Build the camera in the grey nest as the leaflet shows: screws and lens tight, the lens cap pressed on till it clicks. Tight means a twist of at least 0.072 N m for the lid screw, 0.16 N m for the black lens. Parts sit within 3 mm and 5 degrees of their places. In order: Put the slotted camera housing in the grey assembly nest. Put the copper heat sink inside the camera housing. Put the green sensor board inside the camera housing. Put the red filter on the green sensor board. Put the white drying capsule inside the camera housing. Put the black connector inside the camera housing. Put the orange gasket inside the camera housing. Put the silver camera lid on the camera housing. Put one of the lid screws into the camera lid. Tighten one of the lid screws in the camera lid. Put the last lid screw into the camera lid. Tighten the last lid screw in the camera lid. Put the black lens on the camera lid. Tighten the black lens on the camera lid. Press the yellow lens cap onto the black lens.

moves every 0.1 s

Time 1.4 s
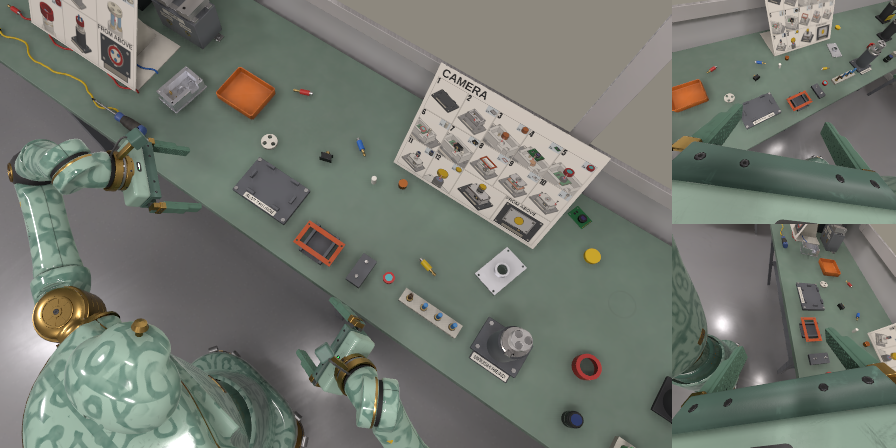C570 R488744287454563562552462577110e536765212 L430722355570569521527502404110e344734364

hold
R499498499e500496497 L499497499
R499493499e501486491 L499492499e498493498
R499486499e500477487 L499486498e496486496
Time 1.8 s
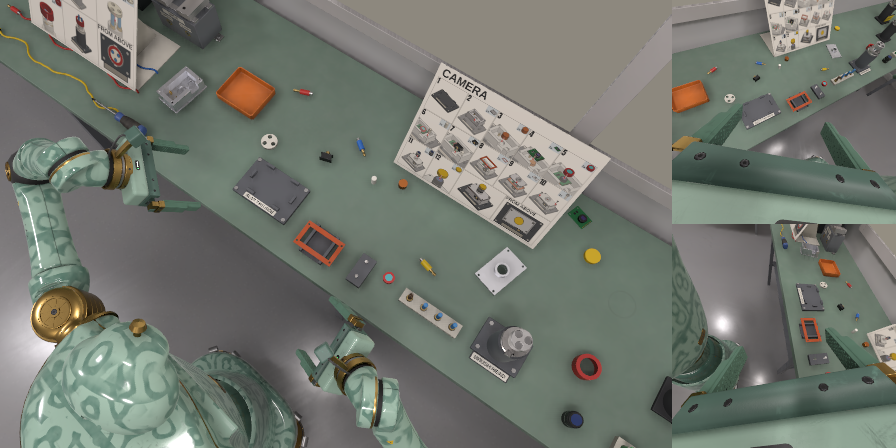C570 R488742287454563562552462577110e536763210 L430720355570568521527502404110e344733364

R499480498e499471486 L498481498e495480495
R499476498501500500500e498468487 L498476498e497477495
R500473499e498467491 L499473499501500499500e499476496
R500476500e498471493 L500476500e499478496
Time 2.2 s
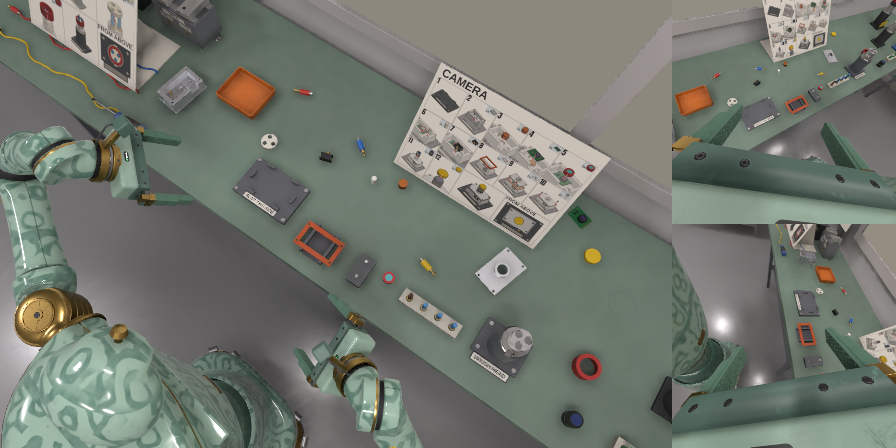C570 R488732286454563563552462576110e535749205 L429709355570568521527503404110e342723362

R500481500e497476494 L500481500500500500500e498481496
R500481500e497477494 L500481500e499481497
R500481499e497477495 L500481499e499481497
R500483499e497479495 L500483499e498482496
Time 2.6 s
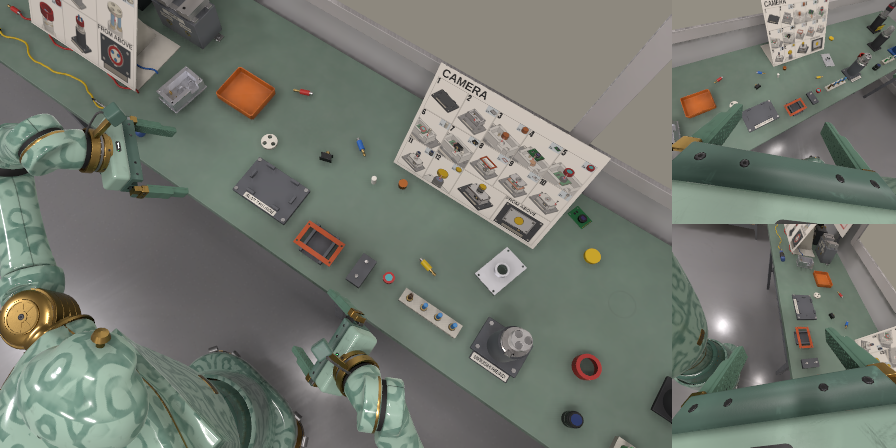C570 R488724286453563563552462577110e534739203 L429701355570568521527503404110e342714360

R499484500e497480495 L500484499e498483497
R499483500e497479496 L500483500e498482497
R500482499e497479496 L500482500e498482497
R500482499e497480496 L499482500e498482497
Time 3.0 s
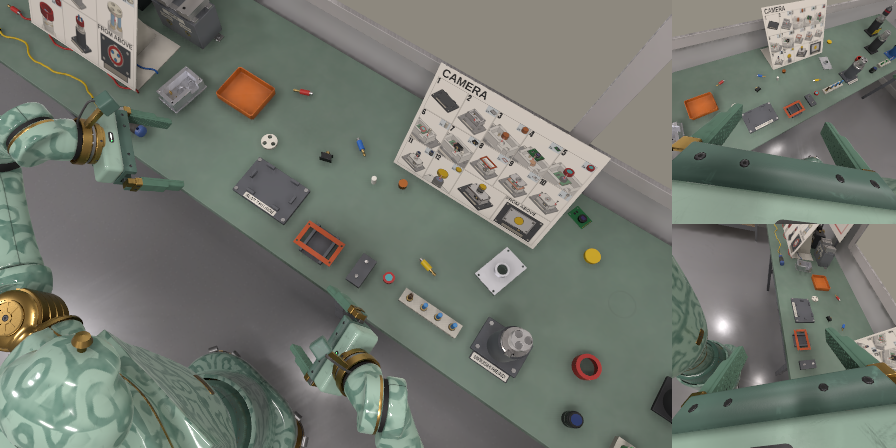C570 R488716286453562563552462576110e533730201 L429694355570568521527503404110e341707359

R500482500e497479497 L500482500e498482497
R500482500e497478497 L500481500e499481497
R500482500e497478496 L500482500e499481497
R500481500e497477496 L500482500e498481497
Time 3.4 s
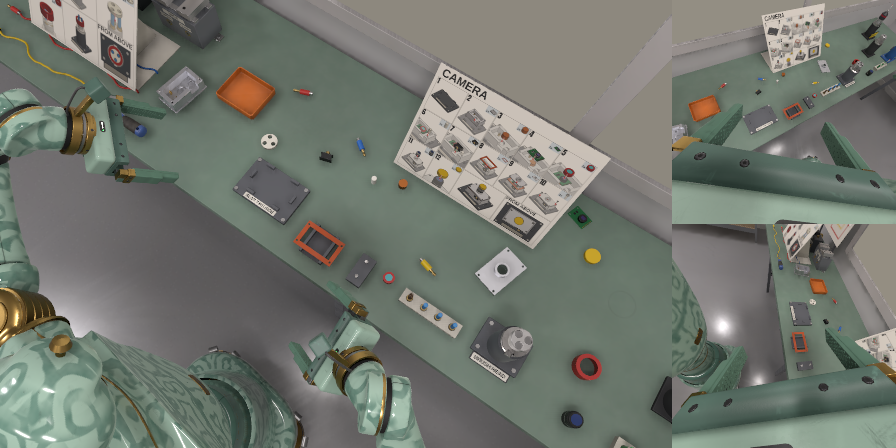C570 R488708287453562563552462577110e532721199 L429686355570568521527503404110e341699358

R500481500e497476496 L500481500e498480497
R500482500e497476495 L500481500500500500500e498480497
R501486500e497478494 L500486500e496482497
R501492500499500500500e498485496 L500492500e497488498
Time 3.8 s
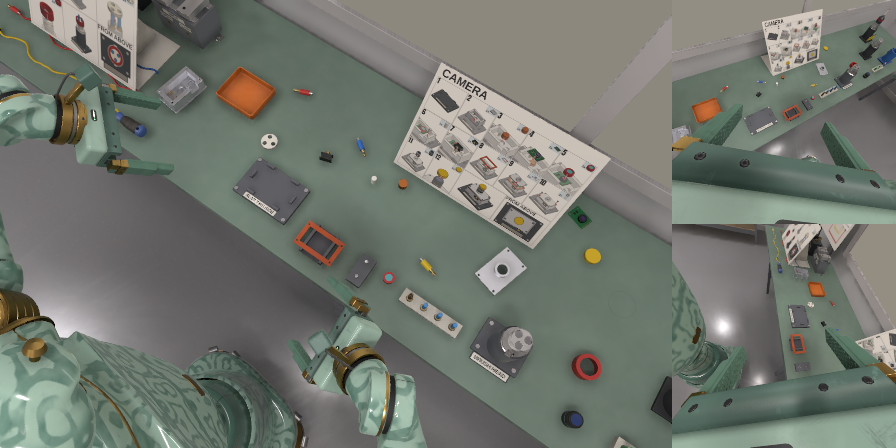C570 R488702287453563563552462577110e530711197 L429679355570568521527503404110e339690356

Re500494498 L500497500
hold
hold
hold
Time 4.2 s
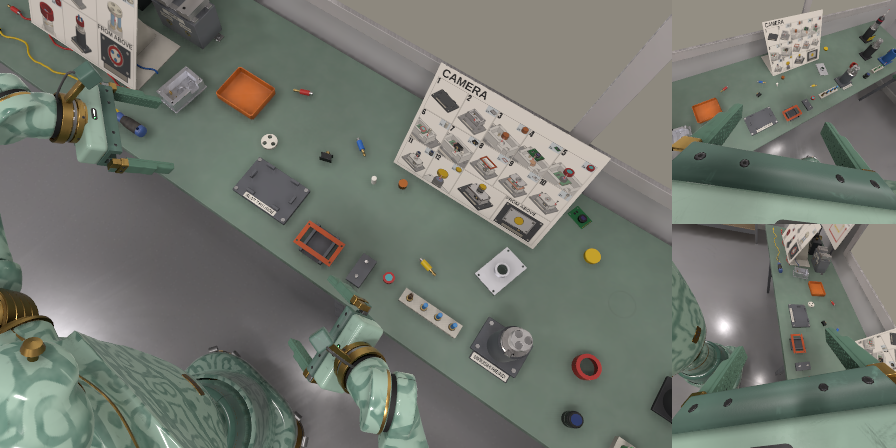C570 R489702287453563562552463577110e530709196 L430679355570568521527502404110e339690356

hold
hold
L501502499500502501500
L504507498500505501500e498500498
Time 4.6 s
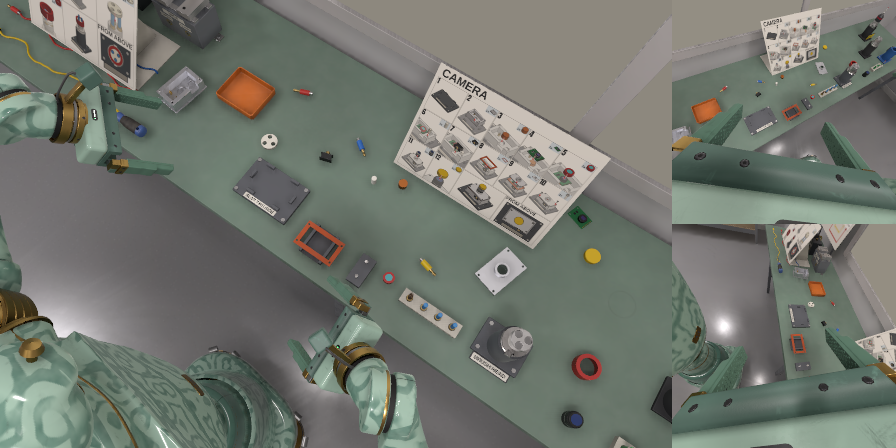C570 R488701287453563562552463577110e530709196 L430680355570569520524503403110e339690356

L506512496501508501500e495502499
L507518493502511501500e494503498
L510523490501515501500e492504498
L512527488500517500500e491505497
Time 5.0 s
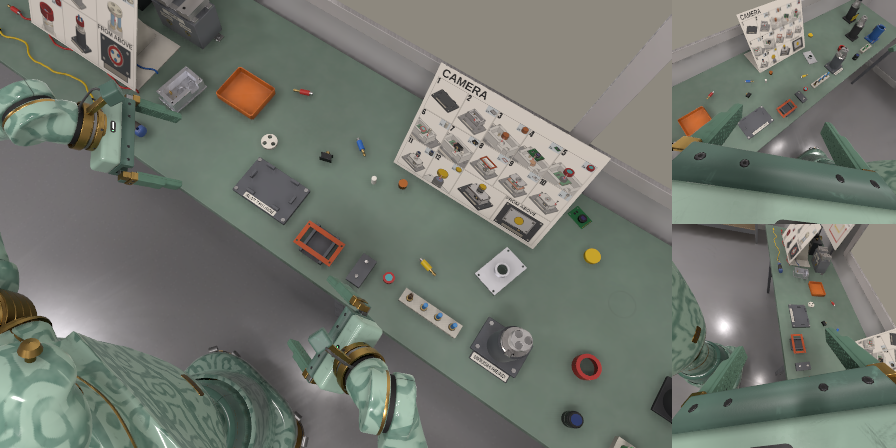C570 R488701287453563562552463577110e530709196 L434689352571570508506505400110e337691355

L512531485499519499500e489507497
L512534481497520496500e489509496
L511534479494519493500e487510495
L510533479492517490500e486510494
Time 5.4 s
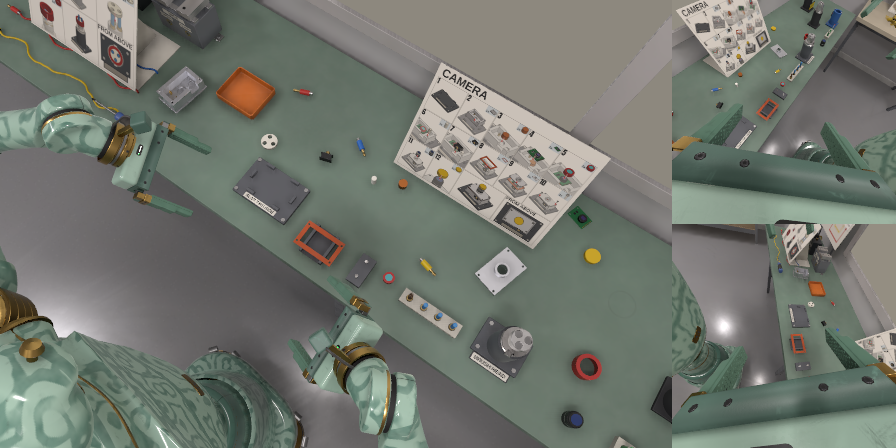C570 R488701287453563562552463577110e530709196 L440704344575564484479500402110e332694354

L509531480491514487500e485510493
L507529484489509485500e482508491
L505526491488503484500e481507490
L502526499489496484500e481508489
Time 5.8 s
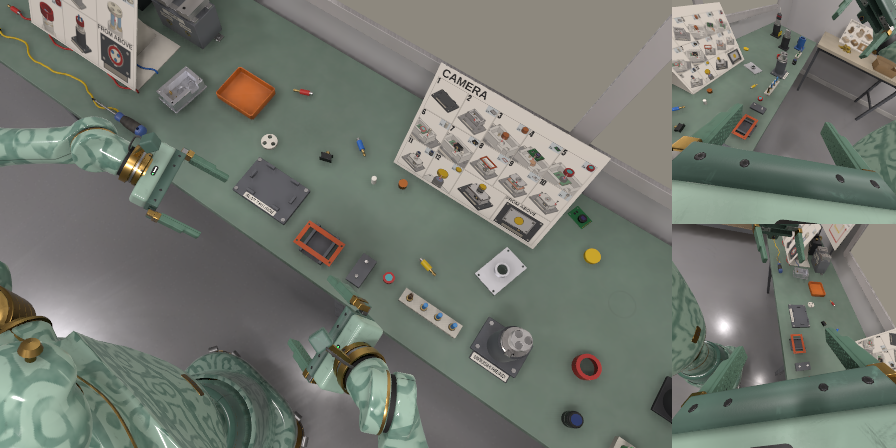C570 R488701287453563562552463577110e530709196 L442716339585543469469492405110e325698350

L500529509490490485500e481508489
L496532519492484488500e481506488
L490537526494479492500e482504488
L482543529496475497500e483503487
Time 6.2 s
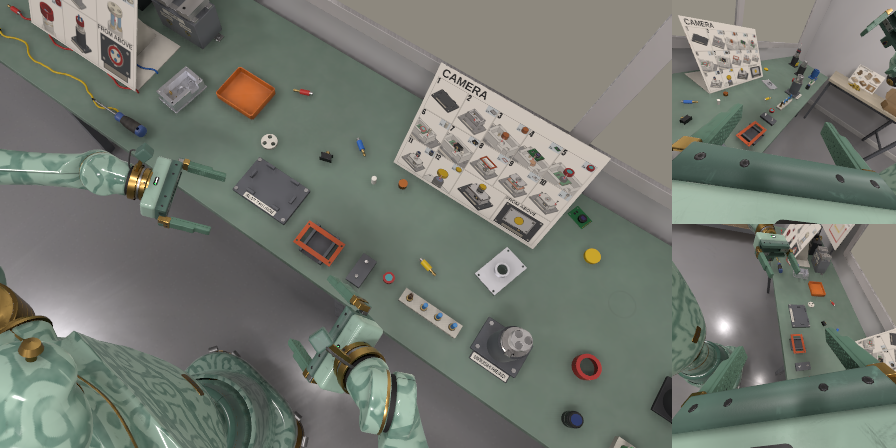C570 R488701287453563562552463577110e530709196 L439732348596527490493486401110e318701346

L475548531498474502500
L468551530499474506500
L461553528500475510500
L457552522501478514500
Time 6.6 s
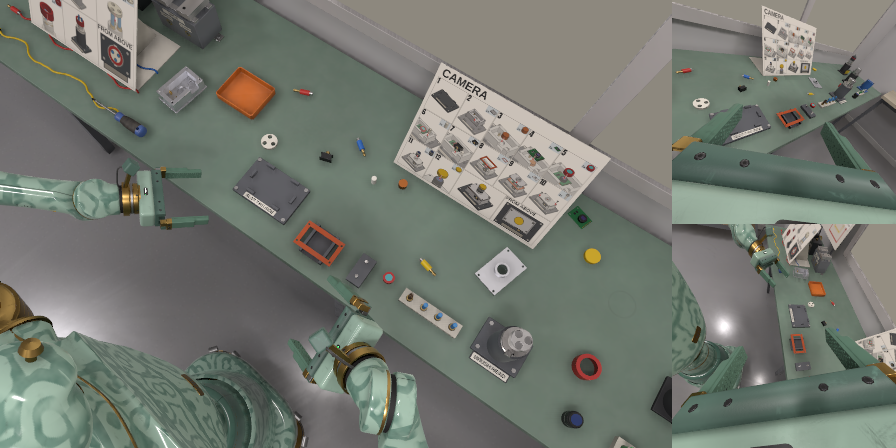C570 R488701287453563562552463577110e530709196 L424755360589538525532487406110e311701340

L457547515502482515500
L460541509501485515500
L466533505501488513500
L473524503501492510500
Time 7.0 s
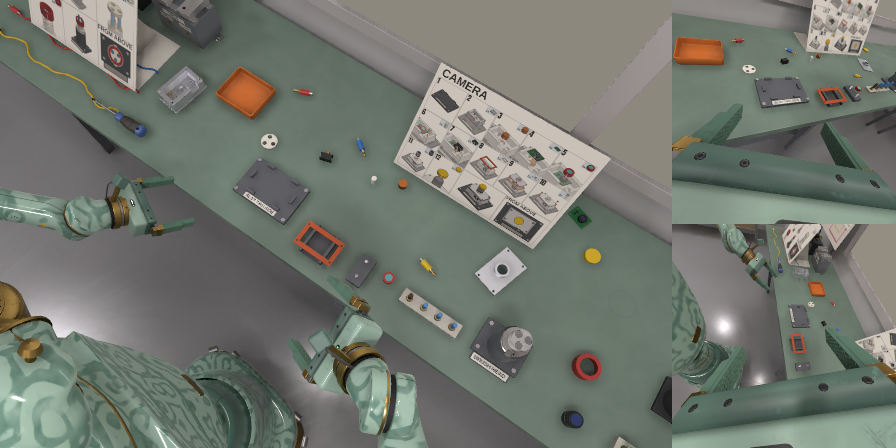C570 R488701287453563562552463577110e530709196 L407771363573554542552498414110e308701337

L482515501500495507500
L491507500
hold
hold
hold
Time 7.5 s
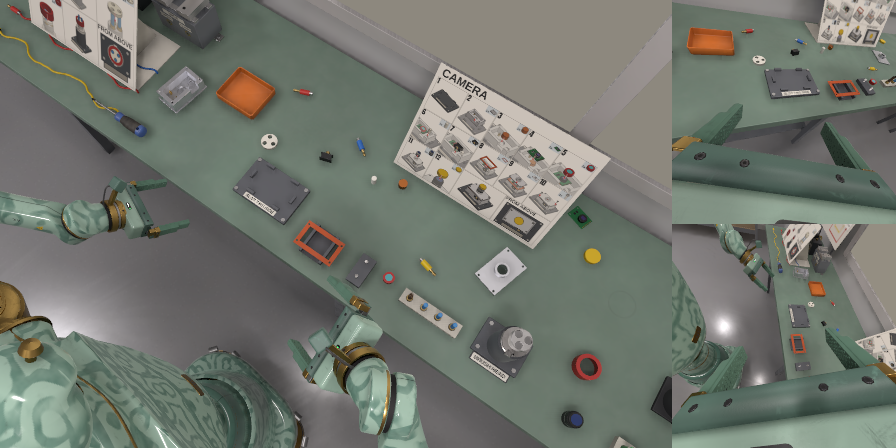C570 R488701287453563562552463577110e530709196 L403774364569557544554500416110e307701336

hold
L500500500500500500486
hold
hold
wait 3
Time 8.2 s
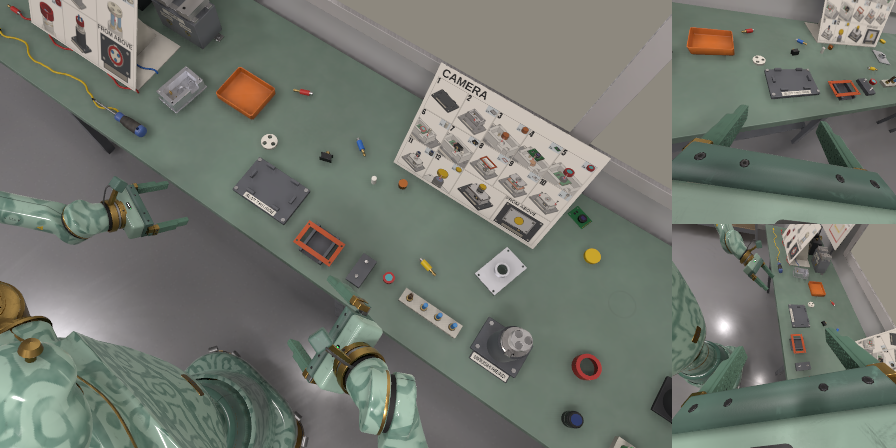C570 R488701287453563562552463577110e530709196 L403774364569557544554500416096e307701336

B501502499
B504508494
B508517488
B513526482
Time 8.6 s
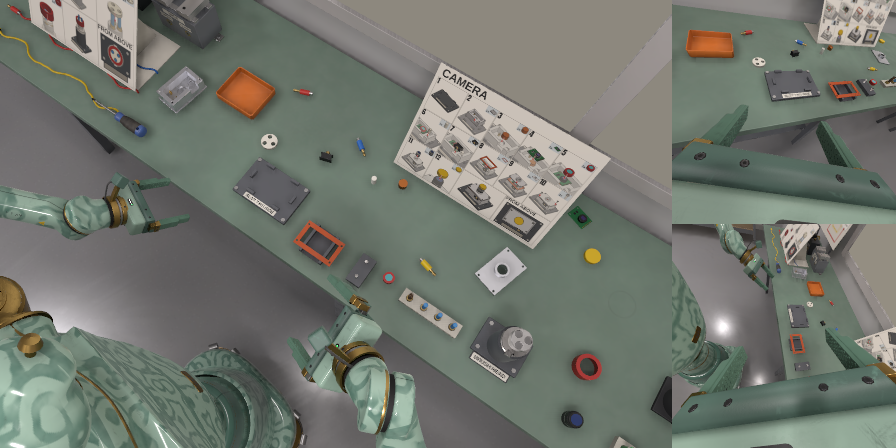C570 R488701288454563563553462576110e528709198 L404774367570557543553500415096e307701342

B518535477
B521542472
L500500501 B525548467
B528553463
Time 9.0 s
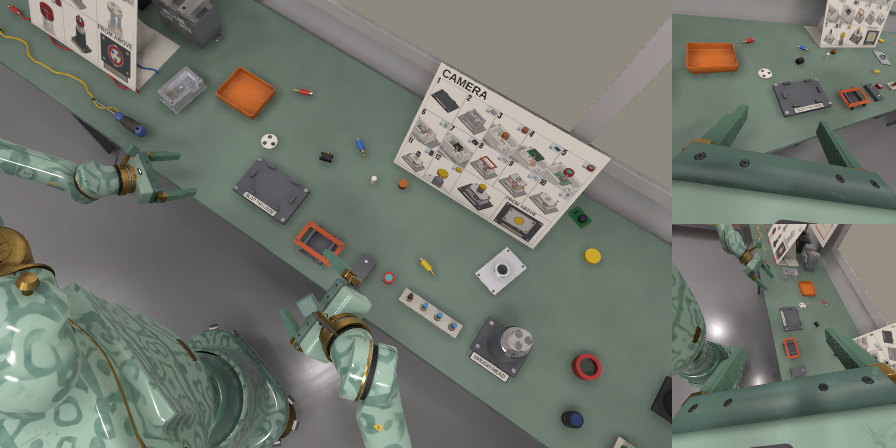C570 R485701300460563567559462571110e518709206 L409774385573557537546500411096e310701368

B530557461
B531559459
B531560459
B531560459
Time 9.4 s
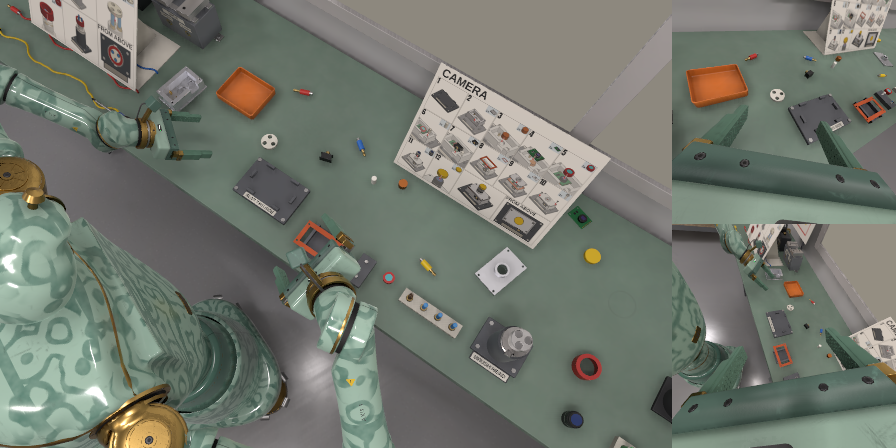C570 R484701317468563571568463563110e505709219 L418774411577557528534500406096e318701405

B530558460
B528554463
B526550466
B523544470
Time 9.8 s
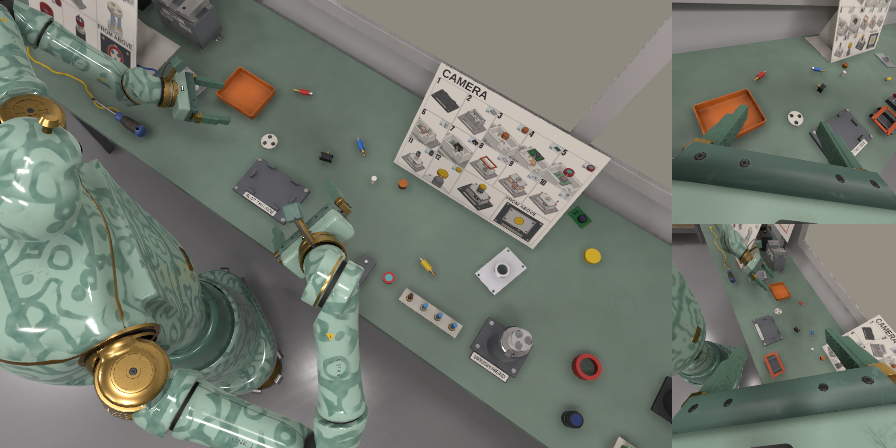C570 R484701333477563574574463555110e494709233 L429774433580557519523500403096e329701439

B519537475
B514529481
B509520486
B505511493
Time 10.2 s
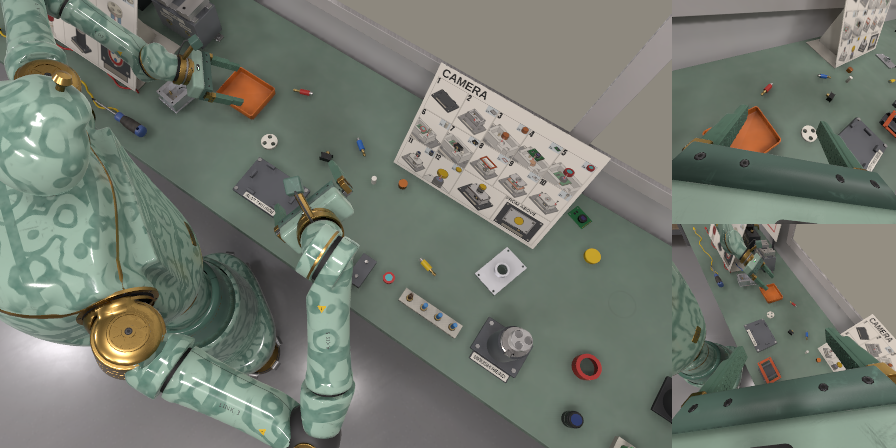C570 R485701341481563575578463551110e488709241 L436774445581557514517500402096e337701456

hold
hold
hold
hold
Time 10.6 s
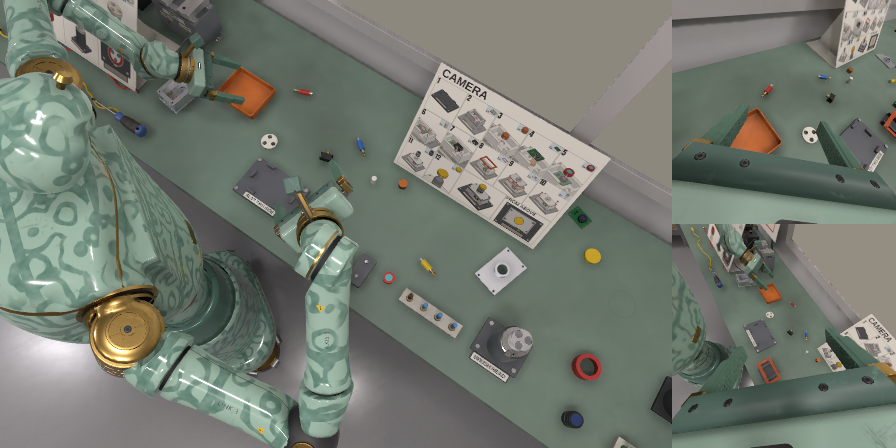C570 R485701341481563575578463550110e488709241 L437774445581557514517500401096e337701458

hold
L496494506500496501500
L491488513499490502500
L484483522499483503500
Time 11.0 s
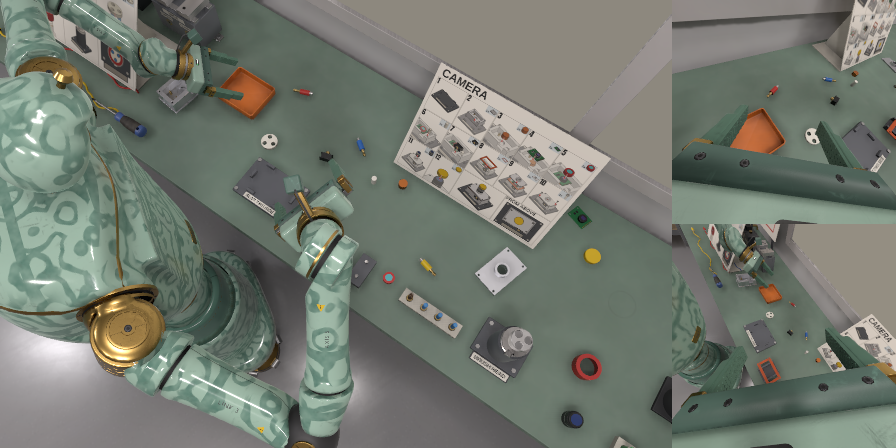C570 R485701341481563575578463550110e488709241 L435771448579559519524500403096e335699456

L477483527498479505500
L470492524498480505500
L465503517498482504500
L460517509498484503500
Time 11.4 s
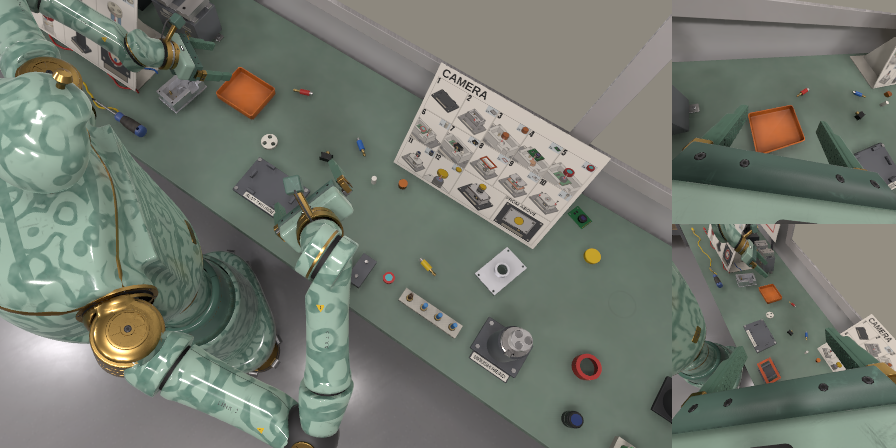C570 R485701341481563575578463550110e488709241 L422768458566564539551499414096e327695452

L457526503498487503500
L456531500498488503500e491501494
L455533499498489502500e493503495
L455533498498489502500e498502499
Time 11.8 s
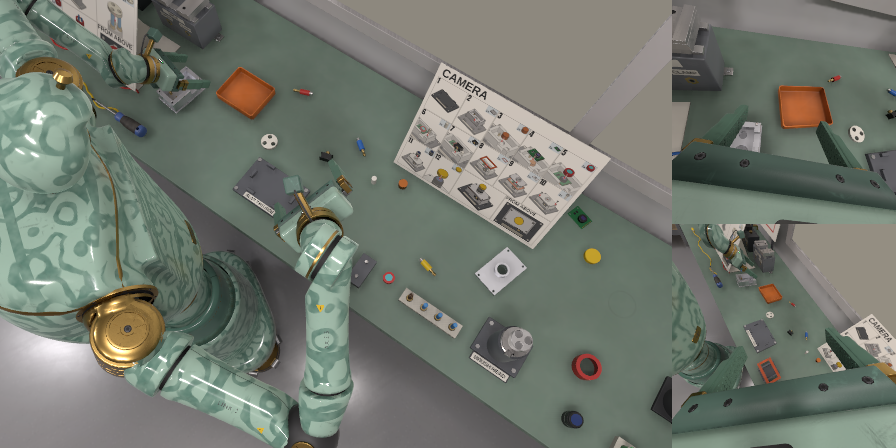C570 R485701341481563575578463550110e488709241 L403780458556567549566499425096e322694449

L456531498498489503500e507500505
L466524499499491503500e510500508
L478516499499494502500e510503506
L489508499e507501504
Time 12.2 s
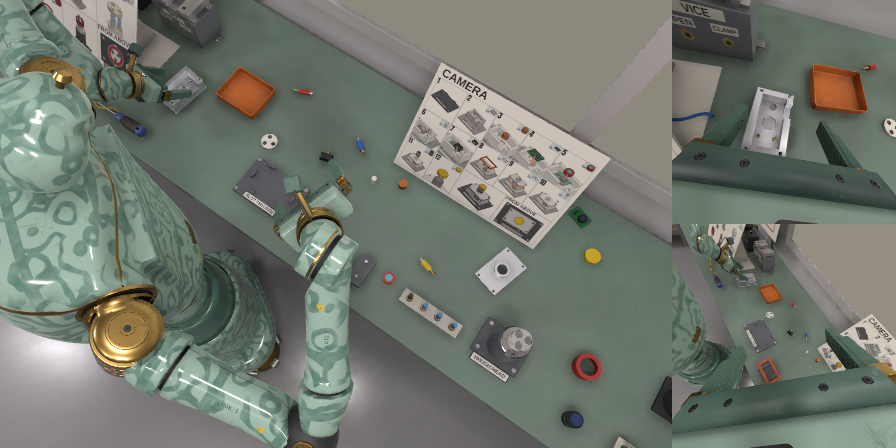C570 R485701341481563575578463550110e488709241 L388790457548569554575500434096e326695452

Le503501501
L499500500
L500500500
L500501501
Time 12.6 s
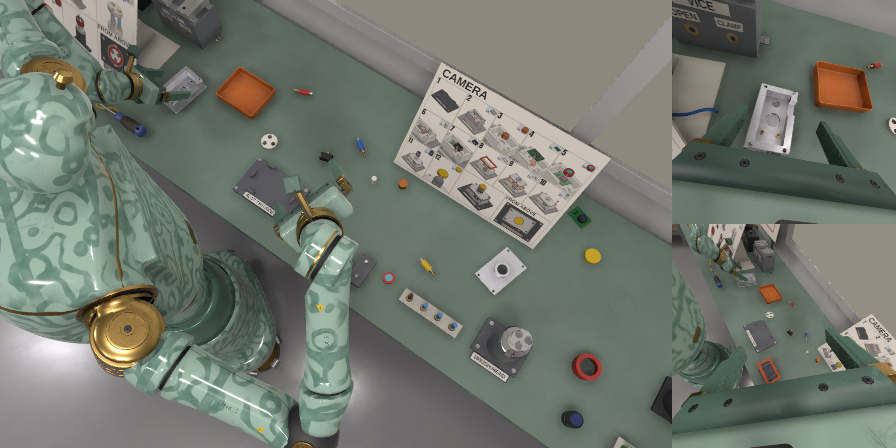C570 R485701341481563575578463550110e488709241 L387791457548569554575500434096e326695452

L501504504
L502508508
L504514513500501500500
L505519516
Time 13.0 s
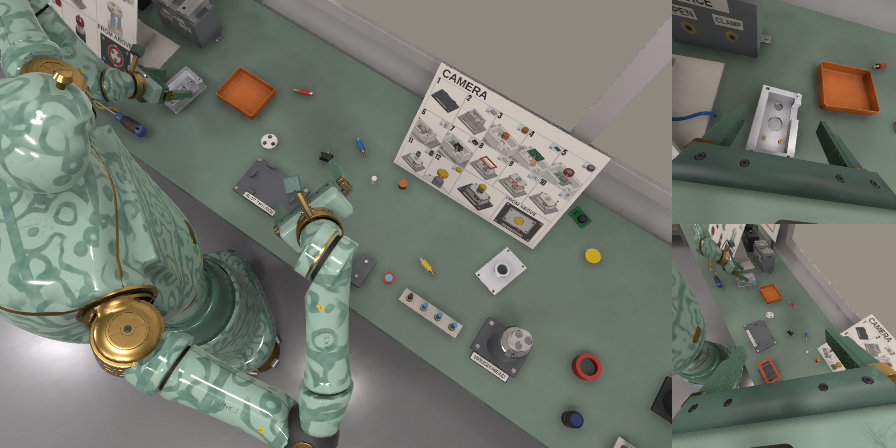C570 R485701341481563575578463550110e488709241 L388795461548569554575500434096e329697453

L504519513
L502516507
L500513503
L499509501
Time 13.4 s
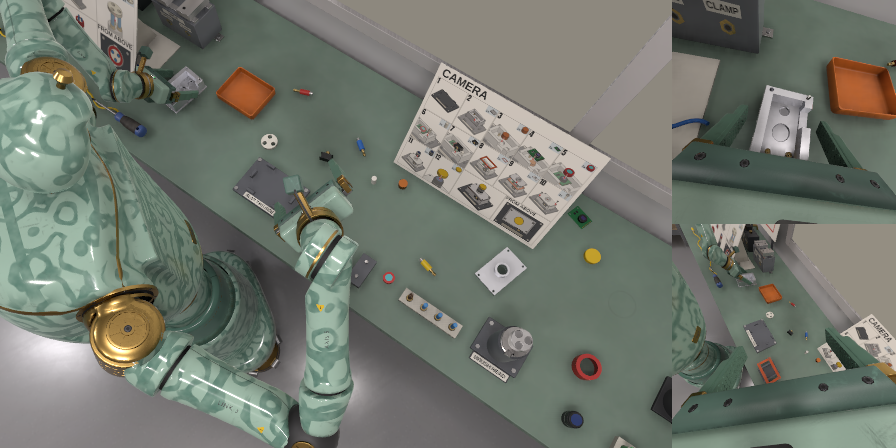C570 R485701341481563575578463550110e488709241 L389802465548569554574500433096e334702456

L499505499
hold
hold
L500499500500500500463
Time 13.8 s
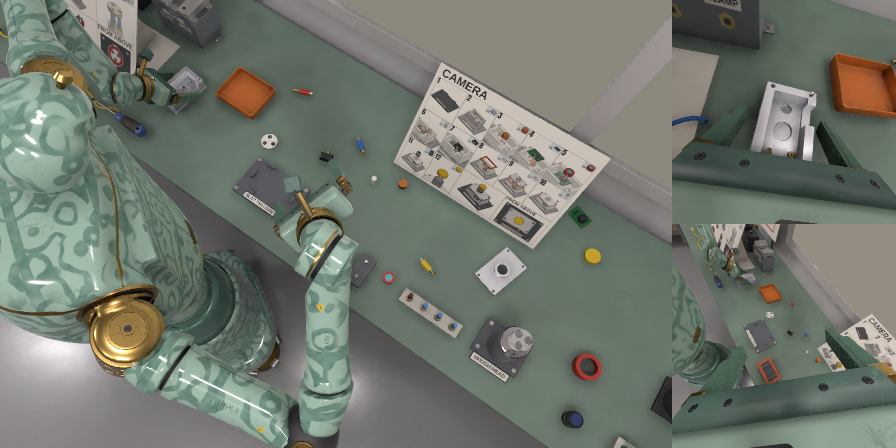C570 R485701341481563575578463550110e488709241 L389804465548569554574500433096e335703456

hold
hold
L500500500
L500499500
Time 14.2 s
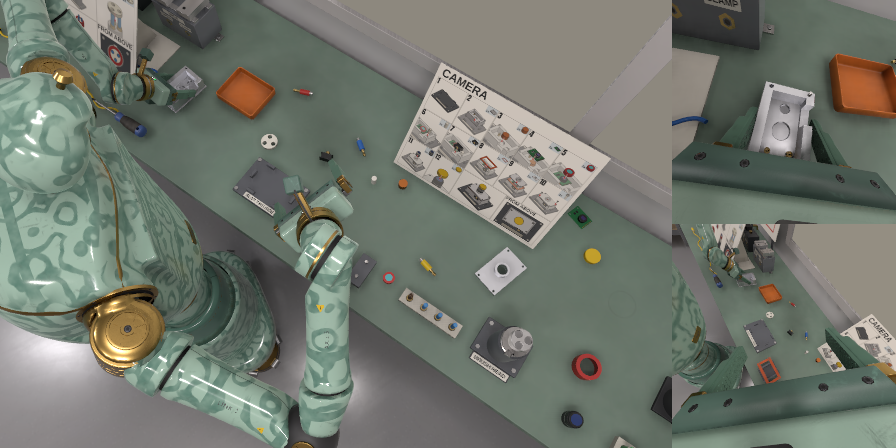C570 R485701341481563575578463550110e488709241 L389804465548569554575500433070e335702456

L500494500
L500486500
L500477500
L500470499
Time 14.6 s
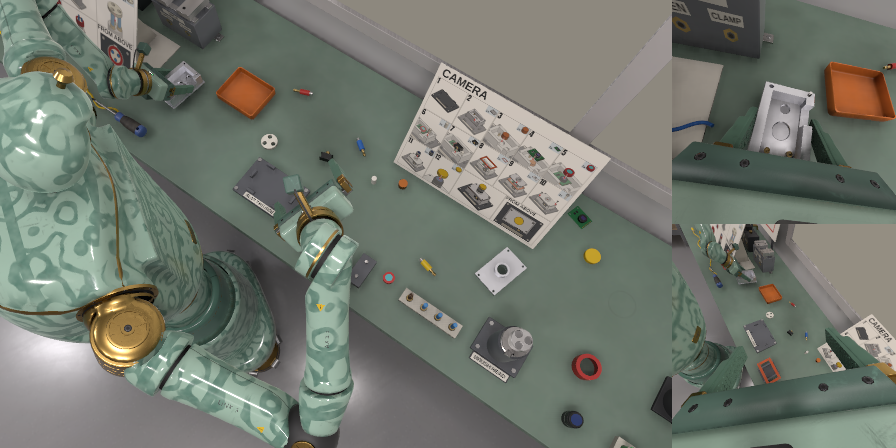C570 R485701341481563575578463550110e488709241 L389797465548570553575500433070e331699455

L500474499
L500483499
L500491500
hold
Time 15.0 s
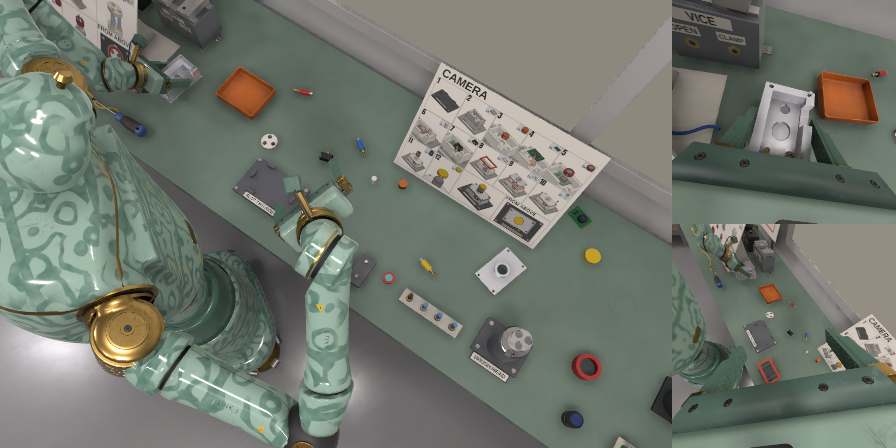C570 R485701341481563575578463550110e488709241 L389791465548570554575500433070e326693451

hold
L500499499
L501498499500501500500
L506493497500505500500
L513485494501510499500
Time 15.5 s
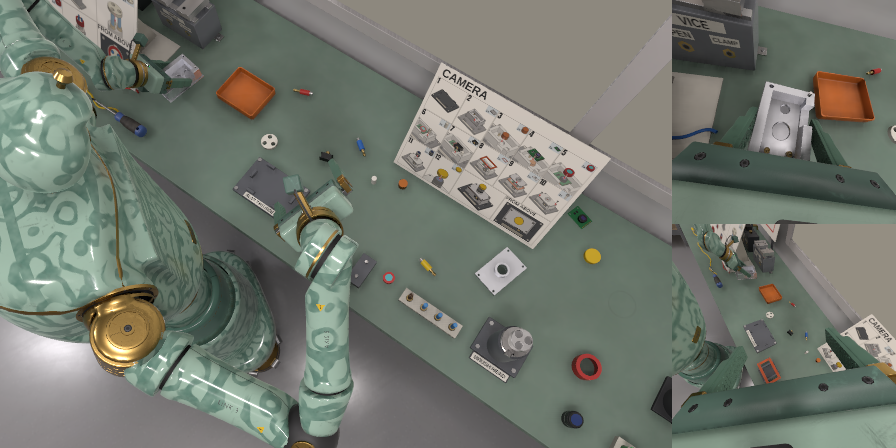C570 R485701341481563575578463550110e488709241 L391789464550570551571500430070e325692451

L524476489501516499500
L533471484501520499500
L539474482501520498500
L543480479501519498500
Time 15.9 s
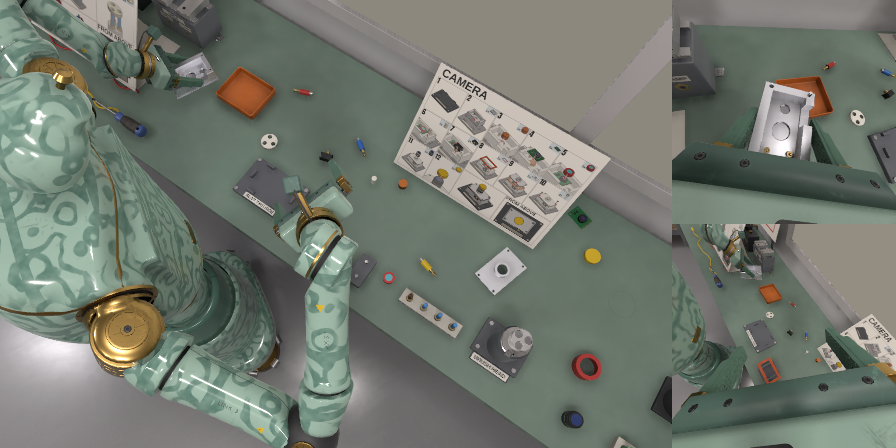C570 R485701341481563575578463550110e488709241 L406779458563569535549500413070e324688450

L545488476501517498500
L544495473501514498500
L542498469501513498500
L540500465501514499500
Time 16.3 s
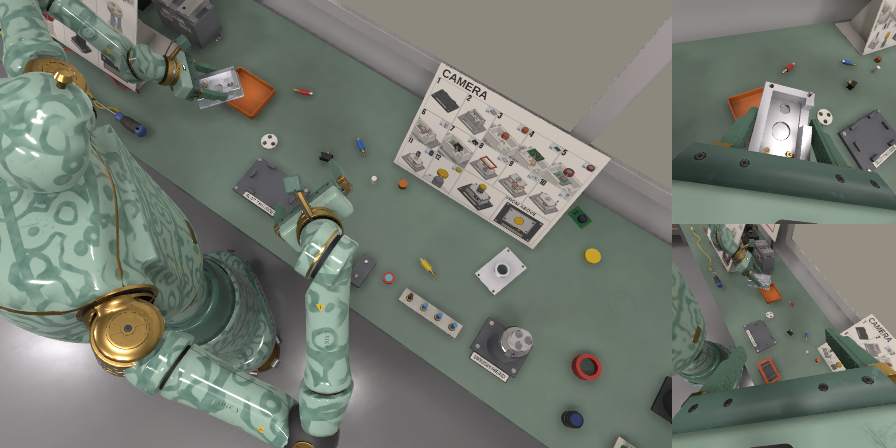C570 R485701341481563575578463550110e488709241 L426778445571567521529500404070e333696456

L537502461500515499500
L533503458500516499500
L528505456500517499500
L524506455500518499500
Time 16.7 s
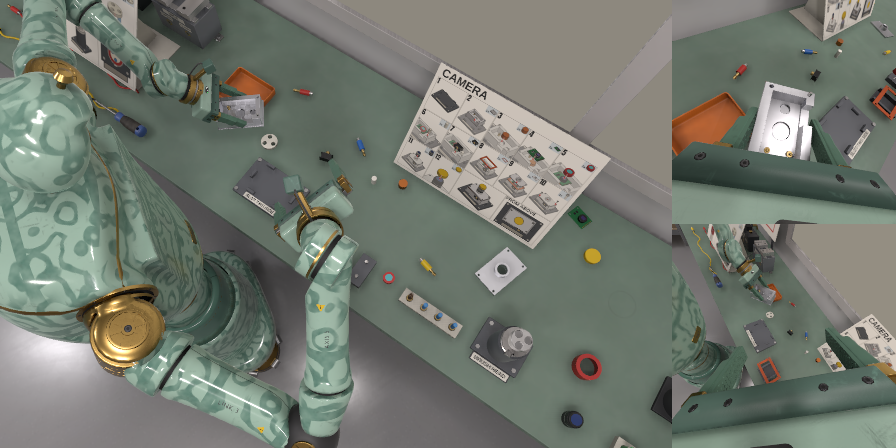C570 R485701341481563575578463550110e488709241 L440781427574567503504500400070e345708460

L517508454501519500500
L509509452501520500500e525517502
L501511451500522500500
L495512450500523501500
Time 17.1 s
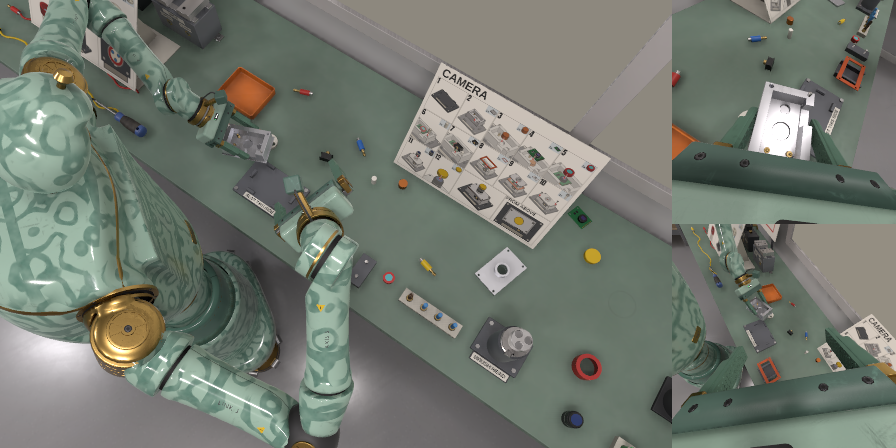C570 R485701341481563575578463550110e488709241 L444787406571568481473501404070e356717461

L489514450500523501500
L486514452501522501500
L487510462501518501500
L491506475500512501500
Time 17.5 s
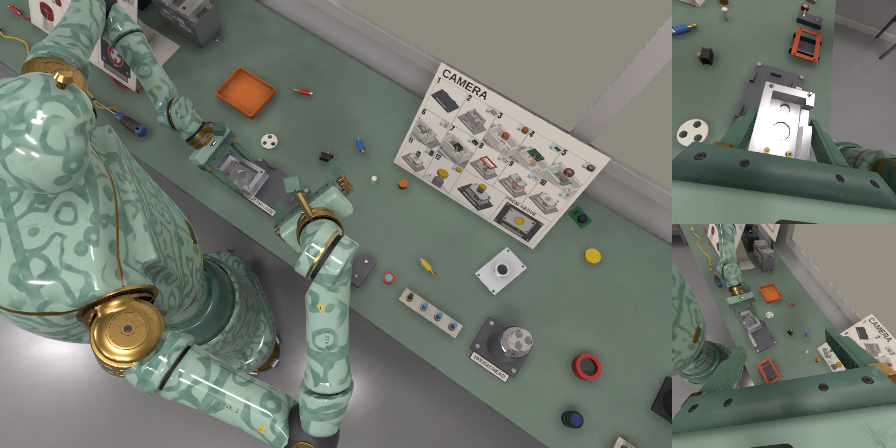C570 R485701341481563575578463550110e488709241 L439792387561569461446501416070e365722460

L495503488
L498500497500502500500
hold
hold
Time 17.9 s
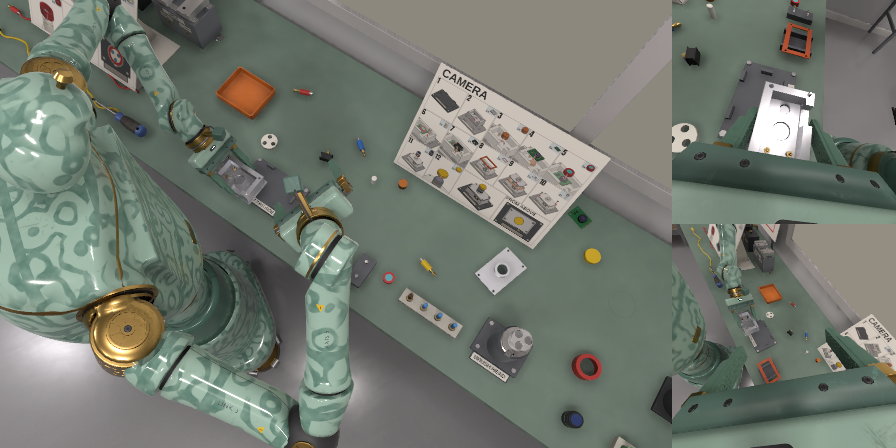C570 R485701341481563575578463550110e488709241 L439793386559570459443500418070e367723460

L495498503
L491498506
L485497509
L482496512
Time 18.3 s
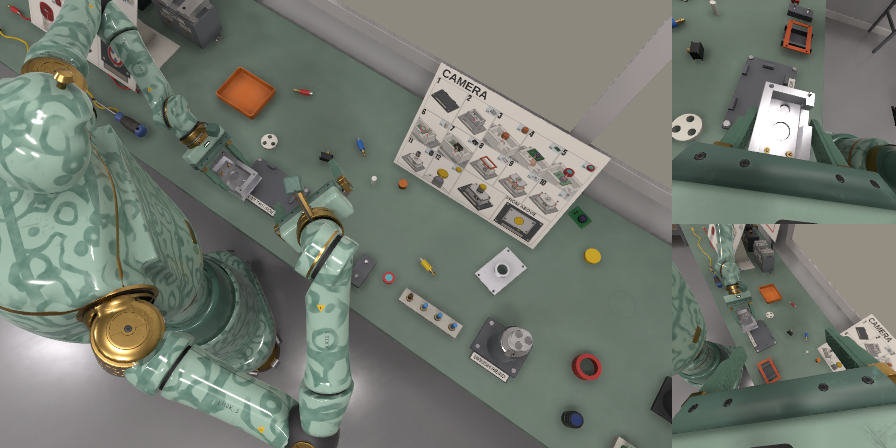C570 R485701341481563575578463550110e488709241 L434793389559570459443500418070e363721460

L485496510
L490497506
L495498503
L498499501
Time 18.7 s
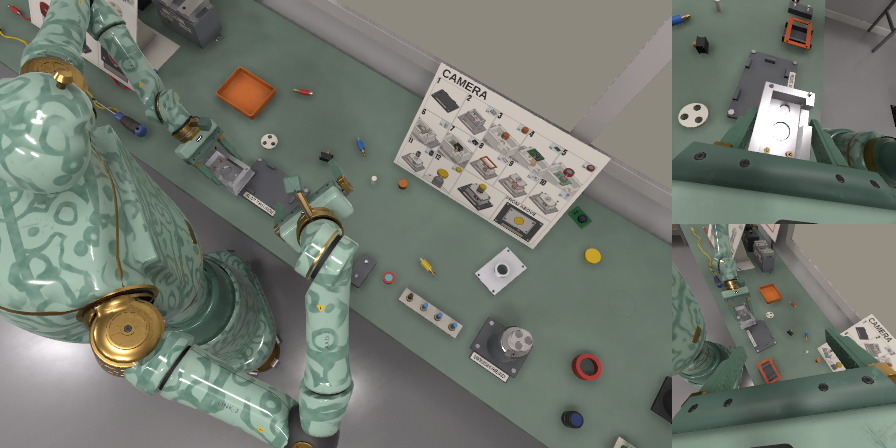C570 R485701341481563575578463550110e488709241 L430792391559570459443500418070e357717461

hold
hold
L506499499
L513499498
L521500497
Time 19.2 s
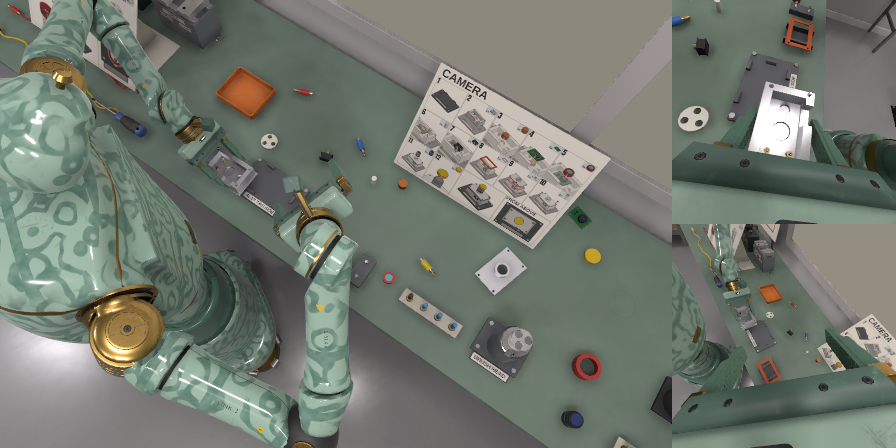C570 R485701341481563575578463550110e488709241 L433792391559570459443500418070e360718461

L528501495499500500500
L532501495
L532500495
L531500495
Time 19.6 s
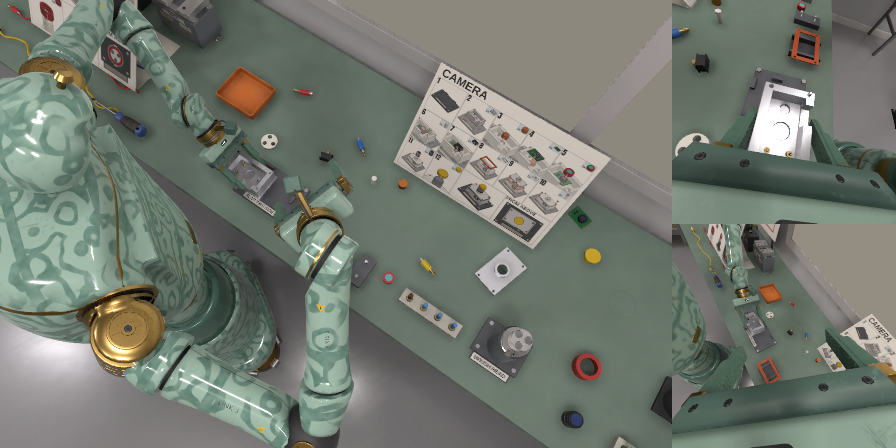C570 R485701341481563575578463550110e488709241 L447793389559569459443499418070e373721460

L530501495
L523504497
L514508498500499500500
L505510499
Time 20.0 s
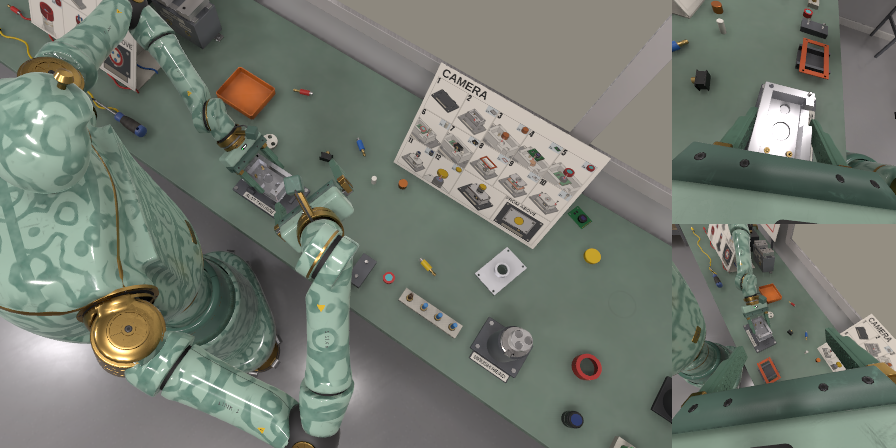C570 R485701341481563575578463550110e488709241 L457796387559569459444499417070e383724458

L500510500500500500500
L499508500
L499507500
L499505500
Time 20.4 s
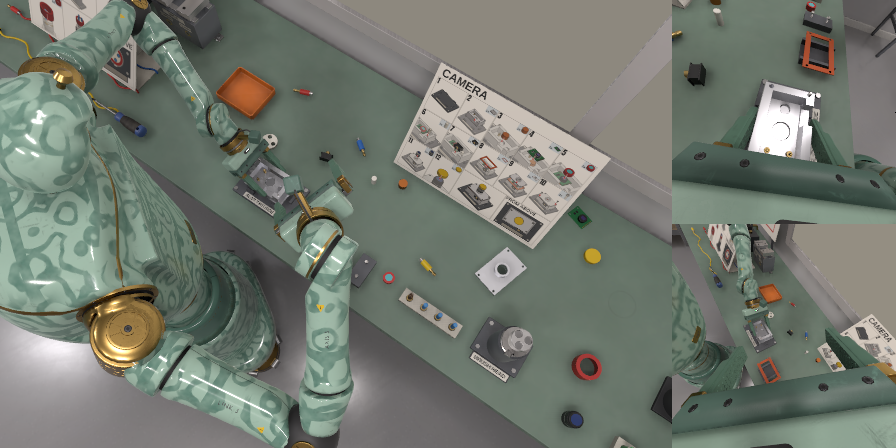C570 R485701341481563575578463550110e488709241 L457800387559570459444499417070e383726457

L499505500
hold
L499503501
hold
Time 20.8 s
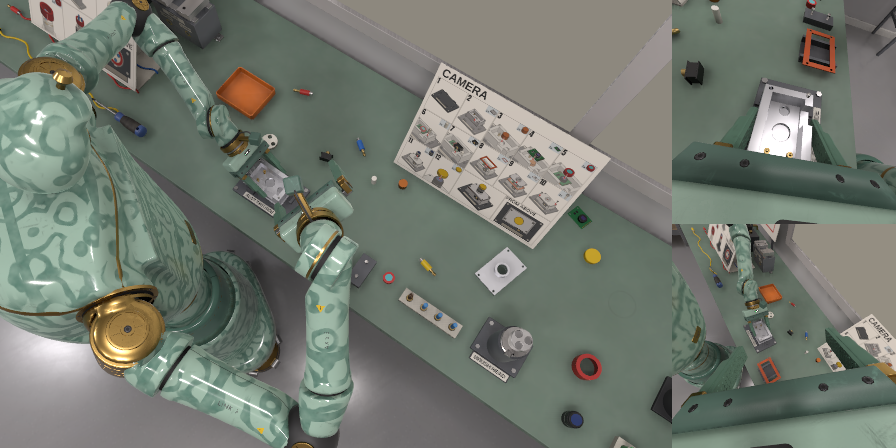C570 R485701341481563575578463550110e488709241 L457801387559570459443499418070e384727456

hold
L500499500498500498500
L501496500497500496500
L502493499496500494500
L503493498496500494500
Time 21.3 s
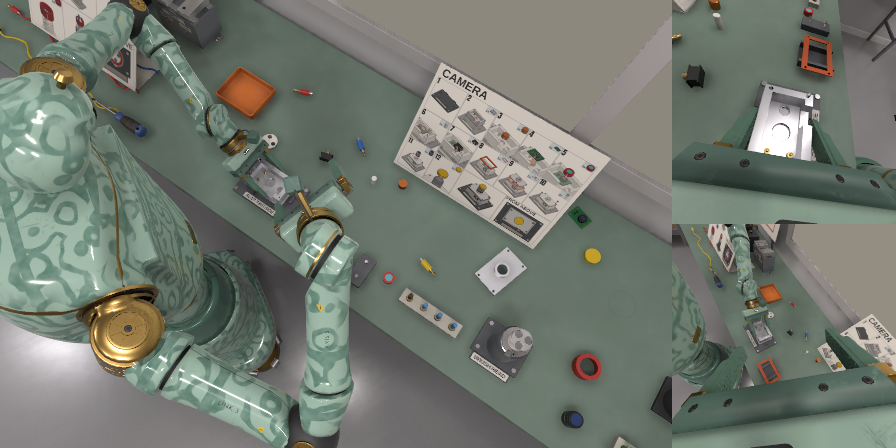C570 R485701341481563575578463550110e488709241 L458800387562565457443499418070e381729456

L502496497498500496500
L502500498499500498500
L501504499
L500506499
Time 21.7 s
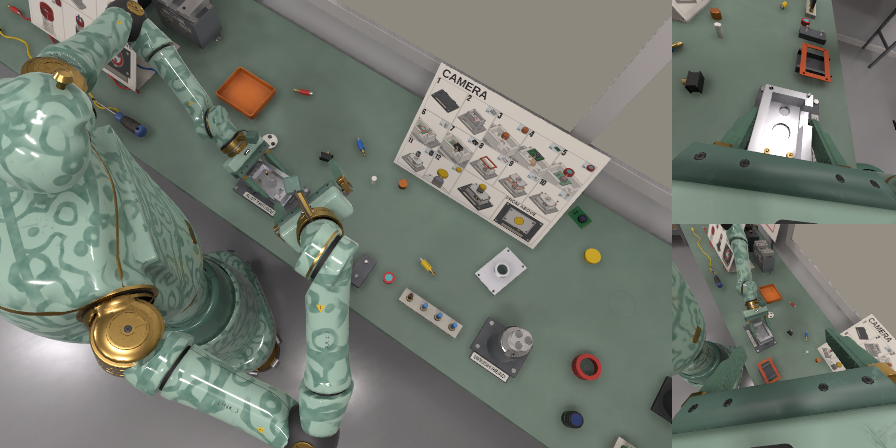C570 R485701341481563575578463550110e488709241 L459801386564562455443499418070e379731455

L500507500
L500504500
L500504501
hold
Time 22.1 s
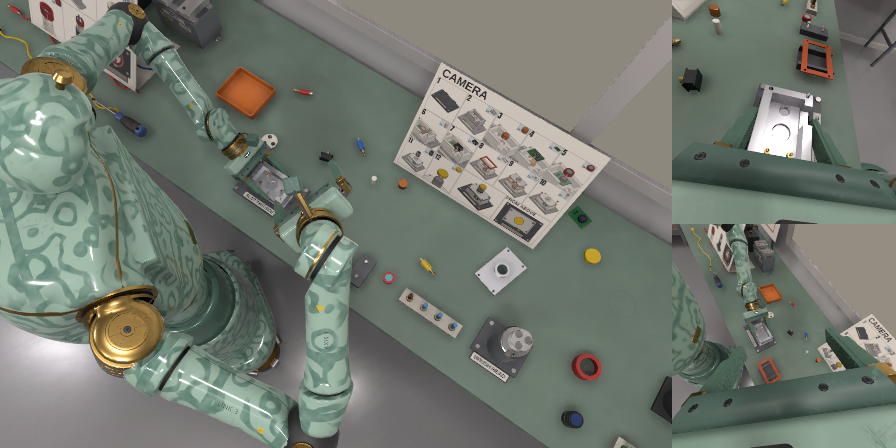C570 R485701341481563575578463550110e488709241 L459802386564563456443501418070e380732455

hold
hold
L500503500
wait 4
L500501500
L500500500
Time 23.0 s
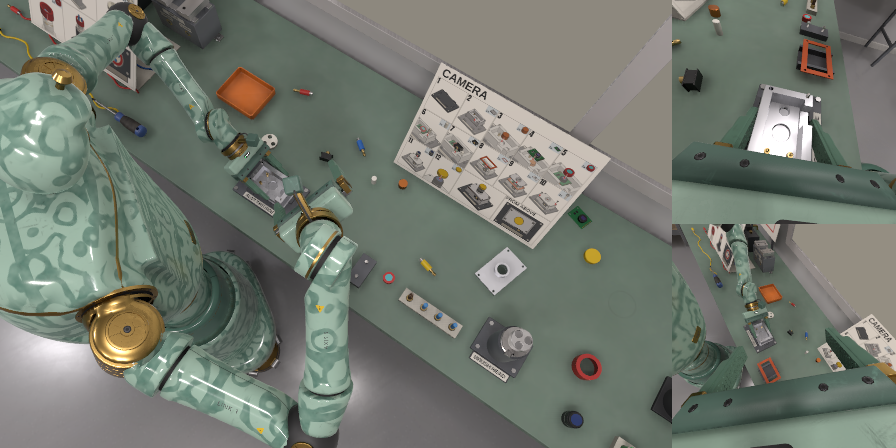C570 R485701341481563575578463550110e488709241 L459802386564563456443501418070e380732455

hold
L501500500
L501500499
L500500498
L500501499
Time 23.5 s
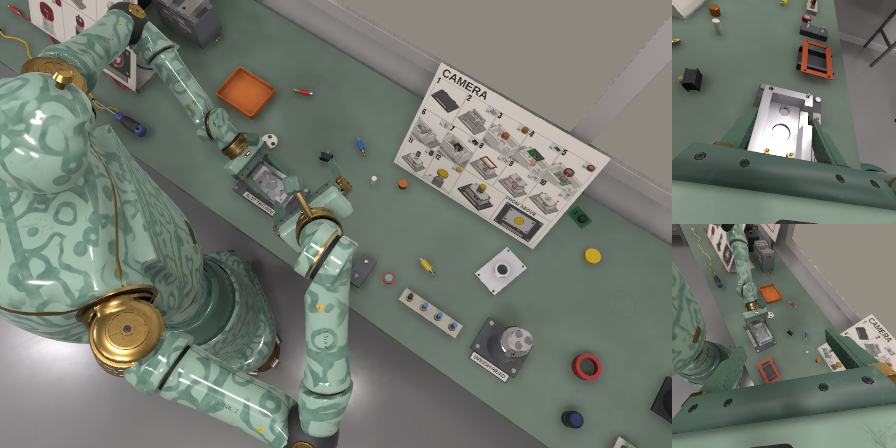C570 R485701341481563575578463550110e488709241 L459802386564563456443500418070e380732455

hold
L500502499
L500503500
hold
hold
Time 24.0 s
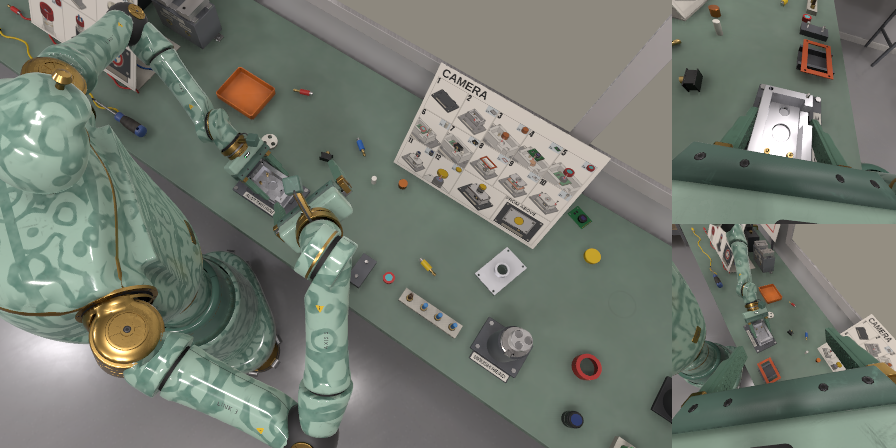C570 R485701341481563575578463550110e488709241 L459802386565563456443501418070e380733455

L499501500
L499500500498500500513
hold
hold
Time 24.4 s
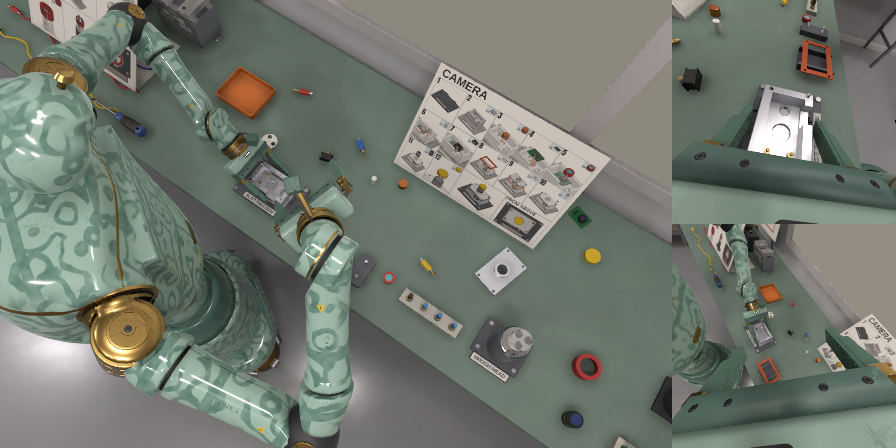C570 R485701341481563575578463550110e488709241 L459802386565562456443500418083e379733455

hold
L500498499
L500493499
L500487500
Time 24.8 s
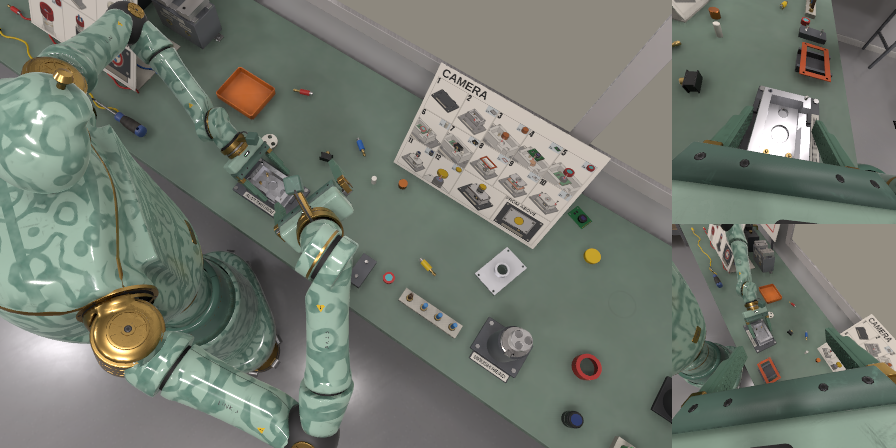C570 R485701341481563575578463550110e488709241 L459800385565562455443499418083e379732455

L502478502501498501500
L506472502501495502500
L516473505501490503500
L526478508501484504467
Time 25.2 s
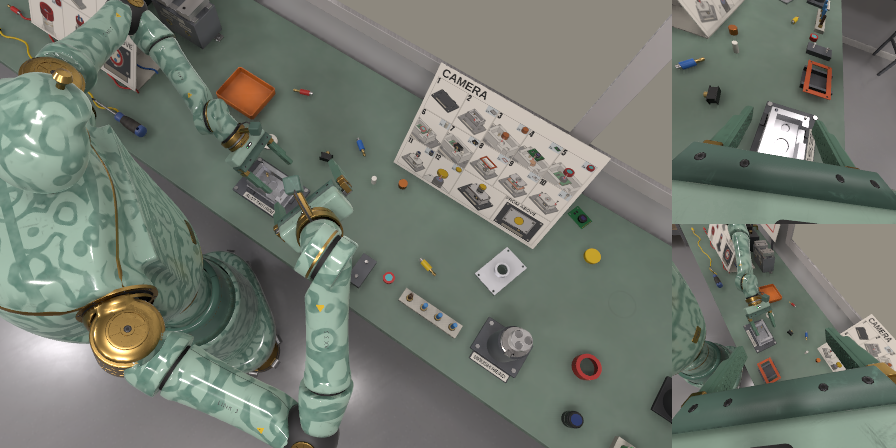C570 R485701341481563575578463550110e488709241 L464789387567565464453499412083e382727457

L533483510501478505500
L537486513502475505500
L537491514502474506500
L537495513501474506500
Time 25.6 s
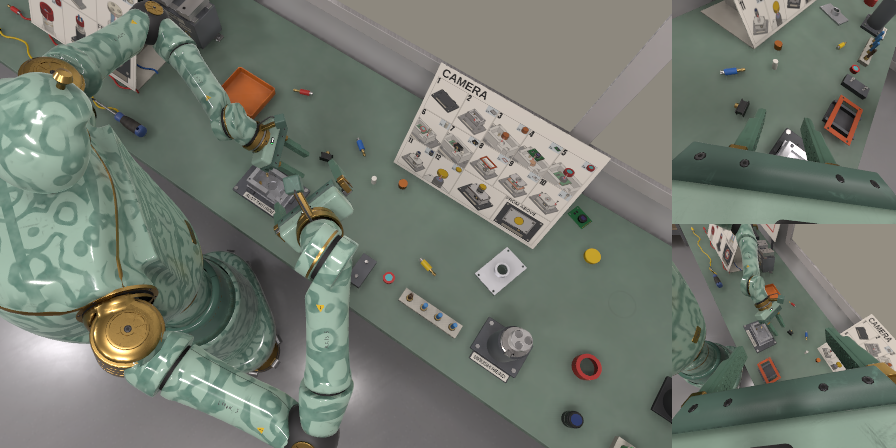C570 R485701341481563575578463550110e488709241 L480784393570571491488498401050e393729452

L537500513501474506500
L537504513500474506500
L536508512500474506500
L533510511500475506500
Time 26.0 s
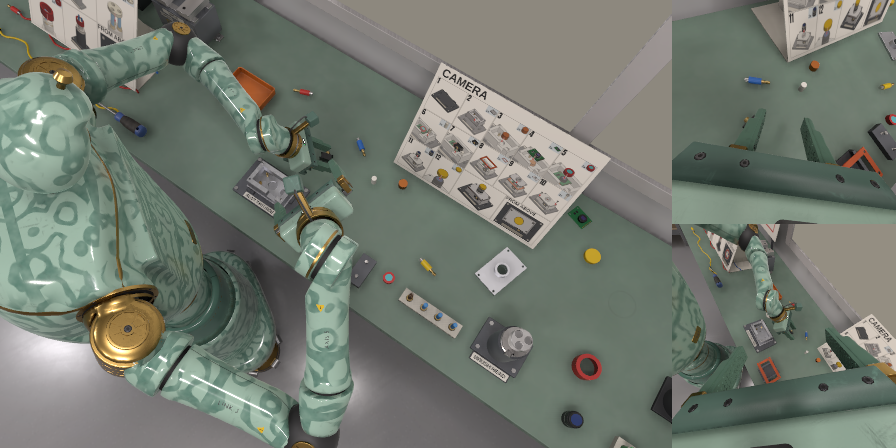C570 R485701341481563575578463550110e488709241 L495787398562577516526499404050e409734442

L525508509500481504500
L516506506500487502500
L507503503
L502501501500498500500
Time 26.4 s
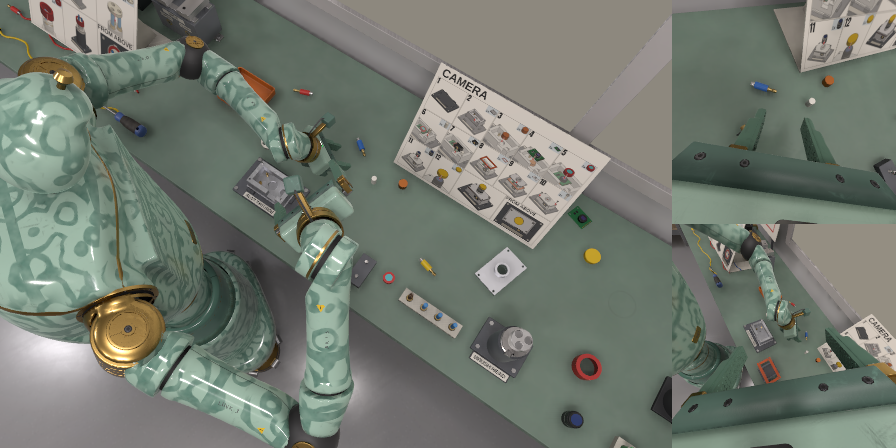C570 R485701341481563575578463550110e488709241 L501789400556579525542500409050e417735434

hold
hold
hold
B501498502
B501493506
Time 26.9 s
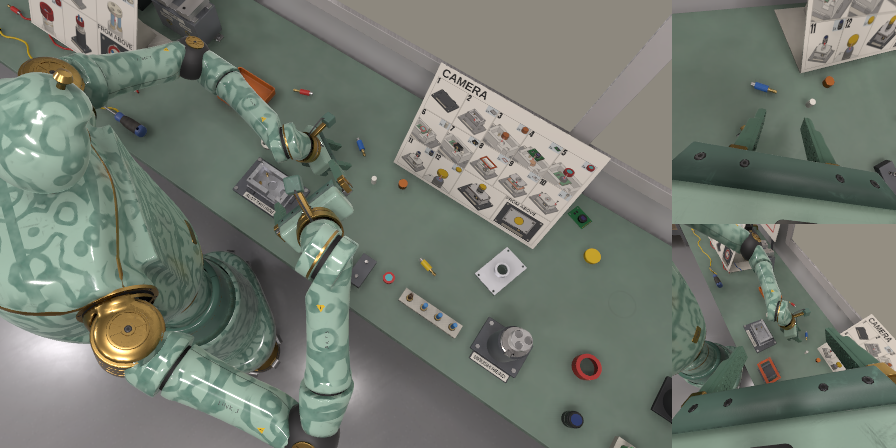C570 R485701341481563575578463551110e488709241 L501789401556579526542500409050e417735433

B502487510
L500499498 B503481514
B504476518
B505471521
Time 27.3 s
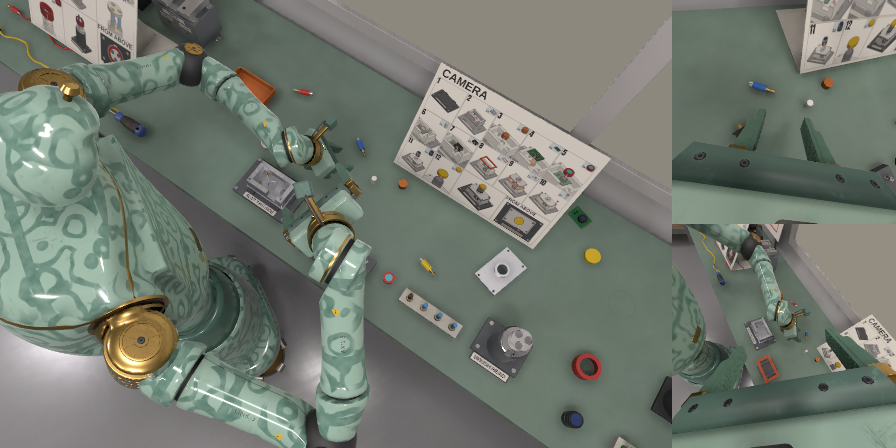C570 R489701339478563575576463554110e496709239 L502789399555579528546500411050e417735428

B505467525
B506462529
B507457532
B508454535
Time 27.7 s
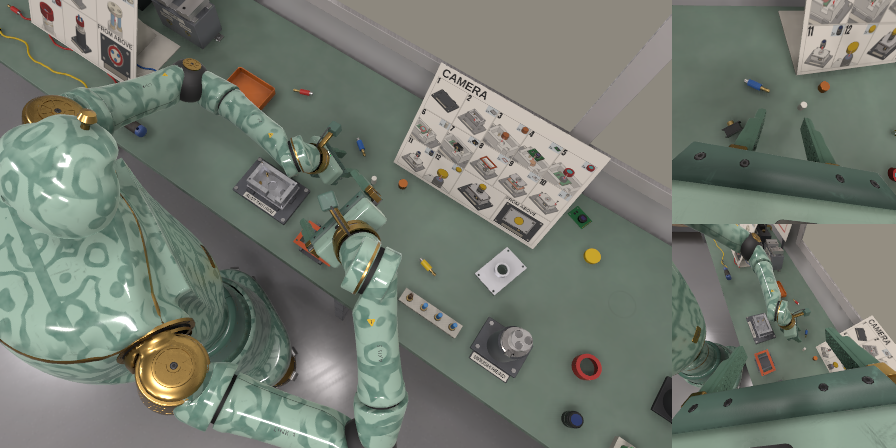C570 R496701334472563572571463560110e513709236 L505789395553579532553499415050e418735417

B509451538
B510447540
B510444542
B510442544
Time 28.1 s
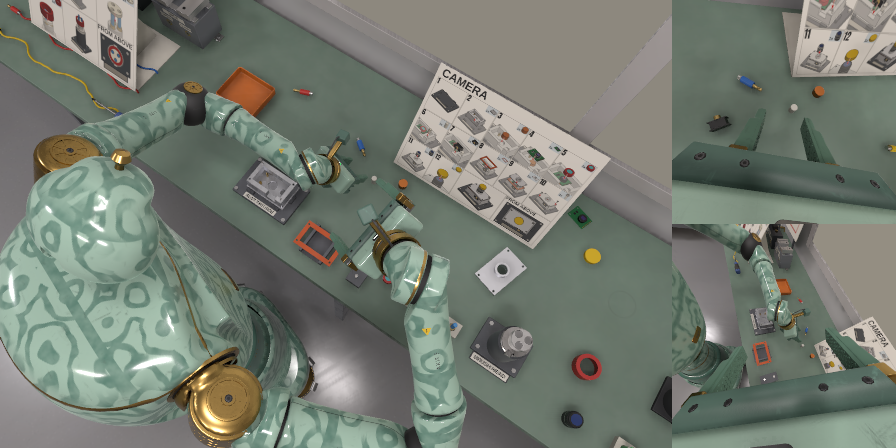C570 R508701329463563568563463568110e536709233 L510789391548579539563500422050e420735402

B511441545
B512439546
B512438547
B511438547
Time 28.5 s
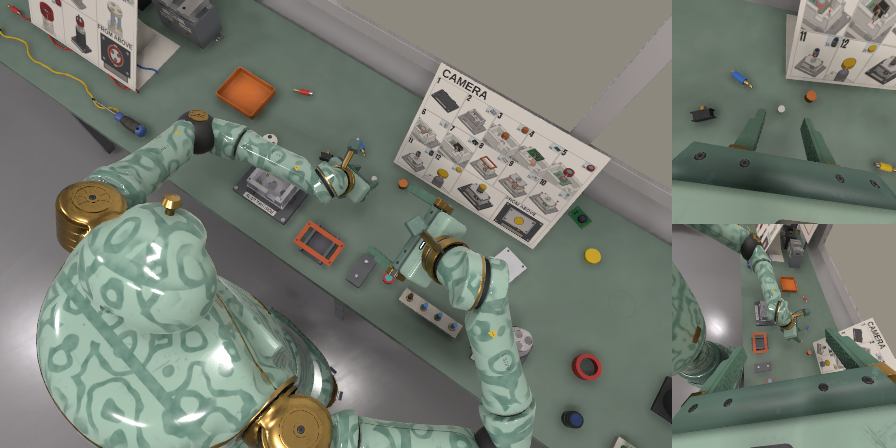C570 R523701325454563563553463576110e564709234 L516789386542579545573500432050e425735385

B511439547
B511439546
B511440545
B511442544
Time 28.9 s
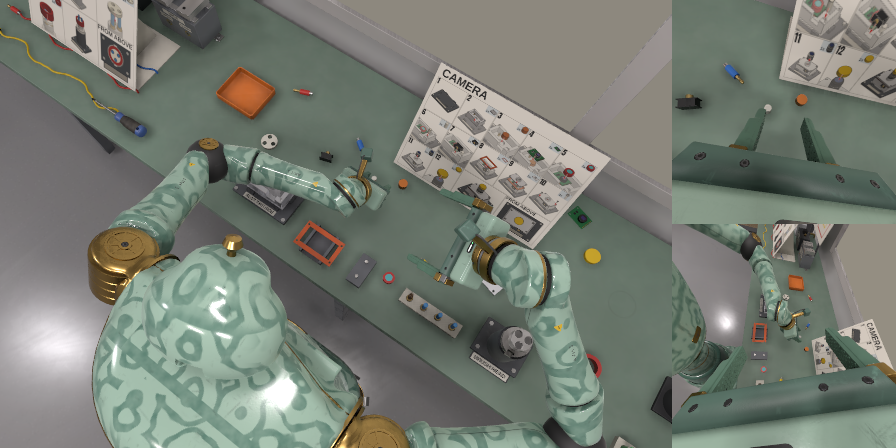C570 R538701323446563556542463583110e591709238 L522789382536579551582500443050e433735368

B510444542
B510447541
B509450538
B508453535
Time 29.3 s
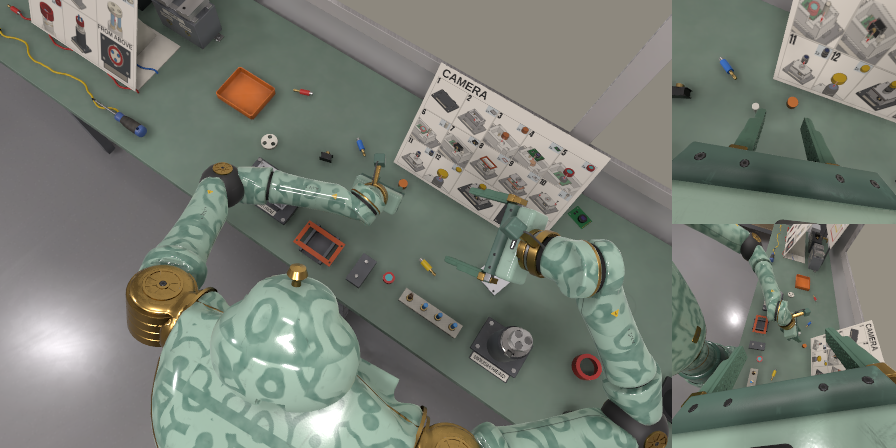C570 R552701323439563549531463587110e615709246 L528789380529579555588500453050e441735355

B508457533
B507461530
B505466526
B505471522
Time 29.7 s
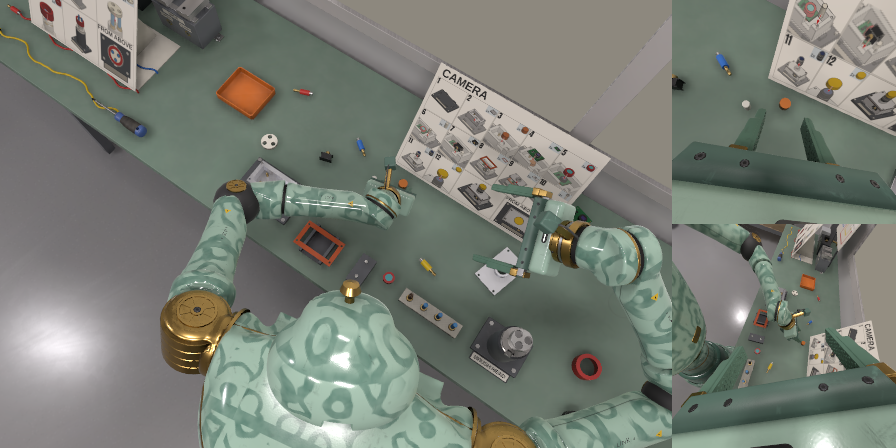C570 R561702324435563543523463590110e631709253 L533789379524579557592500462050e449735346

B504476518
B503481515
B502486511
B501491506
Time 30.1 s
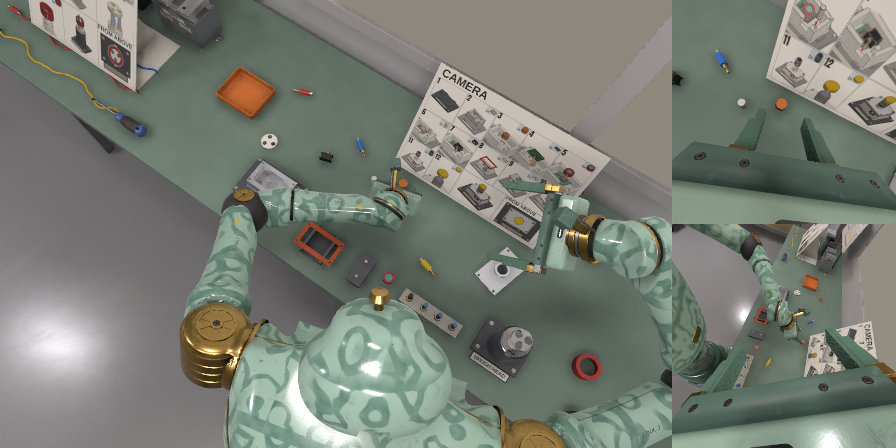C570 R566701325433563540519463591110e639709257 L535789378521579558594500466050e453735341

hold
hold
hold
hold
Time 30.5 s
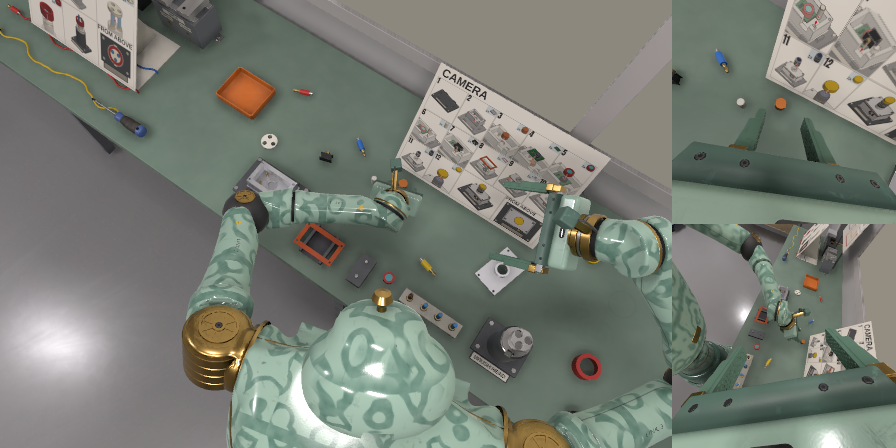C570 R566701325433563539518463591110e640709257 L536789378521579558594500466050e453735341

hold
L501501504
L502502509
L504504516
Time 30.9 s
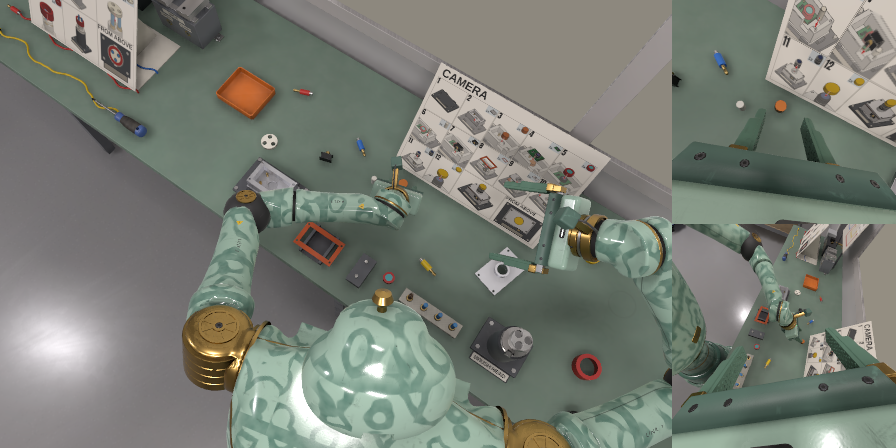C570 R567701325433563540519463591110e640709257 L536790380521579558594500466050e454735341

L506505521500501500500
L505504519
L503503512
L501501505
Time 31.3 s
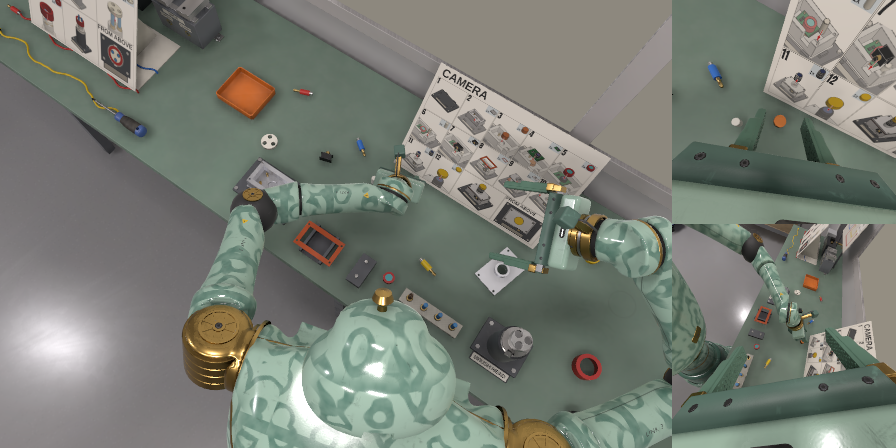C570 R567701325433563540519463591110e640709257 L538792387521579557594500466050e457734342

hold
L500499500
hold
L500500500
L500505501
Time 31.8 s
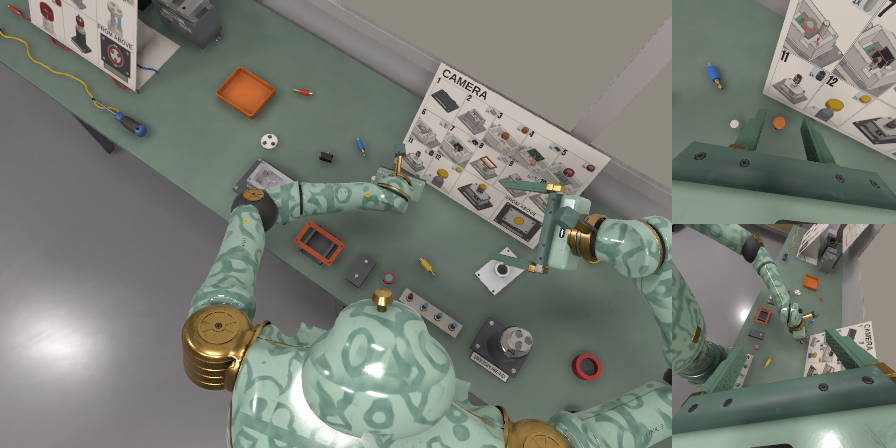C570 R567701325433563540519463591110e640709257 L538792388521579558594500466050e458734342

L500511502
L501517503
L501522504
L501521503
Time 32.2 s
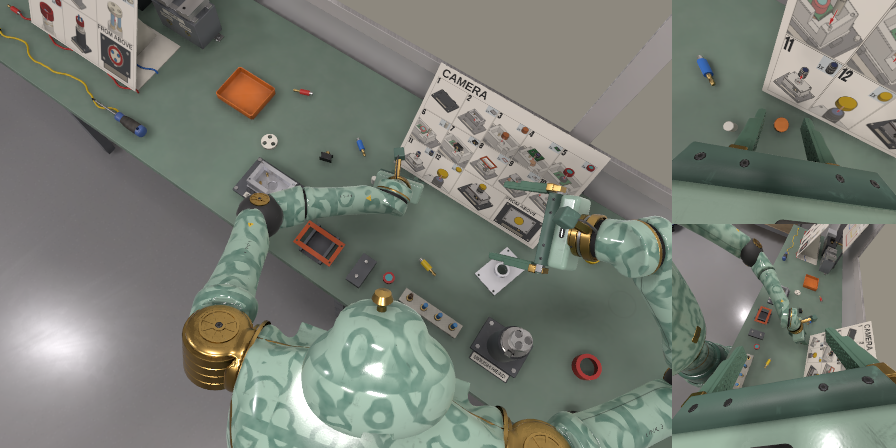C570 R567701325433563540519463591110e640709257 L539801389521579557594500466050e460737340

L501517501
L500513500
L500509500
hold
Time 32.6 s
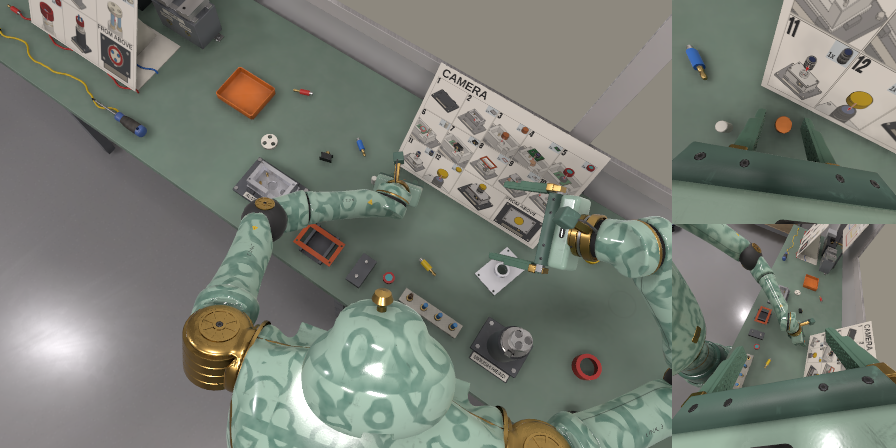C570 R567701325433563540519463591110e640709257 L539806390521579558594500466050e462739338

hold
L499500499501500500463
hold
hold
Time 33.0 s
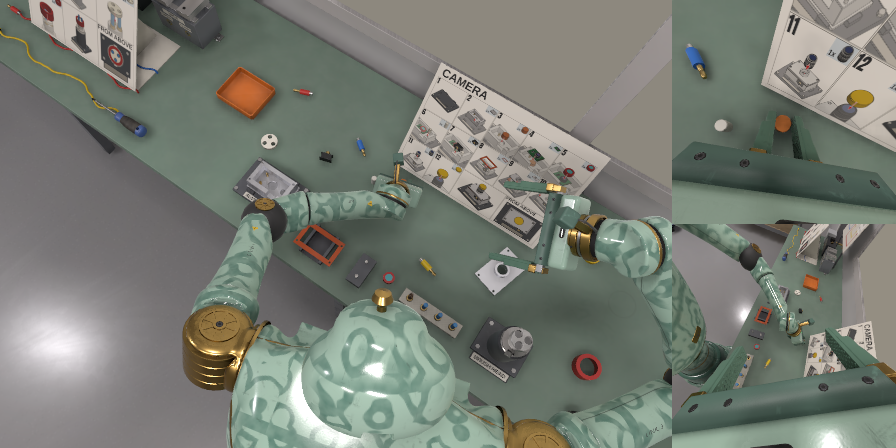C570 R567701325433563540519463591110e640709257 L539806390521578558594500466023e462739338

L500499500
L500498500
L500495500
L500490500
L500482499
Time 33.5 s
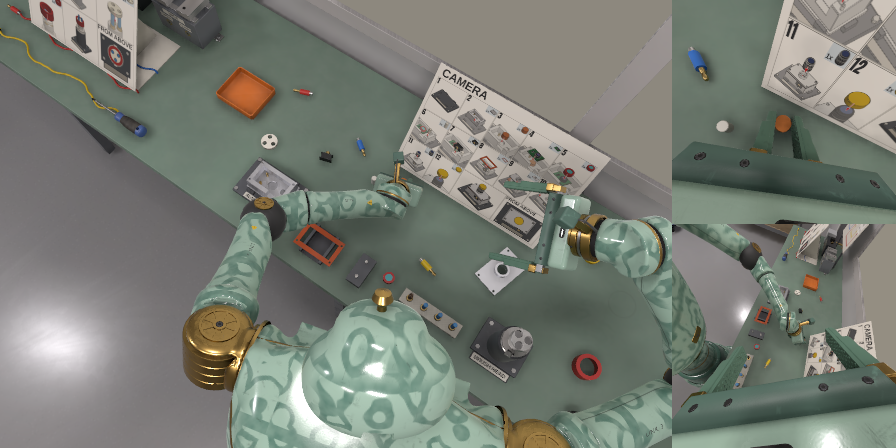C570 R567701325433563540519463591110e640709257 L539804390521578558594500466022e461738339

L499477499
L499475499
L499477500
L500482500
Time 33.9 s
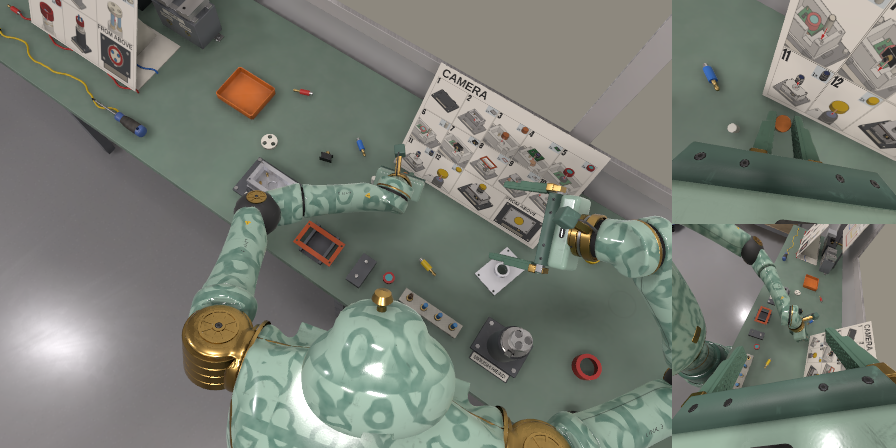C570 R567701325433563540519463591110e640709257 L538794390521578558594500466022e459735341

L500489500
L500494500
hold
hold
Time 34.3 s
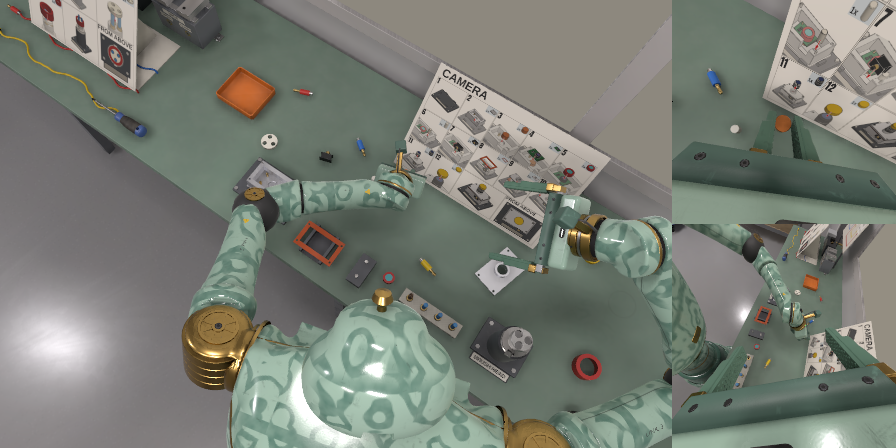C570 R567701325433563540519463591110e640709257 L539791390521579558594500466022e458734342

hold
L492496499500501500500
L482491499500502501500
L469484500500503500500
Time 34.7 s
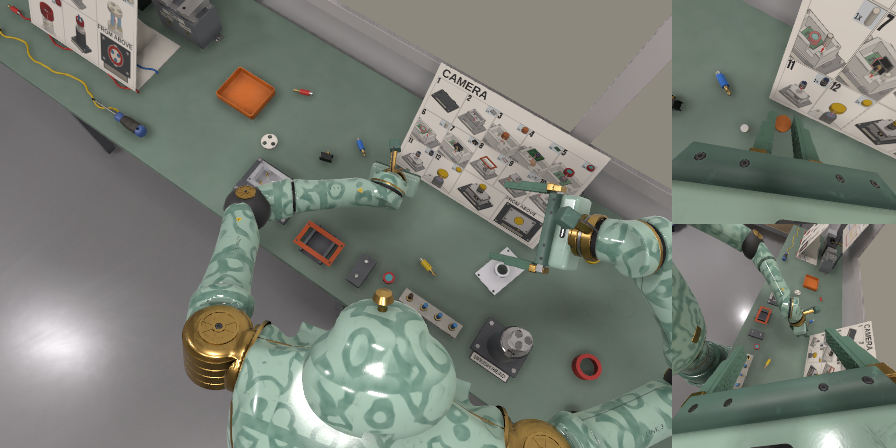C570 R567701325433563540519463591110e640709257 L534788390522579558593500464022e454733342

L458479500499504500500
L452477500499504500500
L452477499500504501500
L452480499500505501500
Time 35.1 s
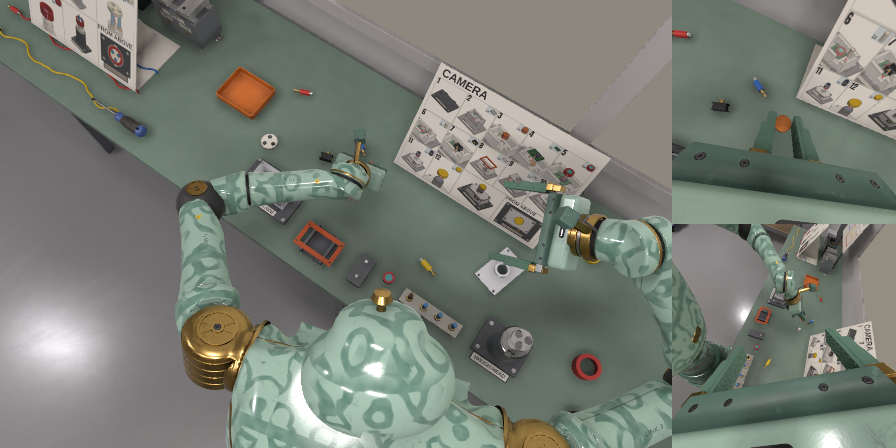C570 R566701325433563540519463591110e640709257 L513778390526579556591501458022e433726342

L452484500500505500500
L452490501500504500500
L452498500499504500500
L452506500500504500500
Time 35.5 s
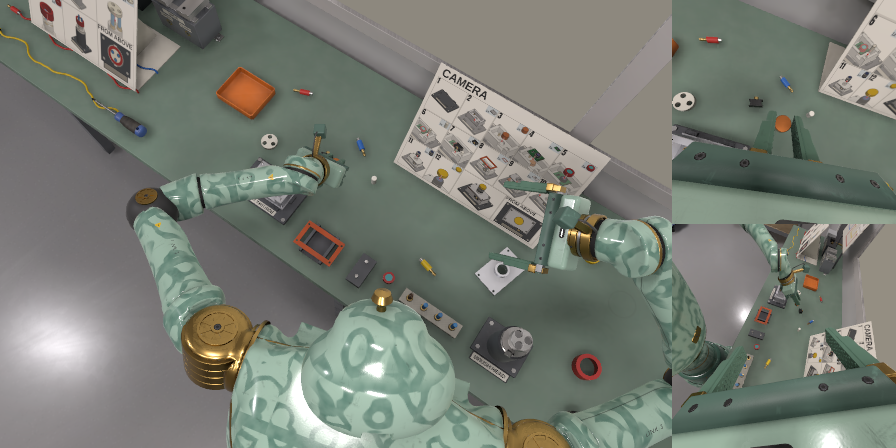C570 R566701325433563540519463591110e640709257 L493775390530579554588500452022e413720336

L452512501500504500500
L452518500500505500500
L452521500500505500500
L452522500500504500500
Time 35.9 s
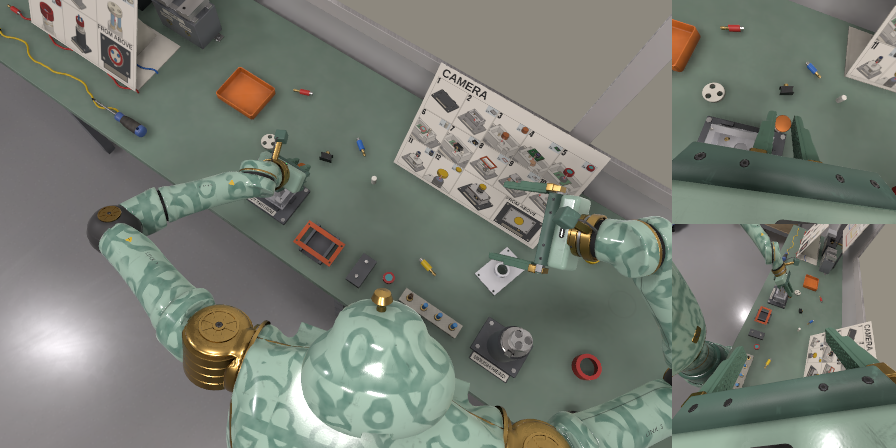C570 R566701325433563540519463591110e640709257 L472783390533579552584500446022e398716326

L455521501500504500500
L465516501500503500500
L477511500
L488505500
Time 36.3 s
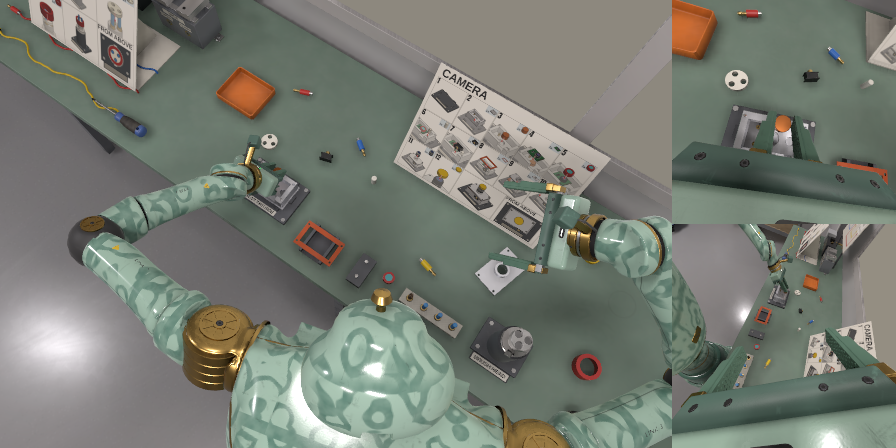C570 R566701325433563540519463591110e640709257 L458790390535579550582500443022e392713319

hold
hold
hold
L500499499501501500500
L500500499
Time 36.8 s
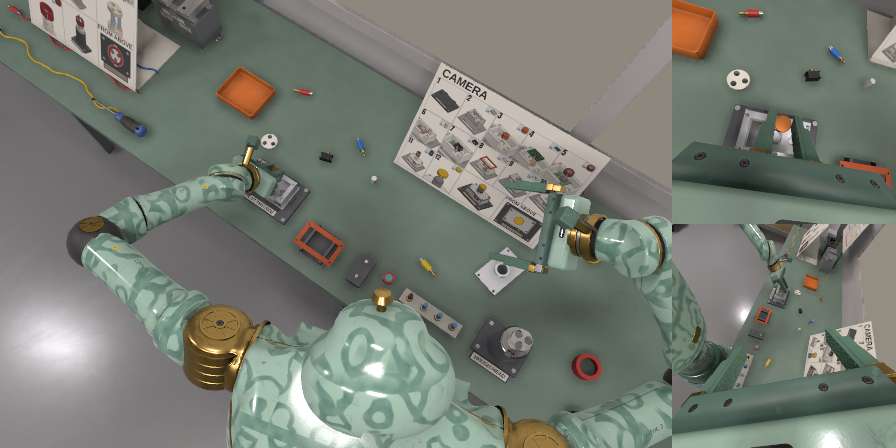C570 R566701325433563540519463591110e640709257 L458790390535579550582501442022e392713319

L497502497500500500500
L494503494
L492505492
L492507492
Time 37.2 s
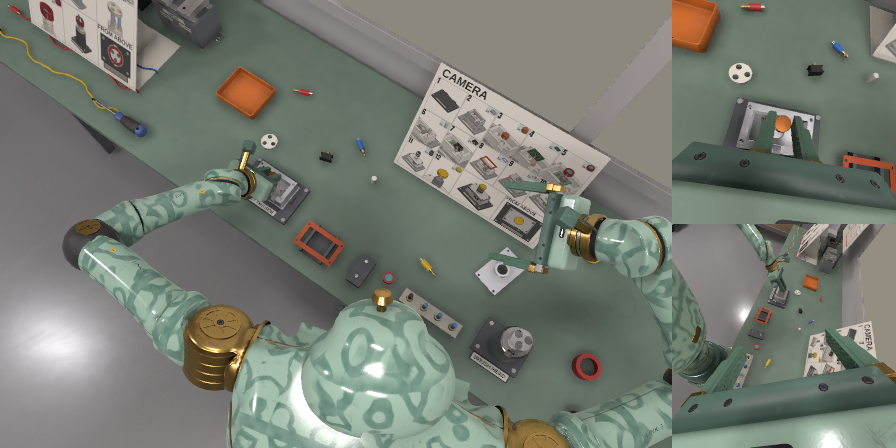C570 R566701325433563540519463591110e640709257 L455792387535579550582501442022e391712317

L495511495
L499514498
L500515500
L500514500
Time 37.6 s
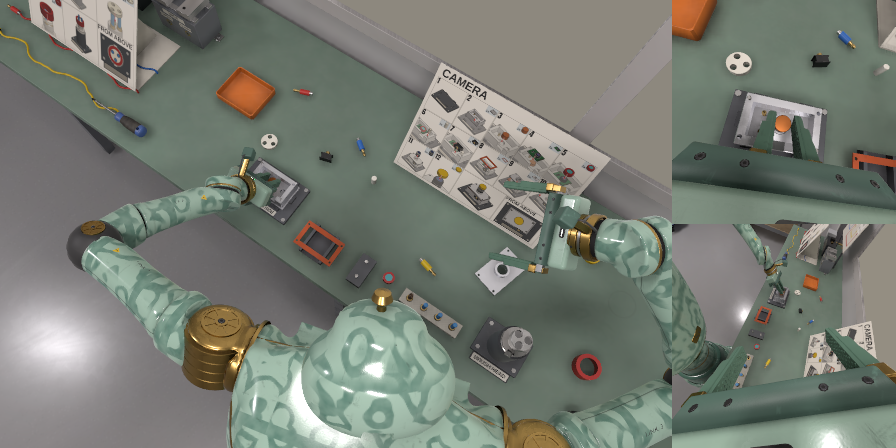C570 R567701325433563540519463591110e640709257 L454798387535579550582500442022e391715318

L500511500
L500508499
L500508500
L501506501
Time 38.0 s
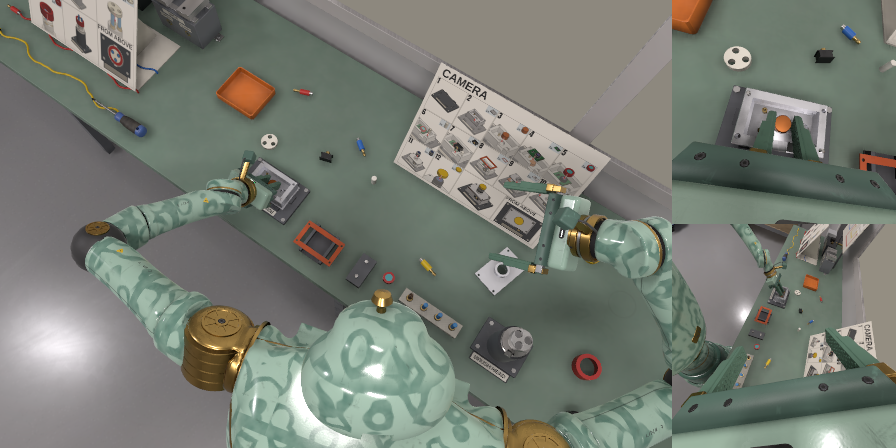C570 R566701325433563540519463591110e640709257 L454801387535579551582501442022e392716318

L500506500
L500506500499500500500
hold
hold
L500503500
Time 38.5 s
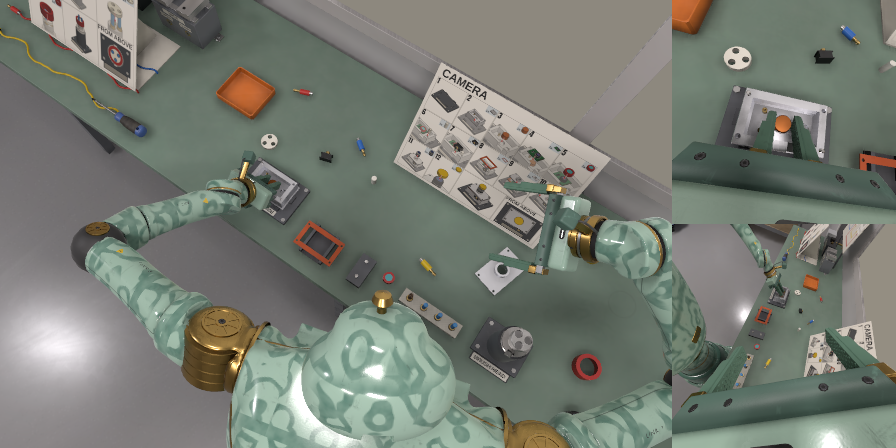C570 R567701324433563540519463591110e640709257 L454801387536578551582500442022e392717318

L500501500
L501501499
L502501499
L503501500
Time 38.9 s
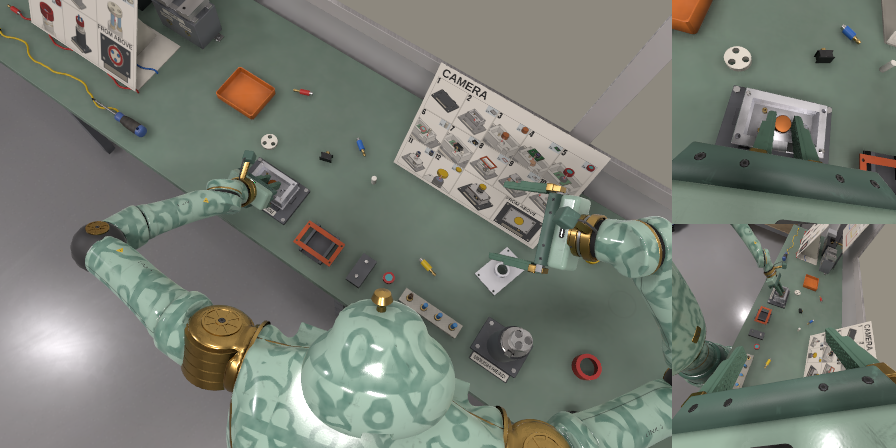C570 R566701325433563540519463591110e640709257 L454801387535579551582501442022e392716318

hold
L502501501
L501501502
L500501502
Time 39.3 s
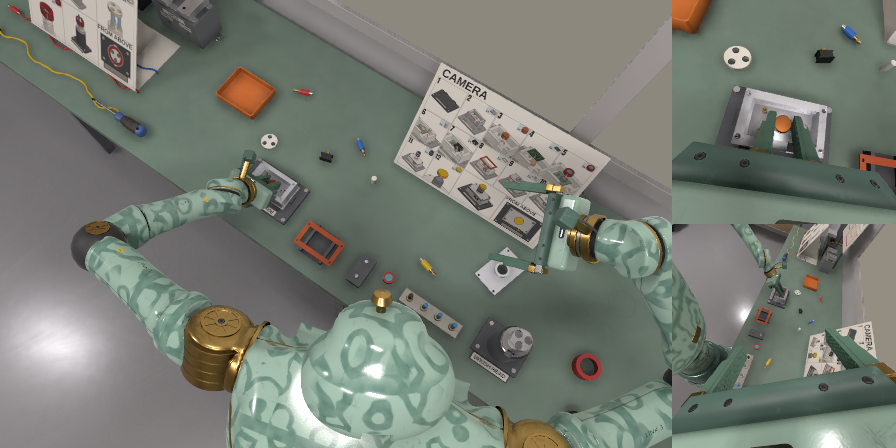C570 R566701325433563540518463591110e640709257 L454801387535579550582500442022e392716318

hold
L499501502
L499501501
L498501500
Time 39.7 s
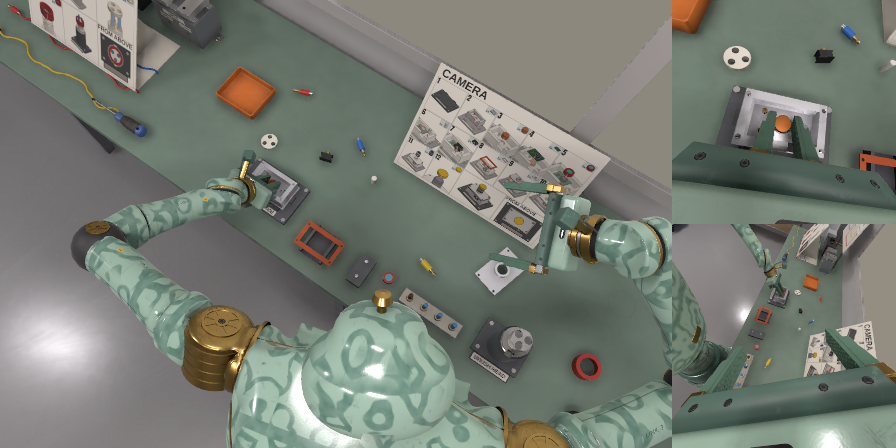C570 R567701325433563540519463591110e640709257 L454801387536579550581500442022e392716318

L498501499
L499501499
L500501498
L501501498
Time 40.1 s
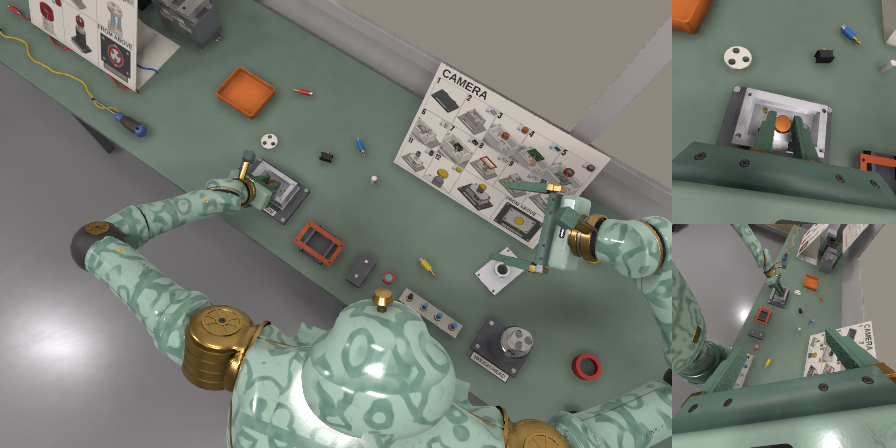C570 R567701325433563540519463591110e640709257 L454801386535579551582500442022e392716318

L502501498
hold
L502501499
L501501500
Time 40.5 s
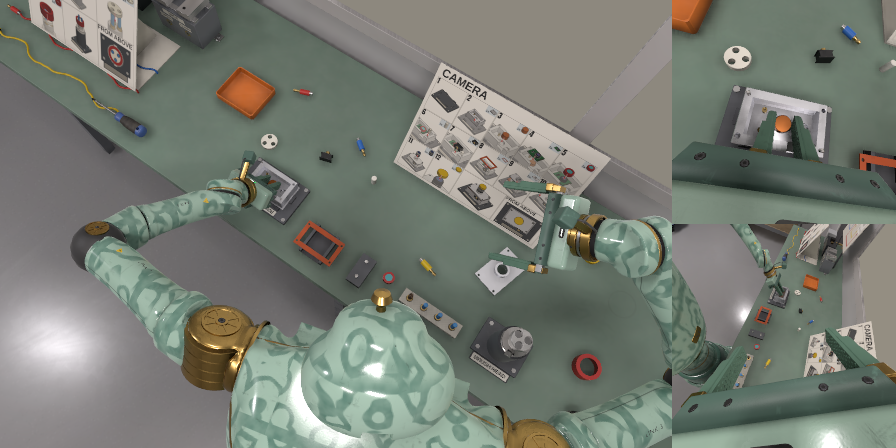C570 R566701325433563540518463591110e640709257 L454801386535579551582501442022e392716318

L500502500
hold
hold
hold
L500498500
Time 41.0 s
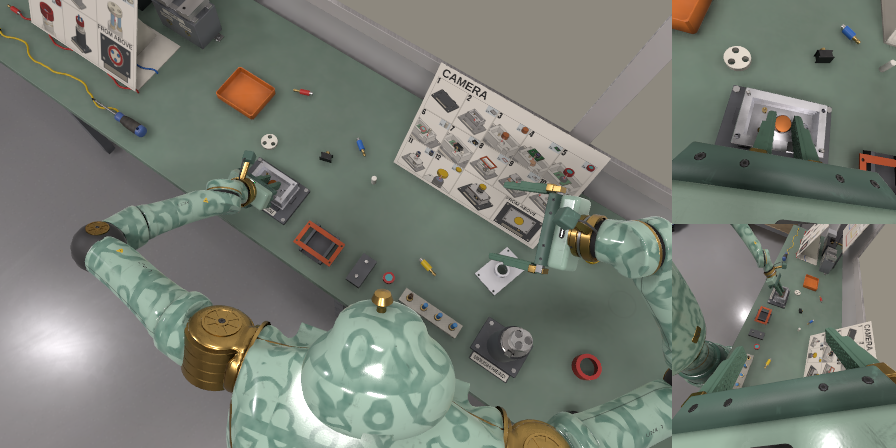C570 R566701325433563540519463591110e640709257 L454801386535579550582500442022e392716318

L500494500
L500490500
L500490500
L500494499
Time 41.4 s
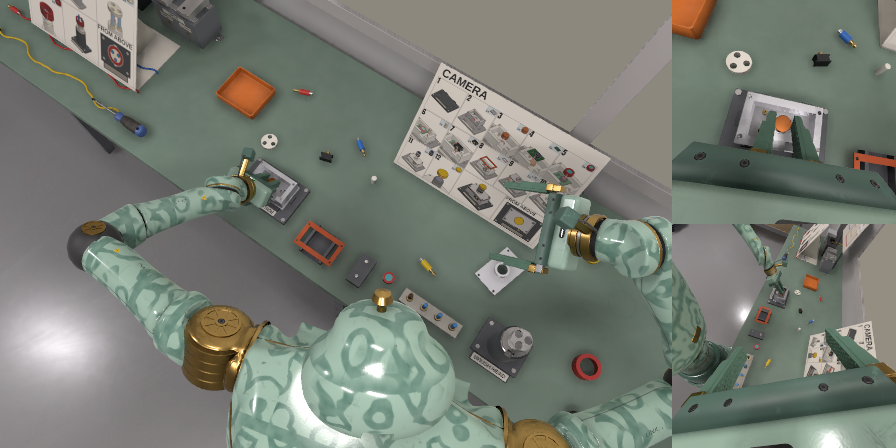C570 R567701325433563540519463591110e640709257 L454798386535579550582500442022e391715318

L500497500
hold
hold
L500502499
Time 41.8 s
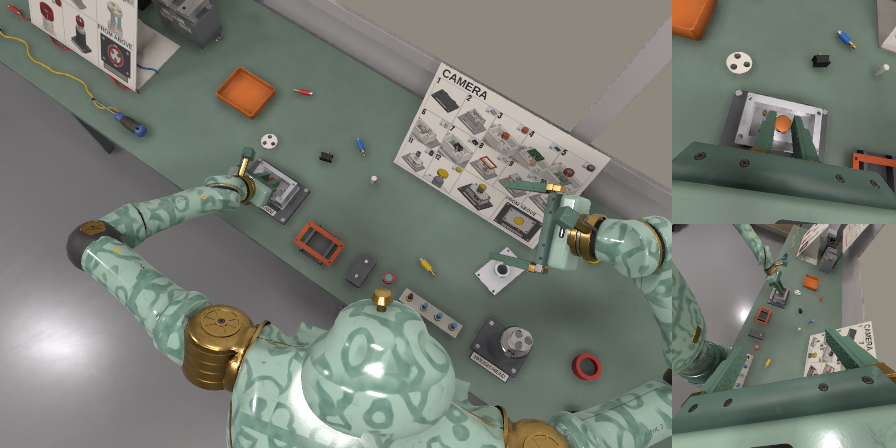C570 R566701325433563540519463591110e640709257 L454797387535579550582500442022e391714318

L499504499
L499506500
L500507500
L500506499
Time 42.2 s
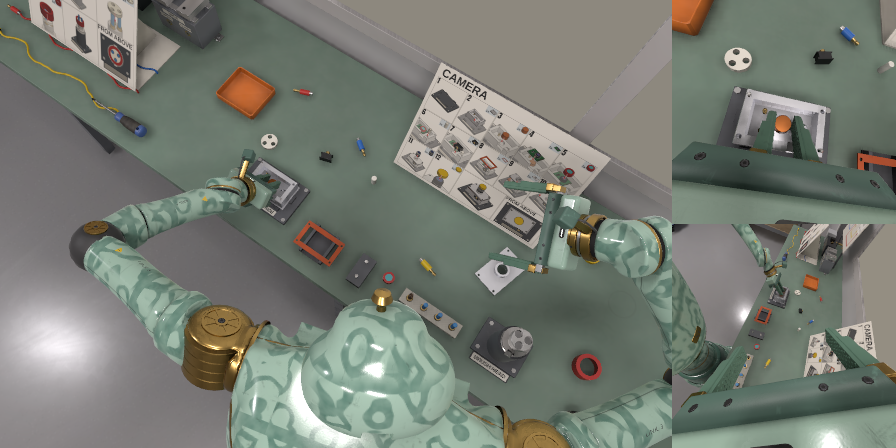C570 R566701325433563540519463591110e640709257 L454800386535579550582500442022e392716318

L499505500
L500503500
hold
L500502500500500500500
hold
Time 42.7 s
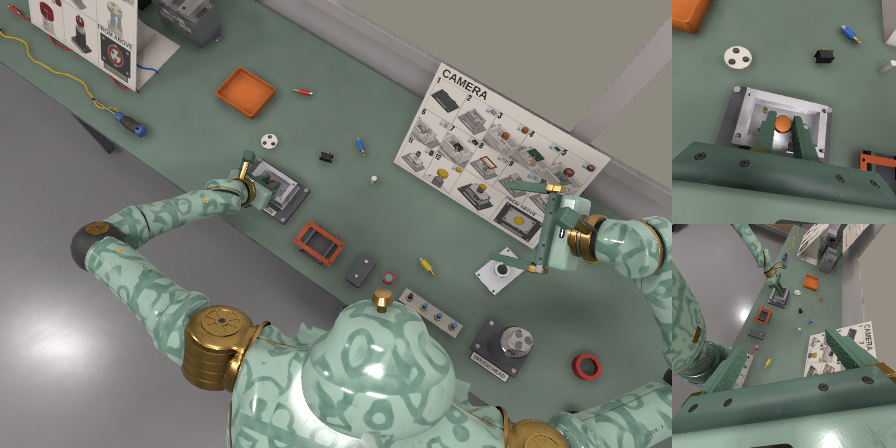C570 R566701325433563540519463591110e640709257 L454801387536579551582500442022e392716318

hold
L500501500
L500500501500500500510
L500500501500500500505
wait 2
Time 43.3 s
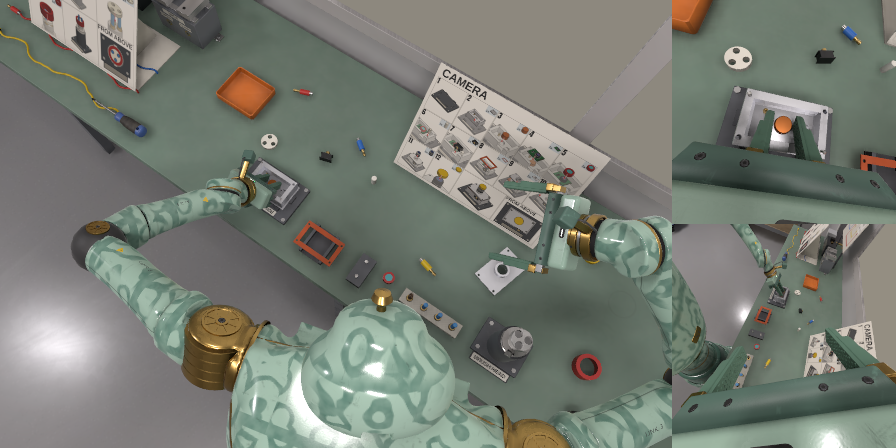C570 R566701325433563540519463591110e640709257 L454801387535579551582500442027e392716318

L500498499
L500494499
L500488499
L500482500
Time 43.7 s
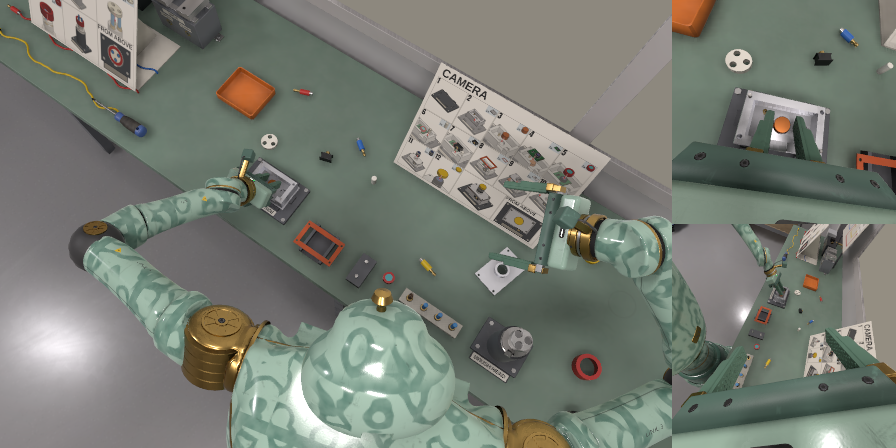C570 R566701325433563540519463591110e640709257 L454798387536579551582500442027e391715318

L500479499
L499482500
L500488500
L500494500
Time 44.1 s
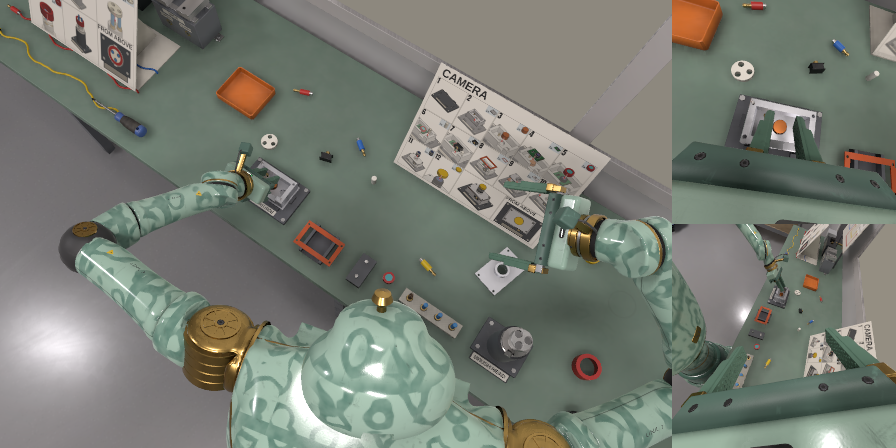C570 R566701325433563540519463591110e640709257 L454791387535579551582500442027e390711316

L500498499
hold
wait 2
R499500499
R497499498501498501500e501499498
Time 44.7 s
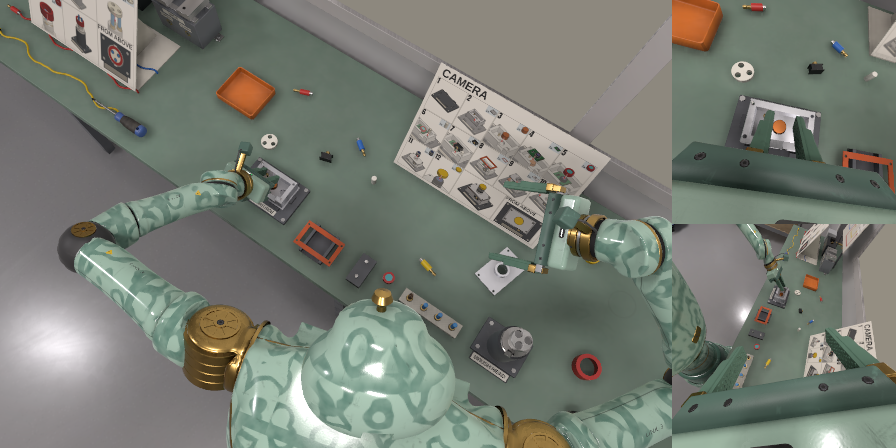C570 R566701325433563540519463591110e640709257 L454791387536579551582500442027e389711316

R493499496502495503500e501497497
R490498494502494505500e503496493
R488497493503493506500e503495492
R486496492503492508500e504494490
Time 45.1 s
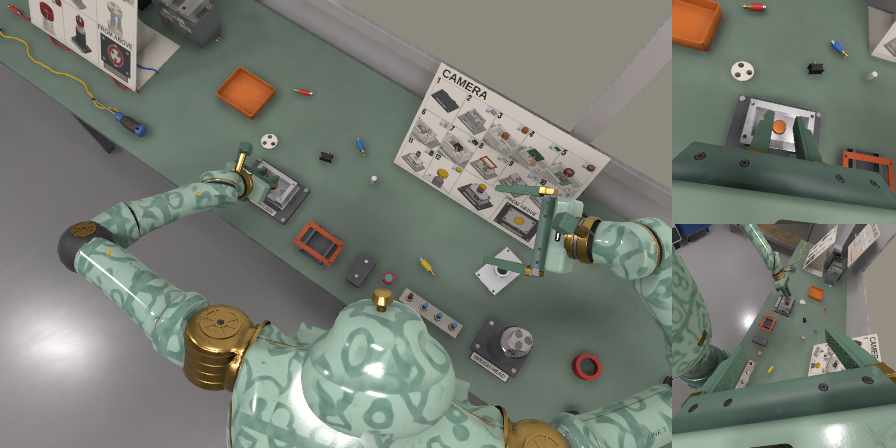C570 R562701323426557535513461591110e641707255 L454791387536579551582500442027e389711316

R485493492504492512500e505493487
R487491493504494515500e504493486
R490488496504497517500e504492484
R494485500504500519500e505491481
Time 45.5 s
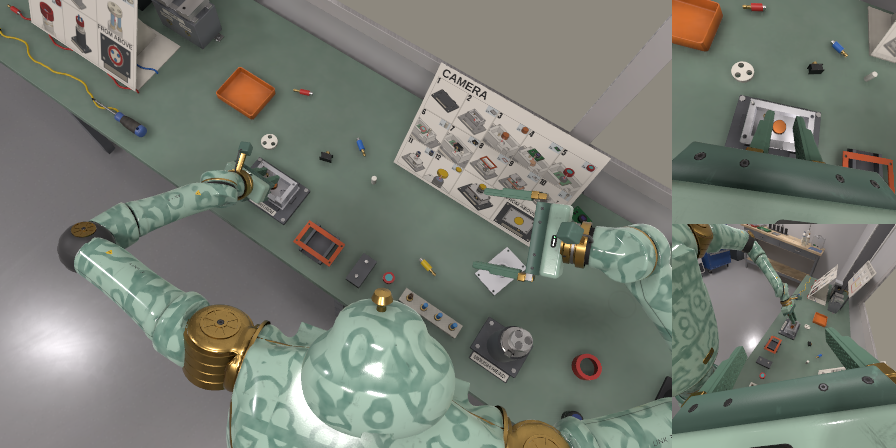C570 R557697320413539531514458590110e643704249 L454791387536579551582500442027e389711316

R500484506503505521500e505492479
R508484513502511522500e504493478
R518487520501516522500e503495478
R530493525500522520500e503494474
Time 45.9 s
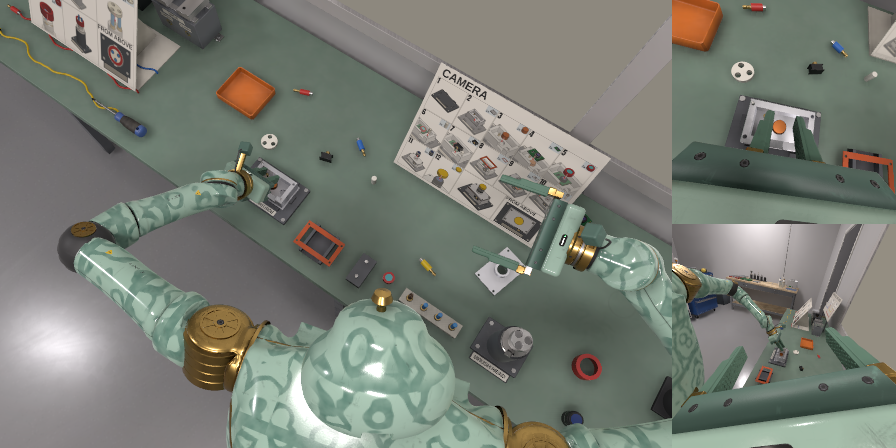C570 R560691326411509545539464584110e645701240 L454791387536579551582500442027e389711316

R541502529497527518500e502494474
R551512529494531515500e501496474
R560525527490533511500e500497475
R565536520487533508500
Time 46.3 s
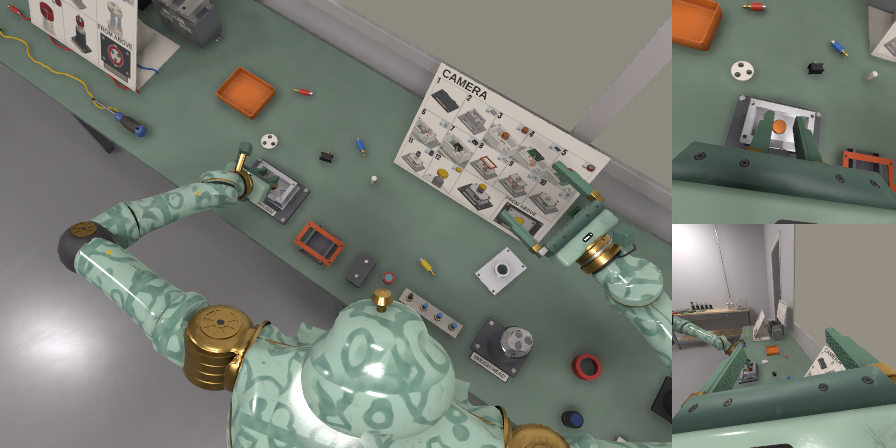C570 R581696338439498579578483560110e645699229 L454791387536579550582500442027e389711316

R565546511484533505500e499498476
R563554500481531503500e498499477
R558559490479527501500
R550559482478523500500
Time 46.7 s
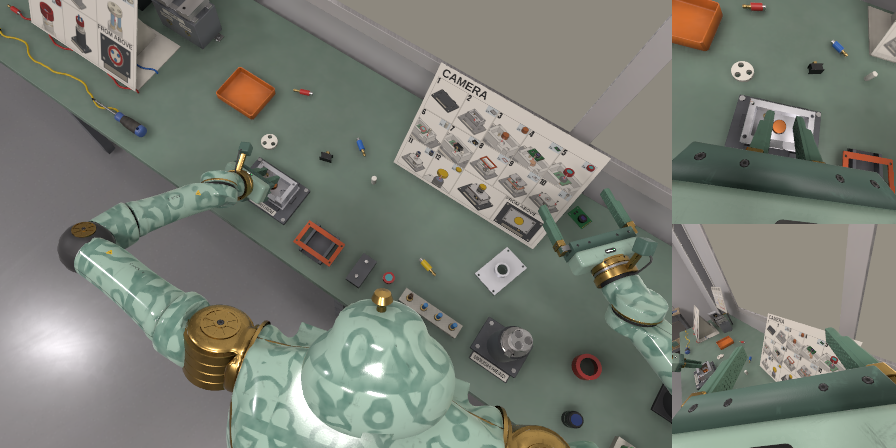C570 R609718339479520596598498521110e644698219 L454791387536579550582500442027e389711316

R540555477478520499500
R531550474480516499500
R523542474482512500500
R516533477485508500500
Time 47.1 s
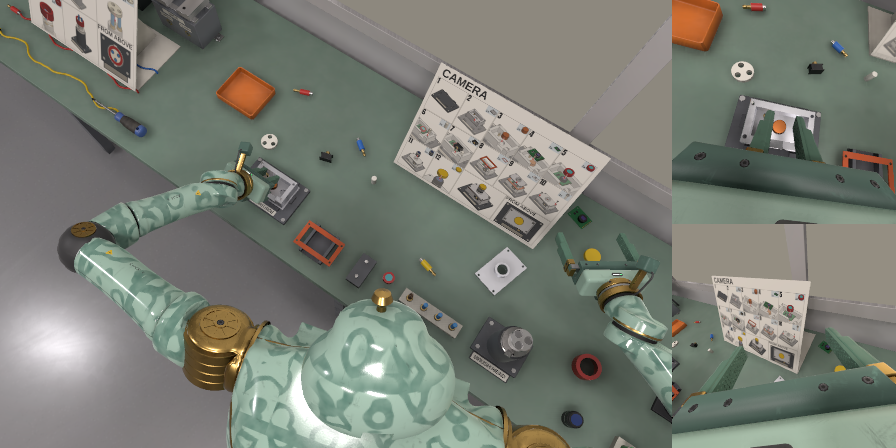C570 R623740328502548588600500497110e643699212 L454791387536579551582500442027e389711316

R510524482489505500500
R505514489493503500500
R502505496
R500501499499501500500
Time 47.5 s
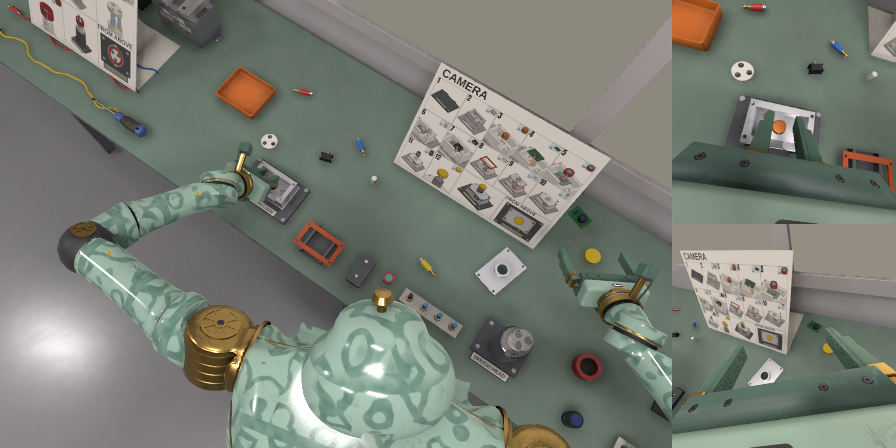C570 R626747323506557582600500492110e642699210 L454791387536579551582500442027e389711316

hold
hold
R504506504500501500460 L500494500
R510515509499503501460 L500487500
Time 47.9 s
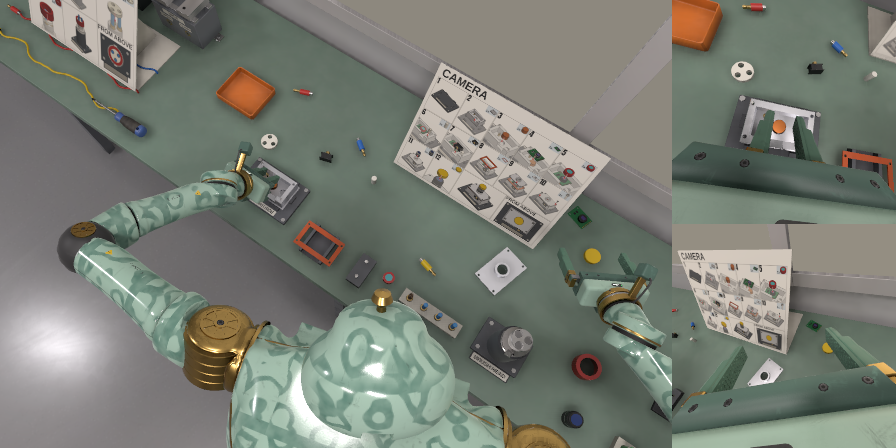C570 R627748323507557581600500491102e642699211 L454790387536579551582500442027e389711316

R517528515497506501460 L500479500
R522537519497508501477 L499473500
R524541521497509501500 L499477500
R525542522496510501500 L500484500
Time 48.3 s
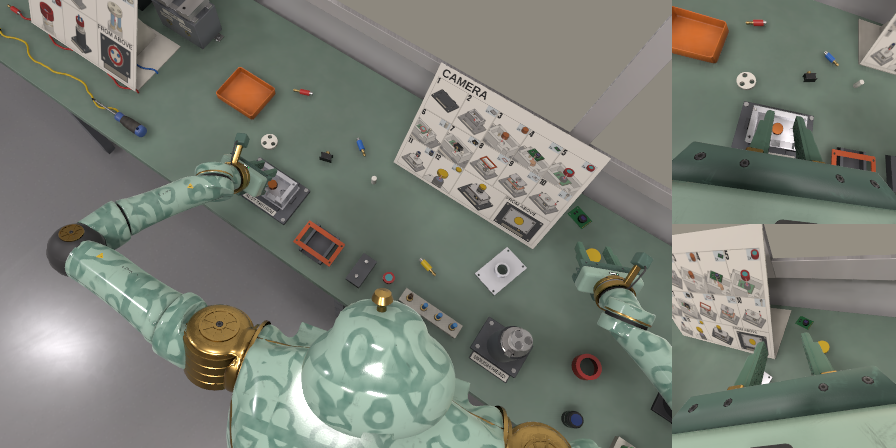C570 R635763331515561578598501481048e645703224 L454780387535579551582500442027e387707314

R526543522496510501500 L501492500
R525543522496509501500
R525542521496509501500
R524540520497509500500
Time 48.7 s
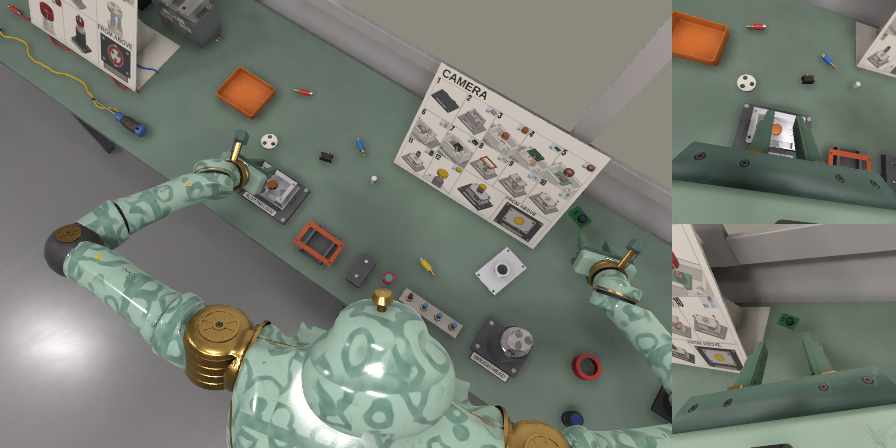C570 R646782341524566571595501467048e644710240 L454778387536579550582500442027e387706313

R518531515497508500500
R512520510498505500500
R506509505499503500500
hold
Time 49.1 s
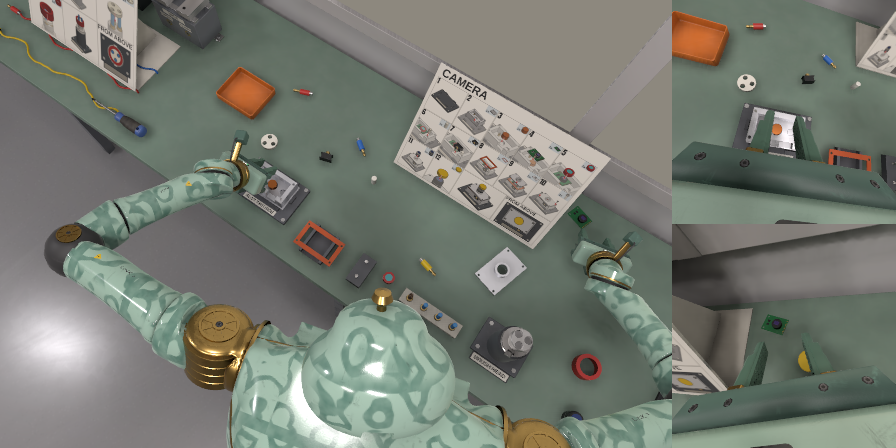C570 R652792346529568567592500460048e641715249 L454778387536579550582500442027e387706313

hold
hold
hold
R501492505
R502485512
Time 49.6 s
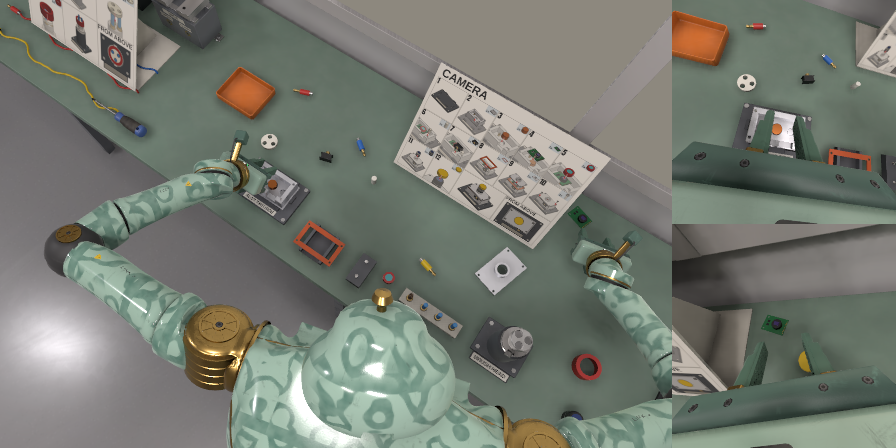C570 R652791347529568567591500459048e641714249 L454778387536579550582500442027e387706313

R502488521e497493518
R502497527500501500500e493498526
R502507524e490505525
R501513515e491509518
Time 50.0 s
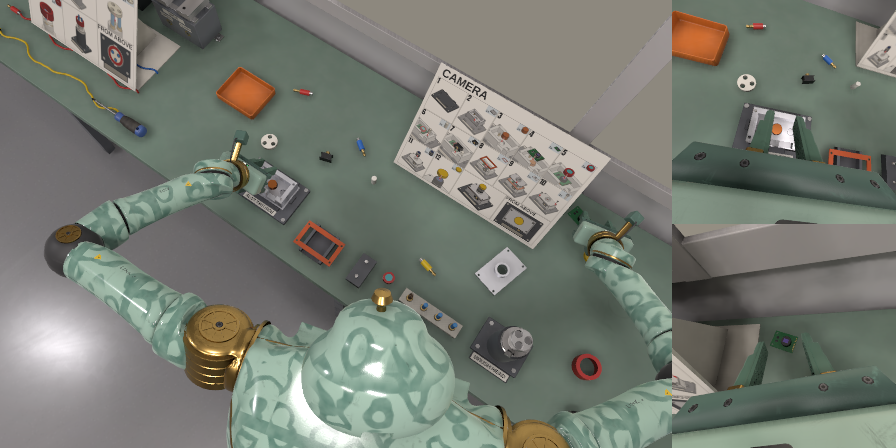C570 R653789357530568566591500459048e639714258 L454778387536579550582500442027e387706313

R500510506e495507510
hold
R500499500
hold
R500500500
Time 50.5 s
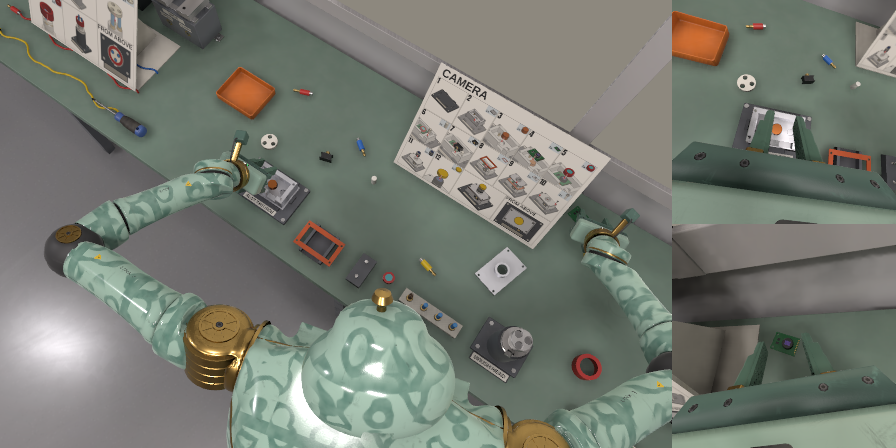C570 R654792359530568567591500459048e637715261 L454778387536579550582500442027e387706313

R502505503
R503511506
R504518510
R505522512501501499500
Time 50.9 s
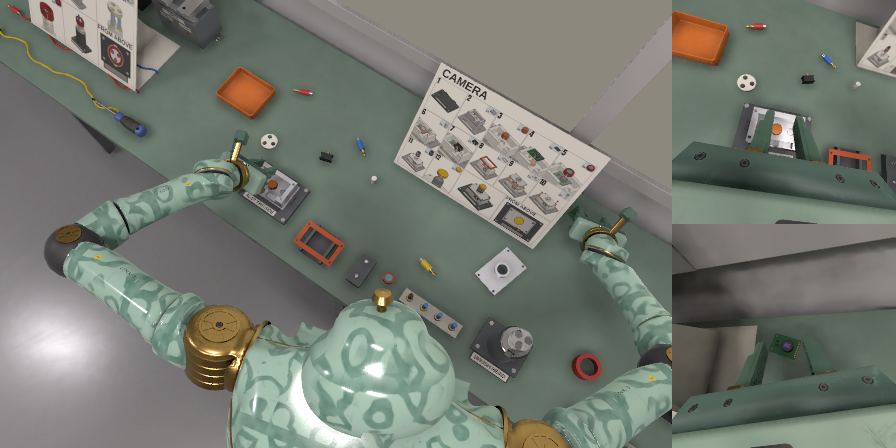C570 R655797361530568566591500459048e635718265 L454778387536579550582500442027e387706313

R504521510
R503519505500500500500
R501514501 L500499499
R500510500
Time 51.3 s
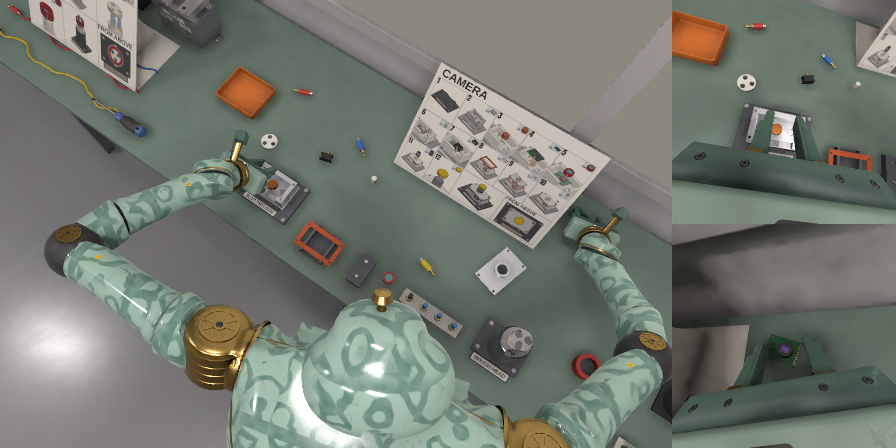C570 R656805364531568567591500458048e630724270 L454778387536579550582500442027e387706313

hold
R500501500
hold
R500500499500500500462
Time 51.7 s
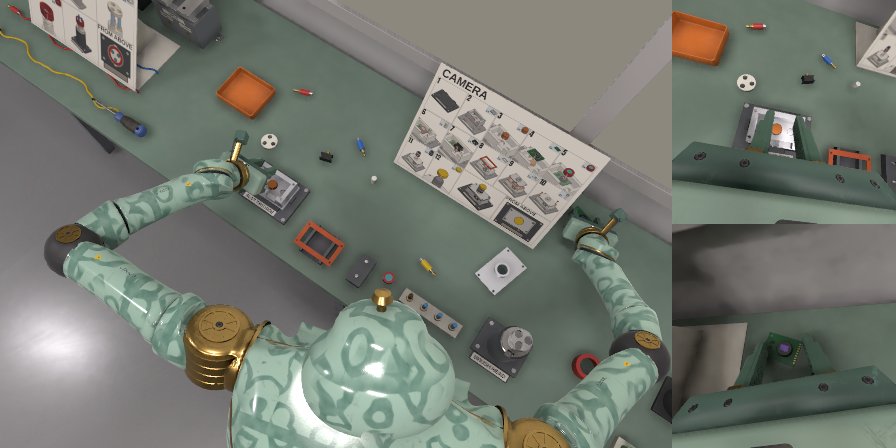C570 R656806364531568567591500458048e629725271 L454778387536579550582500442027e387706313

hold
hold
R500499500
R500498500
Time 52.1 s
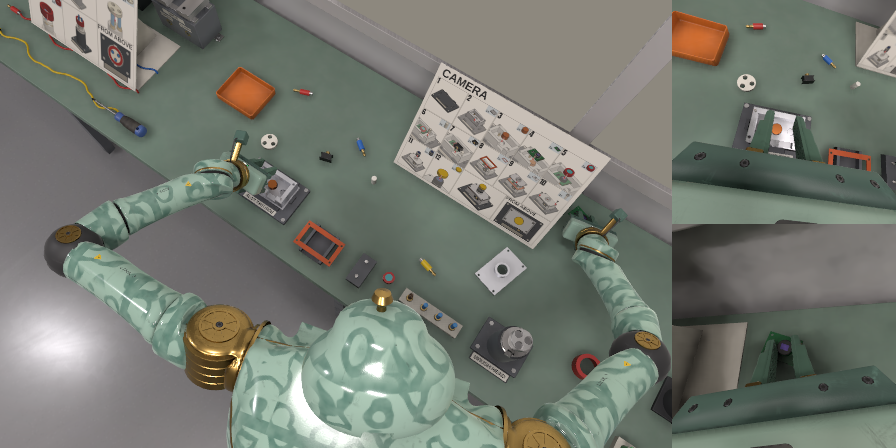C570 R656806364531568567591500458020e629726271 L454778387536579550582500442027e387706313

R500495500
R500490499
R500482499
R500476500
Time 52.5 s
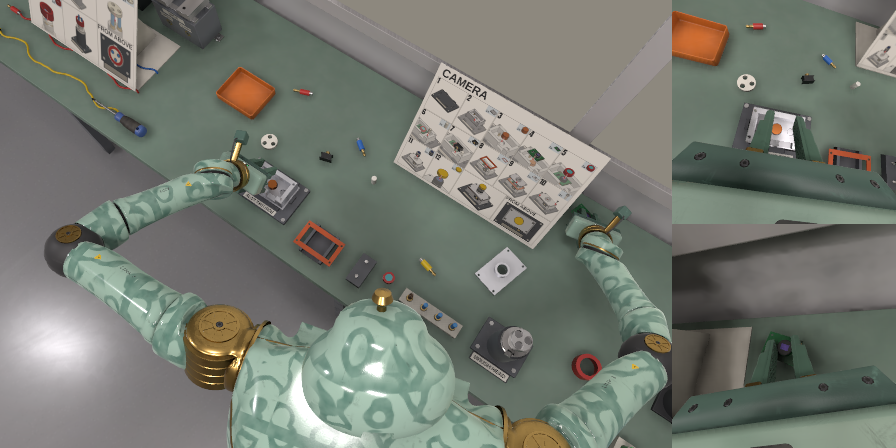C570 R656800364531568567591500458020e631722269 L454778387536579550582500442027e387706313

R500474500
R499476500
R500482500
R500488500
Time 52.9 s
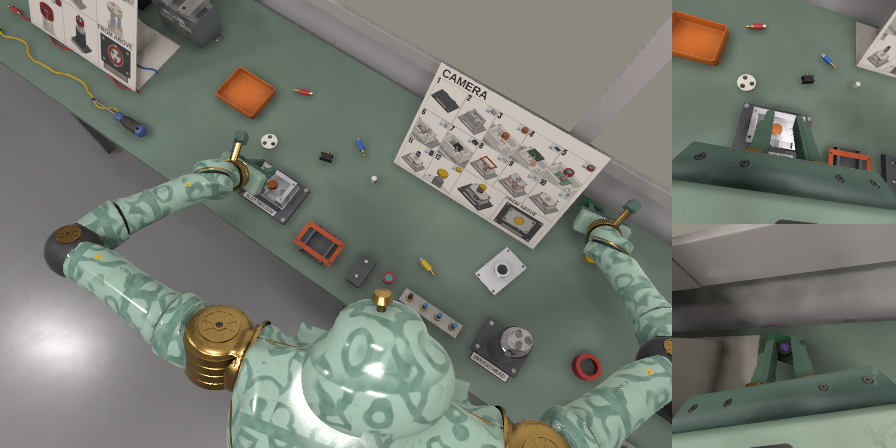C570 R656792364531568567591500458020e634716267 L454778387536579550582500442027e387706313

R500494500
hold
hold
hold
R498496491
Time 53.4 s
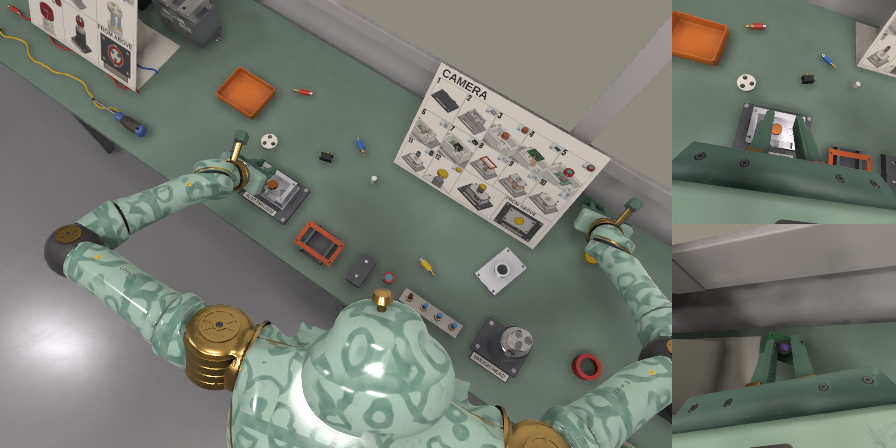C570 R656791364531568567591500458020e635715267 L454778387536579550582500442027e387706313

R496492481501498500500
R493487469501496500500
R488483460500495500500
R482479459500495500500
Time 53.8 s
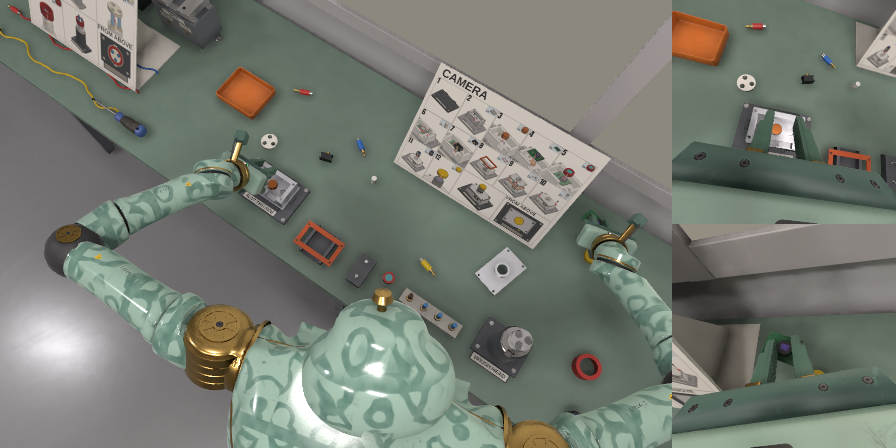C570 R653786352528567568593500462020e641711253 L454778387536579550582500442027e387706313

R476478462500495500500
R470477468500496500500
R464478475499496501500
R459482486499497501500
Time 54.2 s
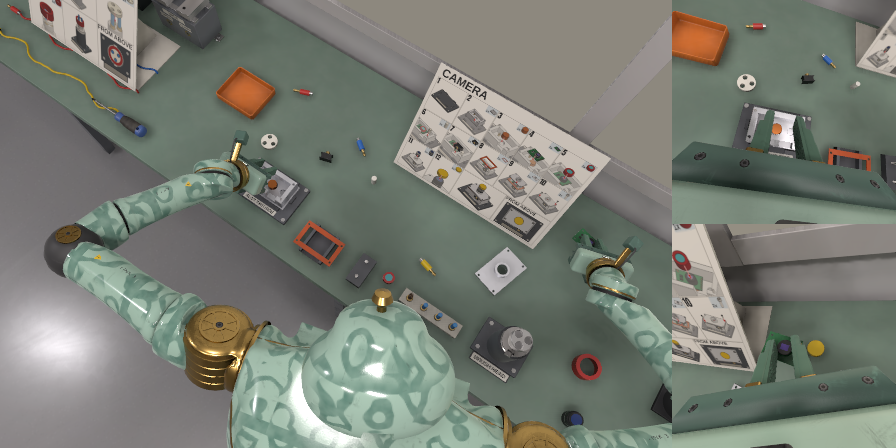C570 R640776338524568570595500468020e645706237 L454778387536579550582500442027e387706313

R456487497499497500500
R453493508499497500500
R452497517499498501500
R453501523500498501500e491506542
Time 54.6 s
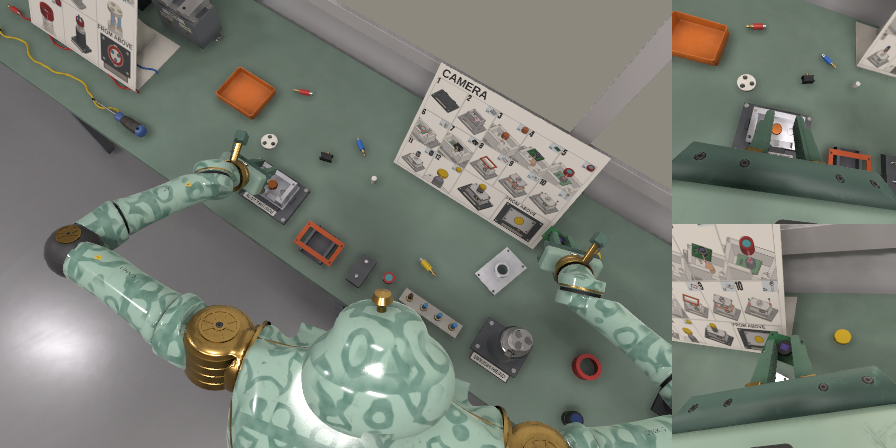C570 R621772341521569570596500472020e644708244 L454778387536579550582500442027e387706313

R456503525500498500500e489507542
R466502520e489508533
R477501513501499500500e492506521
R489501506
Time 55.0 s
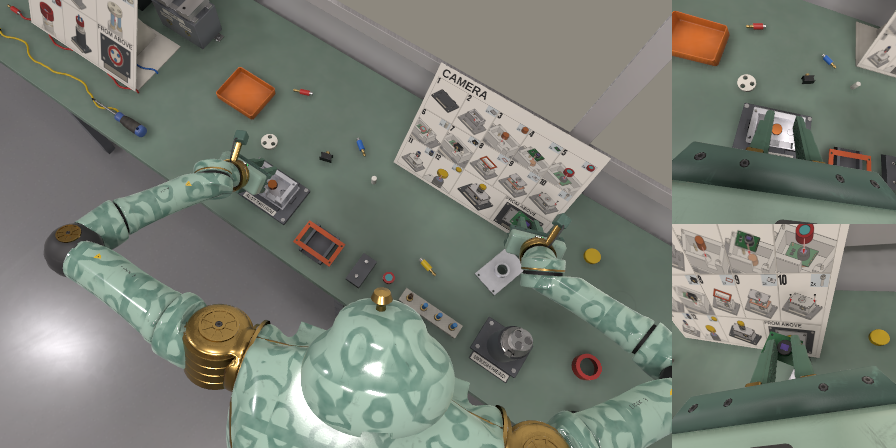C570 R606773349519568570596500474020e639710259 L454778387536579550582500442027e387706313

L500499499
R500499500
hold
hold
B500503500
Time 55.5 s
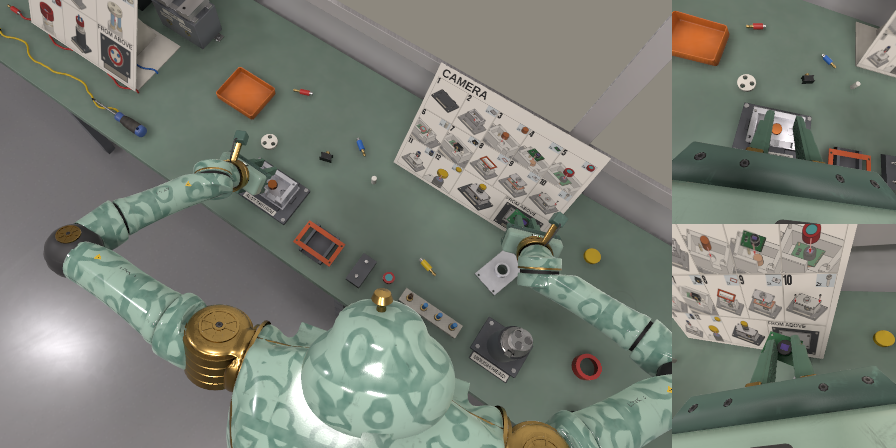C570 R605773350519568571597500474020e639711260 L454778387536579550582500442027e387706313

B501509500
B502516500
B503523500
B504529500
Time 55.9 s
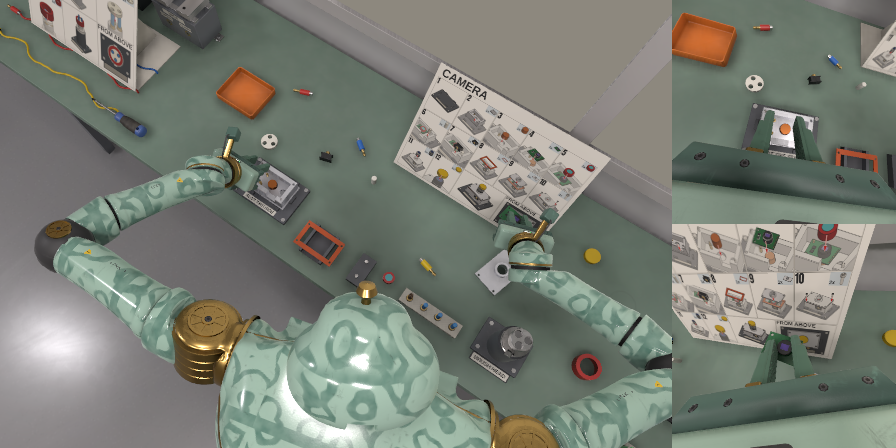C570 R599773353519568571597500474020e633711262 L448778389536579550582500442027e381706316

B505534499
B505540499
B505545500
B506549500
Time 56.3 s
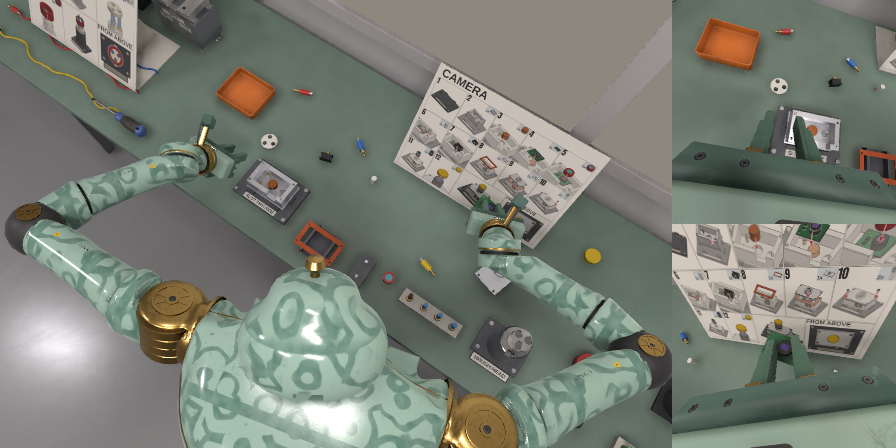C570 R584773360519568571597500474020e618711270 L433778397536579550582500442027e366706324

B507553499
B507555499
B507557500
B508559500
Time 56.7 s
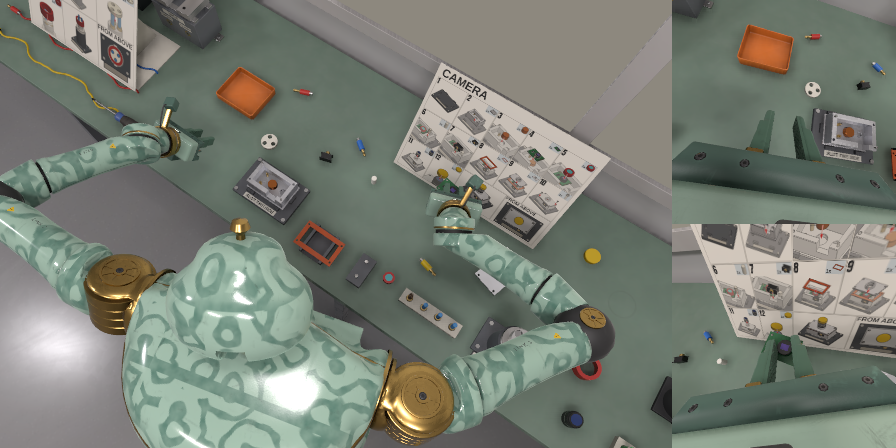C570 R563773371519568571597500474020e596711281 L412778408536579550582500442027e344706335

B508560499
B507559499
B507558499
B507557500
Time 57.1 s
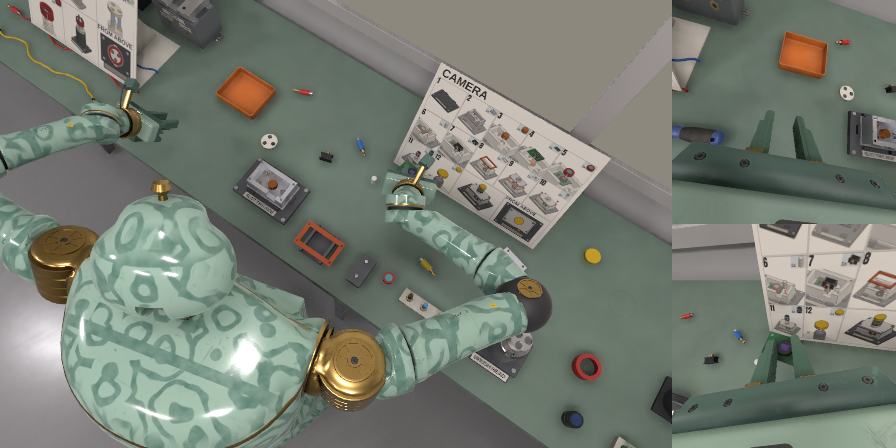C570 R540773383519568571596500474020e573711292 L389778420536579550581500442027e321706347

B507554500
B507550499
B506546499
B505542500
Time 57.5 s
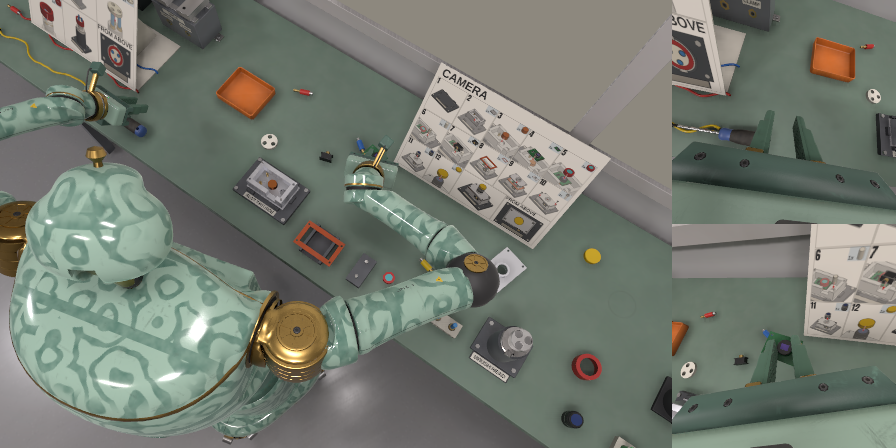C570 R520773393520568571596500473020e554711302 L369778431536579550581500442027e302706358

B505537500
B504531500
B503525500
B502519500
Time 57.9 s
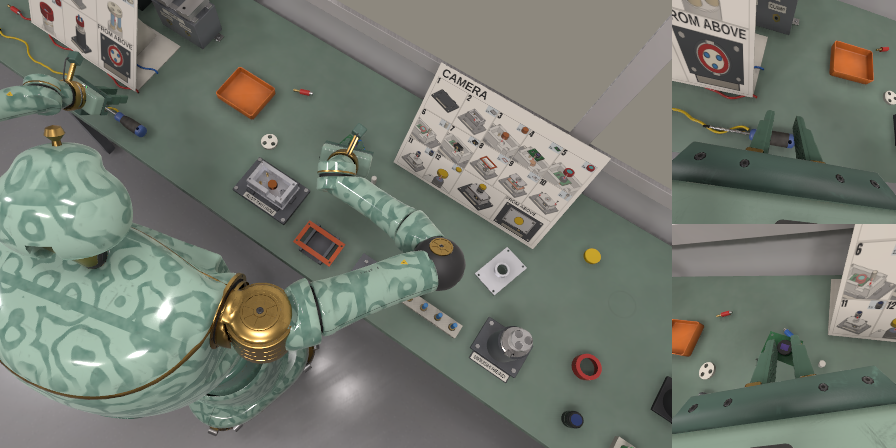C570 R508773400520568571596500473020e541711309 L357778437536579550581500442027e289706364

B501512499
hold
hold
hold
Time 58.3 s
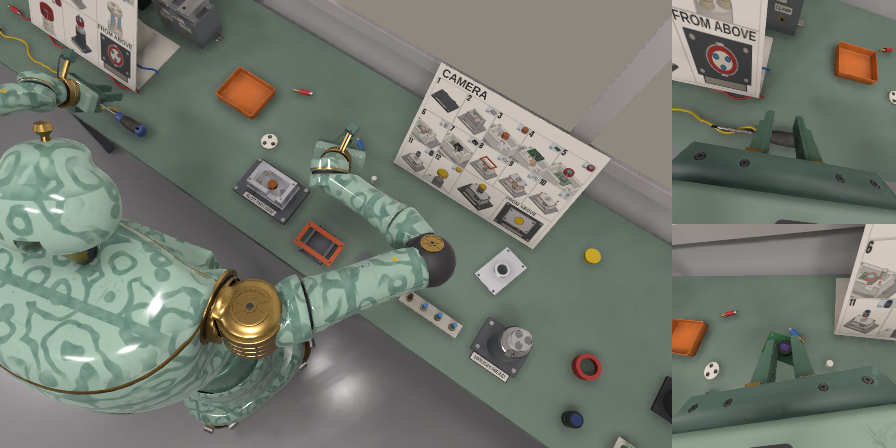C570 R505773401520568571596500473020e538711310 L354778439536579550581500442027e287706366

hold
hold
hold
hold
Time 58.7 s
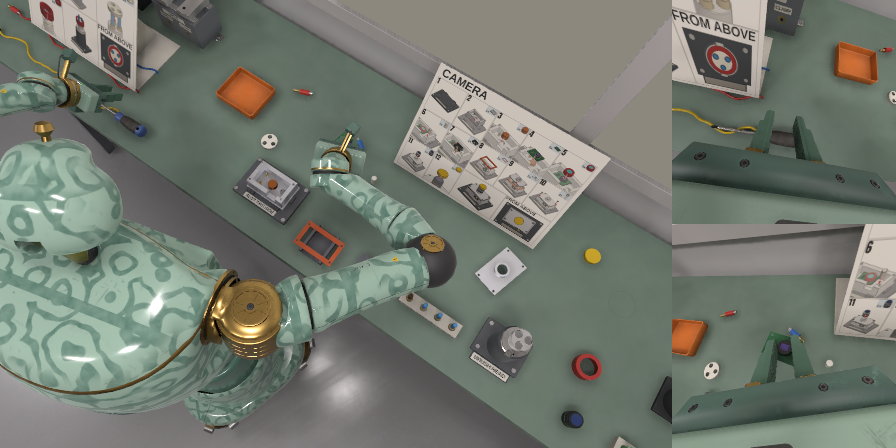C570 R505773401520568571596500473020e538711310 L354778439536579550581500442027e287706366

R492502497500499500500
R480506495500498500500
R466511492500497500500
R455514489500496500500
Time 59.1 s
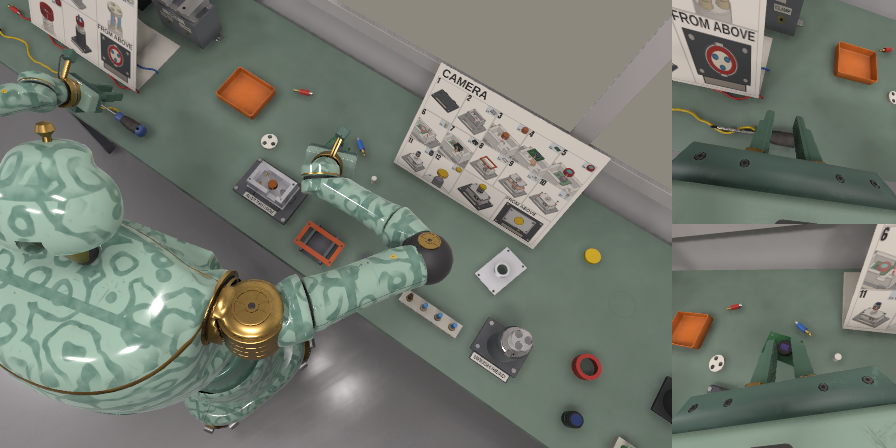C570 R497776399517568571597500476020e537713313 L355778439536579550581500442027e287706366

R450516487500495500500
R449517487500495500500
R449517487500495500500
R448517487500495500500
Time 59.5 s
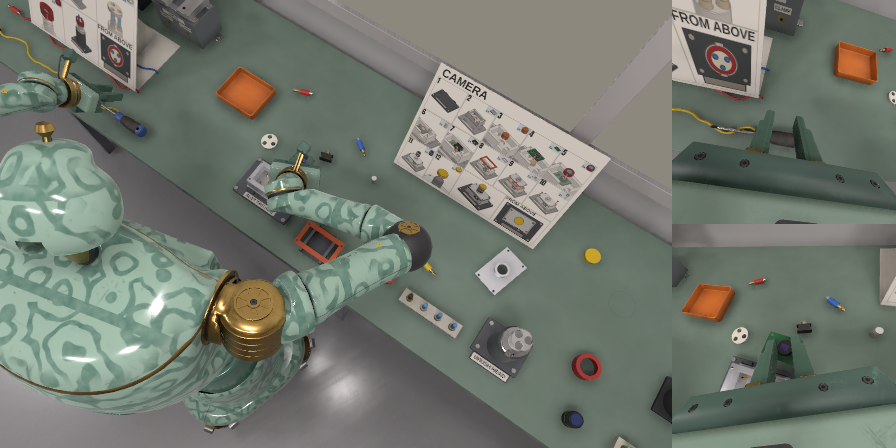C570 R475783393512568572599500483020e529724321 L355778439536579550581500442027e287706366

R449516488500495500500e474524521
R452515488500495500500e473522519
R463512490500496500500
R475508493
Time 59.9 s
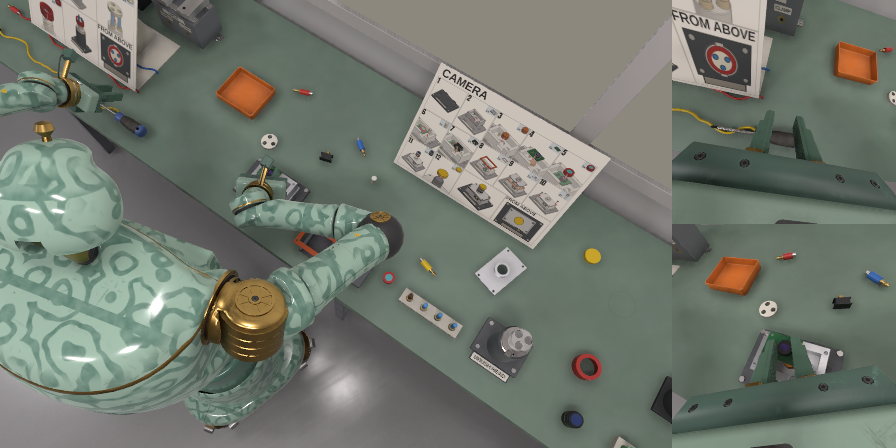C570 R455790388508568573599500490020e518733329 L355778439536579550581500442027e287706366

R487504496500498501500
hold
R500500499500500500500
hold
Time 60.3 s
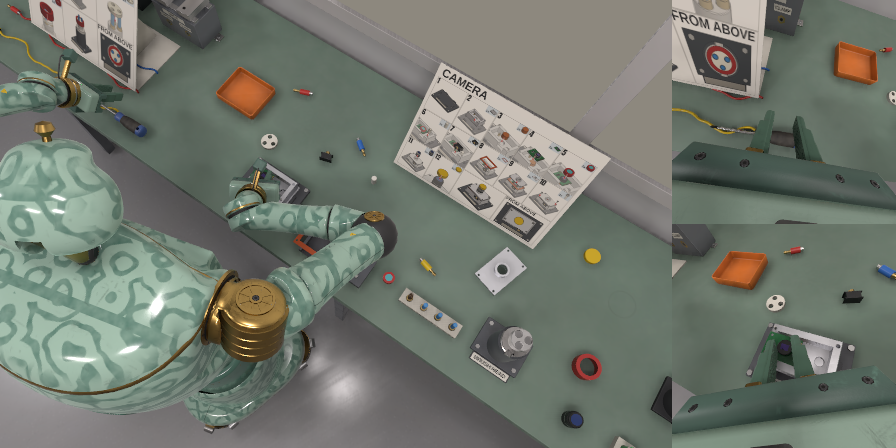C570 R452791387506568573600500491020e516735329 L355778439536579550581500442027e287706366

R500499500
R502500500
R507504498
R512508496
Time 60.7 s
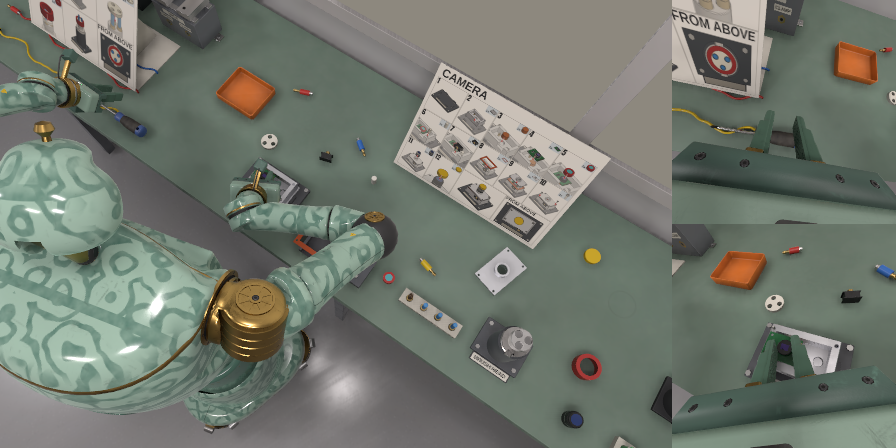C570 R453791387507568573600500491020e517735329 L355778439536579550581500442027e287706366

R511508496499499500500
R507508497
R503508499
R501508499
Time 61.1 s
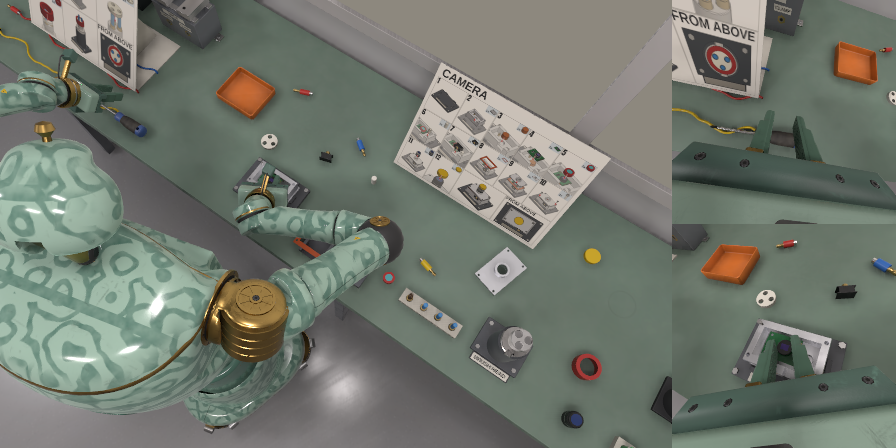C570 R457795386506569573600500492020e519735327 L355778439536579550581500442027e287706366

R500506499
R500505500
R500504500
hold
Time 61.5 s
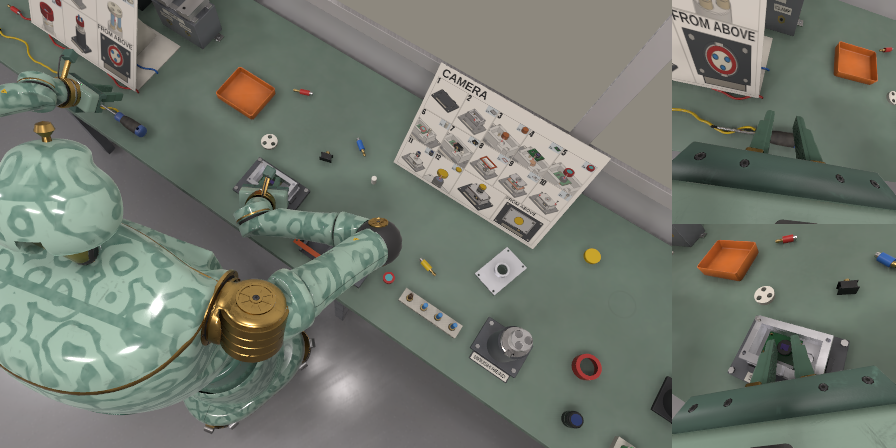C570 R456797386506569573600500492020e519736326 L355778439536579550581500442027e287706366

hold
R501500500
R501500500500500499510
R501500500500501499505
hold
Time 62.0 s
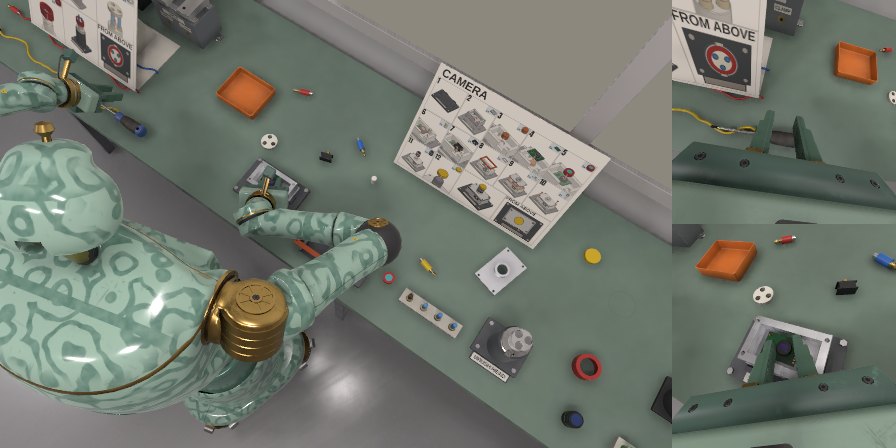C570 R457798386507568573600500491025e519736326 L355778439536579550581500442027e287706366

R500499500
R500498500
R500493500
R501486499
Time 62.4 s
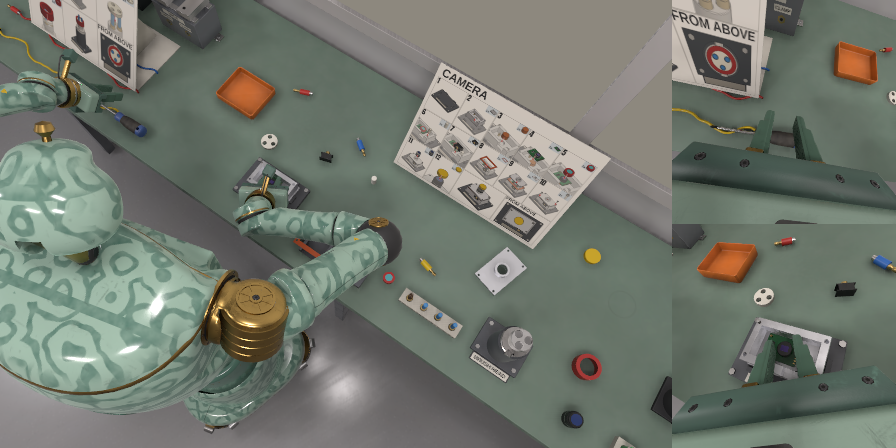C570 R457796386507569572600500491025e519736326 L355778439536579550581500442027e287706366

R506480498500502500500
R513476496500507501500
R527475491499515501500e511494491
R542477486498522501529e514495485
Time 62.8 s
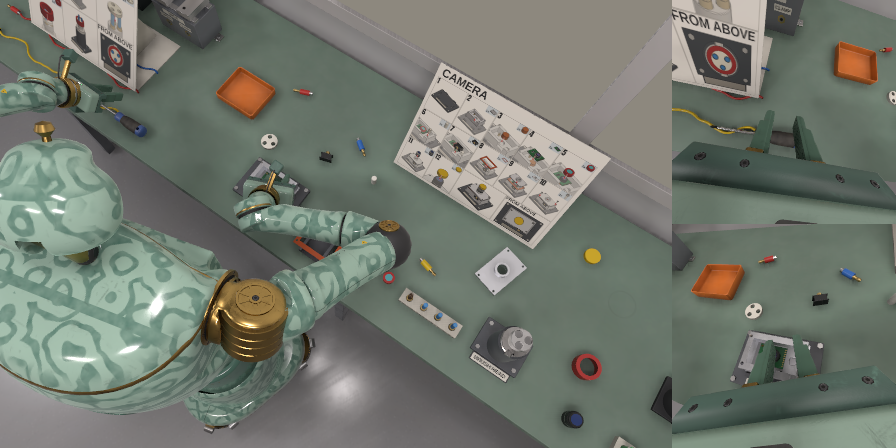C570 R466785383517569570597501476025e523733324 L355778439536579550581500442027e287706366

R550478484497526501500e514496482
R551478482497528501500e513496482
R550480480498528501500e512496482
R548484478498528501500e512495482
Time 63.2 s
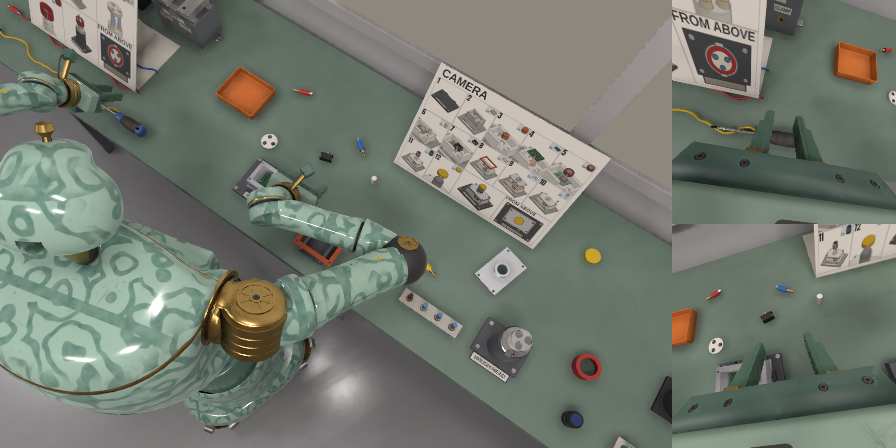C570 R487776375541572556580501440054e529730315 L355778439536579550581500442027e287706366

R545490473498527501500e511496481
R541496469498526501500e511496481
R537504464498525501500
R534510460498524501500
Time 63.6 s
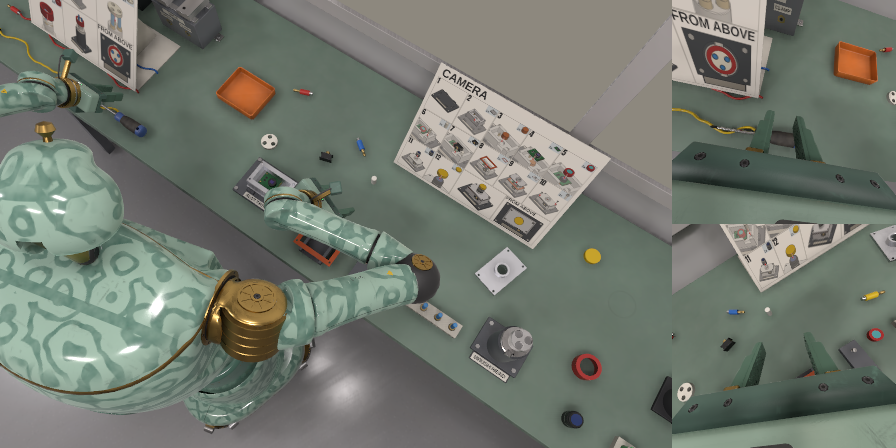C570 R504776361556575535552501415054e534728306 L355778439536579550581500442027e287707366

R531515456498523501500
R529519453499523502500
R527521452499523502500
R526521452499523502500
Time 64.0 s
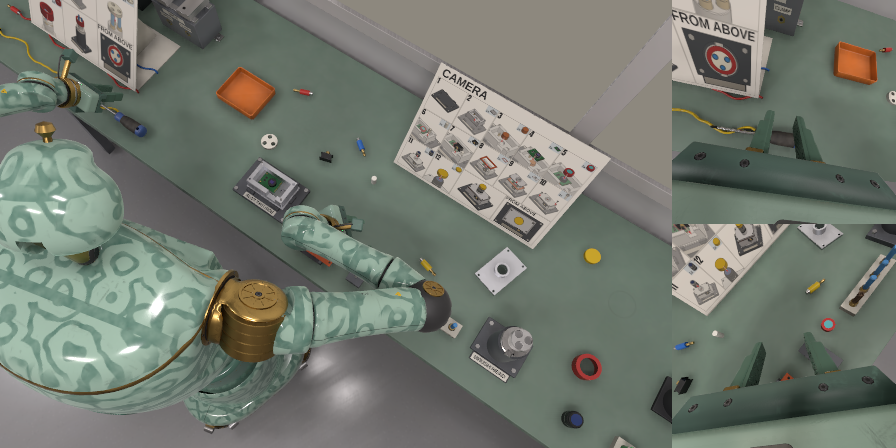C570 R516784341562577514521501402054e538727293 L355778439536579550581500442027e287706366

R526521453499522502500
R524520455499521502500
R519515465499516501500
R512509477499510501500
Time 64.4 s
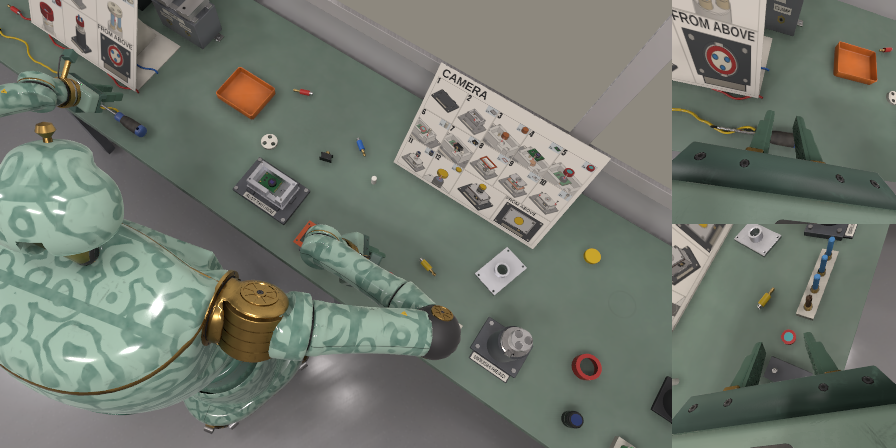C570 R525791325562578497494500400054e540723281 L355778438536579550581500442027e287706366

R505504489499505501500
R501501496
hold
hold
R503505501
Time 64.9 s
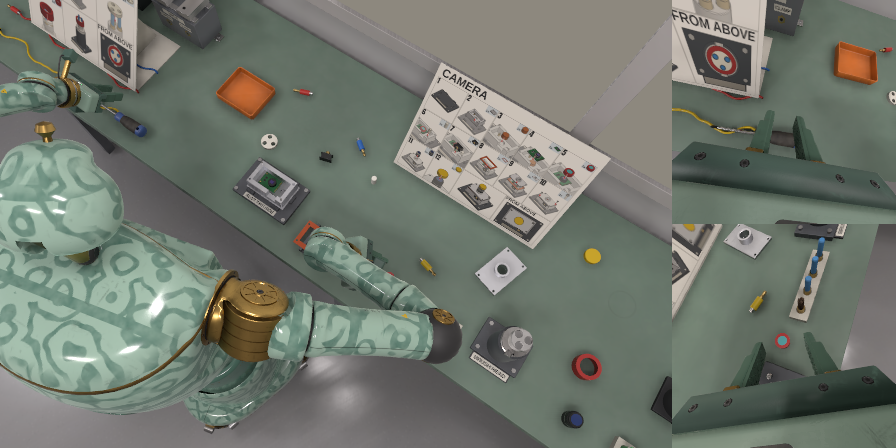C570 R526792323561579494491500400054e541721280 L355778439536579550581500442027e287706366

R507511502
R510518503
R512522503501500500500
R510521503
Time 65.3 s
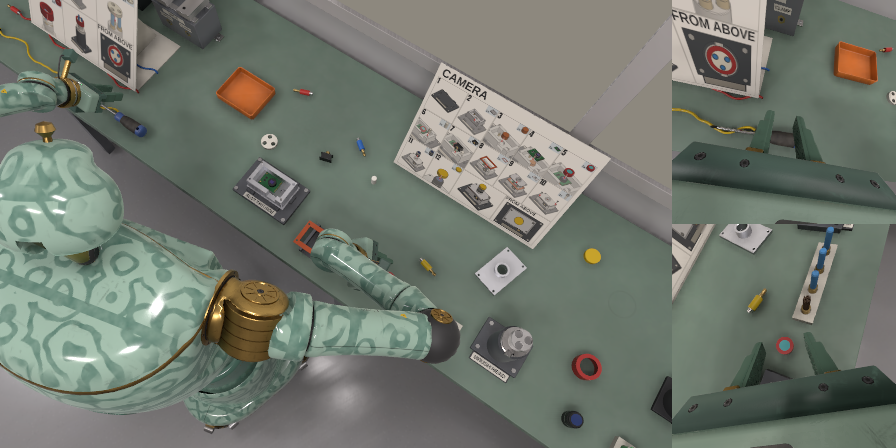C570 R530799324561579494491500400054e540723280 L355778439536579550581500442027e287706366

R505518501
R502513501
R500509500
hold
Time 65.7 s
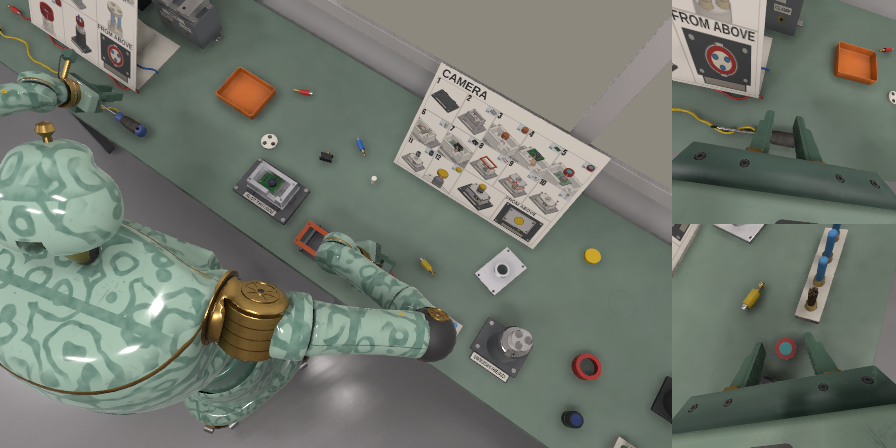C570 R531805324561579495491500400054e539726281 L355778439536579550581500442027e287706366

R500501499
R500500500
R500500500500500500464
hold
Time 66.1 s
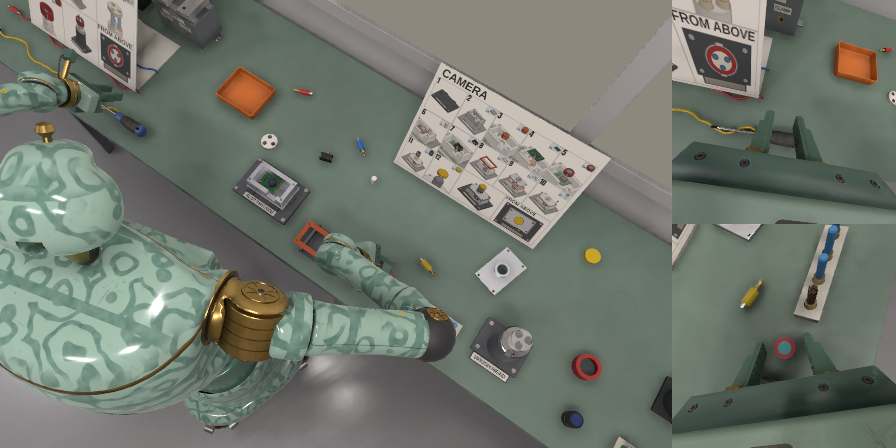C570 R531806324561579495491500400037e539726281 L355778439536579550581500442027e287706366

hold
hold
R500497500
R500493500
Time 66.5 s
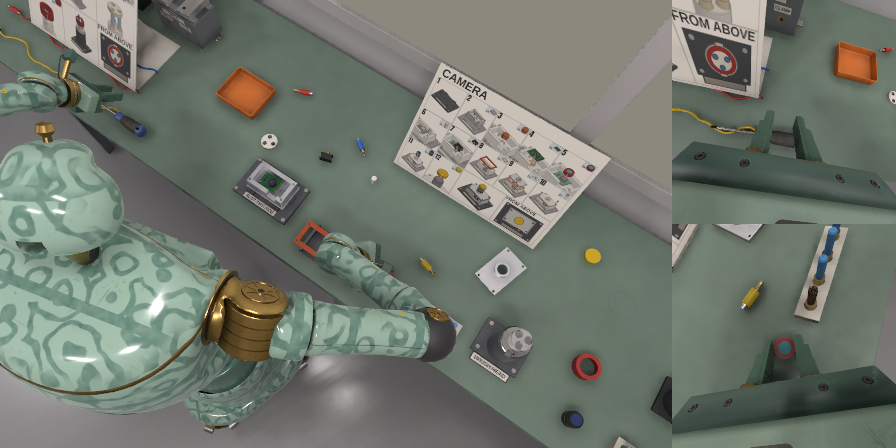C570 R531805324561579495491500400028e539726281 L355778439536579550581500442027e287706366

R500487500
R500480499
R500476499
R500475500
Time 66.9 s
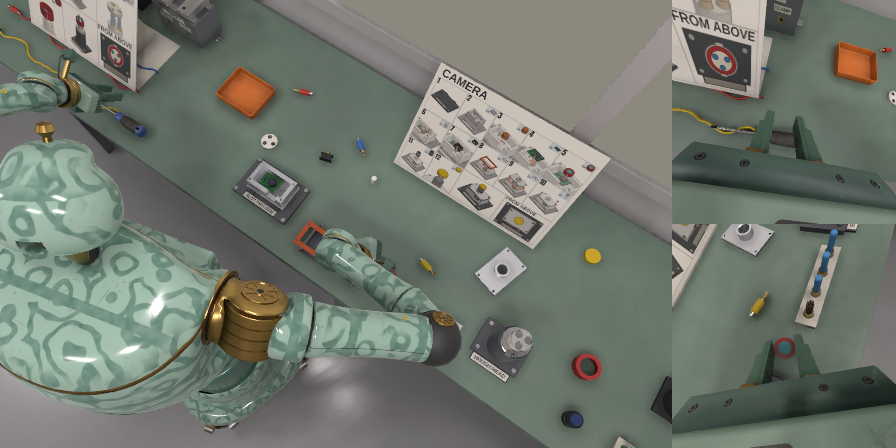C570 R531796324561579495492500400028e540722279 L355778439536579550581500442027e287706366

R500479500
R500486500
R500492500
hold
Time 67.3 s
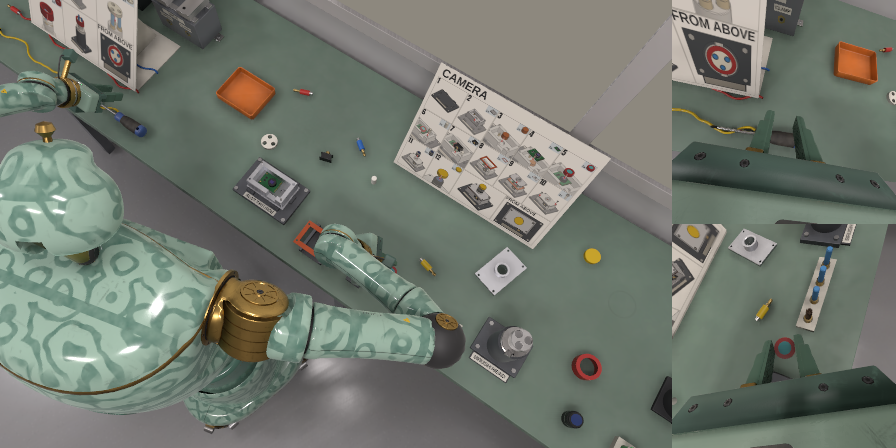C570 R531791324561579495491500400028e541719277 L355778439536579550581500442027e287706366

hold
hold
R496497507500497500500
R490492517500493500500
R481487530500489500500e498507523
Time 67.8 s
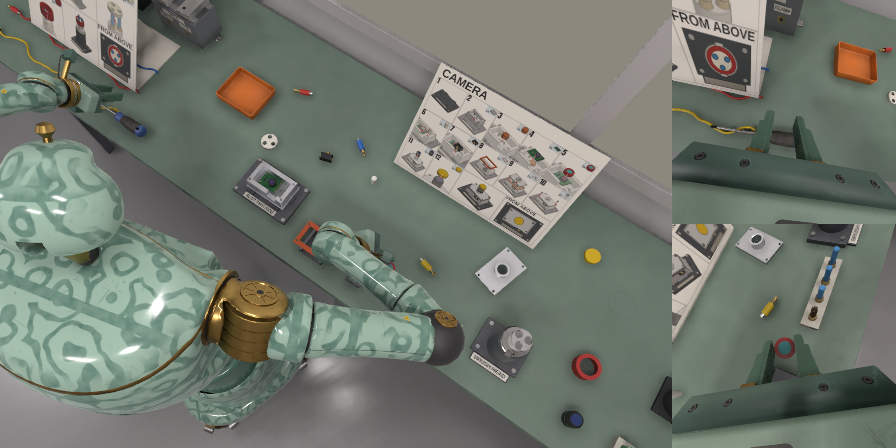C570 R529789328561579498496500400028e541720279 L355778439536579550581500442027e287706366

R475482540500485500500
R472480544500483500500
R471480545500482500500
R471480546500482500500
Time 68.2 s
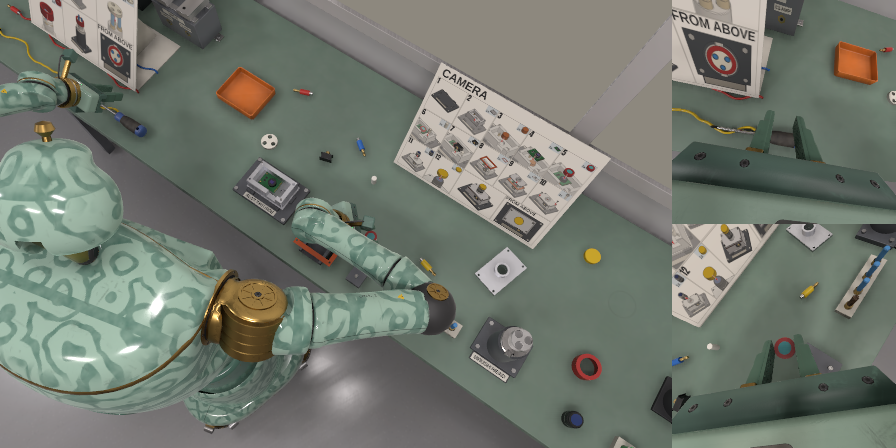C570 R518781346560579512521500402028e539724294 L355778439536579550581500442027e287706366

R470480545501482500500
R468483543501482500500
R467487540501481500500
R464494535500480500500
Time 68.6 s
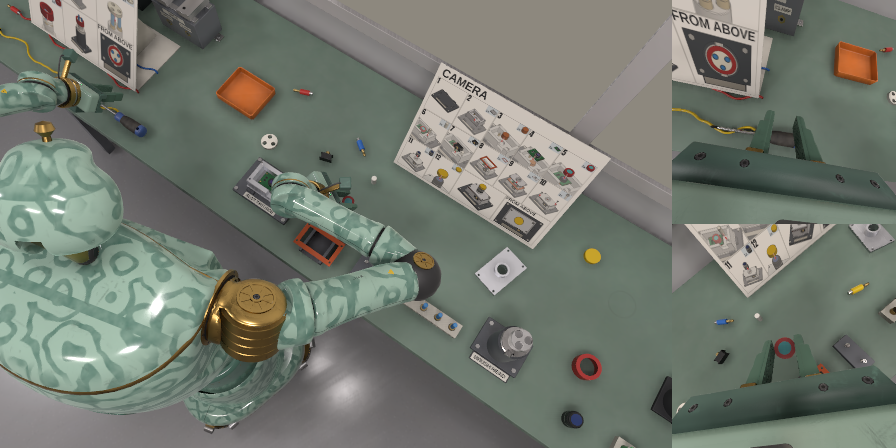C570 R504774365555579528547500412028e534727309 L355778439536579550581500442027e287706366

R460500531500480500500
R456507526501480500500
R453514522501479500500
R451519518501478501500
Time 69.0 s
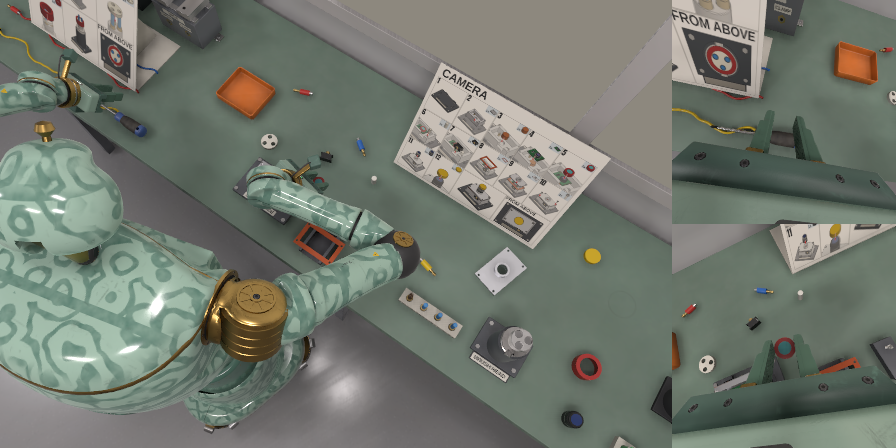C570 R486777377544579543571499429028e525733320 L355778439536579550581500442027e287706366

R449521516500477501500
R449522514500477501500
R451521513501479501500
R461517510501484501500
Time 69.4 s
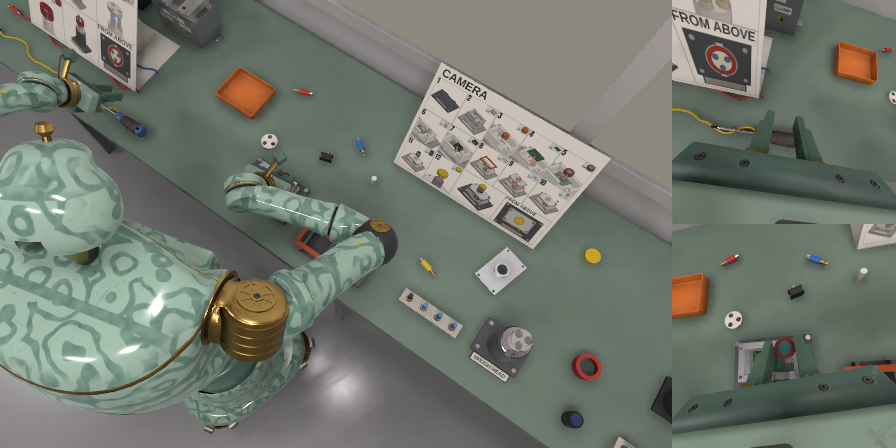C570 R464786384528579555590499456028e516738327 L355778439536579550581500442027e287706366

R474511507500489500500
R488506503500494501500
R497502500
hold
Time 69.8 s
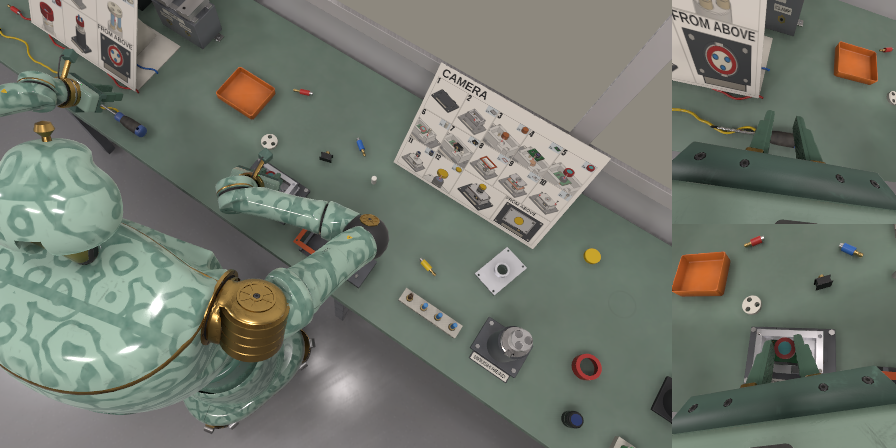C570 R457789386521579558594500465028e513739330 L355778439536579550581500442027e287706366

R500500499500500500500
R500501499
R500505499
R500510500
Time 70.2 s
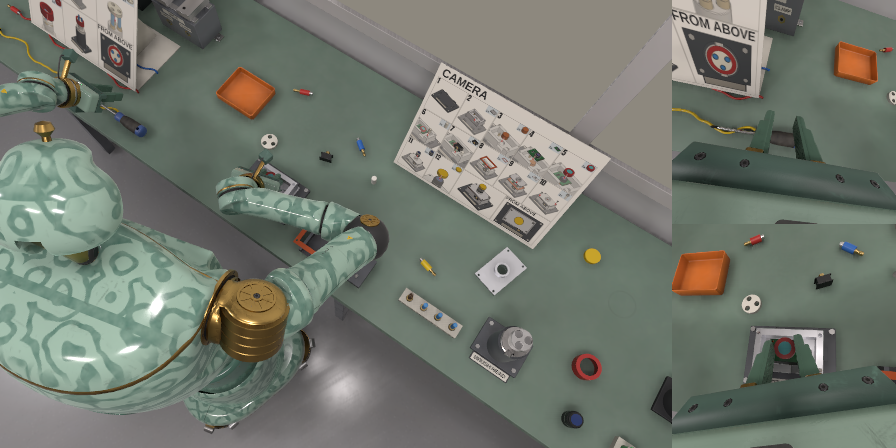C570 R457790386521579558594500466028e513740329 L355778439536579550581500442027e287706366

R500513500
R500513499
R500510499
R500508499
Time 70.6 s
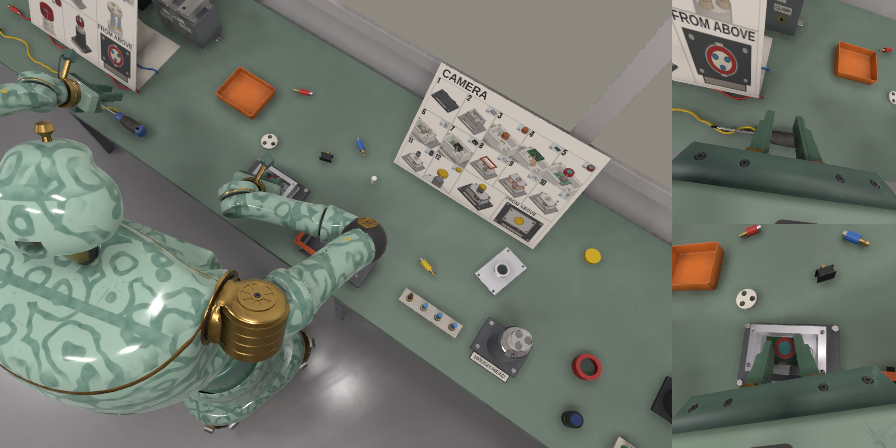C570 R457796386521579558594500465028e512741329 L355778439536579550581500442027e287706366

R500507499
R500506500
hold
hold
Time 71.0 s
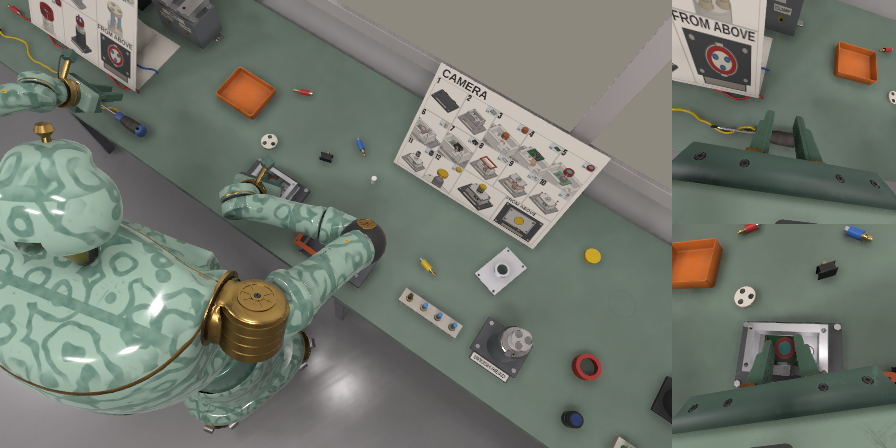C570 R457797386521578558594500465028e512742328 L355778439536579550581500442027e287706366

hold
R501502499
R501501499499500500510
R501501499499500500504
hold
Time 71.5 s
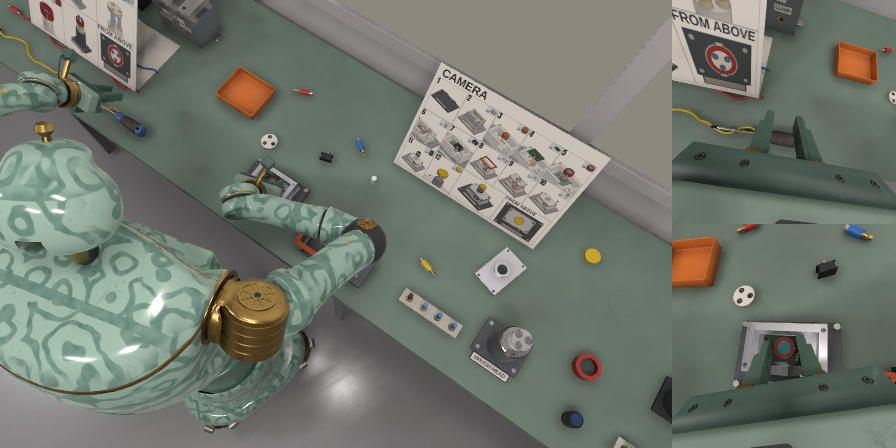C570 R457798386521579558594500466032e512742328 L355778439536579550581500442027e287706366

hold
R500498500
R500493500
R501488500
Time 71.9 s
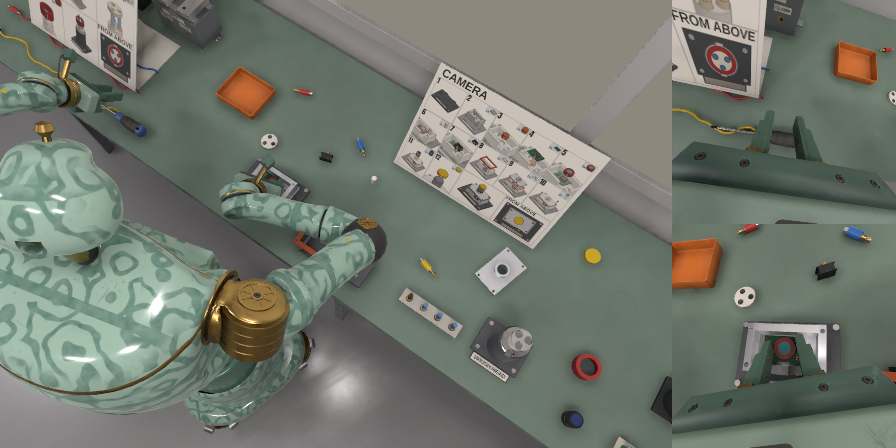C570 R457796386521579558594500466032e512742328 L355778439536579550581500442027e287706366

R504483500499499500500
R509480499497498501500
R522481498492497502500
R535483497488496503508
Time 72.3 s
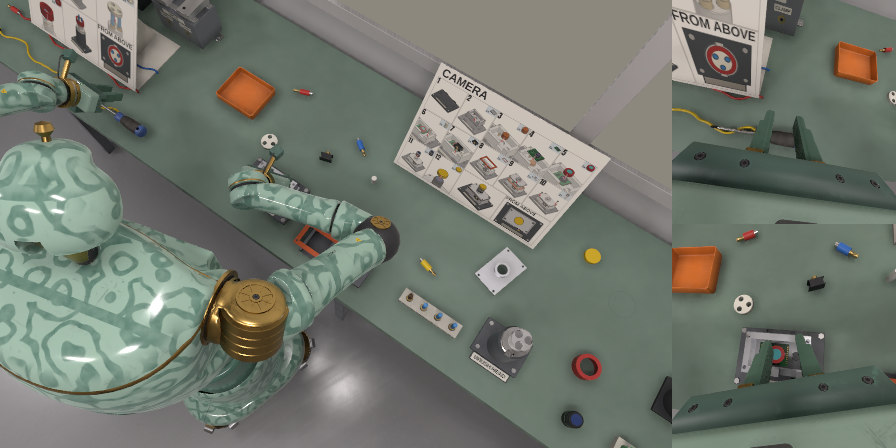C570 R464788386518584552595499469034e518736327 L354778439536579550581500442027e287706366

R542487497486494504500
R545490497485494504500
R546494496484494504500
R546497496484494504500
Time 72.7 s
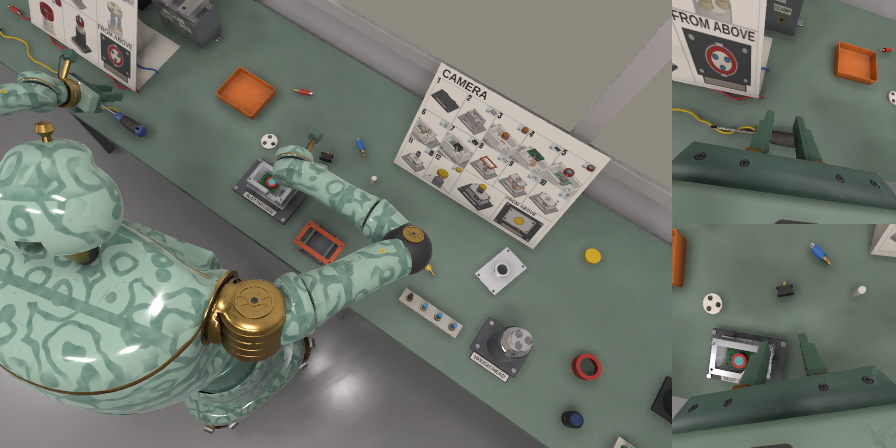C570 R484785384508594532598499478040e531723319 L355778439536579550581500442027e287706366

R547502496484494503500
R547506496484494503500
R546509496484494503500
R543510496485494502500
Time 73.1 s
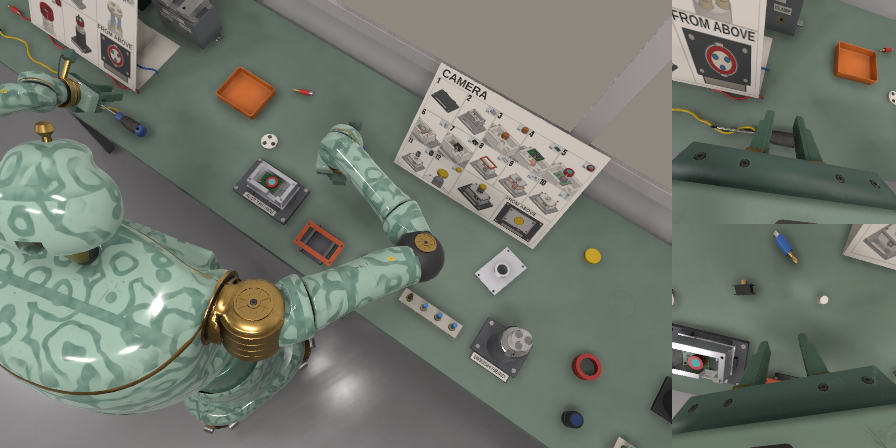C570 R504788382502600509599500487040e535718314 L355778439536579550581500442027e287706366

R533509496489495501500
R521506497493497501500
R510503498496498500500
hold
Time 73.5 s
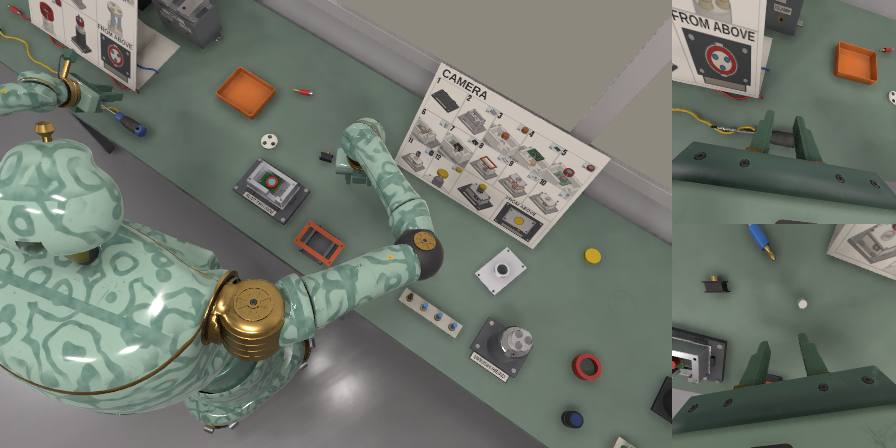C570 R512790381500600500600500492040e535718315 L355778439536579550581500442027e287706366

hold
R505501503
R510503508
R518506514
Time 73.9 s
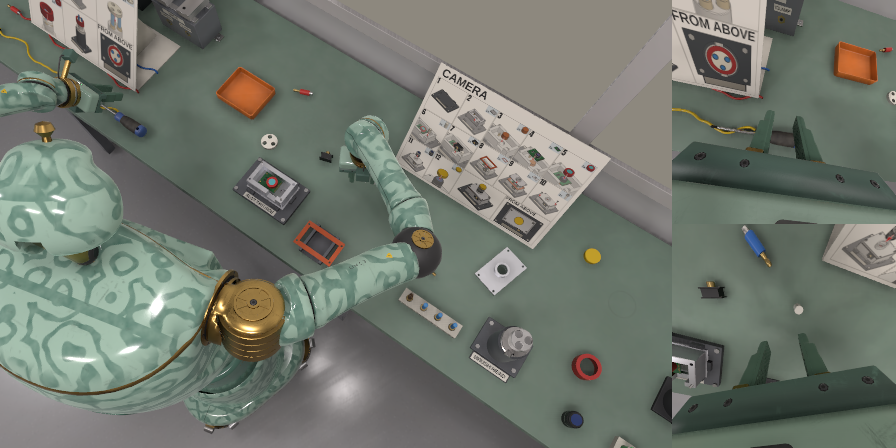C570 R515791384500600500600500492040e534718316 L355778439536579550581500442027e287706366

R523507518
R519506516
R513504510
R507502505
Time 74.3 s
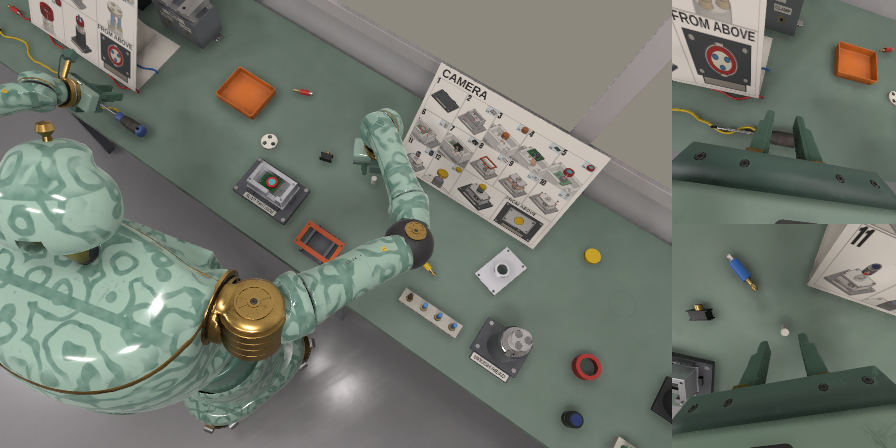C570 R522794390500600499600500492040e531720320 L355778439536579550581500442027e287706366

hold
hold
hold
R500504499
R500509499500501500500
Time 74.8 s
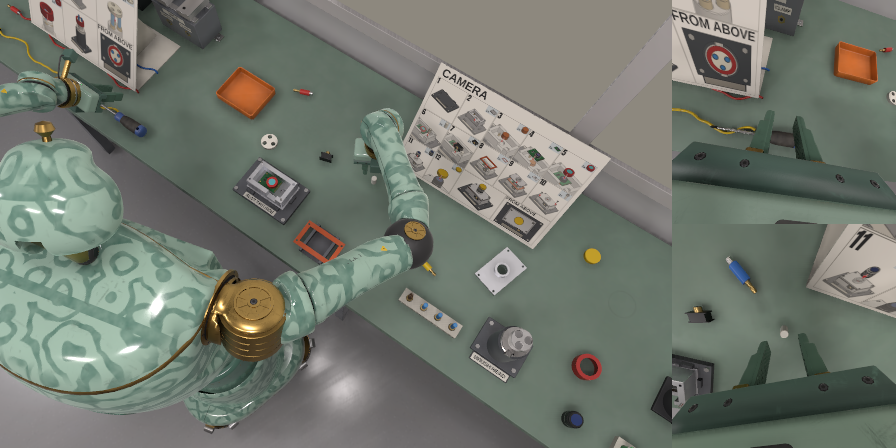C570 R522794390500600500600500492040e531721321 L355778439536579550581500442027e287706366

R500514500
R500518500
R500517500
R500513499
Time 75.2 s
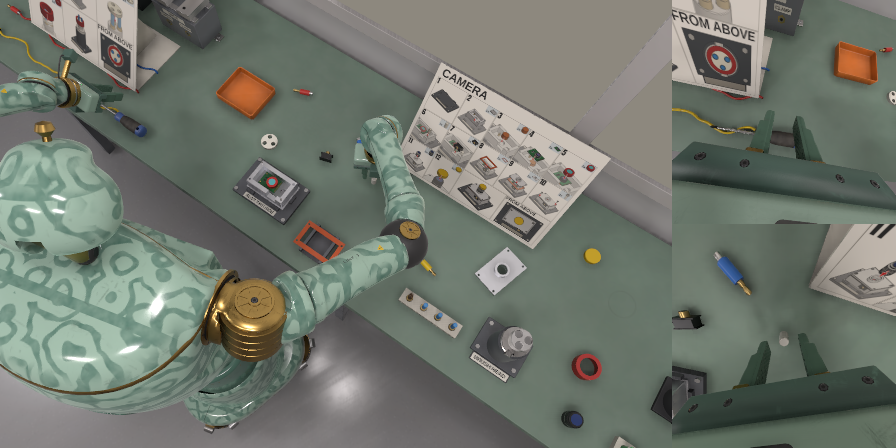C570 R522801390500600500600500491040e529724322 L355778439536579550581500442027e287706366

R500509499
R500507500
hold
hold
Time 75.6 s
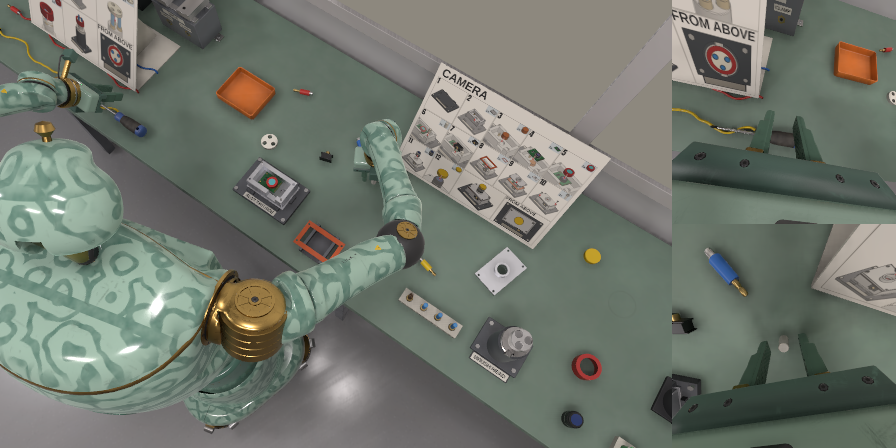C570 R522805390500600500600500491040e528726322 L355778439536579550581500442027e287706366

hold
R500500499500500500467
hold
hold
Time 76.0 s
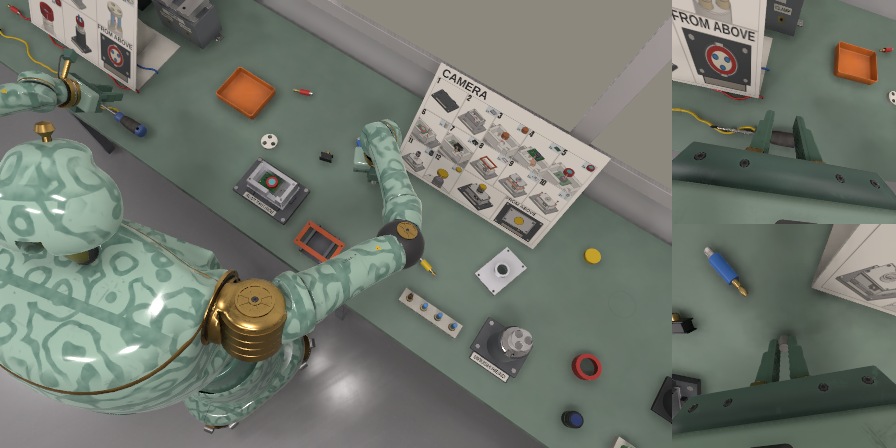C570 R522805390500600500600500491013e528726322 L355778439536579550581500442027e287706366

R500499500
R500496500
R500490500
R500483499
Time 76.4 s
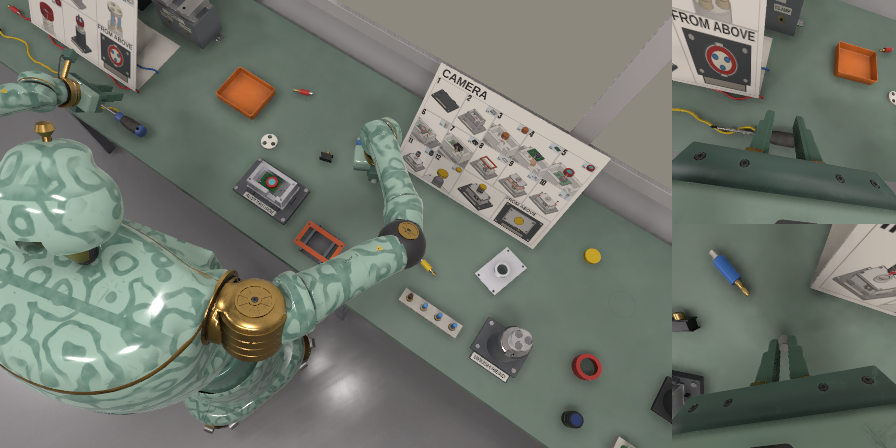C570 R522802390500600500600500491013e528725322 L355778439536579550581500442027e287706366

R500476499
R500475500e507485498
R499481500
R500489500500500500500
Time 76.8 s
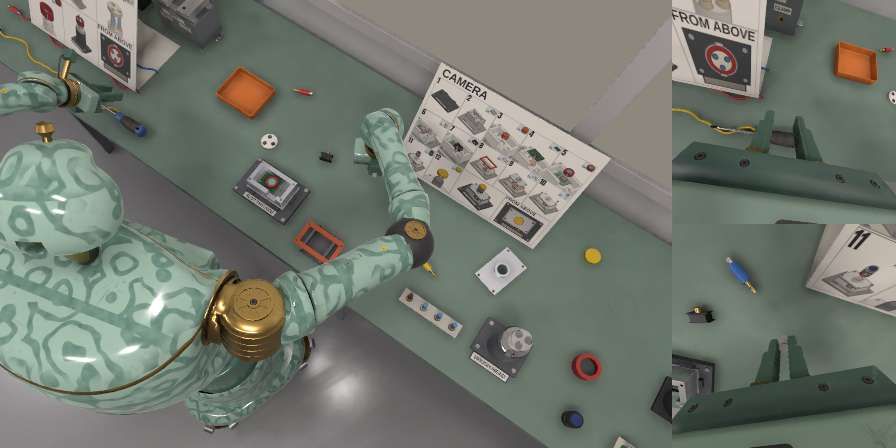C570 R522793390500600500600500491013e531720321 L355778439536579550581500442027e287706366

hold
R500499499
hold
hold
R492497499500496500500
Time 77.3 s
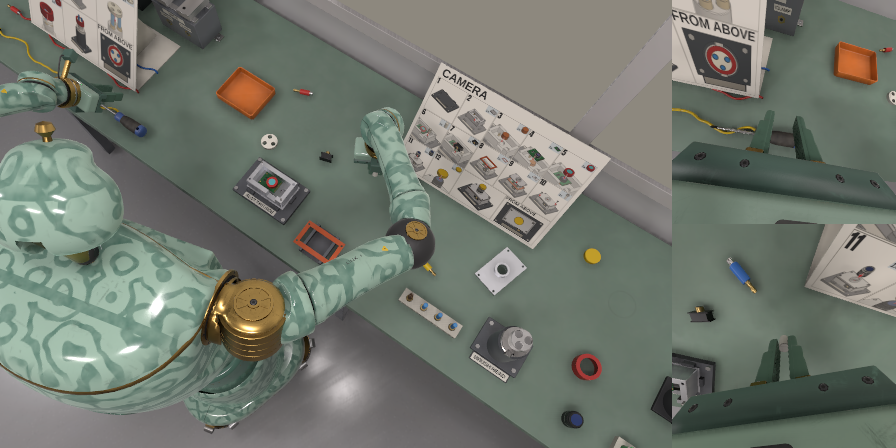C570 R522793390500600500600500491013e531719320 L355778439536579550581500442027e287706366

R483494497500491500500
R471489494500485500500
R460486493500480500500
R454486492499477500500
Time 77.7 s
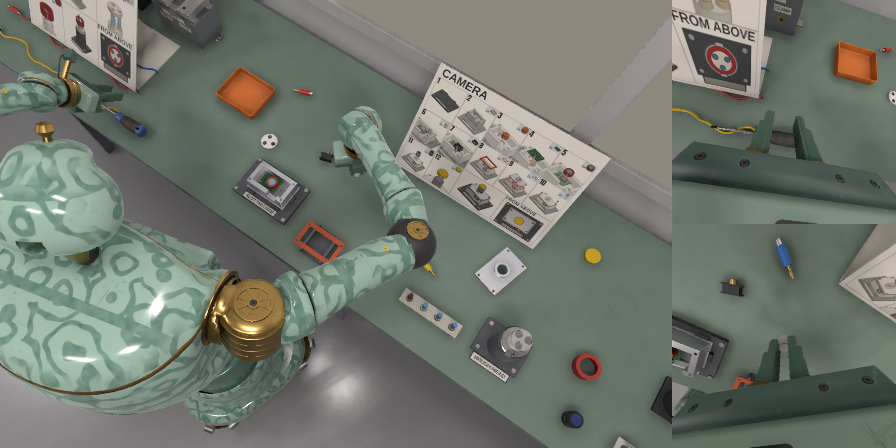C570 R508788387501600501599499516013e532718320 L355778439536579550581500442027e287706366

R452488492499476500500
R452492492499476501500
R452496491500476501500
R451501491500475500500
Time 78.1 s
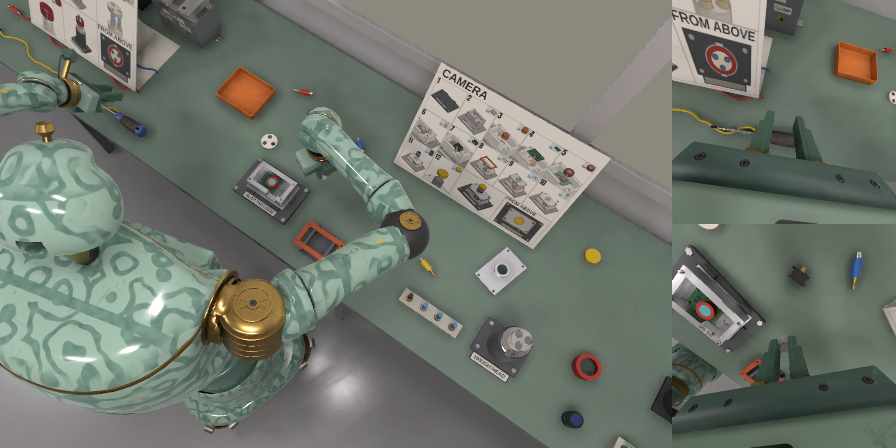C570 R487785384500600501586499551013e529719325 L355778439536579550581500442027e287706366

R451505491500475500500
R452508492499476500500
R455509492499478500500
R466507494500483500500
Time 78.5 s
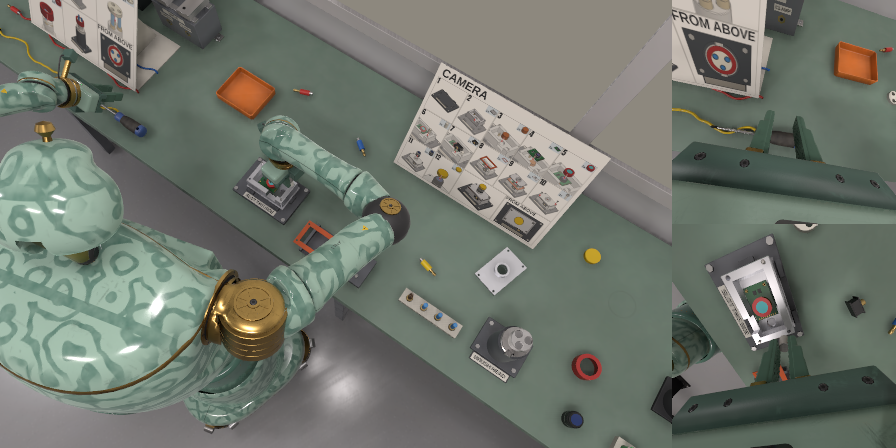C570 R467789381501600500564500577013e521723332 L355778439536579550581500442027e287706366

R478505495501488501500
R489502497500494501500
hold
hold
R500500500
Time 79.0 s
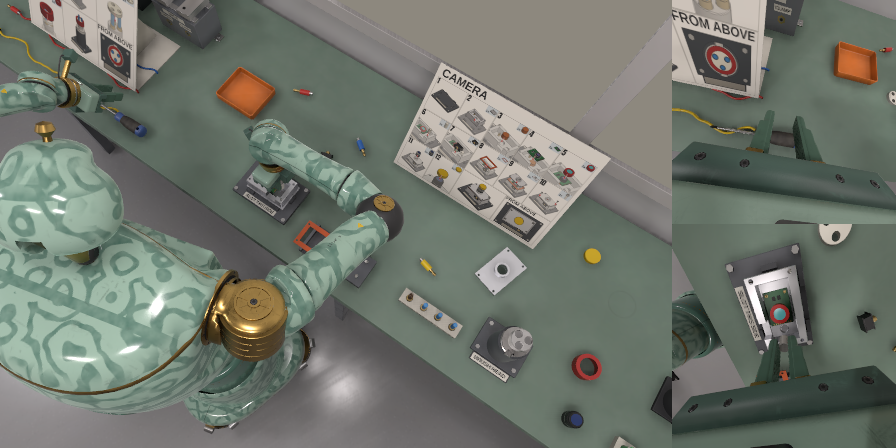C570 R463789380500600500557500582013e518725334 L355778439536579550581500442027e287706366

R500501500
R499504501
R499508502
R499511501
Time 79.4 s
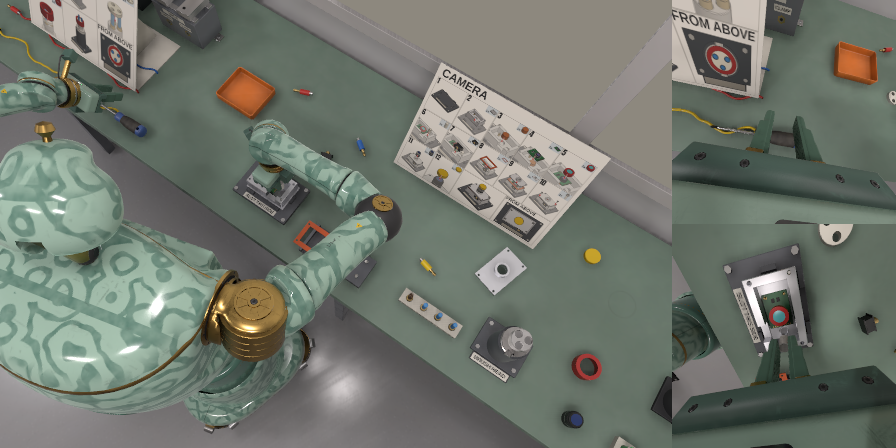C570 R463791380500600500557500582013e518726335 L355778439536579550581500442027e287706366

R499514500
R500514500501500500500
R501513500
R501510499
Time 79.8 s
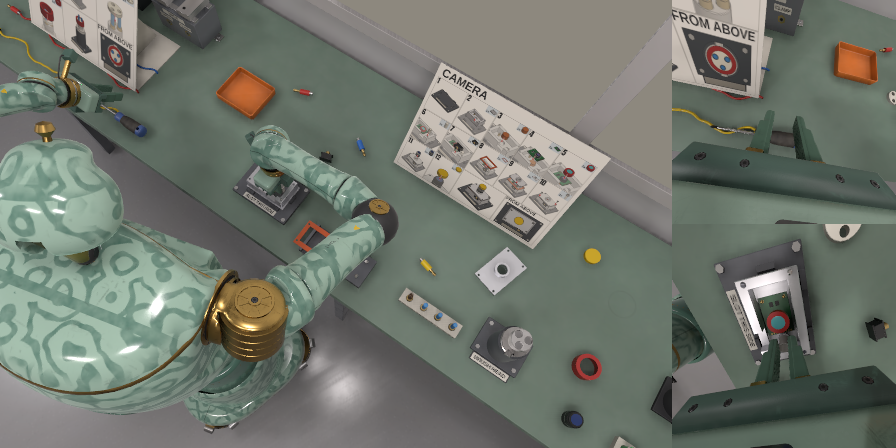C570 R463797381500600500557500582013e516729334 L355778439536579550581500442027e287706366

R500507500
R500506500
R500506500
R500506500
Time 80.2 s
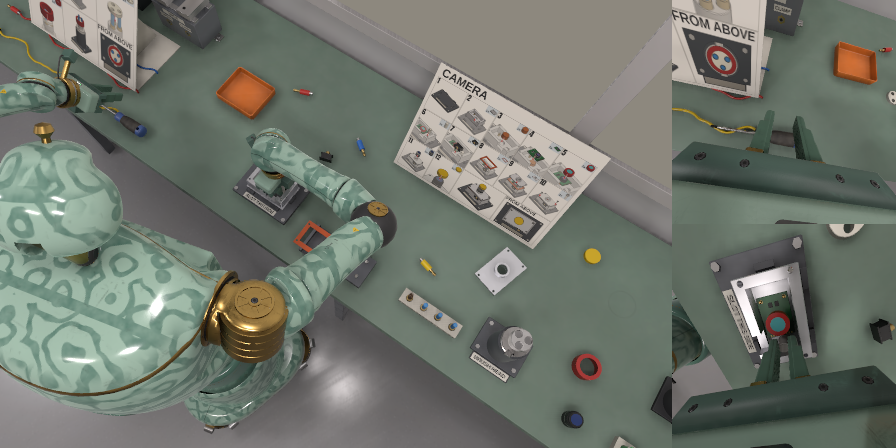C570 R463799380500600500557500582013e516730333 L355778438536579550581500442027e287706366

hold
hold
R500502500
R500496500500500500510
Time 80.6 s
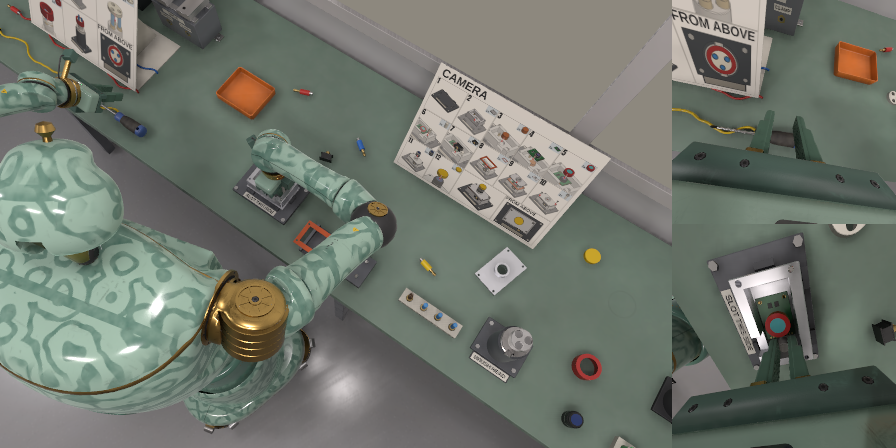C570 R463800380500600500557500582013e516731333 L355778439536579550581500442027e287706366

R500496500500500500505
hold
hold
R500499499
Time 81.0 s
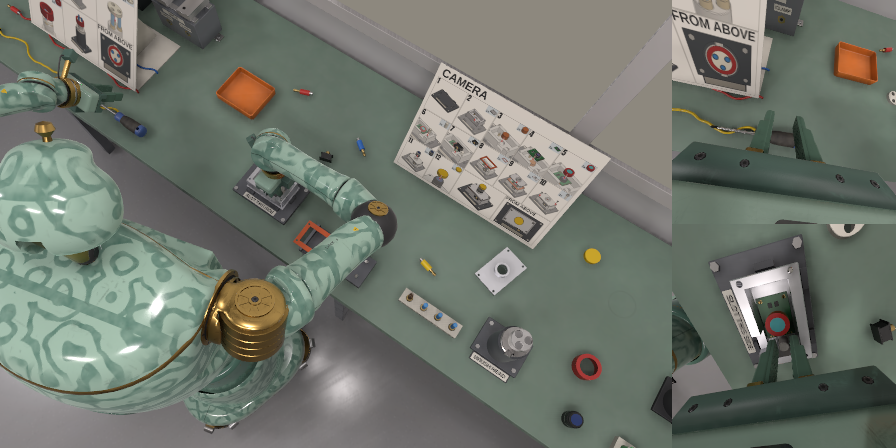C570 R463799380500600500557500582018e516730333 L355778439536579550581500442027e287706366

R500495499
R500491499
R500486500
R500482500
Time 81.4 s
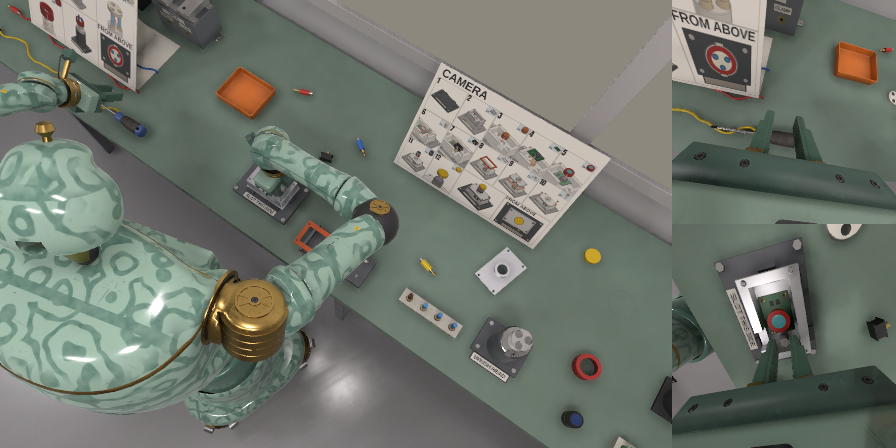C570 R463796380500600500557500582018e517728334 L355778439536579550581500442027e287706366

R500485500
R500490500
R500495500
hold
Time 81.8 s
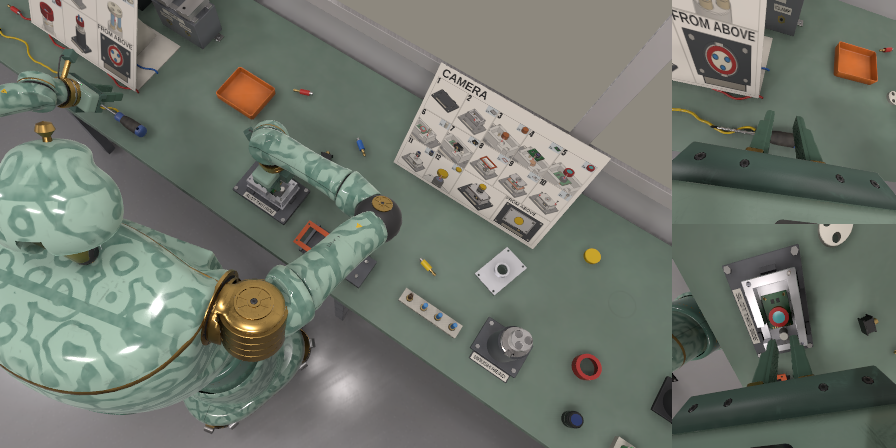C570 R463791380500600500557500582018e518726335 L355778439536579550581500442027e287706366

hold
R501499501501505500532
R503497503501510500500
R506496506501517501500
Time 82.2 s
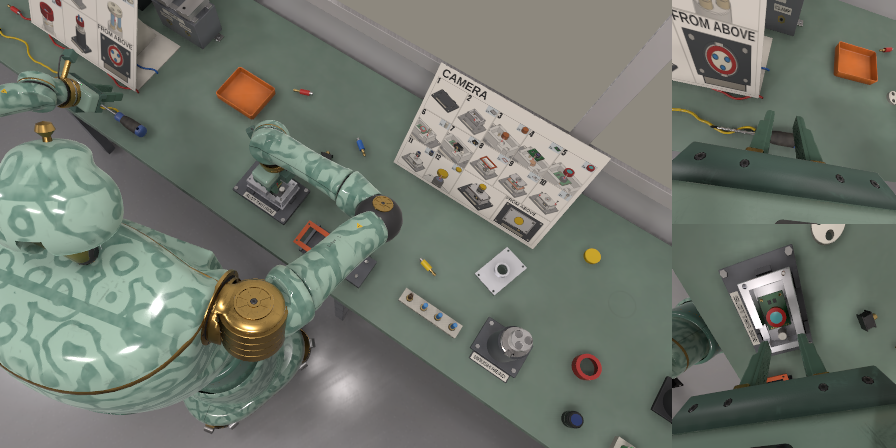C570 R463791381500600501563499577050e518725334 L355778439536579550581500442027e287706366

R507495508502523501500
R508495510503526501500
R509494510503527501500
R509494510503527501500
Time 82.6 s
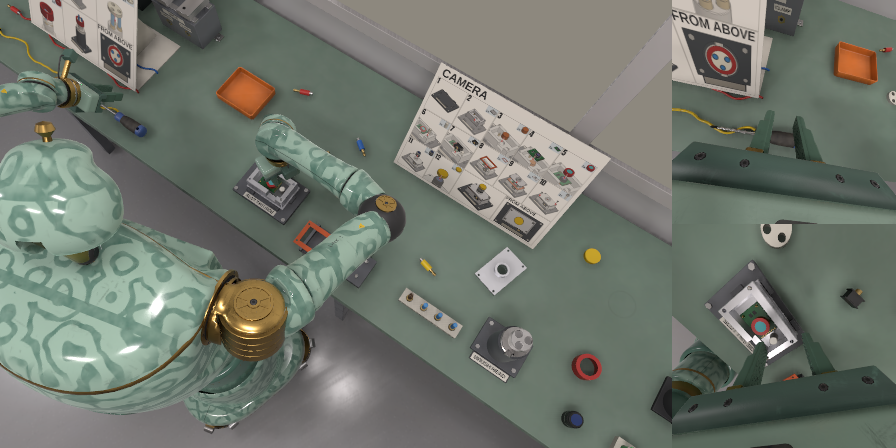C570 R467789385500600504587498549050e520723334 L355778439536579550581500442027e287706366

R509495510503527500500
R509495509503527500500
R508494509503526501500
R509494510503526501500
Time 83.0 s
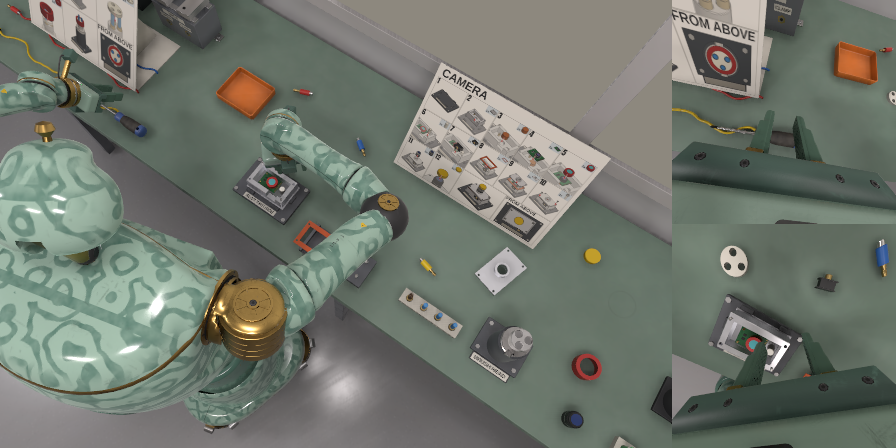C570 R471786389502600509599497510050e520721334 L355778439536579550581500442027e287706366

R509495510502527501500
R509495509502527501500
R509496509503526500500
R509498509503526499500
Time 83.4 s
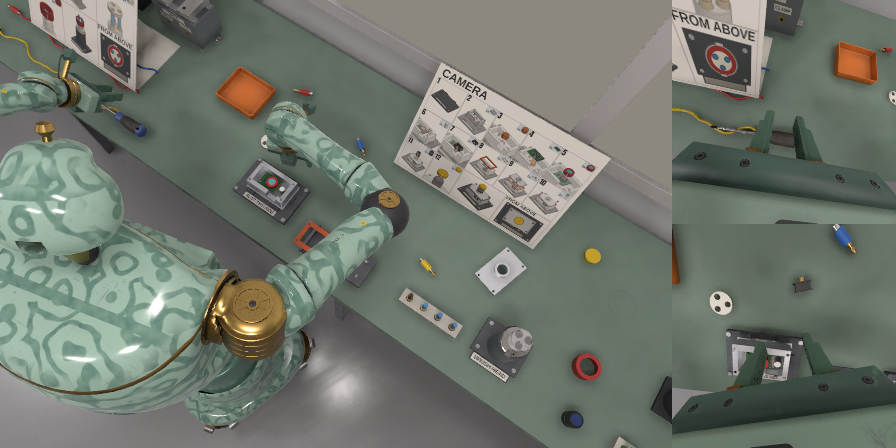C570 R475785394505599511595499469050e520719335 L355778439536579550581500442027e287706366

R509500509502527499500
R509502509502527499500
R509503509502527498500
R510504508501527498500
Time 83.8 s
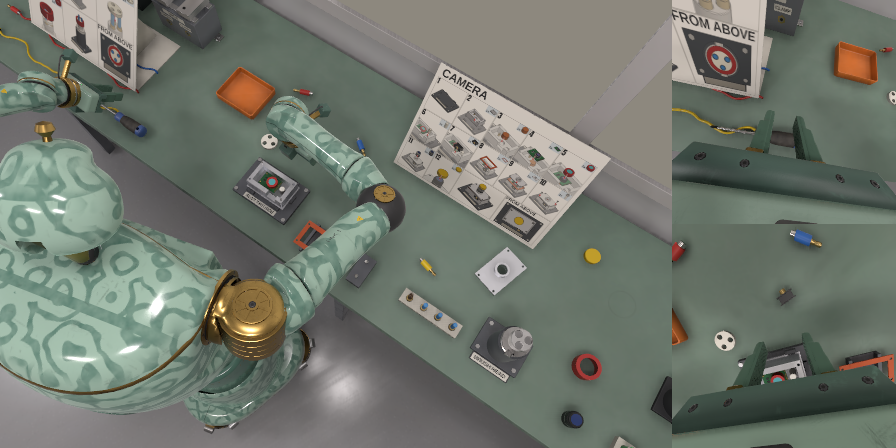C570 R479785398512599511575498434050e518718338 L355778439536579550581500442027e287706366

R510505508501527498500
R509506508501526498500
R509506508501526497500
R509506508501527497500
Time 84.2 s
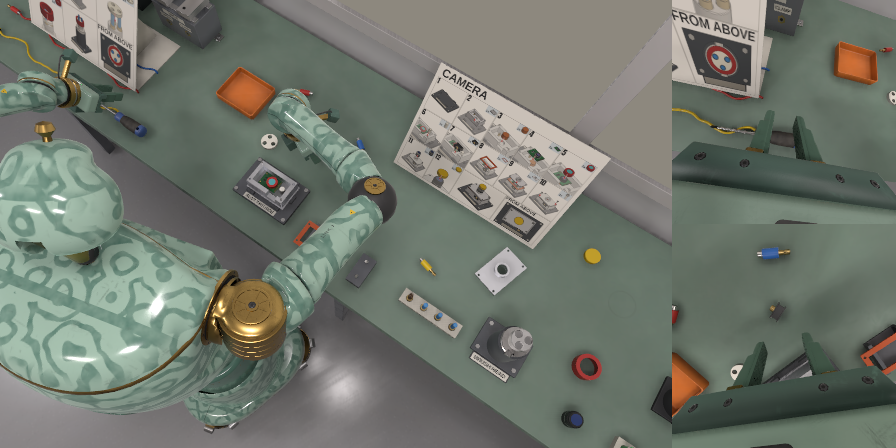C570 R483788402518598506543497410050e514718341 L355778439536579550581500442027e287706366

R509506508502527497500
R509506507502527498500
R509506507501526498500e488497509
R509506507501526498500
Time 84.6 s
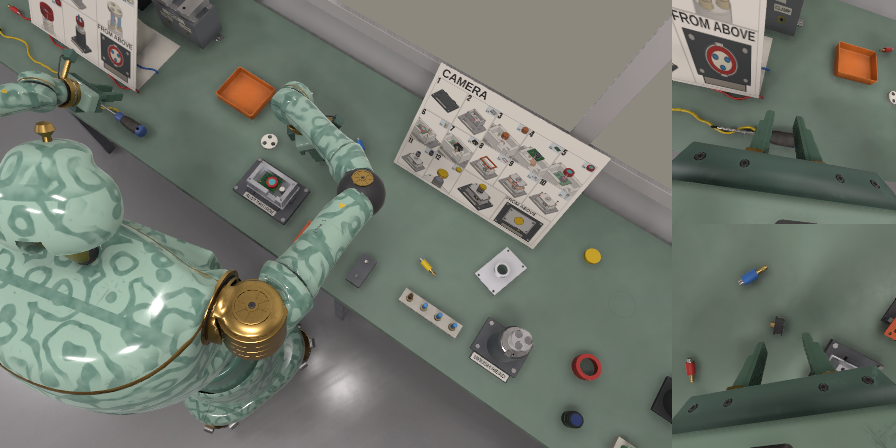C570 R487791405523597499503498400050e509718345 L355778439536579550581500442027e287706366

R508505508501525497500
R506504505501519498500
R504502503501513499500
hold
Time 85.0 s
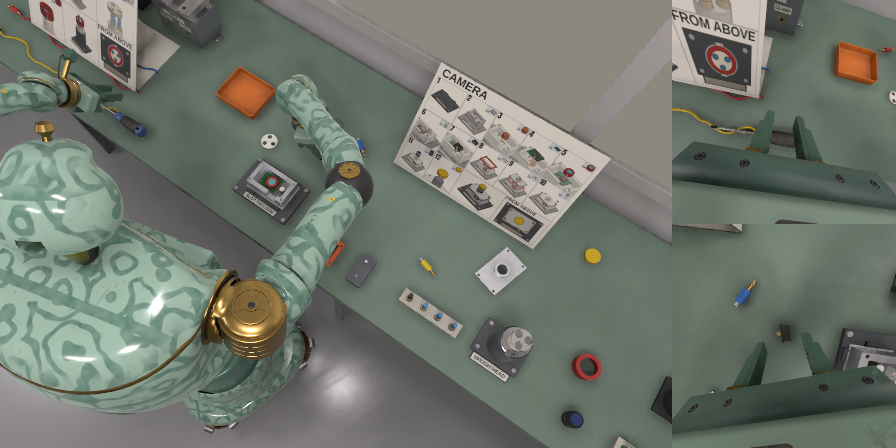C570 R490793408525597493473500404050e504718348 L355778439536579550581500442027e287706366

hold
hold
hold
R501505500500501500500
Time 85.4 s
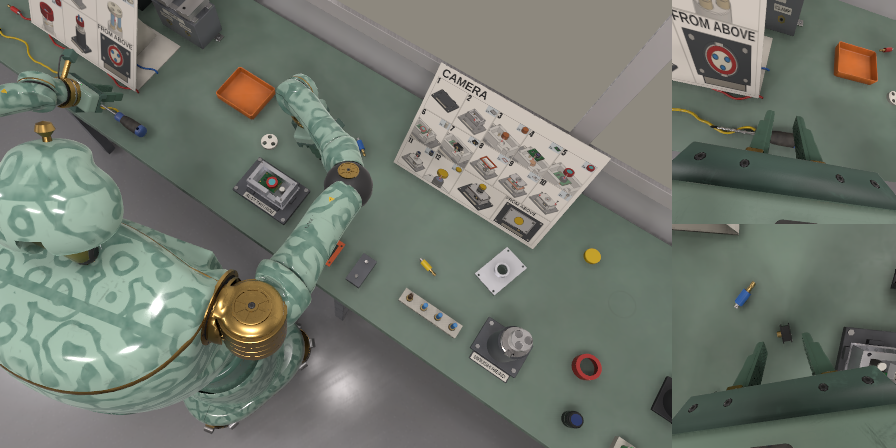C570 R490793408525597493472500404050e504718348 L355778439536579550581500442027e287706366

R502511500
R503517500500502500500
R503521500
R502521500501502499500
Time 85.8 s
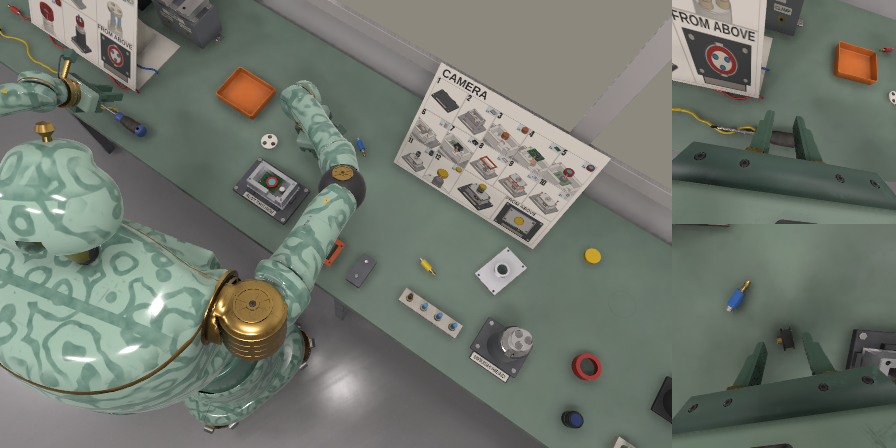C570 R491801408525597492469500405050e501722348 L355778439536579550581500442027e287706366

R501517499
R501512499
R501508499
R500504500
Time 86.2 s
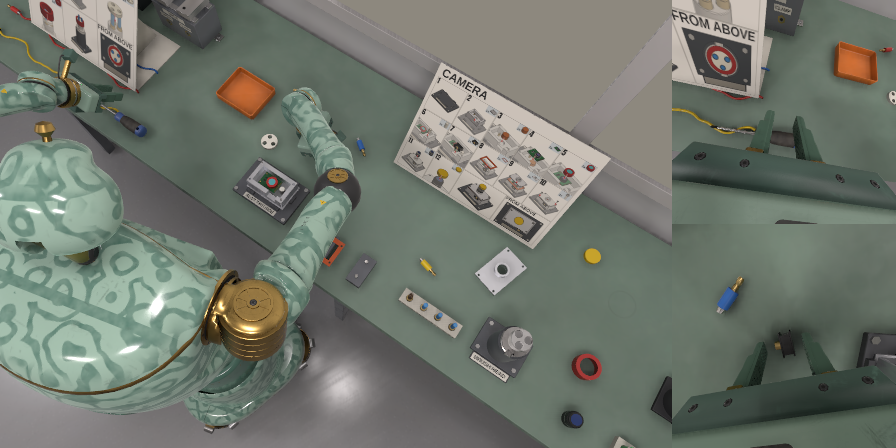C570 R491806408525596492468500405050e499726348 L355778439536579550581500442027e287706366

hold
hold
R500499500500500500464
hold
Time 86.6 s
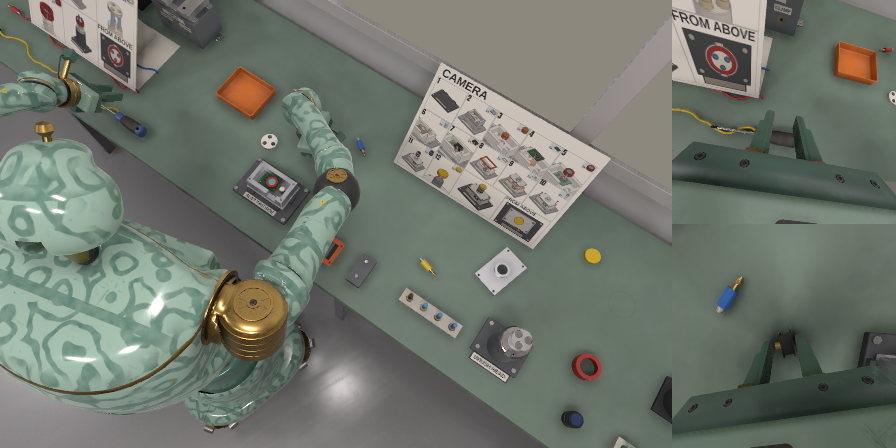C570 R491806408525596492468500405024e498726348 L355778439536579550581500442027e287706366

hold
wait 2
R500496499
R500491499
R500483500
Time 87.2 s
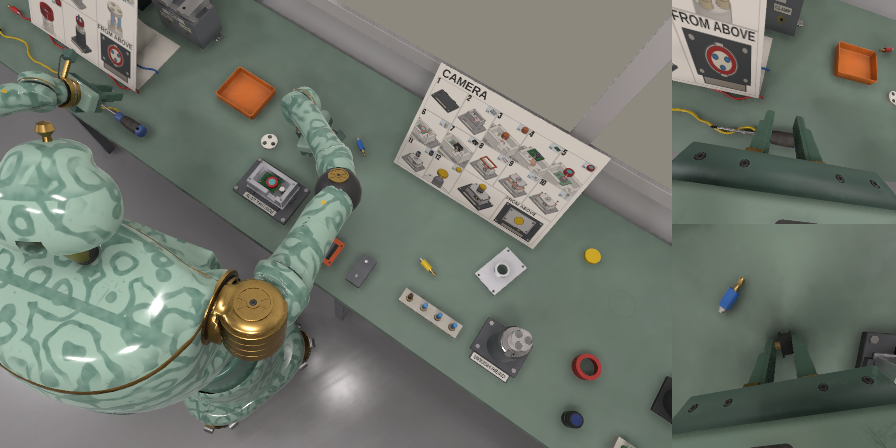C570 R491805408525596492469501405024e499725348 L355778439536579550581500442027e287706366

R500477500
R500476499
R500477499
R500483499
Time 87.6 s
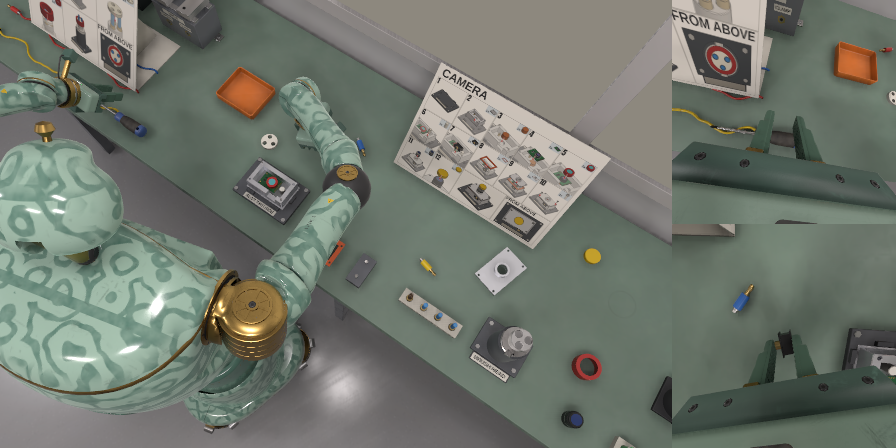C570 R491795408525596492469501405024e504720348 L355778439536579550581500442027e287706366

R499489500
R500495500
hold
hold
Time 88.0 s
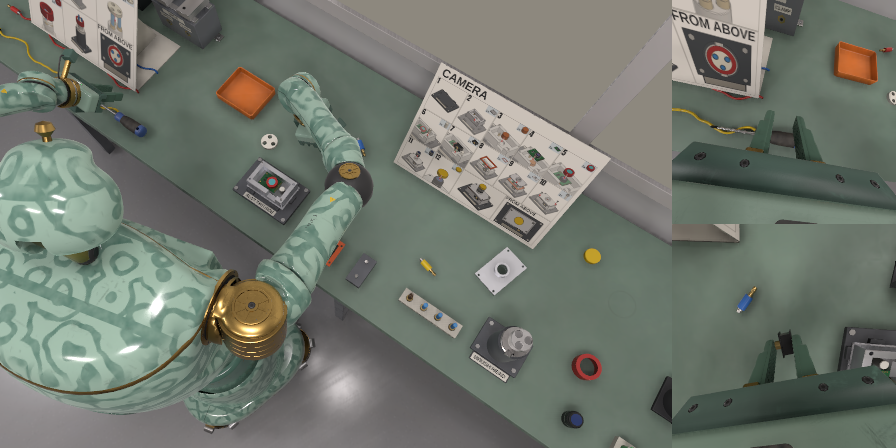C570 R491792408525596492468500405024e504718348 L355778439536579550581500442027e287706366

R498498499500495500500
R496497499500490500500
R495495499500483500500
R493493499500476500500e509495496
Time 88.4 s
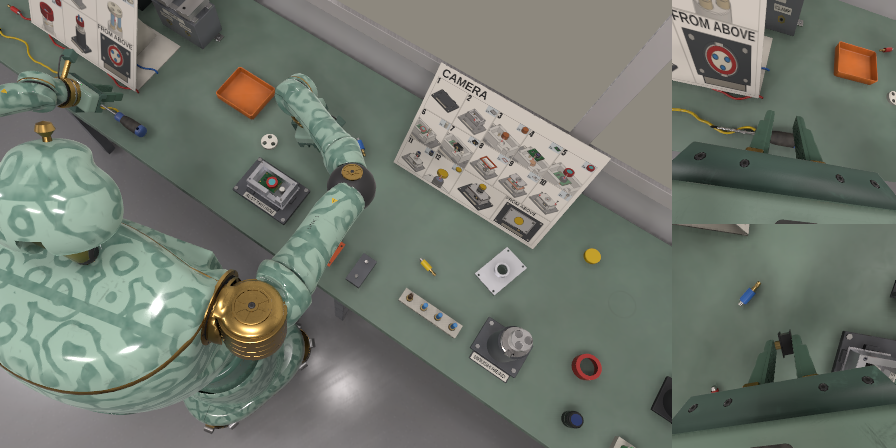C570 R490791408526596496483500401024e506718347 L355778439536579550581500442027e287706366

R491492499500474500500e510494495
R491492498500473500500
R490493498500473500500
R491493499500473500500
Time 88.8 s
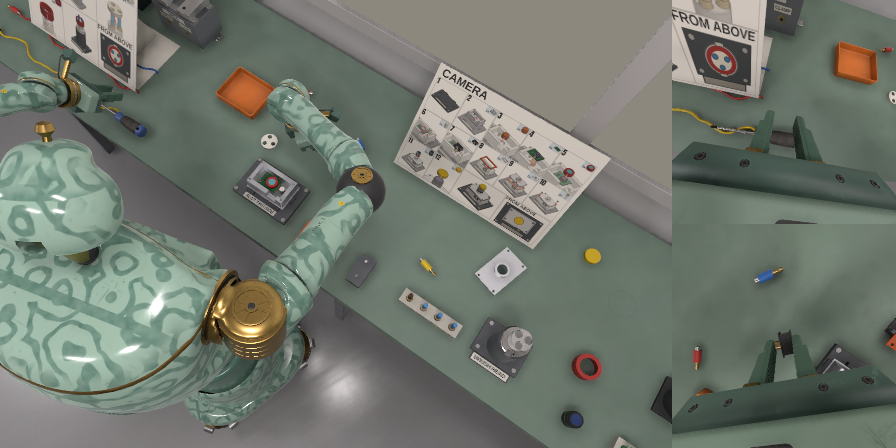C570 R486788407525596507523500403024e510716345 L355778439536579550581500442027e287706366

R490493499500473500500
R490492498500473500500
R490492498500473500500
R490493498500473500500
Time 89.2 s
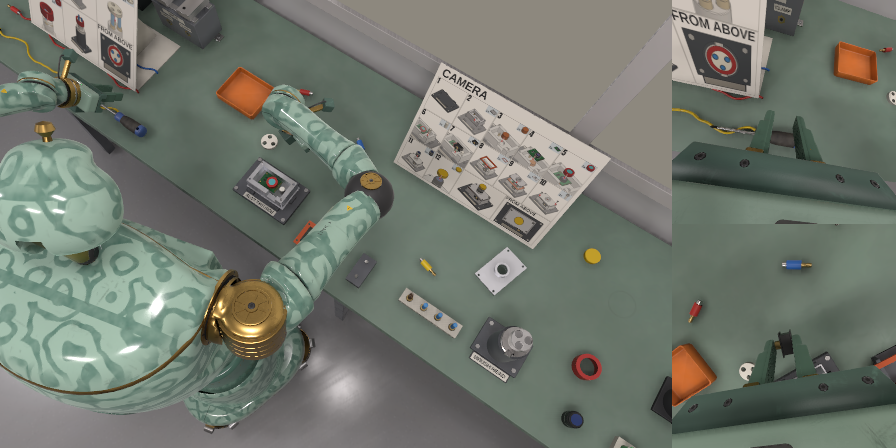C570 R482784407521596516561500421024e514716342 L355778439536579550581500442027e287706366

R489493498500473500500
R490492498500473500500
R489492498500473500500
R489493498500472500500
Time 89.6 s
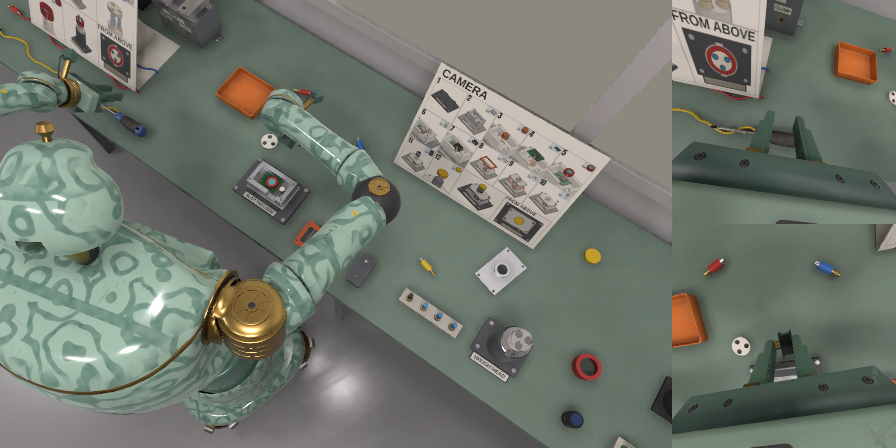C570 R477781406513597523588500452024e517717340 L355778439536579550581500442027e287706366

R489492498500473500500
R489492497500473500500
R489492497500473500500
R490492497500473500500
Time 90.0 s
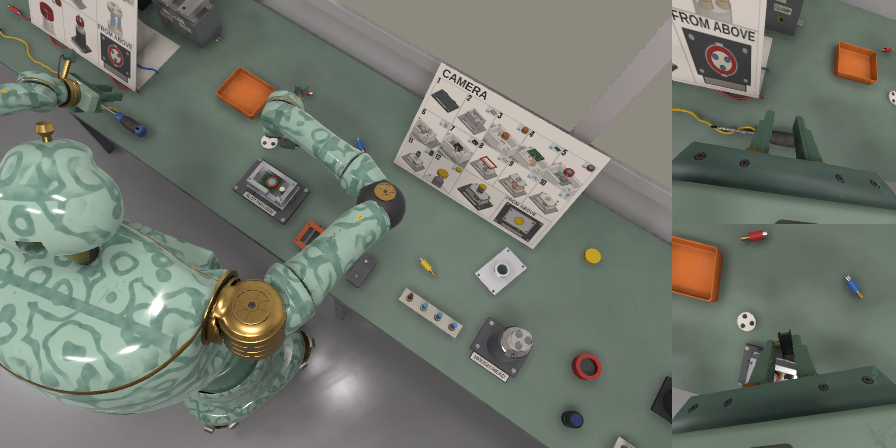C570 R472778405502597526600500491024e519717338 L355778439536579550581500442027e287706366

R489493497500473500500
R489493497500474500500
R492494497500480500500
R495496498500487500500
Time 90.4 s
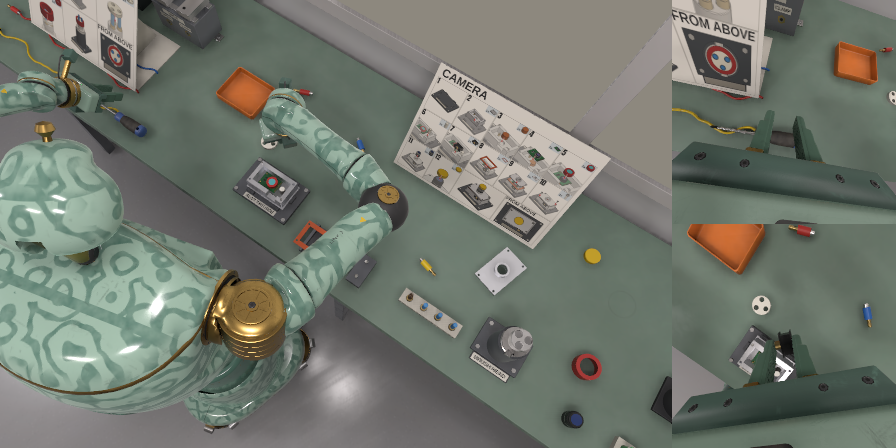C570 R468775404493597525596500528024e520717337 L355778439536579550581500442027e287706366

R498499499500493500500
R499500499
hold
hold
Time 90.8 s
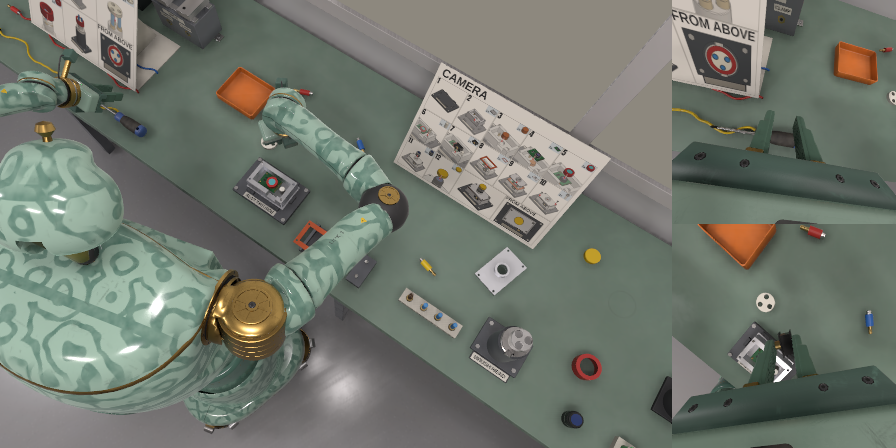C570 R467775404491597524594500534024e520717336 L355778439536579550581500442027e287706366

hold
B496496505
R500499500 B490488515
B483480525
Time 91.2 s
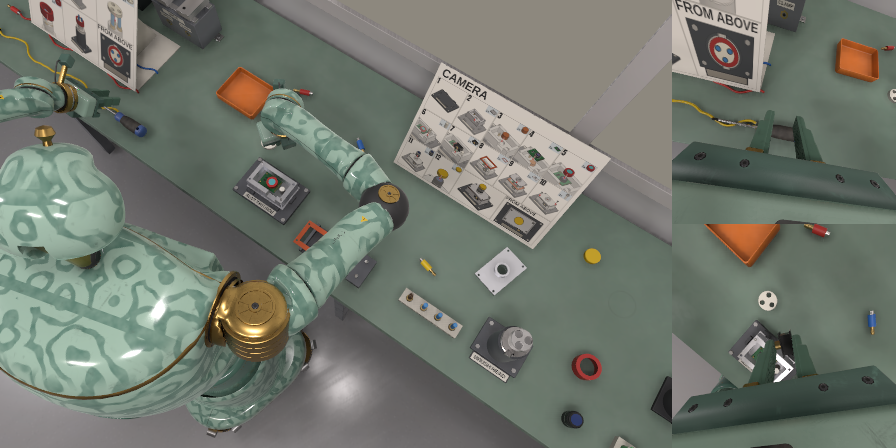C570 R466775402491597524593500536024e520717336 L352779434535579551583500444027e287706361

B477473533
B473468539
B471465543
B470464544
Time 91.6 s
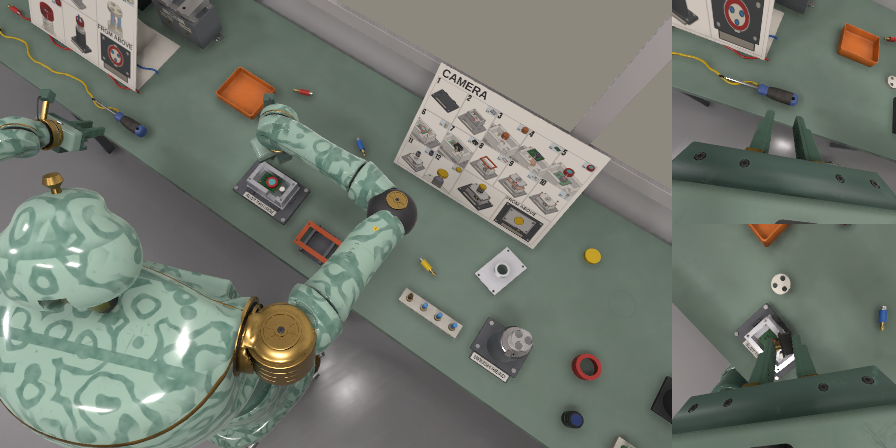C570 R462775392488597523588500547024e524717334 L346778410528579555589500454027e289706332

B471465542
B474468538
B478474532
B484482523
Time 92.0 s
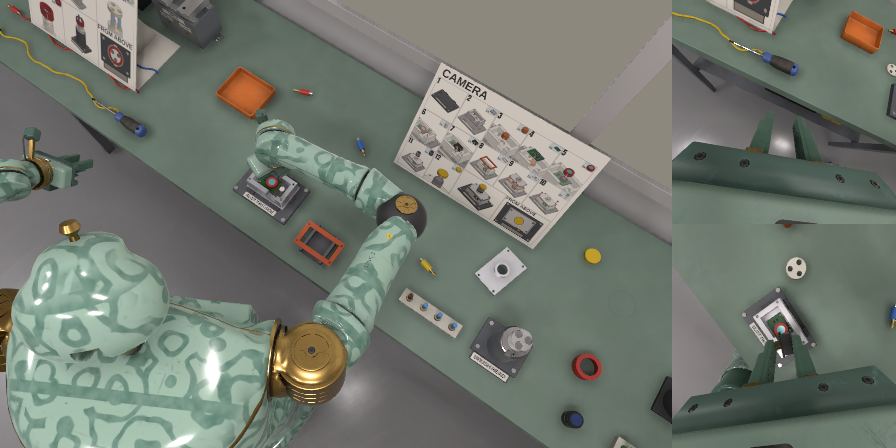C570 R460775383485597522583500556024e528717332 L342778388522579558593500464027e294706303

B491490513
hold
hold
hold
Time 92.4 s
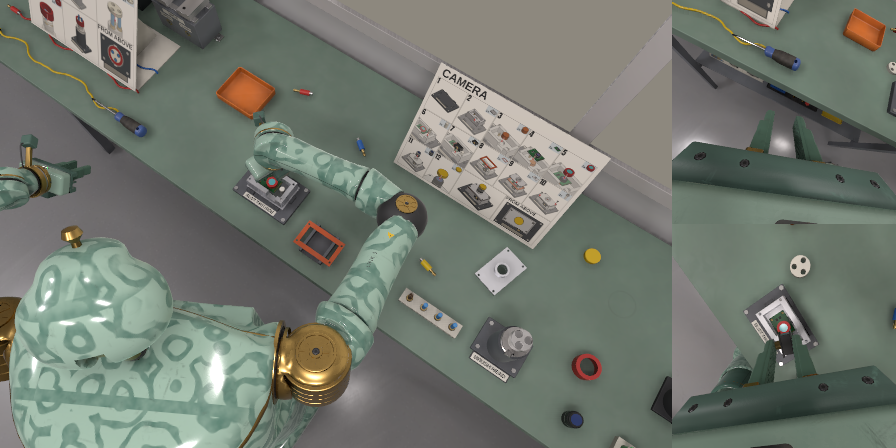C570 R459775383485597521582500558024e528717332 L342778386521579558594500466027e296706297

hold
hold
R499506496500496500500
R497514492500490500500
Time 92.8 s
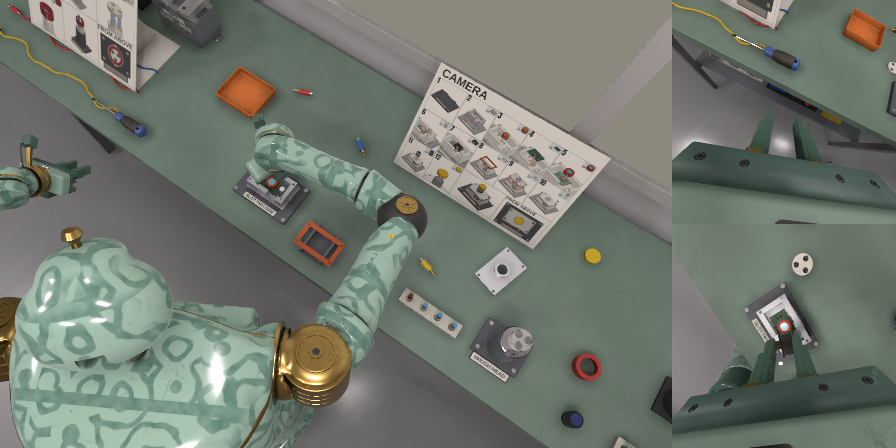C570 R459777381484597520579500561024e528717332 L342778386521579558594500466027e296706298

R495524487500483500500
R494530483500479500500
R495526485501482500500
R496517489501488500500
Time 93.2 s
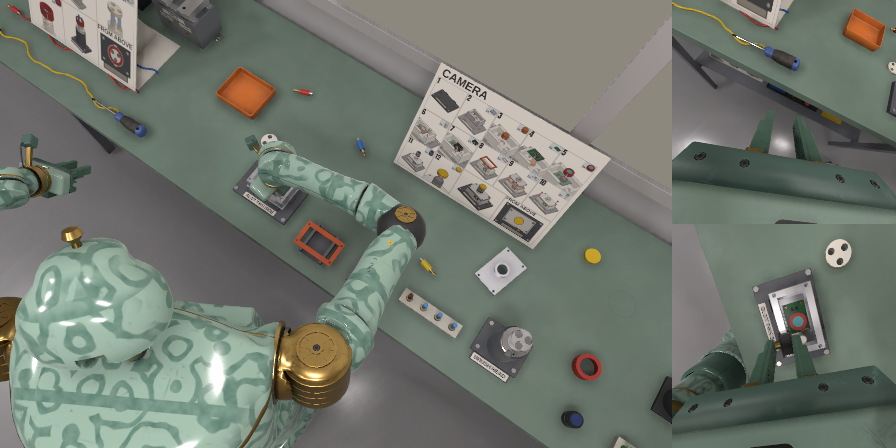C570 R457788376480597516560500580024e529725329 L342778386521579558594500465027e296706298

R498508494500494500500
hold
R500500500
hold
R500500500
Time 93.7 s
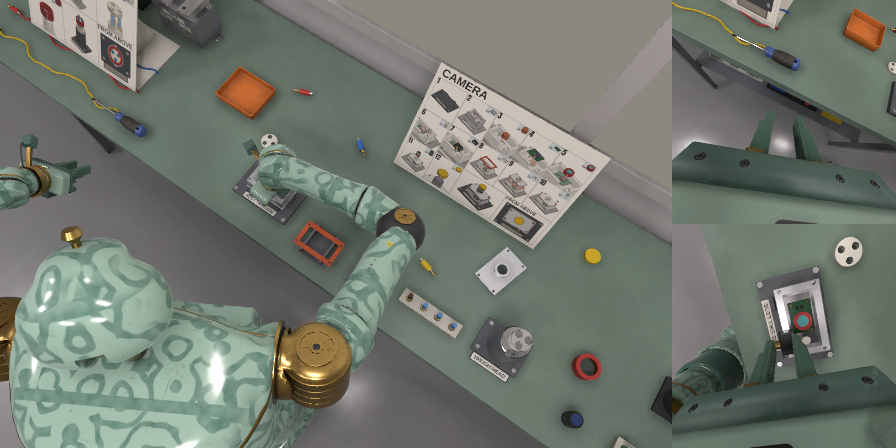C570 R456789375479597515558500582024e528726328 L342778386521579558594500465027e296706298

R500505501500501500500
R500509501500503500500
R500510501
R500509500
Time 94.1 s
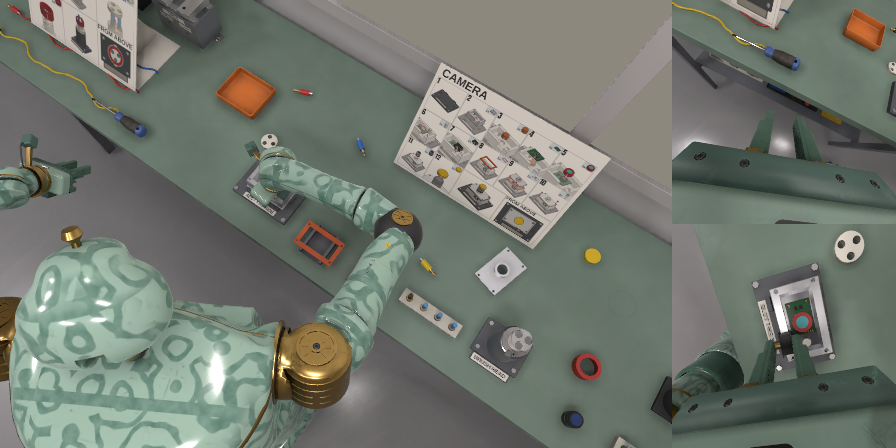C570 R456793375479597515560500580024e528728328 L342778386521579558594500465027e296706298

R500508499
R500506499
hold
hold
hold
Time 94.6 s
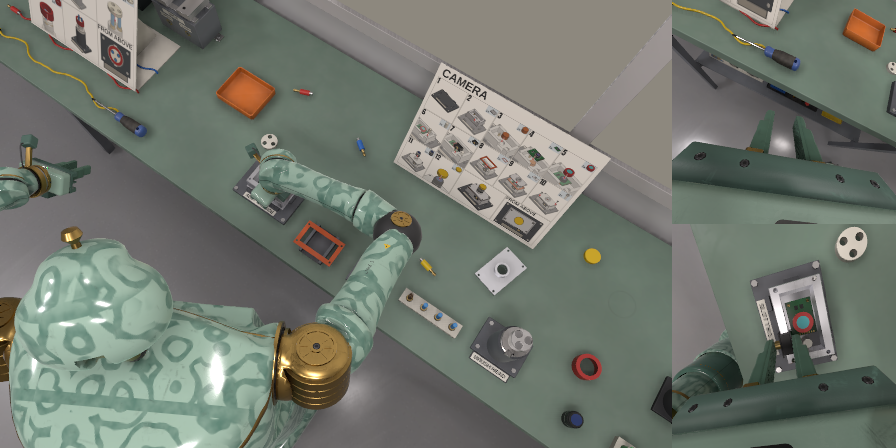C570 R456794375480597516560500580024e527729328 L342778386521579558594500465027e296706298

R500502500
R500501500
R500501499
hold
R501501499
hold
R500501500
hold
R499501500
hold
R499501499
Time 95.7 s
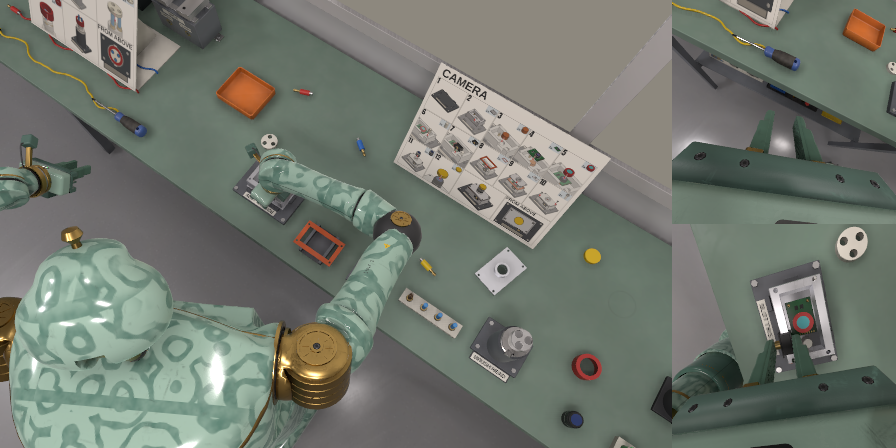C570 R456794375480597516560500580024e527729328 L342778386521579558594500465027e296706298

hold
R499501498
R500501498
R501501498
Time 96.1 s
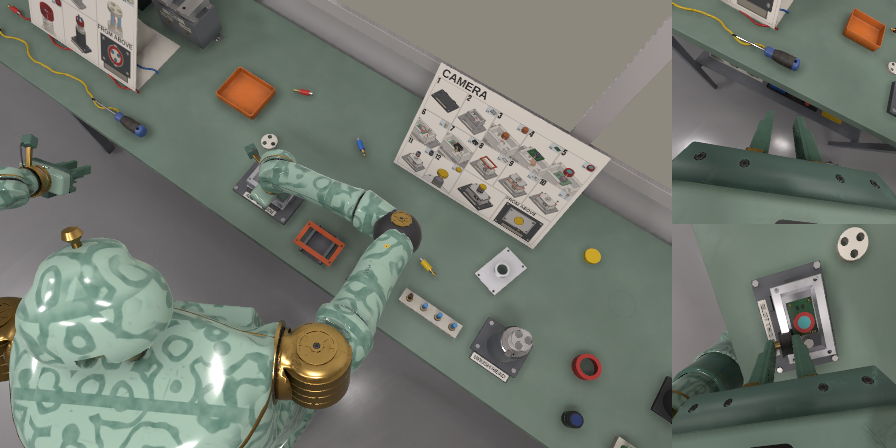C570 R456794375479597516560500580024e527729328 L342778386521579558594500466027e296706298

hold
R502501499
R502501500
R502501501
R502501502
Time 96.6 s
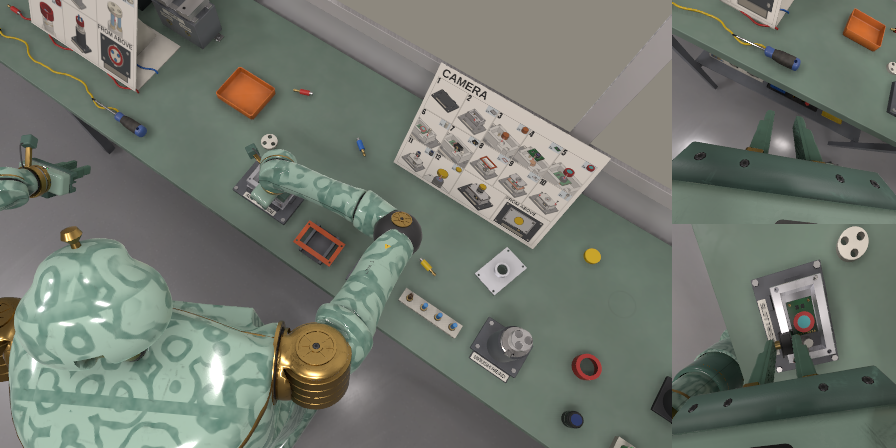C570 R456794375479597516560500580024e527729328 L342778386521579558594500466027e296706298

R501501502
R500501502
R499501501
hold
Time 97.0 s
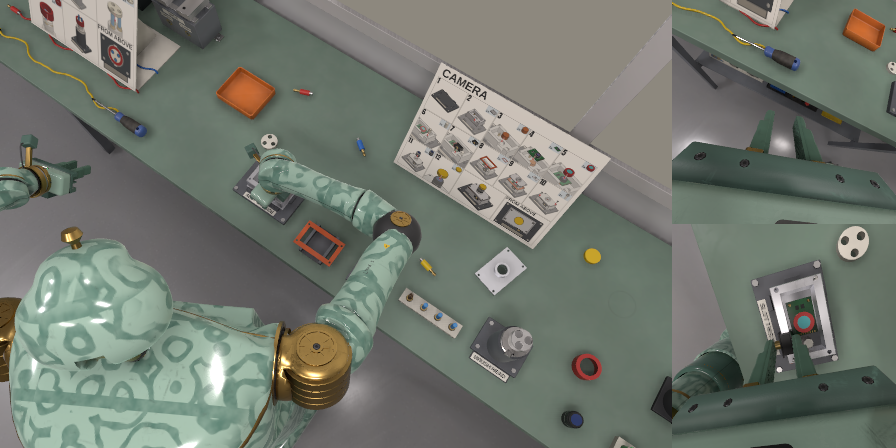C570 R456795375480597515560500580024e527729328 L342778386521579558594500465027e296706298

R499501500
R499501499
R500501498
hold
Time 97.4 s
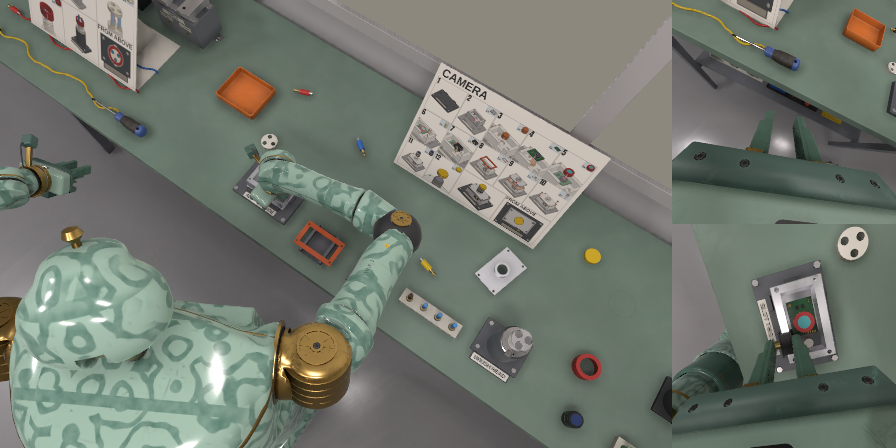C570 R456795375480597516560499580024e527729328 L342778386521579558594500465027e296706298

R501502499
R501502500
hold
R501503501
hold
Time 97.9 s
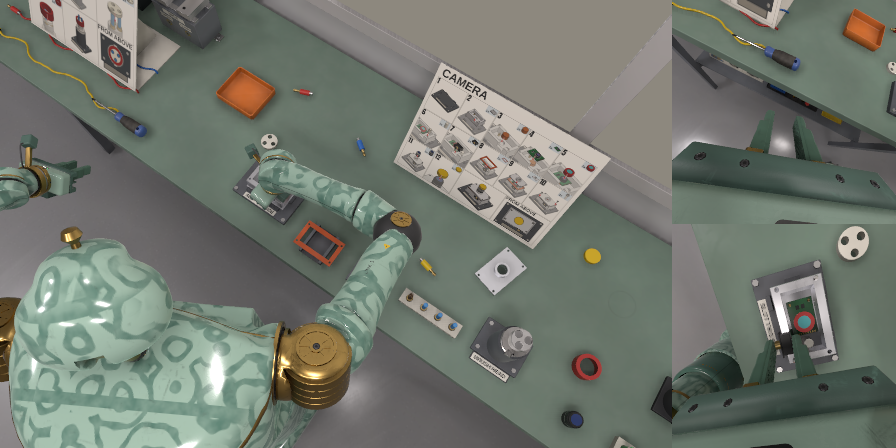C570 R456795375479597516560500580024e527729328 L342778386521579558594500466027e296706298

hold
R501498500
R501493500
R500490500
R500490499
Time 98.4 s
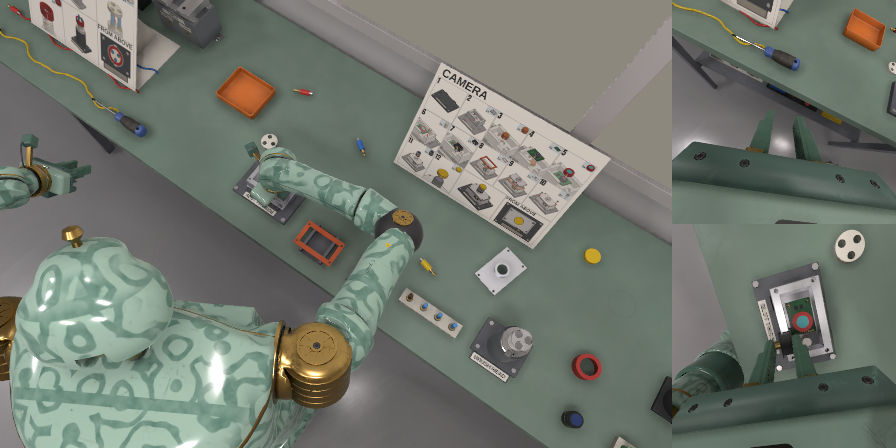C570 R456792375479597516560500580024e528728328 L342778386521579558594500465027e296706298

hold
R500498500
hold
hold
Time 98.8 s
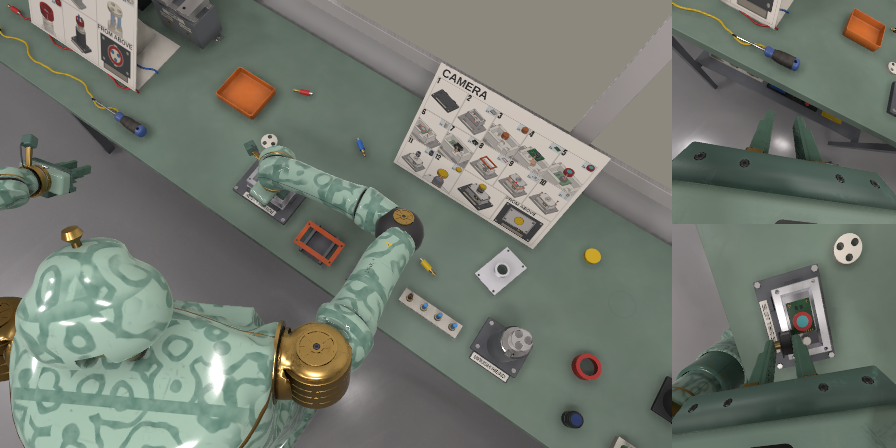C570 R456791375480597516560500580024e528727328 L342778386521579558594500465027e296706298

R500502500500503500500
R500504501500505501500
R500505501500504500500
R501505500
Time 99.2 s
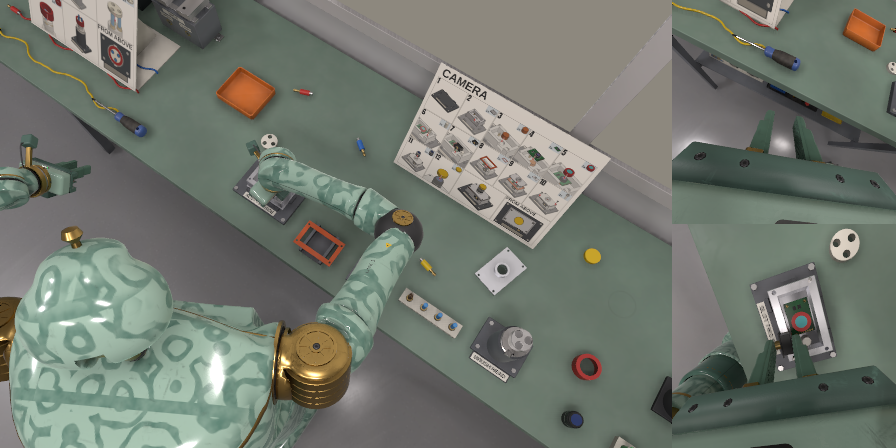C570 R456792375480597517564500577024e528728328 L342778386521579558594500465027e296706298

R500505499500500500500
R500504500
R500504500
R500504500
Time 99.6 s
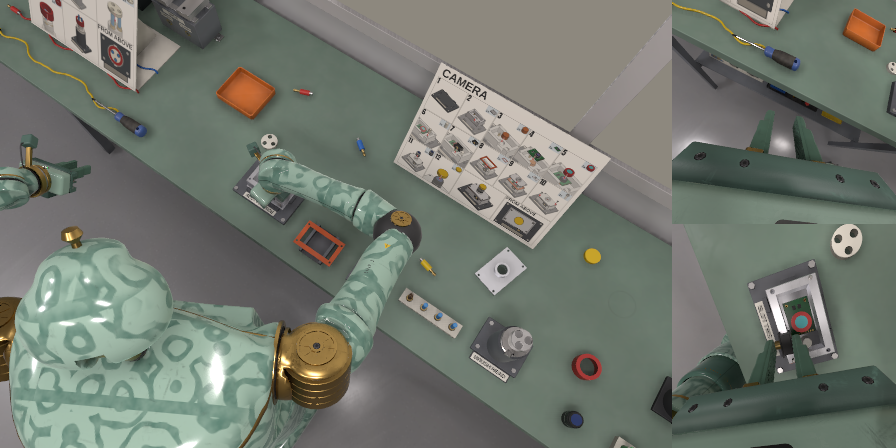C570 R456794375480597516564500577024e527729328 L342778386521579558594500465027e296706298

hold
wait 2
R500502499
R500501499
R500501498
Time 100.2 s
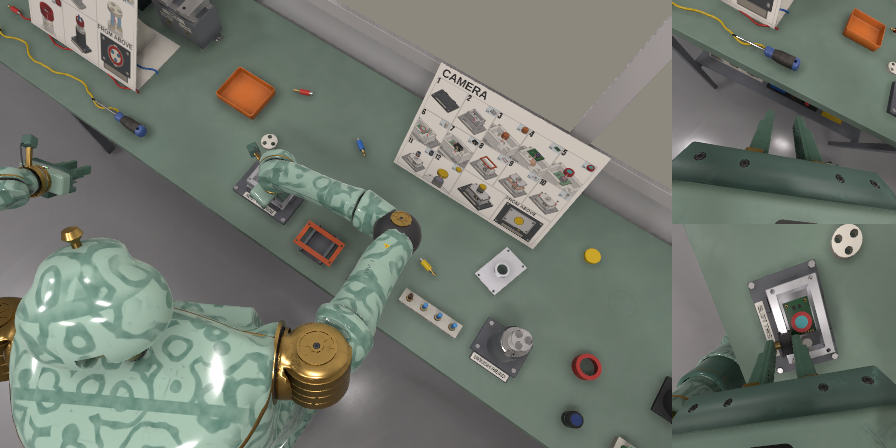C570 R456794375480597517564500577024e527729328 L342778386521579558594500465027e296706298

hold
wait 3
R500501500
hold
R499501500
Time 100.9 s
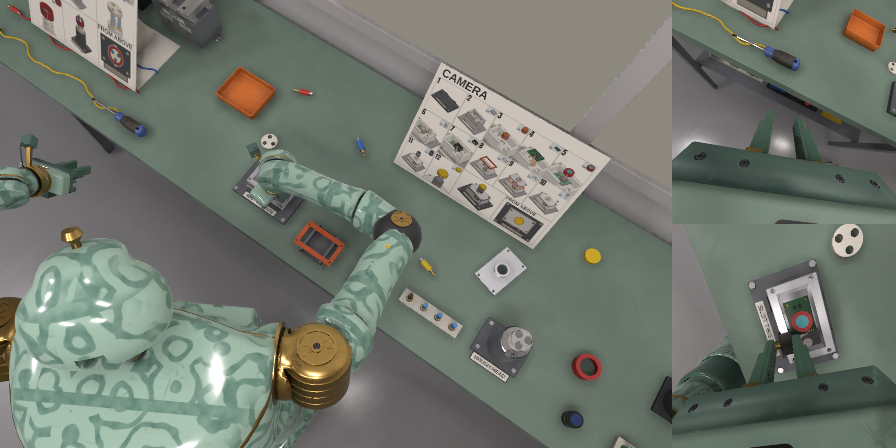C570 R456794375480597517564500577024e527729328 L342778386521579558594500465027e296706298

R499501499
hold
R500501498
hold
R501501498
hold
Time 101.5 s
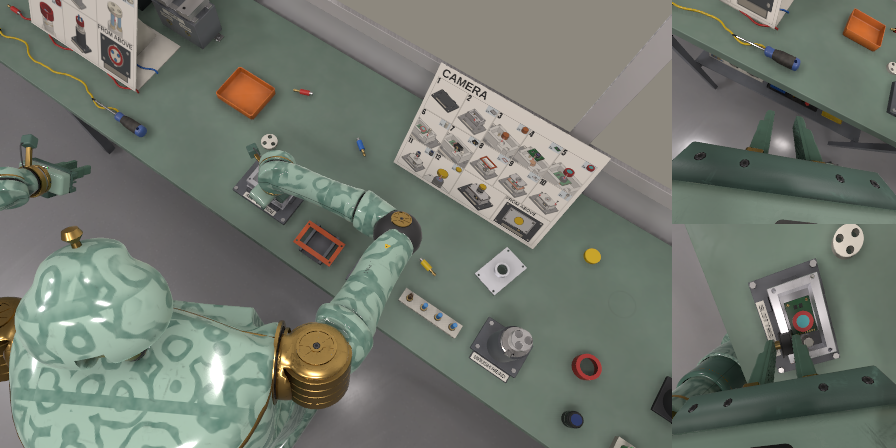C570 R456794375480596517564500577024e527729328 L342778386521579558594500466027e296706298

R502501499
R502501500
R501501501
hold
R500501501
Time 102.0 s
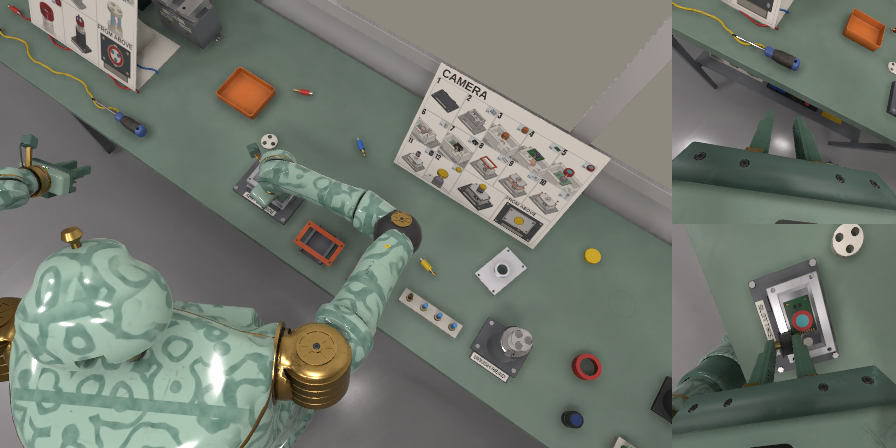C570 R456794375480597516564500577024e527729328 L342778386521579558594500465027e296706298

R499501501
R498501501
R498501500
R499501498
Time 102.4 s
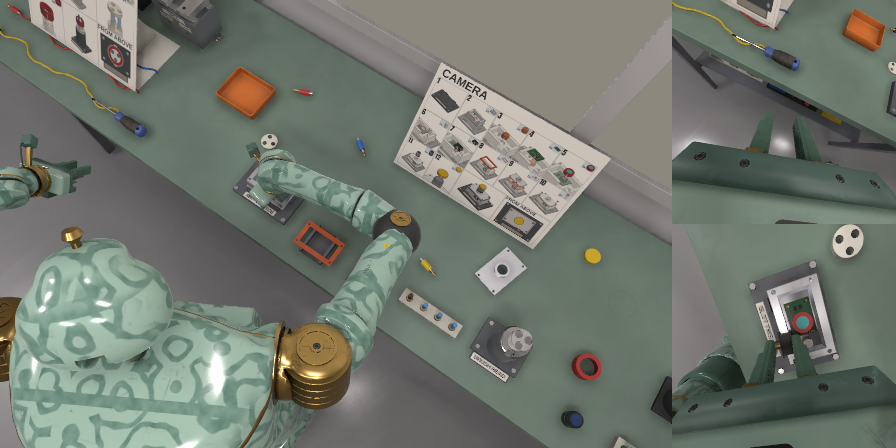C570 R456794375480597517564500577024e527729328 L342778386521579558594500465027e296706298

R500501497
R501501497
hold
R501502499
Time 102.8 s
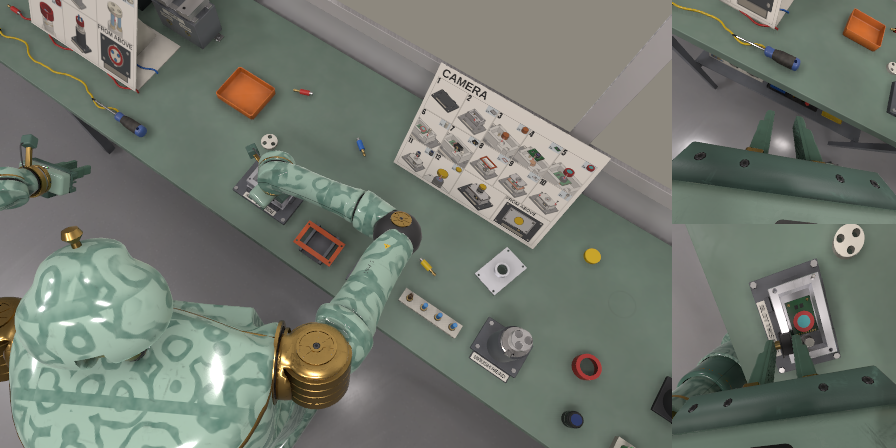C570 R456794375480596517564500577024e527729328 L342778386521579558594500466027e296706298

R501502501
hold
hold
hold
R501498500
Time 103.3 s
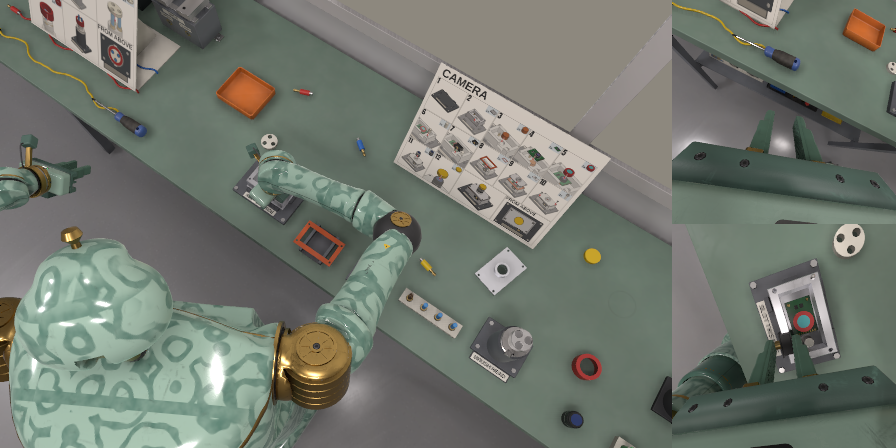C570 R456794375480597516564500577024e527729328 L342778386521579558594500465027e296706298

R501494500
R500490500
R500490500
R500494500
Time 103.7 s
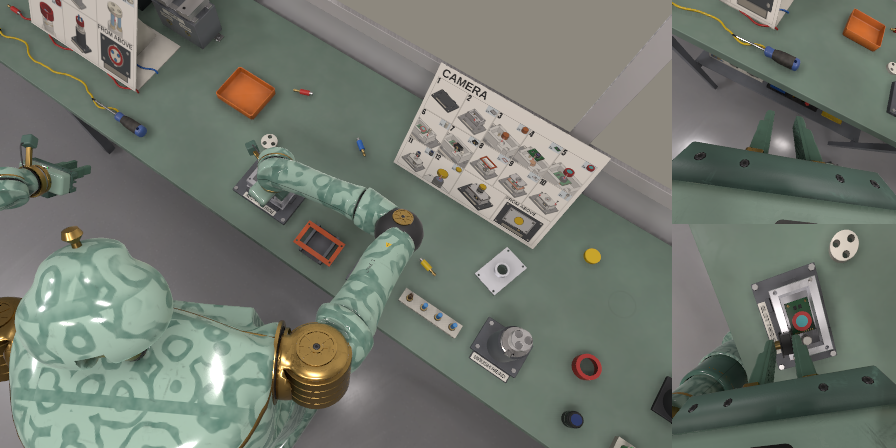C570 R456791375480597517564500577024e528727328 L342778386521579558594500465027e296706298

hold
hold
hold
R501502500
R501506500
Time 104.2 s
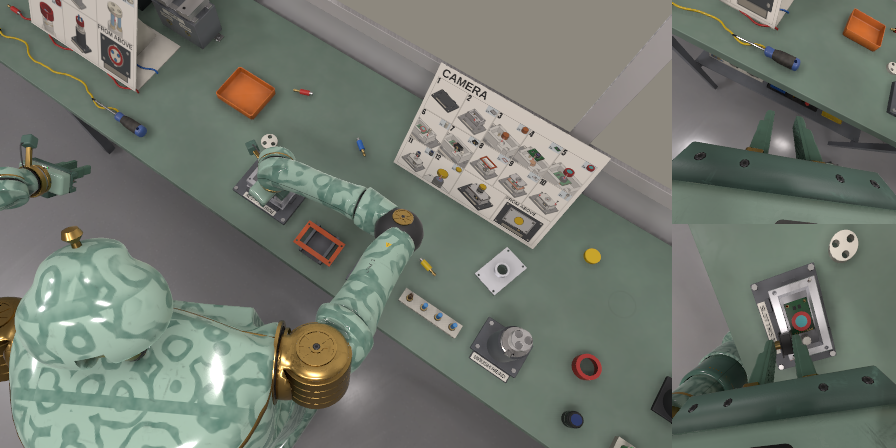C570 R456792375480597516564500577024e528727328 L342778386521579558594500466027e296706298

R501507500500501500500
R500507500
R500506500
R500505499
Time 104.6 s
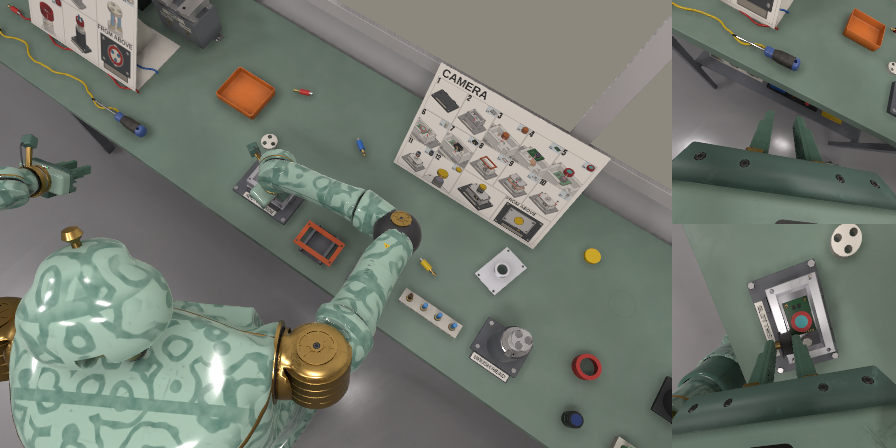C570 R456794375480597517564500576024e527729328 L342778386521579558594500465027e296706298

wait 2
R500502499
R500501499
R500501498
hold
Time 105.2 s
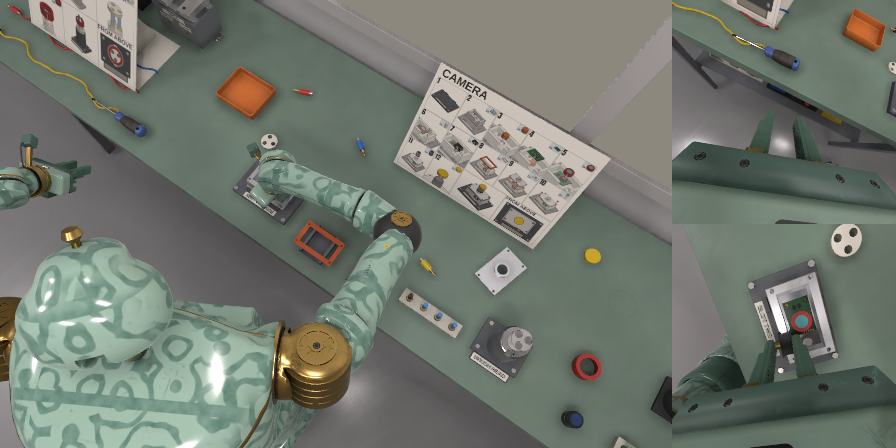C570 R456794375480597517564500576024e527729328 L342778386521579558594500465027e296706298

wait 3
R500500500
R499500500
hold
R499500499
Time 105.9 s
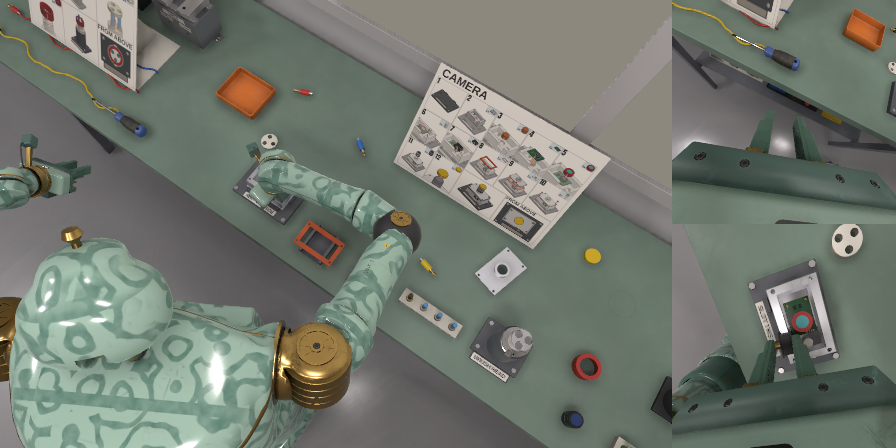C570 R456794375480597517564500576024e527729328 L342778386521579558594500465027e296706298

R499500498
R500500498
R501500498
hold
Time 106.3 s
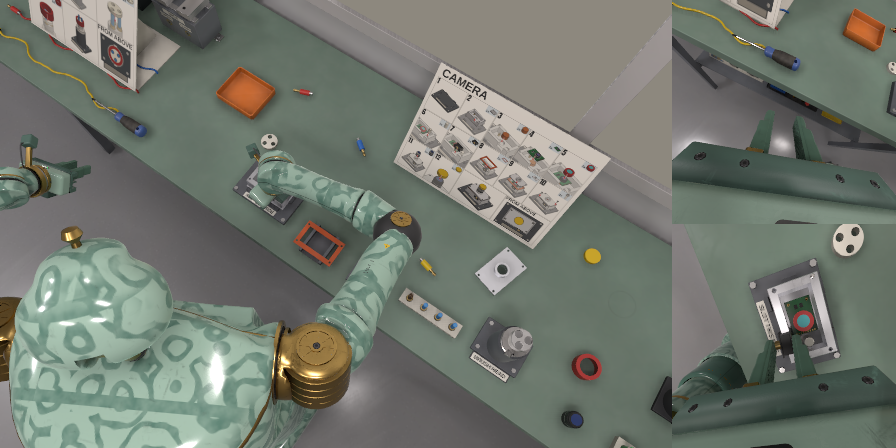C570 R456794375480597517564500576024e527729328 L342778386521579558594500466027e296706298

R502500499
R502500500
hold
R501501502
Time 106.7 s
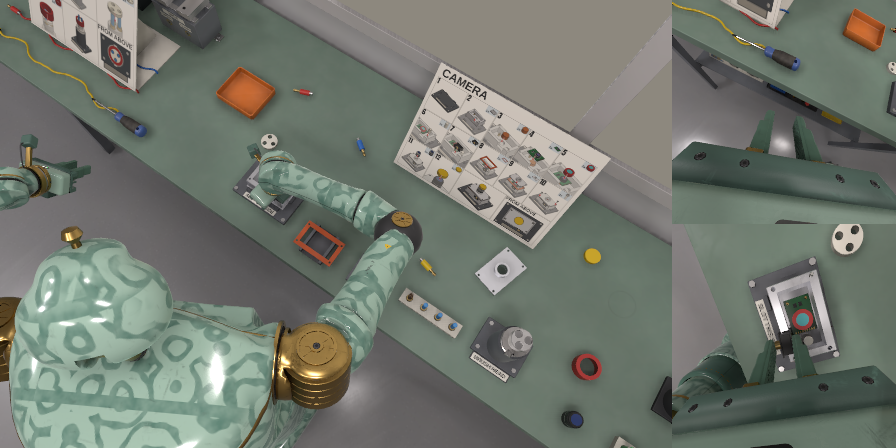C570 R456794375480597517564500577024e528729328 L342778386521579558594500466027e296706298

R500501502
R499501502
hold
R498501500
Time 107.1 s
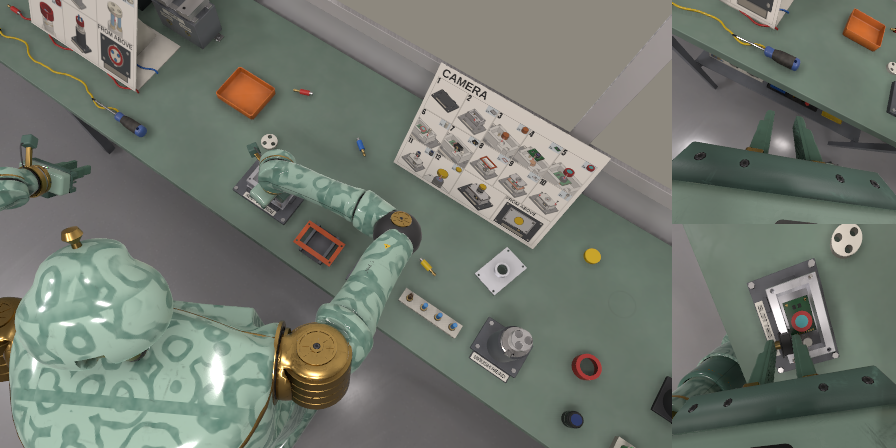C570 R456794375480597517564500577024e527729328 L342778386521579558594500465027e296706298

R498500499
R498500498
R499500498
R501501498
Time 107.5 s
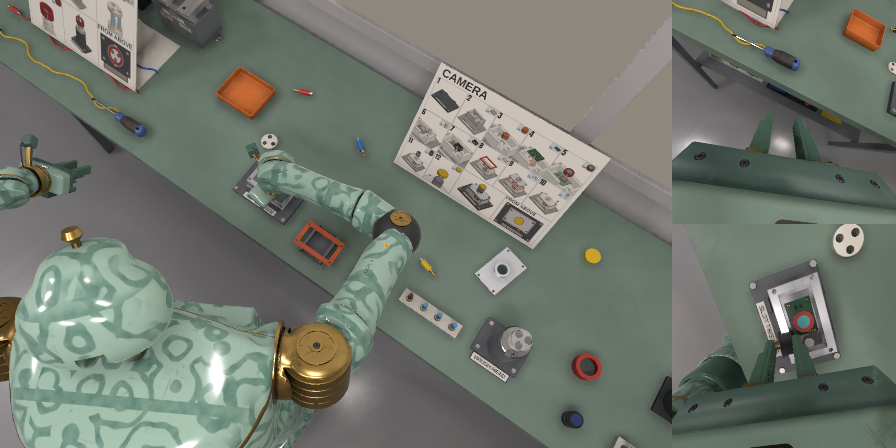C570 R456794375480597517564500576024e527729328 L342778386521579558594500465027e296706298

R502501498
R502501499
R501502501
hold
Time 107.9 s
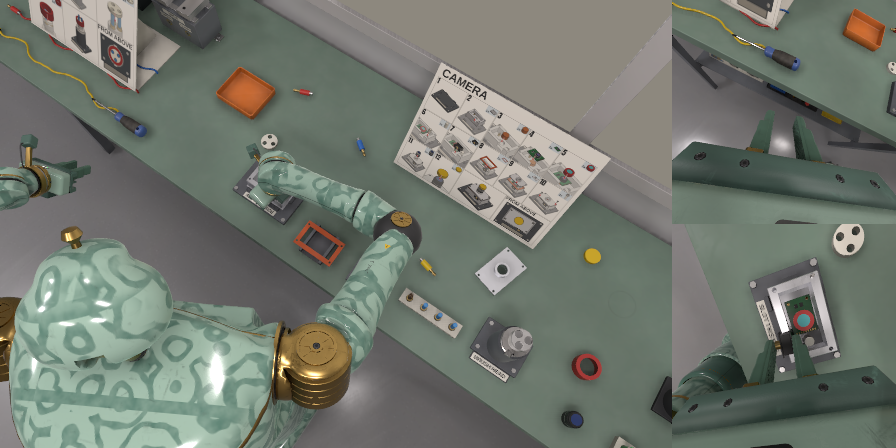C570 R456794375480597517564500577024e527729328 L342778386521579558594500465027e296706298

hold
hold
R501499500
R500497500500499500500
R500496500500497500500
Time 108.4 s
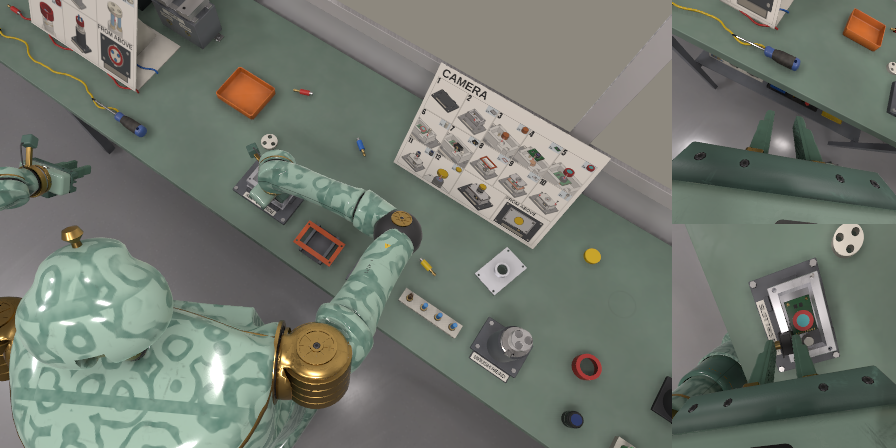C570 R456794375480597516563500577024e527729328 L342778386521579558594500465027e296706298

R500497500500495501500
R500498500500494501500
R501499500500495500500
R501499501501497500500
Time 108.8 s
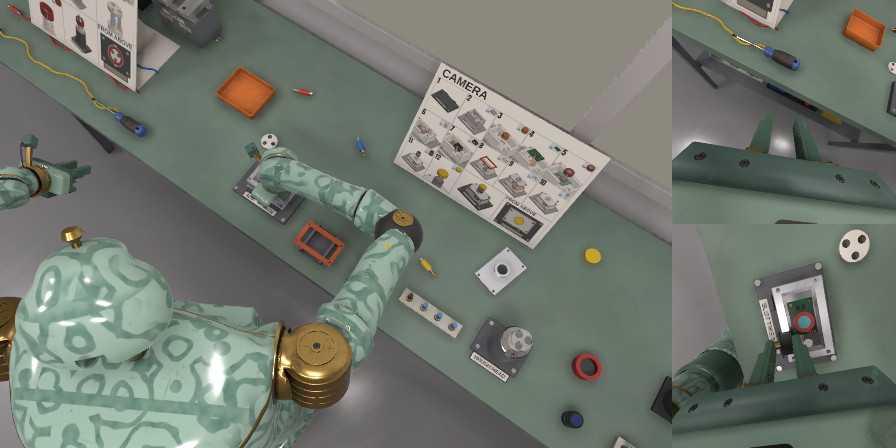C570 R456793375478597515557500582024e528728328 L342778386521579558594500465027e296706298

hold
hold
R500501499
R500502499
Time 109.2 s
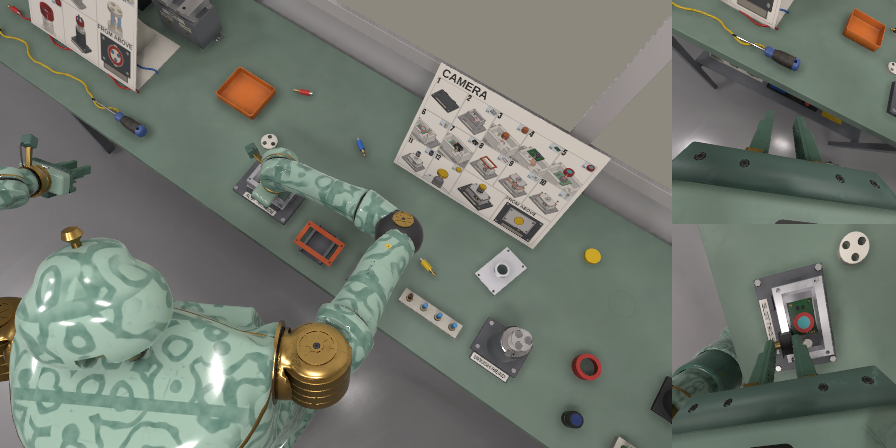C570 R456794375478596515557500582024e528728328 L342778386521579558594500466027e296706298

R500503499
R500504499
R500504499
R500503500
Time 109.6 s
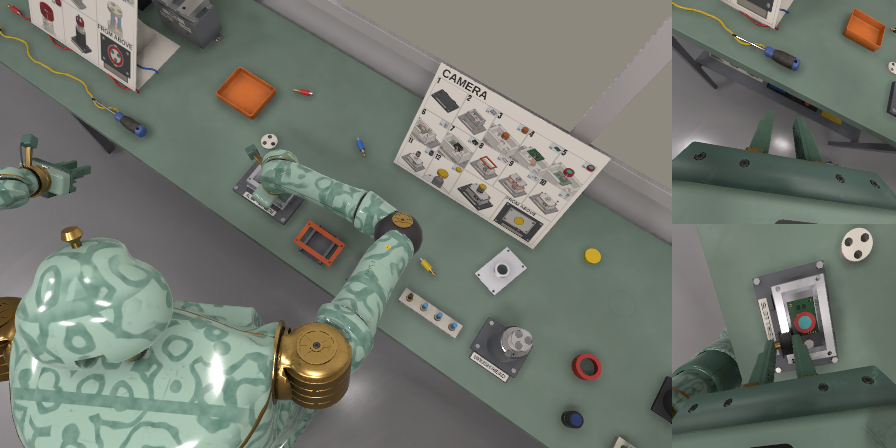C570 R456795375478596515557500582024e528729327 L342778386521579558594500465027e296706298

R500502500
hold
hold
hold
R500502499
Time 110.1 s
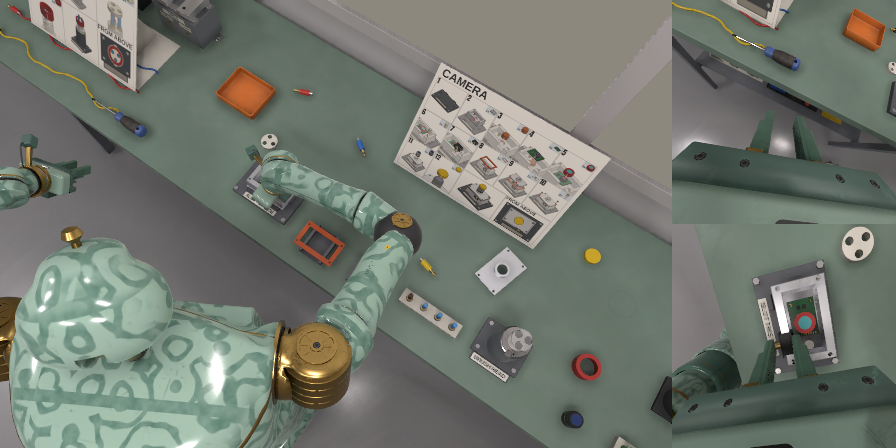C570 R456796375478596515557500582024e527730327 L342778386521579558594500465027e296706298

R500504499
R500505500
R500505500
R500505499
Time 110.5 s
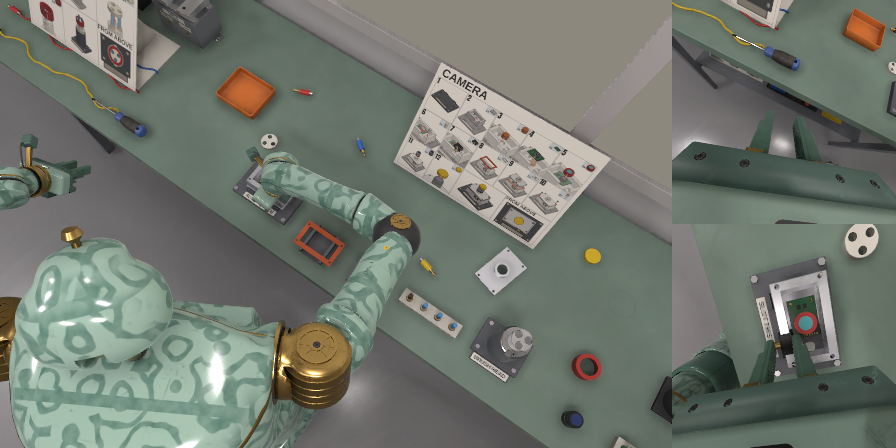C570 R456798375478596515557500582024e527731327 L342778386521579558594500465027e296706298

R500504499
hold
R500501499
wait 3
R501500499499500500510
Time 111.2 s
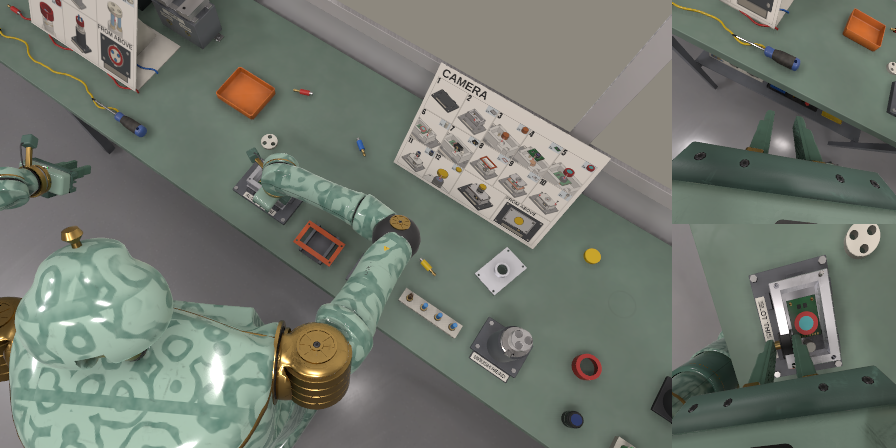C570 R456799375478596515557500582029e527731327 L342778386521579558594500465027e296706298

R501500499499500500504
R500499500
hold
R500498500
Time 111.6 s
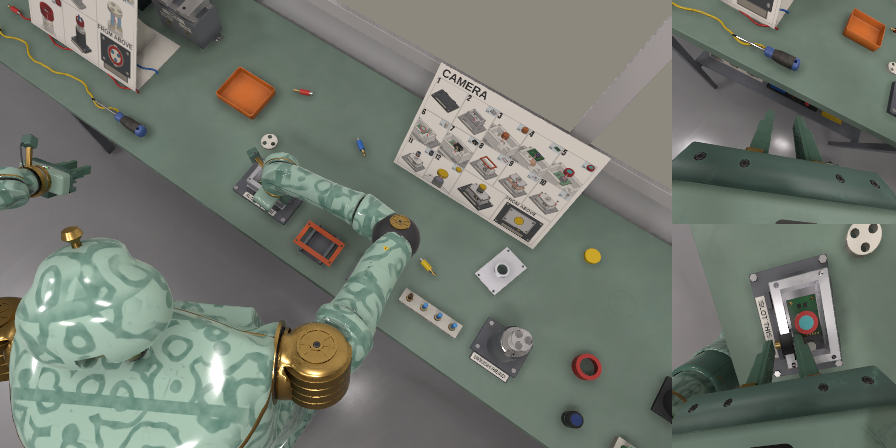C570 R456799375478596514557501582028e527731327 L342778386521579558594500465027e296706298

R500493499
R500487499
R502480498502500502500
R504475494504500505500
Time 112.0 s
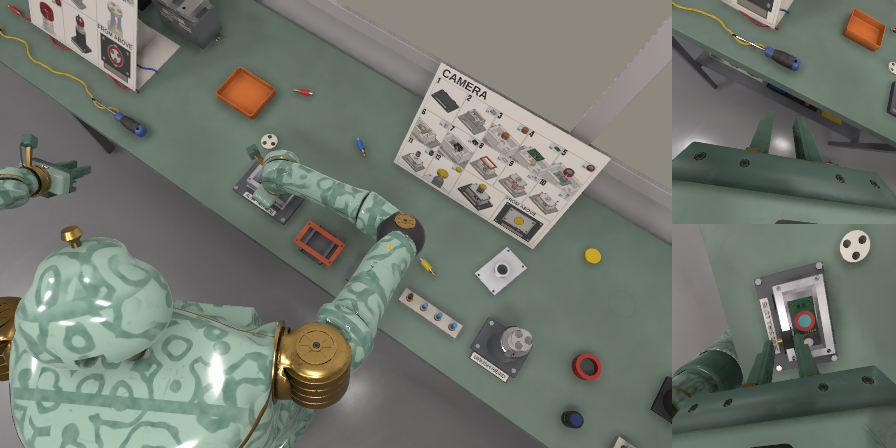C570 R457792374476596517557500582028e529729327 L342778386521579558594500465027e296706298

R510472485507500511500
R516472477511500516506
R519474471513499518500
R520478468512499517500
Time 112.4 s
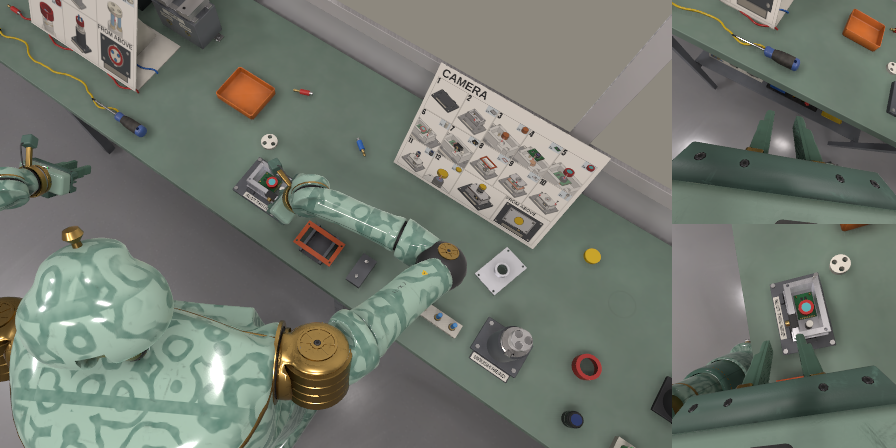C570 R463781364455584531557500582034e547727312 L342778386521579558594500465027e296706298

R521487468509500513500
R522496467506500509500
R524507466502499503500
R525517465498499498500
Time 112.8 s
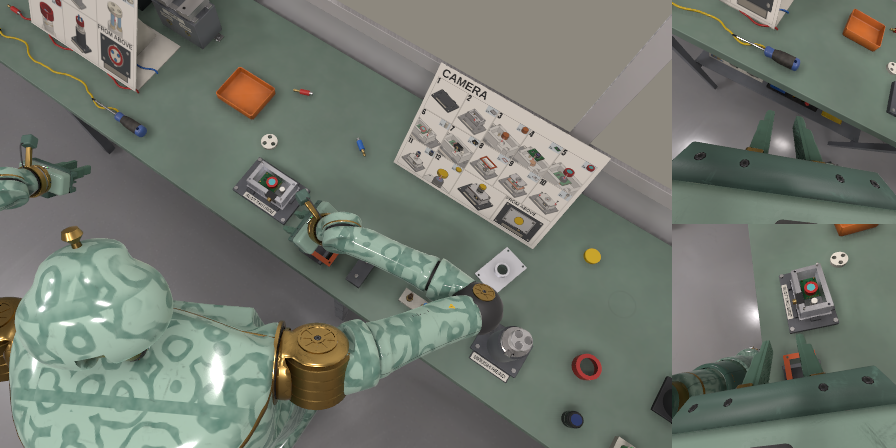C570 R473781349448577536557500582034e560724292 L342778386521579558594500465027e296706298

R526525465495500493500
R525529467493500490500
R519524474493500492500
R513516483495500494500
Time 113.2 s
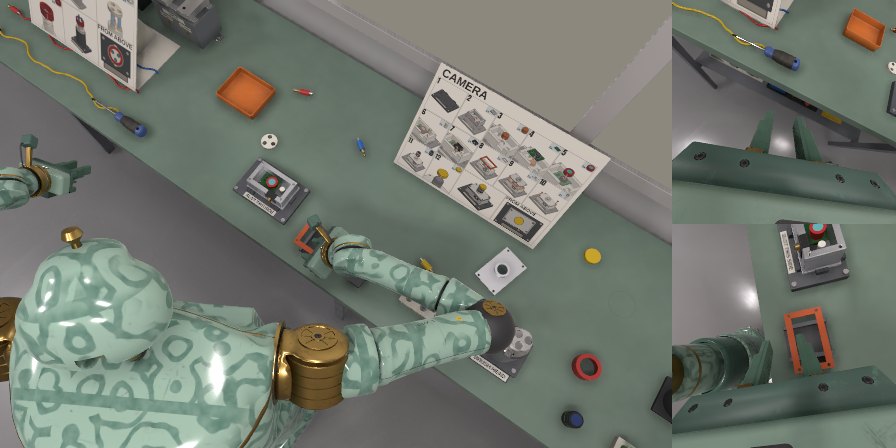C570 R483791337457585529557500582034e563721283 L342778386521579558594500465027e296706298

R507508491
hold
hold
hold
R500504502
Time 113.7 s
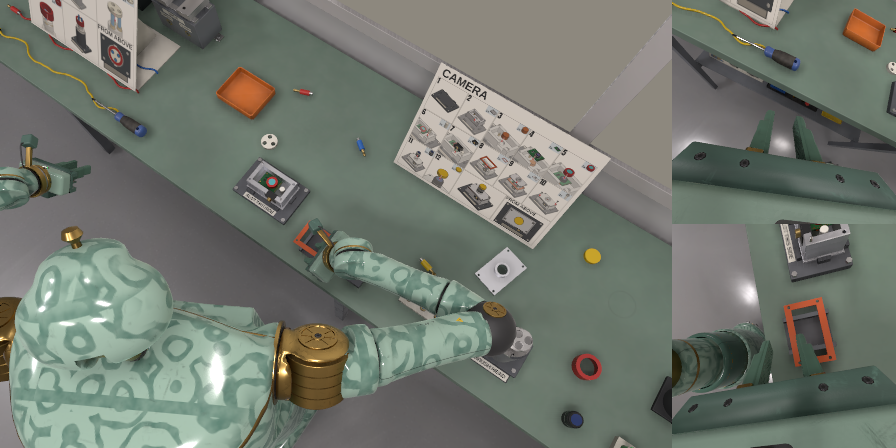C570 R484792335459586528557500582034e564721283 L342778386521579558594500465027e296706298

R501509504
R501515507
R501518508500501500500
R501518505
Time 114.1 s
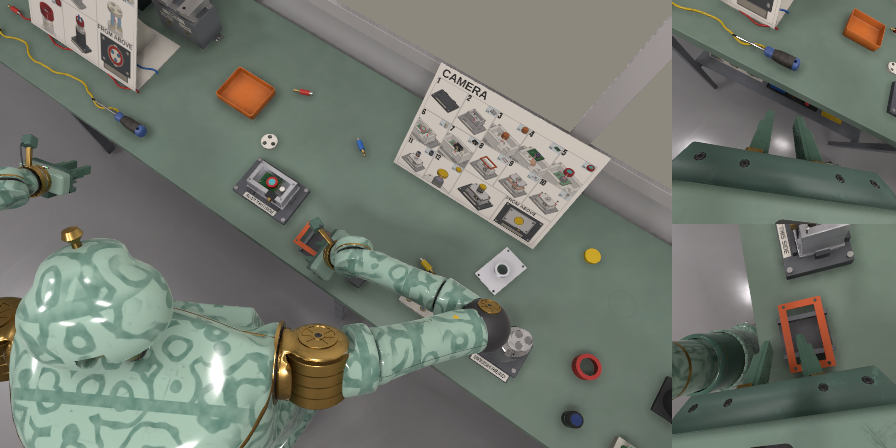C570 R484798338459587528557500582034e562724284 L342778386521579558594500465027e296706298

R500515502
R501511500
R500507500
R500503500
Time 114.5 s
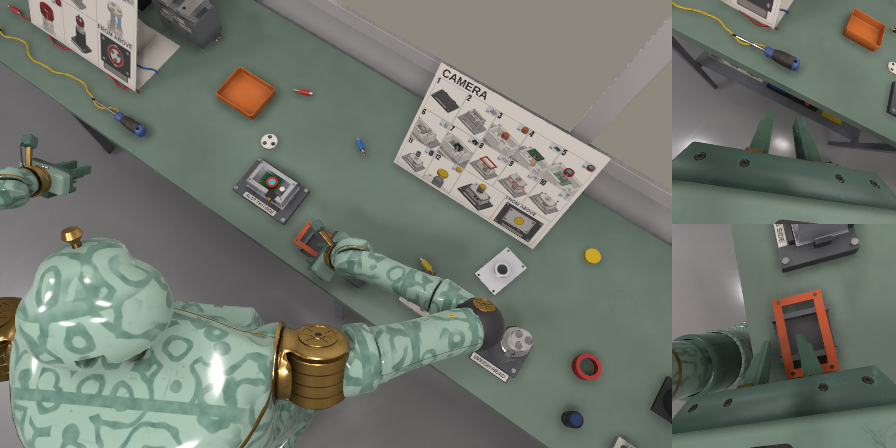C570 R484804339459587529557500582034e561727285 L342778386521579558594500465027e296706298

hold
hold
R500500499500500499473
hold
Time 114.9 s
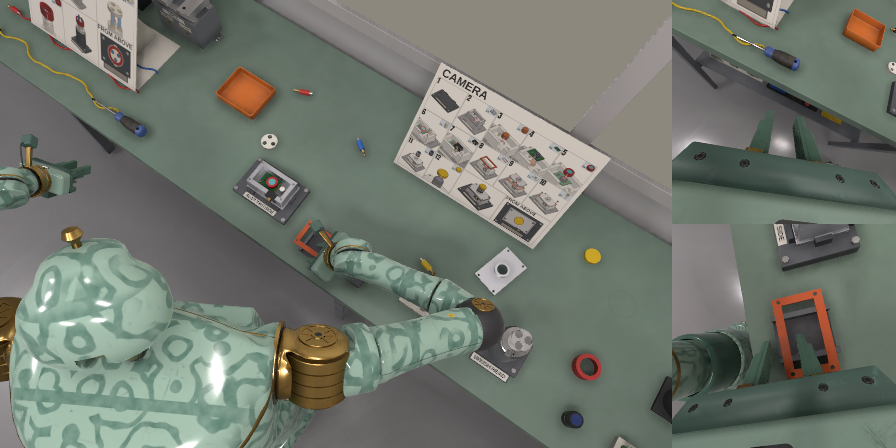C570 R484804339460587529558500582034e561727285 L342778386521579558594500465027e296706298

R500500500500500500500
hold
hold
hold
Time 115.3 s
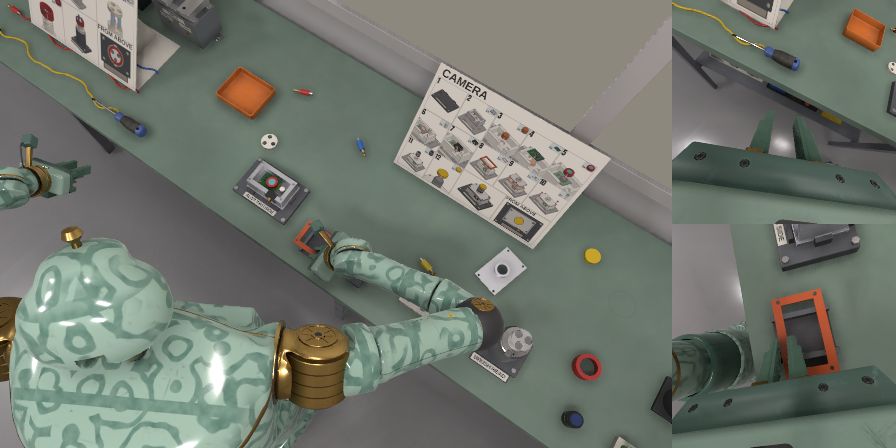C570 R484804339459587529558500582011e561727285 L342778386521579558594500465027e296706298

hold
hold
R500498500
R500493500
R500487499
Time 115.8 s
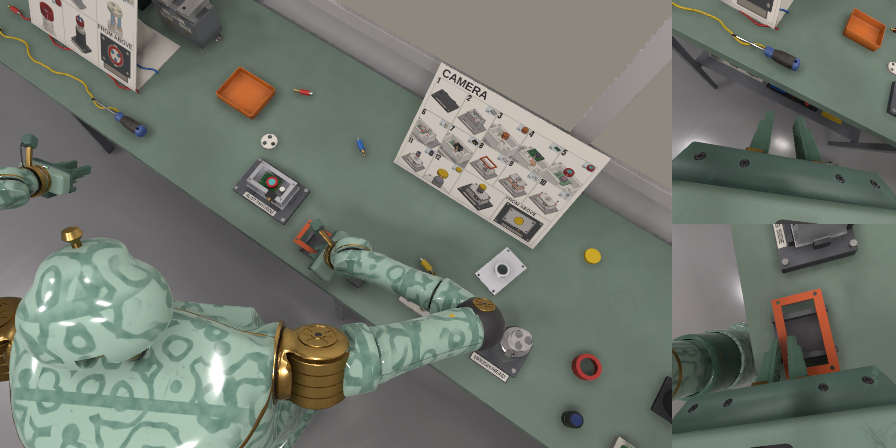C570 R484802339459587529558500582011e561726285 L342778386521579558594500465027e296706298

R499479499
R500474500
R500477500
R499485500
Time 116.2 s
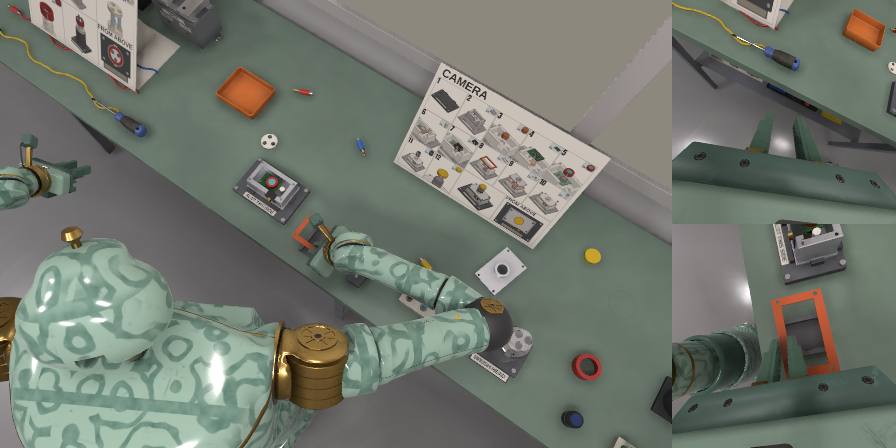C570 R484792339459587529558500582011e563722284 L342778386521579558594500465027e296706298

R500492500
hold
hold
hold
R492495500
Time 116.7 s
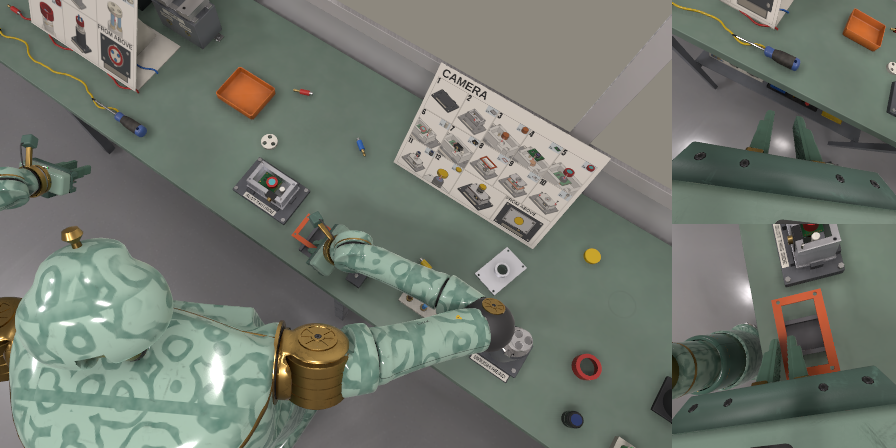C570 R484791339459587529558500582011e563721284 L342778386521579558594500465027e296706298

R482490501
R472485506
R465483512
R466488522
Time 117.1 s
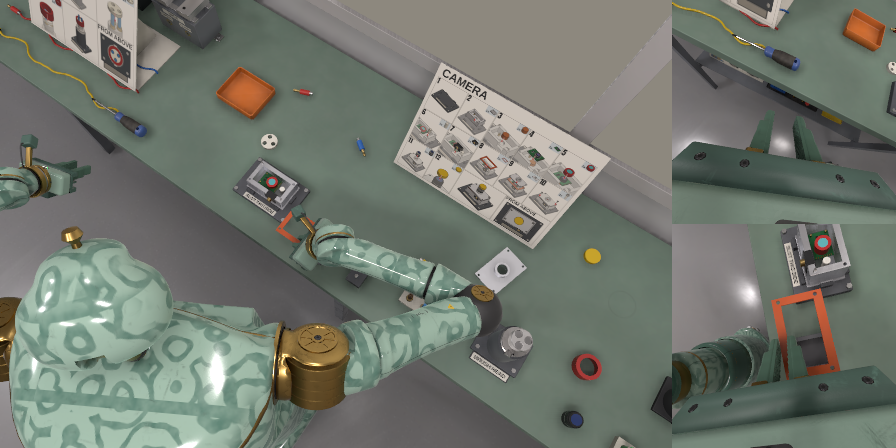C570 R473786341459587529558500582011e559726293 L342778386521579558594500466027e296706298

R472496532500499501500
R478504541
R481509547
R483511549
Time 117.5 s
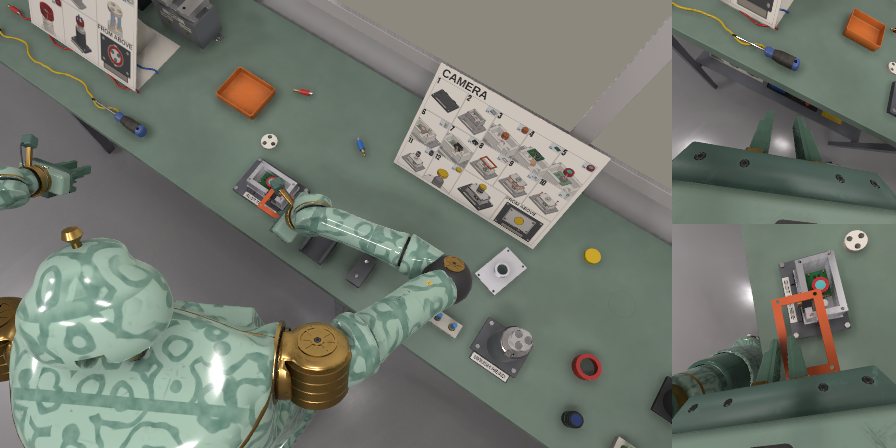C570 R463787358459587527557501582011e548731308 L342778386521579558594500466027e296706298

R485510547
R489508537
R493505524
R497502511
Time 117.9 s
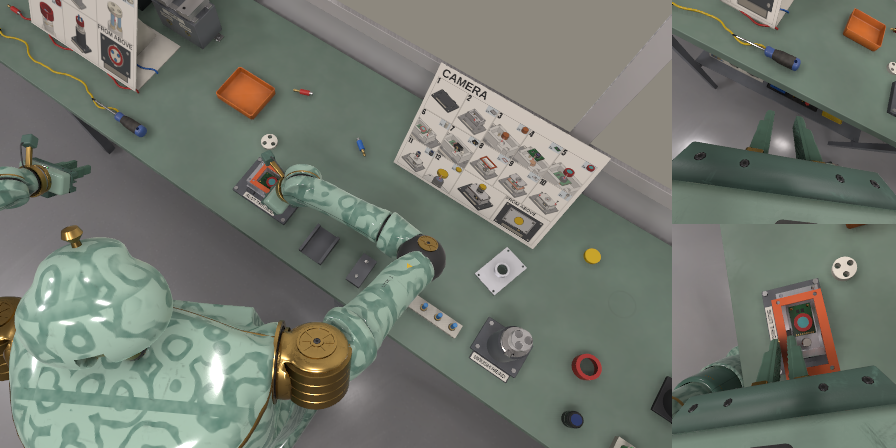C570 R457791375458587528557501583011e538733317 L342778386521579558594500466027e296706298

R500501503
hold
hold
R495502503
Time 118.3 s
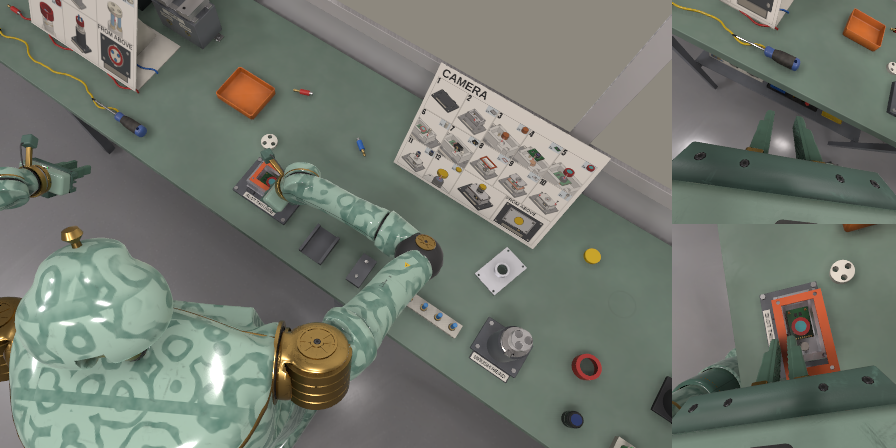C570 R457791376459587528557500582011e538733318 L342778386521579558594500465027e296706298

R490503506499501500500
R492505505
R496506502
R499506500
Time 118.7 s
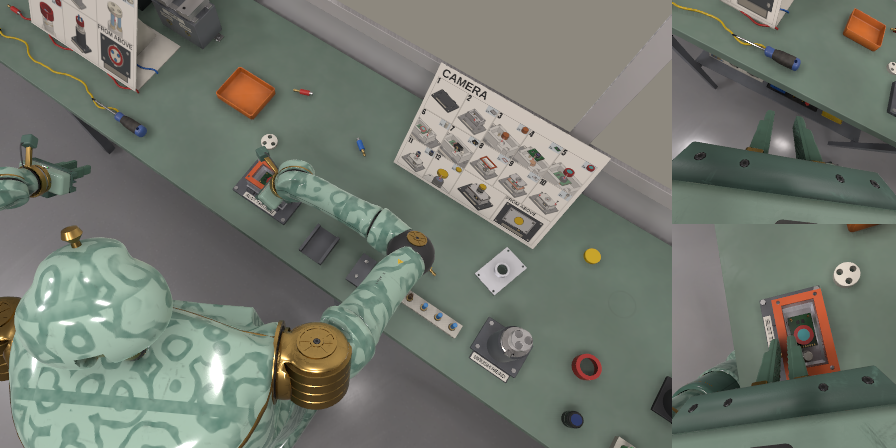C570 R454793378459587528557501582011e534735320 L342778386521579558594500466027e296706298

R500506500
R500506500
R500505500
hold
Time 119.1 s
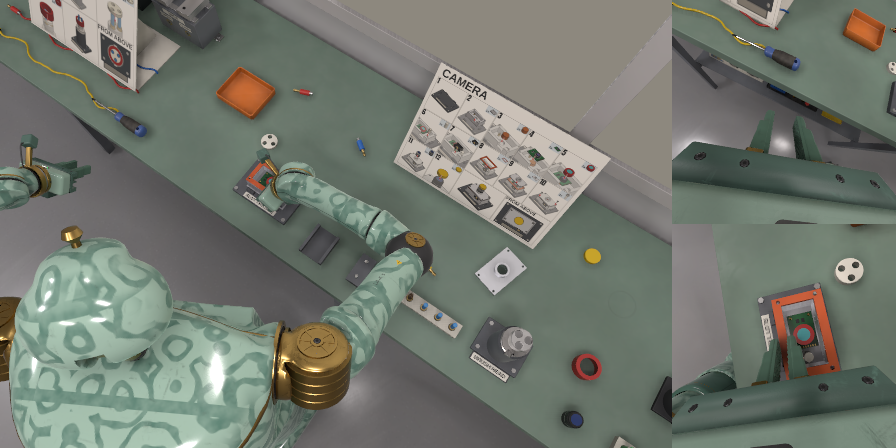C570 R454796378459587528557501582011e533736319 L342778386521579558594500465027e296706298

R500501499
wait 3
R500502499
hold
hold
R500501499
R500500499
hold
R499500499
R498500499
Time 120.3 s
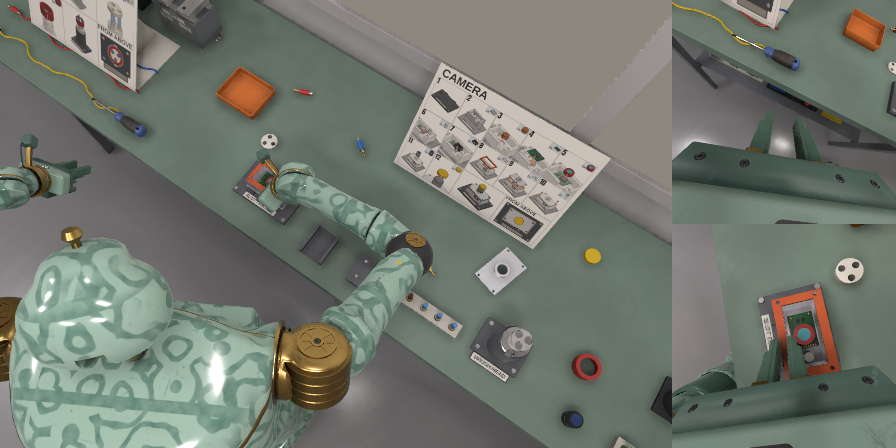C570 R454796378459587528557501582011e533736319 L342778386521579558594500465027e296706298

R498500499500500500510
R498500499500500500509
hold
hold
hold
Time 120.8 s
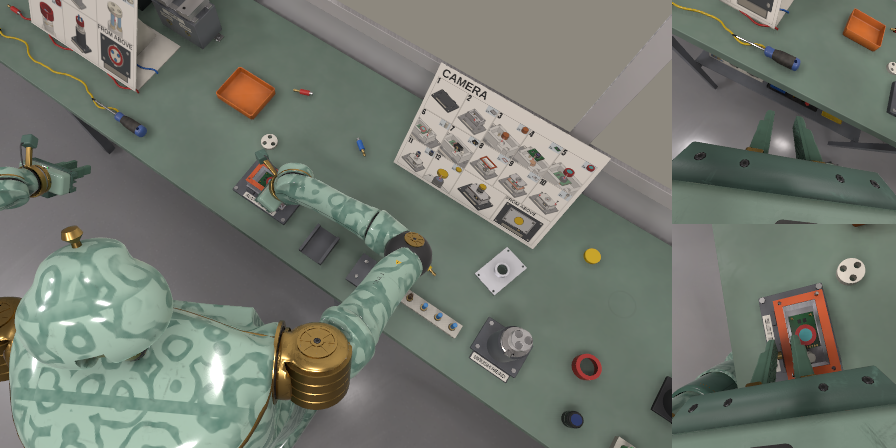C570 R453796377459587528557501582020e533736320 L342778386521579558594500465027e296706298

hold
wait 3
R500500499500500500505
hold
R500499499
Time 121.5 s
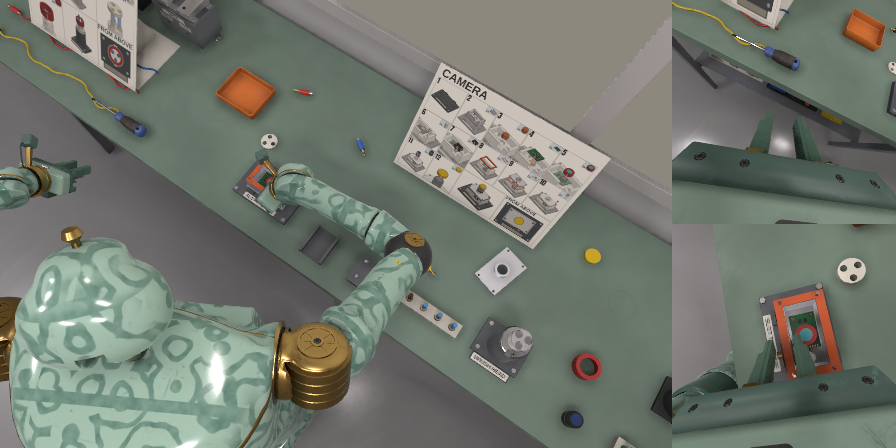C570 R453796377459587528557501582025e533736320 L342778386521579558594500466027e296706298

R501492499
R504485499500501500500
R516481496502508501500
R530480492503514501500
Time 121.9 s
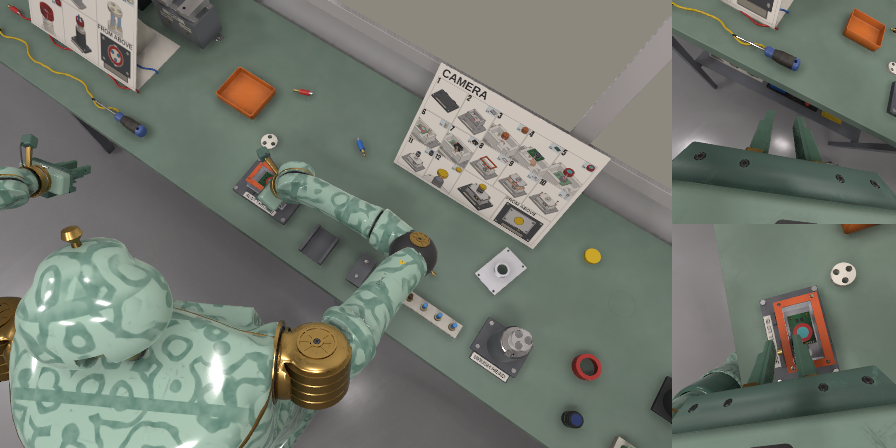C570 R456791377460586531561500579025e537734318 L342778386521579558594500465027e296706298

R542483488503519501500
R549485487504523502537
R552487487505524502500
R552487487505524502500
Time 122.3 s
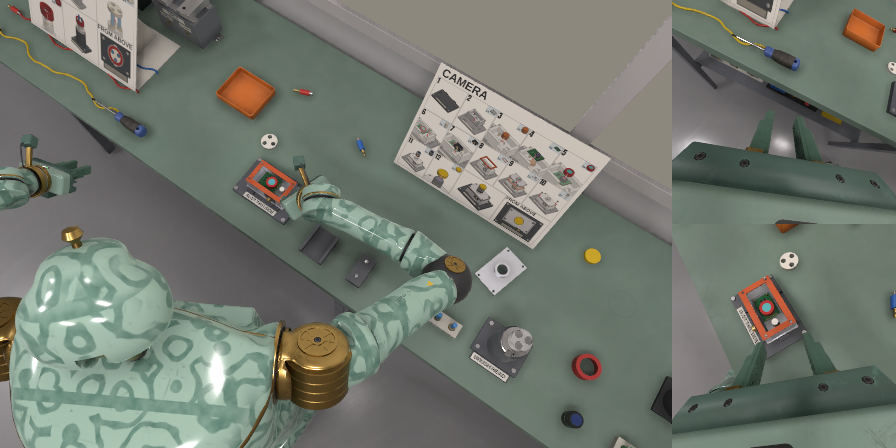C570 R476784371471583547583498555062e551730304 L342778386521579558594500465027e296706298

R552487486504524502500
R552487485504524501500
R553487485505524501500
R553487485505525502500
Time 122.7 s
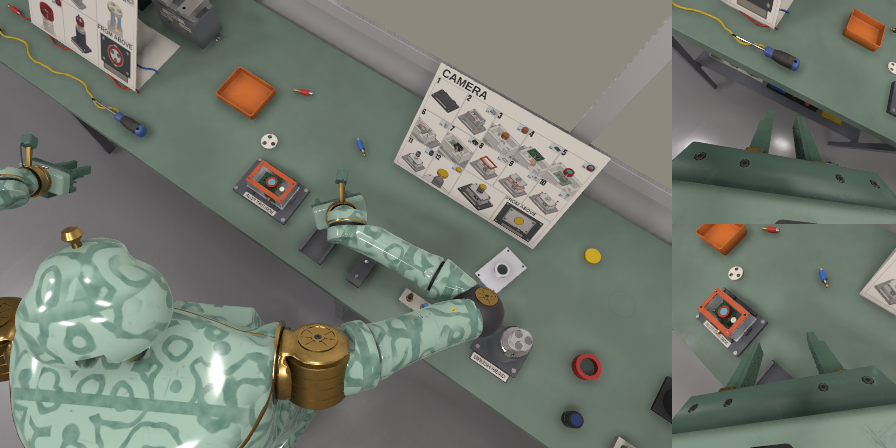C570 R498778365488579561597497522062e562723288 L342778386521579558594500465027e296706298

R553488485504525501500
R553490485504524501500
R553494484504524500500
R554498484504524499500
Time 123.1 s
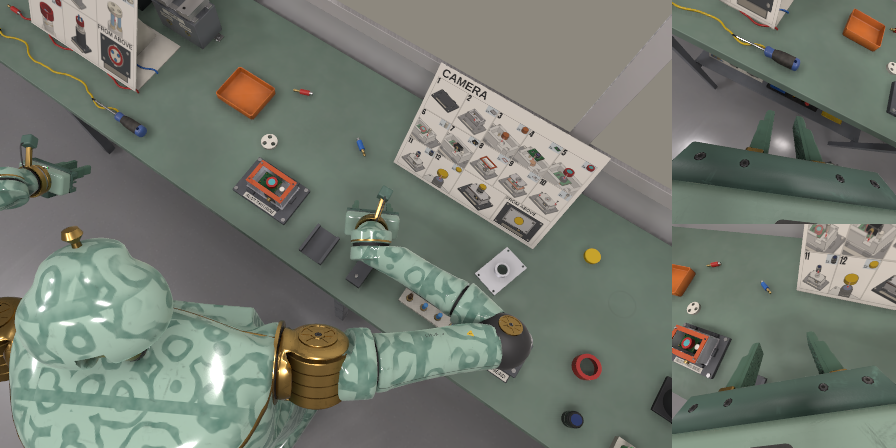C570 R521774358511575566599499486062e567713275 L342778386521579558594500465027e296706298

R553502484504524498500
R553506483504524497500
R553510482504524497500
R553513482503524497500
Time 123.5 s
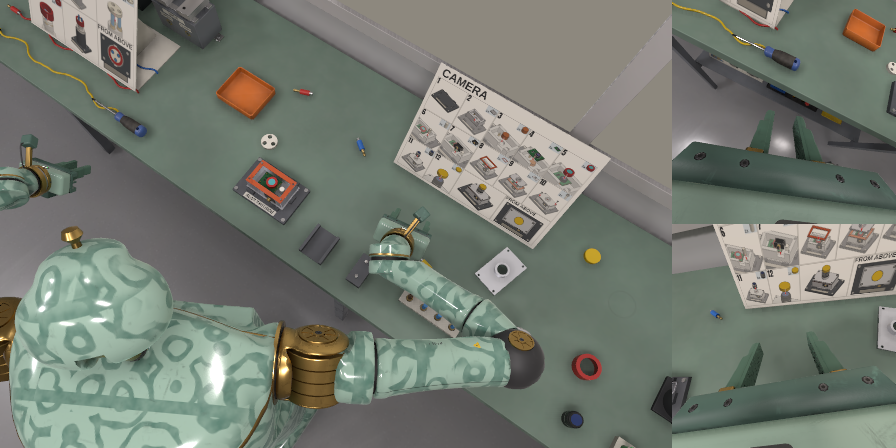C570 R544776351536570562587498452062e569706268 L342778386521579558594500465027e296706298

R553514481503524496500
R553515481503524496500
R552515481503524496500
R552515480503524496500
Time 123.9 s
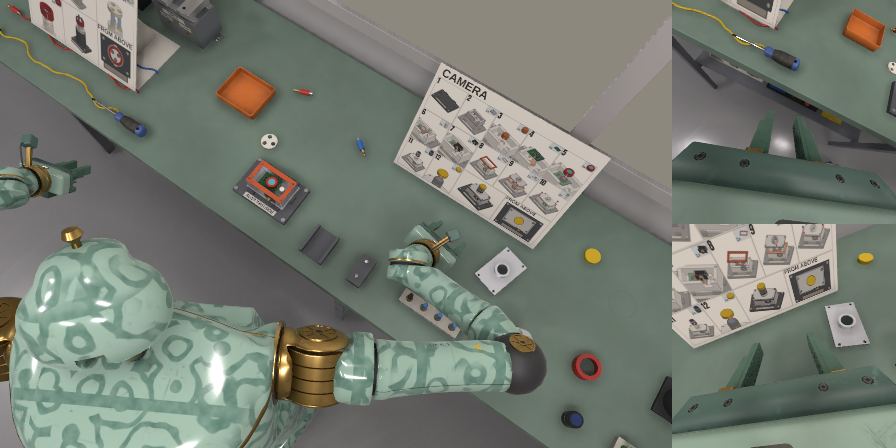C570 R567782343559564548565497424062e569706267 L342778386521579558594500465027e296706298

R552515479503524496500
R551515479502524496500
R549515480502524497500
R547514481503523497500
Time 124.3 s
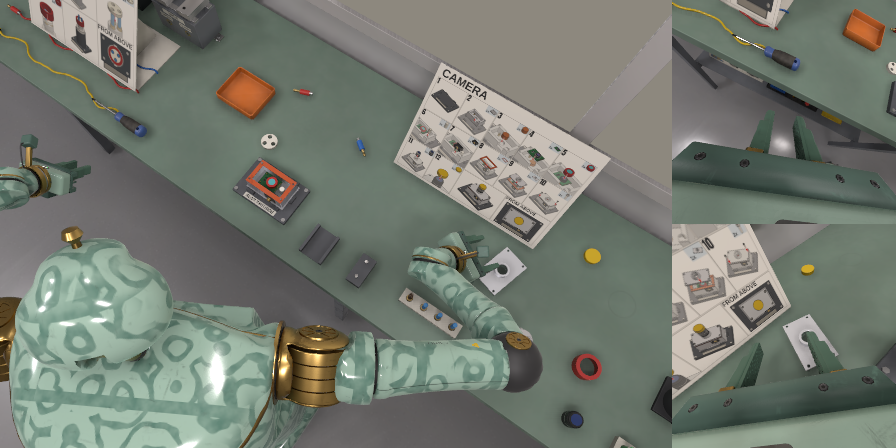C570 R590788334576559527534499406062e568709268 L342778386521579558594500465027e296706298

R536511484502518497500
R523507489501512498500
R510504494500506499500
hold
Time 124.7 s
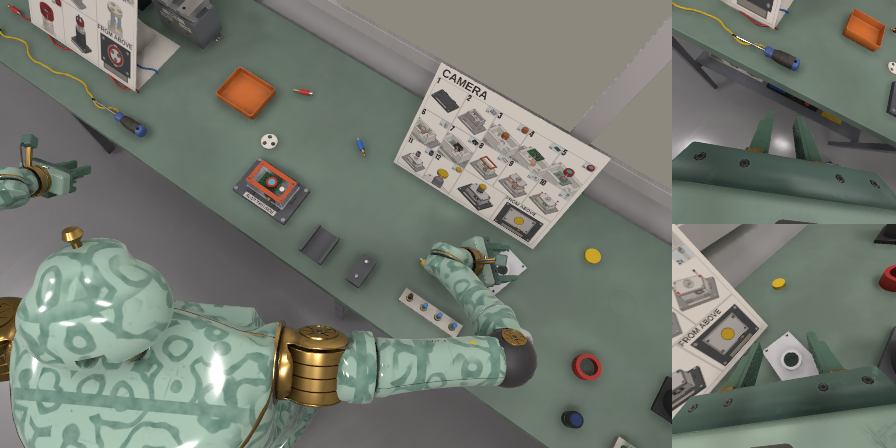C570 R601791329582556513516500401062e568713270 L342778386521579558594500465027e296706298

hold
R500500500
hold
R500505500
R500510500500501501500
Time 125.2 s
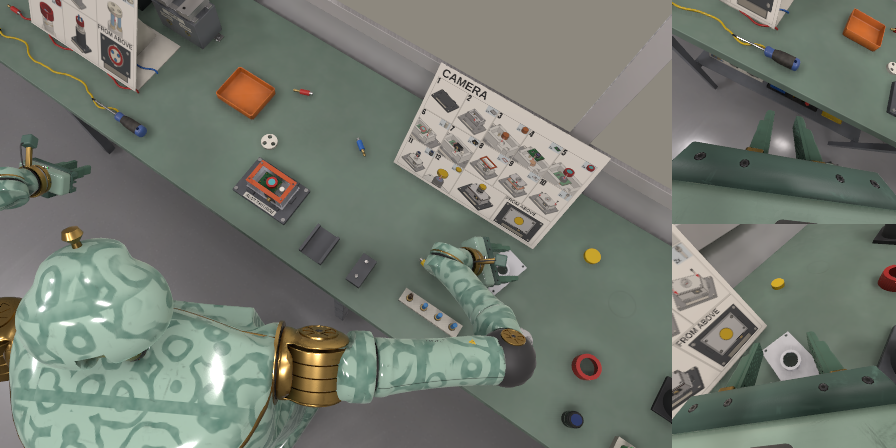C570 R601792329582555513515500401062e567713270 L342778386521579558594500465027e296706298

R500517499
R500522499500501500500
R500521499
R500516499
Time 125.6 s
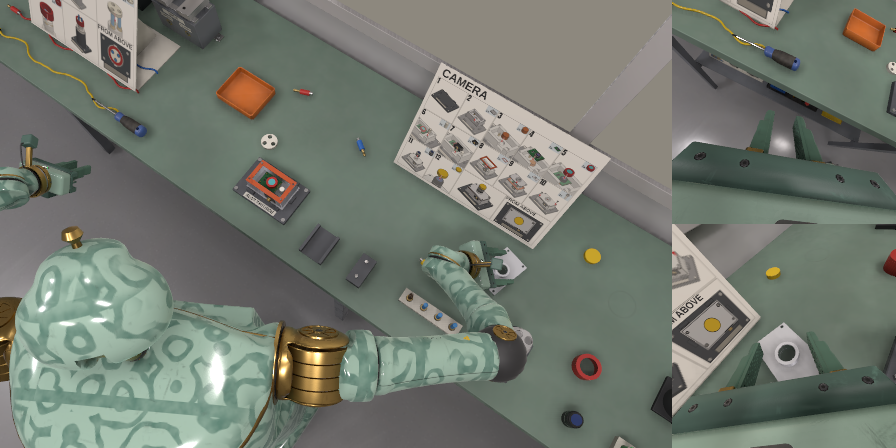C570 R601801329582556511514500401062e566719272 L342778386521579558594500465027e296706298

R500511499
R500508500
R500504500
hold
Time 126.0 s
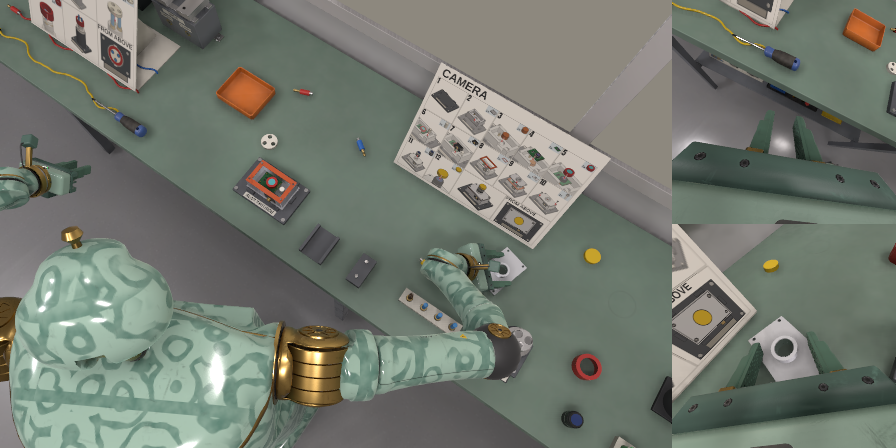C570 R601804329582556511514500401062e565722273 L342778386521579558594500465027e296706298

hold
R500499500500500500463
hold
R500500500
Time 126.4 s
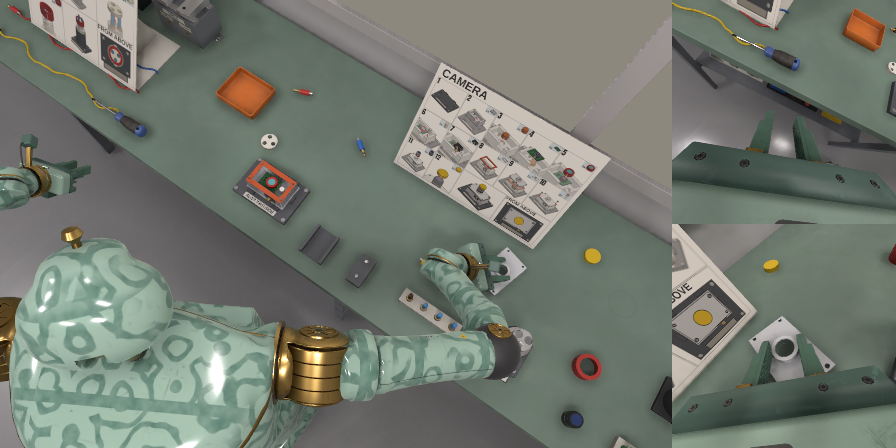C570 R601804329582556511514500401035e565722273 L342778386521579558594500465027e296706298

Re501496503
R500496499
R500490499
R500480500
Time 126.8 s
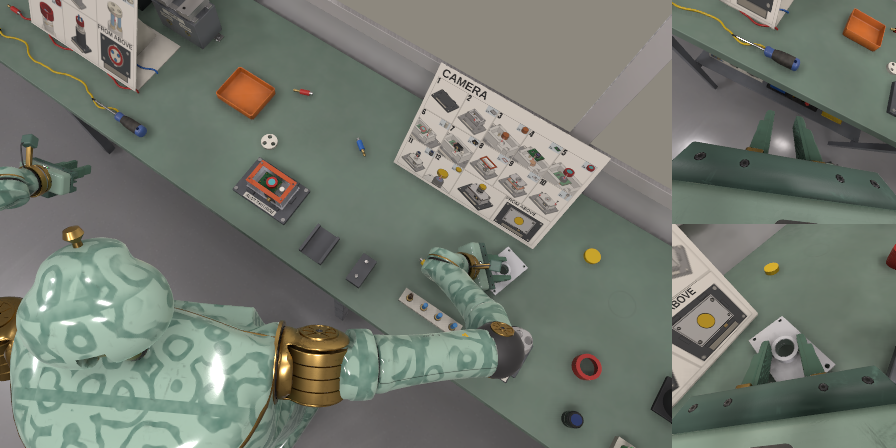C570 R601802329582556511514500401035e566720273 L342778386521579558594500465027e296707298

R500472500
R500471500
R500478500
R500487500
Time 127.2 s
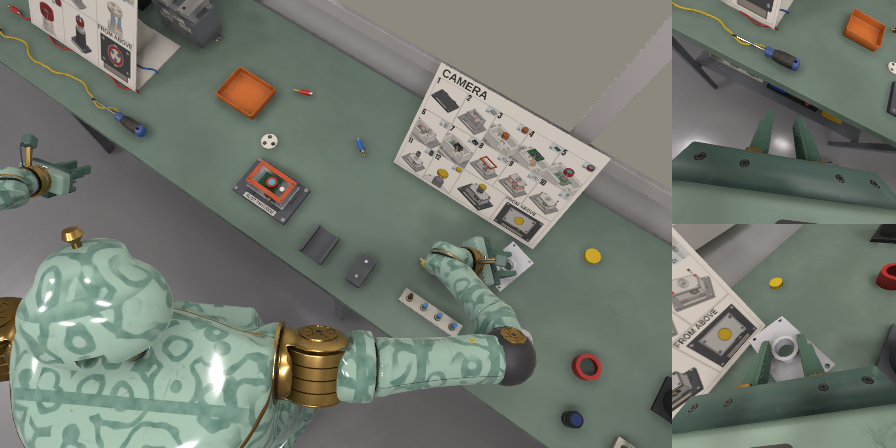C570 R601791329582556511514500401035e568712270 L342778386521579558594500466027e296706298

hold
hold
R500499500
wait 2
R492497503500497500500
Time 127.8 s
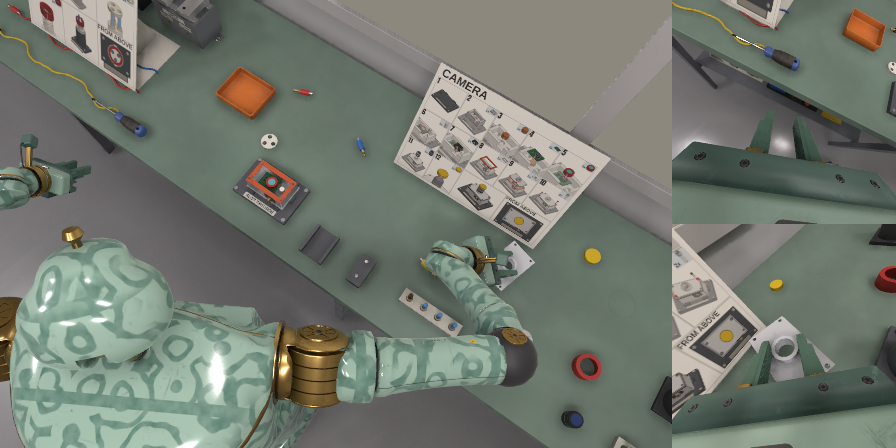C570 R601790329582556511514500401035e568712270 L342778386521579558594500465027e296706298

R481493507500493500500
R467489512500488500500
R456486516500484500500
R450484518500481500500
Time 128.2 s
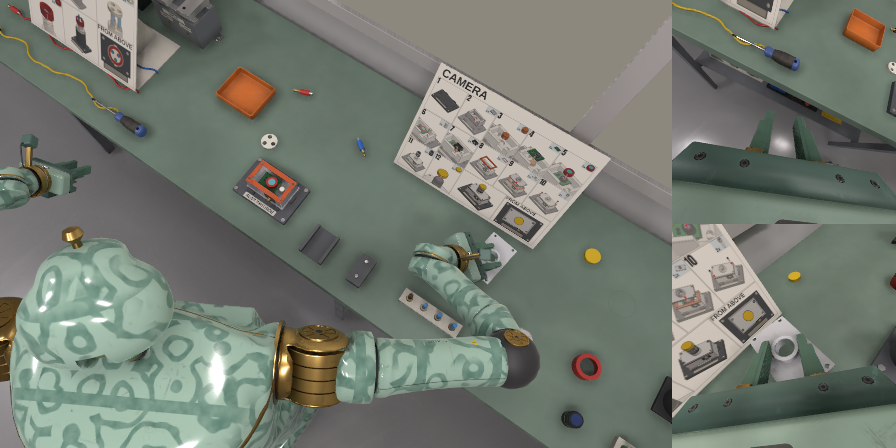C570 R588786334579556525530500405035e568710269 L342778386521579558594500466027e296707298

R449484519501481499500
R449484519501481499500
R448484518500480500500
R447484518500480500500
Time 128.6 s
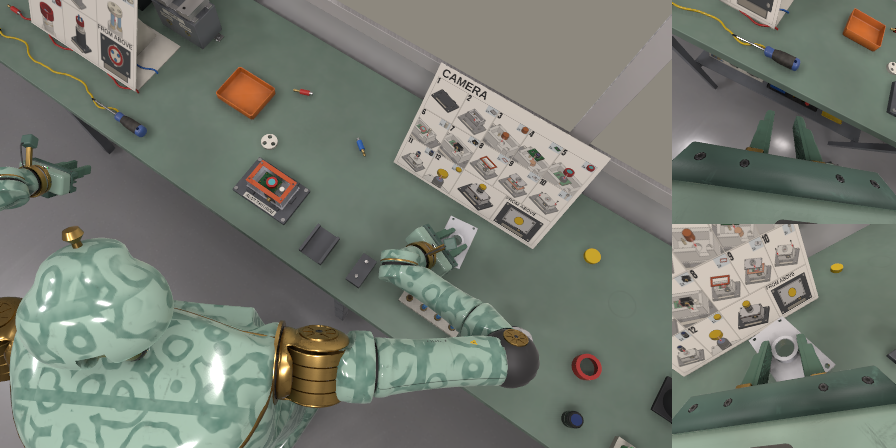C570 R565779342568556547557500418035e568711270 L342778386521579558594500466027e296707298

R447484518500481500500
R447484519500481500500
R447485518501480500500
R446488518501480500500
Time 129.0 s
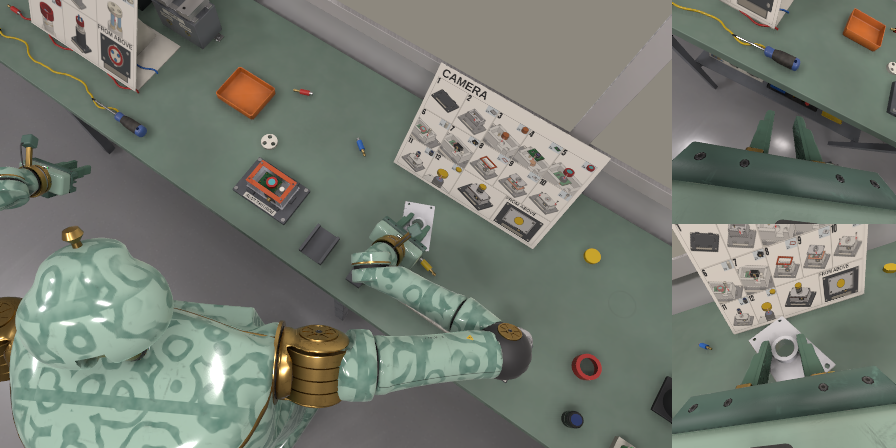C570 R542773350552556564578500437035e567716273 L342778386521579558594500466027e296707298

R446492518500481500500
R446497517500481500500e491519519
R445501517501480500500e490518520
R445506517501480500500
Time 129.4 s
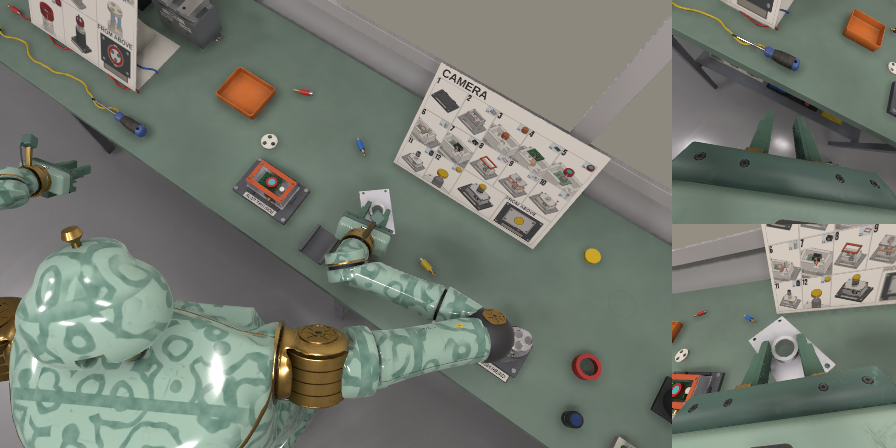C570 R519771358532556577593500462035e563724281 L342778386521579558594500466027e296706298

R445510516500480500500
R445512516500480500500
R444512516500480501500
R444513515500480501500
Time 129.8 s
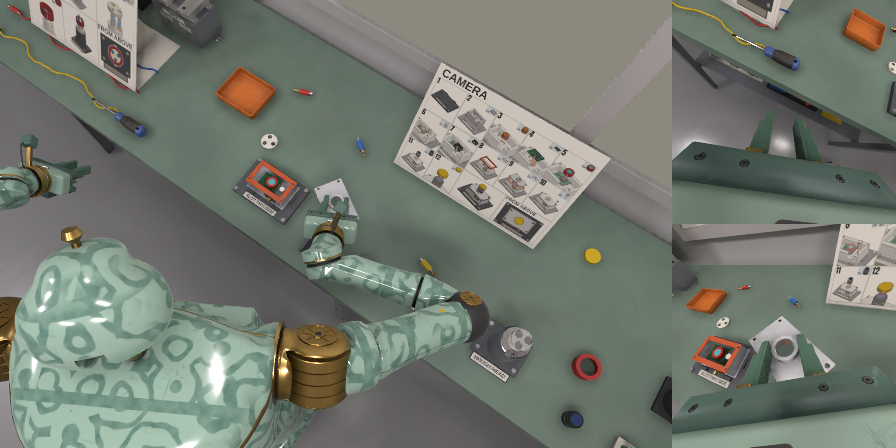C570 R495776365508556583600500490035e556734291 L342778386521579558594500466027e296706298

R445513514500480500500
R445513514500480500500
R445512514500480500500
R445513513499480500500e479504529
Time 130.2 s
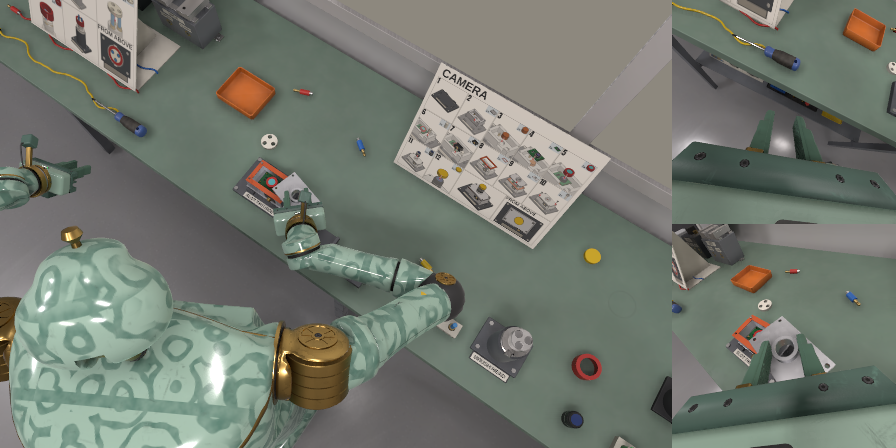C570 R471782372484555582598499520035e546740301 L342778386521579558594500466027e296706298

R448512512499481500500e479501529
R460509510500485501500
R473506506500490501500
R487503502500495500500
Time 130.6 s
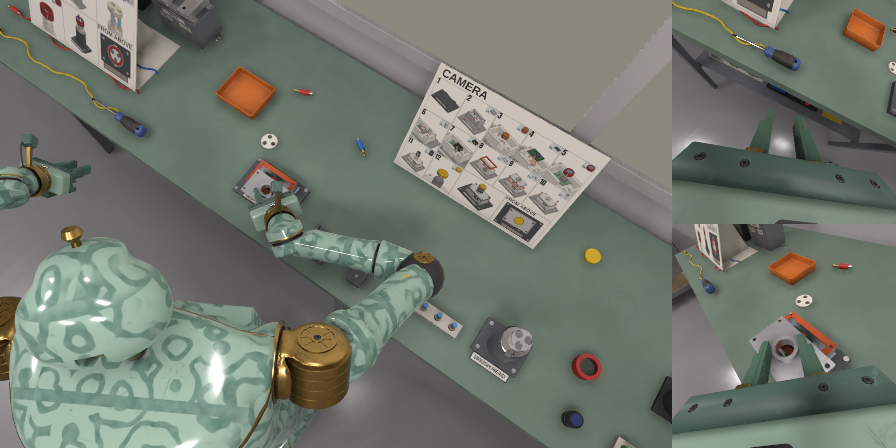C570 R453786376466556576591500541035e539741311 L342778386521579558594500466027e296706298

R497501500500498500500
hold
hold
R502500506
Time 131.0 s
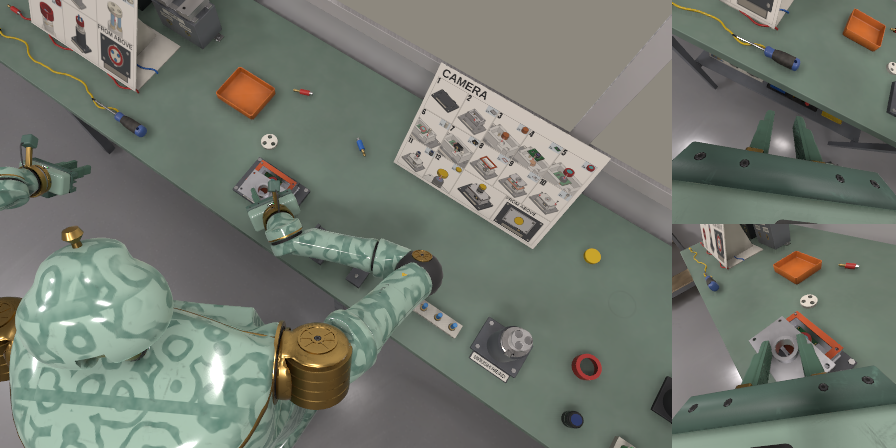C570 R452786376465556575591500542035e538740311 L342778386521579558594500466027e296706298

R505501514
R507502520500500501500
R508502523
R506504516
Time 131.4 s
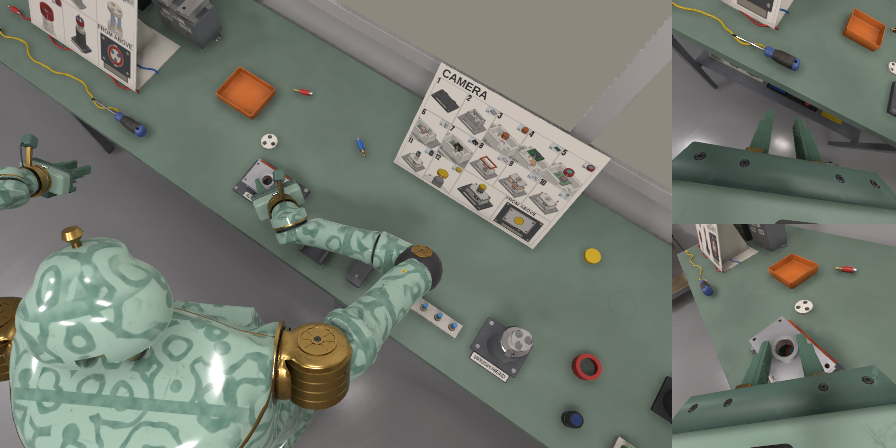C570 R455788384464556575591501542035e538738314 L342778386521579558594500466027e296706298

R504506507
R502507502
R501507500
R500506499
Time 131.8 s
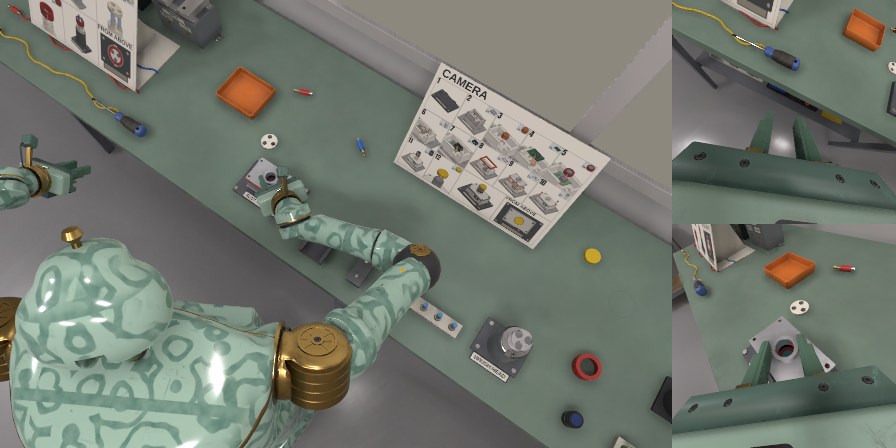C570 R456791386464555575591501542035e537739314 L342778386521579558594500465027e296706298

R499505499
R500504499
R500503499499500501500
hold
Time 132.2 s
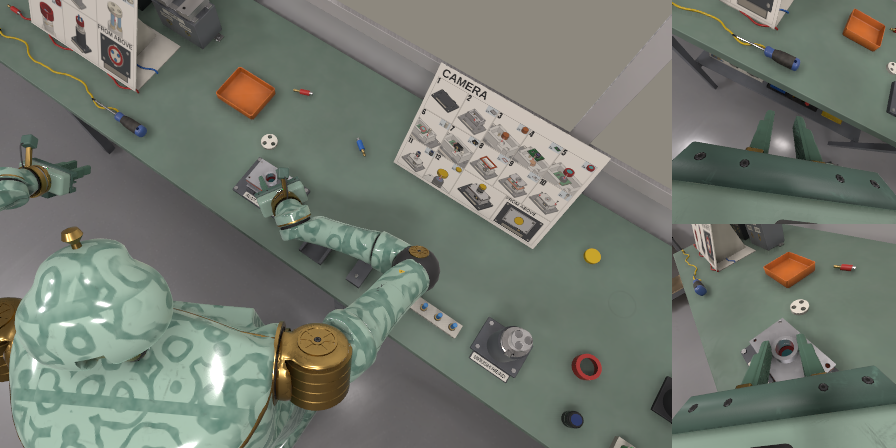C570 R456791386464555576591501542035e537740313 L342778386521579558594500465027e296706298

hold
R500502499
R500502499499501499500
hold
R500501499499501500500
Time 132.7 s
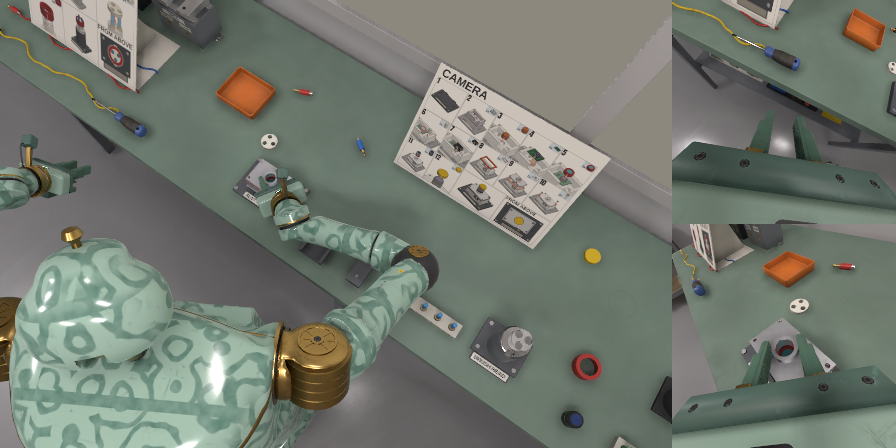C570 R456792386465555576591501541035e537740314 L342778386521579558594500466027e296706298

hold
R500499499500502500500
hold
R499500500
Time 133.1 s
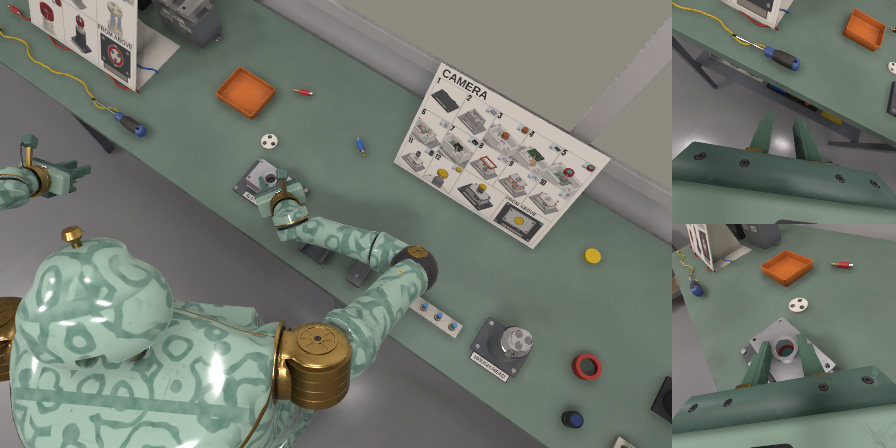C570 R456792386466556576592501540035e536740313 L342778386521579558594500465027e296706298

R500501500
R500502500500499500500
hold
hold
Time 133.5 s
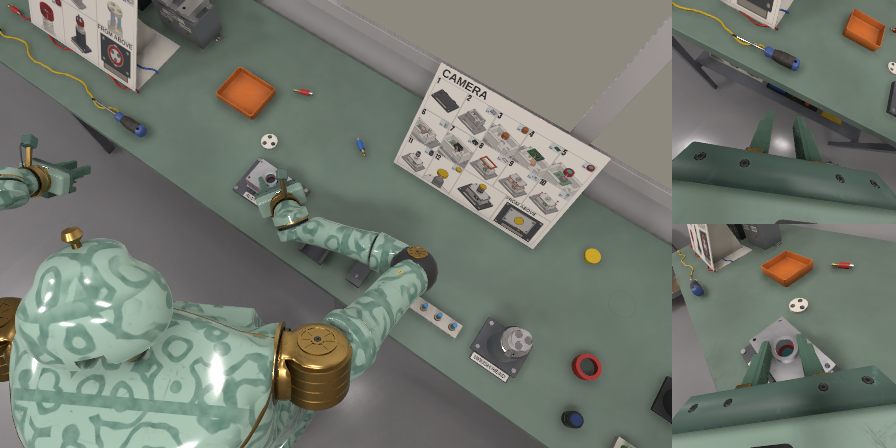C570 R456792386466555576592501540035e536741313 L342778386521579558594500465027e296706298

R500500500
R500500500499500500514
R500499499
hold
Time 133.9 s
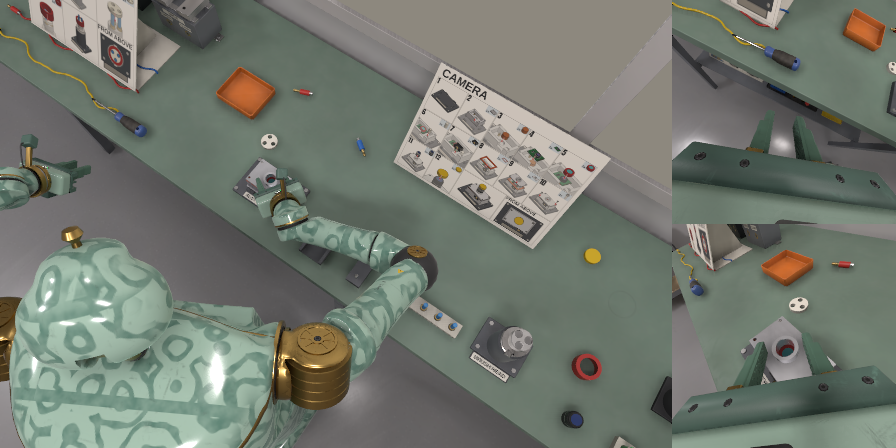C570 R456792386466556576592501540049e536740313 L342778386521579558594500466027e296706298

hold
R500499500
R501492500
R503483497499501500500
R513478487494506500500
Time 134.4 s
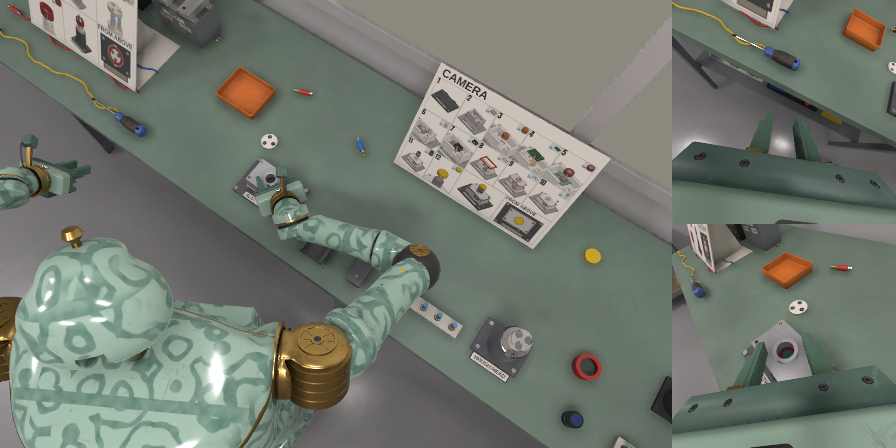C570 R456788386467556576592501540049e538738314 L342778386521579558594500465027e296706298

R523476476489512499477
R531477468484516497500
R535479464482518497500
R537481461481519497500
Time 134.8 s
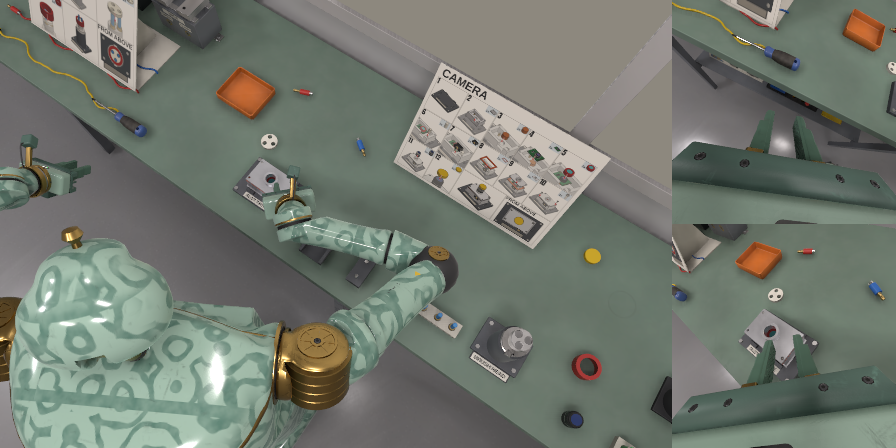C570 R469778373484572567598505518026e545732311 L342778386521579558594500465027e296706298

R537485460481519497500
R536491460481519498500
R536498460481519500500e516481490
R535506460481519502500
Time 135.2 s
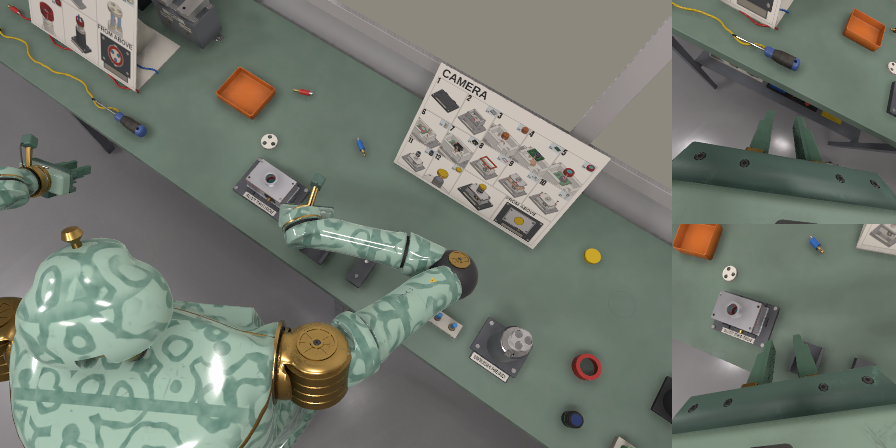C570 R484774356501588547599504490026e552724307 L342778386521579558594500465027e296707298

R534514460481518503500
R534521460481518504500
R533526459482519505500
R532528459482519506500
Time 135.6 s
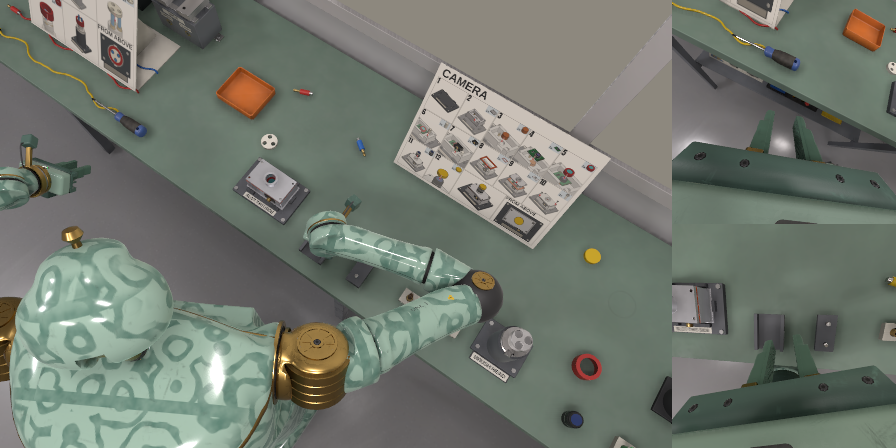C570 R499782338505598521592504462026e560720295 L342778386521579558594500465027e296707298

R530526462483518506500
R524520471487514504500
R516513481491509503500
R508506490
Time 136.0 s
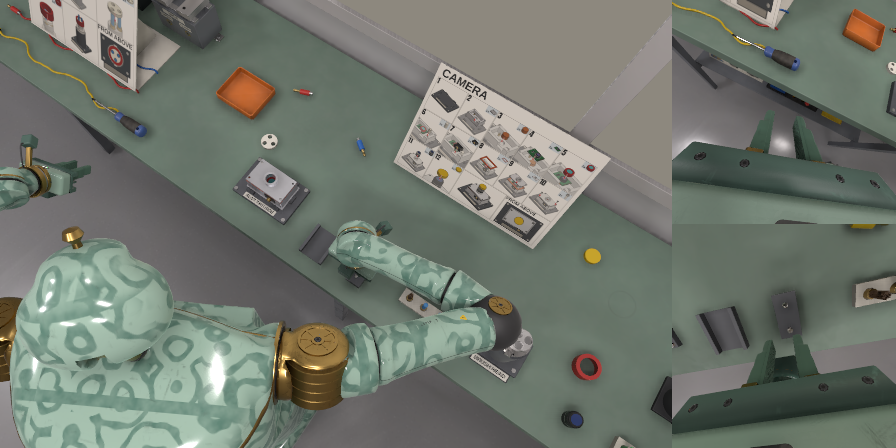C570 R509791325500600501582501443026e565716284 L342778386521579558594500465027e296707298

hold
hold
hold
R500505500
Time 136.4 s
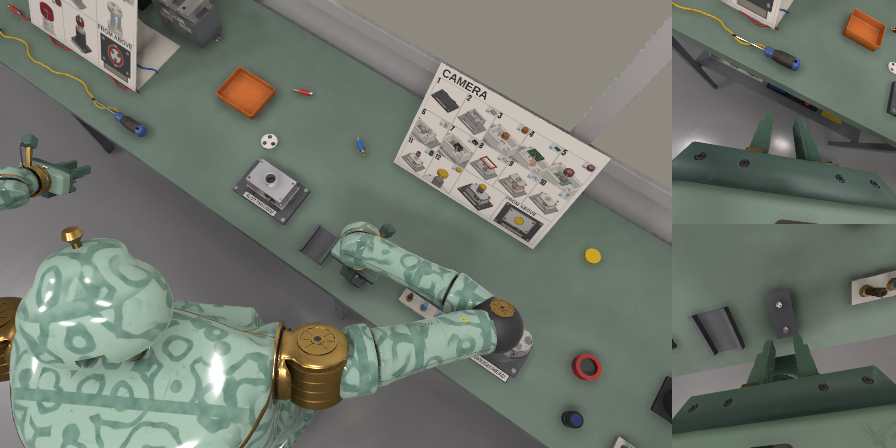C570 R509792325500600500582500442026e565716283 L342778386521579558594500465027e296707298

R501510500
R502515499
R502517499
R501516499
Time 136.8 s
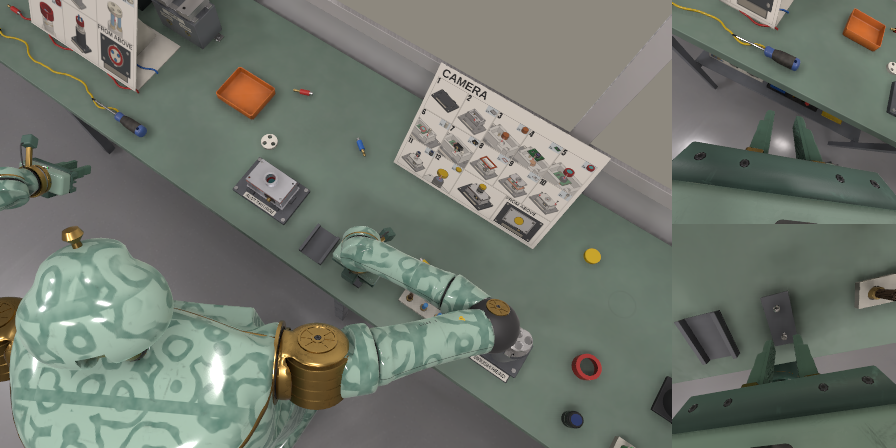C570 R510799324500600500582500442026e564718283 L342778386521579558594500465027e296707298

R500513500
R500510500
R500507500
hold
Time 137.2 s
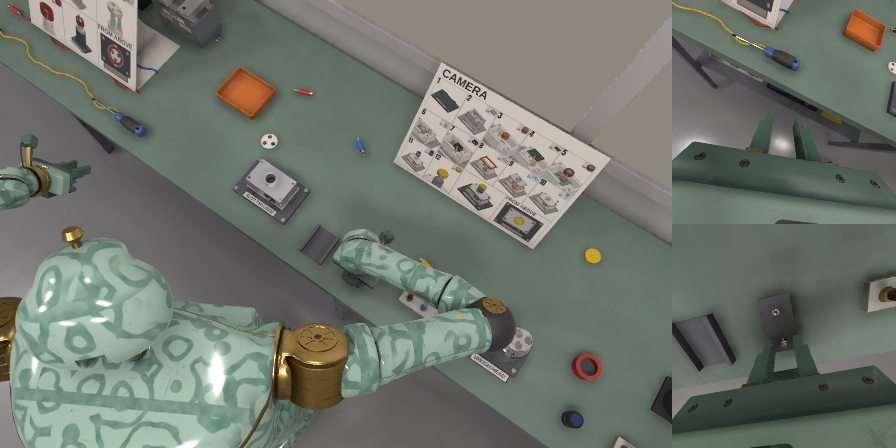C570 R510803324500600500582500442026e564720284 L342778386521579558594500465027e296707298

R500501499
R500500500500501500474
hold
hold
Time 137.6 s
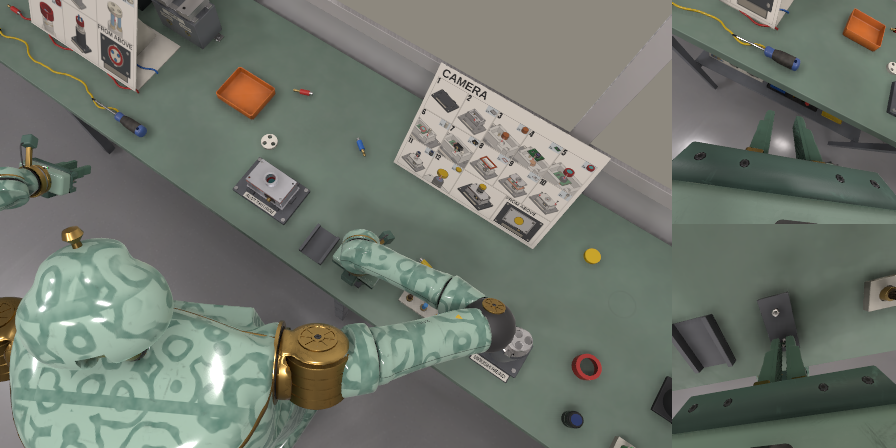C570 R510803324500600500581500442008e564720284 L342778386521579558594500465027e296707298

hold
R500499499
R500494499
R500488500
R500480500
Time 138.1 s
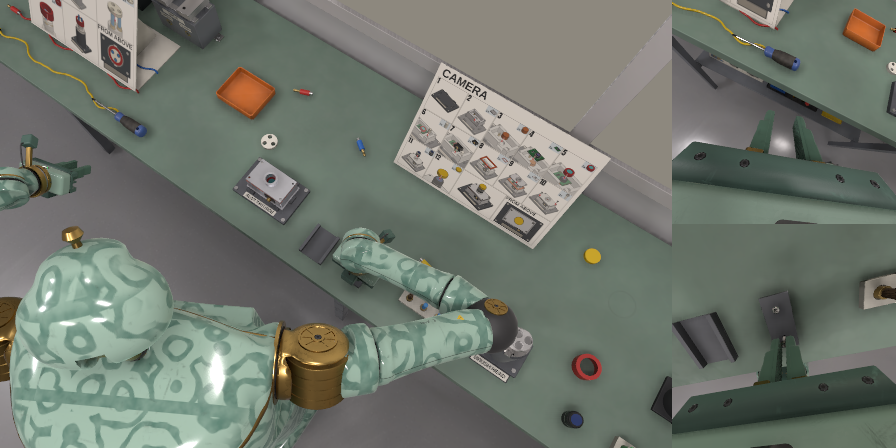C570 R510799324500600500581500442008e564719284 L342778386521579558594500465027e296707298

R501475500
R500479499
R500486500
R500494500
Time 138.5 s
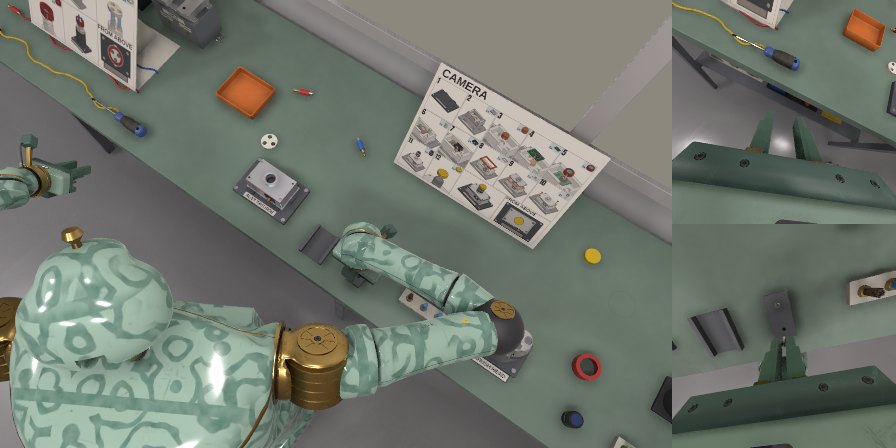C570 R510791324500600500581500442008e565715283 L342778386521579558594500466027e296707298

hold
hold
R496491503
R492482507
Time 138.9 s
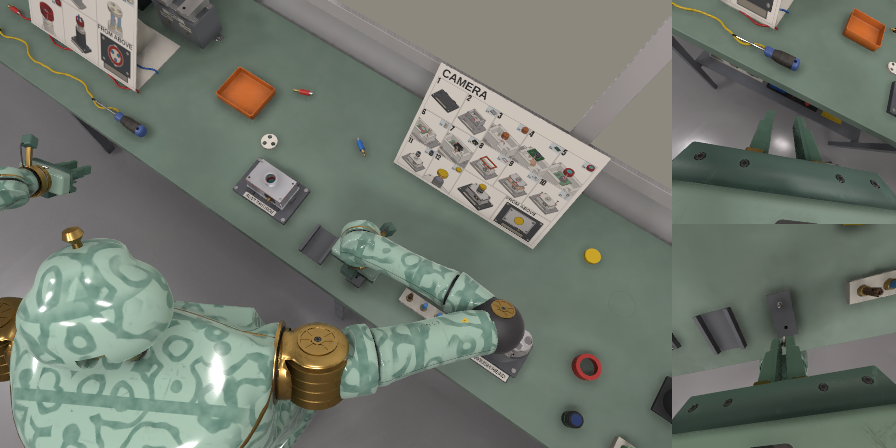C570 R509789325500600500581500442008e565715283 L342778386521579558594500465027e296707298

R485474513
R478470519
R470476526
R465487531
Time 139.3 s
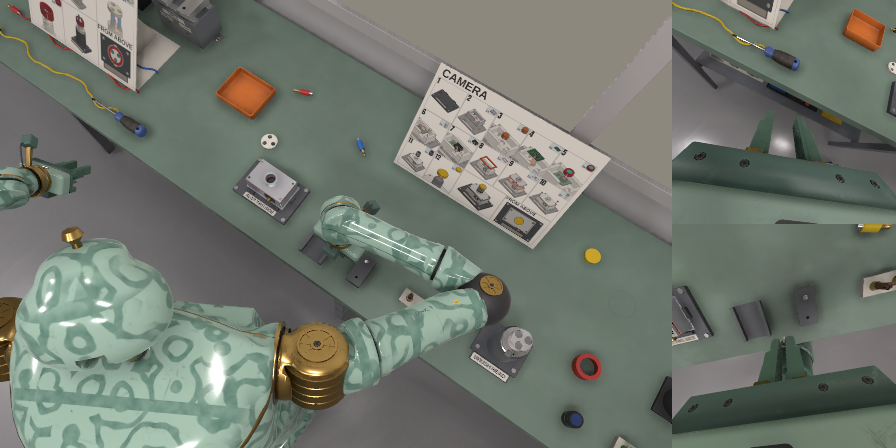C570 R498778335500600500581500442008e561716295 L342778386521579558594500466027e296707298

R462495535
R460498536500499500500
R459499536
R459500536
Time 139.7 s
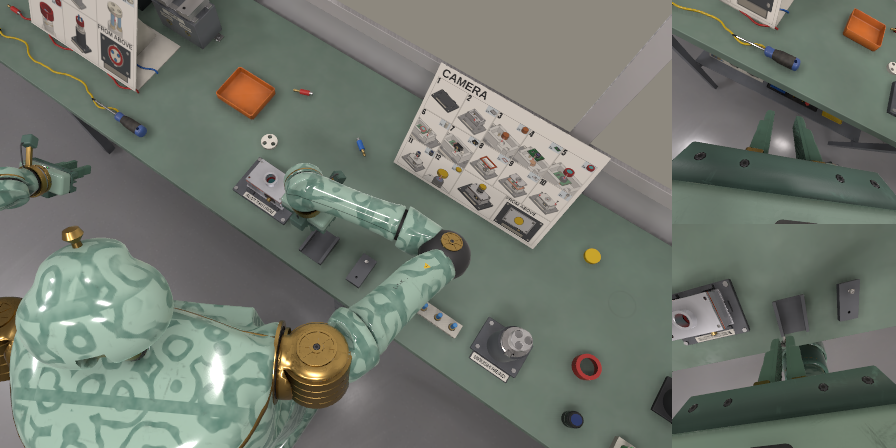C570 R481778351500600499582499443008e547721315 L342778386521579558594500466027e296707298

R460500537
R460500537
R460500536
R460500536
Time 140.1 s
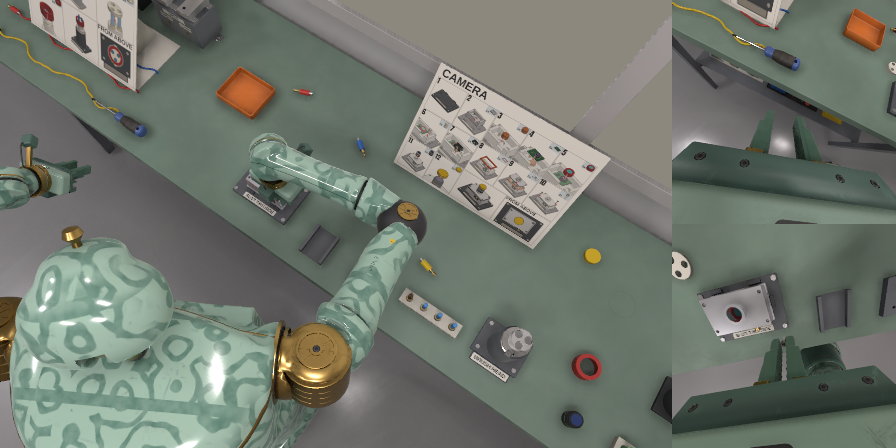C570 R464778367501600499582499443008e529722330 L342778386521579558594500466027e296707298

R460500536
R461502536
R464510533
R469518529
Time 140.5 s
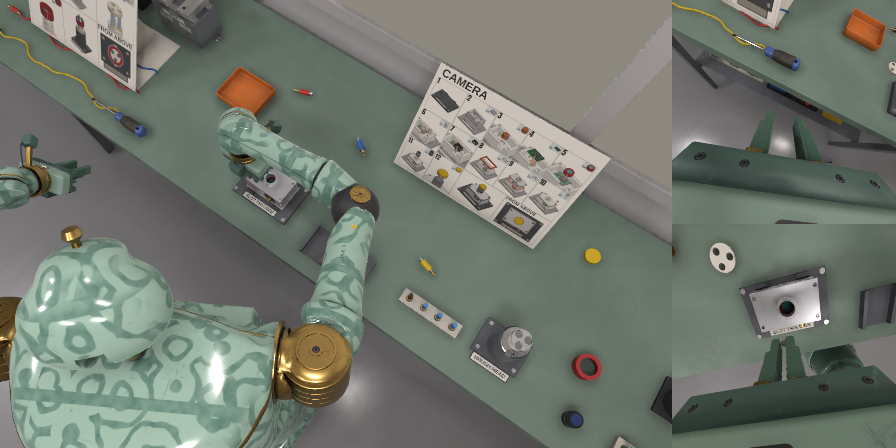C570 R447781382501600499582499443008e507722338 L342778386521579558594500466027e296707298

R478520521
R487518513
R495511506
hold
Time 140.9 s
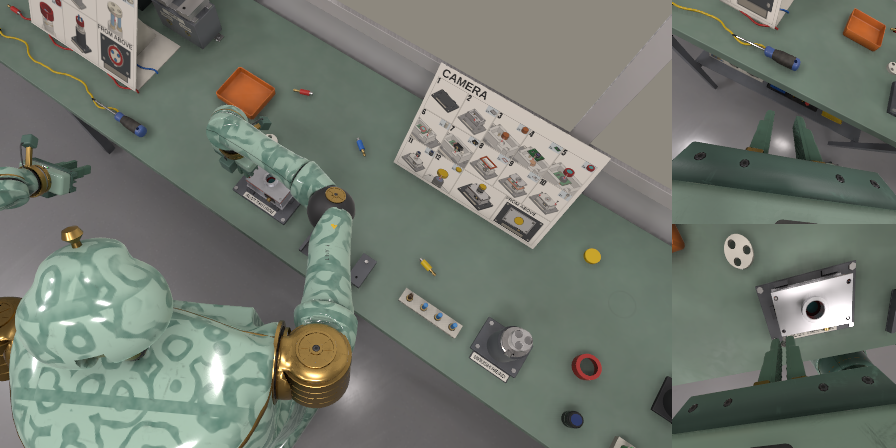C570 R442787387500600500582500443008e496725339 L342778386521579558594500465027e296707298

hold
hold
hold
hold
R500503500
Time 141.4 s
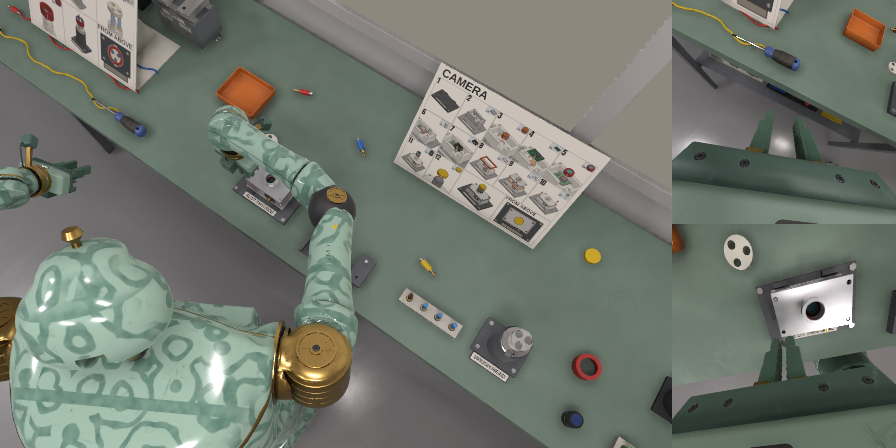C570 R442787387500600500582500443008e496726339 L342778386521579558594500466027e296707298

R500506500499501500500
R500507500
R500507501
R500506500
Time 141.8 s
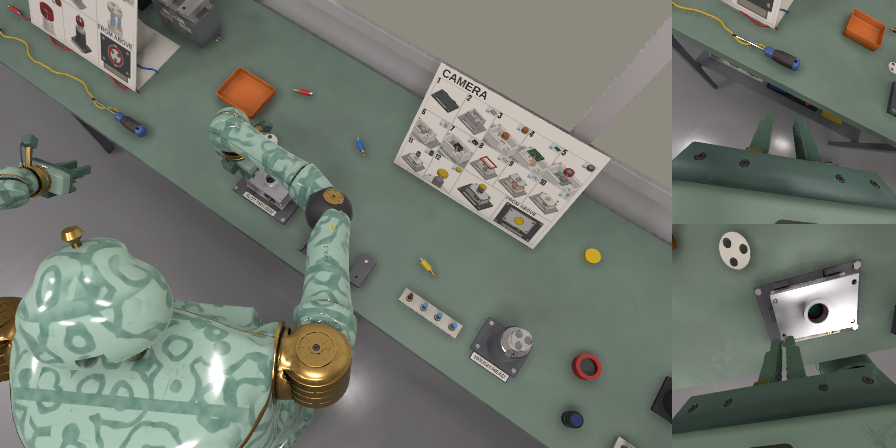C570 R442790387500600499581499442008e495727338 L342778386521579558594500466027e296707298

R500505499
R500506499
R500507499
hold
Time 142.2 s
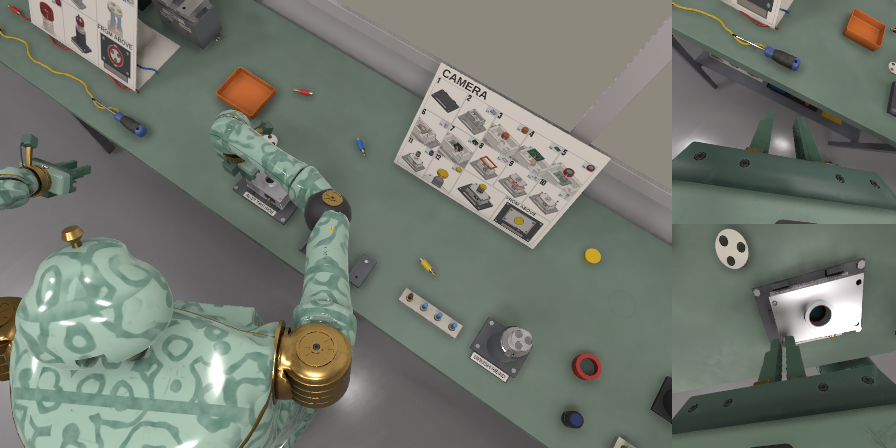C570 R442792387500600499581499442008e494728338 L342778386521579558594500466027e296707298

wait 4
R500499499
hold
hold
R500501498500480500500
R500503498500460500500
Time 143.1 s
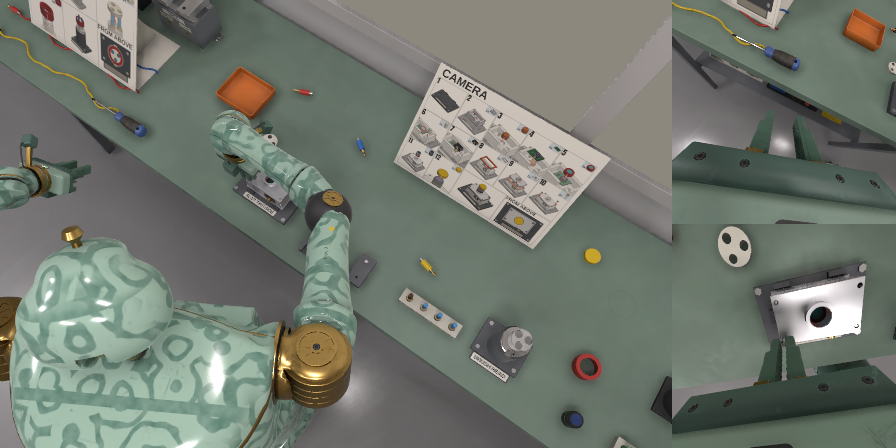C570 R442792387500600499588499452008e494728338 L342778386521579558594500465027e296707298

R500504498500452500500
R501505499500452500500
R501505499500452501500
R500504498500459501500
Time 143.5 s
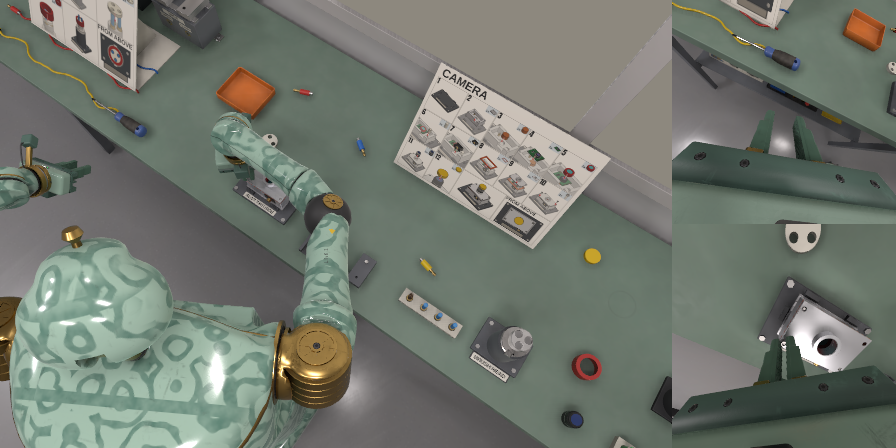C570 R442794387500600500598500521008e494730337 L342778386521579558594500465027e296706298

R500504499500495500500
R500504499499534500500e499498501
R499504499499553500500e499497501
R499504500499557500500e499498501
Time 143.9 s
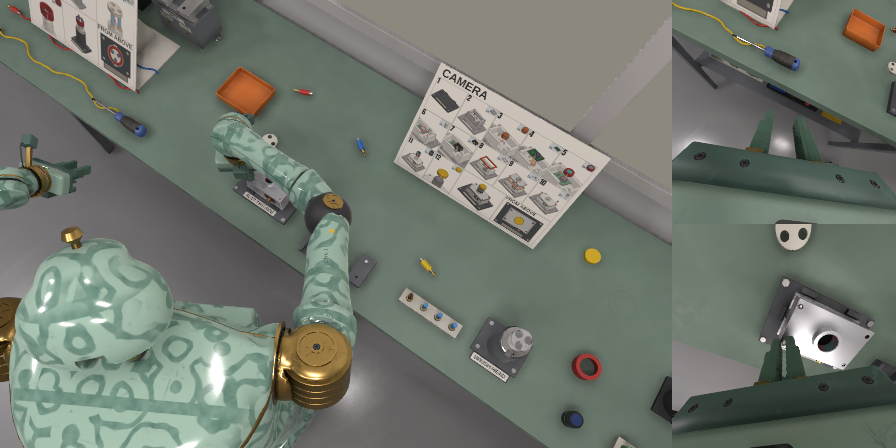C570 R442794387500600500600500493007e494730337 L342778386521579558594500465027e296706298

R499504500500557500500e499499500
R499504500500557500500
R499504500499557500500
R499504501499557500500
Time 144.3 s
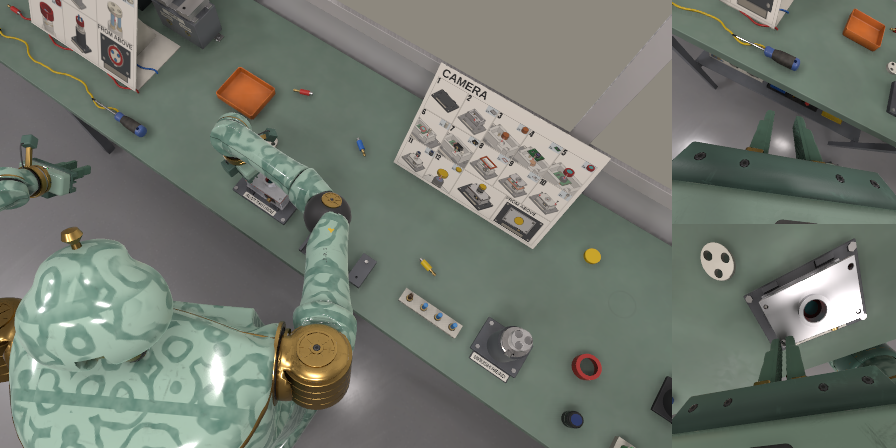C570 R442794387500600500561499421007e494729338 L342778386521579558594500465027e296706298

R499504501500557500500
R500504501500557501500
R500504501500557501500
R500504501500557500500
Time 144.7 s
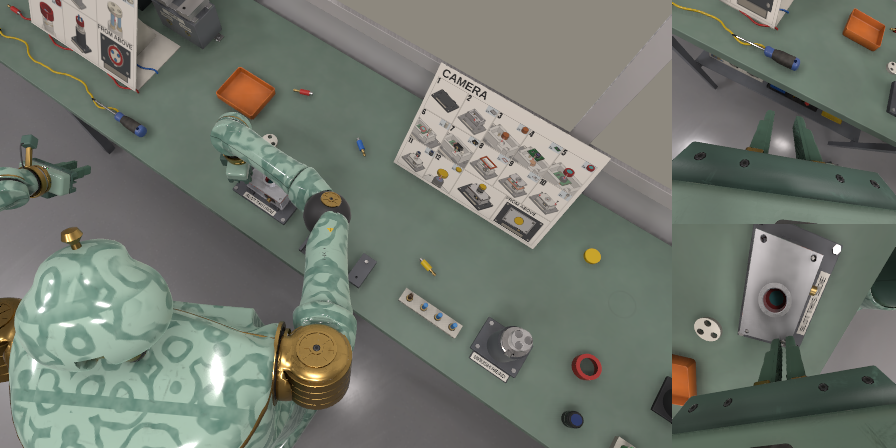C570 R442794387500600500482500402007e494728338 L342778386521579558594500465027e296706298

R500504501500557500500e499496502
R500504501500557500500
R501504501500557500500
R501504501500558501500
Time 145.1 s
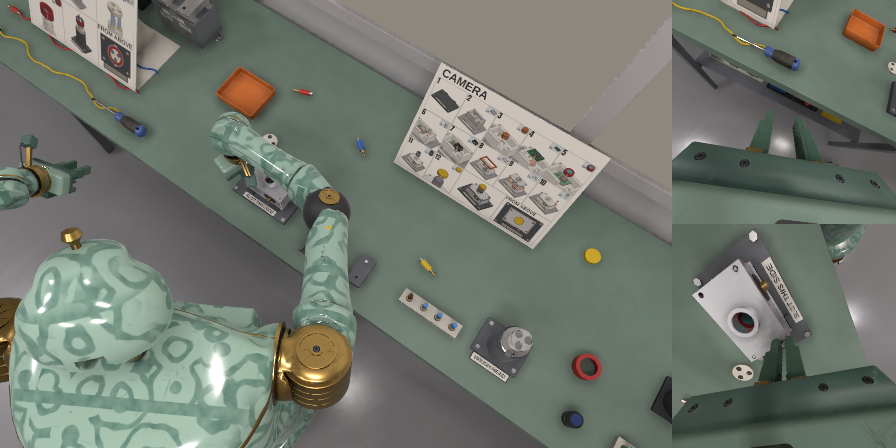C570 R442794387501600500415500448007e494726339 L342778386521579558594500466027e296706298

R501504501500558501500
R501504501500557500500
R501504500500557500500
R501504500500557500500
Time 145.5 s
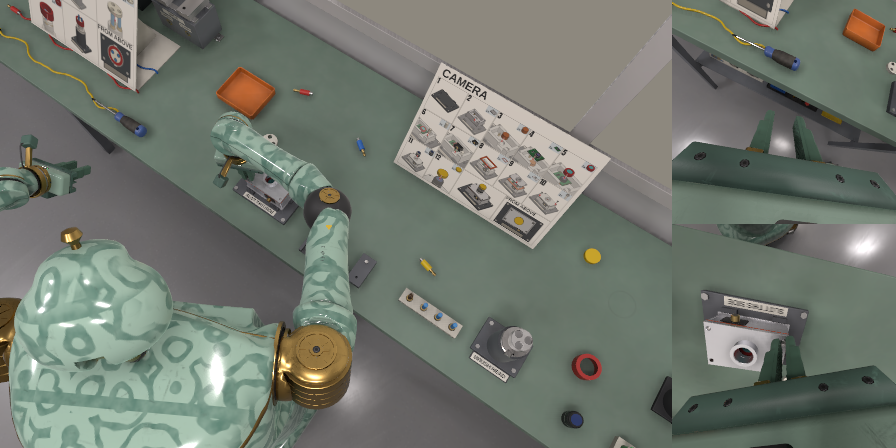C570 R442794387500600500404500529007e494726339 L342778386521579558594500466027e296706298

R501504500500557500500e502496501
R501504500500557500500e502495502
R501504499500557500500e502497501
R501504499500553500515e502498500
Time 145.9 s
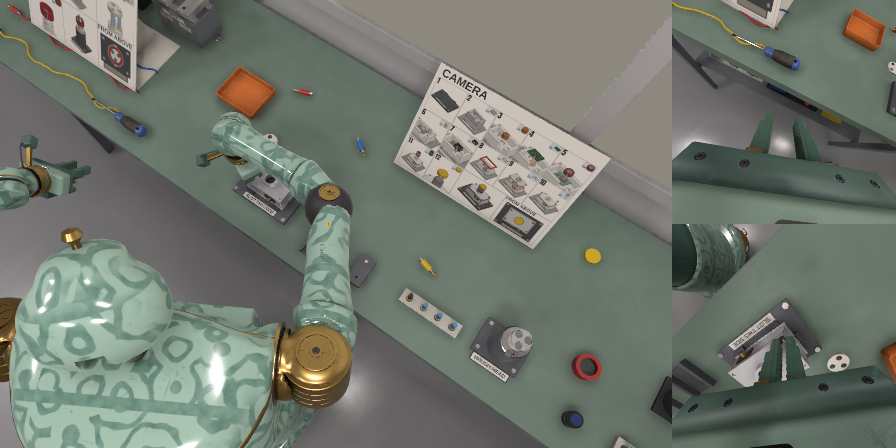C570 R443794387500600500458500591007e495723340 L342778386521579558594500466027e296707298

R501504499500534500500
R501504500500513500500
R500501500
R500501500500497501500
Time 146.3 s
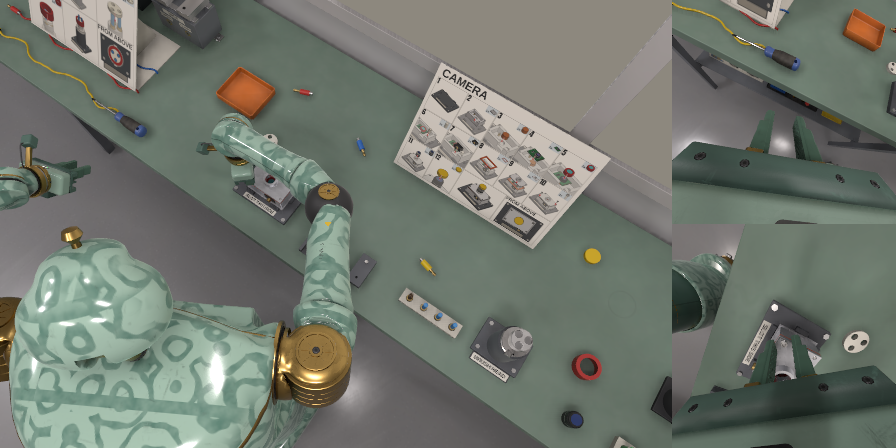C570 R443795387501600500486501599022e495723340 L342778386521579558594500466027e296706298

R500500500500476500500
R500499501500453500500
R499498501500442500500
R499498500501441500500
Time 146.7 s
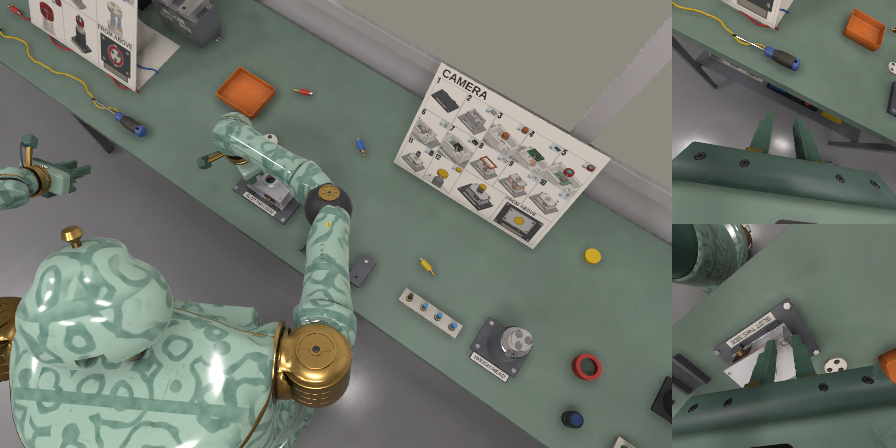C570 R443795387500600499434501575022e494725339 L342778386521579558594500465027e296706298

R499498499501441500500
R500498499500440500500
R500499499500440500500
R500499500500441500500
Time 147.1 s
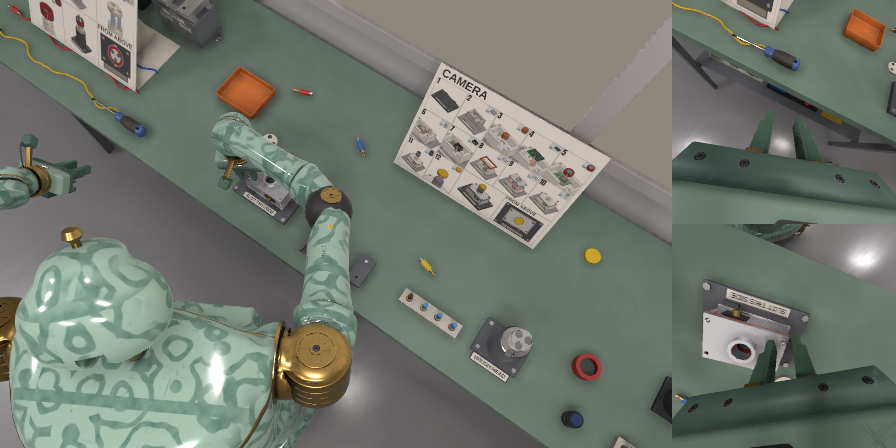C570 R442794387500600500400500495022e495726339 L342778386521579558594500465027e296706298

R501499500500441500500
R500499499500441500500
R500500499501440500500e500500500
R500500500501440500500
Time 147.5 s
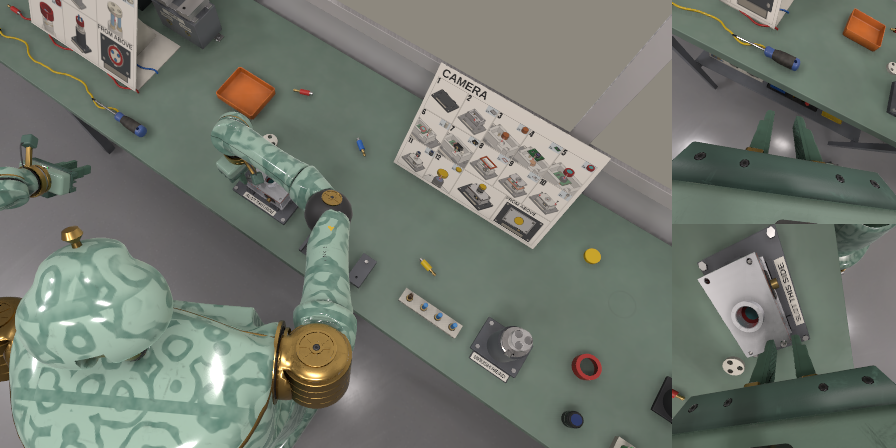C570 R442794387500600499442499419022e494727338 L342778386521579558594500465027e296706298

R501500500500441500500
R500500499500441500500
R500500500501441500500
R500500500501440500500
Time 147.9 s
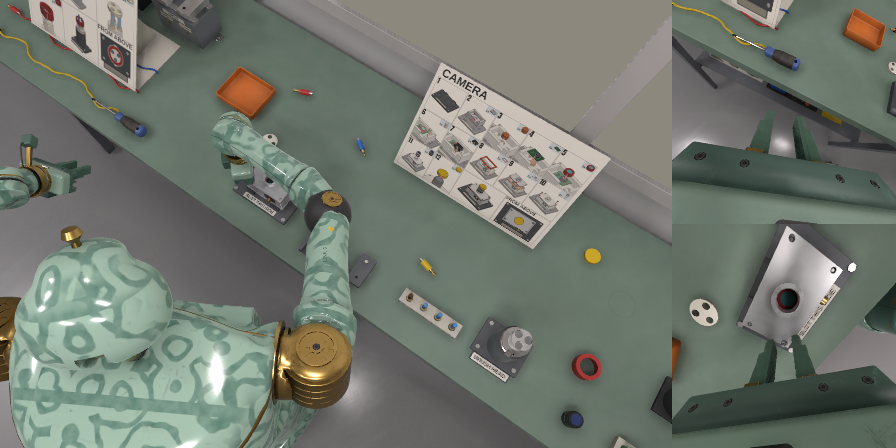C570 R442794387500600499527499404022e494729338 L342778386521579558594500465027e296706298

R500499499501440500500
R500500499501441500500
R501500500500441500500
R500500500500441500500
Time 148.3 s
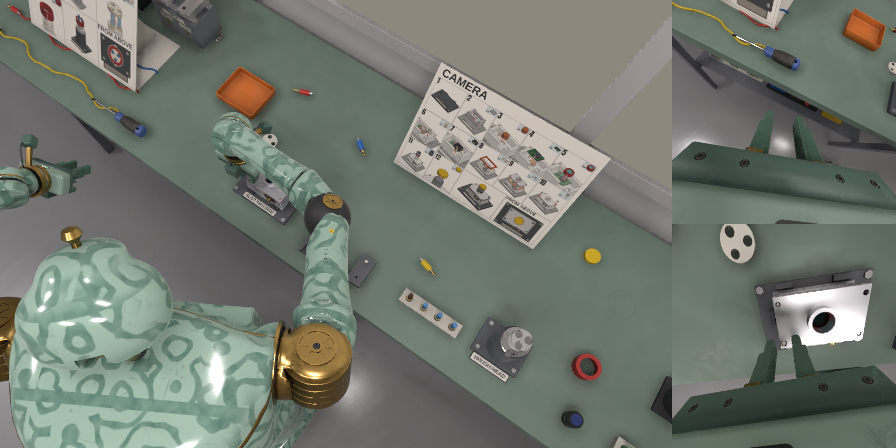C570 R442794387500600499592500461022e494730337 L342778386521579558594500465027e296706298

R500499500501441500500
R500499499501440500500
R501500499500440500500
R500500500500441500500e500499501
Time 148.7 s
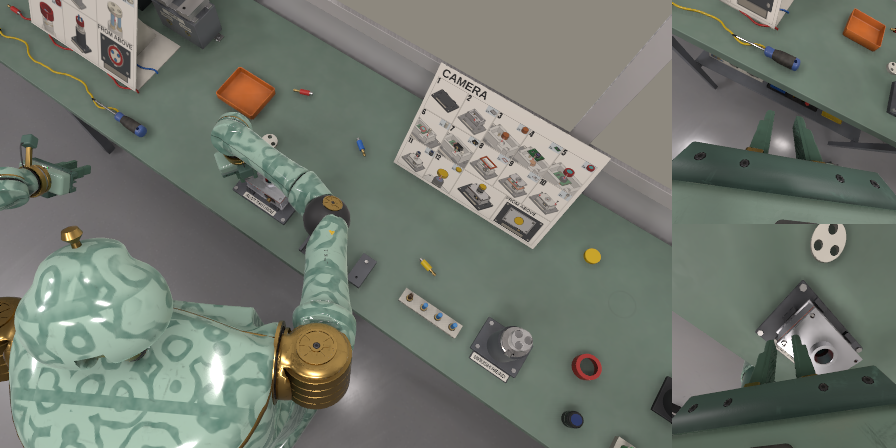C570 R442794387500600499588500548022e493731337 L342778386521579558594500465027e296706298

R500500500501441500500
R500500500501445500500
R501503500500466500500
R500506499500488500500
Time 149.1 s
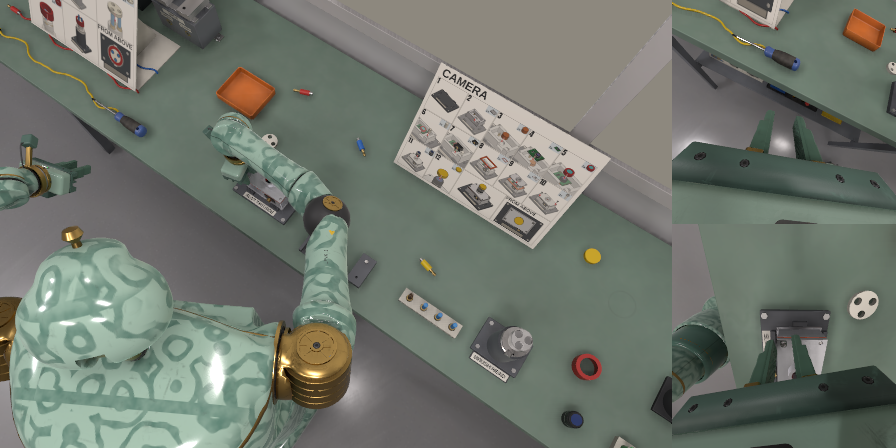C570 R442795387500600500533500594022e493731337 L342778386521579558594500465027e296706298

R500505499500498500500
hold
hold
R500501499
R500499499500500501478
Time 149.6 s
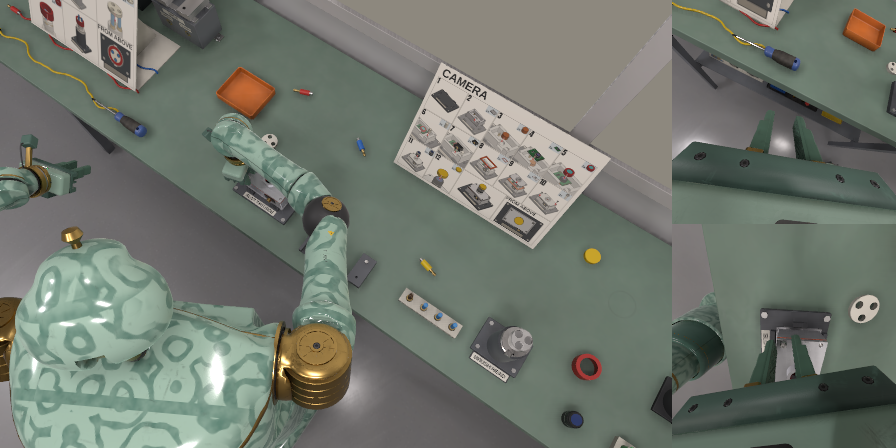C570 R442795387501600500531500595022e493732337 L342778386521579558594500466027e296707298

R500498499
R500498499500501500500
hold
R500498500500504500500
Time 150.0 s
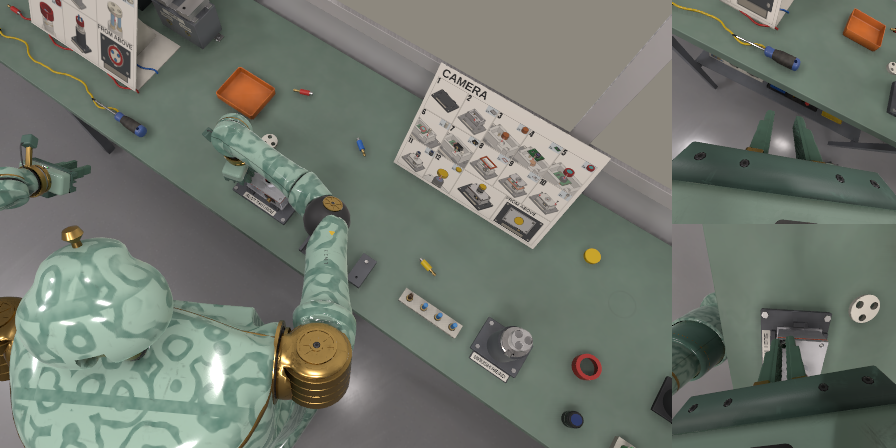C570 R442795387500600500531500595008e494732337 L342778386521579558594500465027e296707298

R500498500500525500500
R500499500500547500500
R500499499500557500500
R500499499500559500500
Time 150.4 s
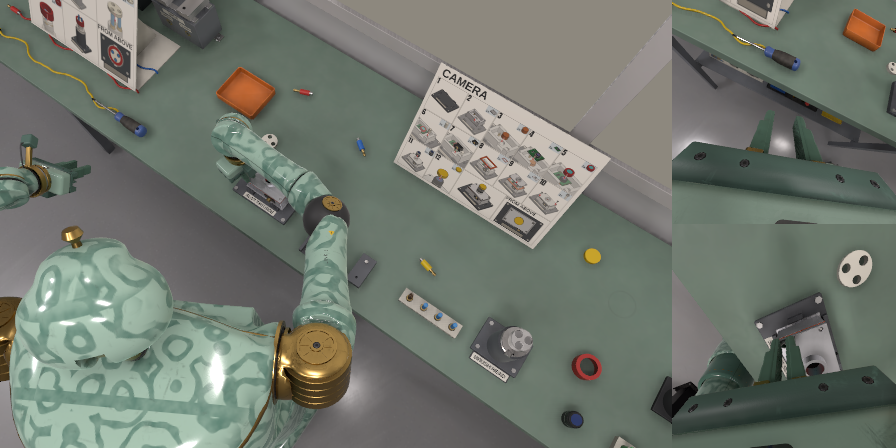C570 R442795387500600500579500562008e493731337 L342778386521579558594500466027e296706298

R500499500500560500500
R500499500500560500500e501495502
R500499500500559500500
R500499499500559500500
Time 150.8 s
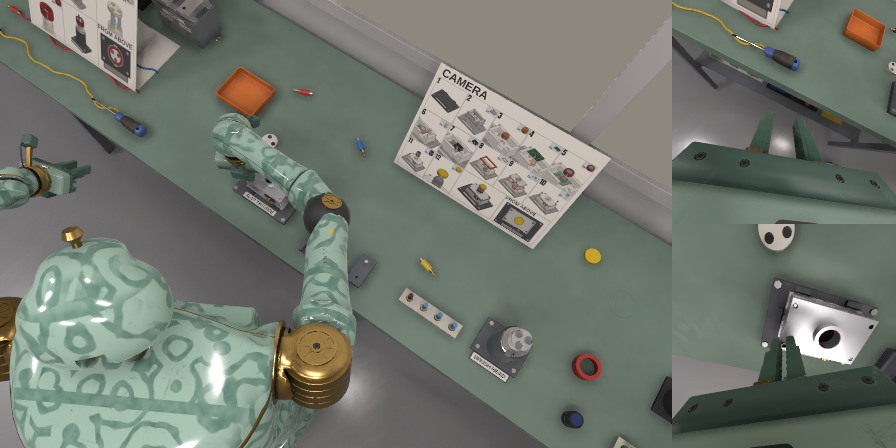C570 R442795387501600500597499477008e494730337 L342778386521579558594500465027e296707298

R500499499500559501500
R500499500500559501500
R500499500500560500500
R500499499499560500500
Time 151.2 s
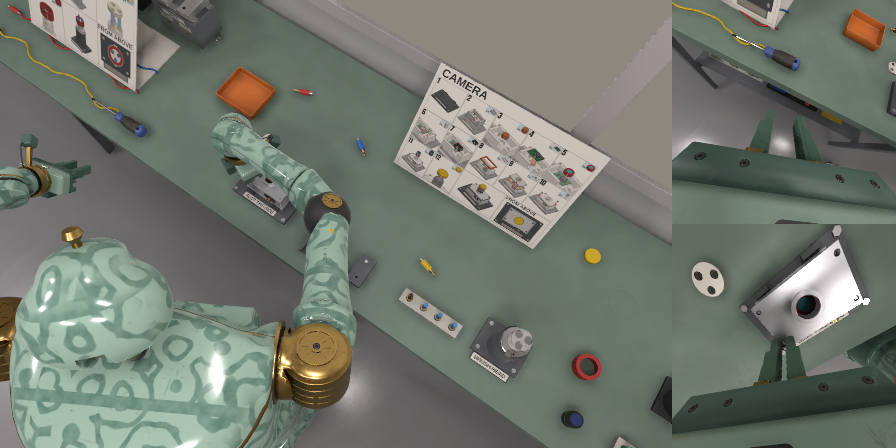C570 R442795387500600500543500410008e494730337 L342778386521579558594500465027e296707298

R500499499499560500500e500494502
R500499499500559500500
R500499499500559500500
R500499499500559500500
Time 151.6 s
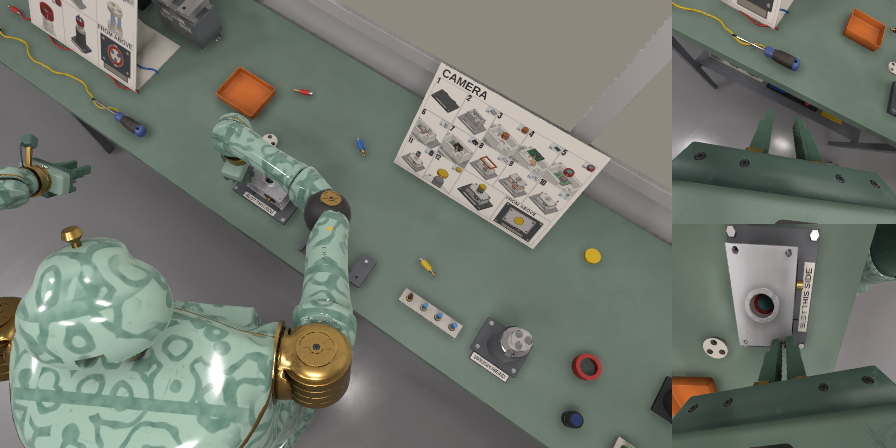C570 R442795387500600500456500410008e494728338 L342778386521579558594500465027e296706298

R500499499500560500500
R500499500500560501500
R500499500500559501500
R500499500500559500500
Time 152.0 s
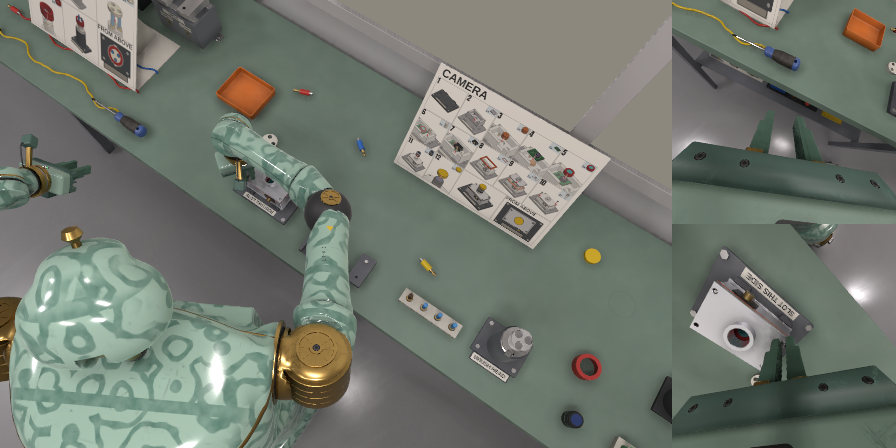C570 R442795387500600500402500478008e494727338 L342778386521579558594500465027e296706298

R500499500500560500500
R500499500500560500500e501494502
R500499499500559501500
R500499499500559501500
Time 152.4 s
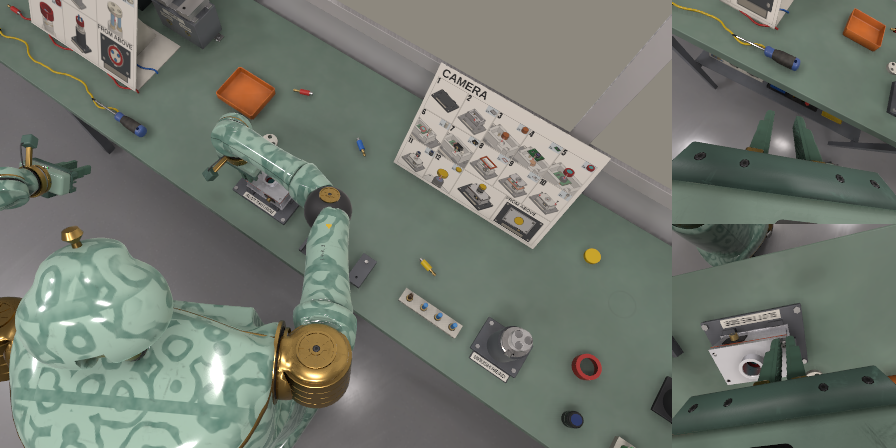C570 R442795387500600500422500563008e494725339 L342778386521579558594500465027e296706298

R500499500500559500500
R500499500500555500514
R500499500500535500500
R500500499500513500500
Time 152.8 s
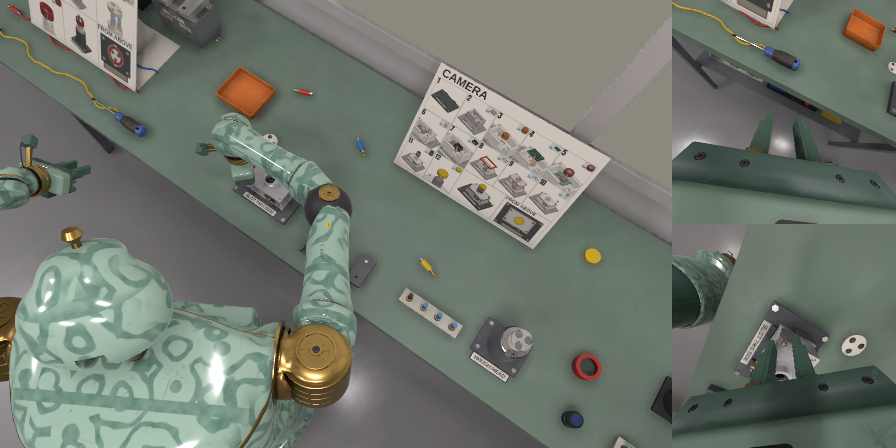C570 R442795387500600500485500599022e494724339 L342778386521579558594500466027e296706298

R500500499
R500500500500495500500
R500499500500475500500
R500499499500453500500
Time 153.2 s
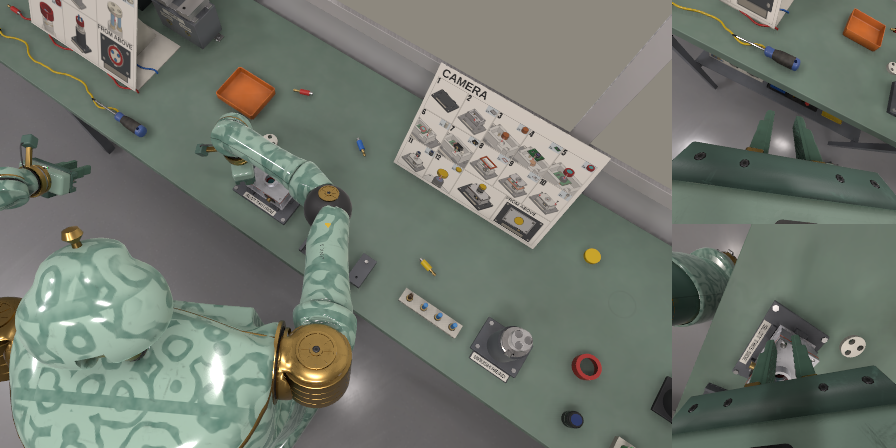C570 R442795387500600500472501596022e494725339 L342778386521579558594500466027e296706298

R501500499500443500500
R501500500500441500500
R500500500500441500500e500500499
R499499499500441500500
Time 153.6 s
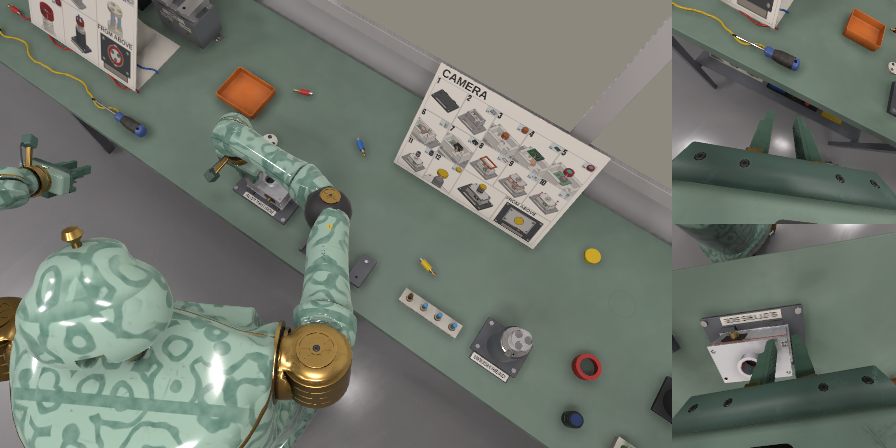C570 R442795387500600499408500540022e494726339 L342778386521579558594500465027e296706298

R500499500500441500500
R500500500500440500500
R501500499501440500500
R500500499501441500500
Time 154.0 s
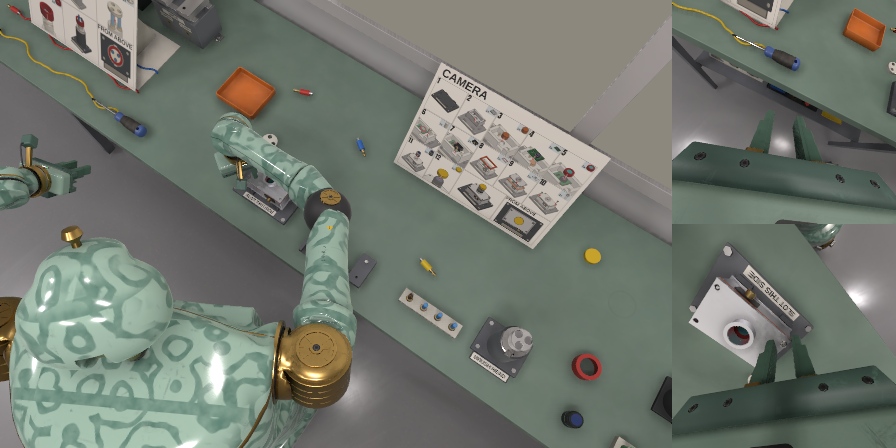C570 R442795387500600500412500453022e494728338 L342778386521579558594500465027e296706298

R500500500500441500500
R500500500500441500500
R500500500500441500500
R501499499500441500500
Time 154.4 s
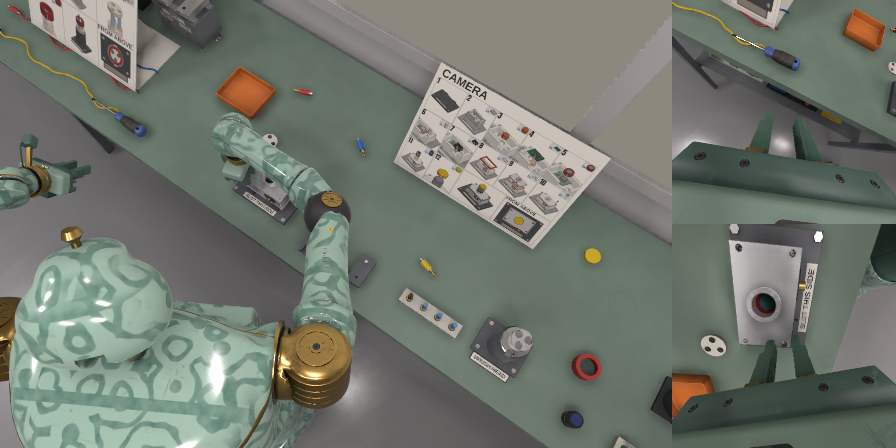C570 R442795387500600499481499402022e494729338 L342778386521579558594500465027e296706298

R500499499501441500500
R500500500501441500500
R500500500500441500500e500499500
R500500500500441500500
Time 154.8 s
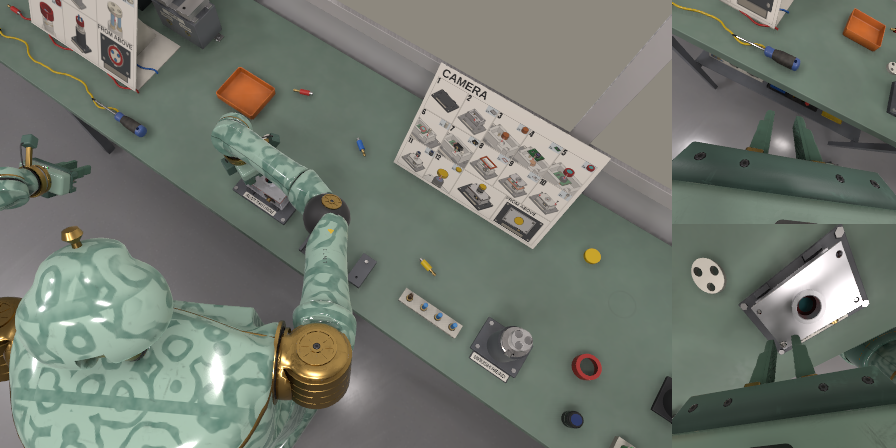C570 R442795387500600499565499424022e494730337 L342778386521579558594500465027e296706298

R501500500501441500500
R501500499501441500500
R501499500500441500500
R500499500500441500500
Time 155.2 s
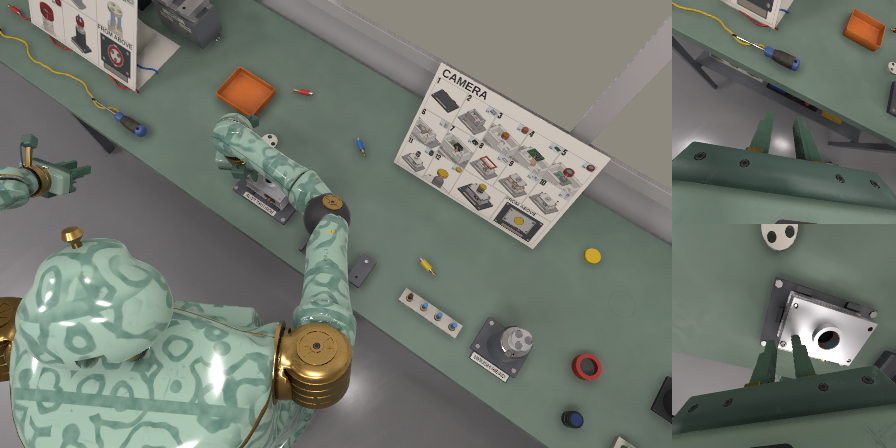C570 R443795387500600499600500502022e493731337 L342778386521579558594500465027e296707298

R499500500501441500500
R500500500501441500500
R500500499500441500500
R500500499500445500500
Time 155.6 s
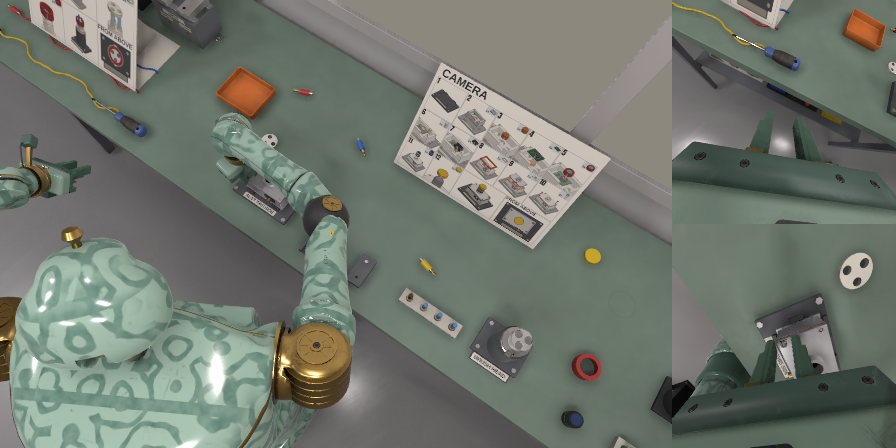C570 R442795387501600500561500579022e493732336 L342778386521579558594500465027e296707298

R500500500500466500500
R501499500500488500500
hold
hold
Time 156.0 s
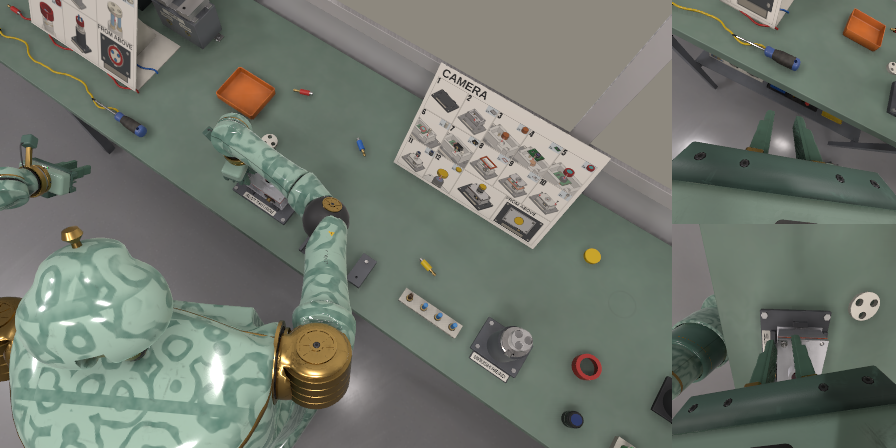C570 R442795387501600500534500594022e493732336 L342778386521579558594500465027e296707298

R500500500500500501478
hold
hold
hold
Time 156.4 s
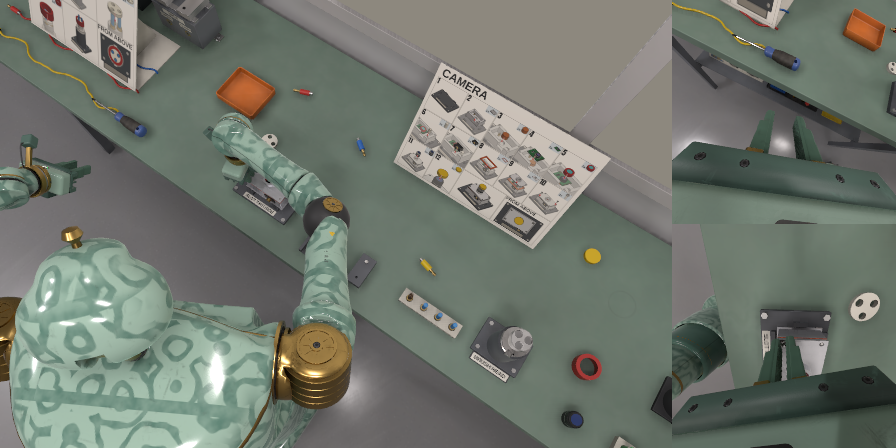C570 R442795387500600500534500594008e493732336 L342778386521579558594500465027e296707298

R500500499500504500500
R500500499500525500500e500496502
R500500499500547500500
R499500500499558500500
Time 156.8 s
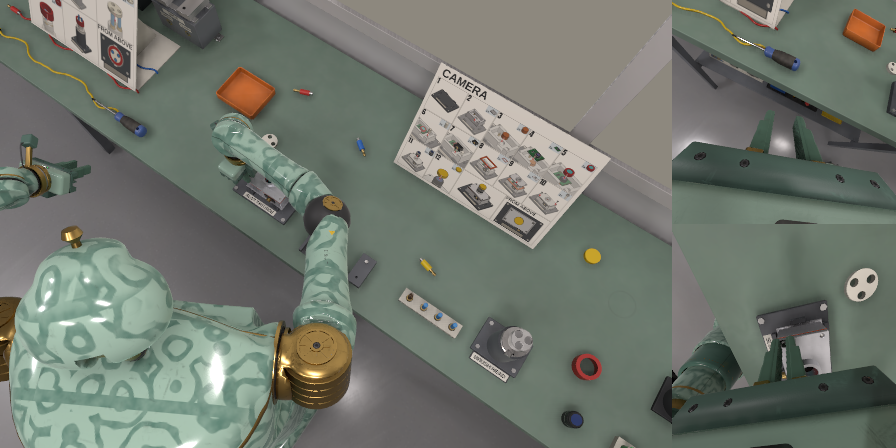C570 R442795387500600500565500576008e494731337 L342778386521579558594500465027e296706298

R499500500499559500500
R499500500500559500500
R499500500500559500500
R500500501500560500500
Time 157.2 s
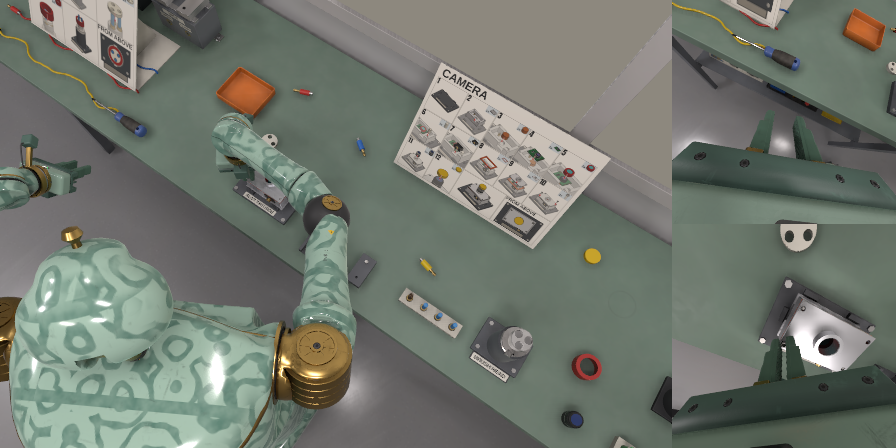C570 R442795387500600500600500496008e493731337 L342778386521579558594500465027e296706298

R500500501500560500500
R500500501500559500500e500495503
R500500501500559500500
R500500501499559500500
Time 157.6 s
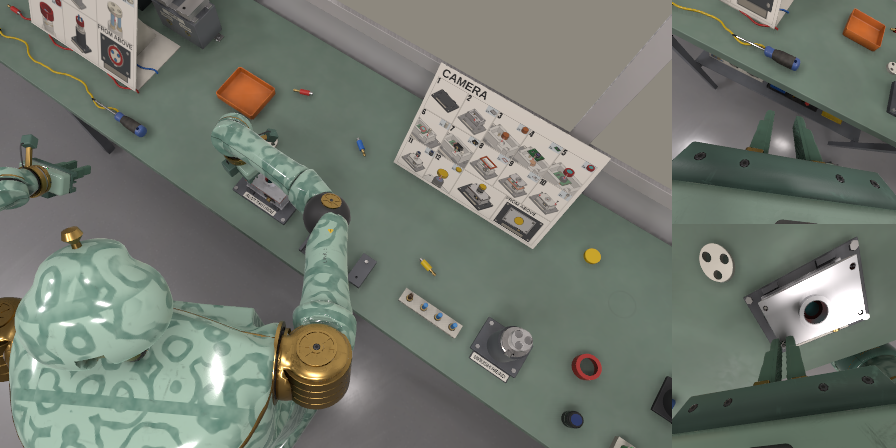C570 R442795387500600500559500420008e494729337 L342778386521579558594500465027e296706298

R501500501499559500500
R501500501500560500500
R501500501500560500500
R501500501500559500500
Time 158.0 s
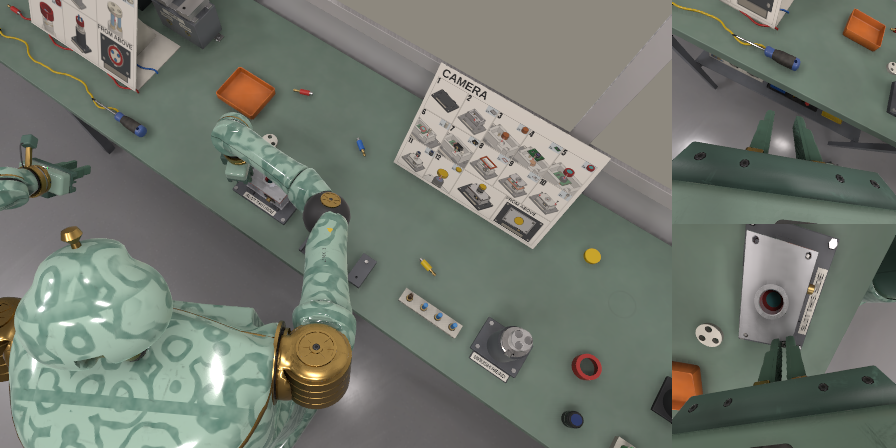C570 R442795387500600500474500403008e494729338 L342778386521579558594500466027e296706298

R501500501500559500500
R502500500500560500500e501496503
R502500500500560500500
R502500500499559500500
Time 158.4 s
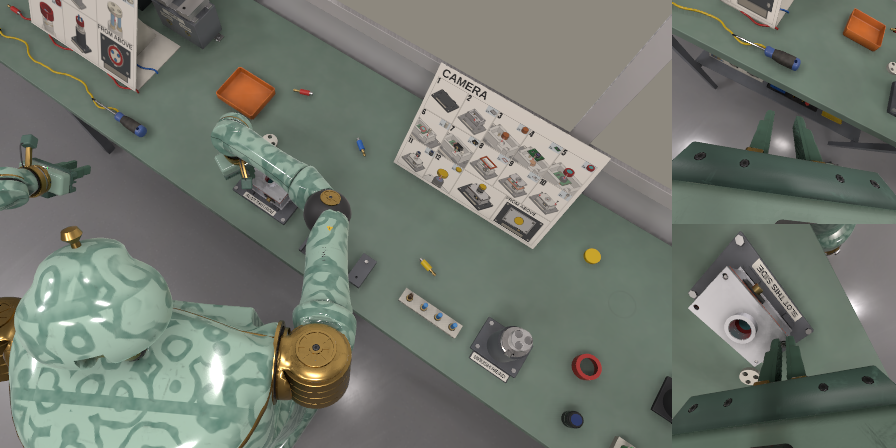C570 R442795387500600500408500460008e494727338 L342778386521579558594500466027e296706298

R502500499499559500500
R501500499500560500500
R501500499500560500500
R501500499500559500500e501495502
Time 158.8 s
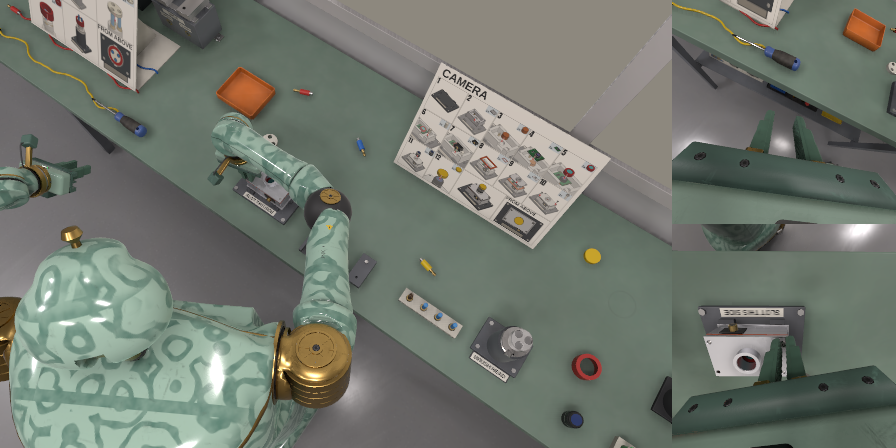C570 R442795387500600500412500547008e494727339 L342778386521579558594500465027e296706298

R501500499500559500500
R500500499500559500500
R500500499500555500514
R500500499500535500500
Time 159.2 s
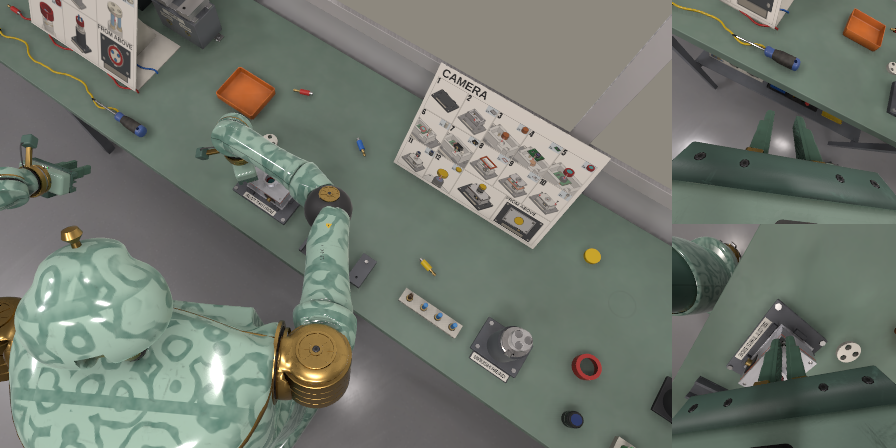C570 R443795387500600500479500598016e494725339 L342778386521579558594500465027e296706298

hold
R499500499500502501500
R499500499500496501500
R499500500500476500500
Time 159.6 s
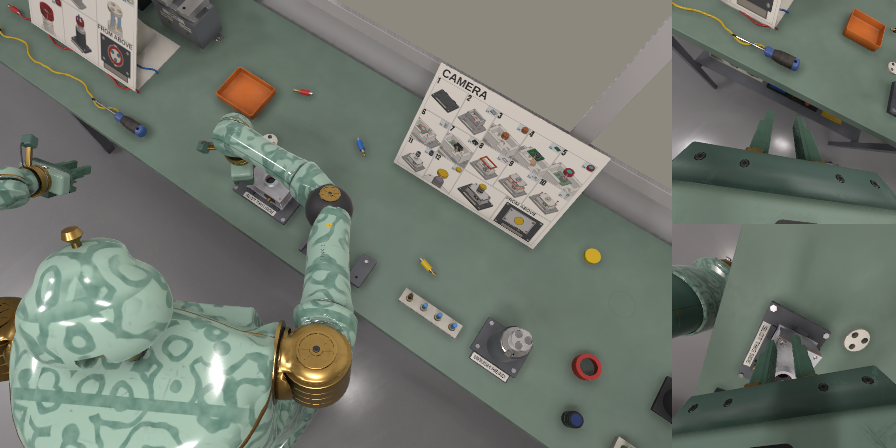C570 R443795387500600500488500599022e495725339 L342778386521579558594500465027e296706298

R500500500500456500500
R501500500500447500500
R501500501501445500500
R500500500501445500500
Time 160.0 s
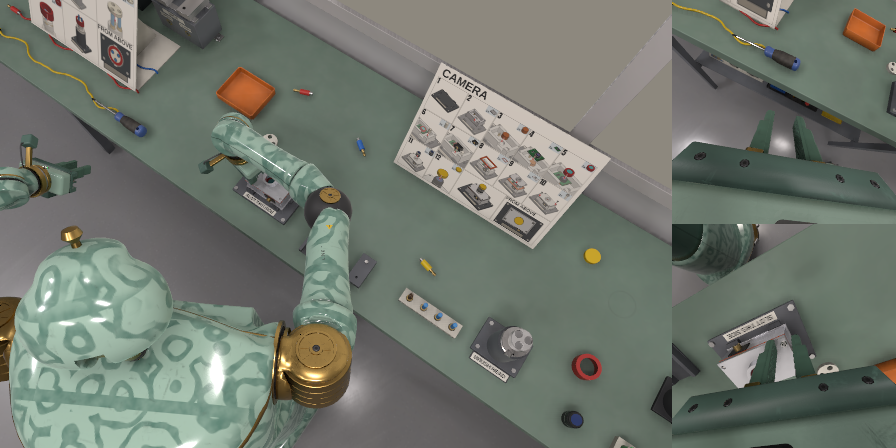C570 R442795387500600500424500565022e494726339 L342778386521579558594500465027e296706298

R500499500500444500500
R500499500500444500500e499500500
R500500500500445500500
R500500500501445500500
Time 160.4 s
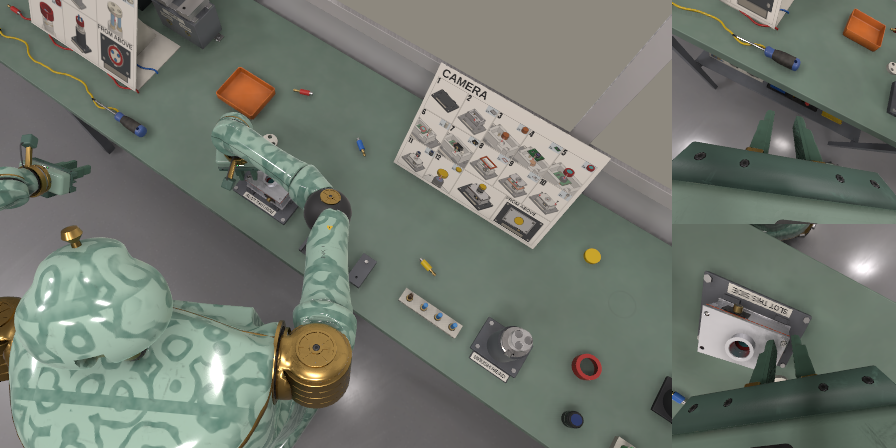C570 R442795387500600499401500488022e494727338 L342778386521579558594500466027e296706298

R500500499501445500500
R501500499500445500500
R500499500500445500500
R500500500500445500500
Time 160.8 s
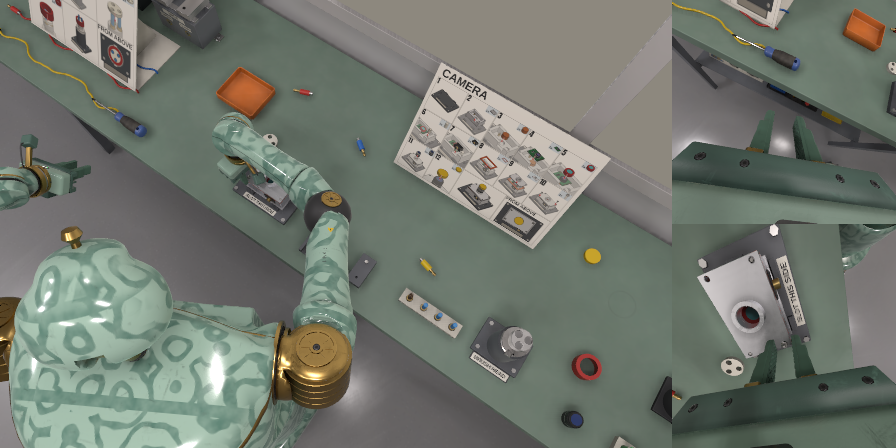C570 R442795387500600499442499418022e494728338 L342778386521579558594500465027e296706298

R500500500501445500500
R500500500501445500500
R501500500501444499500
R500500499500444500500
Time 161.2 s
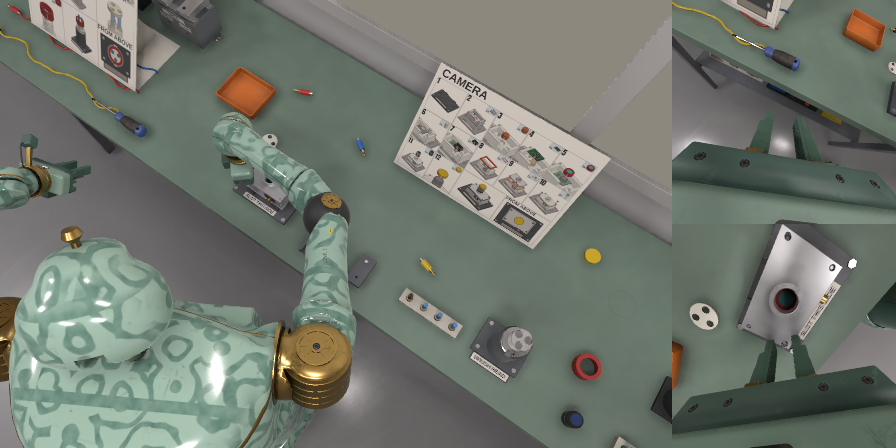C570 R442795387500600500522500402022e493730337 L342778386521579558594500465027e296706298

R500500499500445500500e501499501
R501500500501445500500
R501500501501445500500
R500500500500445500500
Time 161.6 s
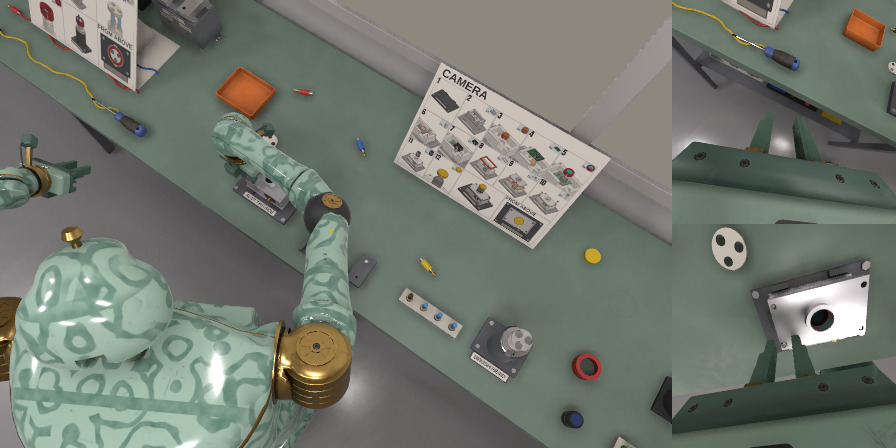C570 R443795387500600500587500451022e494730337 L342778386521579558594500465027e296706298

R500500499500445500500
R500500500501445500500
R501500500501445500500
R500500500500444500500
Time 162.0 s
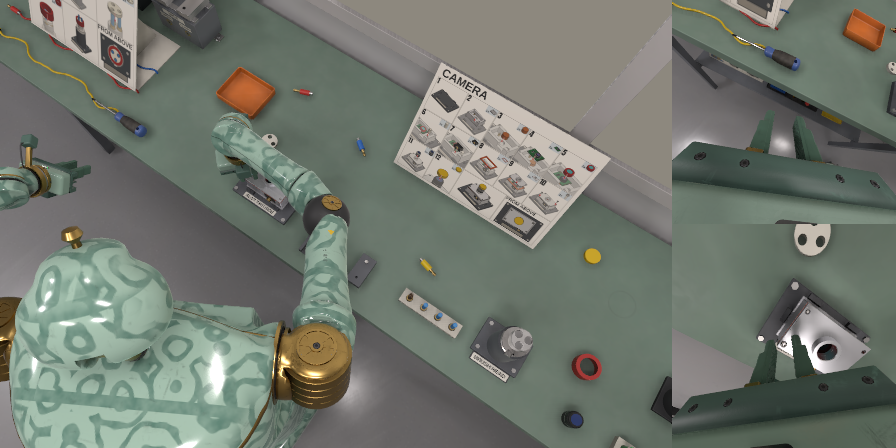C570 R442795387500600500595500531022e493731337 L342778386521579558594500465027e296706298

R500500500500444500500
R500500500500445500500
R500500499500449500500
R500500499500468501500
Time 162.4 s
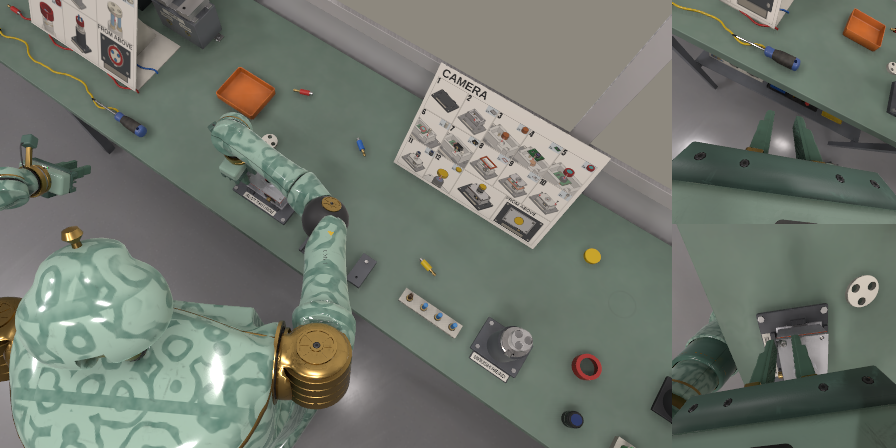C570 R443795387501600500543500590022e493732336 L342778386521579558594500465027e296706298

hold
R500500500500498500500
hold
hold
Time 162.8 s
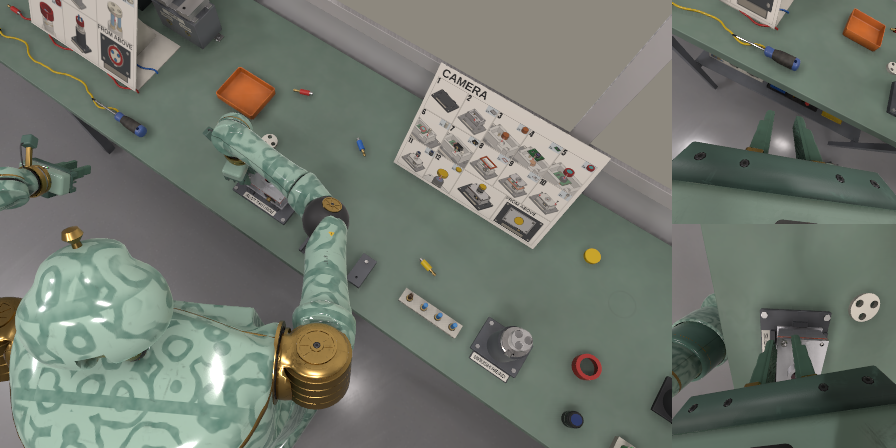C570 R443795387500600499533500595022e493732336 L342778386521579558594500465027e296706298

R500500500500501500478
hold
hold
hold
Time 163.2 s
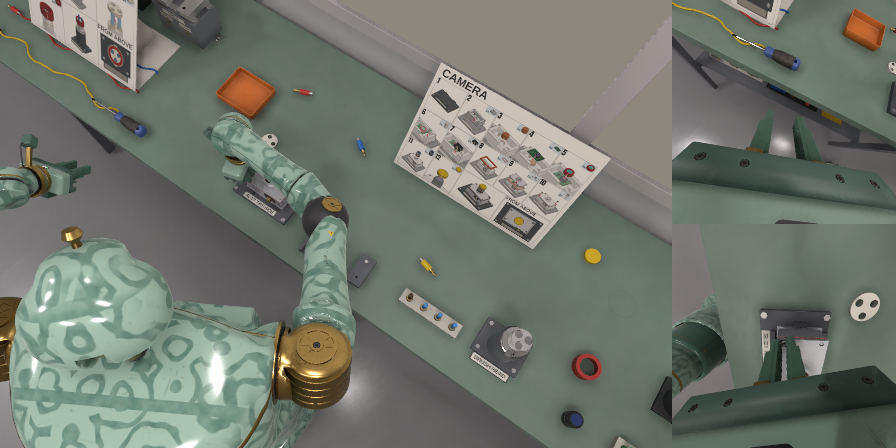C570 R443795387500600499533500594008e493732336 L342778386521579558594500465027e296706298

R500500500500504500500
R500500500500524500500
R500500500500547500500e501496502
R499500500500557500500
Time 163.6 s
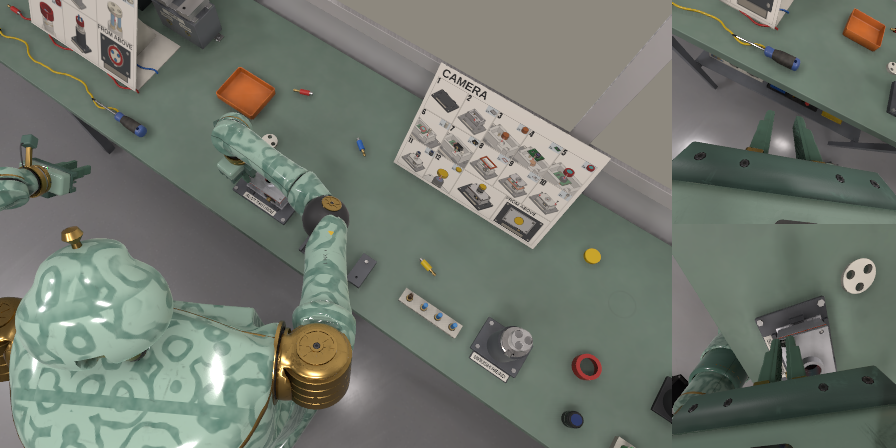C570 R442795387500600499573500569008e493731337 L342778386521579558594500465027e296706298

R500500500500559500500
R500500501500560500500
R500500501500560500500
R500500501500559500500
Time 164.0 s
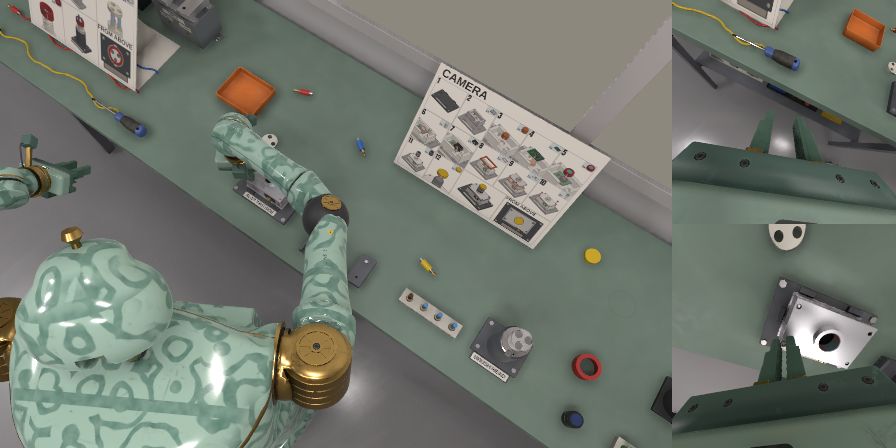C570 R442795387500600499599500486008e493731337 L342778386521579558594500465027e296706298

R500500501500559500500
R500500501500560500500
R500500501500560500500e501495502
R501500501500559500500
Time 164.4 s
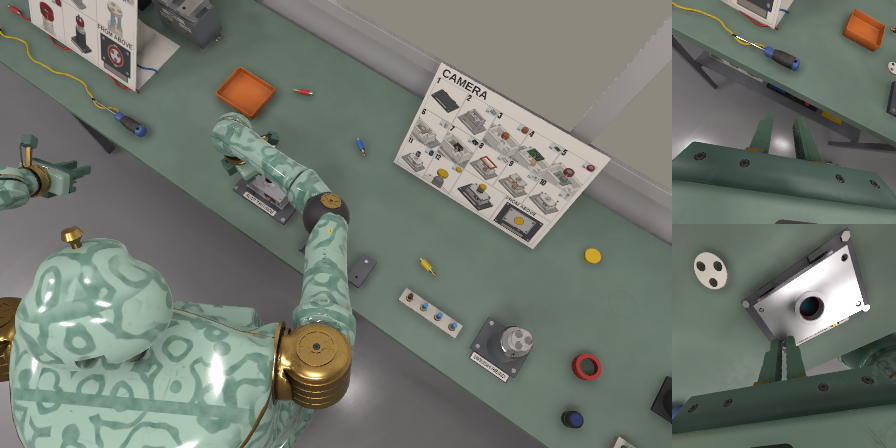C570 R442795387500600499551500414008e493730337 L342778386521579558594500465027e296706298

R501500501500559500500
R501500501500560500500
R501500501500560500500
R501500501500559500500
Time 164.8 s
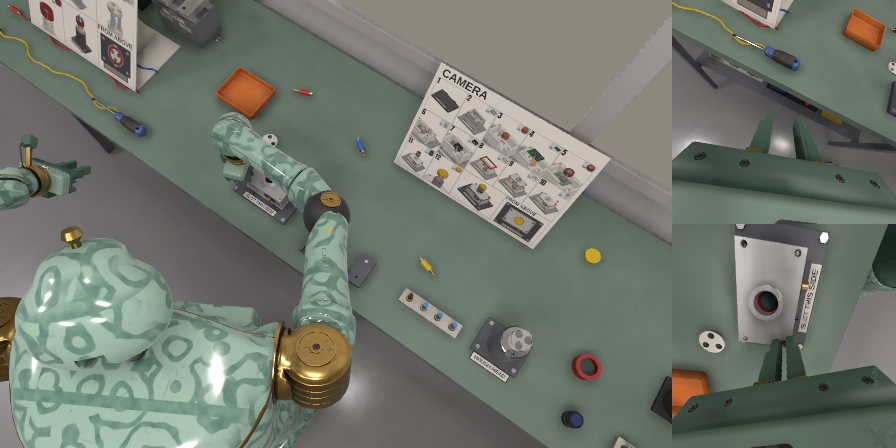C570 R442795387500600500465500406008e494729338 L342778386521579558594500466027e296706298

R501500500500559500500
R501500500500560500500
R501500500499560500500
R501500500499559500500e501494501
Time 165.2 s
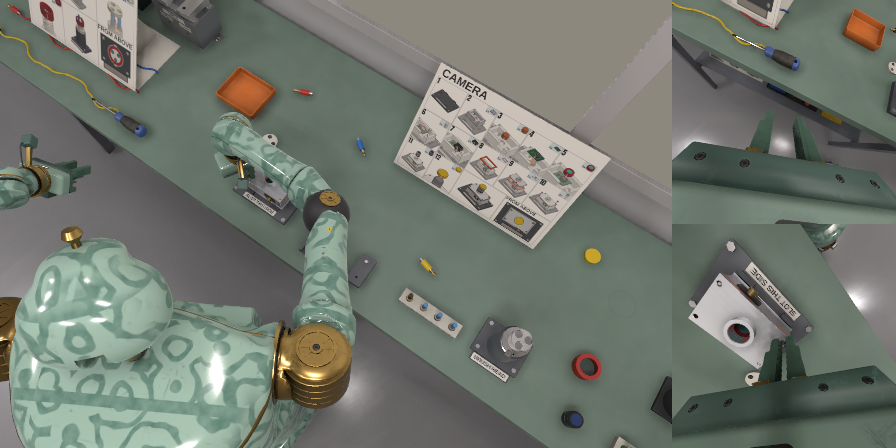C570 R442795387500600499405500469008e493728338 L342778386521579558594500465027e296706298

R501500500500559500500
R501500500500560500500
R501500499500560500500
R501500499500559500500
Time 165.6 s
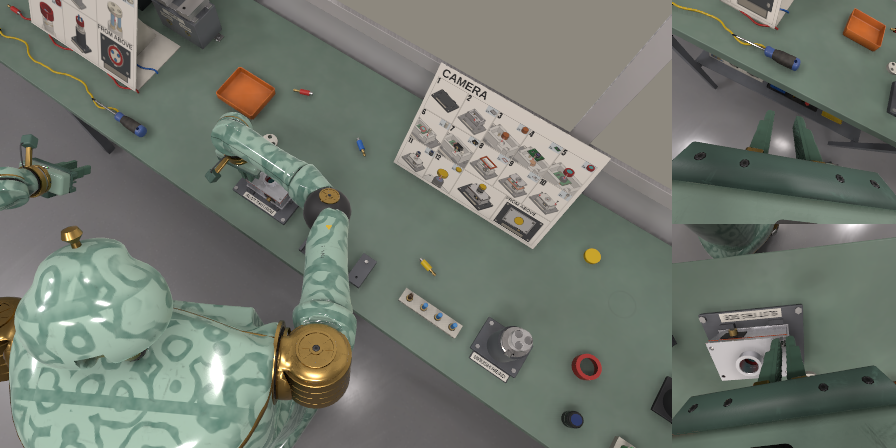C570 R442795387500600500417501555008e494726339 L342778386521579558594500465027e296706298

R500500499500559500500
R500500499500560500500
R500500499500555501514
R500500500500534500500
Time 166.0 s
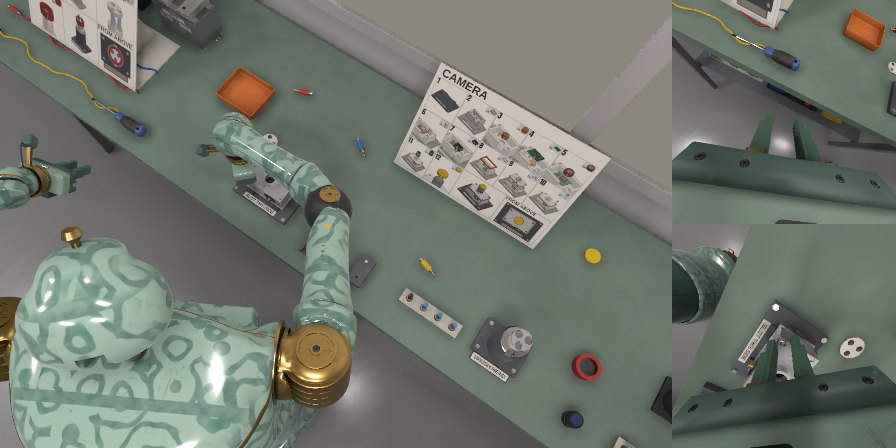C570 R443795387500600500484500599022e494725339 L342778386521579558594500465027e296706298

R500500500500512500500
hold
R500500499500496500500
R499500499500475500500e500499500
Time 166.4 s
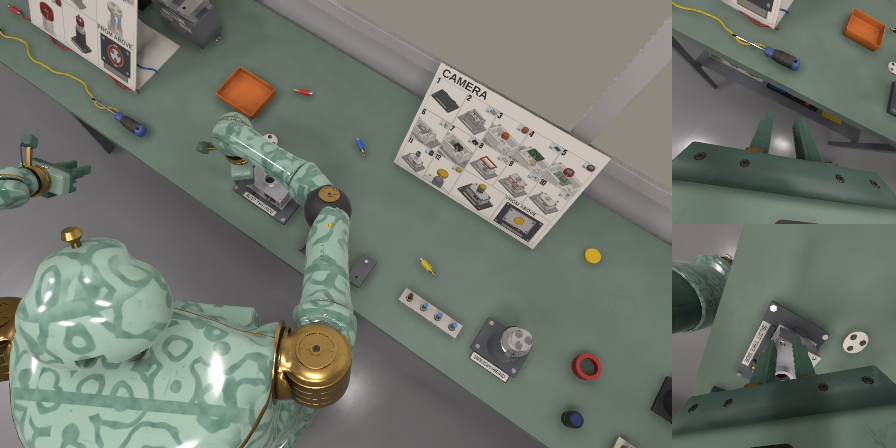C570 R443795387500600499482501598022e494725339 L342778386521579558594500465027e296706298

R500500500500453500500
R500500500500442500500
R500500500500440500500
R500499500500441500500
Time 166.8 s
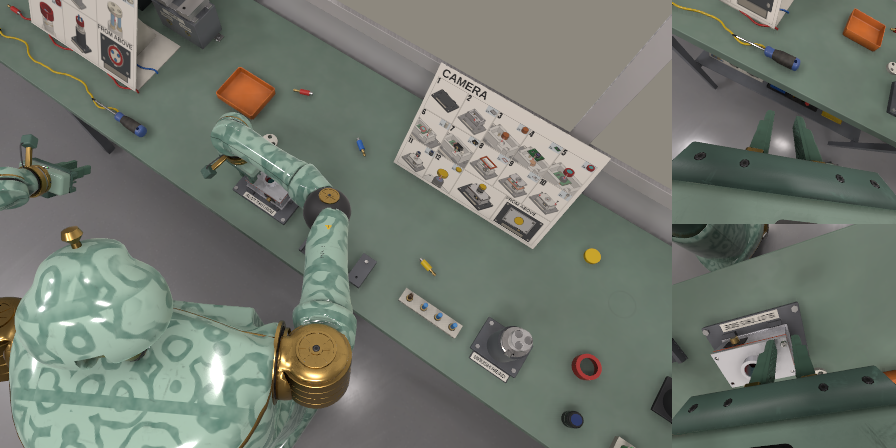C570 R442795387500600500414501551022e494726339 L342778386521579558594500465027e296706298

R500499500500441500500
R500499500500441500500
R500500500500441501500
R500500499500440500500
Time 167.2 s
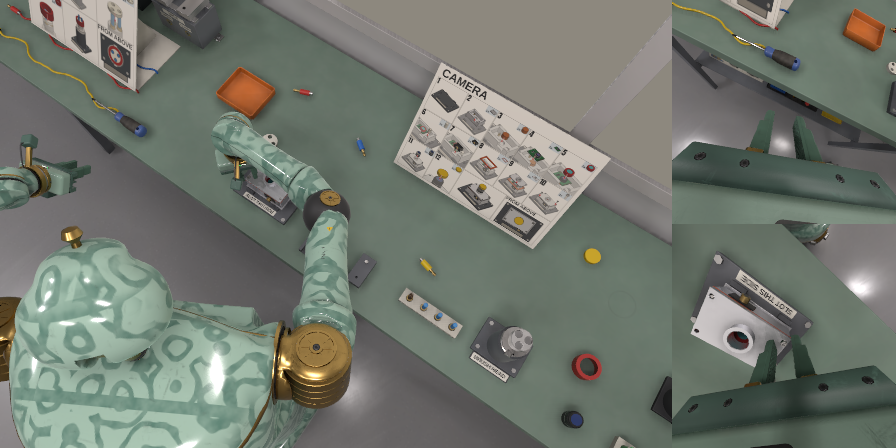C570 R442795387500600499406500465022e494728338 L342778386521579558594500465027e296706298

R501500499501440500500e501500500
R500500500501441500500
R501499500500441500500
R500499499500441500500
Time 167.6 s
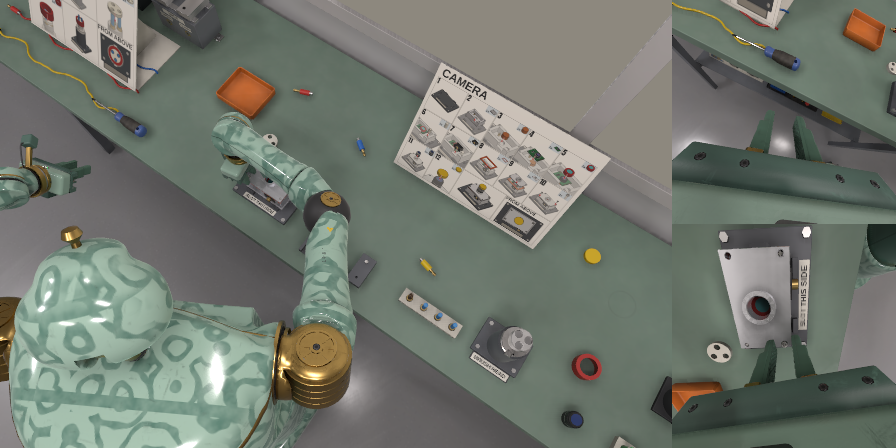C570 R442795387500600499469499405022e494728338 L342778386521579558594500465027e296706298

R500500500501441500500
R500500500501441500500
R500500499500440500500
R500500499500440500500
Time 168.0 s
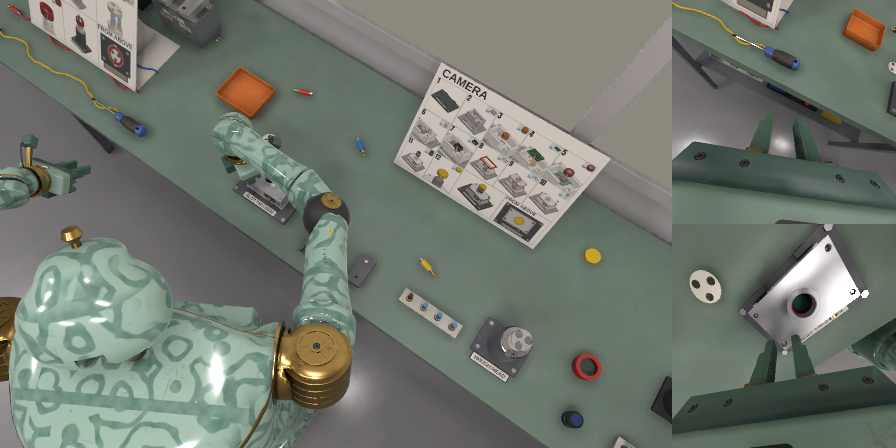C570 R442795387500600499555499417022e493730337 L342778386521579558594500465027e296706298

R500499500501441500500
R501499500501441500500
R501500500500441500500
R500500500500441500500
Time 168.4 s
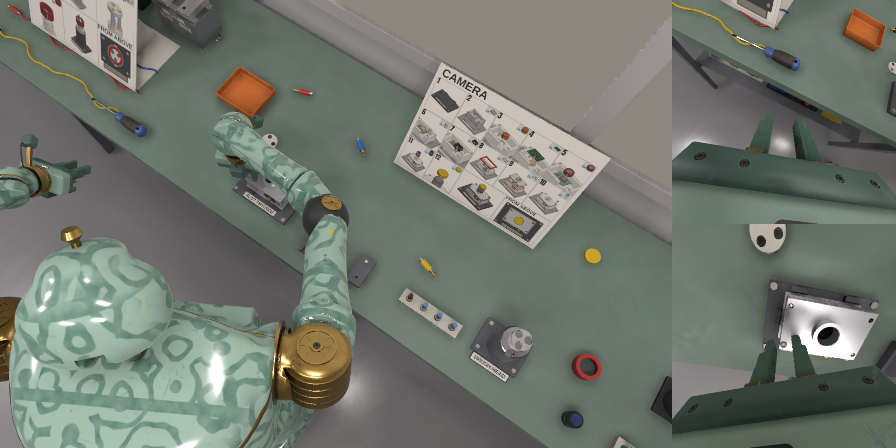C570 R442795387500600499600500491022e493731337 L342778386521579558594500465027e296706298

R500500500501441500500e501499501
R500500499501441500500
R500499499500441500500
R500499500500440500500
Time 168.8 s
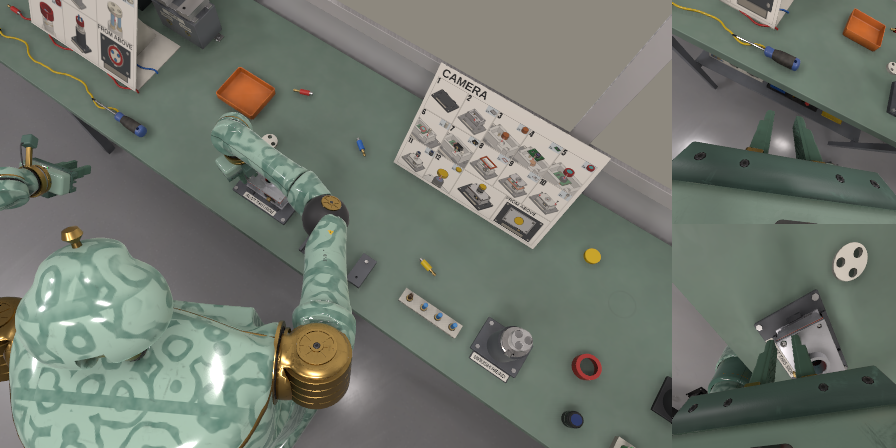C570 R442795387500600499570500572022e493731337 L342778386521579558594500465027e296706298

R500500500500444500500
R500500499500466500500
R500500499500488501500
hold
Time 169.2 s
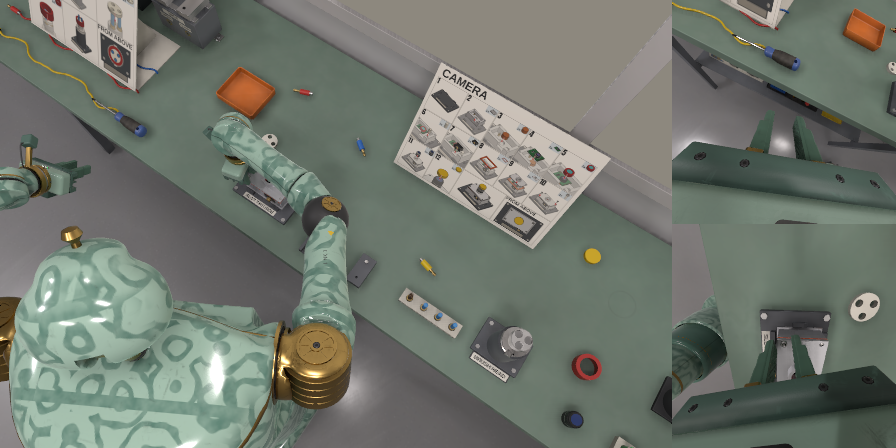C570 R442795387500600499534501594022e493732336 L342778386521579558594500465027e296706298

hold
R500499500500501500478
hold
hold
hold
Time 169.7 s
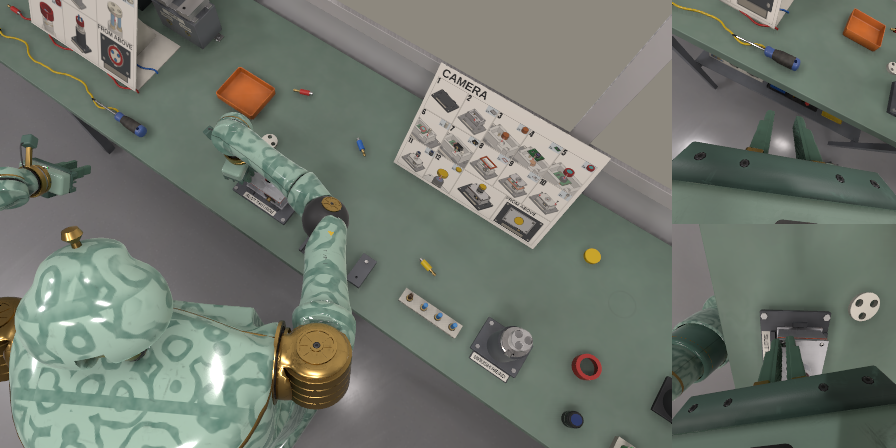C570 R442795387500600499534501594008e493732336 L342778386521579558594500465027e296706298

R500500500500504500500
R500500500500525500500
R500500500500547500500
R500500500500557500500
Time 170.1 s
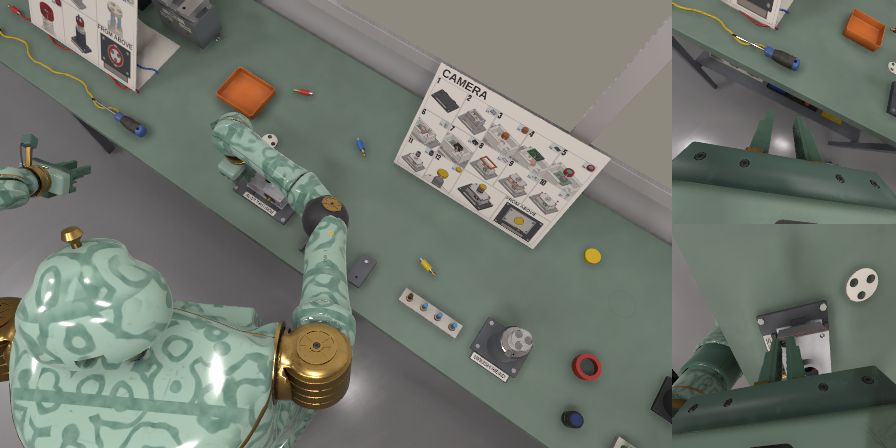C570 R442795387500600500566500575008e493732336 L342778386521579558594500465027e296706298

R500500500500559500500
R500500501500559500500e500496502
R500500501500559500500
R501500501500560500500
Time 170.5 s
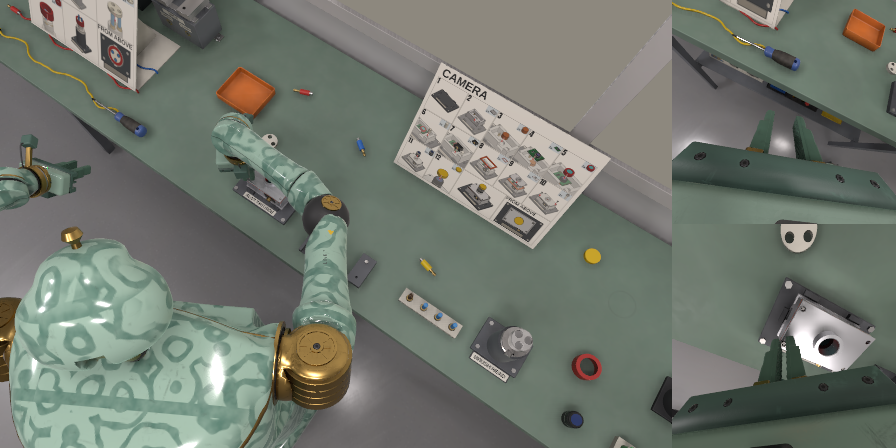C570 R442795387500600500600500496008e493731337 L342778386521579558594500465027e296706298

R501500501500560500500
R501500501500559500500
R501500501500559500500
R501500501500560500500
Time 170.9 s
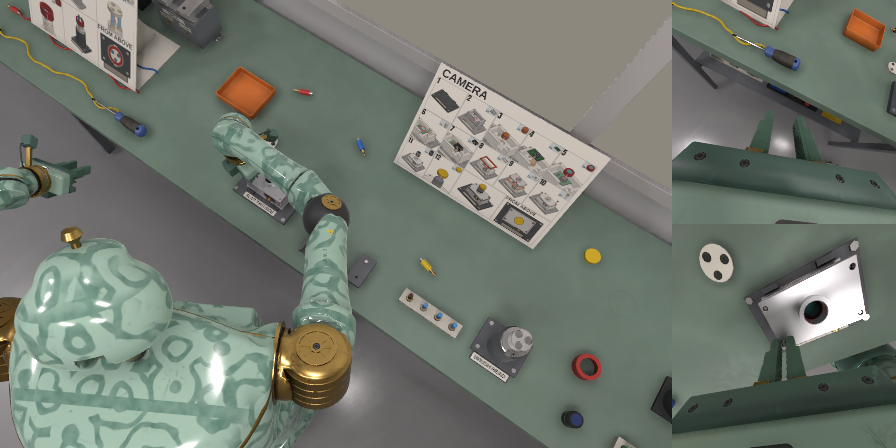C570 R442795387500600500560500420008e493730337 L342778386521579558594500466027e296706298

R501500501500560500500e501495502
R501500501499559500500
R501500501499559500500
R501500500500560500500
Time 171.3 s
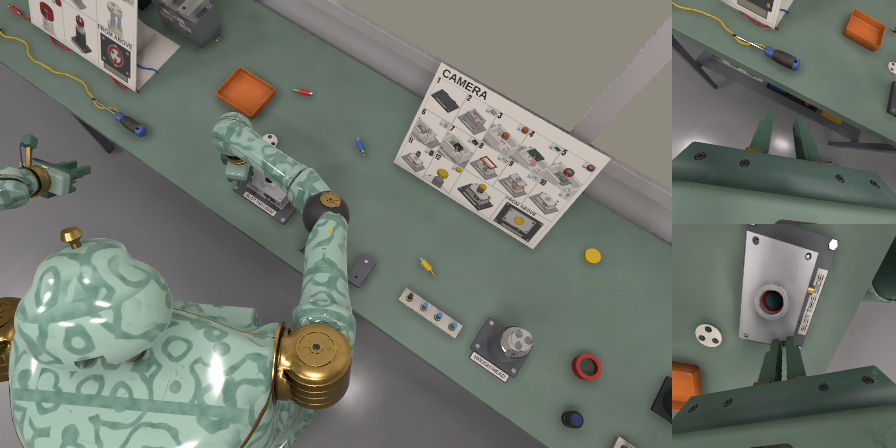C570 R442795387500600499475499403008e493729338 L342778386521579558594500465027e296706298

R501500500500560500500
R501500500500559500500
R501500500500559500500
R501500500500560500500e501495502
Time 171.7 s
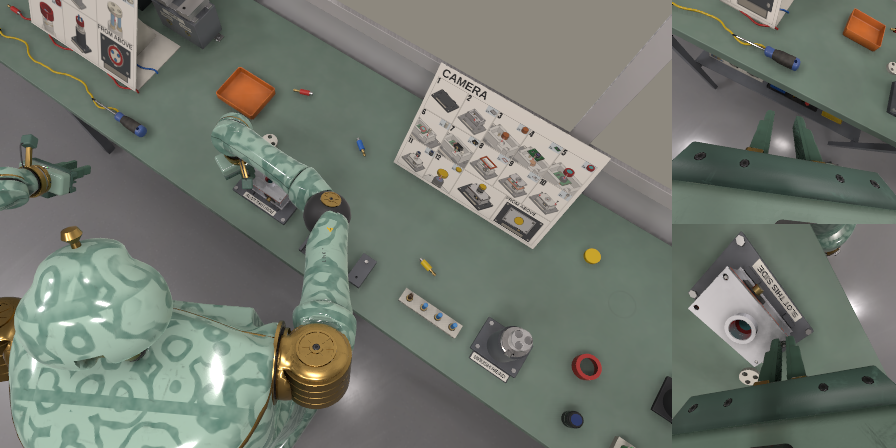C570 R442795387500600500409500459008e494728338 L342778386521579558594500465027e296706298

R501500500500560500500
R501500500500560500500
R501500500499560500500
R500500500499560500500
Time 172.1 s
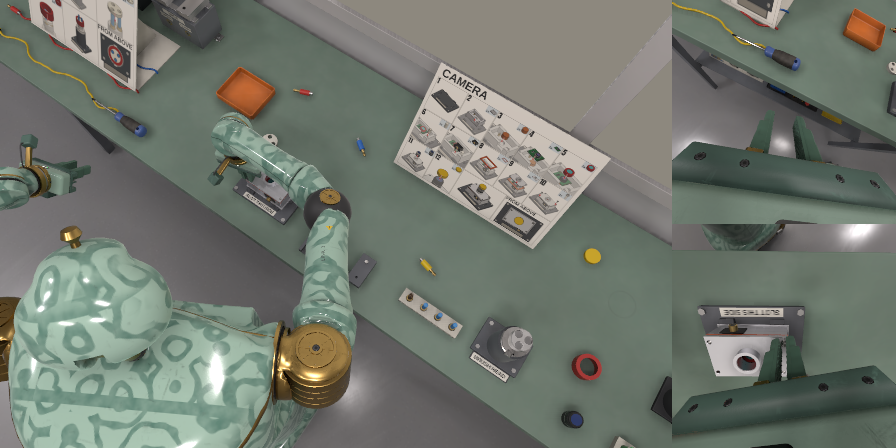C570 R442795387500600499411500546008e494727338 L342778386521579558594500466027e296706298

R500500500500560500500
R500500499500559500500
R500500500500555500500e502494502
R500500500500535500500
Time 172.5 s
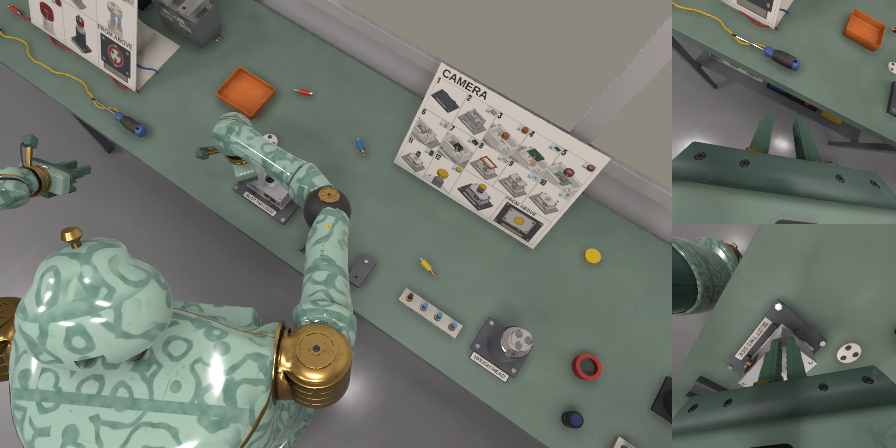C570 R443795387500600499478501598008e494725339 L342778386521579558594500465027e296706298

R500500500500513500500
hold
hold
R499500500501500500518
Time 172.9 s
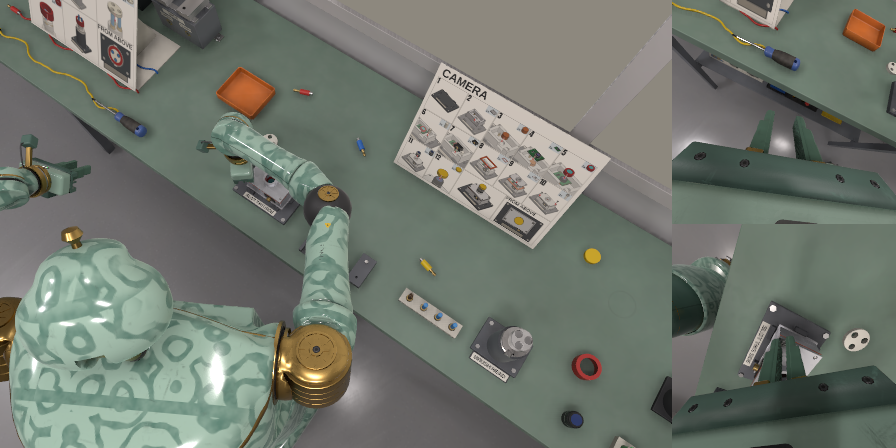C570 R443795387501600499490501599008e494725339 L342778386521579558594500465027e296706298

hold
hold
hold
R500500500500496501500
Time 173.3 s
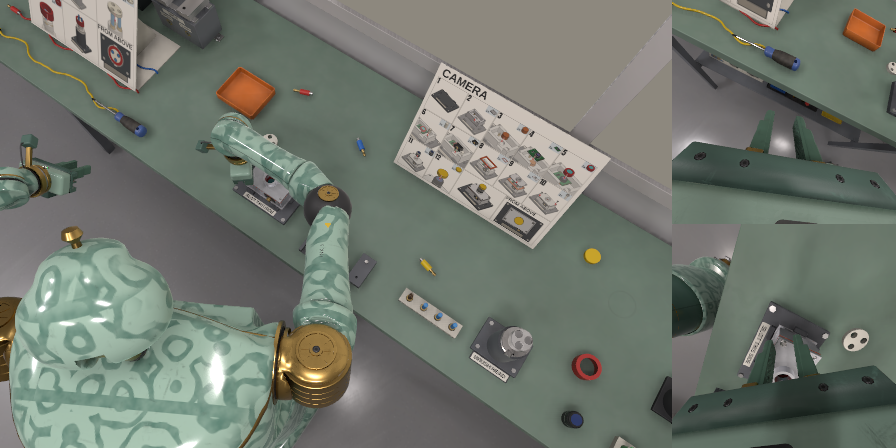C570 R442795387500600500489500599026e494725339 L342778386521579558594500465027e296706298

R500498500500478501500
R500496500500458500500
R500495499500448500500
R500495499500446500500
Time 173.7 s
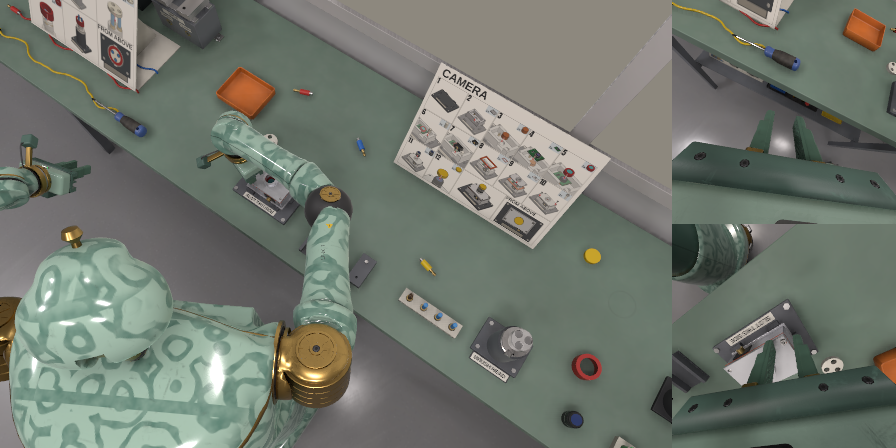C570 R442793387500600499433500574026e494725339 L342778386521579558594500465027e296706298

R500496500500446500500
R500496500500446500500
R500495499501447500500
R501495499501447500500
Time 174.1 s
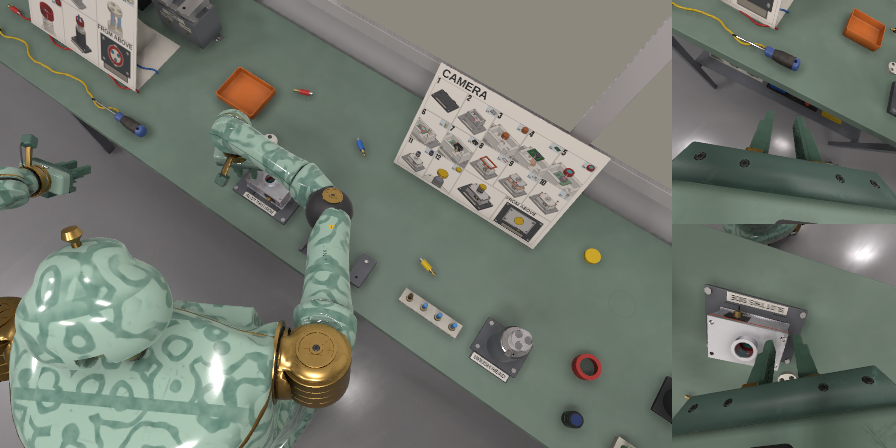C570 R442791387500600500400500503026e495726339 L342778386521579558594500465027e296706298

R501495500500446500500
R500495500500446500500
R500495499500446499500
R500495499501447500500
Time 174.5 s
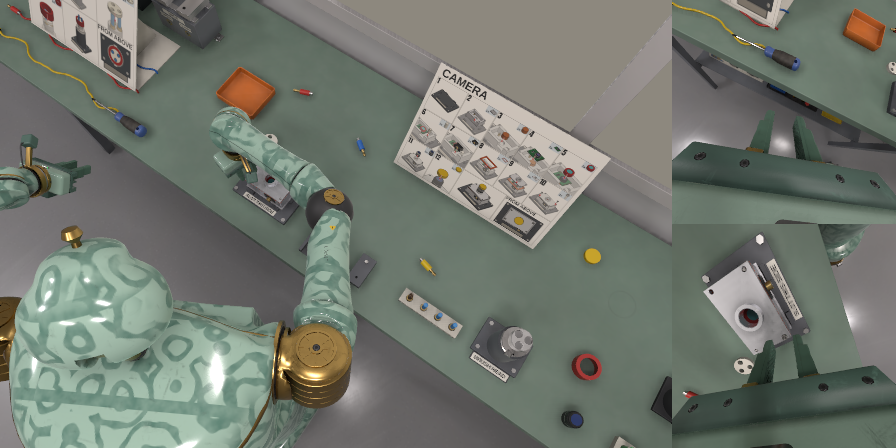C570 R442789387500600499430500429026e495727338 L342778386521579558594500465027e296706298

R500495500500447500500
R501496500500447500500
R500495500500446500500
R501495498501449500500
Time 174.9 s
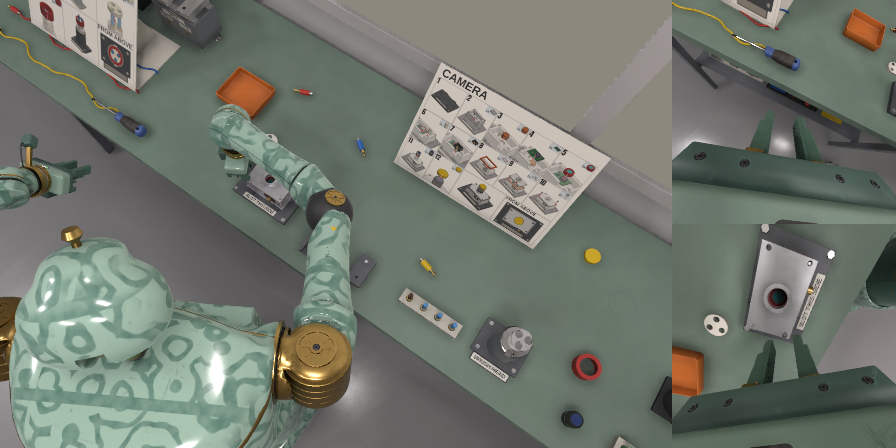C570 R442787387500600499502499400026e495727338 L342778386521579558594500465027e296706298

R507494494501467500500
R515492490500485500500e522497499
R525488483500492500500e536495497
R534484476500491500500
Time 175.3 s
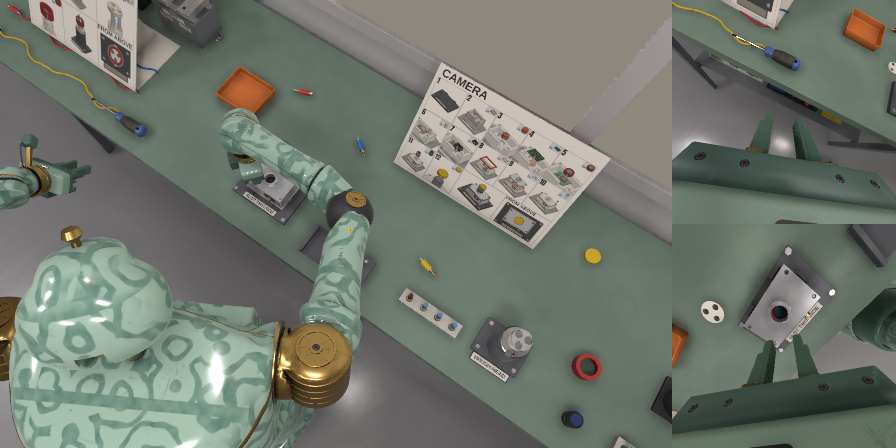C570 R450783382500600500529500404026e505727337 L342778386522579558594500465027e296706298

R540482471500489500500
R541481470499489500500
R540482470499489499500
R540484471499489499500
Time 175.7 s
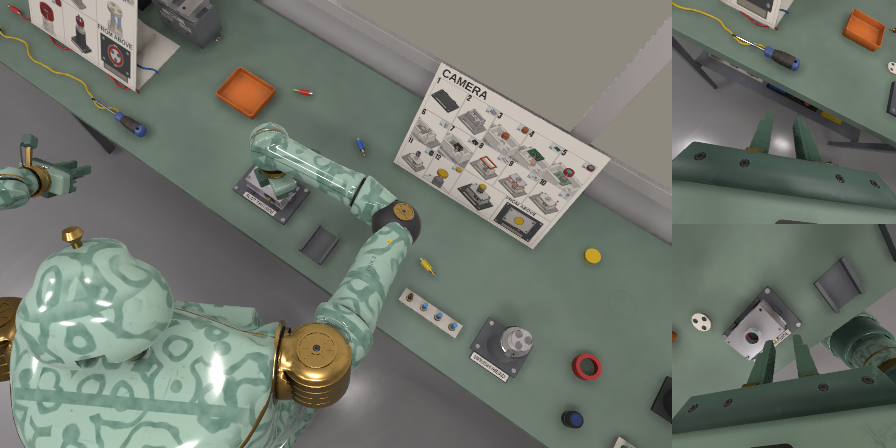C570 R468775369500600501545501411026e526724331 L342778386522579558594500465027e296706298

R540490471499489500500
R541496471499489500500
R540502471499489499500
R540508471499489499500
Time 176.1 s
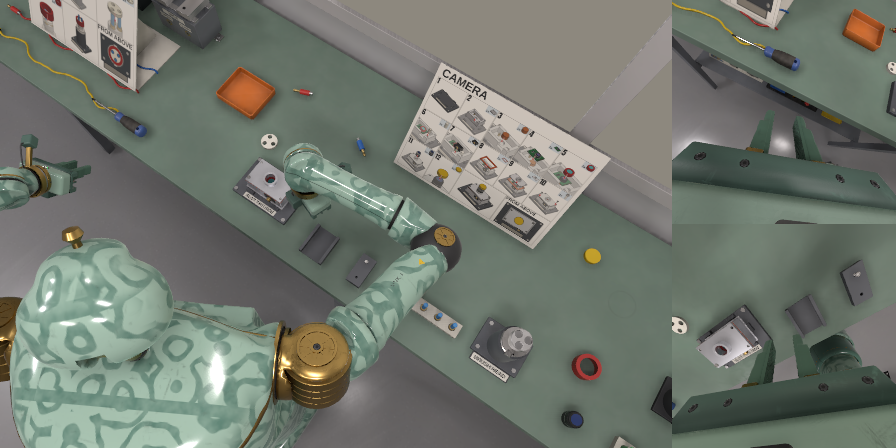C570 R485774357500600501559501420026e544722319 L342778386522579558594500465027e296706298

R539515472499489500500
R539520472499489500500
R539522472499489499500
R539522472500489499500
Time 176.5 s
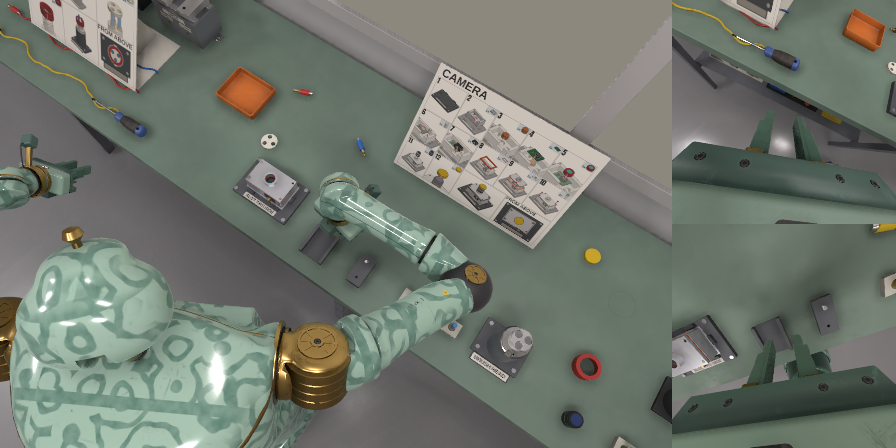C570 R502783344500600500572500431026e556723301 L342778386521579558594500465027e296706298

R538523472500489500500
R536521474500490500500
R528516480500492499500
R519510487500494500500
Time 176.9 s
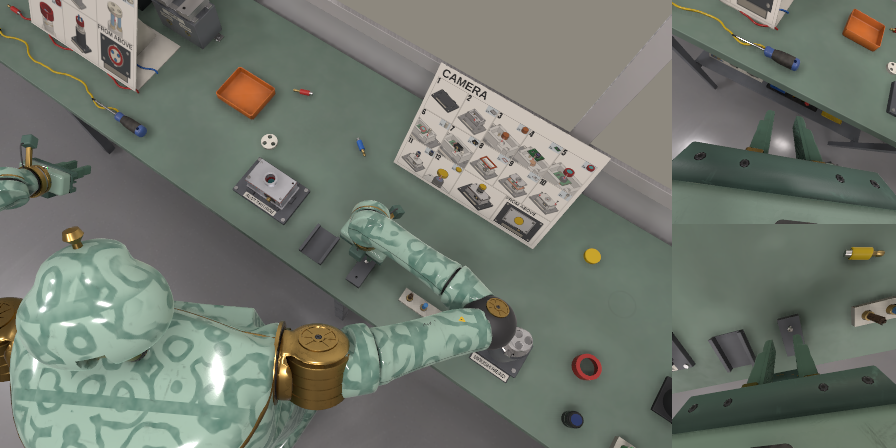C570 R515791334500600500581500441026e564719285 L342778386521579558594500465027e296706298

R509505494
hold
R500500499
hold
R500501500
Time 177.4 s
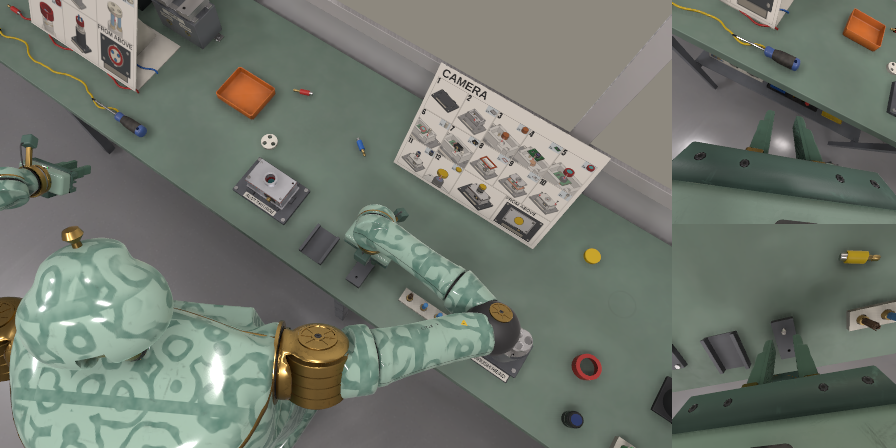C570 R517792334500600500582500443026e565718283 L342778386521579558594500465027e296707298

R499508500
R499515499
R500518499500500499500
R500519499
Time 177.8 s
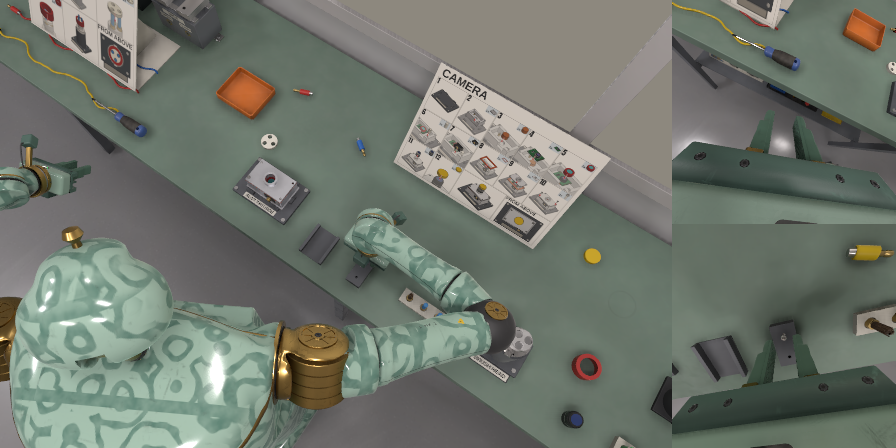C570 R516799333500600499582499442026e564721283 L342778386521579558594500465027e296707298

R500516500
R501511500
R500506499
hold
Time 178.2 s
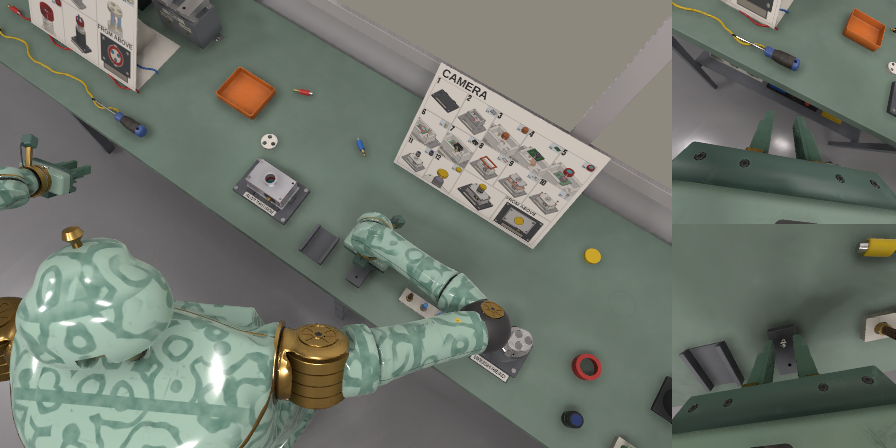C570 R516803333500600499582499442026e563723284 L342778386521579558594500465027e296707298

R500499500
R500499500500500500474
hold
hold
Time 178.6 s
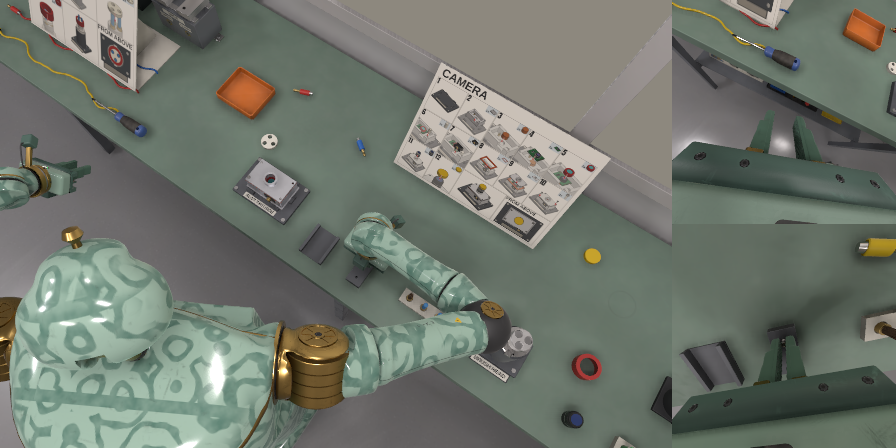C570 R516803333500600499582499443008e563723284 L342778386521579558594500465027e296706298

hold
R500499500
R500494500
R500488500
R500480500
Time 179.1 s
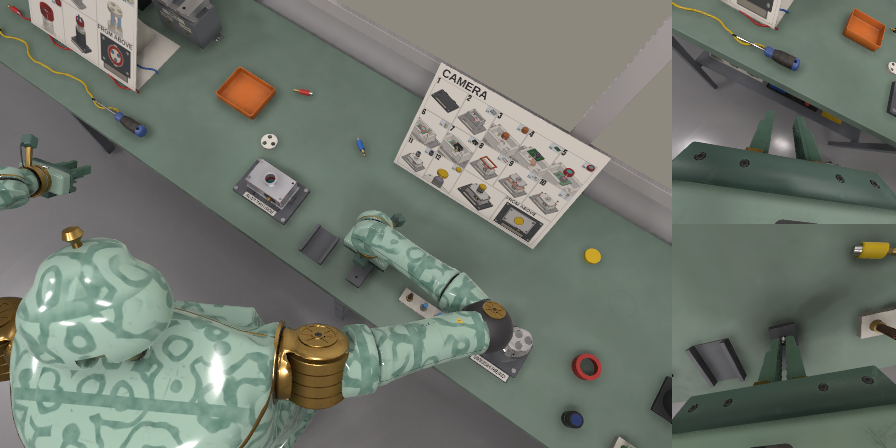C570 R516799333500600500582499442008e563722284 L342778386521579558594500465027e296707298

R500475500
R500479500
R500487499
R500493500
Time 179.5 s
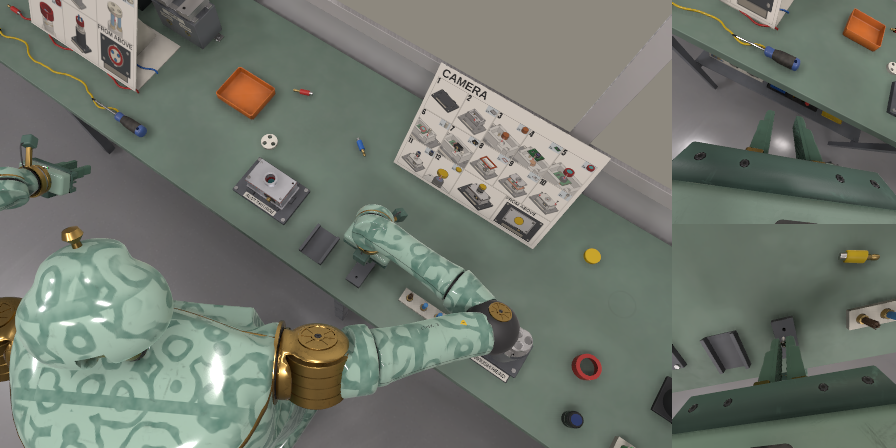C570 R516792333500600500582499443008e564719283 L342778386521579558594500465027e296707298

hold
hold
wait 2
R494497506
R486493513
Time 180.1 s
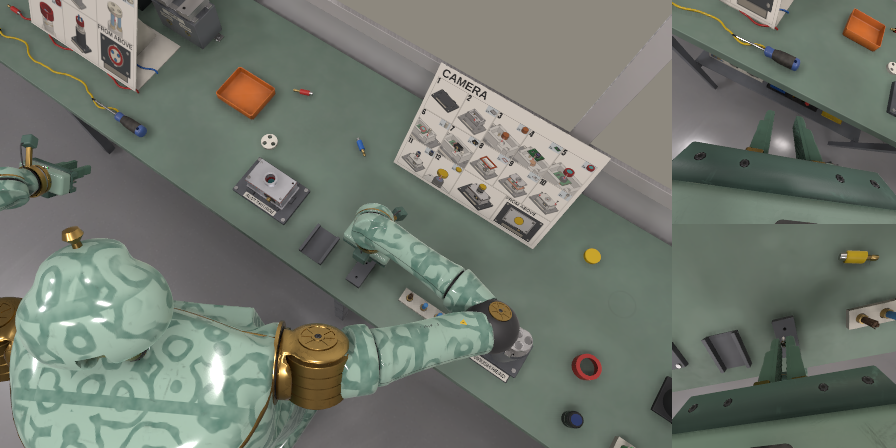C570 R515791334500600499582499443008e564719284 L342778386521579558594500465027e296707298

R476488524
R467485532
R463485536
R462486537
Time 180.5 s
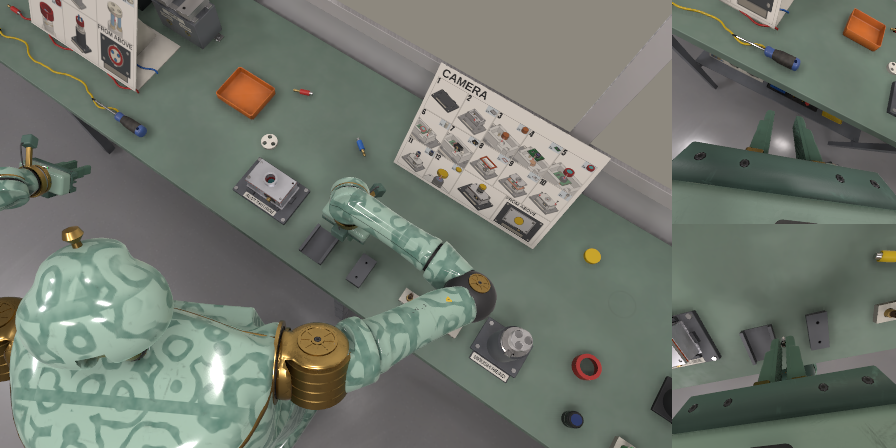C570 R503785347501600499582499443008e556725300 L342778386521579558594500466027e296707298

R462490536
R462494536501501501500
R462499537
R461504537
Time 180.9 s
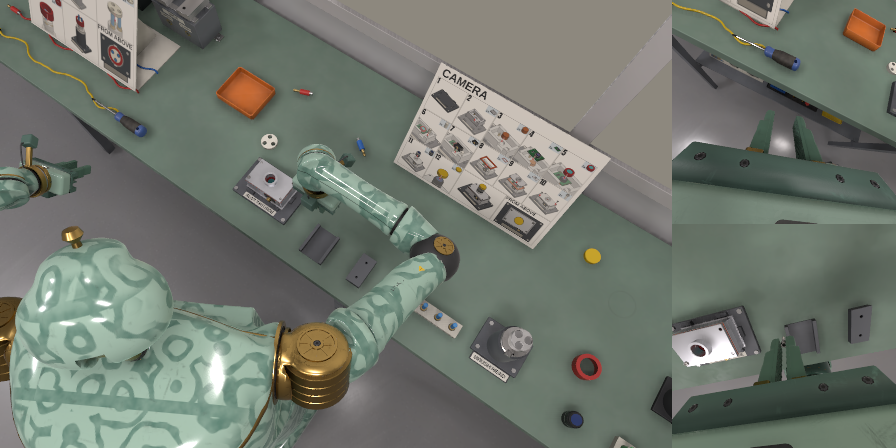C570 R486783364500600499581499442008e542727318 L342778386521579558594500466027e296707298

R462507537
R464508536
R472507527
R482505518
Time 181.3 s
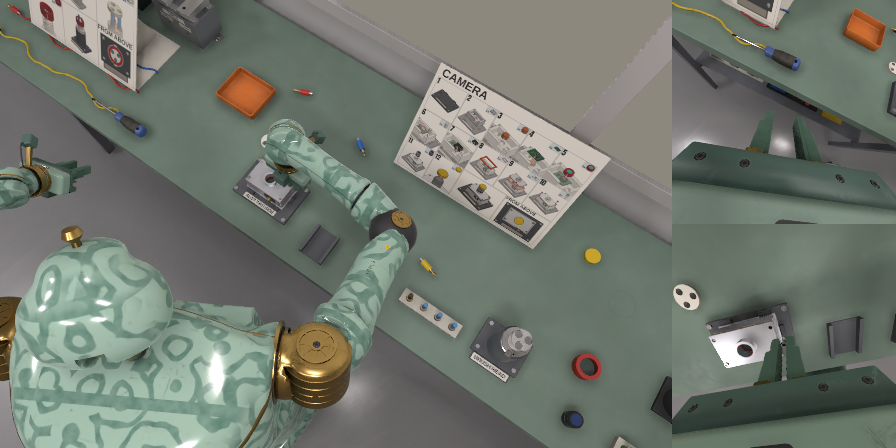C570 R471786378500600499581499442008e524730329 L342778386521579558594500466027e296707298

R491503509
hold
hold
hold
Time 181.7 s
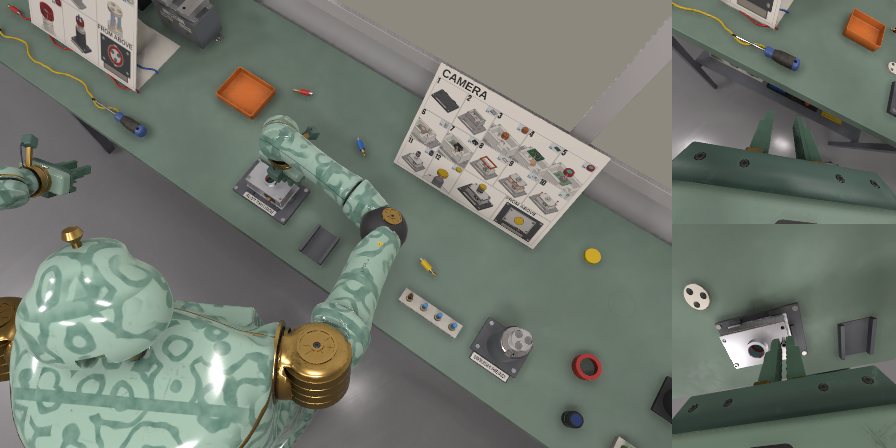C570 R469787381500600500581500442008e521730331 L342778386521579558594500465027e296707298

R503502502
R505505504
R504506504
R502506503
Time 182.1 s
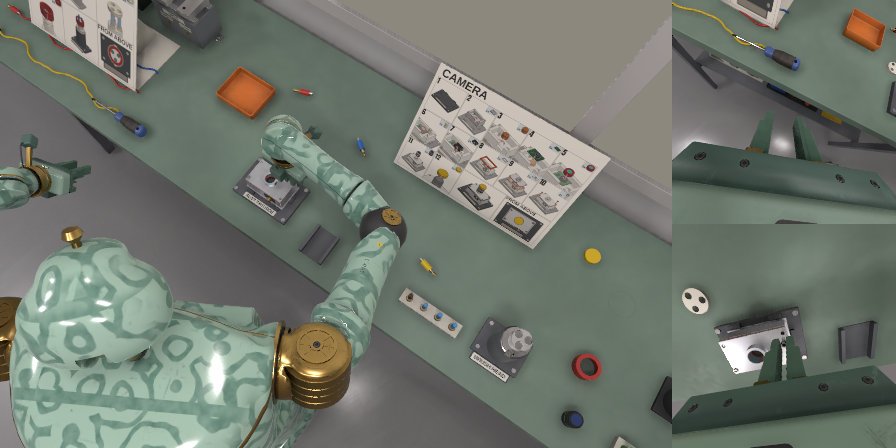C570 R470789382500600500581500442008e521731330 L342778386521579558594500466027e296707298

R501506501
R501507500
R501506500
R500506499
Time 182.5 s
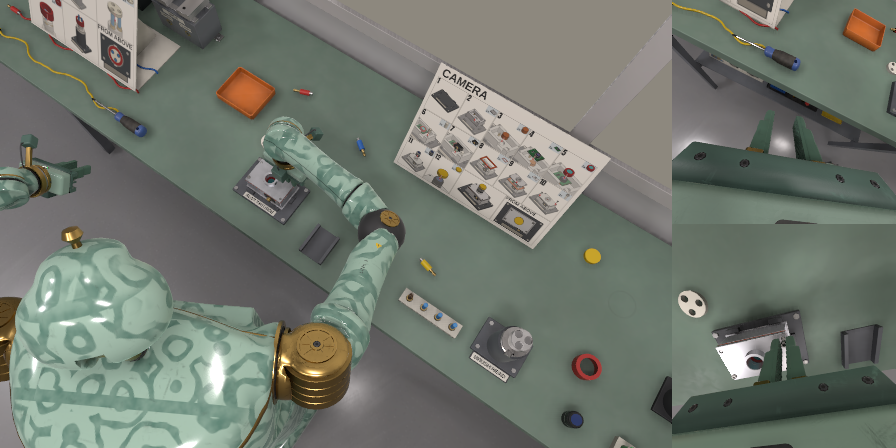C570 R470791383500600500581500442008e520732330 L342778386521579558594500466027e296707298

hold
hold
hold
R500501499500480500500
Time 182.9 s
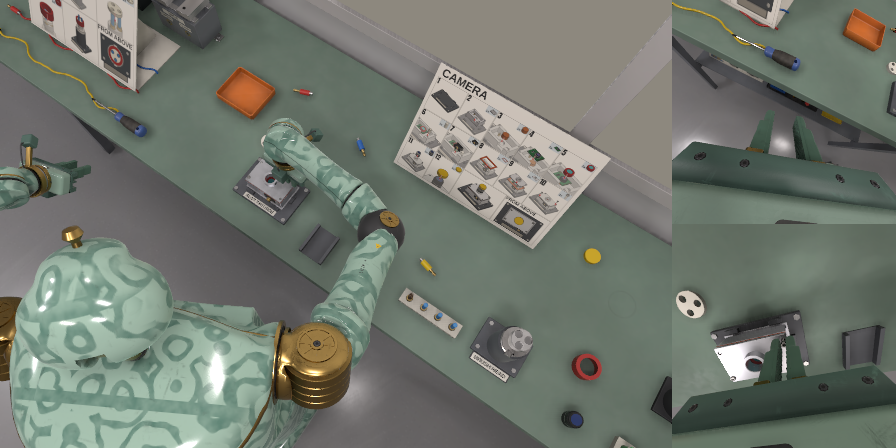C570 R470792383500600500581500442008e520733330 L342778386521579558594500465027e296707298

R500503499500461500500
R500505499500454500500
R500505499500453500500
R501504499500453499500
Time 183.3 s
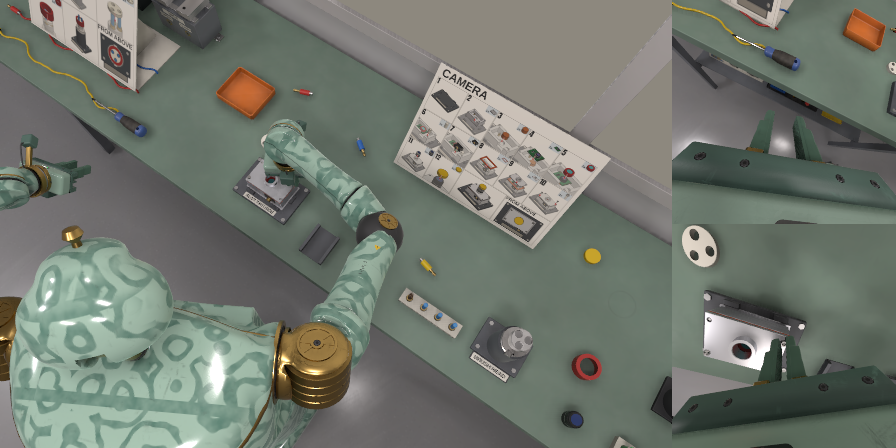C570 R470794383500600500600500502008e519734329 L342778386521579558594500466027e296707298

R500504499500461500500
R500505500500496500500
R500505500499534500500
R500505499499553500500
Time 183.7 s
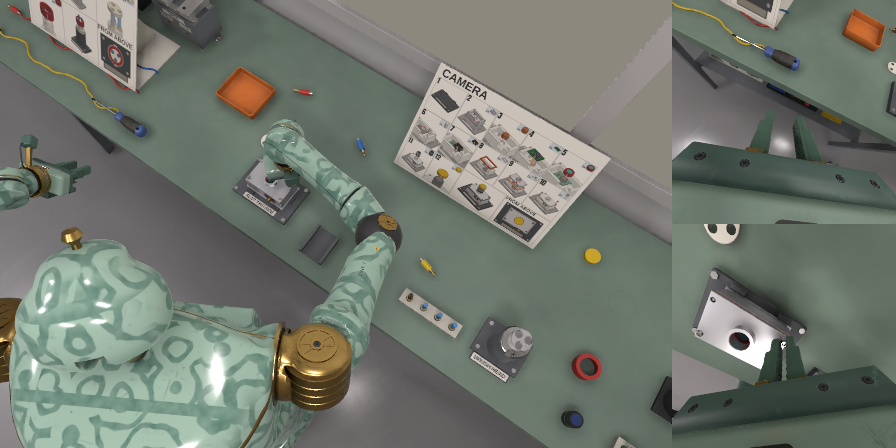C570 R470794383500600500599500511007e519734329 L342778386521579558594500465027e296706298

R500505499500557500500
R500505499500557501500
R500505499499557501500
R500505500499557500500
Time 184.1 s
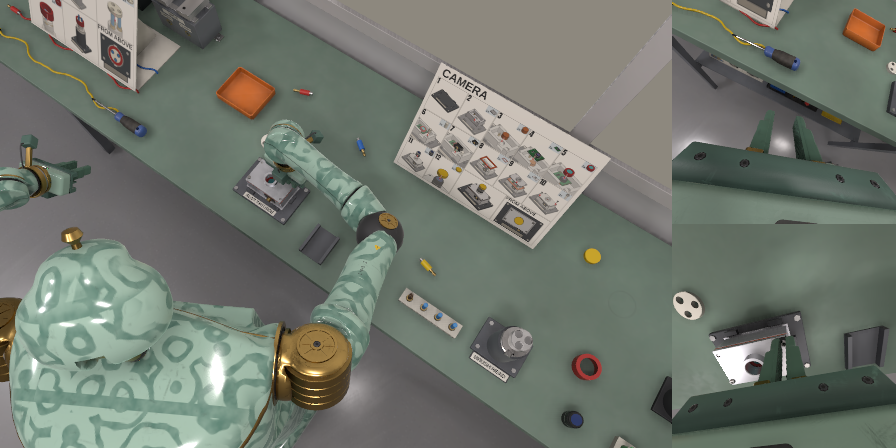C570 R470794383500600500574500433007e519734329 L342778386521579558594500465027e296707298

R499505500499557500500
R499505500499557500500
R499505500500557501500
R499505500500557501500
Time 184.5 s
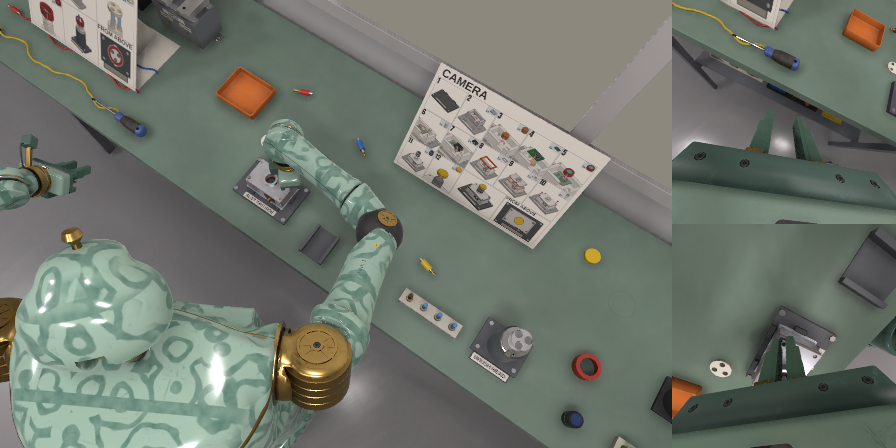C570 R470794383500600500500500400007e519732330 L342778386521579558594500465027e296707298

R499505500499557501500
R499505500499557501500
R499505500500557500500e498503499
R500505500500557501500
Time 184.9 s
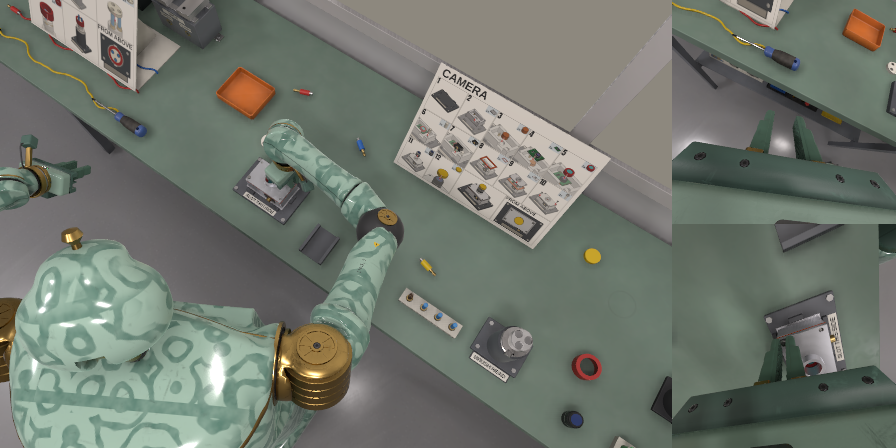C570 R470794383501600500425501434007e519732330 L342778386521579558594500465027e296706298

R500505500500557501500
R500505500500557501500
R500505500500557501500
R500505500499557501500
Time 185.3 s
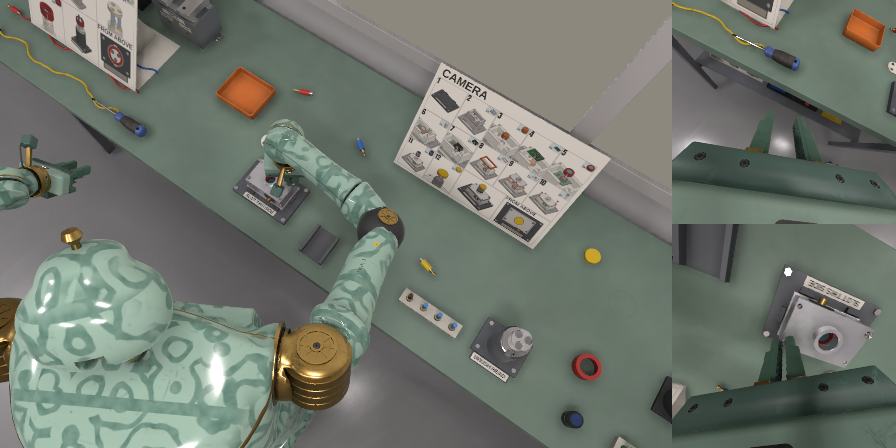C570 R470794383500600500401500511007e520731331 L342778386521579558594500466027e296706298

R500505500499557501500
R500505500500557501500
R500505500500557500500
R500505500500557500500
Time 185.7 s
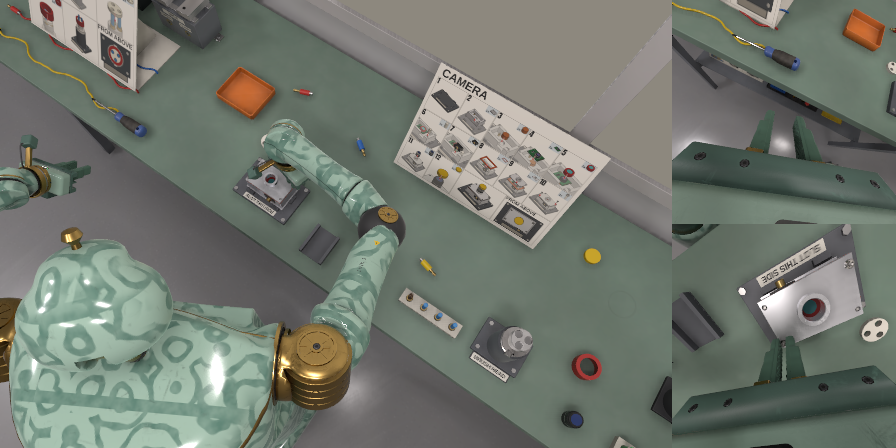C570 R471794383500600500442500582007e520730331 L342778386521579558594500465027e296706298

R500505500500553501515
R500505500500533501500
R500503501500512500500
hold
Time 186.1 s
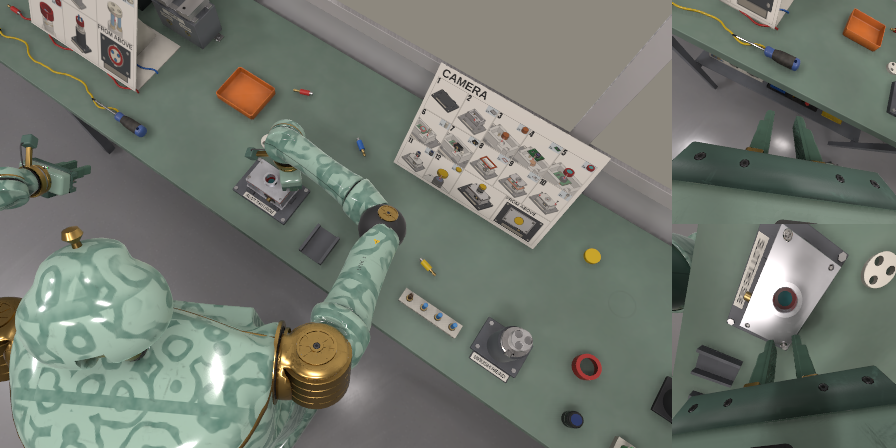C570 R471795383500600499488501599023e520729331 L342778386521579558594500465027e296706298

R500501500501497500500
R500501500501476500500
R500500500500453500500
R500499500500443500500
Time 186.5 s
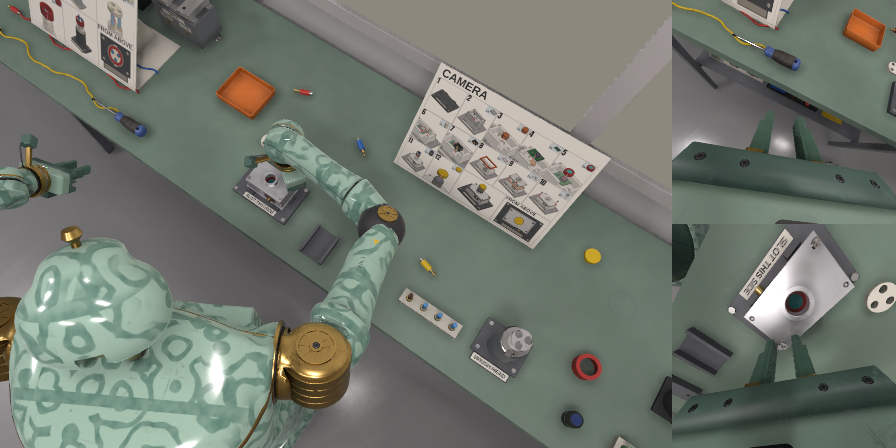C570 R470795383500600500454500589022e520730331 L342778386521579558594500466027e296706298

R500498500500441500500
R500498499501440500500
R500498499501440500500
R500498499500441499500
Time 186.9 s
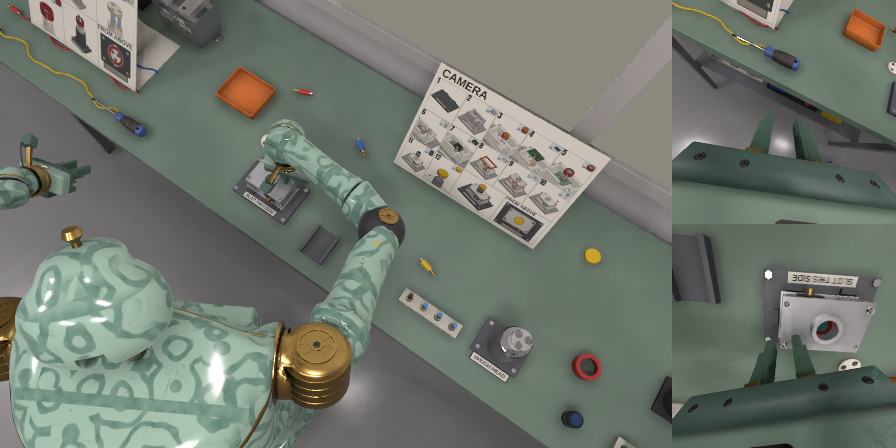C570 R470794383500600500402500520022e520731330 L342778386521579558594500465027e296706298

R500499500500441499500
R500500500500440500500
R500500499500440500500
R500500499501441500500
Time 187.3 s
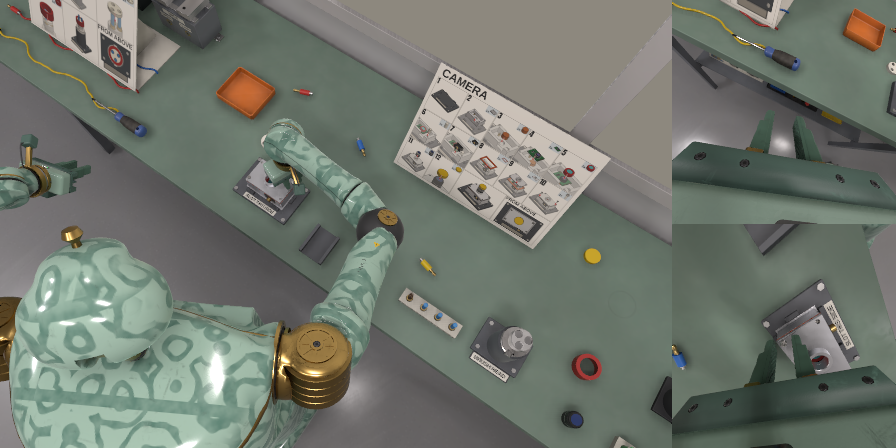C570 R470794383500600499423500436022e519732330 L342778386521579558594500465027e296706298

R500500500501441500500
R501500500500441499500
R500499500500441499500
R500499500501440500500
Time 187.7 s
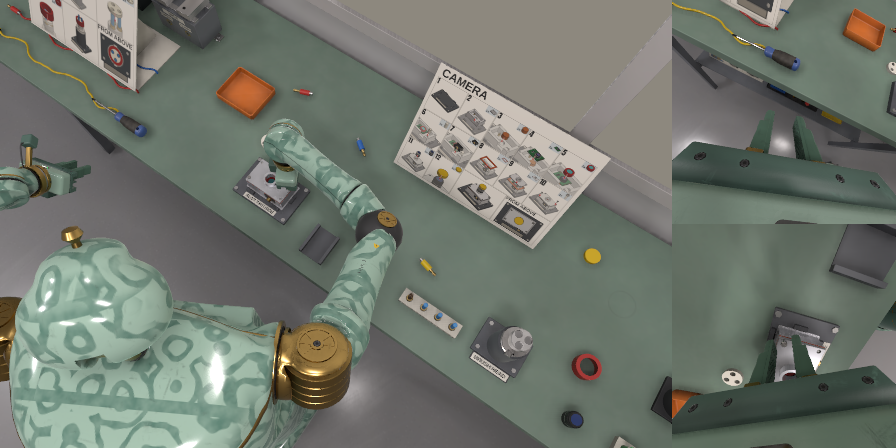C570 R470794383500600499502499400022e519733330 L342778386521579558594500465027e296706298

R500500499501440500500
R500500499500441500500
R500500500500441500500
R500500500500441500500
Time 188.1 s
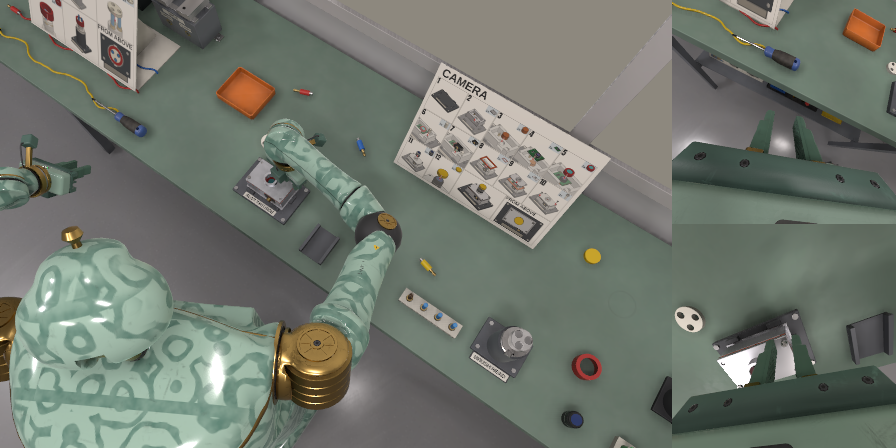C570 R470794383500600500579500439022e519734329 L342778386521579558594500465027e296706298

R500500499501440500500
R500499499501440500500
R500499500500441500500
R500500500500441500500
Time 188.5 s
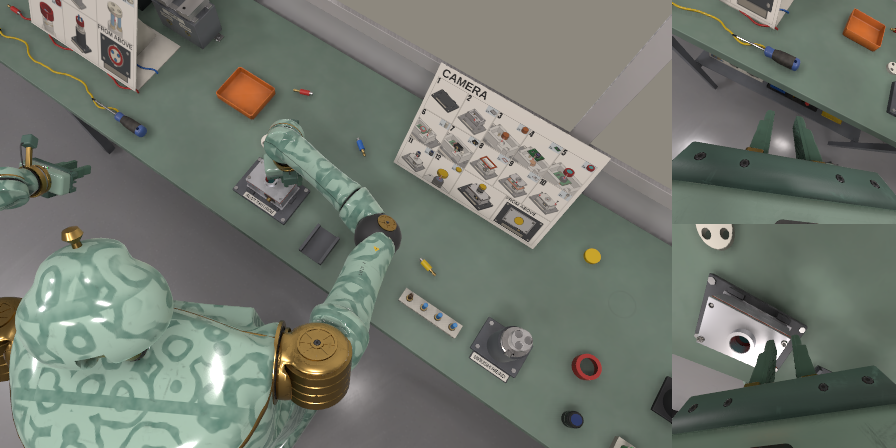C570 R470794383500600500597500524022e518735329 L342778386521579558594500465027e296706298

R500500500501441500500
R500500499501441500500
R500500499500444500500
R500503500500465500500
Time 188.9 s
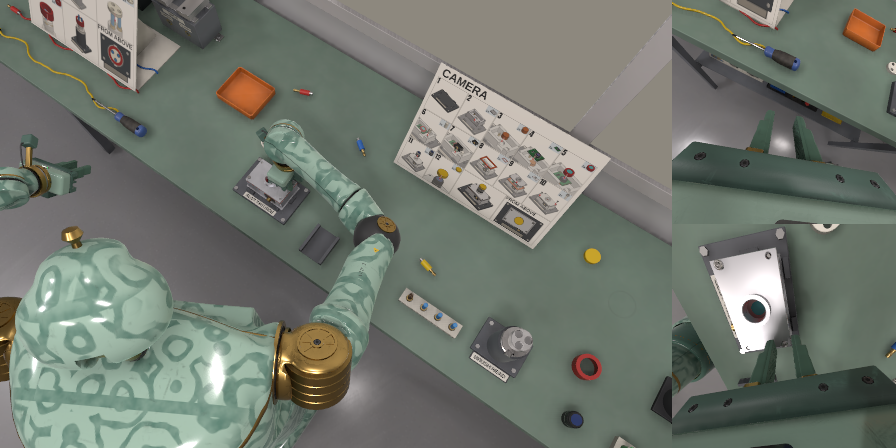C570 R470794383500600500544500590022e518736328 L342778386521579558594500465027e296706298

R501506500500488500500
hold
R501504499
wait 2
R501501500
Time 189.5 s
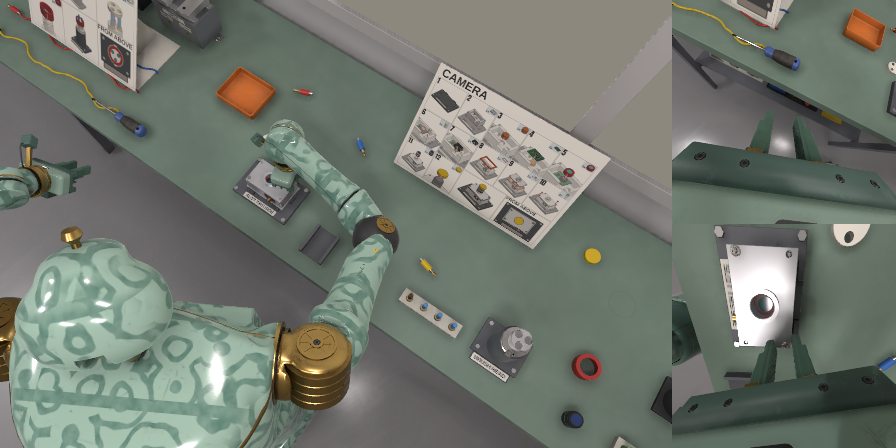C570 R470795383500600500533501594022e517737328 L342778386521579558594500466027e296706298

R501499500500501500478
hold
hold
R500499499
hold
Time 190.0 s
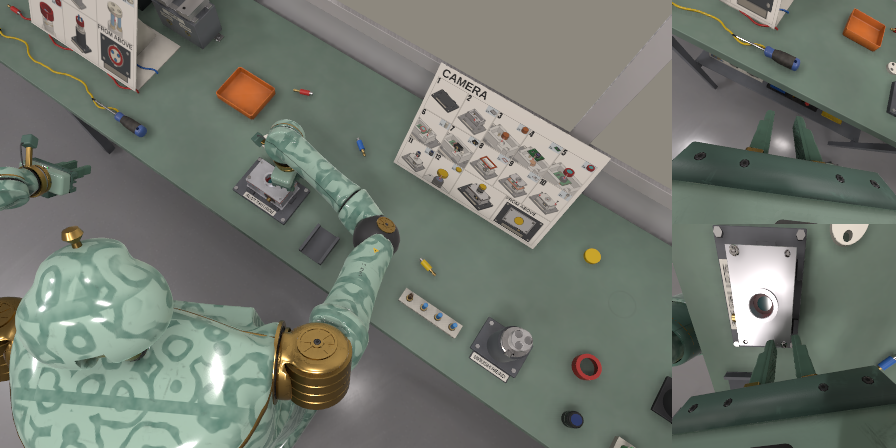C570 R470795383500600500534500594022e518737328 L342778386521579558594500465027e296706298

hold
hold
hold
R500499500500504500500
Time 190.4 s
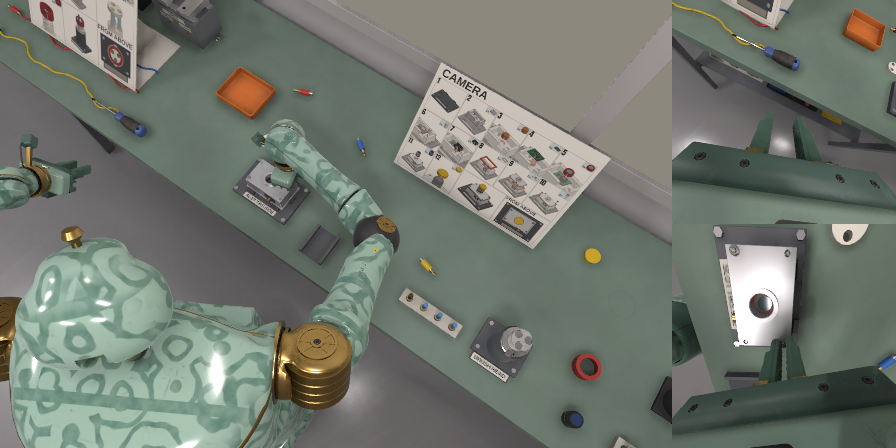C570 R470795383500600500534500594008e518737328 L342778386521579558594500466027e296706298

R500499500500524500500
R500499500500547500500
R500499500500557500500
R500499500500559500500
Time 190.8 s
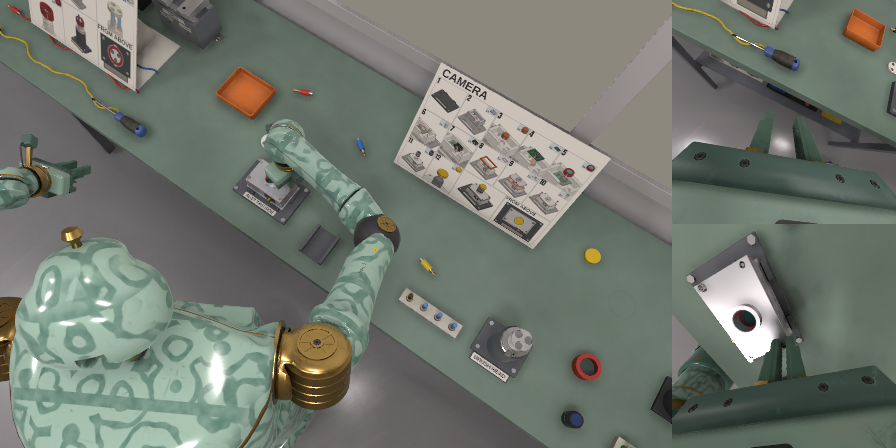C570 R470795383500600500580500560008e518736329 L342778386521579558594500465027e296706298

R500499500500560500500
R500499500500560500500
R500499499500559500500
R500499499500559500500
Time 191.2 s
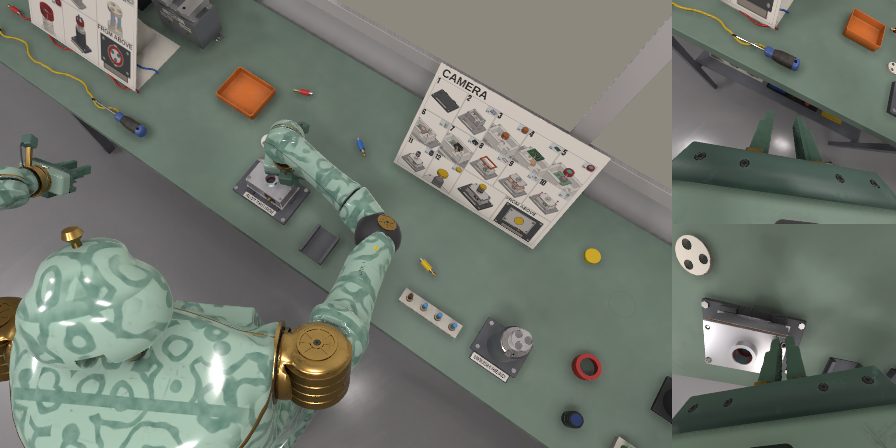C570 R470795383500600500597500474008e518735329 L342778386521579558594500465027e296706298

R500499499499559500500
R500499500500559501500
R500499500500559500500
R500499500500560500500
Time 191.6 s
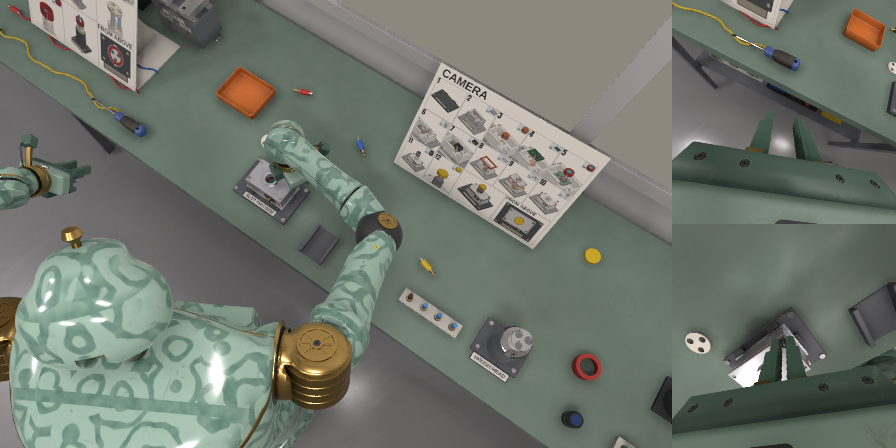C570 R470795383500600500541500409008e519734329 L342778386521579558594500465027e296706298

R500500499500560501500
R500500499500559501500
R500500499499559501500
R500500499499560500500
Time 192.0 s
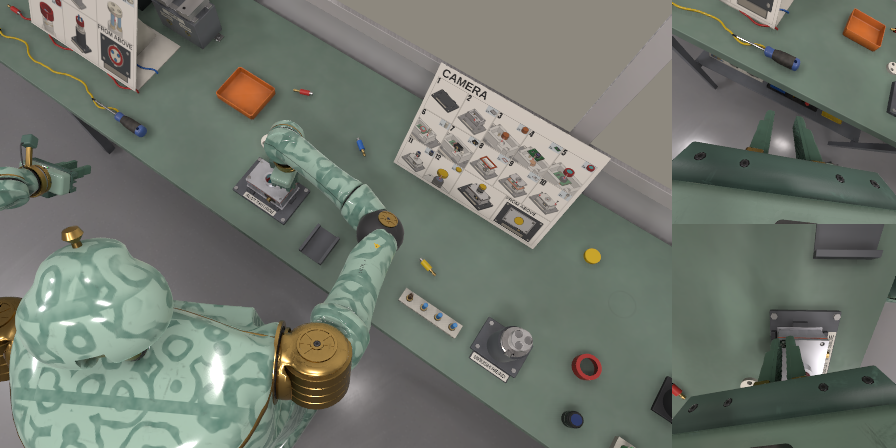C570 R470795383500600500454500411008e519733330 L342778386521579558594500465027e296706298

R500500499499560500500
R500500499500559501500
R500500500500559501500
R500500500499559501500
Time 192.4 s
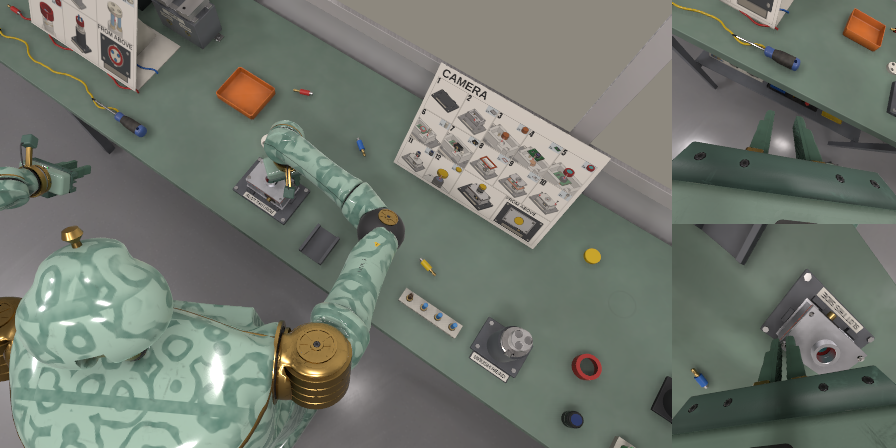C570 R470795383500600500402500481008e520732330 L342778386521579558594500465027e296706298

R500500500499559500500
R500500500500560500500e500500500
R500500500500560500500
R500500500500559500500
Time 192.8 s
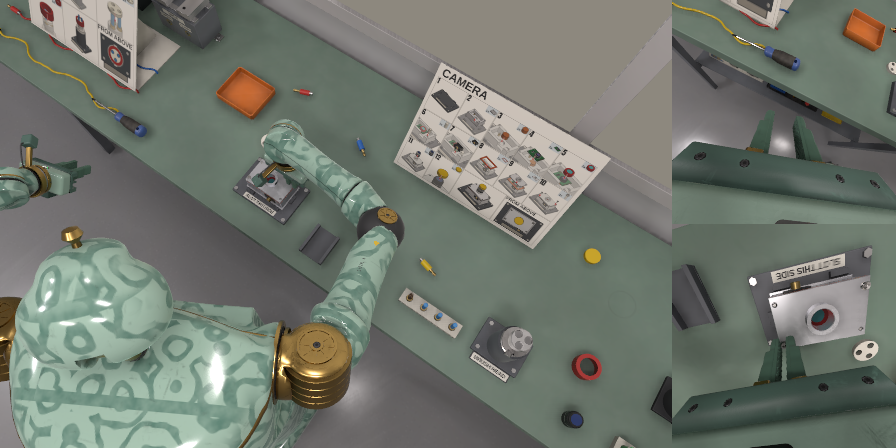C570 R470795383500600499424501565008e519731331 L342778386521579558594500465027e296706298

R500500500500559501500
R500500500500556501514
R500500500500535500500
hold
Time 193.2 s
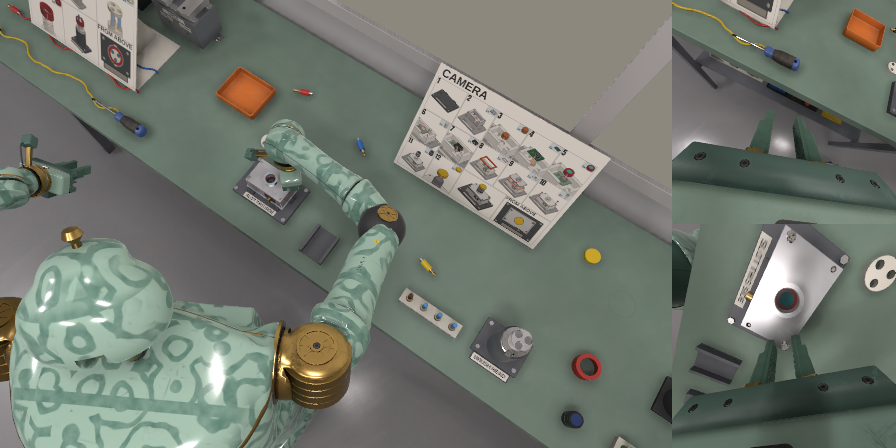C570 R470795383500600499488501599022e520730331 L342778386521579558594500465027e296706298

hold
R500499499501496500500
R500499499501475500500
R500500499500453500500
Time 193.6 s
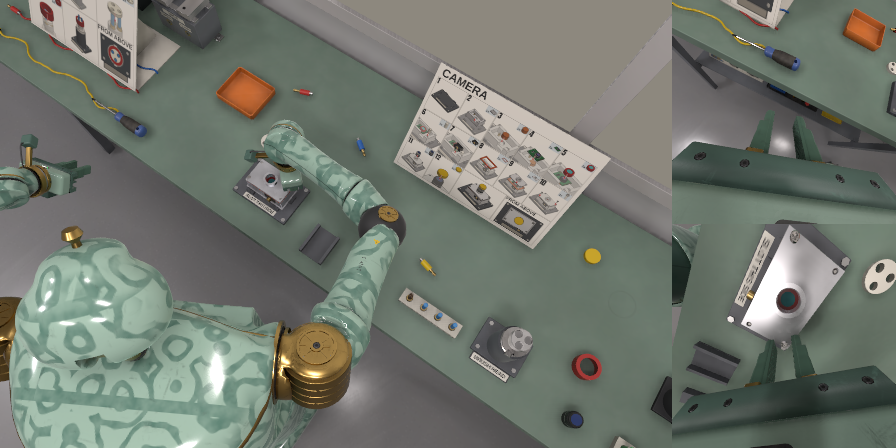C570 R470795383500600500474500597022e520730331 L342778386521579558594500465027e296706298

R500500499500443500500
R500499500500441500500
R500499500500441499500
R499500500500441500500
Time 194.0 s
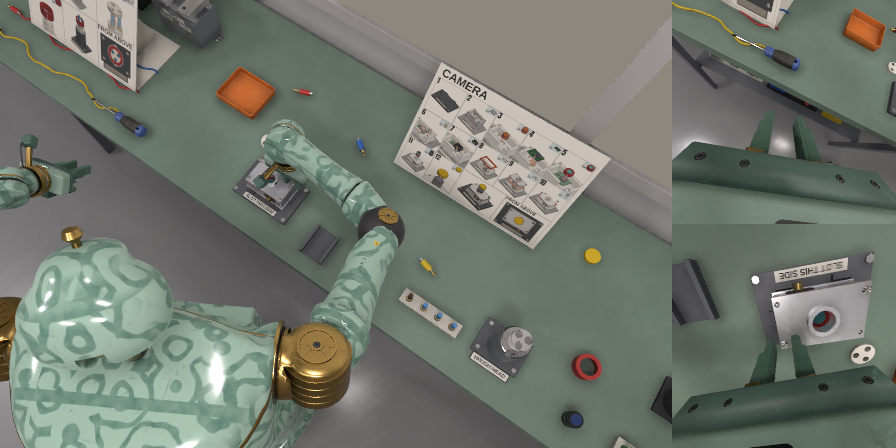C570 R470795383500600500409500542022e520731331 L342778386521579558594500465027e296706298

R500500500500441500500
R501500499501441500500
R500500499501441500500
R500499500500441499500
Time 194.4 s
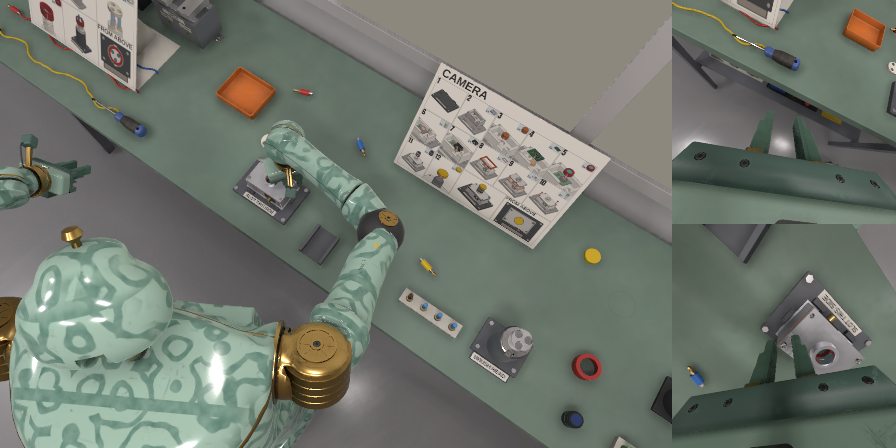C570 R470795383500600500410500456022e520733330 L342778386521579558594500465027e296706298

R500499500500441499500
R500500500500441500500
R500500499501441500500
R500500499501441500500
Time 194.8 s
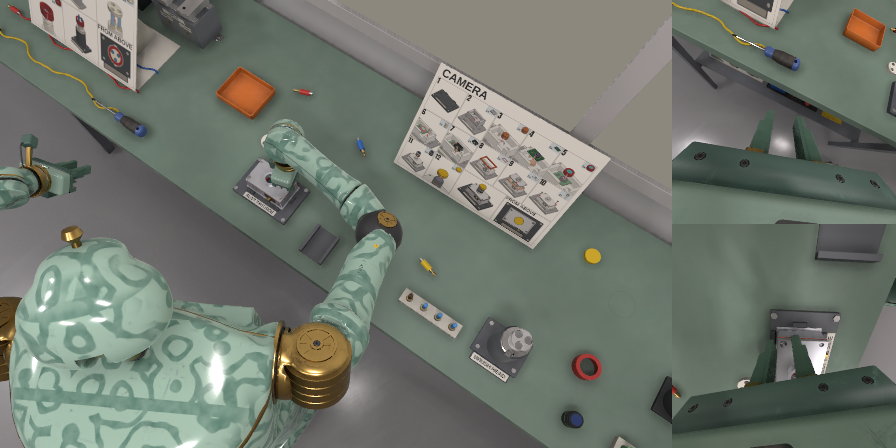C570 R470795383500600500478500402022e519734330 L342778386521579558594500465027e296706298

R500500500500441500500
R500500500500441500500
R500499499501441500500
R500499499501441500500
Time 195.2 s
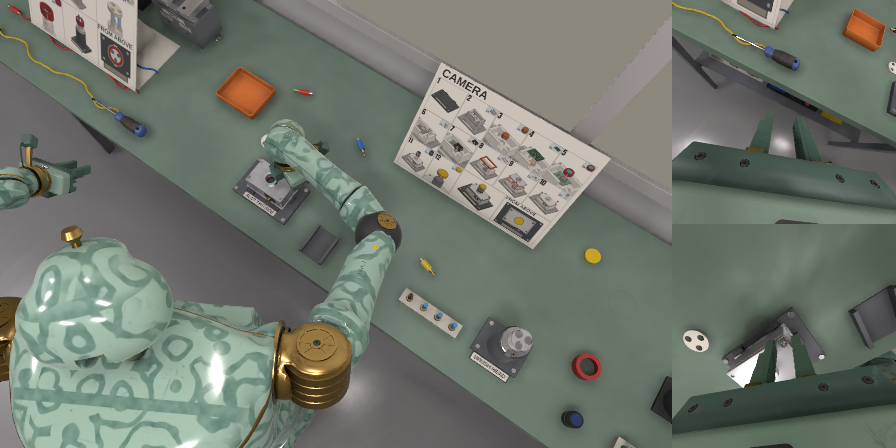C570 R470795383500600500562500422022e519735329 L342778386521579558594500465027e296706298

R500500500501441499500
R500500500500441499500
R500500500500441500500
R500500500500441500500
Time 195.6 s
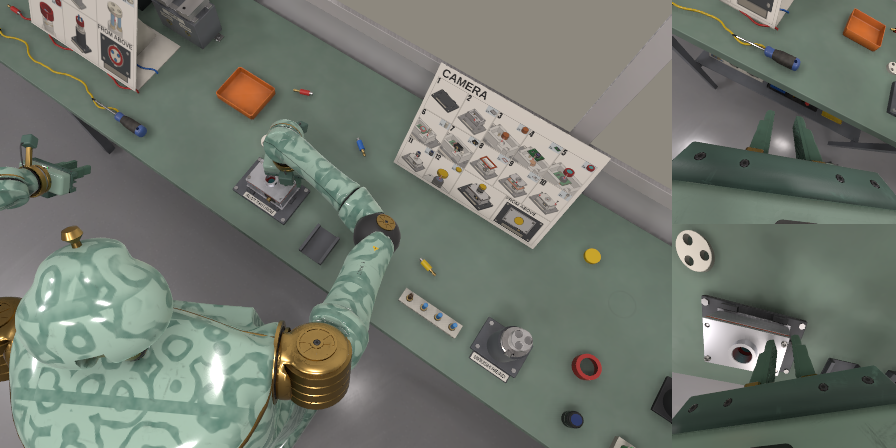C570 R470795383500600499600500499022e518735329 L342778386521579558594500465027e296706298

R501499499501441500500
R500500499501441500500
R500500500500441500500
R500500500500445500500
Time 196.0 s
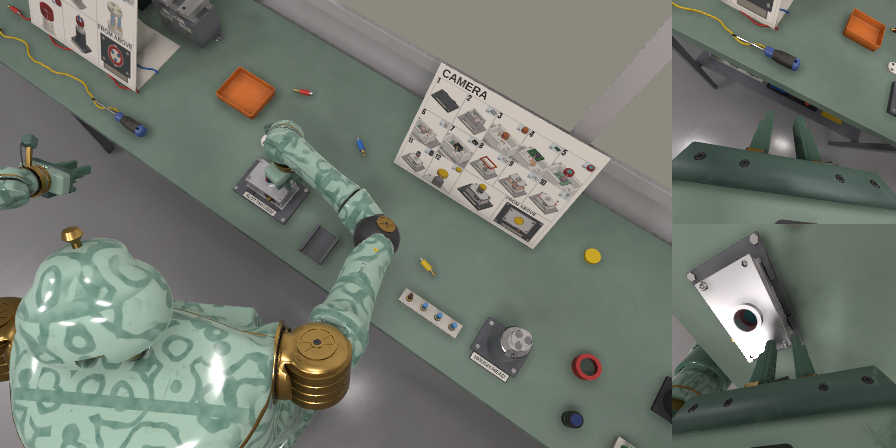C570 R470795383500600500564500577022e518736329 L342778386521579558594500466027e296706298

R501500500500466500500
R501499499500488500500
hold
R500500500
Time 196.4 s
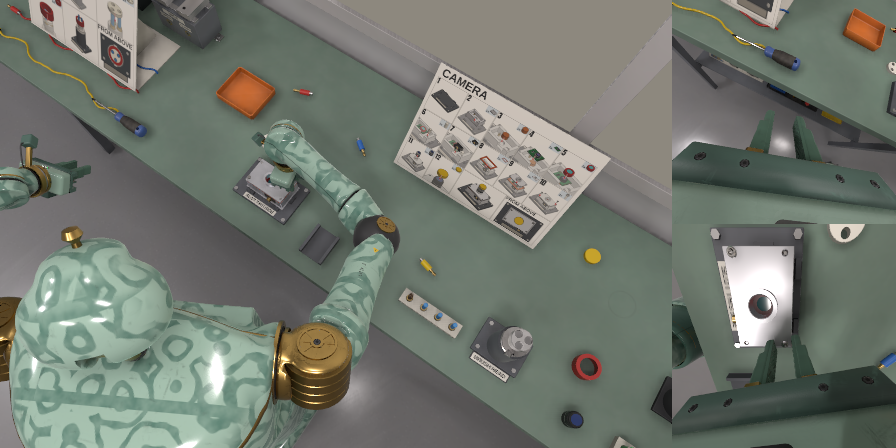C570 R470795383500600500537500593022e518736328 L342778386521579558594500465027e296706298

hold
R500499500500500500478
hold
hold
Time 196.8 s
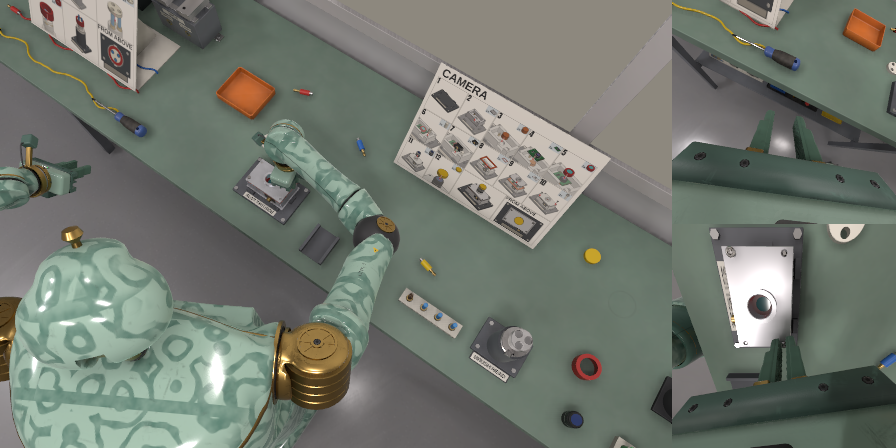C570 R470795383500600500537500593008e518736328 L342778386521579558594500465027e296706298

hold
R500500500500504500500
R500500499500525500500
R500500499500547500500
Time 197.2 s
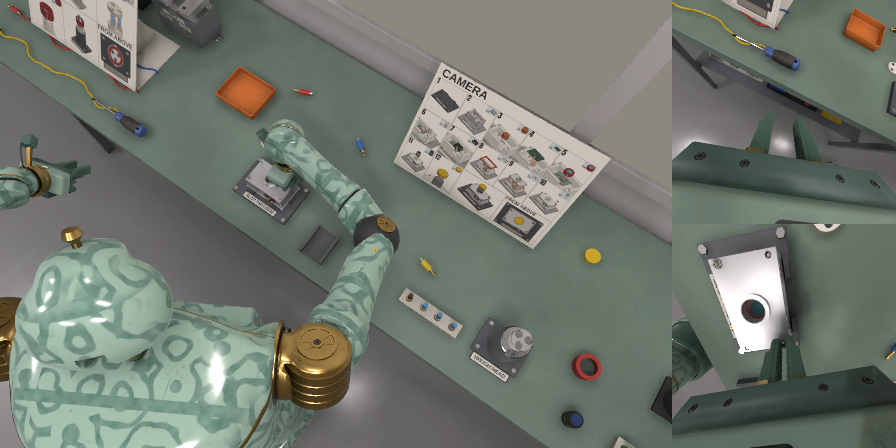C570 R470795383500600500560500580008e518736328 L342778386521579558594500465027e296706298

R499500499500557500500
R499500499500559500500
R499500499500560500500
R499500499500559500500
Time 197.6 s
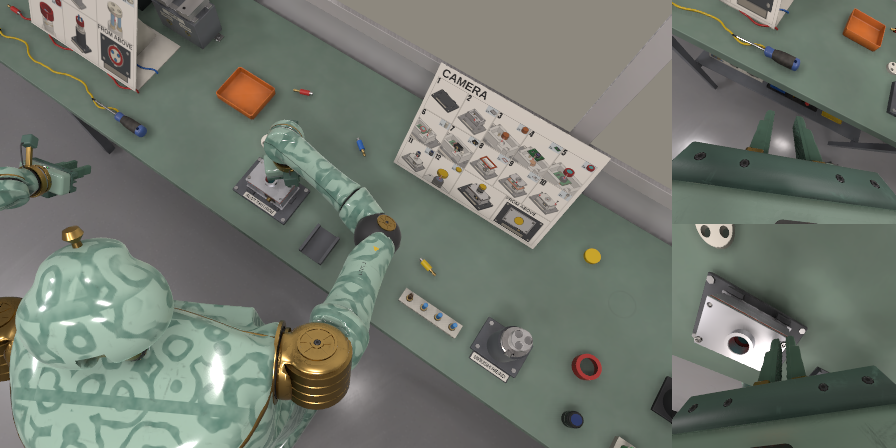C570 R470795383500600500600500504008e518735329 L342778386521579558594500465027e296706298

R499500499500559501500
R499500499500559501500
R498500499500560500500
R498500500500560500500
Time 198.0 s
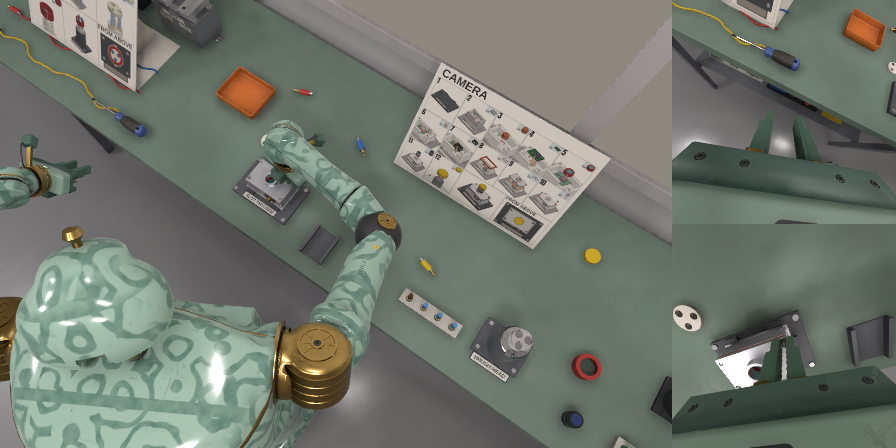C570 R470795383501600500565499424008e518734329 L342778386521579558594500465027e296706298

R498500500500559501500
R499500500500559501500
R499500500500560501500
R499500500500560501500
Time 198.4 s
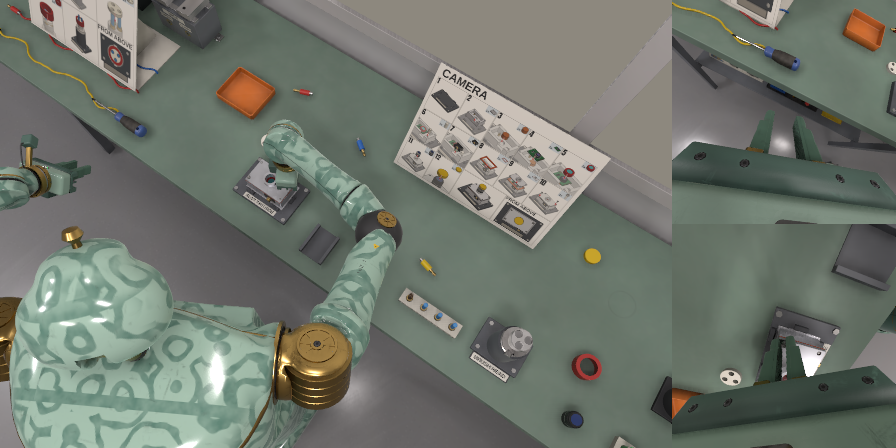C570 R470795383500600500482500402008e519733330 L342778386521579558594500465027e296706298

R499500500500559501500
R499500500500559501500
R499500500500559501500
R499500501500560501500
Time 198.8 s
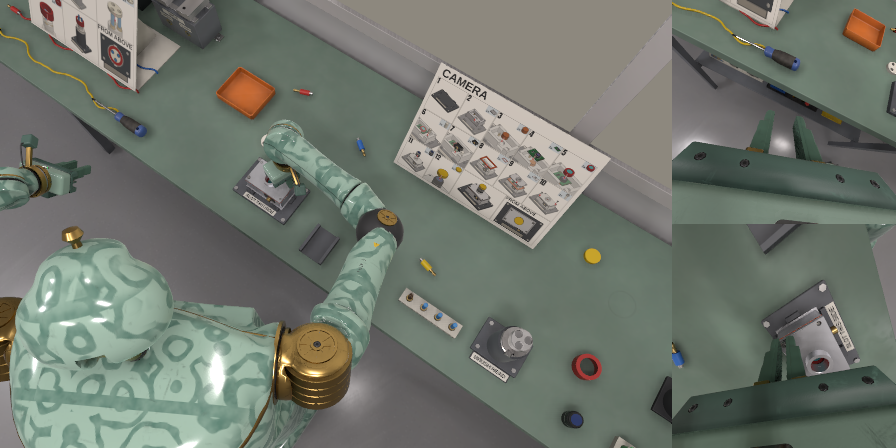C570 R470795383500600500412500452008e519732330 L342778386521579558594500465027e296706298

R499500501500560501500
R500500500500559501500e500502499
R500500500500559501500
R500500500500560500500
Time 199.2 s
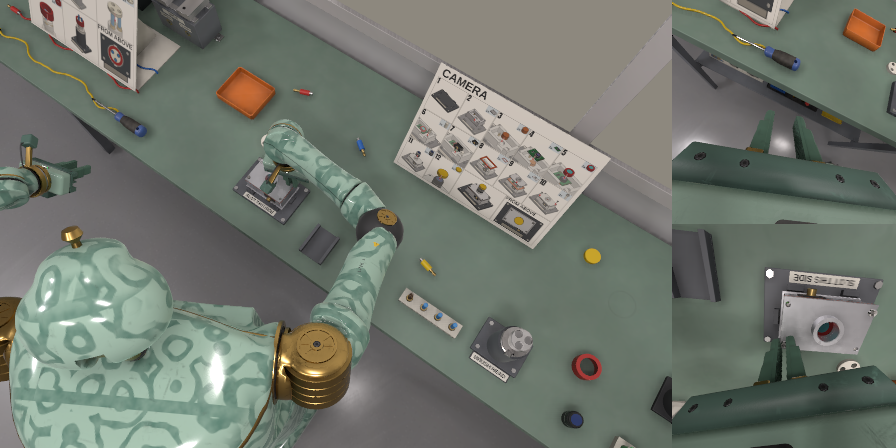C570 R470795383500600500408500539008e519732330 L342778386521579558594500466027e296706298

R500500500500560500500
R500500500500560501500
R500500500500559501500
R500500500500555500514
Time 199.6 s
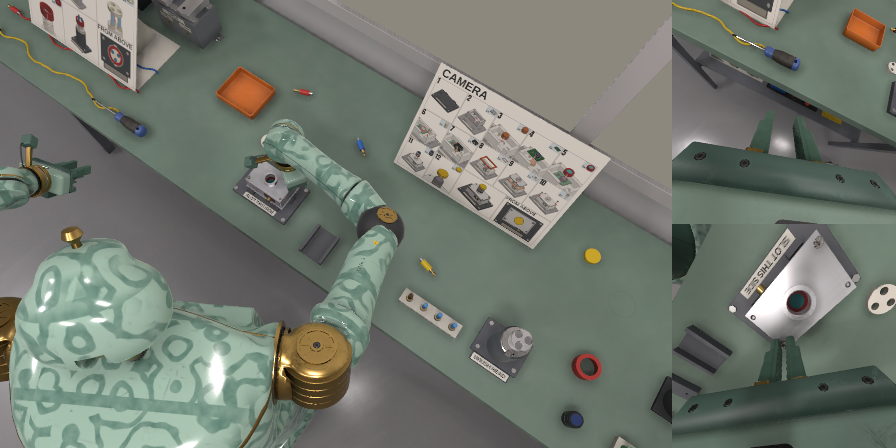C570 R470795383500600499472501596009e519731331 L342778386521579558594500466027e296706298

R500500500500535500500
hold
hold
R500500499500496500500
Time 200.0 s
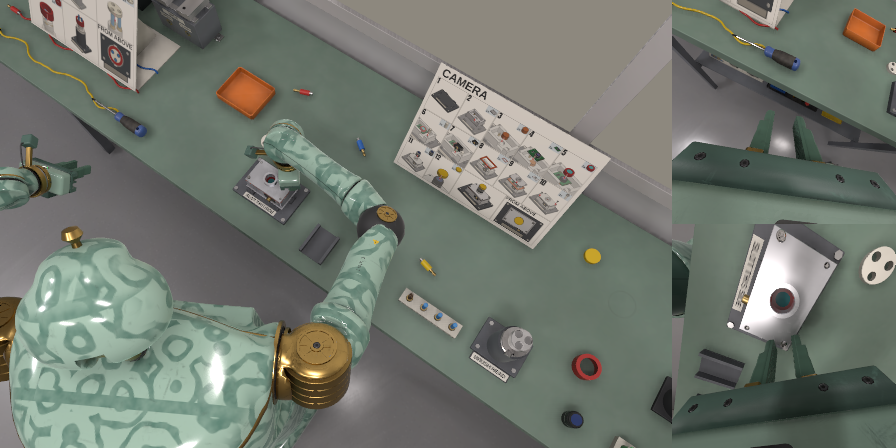C570 R470795383500600499492501600022e519730331 L342778386521579558594500465027e296706298

R500500499501477500500
R500500500501456500500
R501500500500446500500
R501500499500445500500
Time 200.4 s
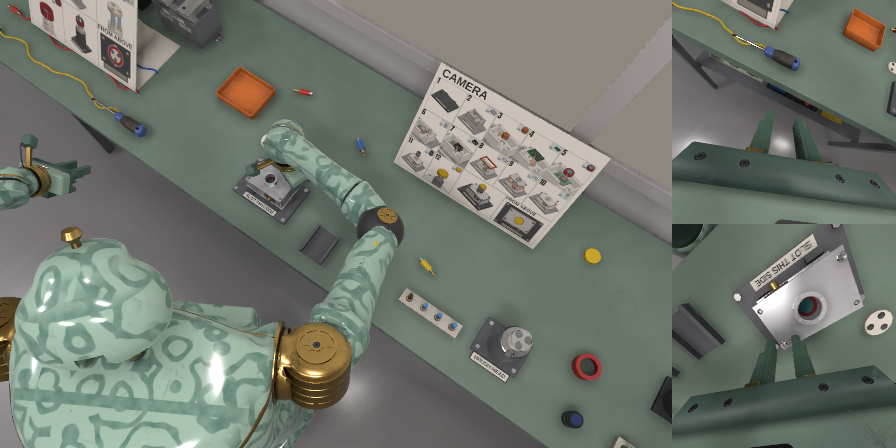C570 R470795383500600500434500575022e519731331 L342778386521579558594500465027e296706298

R500499499500445500500
R499499499500445499500
R499499500500445499500
R500500500500444500500
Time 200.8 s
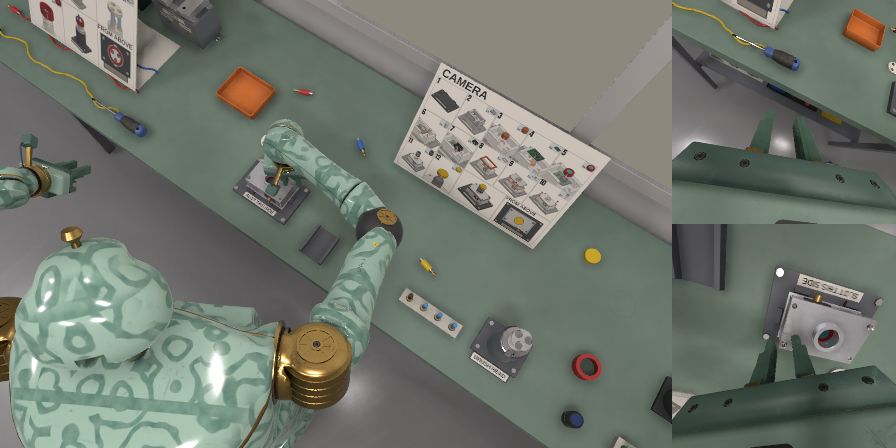C570 R470795383500600500400500501022e519732330 L342778386521579558594500465027e296706298

R500500500500444500500
R501500500501445500500
R500499499501445500500
R500499499500445500500
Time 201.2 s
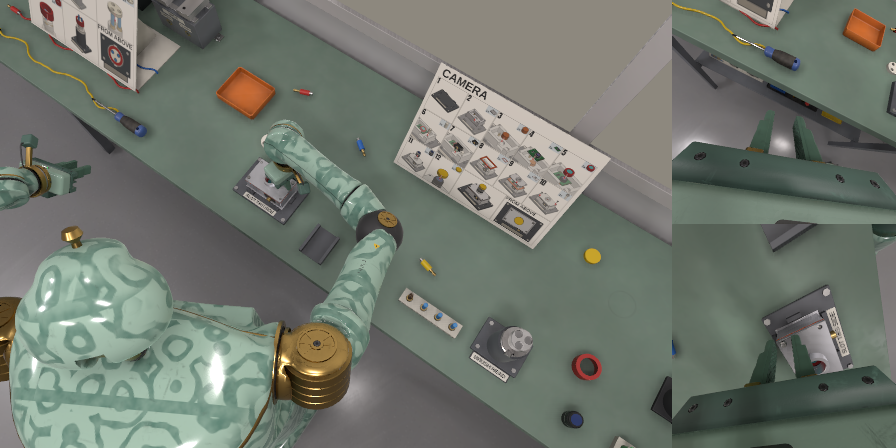C570 R470795383500600500432500427022e519733330 L342778386521579558594500465027e296706298

R500500500500445499500
R500500500500445500500
R500500499500445500500
R500500499501445500500
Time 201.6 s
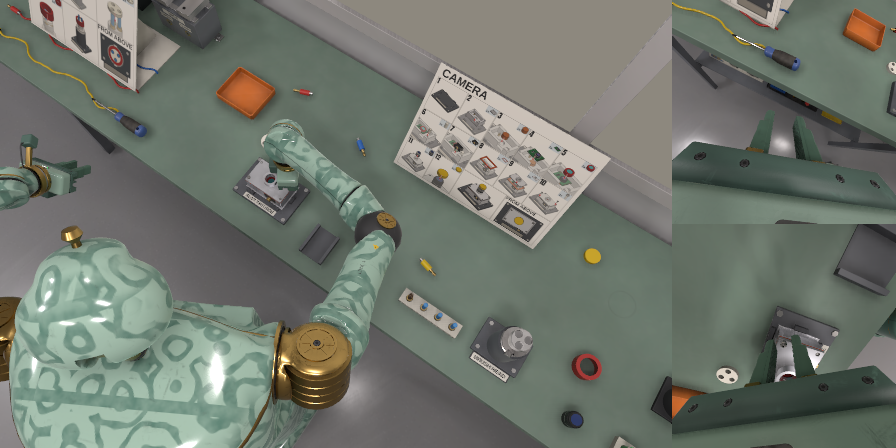C570 R470795383500600499508499400022e518734329 L342778386521579558594500465027e296706298

R500499500501444500500
R500499500500444500500
R500500500500445500500
R500500499501445500500
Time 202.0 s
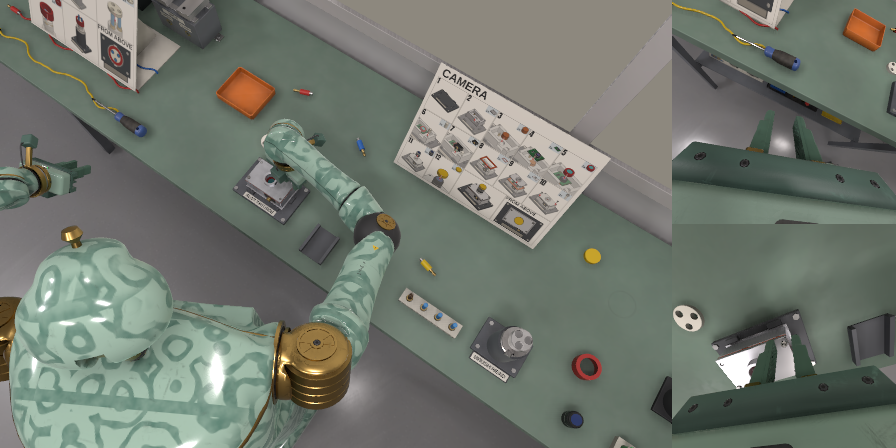C570 R470795383500600499580500439022e518735329 L342778386521579558594500465027e296706298

R500500499501445500500
R500500500501445500500
R500499500501445500500
R501499500500445499500
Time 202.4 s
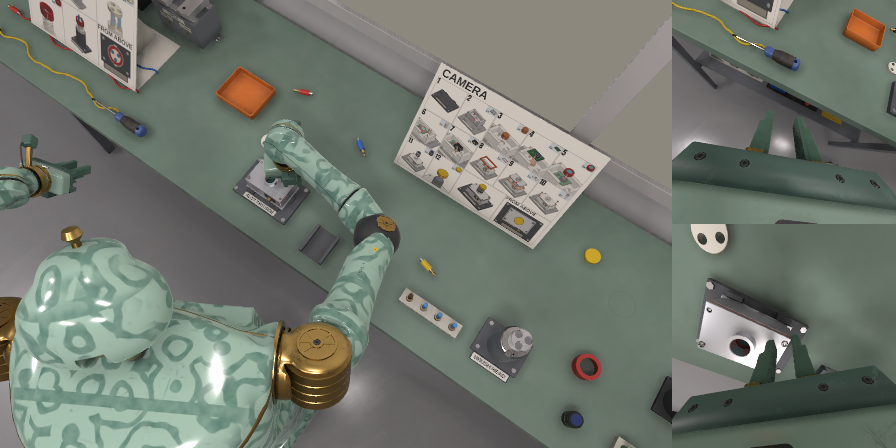C570 R470795383500600500598500518022e518736329 L342778386521579558594500465027e296706298

R501500500500445499500
R500500500500445500500
R500500499500444500500
R500499499501448500500
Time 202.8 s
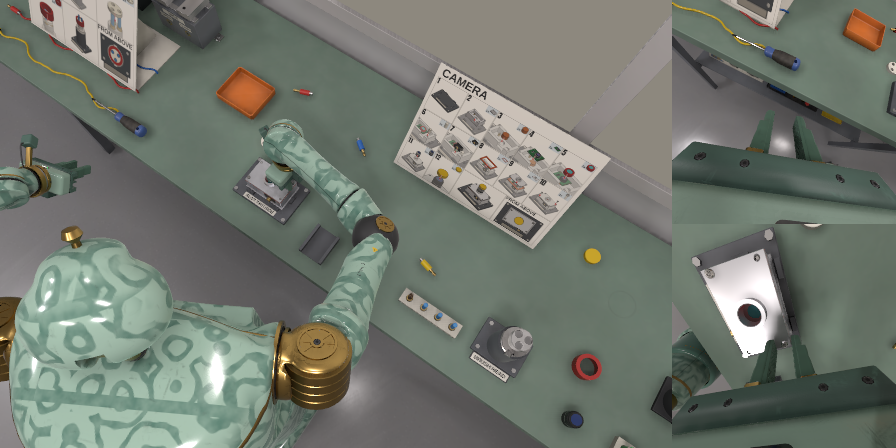C570 R470795383500600500553500585022e517736329 L342778386521579558594500465027e296706298

R500499500500468500500
R500500500500489500500
hold
hold
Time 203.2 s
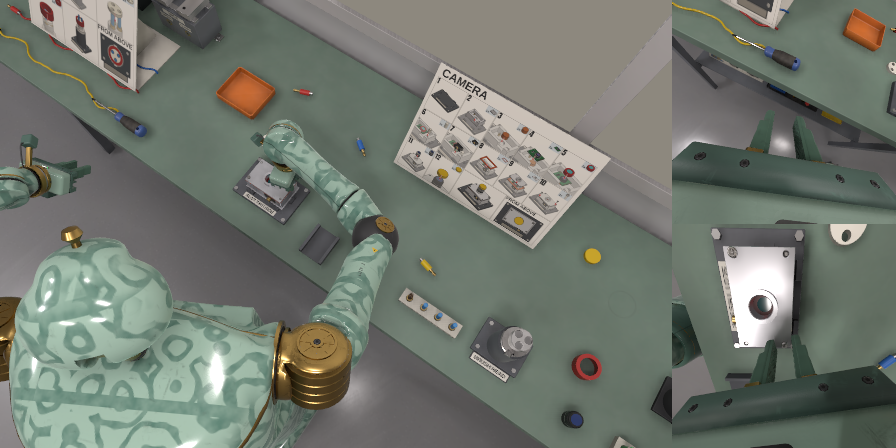C570 R470795383500600500536500593022e517737328 L342778386521579558594500465027e296706298

R501499499500500500478
hold
hold
hold
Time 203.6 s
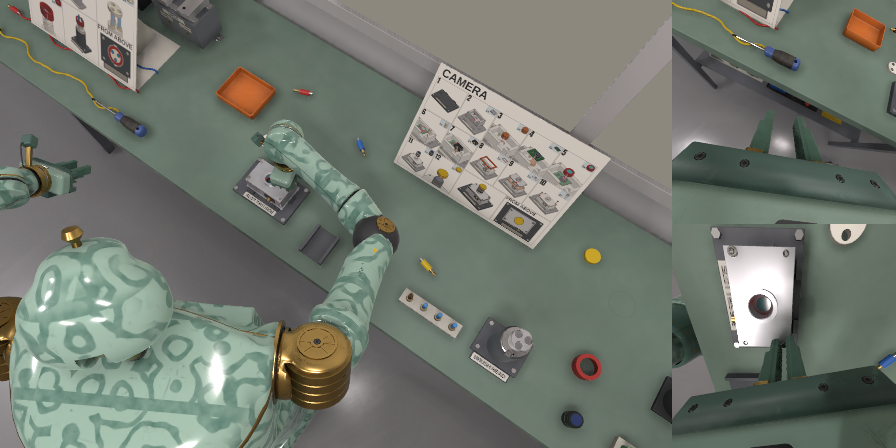C570 R470795383500600500536500593008e518737328 L342778386521579558594500465027e296706298

R500500500500505500500
R500500500500525501500
R500500500500547501500
R500500500500557500500
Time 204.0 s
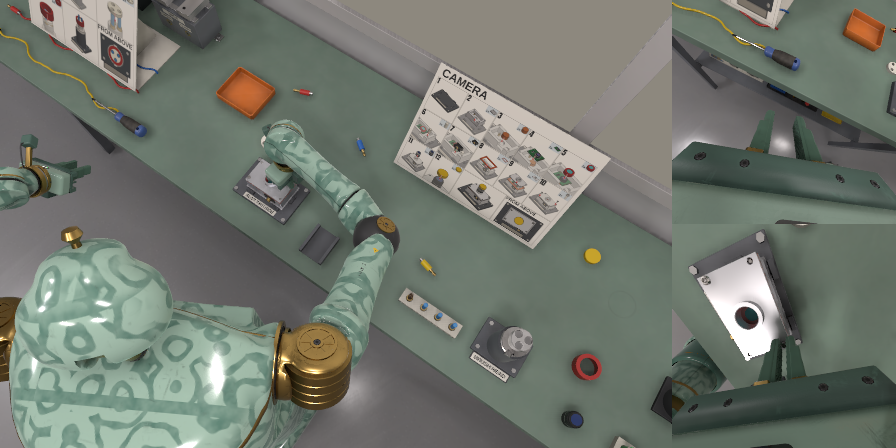C570 R470795383500600500575500566008e518736328 L342778386521579558594500465027e296706298

R500500500499559500500
R500500500500560500500
R500500500500560500500
R500500500500559500500
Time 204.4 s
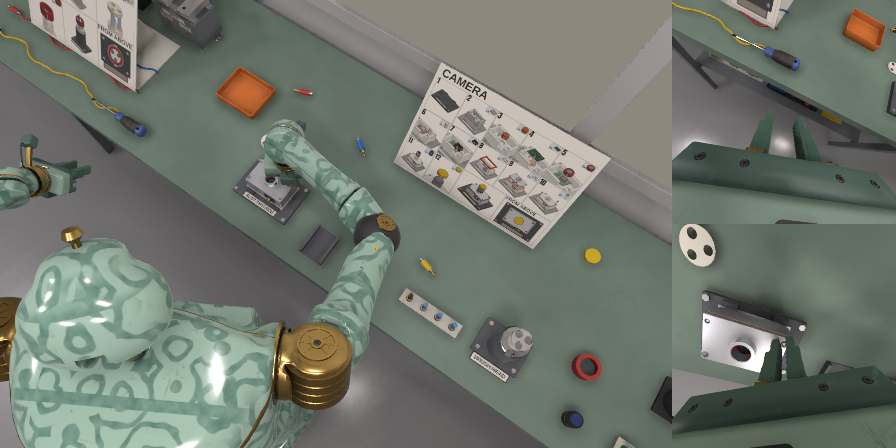C570 R470795383500600500599500483008e518735329 L342778386521579558594500465027e296706298

R500500500500559500500
R500500500500559500500
R500500500500559501500
R500500500500560501500
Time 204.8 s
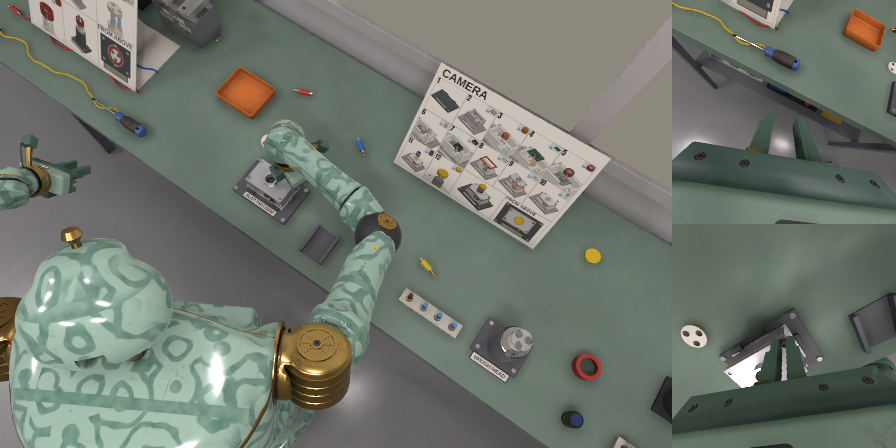C570 R470795383500600500548500413008e518735329 L342778386521579558594500465027e296706298

R500500500500560500500
R500500500500559500500
R500500500500559500500
R500500500500560501500
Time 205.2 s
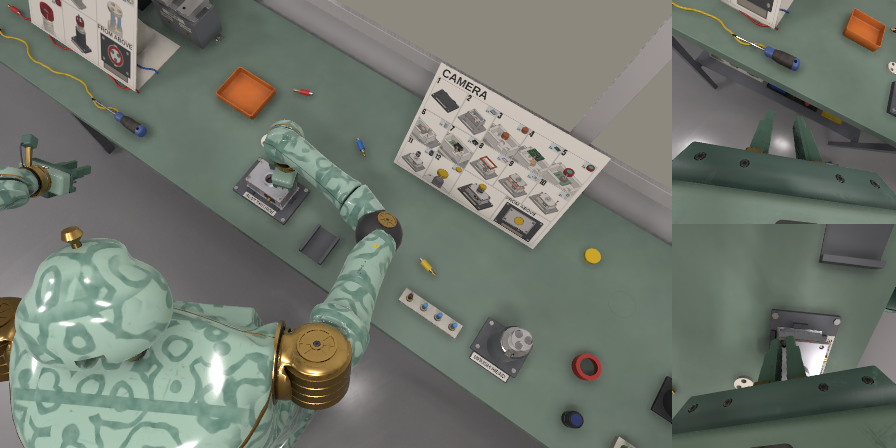C570 R470795383500600500462500408008e519733330 L342778386521579558594500465027e296706298

R500500500500560501500
R500500500500559500500
R500500500499559500500
R500500500500559501500
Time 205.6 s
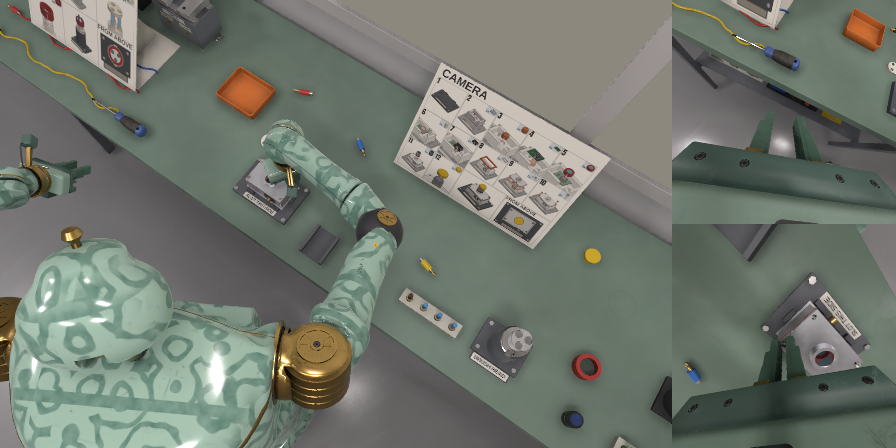C570 R470795383500600500404500472008e519732330 L342778386521579558594500466027e296706298

R500500500500560501500
R500500500500560501500
R500500500500559500500
R500500500500559500500
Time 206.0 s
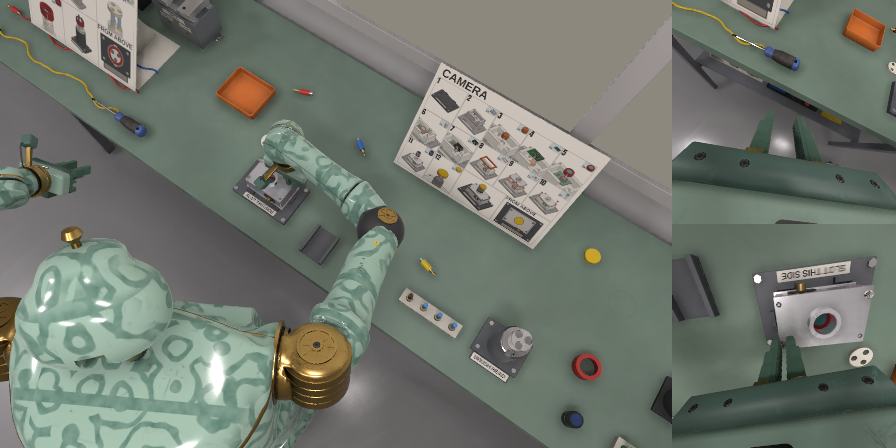C570 R470795383500600500418500558008e520731331 L342778386521579558594500466027e296706298

R500500500500560501500
R500500500500560501500
R500500500500555500514
R500500500500534500500
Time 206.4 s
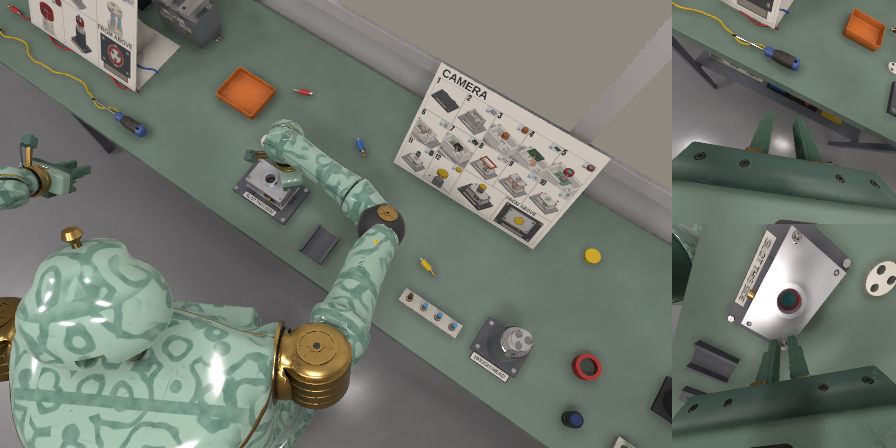C570 R470795383500600500487500599022e520730331 L342778386521579558594500466027e296706298

R500500500500512500500
hold
R500500499500496500500
R500500499501475500500
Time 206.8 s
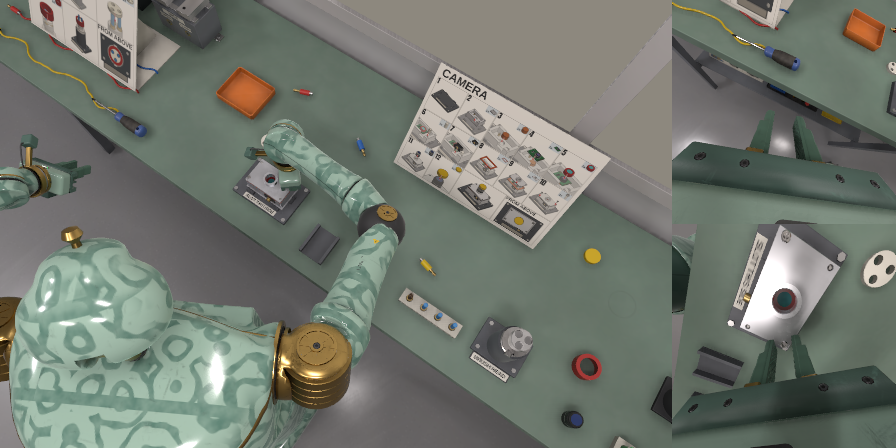C570 R470795383500600500485500599022e520729331 L342778386521579558594500465027e296706298

R500500499501453500500
R500500500500442500500
R501499500500440500500
R500499500500441500500
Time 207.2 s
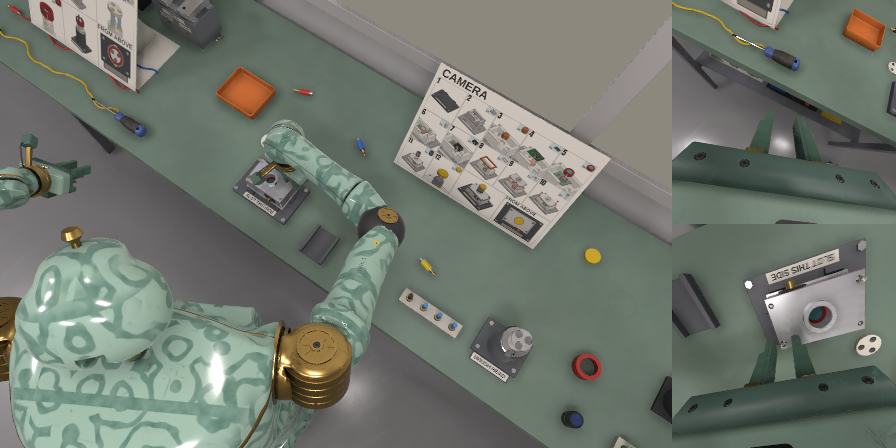C570 R470795383500600500415500553022e520731331 L342778386521579558594500465027e296706298

R500499500500441500500
R500499499500440500500
R500500499501440499500
R500500500501441499500
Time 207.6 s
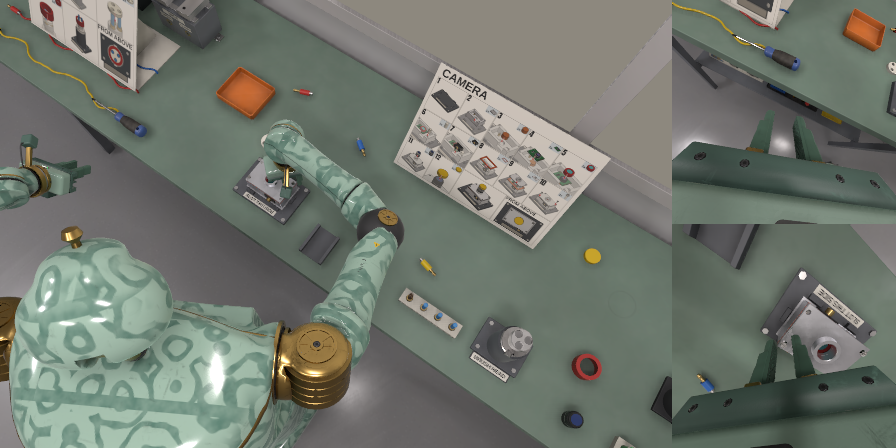C570 R470795383500600500406500467022e519732330 L342778386521579558594500465027e296706298

R500500500500441500500
R500499500500441500500
R500499500500441500500
R500500499501440499500
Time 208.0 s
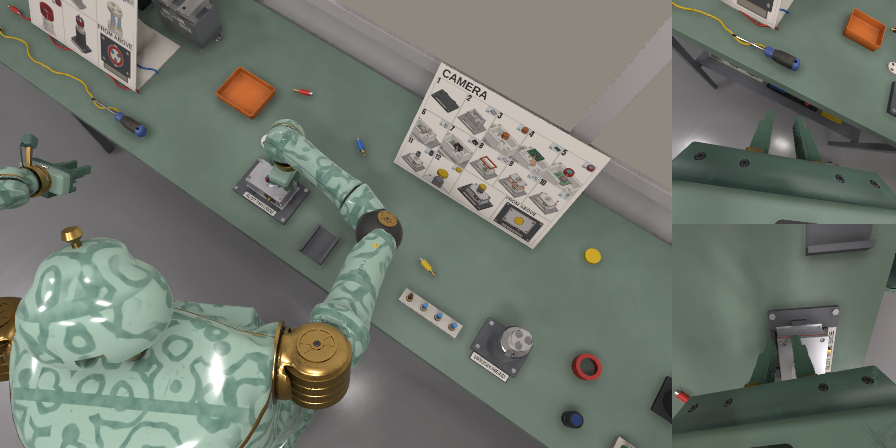C570 R470795383500600499466499406022e519733330 L342778386521579558594500465027e296706298

R500500499501440500500
R500500500500441500500
R500500500500441500500
R500500499501441500500
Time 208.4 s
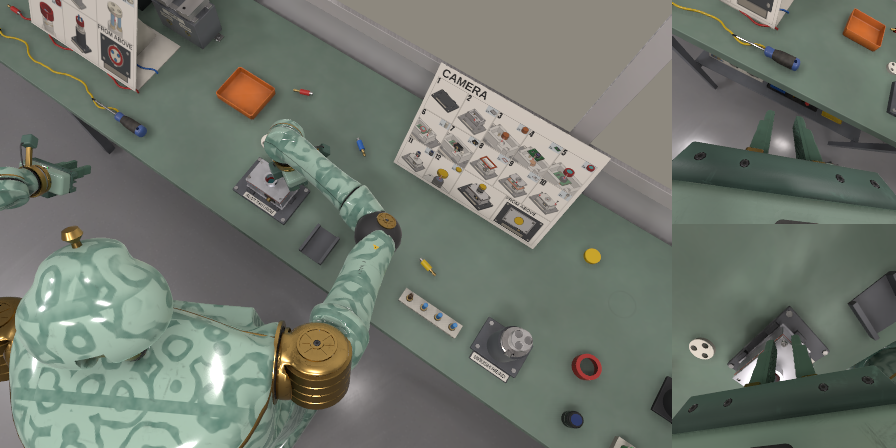C570 R470795383500600499553500415022e518734329 L342778386521579558594500465027e296706298

R500499499501441500500
R500499500501440499500
R500499500500440499500
R500500500500441500500
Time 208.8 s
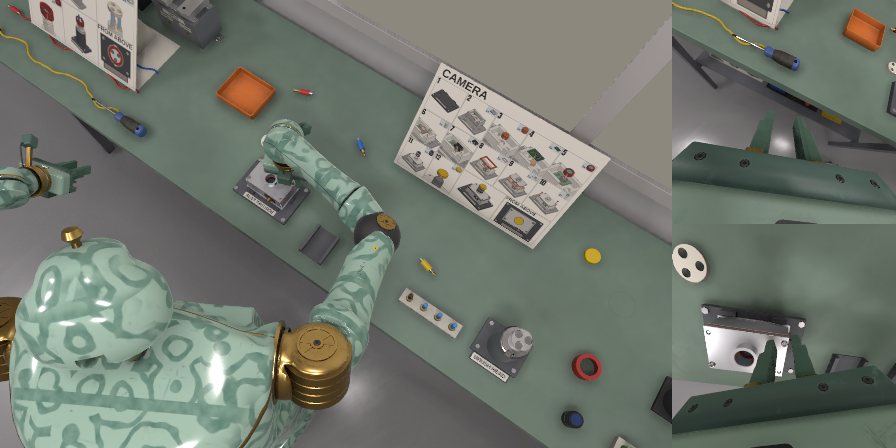C570 R470795383500600500599500488022e518735329 L342778386521579558594500465027e296706298

R500500500500441500500
R501500499501441500500
R501500499501441500500
R500500500500440500500
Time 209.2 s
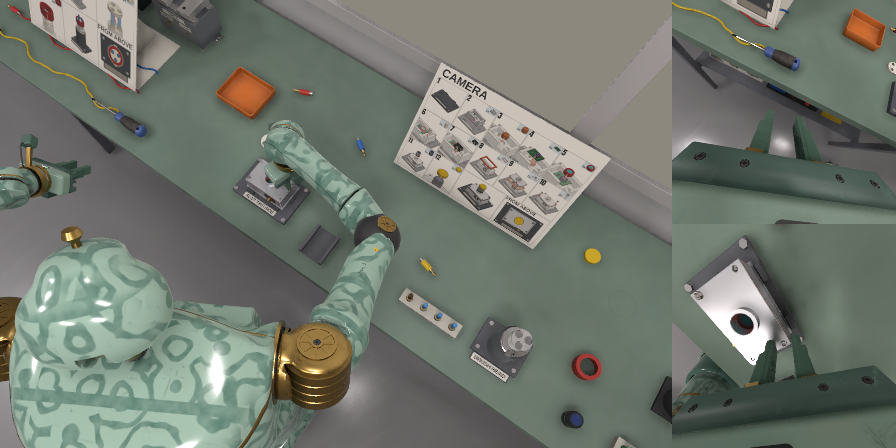C570 R470795383500600500571500570022e518736328 L342778386521579558594500465027e296706298

R500499500500444500500
R500499499500466500500
R500500499500488500500
R500500500
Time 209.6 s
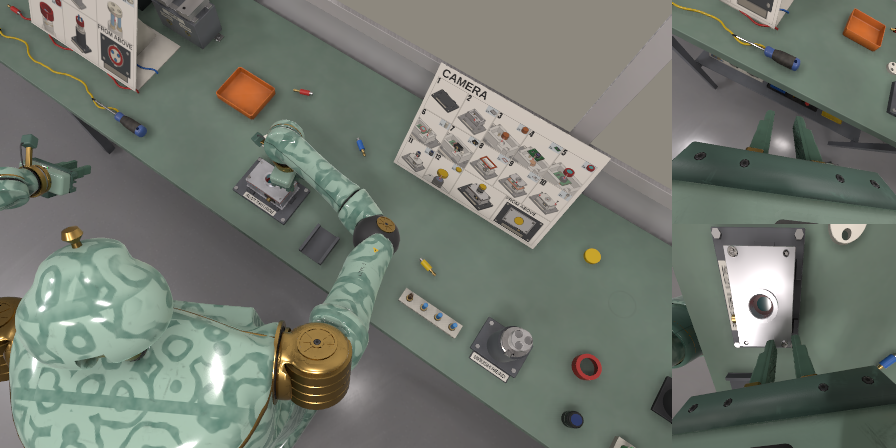C570 R470795383500600500536500593022e518736328 L342778386521579558594500465027e296706298

hold
R500499500500500500478
hold
hold
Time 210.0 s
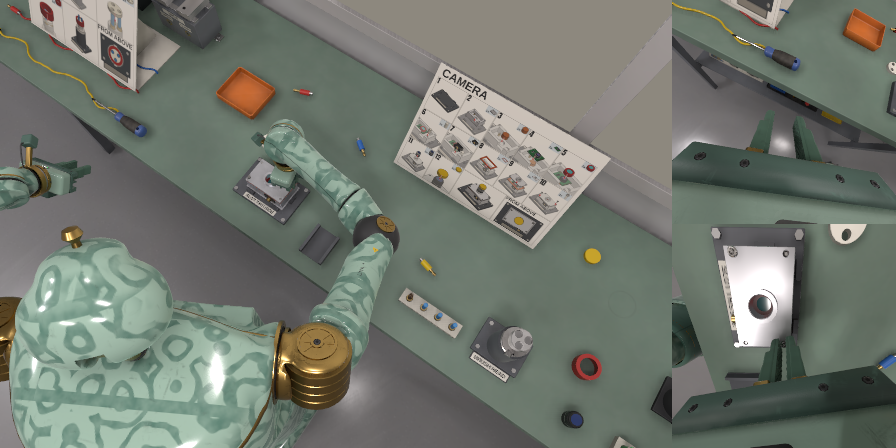C570 R470795383500600500536500593008e518736328 L342778386521579558594500465027e296706298

hold
R500499500500505500500
R500500500500525500500e499503499
R500500499500547500500
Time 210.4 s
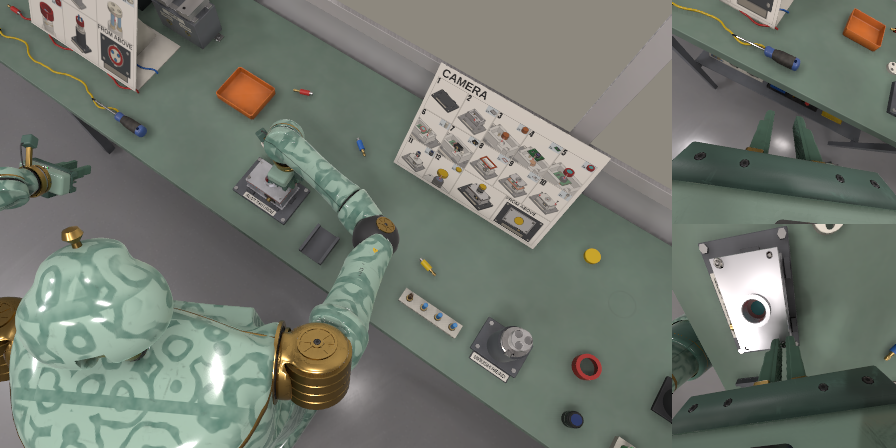C570 R470795383500600500559500581008e517737328 L342778386521579558594500465027e296706298

R500500499500557500500
R500500499500559500500
R500500499500560500500
R500500500500560500500
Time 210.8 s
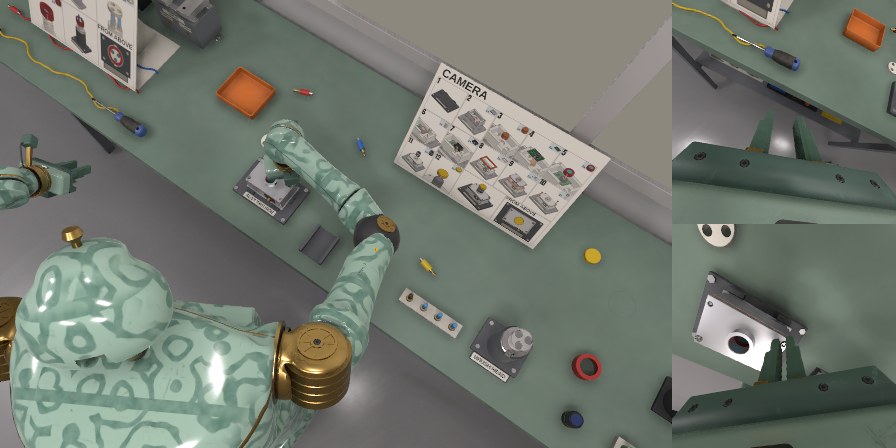C570 R470795383500600500600500505008e518736329 L342778386521579558594500466027e296707298

R499500500500559500500
R499500500500559501500
R499500500500559501500
R499500500500560500500
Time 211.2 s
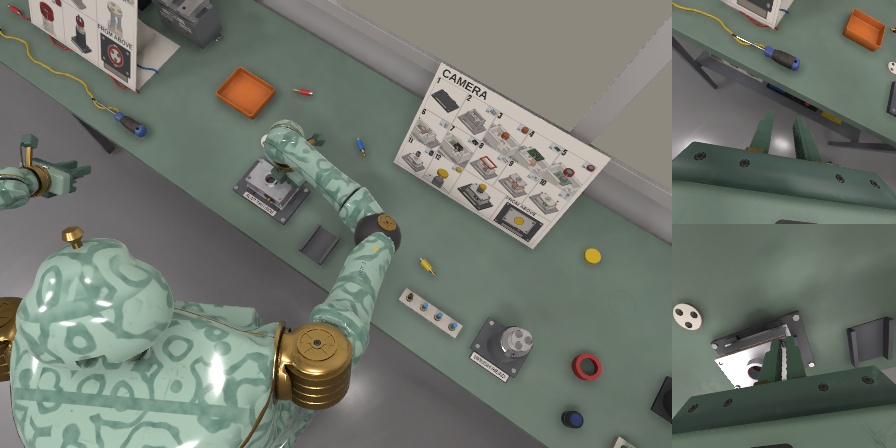C570 R470795383500600500567500425008e518735329 L342778386521579558594500465027e296707298

R499500500500560500500
R499500500500559501500
R499500500500559501500
R499500500500559501500
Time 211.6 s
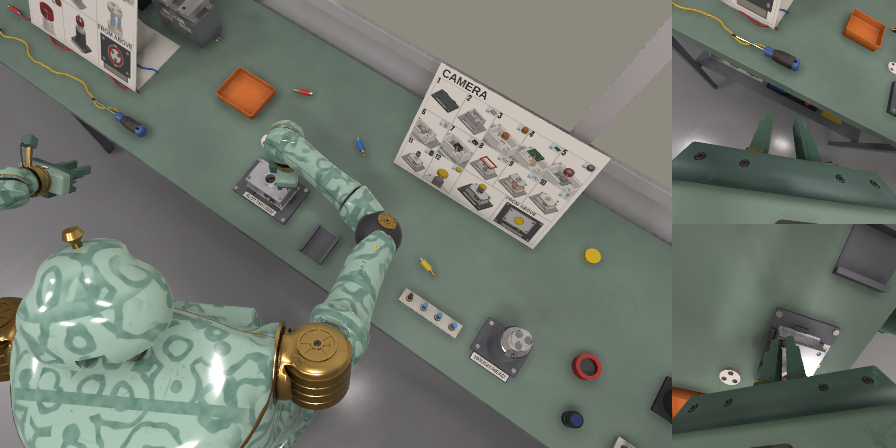C570 R470795383500600500483500401008e519734329 L342778386521579558594500465027e296707298

R499500500500560501500
R500500500499560501500
R500500500499559501500
R500500500500559500500
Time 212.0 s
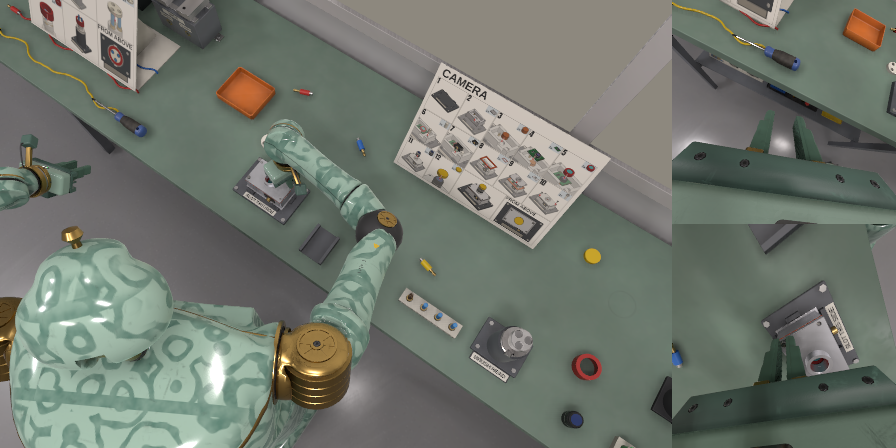C570 R470795383500600500413500451008e519733330 L342778386521579558594500466027e296707298

R500500500500560500500
R500500500500560500500
R500500500500560501500
R500500500500560501500
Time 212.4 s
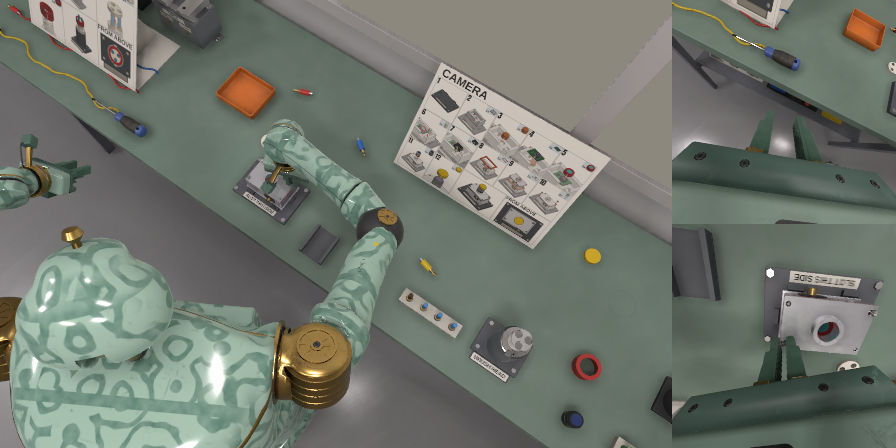C570 R470795383500600500408500538008e519732330 L342778386521579558594500465027e296707298

R500500499500560500500
R500500499500560500500
R500500500500559501500
R500500500500555501500
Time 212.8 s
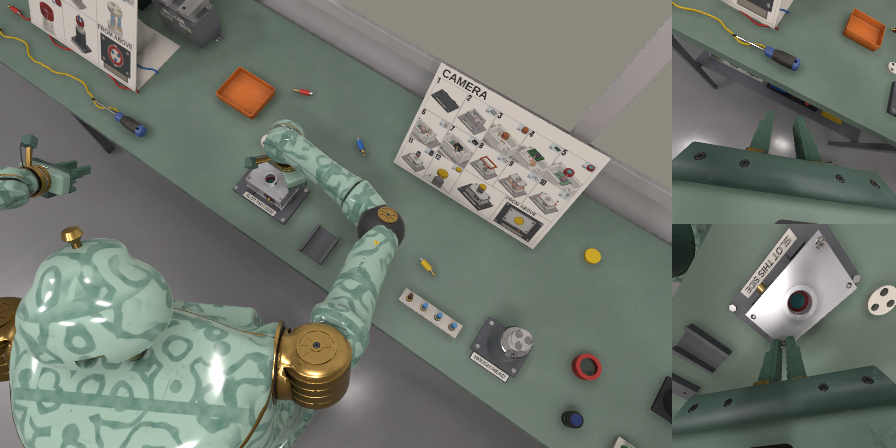C570 R470795383500600500471500596008e520731331 L342778386521579558594500465027e296707298

R500500500500535500500
R500500500500513500500
hold
hold
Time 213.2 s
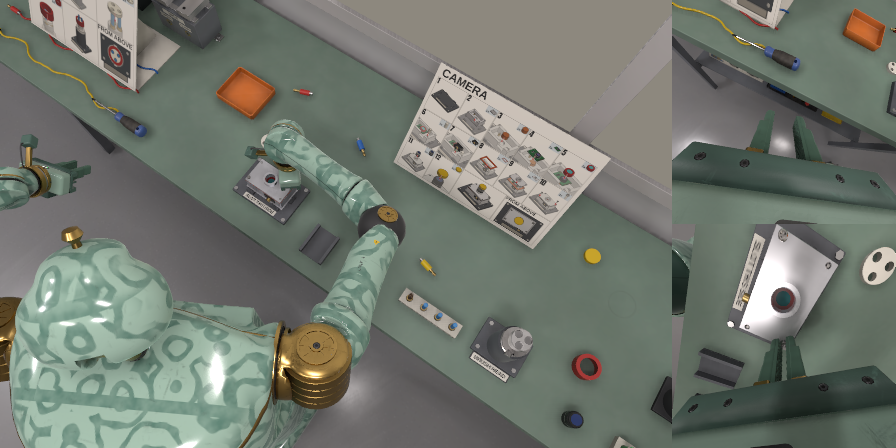C570 R470795383500600500492500600008e520730331 L342778386521579558594500465027e296707298

R500500500500500500518
hold
hold
hold
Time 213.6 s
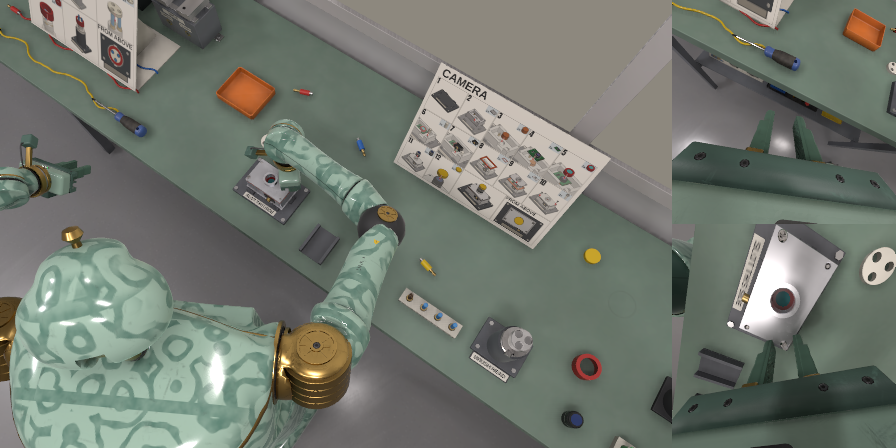C570 R470795383500600500492500600026e520730331 L342778386521579558594500465027e296707298

R500500499500496500500
R500498499500478500500
R500496500501458500500
R500495500501448500500
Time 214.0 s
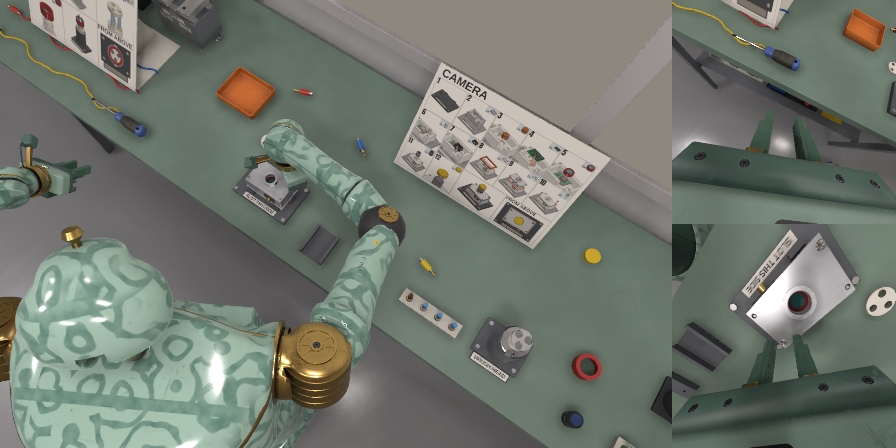C570 R470794383500600500451500587026e520730331 L342778386521579558594500465027e296707298

R500495499500446500500
R500495499500446500500
R500495500500446499500
R500495500500446499500
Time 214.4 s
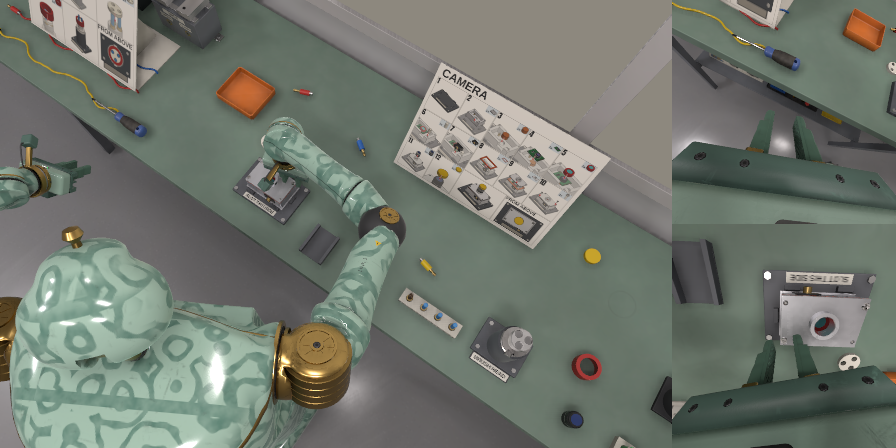C570 R470792383500600500403500524026e520730331 L342778386521579558594500465027e296707298

R500495500500446500500
R500495500500447500500
R500495500500447500500
R500495499500446500500
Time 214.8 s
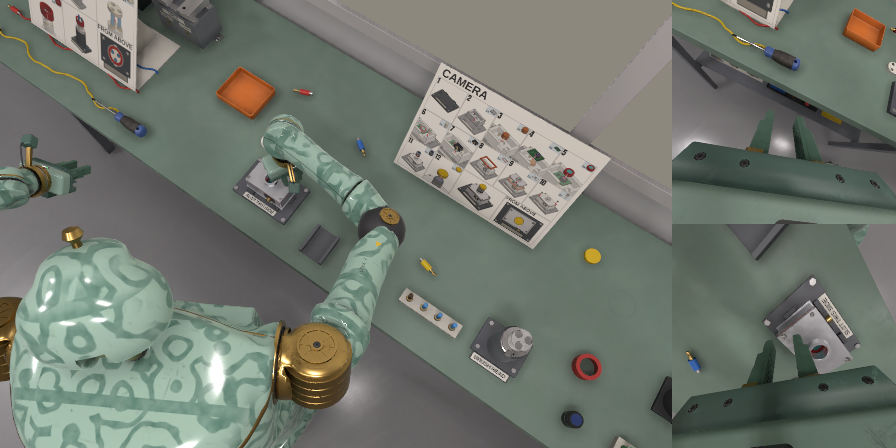C570 R470790383500600499416500446026e520731331 L342778386521579558594500465027e296707298

R500495499501446500500
R501495500501447500500e499505498
R500496500500447499500
R500496499500446499500
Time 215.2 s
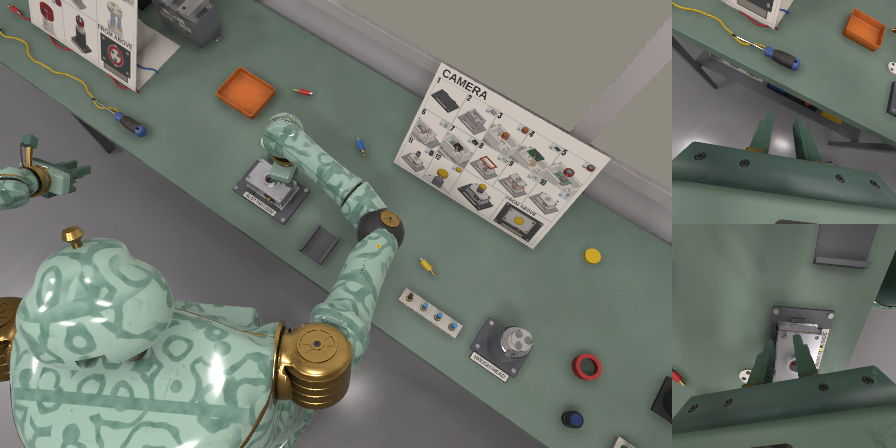C570 R470788383500600500481500402026e520732330 L342778386521579558594500466027e296707298

R501495498500450500536
R506495492500468500500
R513495484501487499500
R523494472501496497500
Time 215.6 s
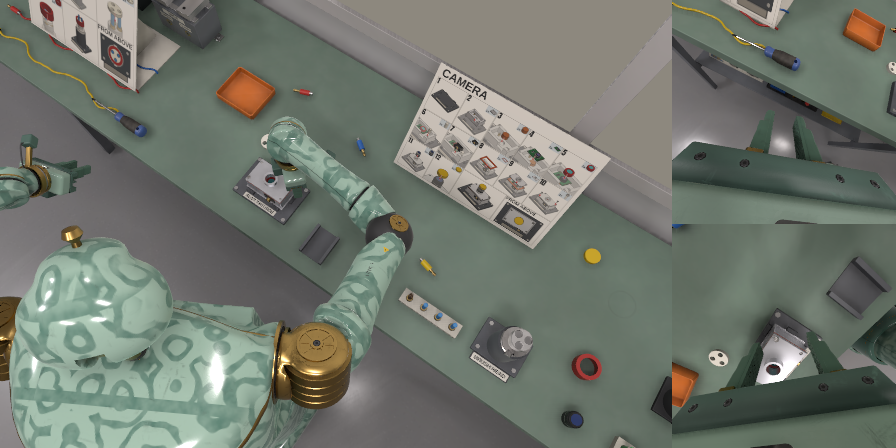C570 R474786378501600501521500402062e524732328 L342778386521579558594500465027e296707298

R530492461501497496500
R533491456500497497500
R535491456500497497500
R535491456500497496500
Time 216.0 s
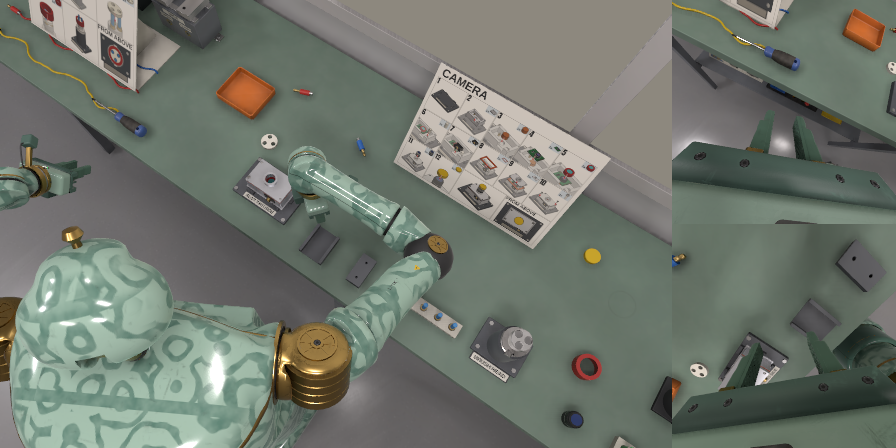C570 R489782360506600503526501404062e541729317 L342778386522579558594500465027e296707298

R535492455500497496500
R535494456500497497500
R536495457499498497500
R538498458499498498500
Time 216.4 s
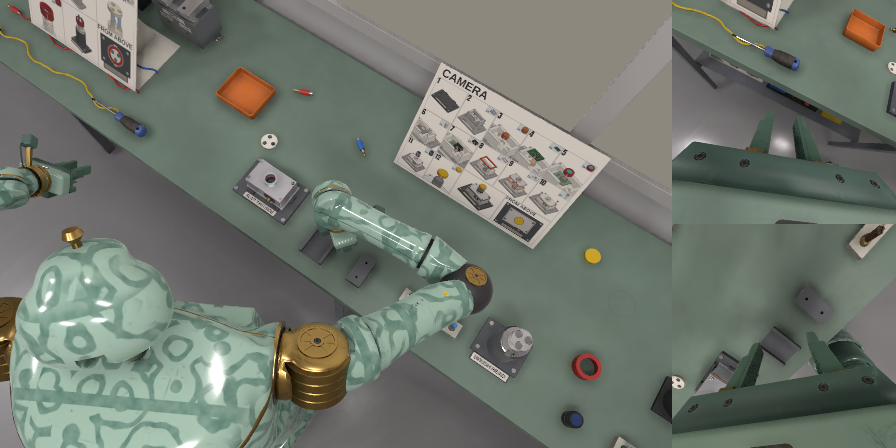C570 R504779341510599504531501405062e556723301 L342778386522579558594500465027e296707298

R539500459
R540503460499499499500
R541505461
R540506462
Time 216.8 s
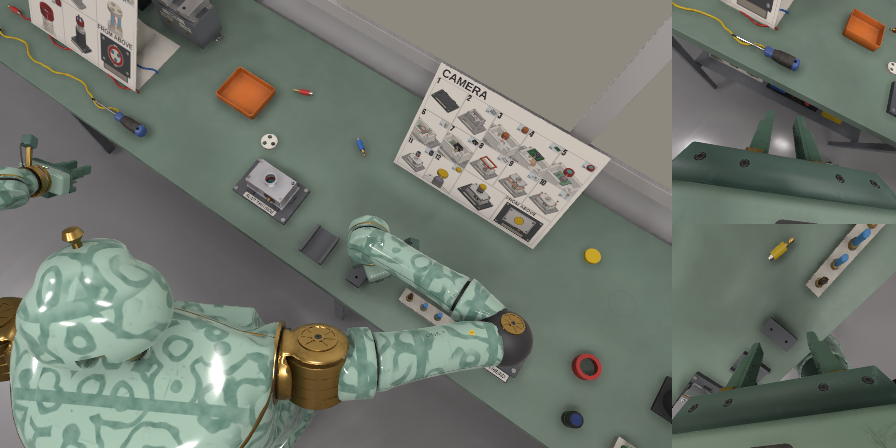C570 R521781324511599504532500405062e567712278 L342778386522579558594500465027e296707298

R540505462500500501500
R540504461
R539502459
R537500459
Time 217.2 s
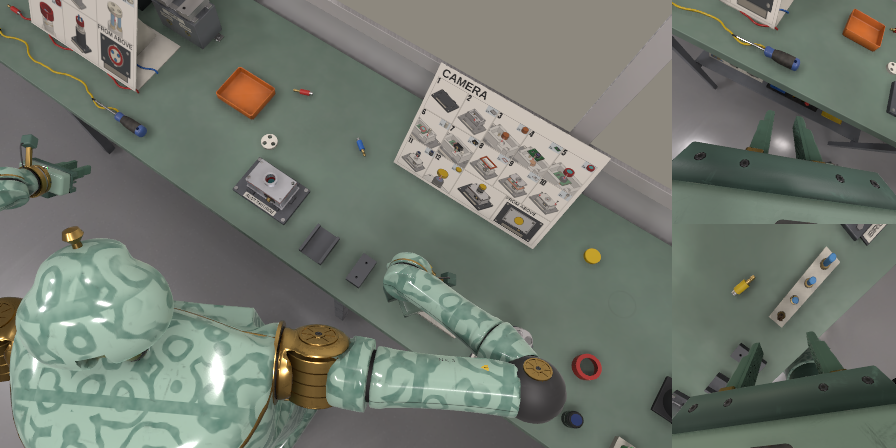C570 R538782306510599504532500405062e568691257 L342778386521579558594500465027e296707298

R536498458
R536497457
R536496457
R536496457e481468475
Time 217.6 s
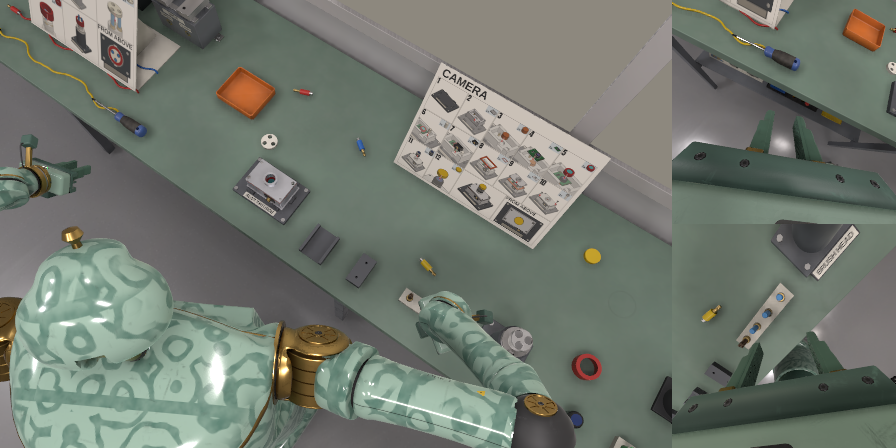C570 R554781288510599504532500405062e561672244 L342778386521579558594500465027e296707298

R536496457499500499500e482474479
R536497457e483477486
R535499457e487480495
R536501459500499501500e493485504
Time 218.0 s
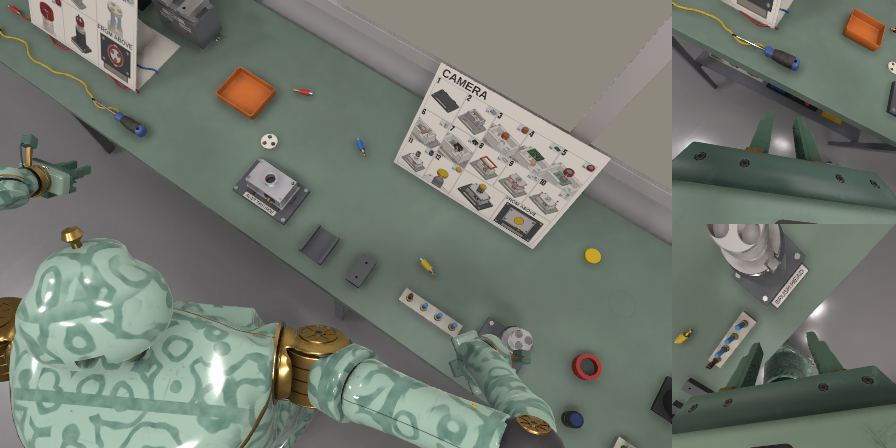C570 R569780269510599503532500405062e554661237 L342778386521579558594500465027e296706298

R538504461499498502500e499495505
R541508464498496502500e502511491
R541512466498495503500
R540516467498495504500
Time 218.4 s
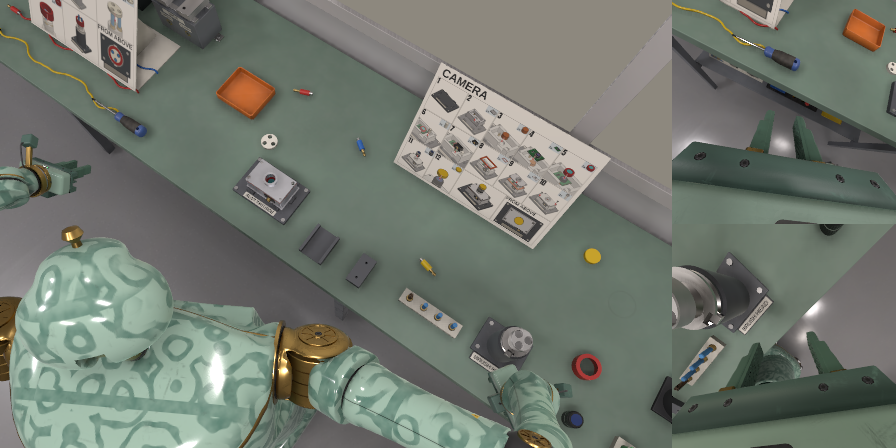C570 R586785253505600502536500407062e554665233 L342778386521579558594500465027e296706298

R538518470498494504500
R530514479498495504500
R520509487498496503500e502525490
R509504493
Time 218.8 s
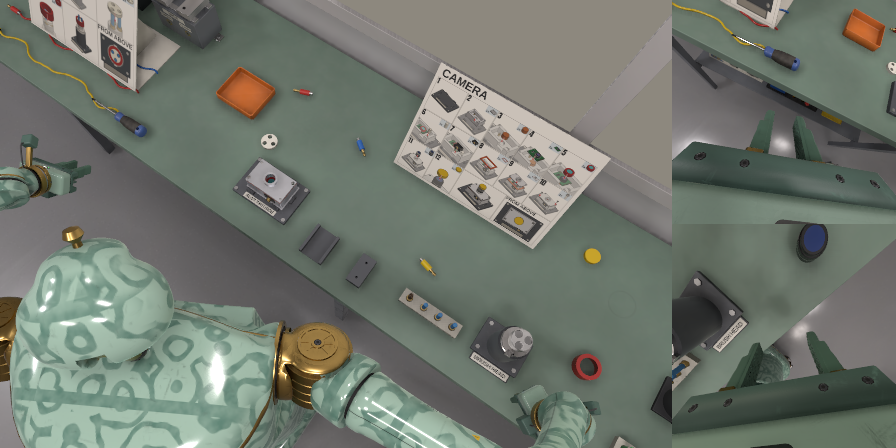C570 R598790245499600500542500409062e556679226 L342778386521579558594500465027e296706298

R502501497
hold
hold
hold
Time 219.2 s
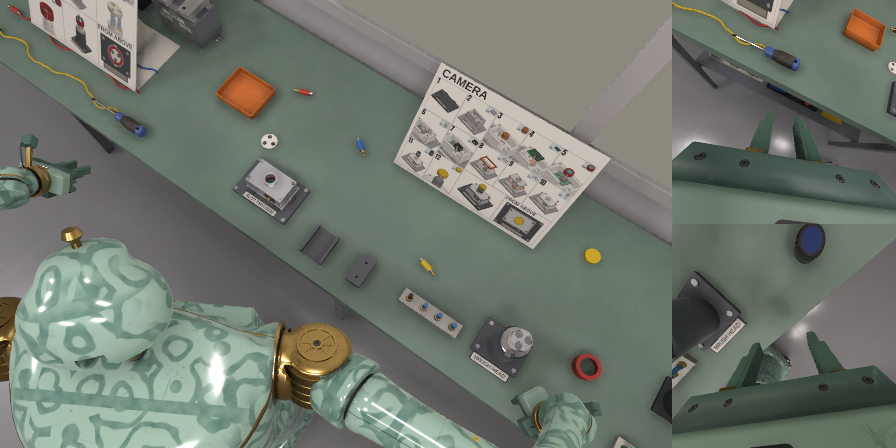C570 R598791245500600500543500409062e556680225 L342778386521579558594500465027e296706298

hold
R500500500
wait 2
R501500500 B501496500
B504485500
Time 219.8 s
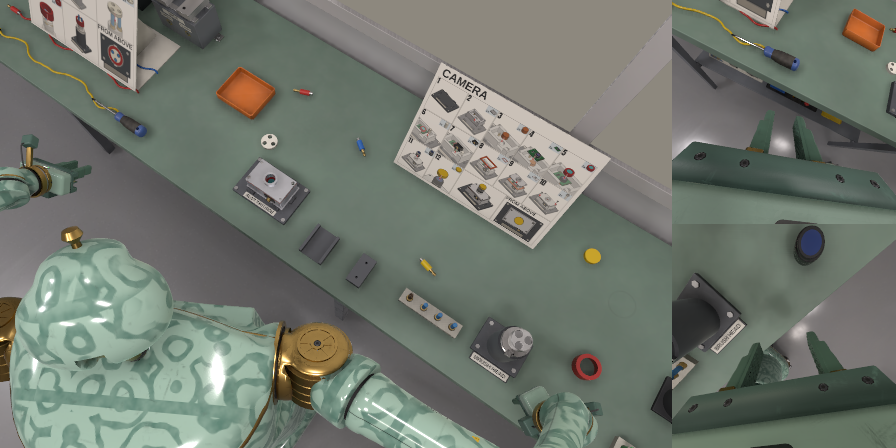C570 R599790245500600500543500409062e556680225 L343778386522579558594500465027e296706298

B508472499
B510465499
B510464499
B508472499
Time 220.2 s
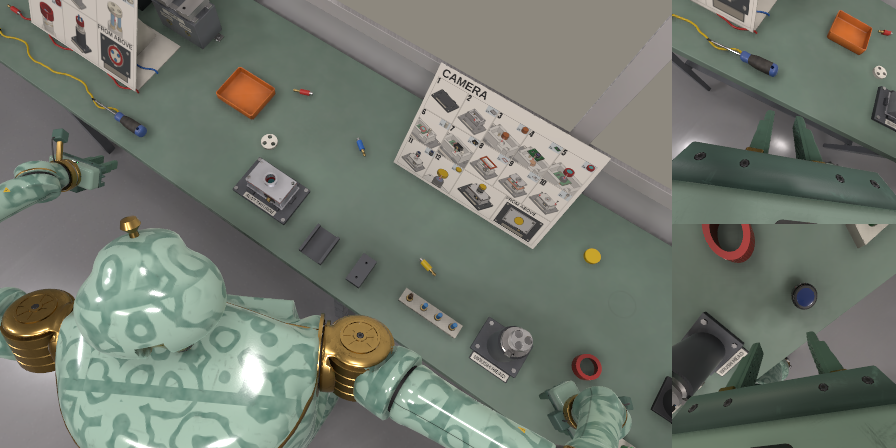C570 R615791248499600499542500409062e570681228 L359778390521579558594500465027e310706301

B504485499
hold
hold
hold
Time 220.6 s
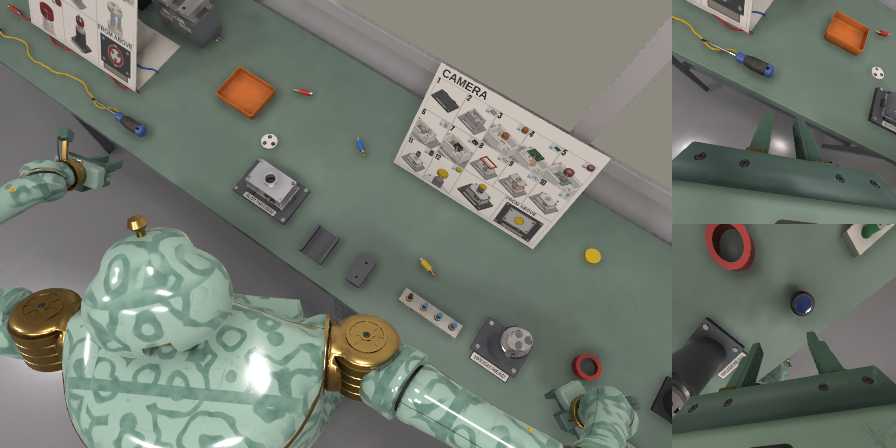C570 R616790248500600500542500409062e574681228 L360778390522579558594500465027e314706302

R501501501
hold
hold
hold
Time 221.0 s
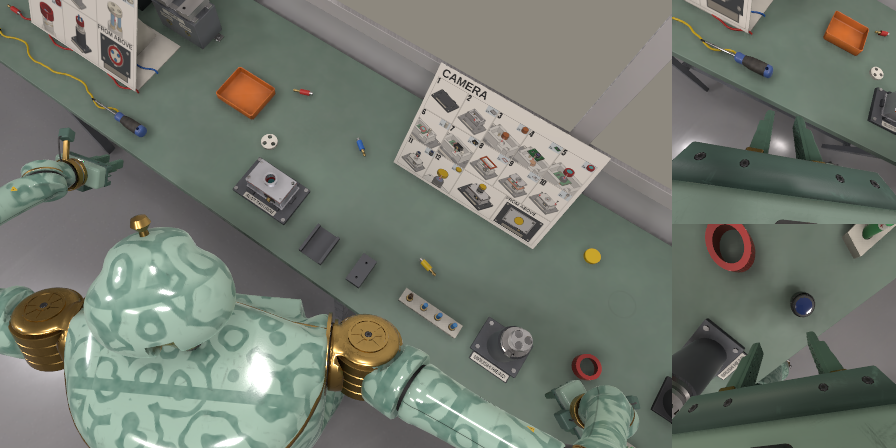C570 R616791248500600500542500409062e574680228 L361778390522579558594500465027e314706302

hold
hold
R506501498
R512502495e500512496
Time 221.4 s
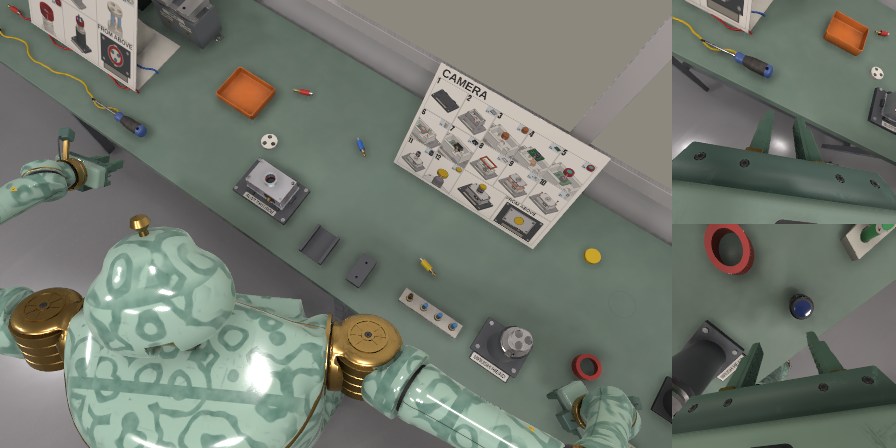C570 R618791247500600500542500409062e574681228 L361778390522579558594500465027e314706302

R520505492e500522493
R527506490e501529494
R524506491500501500500e501526497
R515504493
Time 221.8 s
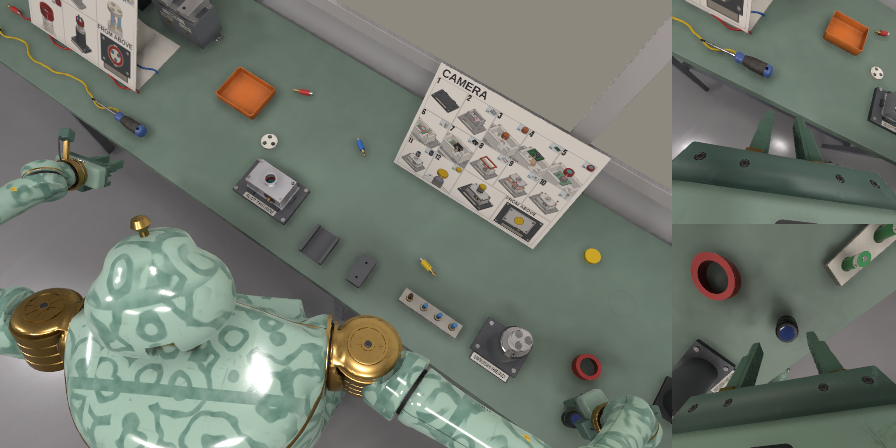C570 R628794244499600500542500409062e574692226 L361778390522579558594500465027e314706302

R507501496
hold
hold
hold
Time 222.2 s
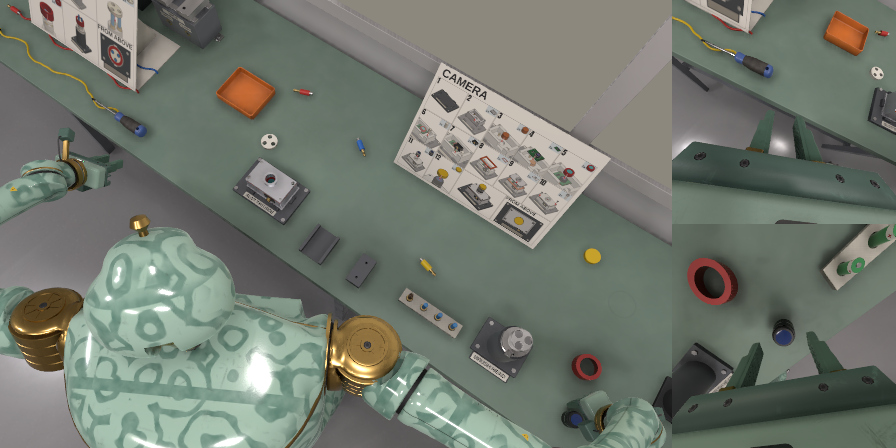C570 R629794243500600500541500409062e575694226 L361778390522579558594500465027e314706302

R500504500
R500509500e499511498
R500515500e497518496
R500519500e499520499
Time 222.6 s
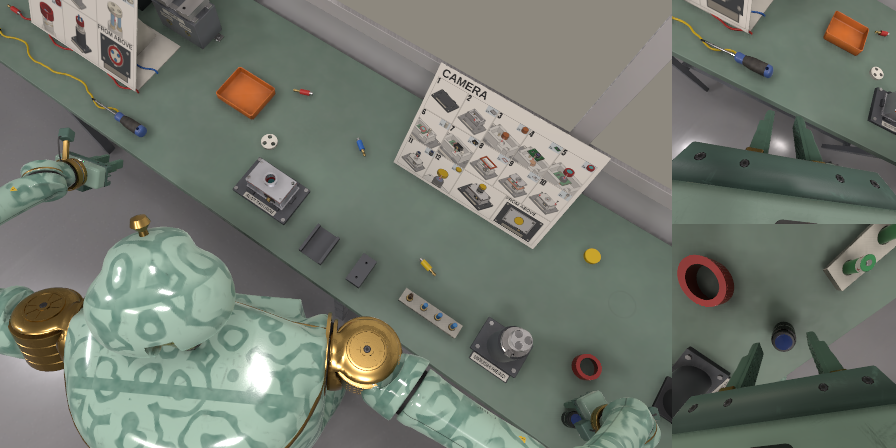C570 R629799243500600500542500409062e575698226 L361778390522579558594500465027e314706302

R501517500500500499500e499516500
R500513501e499514499
R500510500e499511499
R500507499e499511500
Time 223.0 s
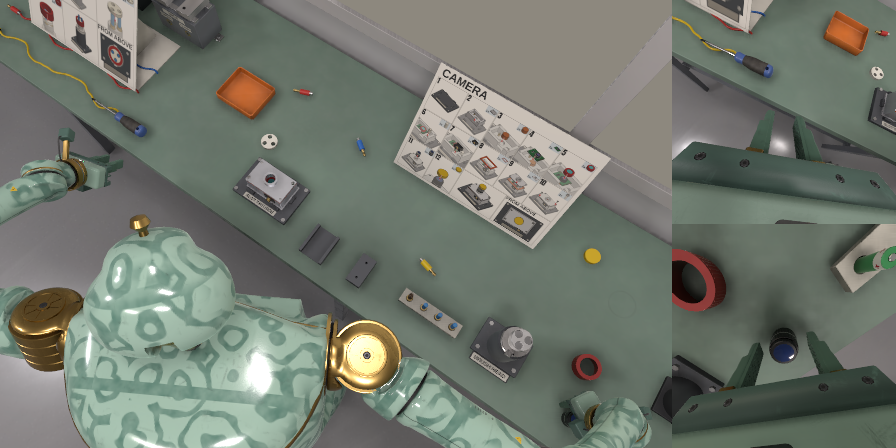C570 R629804243500600500542500409062e574705226 L361778390522579558594500465027e314706302

R500504500
hold
hold
hold
R500499499500500500463
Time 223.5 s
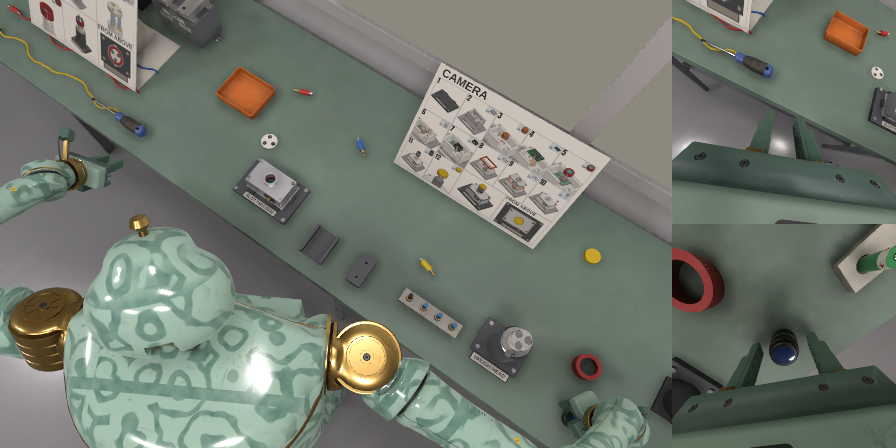C570 R629805243501600500542500409062e574706226 L361778390522579558594500465027e314706302

hold
hold
hold
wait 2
R500497500
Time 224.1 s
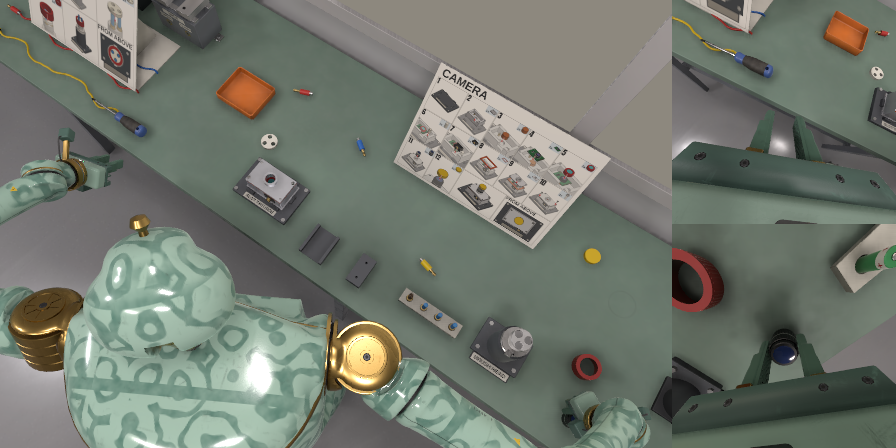C570 R629805243500600500542500409035e574706226 L361778390522579558594500465027e314706302

R500491500e496499494
R499483500e494495490
R499475500e494488491
R500475500
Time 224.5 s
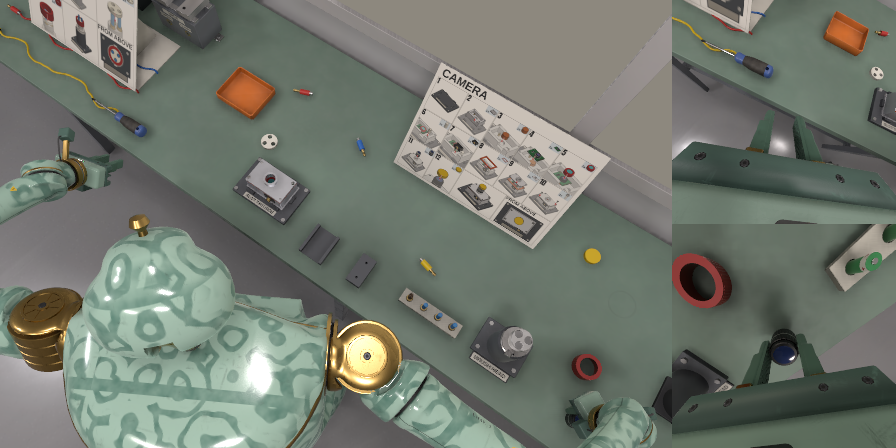C570 R629798243501600500542499409035e572703222 L361778390522579558594500465027e314706302

R500481500
R500489500
R500495500
hold
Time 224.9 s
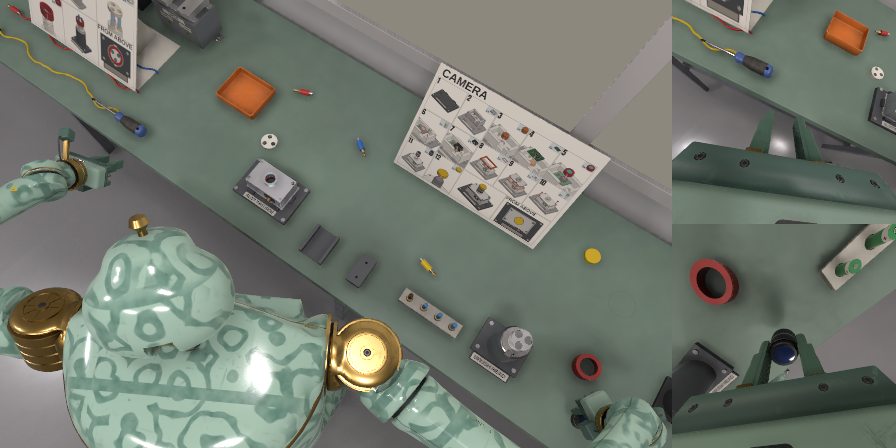C570 R629793243501600500542500409035e571700221 L361778390522579558594500465027e314706302

hold
R496492504
R492482510
R487470516500499500500
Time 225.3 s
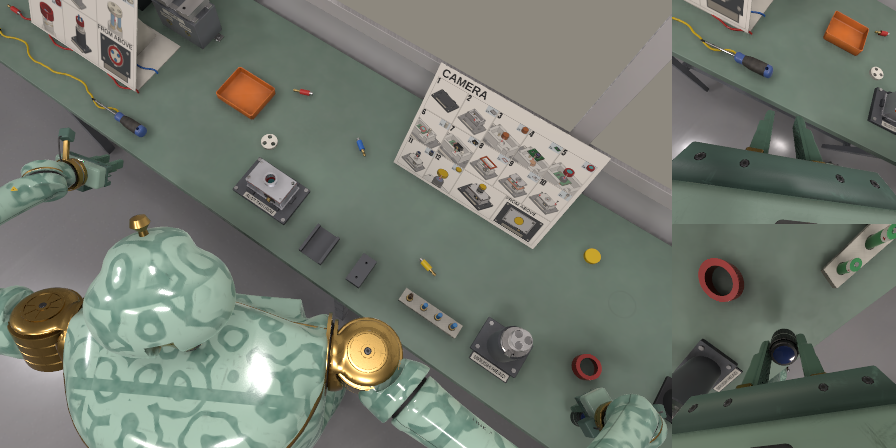C570 R627789245501600500542499409035e570696220 L361778390522579558594500465027e314706302

R483460522
R481455525501499501500
R480454526501499501500
R480455526501499501500
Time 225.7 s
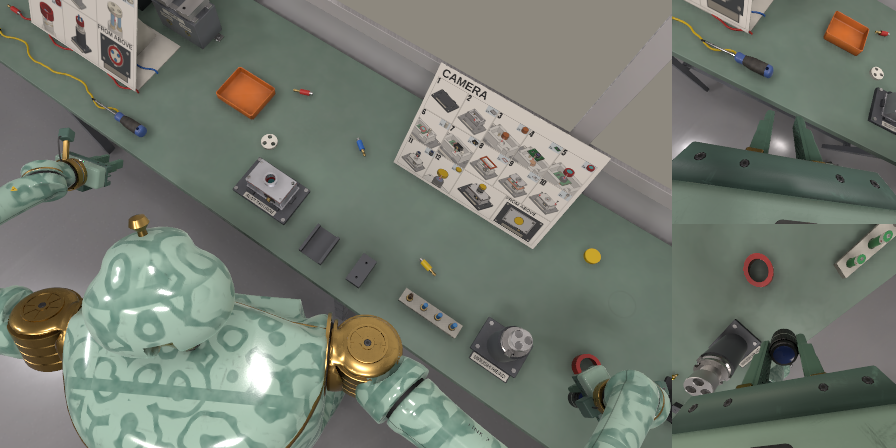C570 R619770255501600500543499410035e566683217 L361778390522579558594500465027e314706302

R479457527501499501500
R476463528500498501500
R473469530
R469477532501499501500
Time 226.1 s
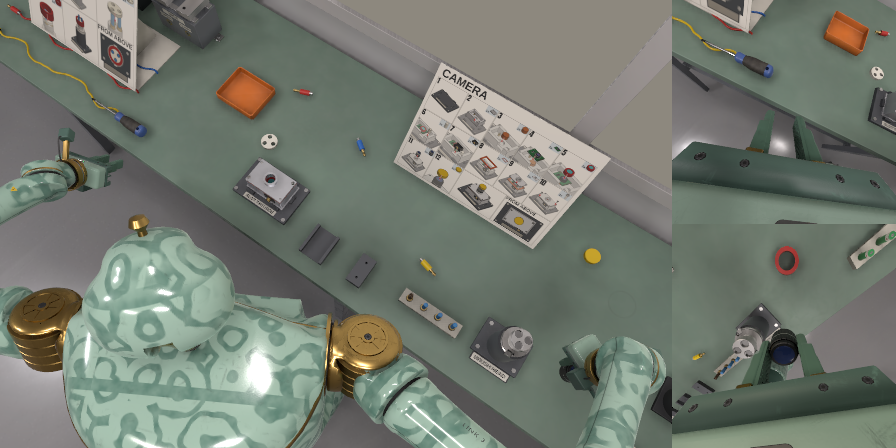C570 R609754267501600500545499411035e563672218 L361778390522579558594500465027e314706302

R466484534501499501500e498488506
R463491535501498501500e502491509
R460496537e506492513
R458498538500499501500e510493517
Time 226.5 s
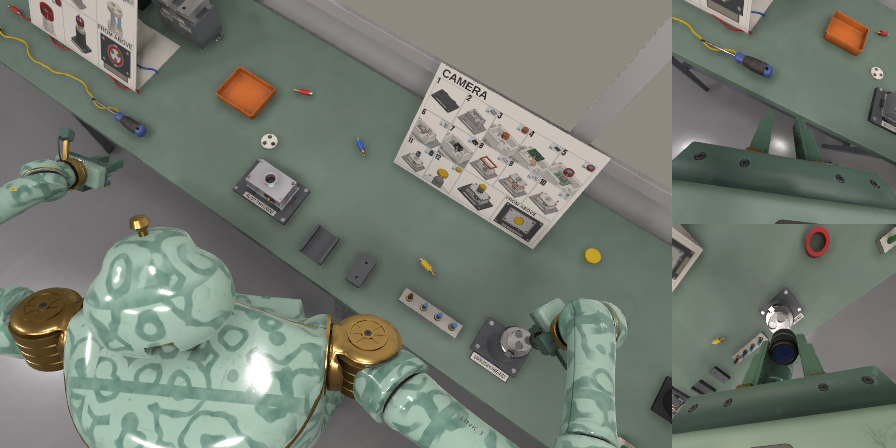C570 R594750283501600500547500412035e564667222 L361778390522579558594500465027e314706302

R457500538500498501500e514496521
R457500538e516498524
R457500538501499501500e518500528
R458501538501498501500e521505533
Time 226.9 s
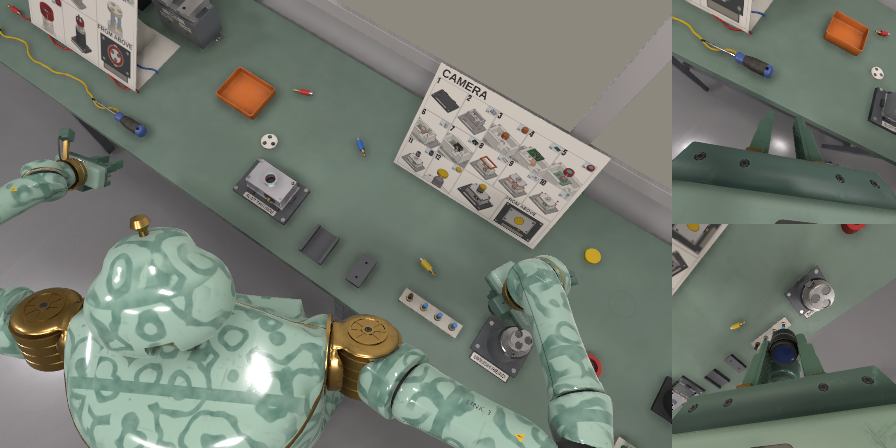C570 R575750299501600500549499413035e571665233 L361778390522579558594500465027e314706302

R457501538e523511537
R457500538501499501500
R457500538500498501500
R457501538500497501500
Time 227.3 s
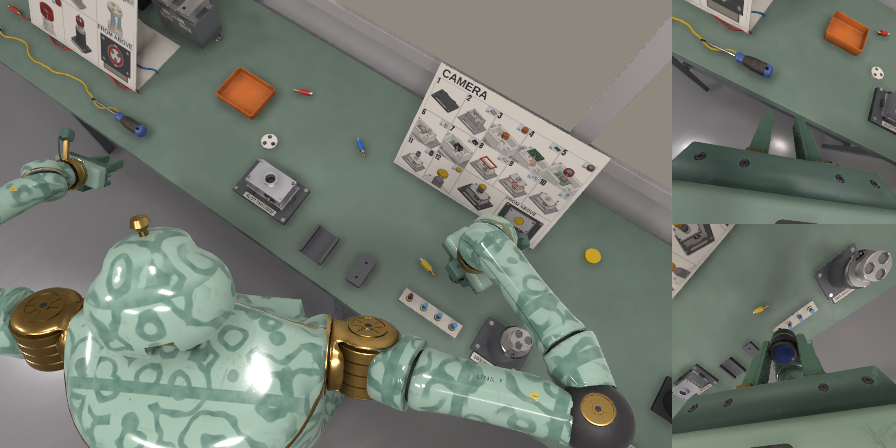C570 R557750315501600500552499414035e581672251 L361778390522579558594500465027e314706302

R457503536500497501500
R460505531500497501500
R465506528500497501500e501596554
R465507530501495501500e486575558
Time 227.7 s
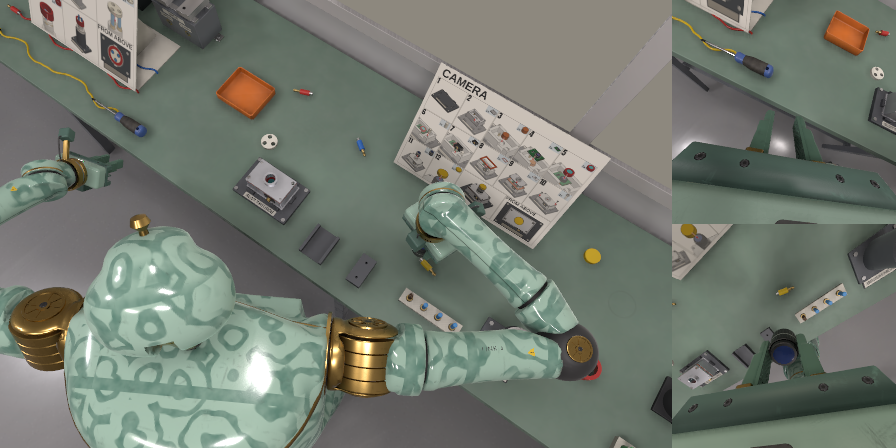C570 R540752329500600499556500417035e587706274 L361778390522579558594500465027e314706302

R459508533501492500500
R455511533501491499500
R454511533501491499500
R455512532500491500500e469516551
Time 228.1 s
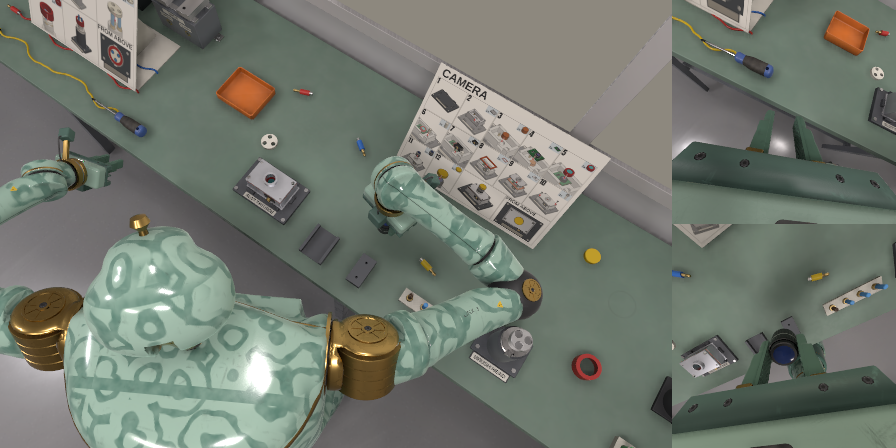C570 R522757344501600500566500425035e576724301 L361778390522579558594500465027e314706302

R456513531500491501500
R456514530501492501500
R456516529501493500500e464511535
R456517528501494500500e461512531
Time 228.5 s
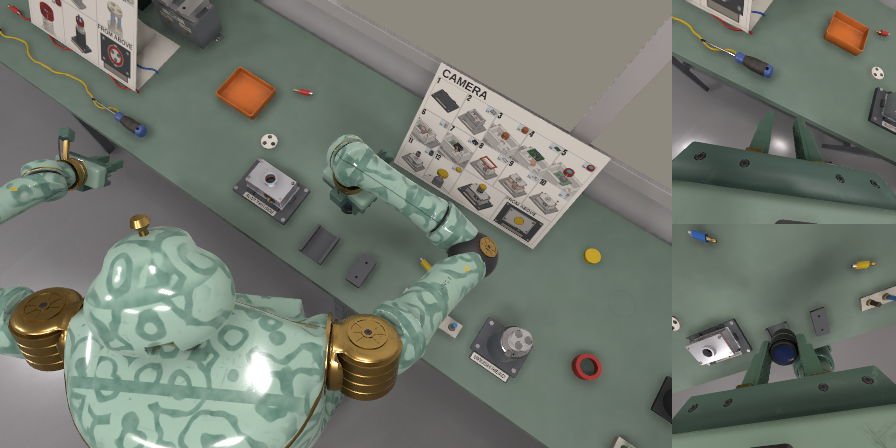C570 R503763357500600499575499433035e560729320 L361778390522579558594500465027e314706302

R456518527501495501500
R456520526501496501500
R456521525501497500500
R456522525501498500500e449519512
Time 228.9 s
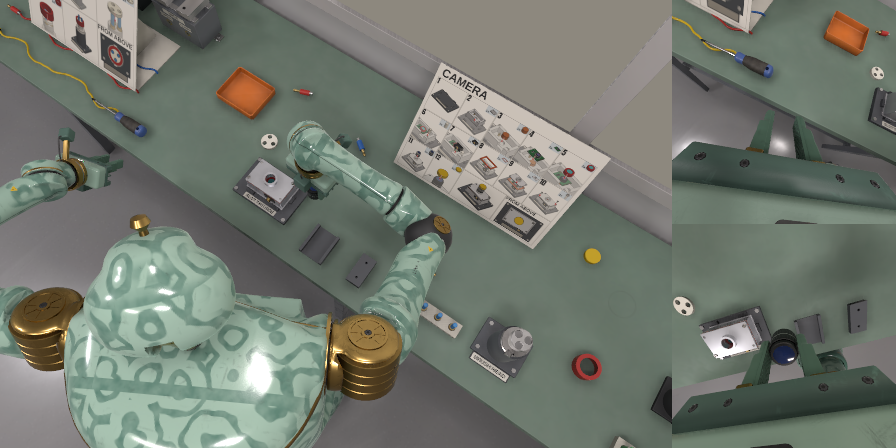C570 R483771369500600499579499438035e540736330 L361778390522579558594500465027e314706302

R456522525501498500500e446519508
R456522525501498501500
R457522525501498501500
R463519521502498500500
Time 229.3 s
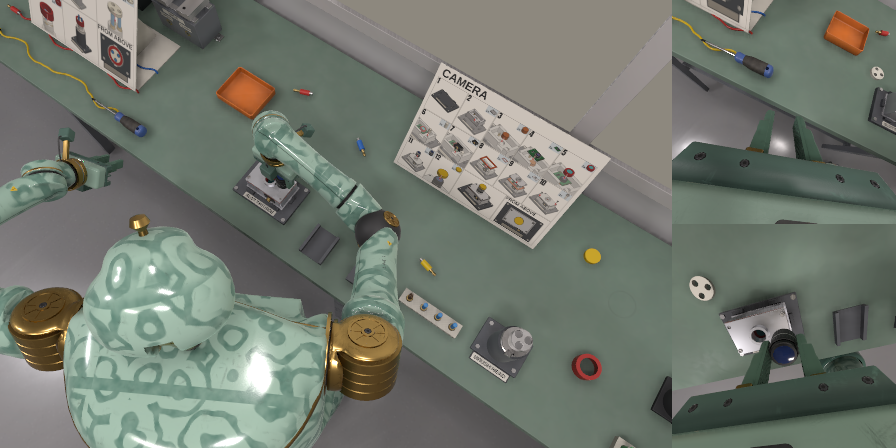C570 R464781380500600498581499441035e516741334 L361778390522579558594500465027e314706302

R474514515502498500500
R486508509
R495503505
hold
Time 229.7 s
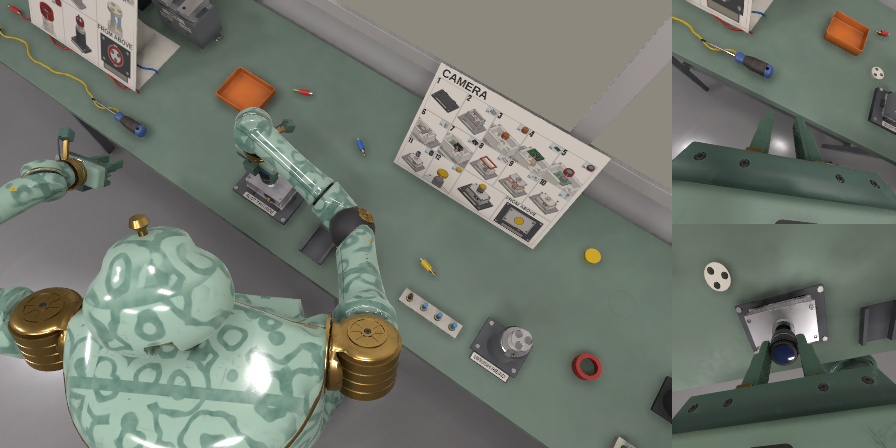C570 R455785384500600500582500442035e506741334 L361778390522579558594500465027e314706302

hold
hold
hold
R502501500
R503503501
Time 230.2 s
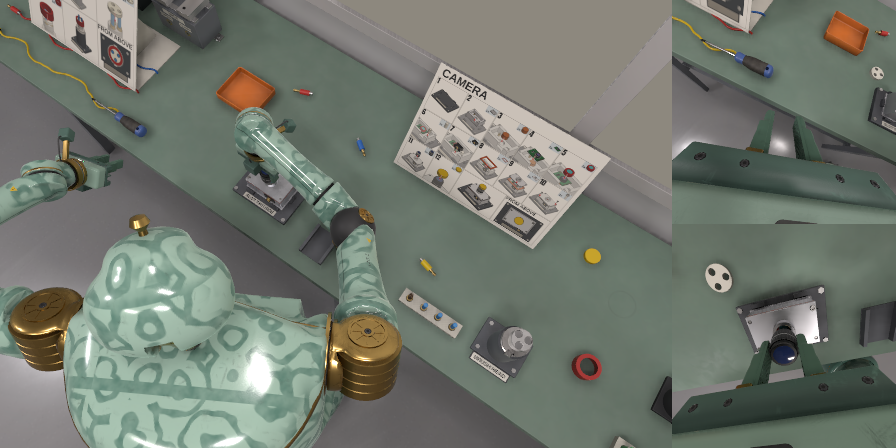C570 R456785385500600500582500442035e507741334 L361778390522579558594500465027e314706302

R502505501
R501506500
R500506500
R500506500500503500500
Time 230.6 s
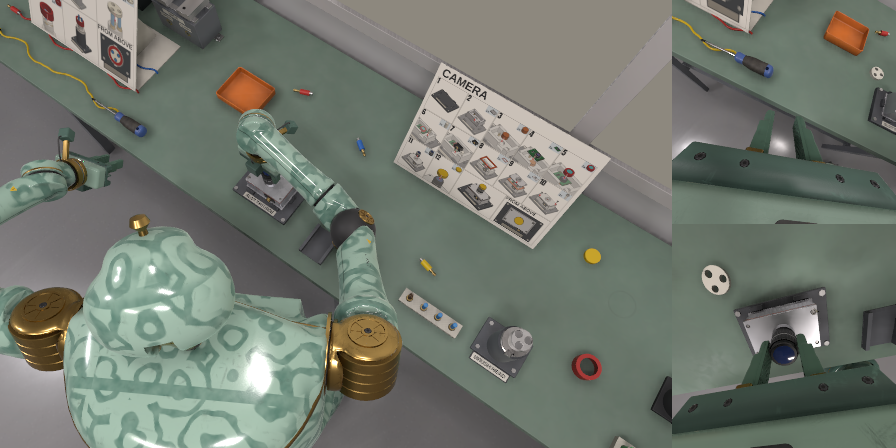C570 R456788385500600500582500442035e506742334 L361778390522579558594500465027e314706302

R500504499500523500500
R500502499500544501500
R500502499500554501500
R500502499500556501500e496506496
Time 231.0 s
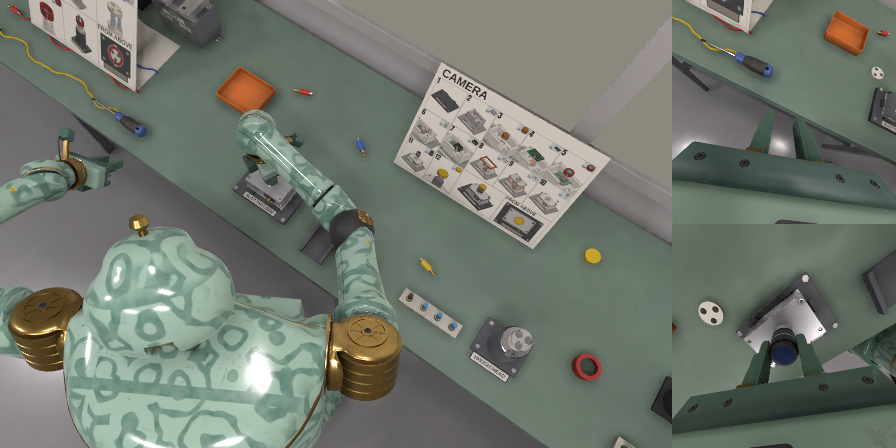C570 R456788385500600500540500408035e506742333 L361778390522579558594500465027e314706302

R500502499500556501500
R500502499500556501500
R500503499500556501500
R500503499500556501500
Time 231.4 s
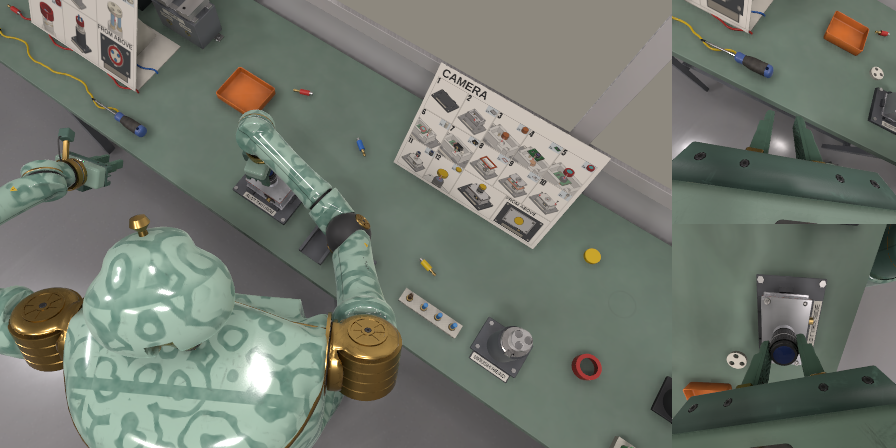C570 R456788385501600500459500409035e504743332 L361778390522579558594500465027e314706302

R500503499500556501500
R500503499500557501500
R500503499500557501500
R500503499500556501500
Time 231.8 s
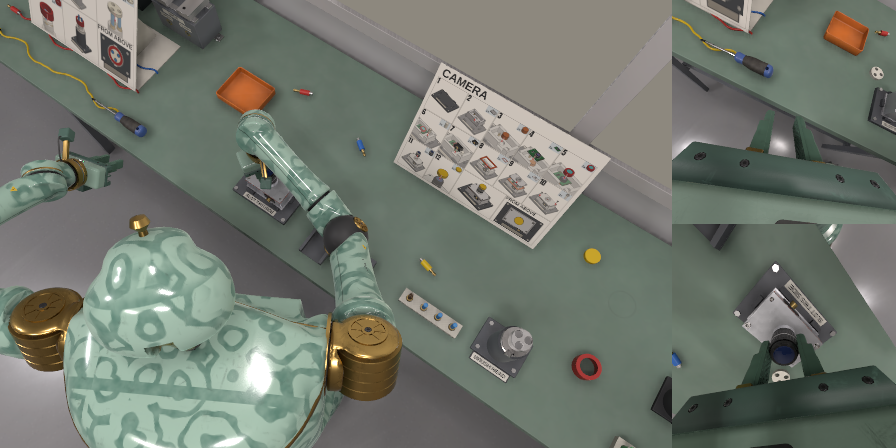C570 R456788385501600500405500470035e503745331 L361778390522579558594500465027e314706302

R500503499500556501500
R500503499500556501500
R500503499500556501500
R500503499500556500500
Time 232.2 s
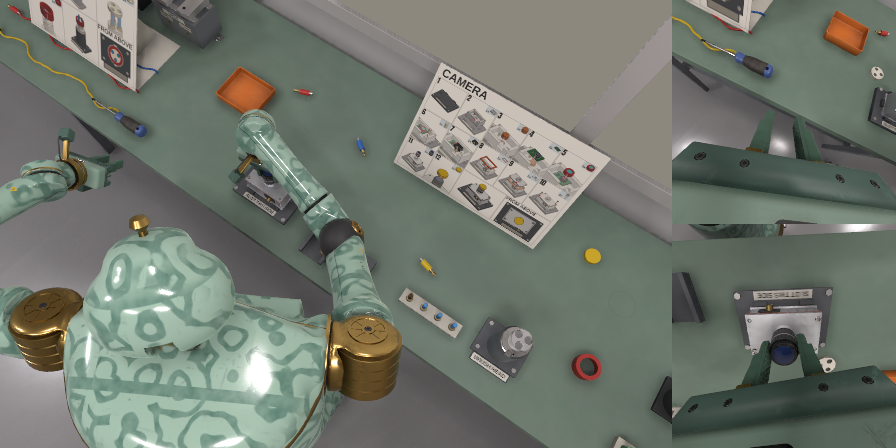C570 R456788385500600500413500550035e500746330 L361778390522579558594500465027e314706302

R500503499500556500500
R500503499500553500511
R500503499500533500500
R500503499500512500500
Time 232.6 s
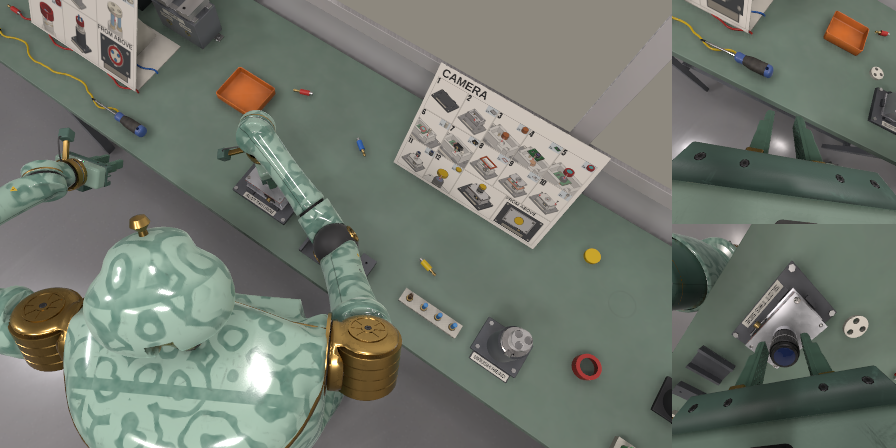C570 R456789385500600500466501594046e498748328 L361778390522579558594500465027e314706302

hold
R500499500501496500500
R500498500501475501500
R501498500500453501500
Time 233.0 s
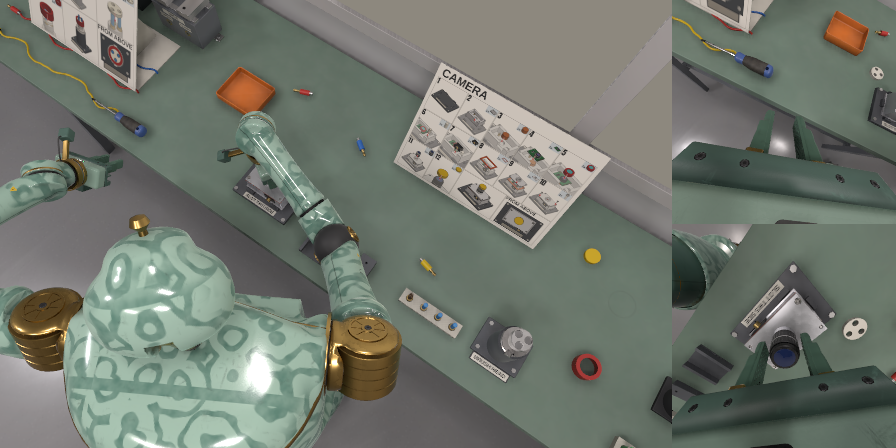C570 R456789385500600500453500588046e499748328 L361778390522579558594500465027e314706302

R501499500500443500500
R500499500500441500500
R500499500500440500500
R501499499500440500500
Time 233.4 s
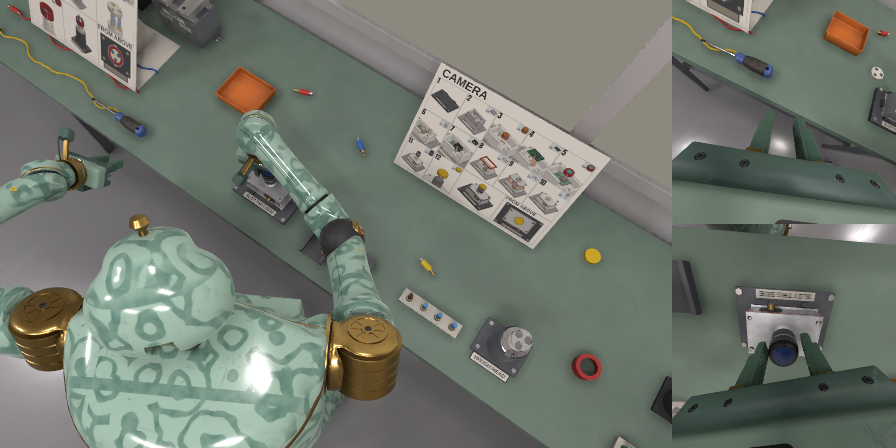C570 R456789385500600500402500520046e502746330 L361778390522579558594500465027e314706302

R500499499500441500500
R500499500501441500500
R500499500500441500500
R501499500500441500500
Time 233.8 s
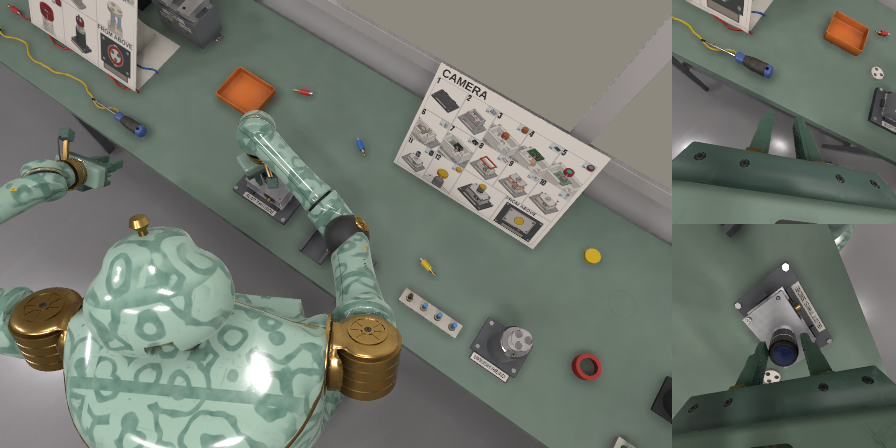C570 R456788385500600500423500436046e504744332 L361778390522579558594500465027e314706302

R500500500500440500500
R500500499500440500500
R500499499501441500500
R500499500501441500500
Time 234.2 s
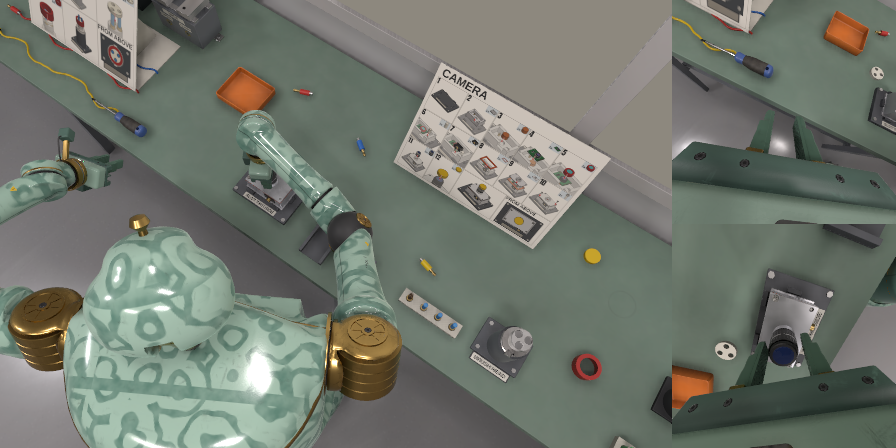C570 R456788385500600500502500400046e505743333 L361778390522579558594500465027e314706302

R501500500500441500500
R501500500500441500500
R500499500500440500500
R500499500500440500500
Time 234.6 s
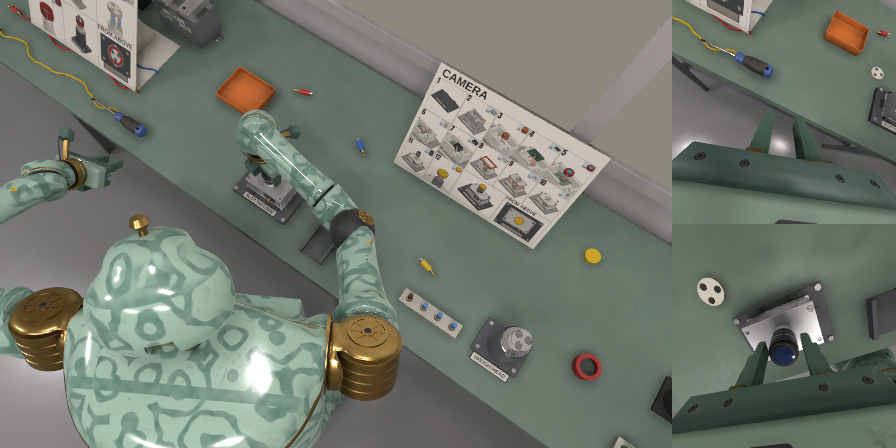C570 R456788385500600500580500439046e506741334 L361778390522579558594500465027e314706302

R500500499500441500500e500501499
R500500499501441500500
R499499499501441501500
R500499500500441500500
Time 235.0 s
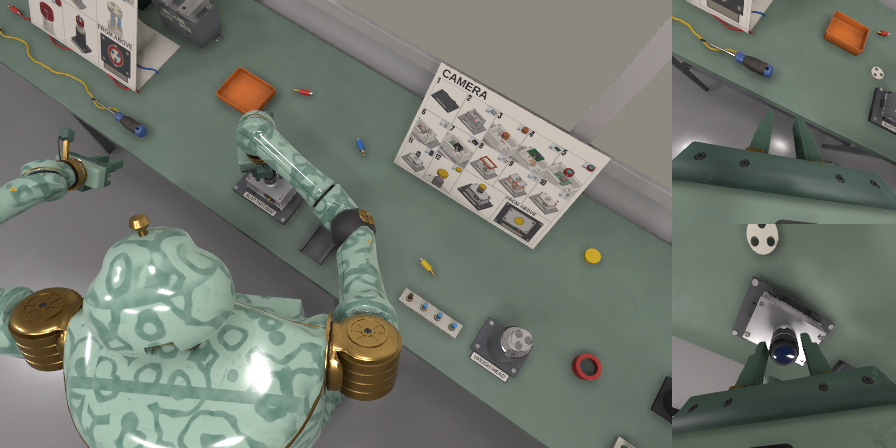C570 R456788385500600500597500524046e507741334 L361778390522579558594500465027e314706302

R501500500500440500500
R500500500500440500500
R500499500500441500500
R500499500500445500500
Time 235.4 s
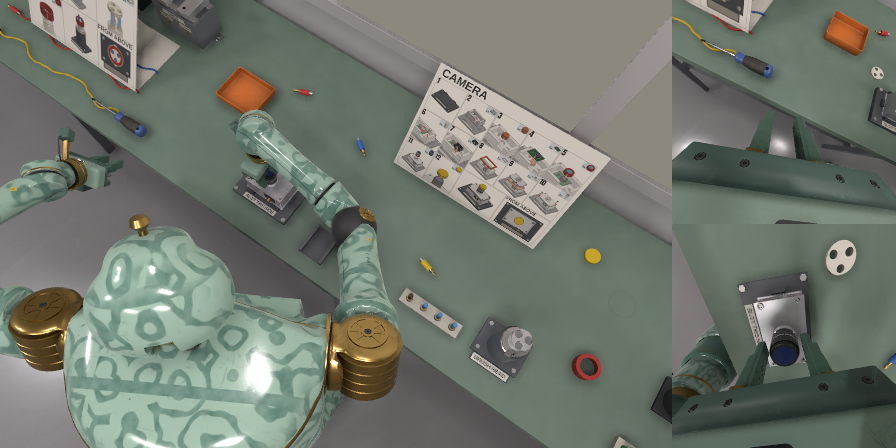C570 R456788385500600500542500591046e507740335 L361778390522579558594500465027e314706302

R501500500500466500500
R501500499500488500500
hold
hold
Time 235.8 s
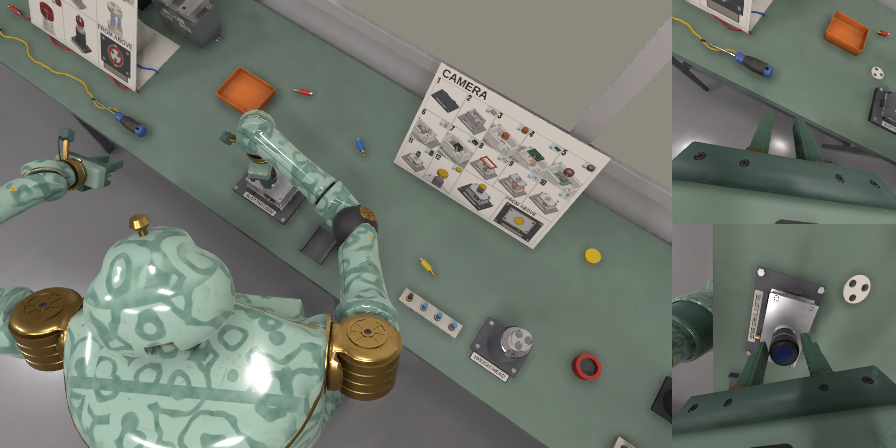C570 R456789385500600500512500599046e508740335 L361778390522579558594500465027e314706302

R500500500500500500482
hold
hold
hold
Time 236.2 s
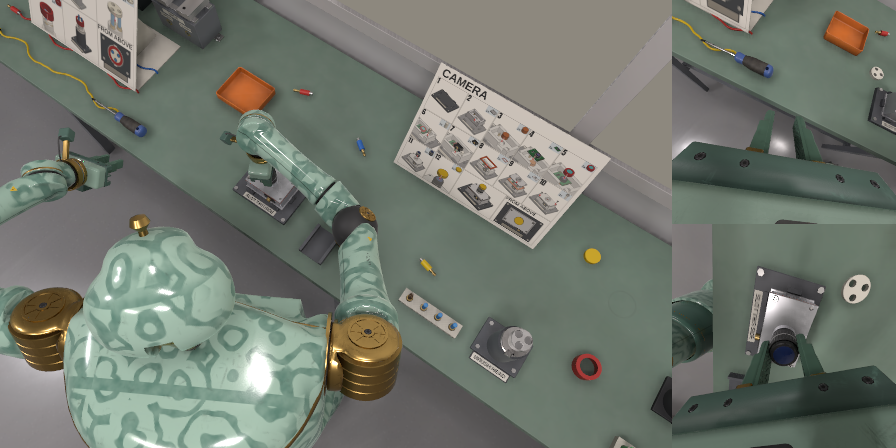C570 R456789385500600500512500599035e507740335 L361778390522579558594500465027e314706302

R500499500500504501492
R500499500500525501500
R499499500500548500500
R499499499500558500500e497504498
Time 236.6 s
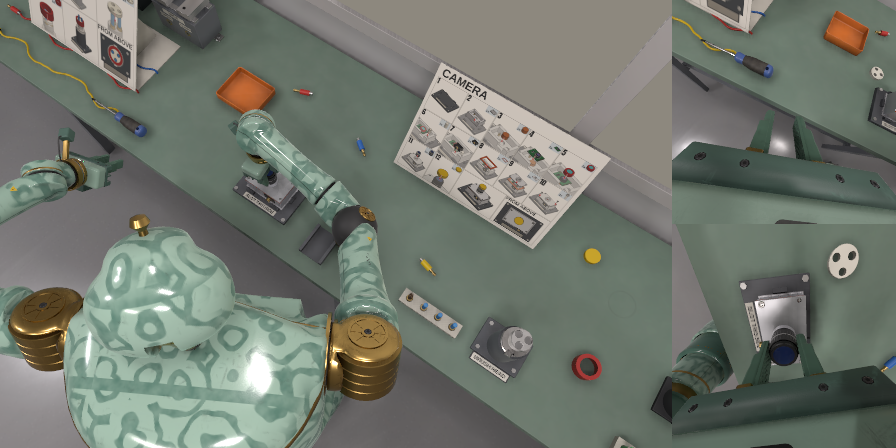C570 R456789385500600500557500582034e507740335 L361778390522579558594500465027e314706302

R499499499500559500500
R499499500500559500500
R499500500500559500500
R499500500500559500500
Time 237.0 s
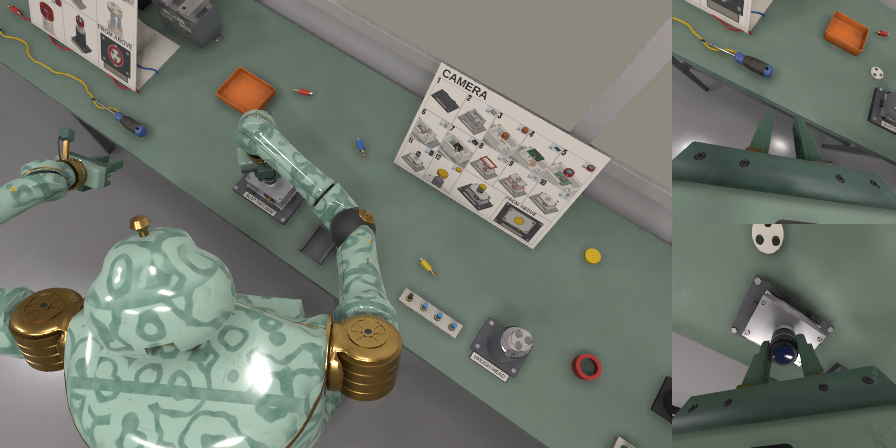C570 R456789385500600500600500508034e506741334 L361778390522579558594500465027e314706302

R500500500500560500500
R500500500500560500500
R500500500500559500500
R500500500500559500500e496503497
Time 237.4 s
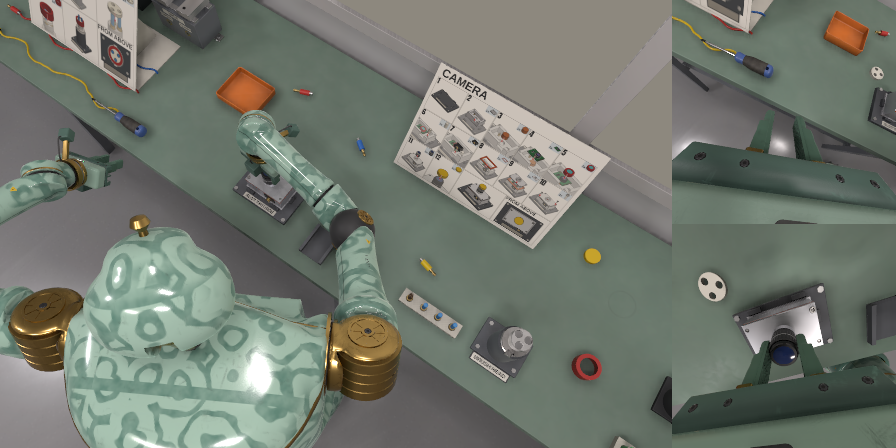C570 R456789385500600500568500427034e506742334 L361778390522579558594500465027e314706302

R500500500500559500500
R500500500500560500500
R500500500500560500500
R500500500500559501500
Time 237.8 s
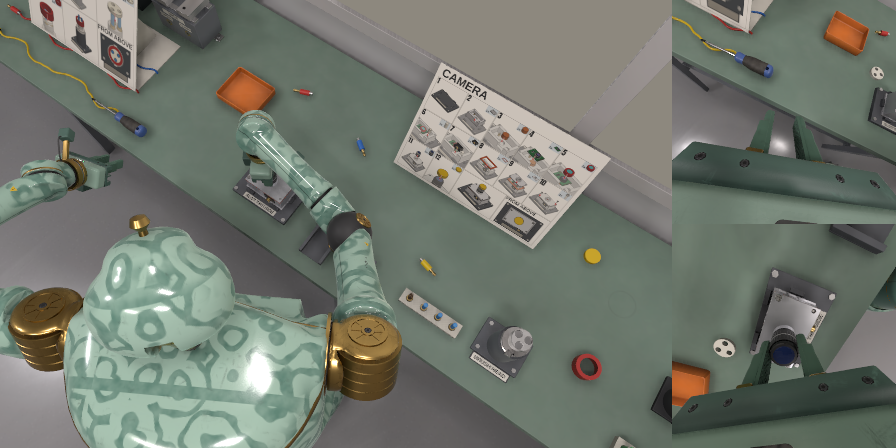C570 R456789385500600500486500401034e505743333 L361778390522579558594500465027e314706302

R500500500500559501500
R501500500500560500500
R501500500500560500500e495505496
R501500500500559501500
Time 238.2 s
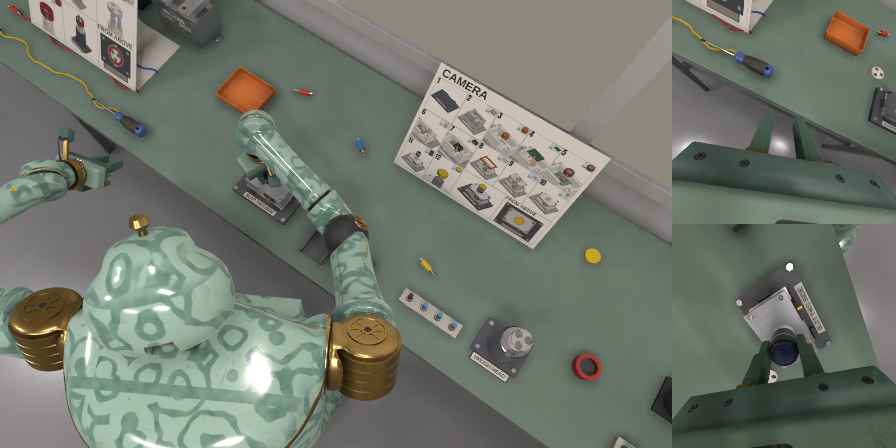C570 R456789385500600500414500450034e503744332 L361778390522579558594500465027e314706302

R501500500500559501500
R501500499500560500500
R501500499500560501500
R500500499500559501500
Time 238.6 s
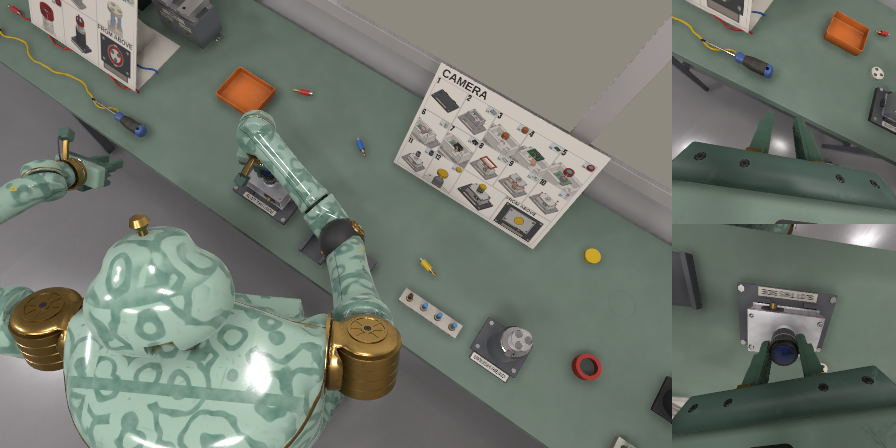C570 R456789385500600500407500536034e501746330 L361778390522579558594500465027e314706302

R500500499500559500500
R500500499500559501500
R500501499500555501511
R500501499500535500500
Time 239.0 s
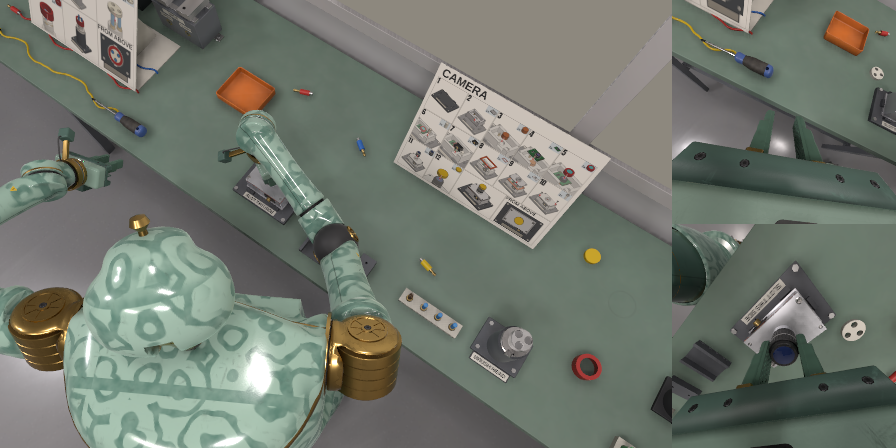C570 R456789385500600500463500593045e498748328 L361778390522579558594500465027e314706302

hold
R500499500500502501500
R500499500500496501500
R500499499500475500500
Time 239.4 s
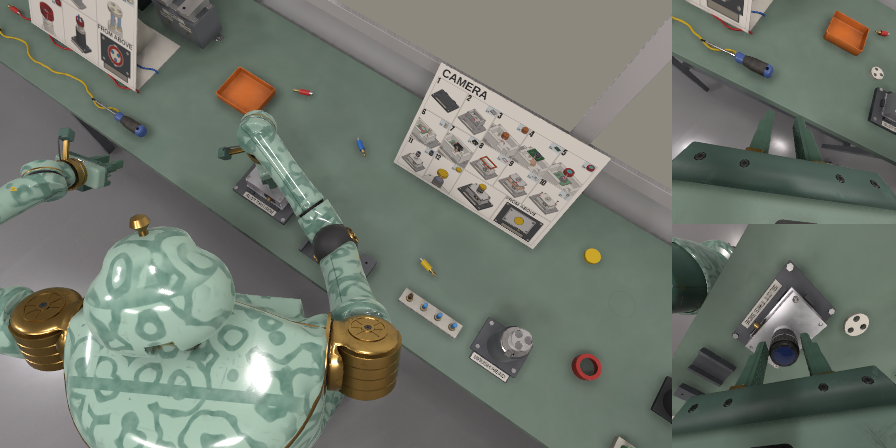C570 R456789385500600500461500592045e498748328 L361778390522579558594500465027e314706302

R500499500501453500500
R500499501501443500500
R500499500500441500500
R500499500500441500500
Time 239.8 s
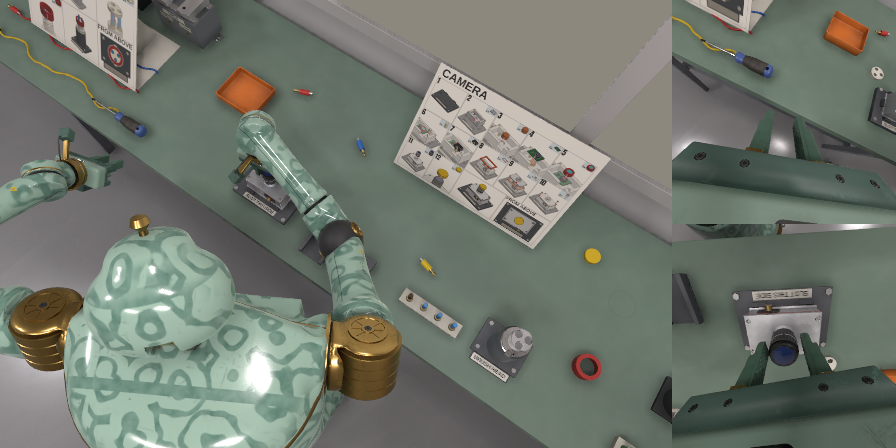C570 R456789385500600500405500532045e500747329 L361778390522579558594500465027e314706302

R500499500500441500500
R500499499500441500500
R500499499500441500500
R500499500500442500500
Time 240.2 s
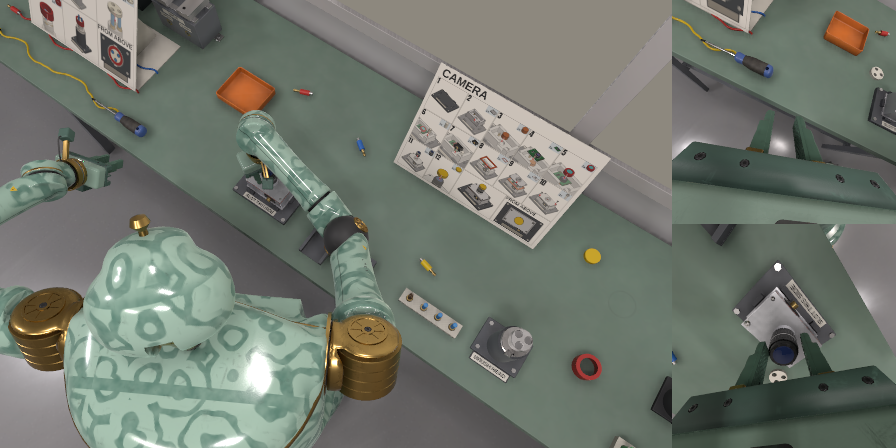C570 R456789385500600500416500446045e503745331 L361778390522579558594500465027e314706302

R500500500500442500500
R500500500500441500500
R500499500500441500500
R500499500500441500500
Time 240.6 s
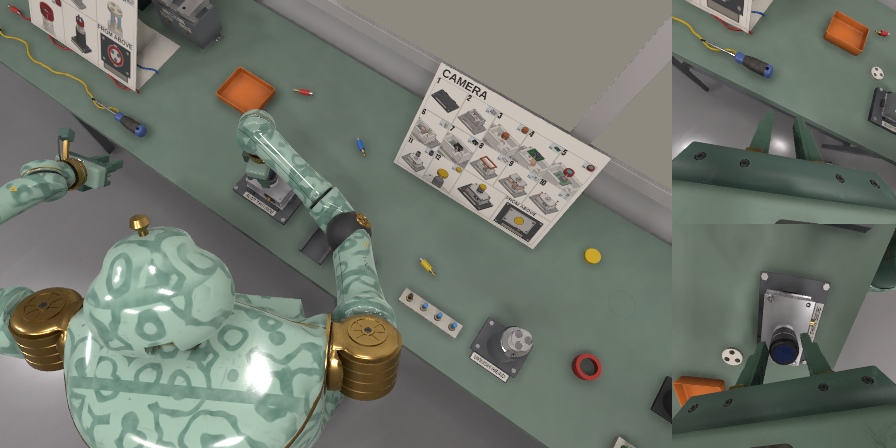C570 R456788385500600500488500401045e504743333 L361778390522579558594500465027e314706302

R501500499500441500500
R501499499501441500500
R500499500501441500500
R500499500500441500500
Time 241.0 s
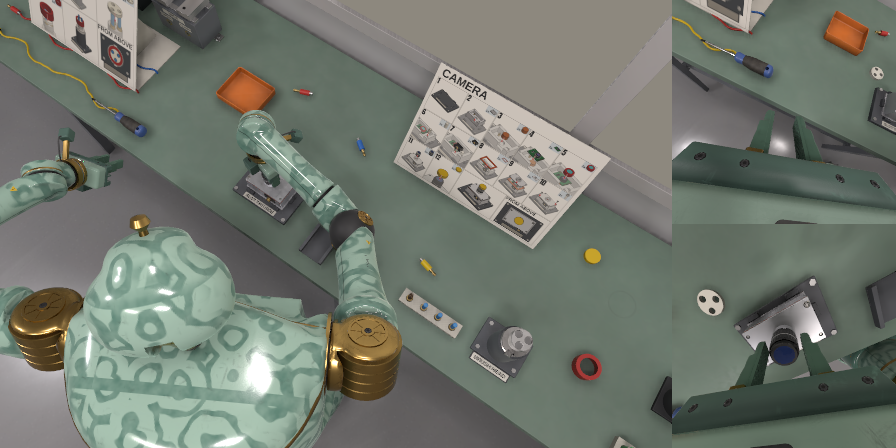C570 R456789385500600500570500429045e506742333 L361778390522579558594500465027e314706302

R500500500500442500500
R500500500500442500500
R500499499500441500500
R500499499500441500500
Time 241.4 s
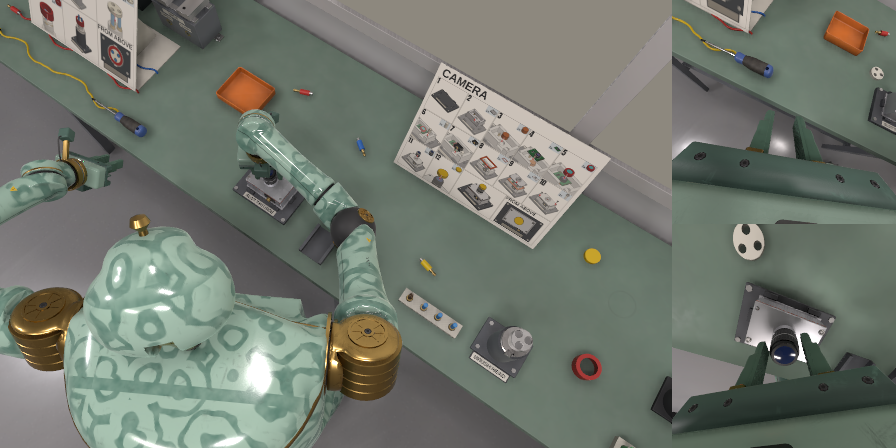C570 R456788385500600500600500509045e507741334 L361778390522579558594500465027e314706302

R500500500501441501500
R500500500501441501500
R501499500500441500500e499501499
R501499500500441500500
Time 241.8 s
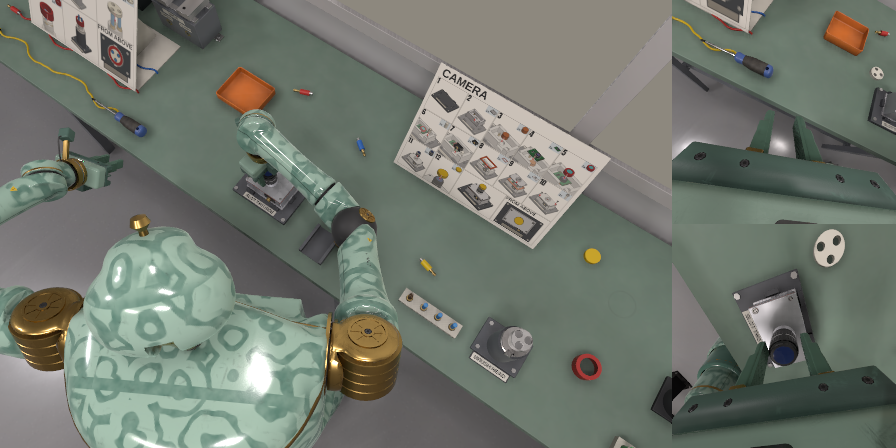C570 R456788385500600500556500583045e507741334 L361778390522579558594500465027e314706302

R500500499500446500500
R500500500501466500500
hold
R500499499500498500500
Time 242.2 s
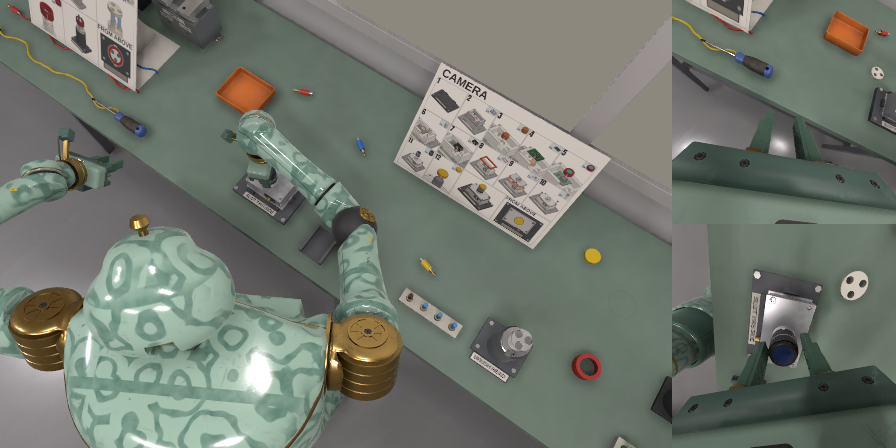C570 R456789385500600500517500598045e507741334 L361778390522579558594500465027e314706302

R500499499
R500500500500500500483
R500500500
hold
hold
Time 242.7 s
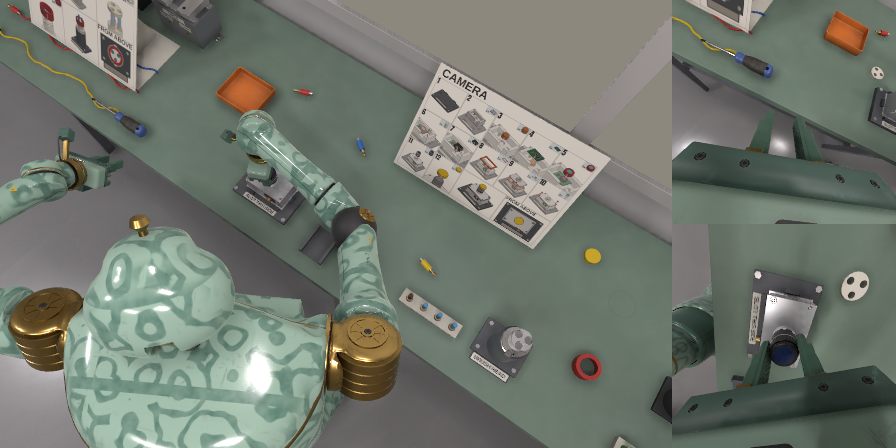C570 R456789385500600500517500599035e507741334 L361778390522579558594500465027e314706302

R501499500500505500491
R501499500500525500500
R500500500500547500500
R500500500500558500500
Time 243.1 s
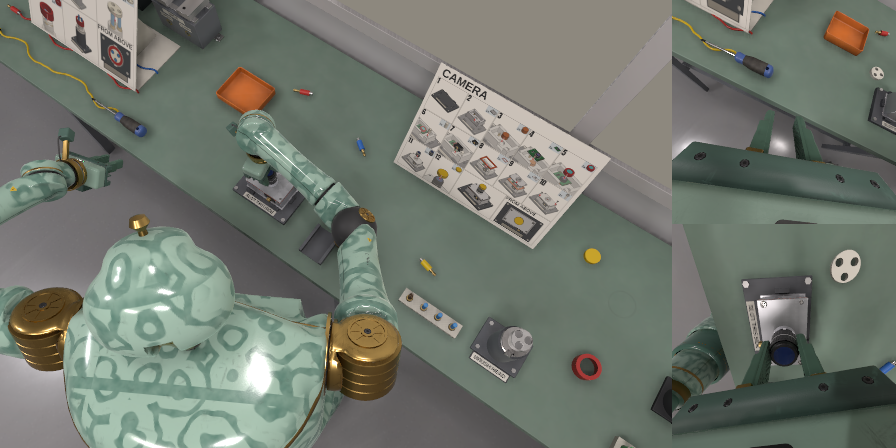C570 R456789385500600500551500586035e507741334 L361778390522579558594500465027e314706302

R500500499500559500500
R500500499499559500500
R500500499499560501500
R500500499500560501500
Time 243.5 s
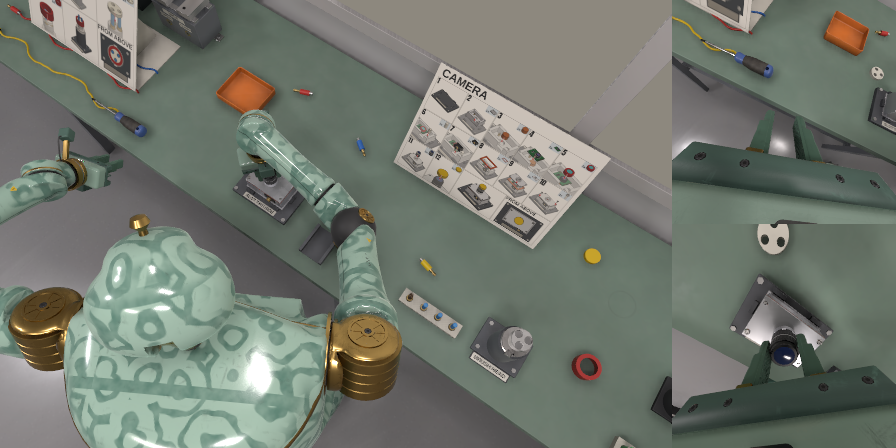C570 R456789385500600500599500513035e507741334 L361778390522579558594500465027e314706302

R499500499500559501500
R499500499499559501500e496504497
R499500499500560501500
R499500499500560501500
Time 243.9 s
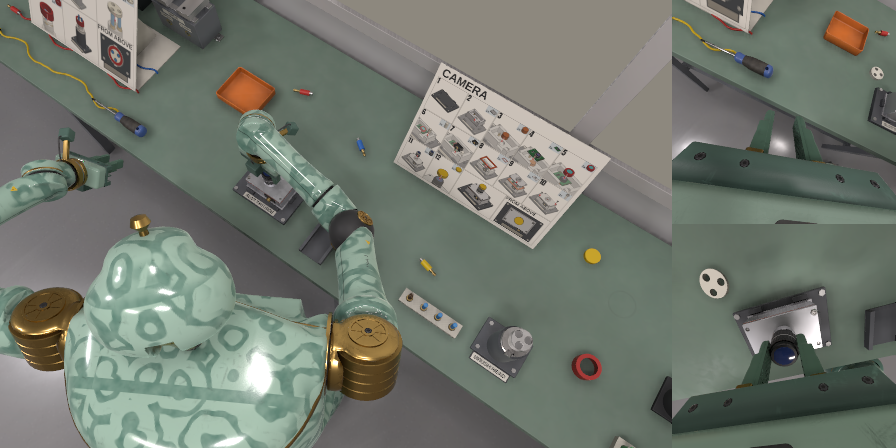C570 R456789385501600500572500431035e506742333 L361778390522579558594500465027e314706302

R499500500500559501500
R499500500500559501500
R499500500500559501500
R499500500500560501500
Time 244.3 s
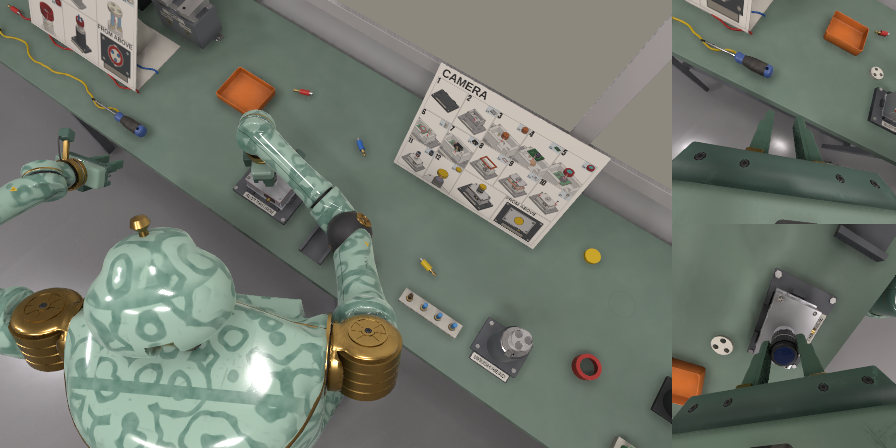C570 R456789385501600500492500400035e505743333 L361778390522579558594500465027e314706302

R499500500500560501500
R499500501500559501500
R500500501500559500500e495505495
R500500501500560500500
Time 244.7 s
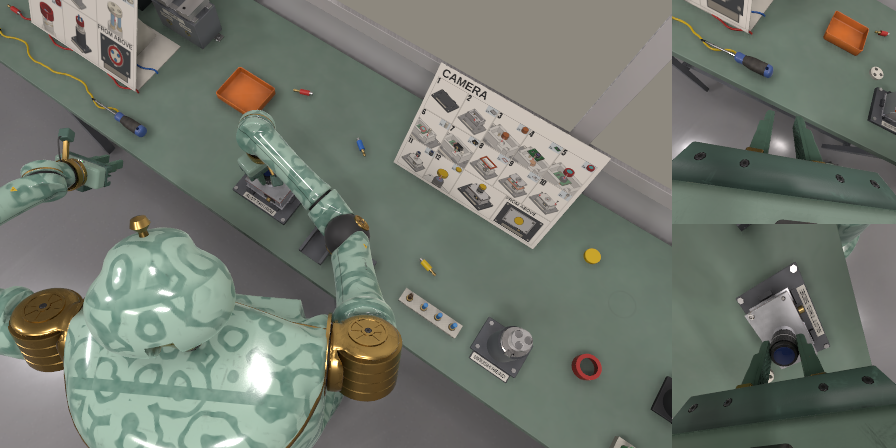C570 R456789385500600500417500444035e503744332 L361778390522579558594500465027e314706302

R500500501500560500500
R500500501500559500500
R500500500500559500500
R500500500500560500500
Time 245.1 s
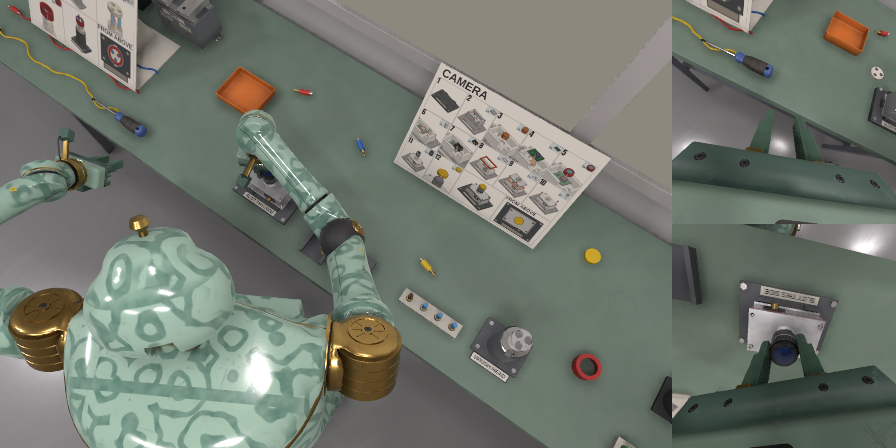C570 R456789385500600500405500530035e501746330 L361778390522579558594500465027e314706302

R500501500500560500500
R501501500500559500500
R501501500500555500511
R501501500500535500500
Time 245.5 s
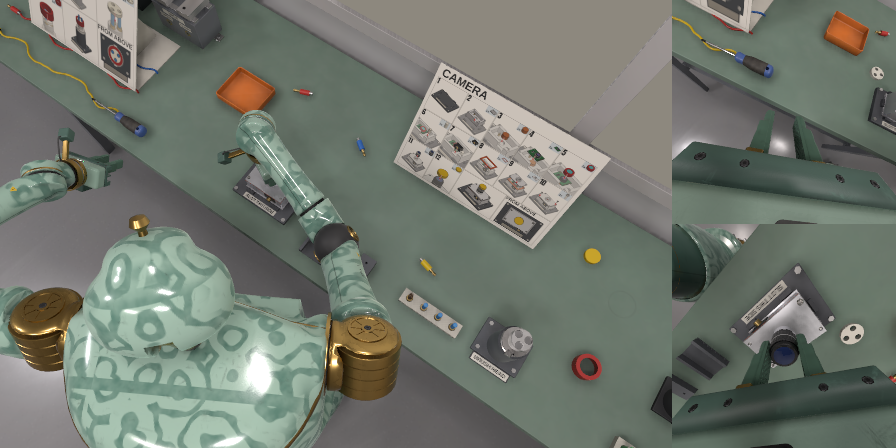C570 R456789385500600500462500592045e498748328 L360778390522579558594500465027e314706302

R501500500500513500500
R500499499
R500499499500495500500
R500499500500474500500
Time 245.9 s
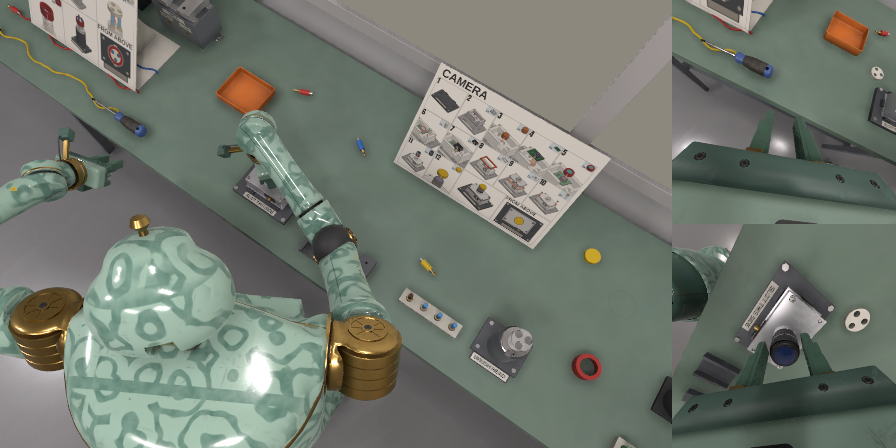C570 R456789385500600500471500596046e497748328 L361778390522579558594500465027e314706302

R500499500500453500500
R500499500500443500500
R500499500500441500500
R501499500500440500500
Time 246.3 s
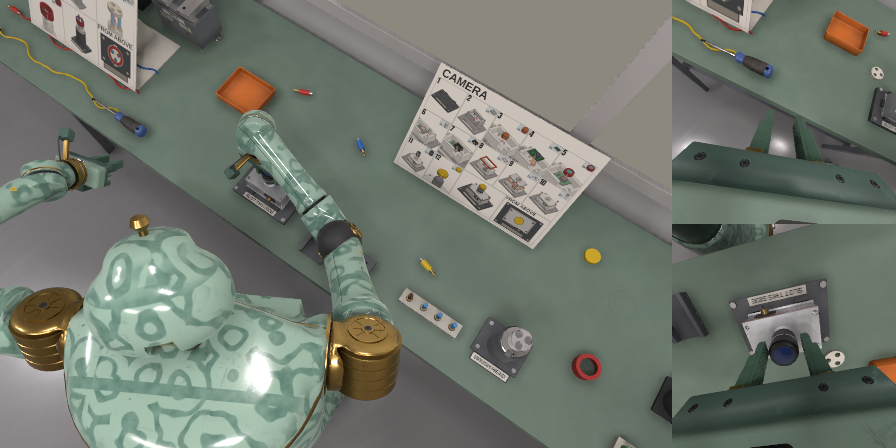C570 R456789385501600500411501546046e500746330 L361778390522579558594500465027e314706302

R500499500500440501500
R500499500500441501500
R500499500500441500500
R500500500501441500500
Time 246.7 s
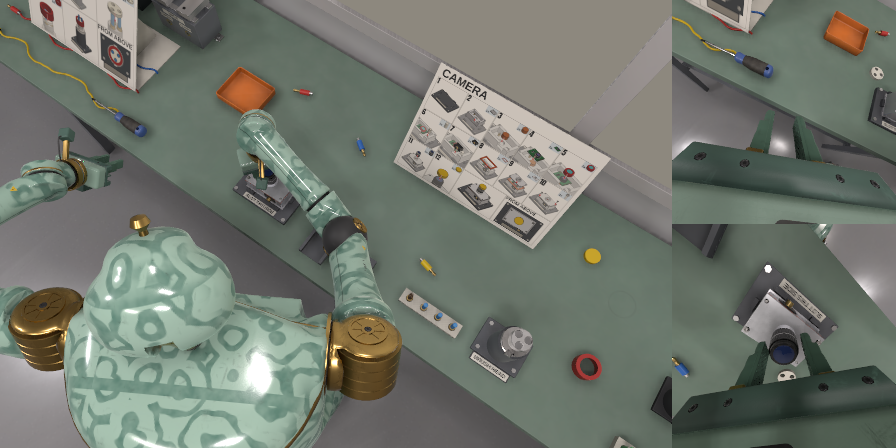C570 R456788385500600500408500460046e503745331 L361778390522579558594500465027e314706302

R500500499500441500500
R501499499500441500500
R501499500500441500500
R500499500500440500500
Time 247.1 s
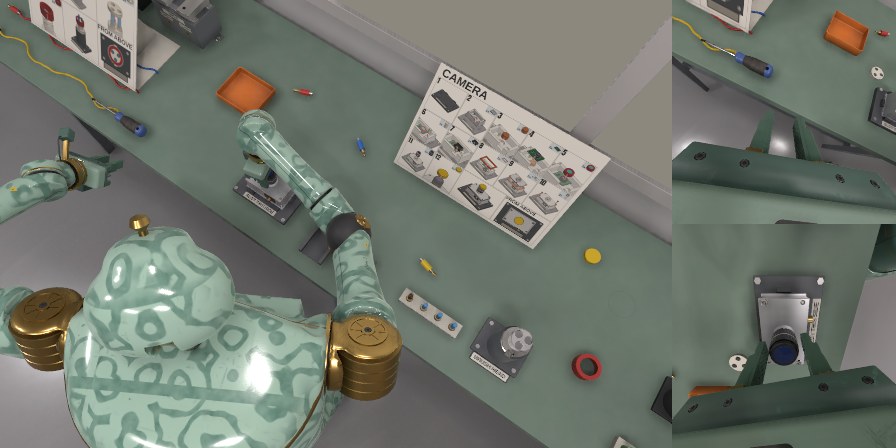C570 R456788385500600500474500403046e504743332 L361778390522579558594500465027e314706302

R500500500501440500500
R500500500501441500500
R500499499500441500500
R500499499500441500500
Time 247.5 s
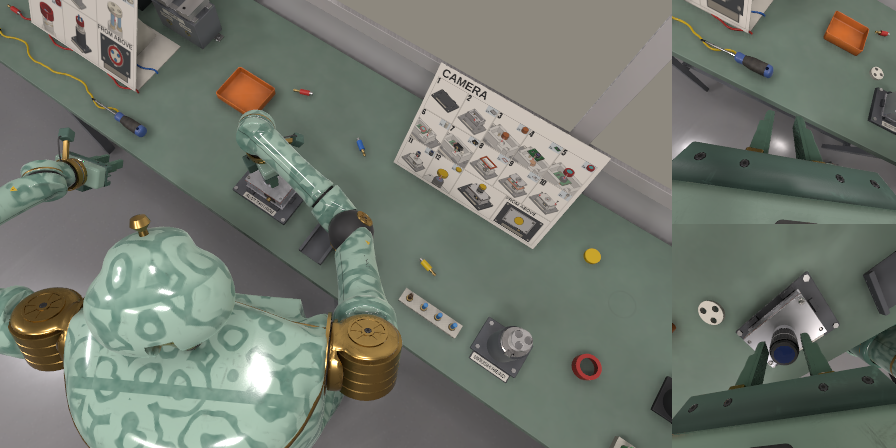C570 R456789385500600500559500420046e506742333 L361778390522579558594500465027e314706302

R500500500500441500500
R500500500500441500500
R500499500500441500500
R500499500501440501500
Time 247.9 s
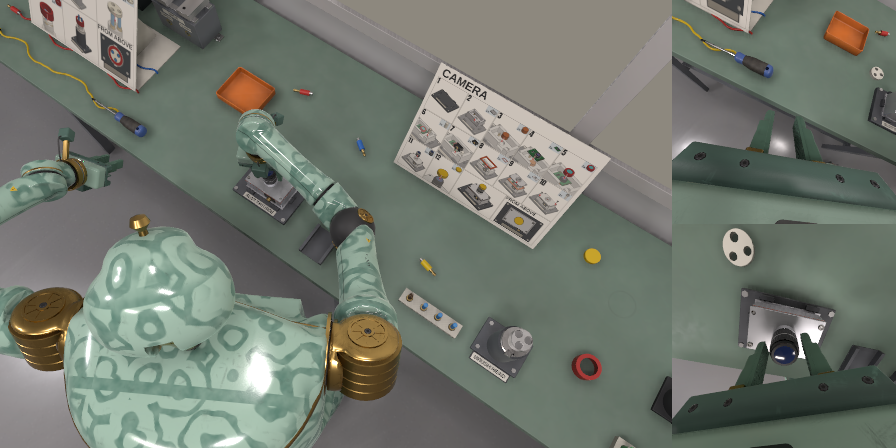C570 R456789385501600500600499496046e506741334 L361778390522579558594500465027e314706302

R500500499501440501500
R501500499500441500500
R501499500500441500500
R500499500500441500500e499501499
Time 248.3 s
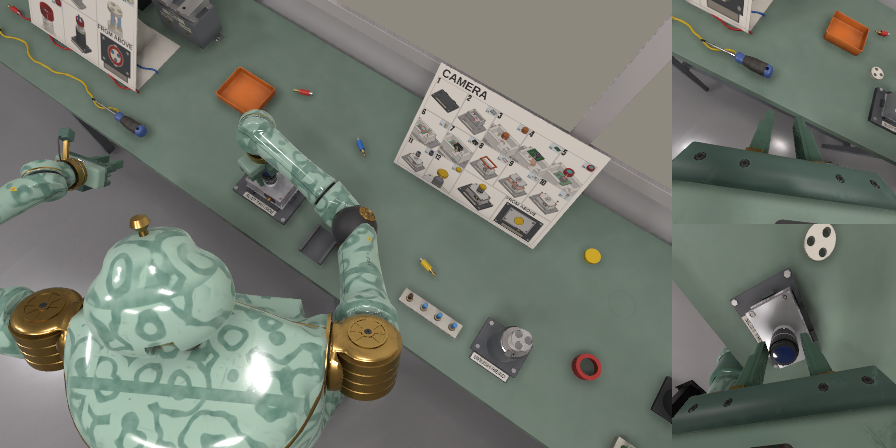C570 R456789385500600500565500576046e507740335 L361778390522579558594500465027e314706302

R500500500501445500500
R500500500501466500500
R500499500500488500500
hold
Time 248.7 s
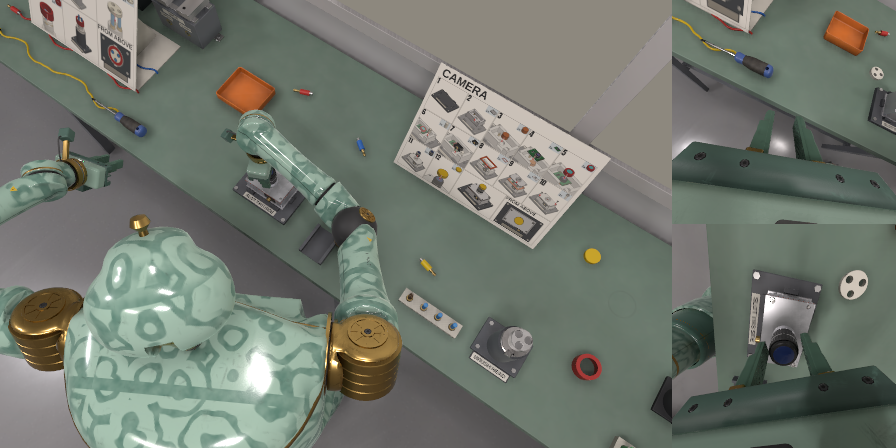C570 R456788385500600500518500598046e507741335 L361778390522579558594500465027e314706302

R500500499500500500500
hold
R501500500500500500482
hold
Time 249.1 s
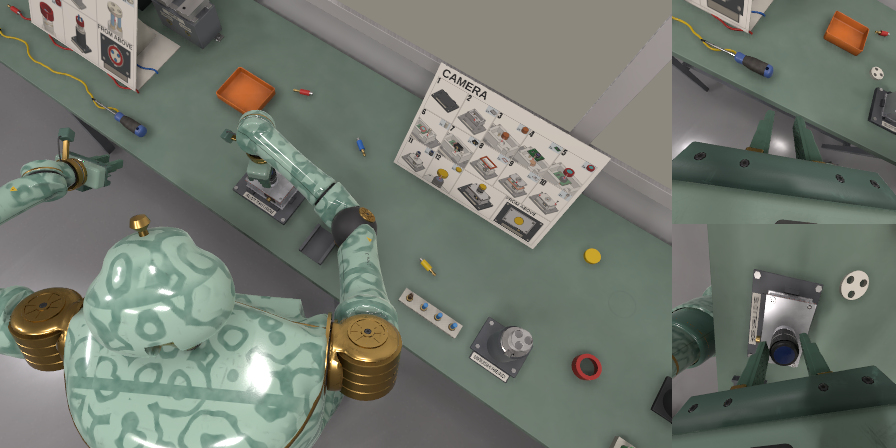C570 R456789385500600500518500598035e507741335 L361778390522579558594500465027e314706302

hold
hold
R500499500500504500492
R500499500500525500500
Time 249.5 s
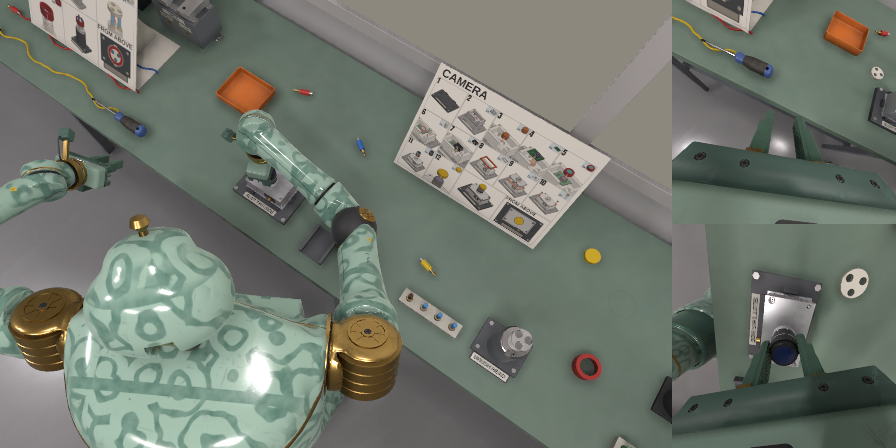C570 R456789385500600500525500597035e507741335 L361778390522579558594500465027e314706302

R500499500500548500500
R501499500500558500500
R501499500500559500500
R501499500500559500500
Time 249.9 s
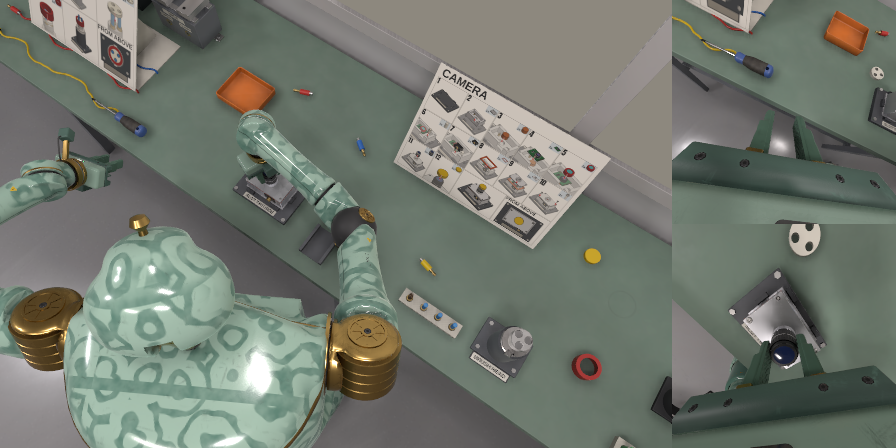C570 R456789385500600500589500545035e507741334 L361778390522579558594500465027e314706302

R500499499500559500500
R500500499500559501500
R500500499500560501500e497504497
R500500499499560501500
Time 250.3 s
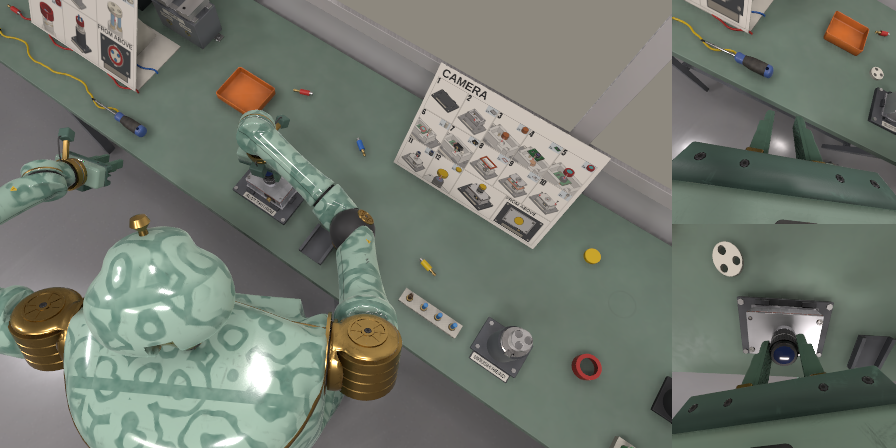C570 R456789385501600500591500458035e506742334 L361778390522579558594500465027e314706302

R500500499500559501500
R500500499500559501500
R500500499500560501500
R500500499500560501500
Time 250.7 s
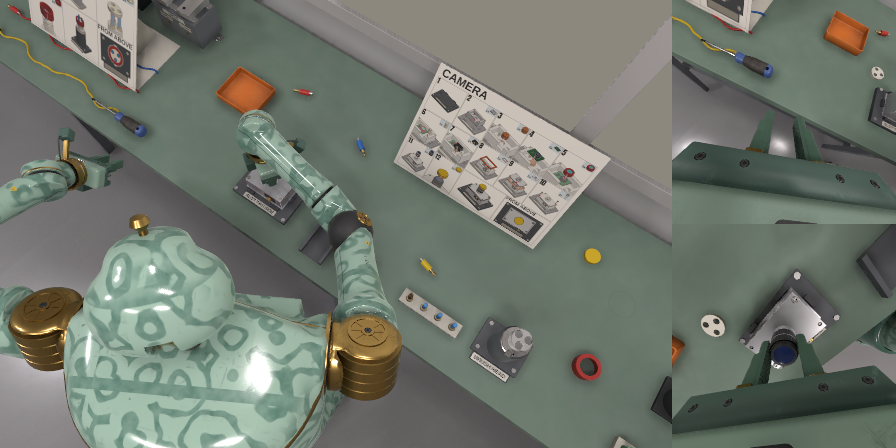C570 R456789385501600500524500403035e505742333 L361778390522579558594500465027e314706302

R500500499500559501500
R500500499500559501500
R500500499500560501500
R500500499500560501500
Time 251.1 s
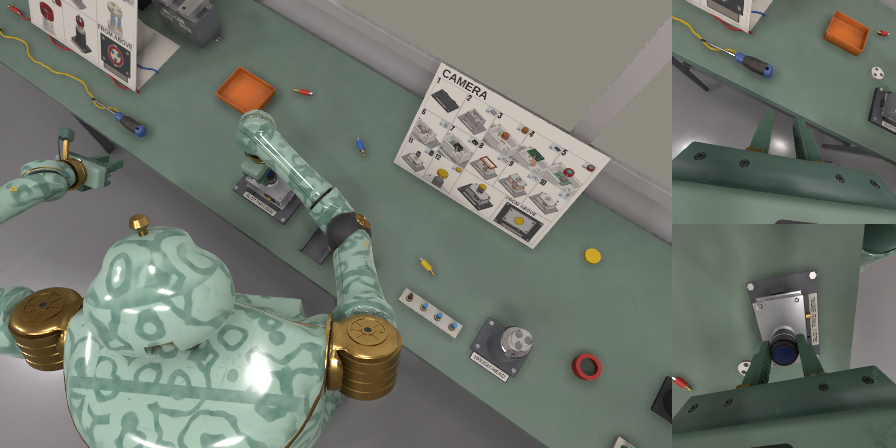C570 R456789385500600500439500421035e504743332 L361778390522579558594500465027e314706302

R500500499500559501500e495506495
R500500499500559500500
R500500499500559500500
R500500499500559501500
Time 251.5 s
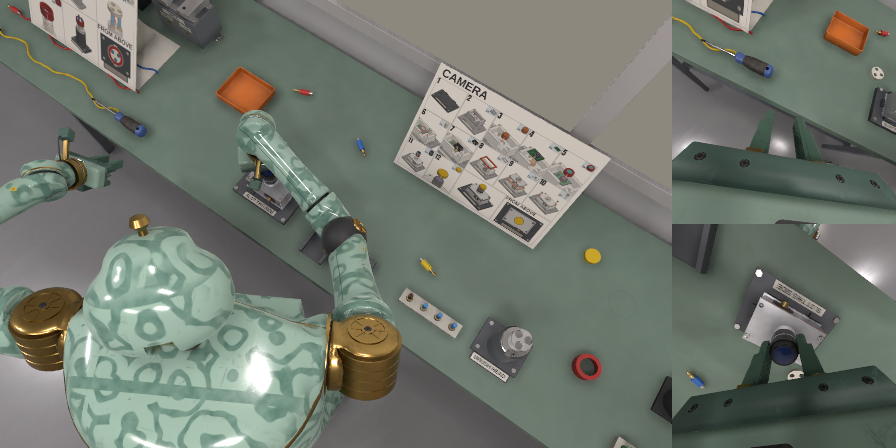C570 R456789385500600500400500498035e502745331 L361778390522579558594500465027e314706302

R500500499500560500500
R500500499500560500500
R500500500500559500500
R500500500500559500500
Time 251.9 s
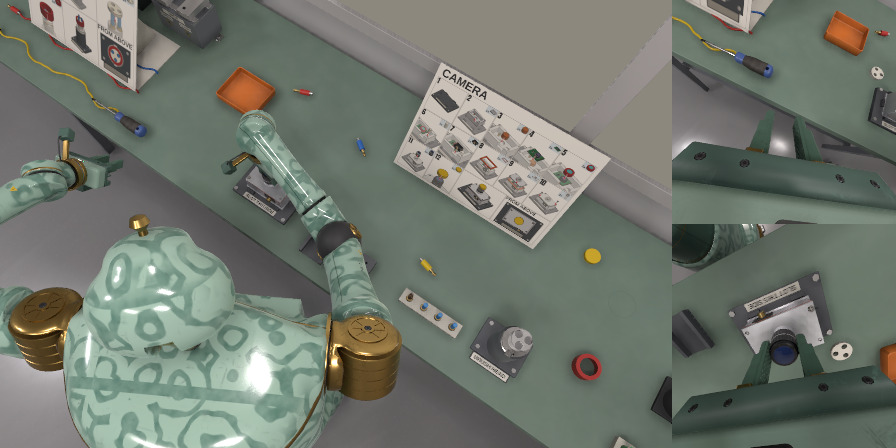C570 R456789385500600500436500577035e499747329 L361778390522579558594500465027e314706302

R500500500500555500511
R500500499500535500500
hold
R500500500
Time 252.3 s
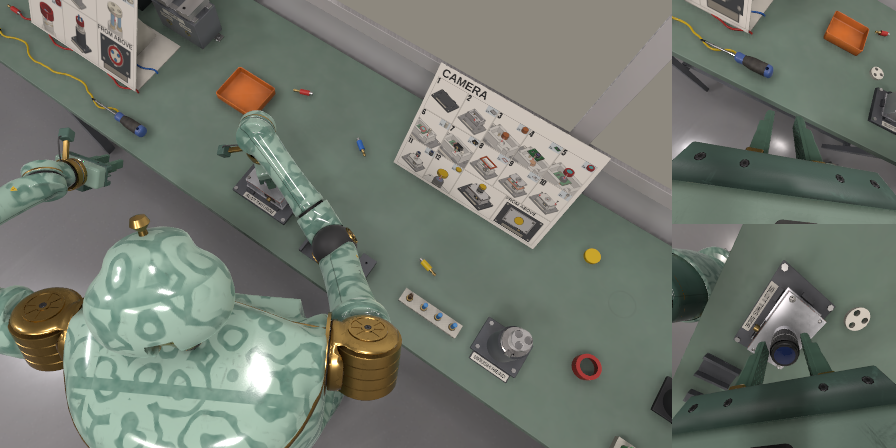C570 R456789385500600500473500596046e497748327 L361778390522579558594500465027e314706302

R500500500500496500500
R500499500500477500500
R500499500500456500500
R500499500500447501500
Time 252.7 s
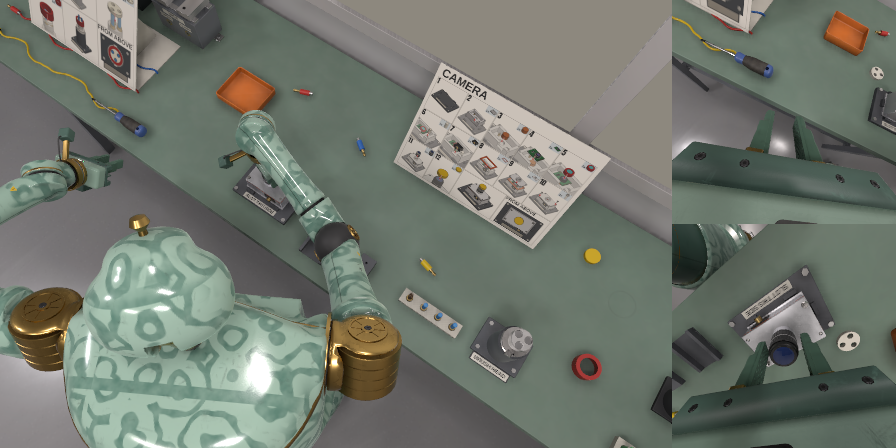C570 R456789385500600500435500576046e498747328 L361778390522579558594500465027e314706302

R501499499500445500500
R501499500500445500500
R500499500500445500500
R501500500500445500500
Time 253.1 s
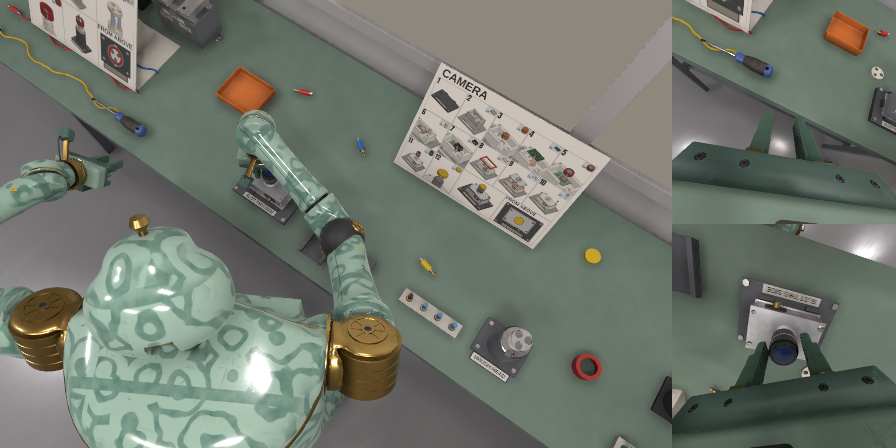C570 R456789385500600500400500503046e501746330 L361778390522579558594500465027e314706302

R500499500500445501500
R500499500500445501500
R500500499500445500500
R500500499500445500500
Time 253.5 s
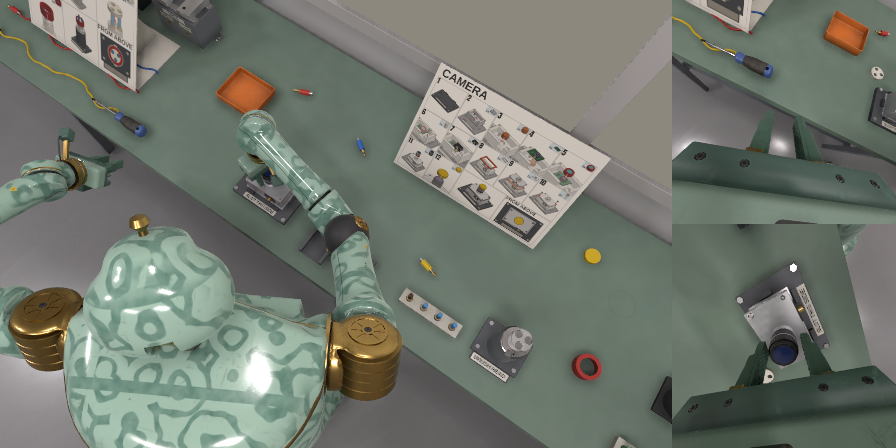C570 R456789385500600500431500428046e503744332 L361778390522579558594500465027e314706302

R501499500501445500500
R501499500501445500500
R500499500500445500500
R500500500500445500500
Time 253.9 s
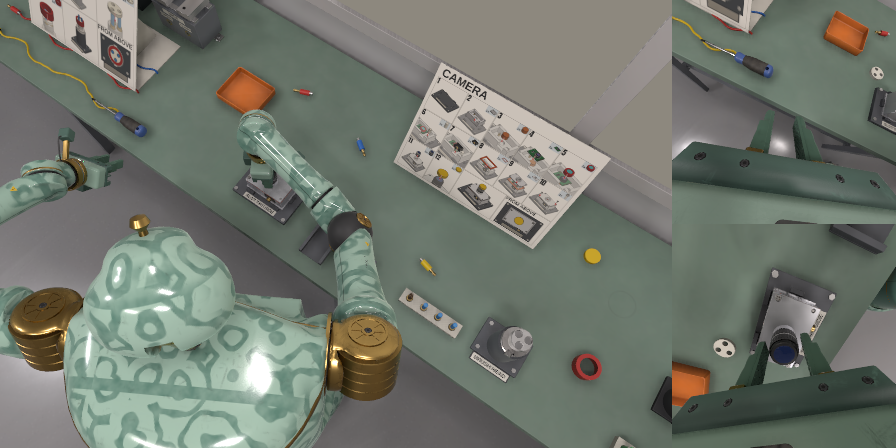C570 R456789385500600500507500400046e505743333 L361778390522579558594500465027e314706302

R500500500500445500500
R500499499501445500500
R500499499501445500500
R500500500500445500500
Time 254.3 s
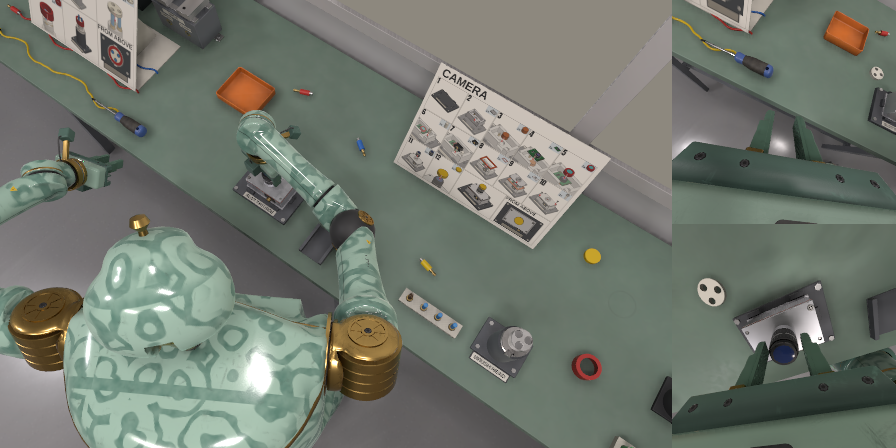C570 R456789385500600500578500438046e506742333 L361778390522579558594500465027e314706302

R500500500500445500500
R500499499500444500500
R500499499501444500500
R500500500501445500500
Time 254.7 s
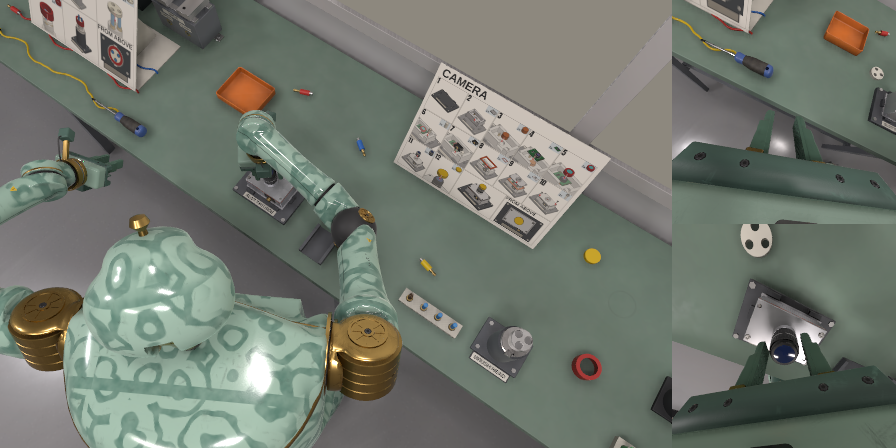C570 R456789385500600500599500517046e507741334 L361778390522579558594500465027e314706302

R501500500500445500500
R501499500500445500500e500501500
R500499500500445500500
R500500499500445500500
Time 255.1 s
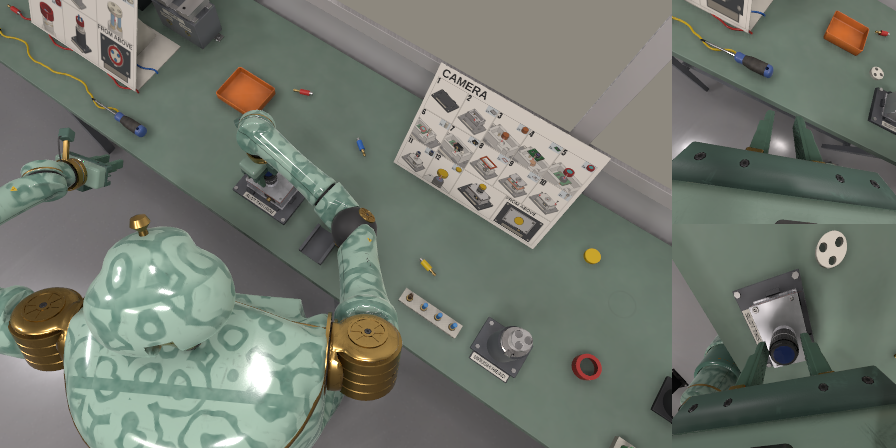C570 R456789385500600500554500584046e507741334 L361778390522579558594500465027e314706302

R500500500500449500500
R500499500500468500500
hold
hold
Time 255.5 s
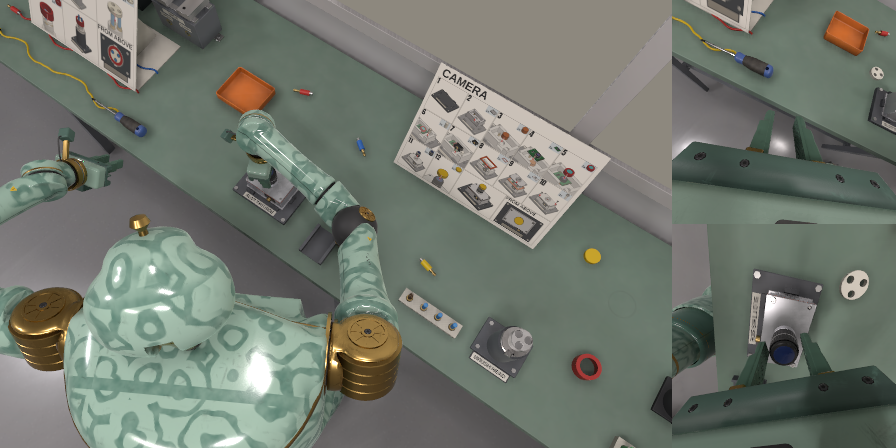C570 R456789385500600500518500598046e507740335 L361778390522579558594500465027e314706302

hold
R501500500500500500494
hold
R500500499500500500494
hold
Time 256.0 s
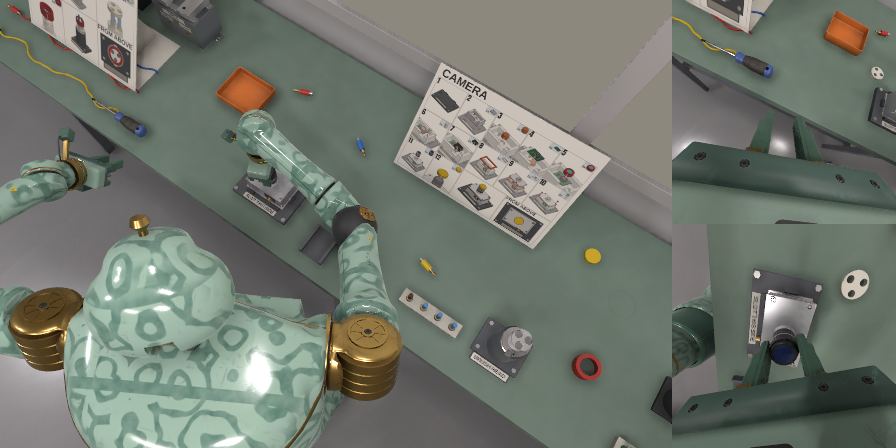C570 R456789385500600500518500598036e507740335 L361778390522579558594500465027e314706302

R500500500500500500494
hold
R500500500500513500494
R500500500500535500500
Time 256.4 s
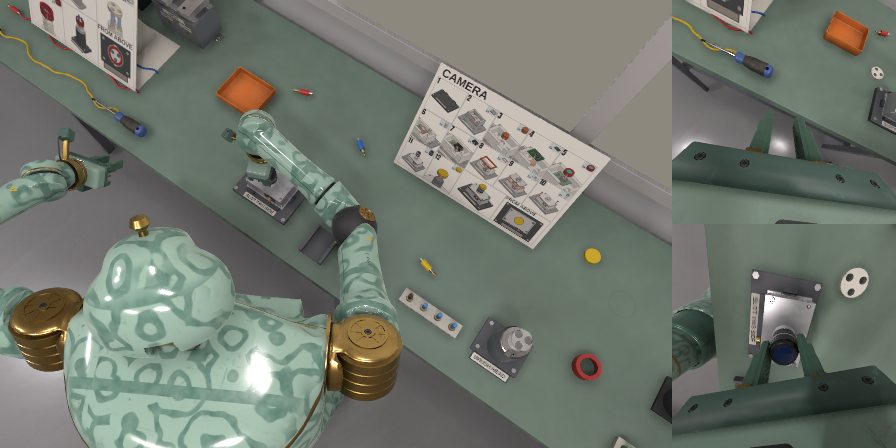C570 R456789385500600500525500597035e507740335 L361778390522579558594500465027e314706302

R500500500500551500500
R500500500500556500500
R500500500500556500500
R500500500500556500500
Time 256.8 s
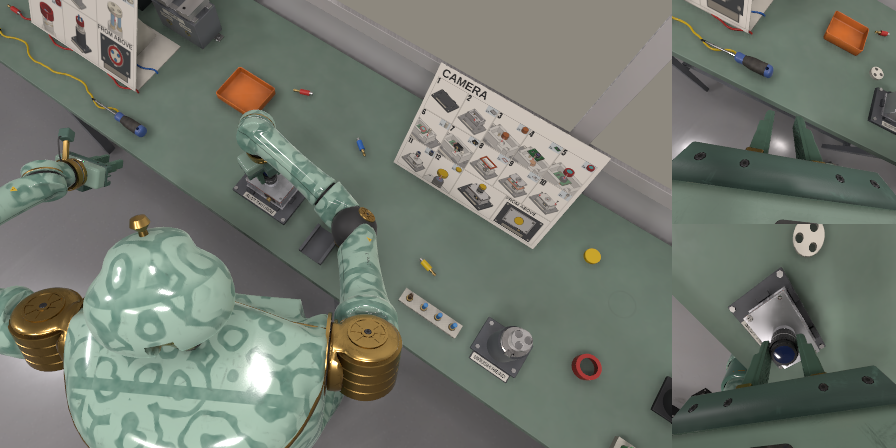C570 R456789385500600500587500549035e507740335 L361778390522579558594500465027e314706302

R500500500500557500500e497504497
R500500500500557501500
R500500500500556501500
R500500500500556500500
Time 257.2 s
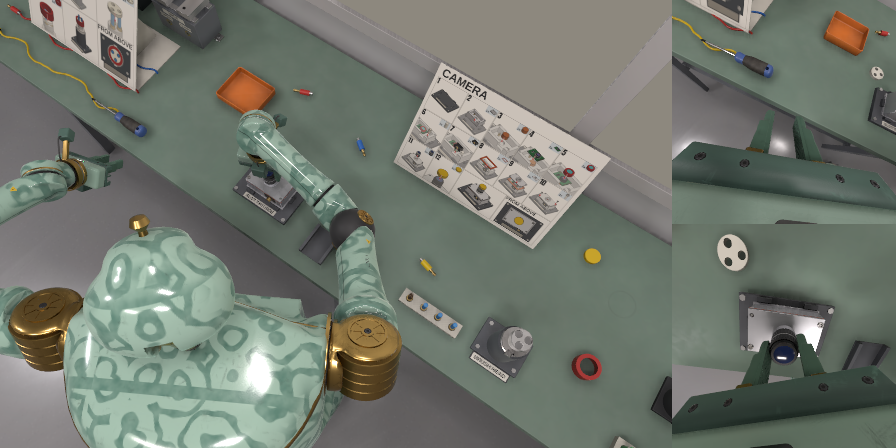C570 R456789385500600500594500467035e506742334 L361778390522579558594500465027e314706302

R500500500500556500500
R500500500500556501500
R500500500500557501500
R500500500500557500500
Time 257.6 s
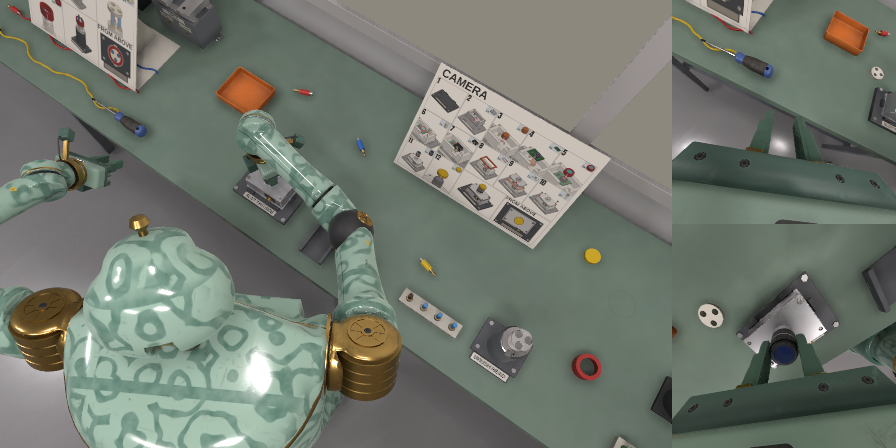C570 R456789385500600500537500407035e506742333 L361778390522579558594500465027e314706302

R500500500500556501500
R500500500500556501500
R501500500500556500500e496505496
R501500500500557500500
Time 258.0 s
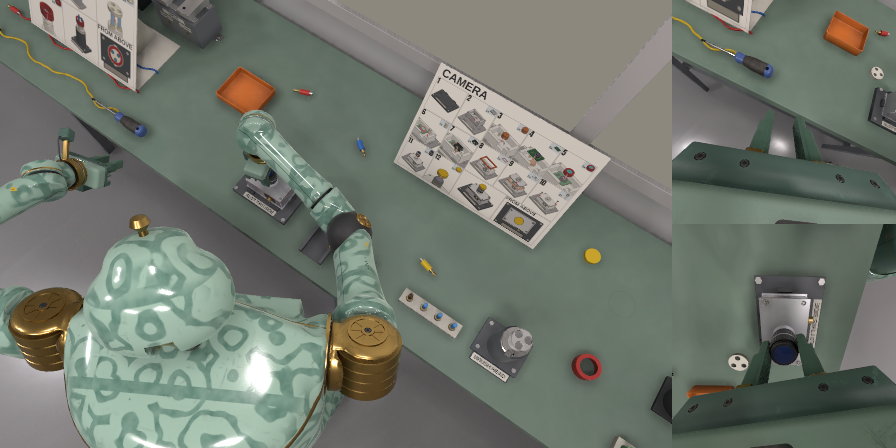C570 R456789385500600500455500411035e504744332 L361778390522579558594500465027e314706302

R500500500500557500500
R500501500500556500500
R500501499500556500500
R501501499500557500500
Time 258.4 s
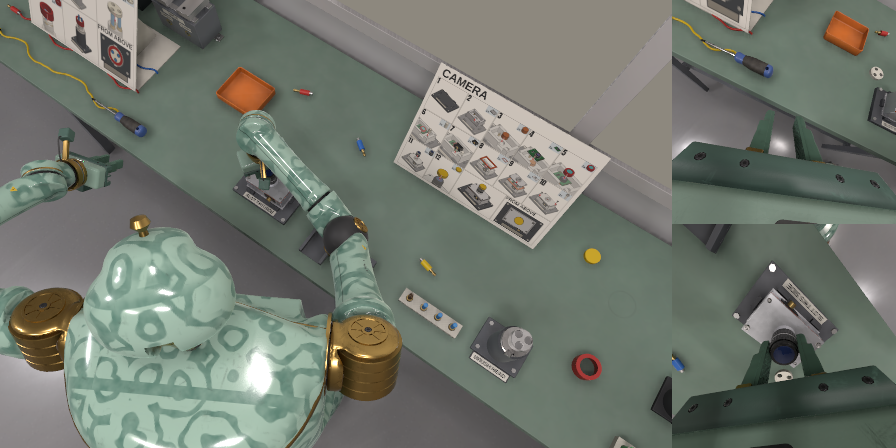C570 R456789385500600500403500474035e503745331 L361778390522579558594500465027e314706302

R501501500500557500500
R501501500500557500500
R501500500500545501500
R501500500500523500500
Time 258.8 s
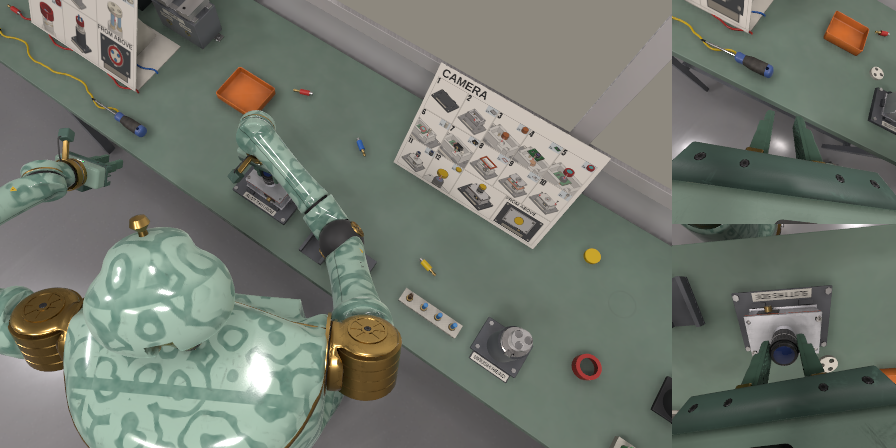C570 R456789385500600500413500549035e501747330 L361778390522579558594500465027e314706302

R501500500500507500500
hold
hold
R500500499500522500492
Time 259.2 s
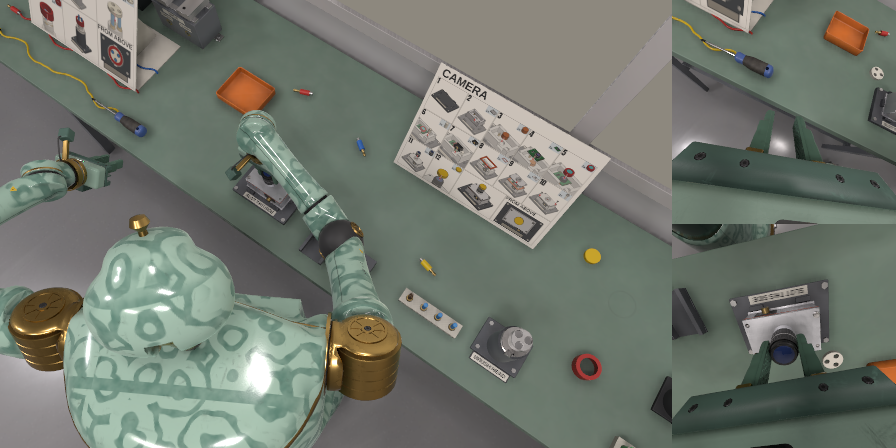C570 R456789385500600500417500556036e501747330 L361778390522579558594500465027e314706302

R500500499500540500500
R500500500500530500500
R501500500500512500500
hold
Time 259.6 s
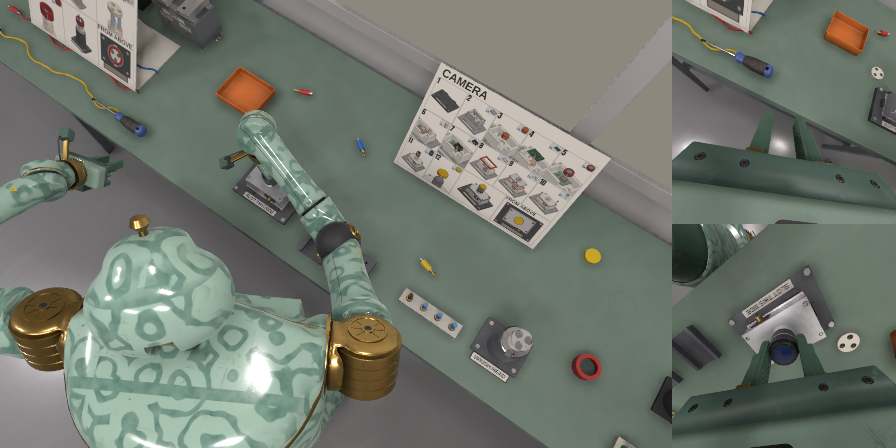C570 R456789385500600500441500581035e499747329 L361778390522579558594500465027e314706302

hold
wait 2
R500500500500502500527
hold
hold
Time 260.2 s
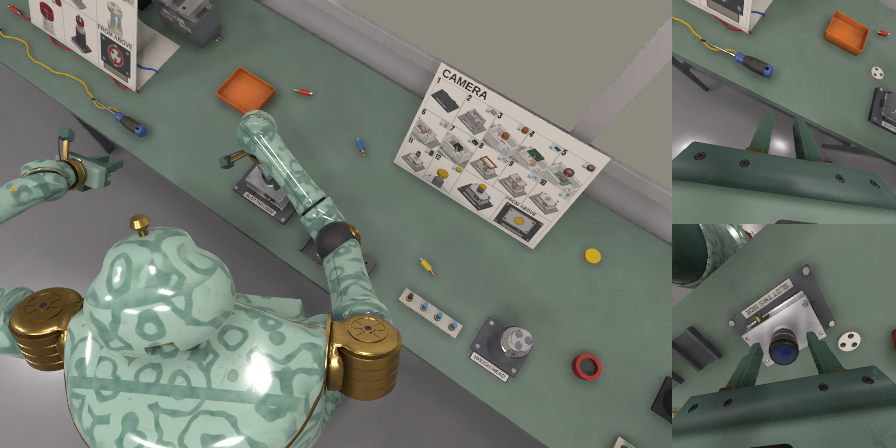C570 R456789385500600500442500582062e499747329 L361778390522579558594500465027e314706302

hold
R500498499500488500500
R500496499500466500500
R500494500500451500500
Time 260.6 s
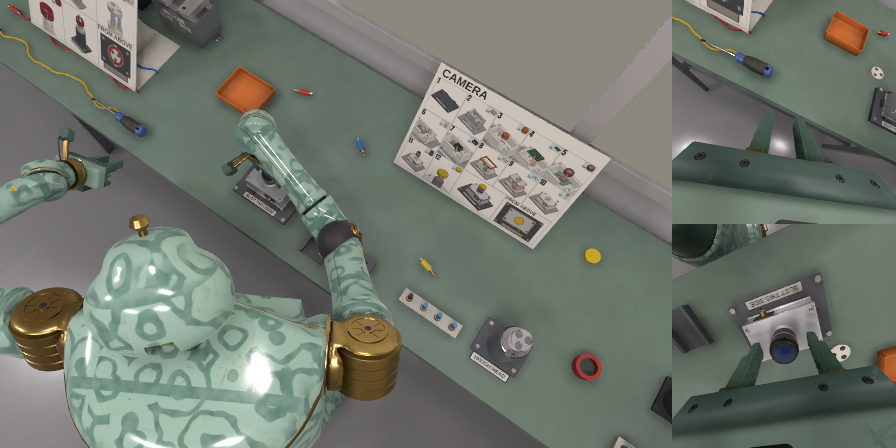C570 R456788385500600500419500558062e500747329 L361778390522579558594500465027e314706302

R500493500500446500500
R501493500500446500500
R501493500500446501500
R500493500500446501500
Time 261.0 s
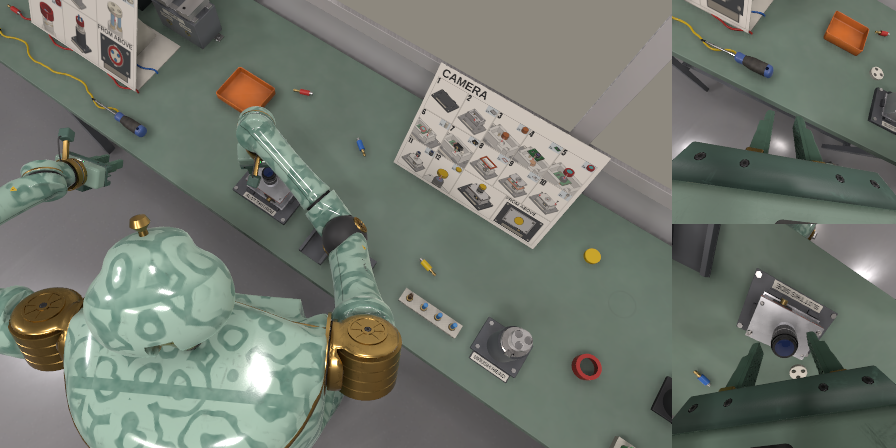C570 R456785385500600500402500480062e502745331 L361778390522579558594500465027e314706302

R500494499500446500500
R500494499500446500500
R500493500500446500500
R500493500501446500500
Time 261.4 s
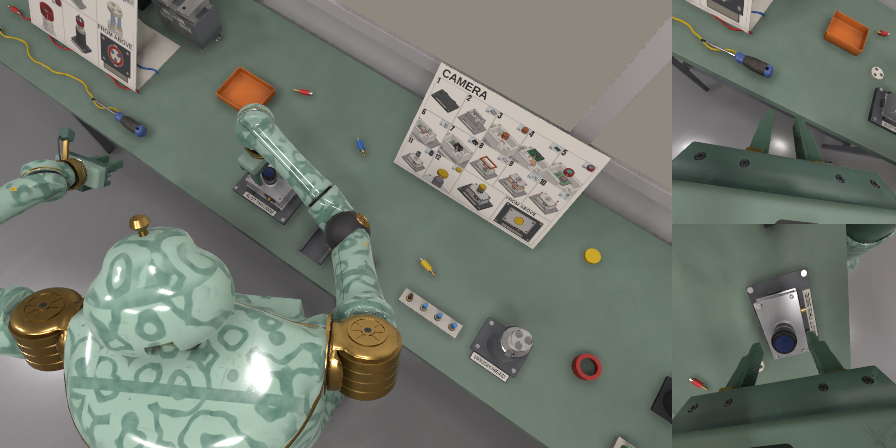C570 R456783385500600500447500415062e504743333 L361778390522579558594500465027e314706302

R500493499501446500500
R500493499500446500500e499498501
R500494500500446500500e498498501
R505494499500458499503e503499501
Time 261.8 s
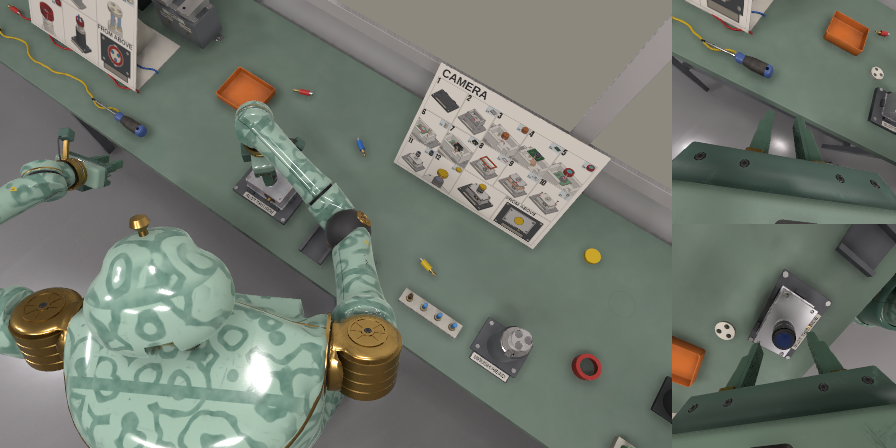C570 R456780385500600500524500403062e504742334 L361778390522579558594500465027e314706302

R515492498501479497500
R528489496502493496500e527497502
R542485494503496494500e547486506
R551483493504495492500e559475508
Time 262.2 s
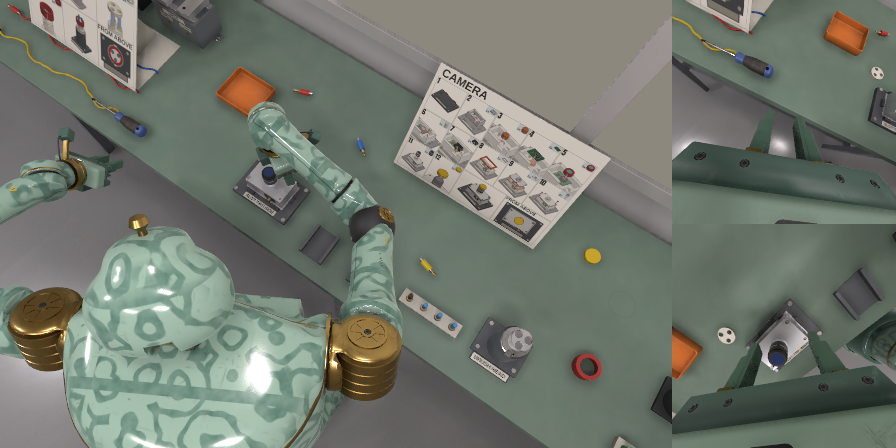C570 R470774383507600505538501408065e516739335 L361778390522579558594500465027e314706302

R555483492503495492500e558473504
R555484491502495492500e553474498
R555486492503495491500e549477493
R556489492504495491500
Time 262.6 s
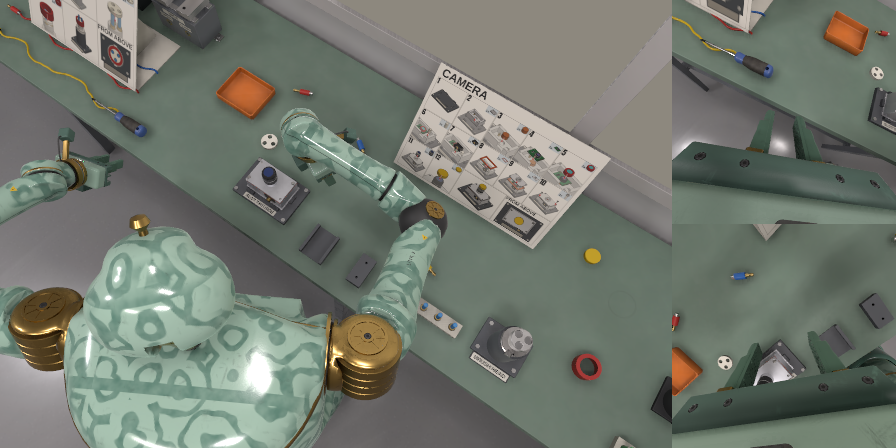C570 R494768380519597512546501411065e540729334 L361778390522579558594500465027e314706302

R556493492504495492500
R557497492504494492500
R557501492504494491500e534505470
R557503492504495491500e531508467
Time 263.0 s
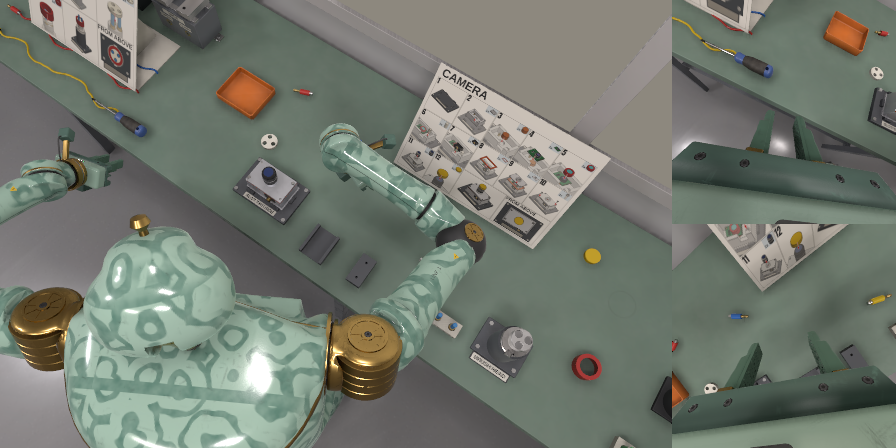C570 R518767376529594520555501416065e557728323 L361778390522579558594500465027e314706302

R557504492505495491500
R549504493505495492500
R535502495503497494500
R520501497502498497500
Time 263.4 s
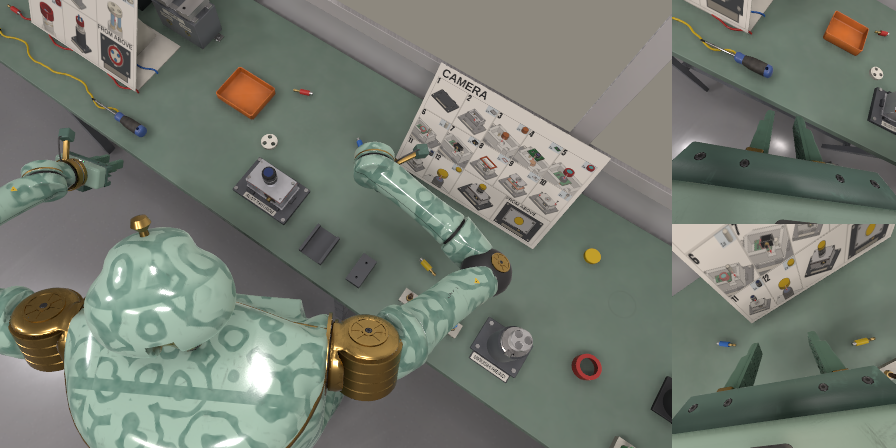C570 R537769374537589527560500420065e568730310 L361778390522579558594500465027e314706302

R508500499
hold
R500500500
hold
B499498500
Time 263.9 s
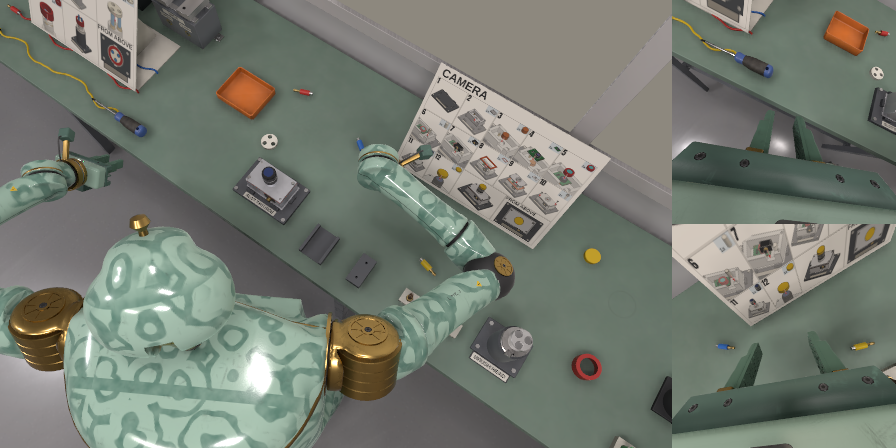C570 R538769374537589528560500420065e569730308 L361778390522579558594500465027e314706302

B496493500
B491485500
B487477501
R502500498500500500500 B484471501
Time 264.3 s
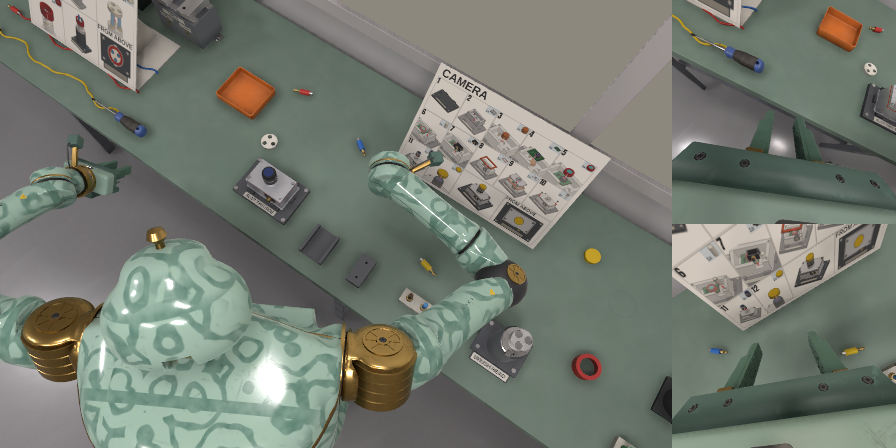C570 R545769369537589528560500420065e575730304 L368778385522579558594500465027e320706298

B481466501
B478462501
R501499499 B477460501
B477460501
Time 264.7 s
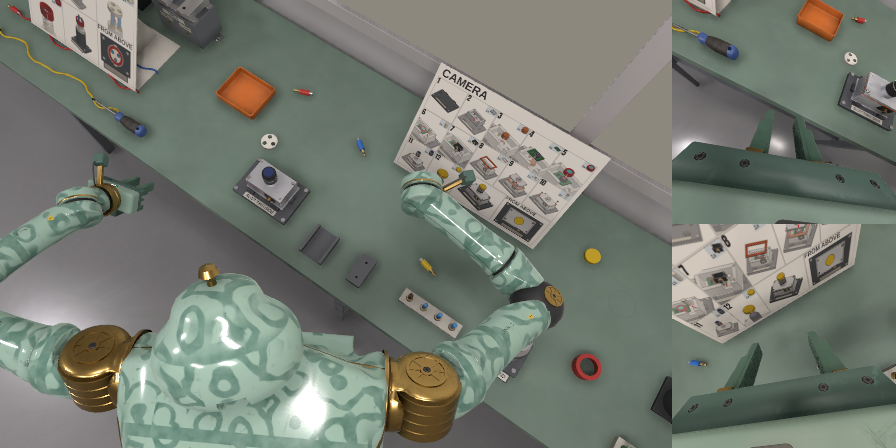C570 R561769358537589528560500420065e589730294 L383778374521579558594500465027e335706287

B478461501
B479464501
B482469500
B485475500
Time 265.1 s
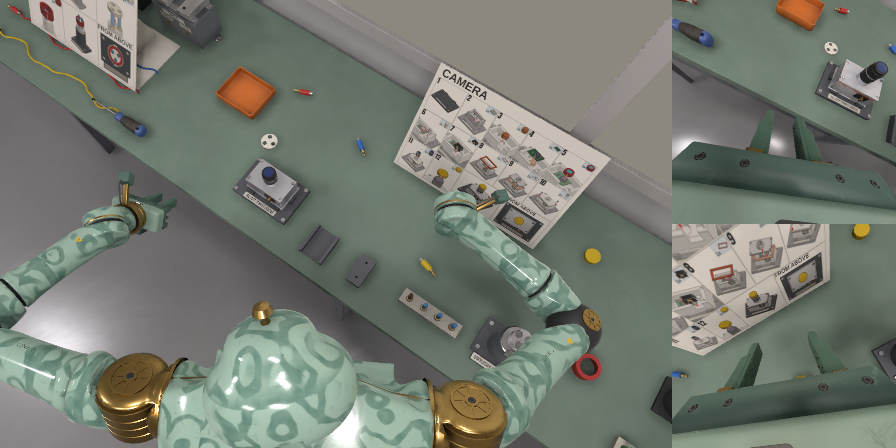C570 R575769349537589528561500420065e604730284 L397778364521579558594500466027e350706276

B489482501
B494490500
hold
hold
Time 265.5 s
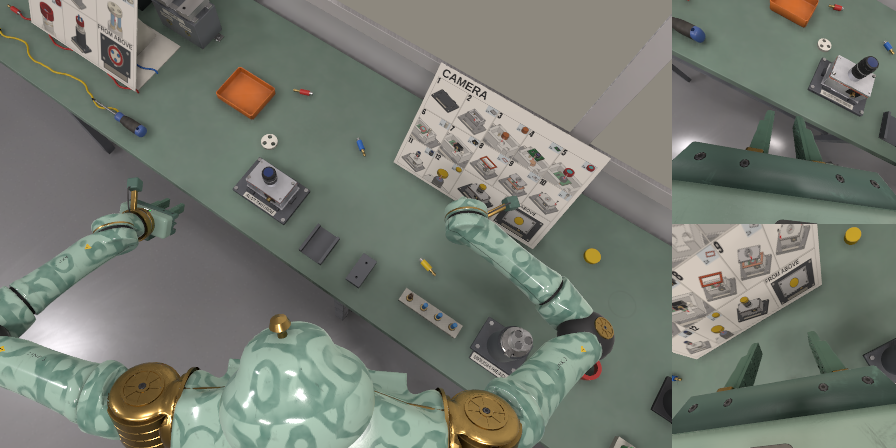C570 R578769346537589528561500420065e609730281 L400778361521579558594500466027e354706273

hold
hold
hold
hold
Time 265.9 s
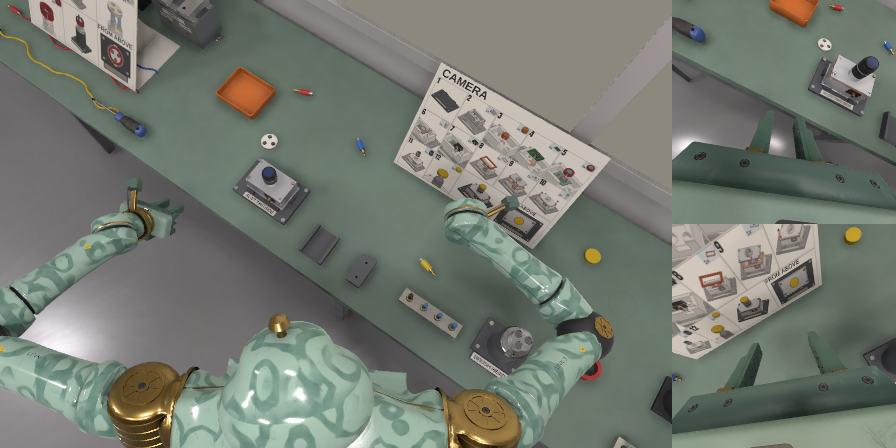C570 R578769346537589528561500420065e609730281 L400778361521579558594500466027e354706273

hold
R508495499501499499500
R519488497502498498500
R533481495504496496500
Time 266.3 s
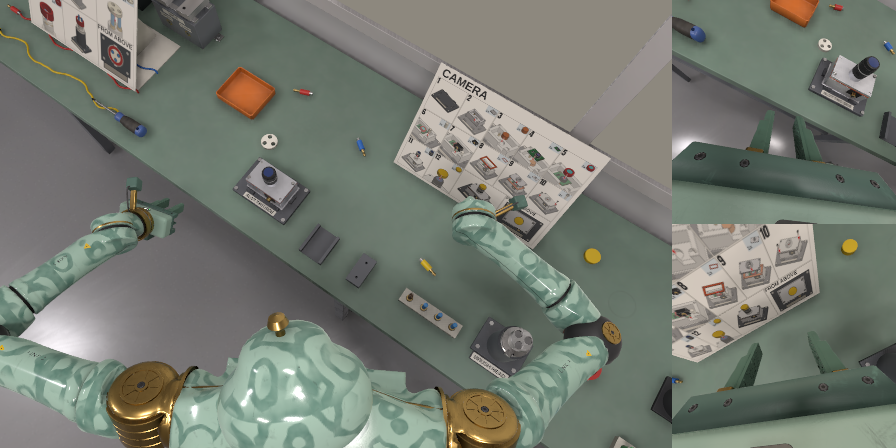C570 R583766346538587531562500422065e611728279 L400778361521579558594500466027e354706273

R544475494505495494500
R548472493505495494500
R549472493506495494500
R548477494506495493500
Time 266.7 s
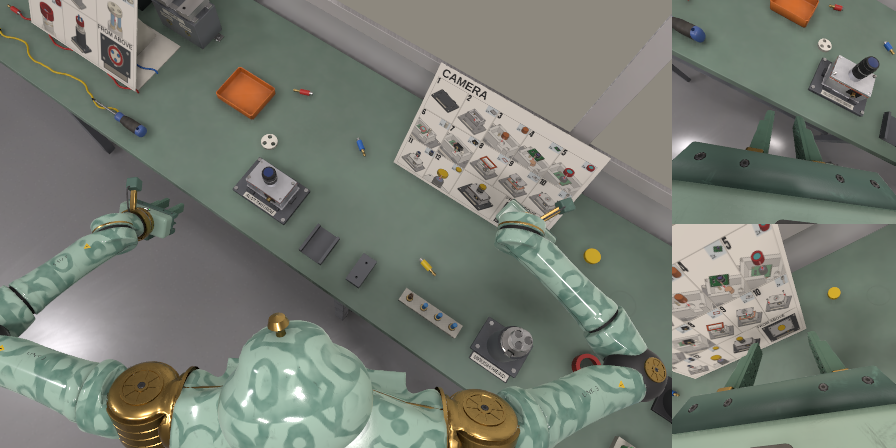C570 R604754343543580541568501427065e622718264 L400778361521579558594500466027e354706273

R546484494506495494500
R544496494505495494500
R542507494505495494500
R540519495506496495500
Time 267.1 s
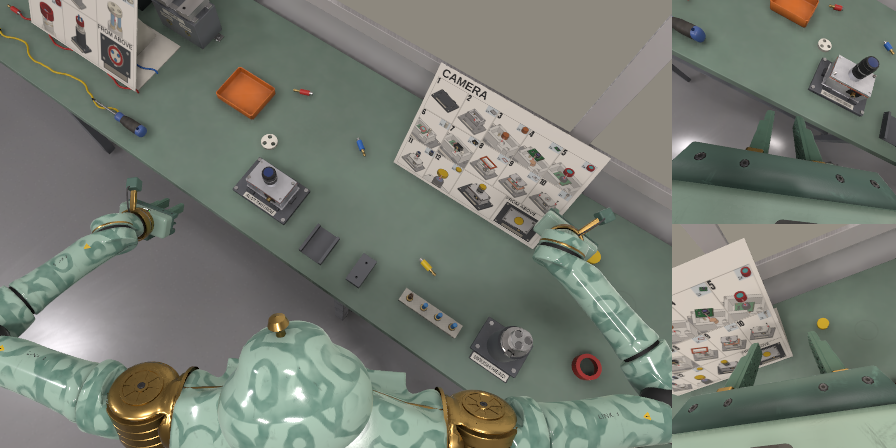C570 R623754341546573550574500432065e627707249 L400778361521579558594500466027e354706273

R538529495506496496500
R536536495505496496500
R535541495505496496500
R535543494505496496500
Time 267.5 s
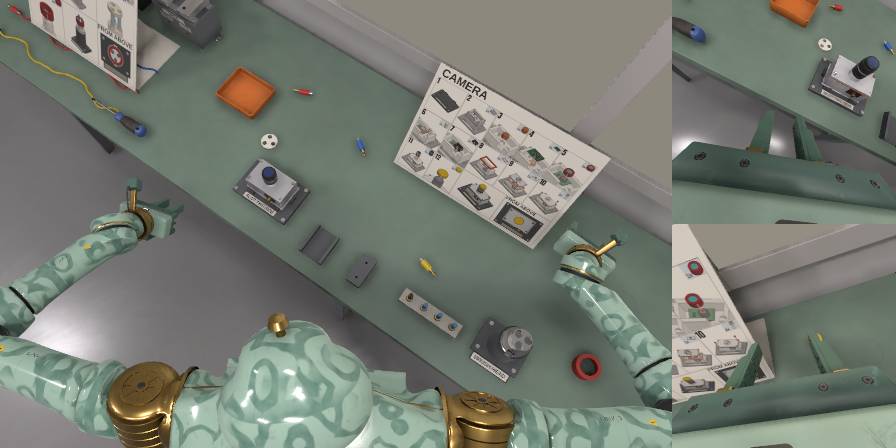C570 R639770339547566558578500437065e628703243 L400778361521579558594500466027e354706273

R535543494505496496500
R535543494505496497500
R533541494505497497500
R525533495503498497500
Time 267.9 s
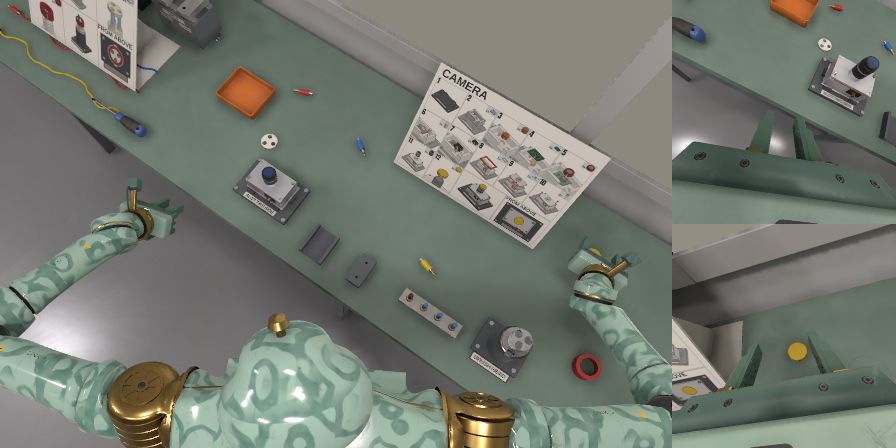C570 R654787337547559565581500442065e627709244 L400778361521579558594500466027e354706273

R516523496502498498500
R508512498
hold
hold
hold
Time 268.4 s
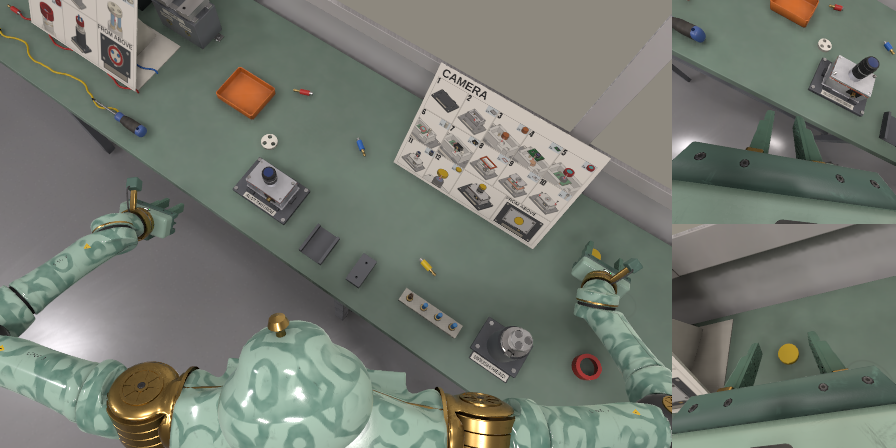C570 R657792336547558567582500443065e626713244 L400778361521579558594500466027e354706273

hold
R501506501
R502512503
R503518505
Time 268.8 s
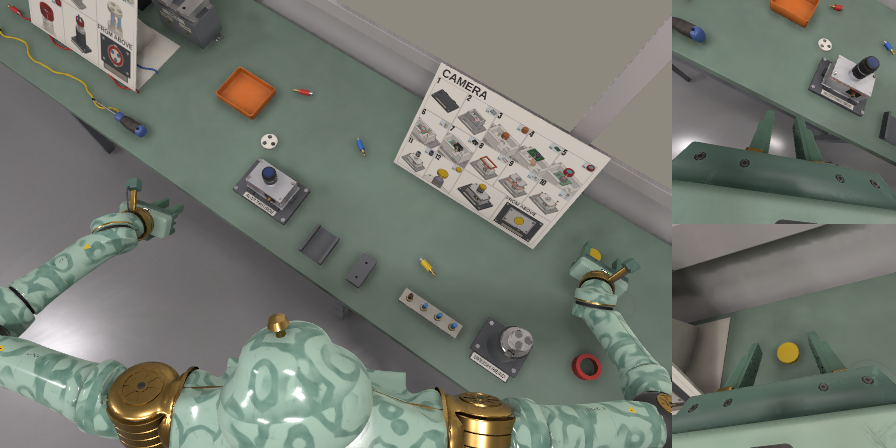C570 R657795337547558567582500443065e626716245 L400778361521579558594500466027e354706273

R504522506
R503521505
R501517503501501500500
R500513500
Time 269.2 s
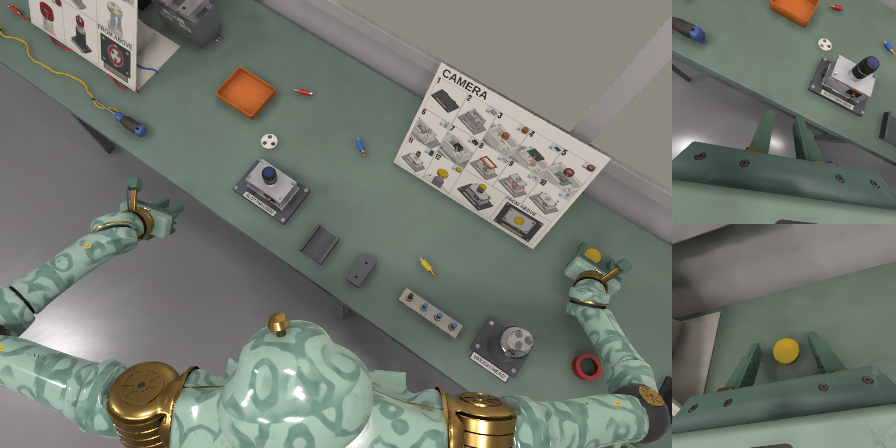C570 R658804339547557567582501442065e623724248 L400778361521579558594500466027e354706273

R500509499
R500505500
hold
hold
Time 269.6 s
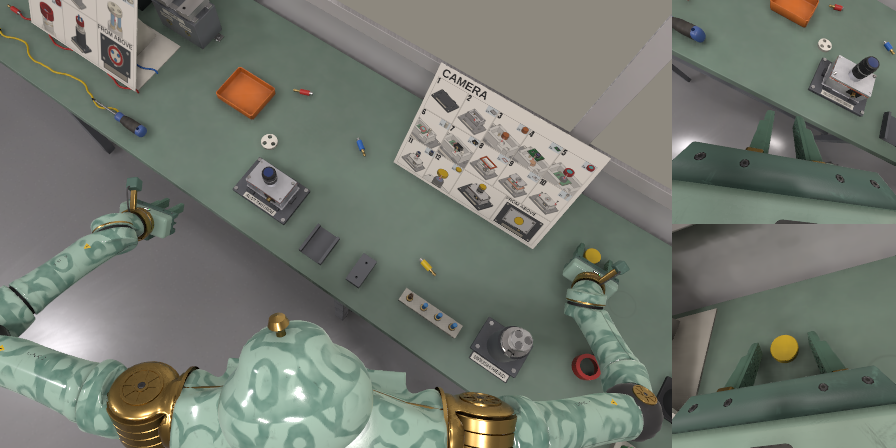C570 R658806339547557567582501442065e622727249 L400778361521579558594500466027e354706273

R500499499500500500463
hold
hold
hold
R500499500
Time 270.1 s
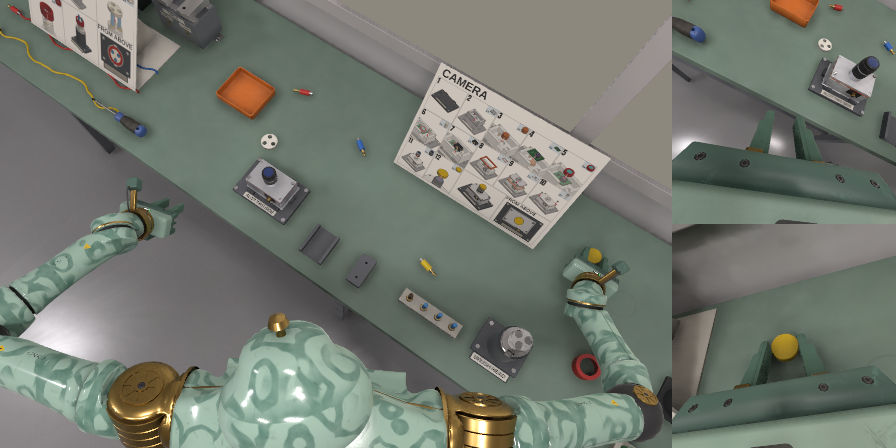C570 R658806339547557567582501442037e622727249 L400778361521579558594500466027e354706273

R500495500
R500490500
R500483500
R500477500
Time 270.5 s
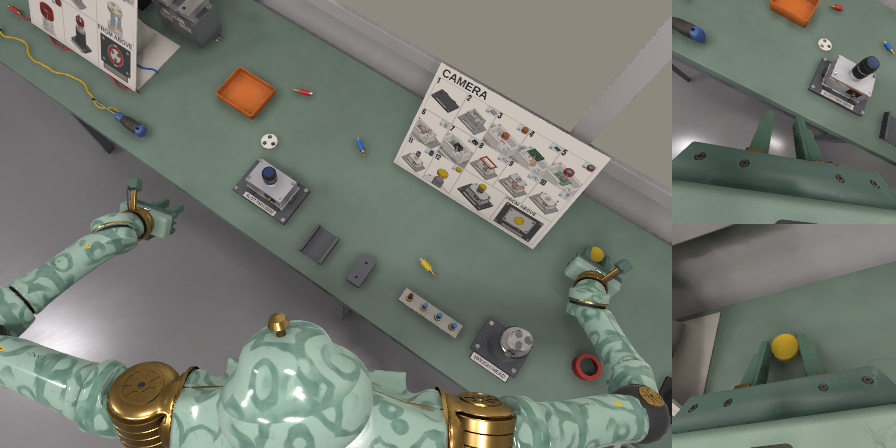C570 R658802339547557567581500442037e623723248 L400778361521579558594500466027e354706273

R500475500
R500476500
R500482500
R500489500
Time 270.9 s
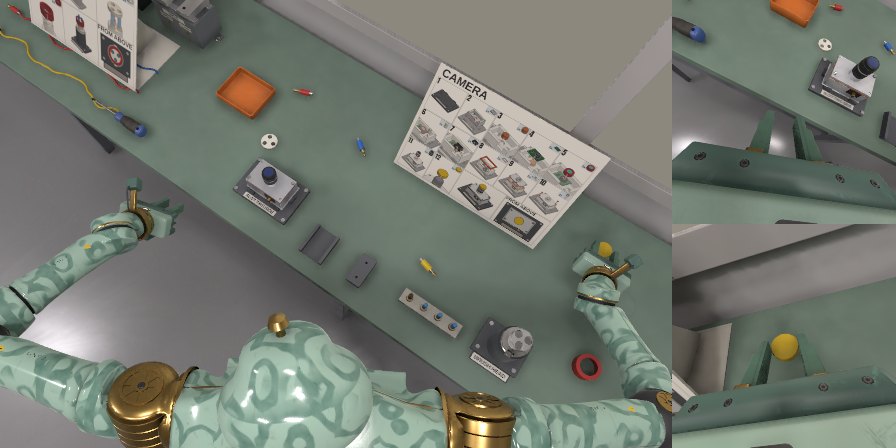C570 R658792339547557567581500442037e626716246 L400778361521579558594500466027e354706273

R500495500
hold
hold
R493493499499497500500
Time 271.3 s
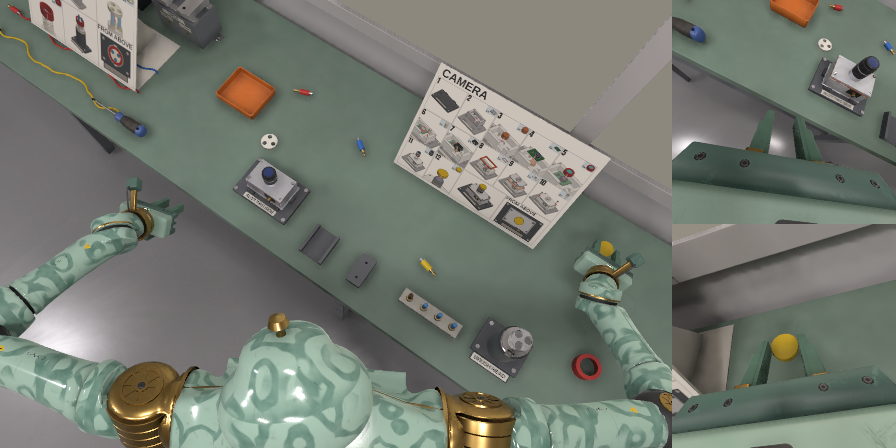C570 R658791339547557567581500442037e626715246 L400778361521579558594500466027e354706273

R483485499499493500500
R471474499499489500500
R462467500498486501500
R457465502498485501500
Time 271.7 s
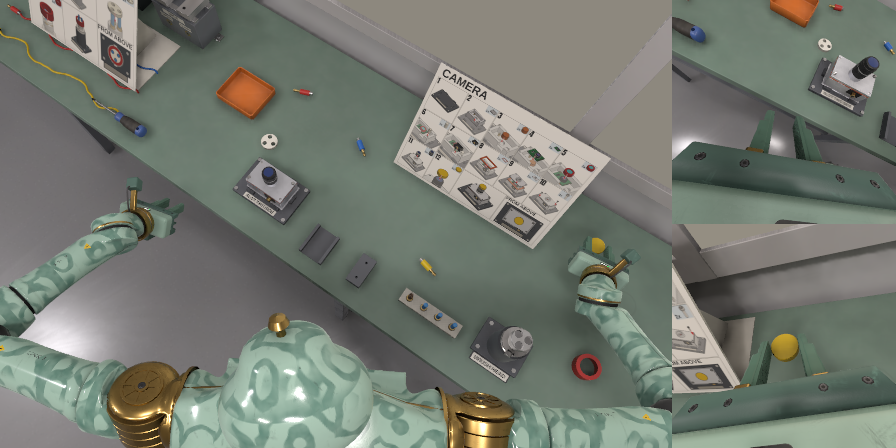C570 R647781339537559572589499454037e628704242 L400778361521579558594500466027e354706273

R455467504499485501500
R453472507499486501500
R451476511499488501500
R450480516500489501500
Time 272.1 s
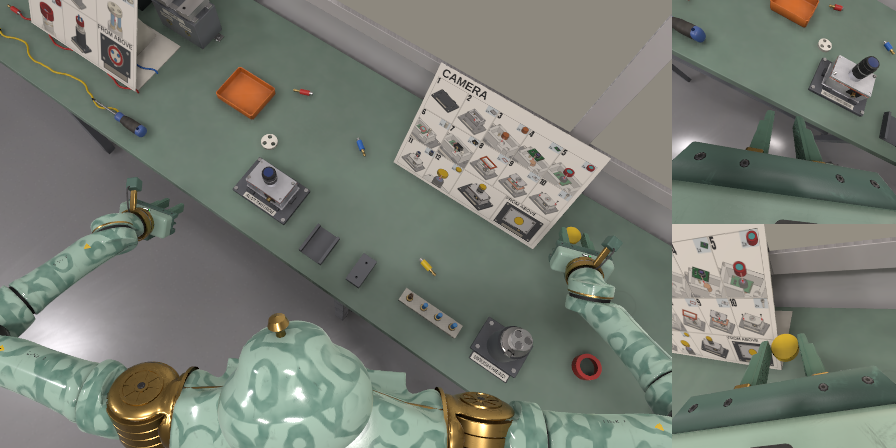C570 R627769342522561576596500473037e628697240 L400778361521579558594500466027e354706273

R449484519501490501500
R449487521502492500500
R448488522502492500500
R448488522501492500500
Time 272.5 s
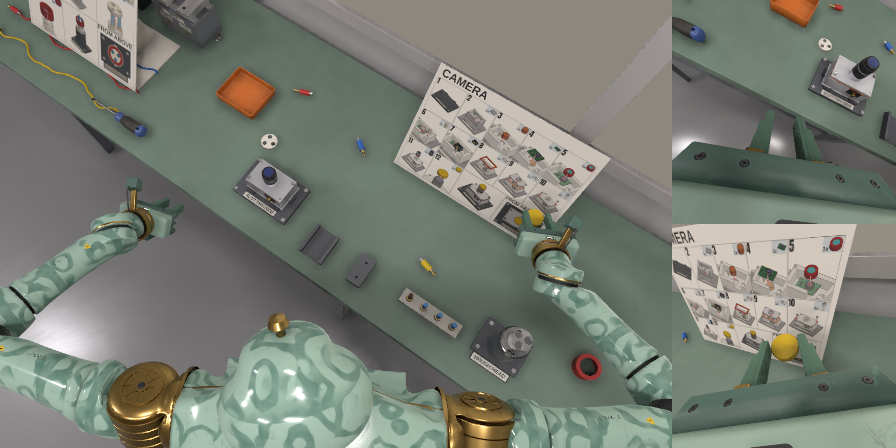C570 R605763351511559580599500486037e627706245 L400778361521579558594500466027e354706273

R448489521501493500500
R448489522502493500500e490530529
R448489522502492501500e487527532
R448488521501492500500
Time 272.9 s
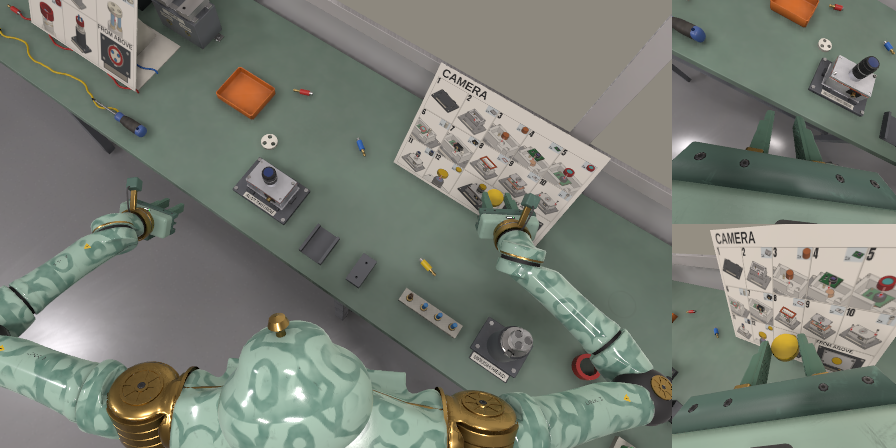C570 R582758360502558582600500497037e623720257 L400778361521579558594500466027e354706273

R448489521501492500500
R448489521501492500500
R448490520501493500500
R448492518501493500500
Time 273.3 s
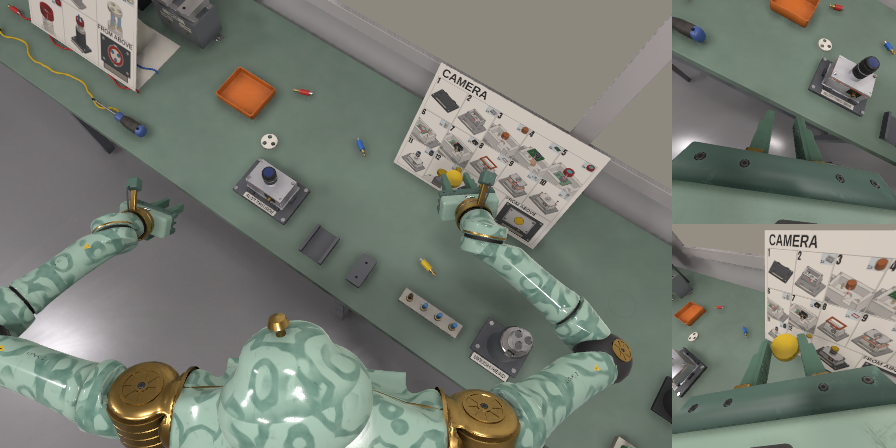C570 R559753370493557582600500509037e613730273 L400778361521579558594500466027e354706273

R447494517500492500500
R446496514500492500500
R445499512499492500500
R445501510498491500500
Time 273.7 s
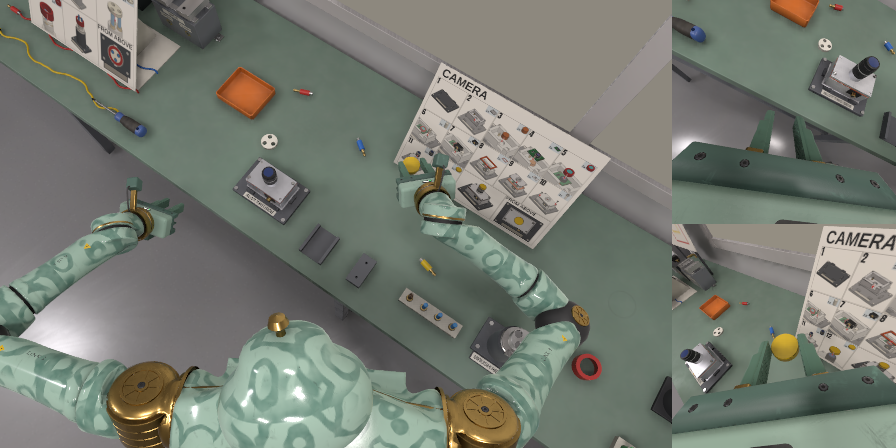C570 R536752376483558580598500520037e600735288 L400778361521579558594500466027e354706273

R445504509498491500500
R444506507498491500500e463507524
R444507506498491500500e462506521
R445510503498491500500e464505518
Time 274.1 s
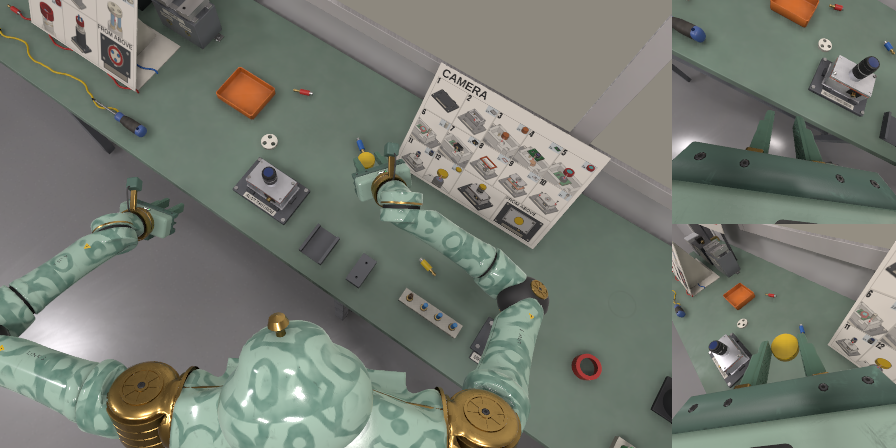C570 R511755380473561575594500534037e584738299 L400778361521579558594500466027e354706273

R447512500499491500500e466505514
R448516497500490500500e468507509
R449519495501489501500
R450523492502489502500
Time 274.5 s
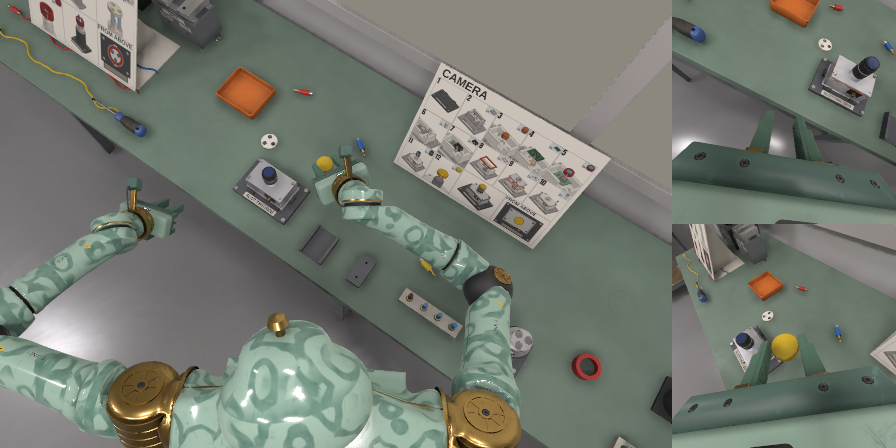C570 R488761380463561570588500547037e569740304 L400778361521579558594500466027e354706273

R450525490502490502500
R451526489502490501500
R454524489502490501500
R464519490502492502500
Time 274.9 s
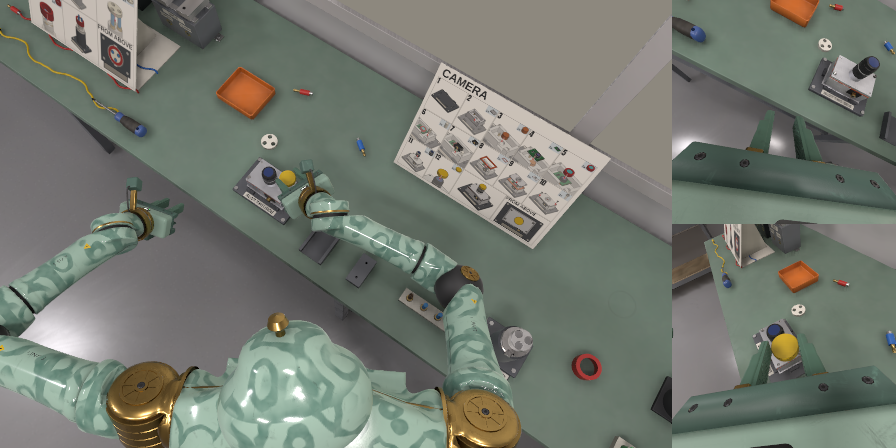C570 R466772376452558565580499560037e556743305 L400778361521579558594500466027e354706273

R477513493501494502500
R489507496
hold
R501501499500500500500
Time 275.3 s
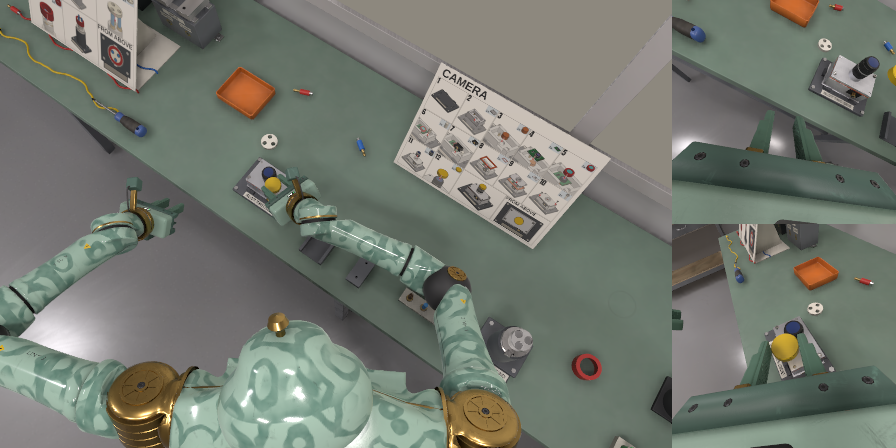C570 R460775374447557563577500564037e552744304 L400778361521579558594500466027e354706273

R501500500
R500500501
R498500506
R496501511
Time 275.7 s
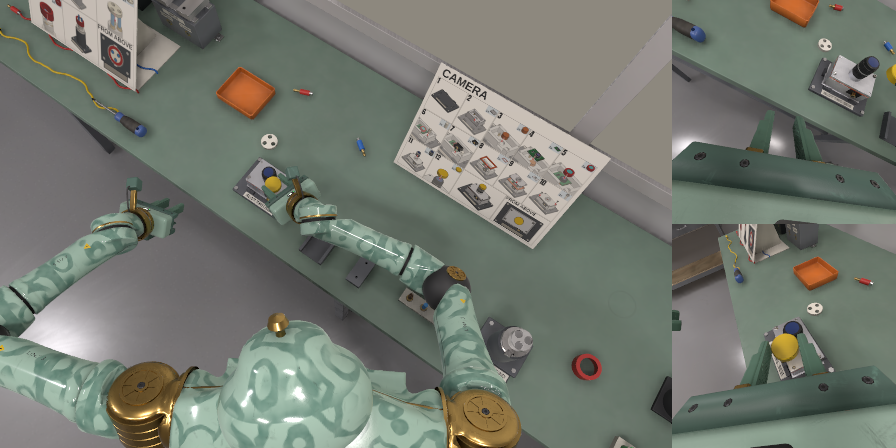C570 R460775375447557563577500564037e551743305 L400778361521579558594500466027e354706273

R493502519
R491503524500501500500
R493504519
R497504511
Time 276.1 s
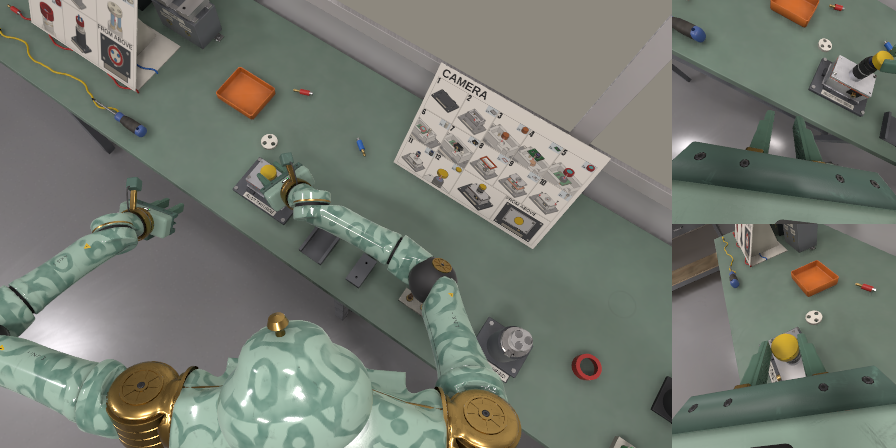C570 R456777384448557563577500564037e544739308 L400778362521579558594500466027e354706273

R500505504
R500506500
R500506499
R500505500
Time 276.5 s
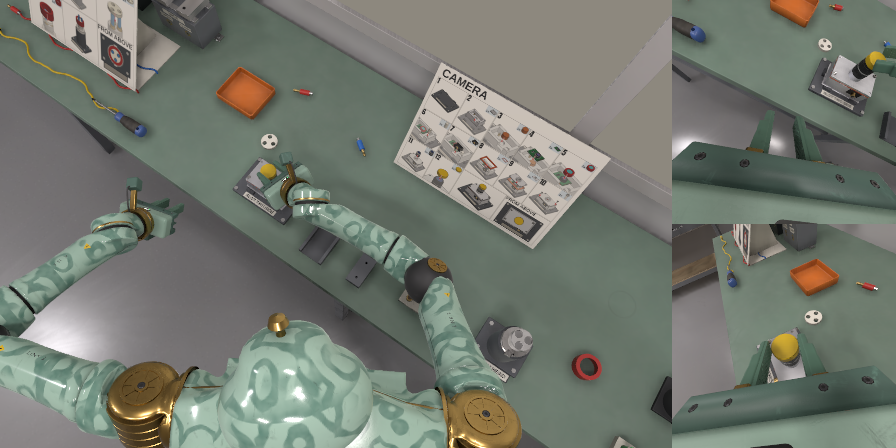C570 R456780385448557563577500564037e542739307 L400778361521579558594500466027e354706273

hold
hold
R501500499
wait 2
R500502499
R500504499
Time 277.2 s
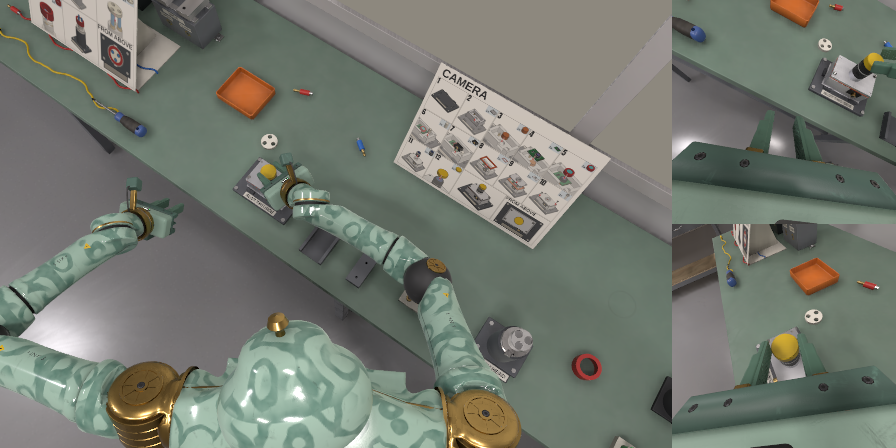C570 R456781385448557563577500564037e542739307 L400778361521579558594500466027e354706273

R501505499e498504497
R501507499499500499500e498504498
Re498502499
hold
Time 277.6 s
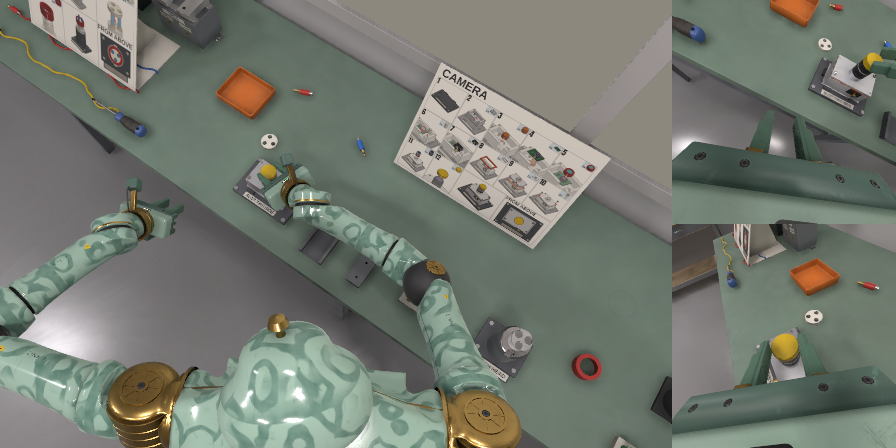C570 R456781385447556564577500564037e542740307 L400778361521579558594500466027e354706273

hold
hold
R501504499
R501502499
R501500499
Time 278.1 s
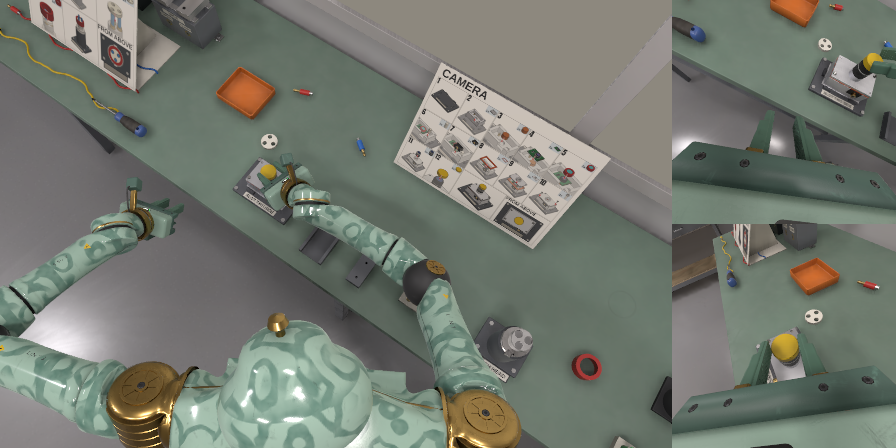C570 R456781385447557563577500564037e542740307 L400778361521579558594500466027e354706273

R501499499
R501498499
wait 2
R501499499
R500500499500500499515
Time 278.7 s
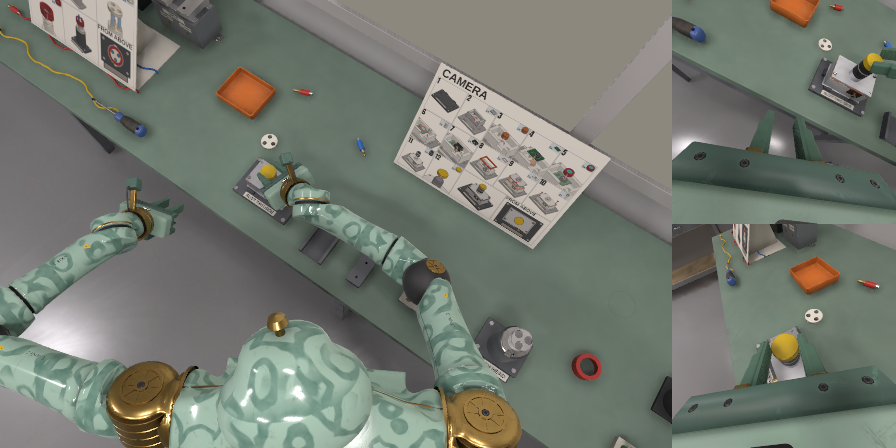C570 R456781385448557563577501564037e542740307 L400778361521579558594500466027e354706273

hold
hold
hold
R501498500
R501493500
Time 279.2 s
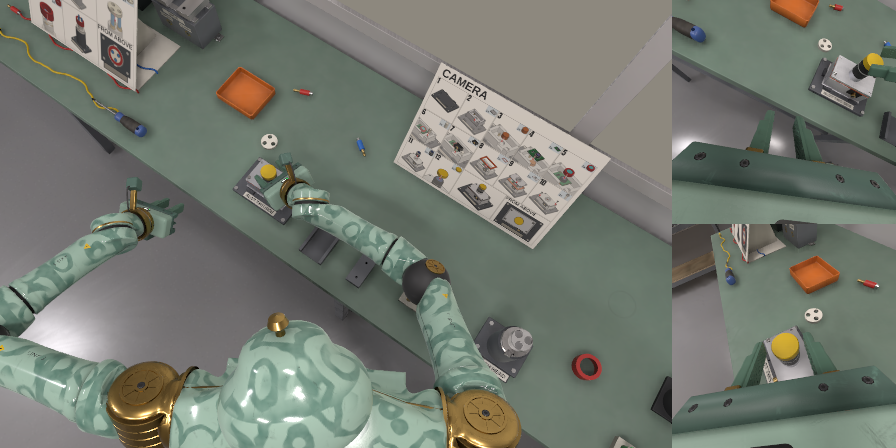C570 R456781385448558563577500564052e542740307 L400778361521579558594500466027e354706273

R502488498
R506483492
R513481484
R521484475
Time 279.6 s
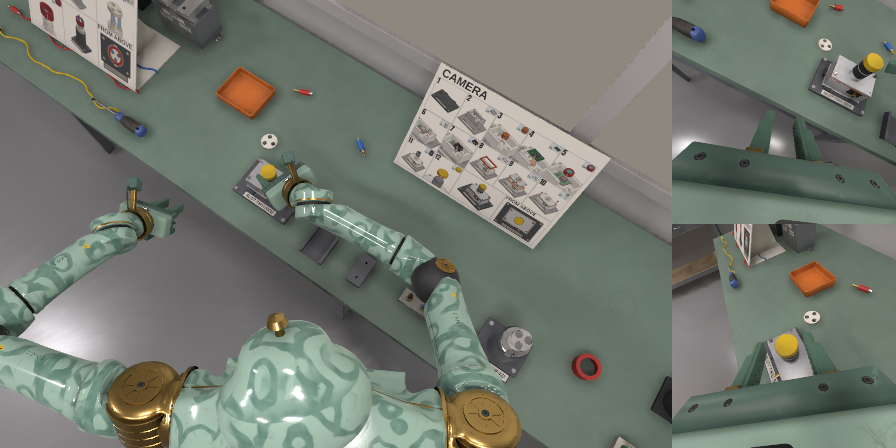C570 R459774382448558563577500564052e548740307 L400778361521579558594500466027e354706273

R526488468500500501528
R528490467
R526491469
R519494476
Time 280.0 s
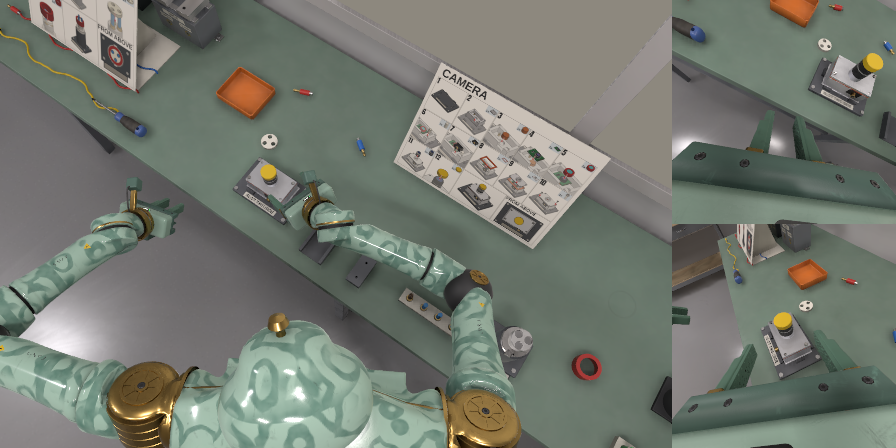C570 R470769368448557563577500563080e564744302 L400778361521579558594500466027e354706273

R512496485
R505499492
hold
hold
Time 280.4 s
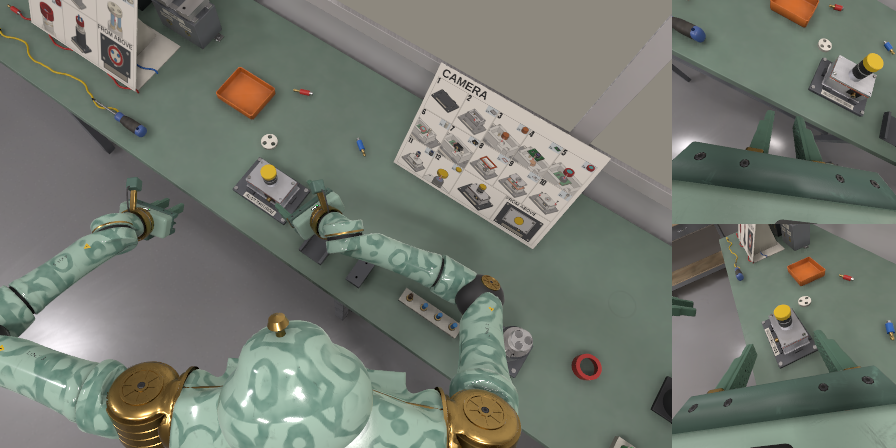C570 R473768364448557563577500564080e568745301 L400778361521579558594500466027e354706273

hold
hold
hold
hold
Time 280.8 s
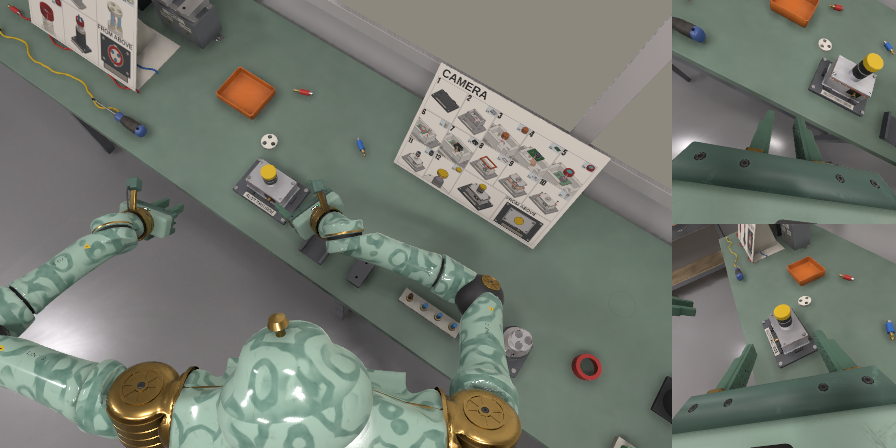C570 R473768364448557563577500564080e568745301 L400778361521579558594500466027e354706273

hold
hold
hold
hold
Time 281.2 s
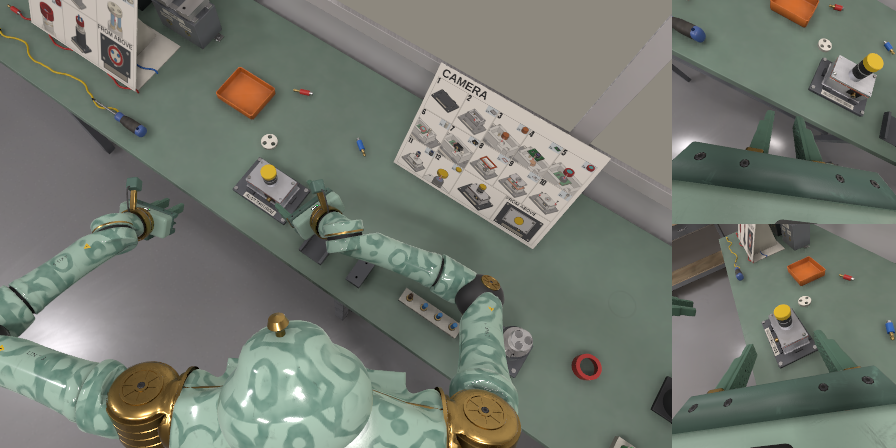C570 R473768364448557563577500564080e568745301 L400778361521579558594500466027e354706273

done
